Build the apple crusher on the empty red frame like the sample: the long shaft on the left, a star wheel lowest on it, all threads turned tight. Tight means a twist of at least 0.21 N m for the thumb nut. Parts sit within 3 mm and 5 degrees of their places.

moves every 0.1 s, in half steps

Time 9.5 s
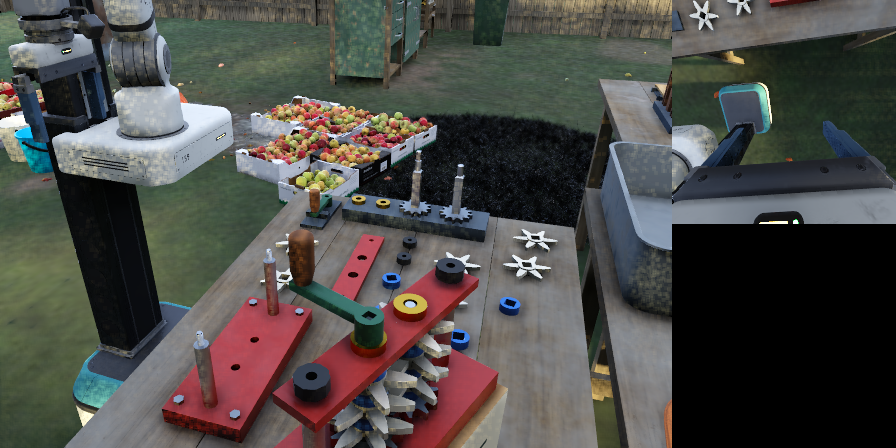C528 R397566452500600500465500406110e391466535

hold
B504500499
B513500496
B525500491
B535499485
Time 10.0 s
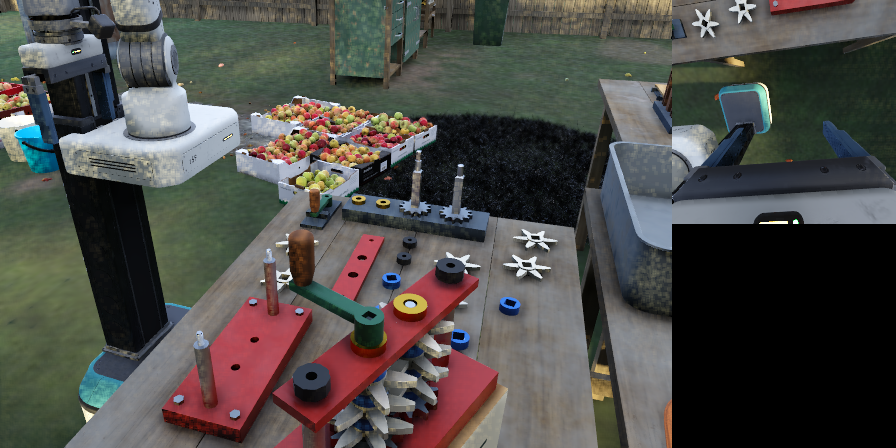C528 R403566450501600500465500406110e396466533

B541499480
B543499478
B542499478
B535499480
B524499485
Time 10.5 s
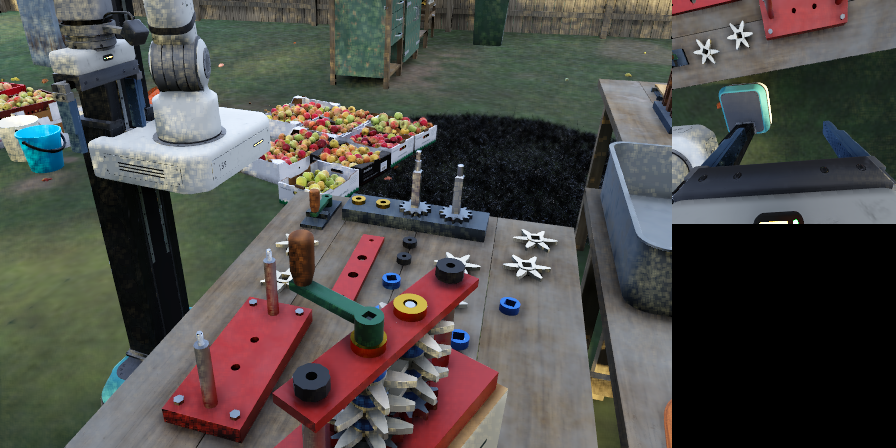C528 R417566441500600500460500408110e414466525

hold
hold
hold
R529486513500500500460 B500500500
R562476524500500500460
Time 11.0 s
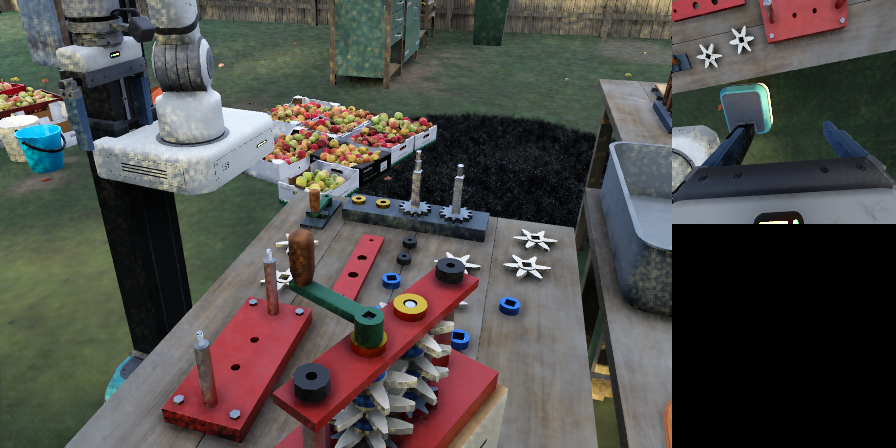C528 R421564442500600500459500409110e417466525

R587482536500498500460
R597496539500498500460
R604506540500498500460
R605510542500498500460
R603512545501498499460
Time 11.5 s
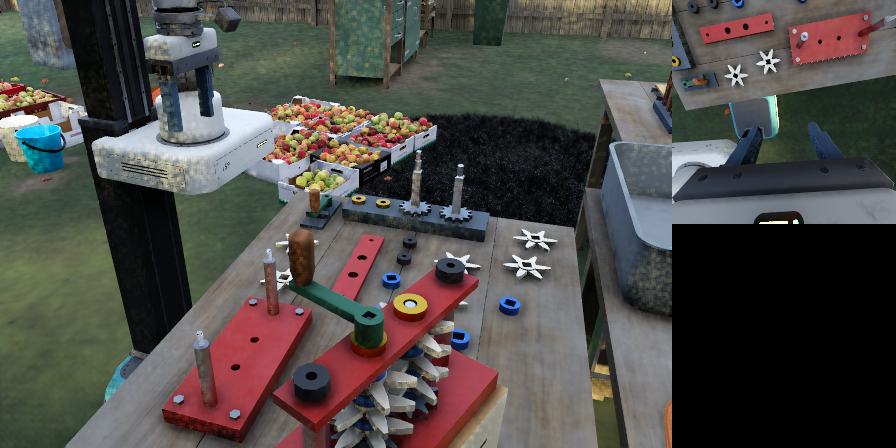C528 R446564453499600500461499408065e421465532

R602512542501500499465
R604512543501500499500
R604512543500498497500
R605512542
R605512542
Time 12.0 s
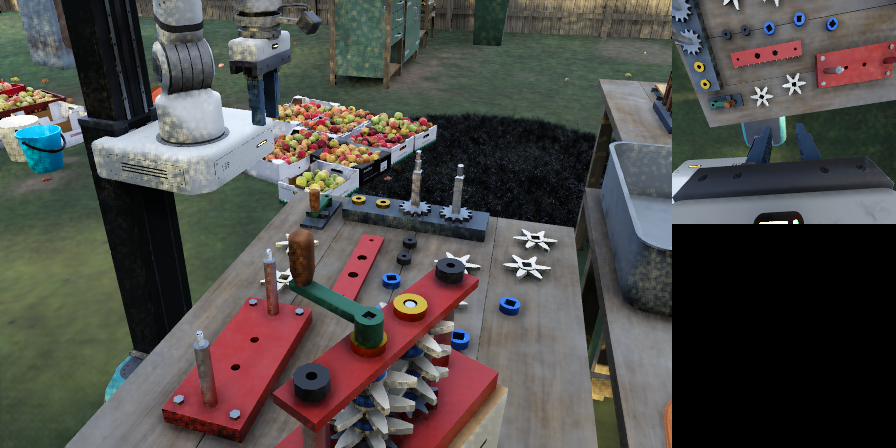C528 R473567465500600499462500408034e427465533

R605512542501498499500
R604512543
R604512543
R605512542
R605512542500498500500
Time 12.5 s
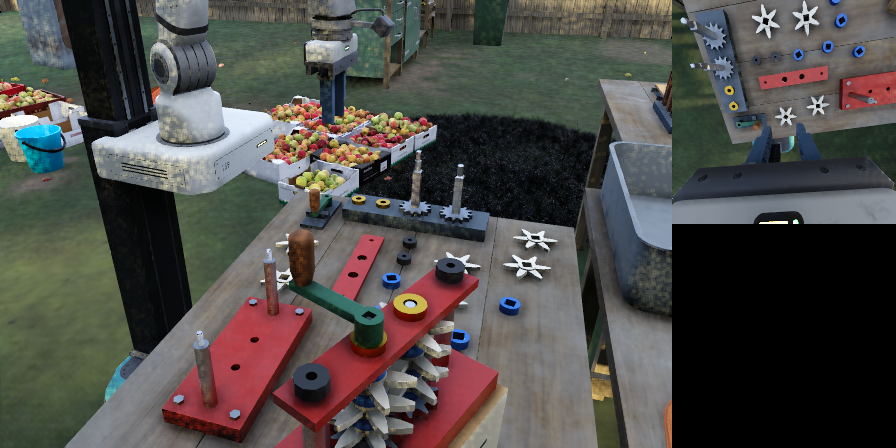C528 R500570476500600500463500407034e438467530

R605514542
R604512543501498499500
R602512542
R604512540
R605512542500498497500
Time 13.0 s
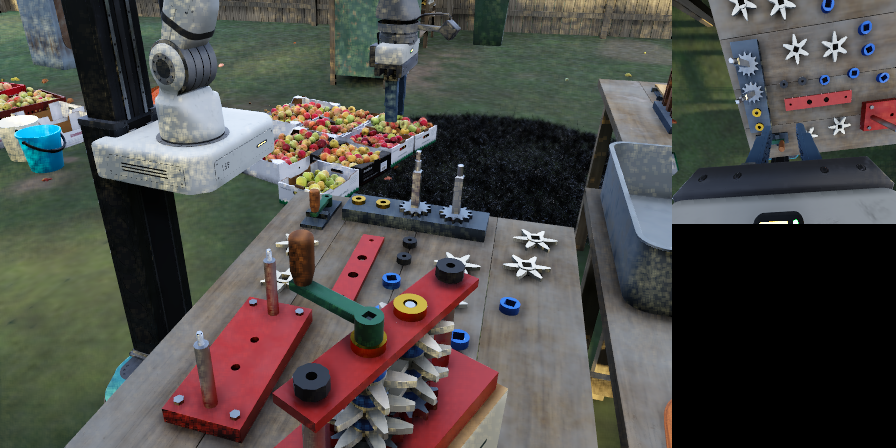C528 R527573487500600500464500407034e454473528

R604512543
R602512542500498500500
R601516541
R597520539
R579526535500498497500
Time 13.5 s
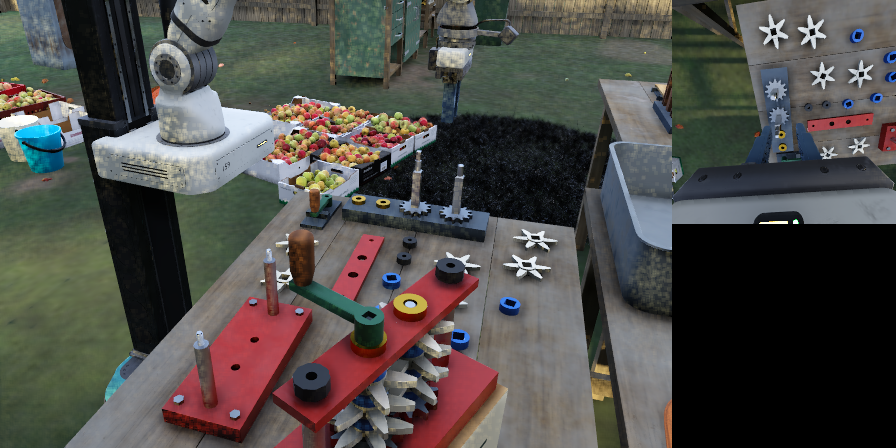C528 R554578498500600500465500406034e472483528

R562528527
R535520513
R513506504
hold
hold
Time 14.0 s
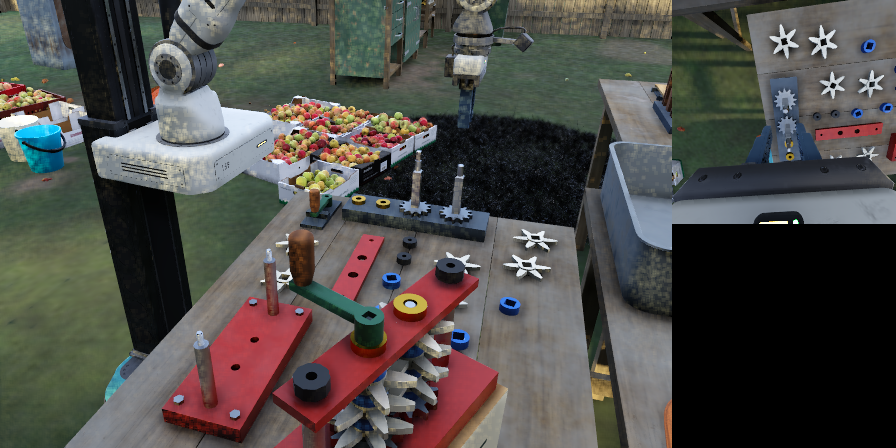C528 R560581501501600500466500406034e478488529

hold
hold
R497504500
R499518501e500518500
R500534500e501538499
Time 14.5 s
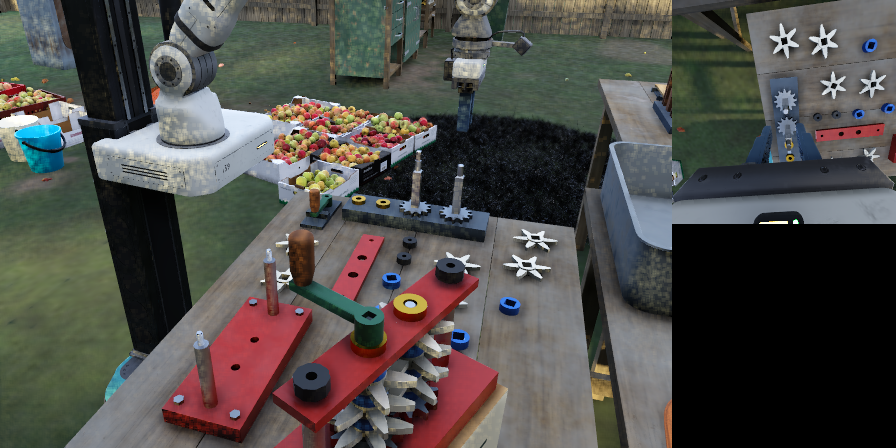C528 R560584501501600500466500406034e478489529

R500548500e501548499
R500552500e504548498
R500552500e504546498
R500546500e501544499
R500534500e497540500
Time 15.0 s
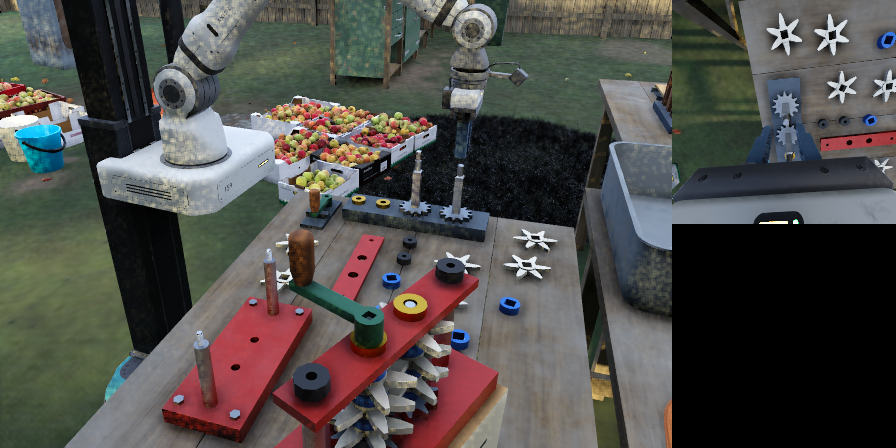C528 R560597501501600500466500406034e479501528

R497518500e496530502
hold
hold
hold
hold
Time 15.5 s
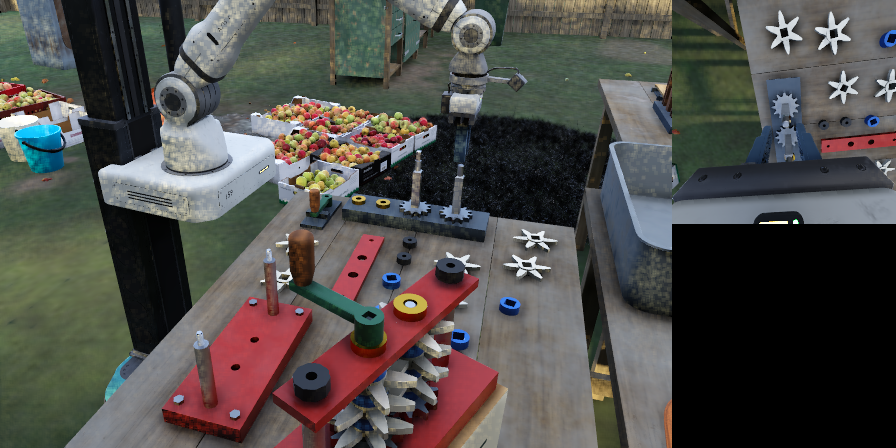C528 R560598501501600500466500406034e478504529

R501534496501500501500
R501566493
R501582493
R500572497
R499548501
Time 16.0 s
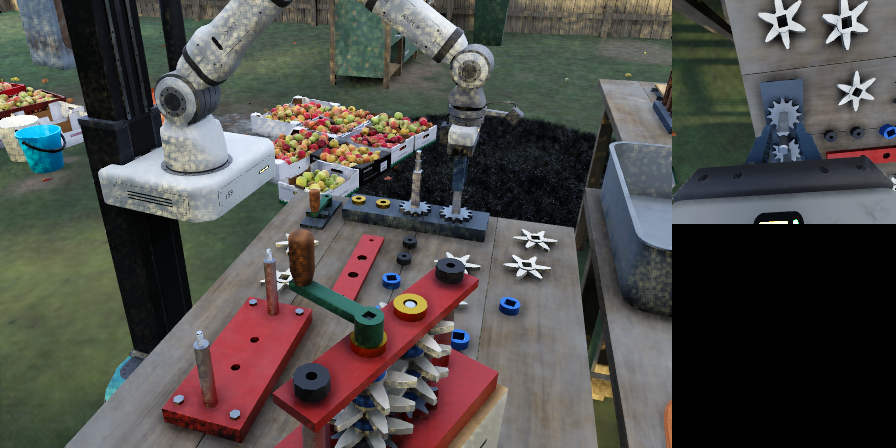C528 R560614500500600501466501406034e483510526

R499528501
R500512500
hold
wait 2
R499500501500500500466
hold
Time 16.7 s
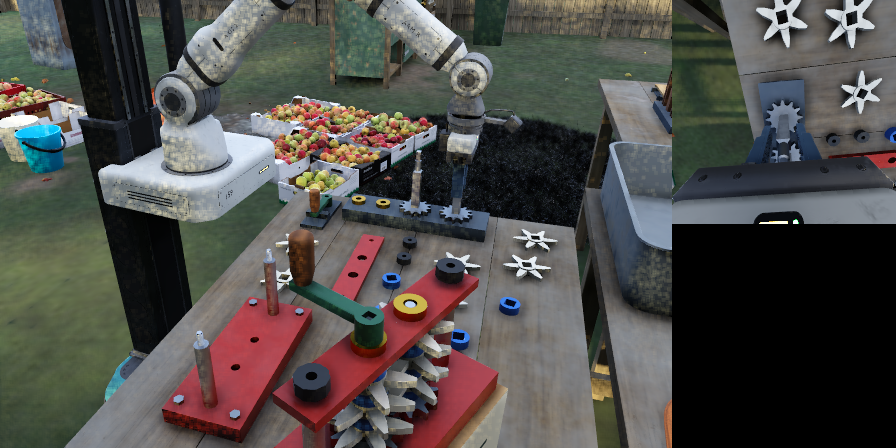C528 R560616500500600501466501406034e485511526

hold
R500498500
hold
hold
R500494500
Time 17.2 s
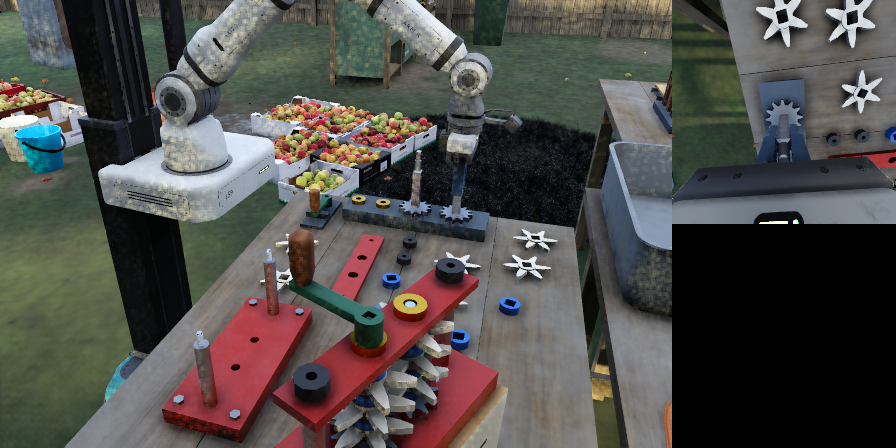C528 R560616500500600500466500406016e485511526

R500466500
R497434494500502500500
R480430466500510500500
R461448432500518500500
R449472410500524500500
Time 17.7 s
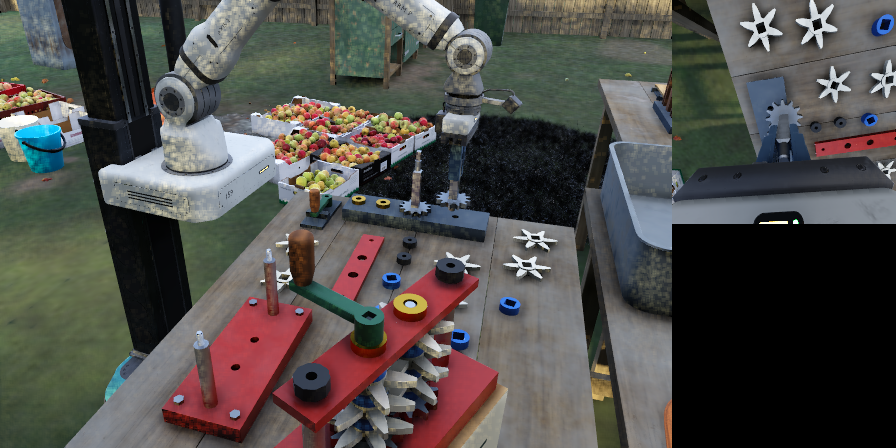C528 R555604490500600501458501409016e479506524

R445486406500528500500
R443498405500528500500
R443500402500528500500
R440500402499528501500
R440500405497528500500
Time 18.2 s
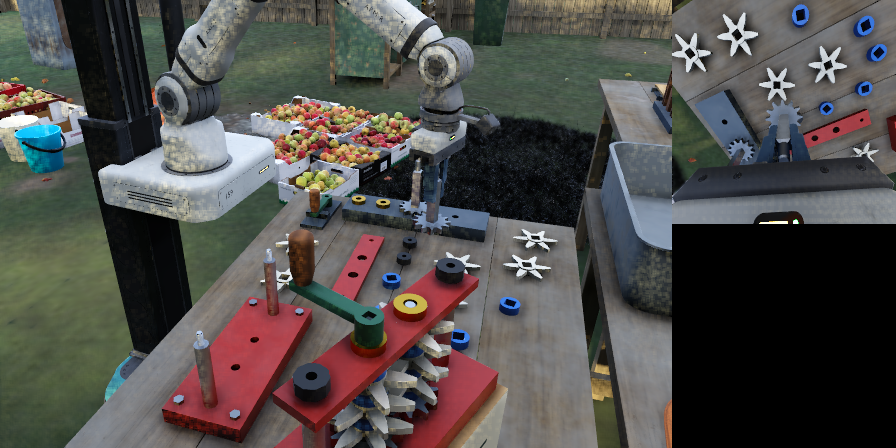C528 R540604465500600501436500423016e472506513

R439502407499528499500
R435502408500528500500
R432500411500528500500
R431500413500528500500
R428500416500528500500
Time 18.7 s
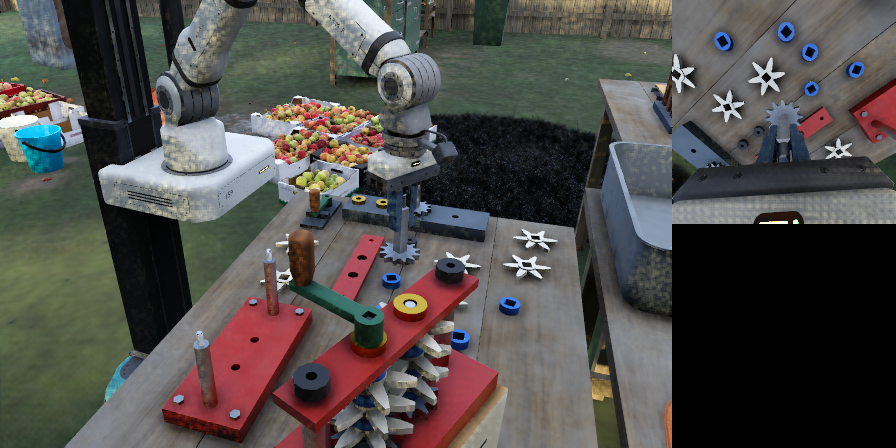C528 R523605441501600501418501442016e465507502

R424500417499528501500
R421500420499530501500
R420500422500530500500
R417500425500528500500
R414500428500528500500
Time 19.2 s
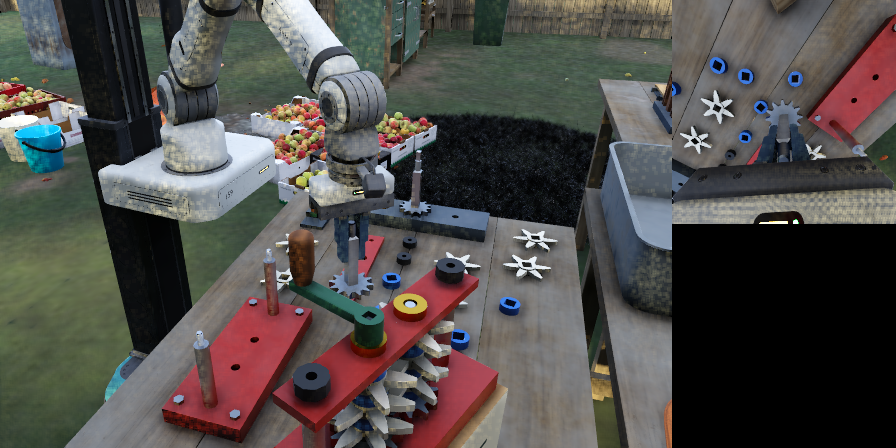C528 R502606420500600501406501465016e456510491

R410500432500528500500
R409502433500528500500
R409500433499528501500
R411500435499528501500
R412502436499526499500
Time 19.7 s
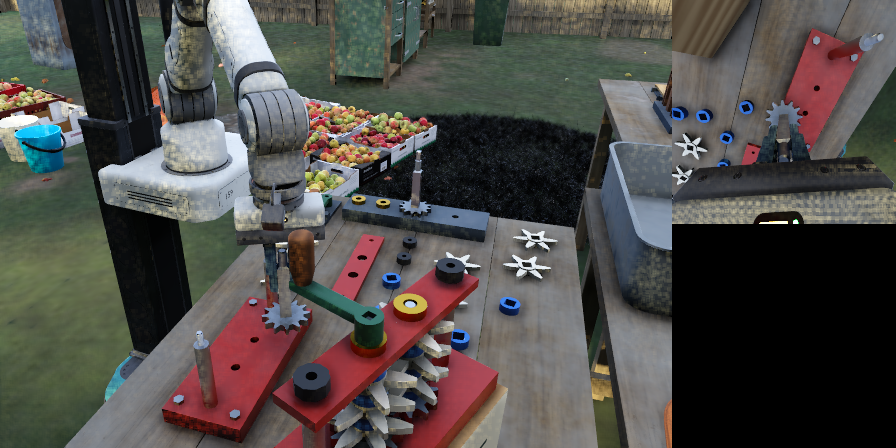C528 R479607402500600501400500490016e446513482

R415508439499526499500
R427514447500522500500
R443522459499518501500
R468516476499510501500
hold
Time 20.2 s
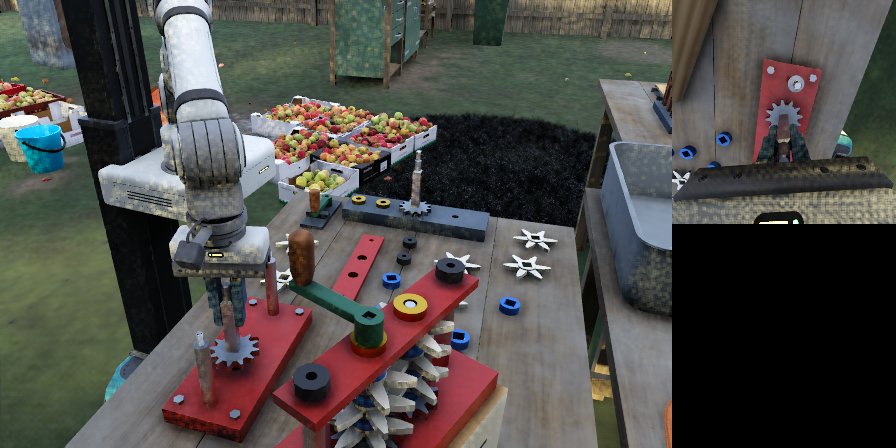C528 R464611391500600500400500506016e439519474

hold
hold
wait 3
R500494503
hold
hold
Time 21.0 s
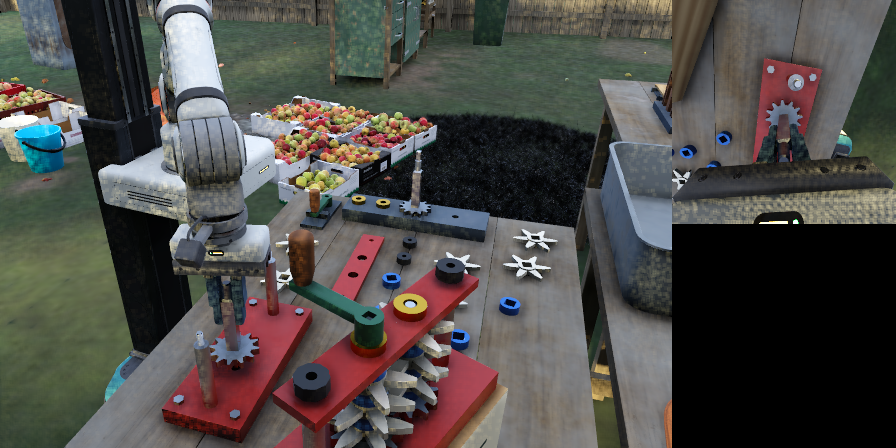C528 R464611392500600500400500506016e439519474

R500498500
hold
R499500499501500499500
R496506499503500500500
R496514499
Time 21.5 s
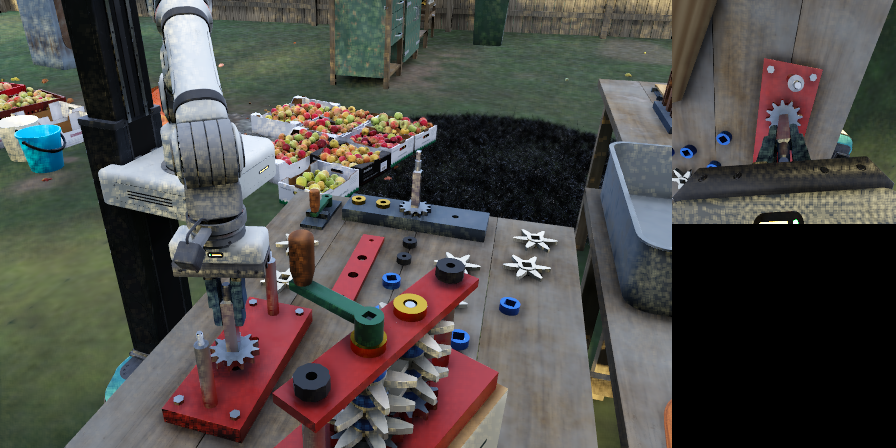C528 R464612391501600501400501506016e439520474

R499520499
R500520500
R499520501
R499514501
R500506500
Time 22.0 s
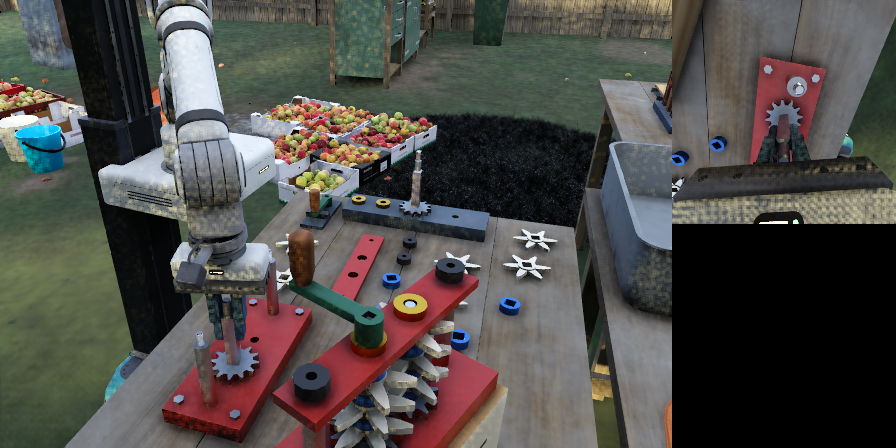C528 R464617391501600501400500506016e439522472

hold
hold
R500502500501500499518
hold
hold
hold
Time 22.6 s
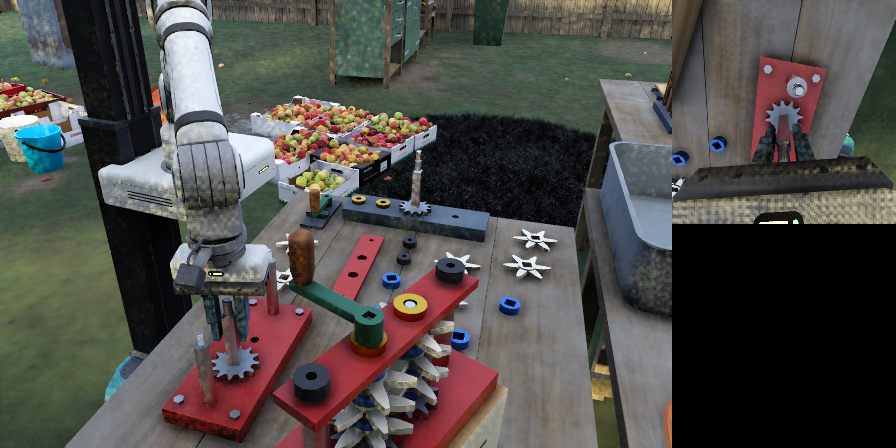C528 R464617391501600502400501506028e439522472

hold
R499500501
R500482503
R502446507500502500500
R507420525499504501500
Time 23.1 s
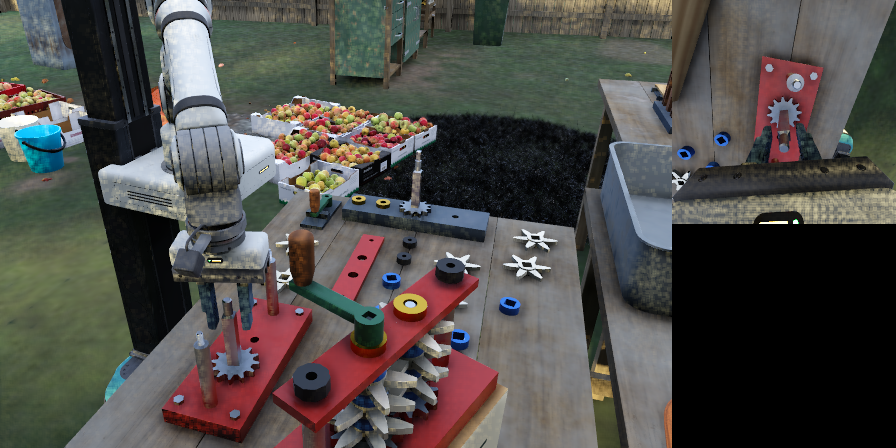C528 R464610392501600502400501507034e439520473

R512412549499504501500
R517422570500504500500
R522432585500506500500
R526446594500506500500
R530454598500506500500
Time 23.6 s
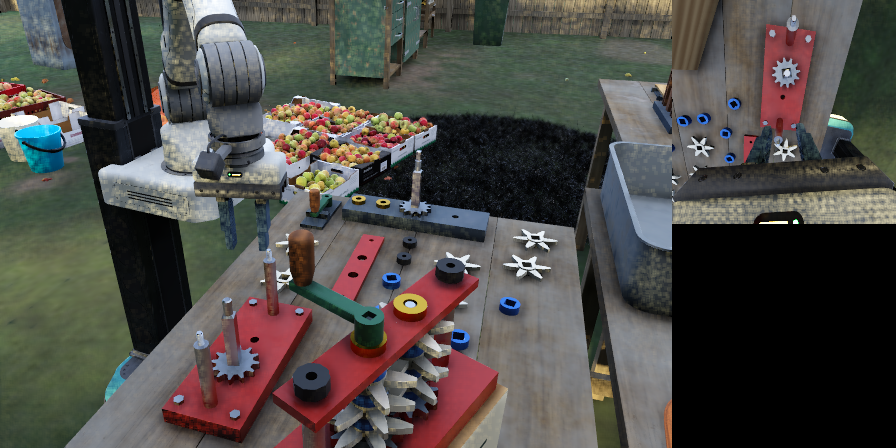C528 R469593413501600500401501511034e438502491

R534462599501506499500
R540468599503506500500
R547476597501506501500
R554482595500506500500
R561488593500506500500
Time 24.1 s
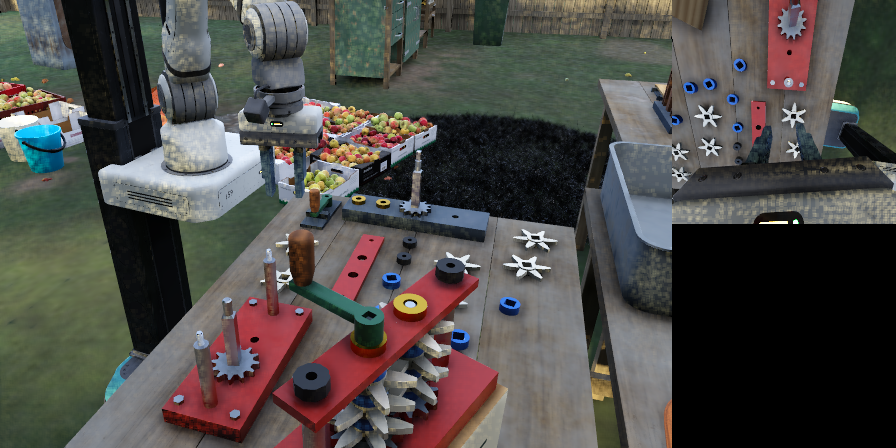C528 R481586439501600500401501517034e438491510

R564490590500508500500
R568496589
R569500587501506499500
R571502586501506499500
R573504583501506499500
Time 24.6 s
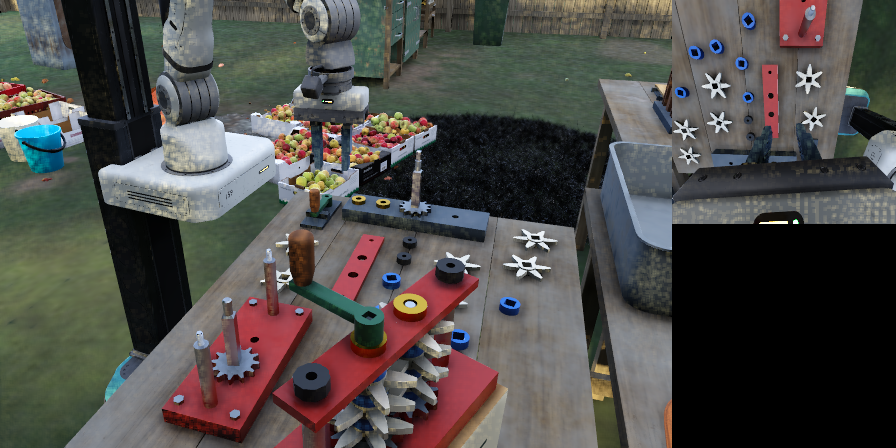C528 R499586462501600500403501523034e441487522

R576506583500506500500
R577508581500506500500
R577508581501506499500
R575508581501506499500
R575506581500506500500
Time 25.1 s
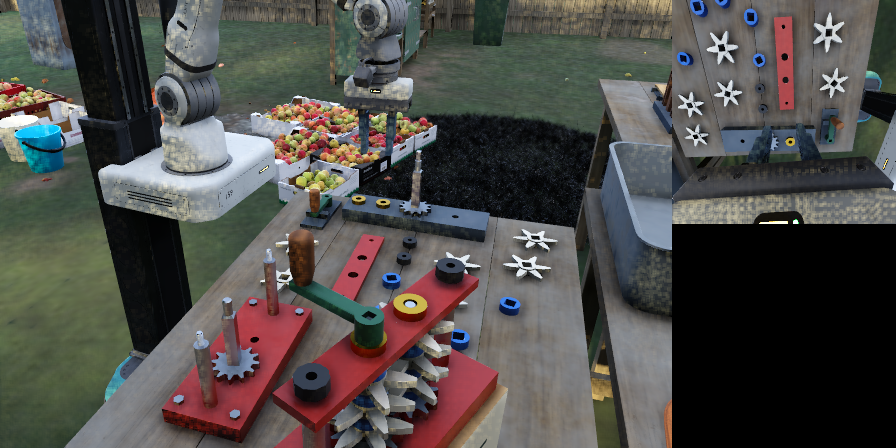C528 R519588484500600500404500528034e448488528

R575506581500506500500
R575508581501506499500
R572512579501506499500
R564518572501506499500
R554526560500504500500
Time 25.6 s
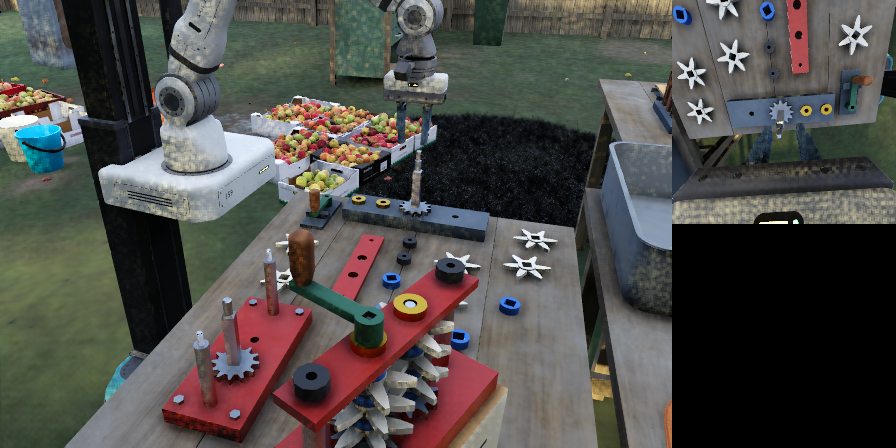C528 R537591504500600500406500533034e459491533

R536524541
R516512518501502499500
hold
hold
R500500500
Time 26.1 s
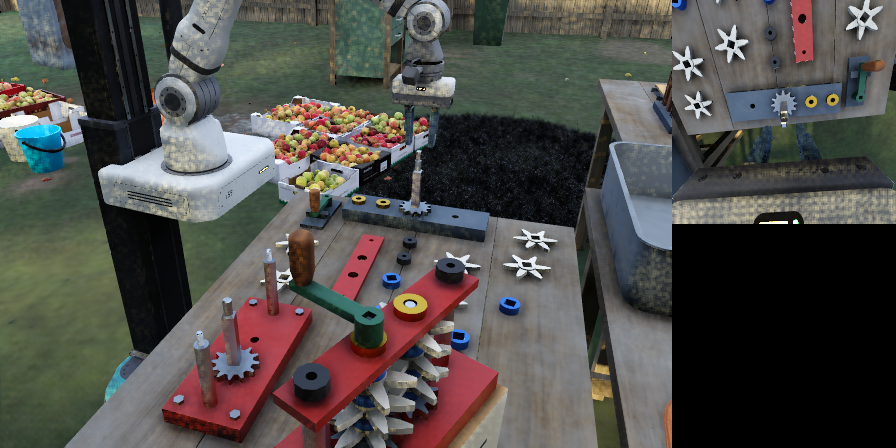C528 R540594507501600500406501534034e462493534

hold
R500504500
R499528499
R497554497
R497574497
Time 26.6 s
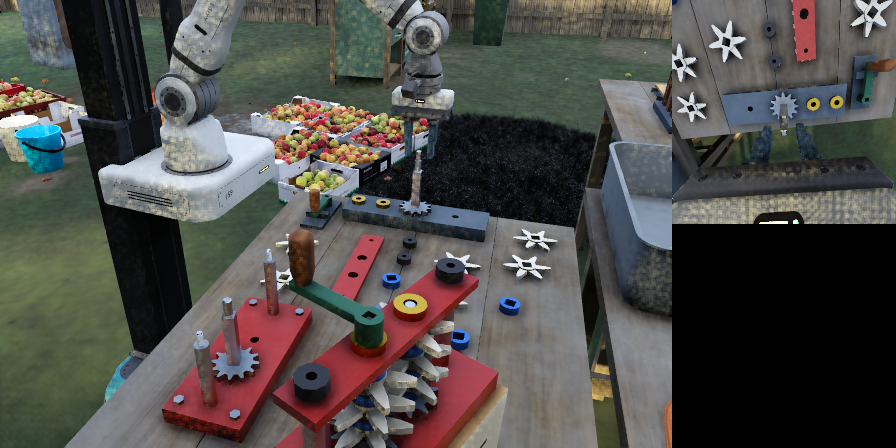C528 R540601507501600500406501534034e465494533

R499578499
R499568499
R499552499
R500532500500498500500
R500520500
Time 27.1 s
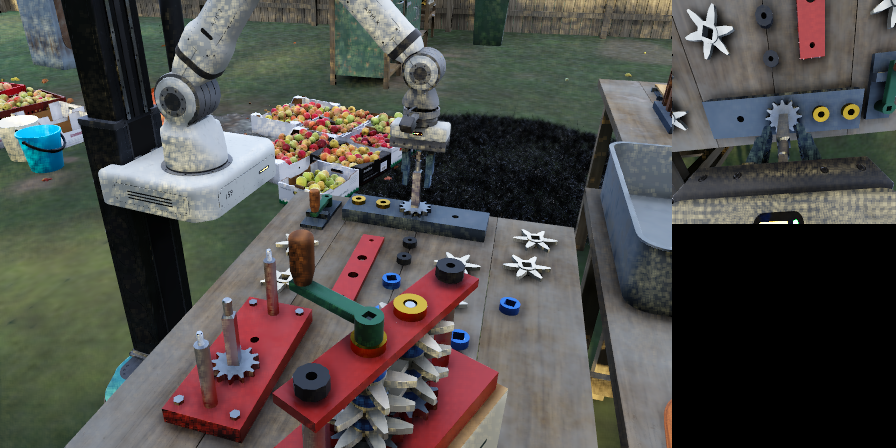C528 R540616507500600501406500534034e472499531

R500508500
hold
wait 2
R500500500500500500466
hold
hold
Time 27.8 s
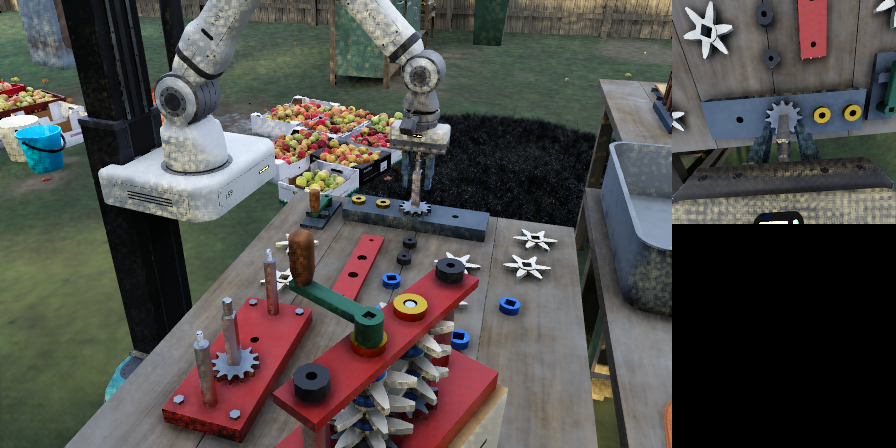C528 R540616507501600500406500534032e472499530

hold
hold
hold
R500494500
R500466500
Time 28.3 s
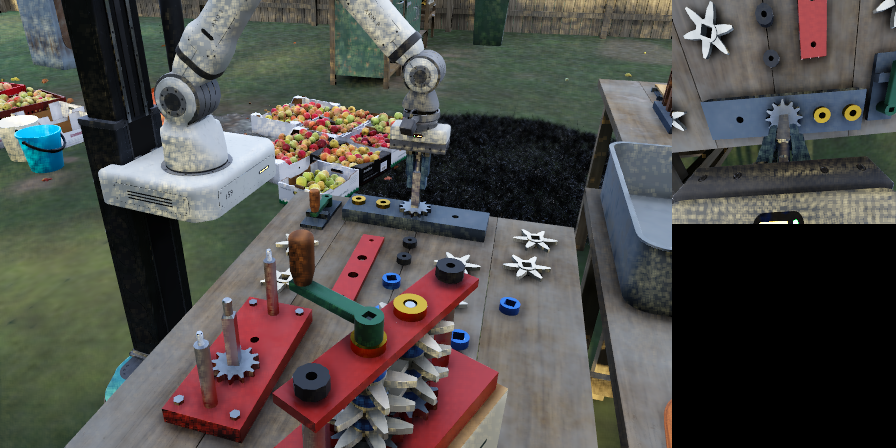C528 R540616507500600500406500534016e472499530

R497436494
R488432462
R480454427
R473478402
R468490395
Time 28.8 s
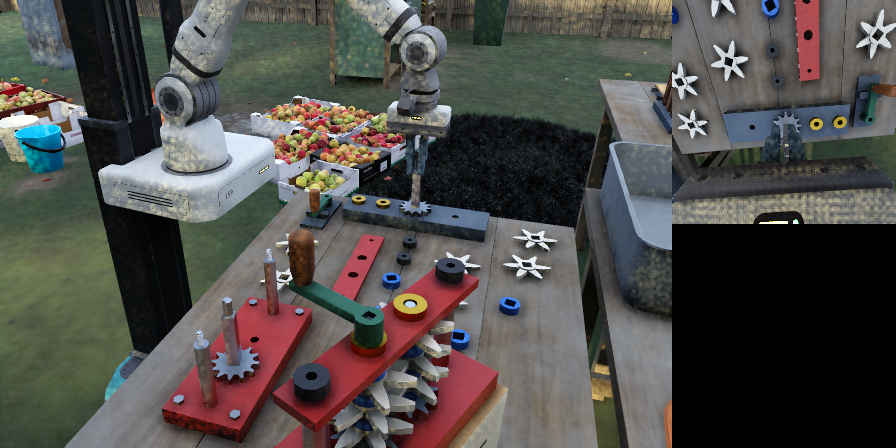C528 R537604494501600501406500534006e465496527

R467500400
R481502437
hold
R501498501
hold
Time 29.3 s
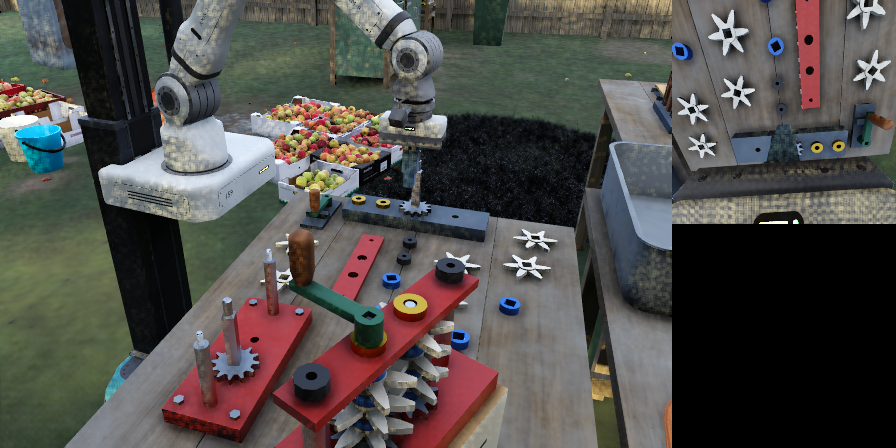C528 R532604481500600501406500534000e464497521

hold
R504478517500500500534
R510458536
R517454559
R522464571
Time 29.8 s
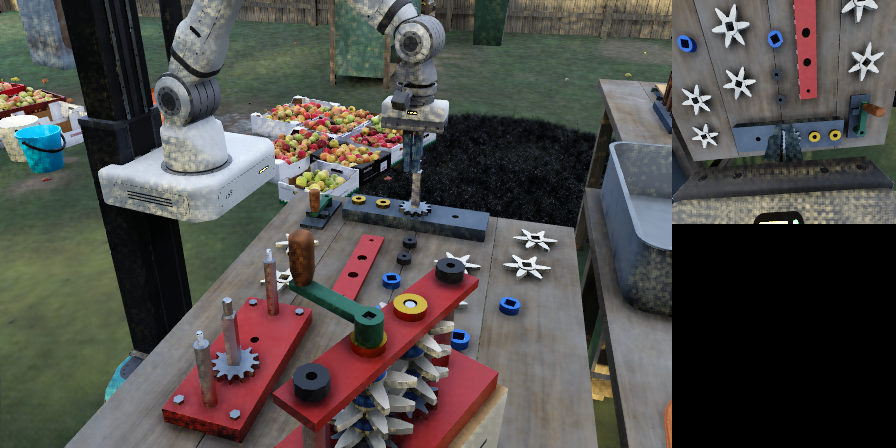C528 R534597487501600500406501534009e462495525

R524472581
R524478581
R520494570
R515508552500500500500
R507510528
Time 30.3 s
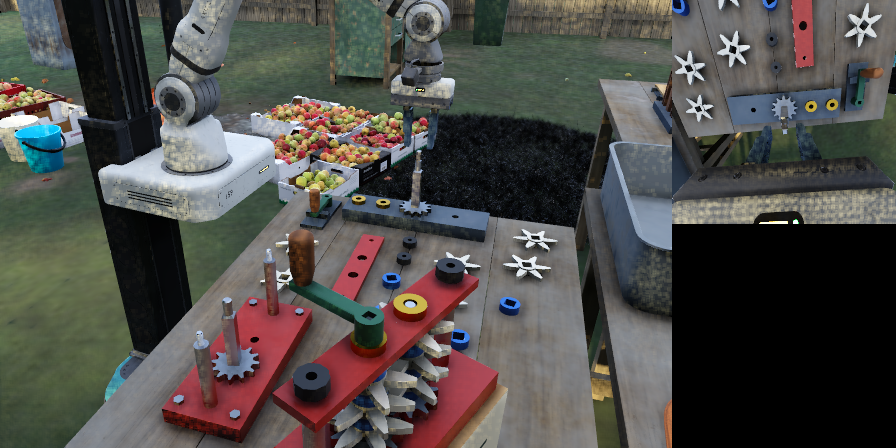C528 R540594506500600500406500534034e462493533

hold
hold
R501498499
R501504499
R500528500
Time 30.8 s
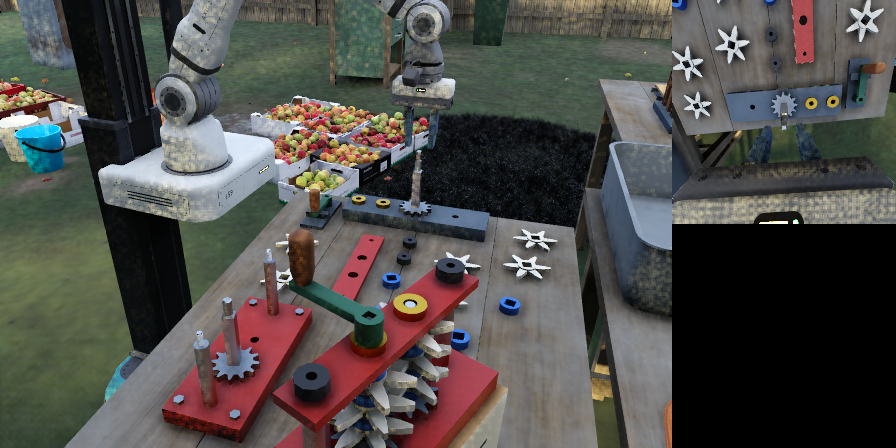C528 R540594507501600500406500534034e463493534

R500554500
R500572500
R500576500
R499566499
R499550499
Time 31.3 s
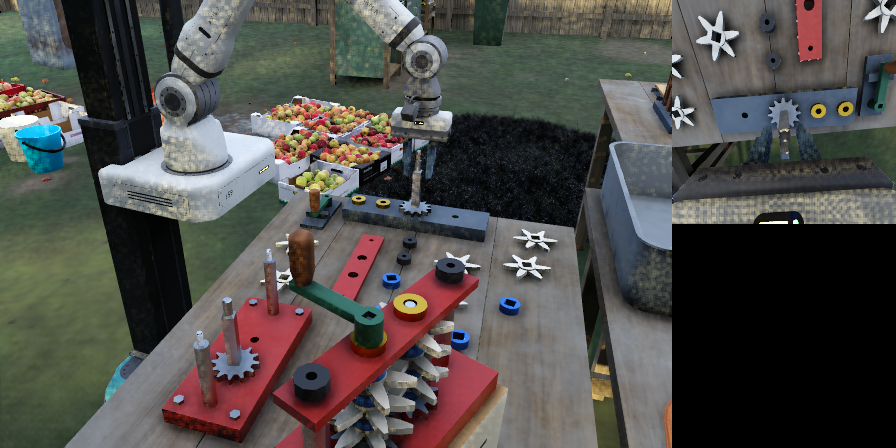C528 R540611507500600500406500534034e470498531

R499532501
R499520501
hold
R500502500
R500500500
hold
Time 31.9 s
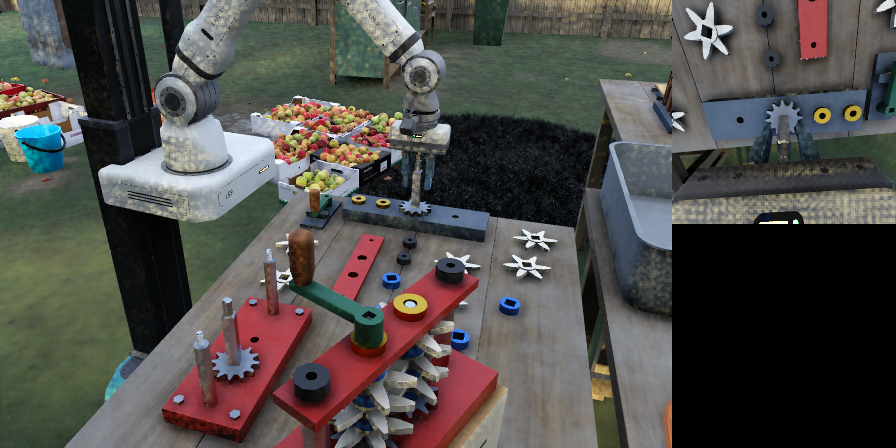C528 R540616507501600500406500534034e472499530

R500500500500500500466
hold
hold
hold
hold
hold
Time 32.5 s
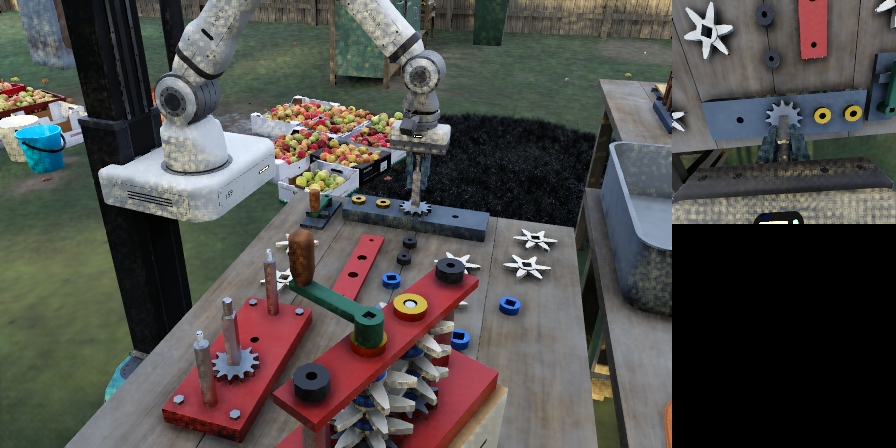C528 R540616507501600500406500534016e472499530

R500494500
R500466500
R498436493
R488430462
R478448426
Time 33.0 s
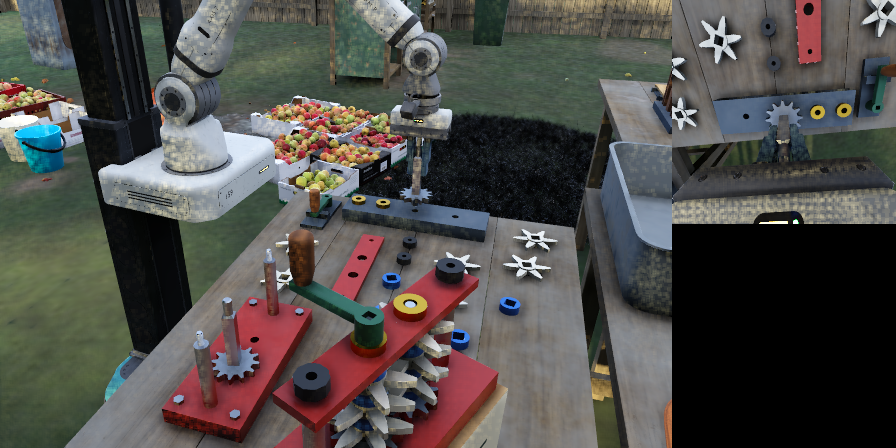C528 R539607504501600500406501534016e468496531

R473472402
R468488395
R467498394500498500500
R468500392
R468502392
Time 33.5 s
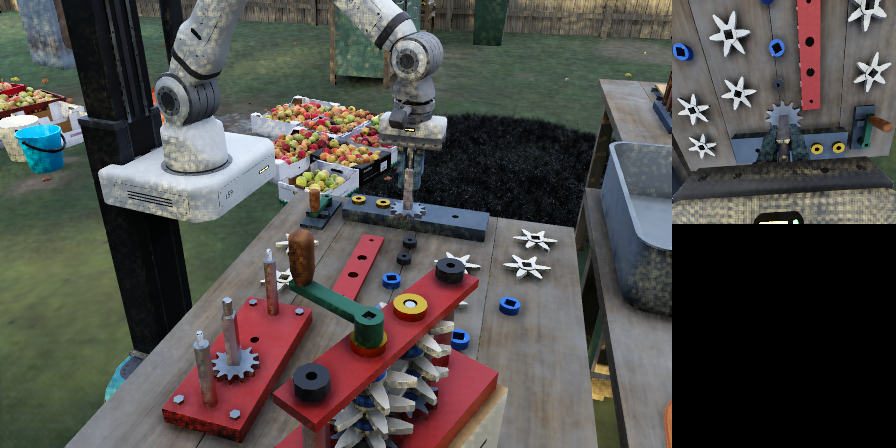C528 R531604477501600501406500533016e464498519

R468500392
R468500392
R468502392
R464502394
R460502396
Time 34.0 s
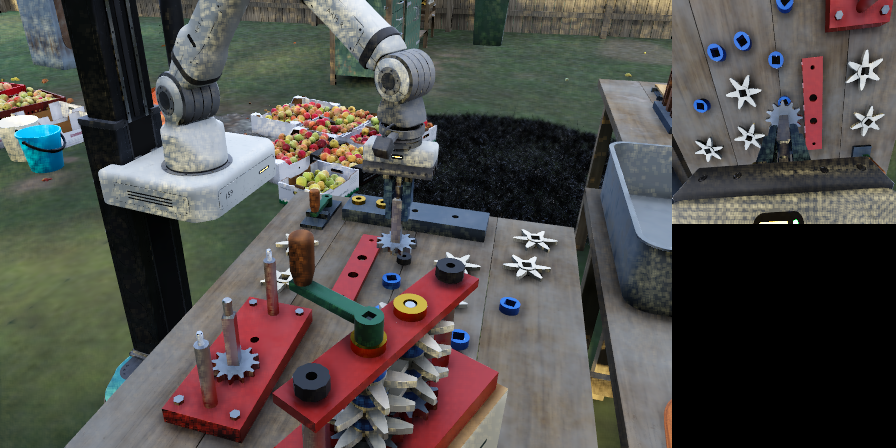C528 R523605449501600501405500533016e463504505

R454500399
R447500403
R438500408
R429500414
R421500423
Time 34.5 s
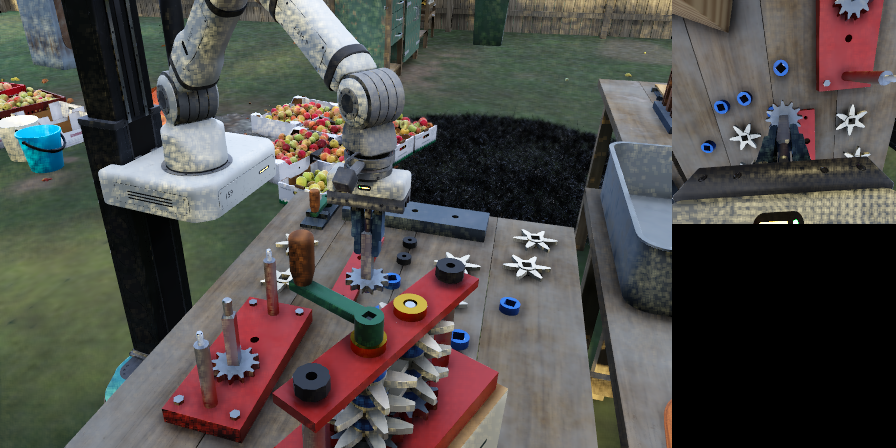C528 R509606423501600501405501533016e458511492

R412502433499498501500
R401500448
R396500460
R397500468
R400506471
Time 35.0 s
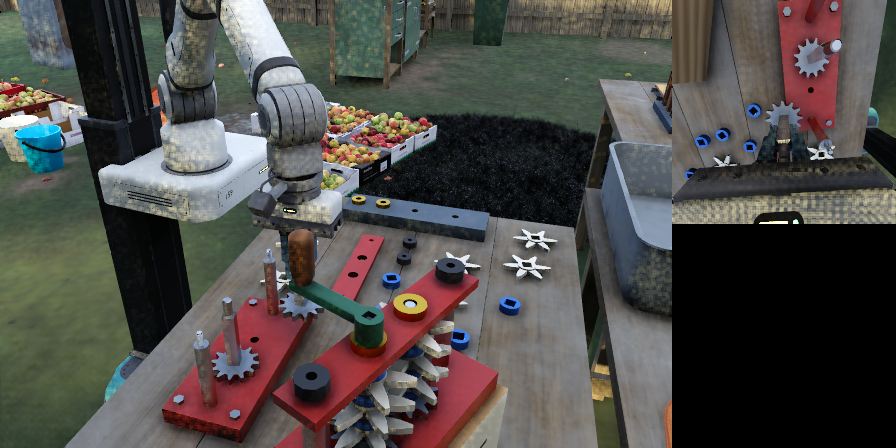C528 R483607409500600500405500532016e447510485

R413516477500500500500
R431520483
R463514490
hold
R499498501
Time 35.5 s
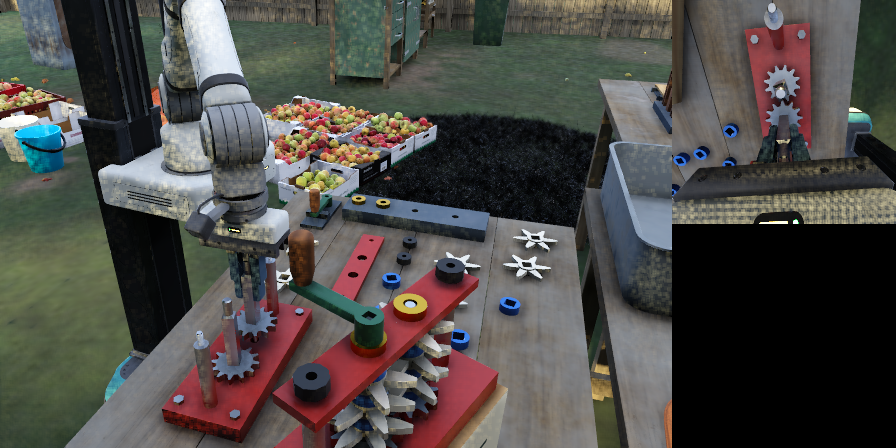C528 R469611405500600500405500532016e440510483

hold
hold
R499504501501500499500
R497510500
R497516500
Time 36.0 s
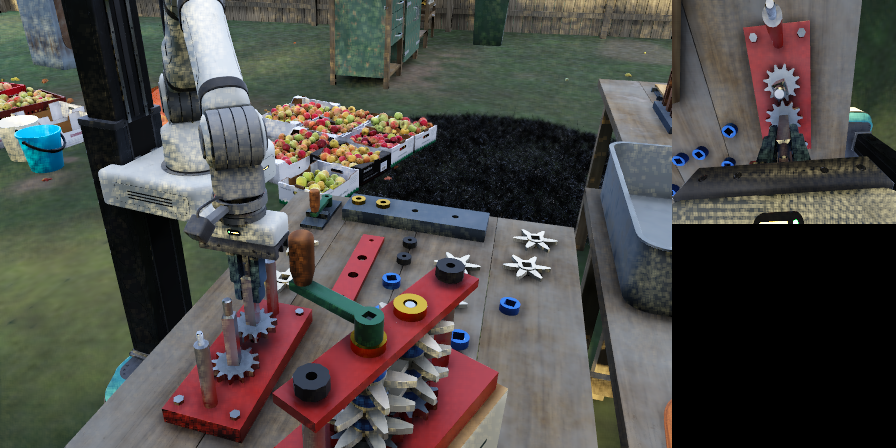C528 R468612405501600501405501532016e440511482

R500518500
R500520500
R499520501
R499512501
hold
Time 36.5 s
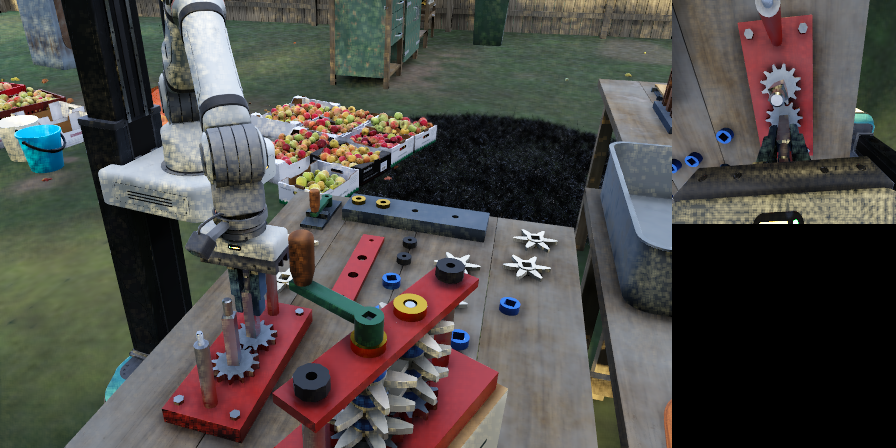C528 R468617405501600500405501532016e441513481

hold
R500502500501500499532
hold
hold
hold
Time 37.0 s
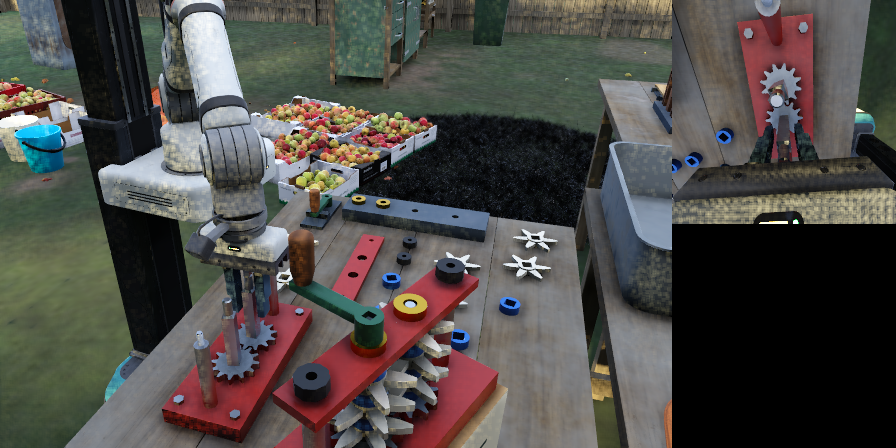C528 R468618405501600501405501532034e441513480

hold
hold
hold
hold
R501480501
R503446506503502500500
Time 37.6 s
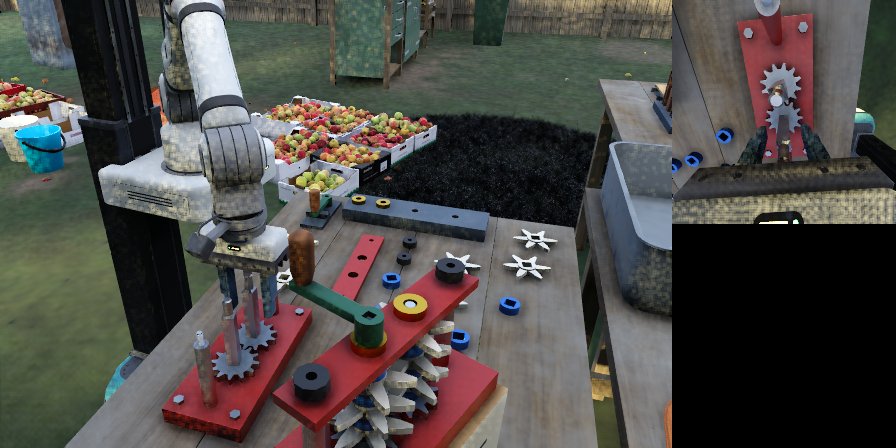C528 R468616405501600501405501532048e440512481

R515420519507506498500
R532414540513510495500
R548428560517512494500
R560444574520512493500
R572464576522514490500
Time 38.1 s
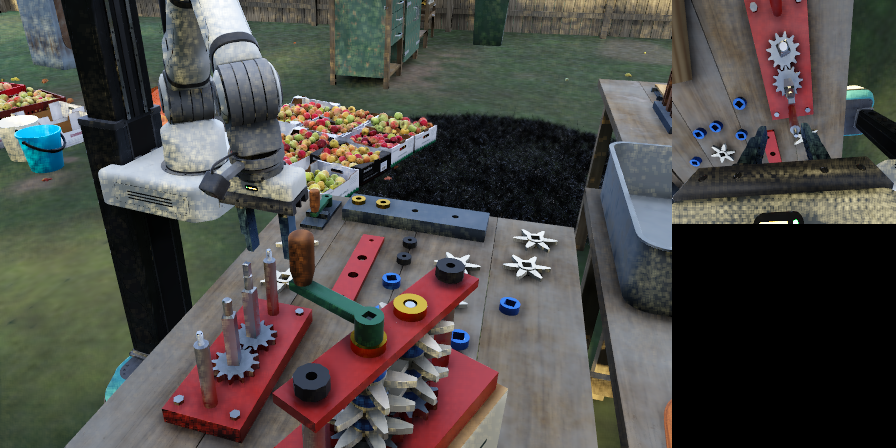C528 R478598417506599512408501540048e441505489

R585484567524518489500
R594508551525518488500
R602530531523516486500
R600546509521516486500
R593558496519516488500
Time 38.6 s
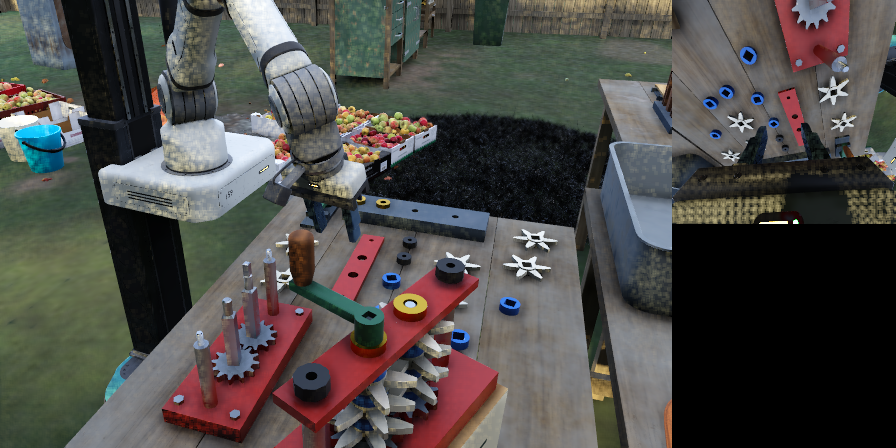C528 R502601429519594530415500553048e450511486

R582568491516514488500
R569578493515512489500
R549578493511510491500
R529576494507508493500
R514556497503504494500
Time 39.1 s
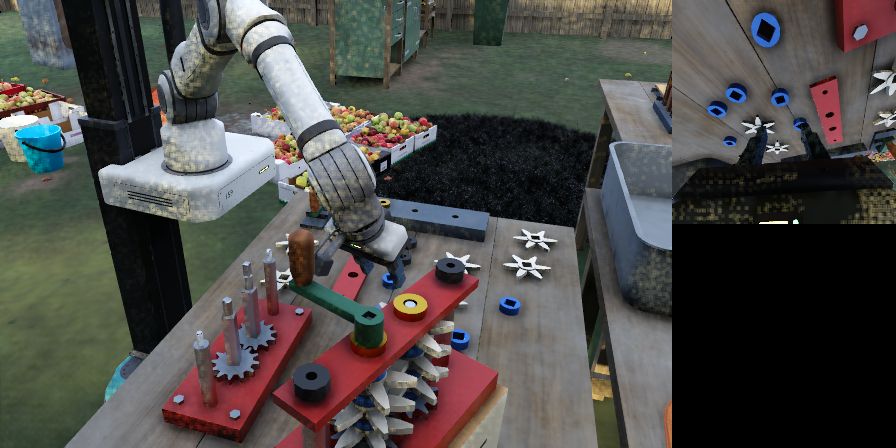C528 R518620427530587538421500561048e459528476

R504526498
R500504500501500499500
hold
hold
R500524500500502500500
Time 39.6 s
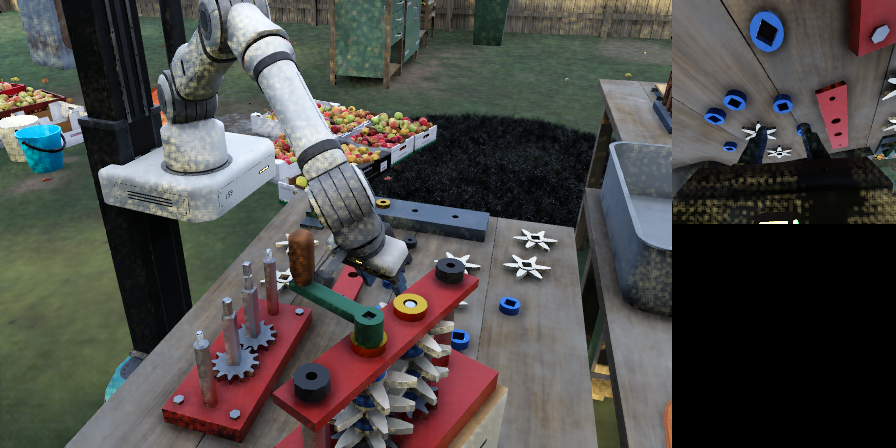C528 R519623427531587539421500562048e459530475

R499548501
R497554500500502500500
R499540499
R499526501
R500518500
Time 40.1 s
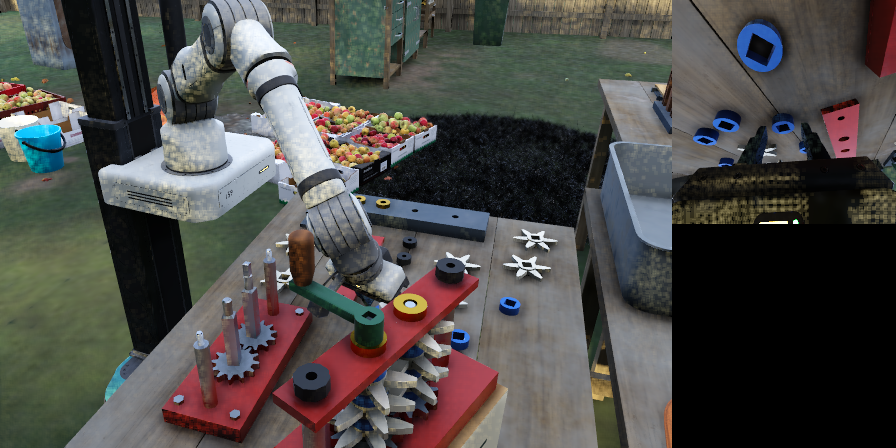C528 R518634427532586539422500563048e460535472

hold
R500502500
hold
hold
R500498500500500500460
R500498500500500500460
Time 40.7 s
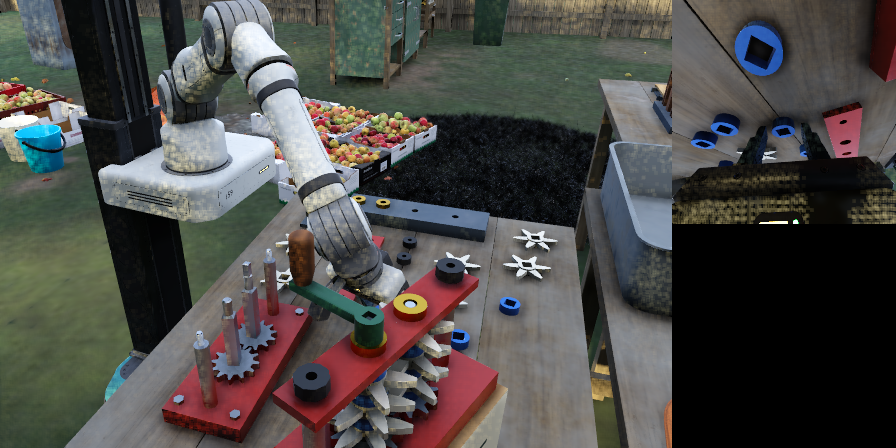C528 R518635427532587539422500563046e460536472

R500500500500500500460
R500500500500500500460
hold
hold
R494480497500504500500
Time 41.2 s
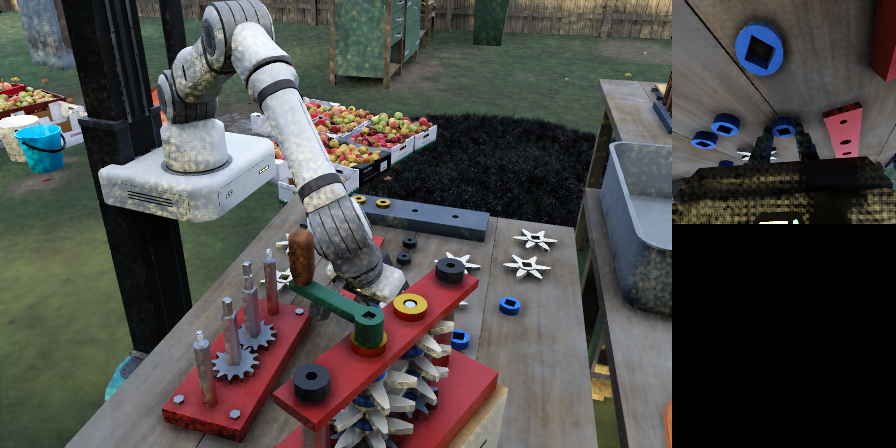C528 R518635427532587539422500563031e460536472

R485446489500512500500
R471422482500522500500
R458418472500532500500
R450426466500538500500
R447432463500540500500
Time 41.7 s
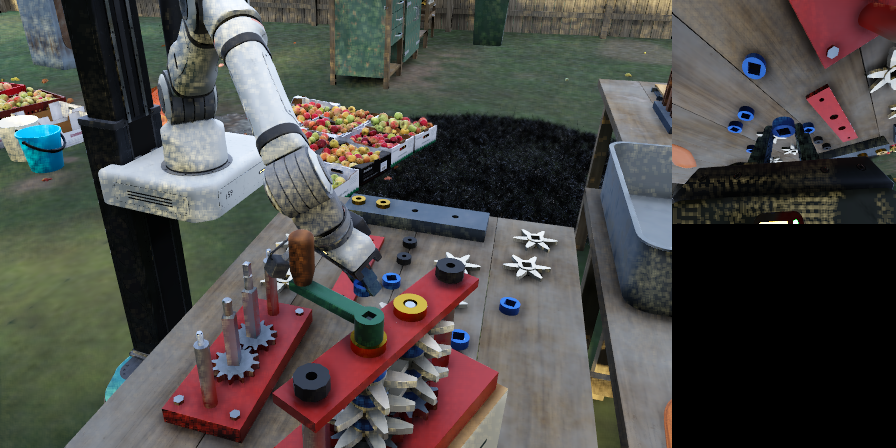C528 R509616420541587529441501581031e451523476

R446438464500540500500
R446442464500540500500
R444446463500538500500
R442450460500540500500
R440456459500540500500
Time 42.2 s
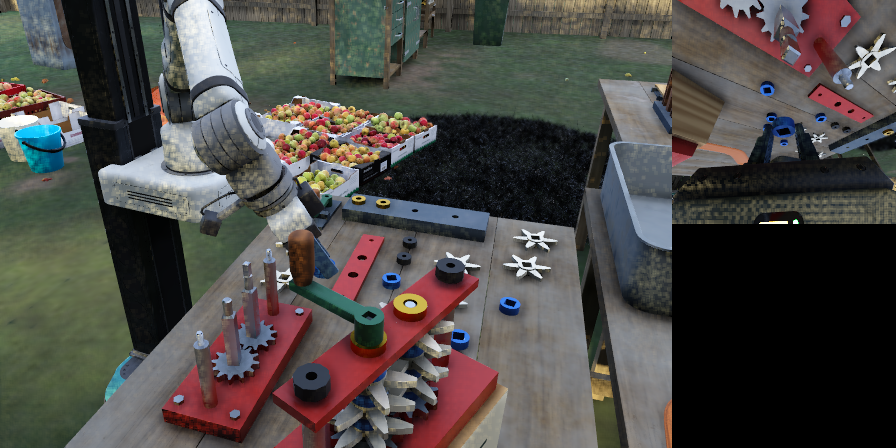C528 R494602410549586513474500596031e440512481

R439460458500540500500
R434468456500540500500
R430478455499540501500
R426488454500540500500
R424496453500540500500
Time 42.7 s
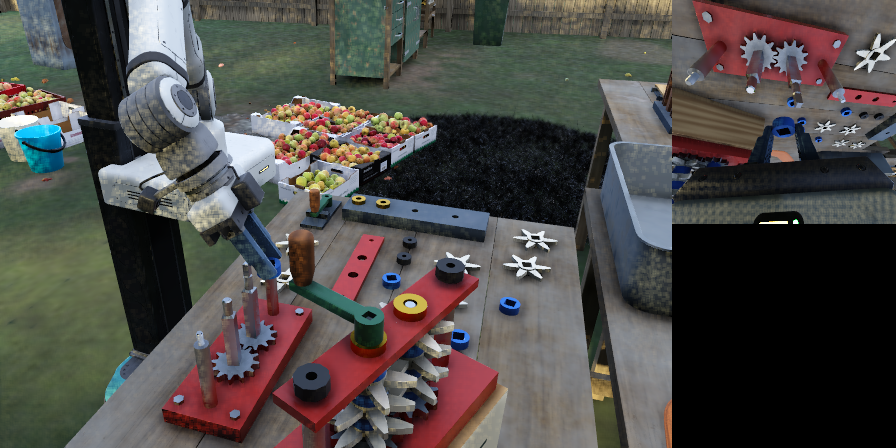C528 R476595398551586495510500600031e430507484

R428506454500536500500
R439518460499530501500
R459520474499522501500
R481510488
hold
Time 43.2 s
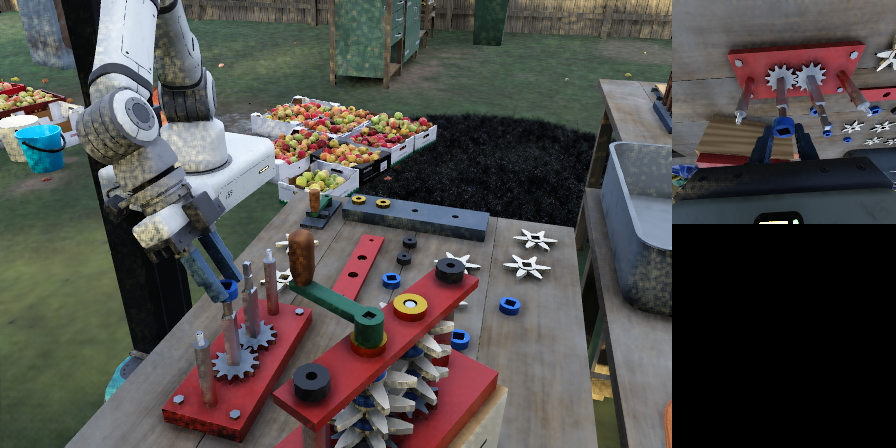C528 R465598391548586485529501596031e425507482

R500500500500500500500
hold
R500502500
R503506500
R503520500501498499500
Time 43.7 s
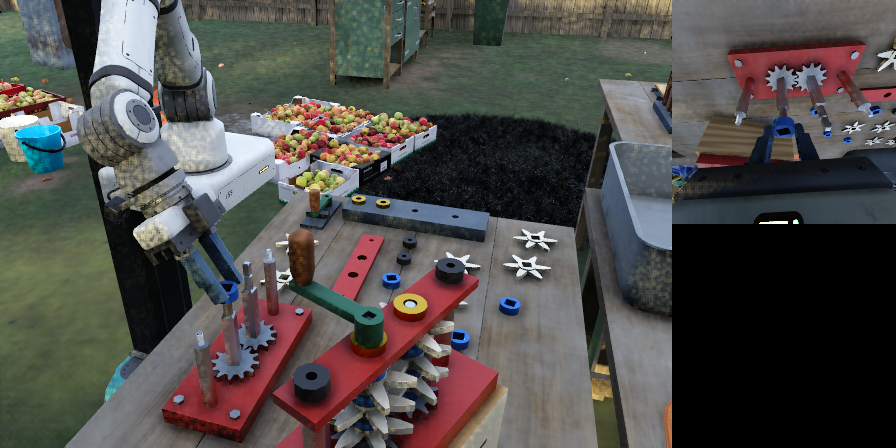C528 R465599391548586485529501596031e425508482

R500536500
R499540499
R500534500
R501538501
R499558501
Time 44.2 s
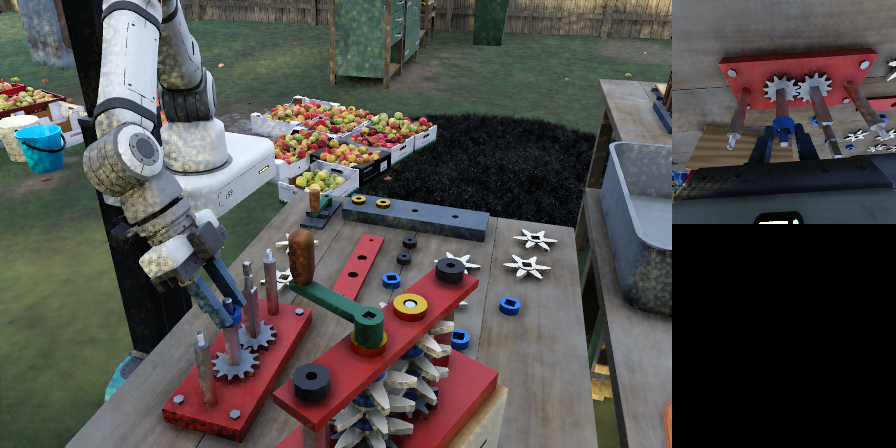C528 R465610391549586486528500596031e426511478

R500572500
R500578500
R500566500
R500546500
R499522501
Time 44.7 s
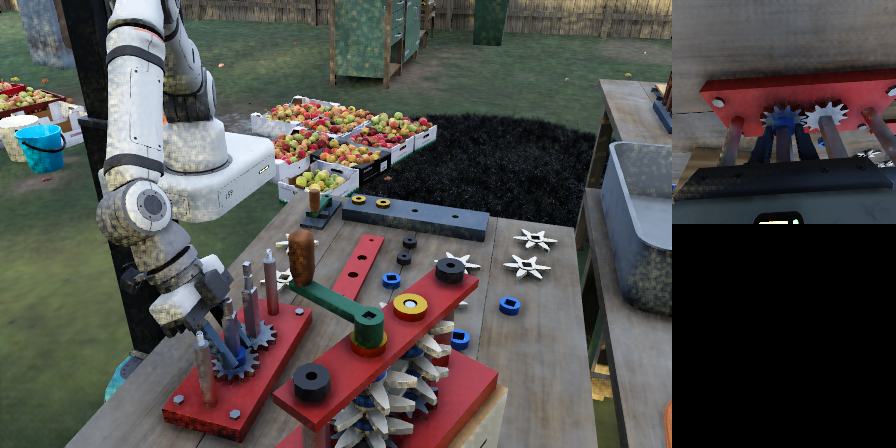C528 R465626391549586486528500596031e426519472

hold
hold
R500502500
hold
R500502500501500501529
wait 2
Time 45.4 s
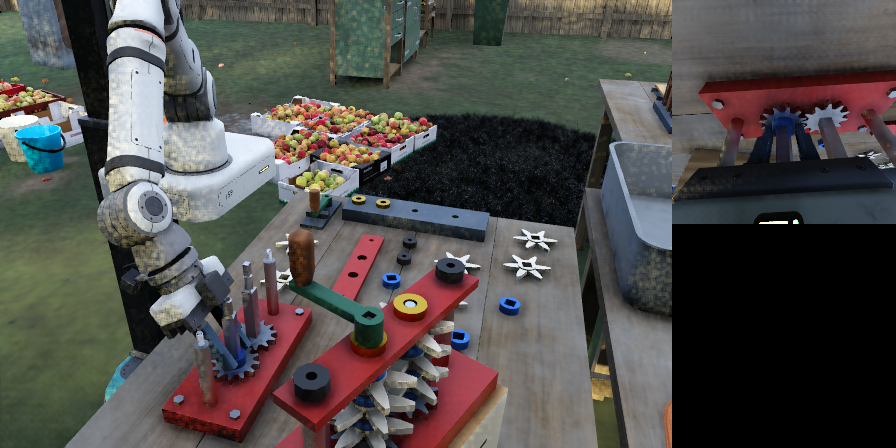C528 R465626391548586486528500596036e427519471

hold
hold
hold
hold
hold
R500478500
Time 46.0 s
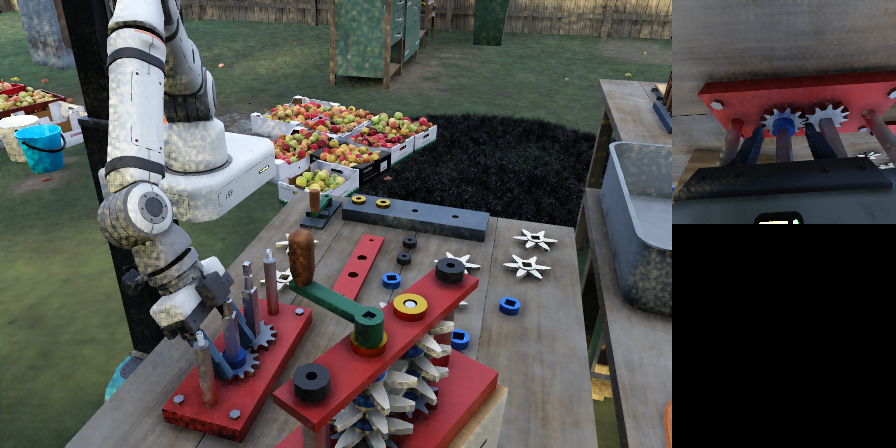C528 R465627391548586486529500596060e427519471

R500444500500500503500
R497410500502500507500
R499394501503500511500
R499388501503502511500
R497386503505502513500
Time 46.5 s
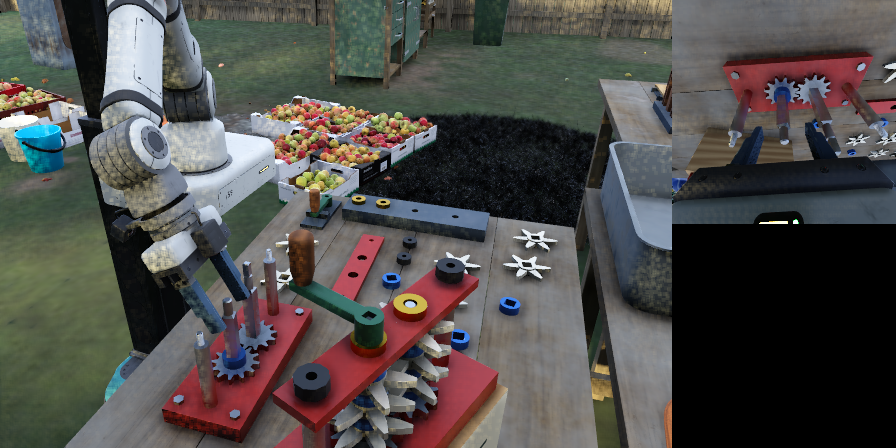C528 R465605391543590487529500596060e427510480

R498394517505500515500
R499408543507500520500
R502446569507502522500
R503496592505502521500
R505540599505500518500
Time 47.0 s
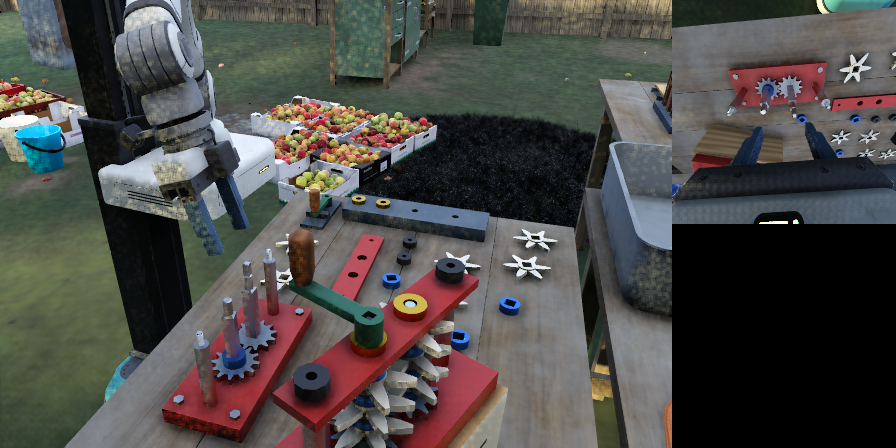C528 R465587405527596491531500595060e429498494

R503558598506500517500
R503564595506500517500
R503566595506500514500
R505566596506500514500
R504566593505502515500
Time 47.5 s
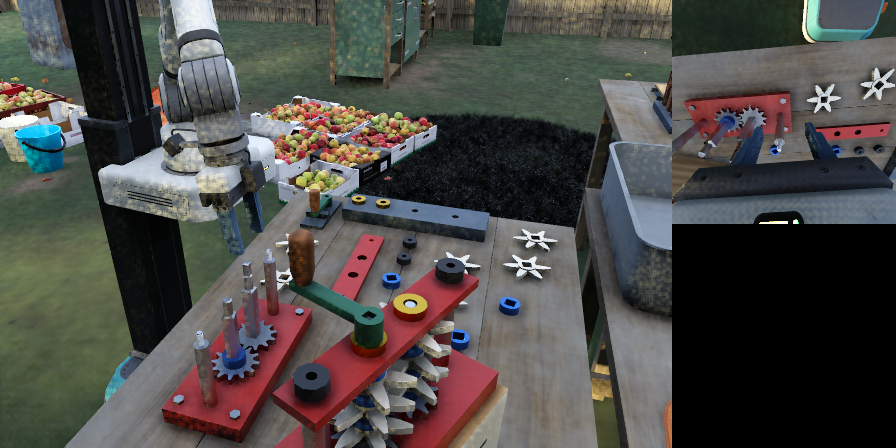C528 R466604430513599496531500595060e432493504

R506568592503502514500
R504568590505500513500
R502564578506500511500
R503562562505500510500
R502548540502500507500
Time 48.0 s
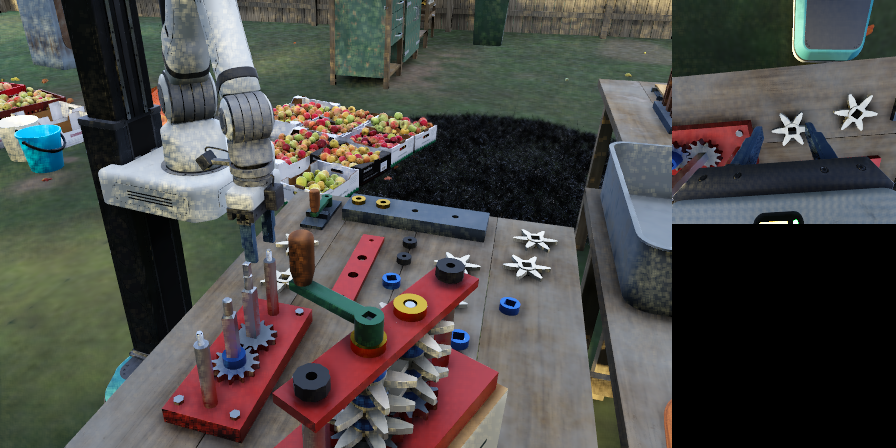C528 R466622451502600499532500595060e438493506

R501522520
hold
R499498499
hold
hold
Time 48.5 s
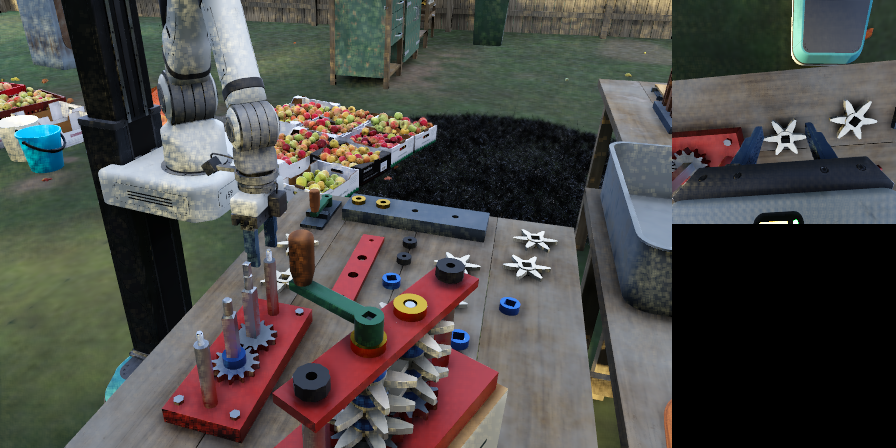C528 R466625453500600499532501595060e439494505

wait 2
R500500497
hold
R500500500
hold
R500504500
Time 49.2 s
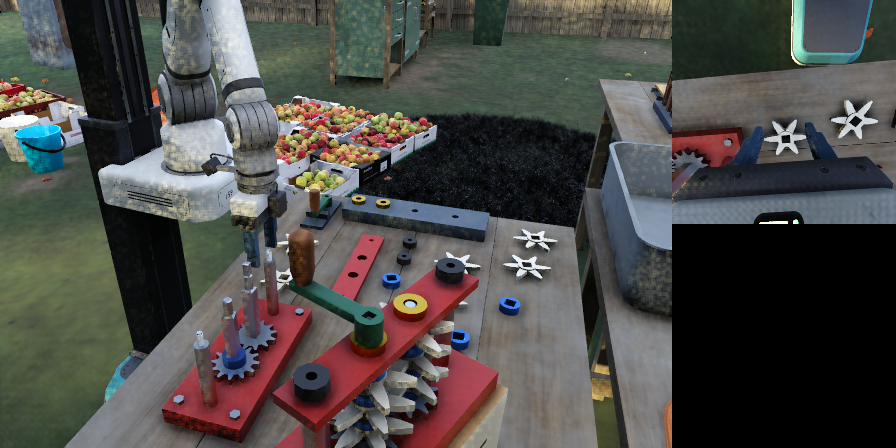C528 R466625453500600499532500595060e439494505

R500526500
R500548500
R500552500
R500540500500502500500
R499526501
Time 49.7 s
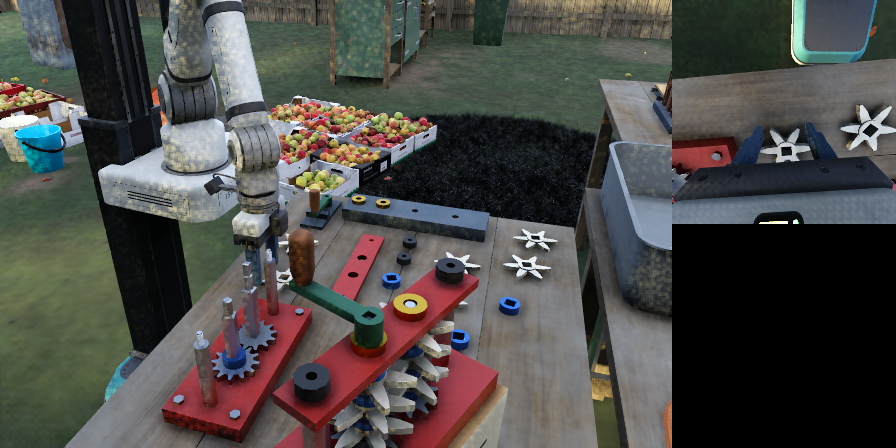C528 R467634453500600500532500595060e443499499

R499518501
hold
R500502500
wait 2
R500500500500500500460
R500500500500500500460
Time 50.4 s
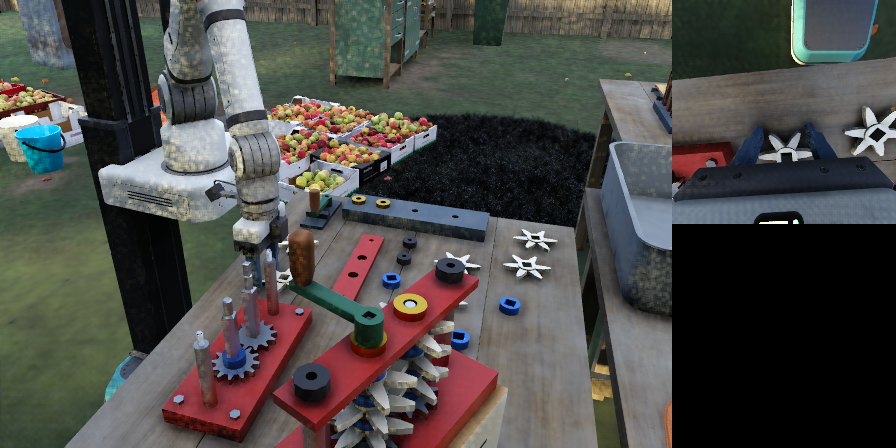C528 R466637453500600499533500595060e443500497

R500500500500500500460
R500500500500500500460
R500500500500500500460
R500500500500500500490
R499480499500500500490
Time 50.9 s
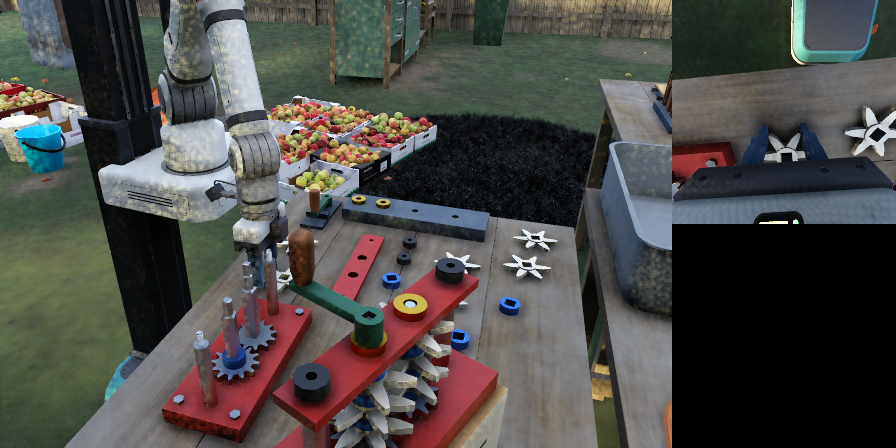C528 R466637453500600499533500595044e443500497

R498448496500500500490
R497418486
R496404472
R494404459
R492406449
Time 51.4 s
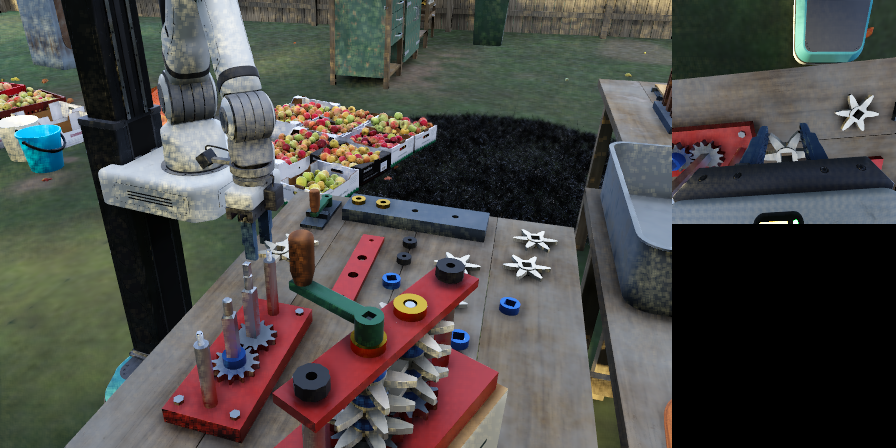C528 R466617448500600499532501595044e437493506

R490410442
R490416434
R488426427
R485434419
R484452410
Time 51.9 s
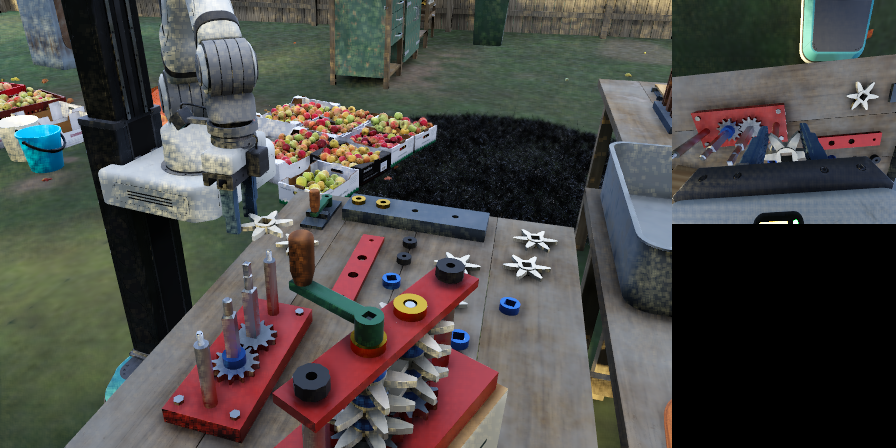C528 R463596430500600500532500595044e433492505

R484472402
R484496407
R486516423
R491522451
R498512479
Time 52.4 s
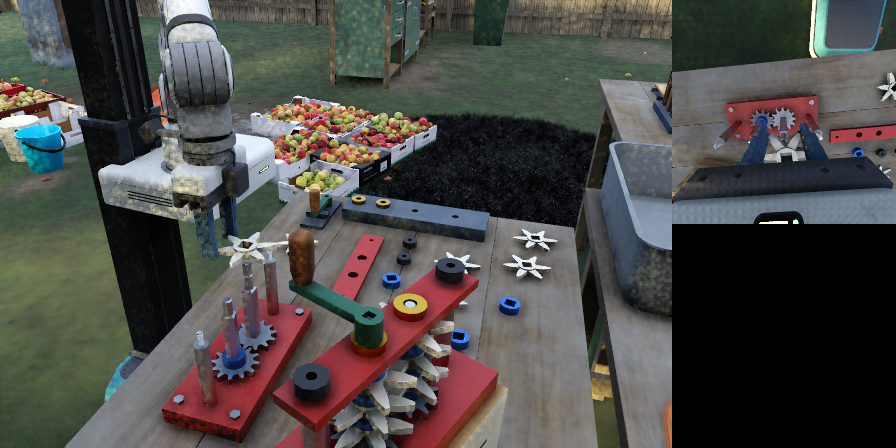C528 R459595409500600500532500595044e434501491

R500502494
hold
hold
R501504501502500504500
R500510503503502506500
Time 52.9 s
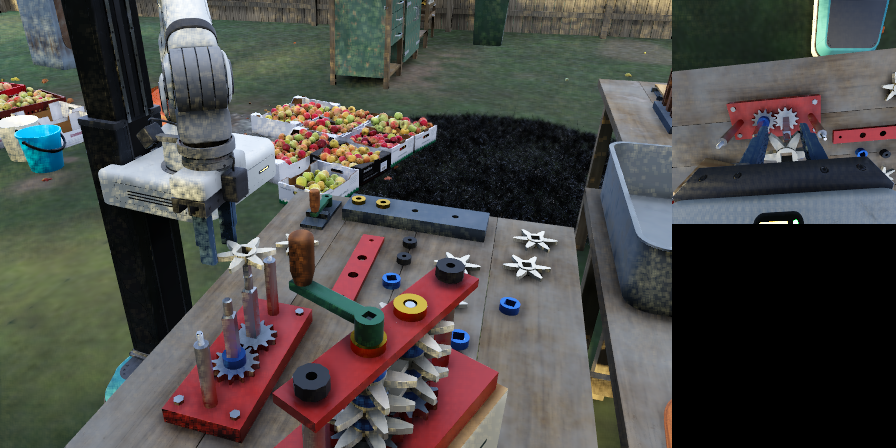C528 R459595408499600500532500595044e434502490

R501528501
R500544500
R501548501
R501542501
R500530500
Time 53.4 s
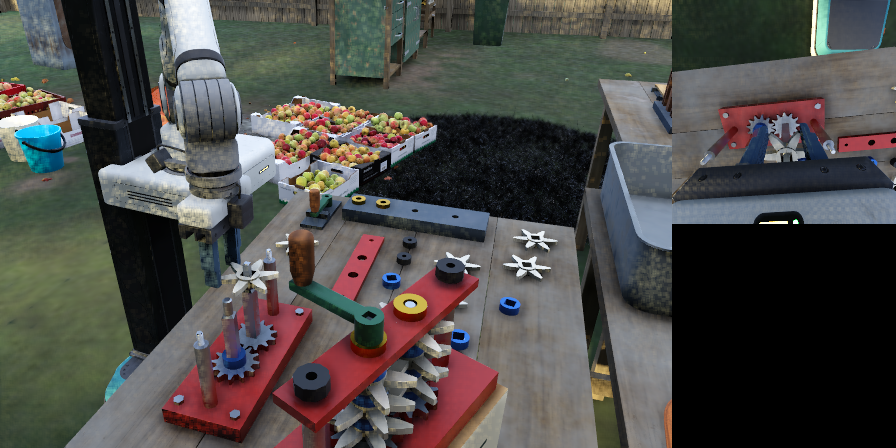C528 R460605409498600501533500594044e436505487

R500518500
R500514500
R500520500
R500542500
R500562500
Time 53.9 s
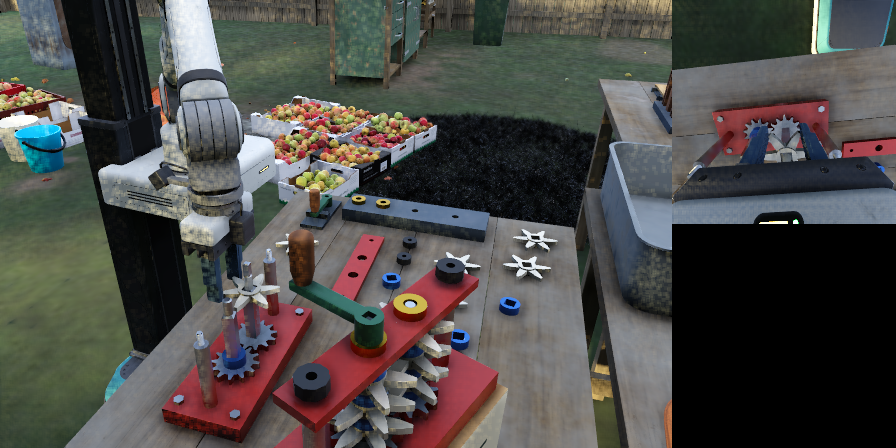C528 R459612409498600501533500594044e436508484

R500572500
R499570501
R499552501
R500530500
R500512500
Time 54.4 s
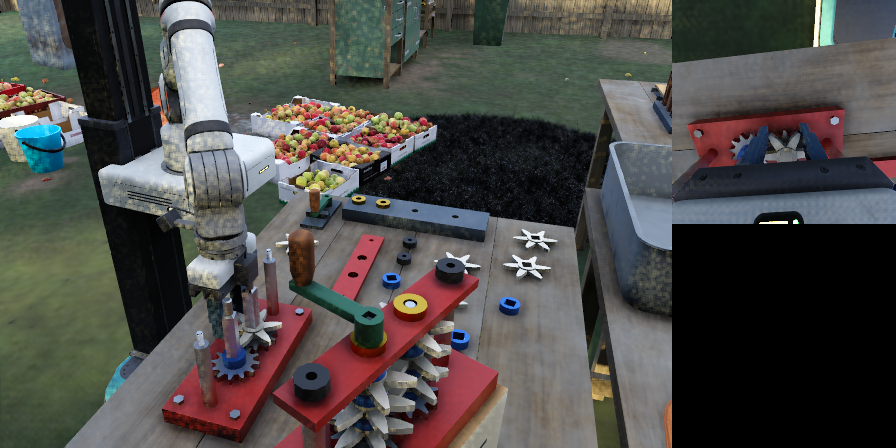C528 R459627408498600501533500594044e438514479

hold
hold
R500500500500500500510
hold
hold
hold
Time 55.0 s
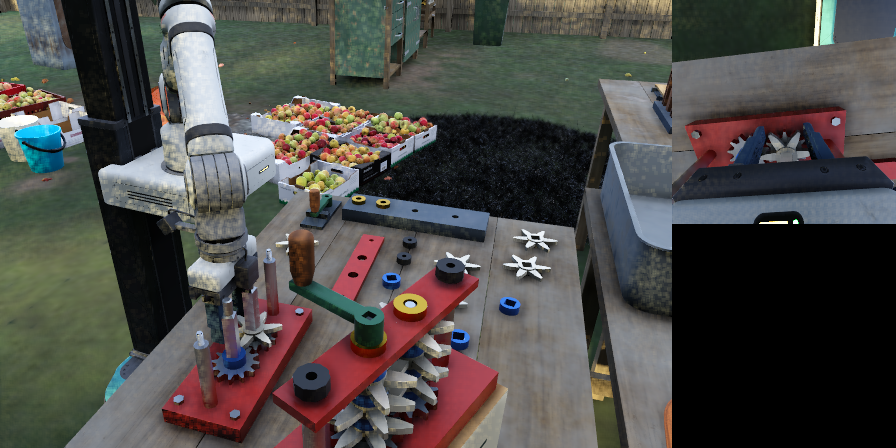C528 R459628408498600501533500594054e438514479

R500494500
R503464500497496497500
R506430500498490493500
R514406499498482487500
R527404495496476483500
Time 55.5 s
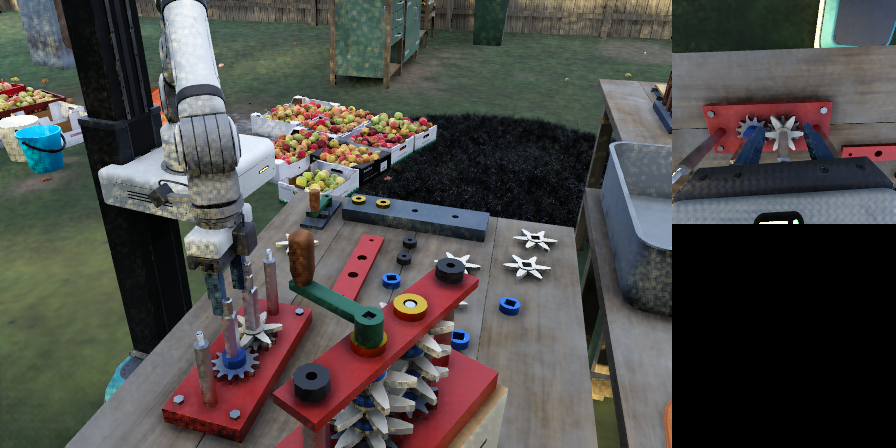C528 R462613408504600499524500597054e436508484

R545414492495472479500
R561432493496472478500
R575460492498472479500
R582484491499470477500
R583508492502470477500
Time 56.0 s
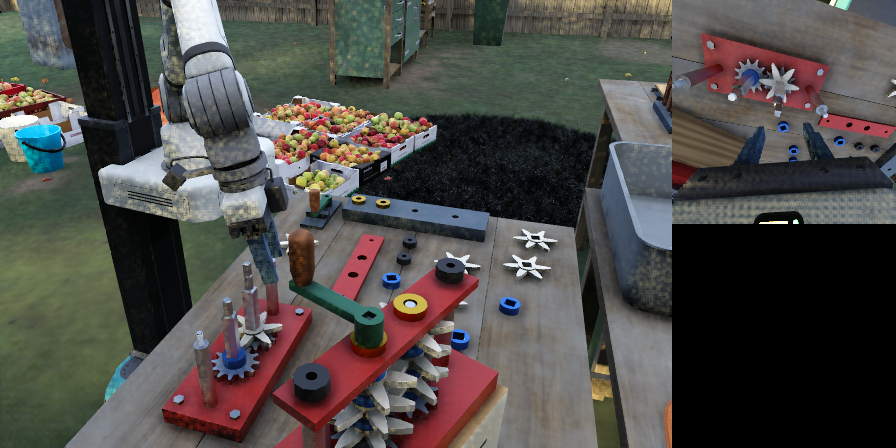C528 R480600406524597500498500600054e437506487

R575524492502470477500
R572542495502470477500
R568554497503470476500
R565562497505472477500
R561566496506472478500
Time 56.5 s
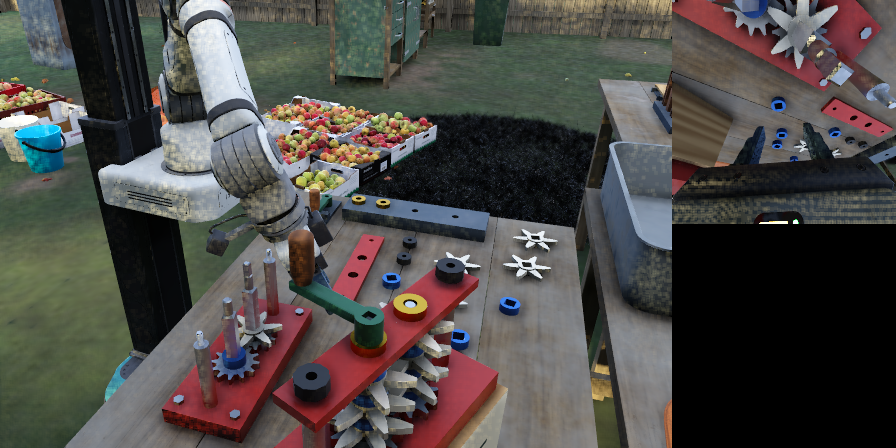C528 R498613405541590512471500596054e443518477

R551566498505476483500
R537562498504484487500
R518536501504492493500
R507512501
R500498500499500499500
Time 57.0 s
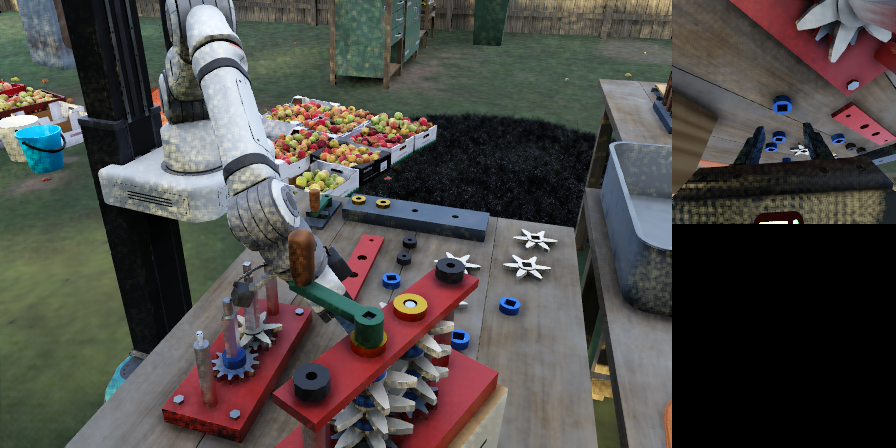C528 R505623405546586520461500592054e447530469

hold
hold
R500524500500500500494
R500548500
R500552500
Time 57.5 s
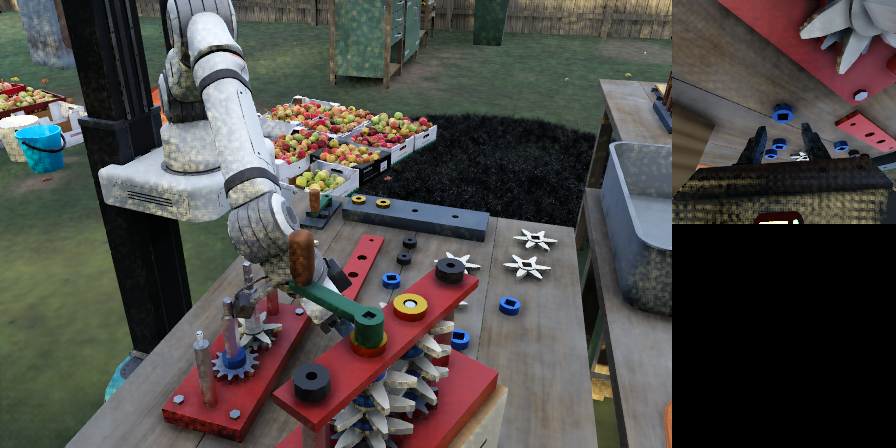C528 R505630405547586519461500592048e448532468

R499538499
R500524500
R500518500
hold
hold
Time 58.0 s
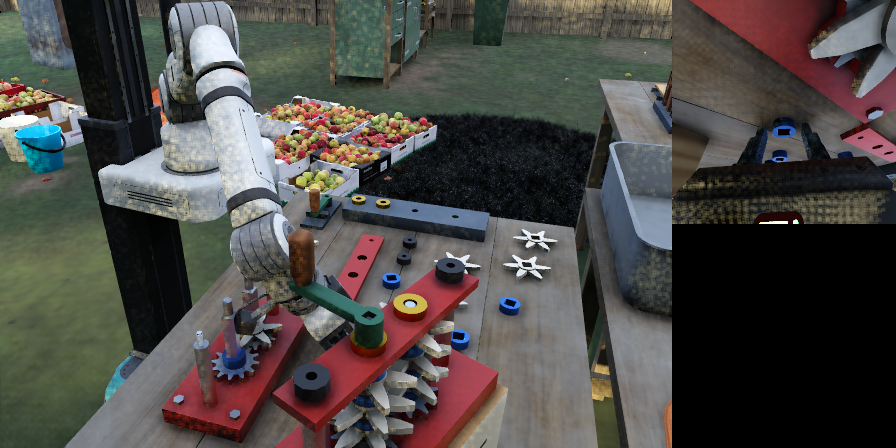C528 R505635405547586519461500592048e448536467

hold
R500500500500500500460
R500500500500500500460
R500500500500500500460
R500500500500500500460
R500500500500500500466
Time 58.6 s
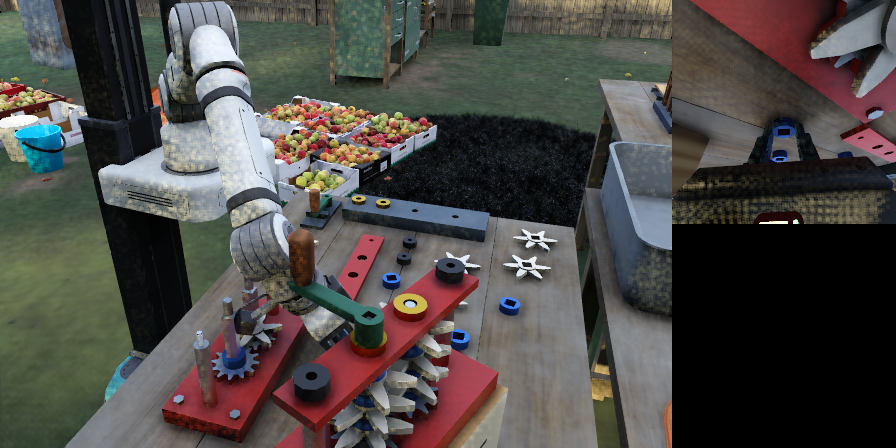C528 R505635405547586519461500592031e448536467

hold
R494480500500504500500
R489446501500510500500
R476414500500516500500
R465400500500524500500
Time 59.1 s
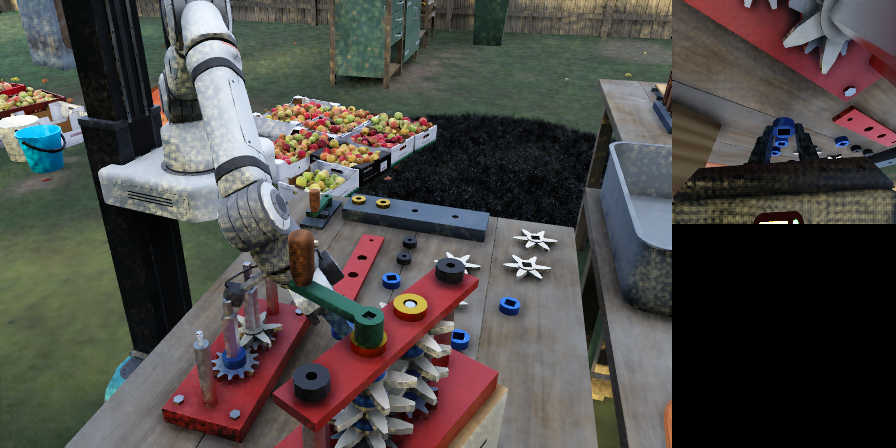C528 R501622405548586515469501595030e446528470

R456398498500532500500
R452398499500534500500
R448402501501536501500
R439406501501536501500
R428418502500536500500
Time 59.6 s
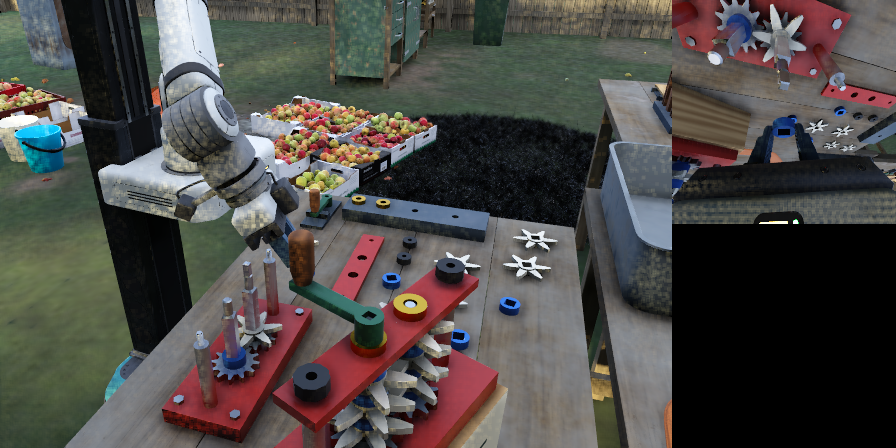C528 R487597405550586499501500600030e435508484

R412434501500538500500
R415466501500534500500
R431504502500524500500
R458524502500514500500
R480518501
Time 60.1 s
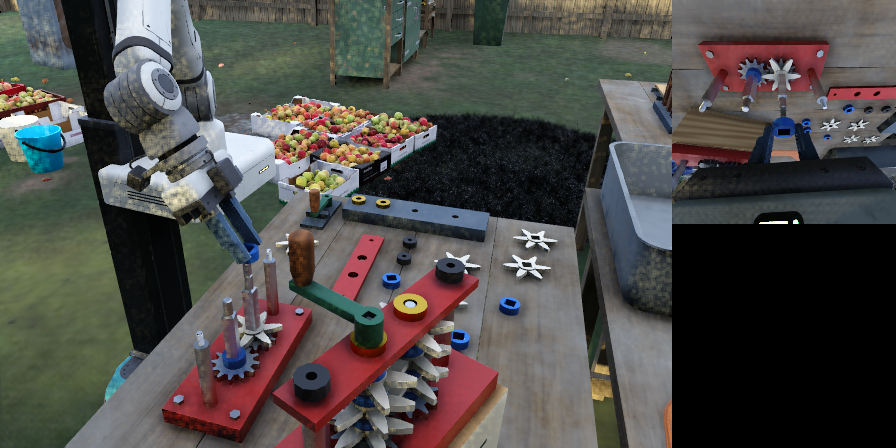C528 R470594405550586488524500597030e426499492

hold
hold
hold
R500504500
R501510501
R501526501
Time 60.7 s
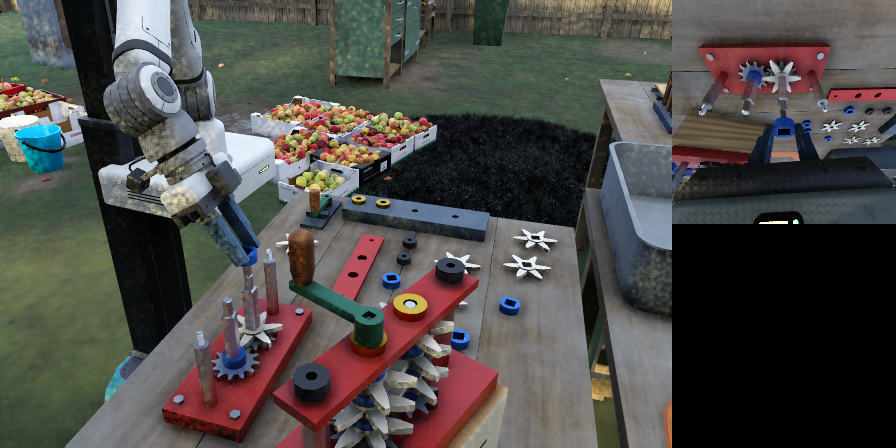C528 R470595405549586488524500597030e426499492

R500540500
R500550500
R500548500
R500538500
R500532500
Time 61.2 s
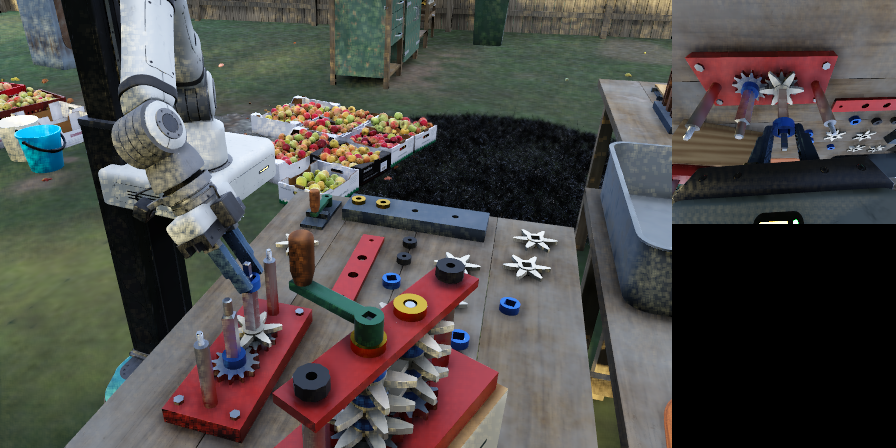C528 R470606405549586488523500597030e427503487

R500540500
R500554500
R500562500
R500560500
R499544501
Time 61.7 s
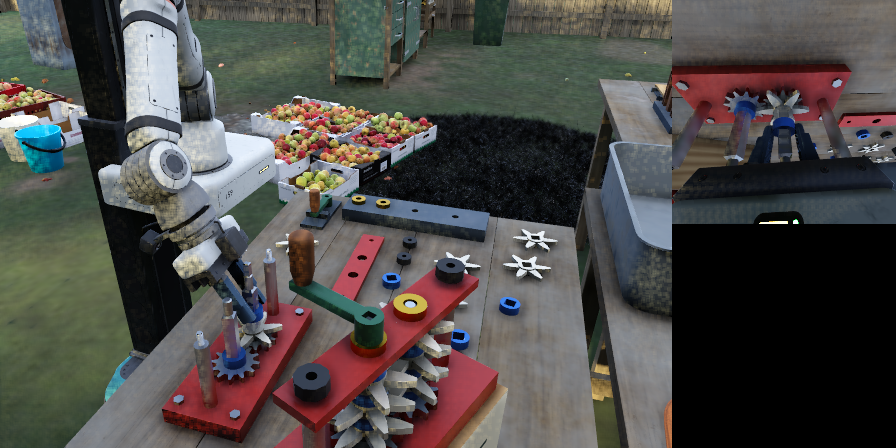C528 R470619405549586488524500597030e428509481

R499528501
hold
R500504500
hold
hold
R500502500501500501529
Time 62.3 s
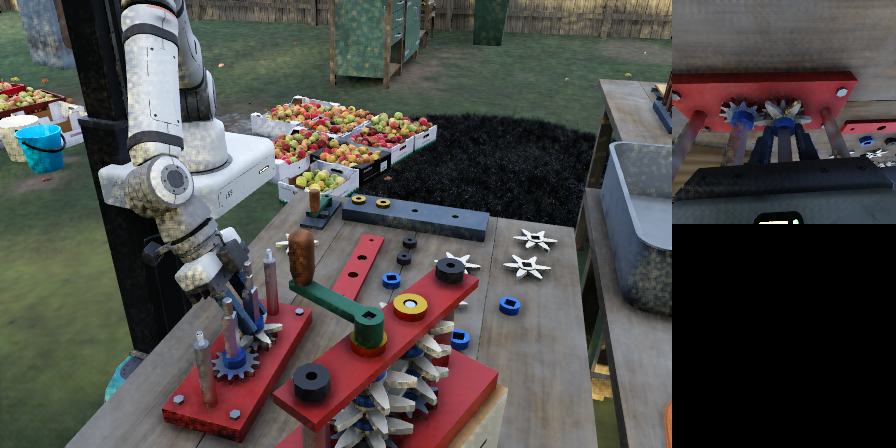C528 R470623405549586488524500597030e428510480

hold
hold
hold
R500498500
hold
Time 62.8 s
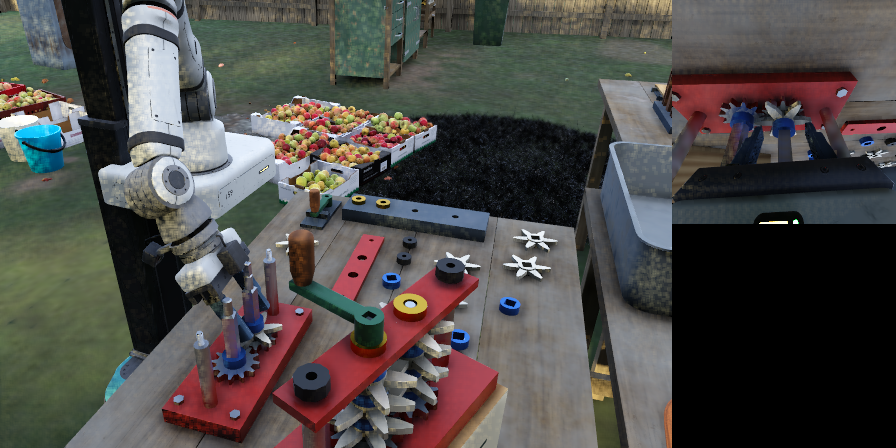C528 R470623405549586488524500597059e429511479

hold
hold
R500480500500498500500
R500448500499494501500
R499416501500490503500
R500400503500486506500
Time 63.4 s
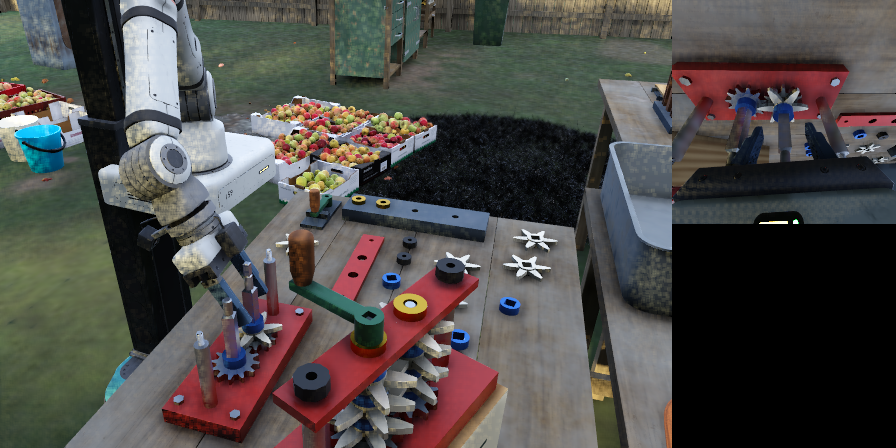C528 R470614405549587490520500598059e428507483

R499396507502482507500
R501396517502478507500
R500404535502476510500
R503418559501474511500
R504444582501472511500
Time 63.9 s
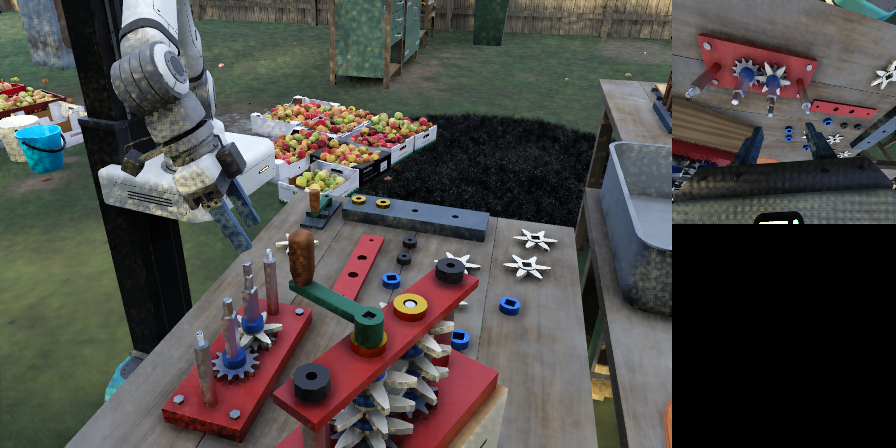C528 R470588413542591499500501600059e427497495

R505476599500472508500
R505504605500474508500
R505524605499476510500
R505538602499476510500
R505548599500476508500
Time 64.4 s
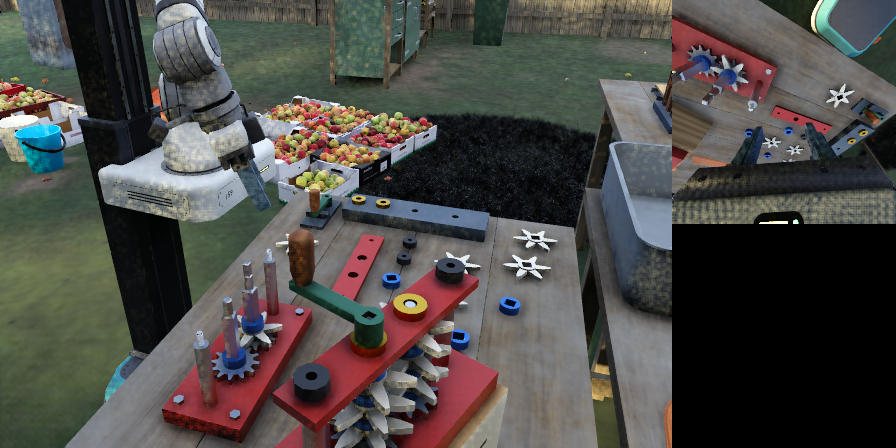C528 R471590439533594507477501597059e428488512

R504554593499476507500
R504560588498476509500
R504566585498476509500
R502572581498476509500
R501574576498476509500
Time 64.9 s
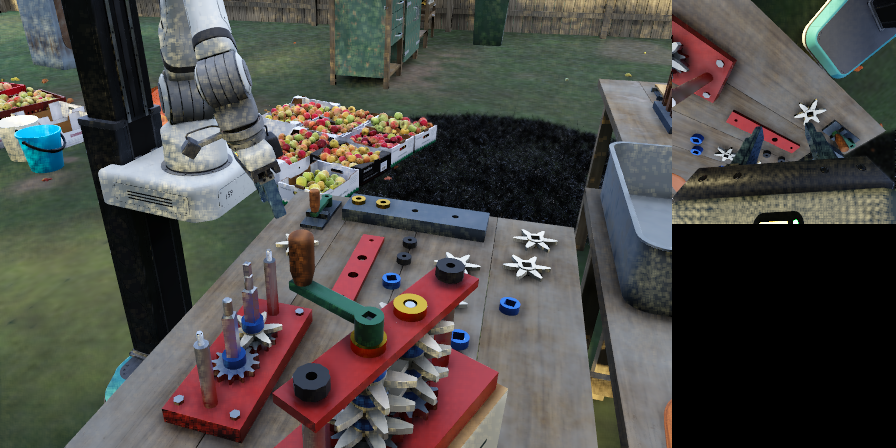C528 R472606462524596511457500590059e430487517

R502574572496478507500
R503570562497482506500
R504564549499486504500
R501548531497490503500
R501522514499496501500
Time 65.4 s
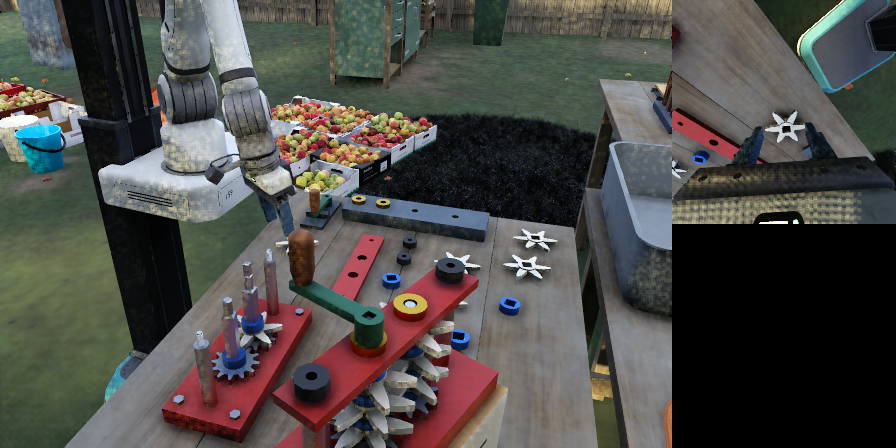C528 R472624477517598512443500582059e437489514

hold
hold
hold
R500524500
R500548500
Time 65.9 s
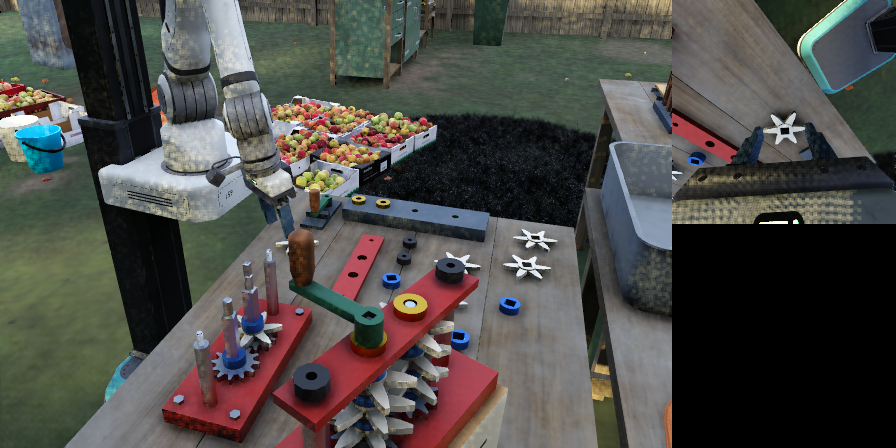C528 R472626477517598512443500582059e438490512

R500554497
R500540497
R500526500
R500516500
R500508500
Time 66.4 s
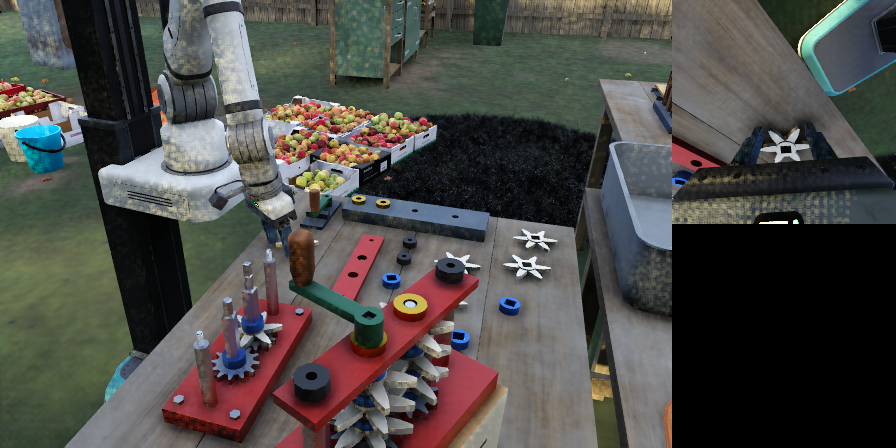C528 R472636477517598512443500582059e442495505

hold
hold
R500500500500500500460
R500500500500500500460
R500500500500500500460
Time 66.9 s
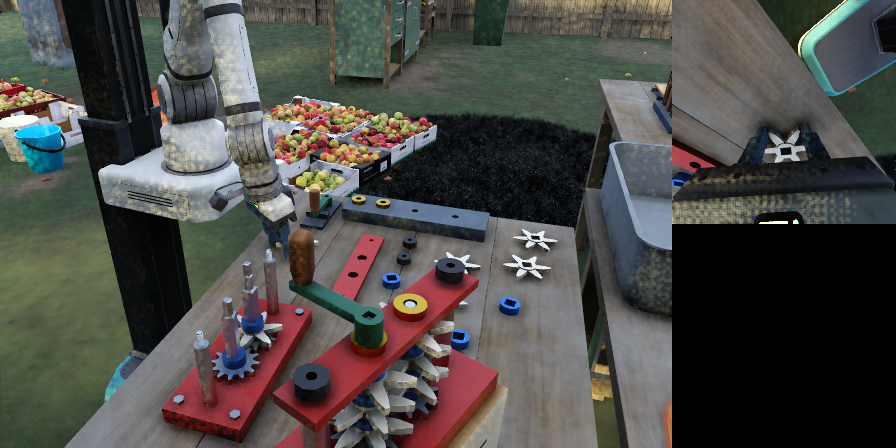C528 R472636477517598512443500582045e442495504

R500500500500500500460
R500500500500500500490
R500500500500500500490
R499494499500500500490
R497470486500504500500
R494444468500508500500
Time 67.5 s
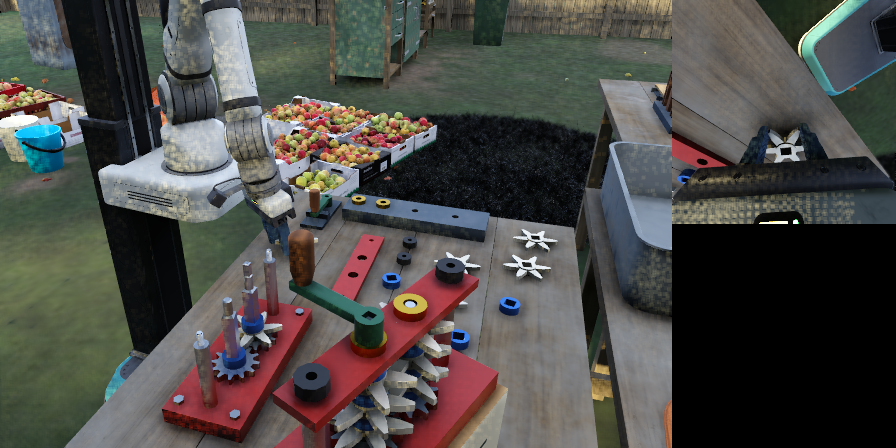C528 R472632475517598512445500583044e441494506

R488432445500512500500
R485432427500516500500
R483436417500520500500
R483438414500520500500
R482440413500520500500
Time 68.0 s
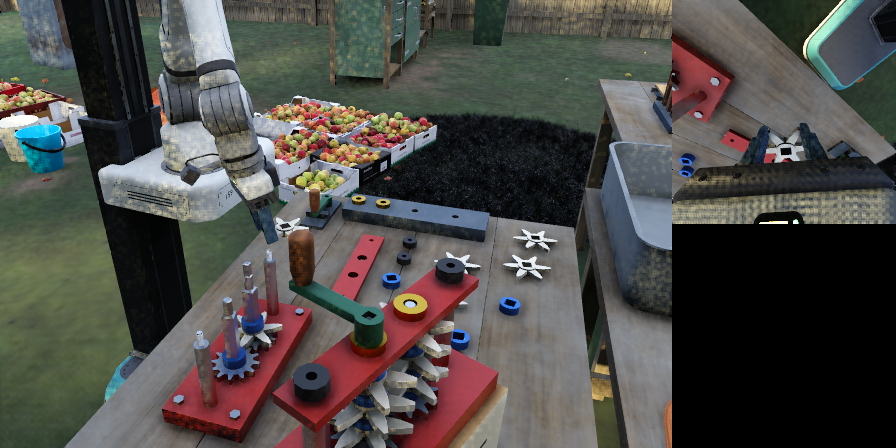C528 R468615455519598509458500591044e433490509

R483442412500520500500
R483442412500522500500
R482444410499522501500
R480446409499520501500
R482450407500520500500
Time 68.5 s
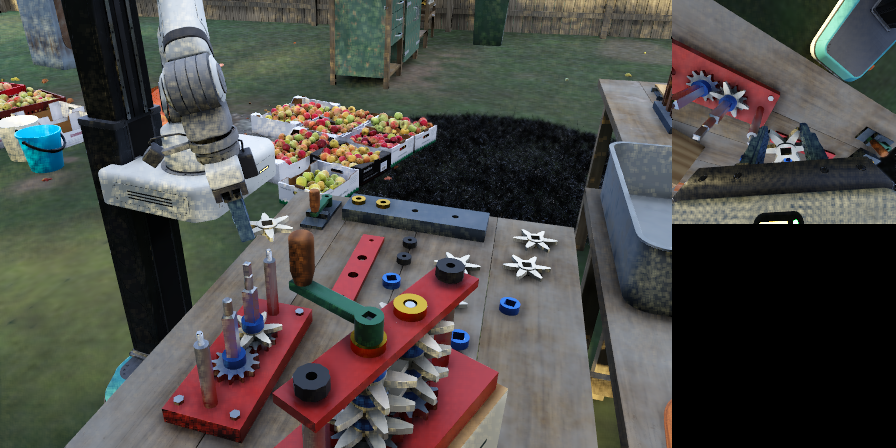C528 R463600432520598505476500597044e430492504

R482452407500520500500
R481458405499522499500
R480468400499522499500
R480480398500522500500
R478500399500520500500
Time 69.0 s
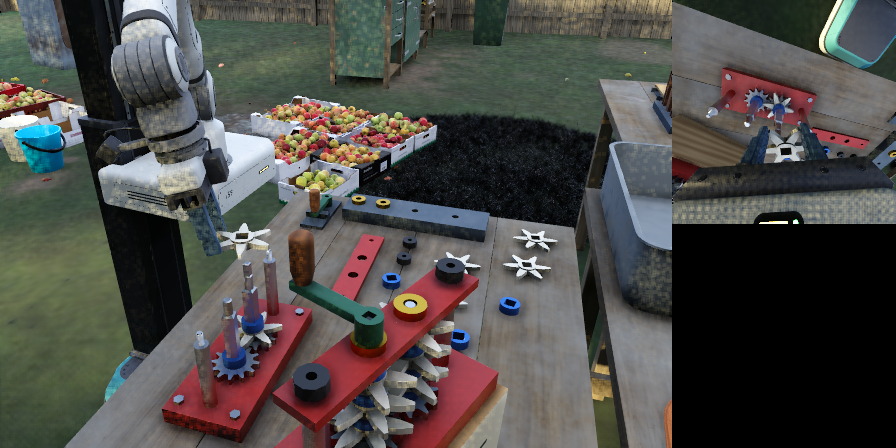C528 R458591406521598502496499600044e428500491

R480520406499518501500
R484538426499514501500
R491546451497510500500
R496532478499506499500
hold
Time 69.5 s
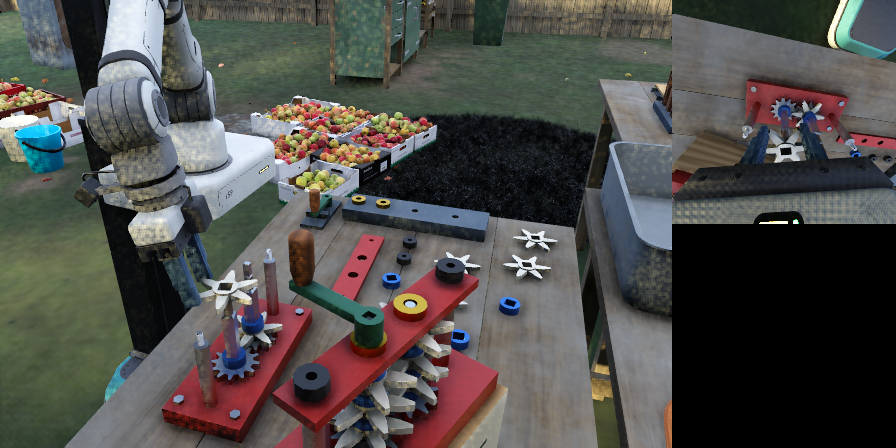C528 R455599392521598499506500600044e428512478

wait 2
R500500500
hold
R500502500500500503500
R501506501500500506500
R501516501
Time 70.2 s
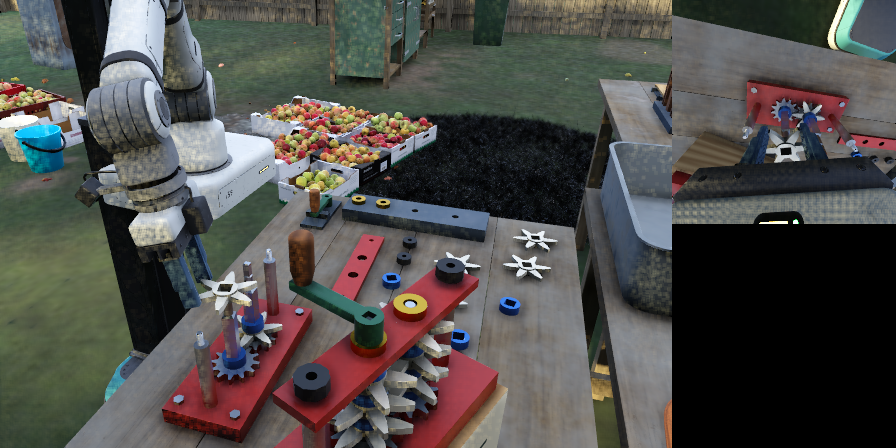C528 R455600392519598499506500600044e429512478

R500530500
R500534500
R500528500
R501516501
R500512500
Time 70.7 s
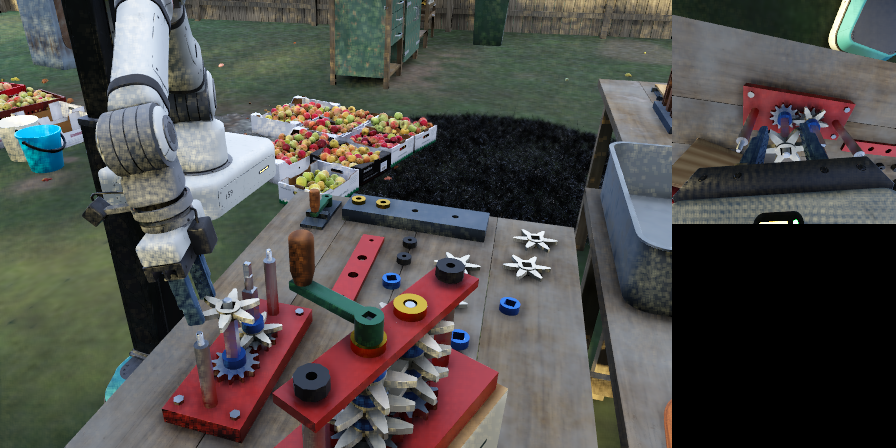C528 R456607392519598499506500600044e429514476

R500520500
R500536500
R500554500
R500566500
R500560500
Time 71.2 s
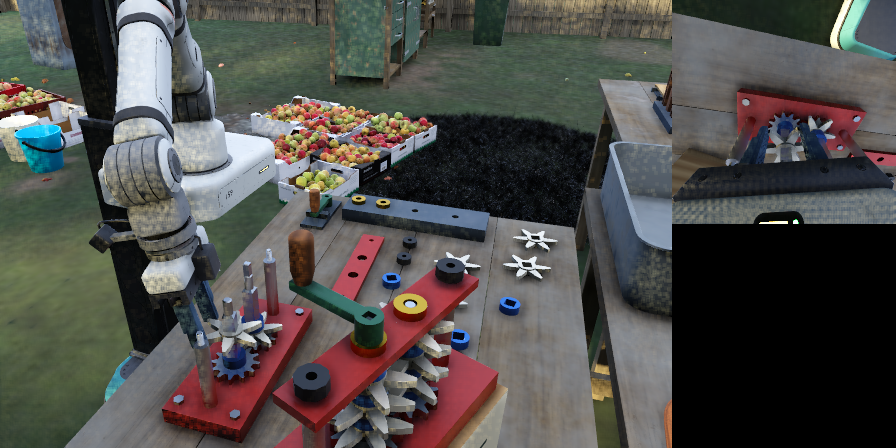C528 R456618392519598499506500600044e430518473

R500540500
R500520500
hold
hold
hold
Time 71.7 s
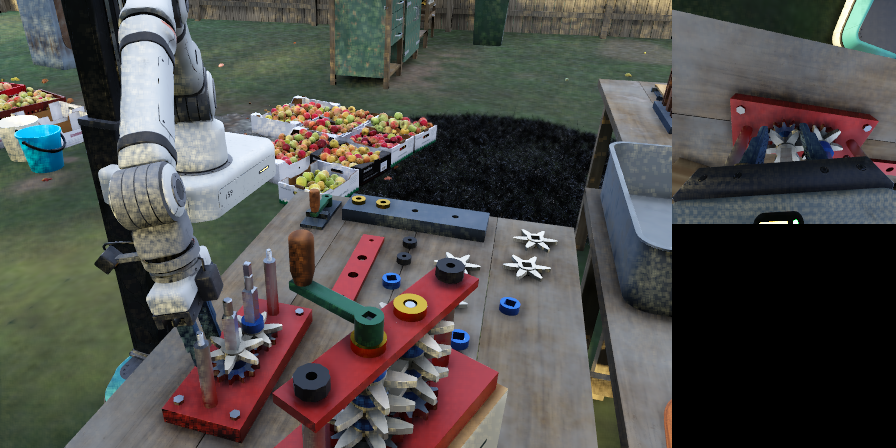C528 R456623392519598499506500600044e430520471

hold
R500500500500500500510
hold
hold
hold
R500480500499498501500
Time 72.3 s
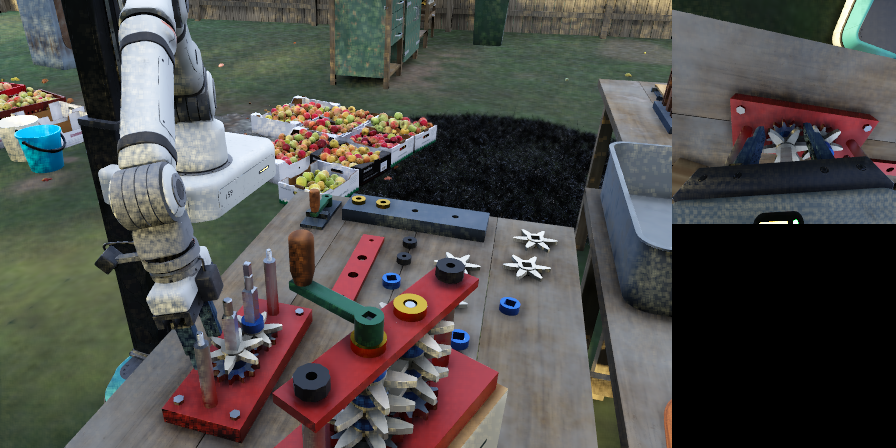C528 R456623392519598499506500600054e430520471

R503448500500496503500
R514420499500492503500
R530408497500488503500
R551416495500484506500
R572430492500482506500
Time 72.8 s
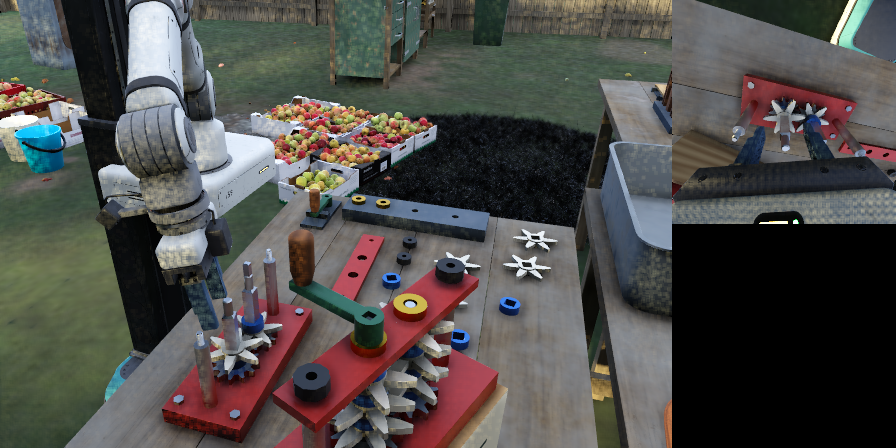C528 R461605391516599500497500600054e433516476

R590454490500482506500
R600472488500482506500
R603488494500482506500
R605502501499482504500
R603512512497480506500
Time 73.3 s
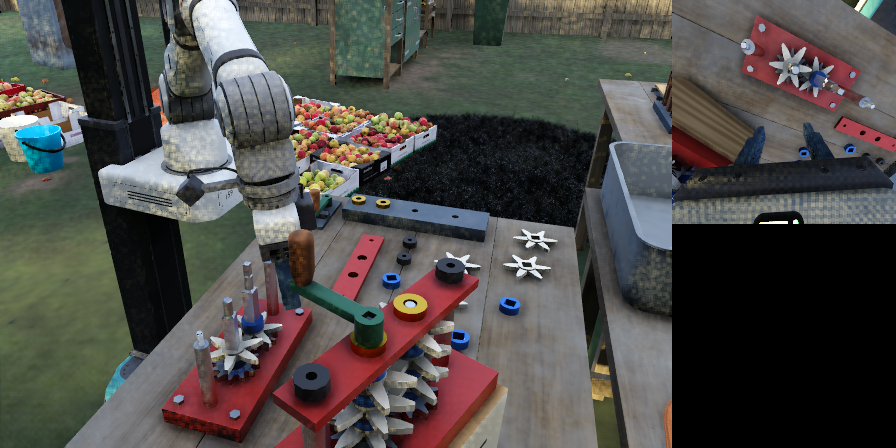C528 R487598390510599502481500598054e447524473

R599522522497480506500
R593532531497482506500
R588542537499482504500
R584546544499482504500
R577552549499482504500
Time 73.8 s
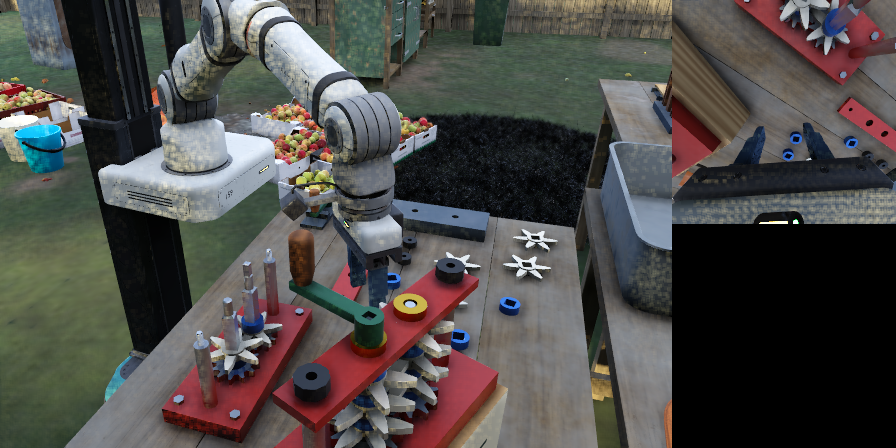C528 R511607398504600502464500593054e461532475

R572554552496482504500
R569556549497484503500
R560556544497486503500
R548554533497488503500
R529540521499492501500
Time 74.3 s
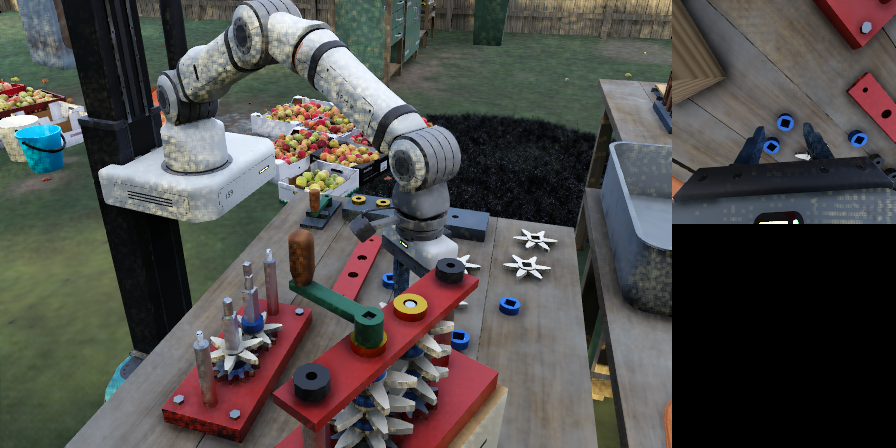C528 R528621410500600500451500587054e472537479

R512520511
hold
hold
hold
R501524499500502500494
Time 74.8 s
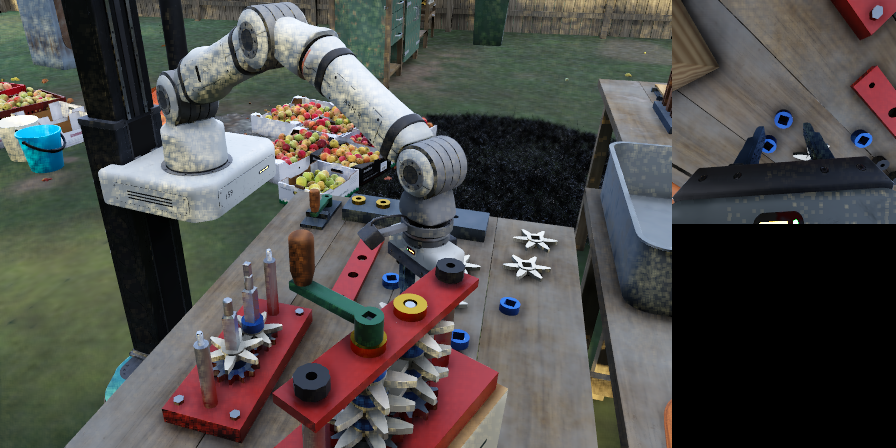C528 R529624411500600500450500587054e473538480

R499546499
R499552499
R500540500
R500526500
R500518500
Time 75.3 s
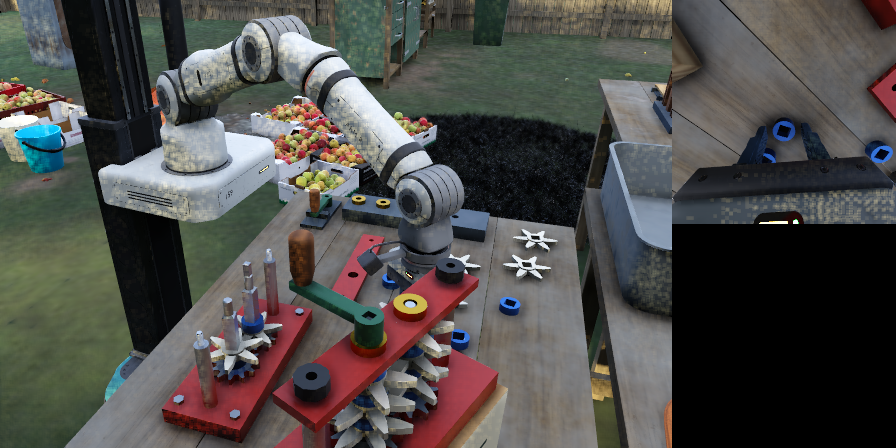C528 R529635411500600500451500587048e474543478

hold
hold
R500498500
hold
R500500500500500500460
R500500500500500500460
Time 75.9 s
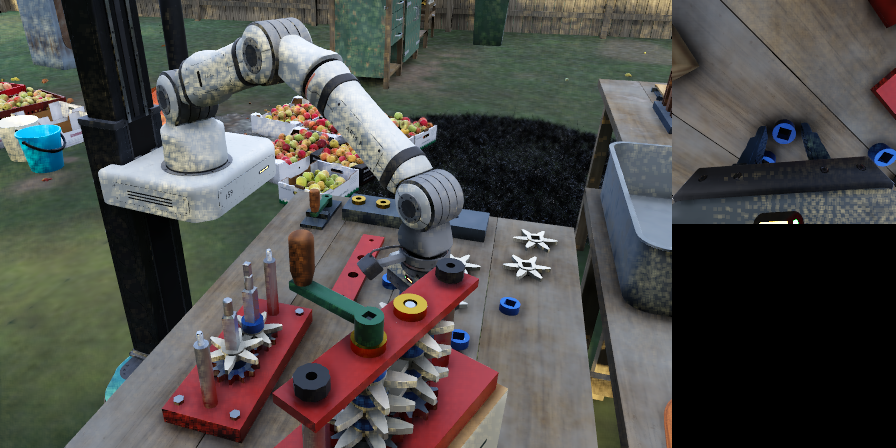C528 R529636411500600500451500587047e475543478

R500500500500500500460
R500500500500500500462
hold
hold
R497494500
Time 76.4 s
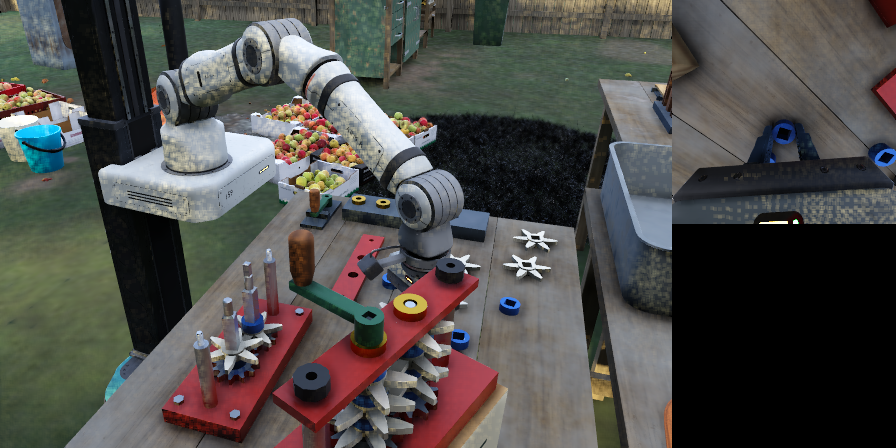C528 R529636411500600500451500587031e475544478

R493466499
R483434495500502500500
R458418489500504500500
R435422482500506500500
R418432477500508500500
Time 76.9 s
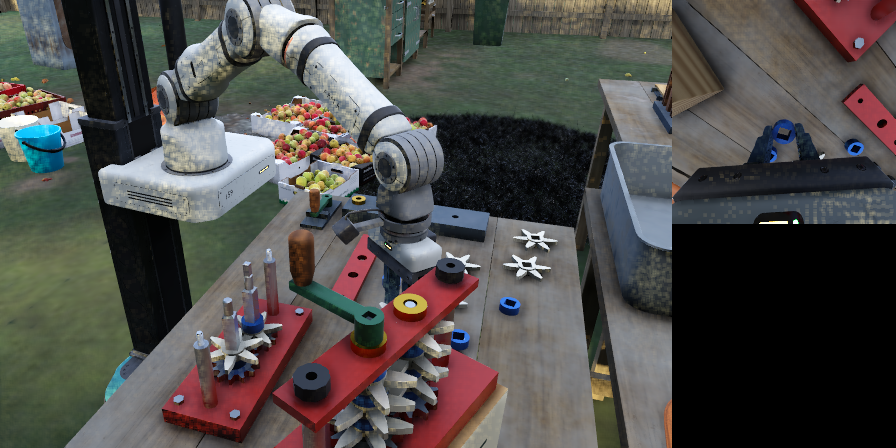C528 R519619408501600499454501589031e469533479

R411442473501508501500
R407452472501506501500
R404456472500506500500
R404456472500506500500
R404456472500508500500
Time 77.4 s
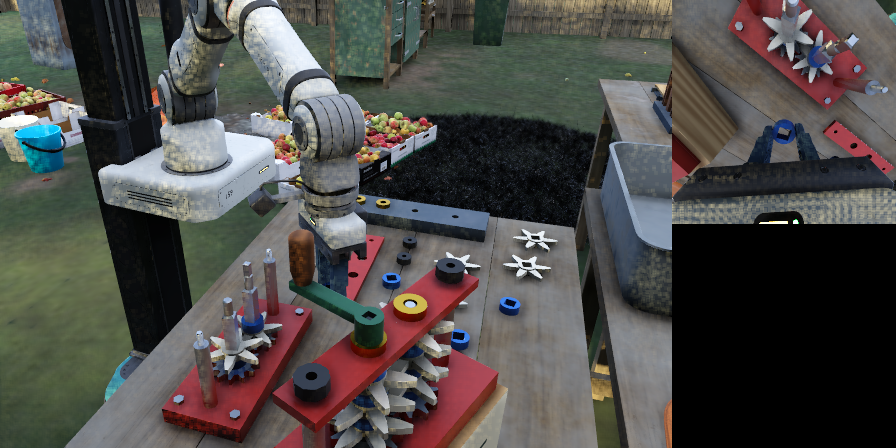C528 R495607401501600500459501591031e454521479

R404460472501508501500
R404460472500506500500
R404462472499506501500
R405470473499506501500
R420490475501506501500
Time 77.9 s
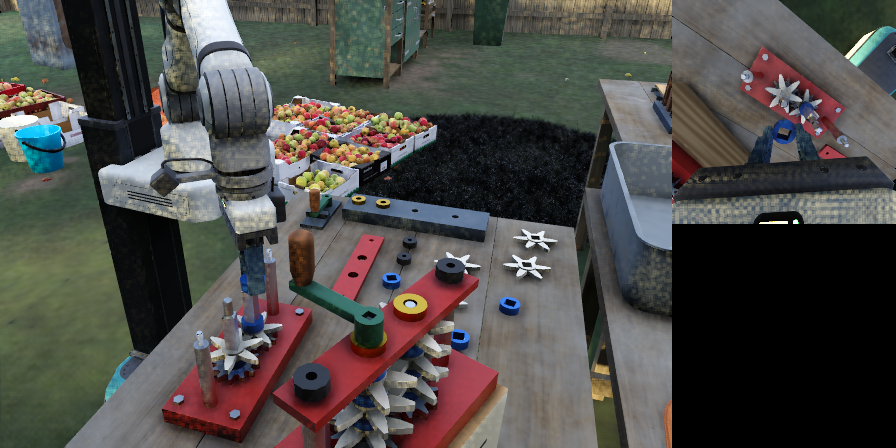C528 R470598393501600499465501594031e442515478

R438510482501504501500
R466514490
hold
hold
hold
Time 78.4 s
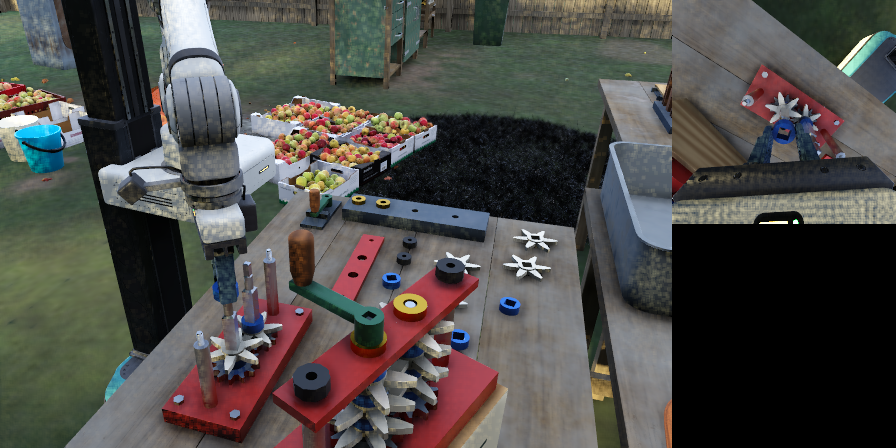C528 R464599391500600500466500594031e438516477

R501504499500502500500
R501510501
R501524501
R500534500
R499534499
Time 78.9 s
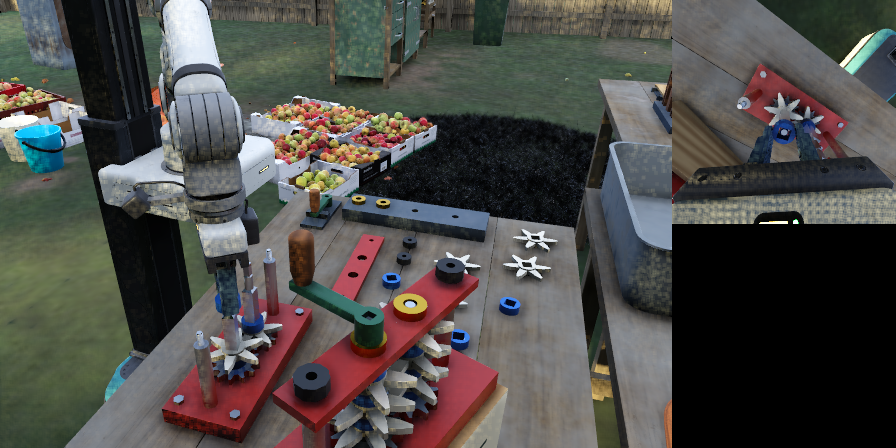C528 R464605391500600500467500594031e438517476

R500530500
R500532500
R500540500
R500550500
R500554500499500499500
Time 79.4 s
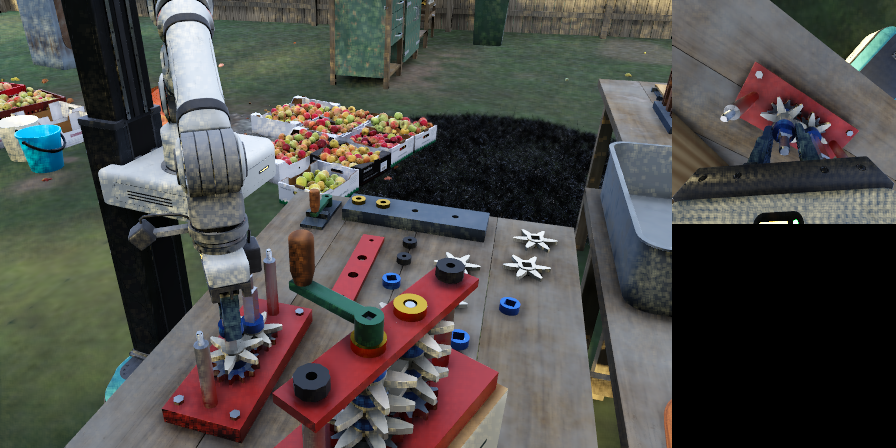C528 R464615391500600500467500594031e439521473

R500544500
R500526500
hold
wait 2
R500500500500500500528
hold
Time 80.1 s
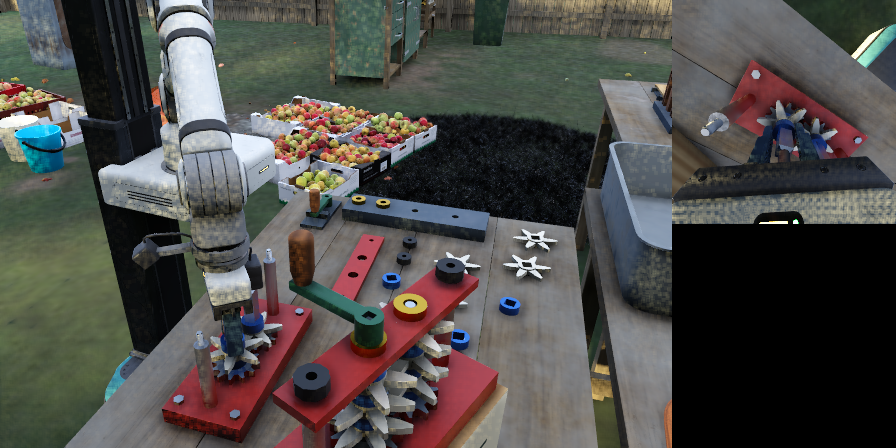C528 R464620391500600499467501594031e439523472

hold
hold
hold
hold
hold
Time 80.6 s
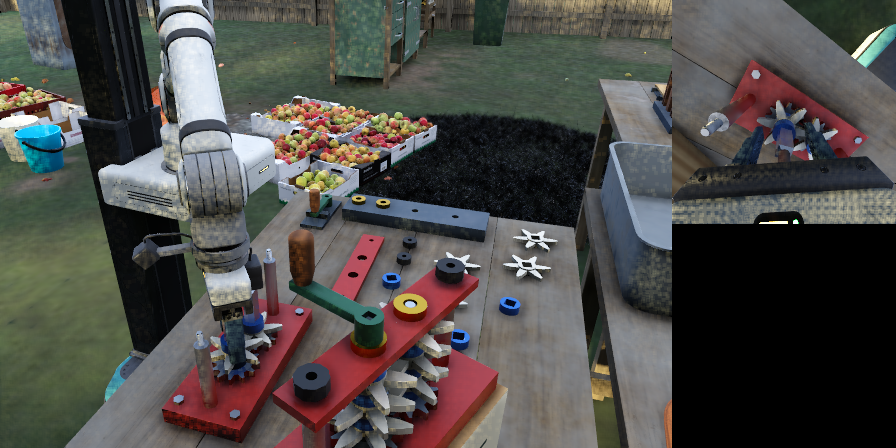C528 R464620391500600499467501594059e439523472

hold
R500480500500498500500
R503444500500494500500
R511410499500488500500
R527396497500480500500
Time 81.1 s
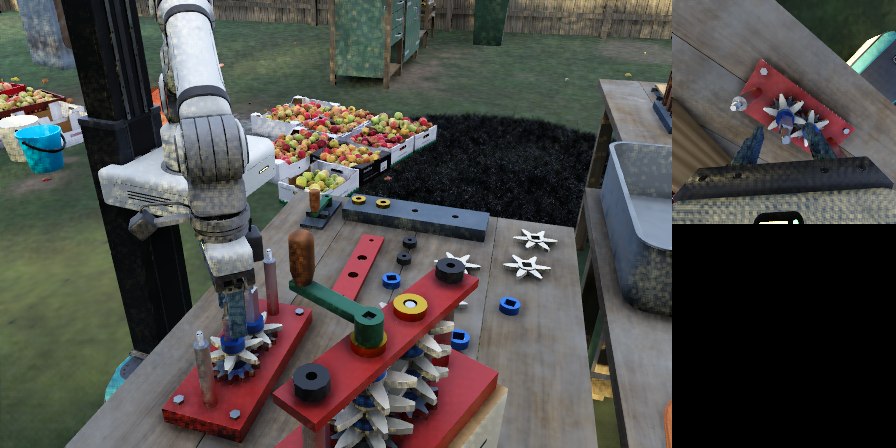C528 R466607391501600499461501592059e439519474

R551406495500476500500
R576424491500472500500
R595450494501470501500
R608478503501468501500
R610504519500468500500
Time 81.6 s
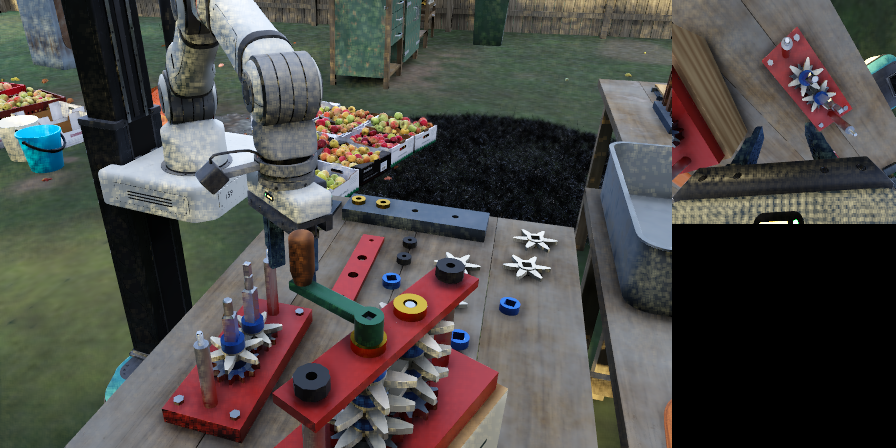C528 R488593391500600500438500578059e448523475

R606520535500468500500
R598532546500468500500
R593540552501468499500
R589546557500468497500
R585548561499470499500
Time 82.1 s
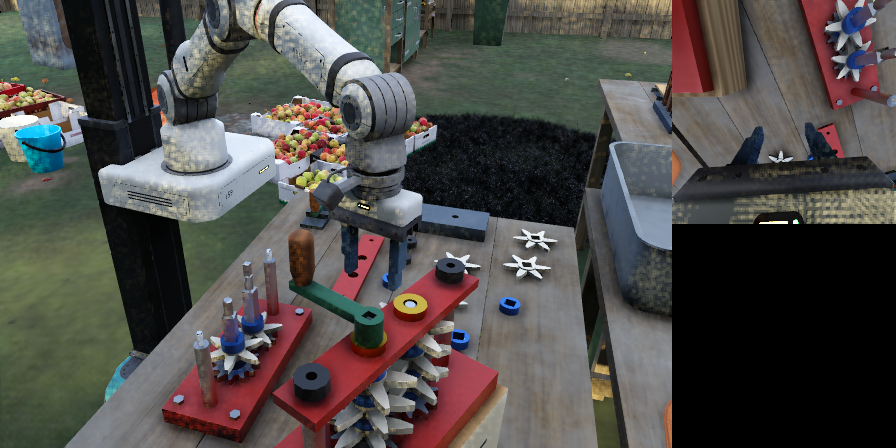C528 R513603404500600500418500557059e461526479

R584550563500470500500
R581550563500472500500
R578552560500472500500
R575554560500472500500
R568556553501476499500
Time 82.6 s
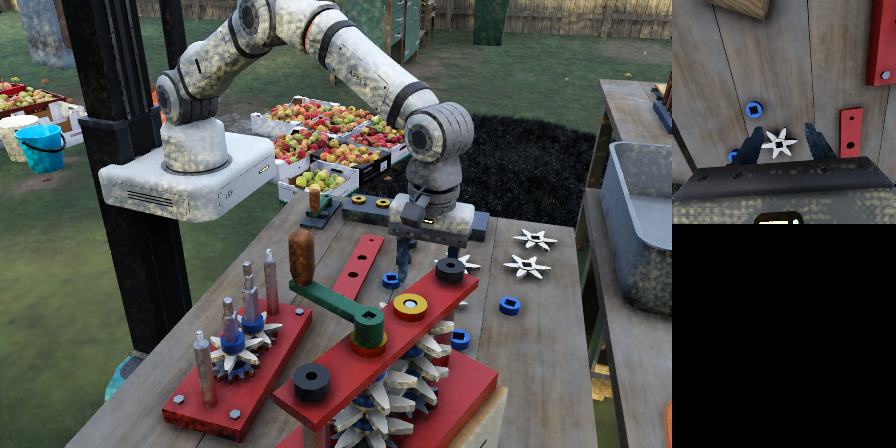C528 R534617420500600500406500534059e473530485

R556556543501480499500
R534542528500486500500
R516520512
hold
hold
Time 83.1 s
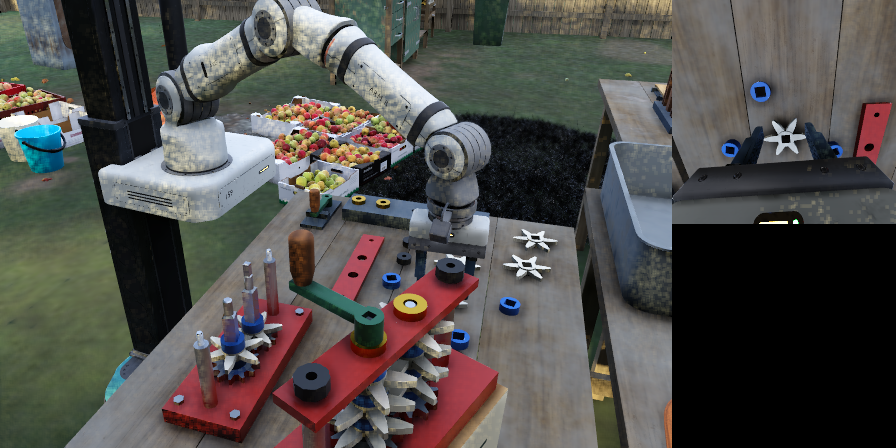C528 R540624425500600500404500527059e479534487

hold
R499524499
R499548499
R499554499
R500540500
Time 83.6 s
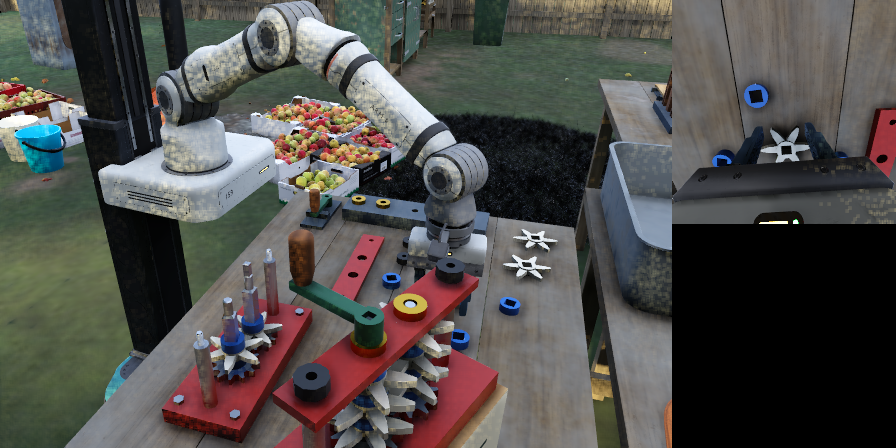C528 R540633424500600500404500527059e480538485

R499526501
R499518501
R500510500
hold
hold
hold
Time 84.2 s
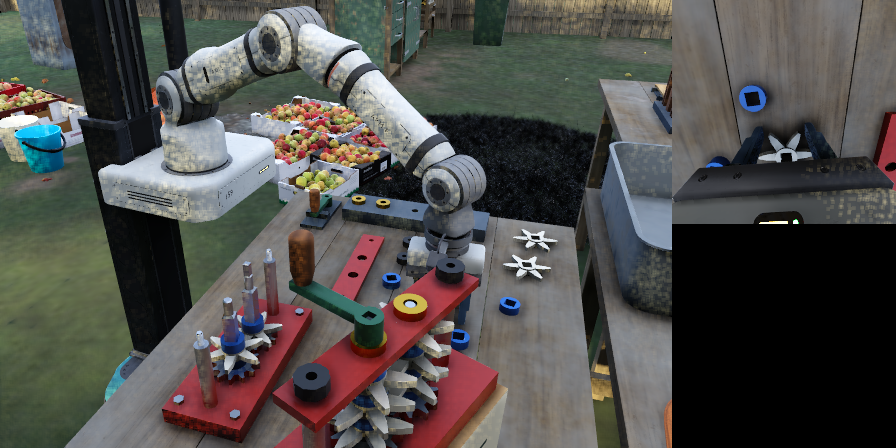C528 R540636425500600500404500527059e480540485

R500498500501500499460
R500498500501500499460
R500500500500500500460
R500500500500500500460
R500500500500500500460
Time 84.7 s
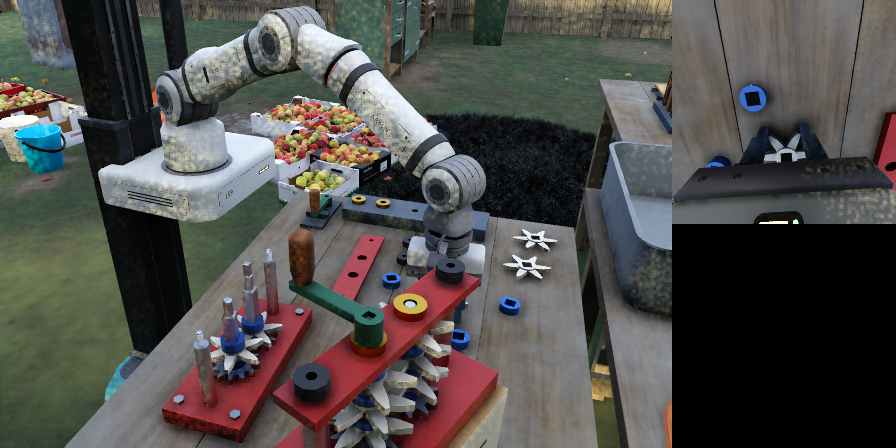C528 R540636425500600500404500527044e480540485

R499500501500500500490
R491484498500496500490
R477456493500488500490
R457434485499480499500
R438432479500470500500
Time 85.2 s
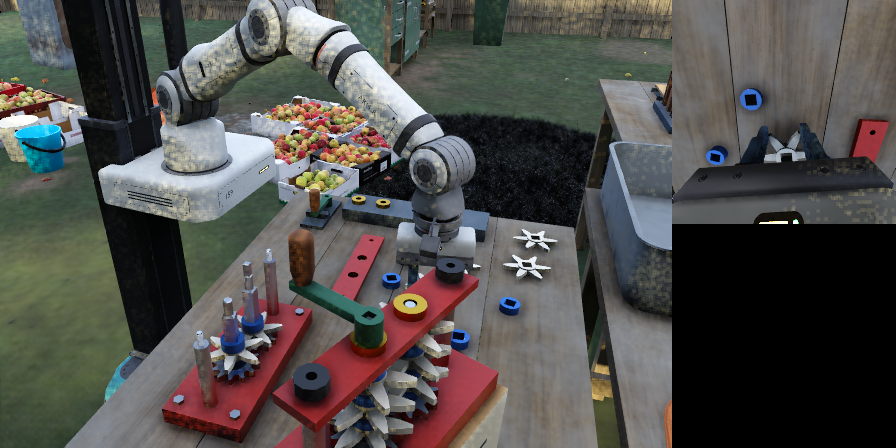C528 R534627422501600500401501516044e477534485

R430440476500464500500
R427448474501464501500
R425450475499464501500
R427450474499462501500
R428450475500462500500
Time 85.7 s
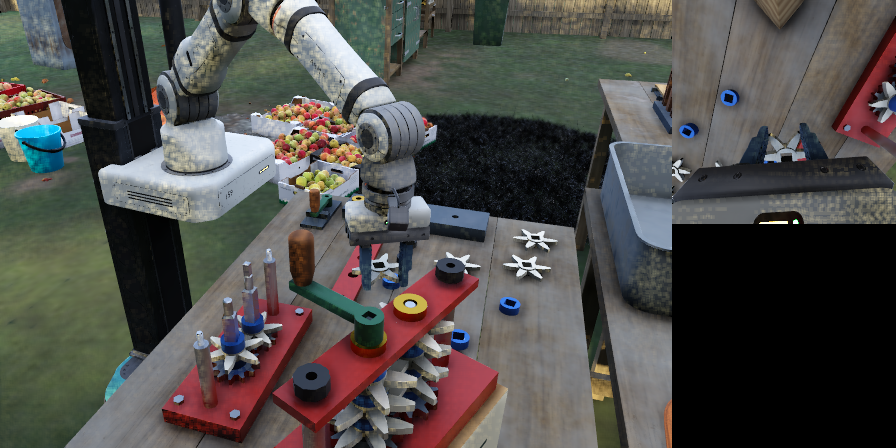C528 R515613416501600499402501482044e464521485

R428452475501462501500
R425452475501464501500
R427450474499464501500
R427450474500462500500
R427452477500462500500
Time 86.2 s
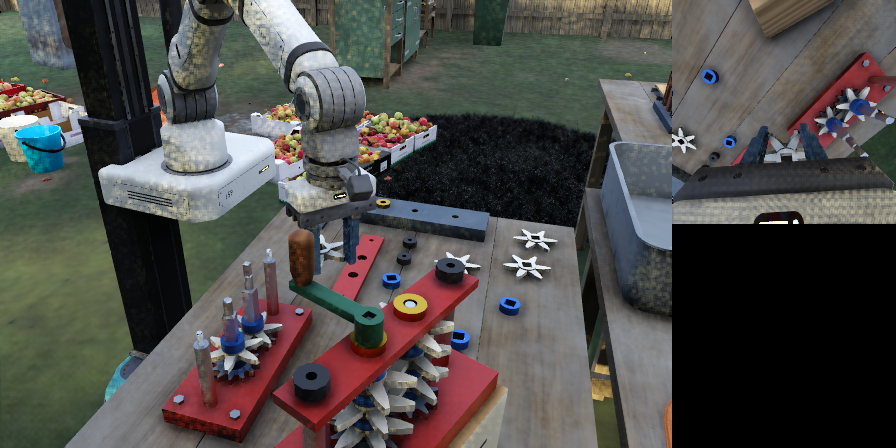C528 R495600409501600500413501450044e453513485

R425456475500464500500
R427460474499464501500
R435474476499466501500
R447496481501472501500
R464510489501456501500
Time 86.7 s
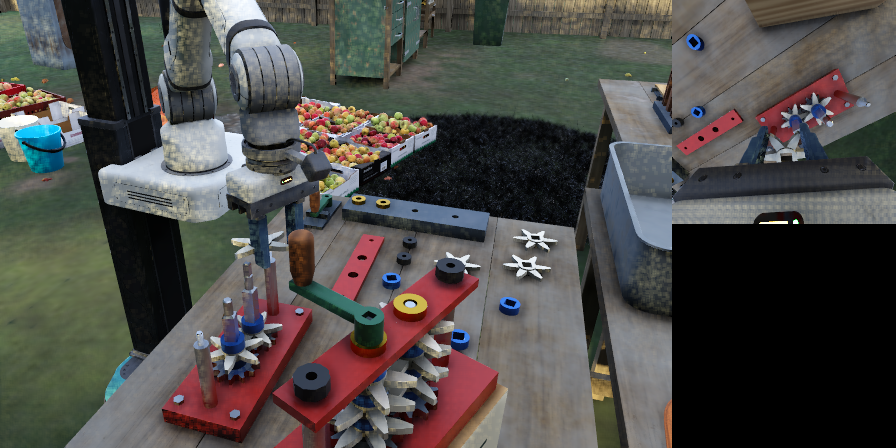C528 R479594403501600500432500427044e444510485

R483508492500422500500
R496502499499420501500
R500498500499456501500
hold
hold
hold
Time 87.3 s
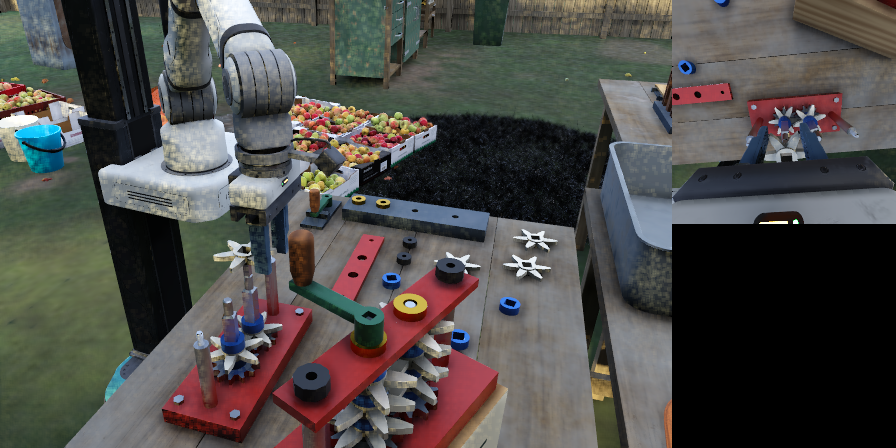C528 R478595403500600499468499405044e443510484

R500504500498502496500
R500512500498502493500
R499530501
R500548500
R501550499
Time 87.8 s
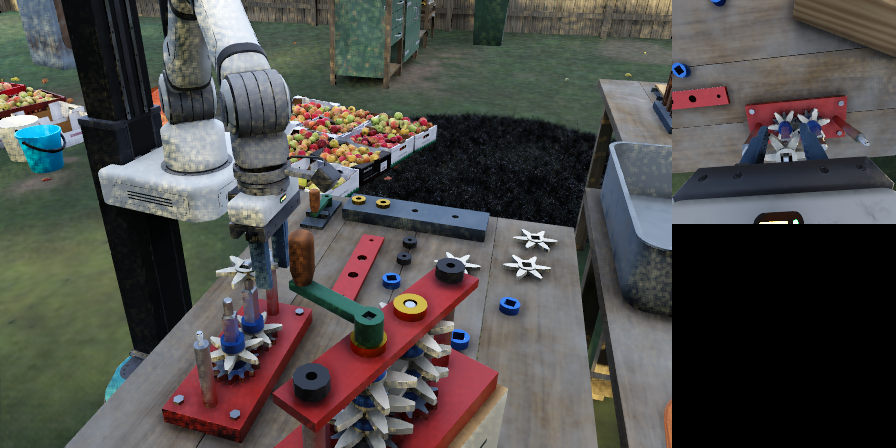C528 R478602402503600499467500405044e443510484

R500540500
R499526501
R499518501
R499518499
R500526500
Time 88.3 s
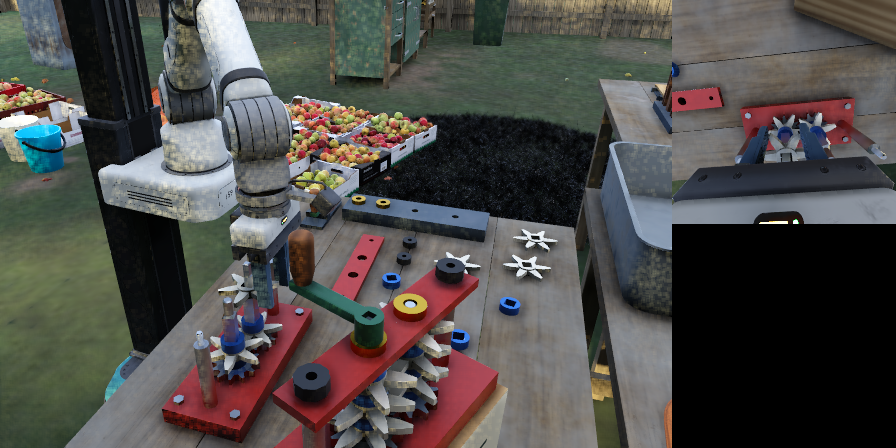C528 R478609402503600499467500405044e444513482

R500544500
R500558500
R500550500
R500532500
R500512500
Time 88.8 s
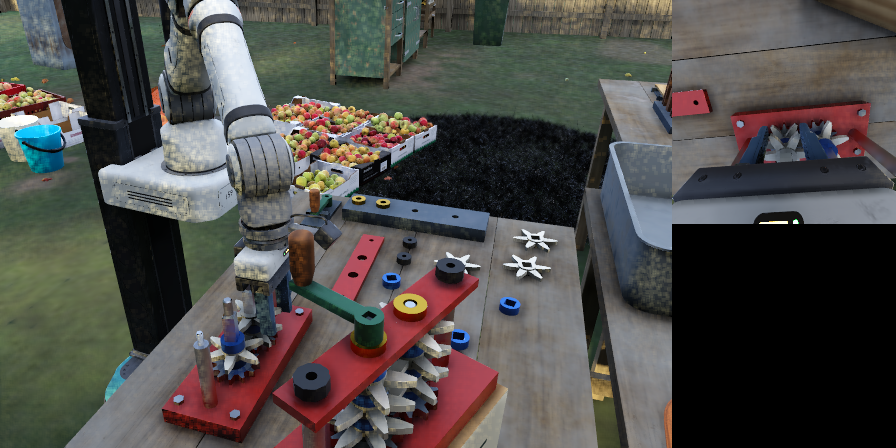C528 R478620402503600498467500405044e445517478

hold
hold
R499500501500500500510
hold
hold
hold
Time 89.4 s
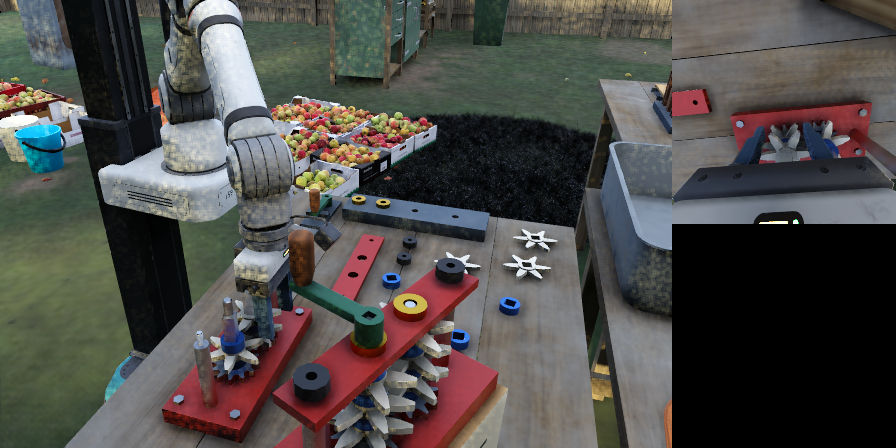C528 R478620402503600499467500405054e445517478

R500494500
R504468504
R513438512
R530424530
R546432547
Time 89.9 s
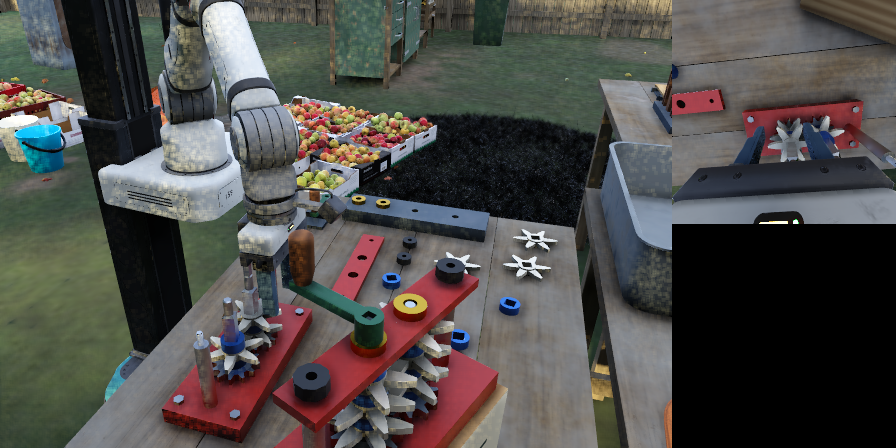C528 R480610405503600498467499406054e445512483

R560452562501500501500
R567474569
R571498573501500501500
R571516573
R570528572501498501500
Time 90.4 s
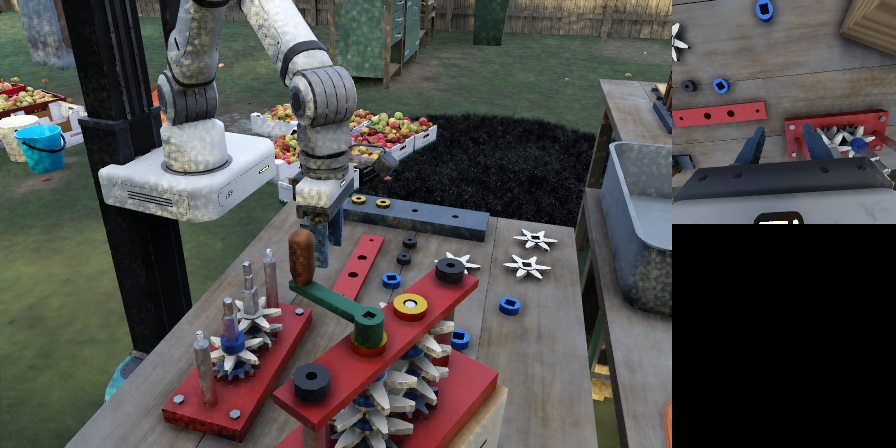C528 R498605423502600499467500406054e452506494

R567534569
R567540569
R565544568
R563546565501500501500
R559548560
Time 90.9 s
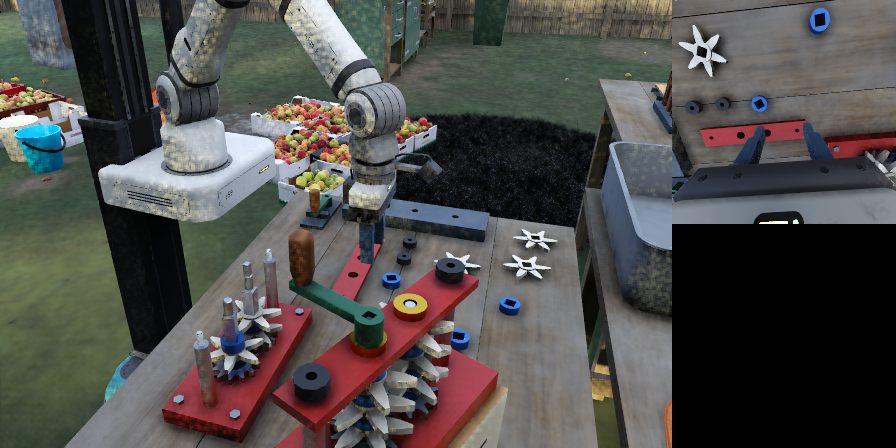C528 R515616441501600500468500405054e462507499

R550548549
R536544538
R518526519
R505510507
hold
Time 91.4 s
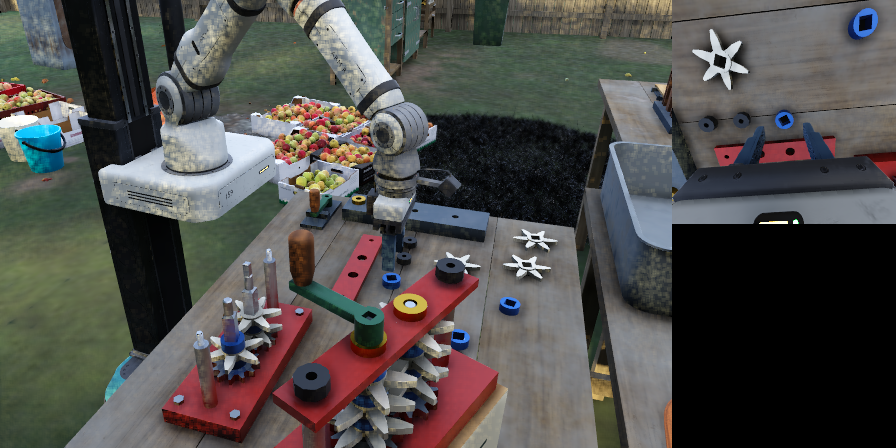C528 R523625449501600500468500405054e468511500

hold
R500524500500498500494
R499546499
R499552499
R500538500
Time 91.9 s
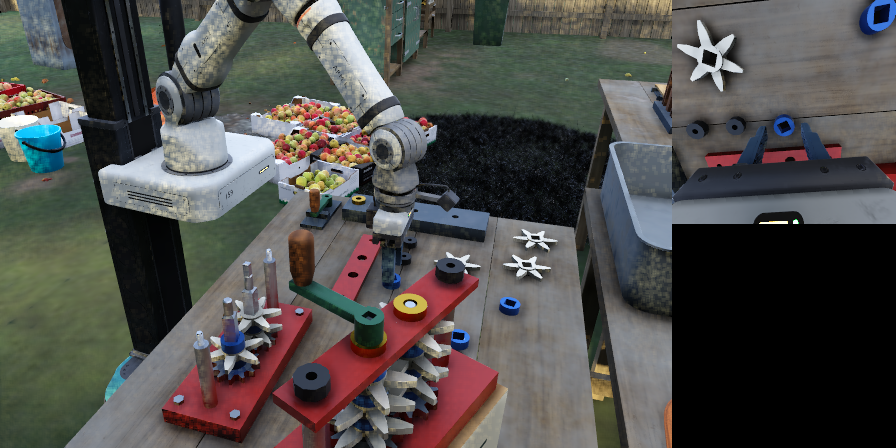C528 R523632449500600500469500405048e471514498

R500524500
R500516500
R500508500
R500502500
hold
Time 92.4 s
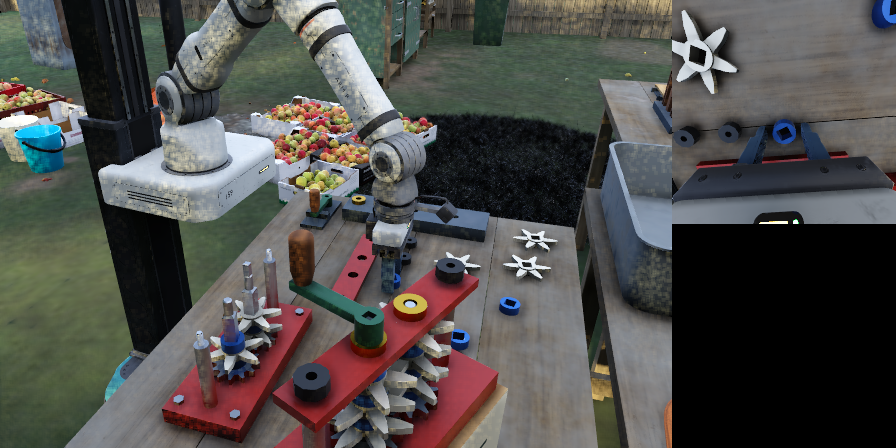C528 R523636449501600500469500405048e472516497

hold
R500500500500500500460
R500500500500500500460
R500500500500500500460
R500498500500500500461
hold
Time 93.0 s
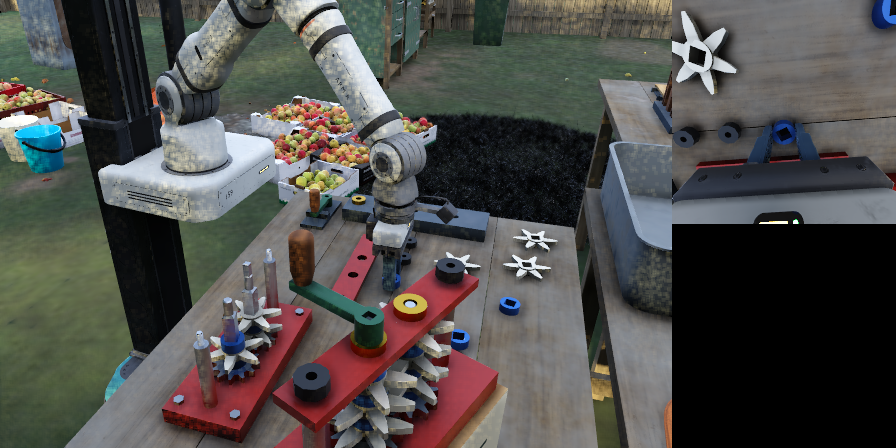C528 R523636449501600500469500405031e472517497

hold
R493482496500502500500
R482452487500504500500
R466424475500508500500
R453414463500512500500
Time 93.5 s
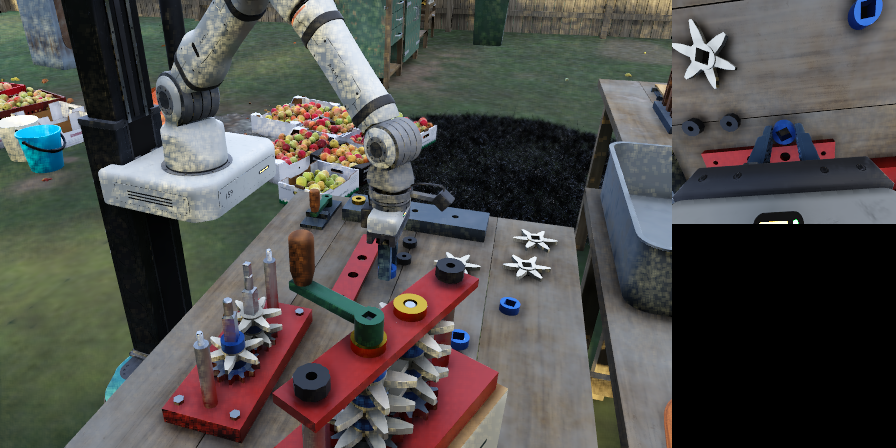C528 R519627446501600500466500406031e468512498

R443416456500514500500
R438420452500514500500
R435422449500516500500
R432426447501516501500
R429432444501516501500
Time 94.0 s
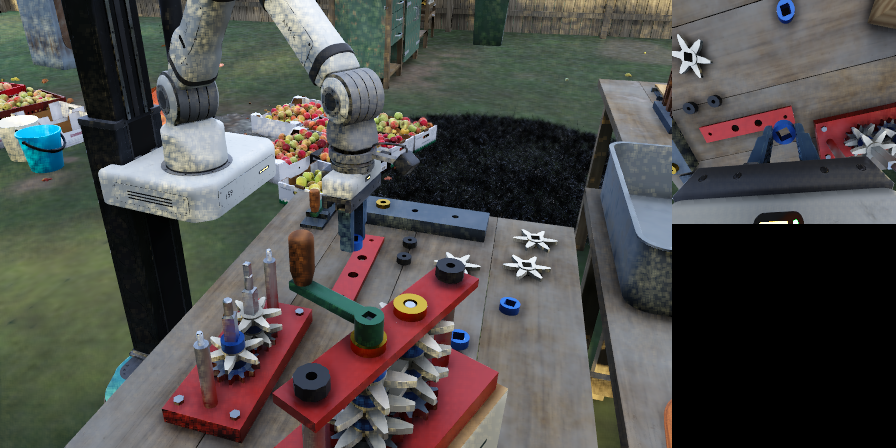C528 R503606434501600500453501412031e454503499

R426438441499516501500
R422446437499516501500
R418458436500516500500
R416472432500516500500
R416482432500514500500
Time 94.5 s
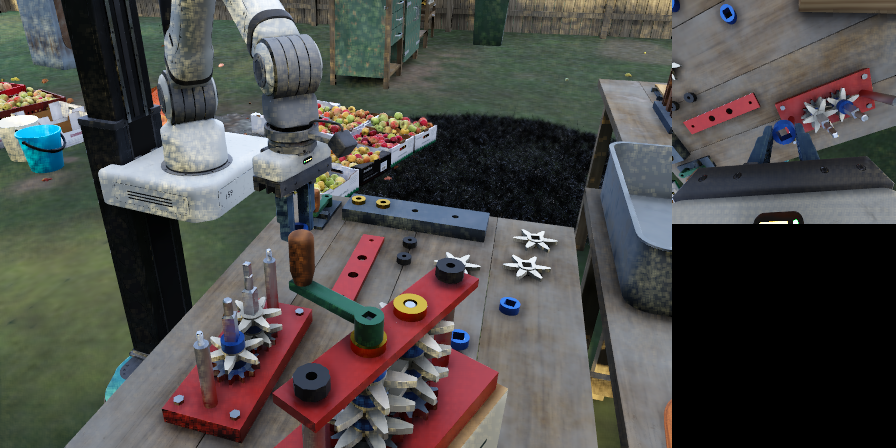C528 R483593417501600500441501419031e444502494

R421496439499512501500
R434512448499512501500
R456516465500508500500
R481510482500504500500
hold
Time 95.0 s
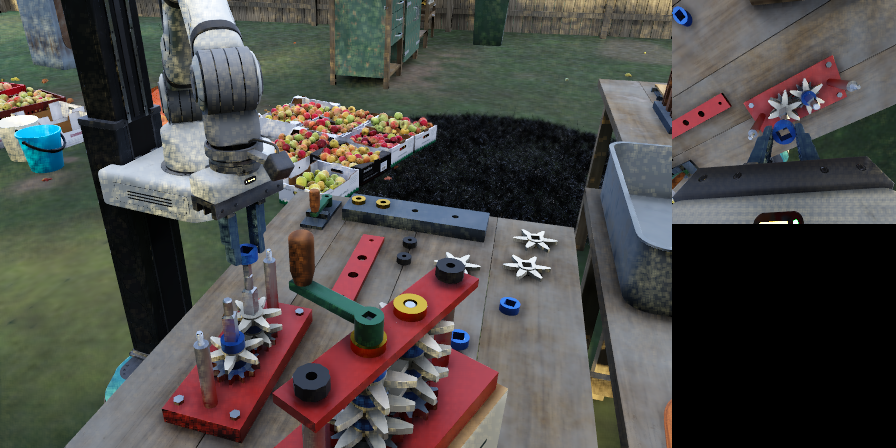C528 R468595405501600500434501425031e438505487

hold
hold
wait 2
R500500503
hold
hold
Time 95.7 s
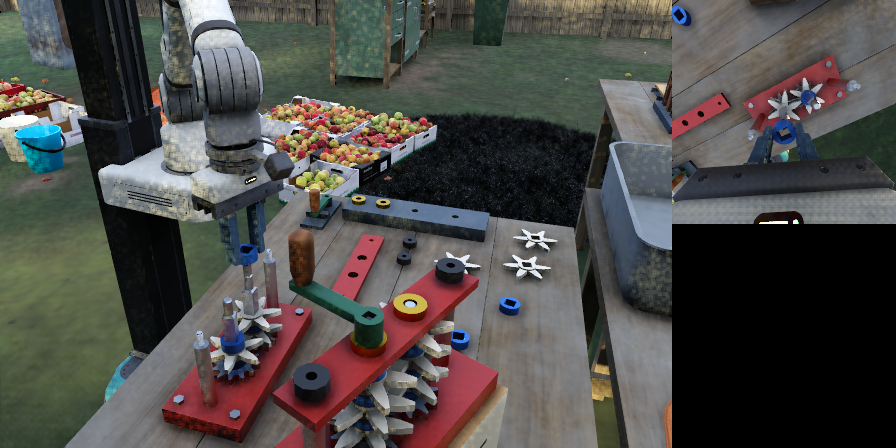C528 R469595406501600500434500425031e438505488

R500498500
hold
R500500500
R500504500
R500512500
R500528500
R500542500
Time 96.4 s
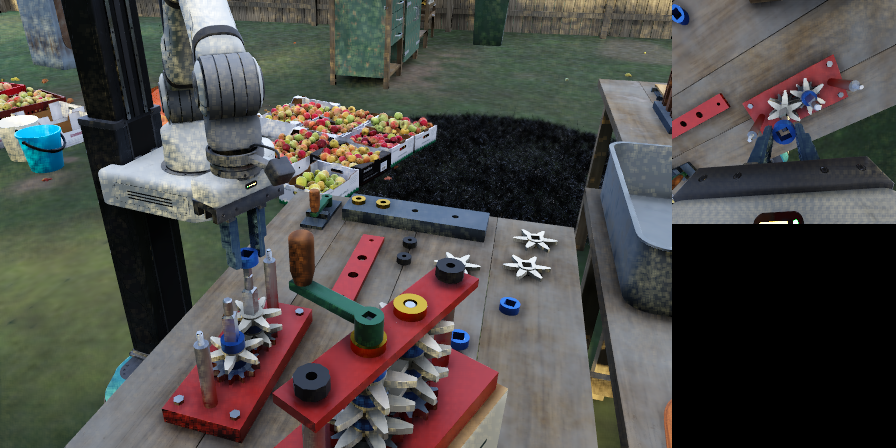C528 R469597406501600500434500425031e439506487

R500550500
R500548500
R500538500
R500530500
R500536500
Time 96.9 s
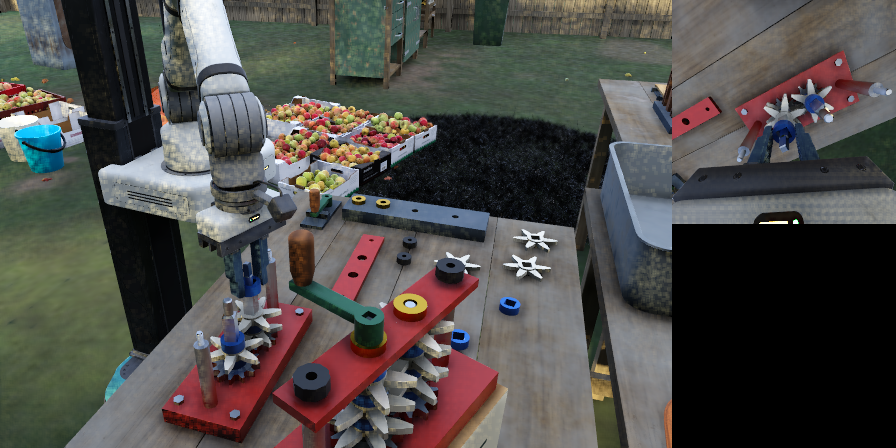C528 R469609406501600500434500425031e440509484

R499546501
R500542500
R500526500
R500510500
hold
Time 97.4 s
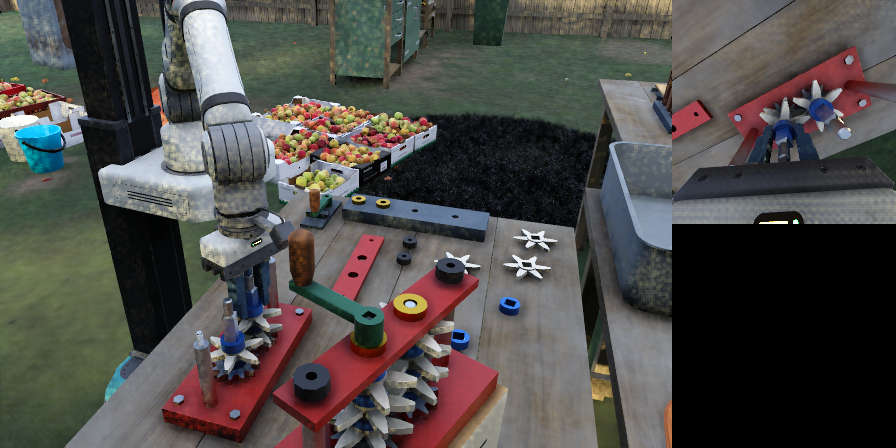C528 R469617406501600500434500425031e441512481

hold
hold
R500500500500498500528
hold
R500500500500500500500
hold
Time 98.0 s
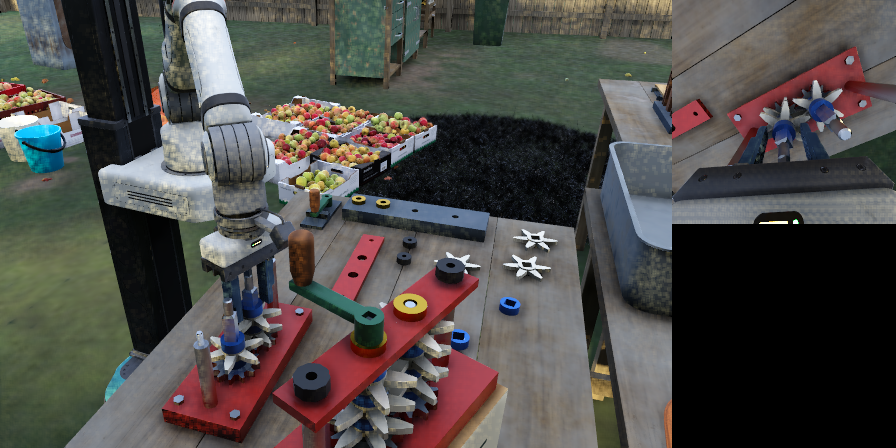C528 R469617406501600500435500424051e441512481

hold
hold
R503482500
R510448498
R531432493
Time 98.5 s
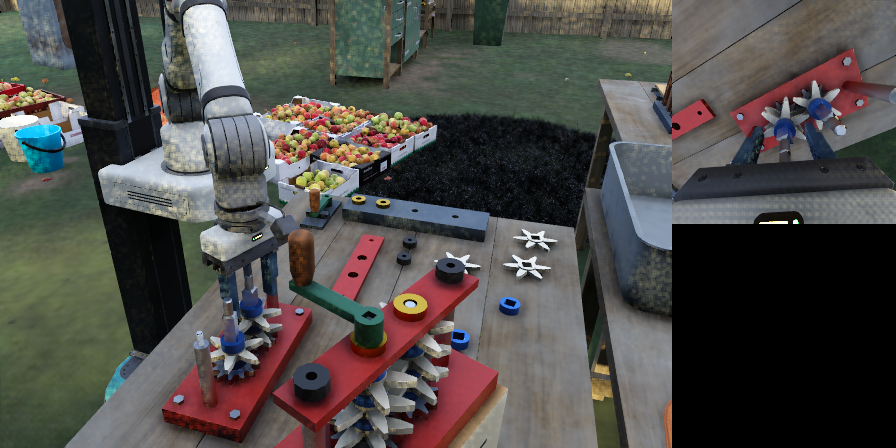C528 R469613405501600500435500424059e441511482

R561440483
R588466475500502500500
R602488471
R604502478500502500500
R604510487
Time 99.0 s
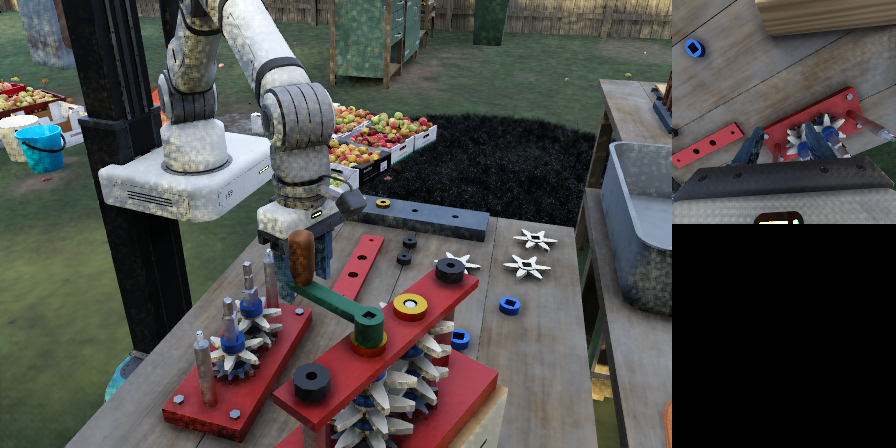C528 R491604400501600500434500425059e451519479

R605514504500502500500
R603516523
R597516539
R590516552499502499500
R585516561
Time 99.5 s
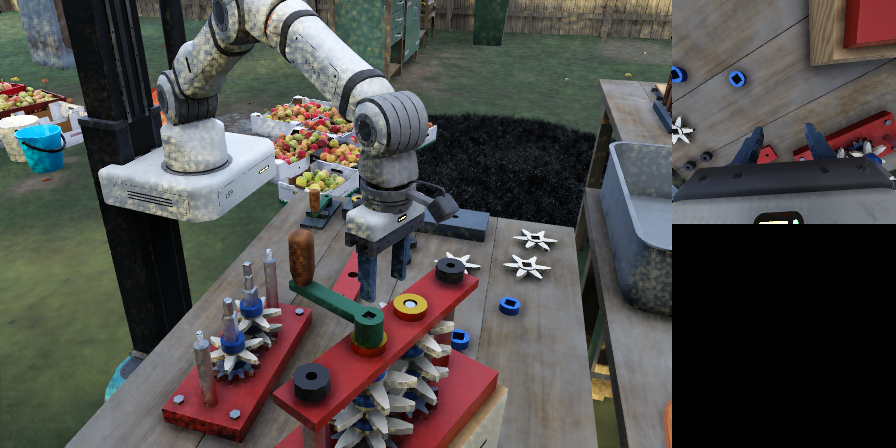C528 R517608407500600500433500426059e465528480

R581516571500502500500
R577516576
R572514579501502499500
R567514580
R567514580
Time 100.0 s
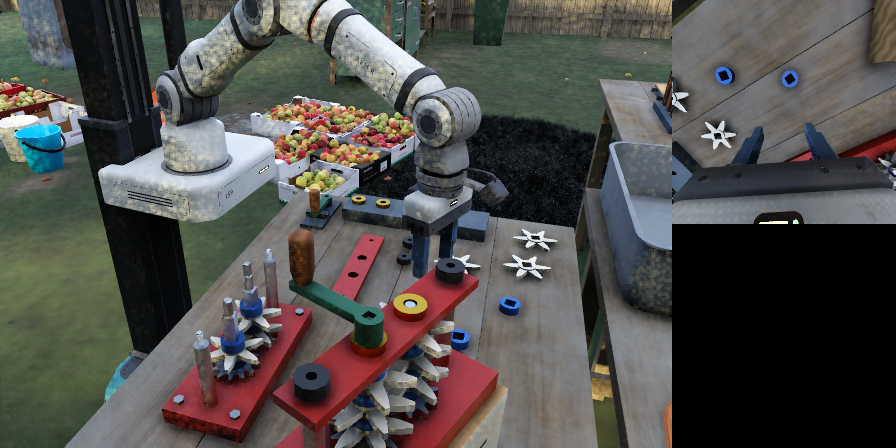C528 R537612427501600500432500427059e475526490

R569516582500502500500
R569516582
R566518582
R565524578
R556532567500502500500
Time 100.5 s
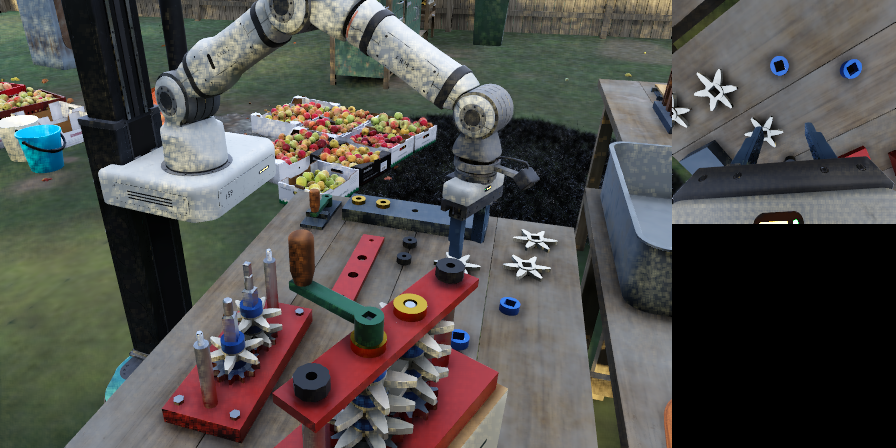C528 R555617448500600500431500428059e485527499

R542542549
R526536531
R511518515501500499500
hold
hold
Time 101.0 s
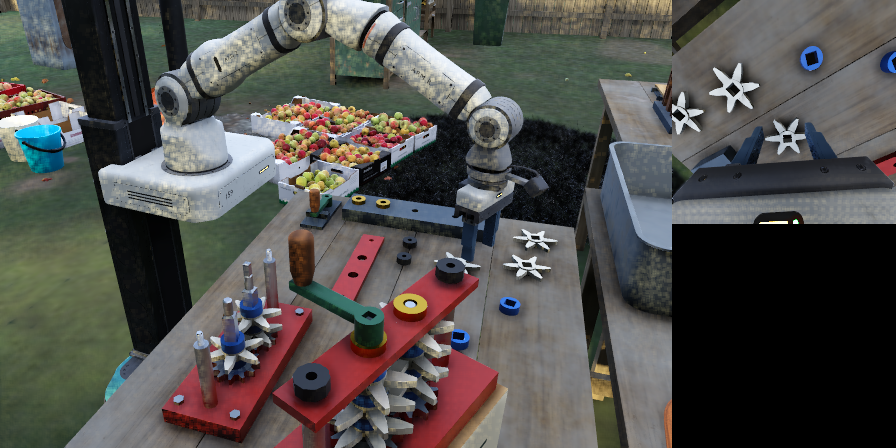C528 R561624456501600500430500428059e489531502

hold
hold
R500524497
R498548496
R500554497
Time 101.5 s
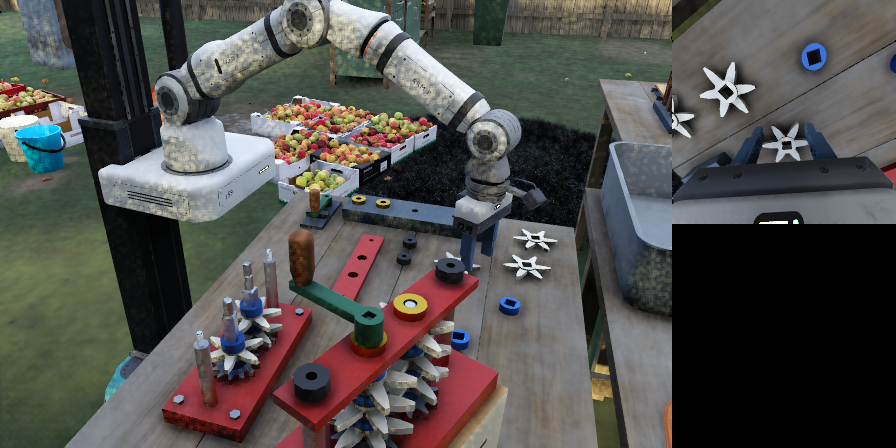C528 R561631455500600500430500428059e490533501

R501540499
R500526500
R500518500
hold
hold
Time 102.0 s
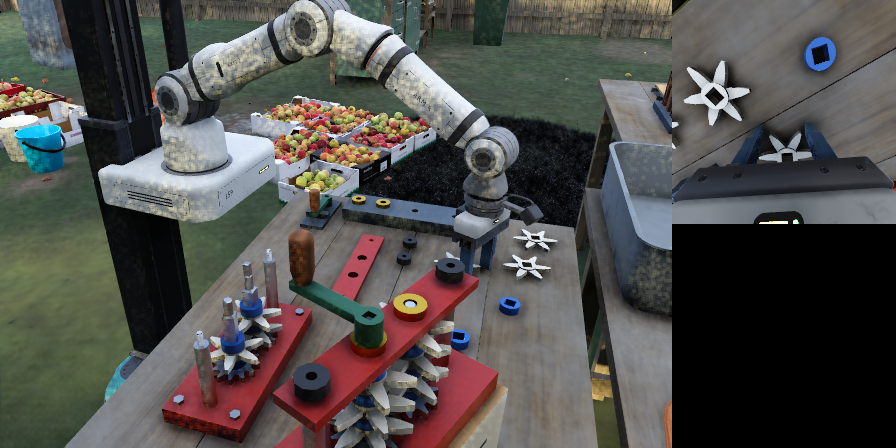C528 R561636455501600500430501428059e491537500

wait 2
R500500500500500500460
R499500499500500500460
R499500499500500500460
hold
R499498501500500500460
R499498501500500500490
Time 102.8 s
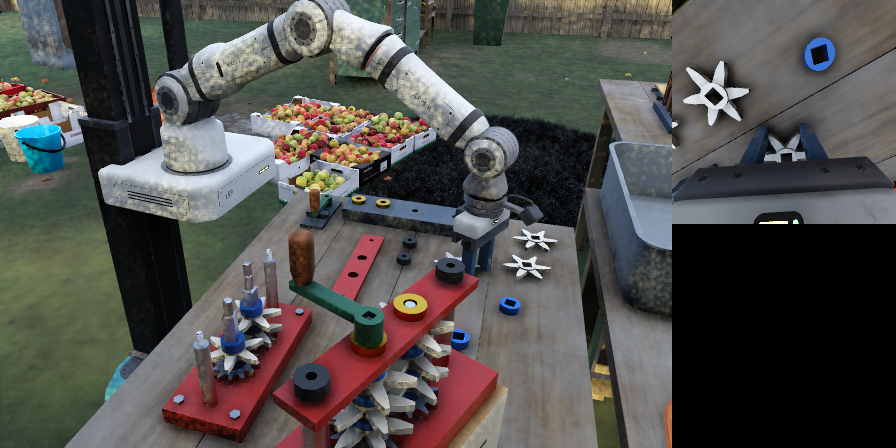C528 R561636455501600500430501428044e491536500

R499494499500500500490
R484472488500496500490
R465448473500492500500
R440438459500488500500
R425444448500484500500
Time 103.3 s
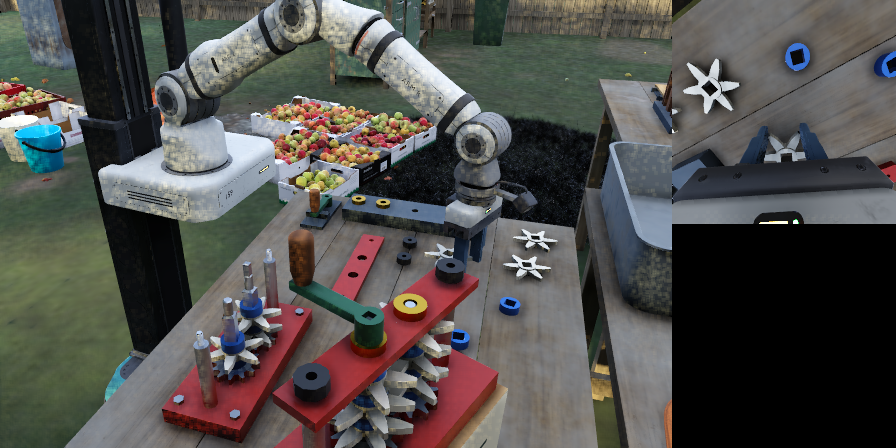C528 R554627450501600500434501425044e486530499

R416452440500480500500
R414454438500480500500
R414456438500480503500
R415458439500480503500
R415460439500482500500
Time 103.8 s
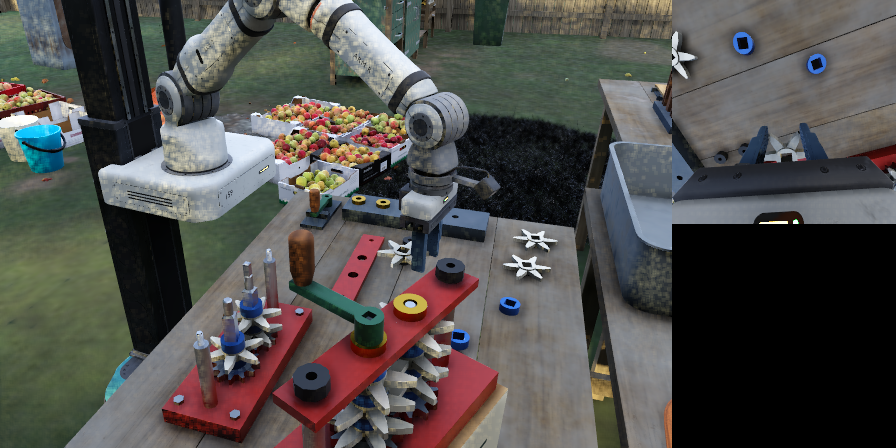C528 R532616434500600500449500414044e472519493

R415458439500482500500
R414456438500480500500
R412458439499480501500
R414458438499480501500
R415458439500480500500
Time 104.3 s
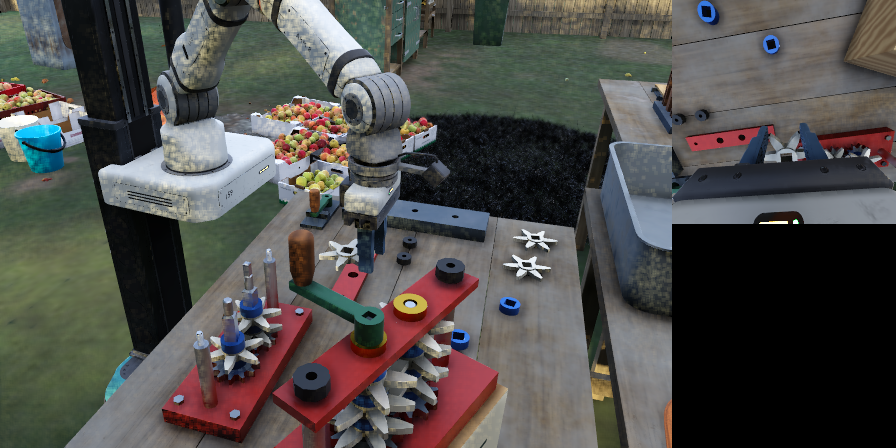C528 R509605418501600500465500406044e459514488

R415458439500482500500
R414458440500482500500
R415458439499480501500
R415464439499480501500
R415476439500480500500
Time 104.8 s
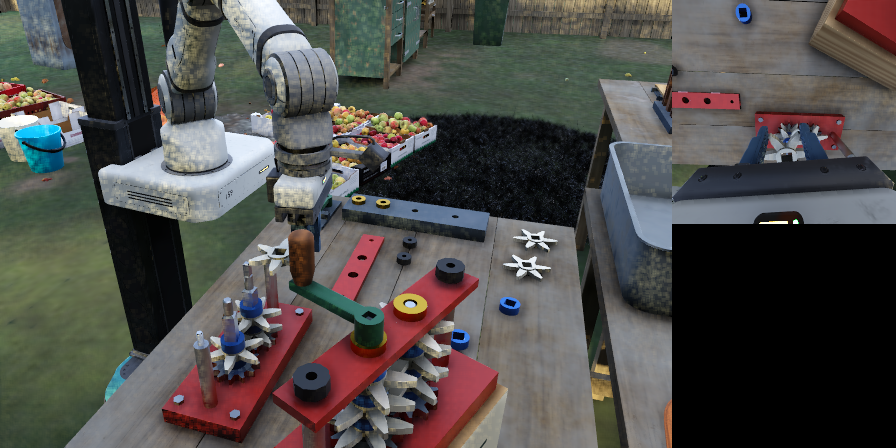C528 R487594401501600500482500402044e448514482

R418494442500480500500
R438524455500484500500
R463546472500488500500
R485536489
R494514497
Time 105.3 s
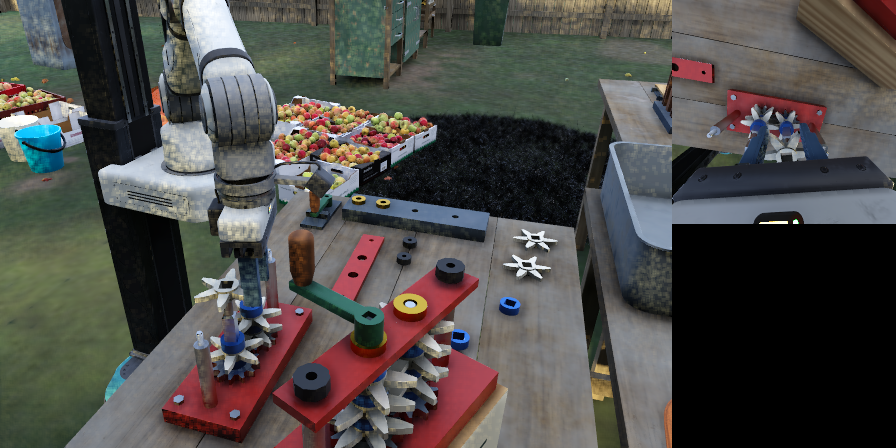C528 R474599391501600500495500400044e442519476

R499500501499500501500
hold
hold
R501504499501502501500
R501510499500502503500
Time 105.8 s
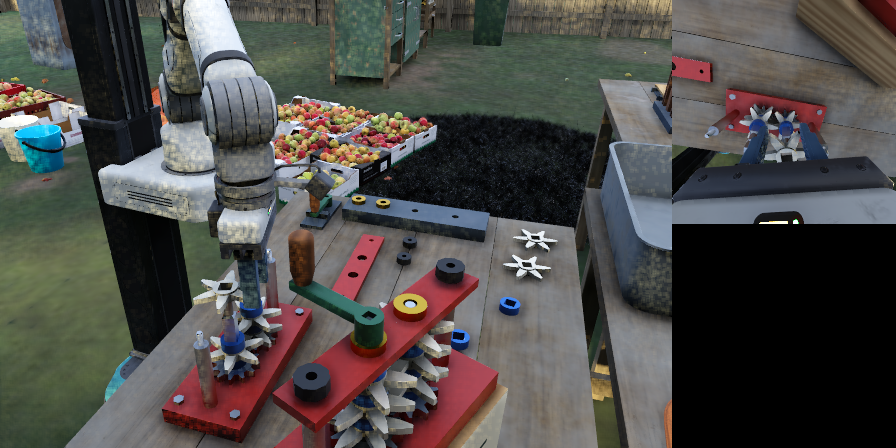C528 R473600391500600500494500400044e443519475

R501526499
R500536500
R497532500
R499520499
R500514500
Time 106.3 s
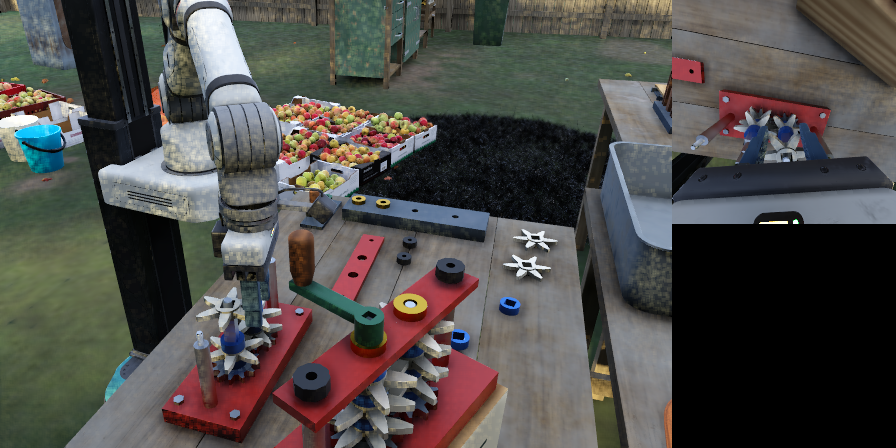C528 R474607391499600500494500400044e443521474

R500516500
R500530500
R500544500
R500542500
R500528500
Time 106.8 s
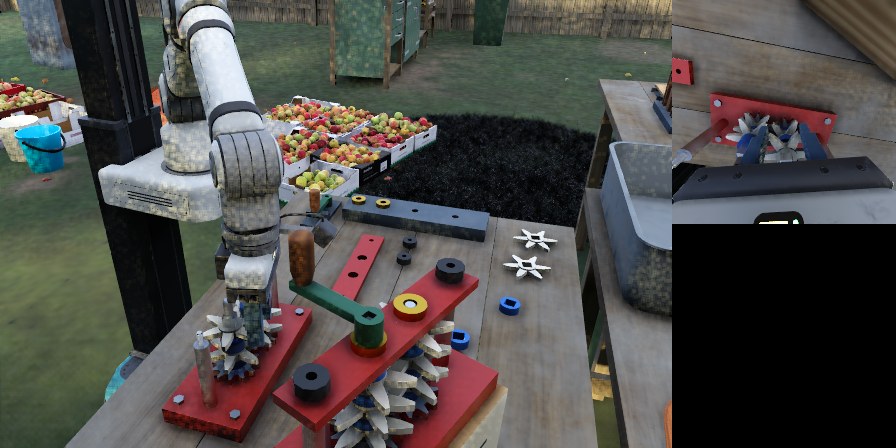C528 R474615391499600500494500400044e444524472

R500512500
hold
hold
hold
R499500501500502500510
hold
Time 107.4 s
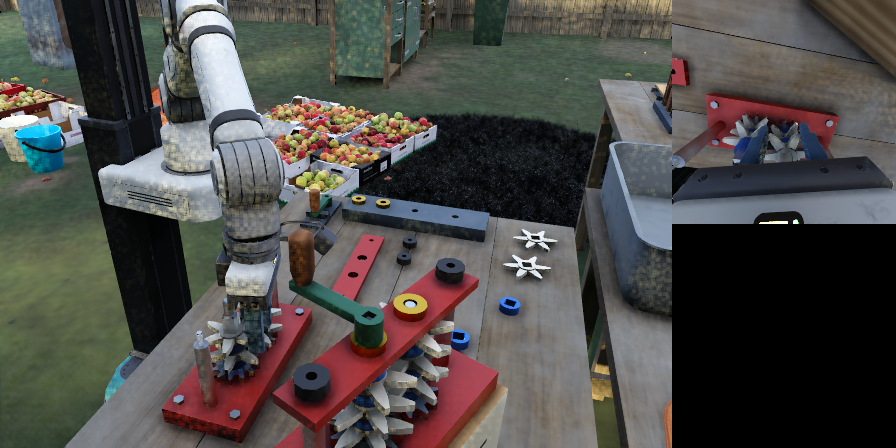C528 R474617391499600500493500400045e444525472

R500498500500500500500
R500498500
R504480501499496501500
R510448504500492503500
R527432509500484508500
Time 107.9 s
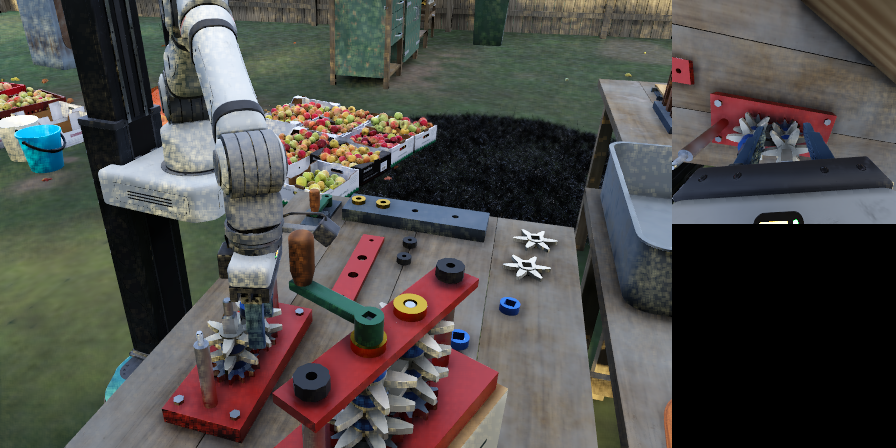C528 R475612391498600500496500400054e445523473

R549448515501474514500
R570478521499468518500
R580500522498466517500
R585512523496464516500
R586518524495464517500
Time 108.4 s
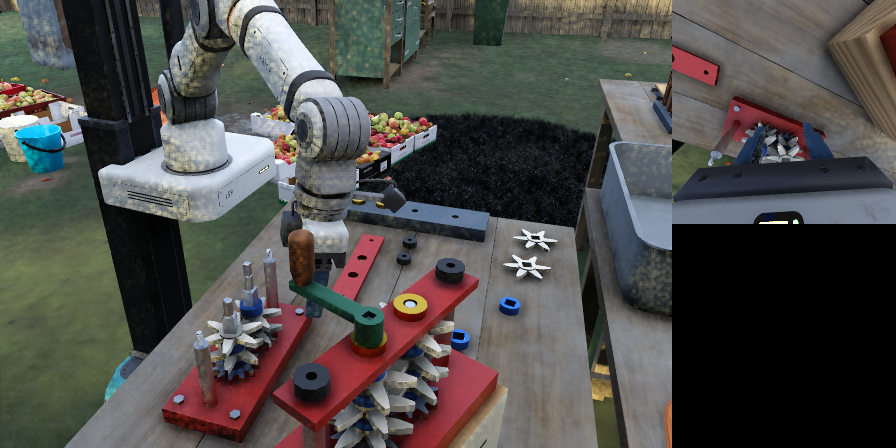C528 R492606396485599496524499403054e457526477

R586524524495466517500
R587524523494466516500
R586524521492466515500
R589522521491466516500
R589520521489464515500
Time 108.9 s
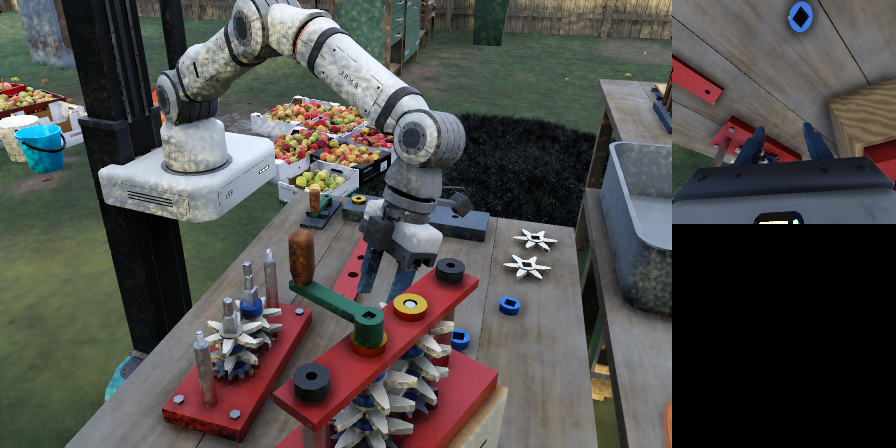C528 R515612402473595483553500415054e473535481

R589522521491464513500
R589524521489466512500
R590526520486466512500
R583530519488468510500
R570536515489472509500
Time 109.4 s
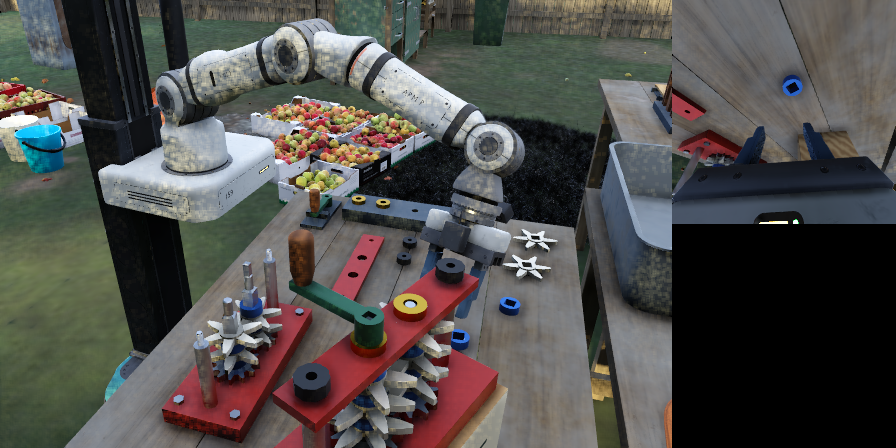C528 R538619408470589465576500435054e487546488

R546532509493482505500
R520518505
hold
hold
R500500500
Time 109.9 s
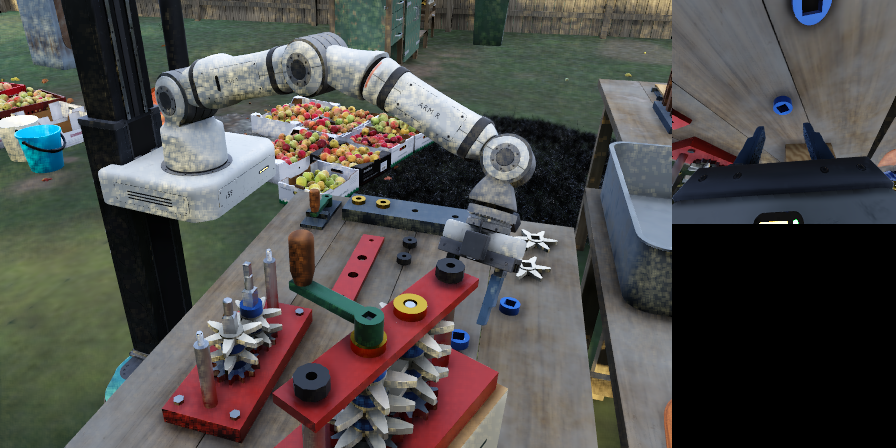C528 R544623409471587460581499442054e490551489

R500512500500500500494
R499534499
R499548499500502500500
R499544499
R499532499
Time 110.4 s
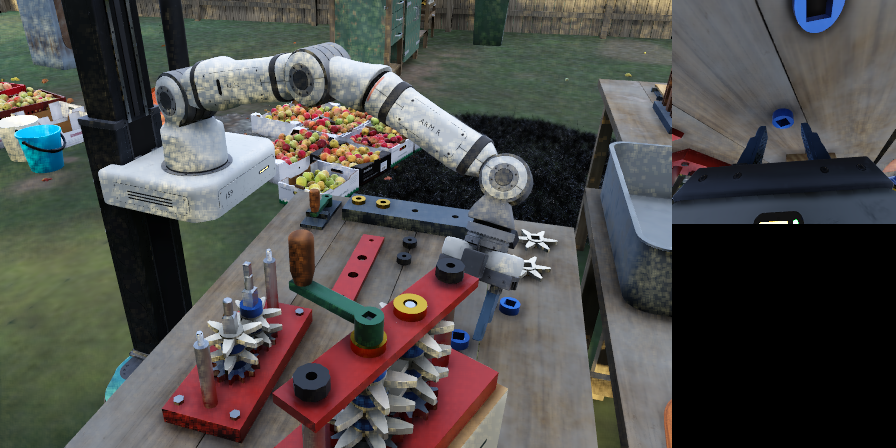C528 R544632409471587460581500441048e491556489

R500520500
R500514500
hold
hold
hold
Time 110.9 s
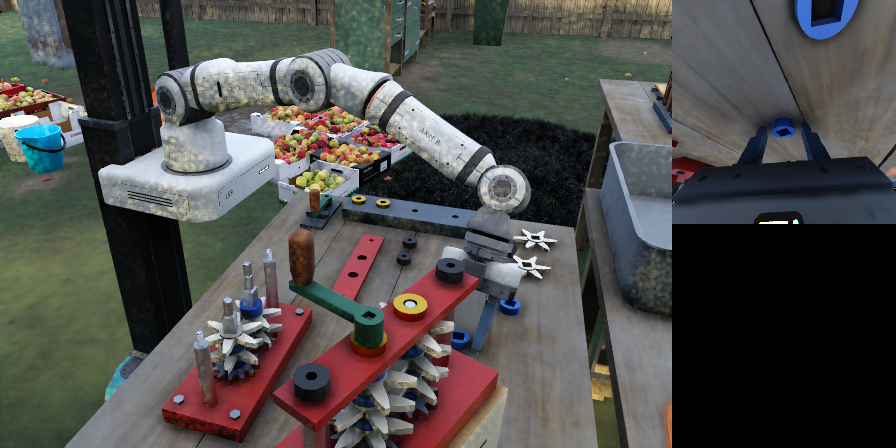C528 R544635409471587460581499441048e492558488

hold
R499498501500500500460
R499498501500500500460
R500500500500500500460
R500500500500500500460
R500500500500500500462
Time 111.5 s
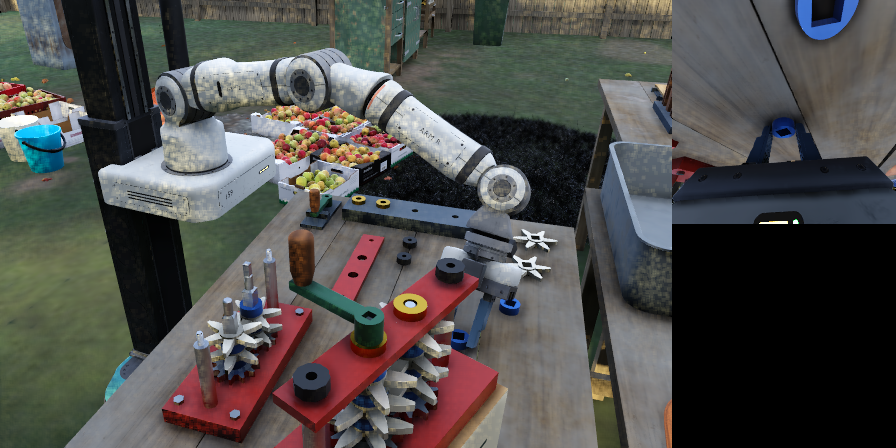C528 R544635409471587460581499441032e492558488

hold
R497496500
R481472497500508500500
R463448493500518500500
R443440489500526500500
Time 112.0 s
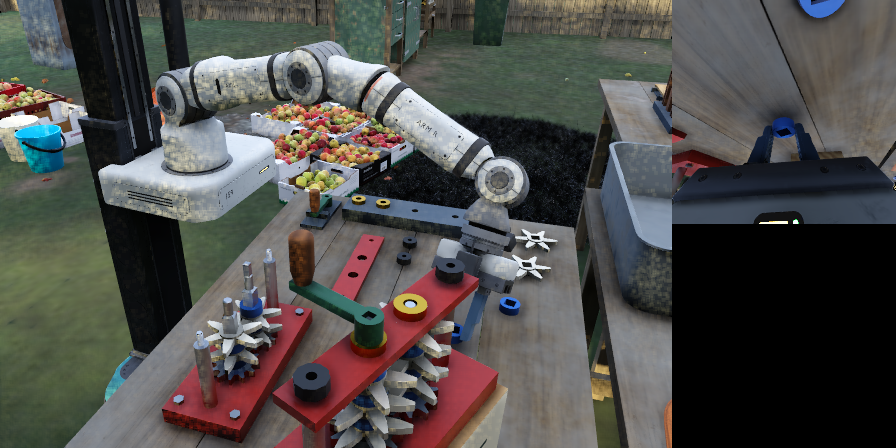C528 R540629408469587461577499436031e490553488

R429450486500534500500
R421458482500538500500
R421462482500538500500
R420464484501538501500
R421466485501538501500
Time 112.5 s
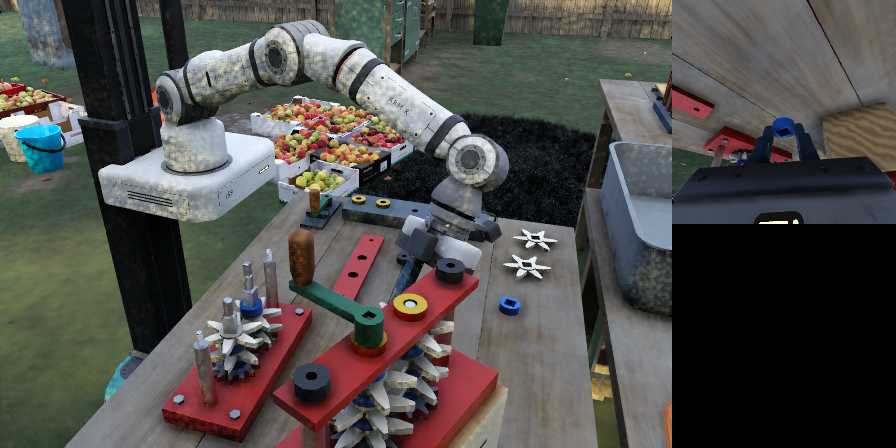C528 R521618404458587474553499415031e482545483

R421466485500538500500
R423466484500536500500
R424464485500536500500
R424466485500538500500
R424466485500538500500
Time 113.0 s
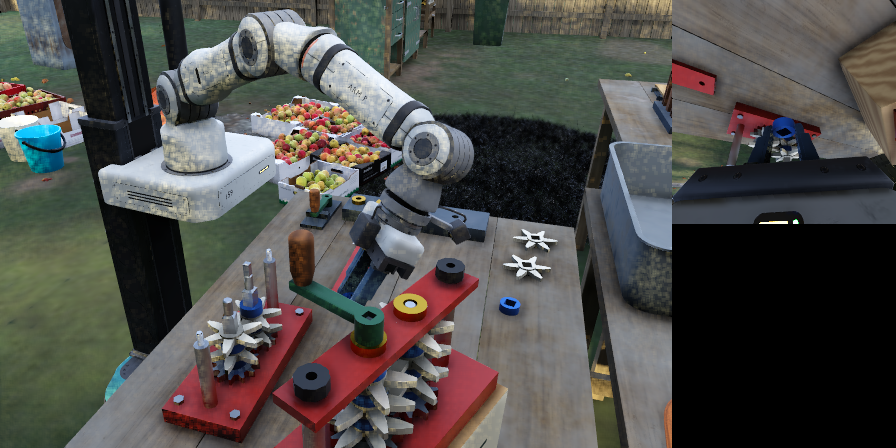C528 R500610400452587489521499402030e472540478

R421464485501538501500
R423466484501538501500
R424466485500538500500
R426466486499536501500
R426466486499536501500
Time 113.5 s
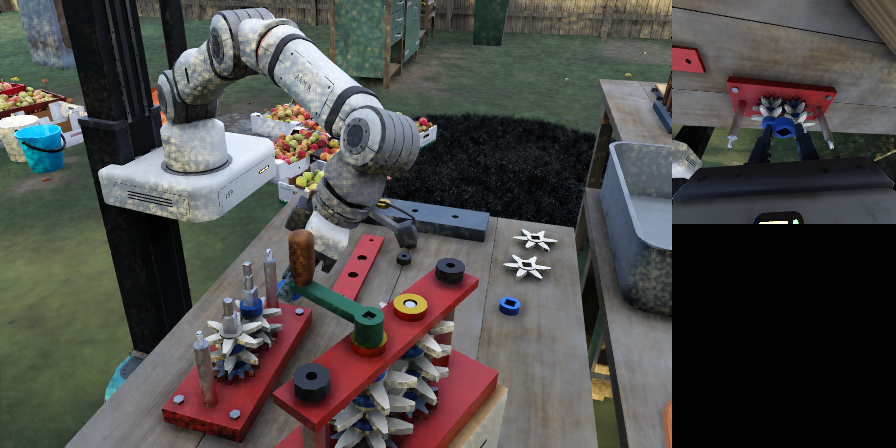C528 R480600396451587506487499401030e462539471

R426472484500538500500
R427480485500536500500
R439498487501530501500
R454512491501524501500
R476516494500514500500
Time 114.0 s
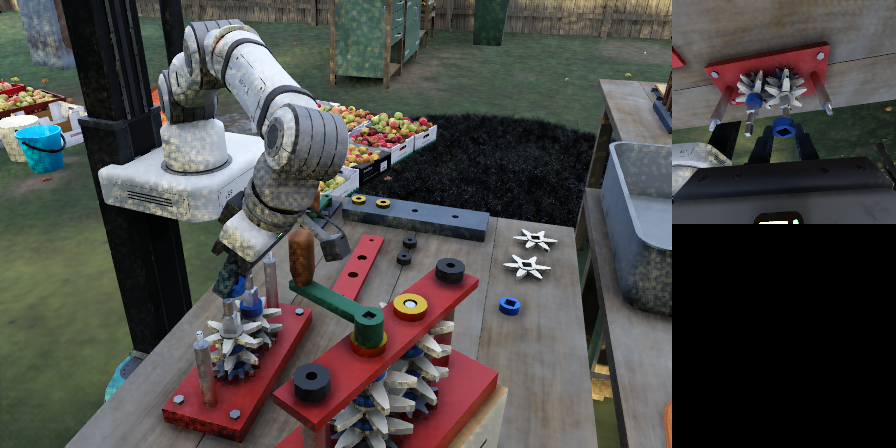C528 R464598392455587520459500409030e453543465

hold
R499498501
hold
R500500500500502500500
R501504501500510500500
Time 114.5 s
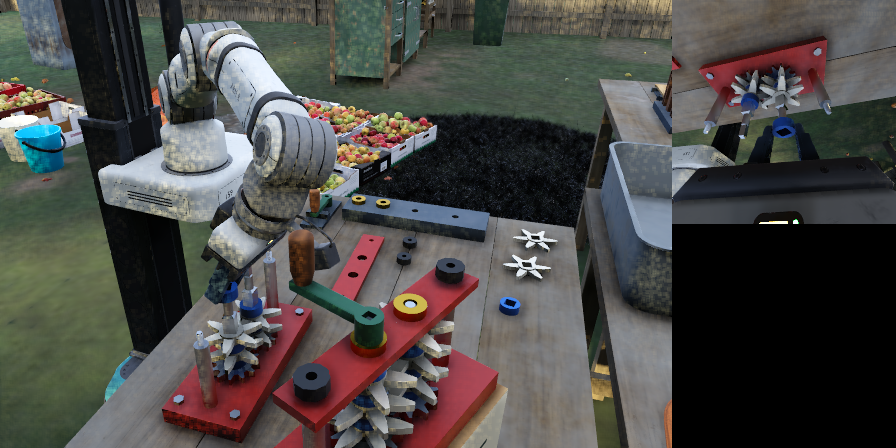C528 R463598392456587521456499410030e452543465

R503510503500520500500
R501524501500516500500
R500534500
R500532500
R499530501
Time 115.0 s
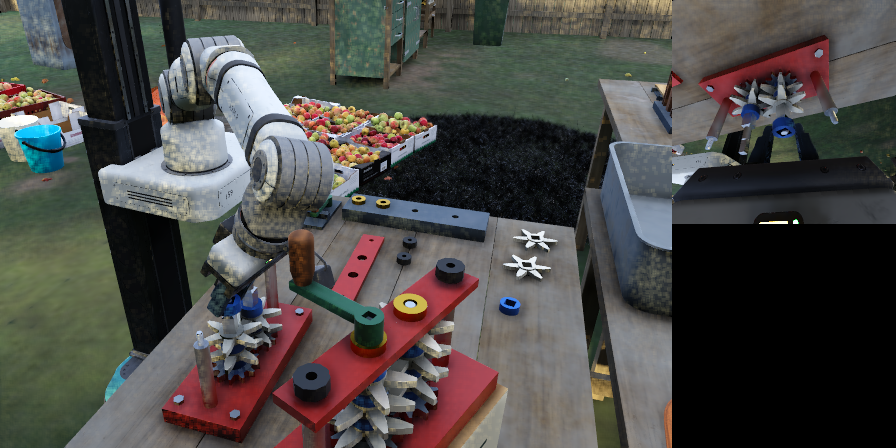C528 R463605392458587525448499415031e452547463

R499530501
R500532500
R500530500
R500522500
R500510500
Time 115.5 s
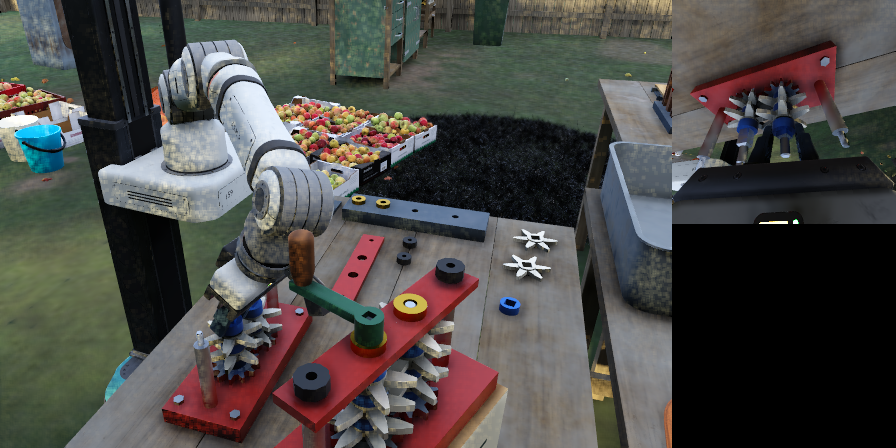C528 R463612392458587525448499415031e452549462

hold
hold
R500500500500500500510
hold
hold
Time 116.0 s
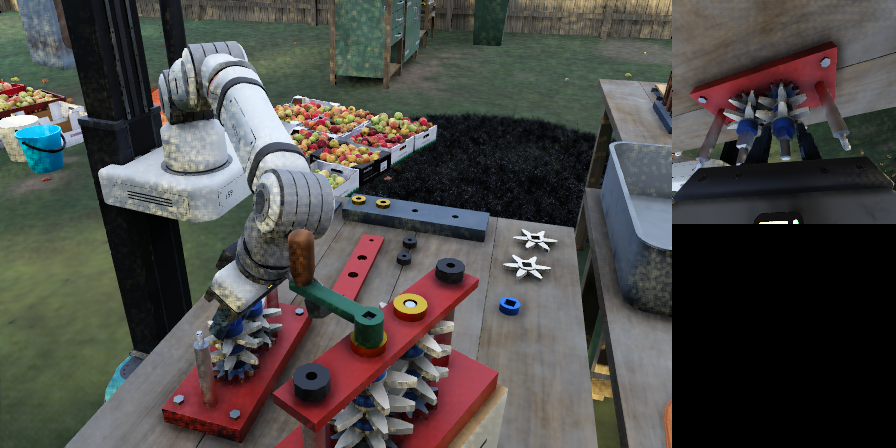C528 R463613392458587525448499414040e452549462

R500500500
hold
hold
R501480501500498500500
R504444501500492497500
R513414506498482496500
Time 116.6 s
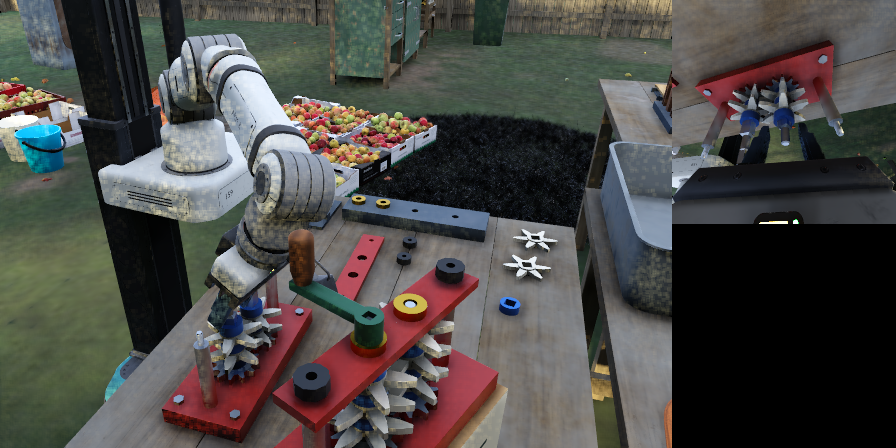C528 R464605392458588523452500412041e452547463

R529404516495472493500
R551414527497464492500
R565432538497462492500
R577456546498462490500
R586472551498462490500
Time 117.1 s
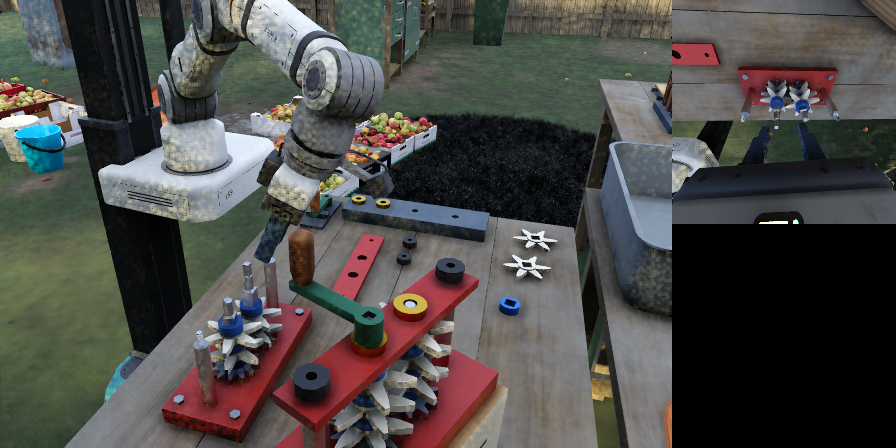C528 R479588401460591507482500402041e456527476

R592486554499462489500
R595496554499462489500
R593506555499462489500
R593512555501462490500
R593516555502462489500
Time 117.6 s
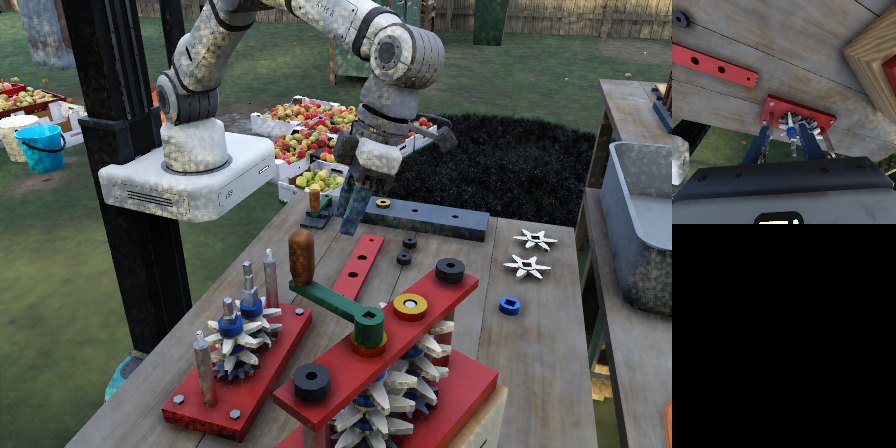C528 R504588416468595494517500401041e464517489

R592522554502462489500
R590524555504462490500
R592528557504462490500
R593534555504462490500
R592536557505462491500
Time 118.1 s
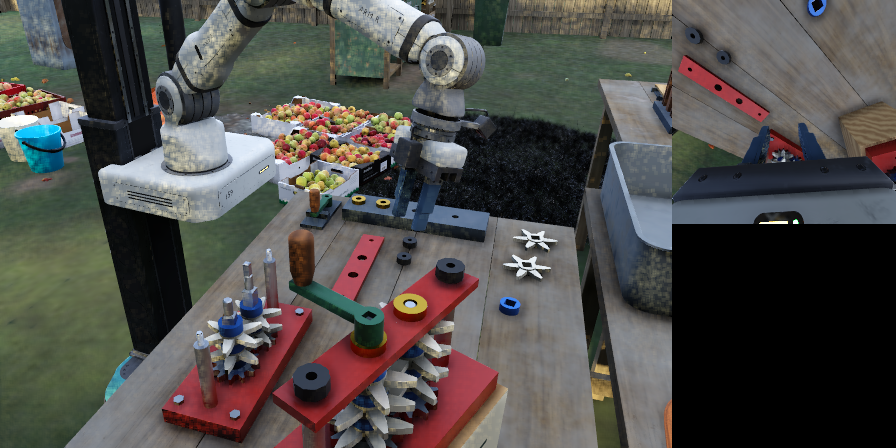C528 R528596431480597488550500413041e472516497

R592536557505462491500
R590536555507462490500
R590538555508462491500
R590536555508462491500
R592538559507462493500
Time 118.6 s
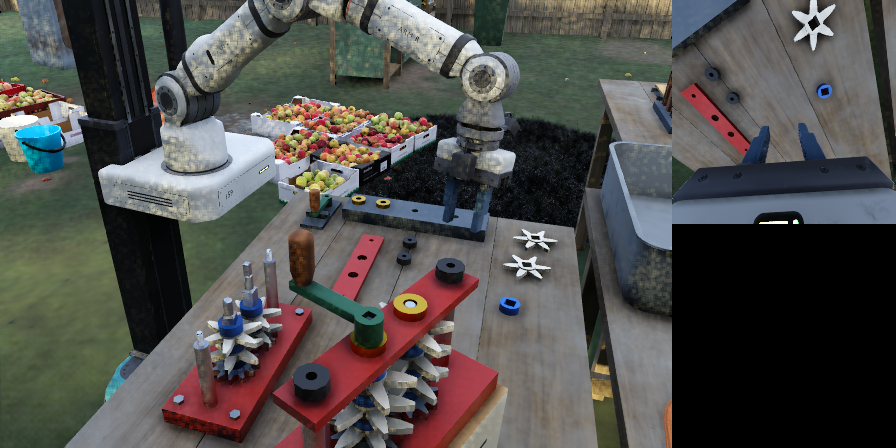C528 R552606445491599489577500436041e482522502

R590536558508462494500
R590538558508462494500
R589538557510462492500
R588538558510462495500
R588540558510462495500
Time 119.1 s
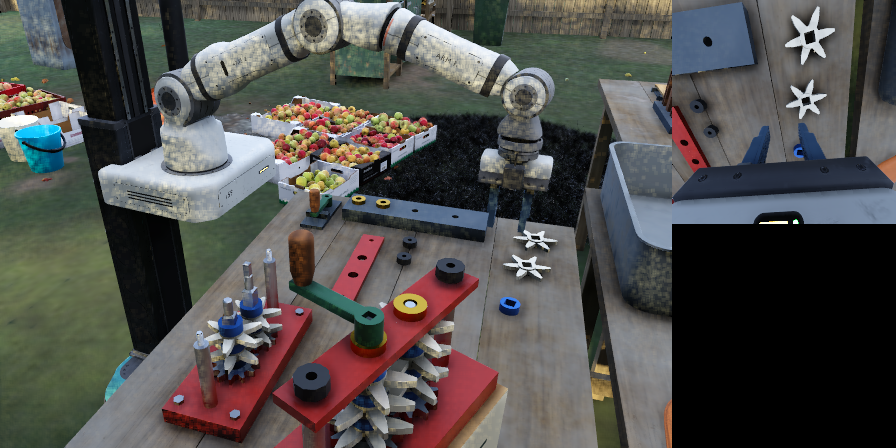C528 R575615461498600495594500466041e495536506

R579546553508466497500
R564546542508472497500
R541536529506482497500
R517518511
R503502503
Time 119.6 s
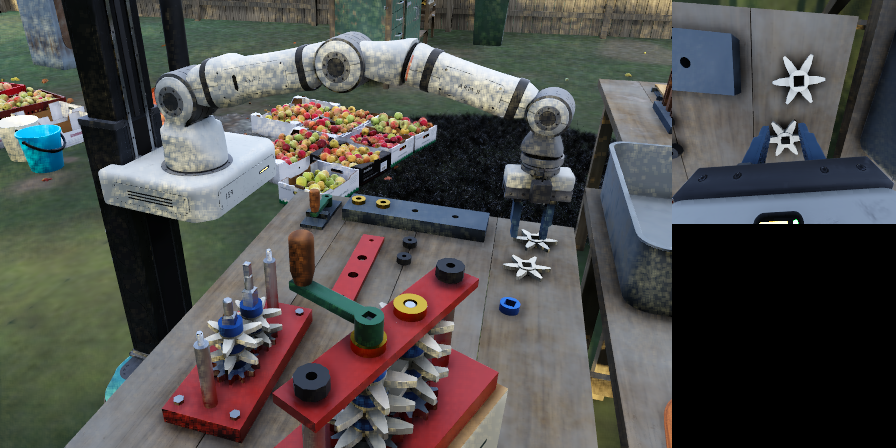C528 R587624469500600500599499483041e503554508

R500498500500500500500
R500500500
hold
R499512499500500500519
R500536497
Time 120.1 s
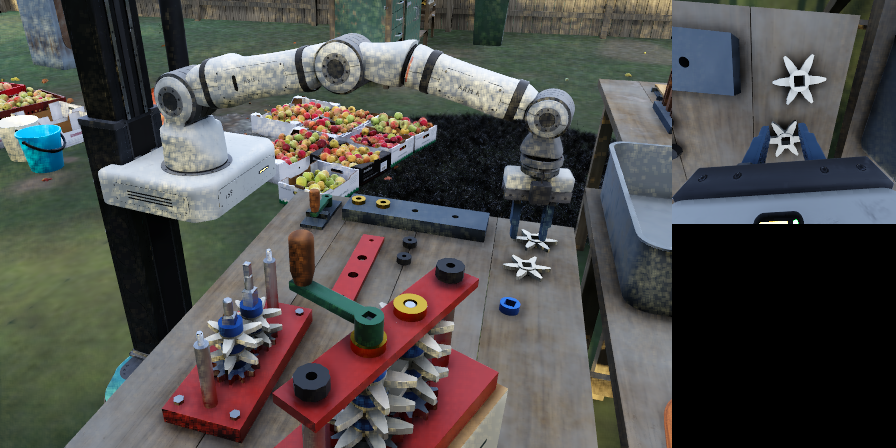C528 R587626469500600500599500483044e504555508

R500552497
R499548499
R497534500
R500522500
R500512500
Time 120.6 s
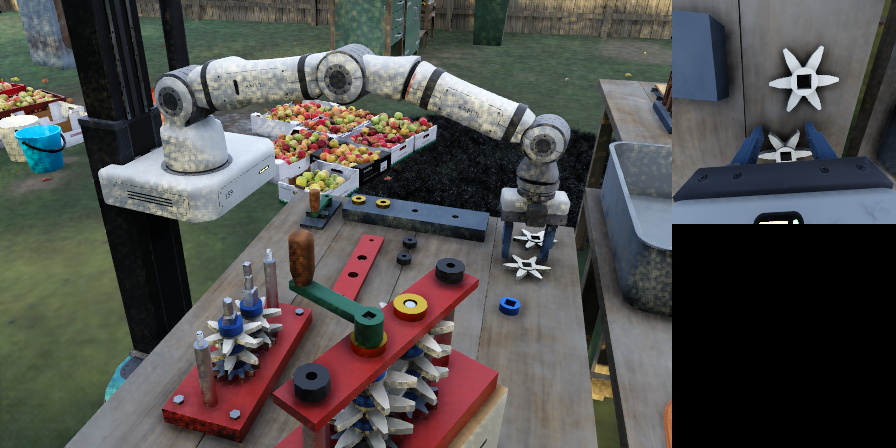C528 R587636468500600500599500483060e504560507

hold
hold
R500500500
hold
R500500500500500500460
R500498500500500500460
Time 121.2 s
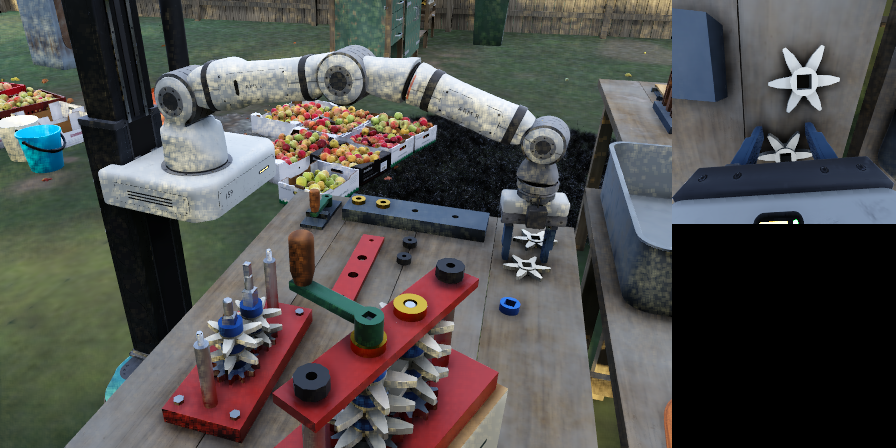C528 R587636468500600500599500483060e505560507

R500500500500500500460
R499500501500500500460
R499500501500500500490
R500500500500500500490
R491484495500504500490
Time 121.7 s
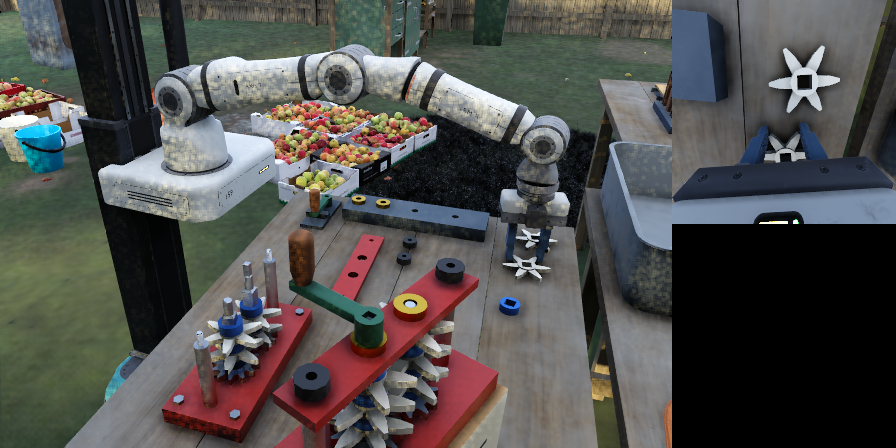C528 R587636468500600500599500483044e505560507

R474458484500512500500
R451438471500520500500
R430442458500530500500
R418454450500536500500
R414462449500540500500
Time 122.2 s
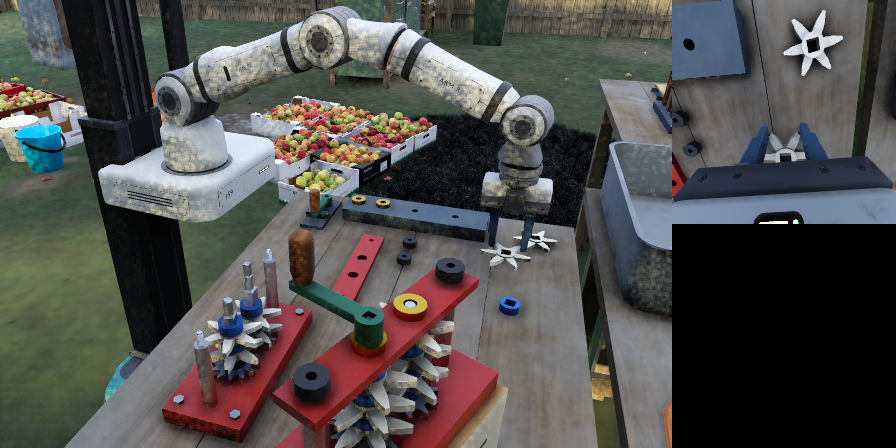C528 R574624460501600500593499463044e496540504

R413466450500540500500
R413470450500538500500
R414470449501538501500
R414470449501538501500
R414470449499540501500
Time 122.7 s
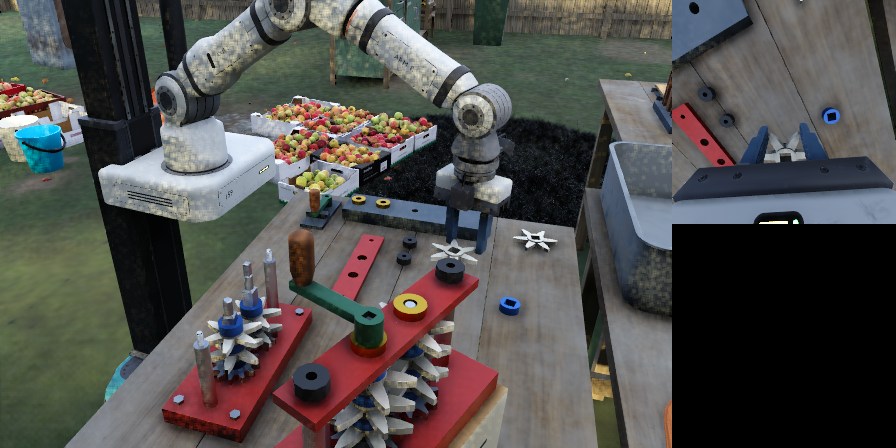C528 R551616447501600501574500433044e482525499

R413470450499540501500
R413468450500538500500
R414470449500538500500
R414470449500538500500
R414470449500538503500
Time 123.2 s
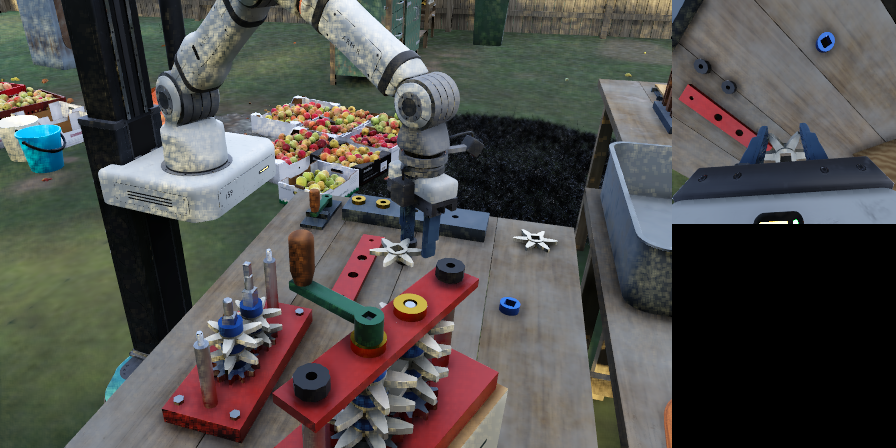C528 R528609433501600500546499411044e468515495

R414468449501538501500
R414470449500538500500
R414470449500538500500
R414470449499540501500
R414470449499540501500
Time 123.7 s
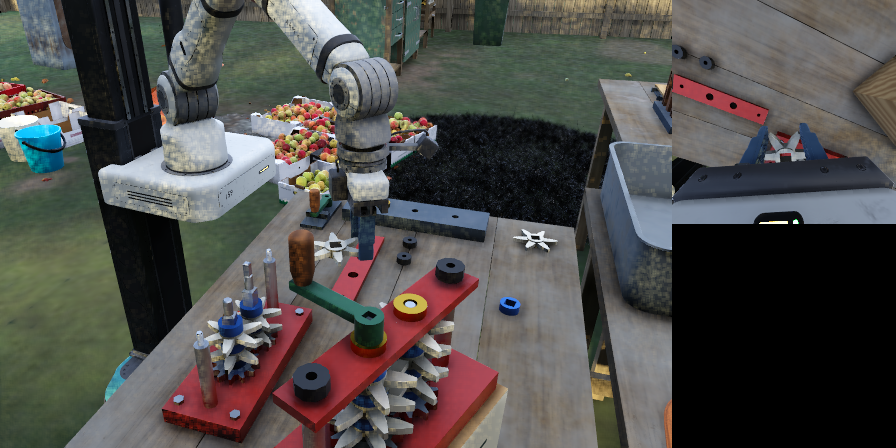C528 R506601420501600500512500401044e456510491

R414470449500538500500
R414470449500538500500
R414474449501538501500
R420484454501536501500
R432498459500530500500
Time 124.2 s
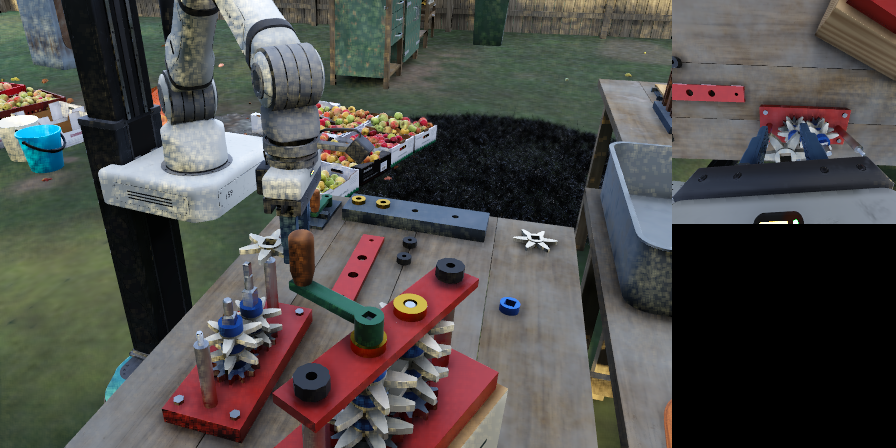C528 R484594406501600501477501403044e446509486

R455504472499520501500
R480502487499510501500
hold
hold
R499506501500498497500
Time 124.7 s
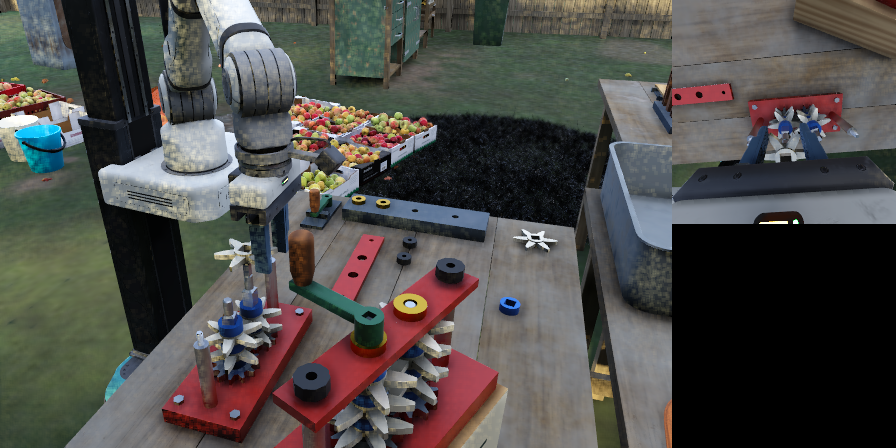C528 R478595403500600500468500405044e443510484

R499514501498496496500
R499532501498496496500
R500548500
R500550500
R500540500
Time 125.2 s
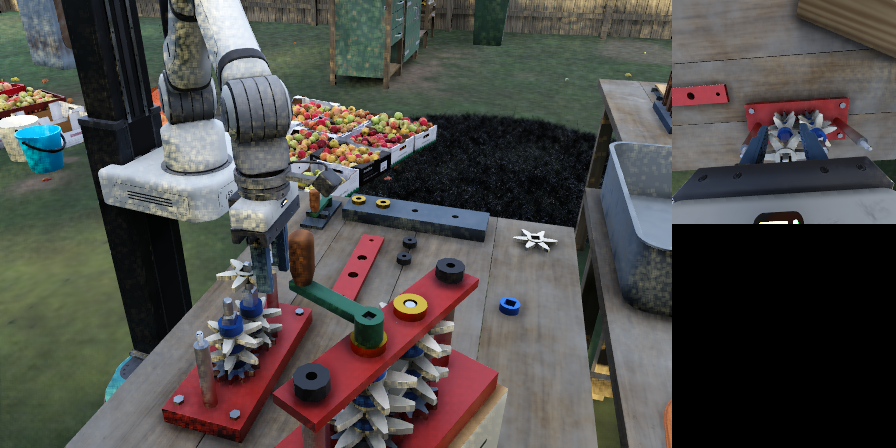C528 R478604403503600499470500405044e443511483

R500524500
R500516500
R500520500
R500526500
R499528501
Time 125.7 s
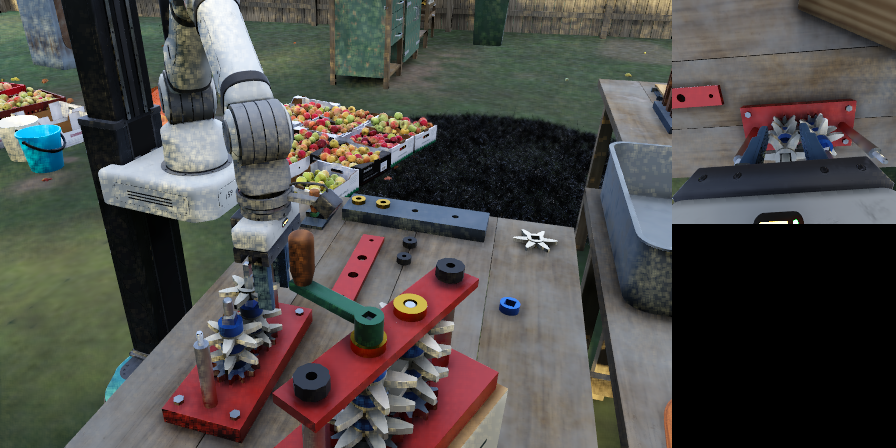C528 R478610403503600499470500405044e444514481

R499524501
R500512500
hold
hold
hold
R500500500500500500510
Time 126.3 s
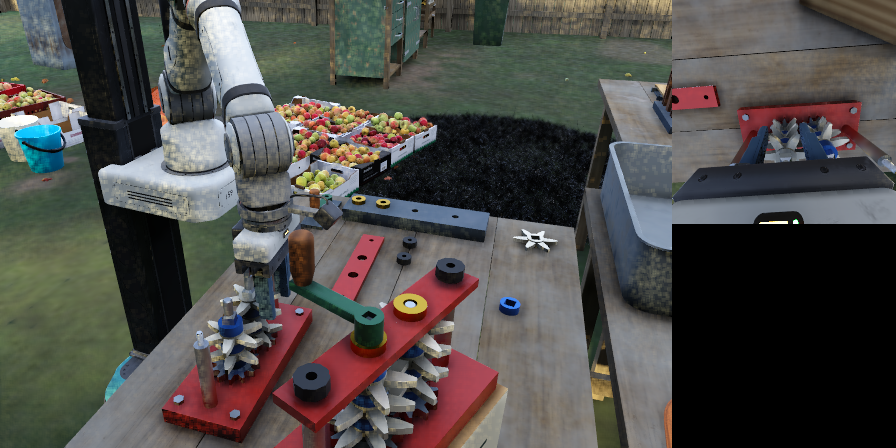C528 R478613403503600499470500405044e444515480

hold
hold
hold
R501480501500496500500
R506448503500492503500
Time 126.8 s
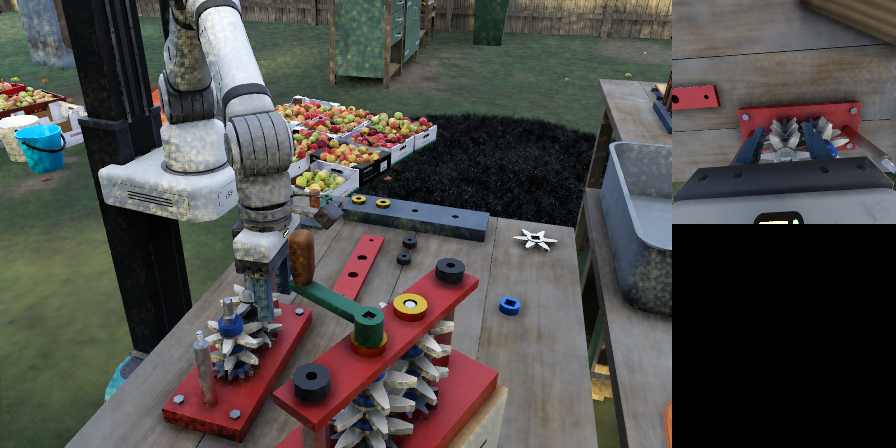C528 R478612403503600499471500404054e444514480

R519432509500482506500
R536444514502472510500
R553470519503466511500
R562490518502464513500
R565504521501464511500
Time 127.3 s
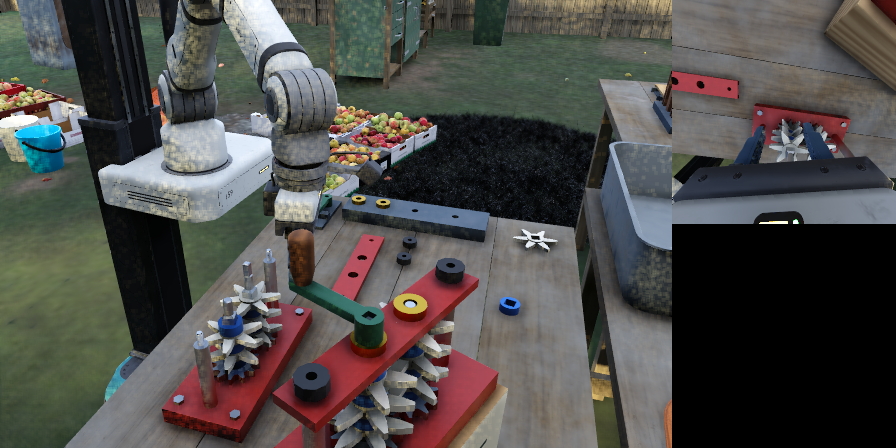C528 R488601406495600500495500400054e450513484

R566514522501464511500
R568516521499464510500
R568518521498464511500
R568516521496464510500
R568516521496466510500
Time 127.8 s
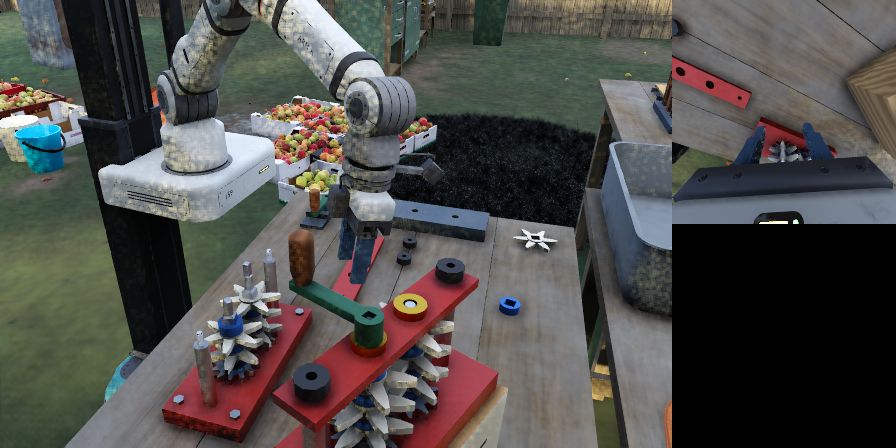C528 R505605412485599495528500404054e462519486

R569516519496466510500
R569516519495464512500
R569516519493464510500
R568516521495464509500
R569516519495464509500
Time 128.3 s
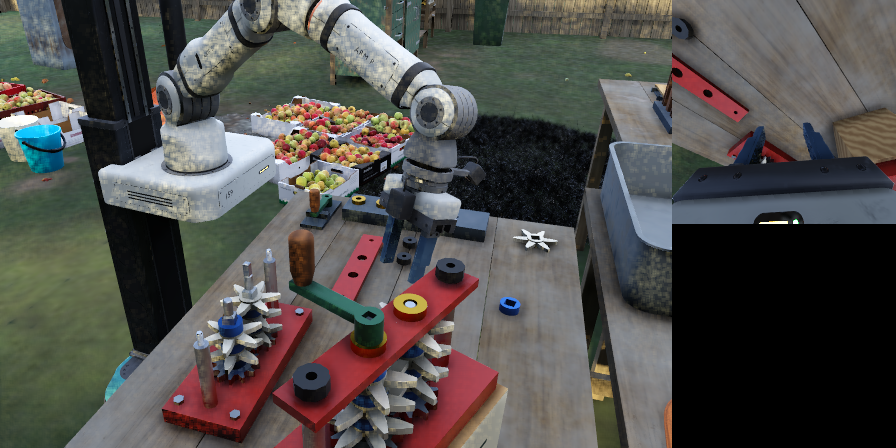C528 R524609417479597485557500418054e474526490

R569516519492464509500
R570516518490464508500
R569516519490464508500
R572514516492464506500
R570516518492464506500
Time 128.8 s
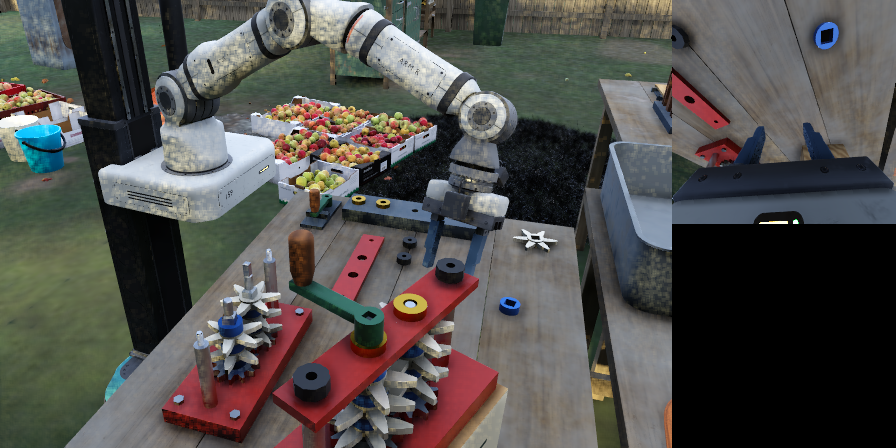C528 R542613422479593471581500441054e485533495

R570514518490464505500
R572516519487464505500
R573516518489464503500
R573520518489464503500
R566524517490468502500
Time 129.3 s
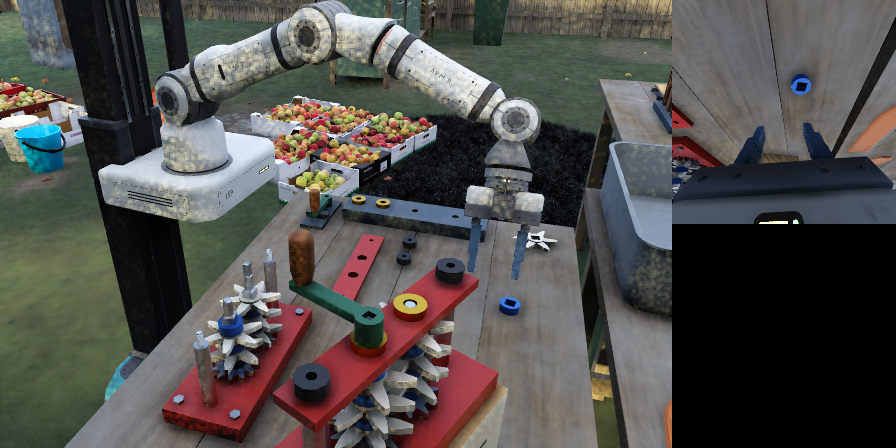C528 R561618427487589456595500470054e494540500

R559532516490472502500
R539528511494482500500
R517514505497492500500
hold
hold
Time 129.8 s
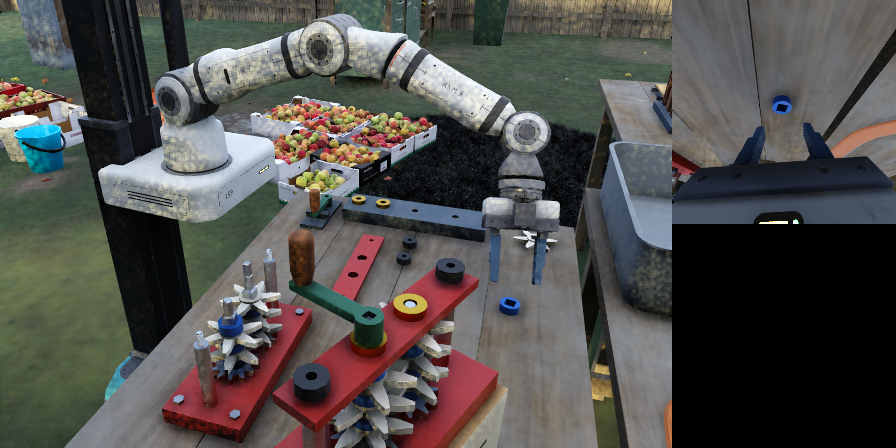C528 R570623429492587450599500484054e497545503

hold
hold
R499500499
R499500499
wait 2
R499524499500500500494
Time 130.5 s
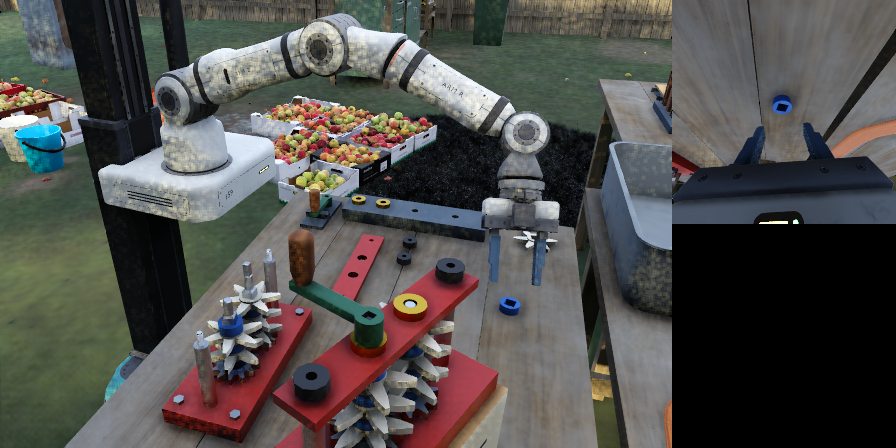C528 R569623429492587451599499484054e497545503

R499548499
R499554499
R499540499
R497526500
R499518501
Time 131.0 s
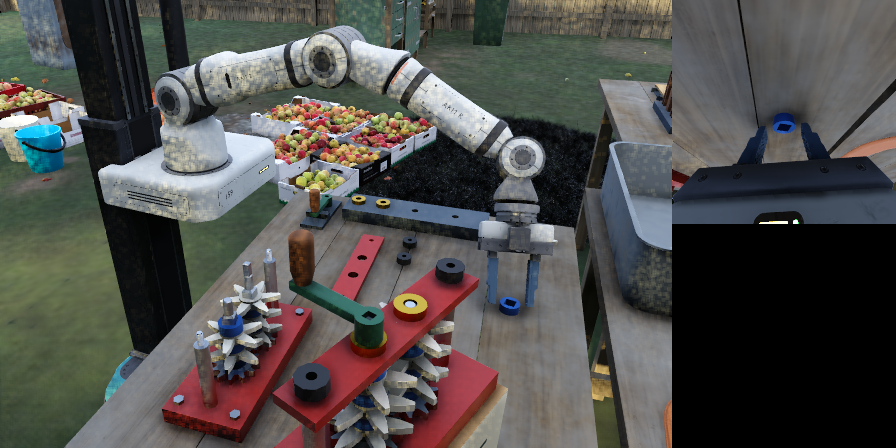C528 R569634429492587451599500483048e499551501

hold
hold
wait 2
R500500500500500500460
R500500500500500500460
R500500500500500500460
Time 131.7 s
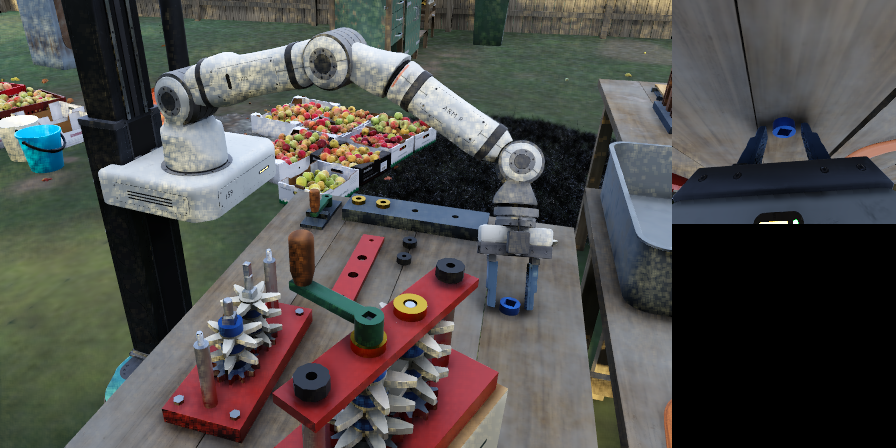C528 R569635429492587451599499484044e499551501

hold
R500498500500500500461
hold
R496494499
R480474495500506500500
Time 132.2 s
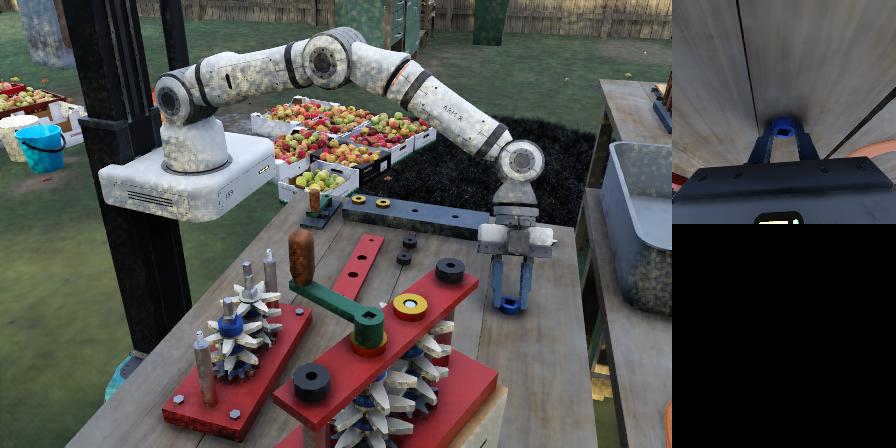C528 R569634429492587451599500483031e499551501

R460450491500514500500
R433440485500524500500
R414446481500532500500
R403452476500536500500
R401456478500538500500
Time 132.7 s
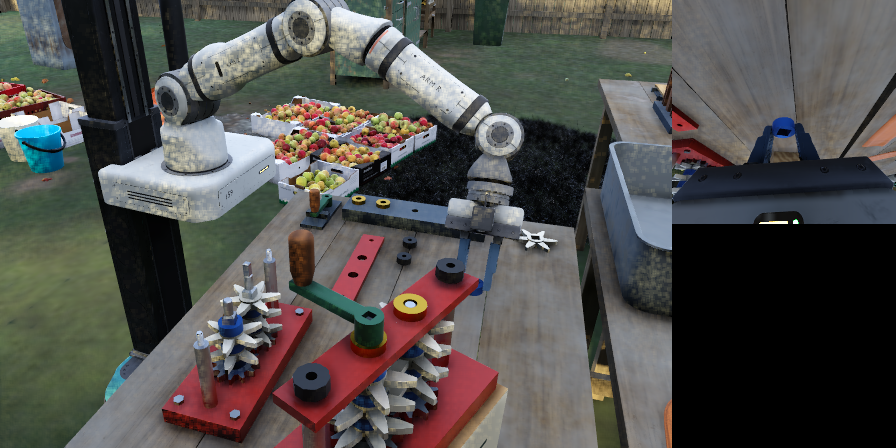C528 R549620424481587454591499459031e491536500

R400458476501538501500
R401460478501538501500
R401460478501538501500
R400460479500536500500
R403460479499536501500
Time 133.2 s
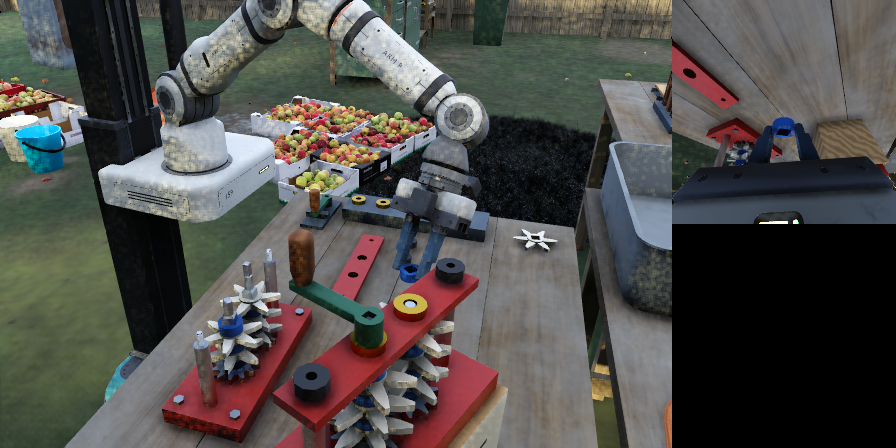C528 R523610418467587463573499431031e479525496

R403460479499538501500
R403462479501538501500
R403460479500536500500
R403460479500536500500
R403460479500536500500
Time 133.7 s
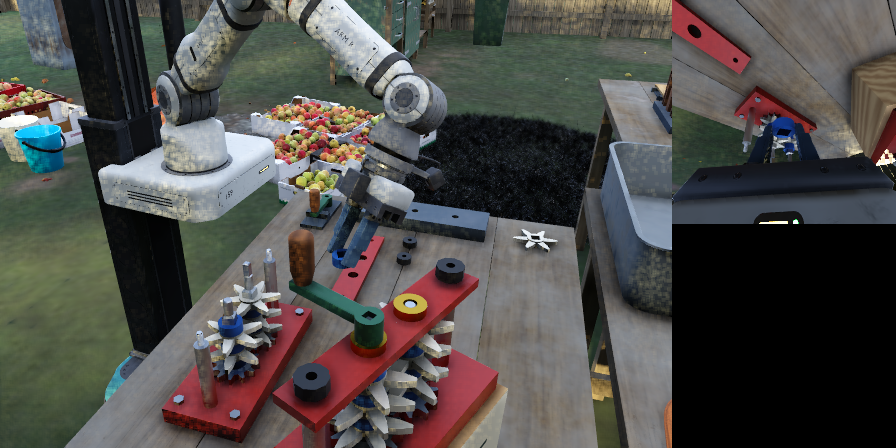C528 R497600412456587477546499411031e467517492

R403462479501538501500
R403462479501538501500
R404466480500536500500
R407472480499536501500
R423492484499530501500
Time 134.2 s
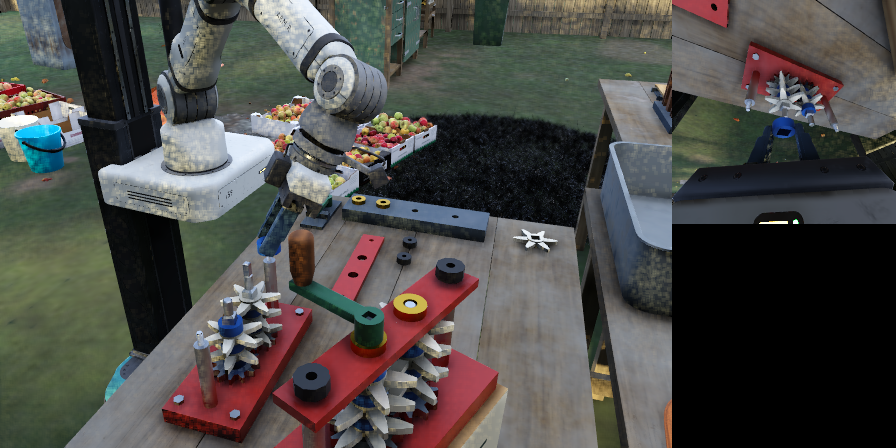C528 R472591407451587492514499401031e456513487

R443512486501522501500
R469514493501512501500
hold
hold
hold
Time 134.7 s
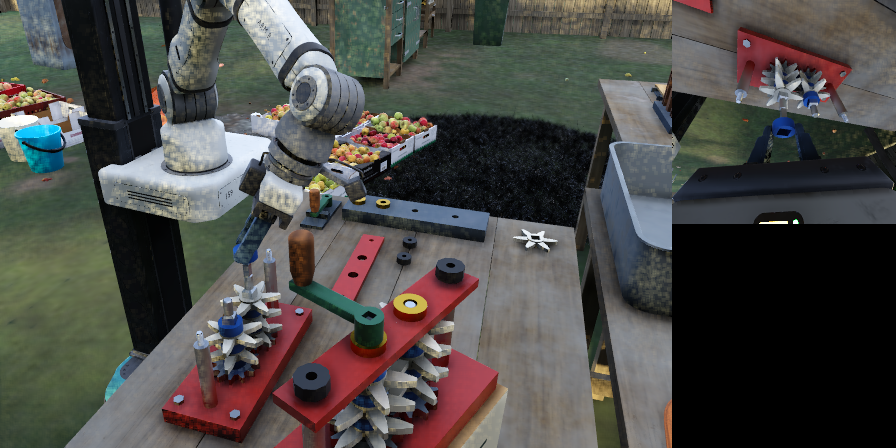C528 R467594406450587497507500400031e453514484

hold
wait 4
R500506500
R500518500500502500500
R500540500
R500556500
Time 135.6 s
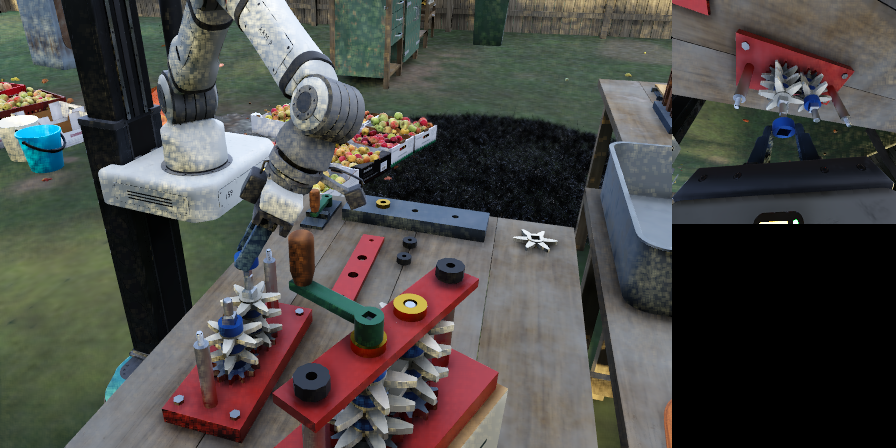C528 R467598406450587497506500400031e453516483

R500554500
R500542500
R500532500
R500524500
R500512500
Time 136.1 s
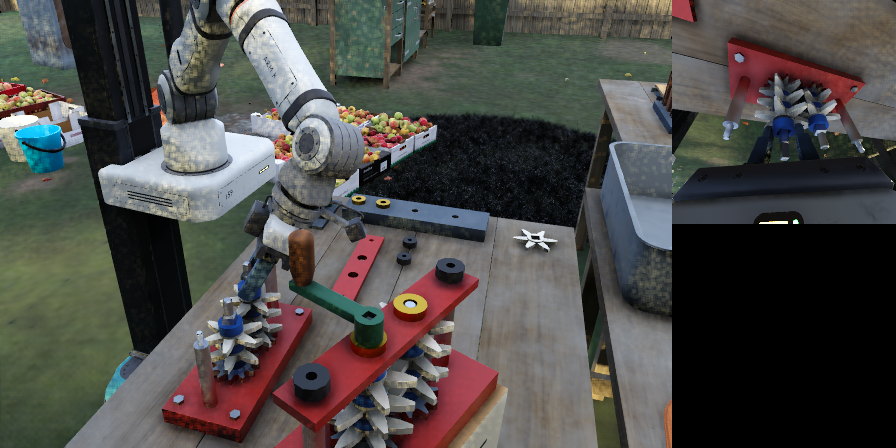C528 R467609406450587497506500400031e455520481

hold
R500500500
hold
R500500500500500500528
hold
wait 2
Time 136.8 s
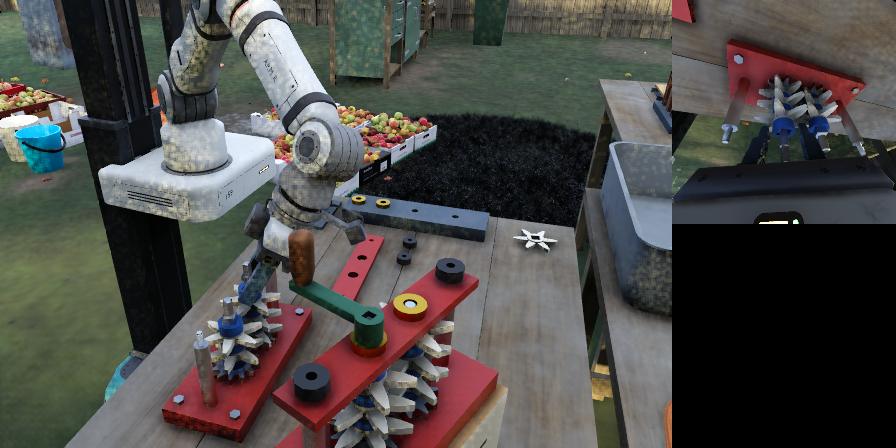C528 R467609406450587497506500400046e455520480

hold
hold
R500494500
R506462503499494499500
R516432509500488497500
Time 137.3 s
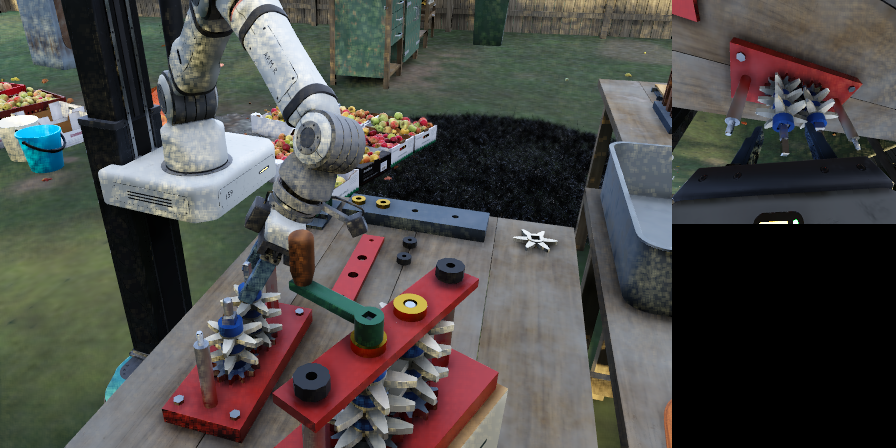C528 R468604406451587495509499400059e455518482

R538424527498476496500
R563442541500466494500
R582464550500462494500
R586480554501462493500
R588492555501462493500
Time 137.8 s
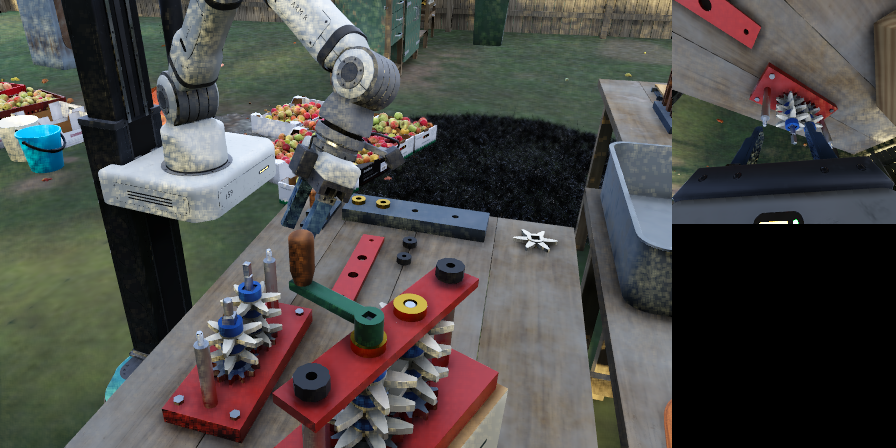C528 R486593418459589481538498408059e457507495

R589496557503462494500
R590498558503462494500
R589498557504460493500
R588500558504460493500
R590504558504462493500
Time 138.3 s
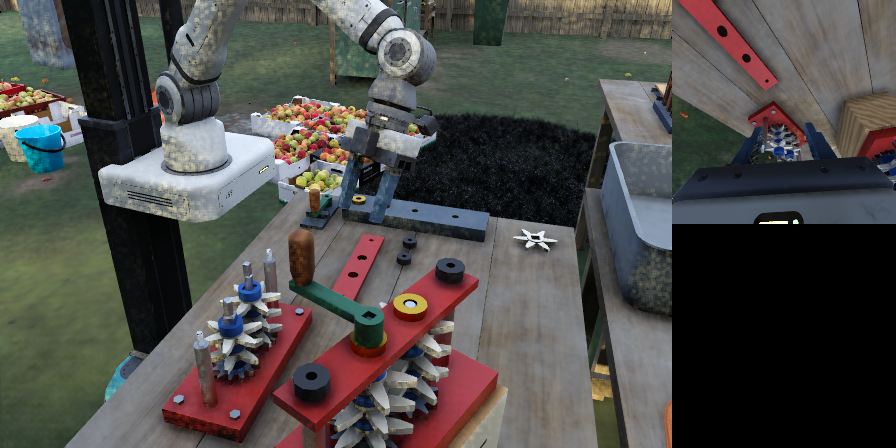C528 R509593433473592471568497427059e462503506

R590508558504462493500
R589510557504462493500
R588512558504462493500
R588516558505462494500
R588520558506460497500
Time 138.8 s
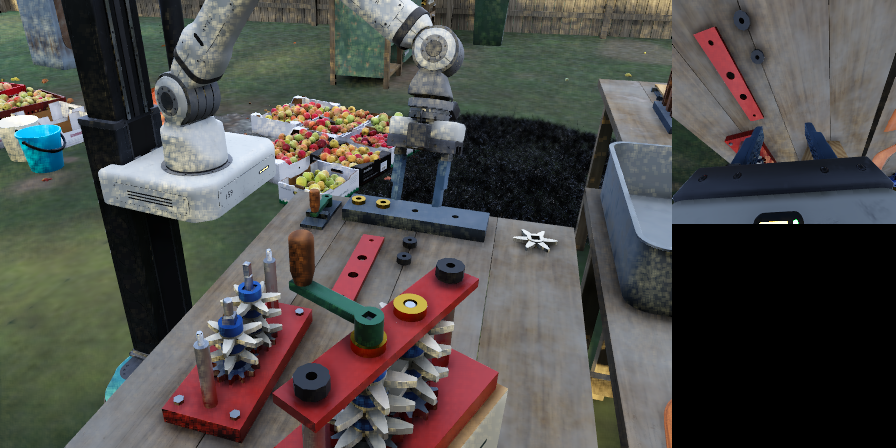C528 R533596448488594468589495455059e469503514

R588524558506460497500
R586528560505462494500
R585530558507462495500
R585530558507462495500
R586534560507460495500
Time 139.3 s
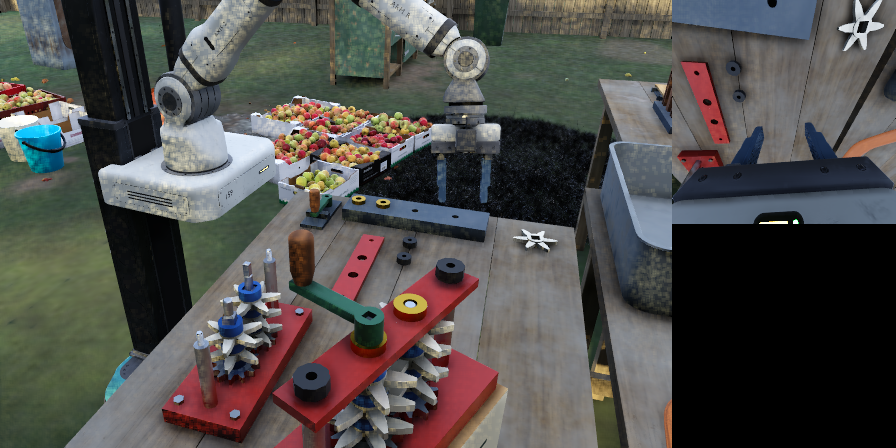C528 R556604464502596471599494488059e478508518

R584538560506460497500
R584538560507462498500
R584538560507462498500
R584538560507462498500
R582540558507462498500
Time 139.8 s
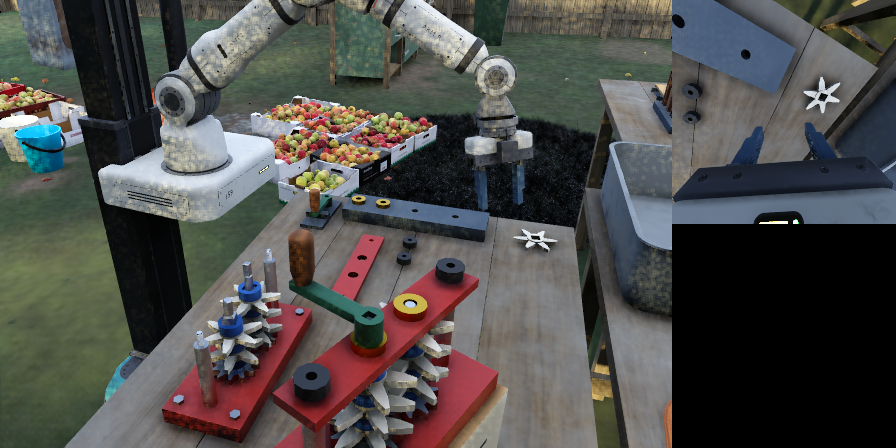C528 R578614480512597479597493523059e490519521

R579544559507462498500
R566548549507468498500
R550544537504468501500
R528528520496440507500
R512510508488416510500
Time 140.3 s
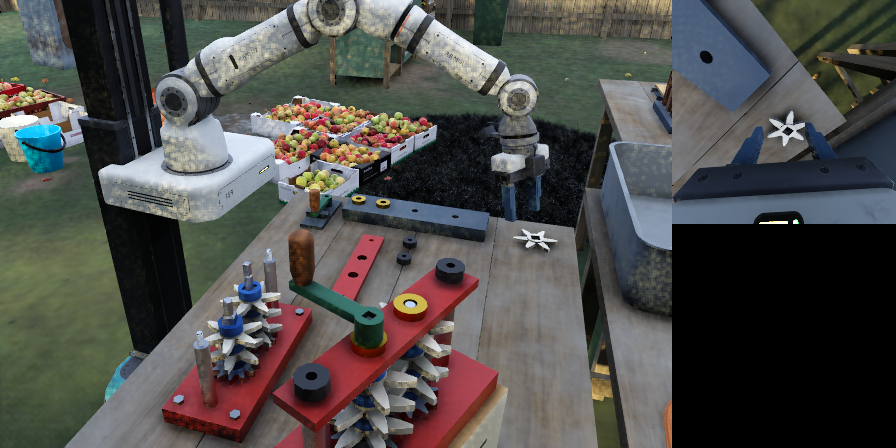C528 R591624490515598487579496562059e500532523

R500498500490438508500
R499496499496474502500
hold
hold
R497524497
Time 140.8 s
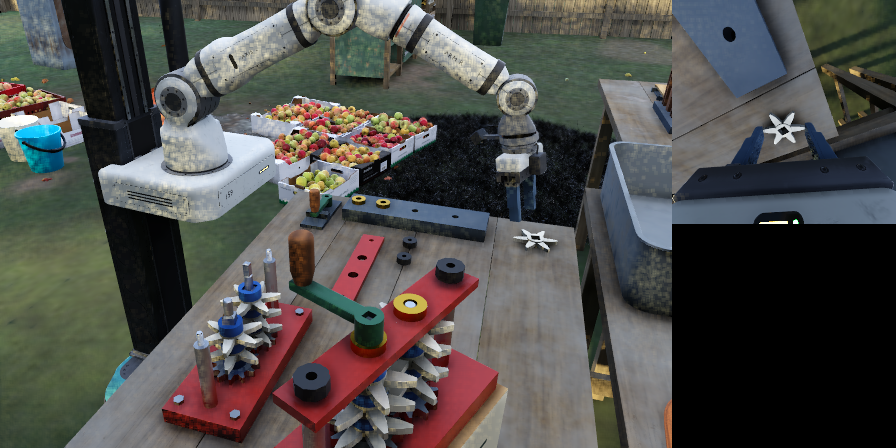C528 R591624490517598486565499576059e500532523

R498550496
R498556496
R499542499
R497524500
R499516501
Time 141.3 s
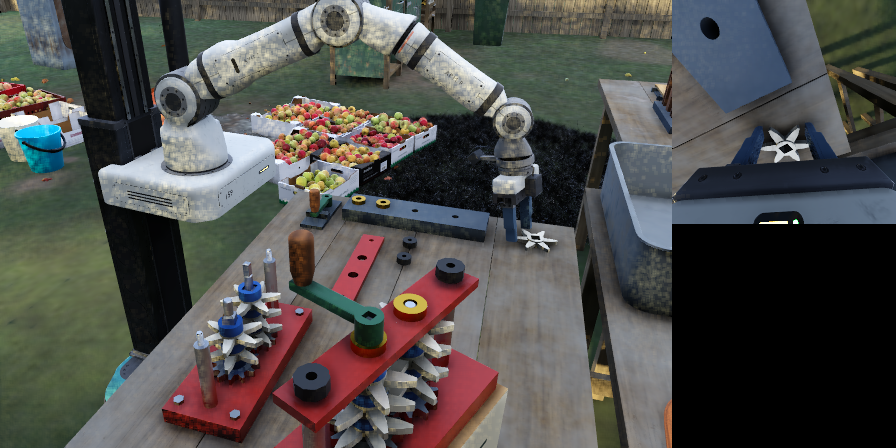C528 R591635489516598487565499576059e502536522

R500508500
hold
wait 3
R500500500500500500460
R500500500500500500460
R500500500500500500460
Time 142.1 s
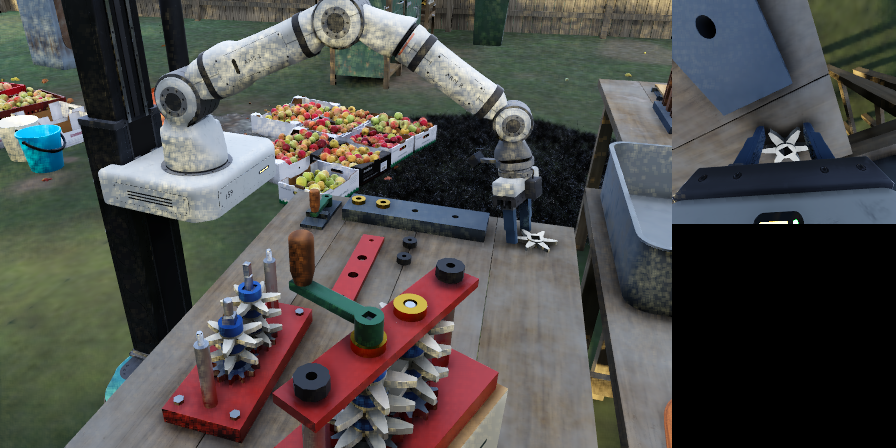C528 R591636489516598487565499576050e502537522

R500498500500500500460
R499498501500500500460
R499500501500500500490
R491484495500504500490
R476458481500508500490
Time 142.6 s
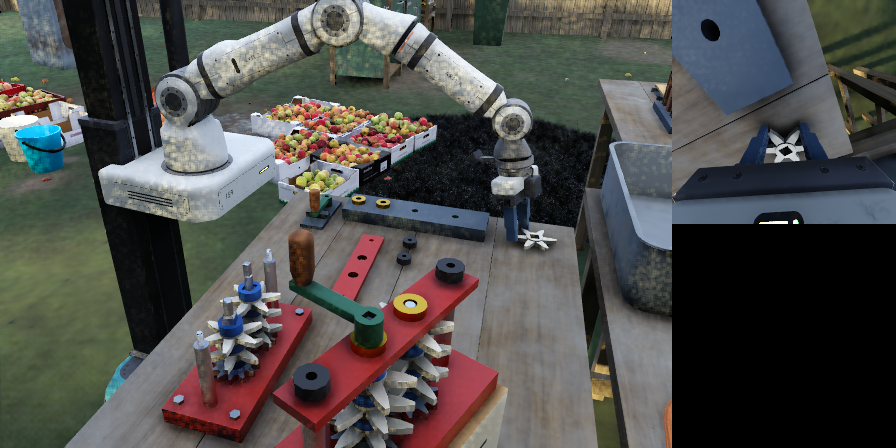C528 R590634488516598486567499575044e502536522

R453438465500514500500
R433438452500522500500
R422446443500526500500
R418452439501528501500
R416454437500528503500
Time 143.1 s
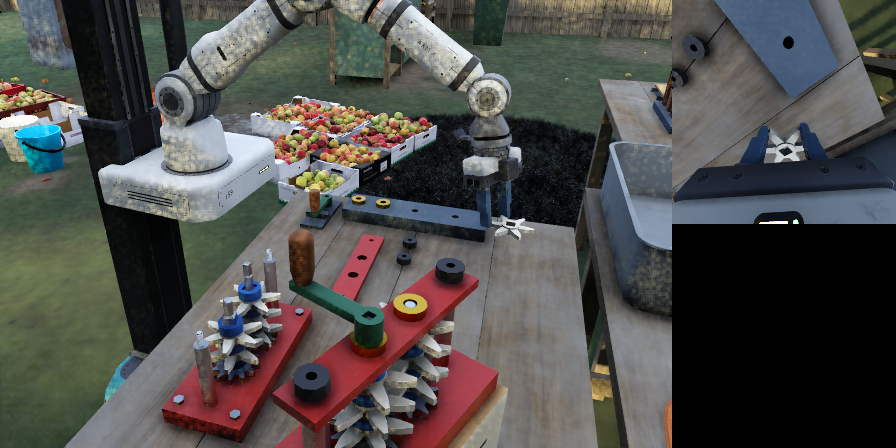C528 R571619474513598484581499559044e490521518

R415454436499528501500
R415456439500528500500
R415456439500530500500
R416456437499530501500
R416454437499528501500
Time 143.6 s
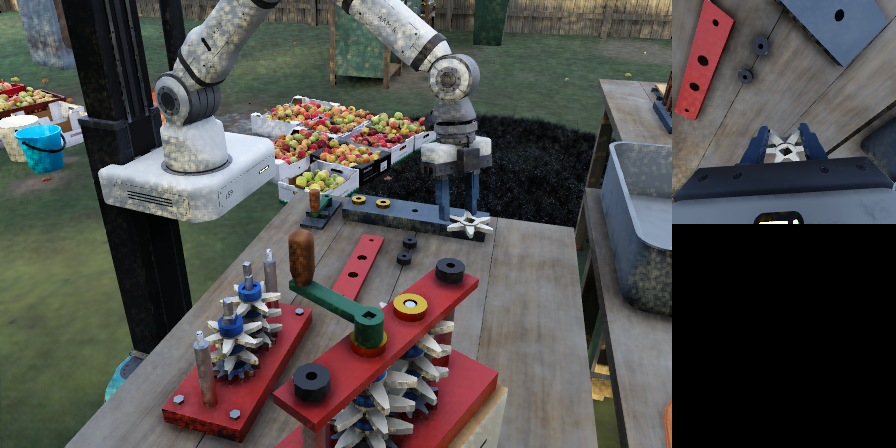C528 R549608458508598480593499536044e476509513

R415454439500528500500
R415456439500528500500
R415456439500528500500
R415458439500528503500
R414458438500528503500
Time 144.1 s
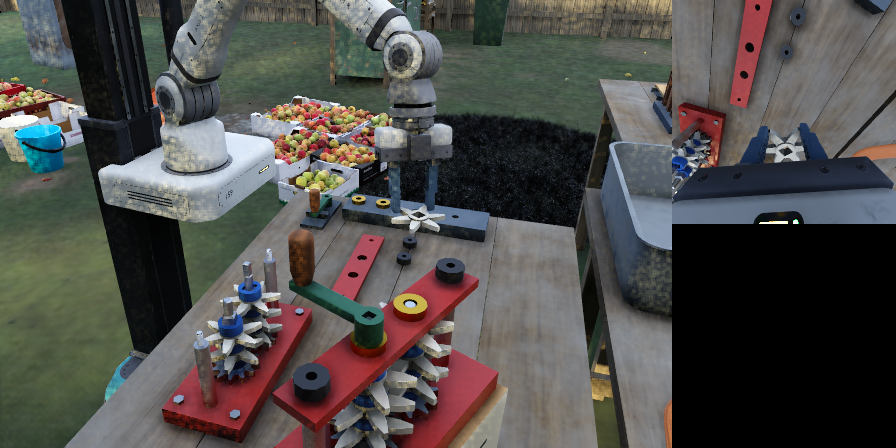C528 R527596442503598480599499511044e463501510

R415462436500528500500
R415464436500530500500
R412468436499530501500
R412470436499528501500
R411474435500528500500
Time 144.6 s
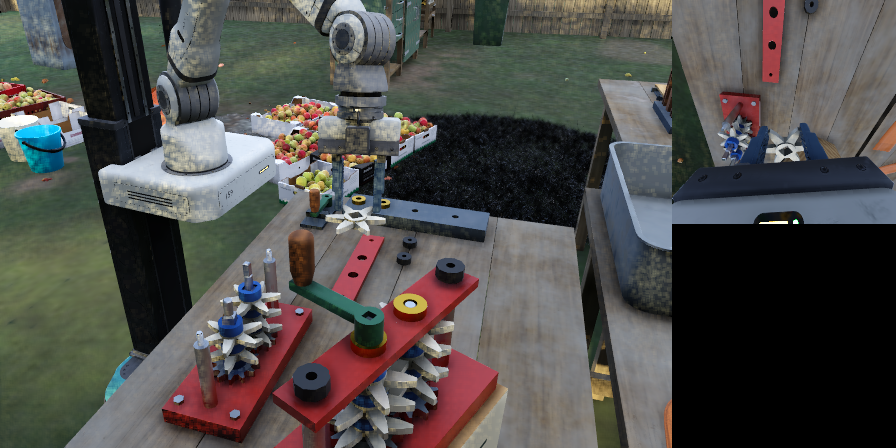C528 R504588425498598479599499485044e453498505

R409482433500530500500
R409490433499530501500
R411498435499528501500
R409506436500528500500
R414520438500528500500
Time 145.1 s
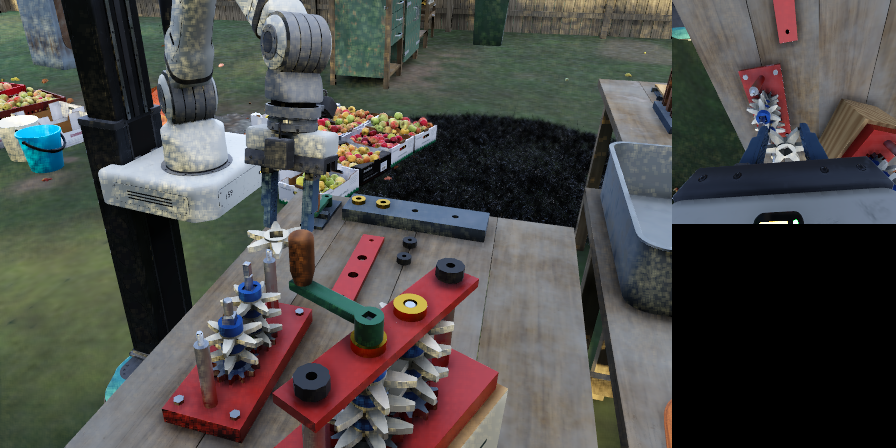C528 R480587407493598481591499459044e445500497

R419536443499526501500
R437548453499522501500
R459560471500518500500
R480550487500512500500
R493526496
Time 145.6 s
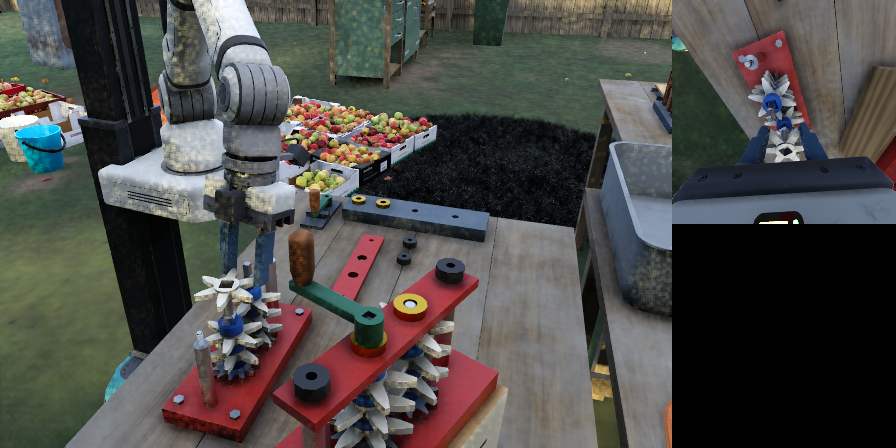C528 R469599398489598483583499445044e442506488

hold
hold
hold
R500502500501498499500
R500508500503498497500
R499522499
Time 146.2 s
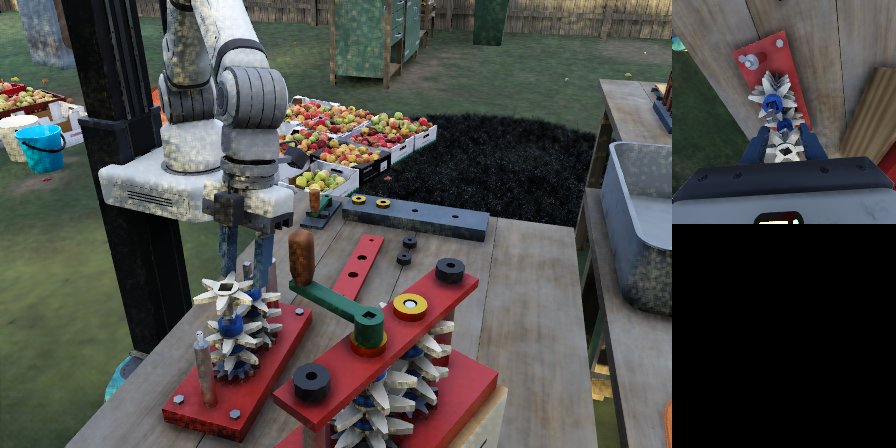C528 R468600398490598483584499446044e442507487

R500534500501500499500
R500532500
R500522500
R500514500
R500510500
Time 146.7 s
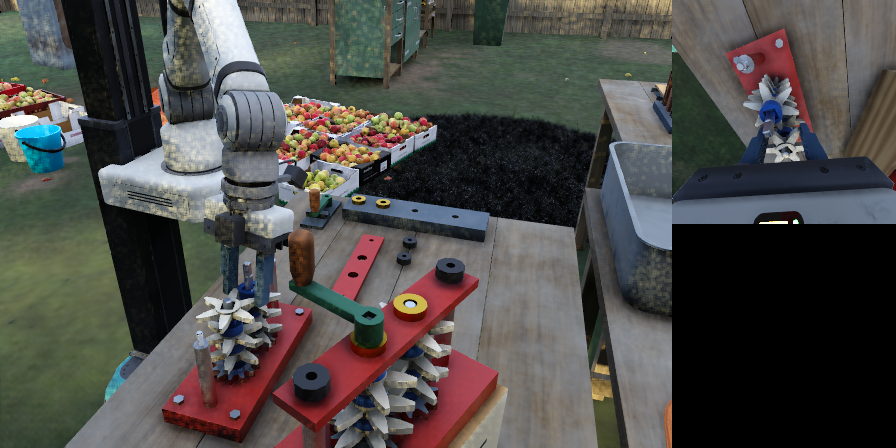C528 R468607398491598484584499446044e442509485

R500512500
R500514500
R500510500
hold
hold
R500500500500500500518
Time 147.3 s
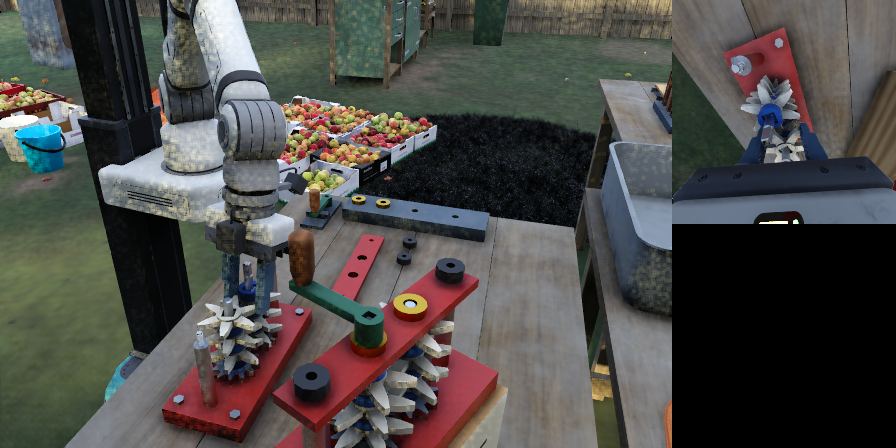C528 R468609398491598484584499446044e443510484

hold
hold
hold
hold
R499500501
R499494501
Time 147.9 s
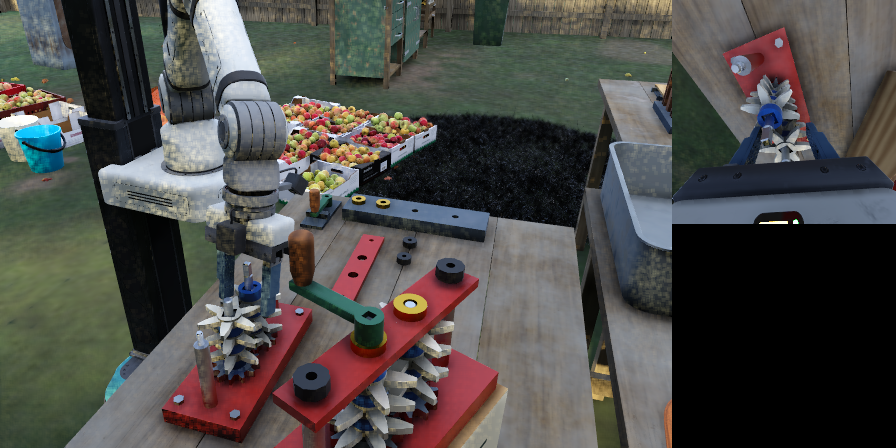C528 R468610398491598484584499446062e443510484

R499462507501498499500
R499432518
R500436554504494498500
R501468591507490498500
R512502608508490497500
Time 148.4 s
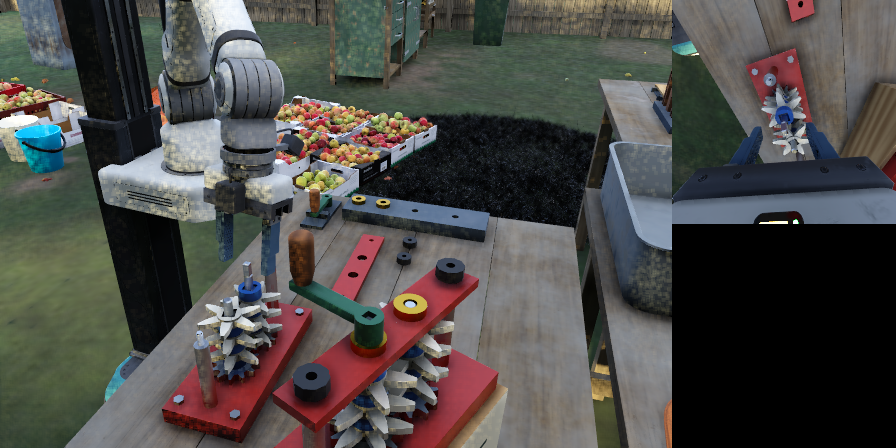C528 R468599409493599486586499449062e440501494

R526524608507490495500
R544538600508488497500
R560540595508488497500
R571540589508490497500
R576538583506490497500
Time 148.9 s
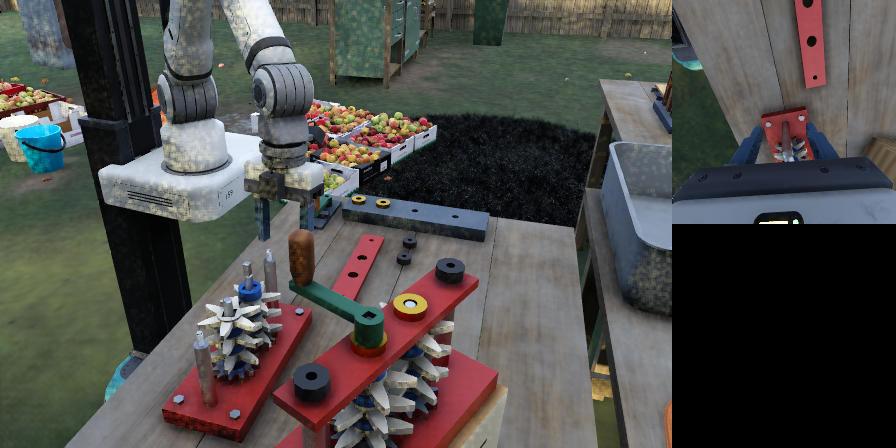C528 R480607435497600492591500458062e443496504

R580538578507490495500
R583538575508490497500
R581540571508490497500
R580542567507490498500
R566544558506492497500
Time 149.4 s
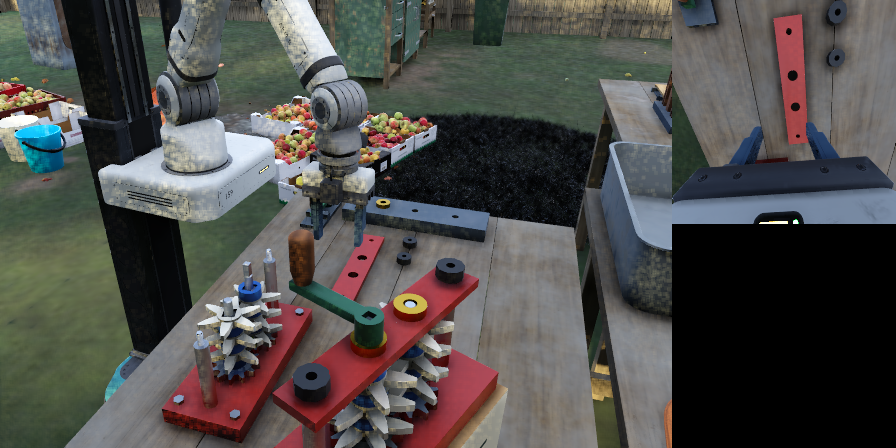C528 R501618454499600498594500467062e455498507

R552544544504494498500
R527528524
R509510508501500499500
hold
hold
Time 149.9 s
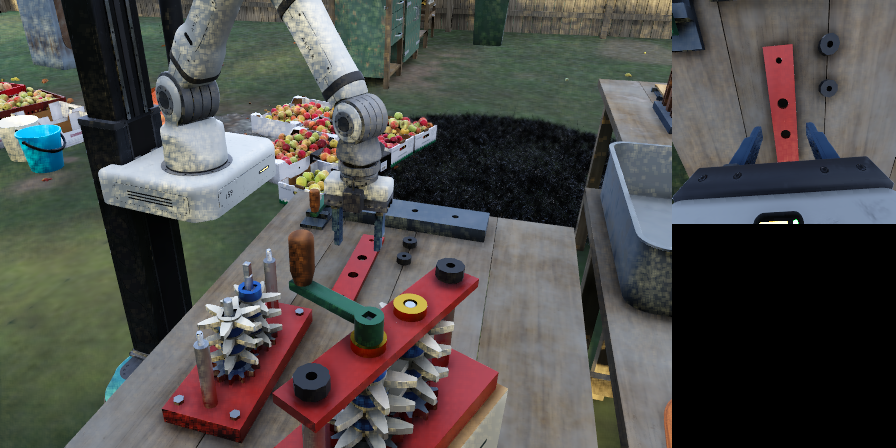C528 R508624461500600500595500469062e460501507

hold
hold
R500526500
R501550499
R500556500
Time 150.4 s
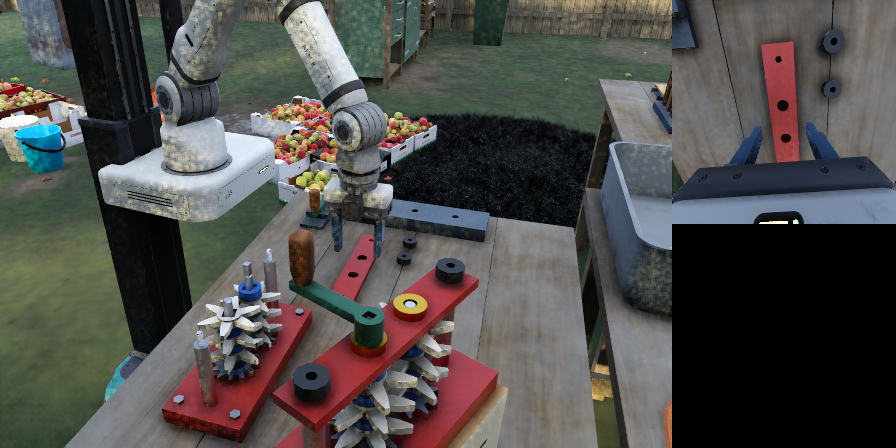C528 R508629460500600500595500469062e462504505

R500542500
R499528501
R500518500
R500508500
R500502500
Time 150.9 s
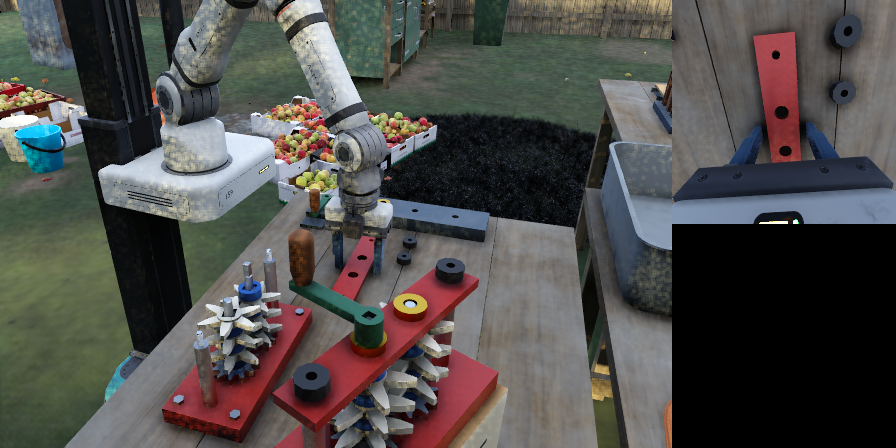C528 R508636460500600500595500469062e465507502

hold
hold
R500500500500500500460
R500498500500500500460
R500498500500500500460
hold
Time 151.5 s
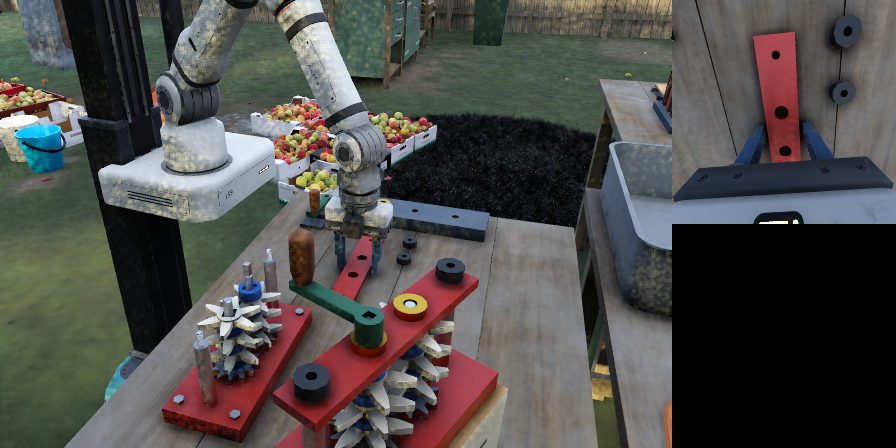C528 R509636460500600500595500469049e465507502

R500500500500500500460
R500500500500500500460
R500500500500500500490
R500500500500500500490
R498484493500500500490
R495454479
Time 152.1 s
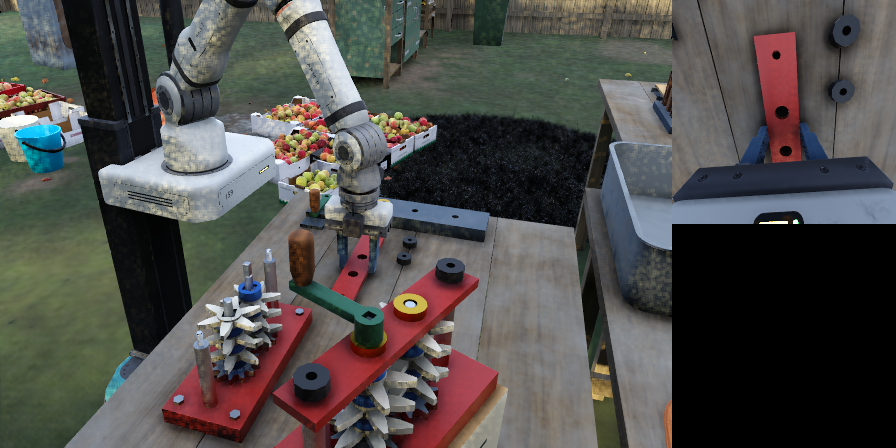C528 R508634459500600500595500469044e465507502

R491428459
R486418441
R484422429
R482426422
R479428419
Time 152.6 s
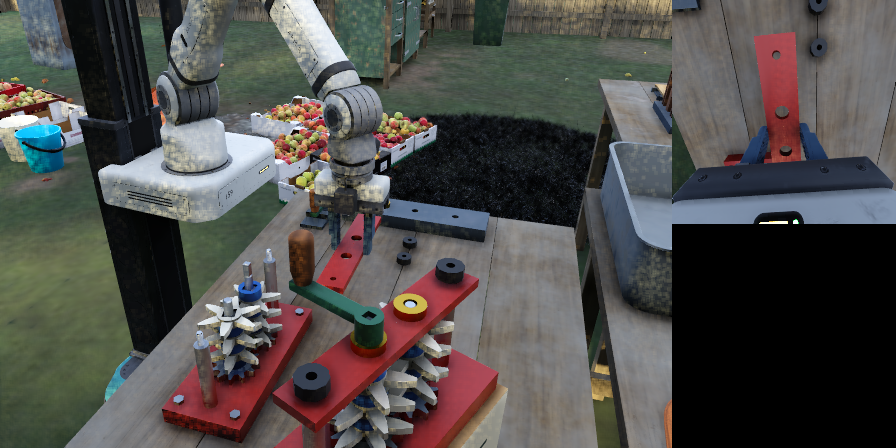C528 R504614442500600500595500469044e457503501

R474430419
R468434419
R462438420
R454444420
R444452422
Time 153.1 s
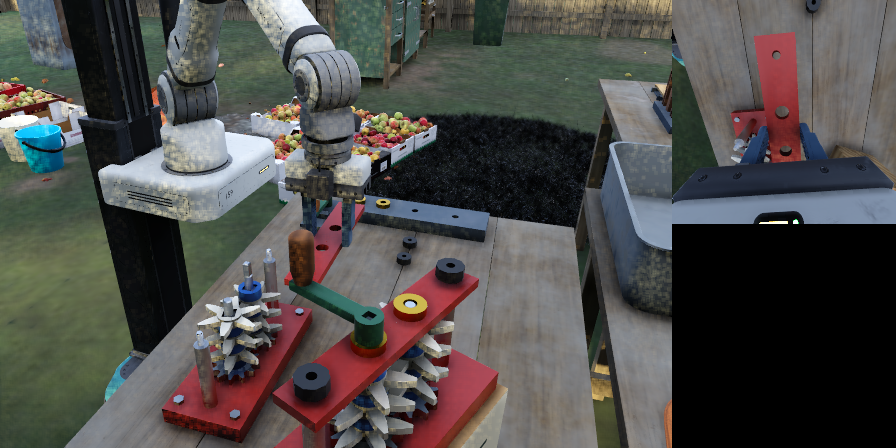C528 R495598421500600500595500469044e451504495

R433460425
R425470431
R418480436
R414488440
R420498449
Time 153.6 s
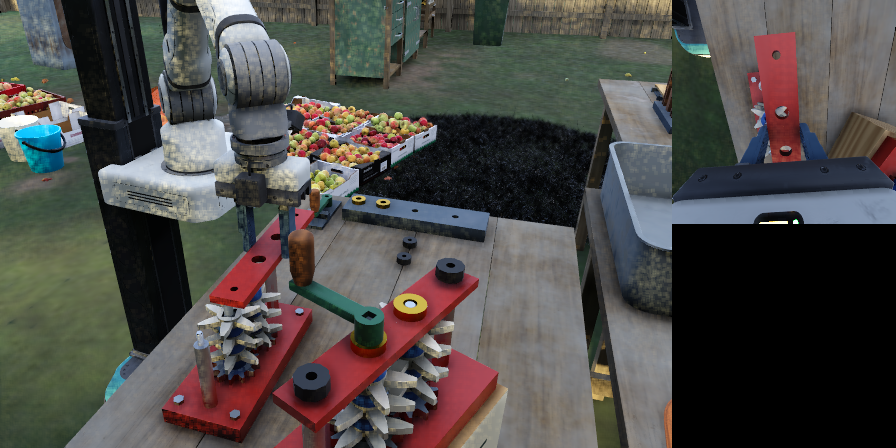C528 R474593404501600500595500469044e442507487

R433510458
R456514471
R480508487
hold
R500496500
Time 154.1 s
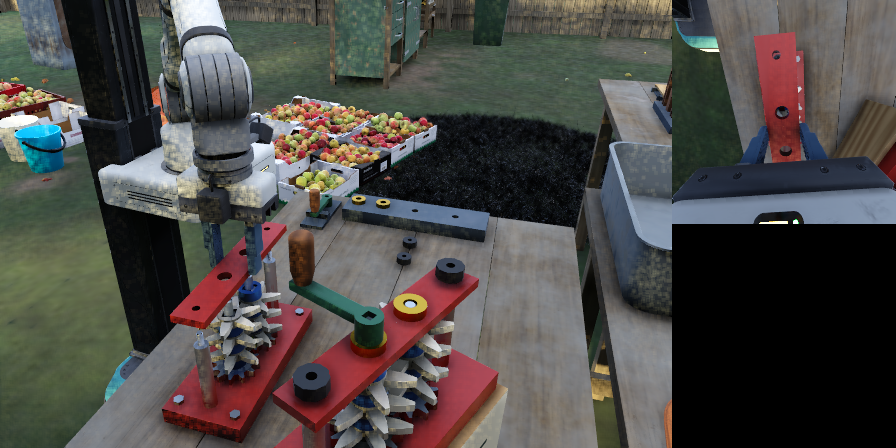C528 R466595399500600500595500469044e438510483

R500498500
R500502500
R500506503
R500518503
R500530500
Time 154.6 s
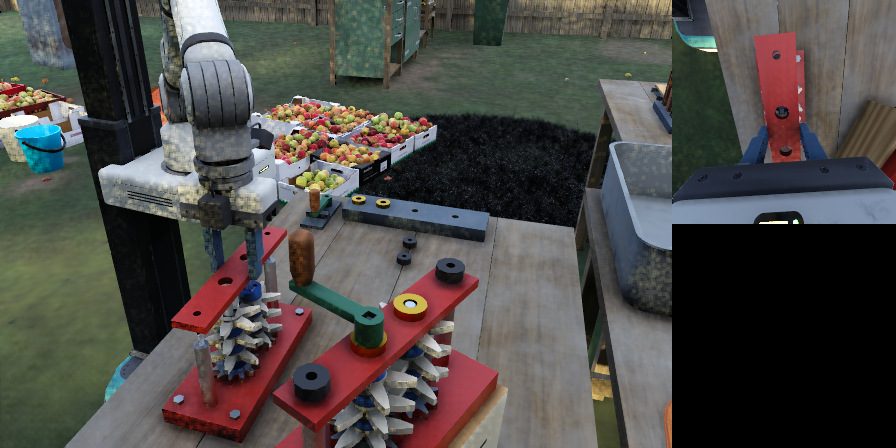C528 R466598399500600500595500469044e438510482

R500534500
R500528500
R499522501
R500522503
R500518500
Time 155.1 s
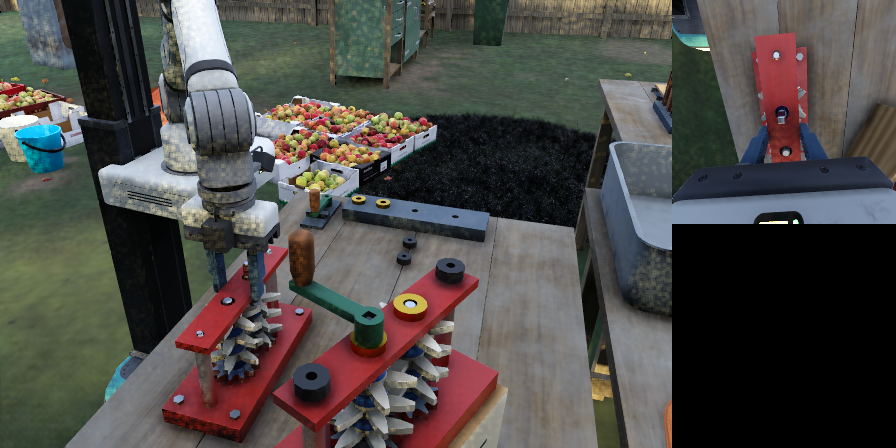C528 R466605399500600500595500469044e439512480

R500508500
hold
hold
R500502500500500500510
hold
hold
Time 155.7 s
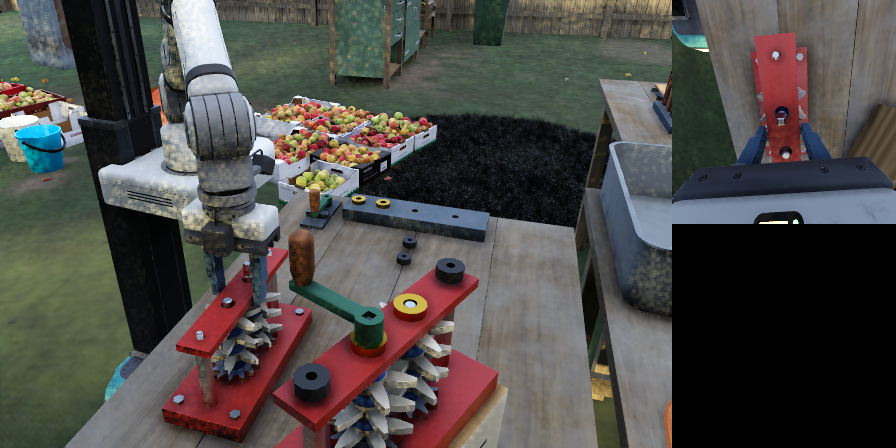C528 R466606399501600500595500469054e439513480

hold
R502480504497502500500
R503448508499506501500
R511430532500514500500
R523440564500522500500
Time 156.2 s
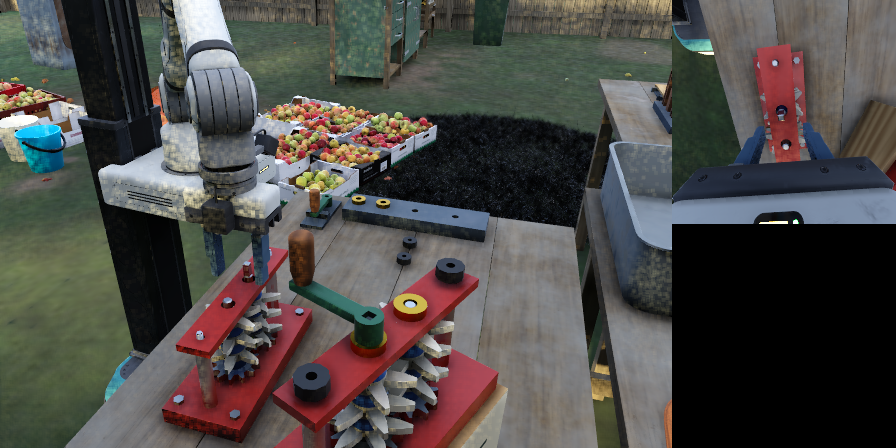C528 R467598402500600500593500464054e439508484

R532462589500526500500
R539484600500528500500
R540502601501530499500
R539510603501530499500
R539510603500528500500
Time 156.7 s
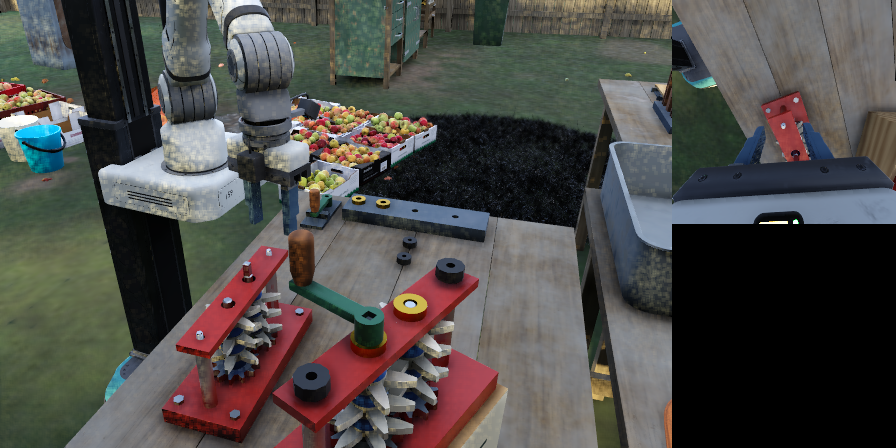C528 R477594427501600499581499441054e440496502

R539510603501528501500
R539512603503528500500
R537512602501528499500
R537512602500528500500
R539512603500528500500
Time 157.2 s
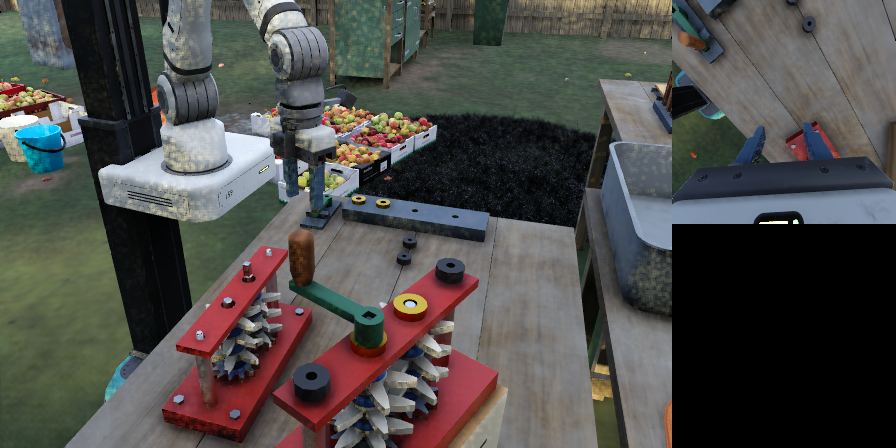C528 R487597454500600499564499423054e440489517

R540512601501528499500
R537510602501528499500
R537512602503528500500
R539512603501528501500
R540512601500528500500
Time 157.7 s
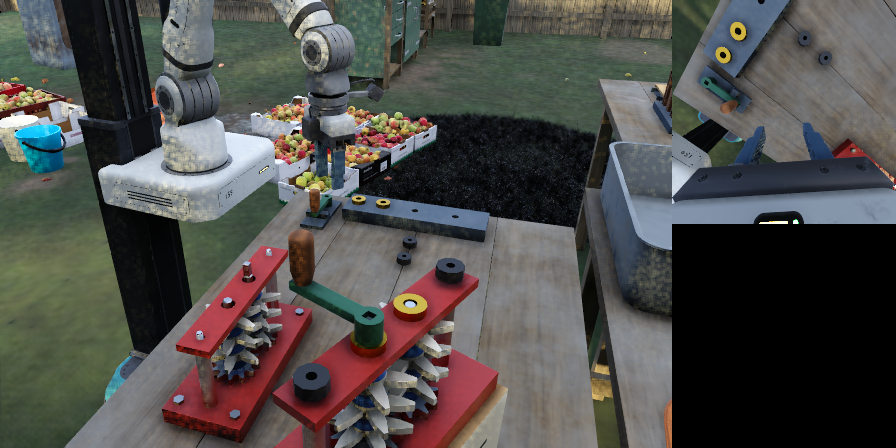C528 R497601481500600500542500409054e441486529

R539510603501528499500
R537514602501528499500
R539518600503528500500
R538528594501528499500
R532540586500526500500
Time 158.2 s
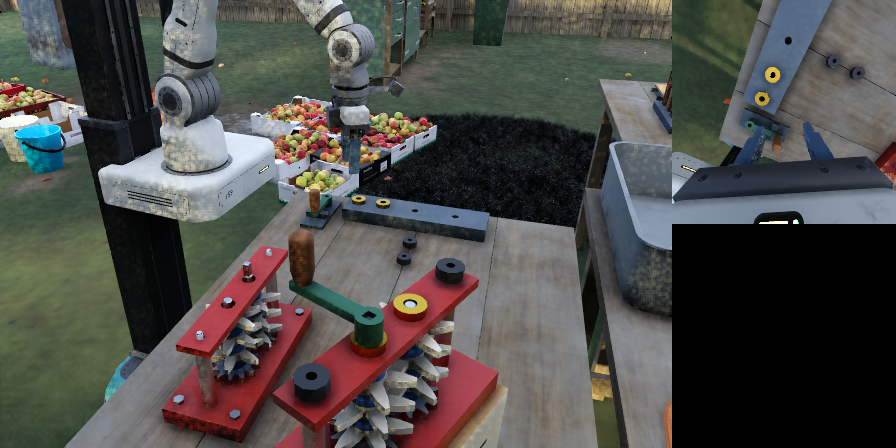C528 R506606507500600499517499402054e444485537

R526552567500522500500
R518562543503516500500
R508552521503510500500
R505526507501504499500
hold
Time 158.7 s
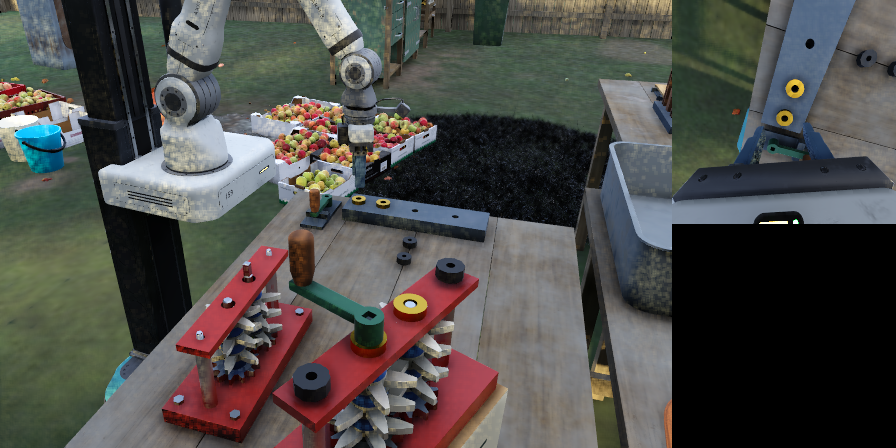C528 R510618518500600500505500400054e454488537

hold
R499500499
R499514499500500500492
R499538499
R501550499
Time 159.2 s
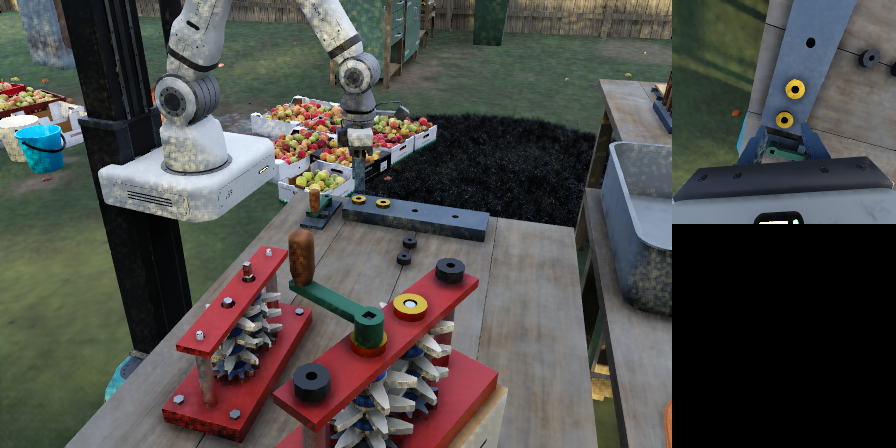C528 R510621518501600500505500400046e457490536

R501546499
R500534500
R500522500
R500512500
hold
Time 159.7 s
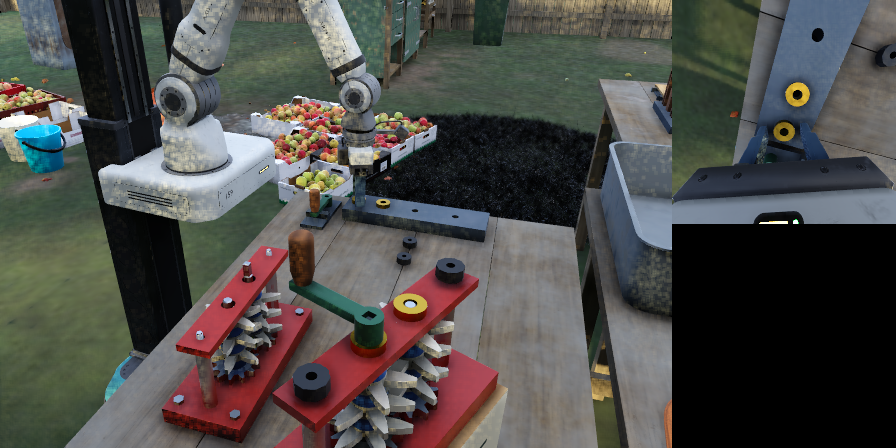C528 R511629517500600500505500400046e463493534

hold
hold
R500500500500500500460
R500500500500500500460
R500500500500500500460
R500500500500500500460
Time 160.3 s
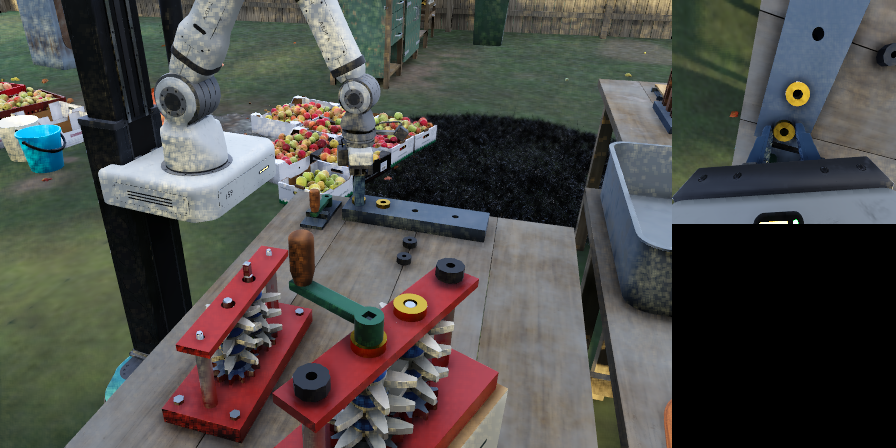C528 R511630517500600500505500400028e463493534

hold
hold
hold
hold
R500482500
R500450500
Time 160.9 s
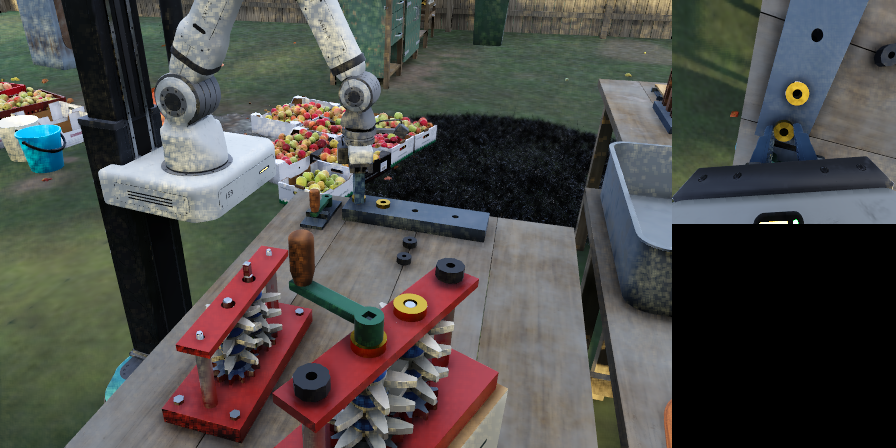C528 R511627517500600500505500400027e462493534

R495422487500504500500
R487410467500510500500
R479418443500516500500
R471434422500518500500
R466450410500518500500
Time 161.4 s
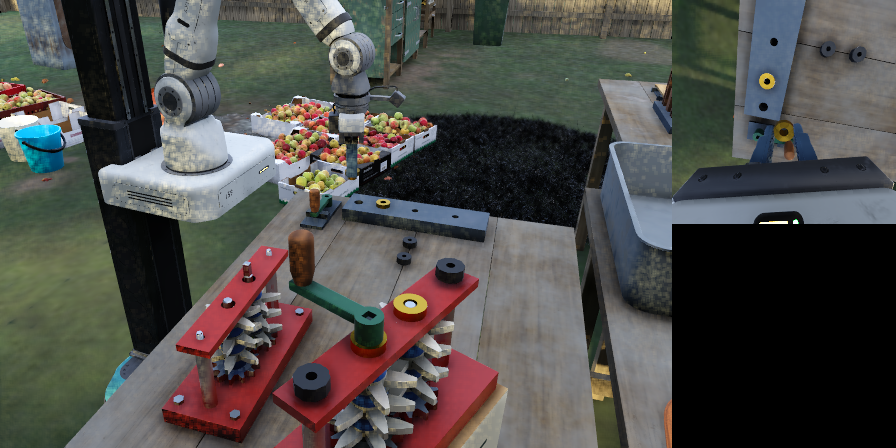C528 R506607504501600500493500400027e446486536

R463462404499520501500
R461468403499520501500
R463470401499520501500
R464470400499520501500
R463470401499520501500
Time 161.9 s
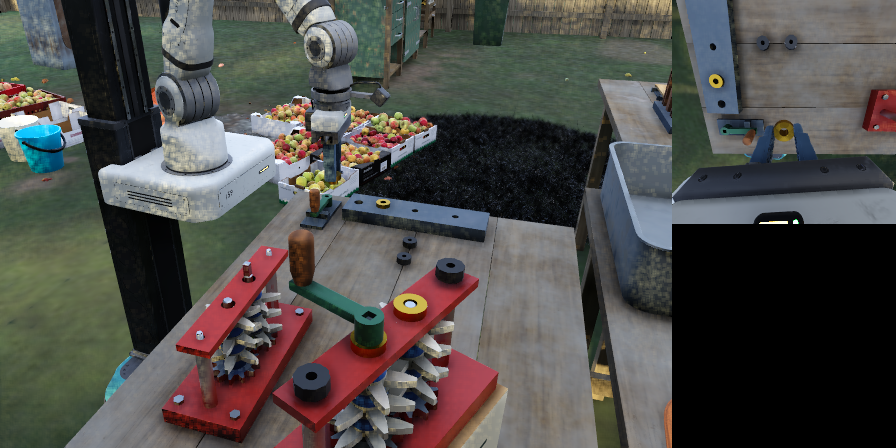C528 R496599479501600500475500403027e441485529

R463472401500520500500
R461472400500520500500
R463472398499520501500
R463472401499520501500
R463474401497520500500
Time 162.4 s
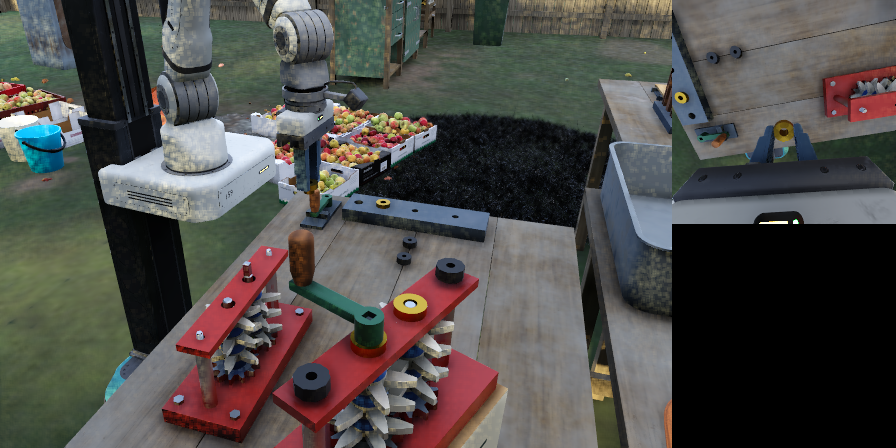C528 R486591453500600500458501409027e439488519

R461478400499520499500
R460482399500520500500
R461486397499520501500
R463492398499520501500
R463498398500520500500
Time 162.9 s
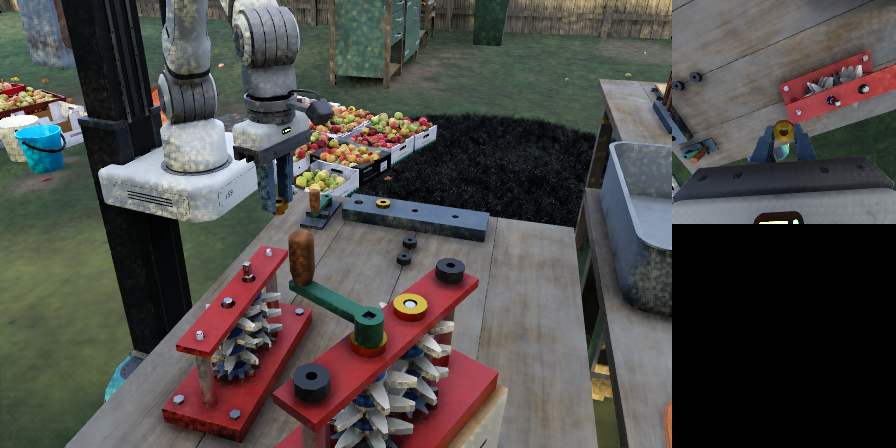C528 R476587426500600500442500418027e439494505

R461506397500520500500
R461514397497520500500
R463522401497520500500
R464528405499520499500
R468534417500518500500
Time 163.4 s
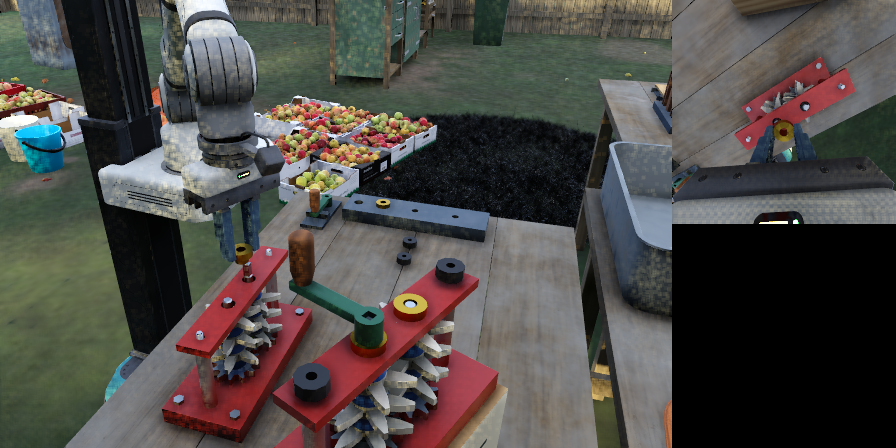C528 R467592400501600500428501430027e438507486

R473538432499514501500
R482532454499508501500
R492516479
hold
R500498503
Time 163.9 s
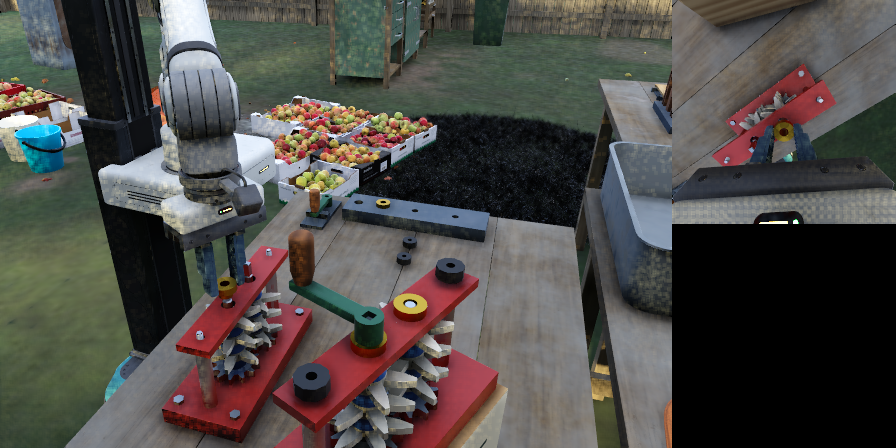C528 R464597392500600500425500434027e438515477

hold
R501504501
R501510501
R501516501
R501520501
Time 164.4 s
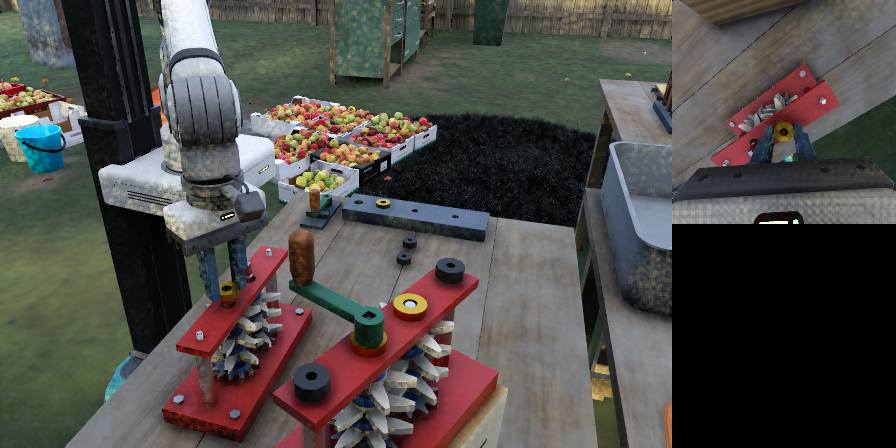C528 R464600392500600500425500434027e438516477

R500518500
hold
hold
R500498503
hold
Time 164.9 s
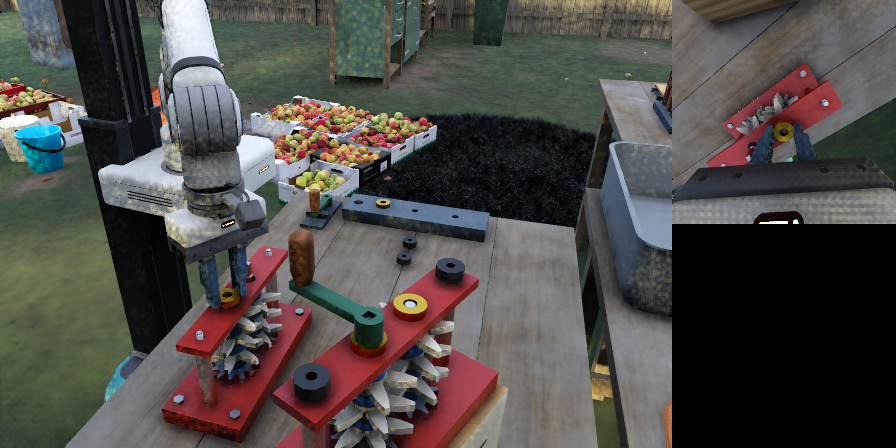C528 R464602392500600499425500434027e438516476

hold
hold
R500504500
R500508500
R500508500
R501506501
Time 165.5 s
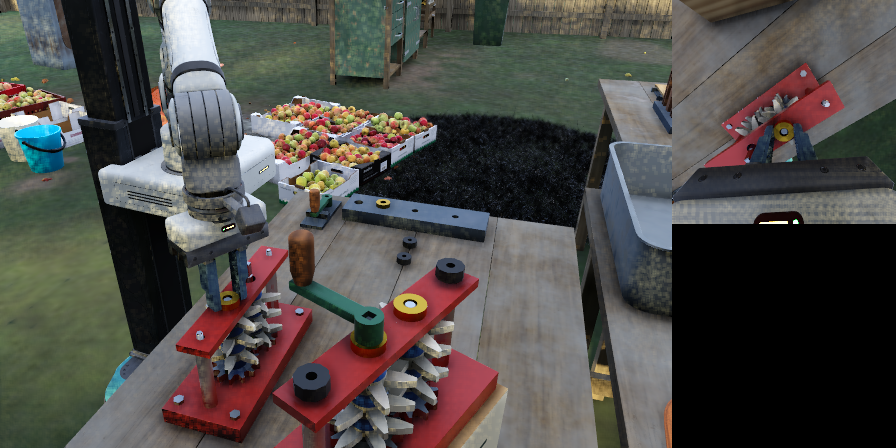C528 R464603392500600500425500434027e438516476

hold
hold
hold
R500500500500500500519
hold
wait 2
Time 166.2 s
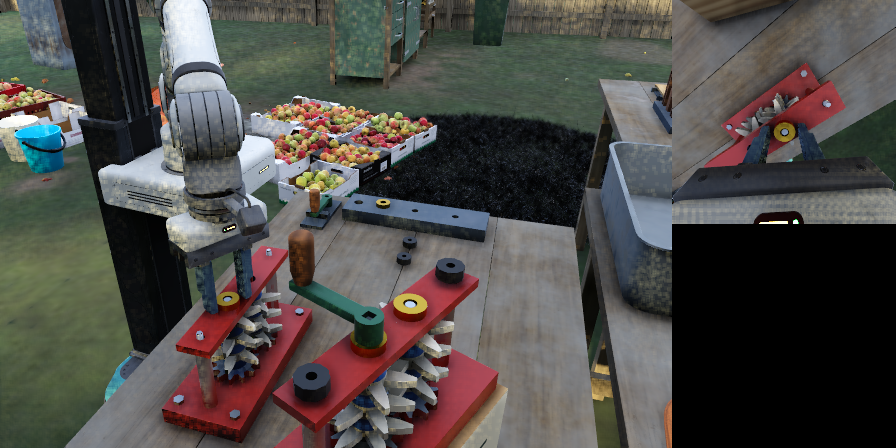C528 R464604392500600499425500434044e438517476

hold
hold
R500480503
R502442504
R511416521
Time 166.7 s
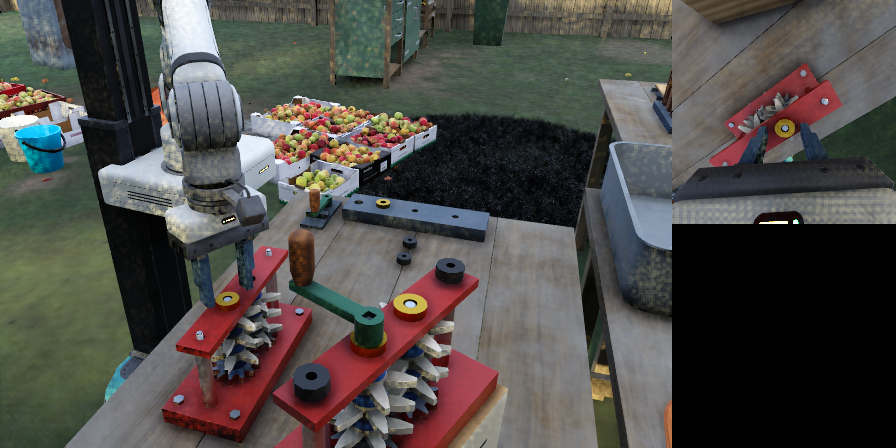C528 R464598392500600499425500434046e438515478

R522414547500498500500
R536436573500496500500
R545470593
R551502601501498499500
R551520601501498499500
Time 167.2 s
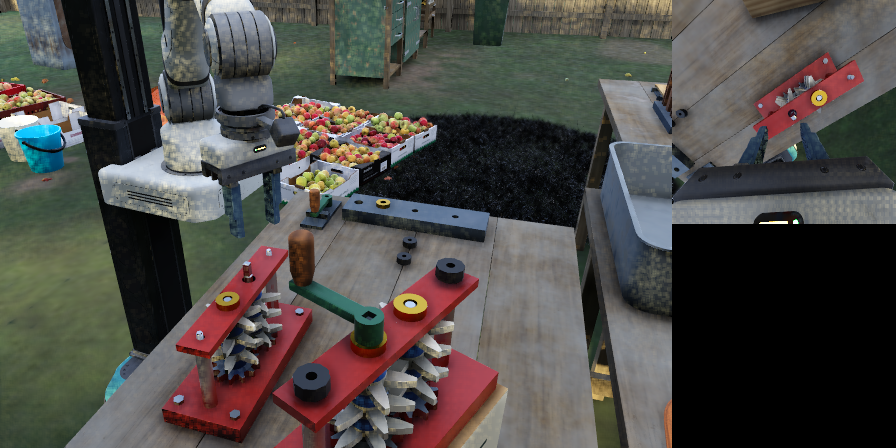C528 R473586411501600499426500432046e439501494

R550526602
R550526602501496501500
R550526602
R551528601
R550528602501498499500
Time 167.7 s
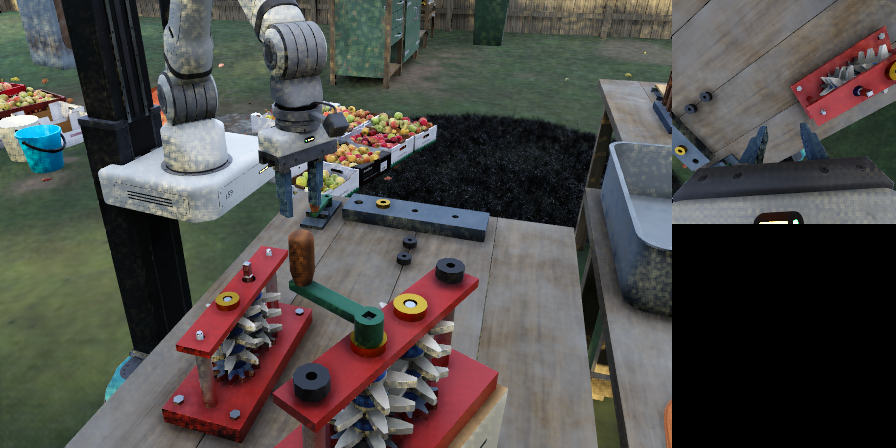C528 R487594438500600499428500431046e443493508

R550526602501496499500
R550526602
R551526601500498500500
R551526601500498500500
R550528602501496499500
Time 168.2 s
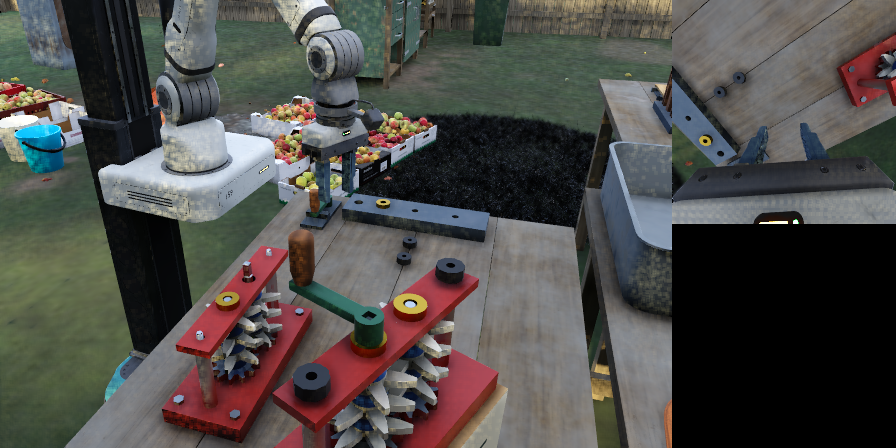C528 R500601465500600499429499429046e446490520

R550528602
R550528602
R550526602501498501500
R551526601500496500500
R550528600
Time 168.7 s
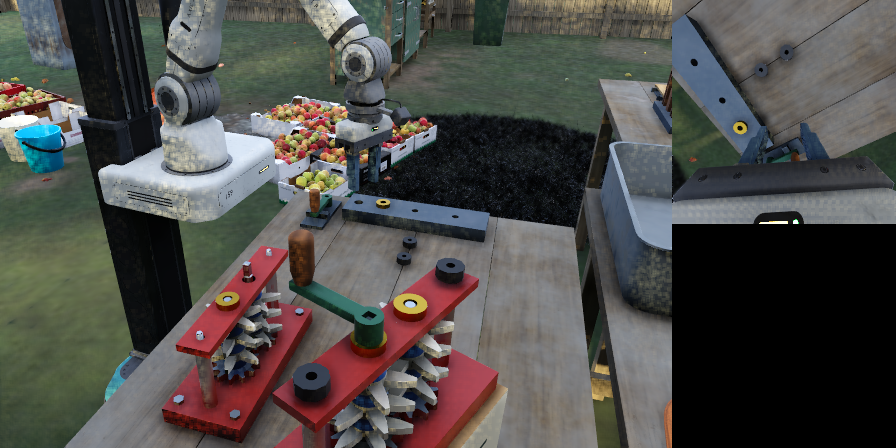C528 R513608492500600499431499427046e453489528

R548530598501498499500
R545536587503498500500
R537540572
R525534547501498499500
R510516522
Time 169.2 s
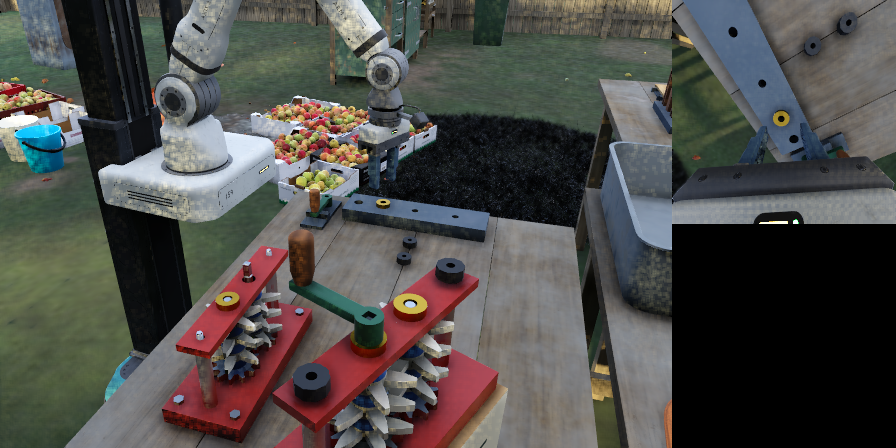C528 R523617513500600500433500426046e462493534

hold
hold
hold
hold
R500526497
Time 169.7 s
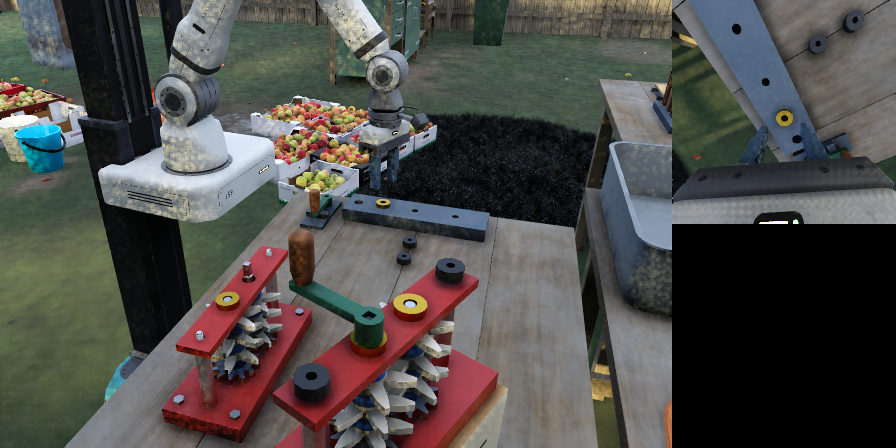C528 R523618513501600500433501426046e462493534

R500548497
R501554499
R501540499
R500526500
R500518500
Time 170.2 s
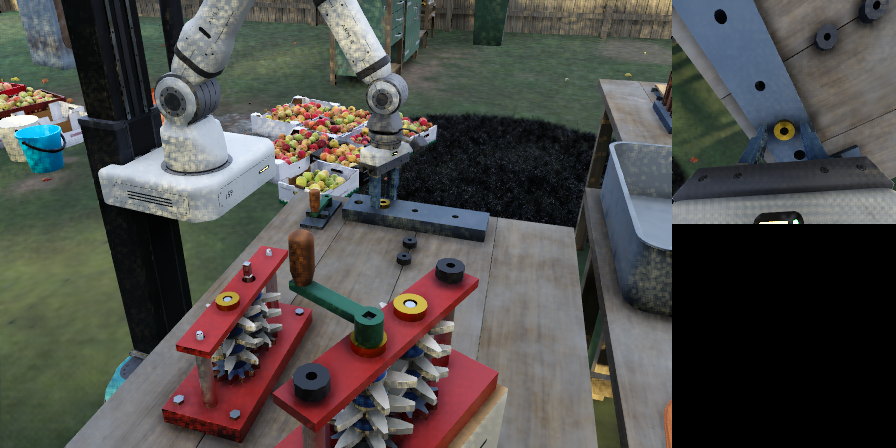C528 R524629513501600500433501426046e469497531

hold
hold
hold
R500500500500500500460
R500500500500500500460
R500500500500500500460
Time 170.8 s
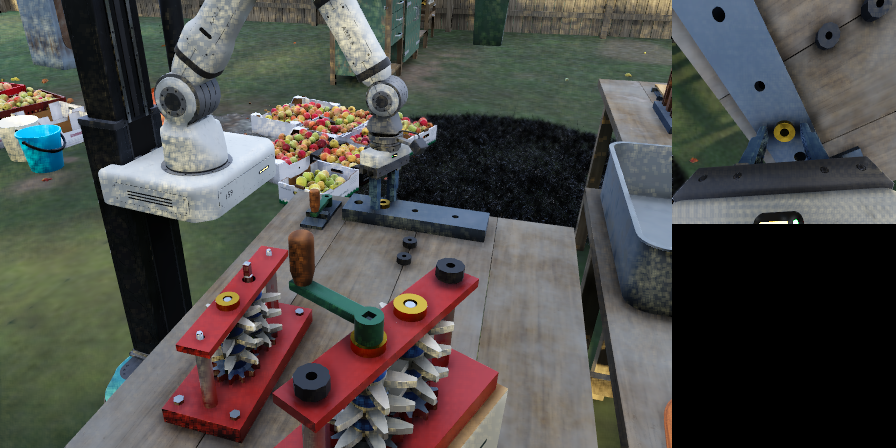C528 R524630513501600500433501426041e470498531

hold
R499500499500500500464
hold
hold
hold
R500482500
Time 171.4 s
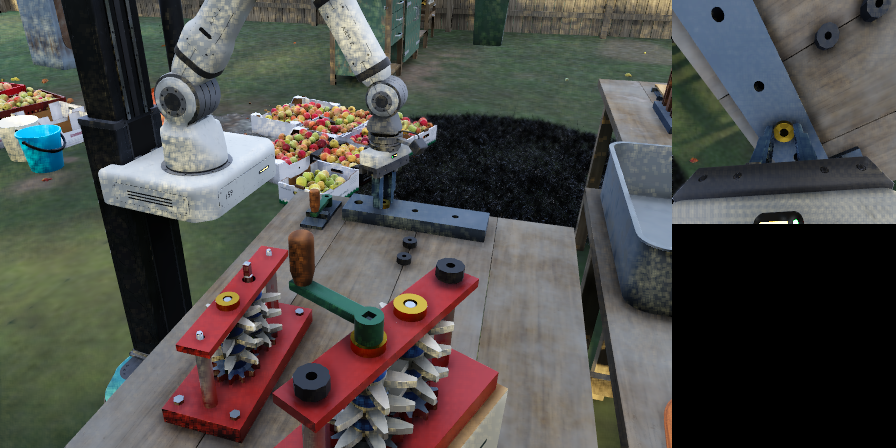C528 R524630513501600500433500426027e470498531

R500448500
R492420488500504500500
R479410464500510500500
R467422438500514500500
R458442418500514500500
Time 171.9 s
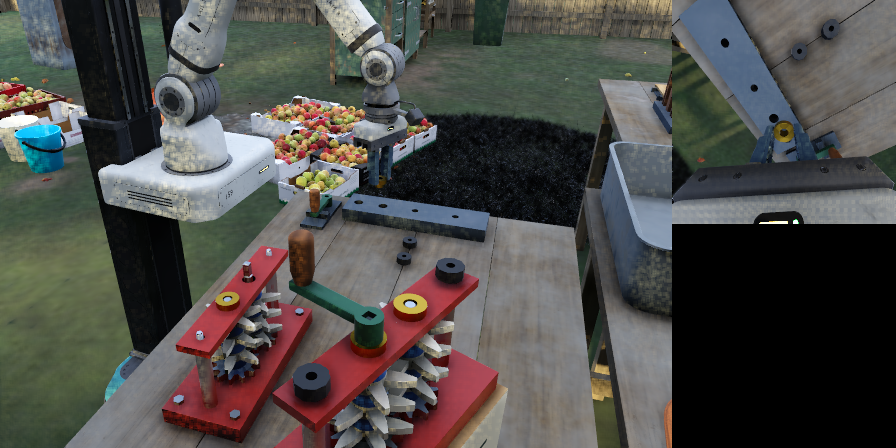C528 R520612506501600500428501430027e457490532

R452460407499516501500
R449472402499516501500
R449478399499516501500
R449480399500516500500
R449482399500516500500
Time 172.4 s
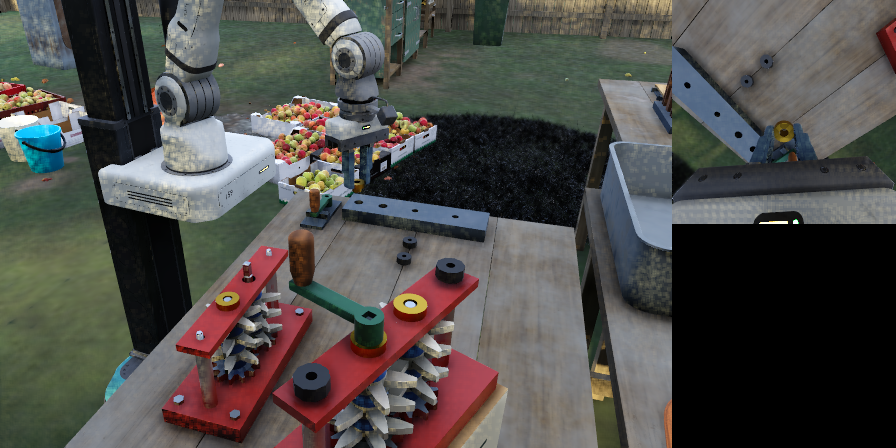C528 R507604480501600500419501441027e449489525

R447482401499516501500
R447480401499516501500
R449480399499516501500
R449480399499516501500
R449480402500516500500
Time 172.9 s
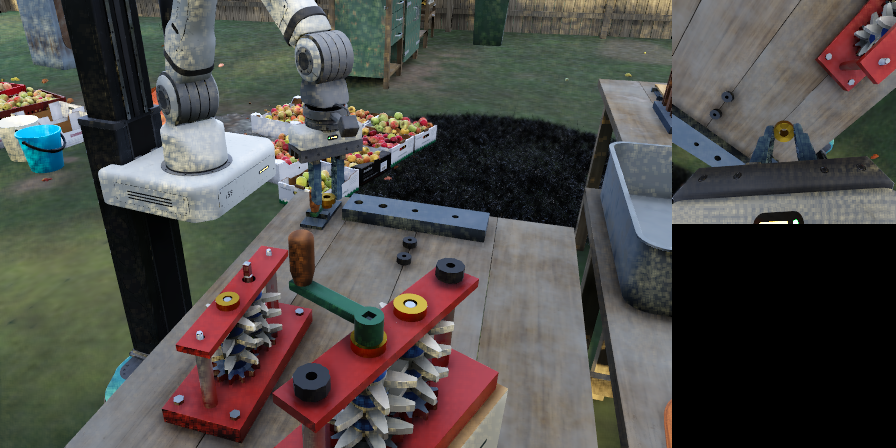C528 R493599454500600500411500453027e444491515

R449480402499516499500
R447480401497516500500
R447480401499516501500
R450480400500516500500
R450482400500516500500
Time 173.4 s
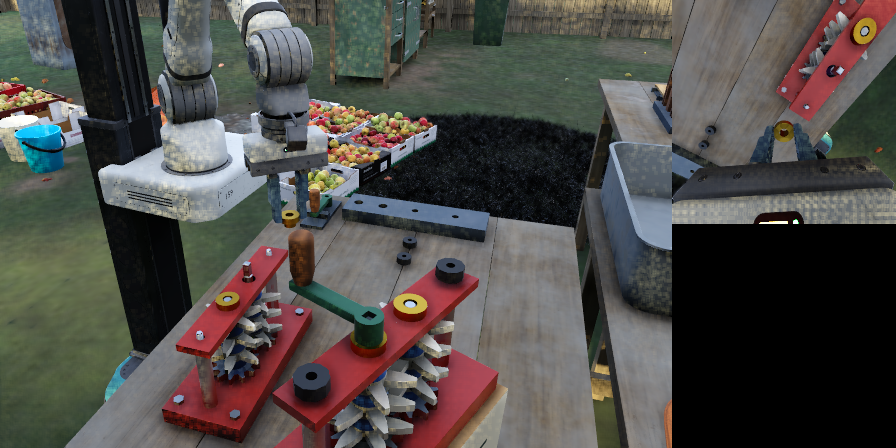C528 R480593428501600500406501467027e441496502

R449484402499516501500
R453494412499514501500
R460506425499512499500
R474510449499508499500
R488506475
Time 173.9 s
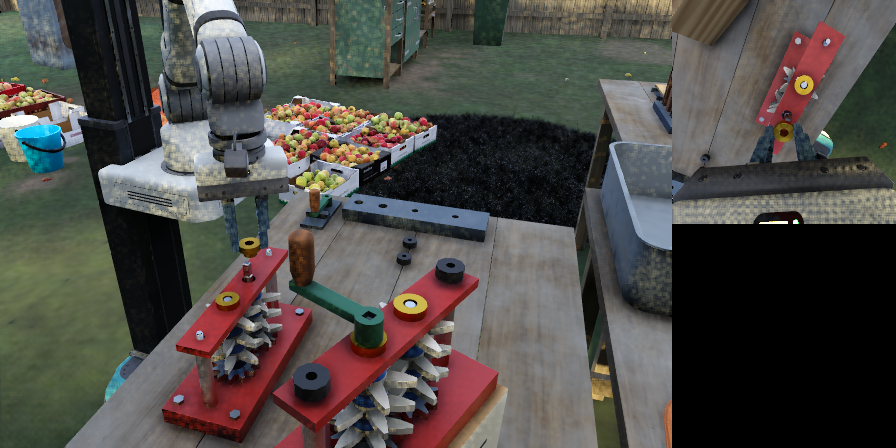C528 R469593407501600500402501478027e438504489

R497500494499502501500
hold
hold
R499506501
R499514501
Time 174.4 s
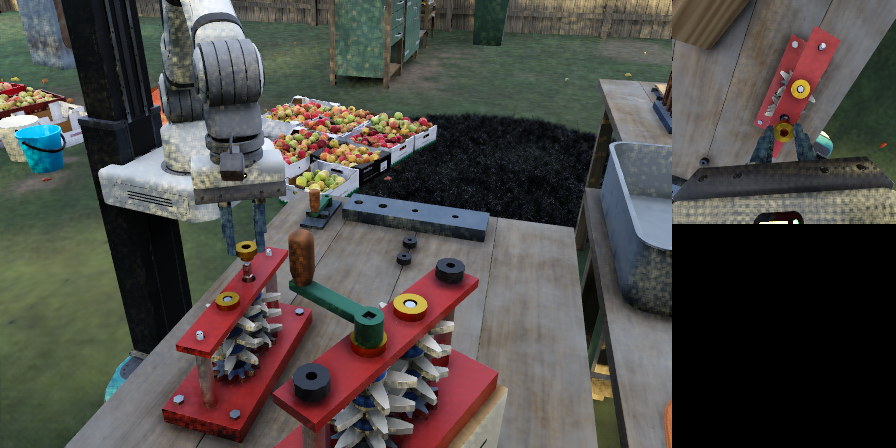C528 R469593406501600499402500479027e438505488

R500526500
R500534500
R501538501
R501532501
R500518500
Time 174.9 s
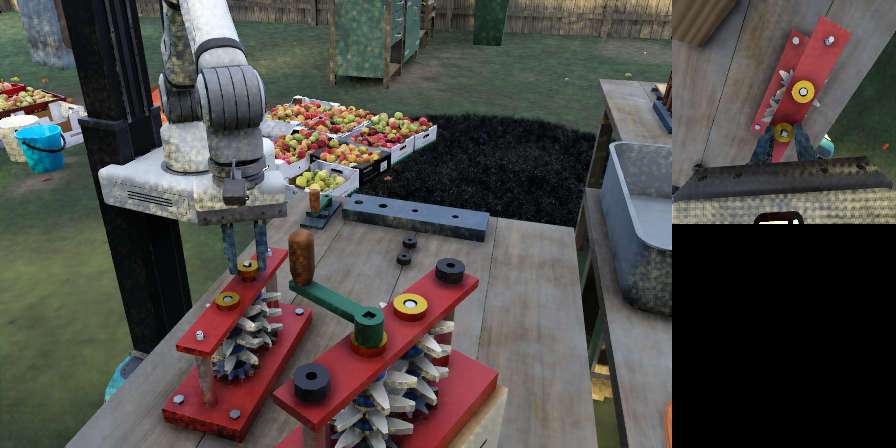C528 R469601406500600499402500479027e439507486

hold
hold
hold
R500502500
R500506500
R500508500
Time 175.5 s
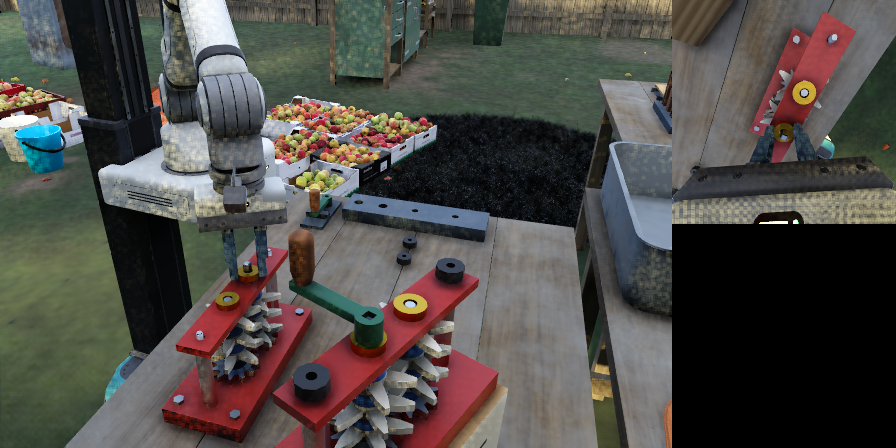C528 R469603406501600499402500479027e439507486

R500506500
hold
hold
R499500501500500500515
hold
hold
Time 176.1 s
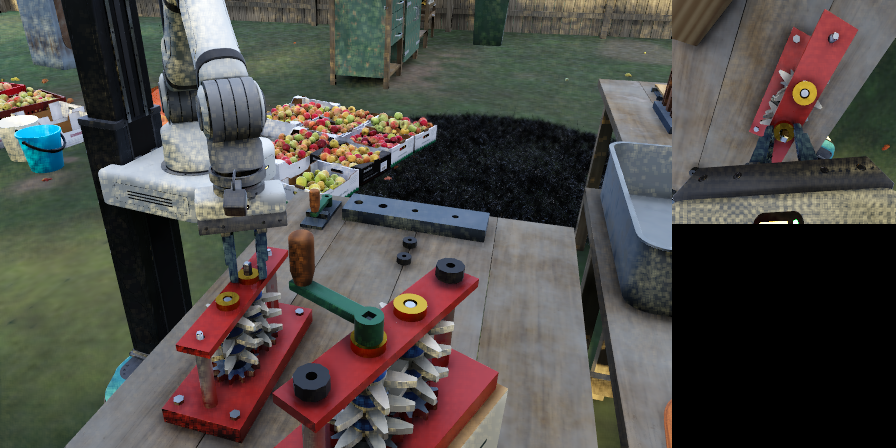C528 R469603406501600499402500479031e439507485

hold
hold
hold
R501494501500498500500
R506466505500494500500
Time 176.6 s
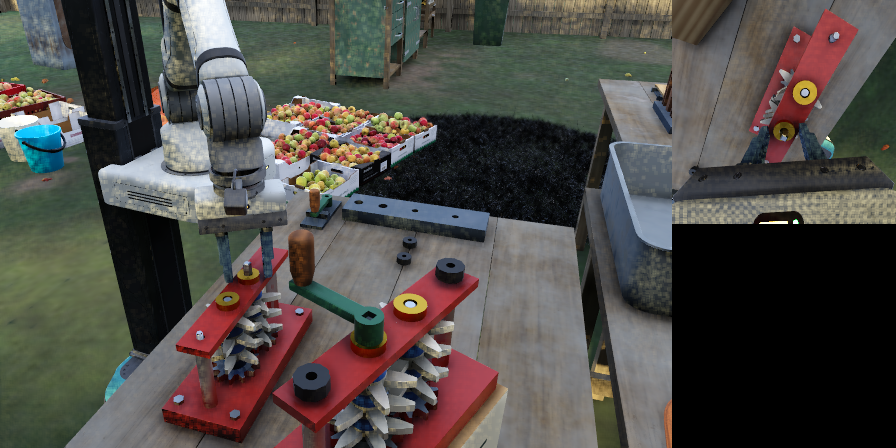C528 R469603406501600500402500478042e439507486

R512438511500488500500
R527442527500476500500
R543468542500466500500
R555496553500462500500
R559512557500464500500
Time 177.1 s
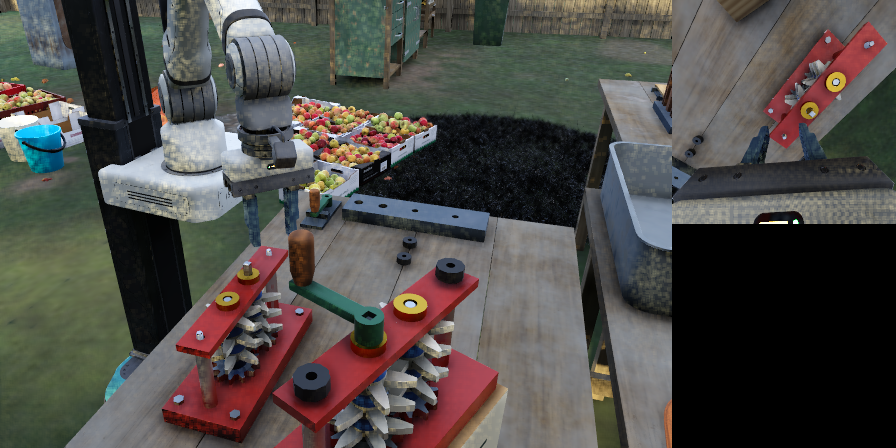C528 R478594416501600499411500454042e441502493

R559524560501462501500
R562530559500462500500
R561532561500462500500
R561532561501462499500
R561532561501462499500
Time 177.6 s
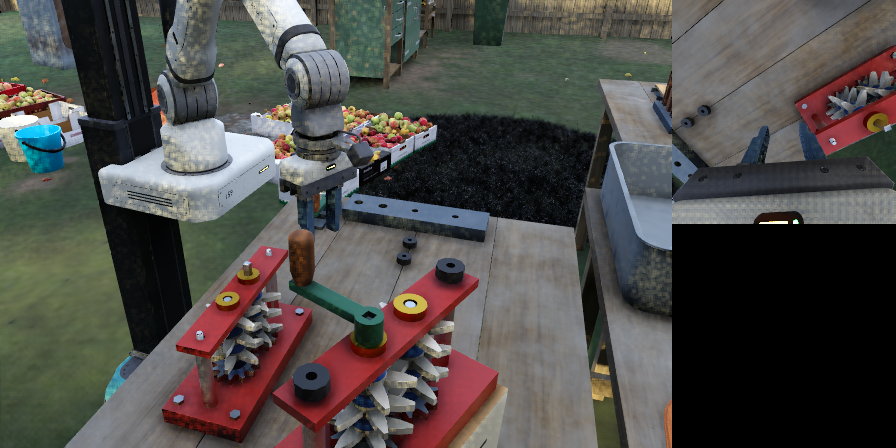C528 R494602431501600500432500426042e448500499

R562532559500464500500
R561530561500464500500
R561530561500462500500
R561532558500462500500
R561532561500462500500
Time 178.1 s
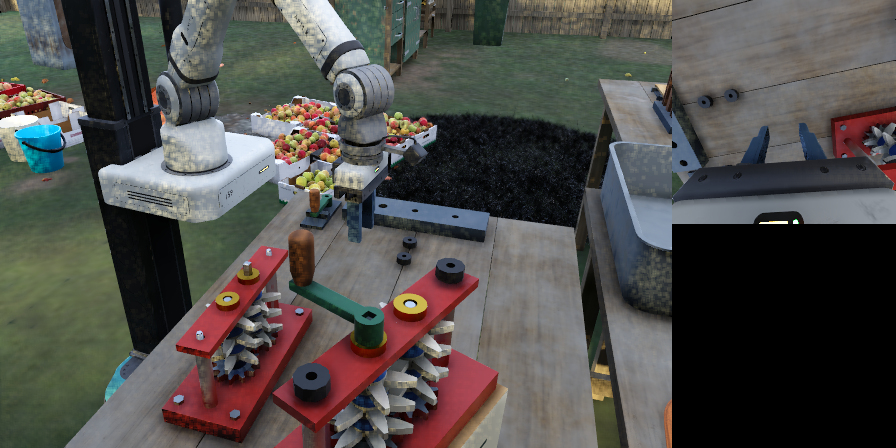C528 R510610447500600499461499408042e457501504

R561532561501462499500
R561530561501462499500
R561534558500462500500
R561538558500464500500
R552542550500470500500
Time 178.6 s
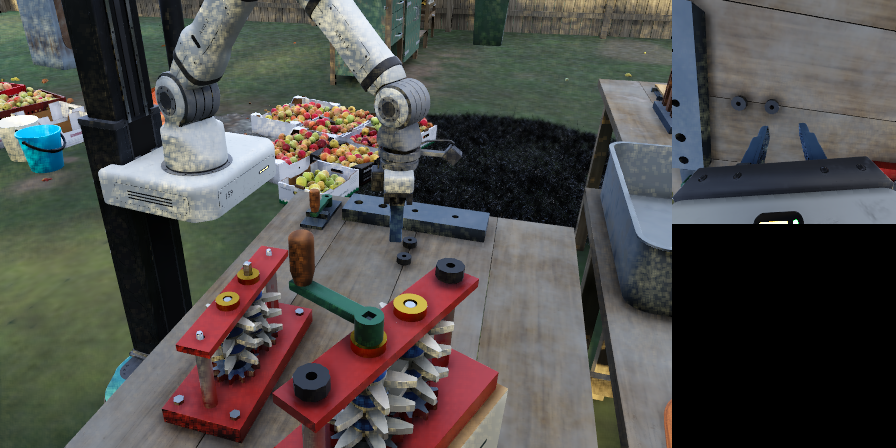C528 R526620463500600500494500400042e467505508

R539542538500476500500
R521526522501486499500
hold
hold
R500500500500500500500
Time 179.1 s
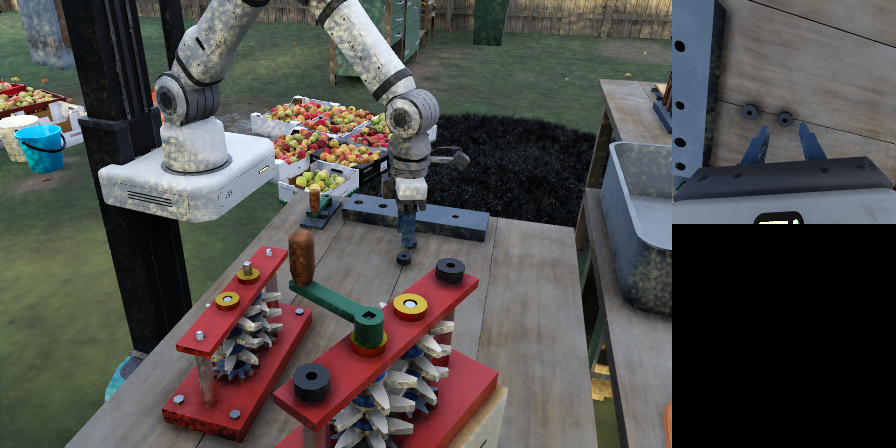C528 R530624467501600500502500400042e472508509

R500504500
R499524499
R499544499
R500550497
R501538499
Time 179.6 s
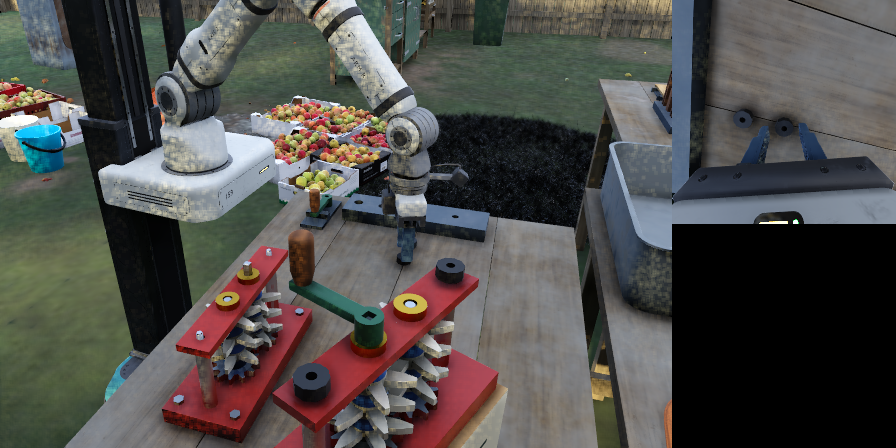C528 R530633466500600500502500400042e474511507

R500526500
R499516501
R499508501
hold
hold
R500500500500498500460
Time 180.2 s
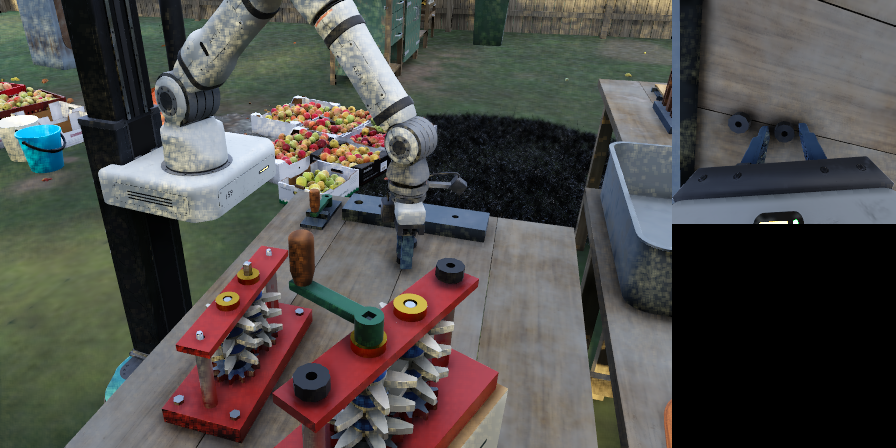C528 R530636466500600500502500400042e476513506

R500500500500498500460
R500500500500500500460
R500498500500500500463
hold
hold
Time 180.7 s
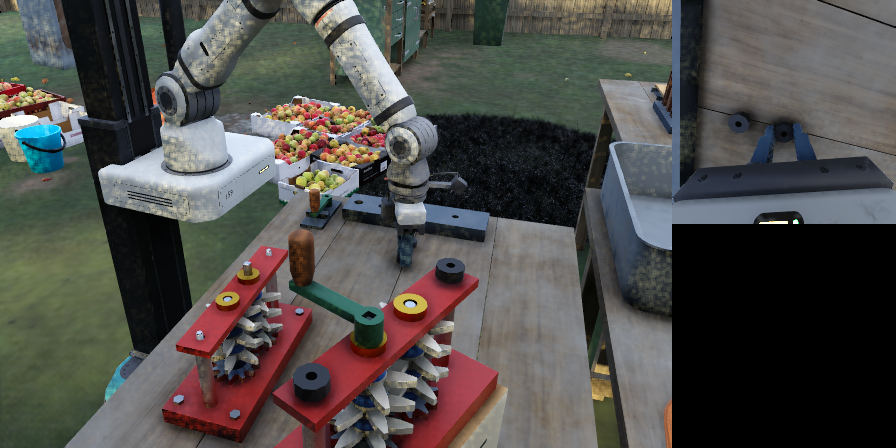C528 R530635466500600500503500400026e476513506

R493484493500496500500
R479458484500488500500
R463442472500476500500
R450444463500468500500
R443454456500462500500
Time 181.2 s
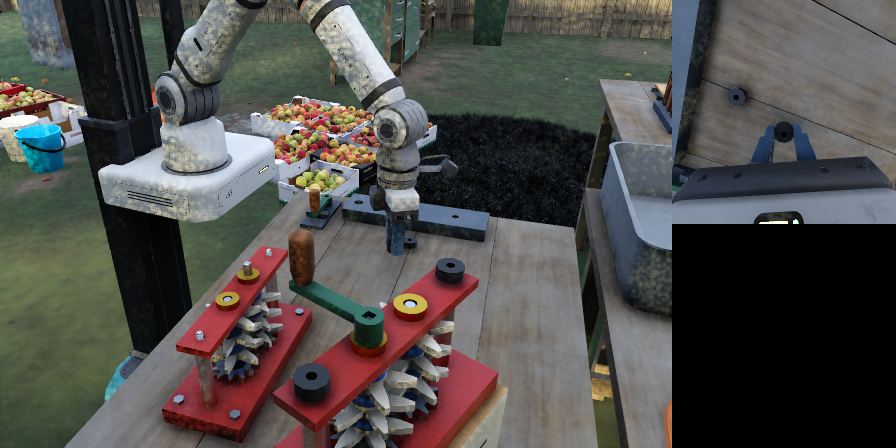C528 R524626461501600500518500402026e469507506

R441462455500460500500
R441464455499462501500
R441464455499462501500
R441464455500460500500
R441464455500460500500
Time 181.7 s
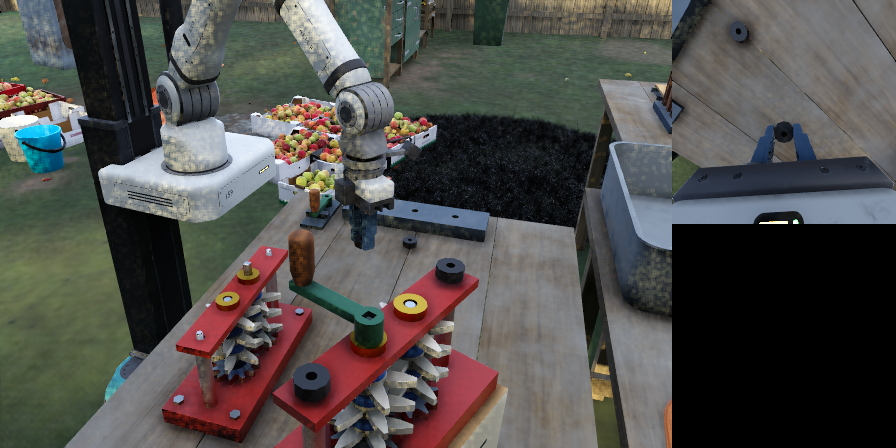C528 R508616449501600500552499414026e458502504

R441466455500462500500
R441466455499462501500
R441464455499460501500
R441464455500460500500
R441464455501462501500
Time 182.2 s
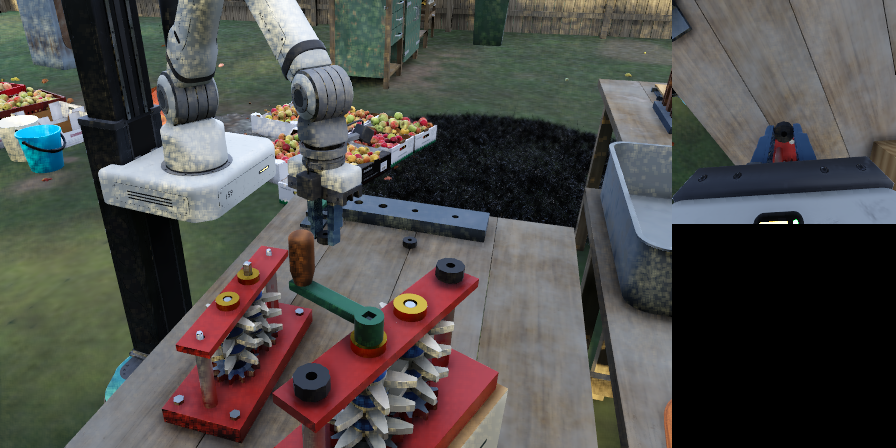C528 R493607437501600500579499438026e449499502

R443464453500462500500
R443468456499460501500
R441470455499460501500
R446478459500464500500
R454492464500470500500
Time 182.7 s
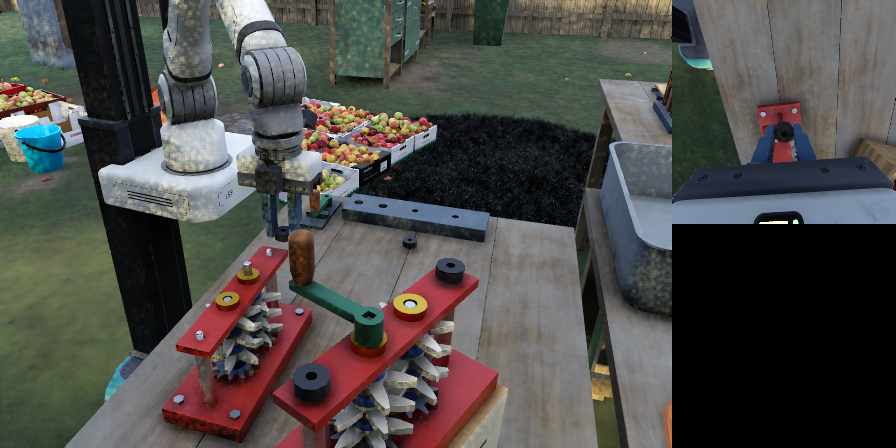C528 R478599425501600500595499469026e441498499

R469502475500478500500
R485504489
hold
hold
hold
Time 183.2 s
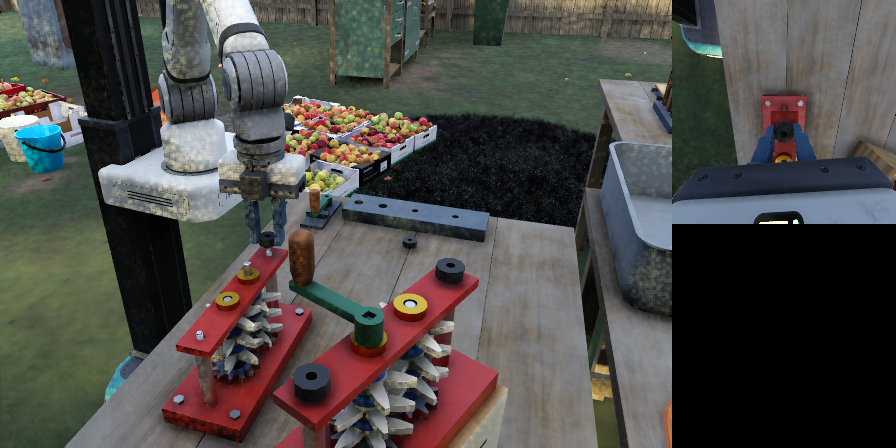C528 R474599422500600500598500478026e440499497

R501506499500498500500
R501510499
R501514499500498500500
R500514500
hold
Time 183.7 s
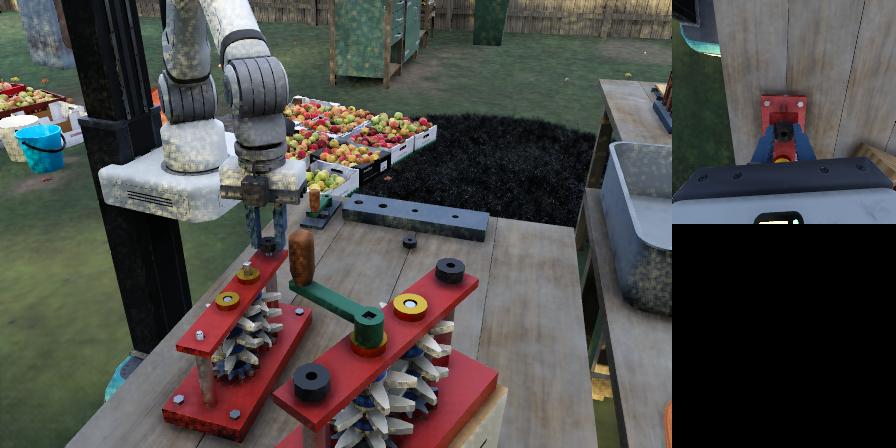C528 R474601422500600500598500479025e440499496

hold
hold
R501504501500546500500
R501504501500594500500
R501504501500614500500
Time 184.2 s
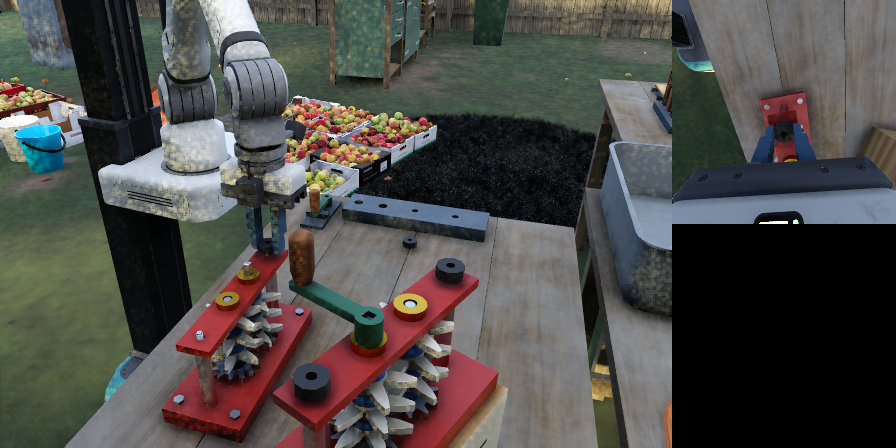C528 R474602422500600500587500450025e440499496

R501504501500616500500
R501504501500618500500
R501504501500618500500
R501504501500618500500
R501504501500618500500
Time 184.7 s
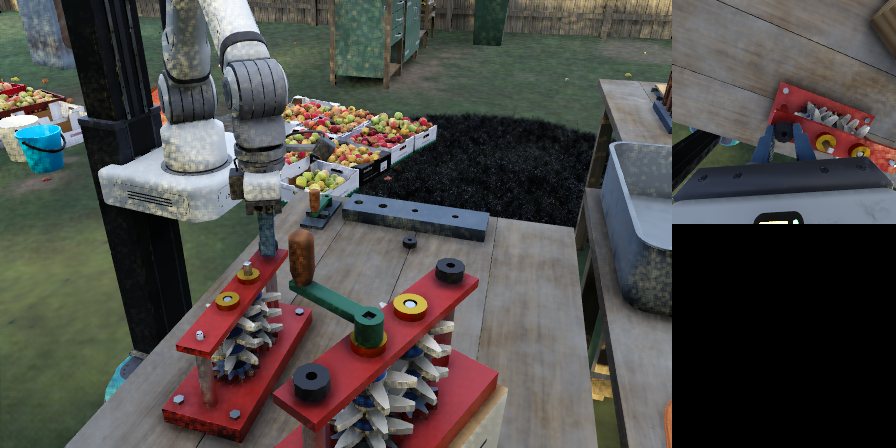C528 R474602422500600500500500400025e440499496

R501504501500616500500
R501504501500616500500
R501504501500618500500
R501504501500618500500
R501504501500618500500
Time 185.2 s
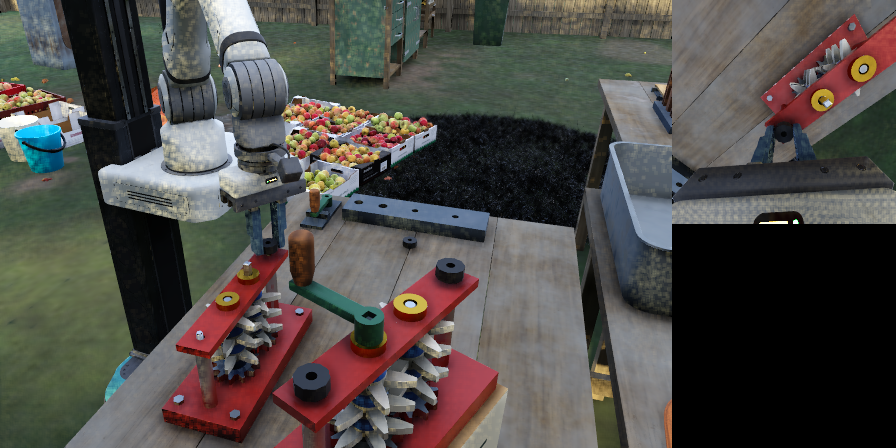C528 R474602422500600500414500450025e440499496

R501504501500618500500
R501504501500616500500
R501504501500616500500
R501504501500618500500
R501504501501618499500
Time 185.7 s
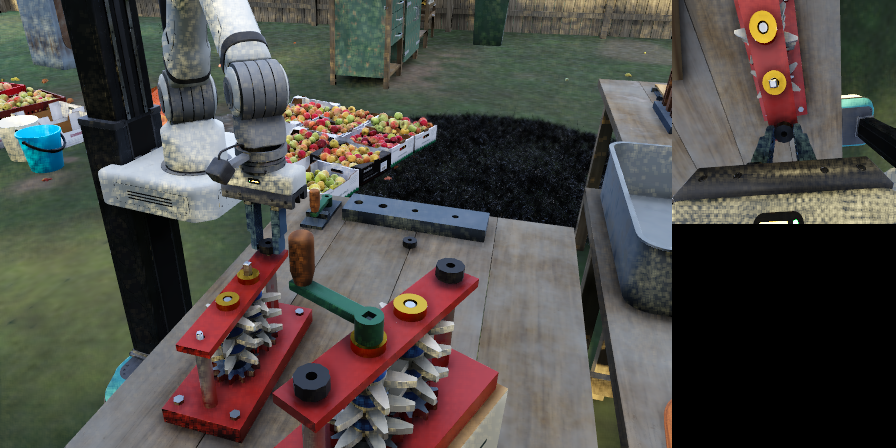C528 R474602422500600499413500550025e440499496

R501504501501618499500
R501504501500618500500
R501504501500616500500
R501504501500616500500
R501504501500618500500
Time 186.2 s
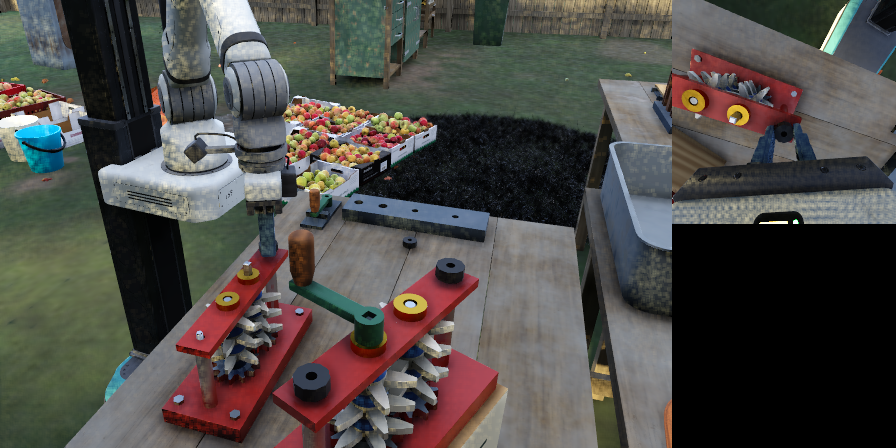C528 R474602422500600500499500600025e440500496

R501504501500618500500
R501504501500618500500
R501504501500610500500
R501504501500570500500
R501504501500528500500
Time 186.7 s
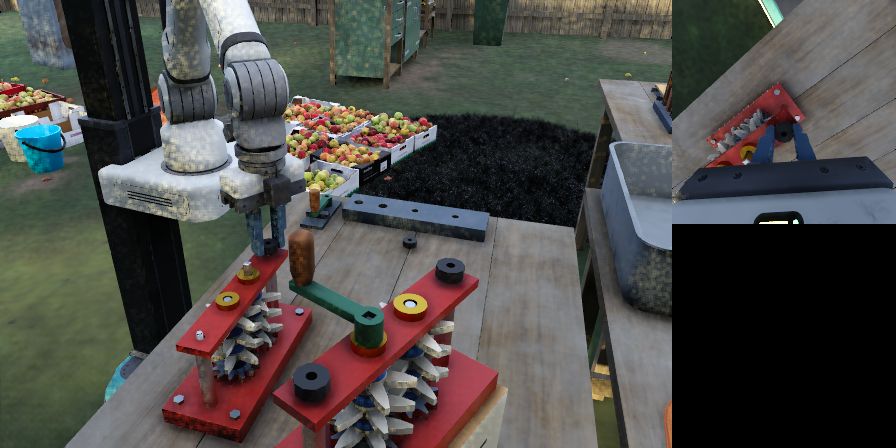C528 R474602422500600500579500561025e440500496

hold
hold
R501504501500500500510
hold
hold
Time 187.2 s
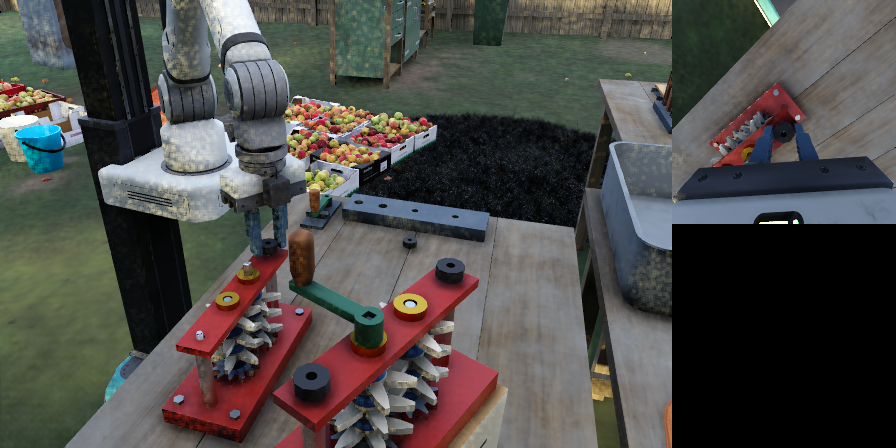C528 R474602422500600500580500559034e440500496

R500500500
R499498501500494500500
R500498500500454500500
R500500500500412500500
R500500500500390500500
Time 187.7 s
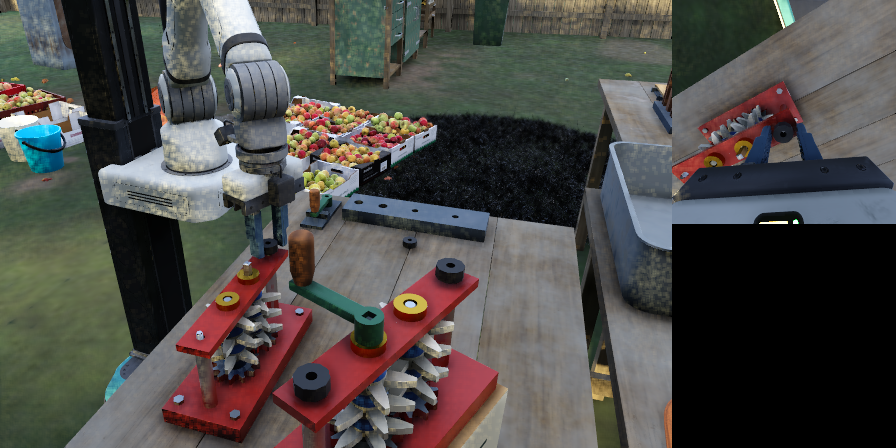C528 R474602422500600500558500581035e440500496

R500500500500384500500
R500500500501384499500
R500500500501384499500
R499500499500384500500
R500498500500384500500
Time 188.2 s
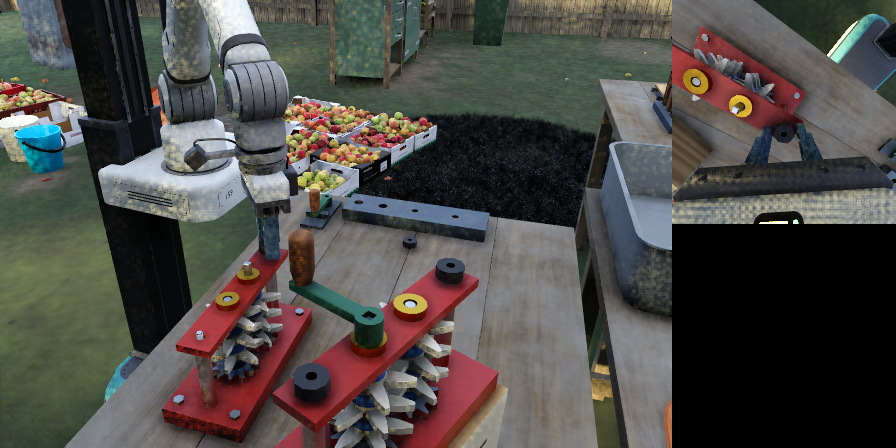C528 R474602422500600500459500591035e440500496

R500498500500384500500
R500500500500384500500
R499500501500384500500
R499500501500384500500
R500500500500384500500
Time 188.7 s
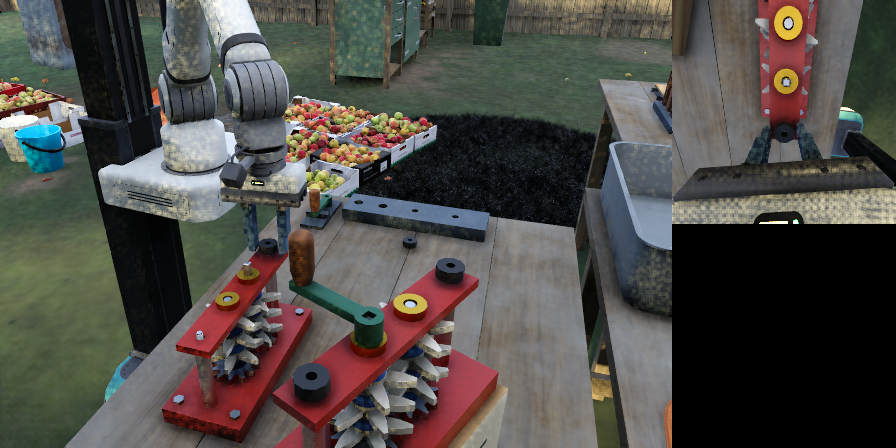C528 R474602422500600500400500509035e440500496

R500500500500386500500
R500500500500386500500
R500500500500384500500
R500500500500384500500
R500500500500384500500
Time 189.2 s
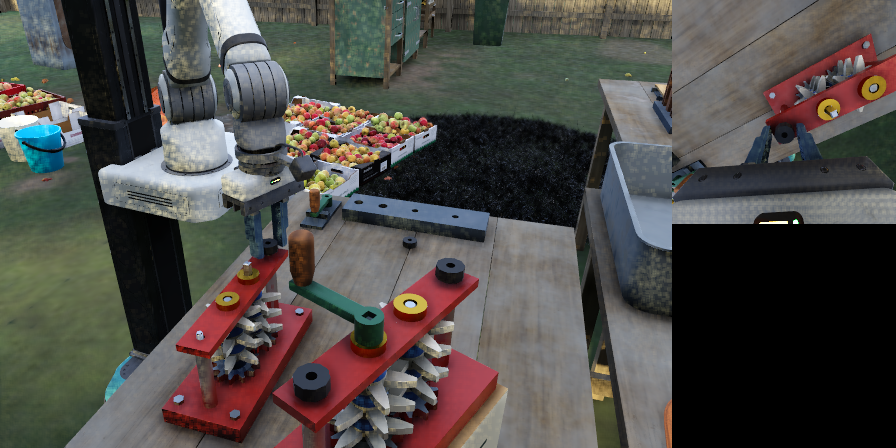C528 R474602422500600500442500419035e440500496

R500500500500384500500
R500500500500384500500
R500500500500384500500
R500498500500384500500
R500498500500384500500
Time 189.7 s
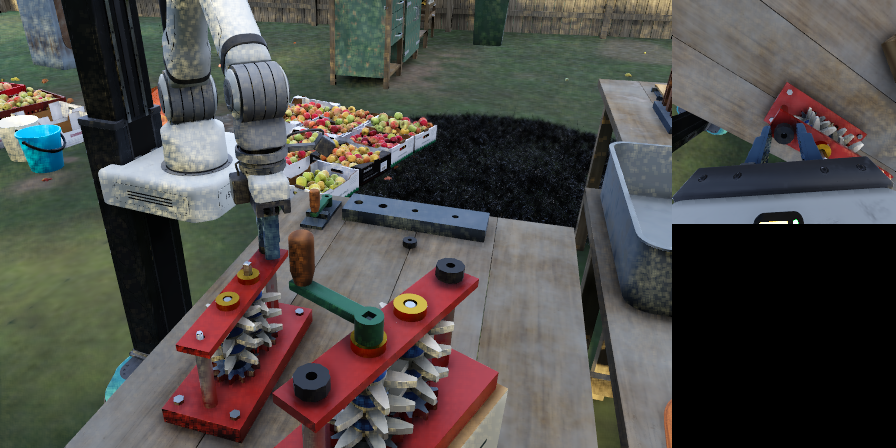C528 R474602422500600500542500409035e440500496

R500500500500384500500
R500500500500384500500
R500500500500392500500
R499500501500432500500
R499500501500474500500
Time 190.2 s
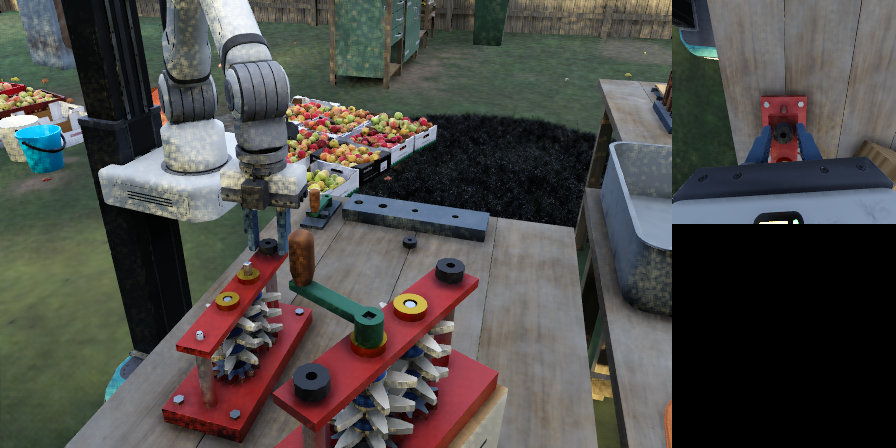C528 R474602422500600500597500478035e440500496

hold
hold
R500500500500500500465
hold
hold
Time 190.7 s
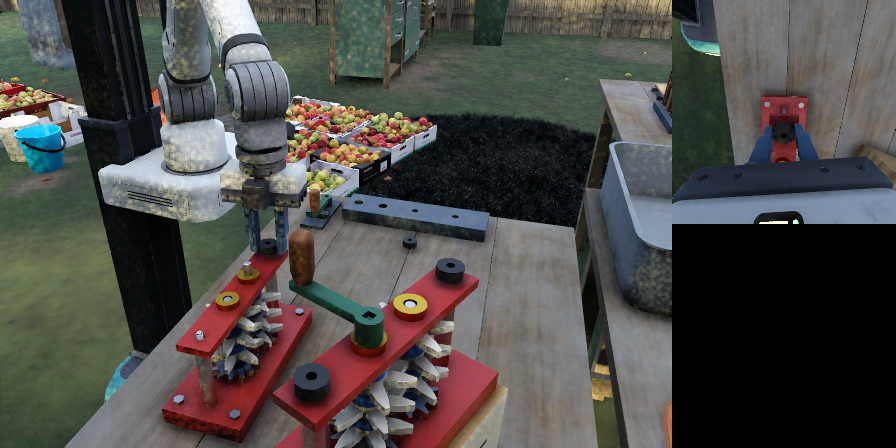C528 R474602422500600500598500480027e440500496

hold
hold
hold
R501498499500508500500
R501498499500548500500
R501500499499590499500
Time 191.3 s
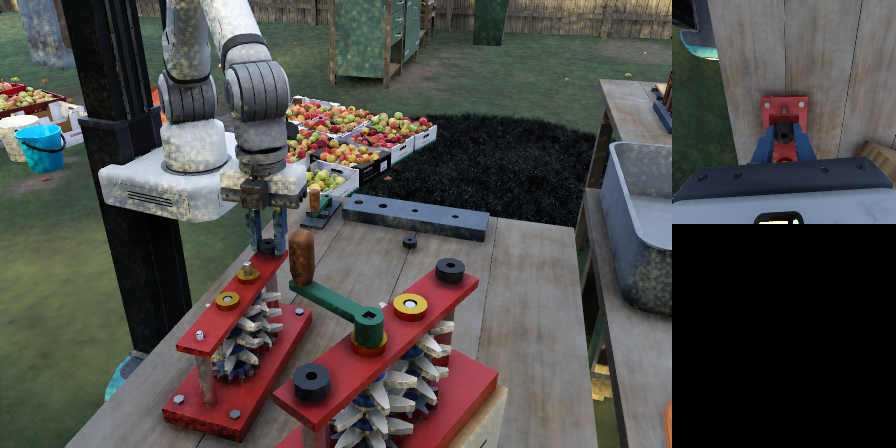C528 R474602422500600500594500467026e440500496

R500500500500612500500
R500500500500616500500
R500500500500614500500
R500500500500616500500
R500500500500616500500
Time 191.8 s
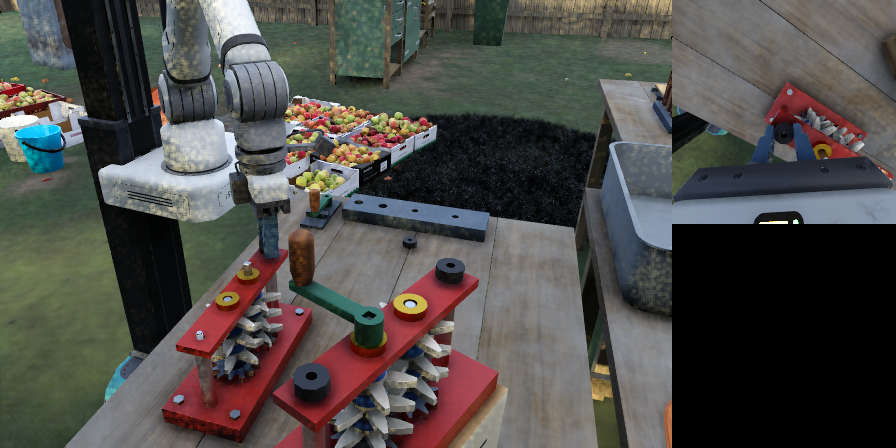C528 R474603422500600500521500402026e440500496

R500500500500616500500
R500500500499616501500
R499500501499616501500
R499498501500616500500
R500498500500616500500
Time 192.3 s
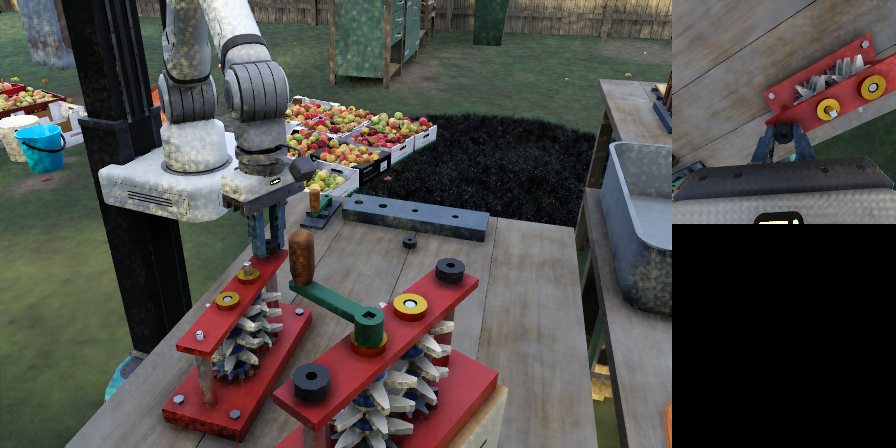C528 R474603422500600500426500433026e440500496

R501498501500616500500
R501498501500616500500
R501498501500616500500
R501498501500616500500
R501498501500616500500
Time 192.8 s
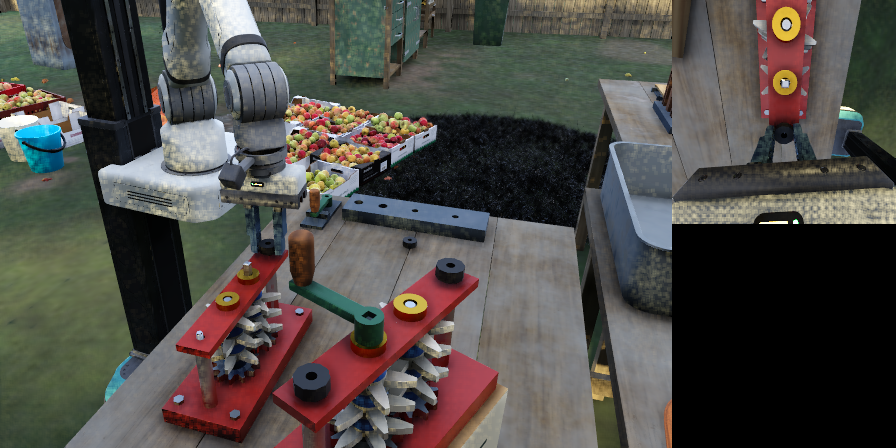C528 R474603422500600500405500531026e440500496

R501498501500616500500
R501498501500616500500
R501498501500616500500
R501498501500616500500
R501498501500616500500
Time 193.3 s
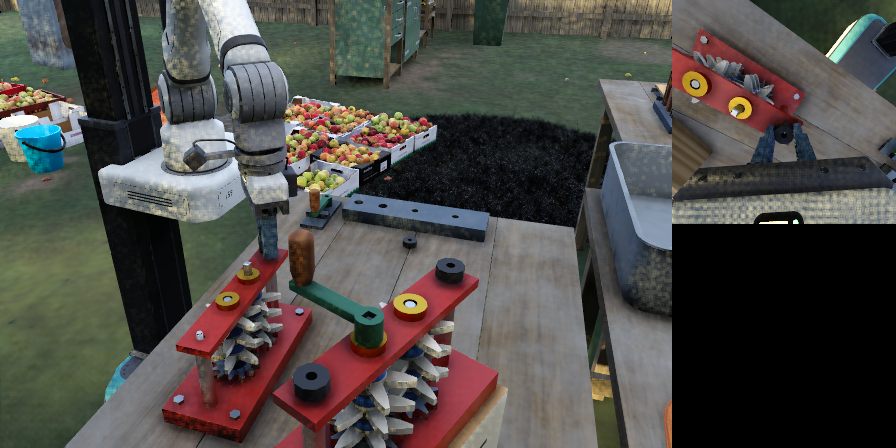C528 R474603422500600501480500598026e440500496

R501498501499616501500
R503498500499616501500
R503498500499616501500
R503498500499608501500
R503498500499568501500
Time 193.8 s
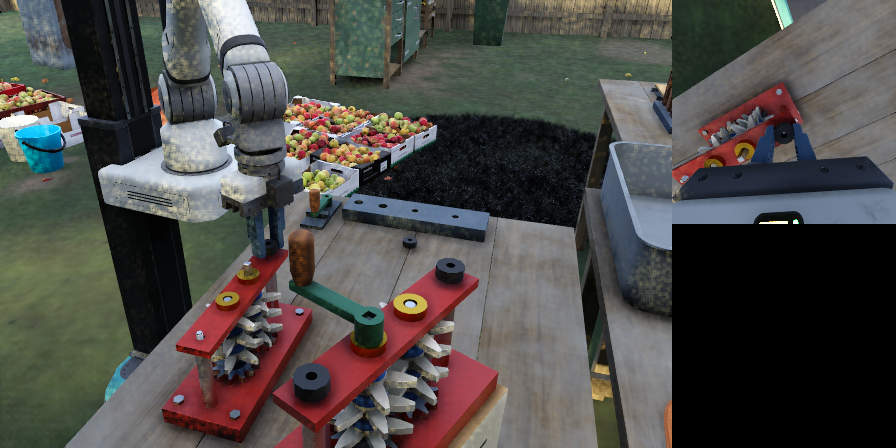C528 R474603422500600501573499568025e440500495

R503498500499526501500
hold
hold
R501498499499500501510
hold
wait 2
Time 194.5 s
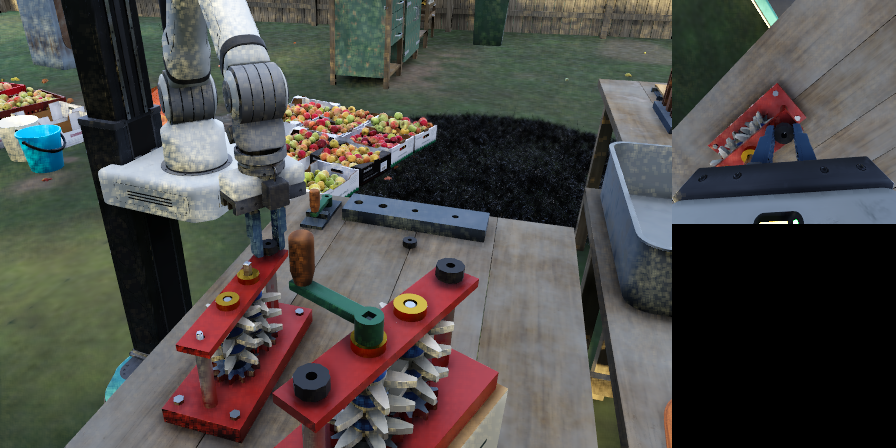C528 R474603422500600501581499558025e440500496

hold
hold
R500500500500490500500
R499500501500452500500
R499500501500412500500
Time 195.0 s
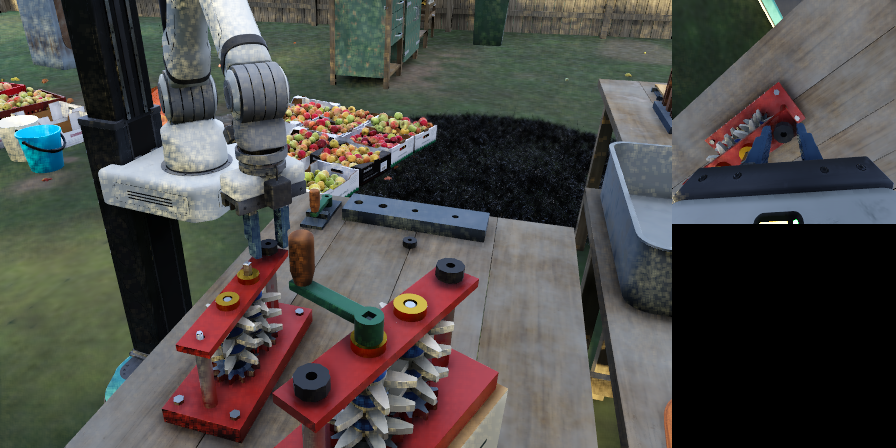C528 R474603422500600500572500569035e440500496

R500500500500390500500
R500500500500384500500
R500500500500384500500
R500500500501384499500
R500500500501384499500
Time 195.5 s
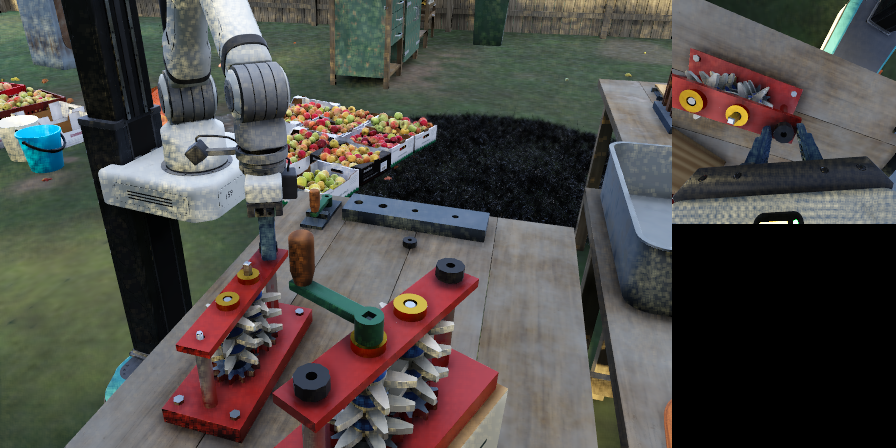C528 R474603422500600500478500598035e440500496

R500500500500384500500
R500498500500384500500
R500498500500384500500
R500500500500386500500
R500500500500384500500
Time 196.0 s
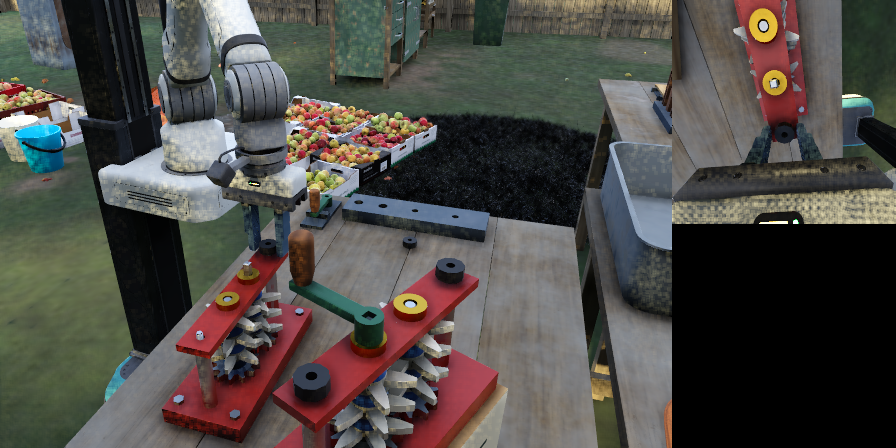C528 R474603422500600500405500530035e440500496

R500500500500384500500
R500500500500384500500
R499500501500384500500
R499498501500384500500
R500500500500386500500
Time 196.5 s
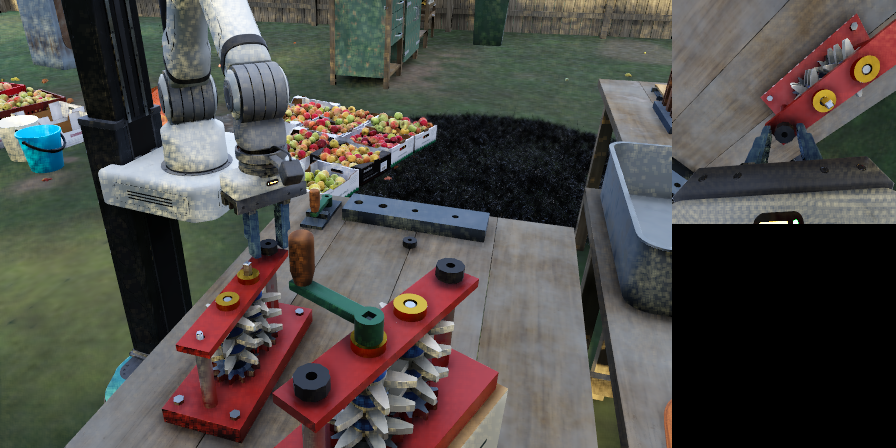C528 R474603422500600500426500432035e440500496

R500500500500386500500
R500500500500384500500
R500498500500384500500
R500500500500384500500
R500500500500384500500
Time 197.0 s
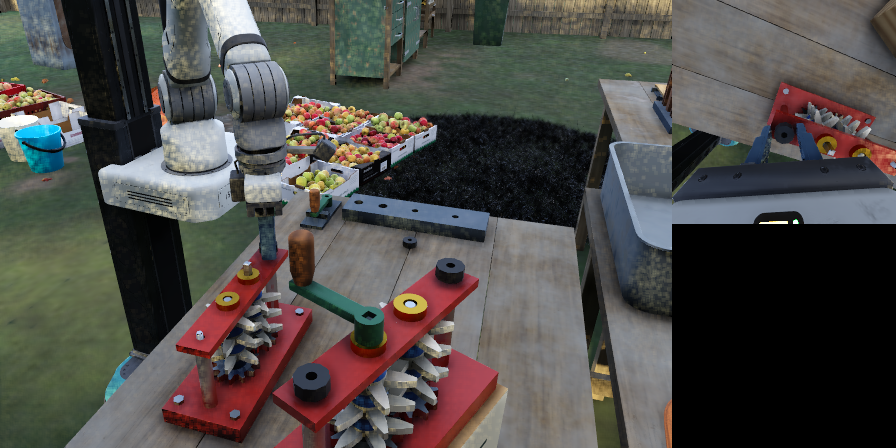C528 R474603422501600500521500402035e440500496

R500500500500384500500
R500500500500384500500
R500500500500384500500
R500500500500392500500
R500498500500430500500
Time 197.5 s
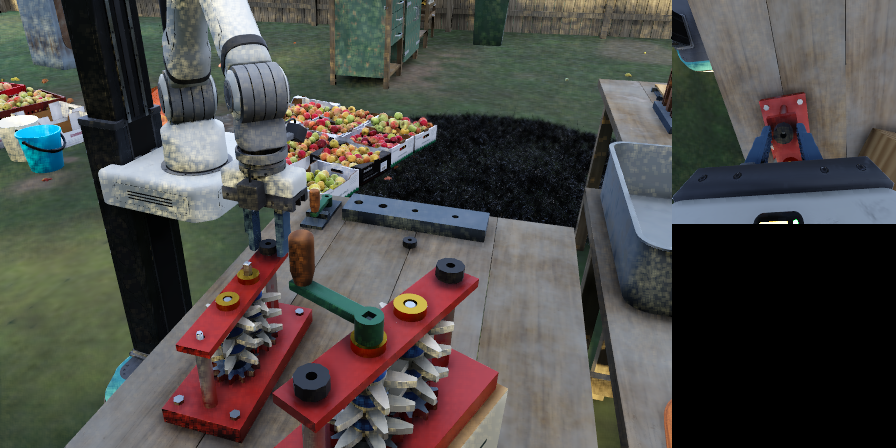C528 R474603422500600500595500468035e440500496

hold
hold
hold
R500500500500500500465
hold
hold
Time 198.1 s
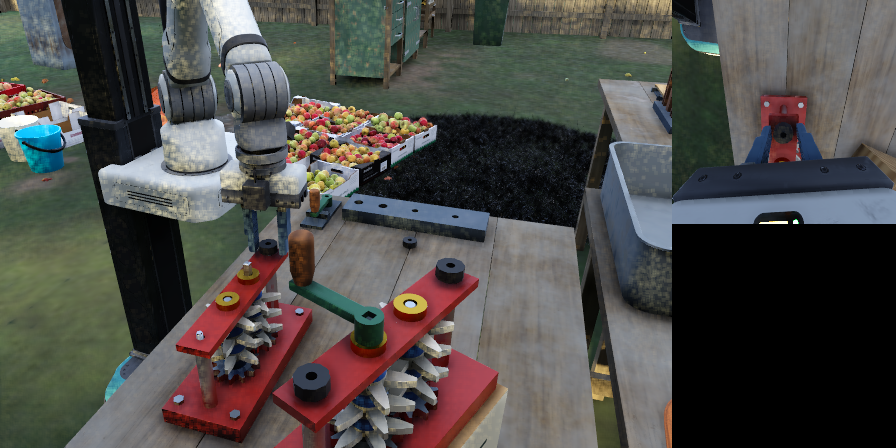C528 R474603422500600500598500480031e440500496

hold
hold
hold
R500500500500526500500
R500500500500570500500
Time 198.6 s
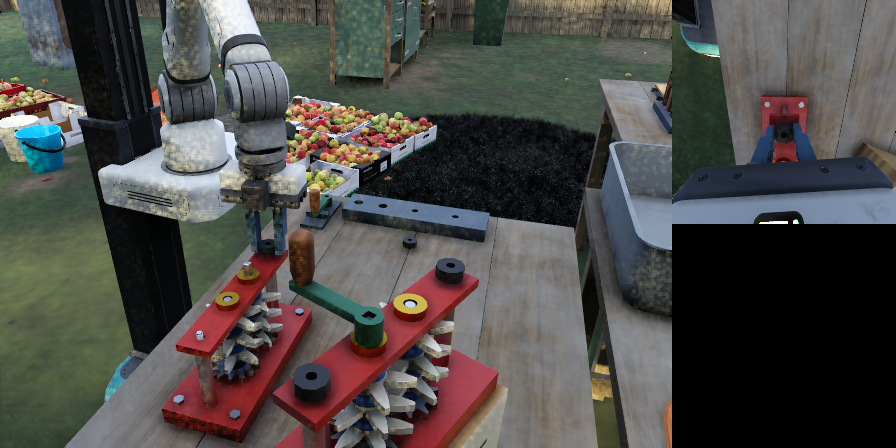C528 R474603422500600500596500474026e440500496

R500500500500602500500
R500500500500614500500
R500500500500616500500
R500500500499616501500
R500500500499616501500
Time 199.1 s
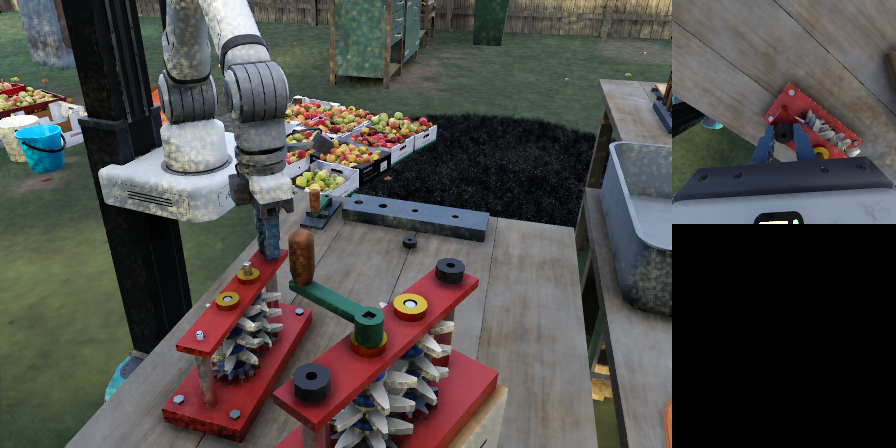C528 R474603422500600500531500405026e440500496

R500500500500616500500
R500500500500616500500
R500500500500616500500
R500500500500616500500
R500500500500616500500
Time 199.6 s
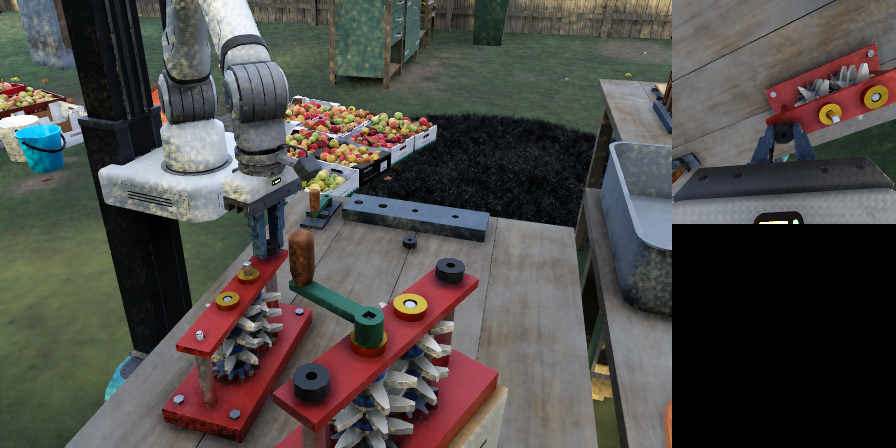C528 R474603422500600500433500426026e440500496

R501500501500616500500
R501500501499616501500
R501500501499616501500
R501500501500616500500
R501500501500616500500
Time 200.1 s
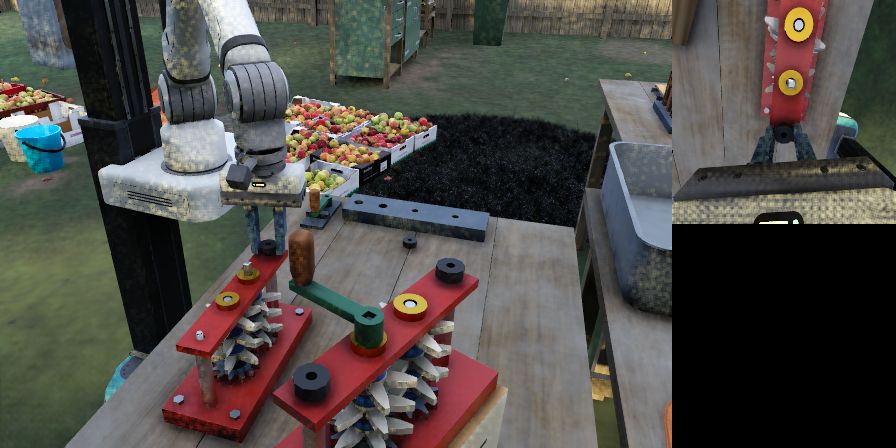C528 R474603422500600500402500521025e440500496

R501500501500616500500
R501500501500616500500
R501500501500616500500
R501500501500616500500
R501500501500616500500
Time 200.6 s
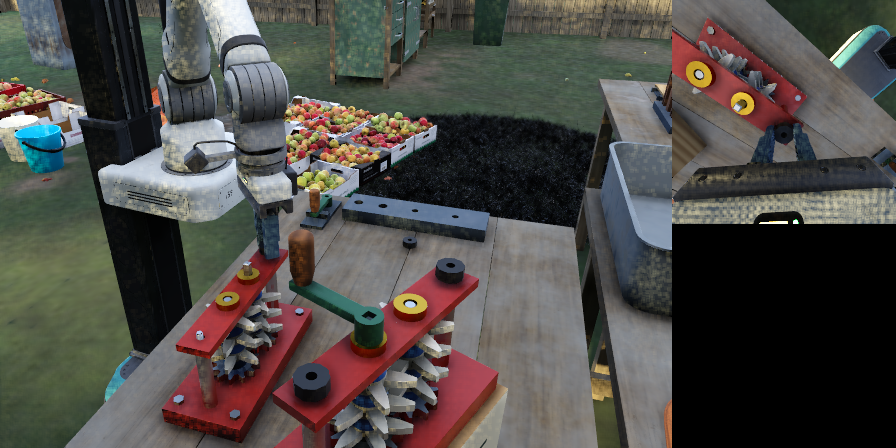C528 R474603422500600500469500595025e440500496

R501500501500616500500
R501500501500616500500
R501500501500614500500
R501500501500614500500
R501500501499592501500
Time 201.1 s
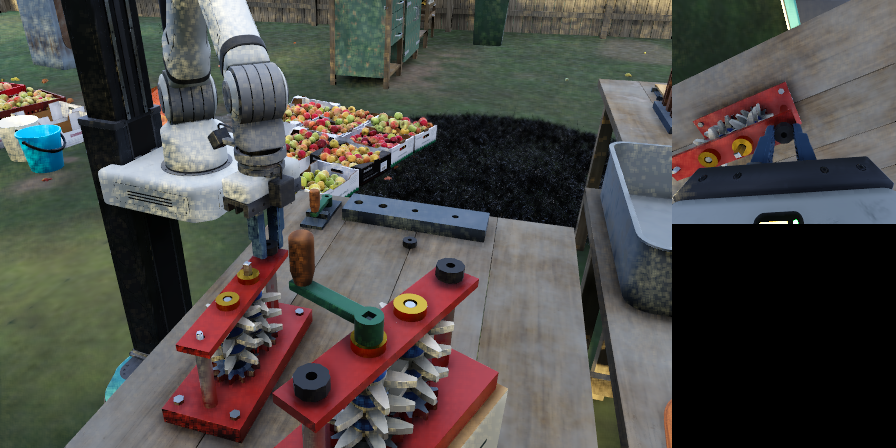C528 R474603422501600500567499575025e440500496

R501500501499548501500
hold
hold
R501500501500498500510
hold
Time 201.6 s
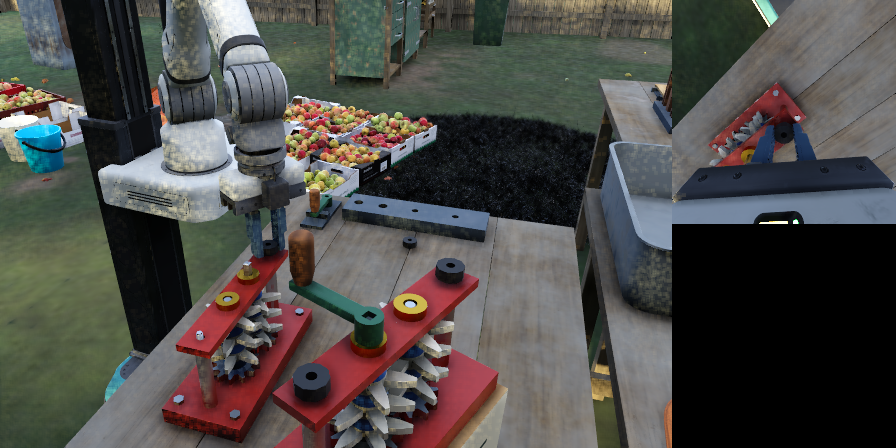C528 R474603422501600500581499559025e440500496

hold
hold
R499500499500492500500
R499500499500454500500
R500500500500412500500
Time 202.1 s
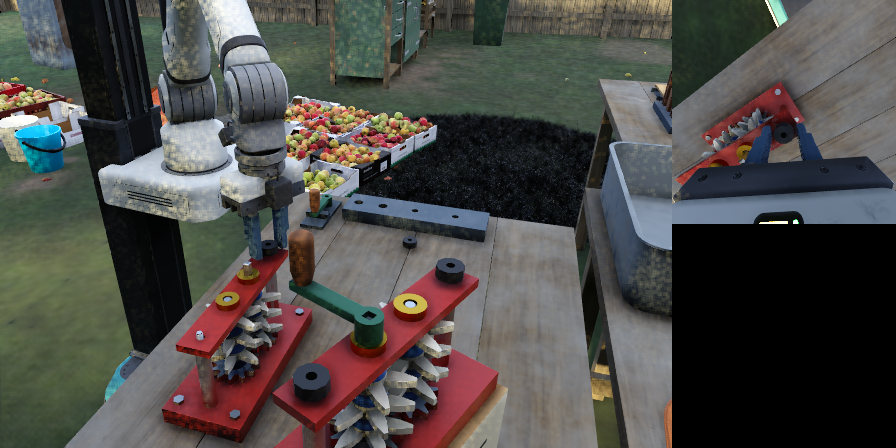C528 R474603422501600500566500575035e440500496

R500500500500388500500
R500498500500384500500
R500498500500384500500
R500500500500384500500
R500500500500384500500
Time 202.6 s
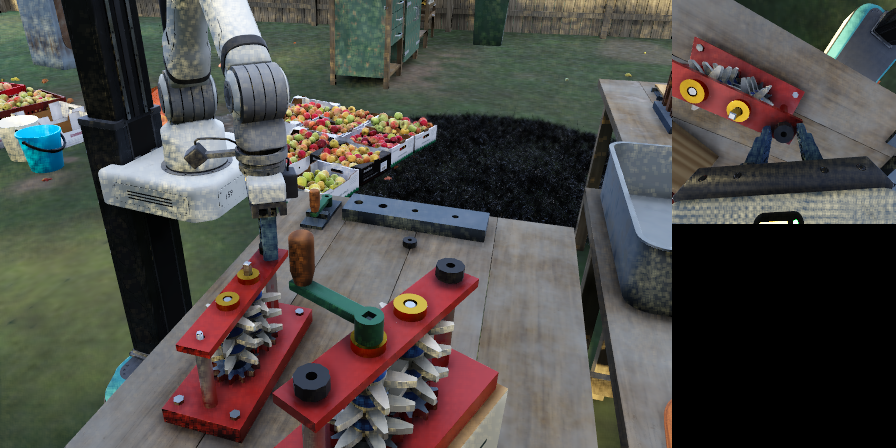C528 R474603422500600500468500595035e440500496

R500500500500384500500
R500500500500384500500
R500500500500384500500
R500500500500386500500
R500500500500386500500
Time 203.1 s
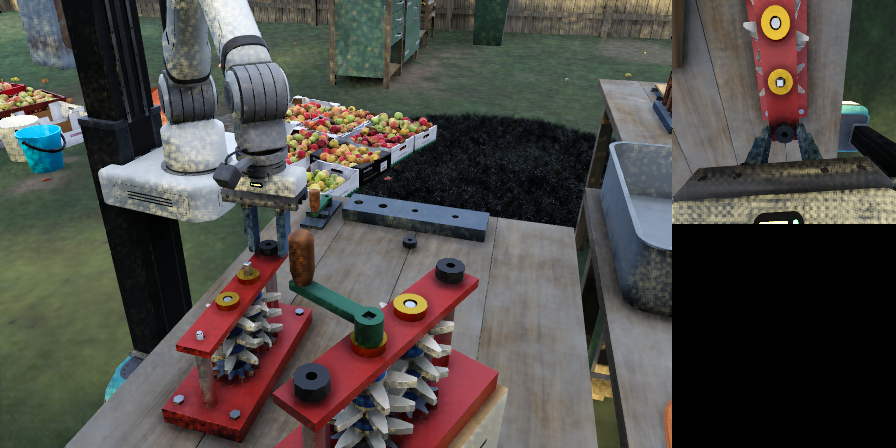C528 R474603422500600500402500520035e440500496

R500498500500384500500
R500498500500384500500
R500500500500384500500
R500500500501384501500
R500500500501384501500
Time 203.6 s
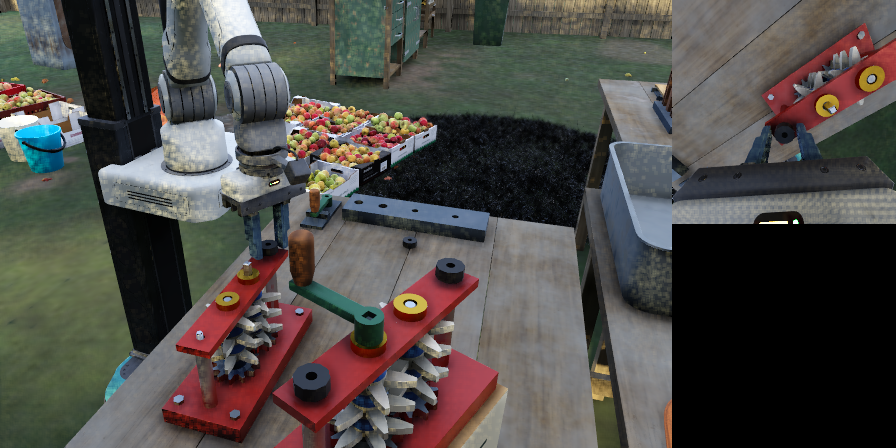C528 R474603422500600500434500425035e440500496

R500500500500384500500
R499500501500384500500
R499500501500384500500
R500500500500384500500
R500500500500386500500
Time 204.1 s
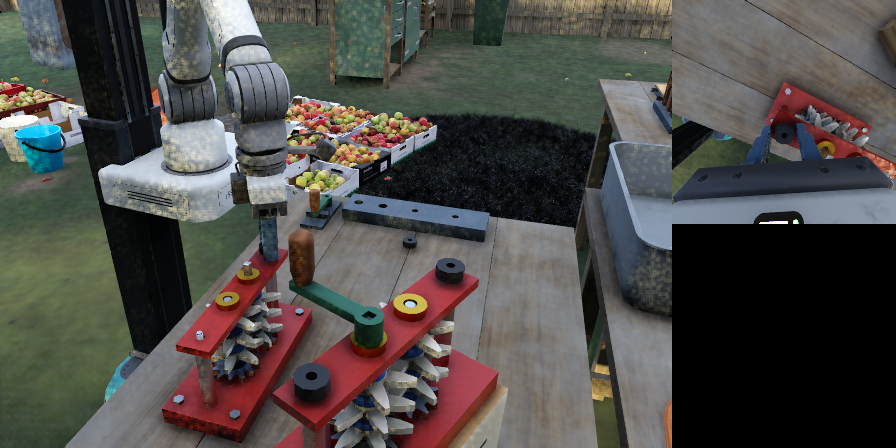C528 R474603422500600500532500405035e440500496

R500498500500386500500
R500498500500392500500
R500500500500430500500
R500500500500472500500
hold
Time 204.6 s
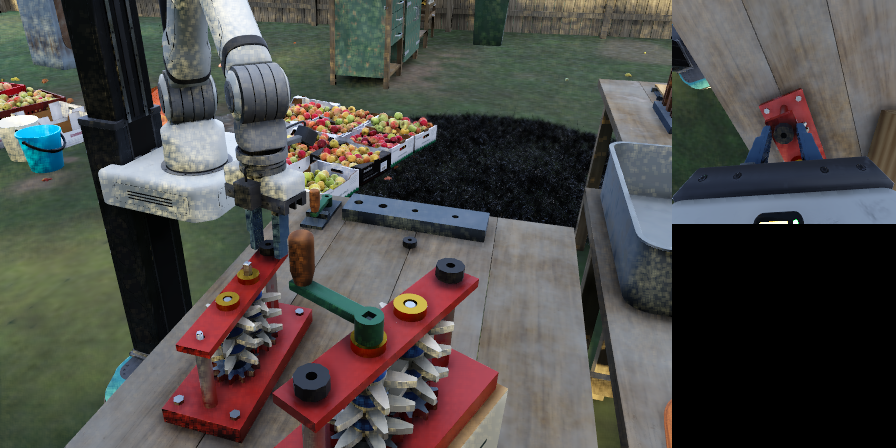C528 R474603422500600500581500442035e441500496

hold
R500500500500502500465
hold
hold
hold
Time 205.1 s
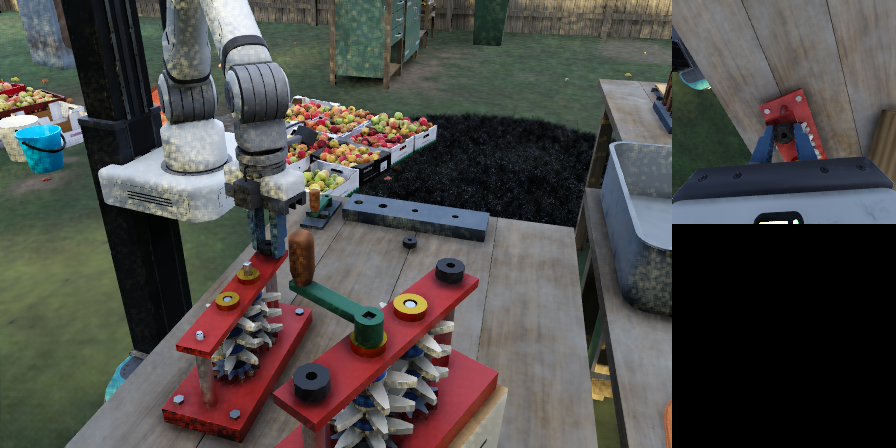C528 R474603422500600500581500441027e441500496

hold
hold
R500500500500508500500
R500500500500546500500
R500500500500588500500
R500500500500610500500
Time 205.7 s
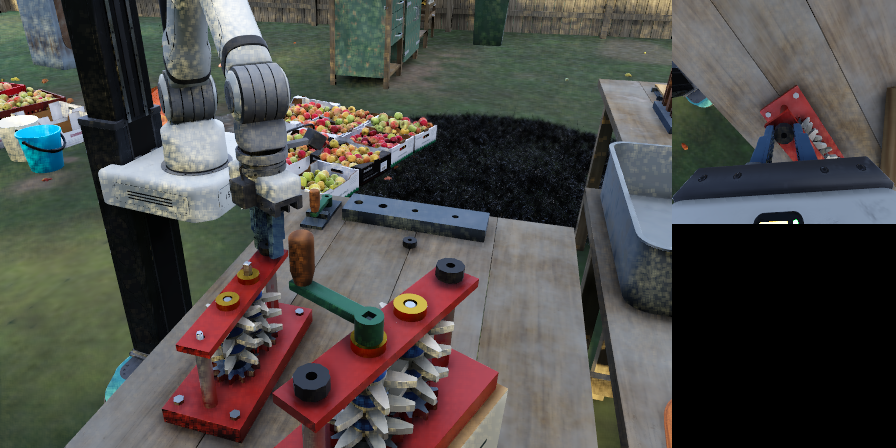C528 R474603422500600500558500419027e441500496

R500500500500616500500
R500500500500616500500
R500500500500616500500
R500500500500616500500
R499500501500616500500
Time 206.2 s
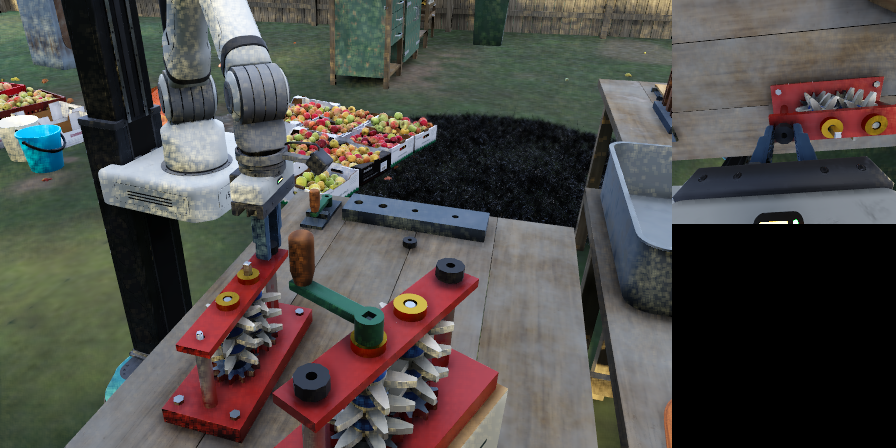C528 R474603422500600500459500409027e440500495

R499500501500616500500
R499500501499616501500
R500500503499616501500
R500500503499616501500
R500500503500616500500
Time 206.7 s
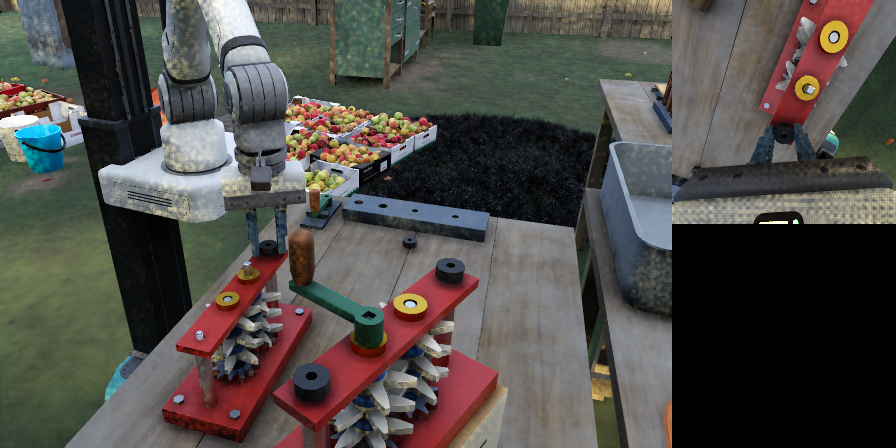C528 R474603422500600500401500490027e440500496

R500500503500616500500
R501500501500616500500
R501500501500616500500
R501500501500614500500
R501500501500614500500
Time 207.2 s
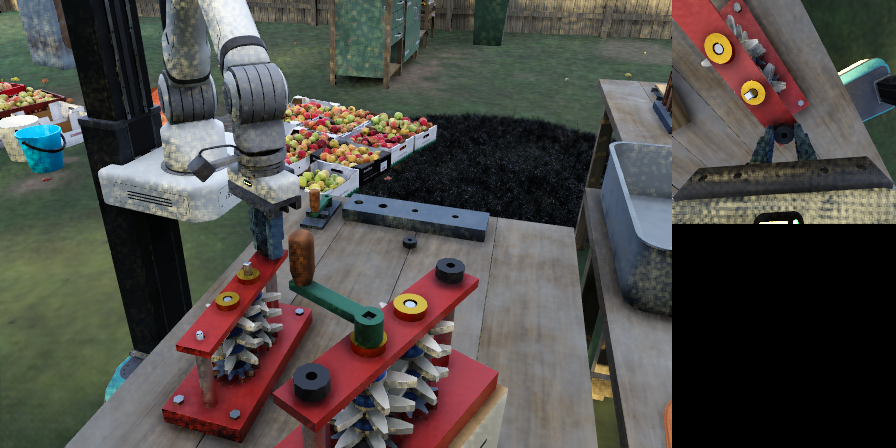C528 R474603422500600500441501581027e440500496

R501500501500616500500
R501500501500616500500
R501500501500616500500
R503500500500616500500
R503500500500616500500
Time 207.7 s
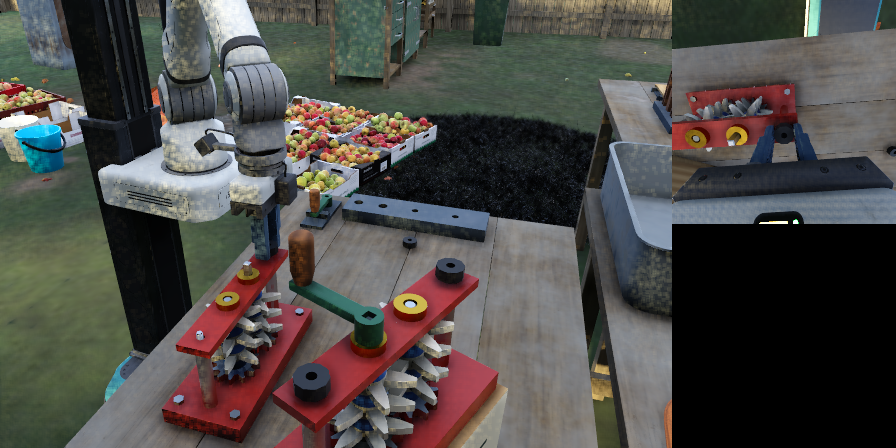C528 R474603422500600500541500591027e440500496

R503500500500608500500
R503500500500570500500
hold
hold
hold
R503500500500500500510
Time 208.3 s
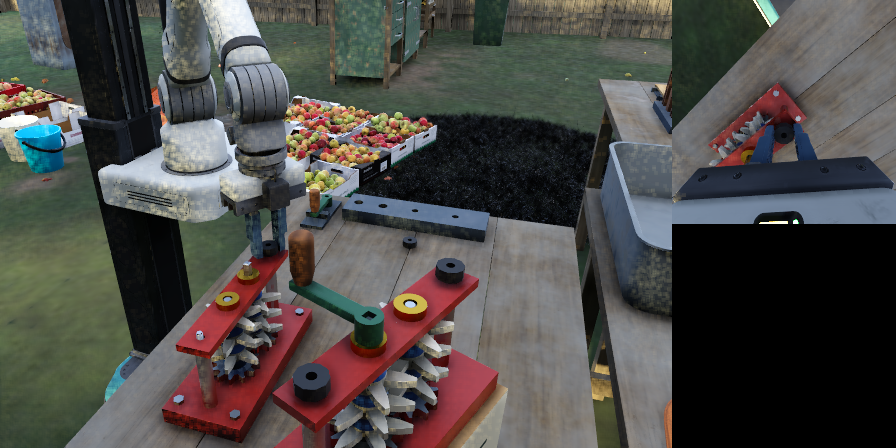C528 R474603422500600500581500559027e440500496

R503500500500500500508
hold
hold
R499498499500474500500
R499498499500430500500
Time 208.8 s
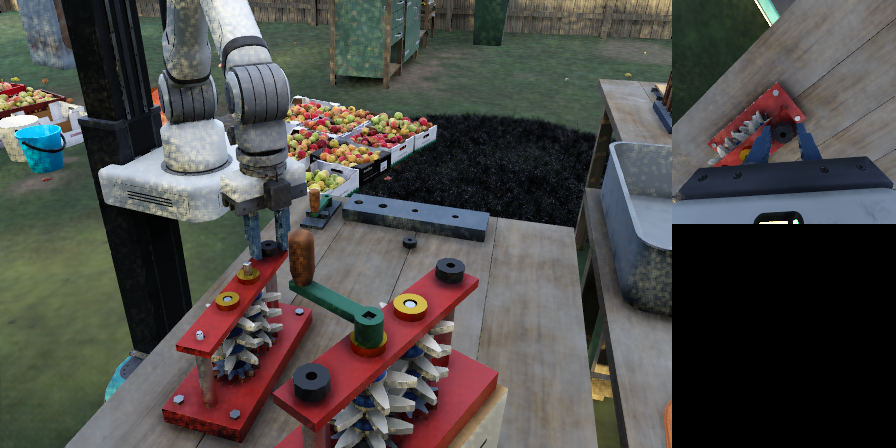C528 R474603422500600500577500564035e441500496

R500500500500396500500
R500500500501386499500
R500500500501384499500
R500500500500384500500
R499500501500384500500
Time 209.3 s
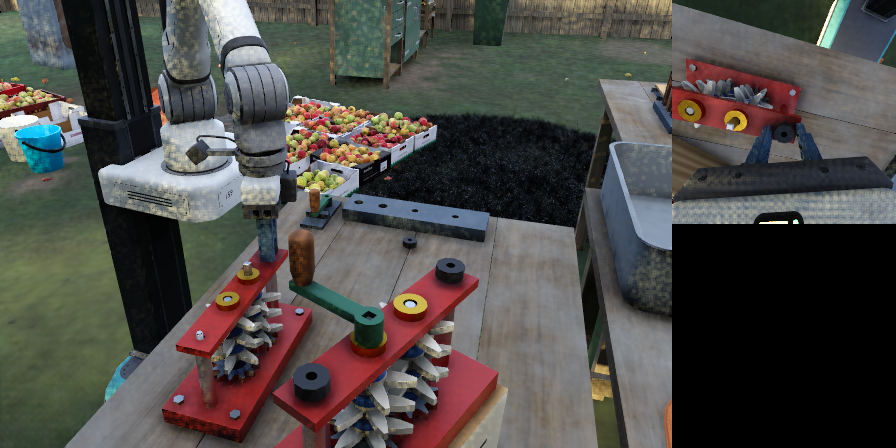C528 R474603422500600500489500599035e440500495

R499498501500384500500
R500500500500384500500
R500500500500384500500
R500500500500384500500
R500500500500386500500
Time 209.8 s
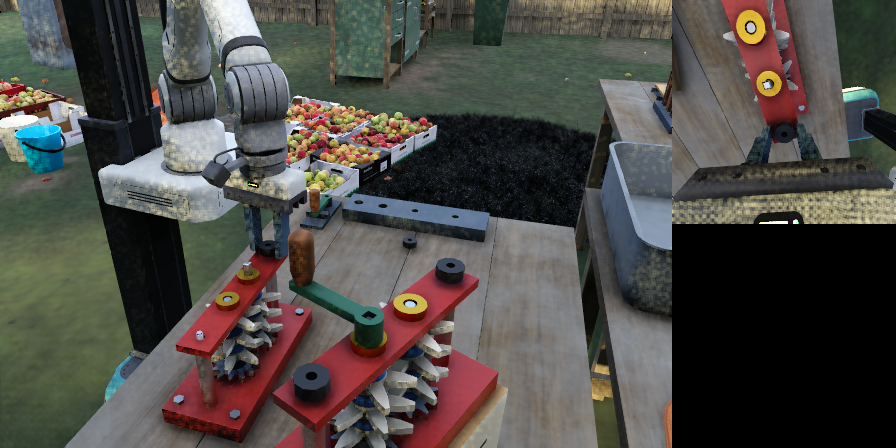C528 R474603422500600500408500540035e440500496

R500500500500386500500
R500500500500384500500
R500500500500384500500
R500498500500384500500
R500498500500384500500
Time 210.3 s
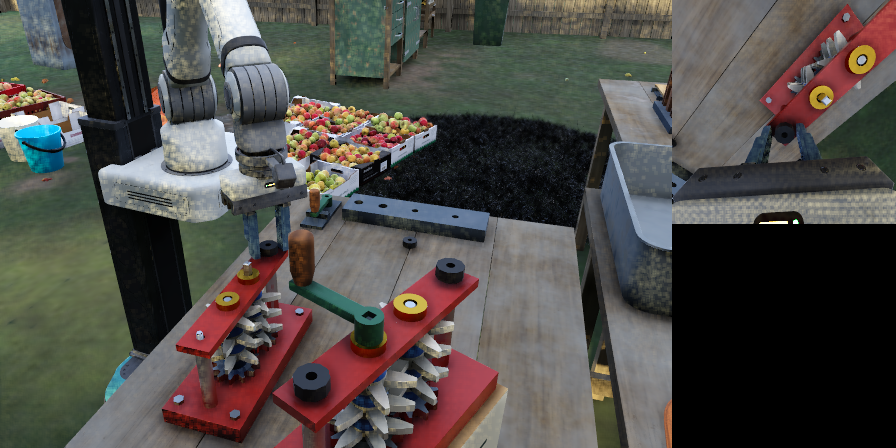C528 R474603422500600500420500441035e440500496

R500500500500384500500
R500500500500384500500
R500500500500384500500
R500500500500384500500
R499500501500384500500
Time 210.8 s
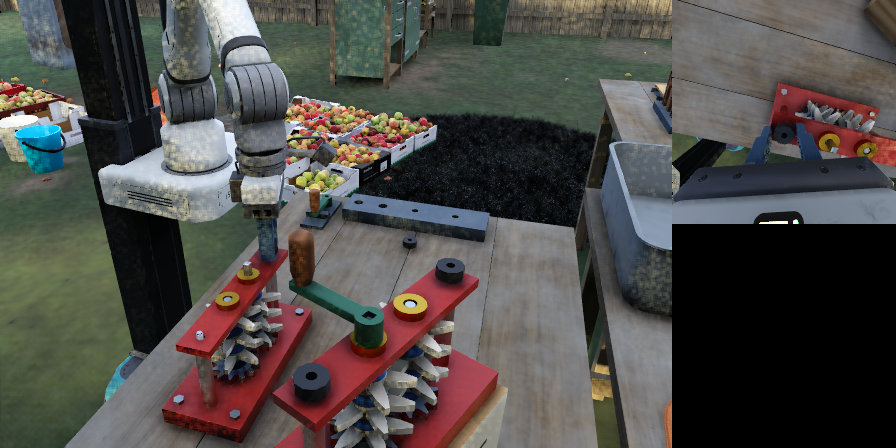C528 R474603422501600500512500401035e440500496

R499500501500384500500
R500498500500386500500
R500500500500410500500
R500500500500454500500
hold
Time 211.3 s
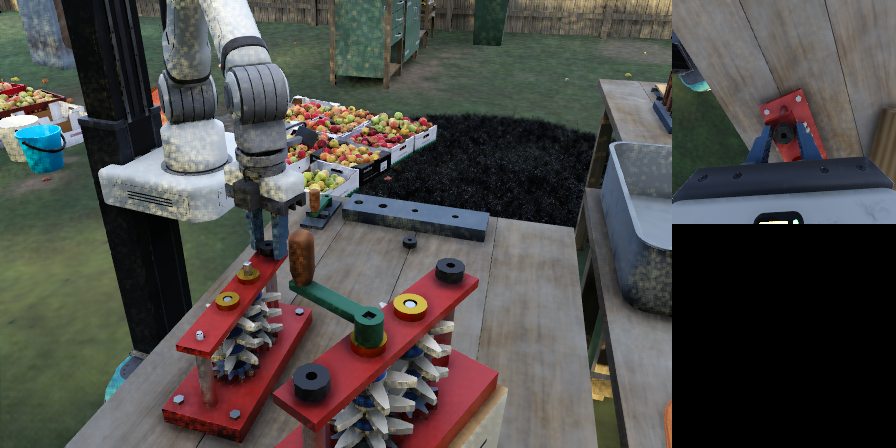C528 R474603422500600500581500441035e440500495

hold
R500500500500500500500
hold
hold
R500498500500500500465
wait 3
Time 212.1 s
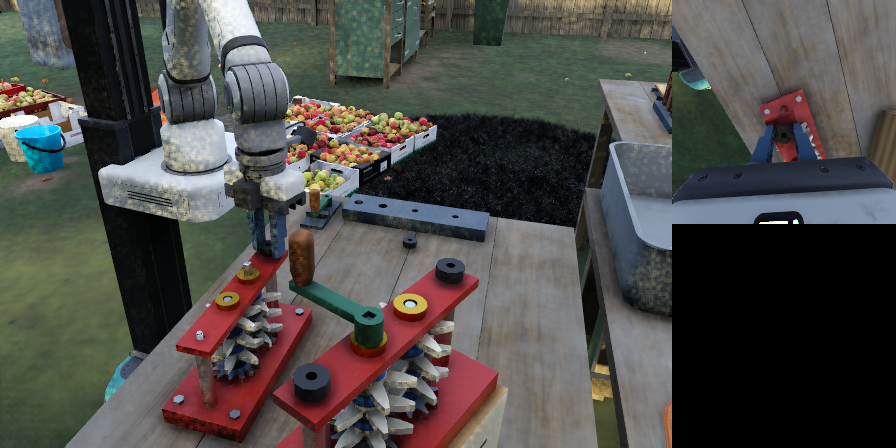C528 R474603422500600500581500442027e440500496

hold
hold
R500500500500524500500
R500500500500564500500
R500500500500594500500
R500500500500604500500
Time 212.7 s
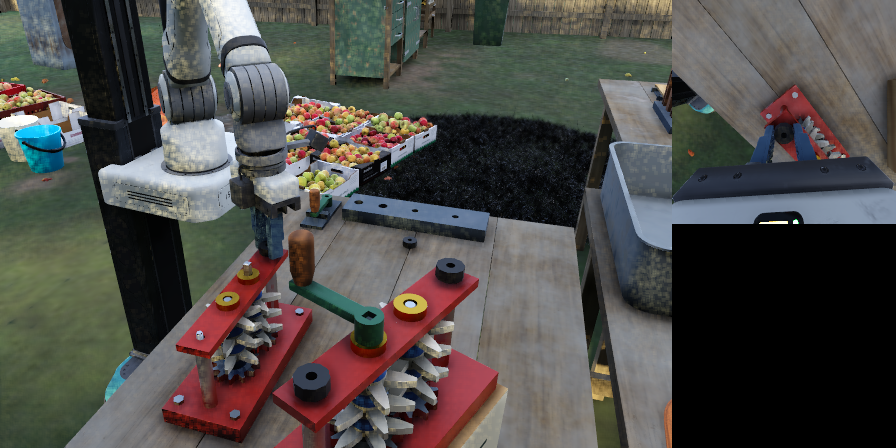C528 R474603422500600500553500415027e440500496

R500500500499606501500
R500500500499606501500
R500500500500604500500
R499500501500604500500
R499500501500606500500
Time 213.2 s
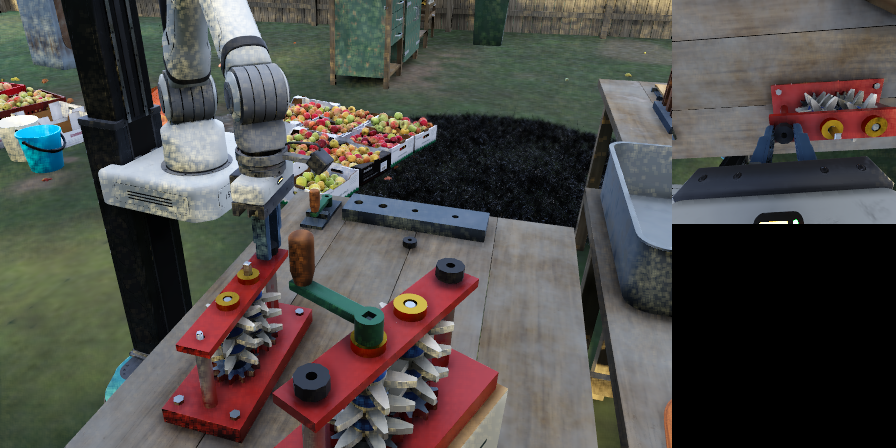C528 R474603422500600500462500408027e440500495

R499500501500606500500
R499500501500606500500
R500500503500606500500
R500500503500606500500
R500500503500606500500
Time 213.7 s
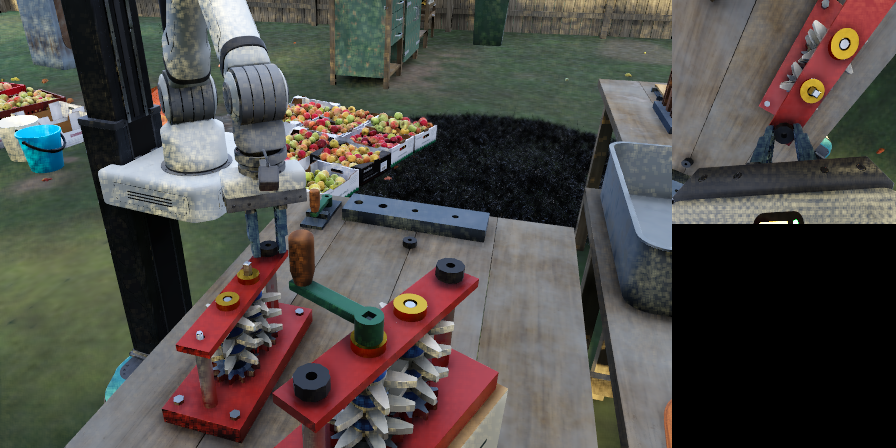C528 R474603422501600500402501478027e440500495

R500500503500606500500
R500500503500606500500
R500500503501606501500
R501500501501606501500
R501500501500606500500
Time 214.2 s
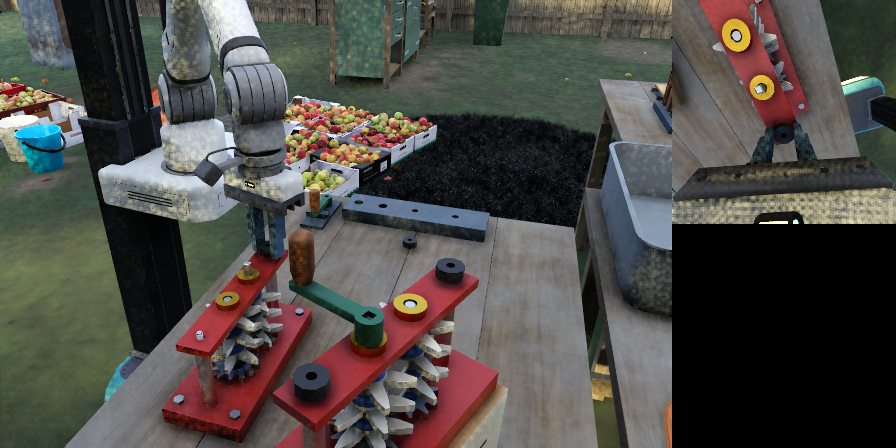C528 R474603422500600500426500567027e440500495

R503500503500606500500
R503500503500606500500
R501500501500606500500
R501500501500584500500
R503500500500544500500
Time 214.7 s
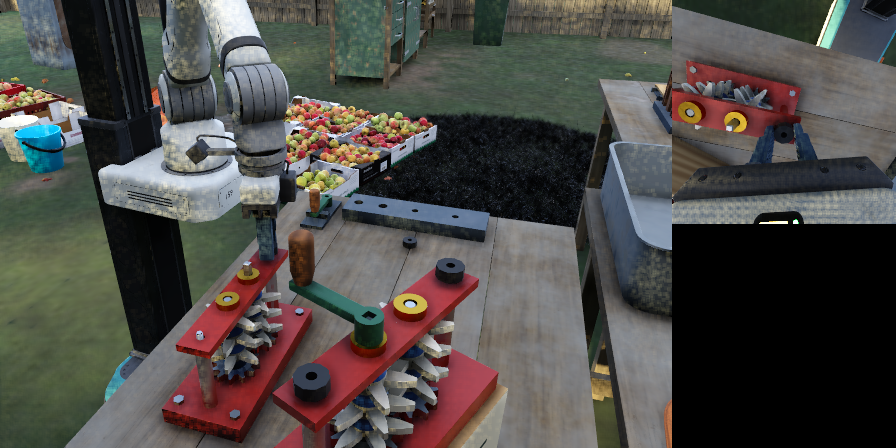C528 R474603422500600500505500600028e440500496

hold
hold
R500500500500502500515
hold
hold
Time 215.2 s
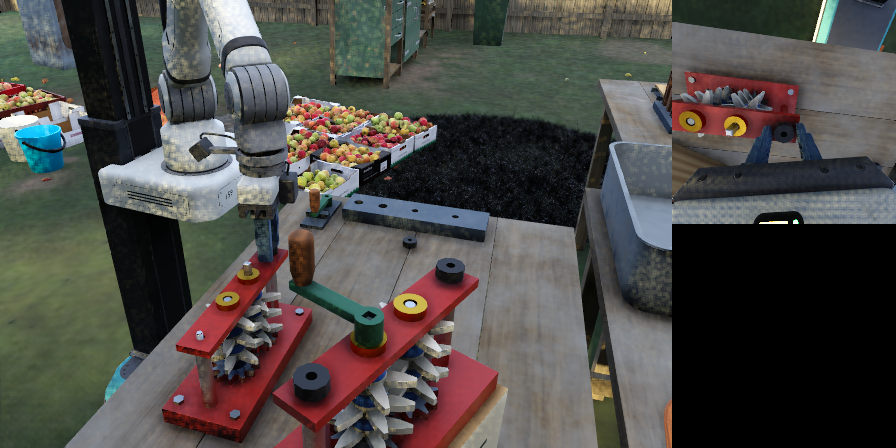C528 R474603422500600500511500599039e441500496

hold
R501494501
R503466506500496500500
R512440514500490500500
R534440534500478500500
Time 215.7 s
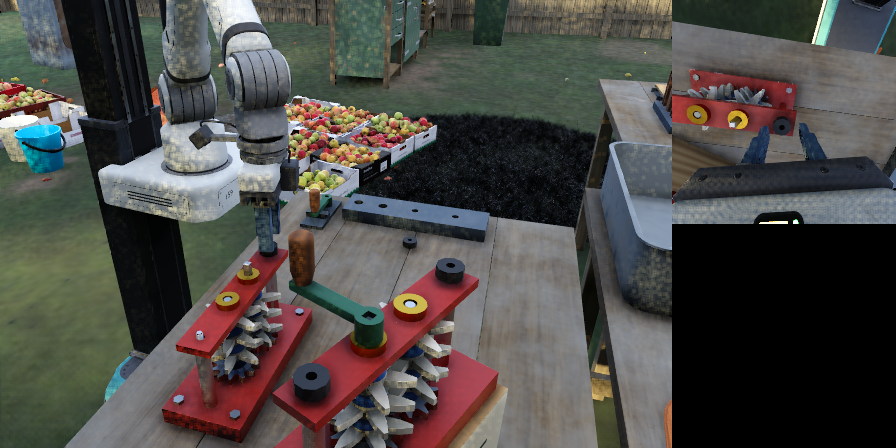C528 R475597423500600500508500600042e440498498

R555464553500468500500
R568490565500464500500
R573510572500464500500
R574522573500464500500
R574528573501464499500
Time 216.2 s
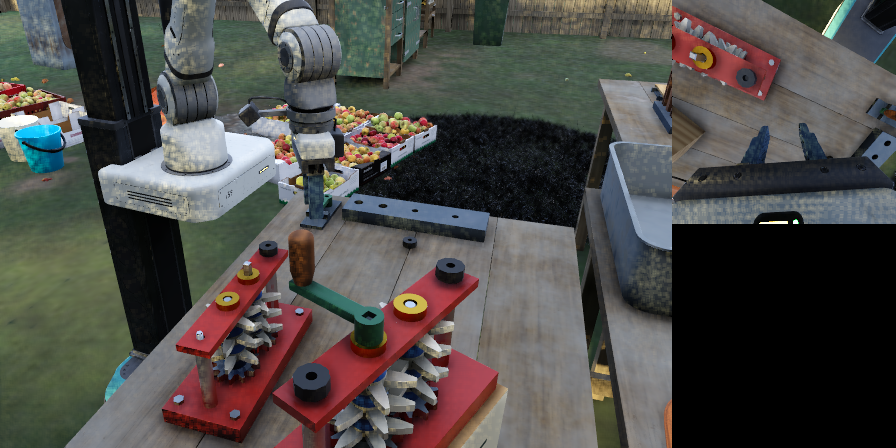C528 R492595440500600499477501597042e445494508

R573528572501464499500
R573528572500466500500
R573528572500466500500
R576528571501464499500
R573528572501464499500
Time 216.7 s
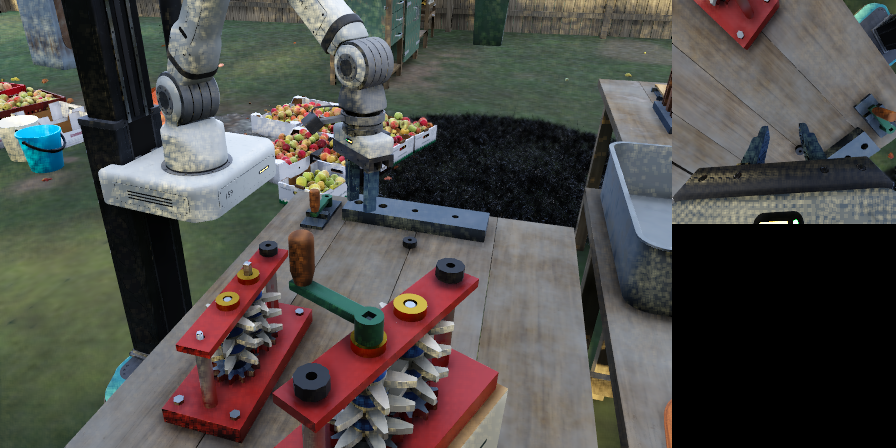C528 R511602459500600499448501585042e454495513

R573530572500464500500
R571532570500466500500
R570538566501466499500
R562548559501468499500
R552558550500472500500
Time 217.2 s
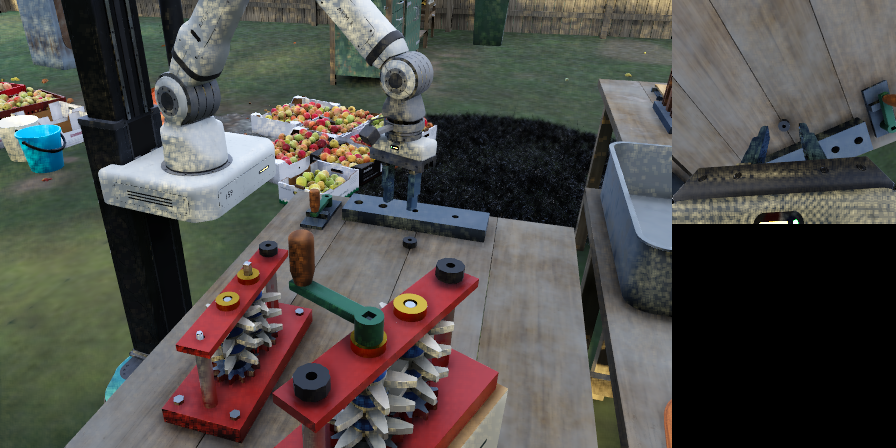C528 R529612476500600500424500565042e466500517

R536564535500478500500
R521560519501484499500
R507538507
R500514503
hold
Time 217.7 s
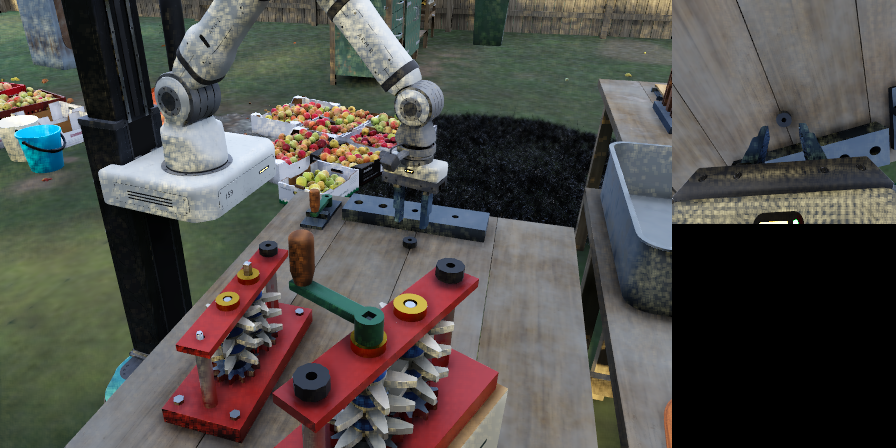C528 R535624482500600500417500555042e474505517

R500498500500500500500
hold
R500504500
R499524499
R500546497500498500500
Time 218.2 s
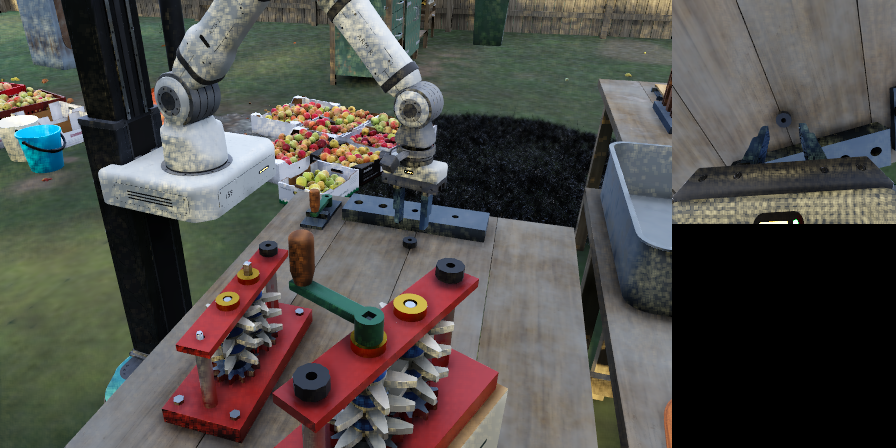C528 R535626482500600500416500555042e474506516

R500550497
R500538500
R499526501
R500518500
hold
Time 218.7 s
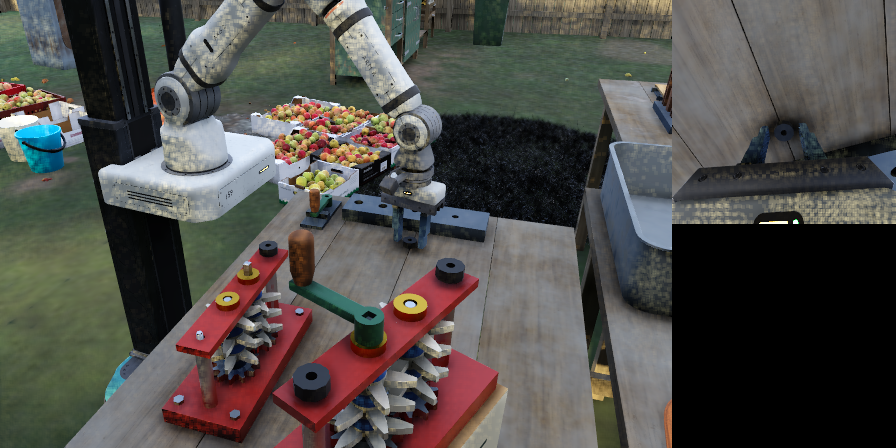C528 R535635481500600500416500554042e479511514

hold
hold
hold
R500500500500500500460
R499500501500500500460
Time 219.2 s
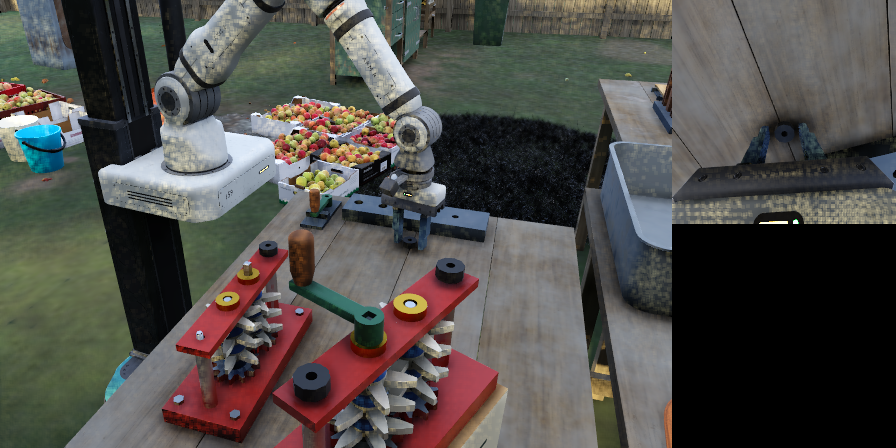C528 R535636481500600500416500554037e479511513

R499500501500500500460
hold
hold
hold
R498494496
R489470485500492500500
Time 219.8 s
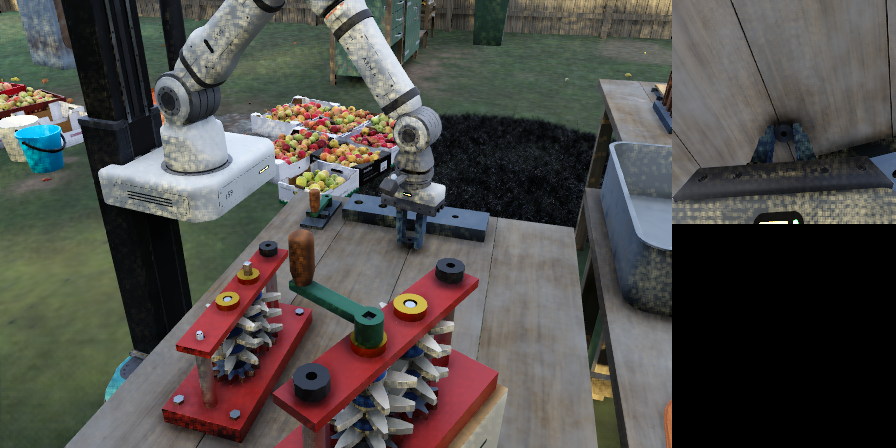C528 R535635481500600500416500554026e478511513

R477446469500484500500
R461436451500474500500
R453442436500466500500
R449448429500462500500
R447452427500462500500
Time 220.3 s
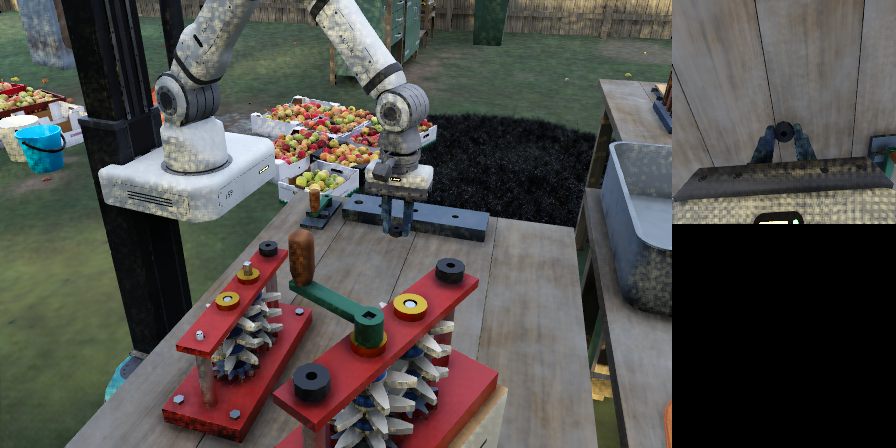C528 R525621468501600500405501532026e468504511

R447454427499462501500
R447456427499462501500
R447458427499462501500
R446460426500462500500
R447460425500462500500
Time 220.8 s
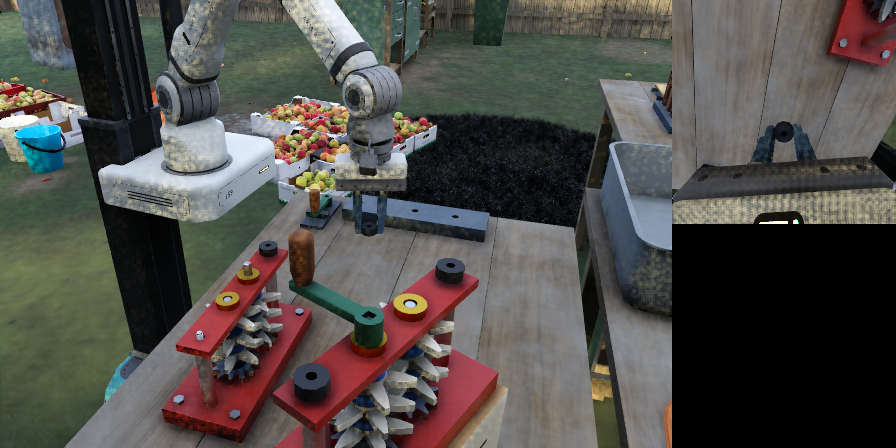C528 R511610449501600500400501498026e458501505

R446462426500462500500
R446466426499462501500
R446470426499462501500
R445474423499462501500
R445476423500462500500
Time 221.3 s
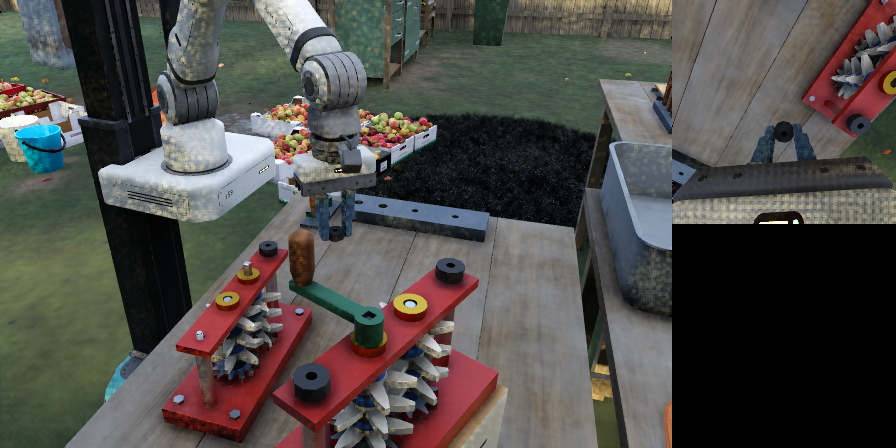C528 R497601429500600500407500464026e451502498

R444480422500462500500
R444484422500462500500
R443486423499462501500
R441488422499462501500
R442492421500462500500
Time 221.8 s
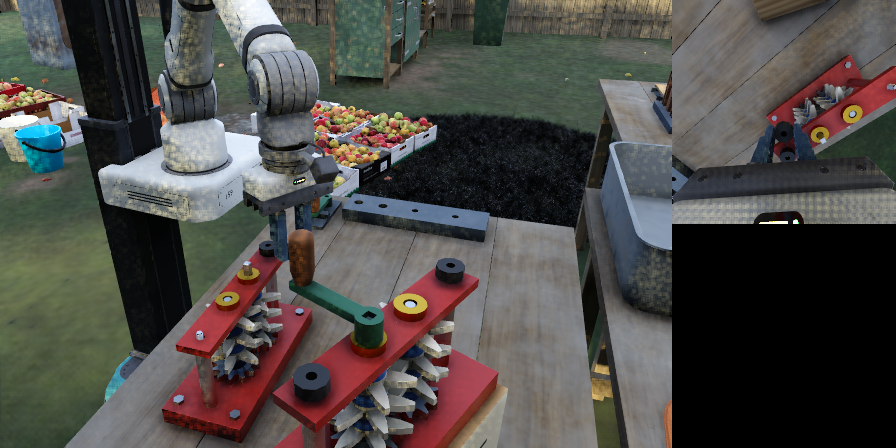C528 R482597408500600500425500434026e445508487

R441496419500462500500
R441496419500462500500
R441496419497462500500
R441500419497462500500
R444504422500464500500
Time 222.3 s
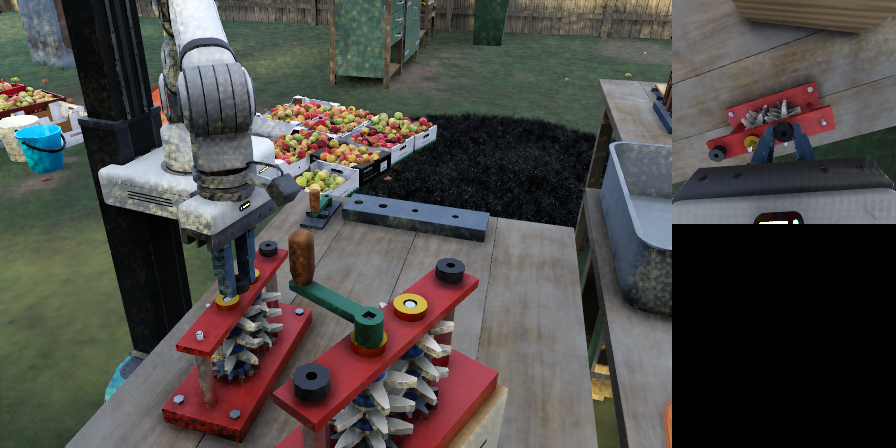C528 R467596387500600500452500412026e439520474

R451514431500468500500
R461522445500474500500
R477516471499486501500
R492504490
hold
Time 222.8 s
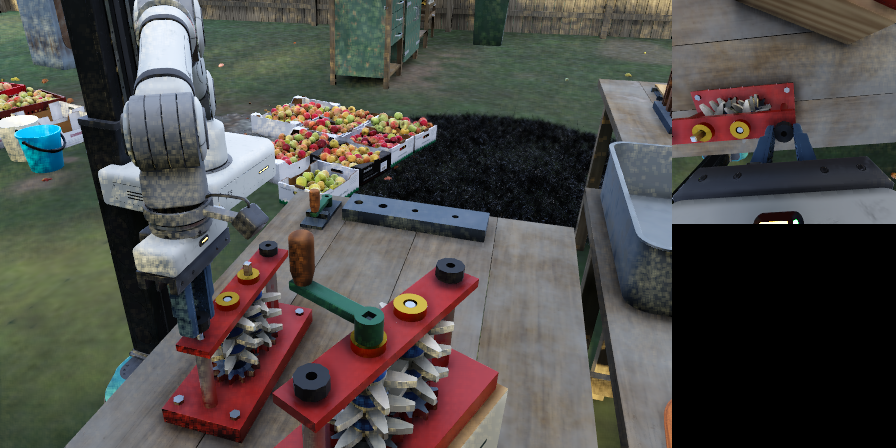C528 R458599375500600500469500405026e436532465

hold
R500506500
R500512500
R500516500
R500514500
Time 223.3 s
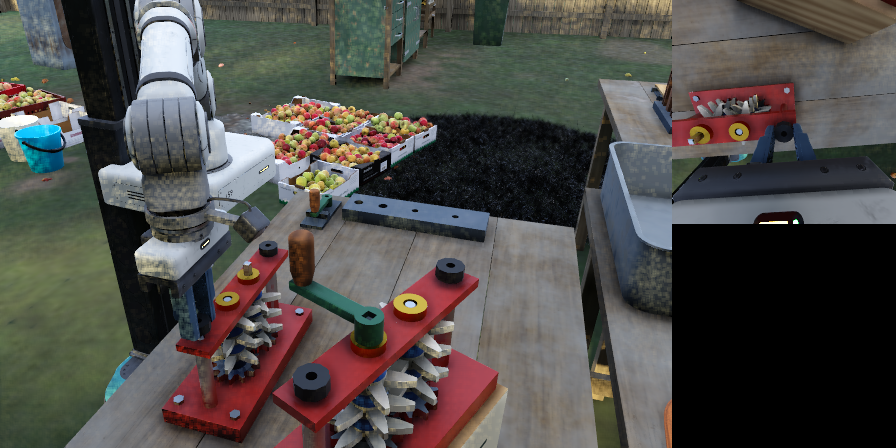C528 R459601375500600500468500405026e436532465

R500508500
hold
hold
R500504500500544500500
R500504500500588500500
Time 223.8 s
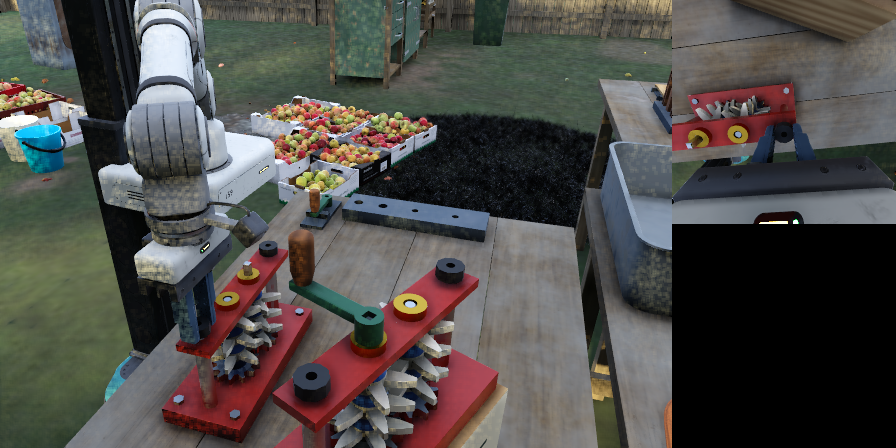C528 R459601375500600500458500409025e436532465

R500504500500608500500
R500504500500608500500
R500504500500610500500
R500504500500610500500
R500504500500610500500
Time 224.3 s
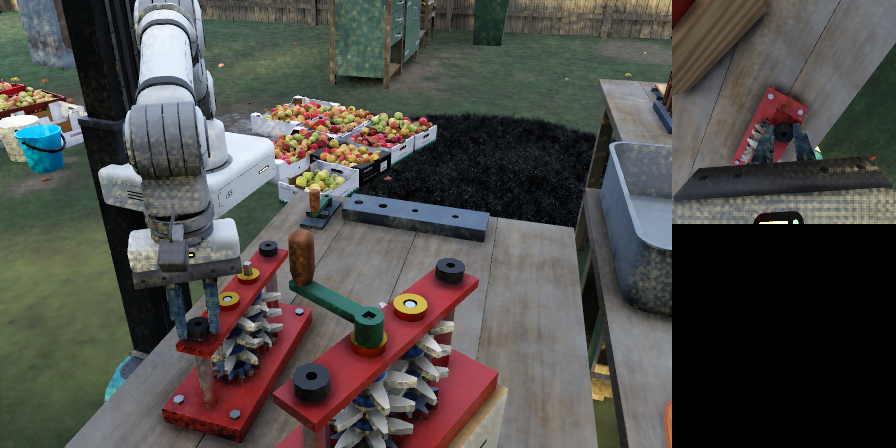C528 R459601375500600500401500483025e436533465

R500504500500610500500
R500504500500612500500
R500504500500612500500
R500504500500610500500
R500504500500610500500
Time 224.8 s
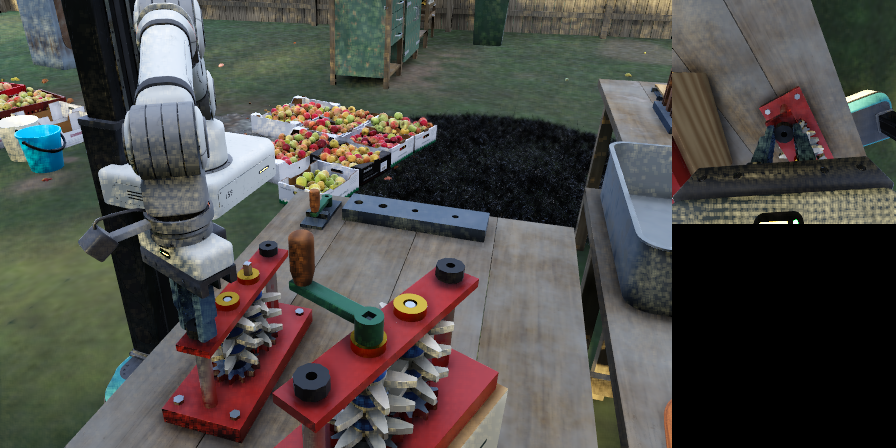C528 R458601375500600500432500573025e436532465

R500504500500610500500
R500504500500610500500
R500504500500610500500
R500504500500610500500
R500504500500610500500
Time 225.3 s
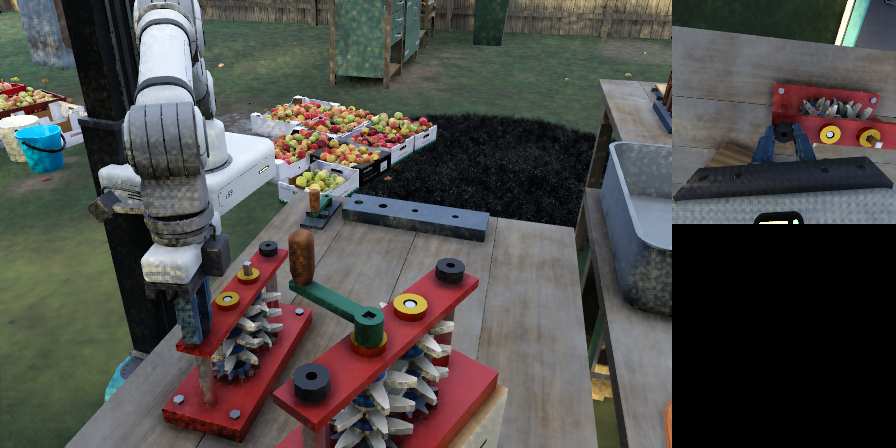C528 R458602375501600500523500597025e436532465

R500504500500612500500
R500504500500612500500
R500504500500604500500
R500504500500566500500
R500504500500526500500
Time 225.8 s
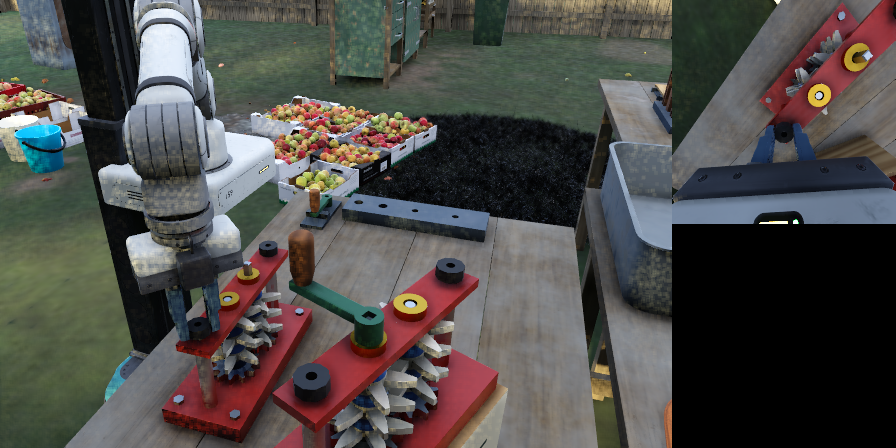C528 R458602375501600500589500545025e436532465

hold
hold
R500504500500500500510
hold
hold
hold
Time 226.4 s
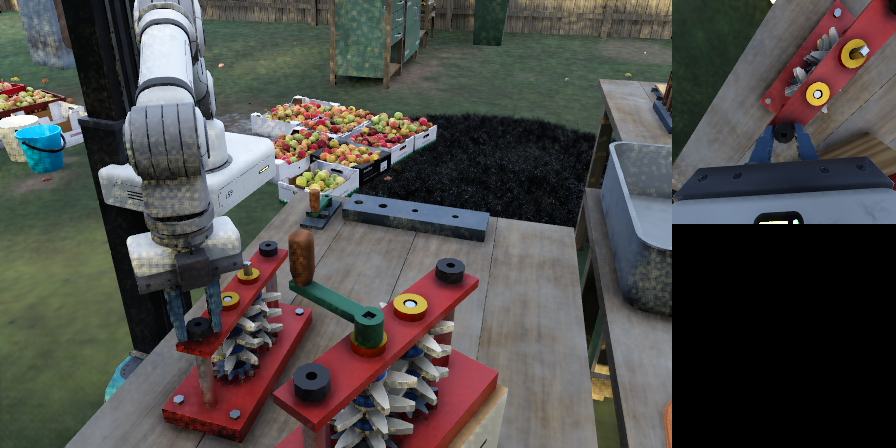C528 R458602375500600500590500543034e436532465

hold
hold
R500498500500492500500
R500498500500454500500
R500500500500412500500
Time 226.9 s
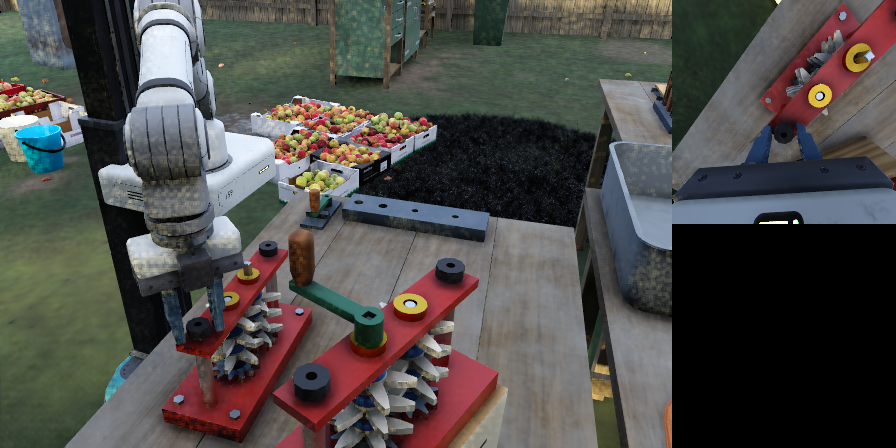C528 R459602375500600500584500555035e436532465

R500500500500390500500
R500500500500384500500
R500498500500384500500
R500500500500384500500
R500500500500384500500
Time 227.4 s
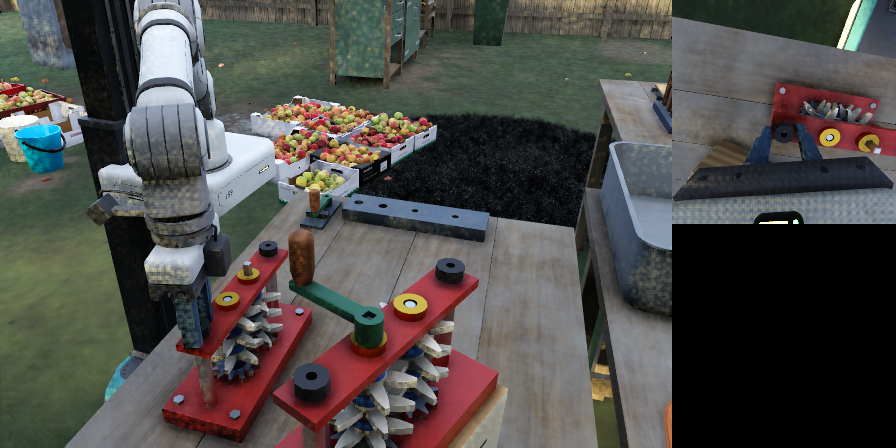C528 R459602375500600500497500600035e436532465

R500500500500384500500
R500500500500384500500
R500500500500384500500
R500500500500386500500
R500498500500386500500
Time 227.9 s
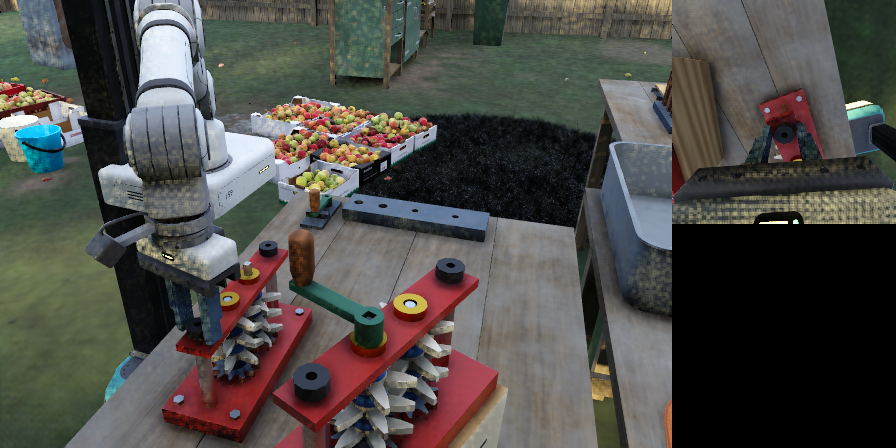C528 R459602375501600500412501547035e436532465

R499500501500384500500
R499500501500384500500
R500500500500384500500
R500498500500384500500
R500500500500384500500
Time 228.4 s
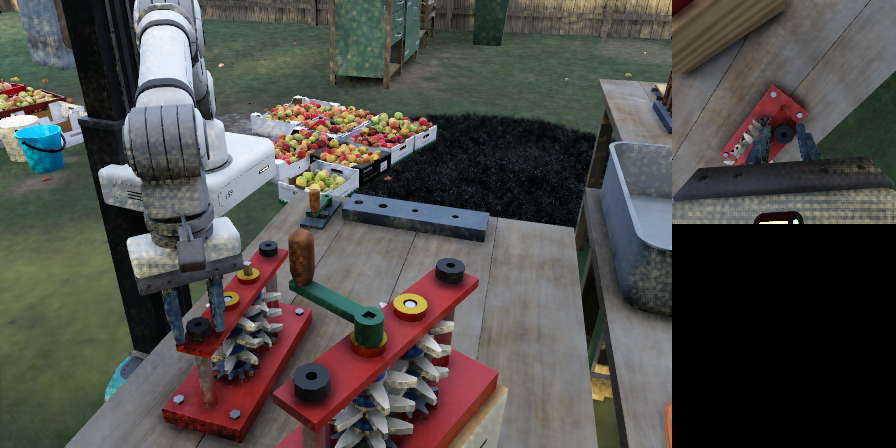C528 R459602375501600500415501447035e436532465

R500500500499384501500
R500500500499384501500
R500500500500384500500
R500498500500384500500
R500500500500384500500
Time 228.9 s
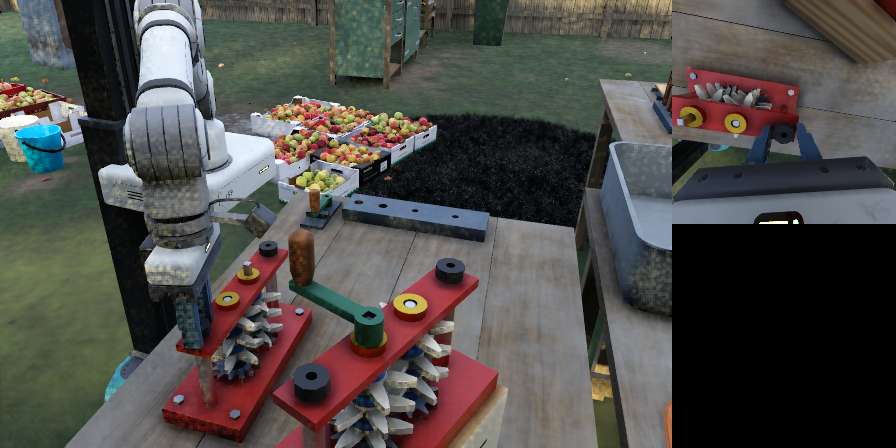C528 R459602375500600500504500400035e436532465

R500500500500384500500
R500500500500386500500
R500500500500386500500
R499498501500384500500
R500500500500384500500
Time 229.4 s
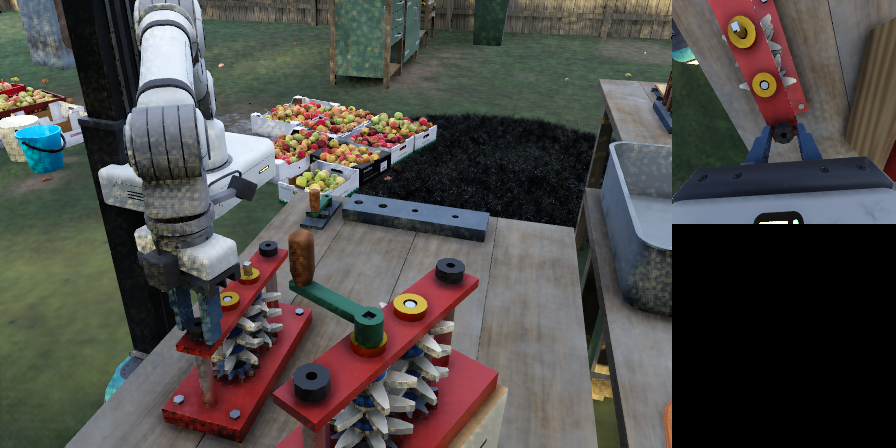C528 R459602375500600500588500453035e436532465

R500500500500392500500
R500500500500430500500
hold
R500500500500496500500
R500500500
R500500500500500500465
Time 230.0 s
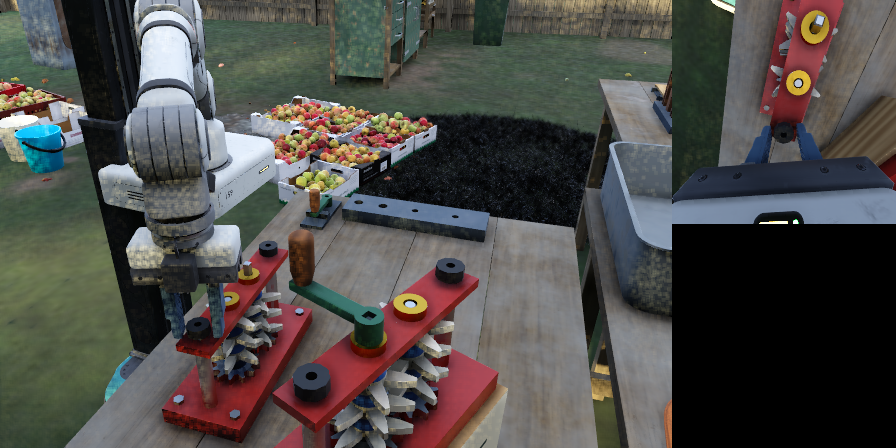C528 R459602375500600500600500503035e436533465

hold
hold
hold
hold
hold
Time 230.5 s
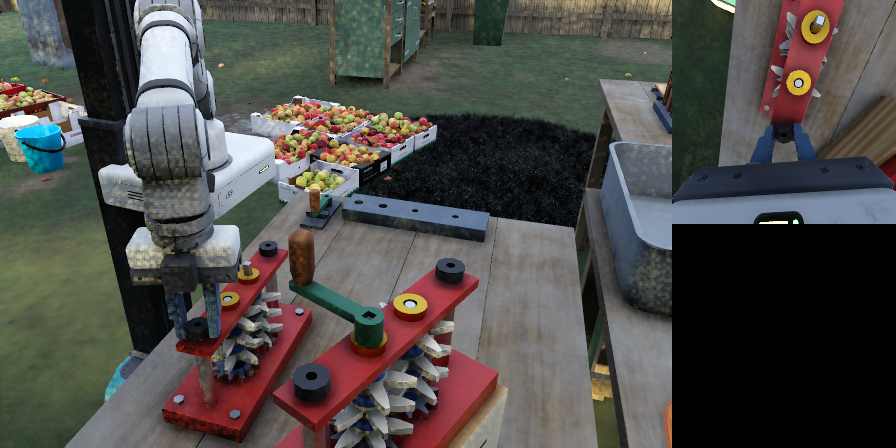C528 R459602375500600500600500503027e436533465

R500500500500508500500
R500500500500546500500
R500500500500590500500
R500500500500612500500
R500500500500614500500
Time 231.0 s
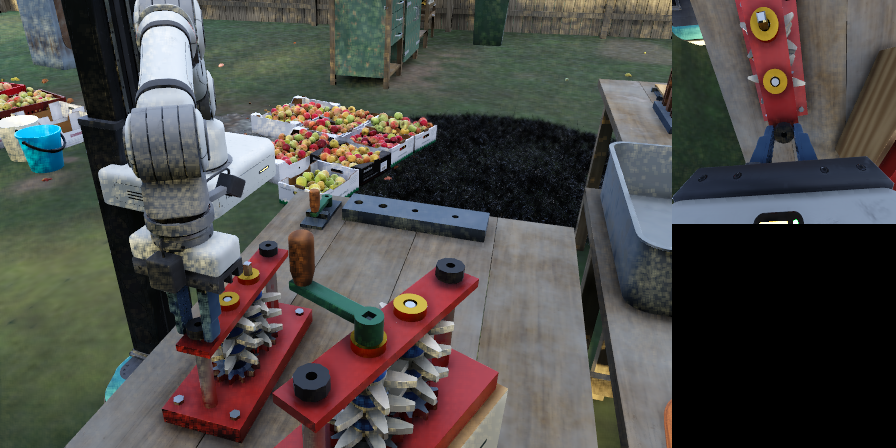C528 R458602375500600500588500452027e436533464

R501500501500616500500
R501500501500616500500
R501500501500616500500
R501500501500616500500
R500500500500616500500
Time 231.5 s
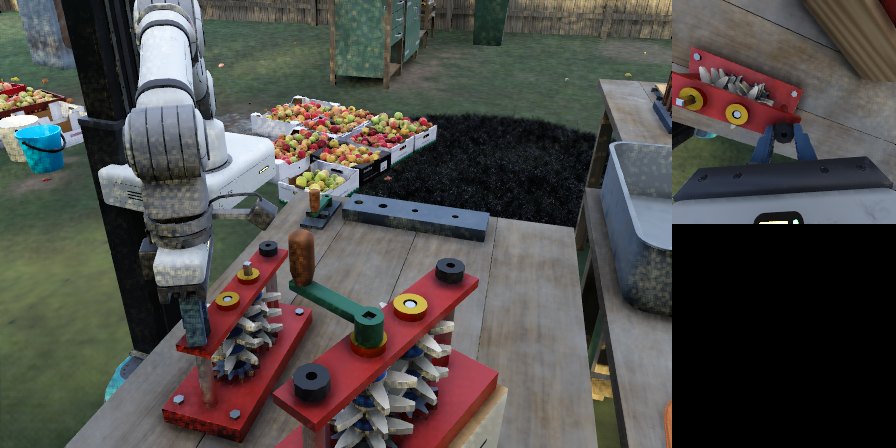C528 R458602375500600500502500400027e436532465

R500500500500616500500
R500500500500616500500
R500500500500616500500
R500500500500616500500
R500500500500616500500
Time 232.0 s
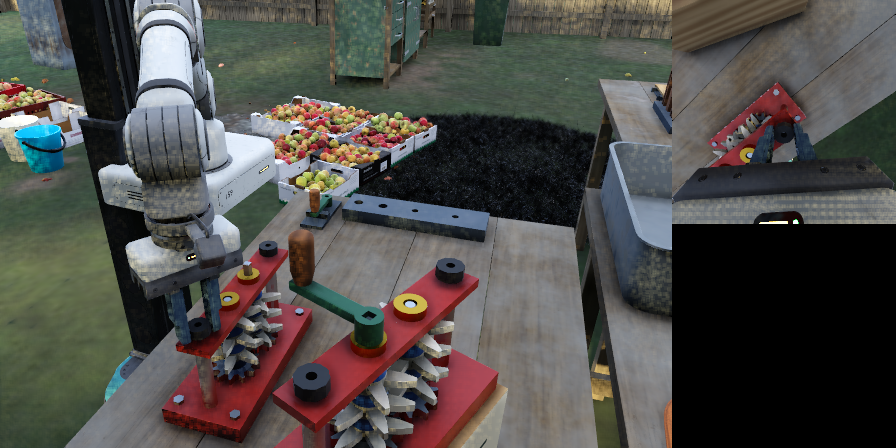C528 R458602375500600500415500448027e436532465

R500500500500616500500
R500500500500616500500
R500500500500616500500
R500500500500616500500
R500500500500616500500
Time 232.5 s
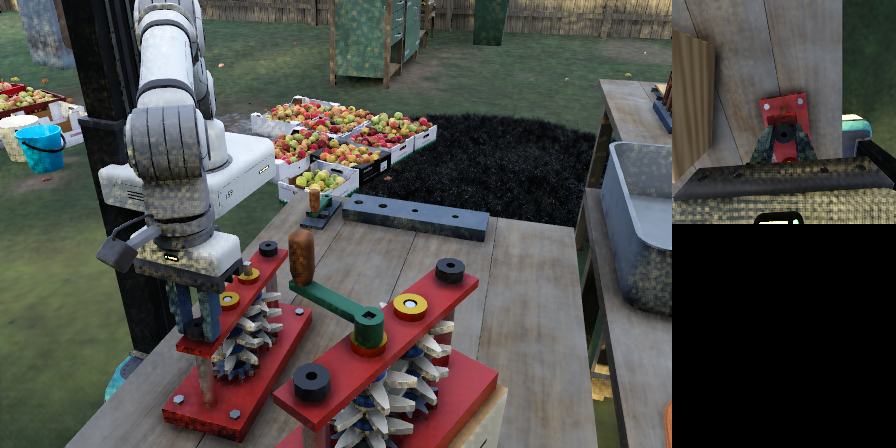C528 R459602375500600500412500548027e436532465

R500500500500616500500
R500500500500616500500
R500500500500614500500
R500500500500614500500
R500500500500616500500
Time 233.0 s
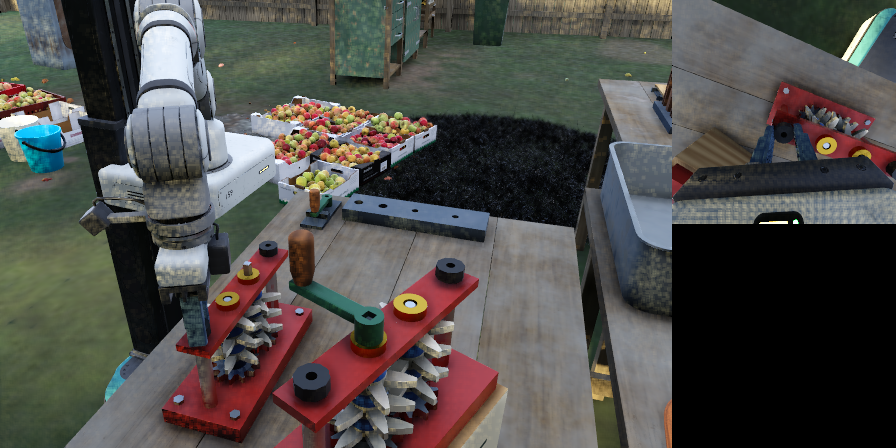C528 R459602375500600500497500600027e436532465

R500500500500616500500
R500500500500616500500
R500500500500616500500
R500500500500608500500
R500500500500570500500
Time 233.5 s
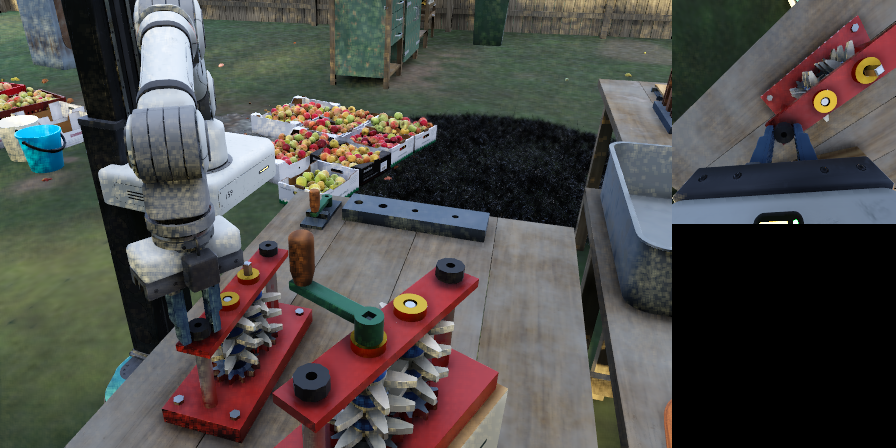C528 R459602375500600500584500554027e436533465

R500500500500528500500
hold
hold
R500500500500500500510
R500500500500500500508
hold
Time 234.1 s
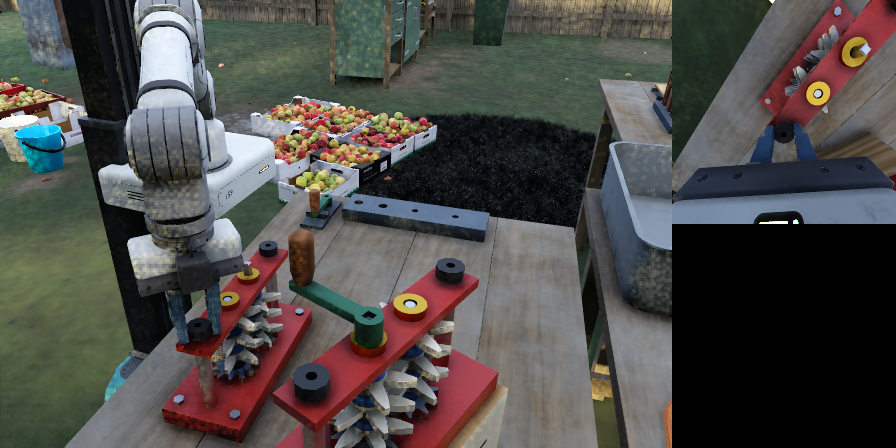C528 R459602375500600500590500543027e436533465

hold
R500498500500492500500
R499498501500454500500
R499500501500412500500
R500500500500388500500
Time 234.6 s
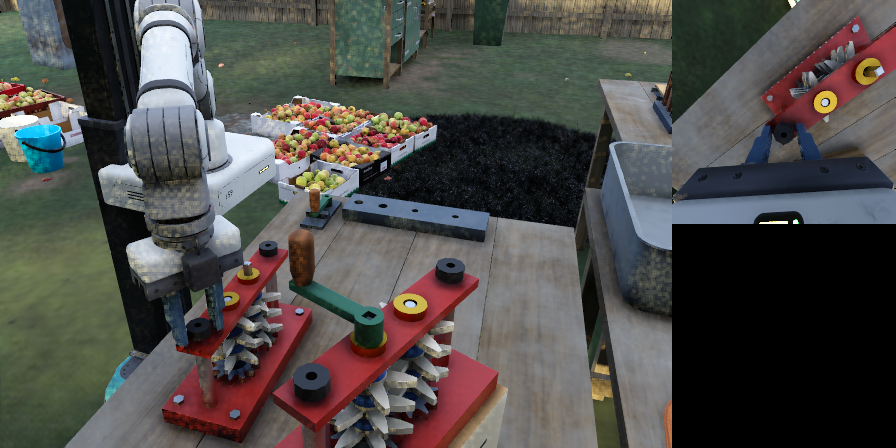C528 R458602375500600500572500569035e436532465

R500500500500384500500
R500500500500384500500
R500498500500384500500
R500498500500384500500
R500500500500384500500
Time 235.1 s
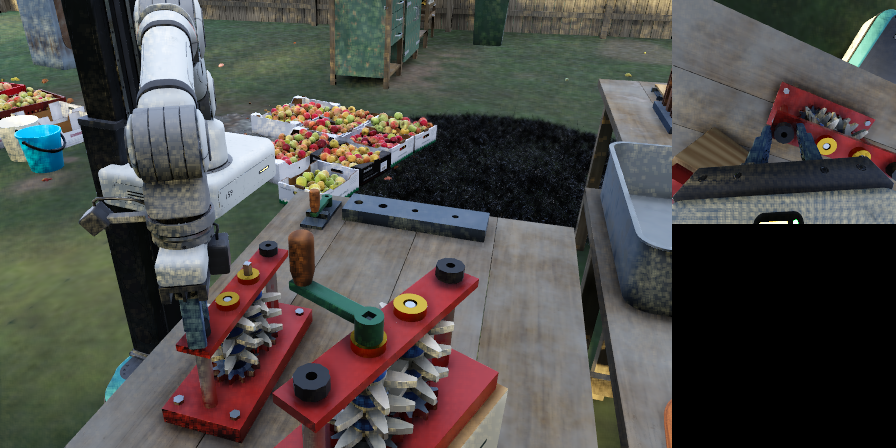C528 R459602375500600500476500597035e436532465

R500500500500384500500
R500498500500384500500
R500498500500384500500
R500500500500386500500
R500500500500386500500
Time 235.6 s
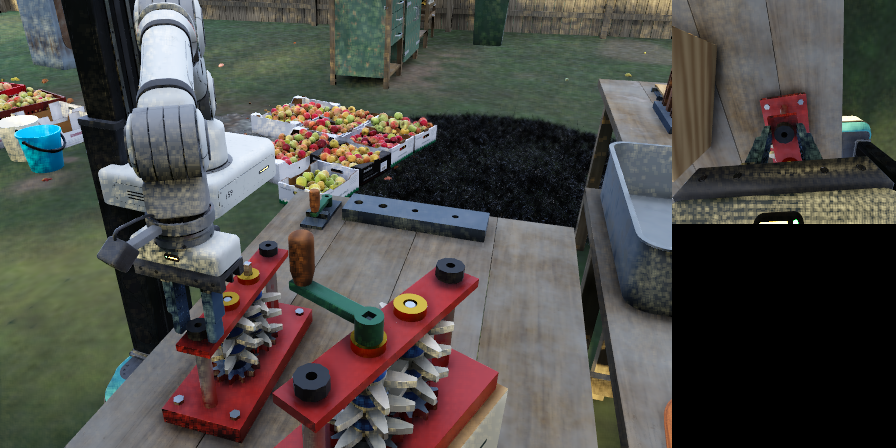C528 R459602375500600499404501528035e436532465

R500500500501384501500
R499498501501384501500
R500500500500384500500
R500500500500384500500
R500500500500384500500
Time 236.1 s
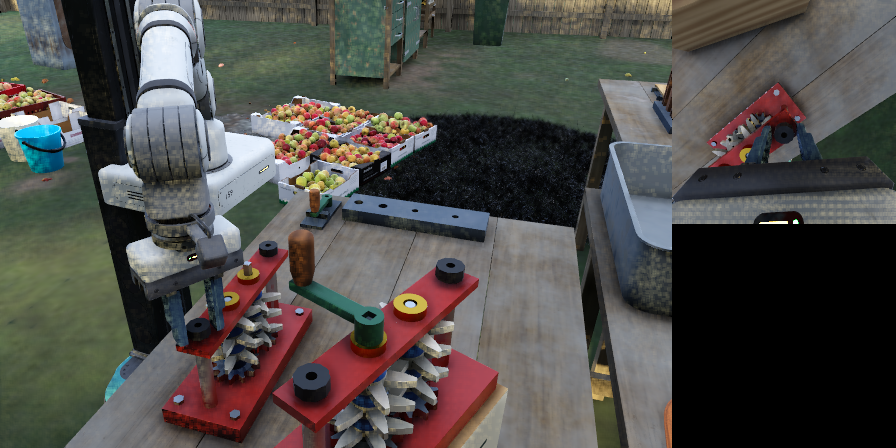C528 R459602375500600500428500431035e436532465

R500500500500384500500
R499500501500384500500
R499500501500384500500
R500500500500384500500
R500500500500384500500
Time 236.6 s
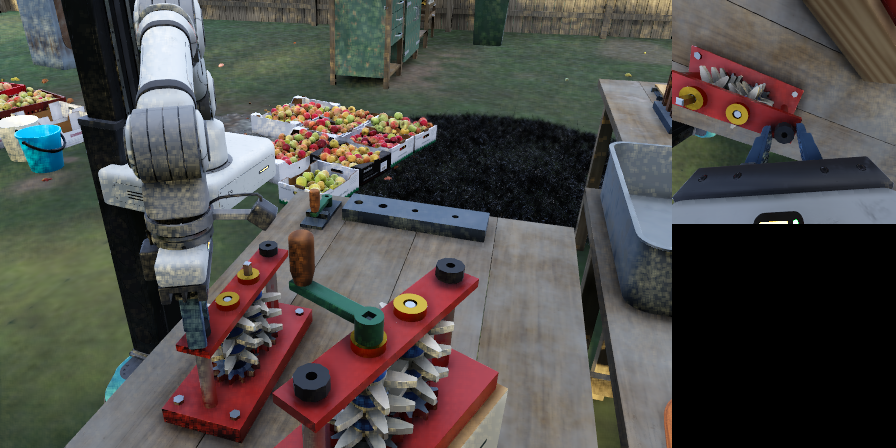C528 R459602375500600500524500403035e436532465

R500498500500386500500
R500498500500386500500
R500500500500384500500
R500500500500384500500
R500500500500392500500
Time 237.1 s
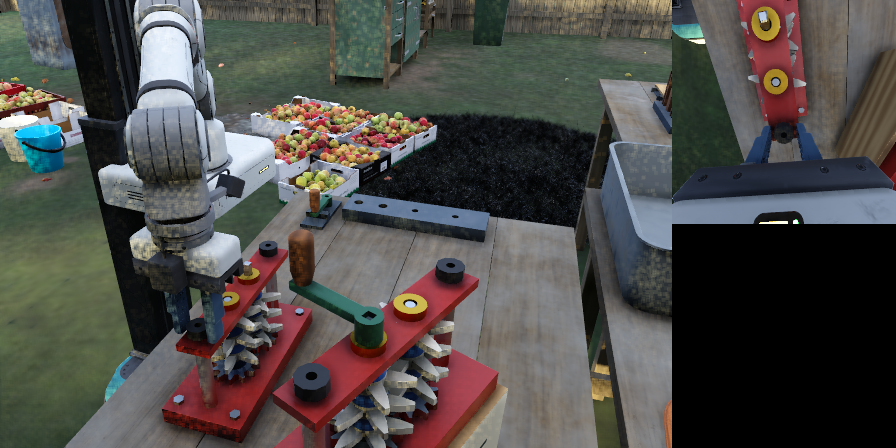C528 R459602375500600500596500472035e436533465

R500500500500430500500
hold
hold
hold
R500498500500500500465
hold
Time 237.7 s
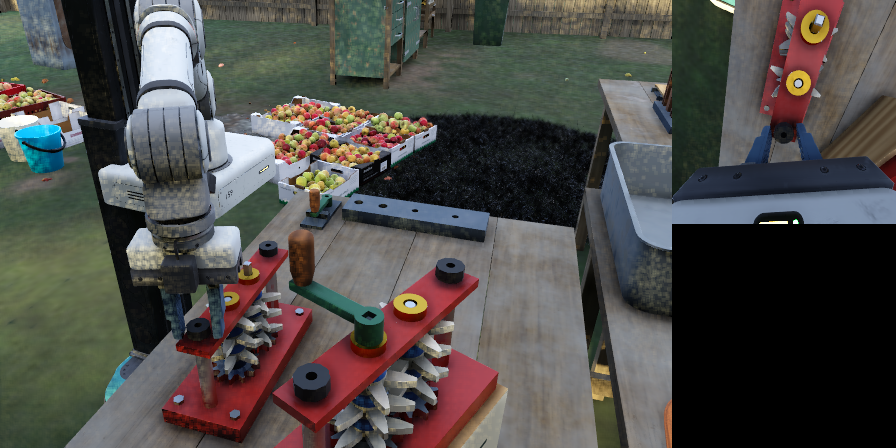C528 R459602375500600500600500503035e436533465

hold
hold
hold
hold
R500500500500526500500
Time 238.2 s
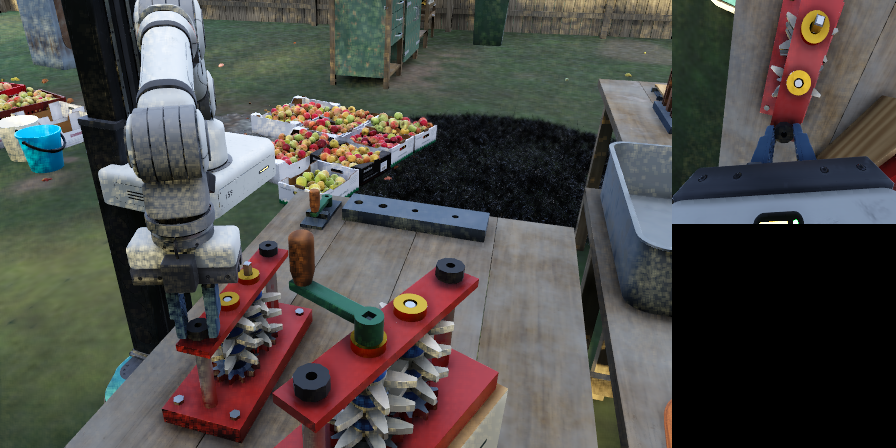C528 R459602375500600500600500501025e436533465

R500500500500570500500
R500500500500602500500
R500500500500614500500
R500500500500616500500
R500500500500616500500
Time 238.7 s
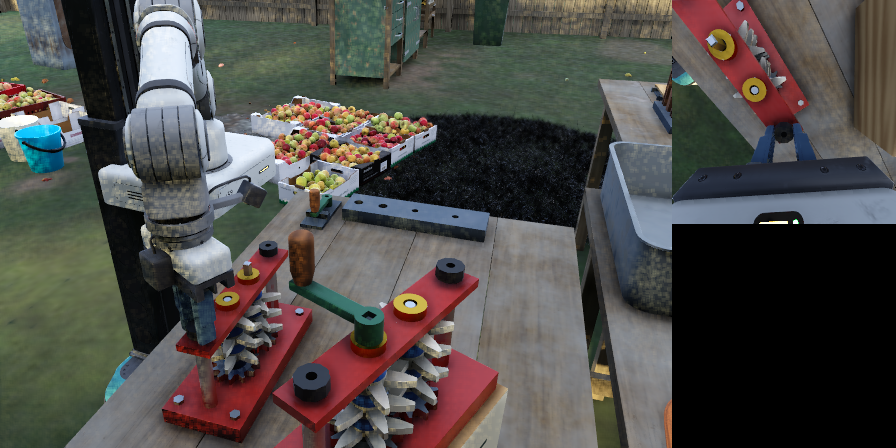C528 R458602375500600500561500420025e436533464

R500500500500616500500
R500500500500616500500
R500500500500616500500
R500500500500616500500
R500500500500616500500
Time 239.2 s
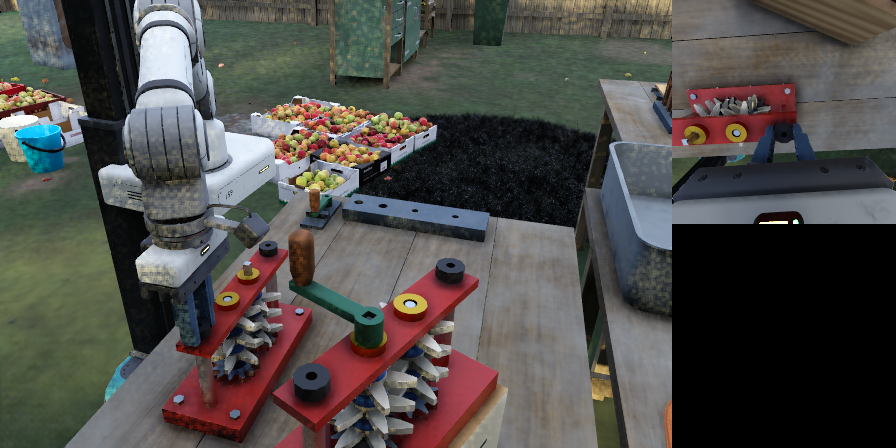C528 R458602375501600500461500408025e436532465

R500500500500616500500
R500500500500616500500
R500500500500616500500
R500500500500614500500
R500500500500614500500
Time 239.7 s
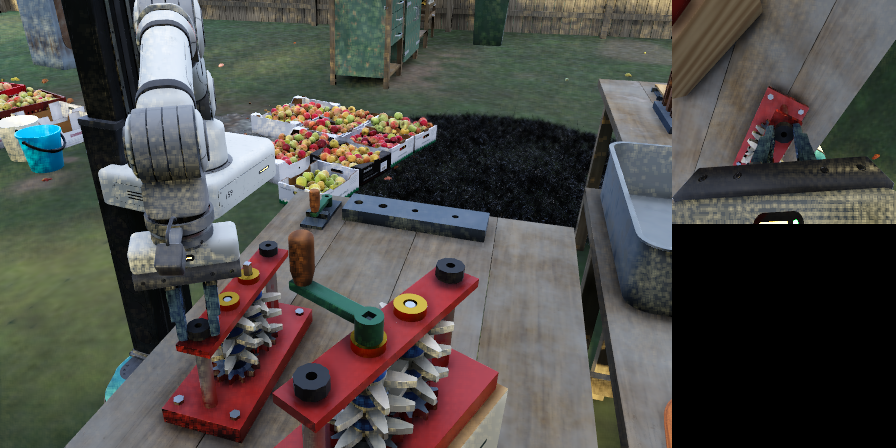C528 R458602375501600500401501487025e436532465

R500500500500616500500
R500500500500616500500
R500500500500616500500
R500500500500616500500
R500500500500616500500
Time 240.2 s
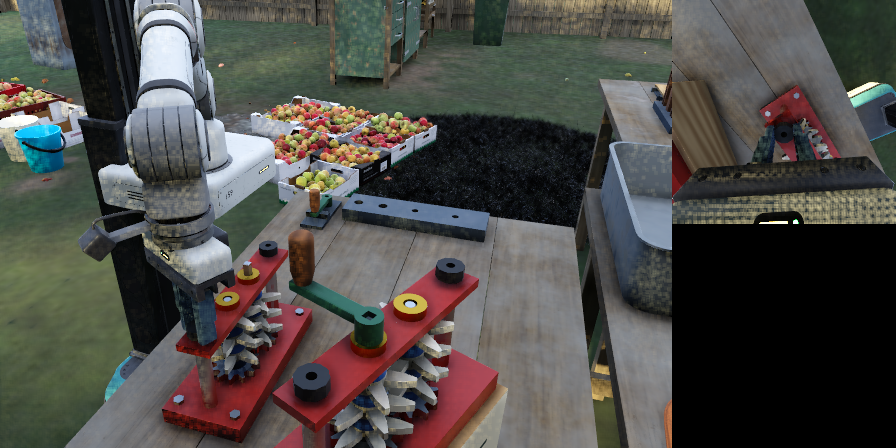C528 R459602375500600499439501579025e436532465

R500500500500616500500
R500500500500616500500
R500500500500616500500
R500500500500616500500
R500500500500616500500
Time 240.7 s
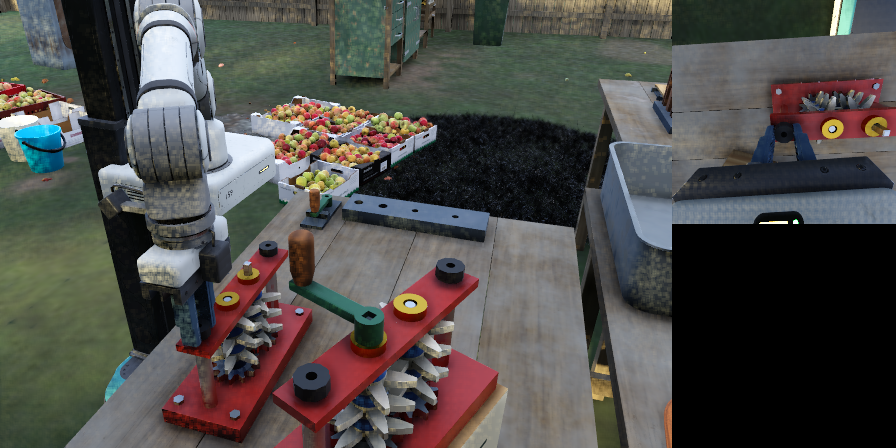C528 R459602375500600500538500592025e436532465

R500500500500616500500
R500500500500616500500
R500500500500592500500
R500500500500546500500
hold
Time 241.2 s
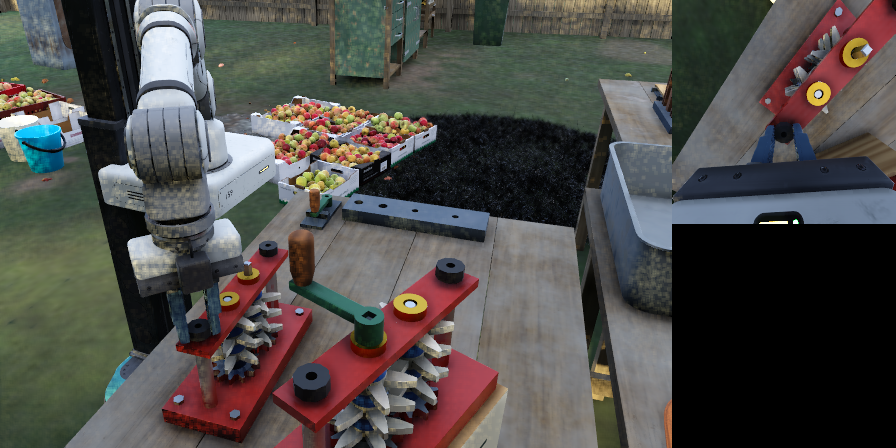C528 R459603375500600500590500543025e436533465

hold
R500500500500500500510
hold
hold
hold
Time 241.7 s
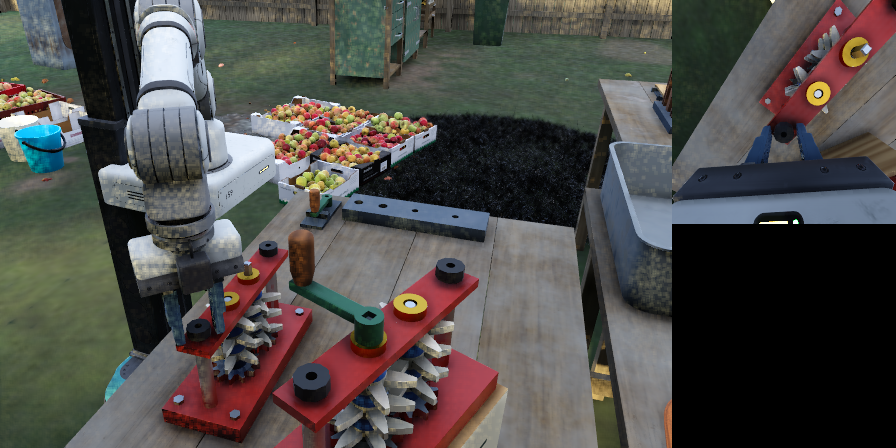C528 R459603375500600500590500543035e436533465

R500500500500492500500
R500500500500454500500
R499500501500412500500
R499500501500390500500
R500500500500384500500
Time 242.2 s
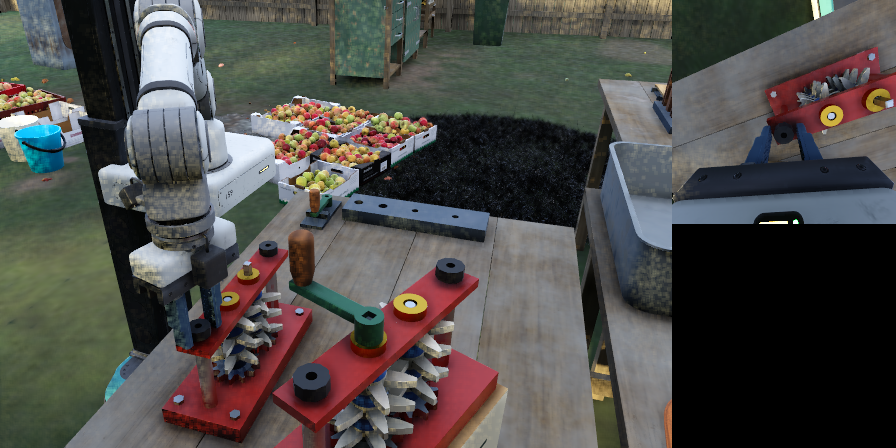C528 R458603375500600500547500588035e436532465

R500498500500384500500
R500498500500384500500
R500498500500384500500
R500500500500384500500
R500500500500384500500
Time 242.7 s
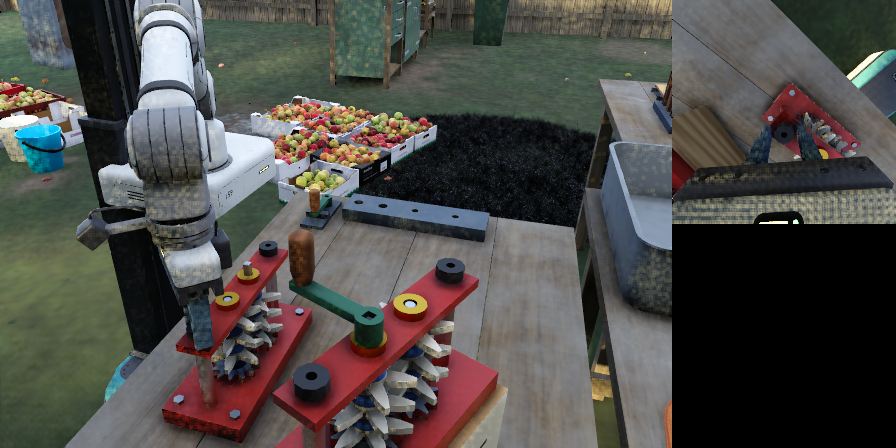C528 R459603375500600499447501585035e436532465

R500500500500384500500
R500500500500384500500
R500500500500384500500
R500498500501386501500
R499498501501386501500
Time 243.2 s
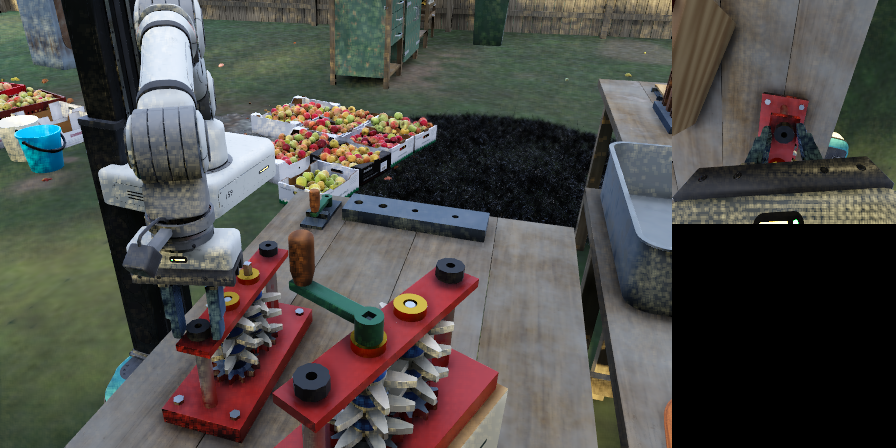C528 R459602375500600500400500497035e436532465

R500500500500384500500
R500500500500384500500
R500500500500384500500
R500500500500384500500
R500500500500384500500
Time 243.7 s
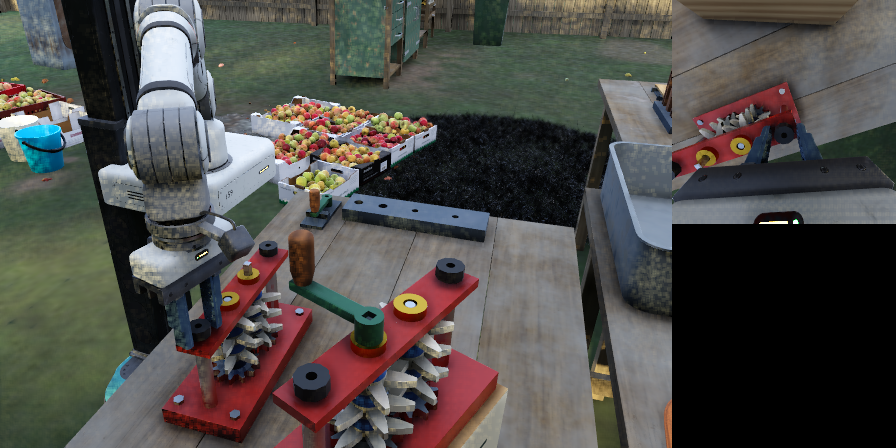C528 R459603375500600500453500412035e436532465

R500500500500384500500
R500500500500384500500
R500500500500384500500
R499500501500384500500
R499500501500384500500
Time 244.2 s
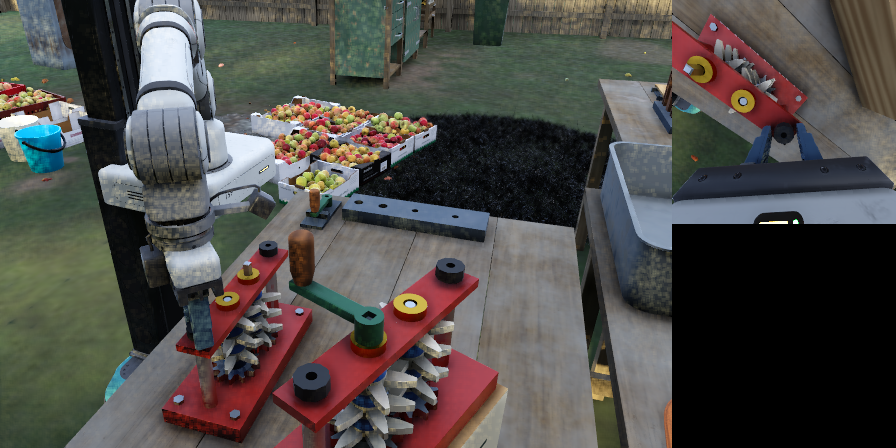C528 R459603375500600500553500415035e436533465

R500498500500386500500
R500498500500392500500
R500500500500430500500
hold
hold
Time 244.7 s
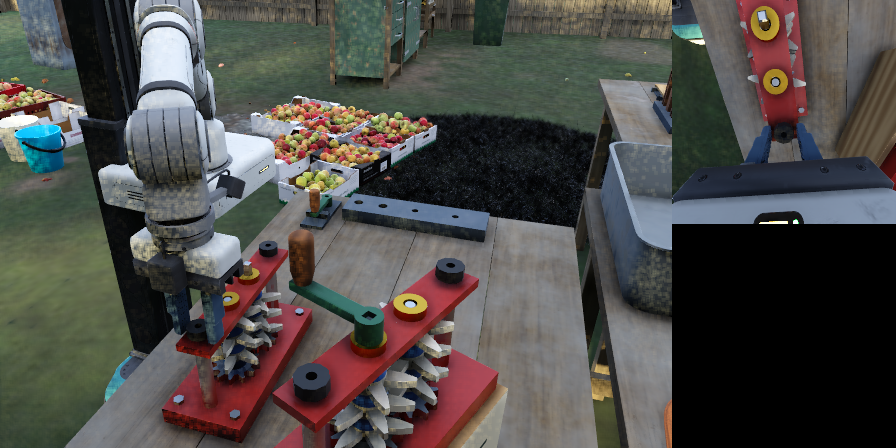C528 R459603375500600500592500462035e436533464

hold
R500500500500500500465
hold
hold
hold
hold
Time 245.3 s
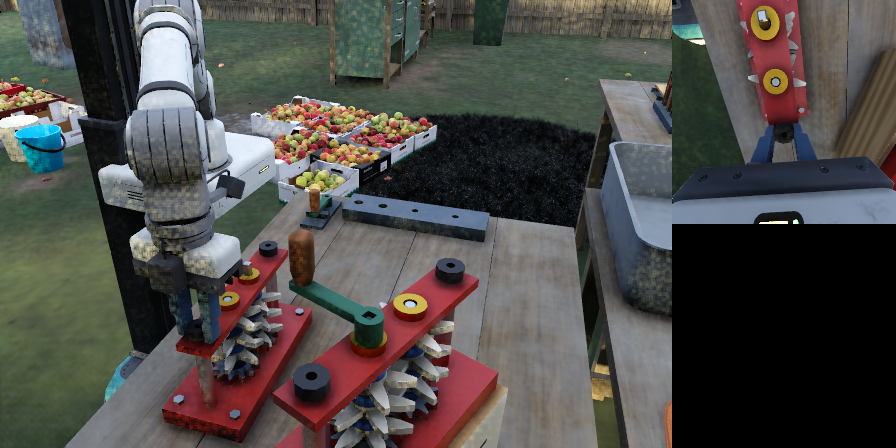C528 R458603375500600500593500462026e436533464

hold
R500500500500526500500
R500500500499570499500
R500500500499602499500
R500500500500614500500
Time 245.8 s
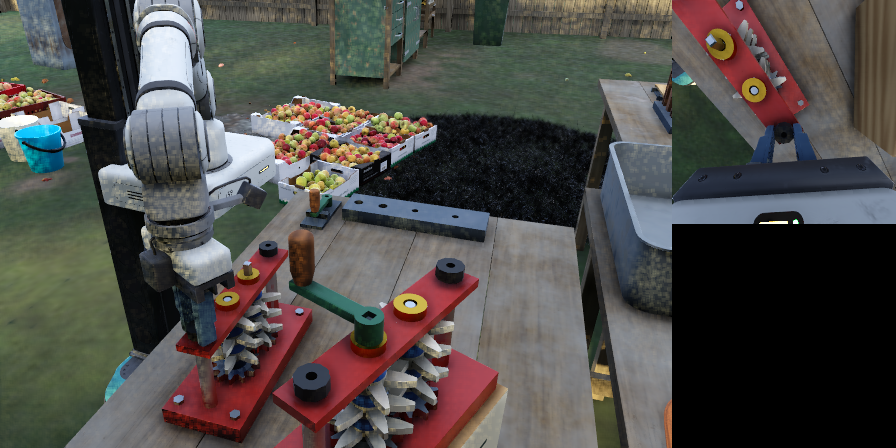C528 R458603375501600500561499421026e436532465

R500500500500616500500
R500500500500616500500
R500500500500616500500
R500500500500616500500
R500500500500616500500
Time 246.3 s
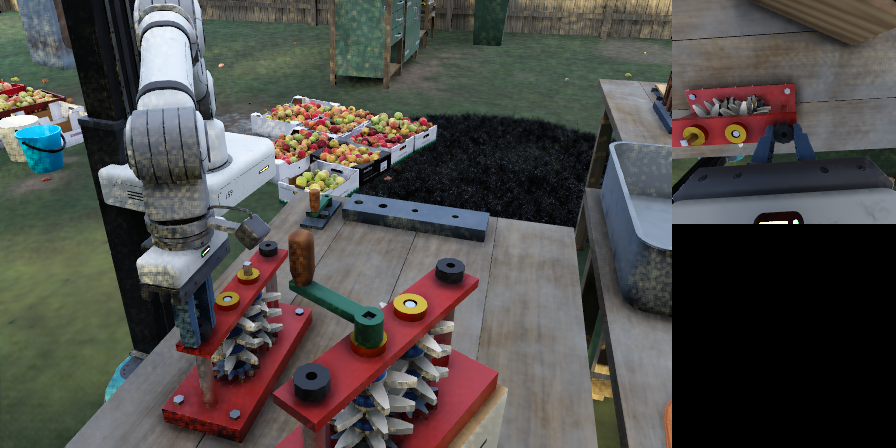C528 R458603375500600500461500408026e436532465

R500500500500616500500
R500500500500616500500
R500500500500616500500
R500500500500616500500
R500500500500616500500
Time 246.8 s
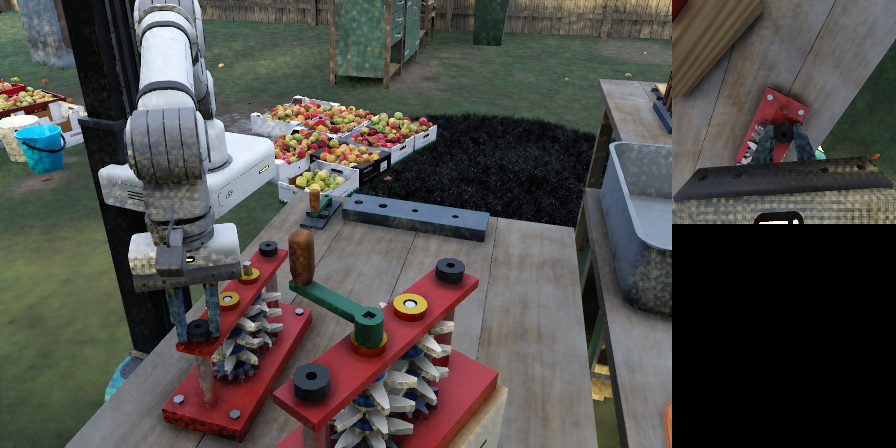C528 R458603375500600500401500487026e436532465

R500500500500614500500
R500500500500614500500
R500500500500616500500
R500500500500616500500
R500500500500616500500
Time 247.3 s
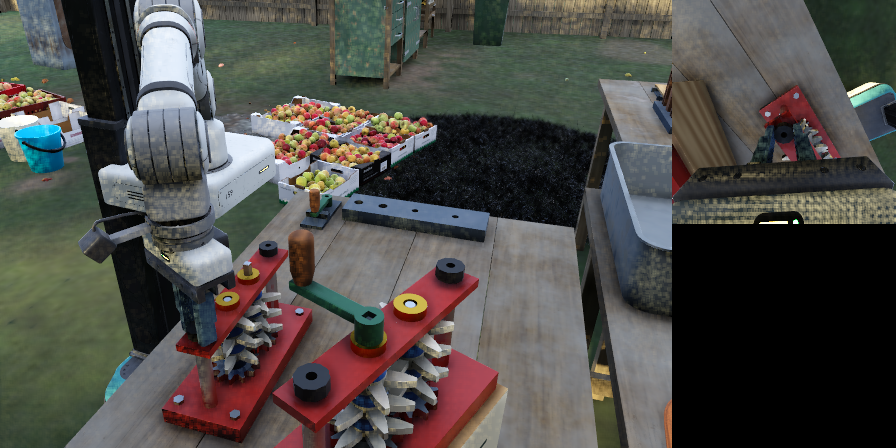C528 R459603375500600500439500579026e436533465

R500500500500616500500
R500500500500616500500
R500500500500616500500
R500500500500616500500
R500500500500616500500
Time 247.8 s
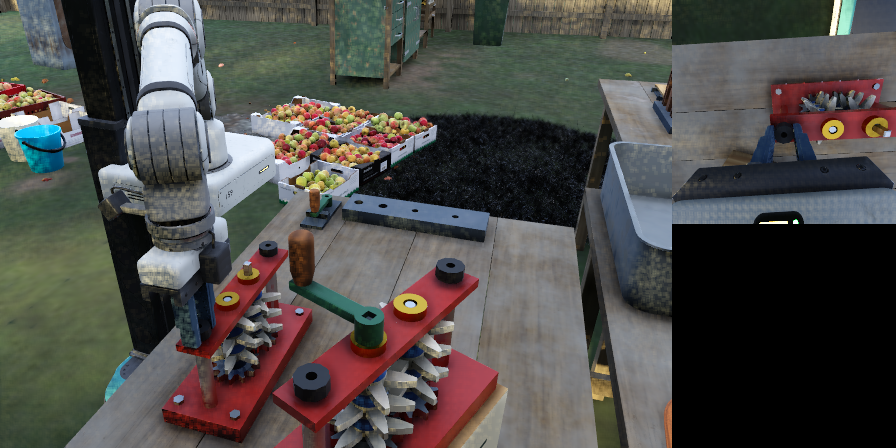C528 R459603375500600500538500592026e436533465

R500500500500616500500
R500500500500616500500
R500500500500592500500
R500500500500546500500
hold
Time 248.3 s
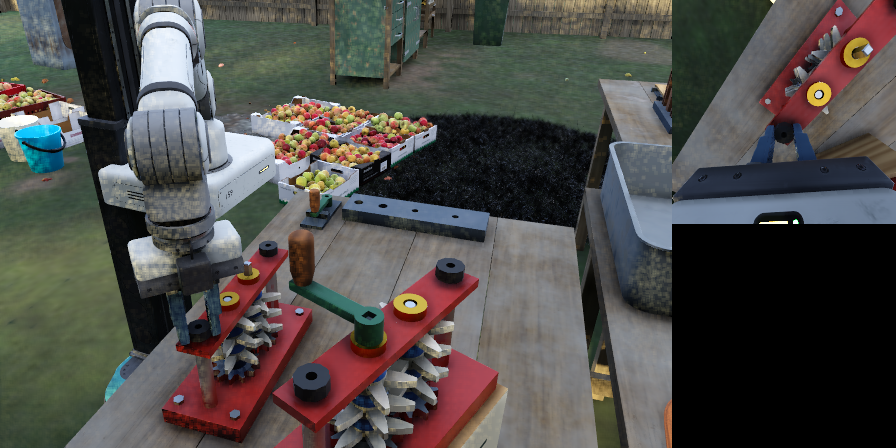C528 R459603375500600500590500544026e436533465

hold
R500500500500500500510
hold
hold
hold
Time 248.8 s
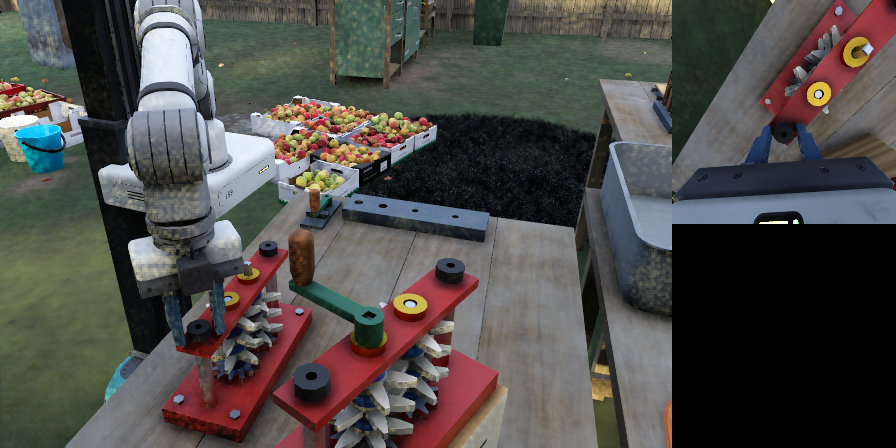C528 R459603375500600500590500543036e437533464

R500498500500492500500
R500498500500454500500
R500500500500412500500
R500500500500390500500
R500500500500384500500
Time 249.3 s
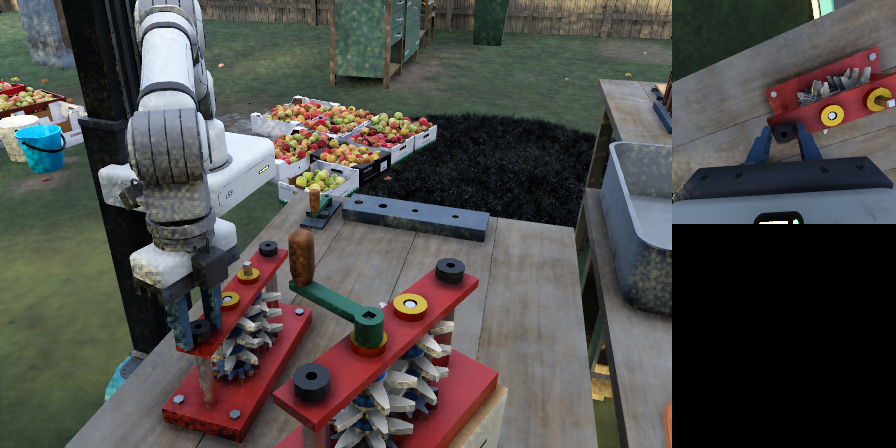C528 R459603375500600500547500588036e437533465

R499500501500384500500
R499500501500384500500
R500498500500384500500
R500498500501384499500
R500500500500384500500
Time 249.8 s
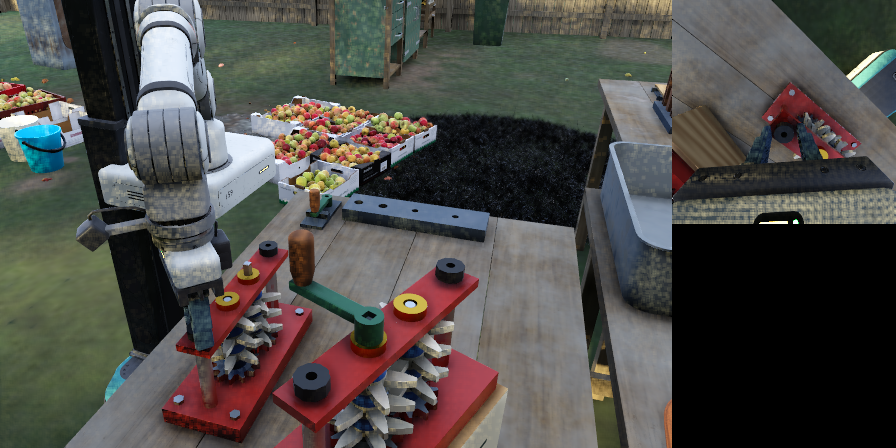C528 R459603375501600500447501585036e436532465

R500500500500384500500
R500498500500384500500
R500500500500386500500
R500500500500386500500
R500500500500384500500
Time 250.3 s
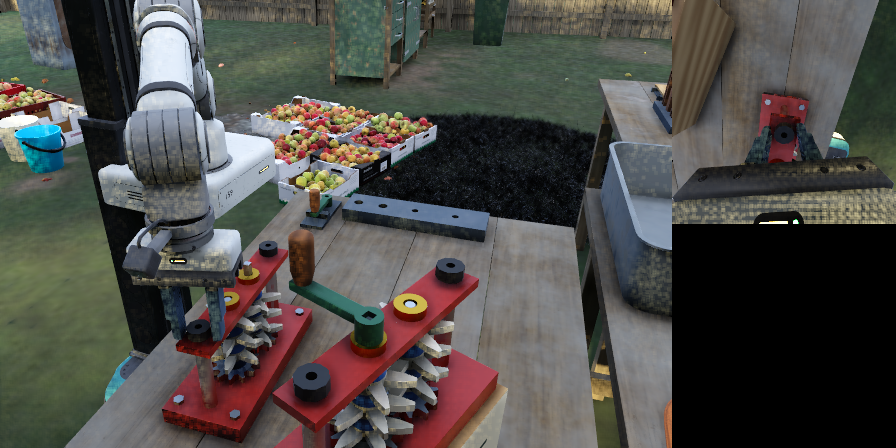C528 R459603375501600500400501497036e436532465

R500500500500384500500
R499500501500384500500
R499498501499384501500
R500498500499384501500
R500500500500384500500
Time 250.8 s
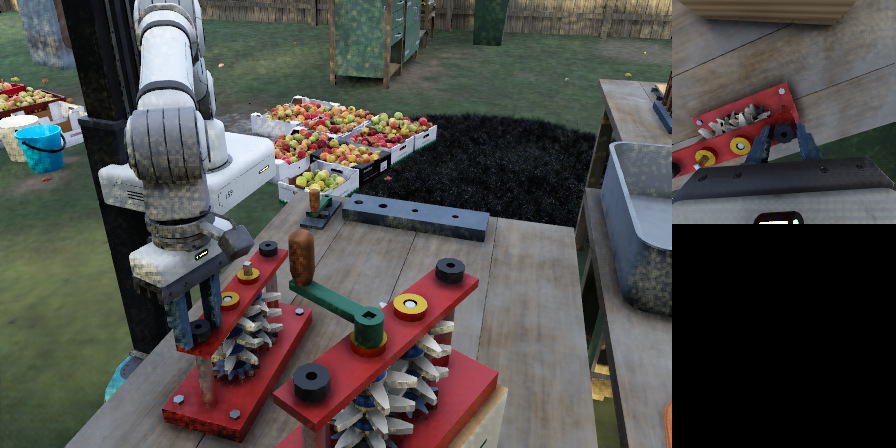C528 R459603375500600499453500412036e436532465

R500500500500384500500
R500500500500384500500
R500498500500384500500
R500500500500386500500
R500500500500386500500
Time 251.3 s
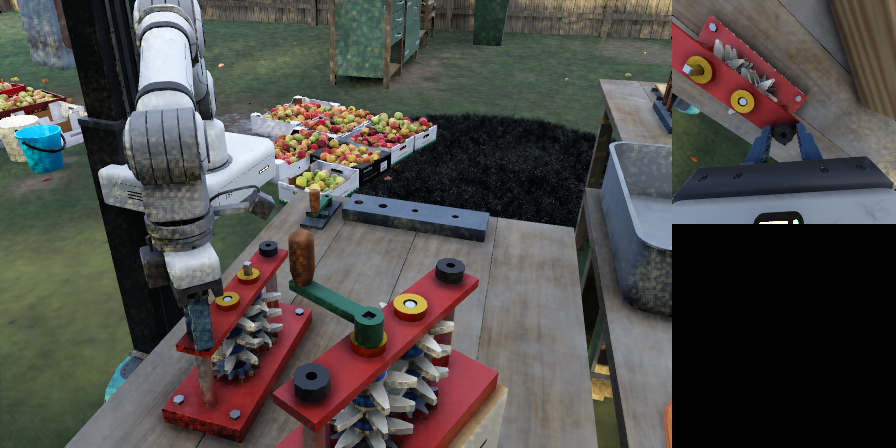C528 R459603375501600500553500415036e436533465

R500500500499384501500
R500500500500392500500
R500500500500430500500
hold
hold
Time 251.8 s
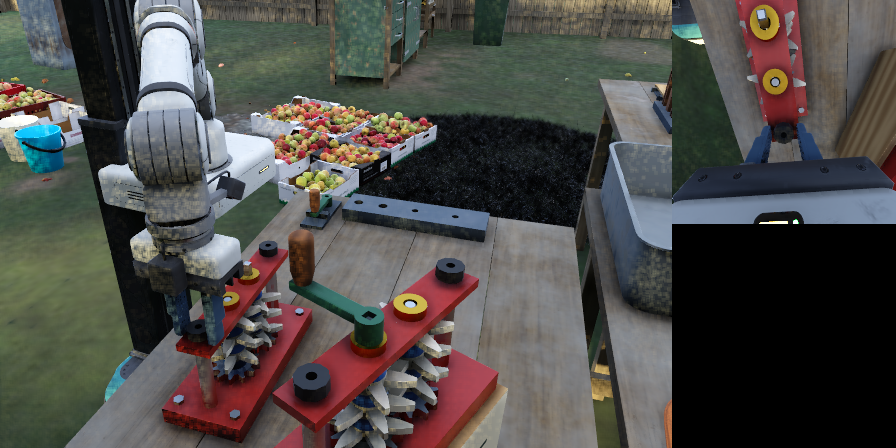C528 R459603375500600500592500462036e436533465

R500498500500500500500
hold
hold
R499500501500500500465
hold
R500500500
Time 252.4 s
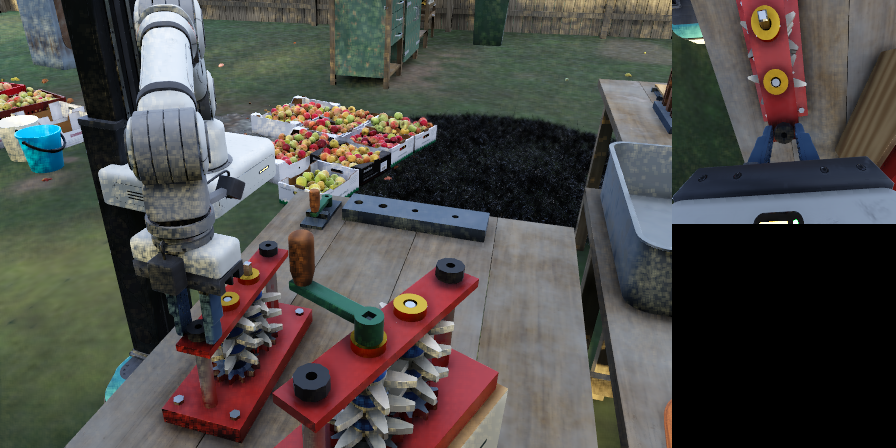C528 R459603375500600500593500462027e436532465

hold
R500500500500508500500
R500500500500546500500
R500500500500586500500
R500500500500606500500
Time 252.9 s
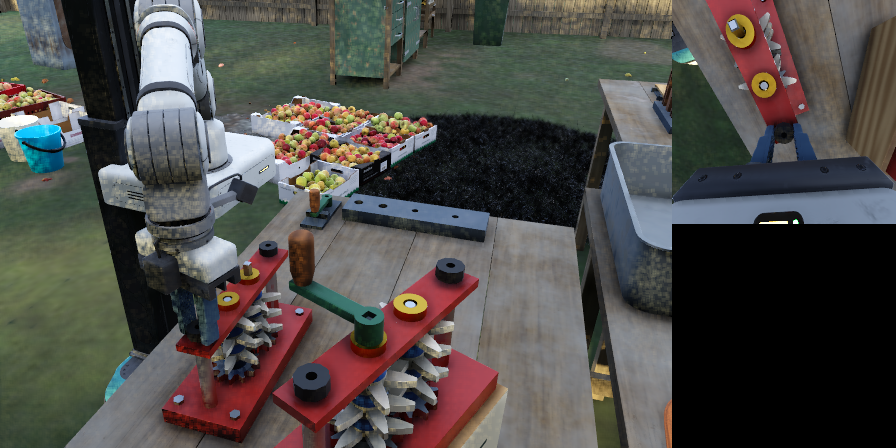C528 R459603375500600500576500435026e436532465

R500500500500610500500
R500500500500612500500
R500500500500612500500
R500500500500612500500
R500500500500612500500
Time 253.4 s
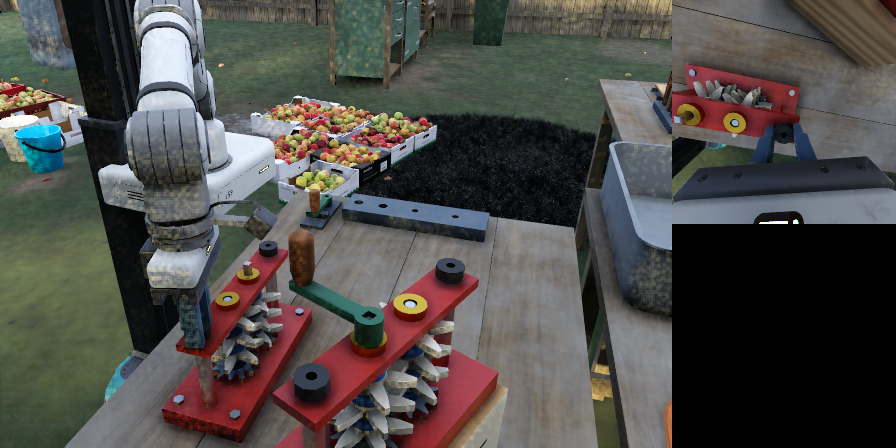C528 R459603375500600500486500401026e436533465

R500500500500612500500
R500500500500612500500
R500500500500612500500
R500500500500612500500
R500500500500612500500
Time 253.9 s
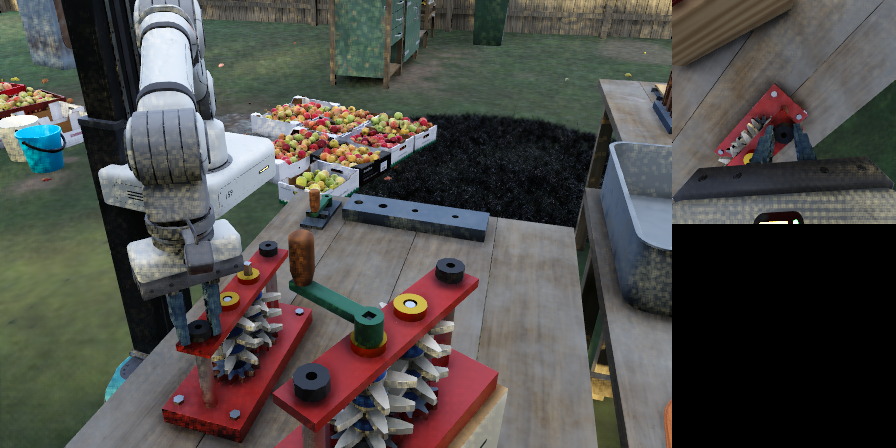C528 R459603375500600500409500459026e436533465

R500500500500612500500
R500500500500612500500
R500500500500612500500
R500500500500612500500
R500500500500612500500
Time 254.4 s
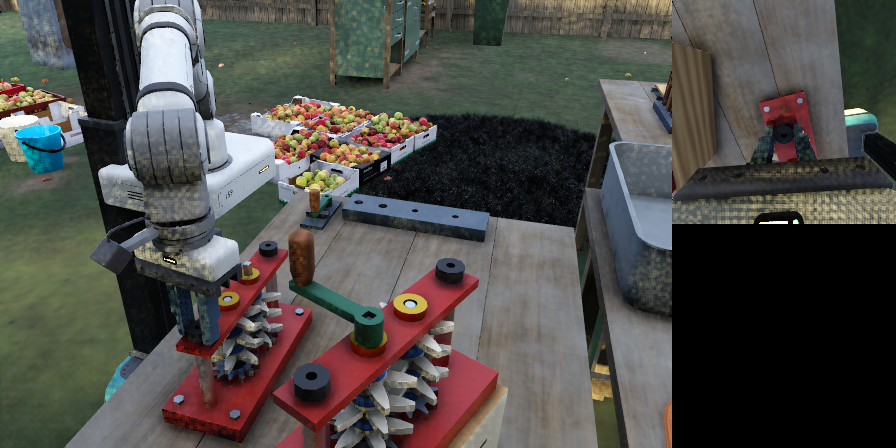C528 R458603375500600500417501556026e436533465

R500500500500612500500
R500500500500612500500
R500500500500612500500
R500500500500604500500
R500500500500568500500
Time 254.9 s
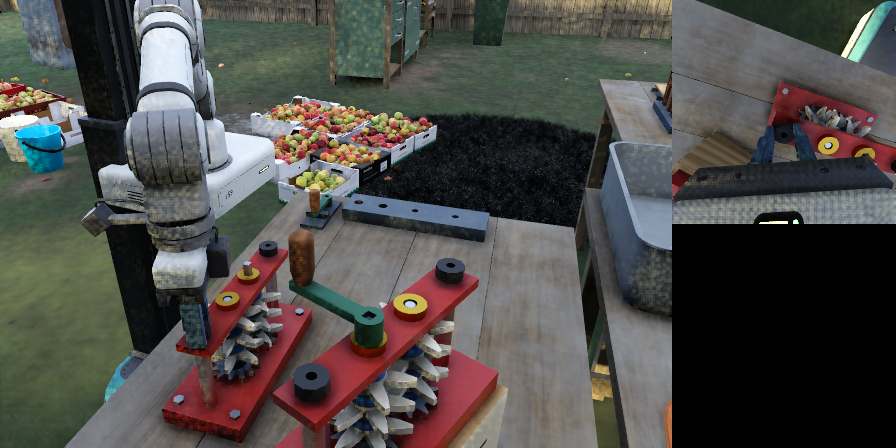C528 R458603375500600500500500600026e436533465

R500500500500530500500
hold
hold
R500500500500502500516
hold
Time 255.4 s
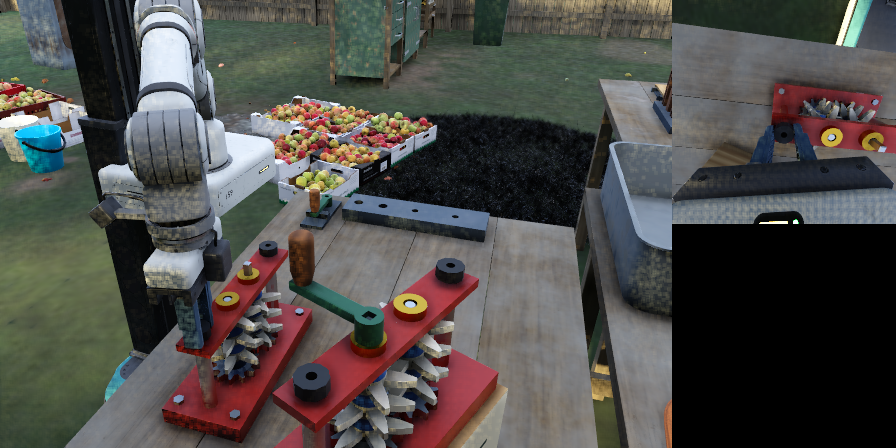C528 R459603375500600500512500599027e436533465

hold
hold
R500494503
R502464507500498500500
R505434518500492500500
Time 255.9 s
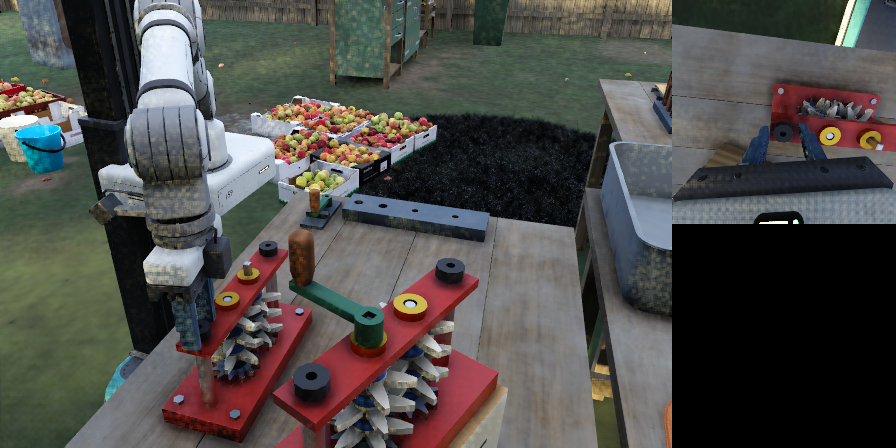C528 R459601376500600500512500599043e436531465

R512432552500482500500
R520454585500476500500
R525478604500472500500
R525496609500472500500
R525510609500472500500
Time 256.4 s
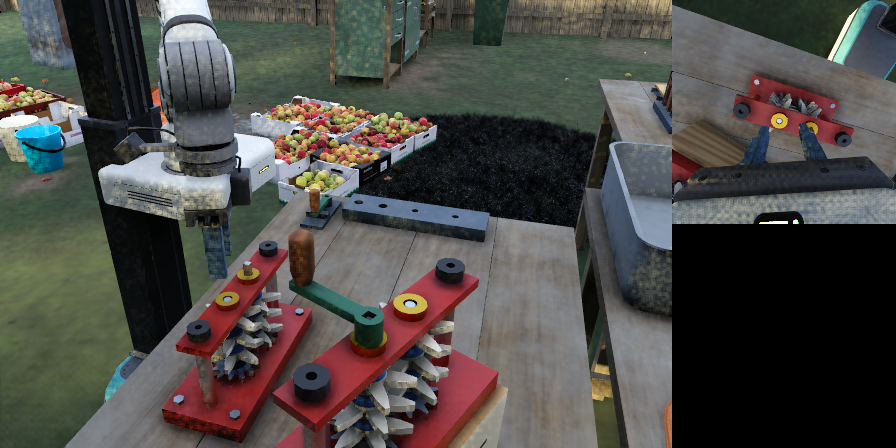C528 R464591397500600499491501600043e437509483

R525514609501472501500
R526514611503472500500
R526516608503472500500
R525514609500474500500
R525514609500474500500
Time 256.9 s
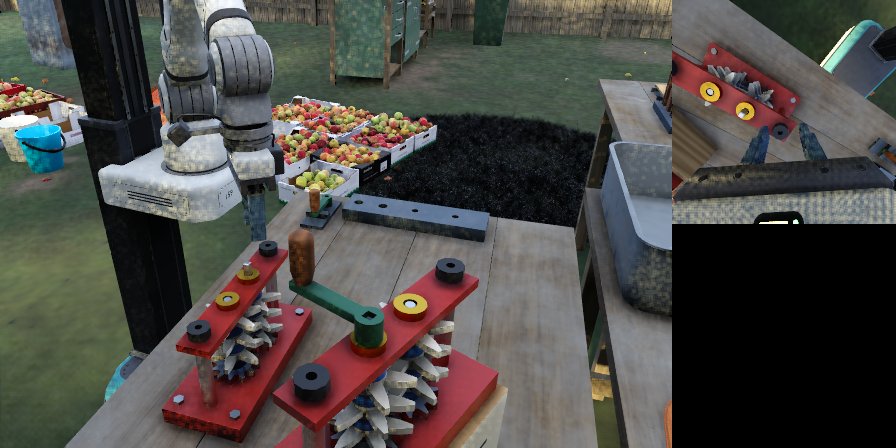C528 R470595425500600499466501594043e437495502

R525514609501472499500
R526514608503472500500
R526514608501474501500
R525514609501474501500
R525514609501472499500
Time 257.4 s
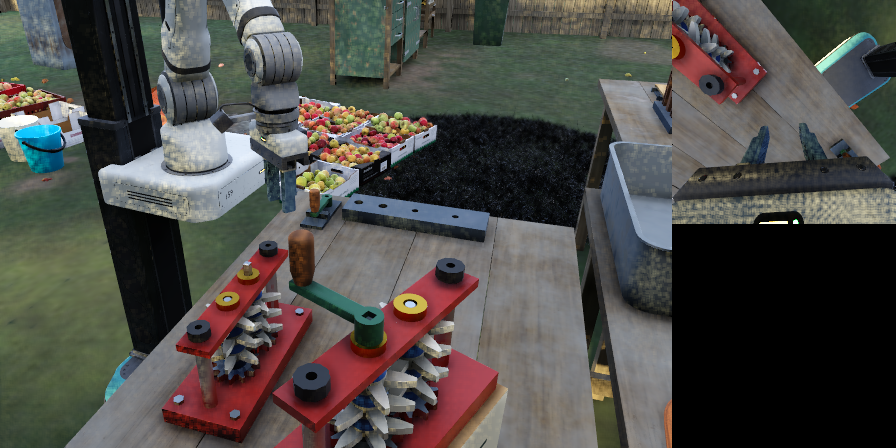C528 R477599454500600499444500583043e436487518

R526514608501472499500
R526514608500472500500
R526516608500472500500
R525514609503474500500
R526514608503474500500
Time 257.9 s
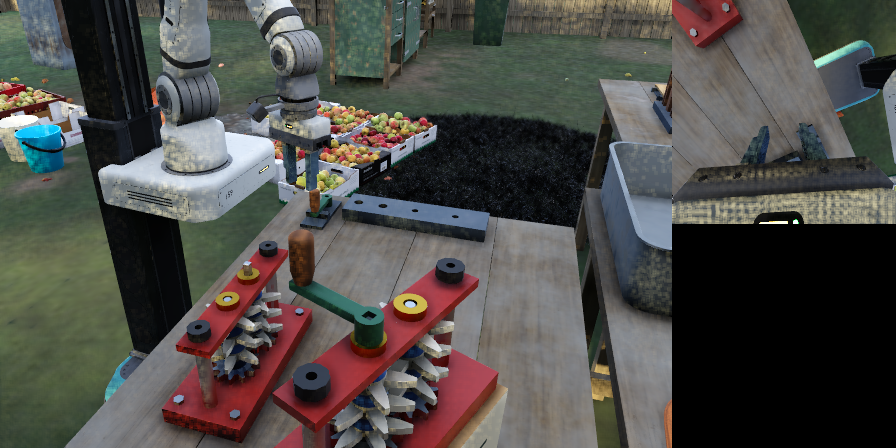C528 R483603483500600499425501566043e434483532

R526514608501472499500
R526516608501472499500
R526518608500474500500
R526524605501474501500
R523536597503474500500
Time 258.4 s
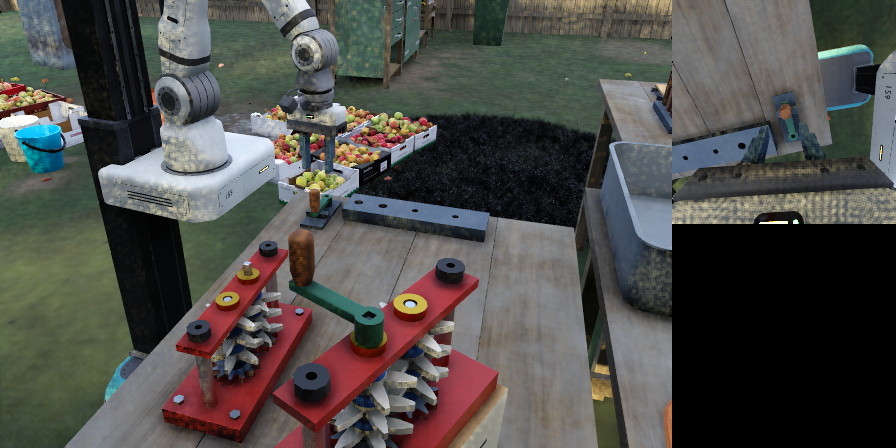C528 R490608511500600499411500546043e434482541

R521548584503476500500
R517560559501482499500
R510562534501488499500
R505542513501494499500
R502516504
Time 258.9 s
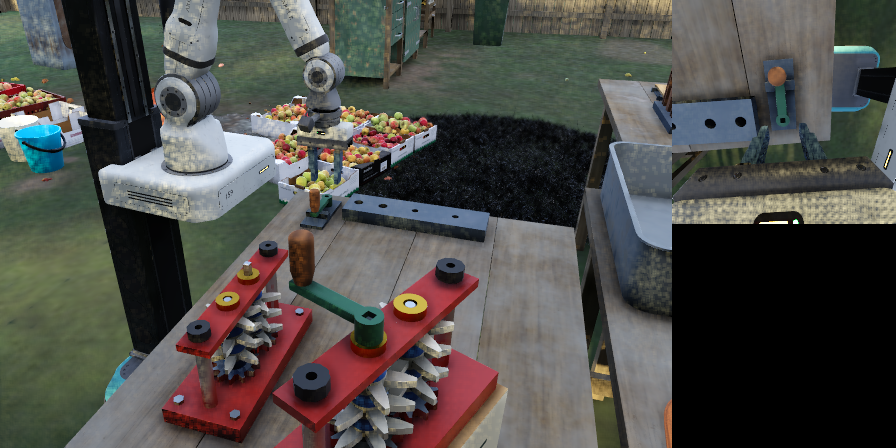C528 R493622524500600500405500532043e446485540

hold
R500498500500500500500
hold
hold
R501526499
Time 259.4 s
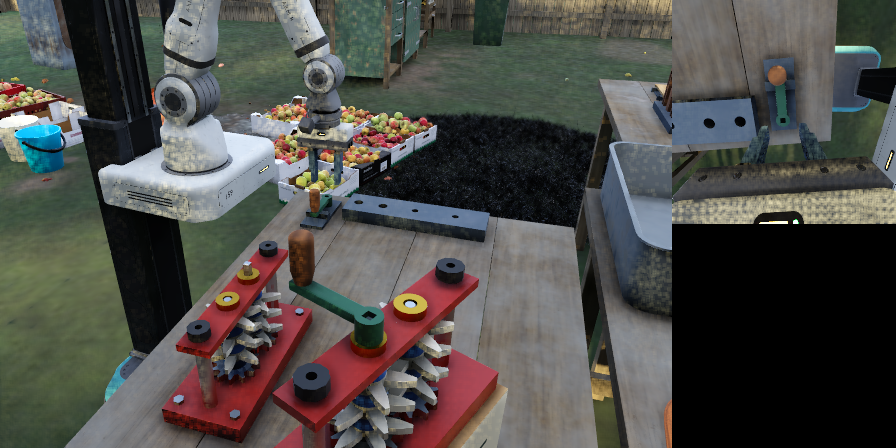C528 R493622525501600500405501532043e446485540

R503552497
R503558497
R500544497
R499528499
R500518500
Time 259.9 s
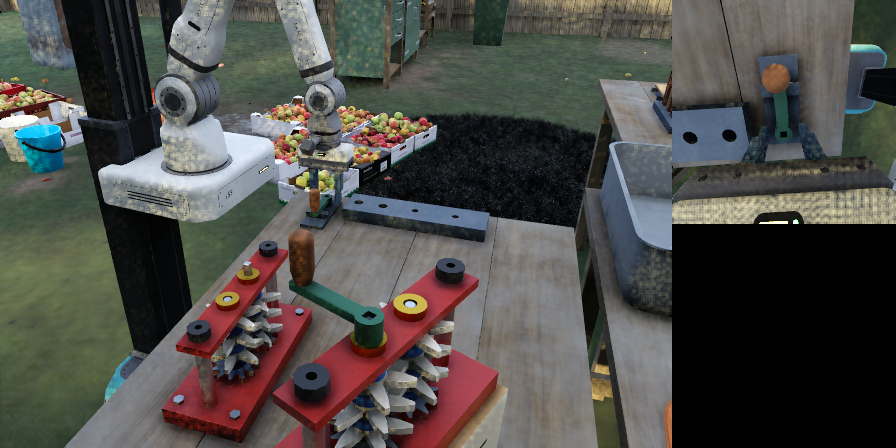C528 R493633524500600500405500532043e458490536

hold
hold
hold
R500500500500500500460
R500500500500500500460
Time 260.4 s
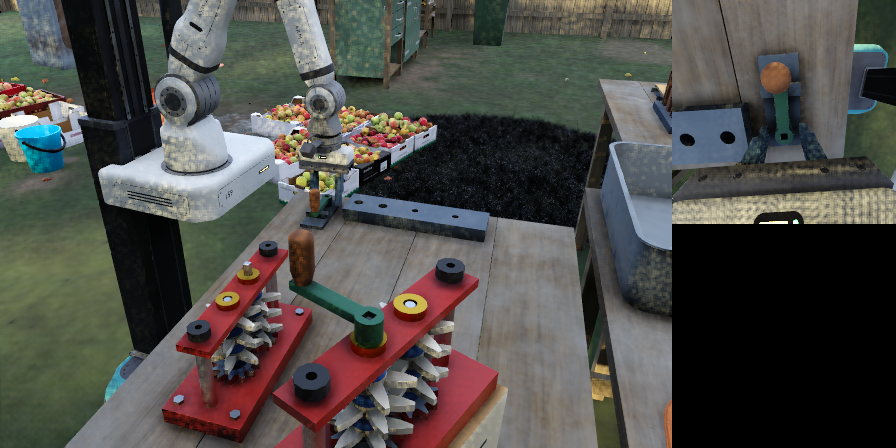C528 R493634524500600500405500532043e459491536

R500500500500500500460
R500500500500500500465
hold
hold
R497486489500496500500
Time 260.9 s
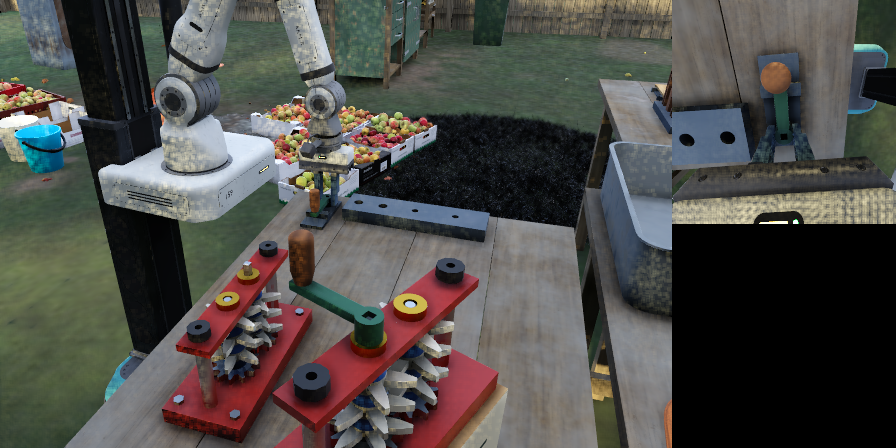C528 R493634524500600500405500532023e459491536

R493460469500488500500
R487444443500478500500
R482446419500470500500
R478456402499464501500
R478462396499462501500
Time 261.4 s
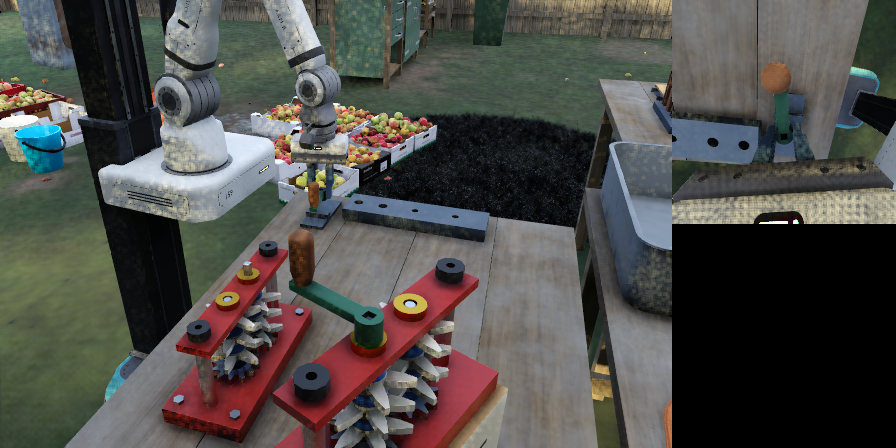C528 R490623508501600500401501512023e446486533

R477464398499460501500
R478466399499460501500
R480466398499460501500
R478466396499462501500
R477466398497462500500
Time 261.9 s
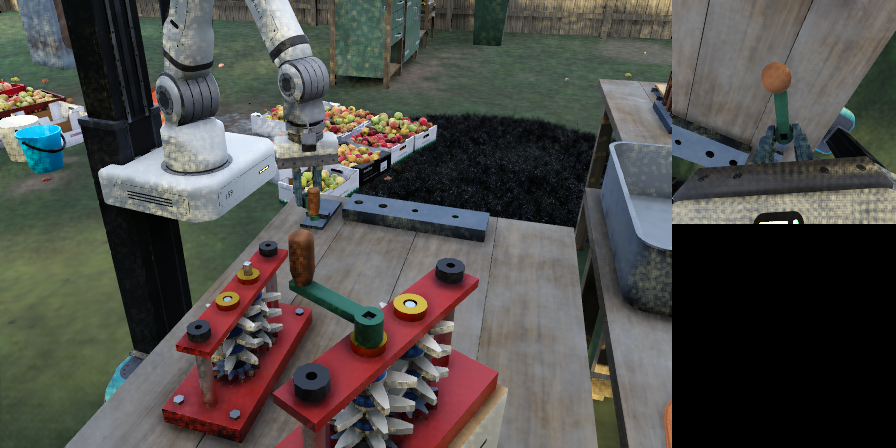C528 R484614481500600501403500476023e441486525

R477466398497460500500
R478466399500460500500
R480466398500462500500
R480468398499462501500
R478466399497460500500
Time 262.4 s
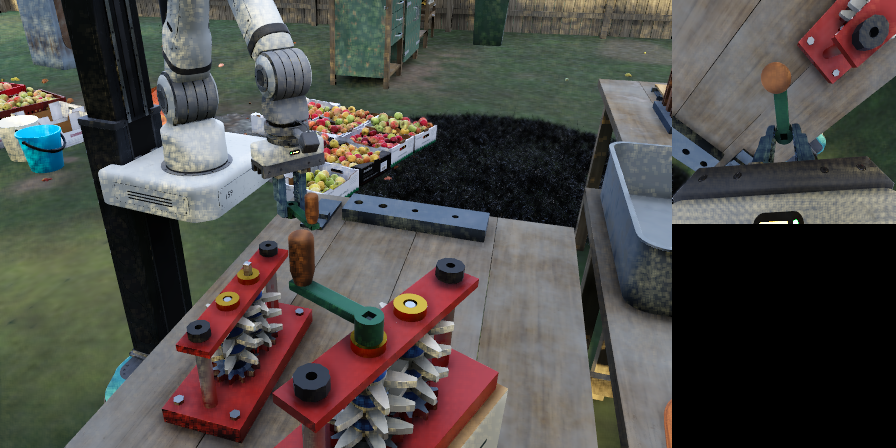C528 R479605454500600500417501444023e439489515

R478466399497460500500
R477466398499462499500
R478466399500462500500
R478468399500462500500
R478470399499462501500
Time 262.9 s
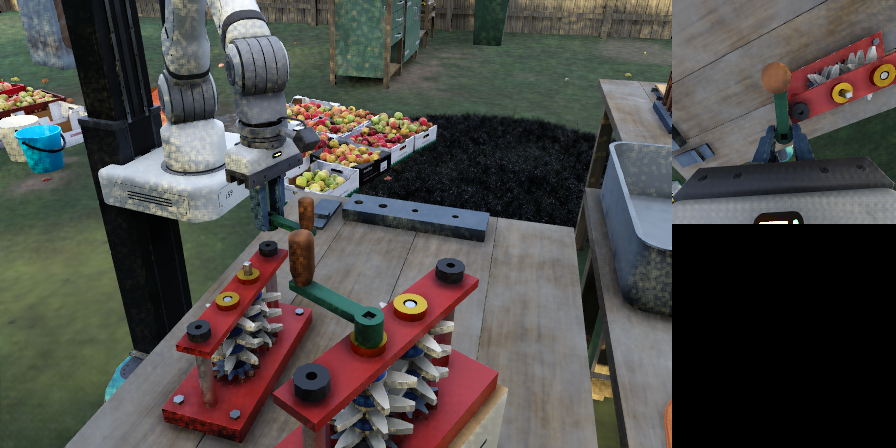C528 R473596428501600501442501419023e438495502

R478474399497462500500
R480488409499464499500
R484508426500470500500
R489518450500480500500
hold
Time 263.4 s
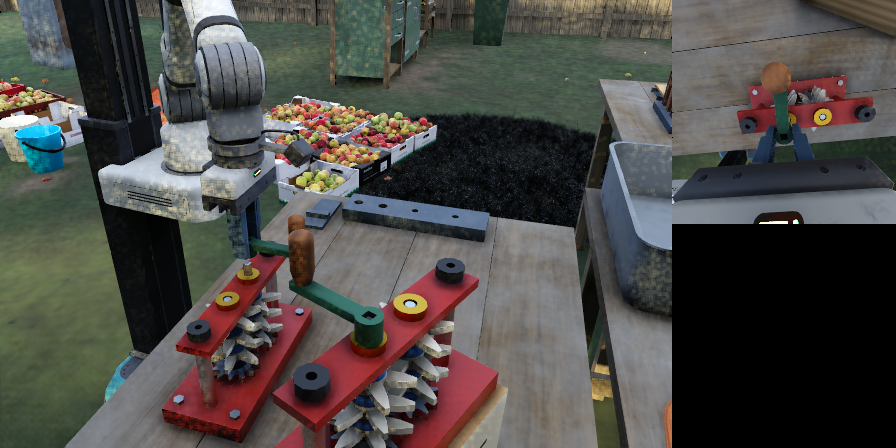C528 R469594406500600501467501406023e439505488

hold
hold
R500500500
R500502500
R499506501
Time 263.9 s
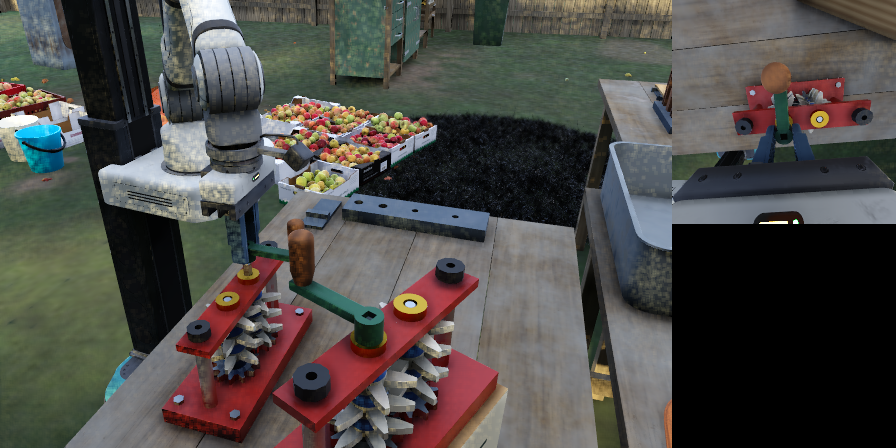C528 R469595406501600500468500405023e438505488

R499512501
R499516499
R500518500
R500524500
R500522500
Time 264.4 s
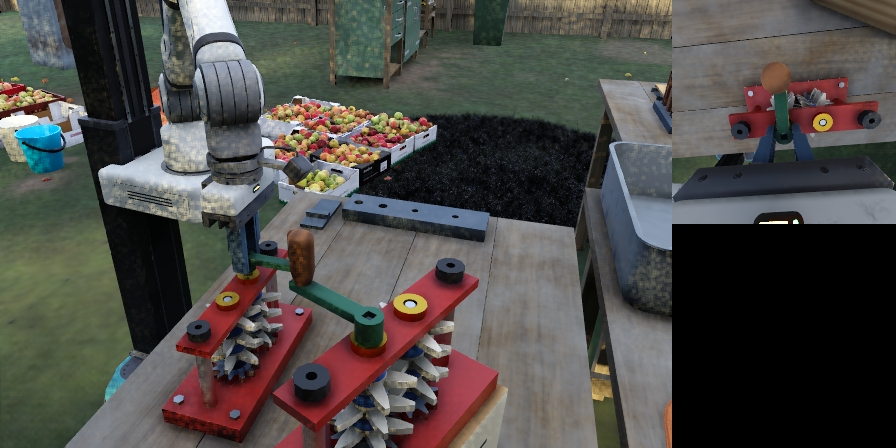C528 R468599406501600500468500405023e439506486

hold
hold
R500500500500500500537
hold
hold
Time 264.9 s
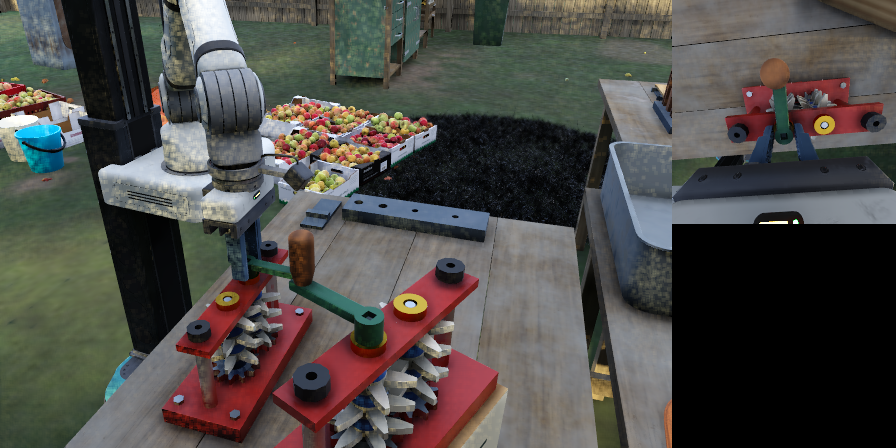C528 R468601406500600500468500405034e439507486

hold
hold
hold
R499494501
R494466503
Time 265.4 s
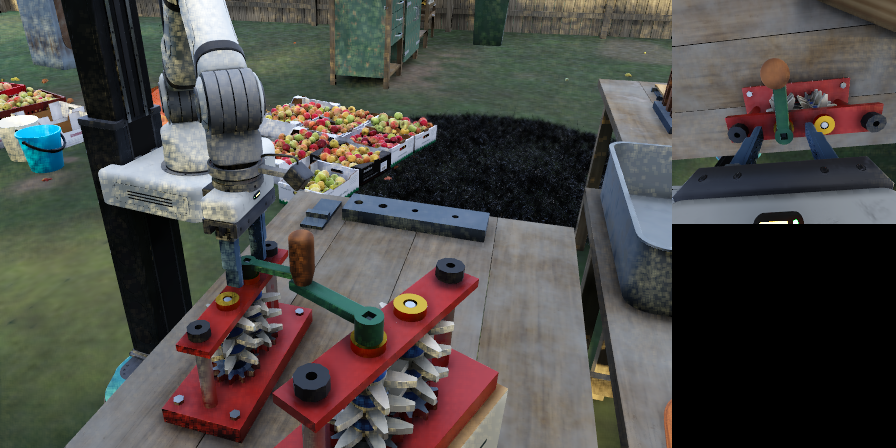C528 R468601406501600500468500405060e439507486

R485434505
R472412510
R461406513
R454406515
R450406517
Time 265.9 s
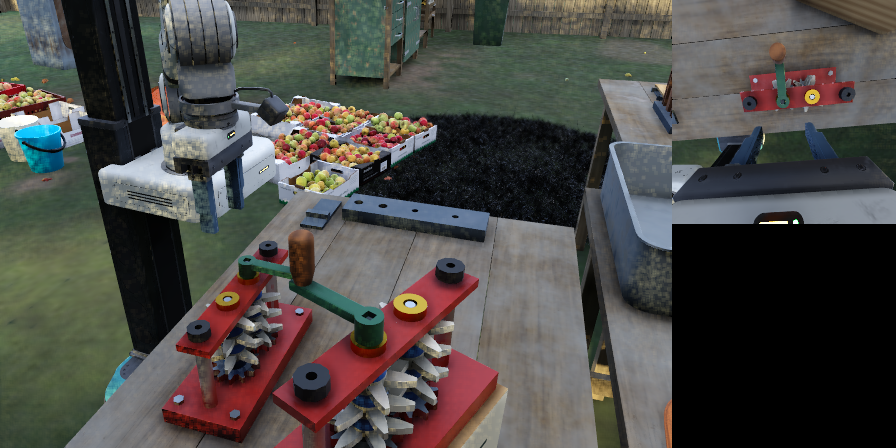C528 R461579408501600500468500405060e433499494

R450408517
R450414517
R453430516
R458450513
R476474508
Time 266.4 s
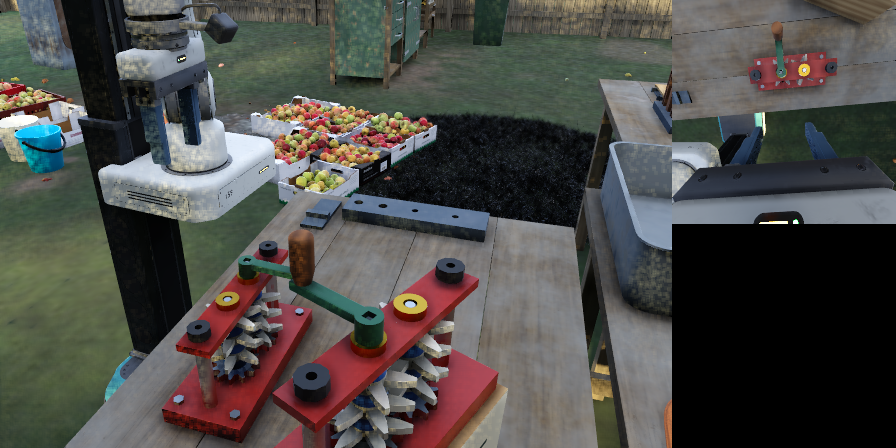C528 R448559413501600500468500405060e427493502

R492492503
hold
R500500500
hold
hold
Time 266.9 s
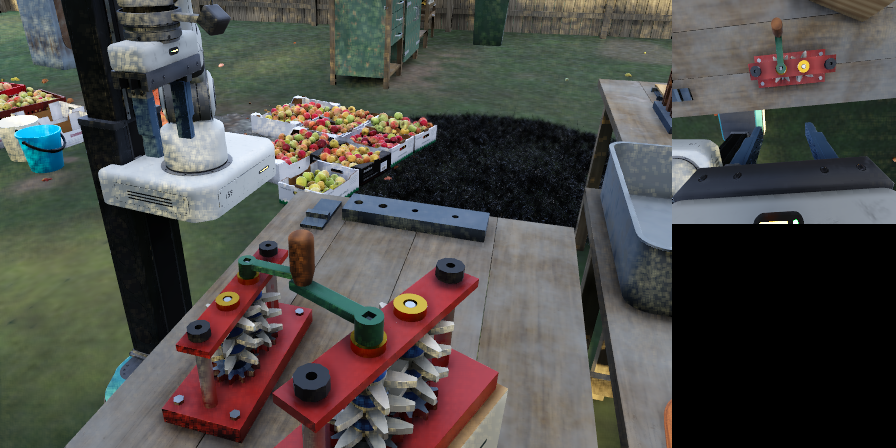C528 R447558413501600500468500405060e427493503

hold
hold
hold
hold
hold
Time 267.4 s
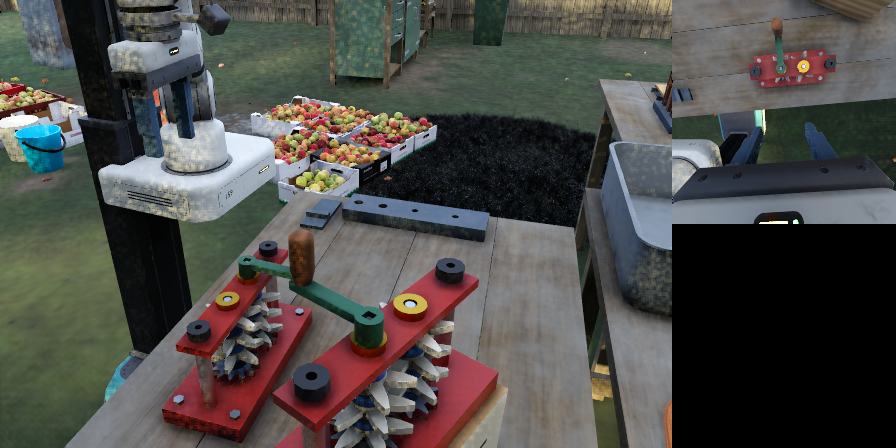C528 R447558413501600500468500405060e427493503

done
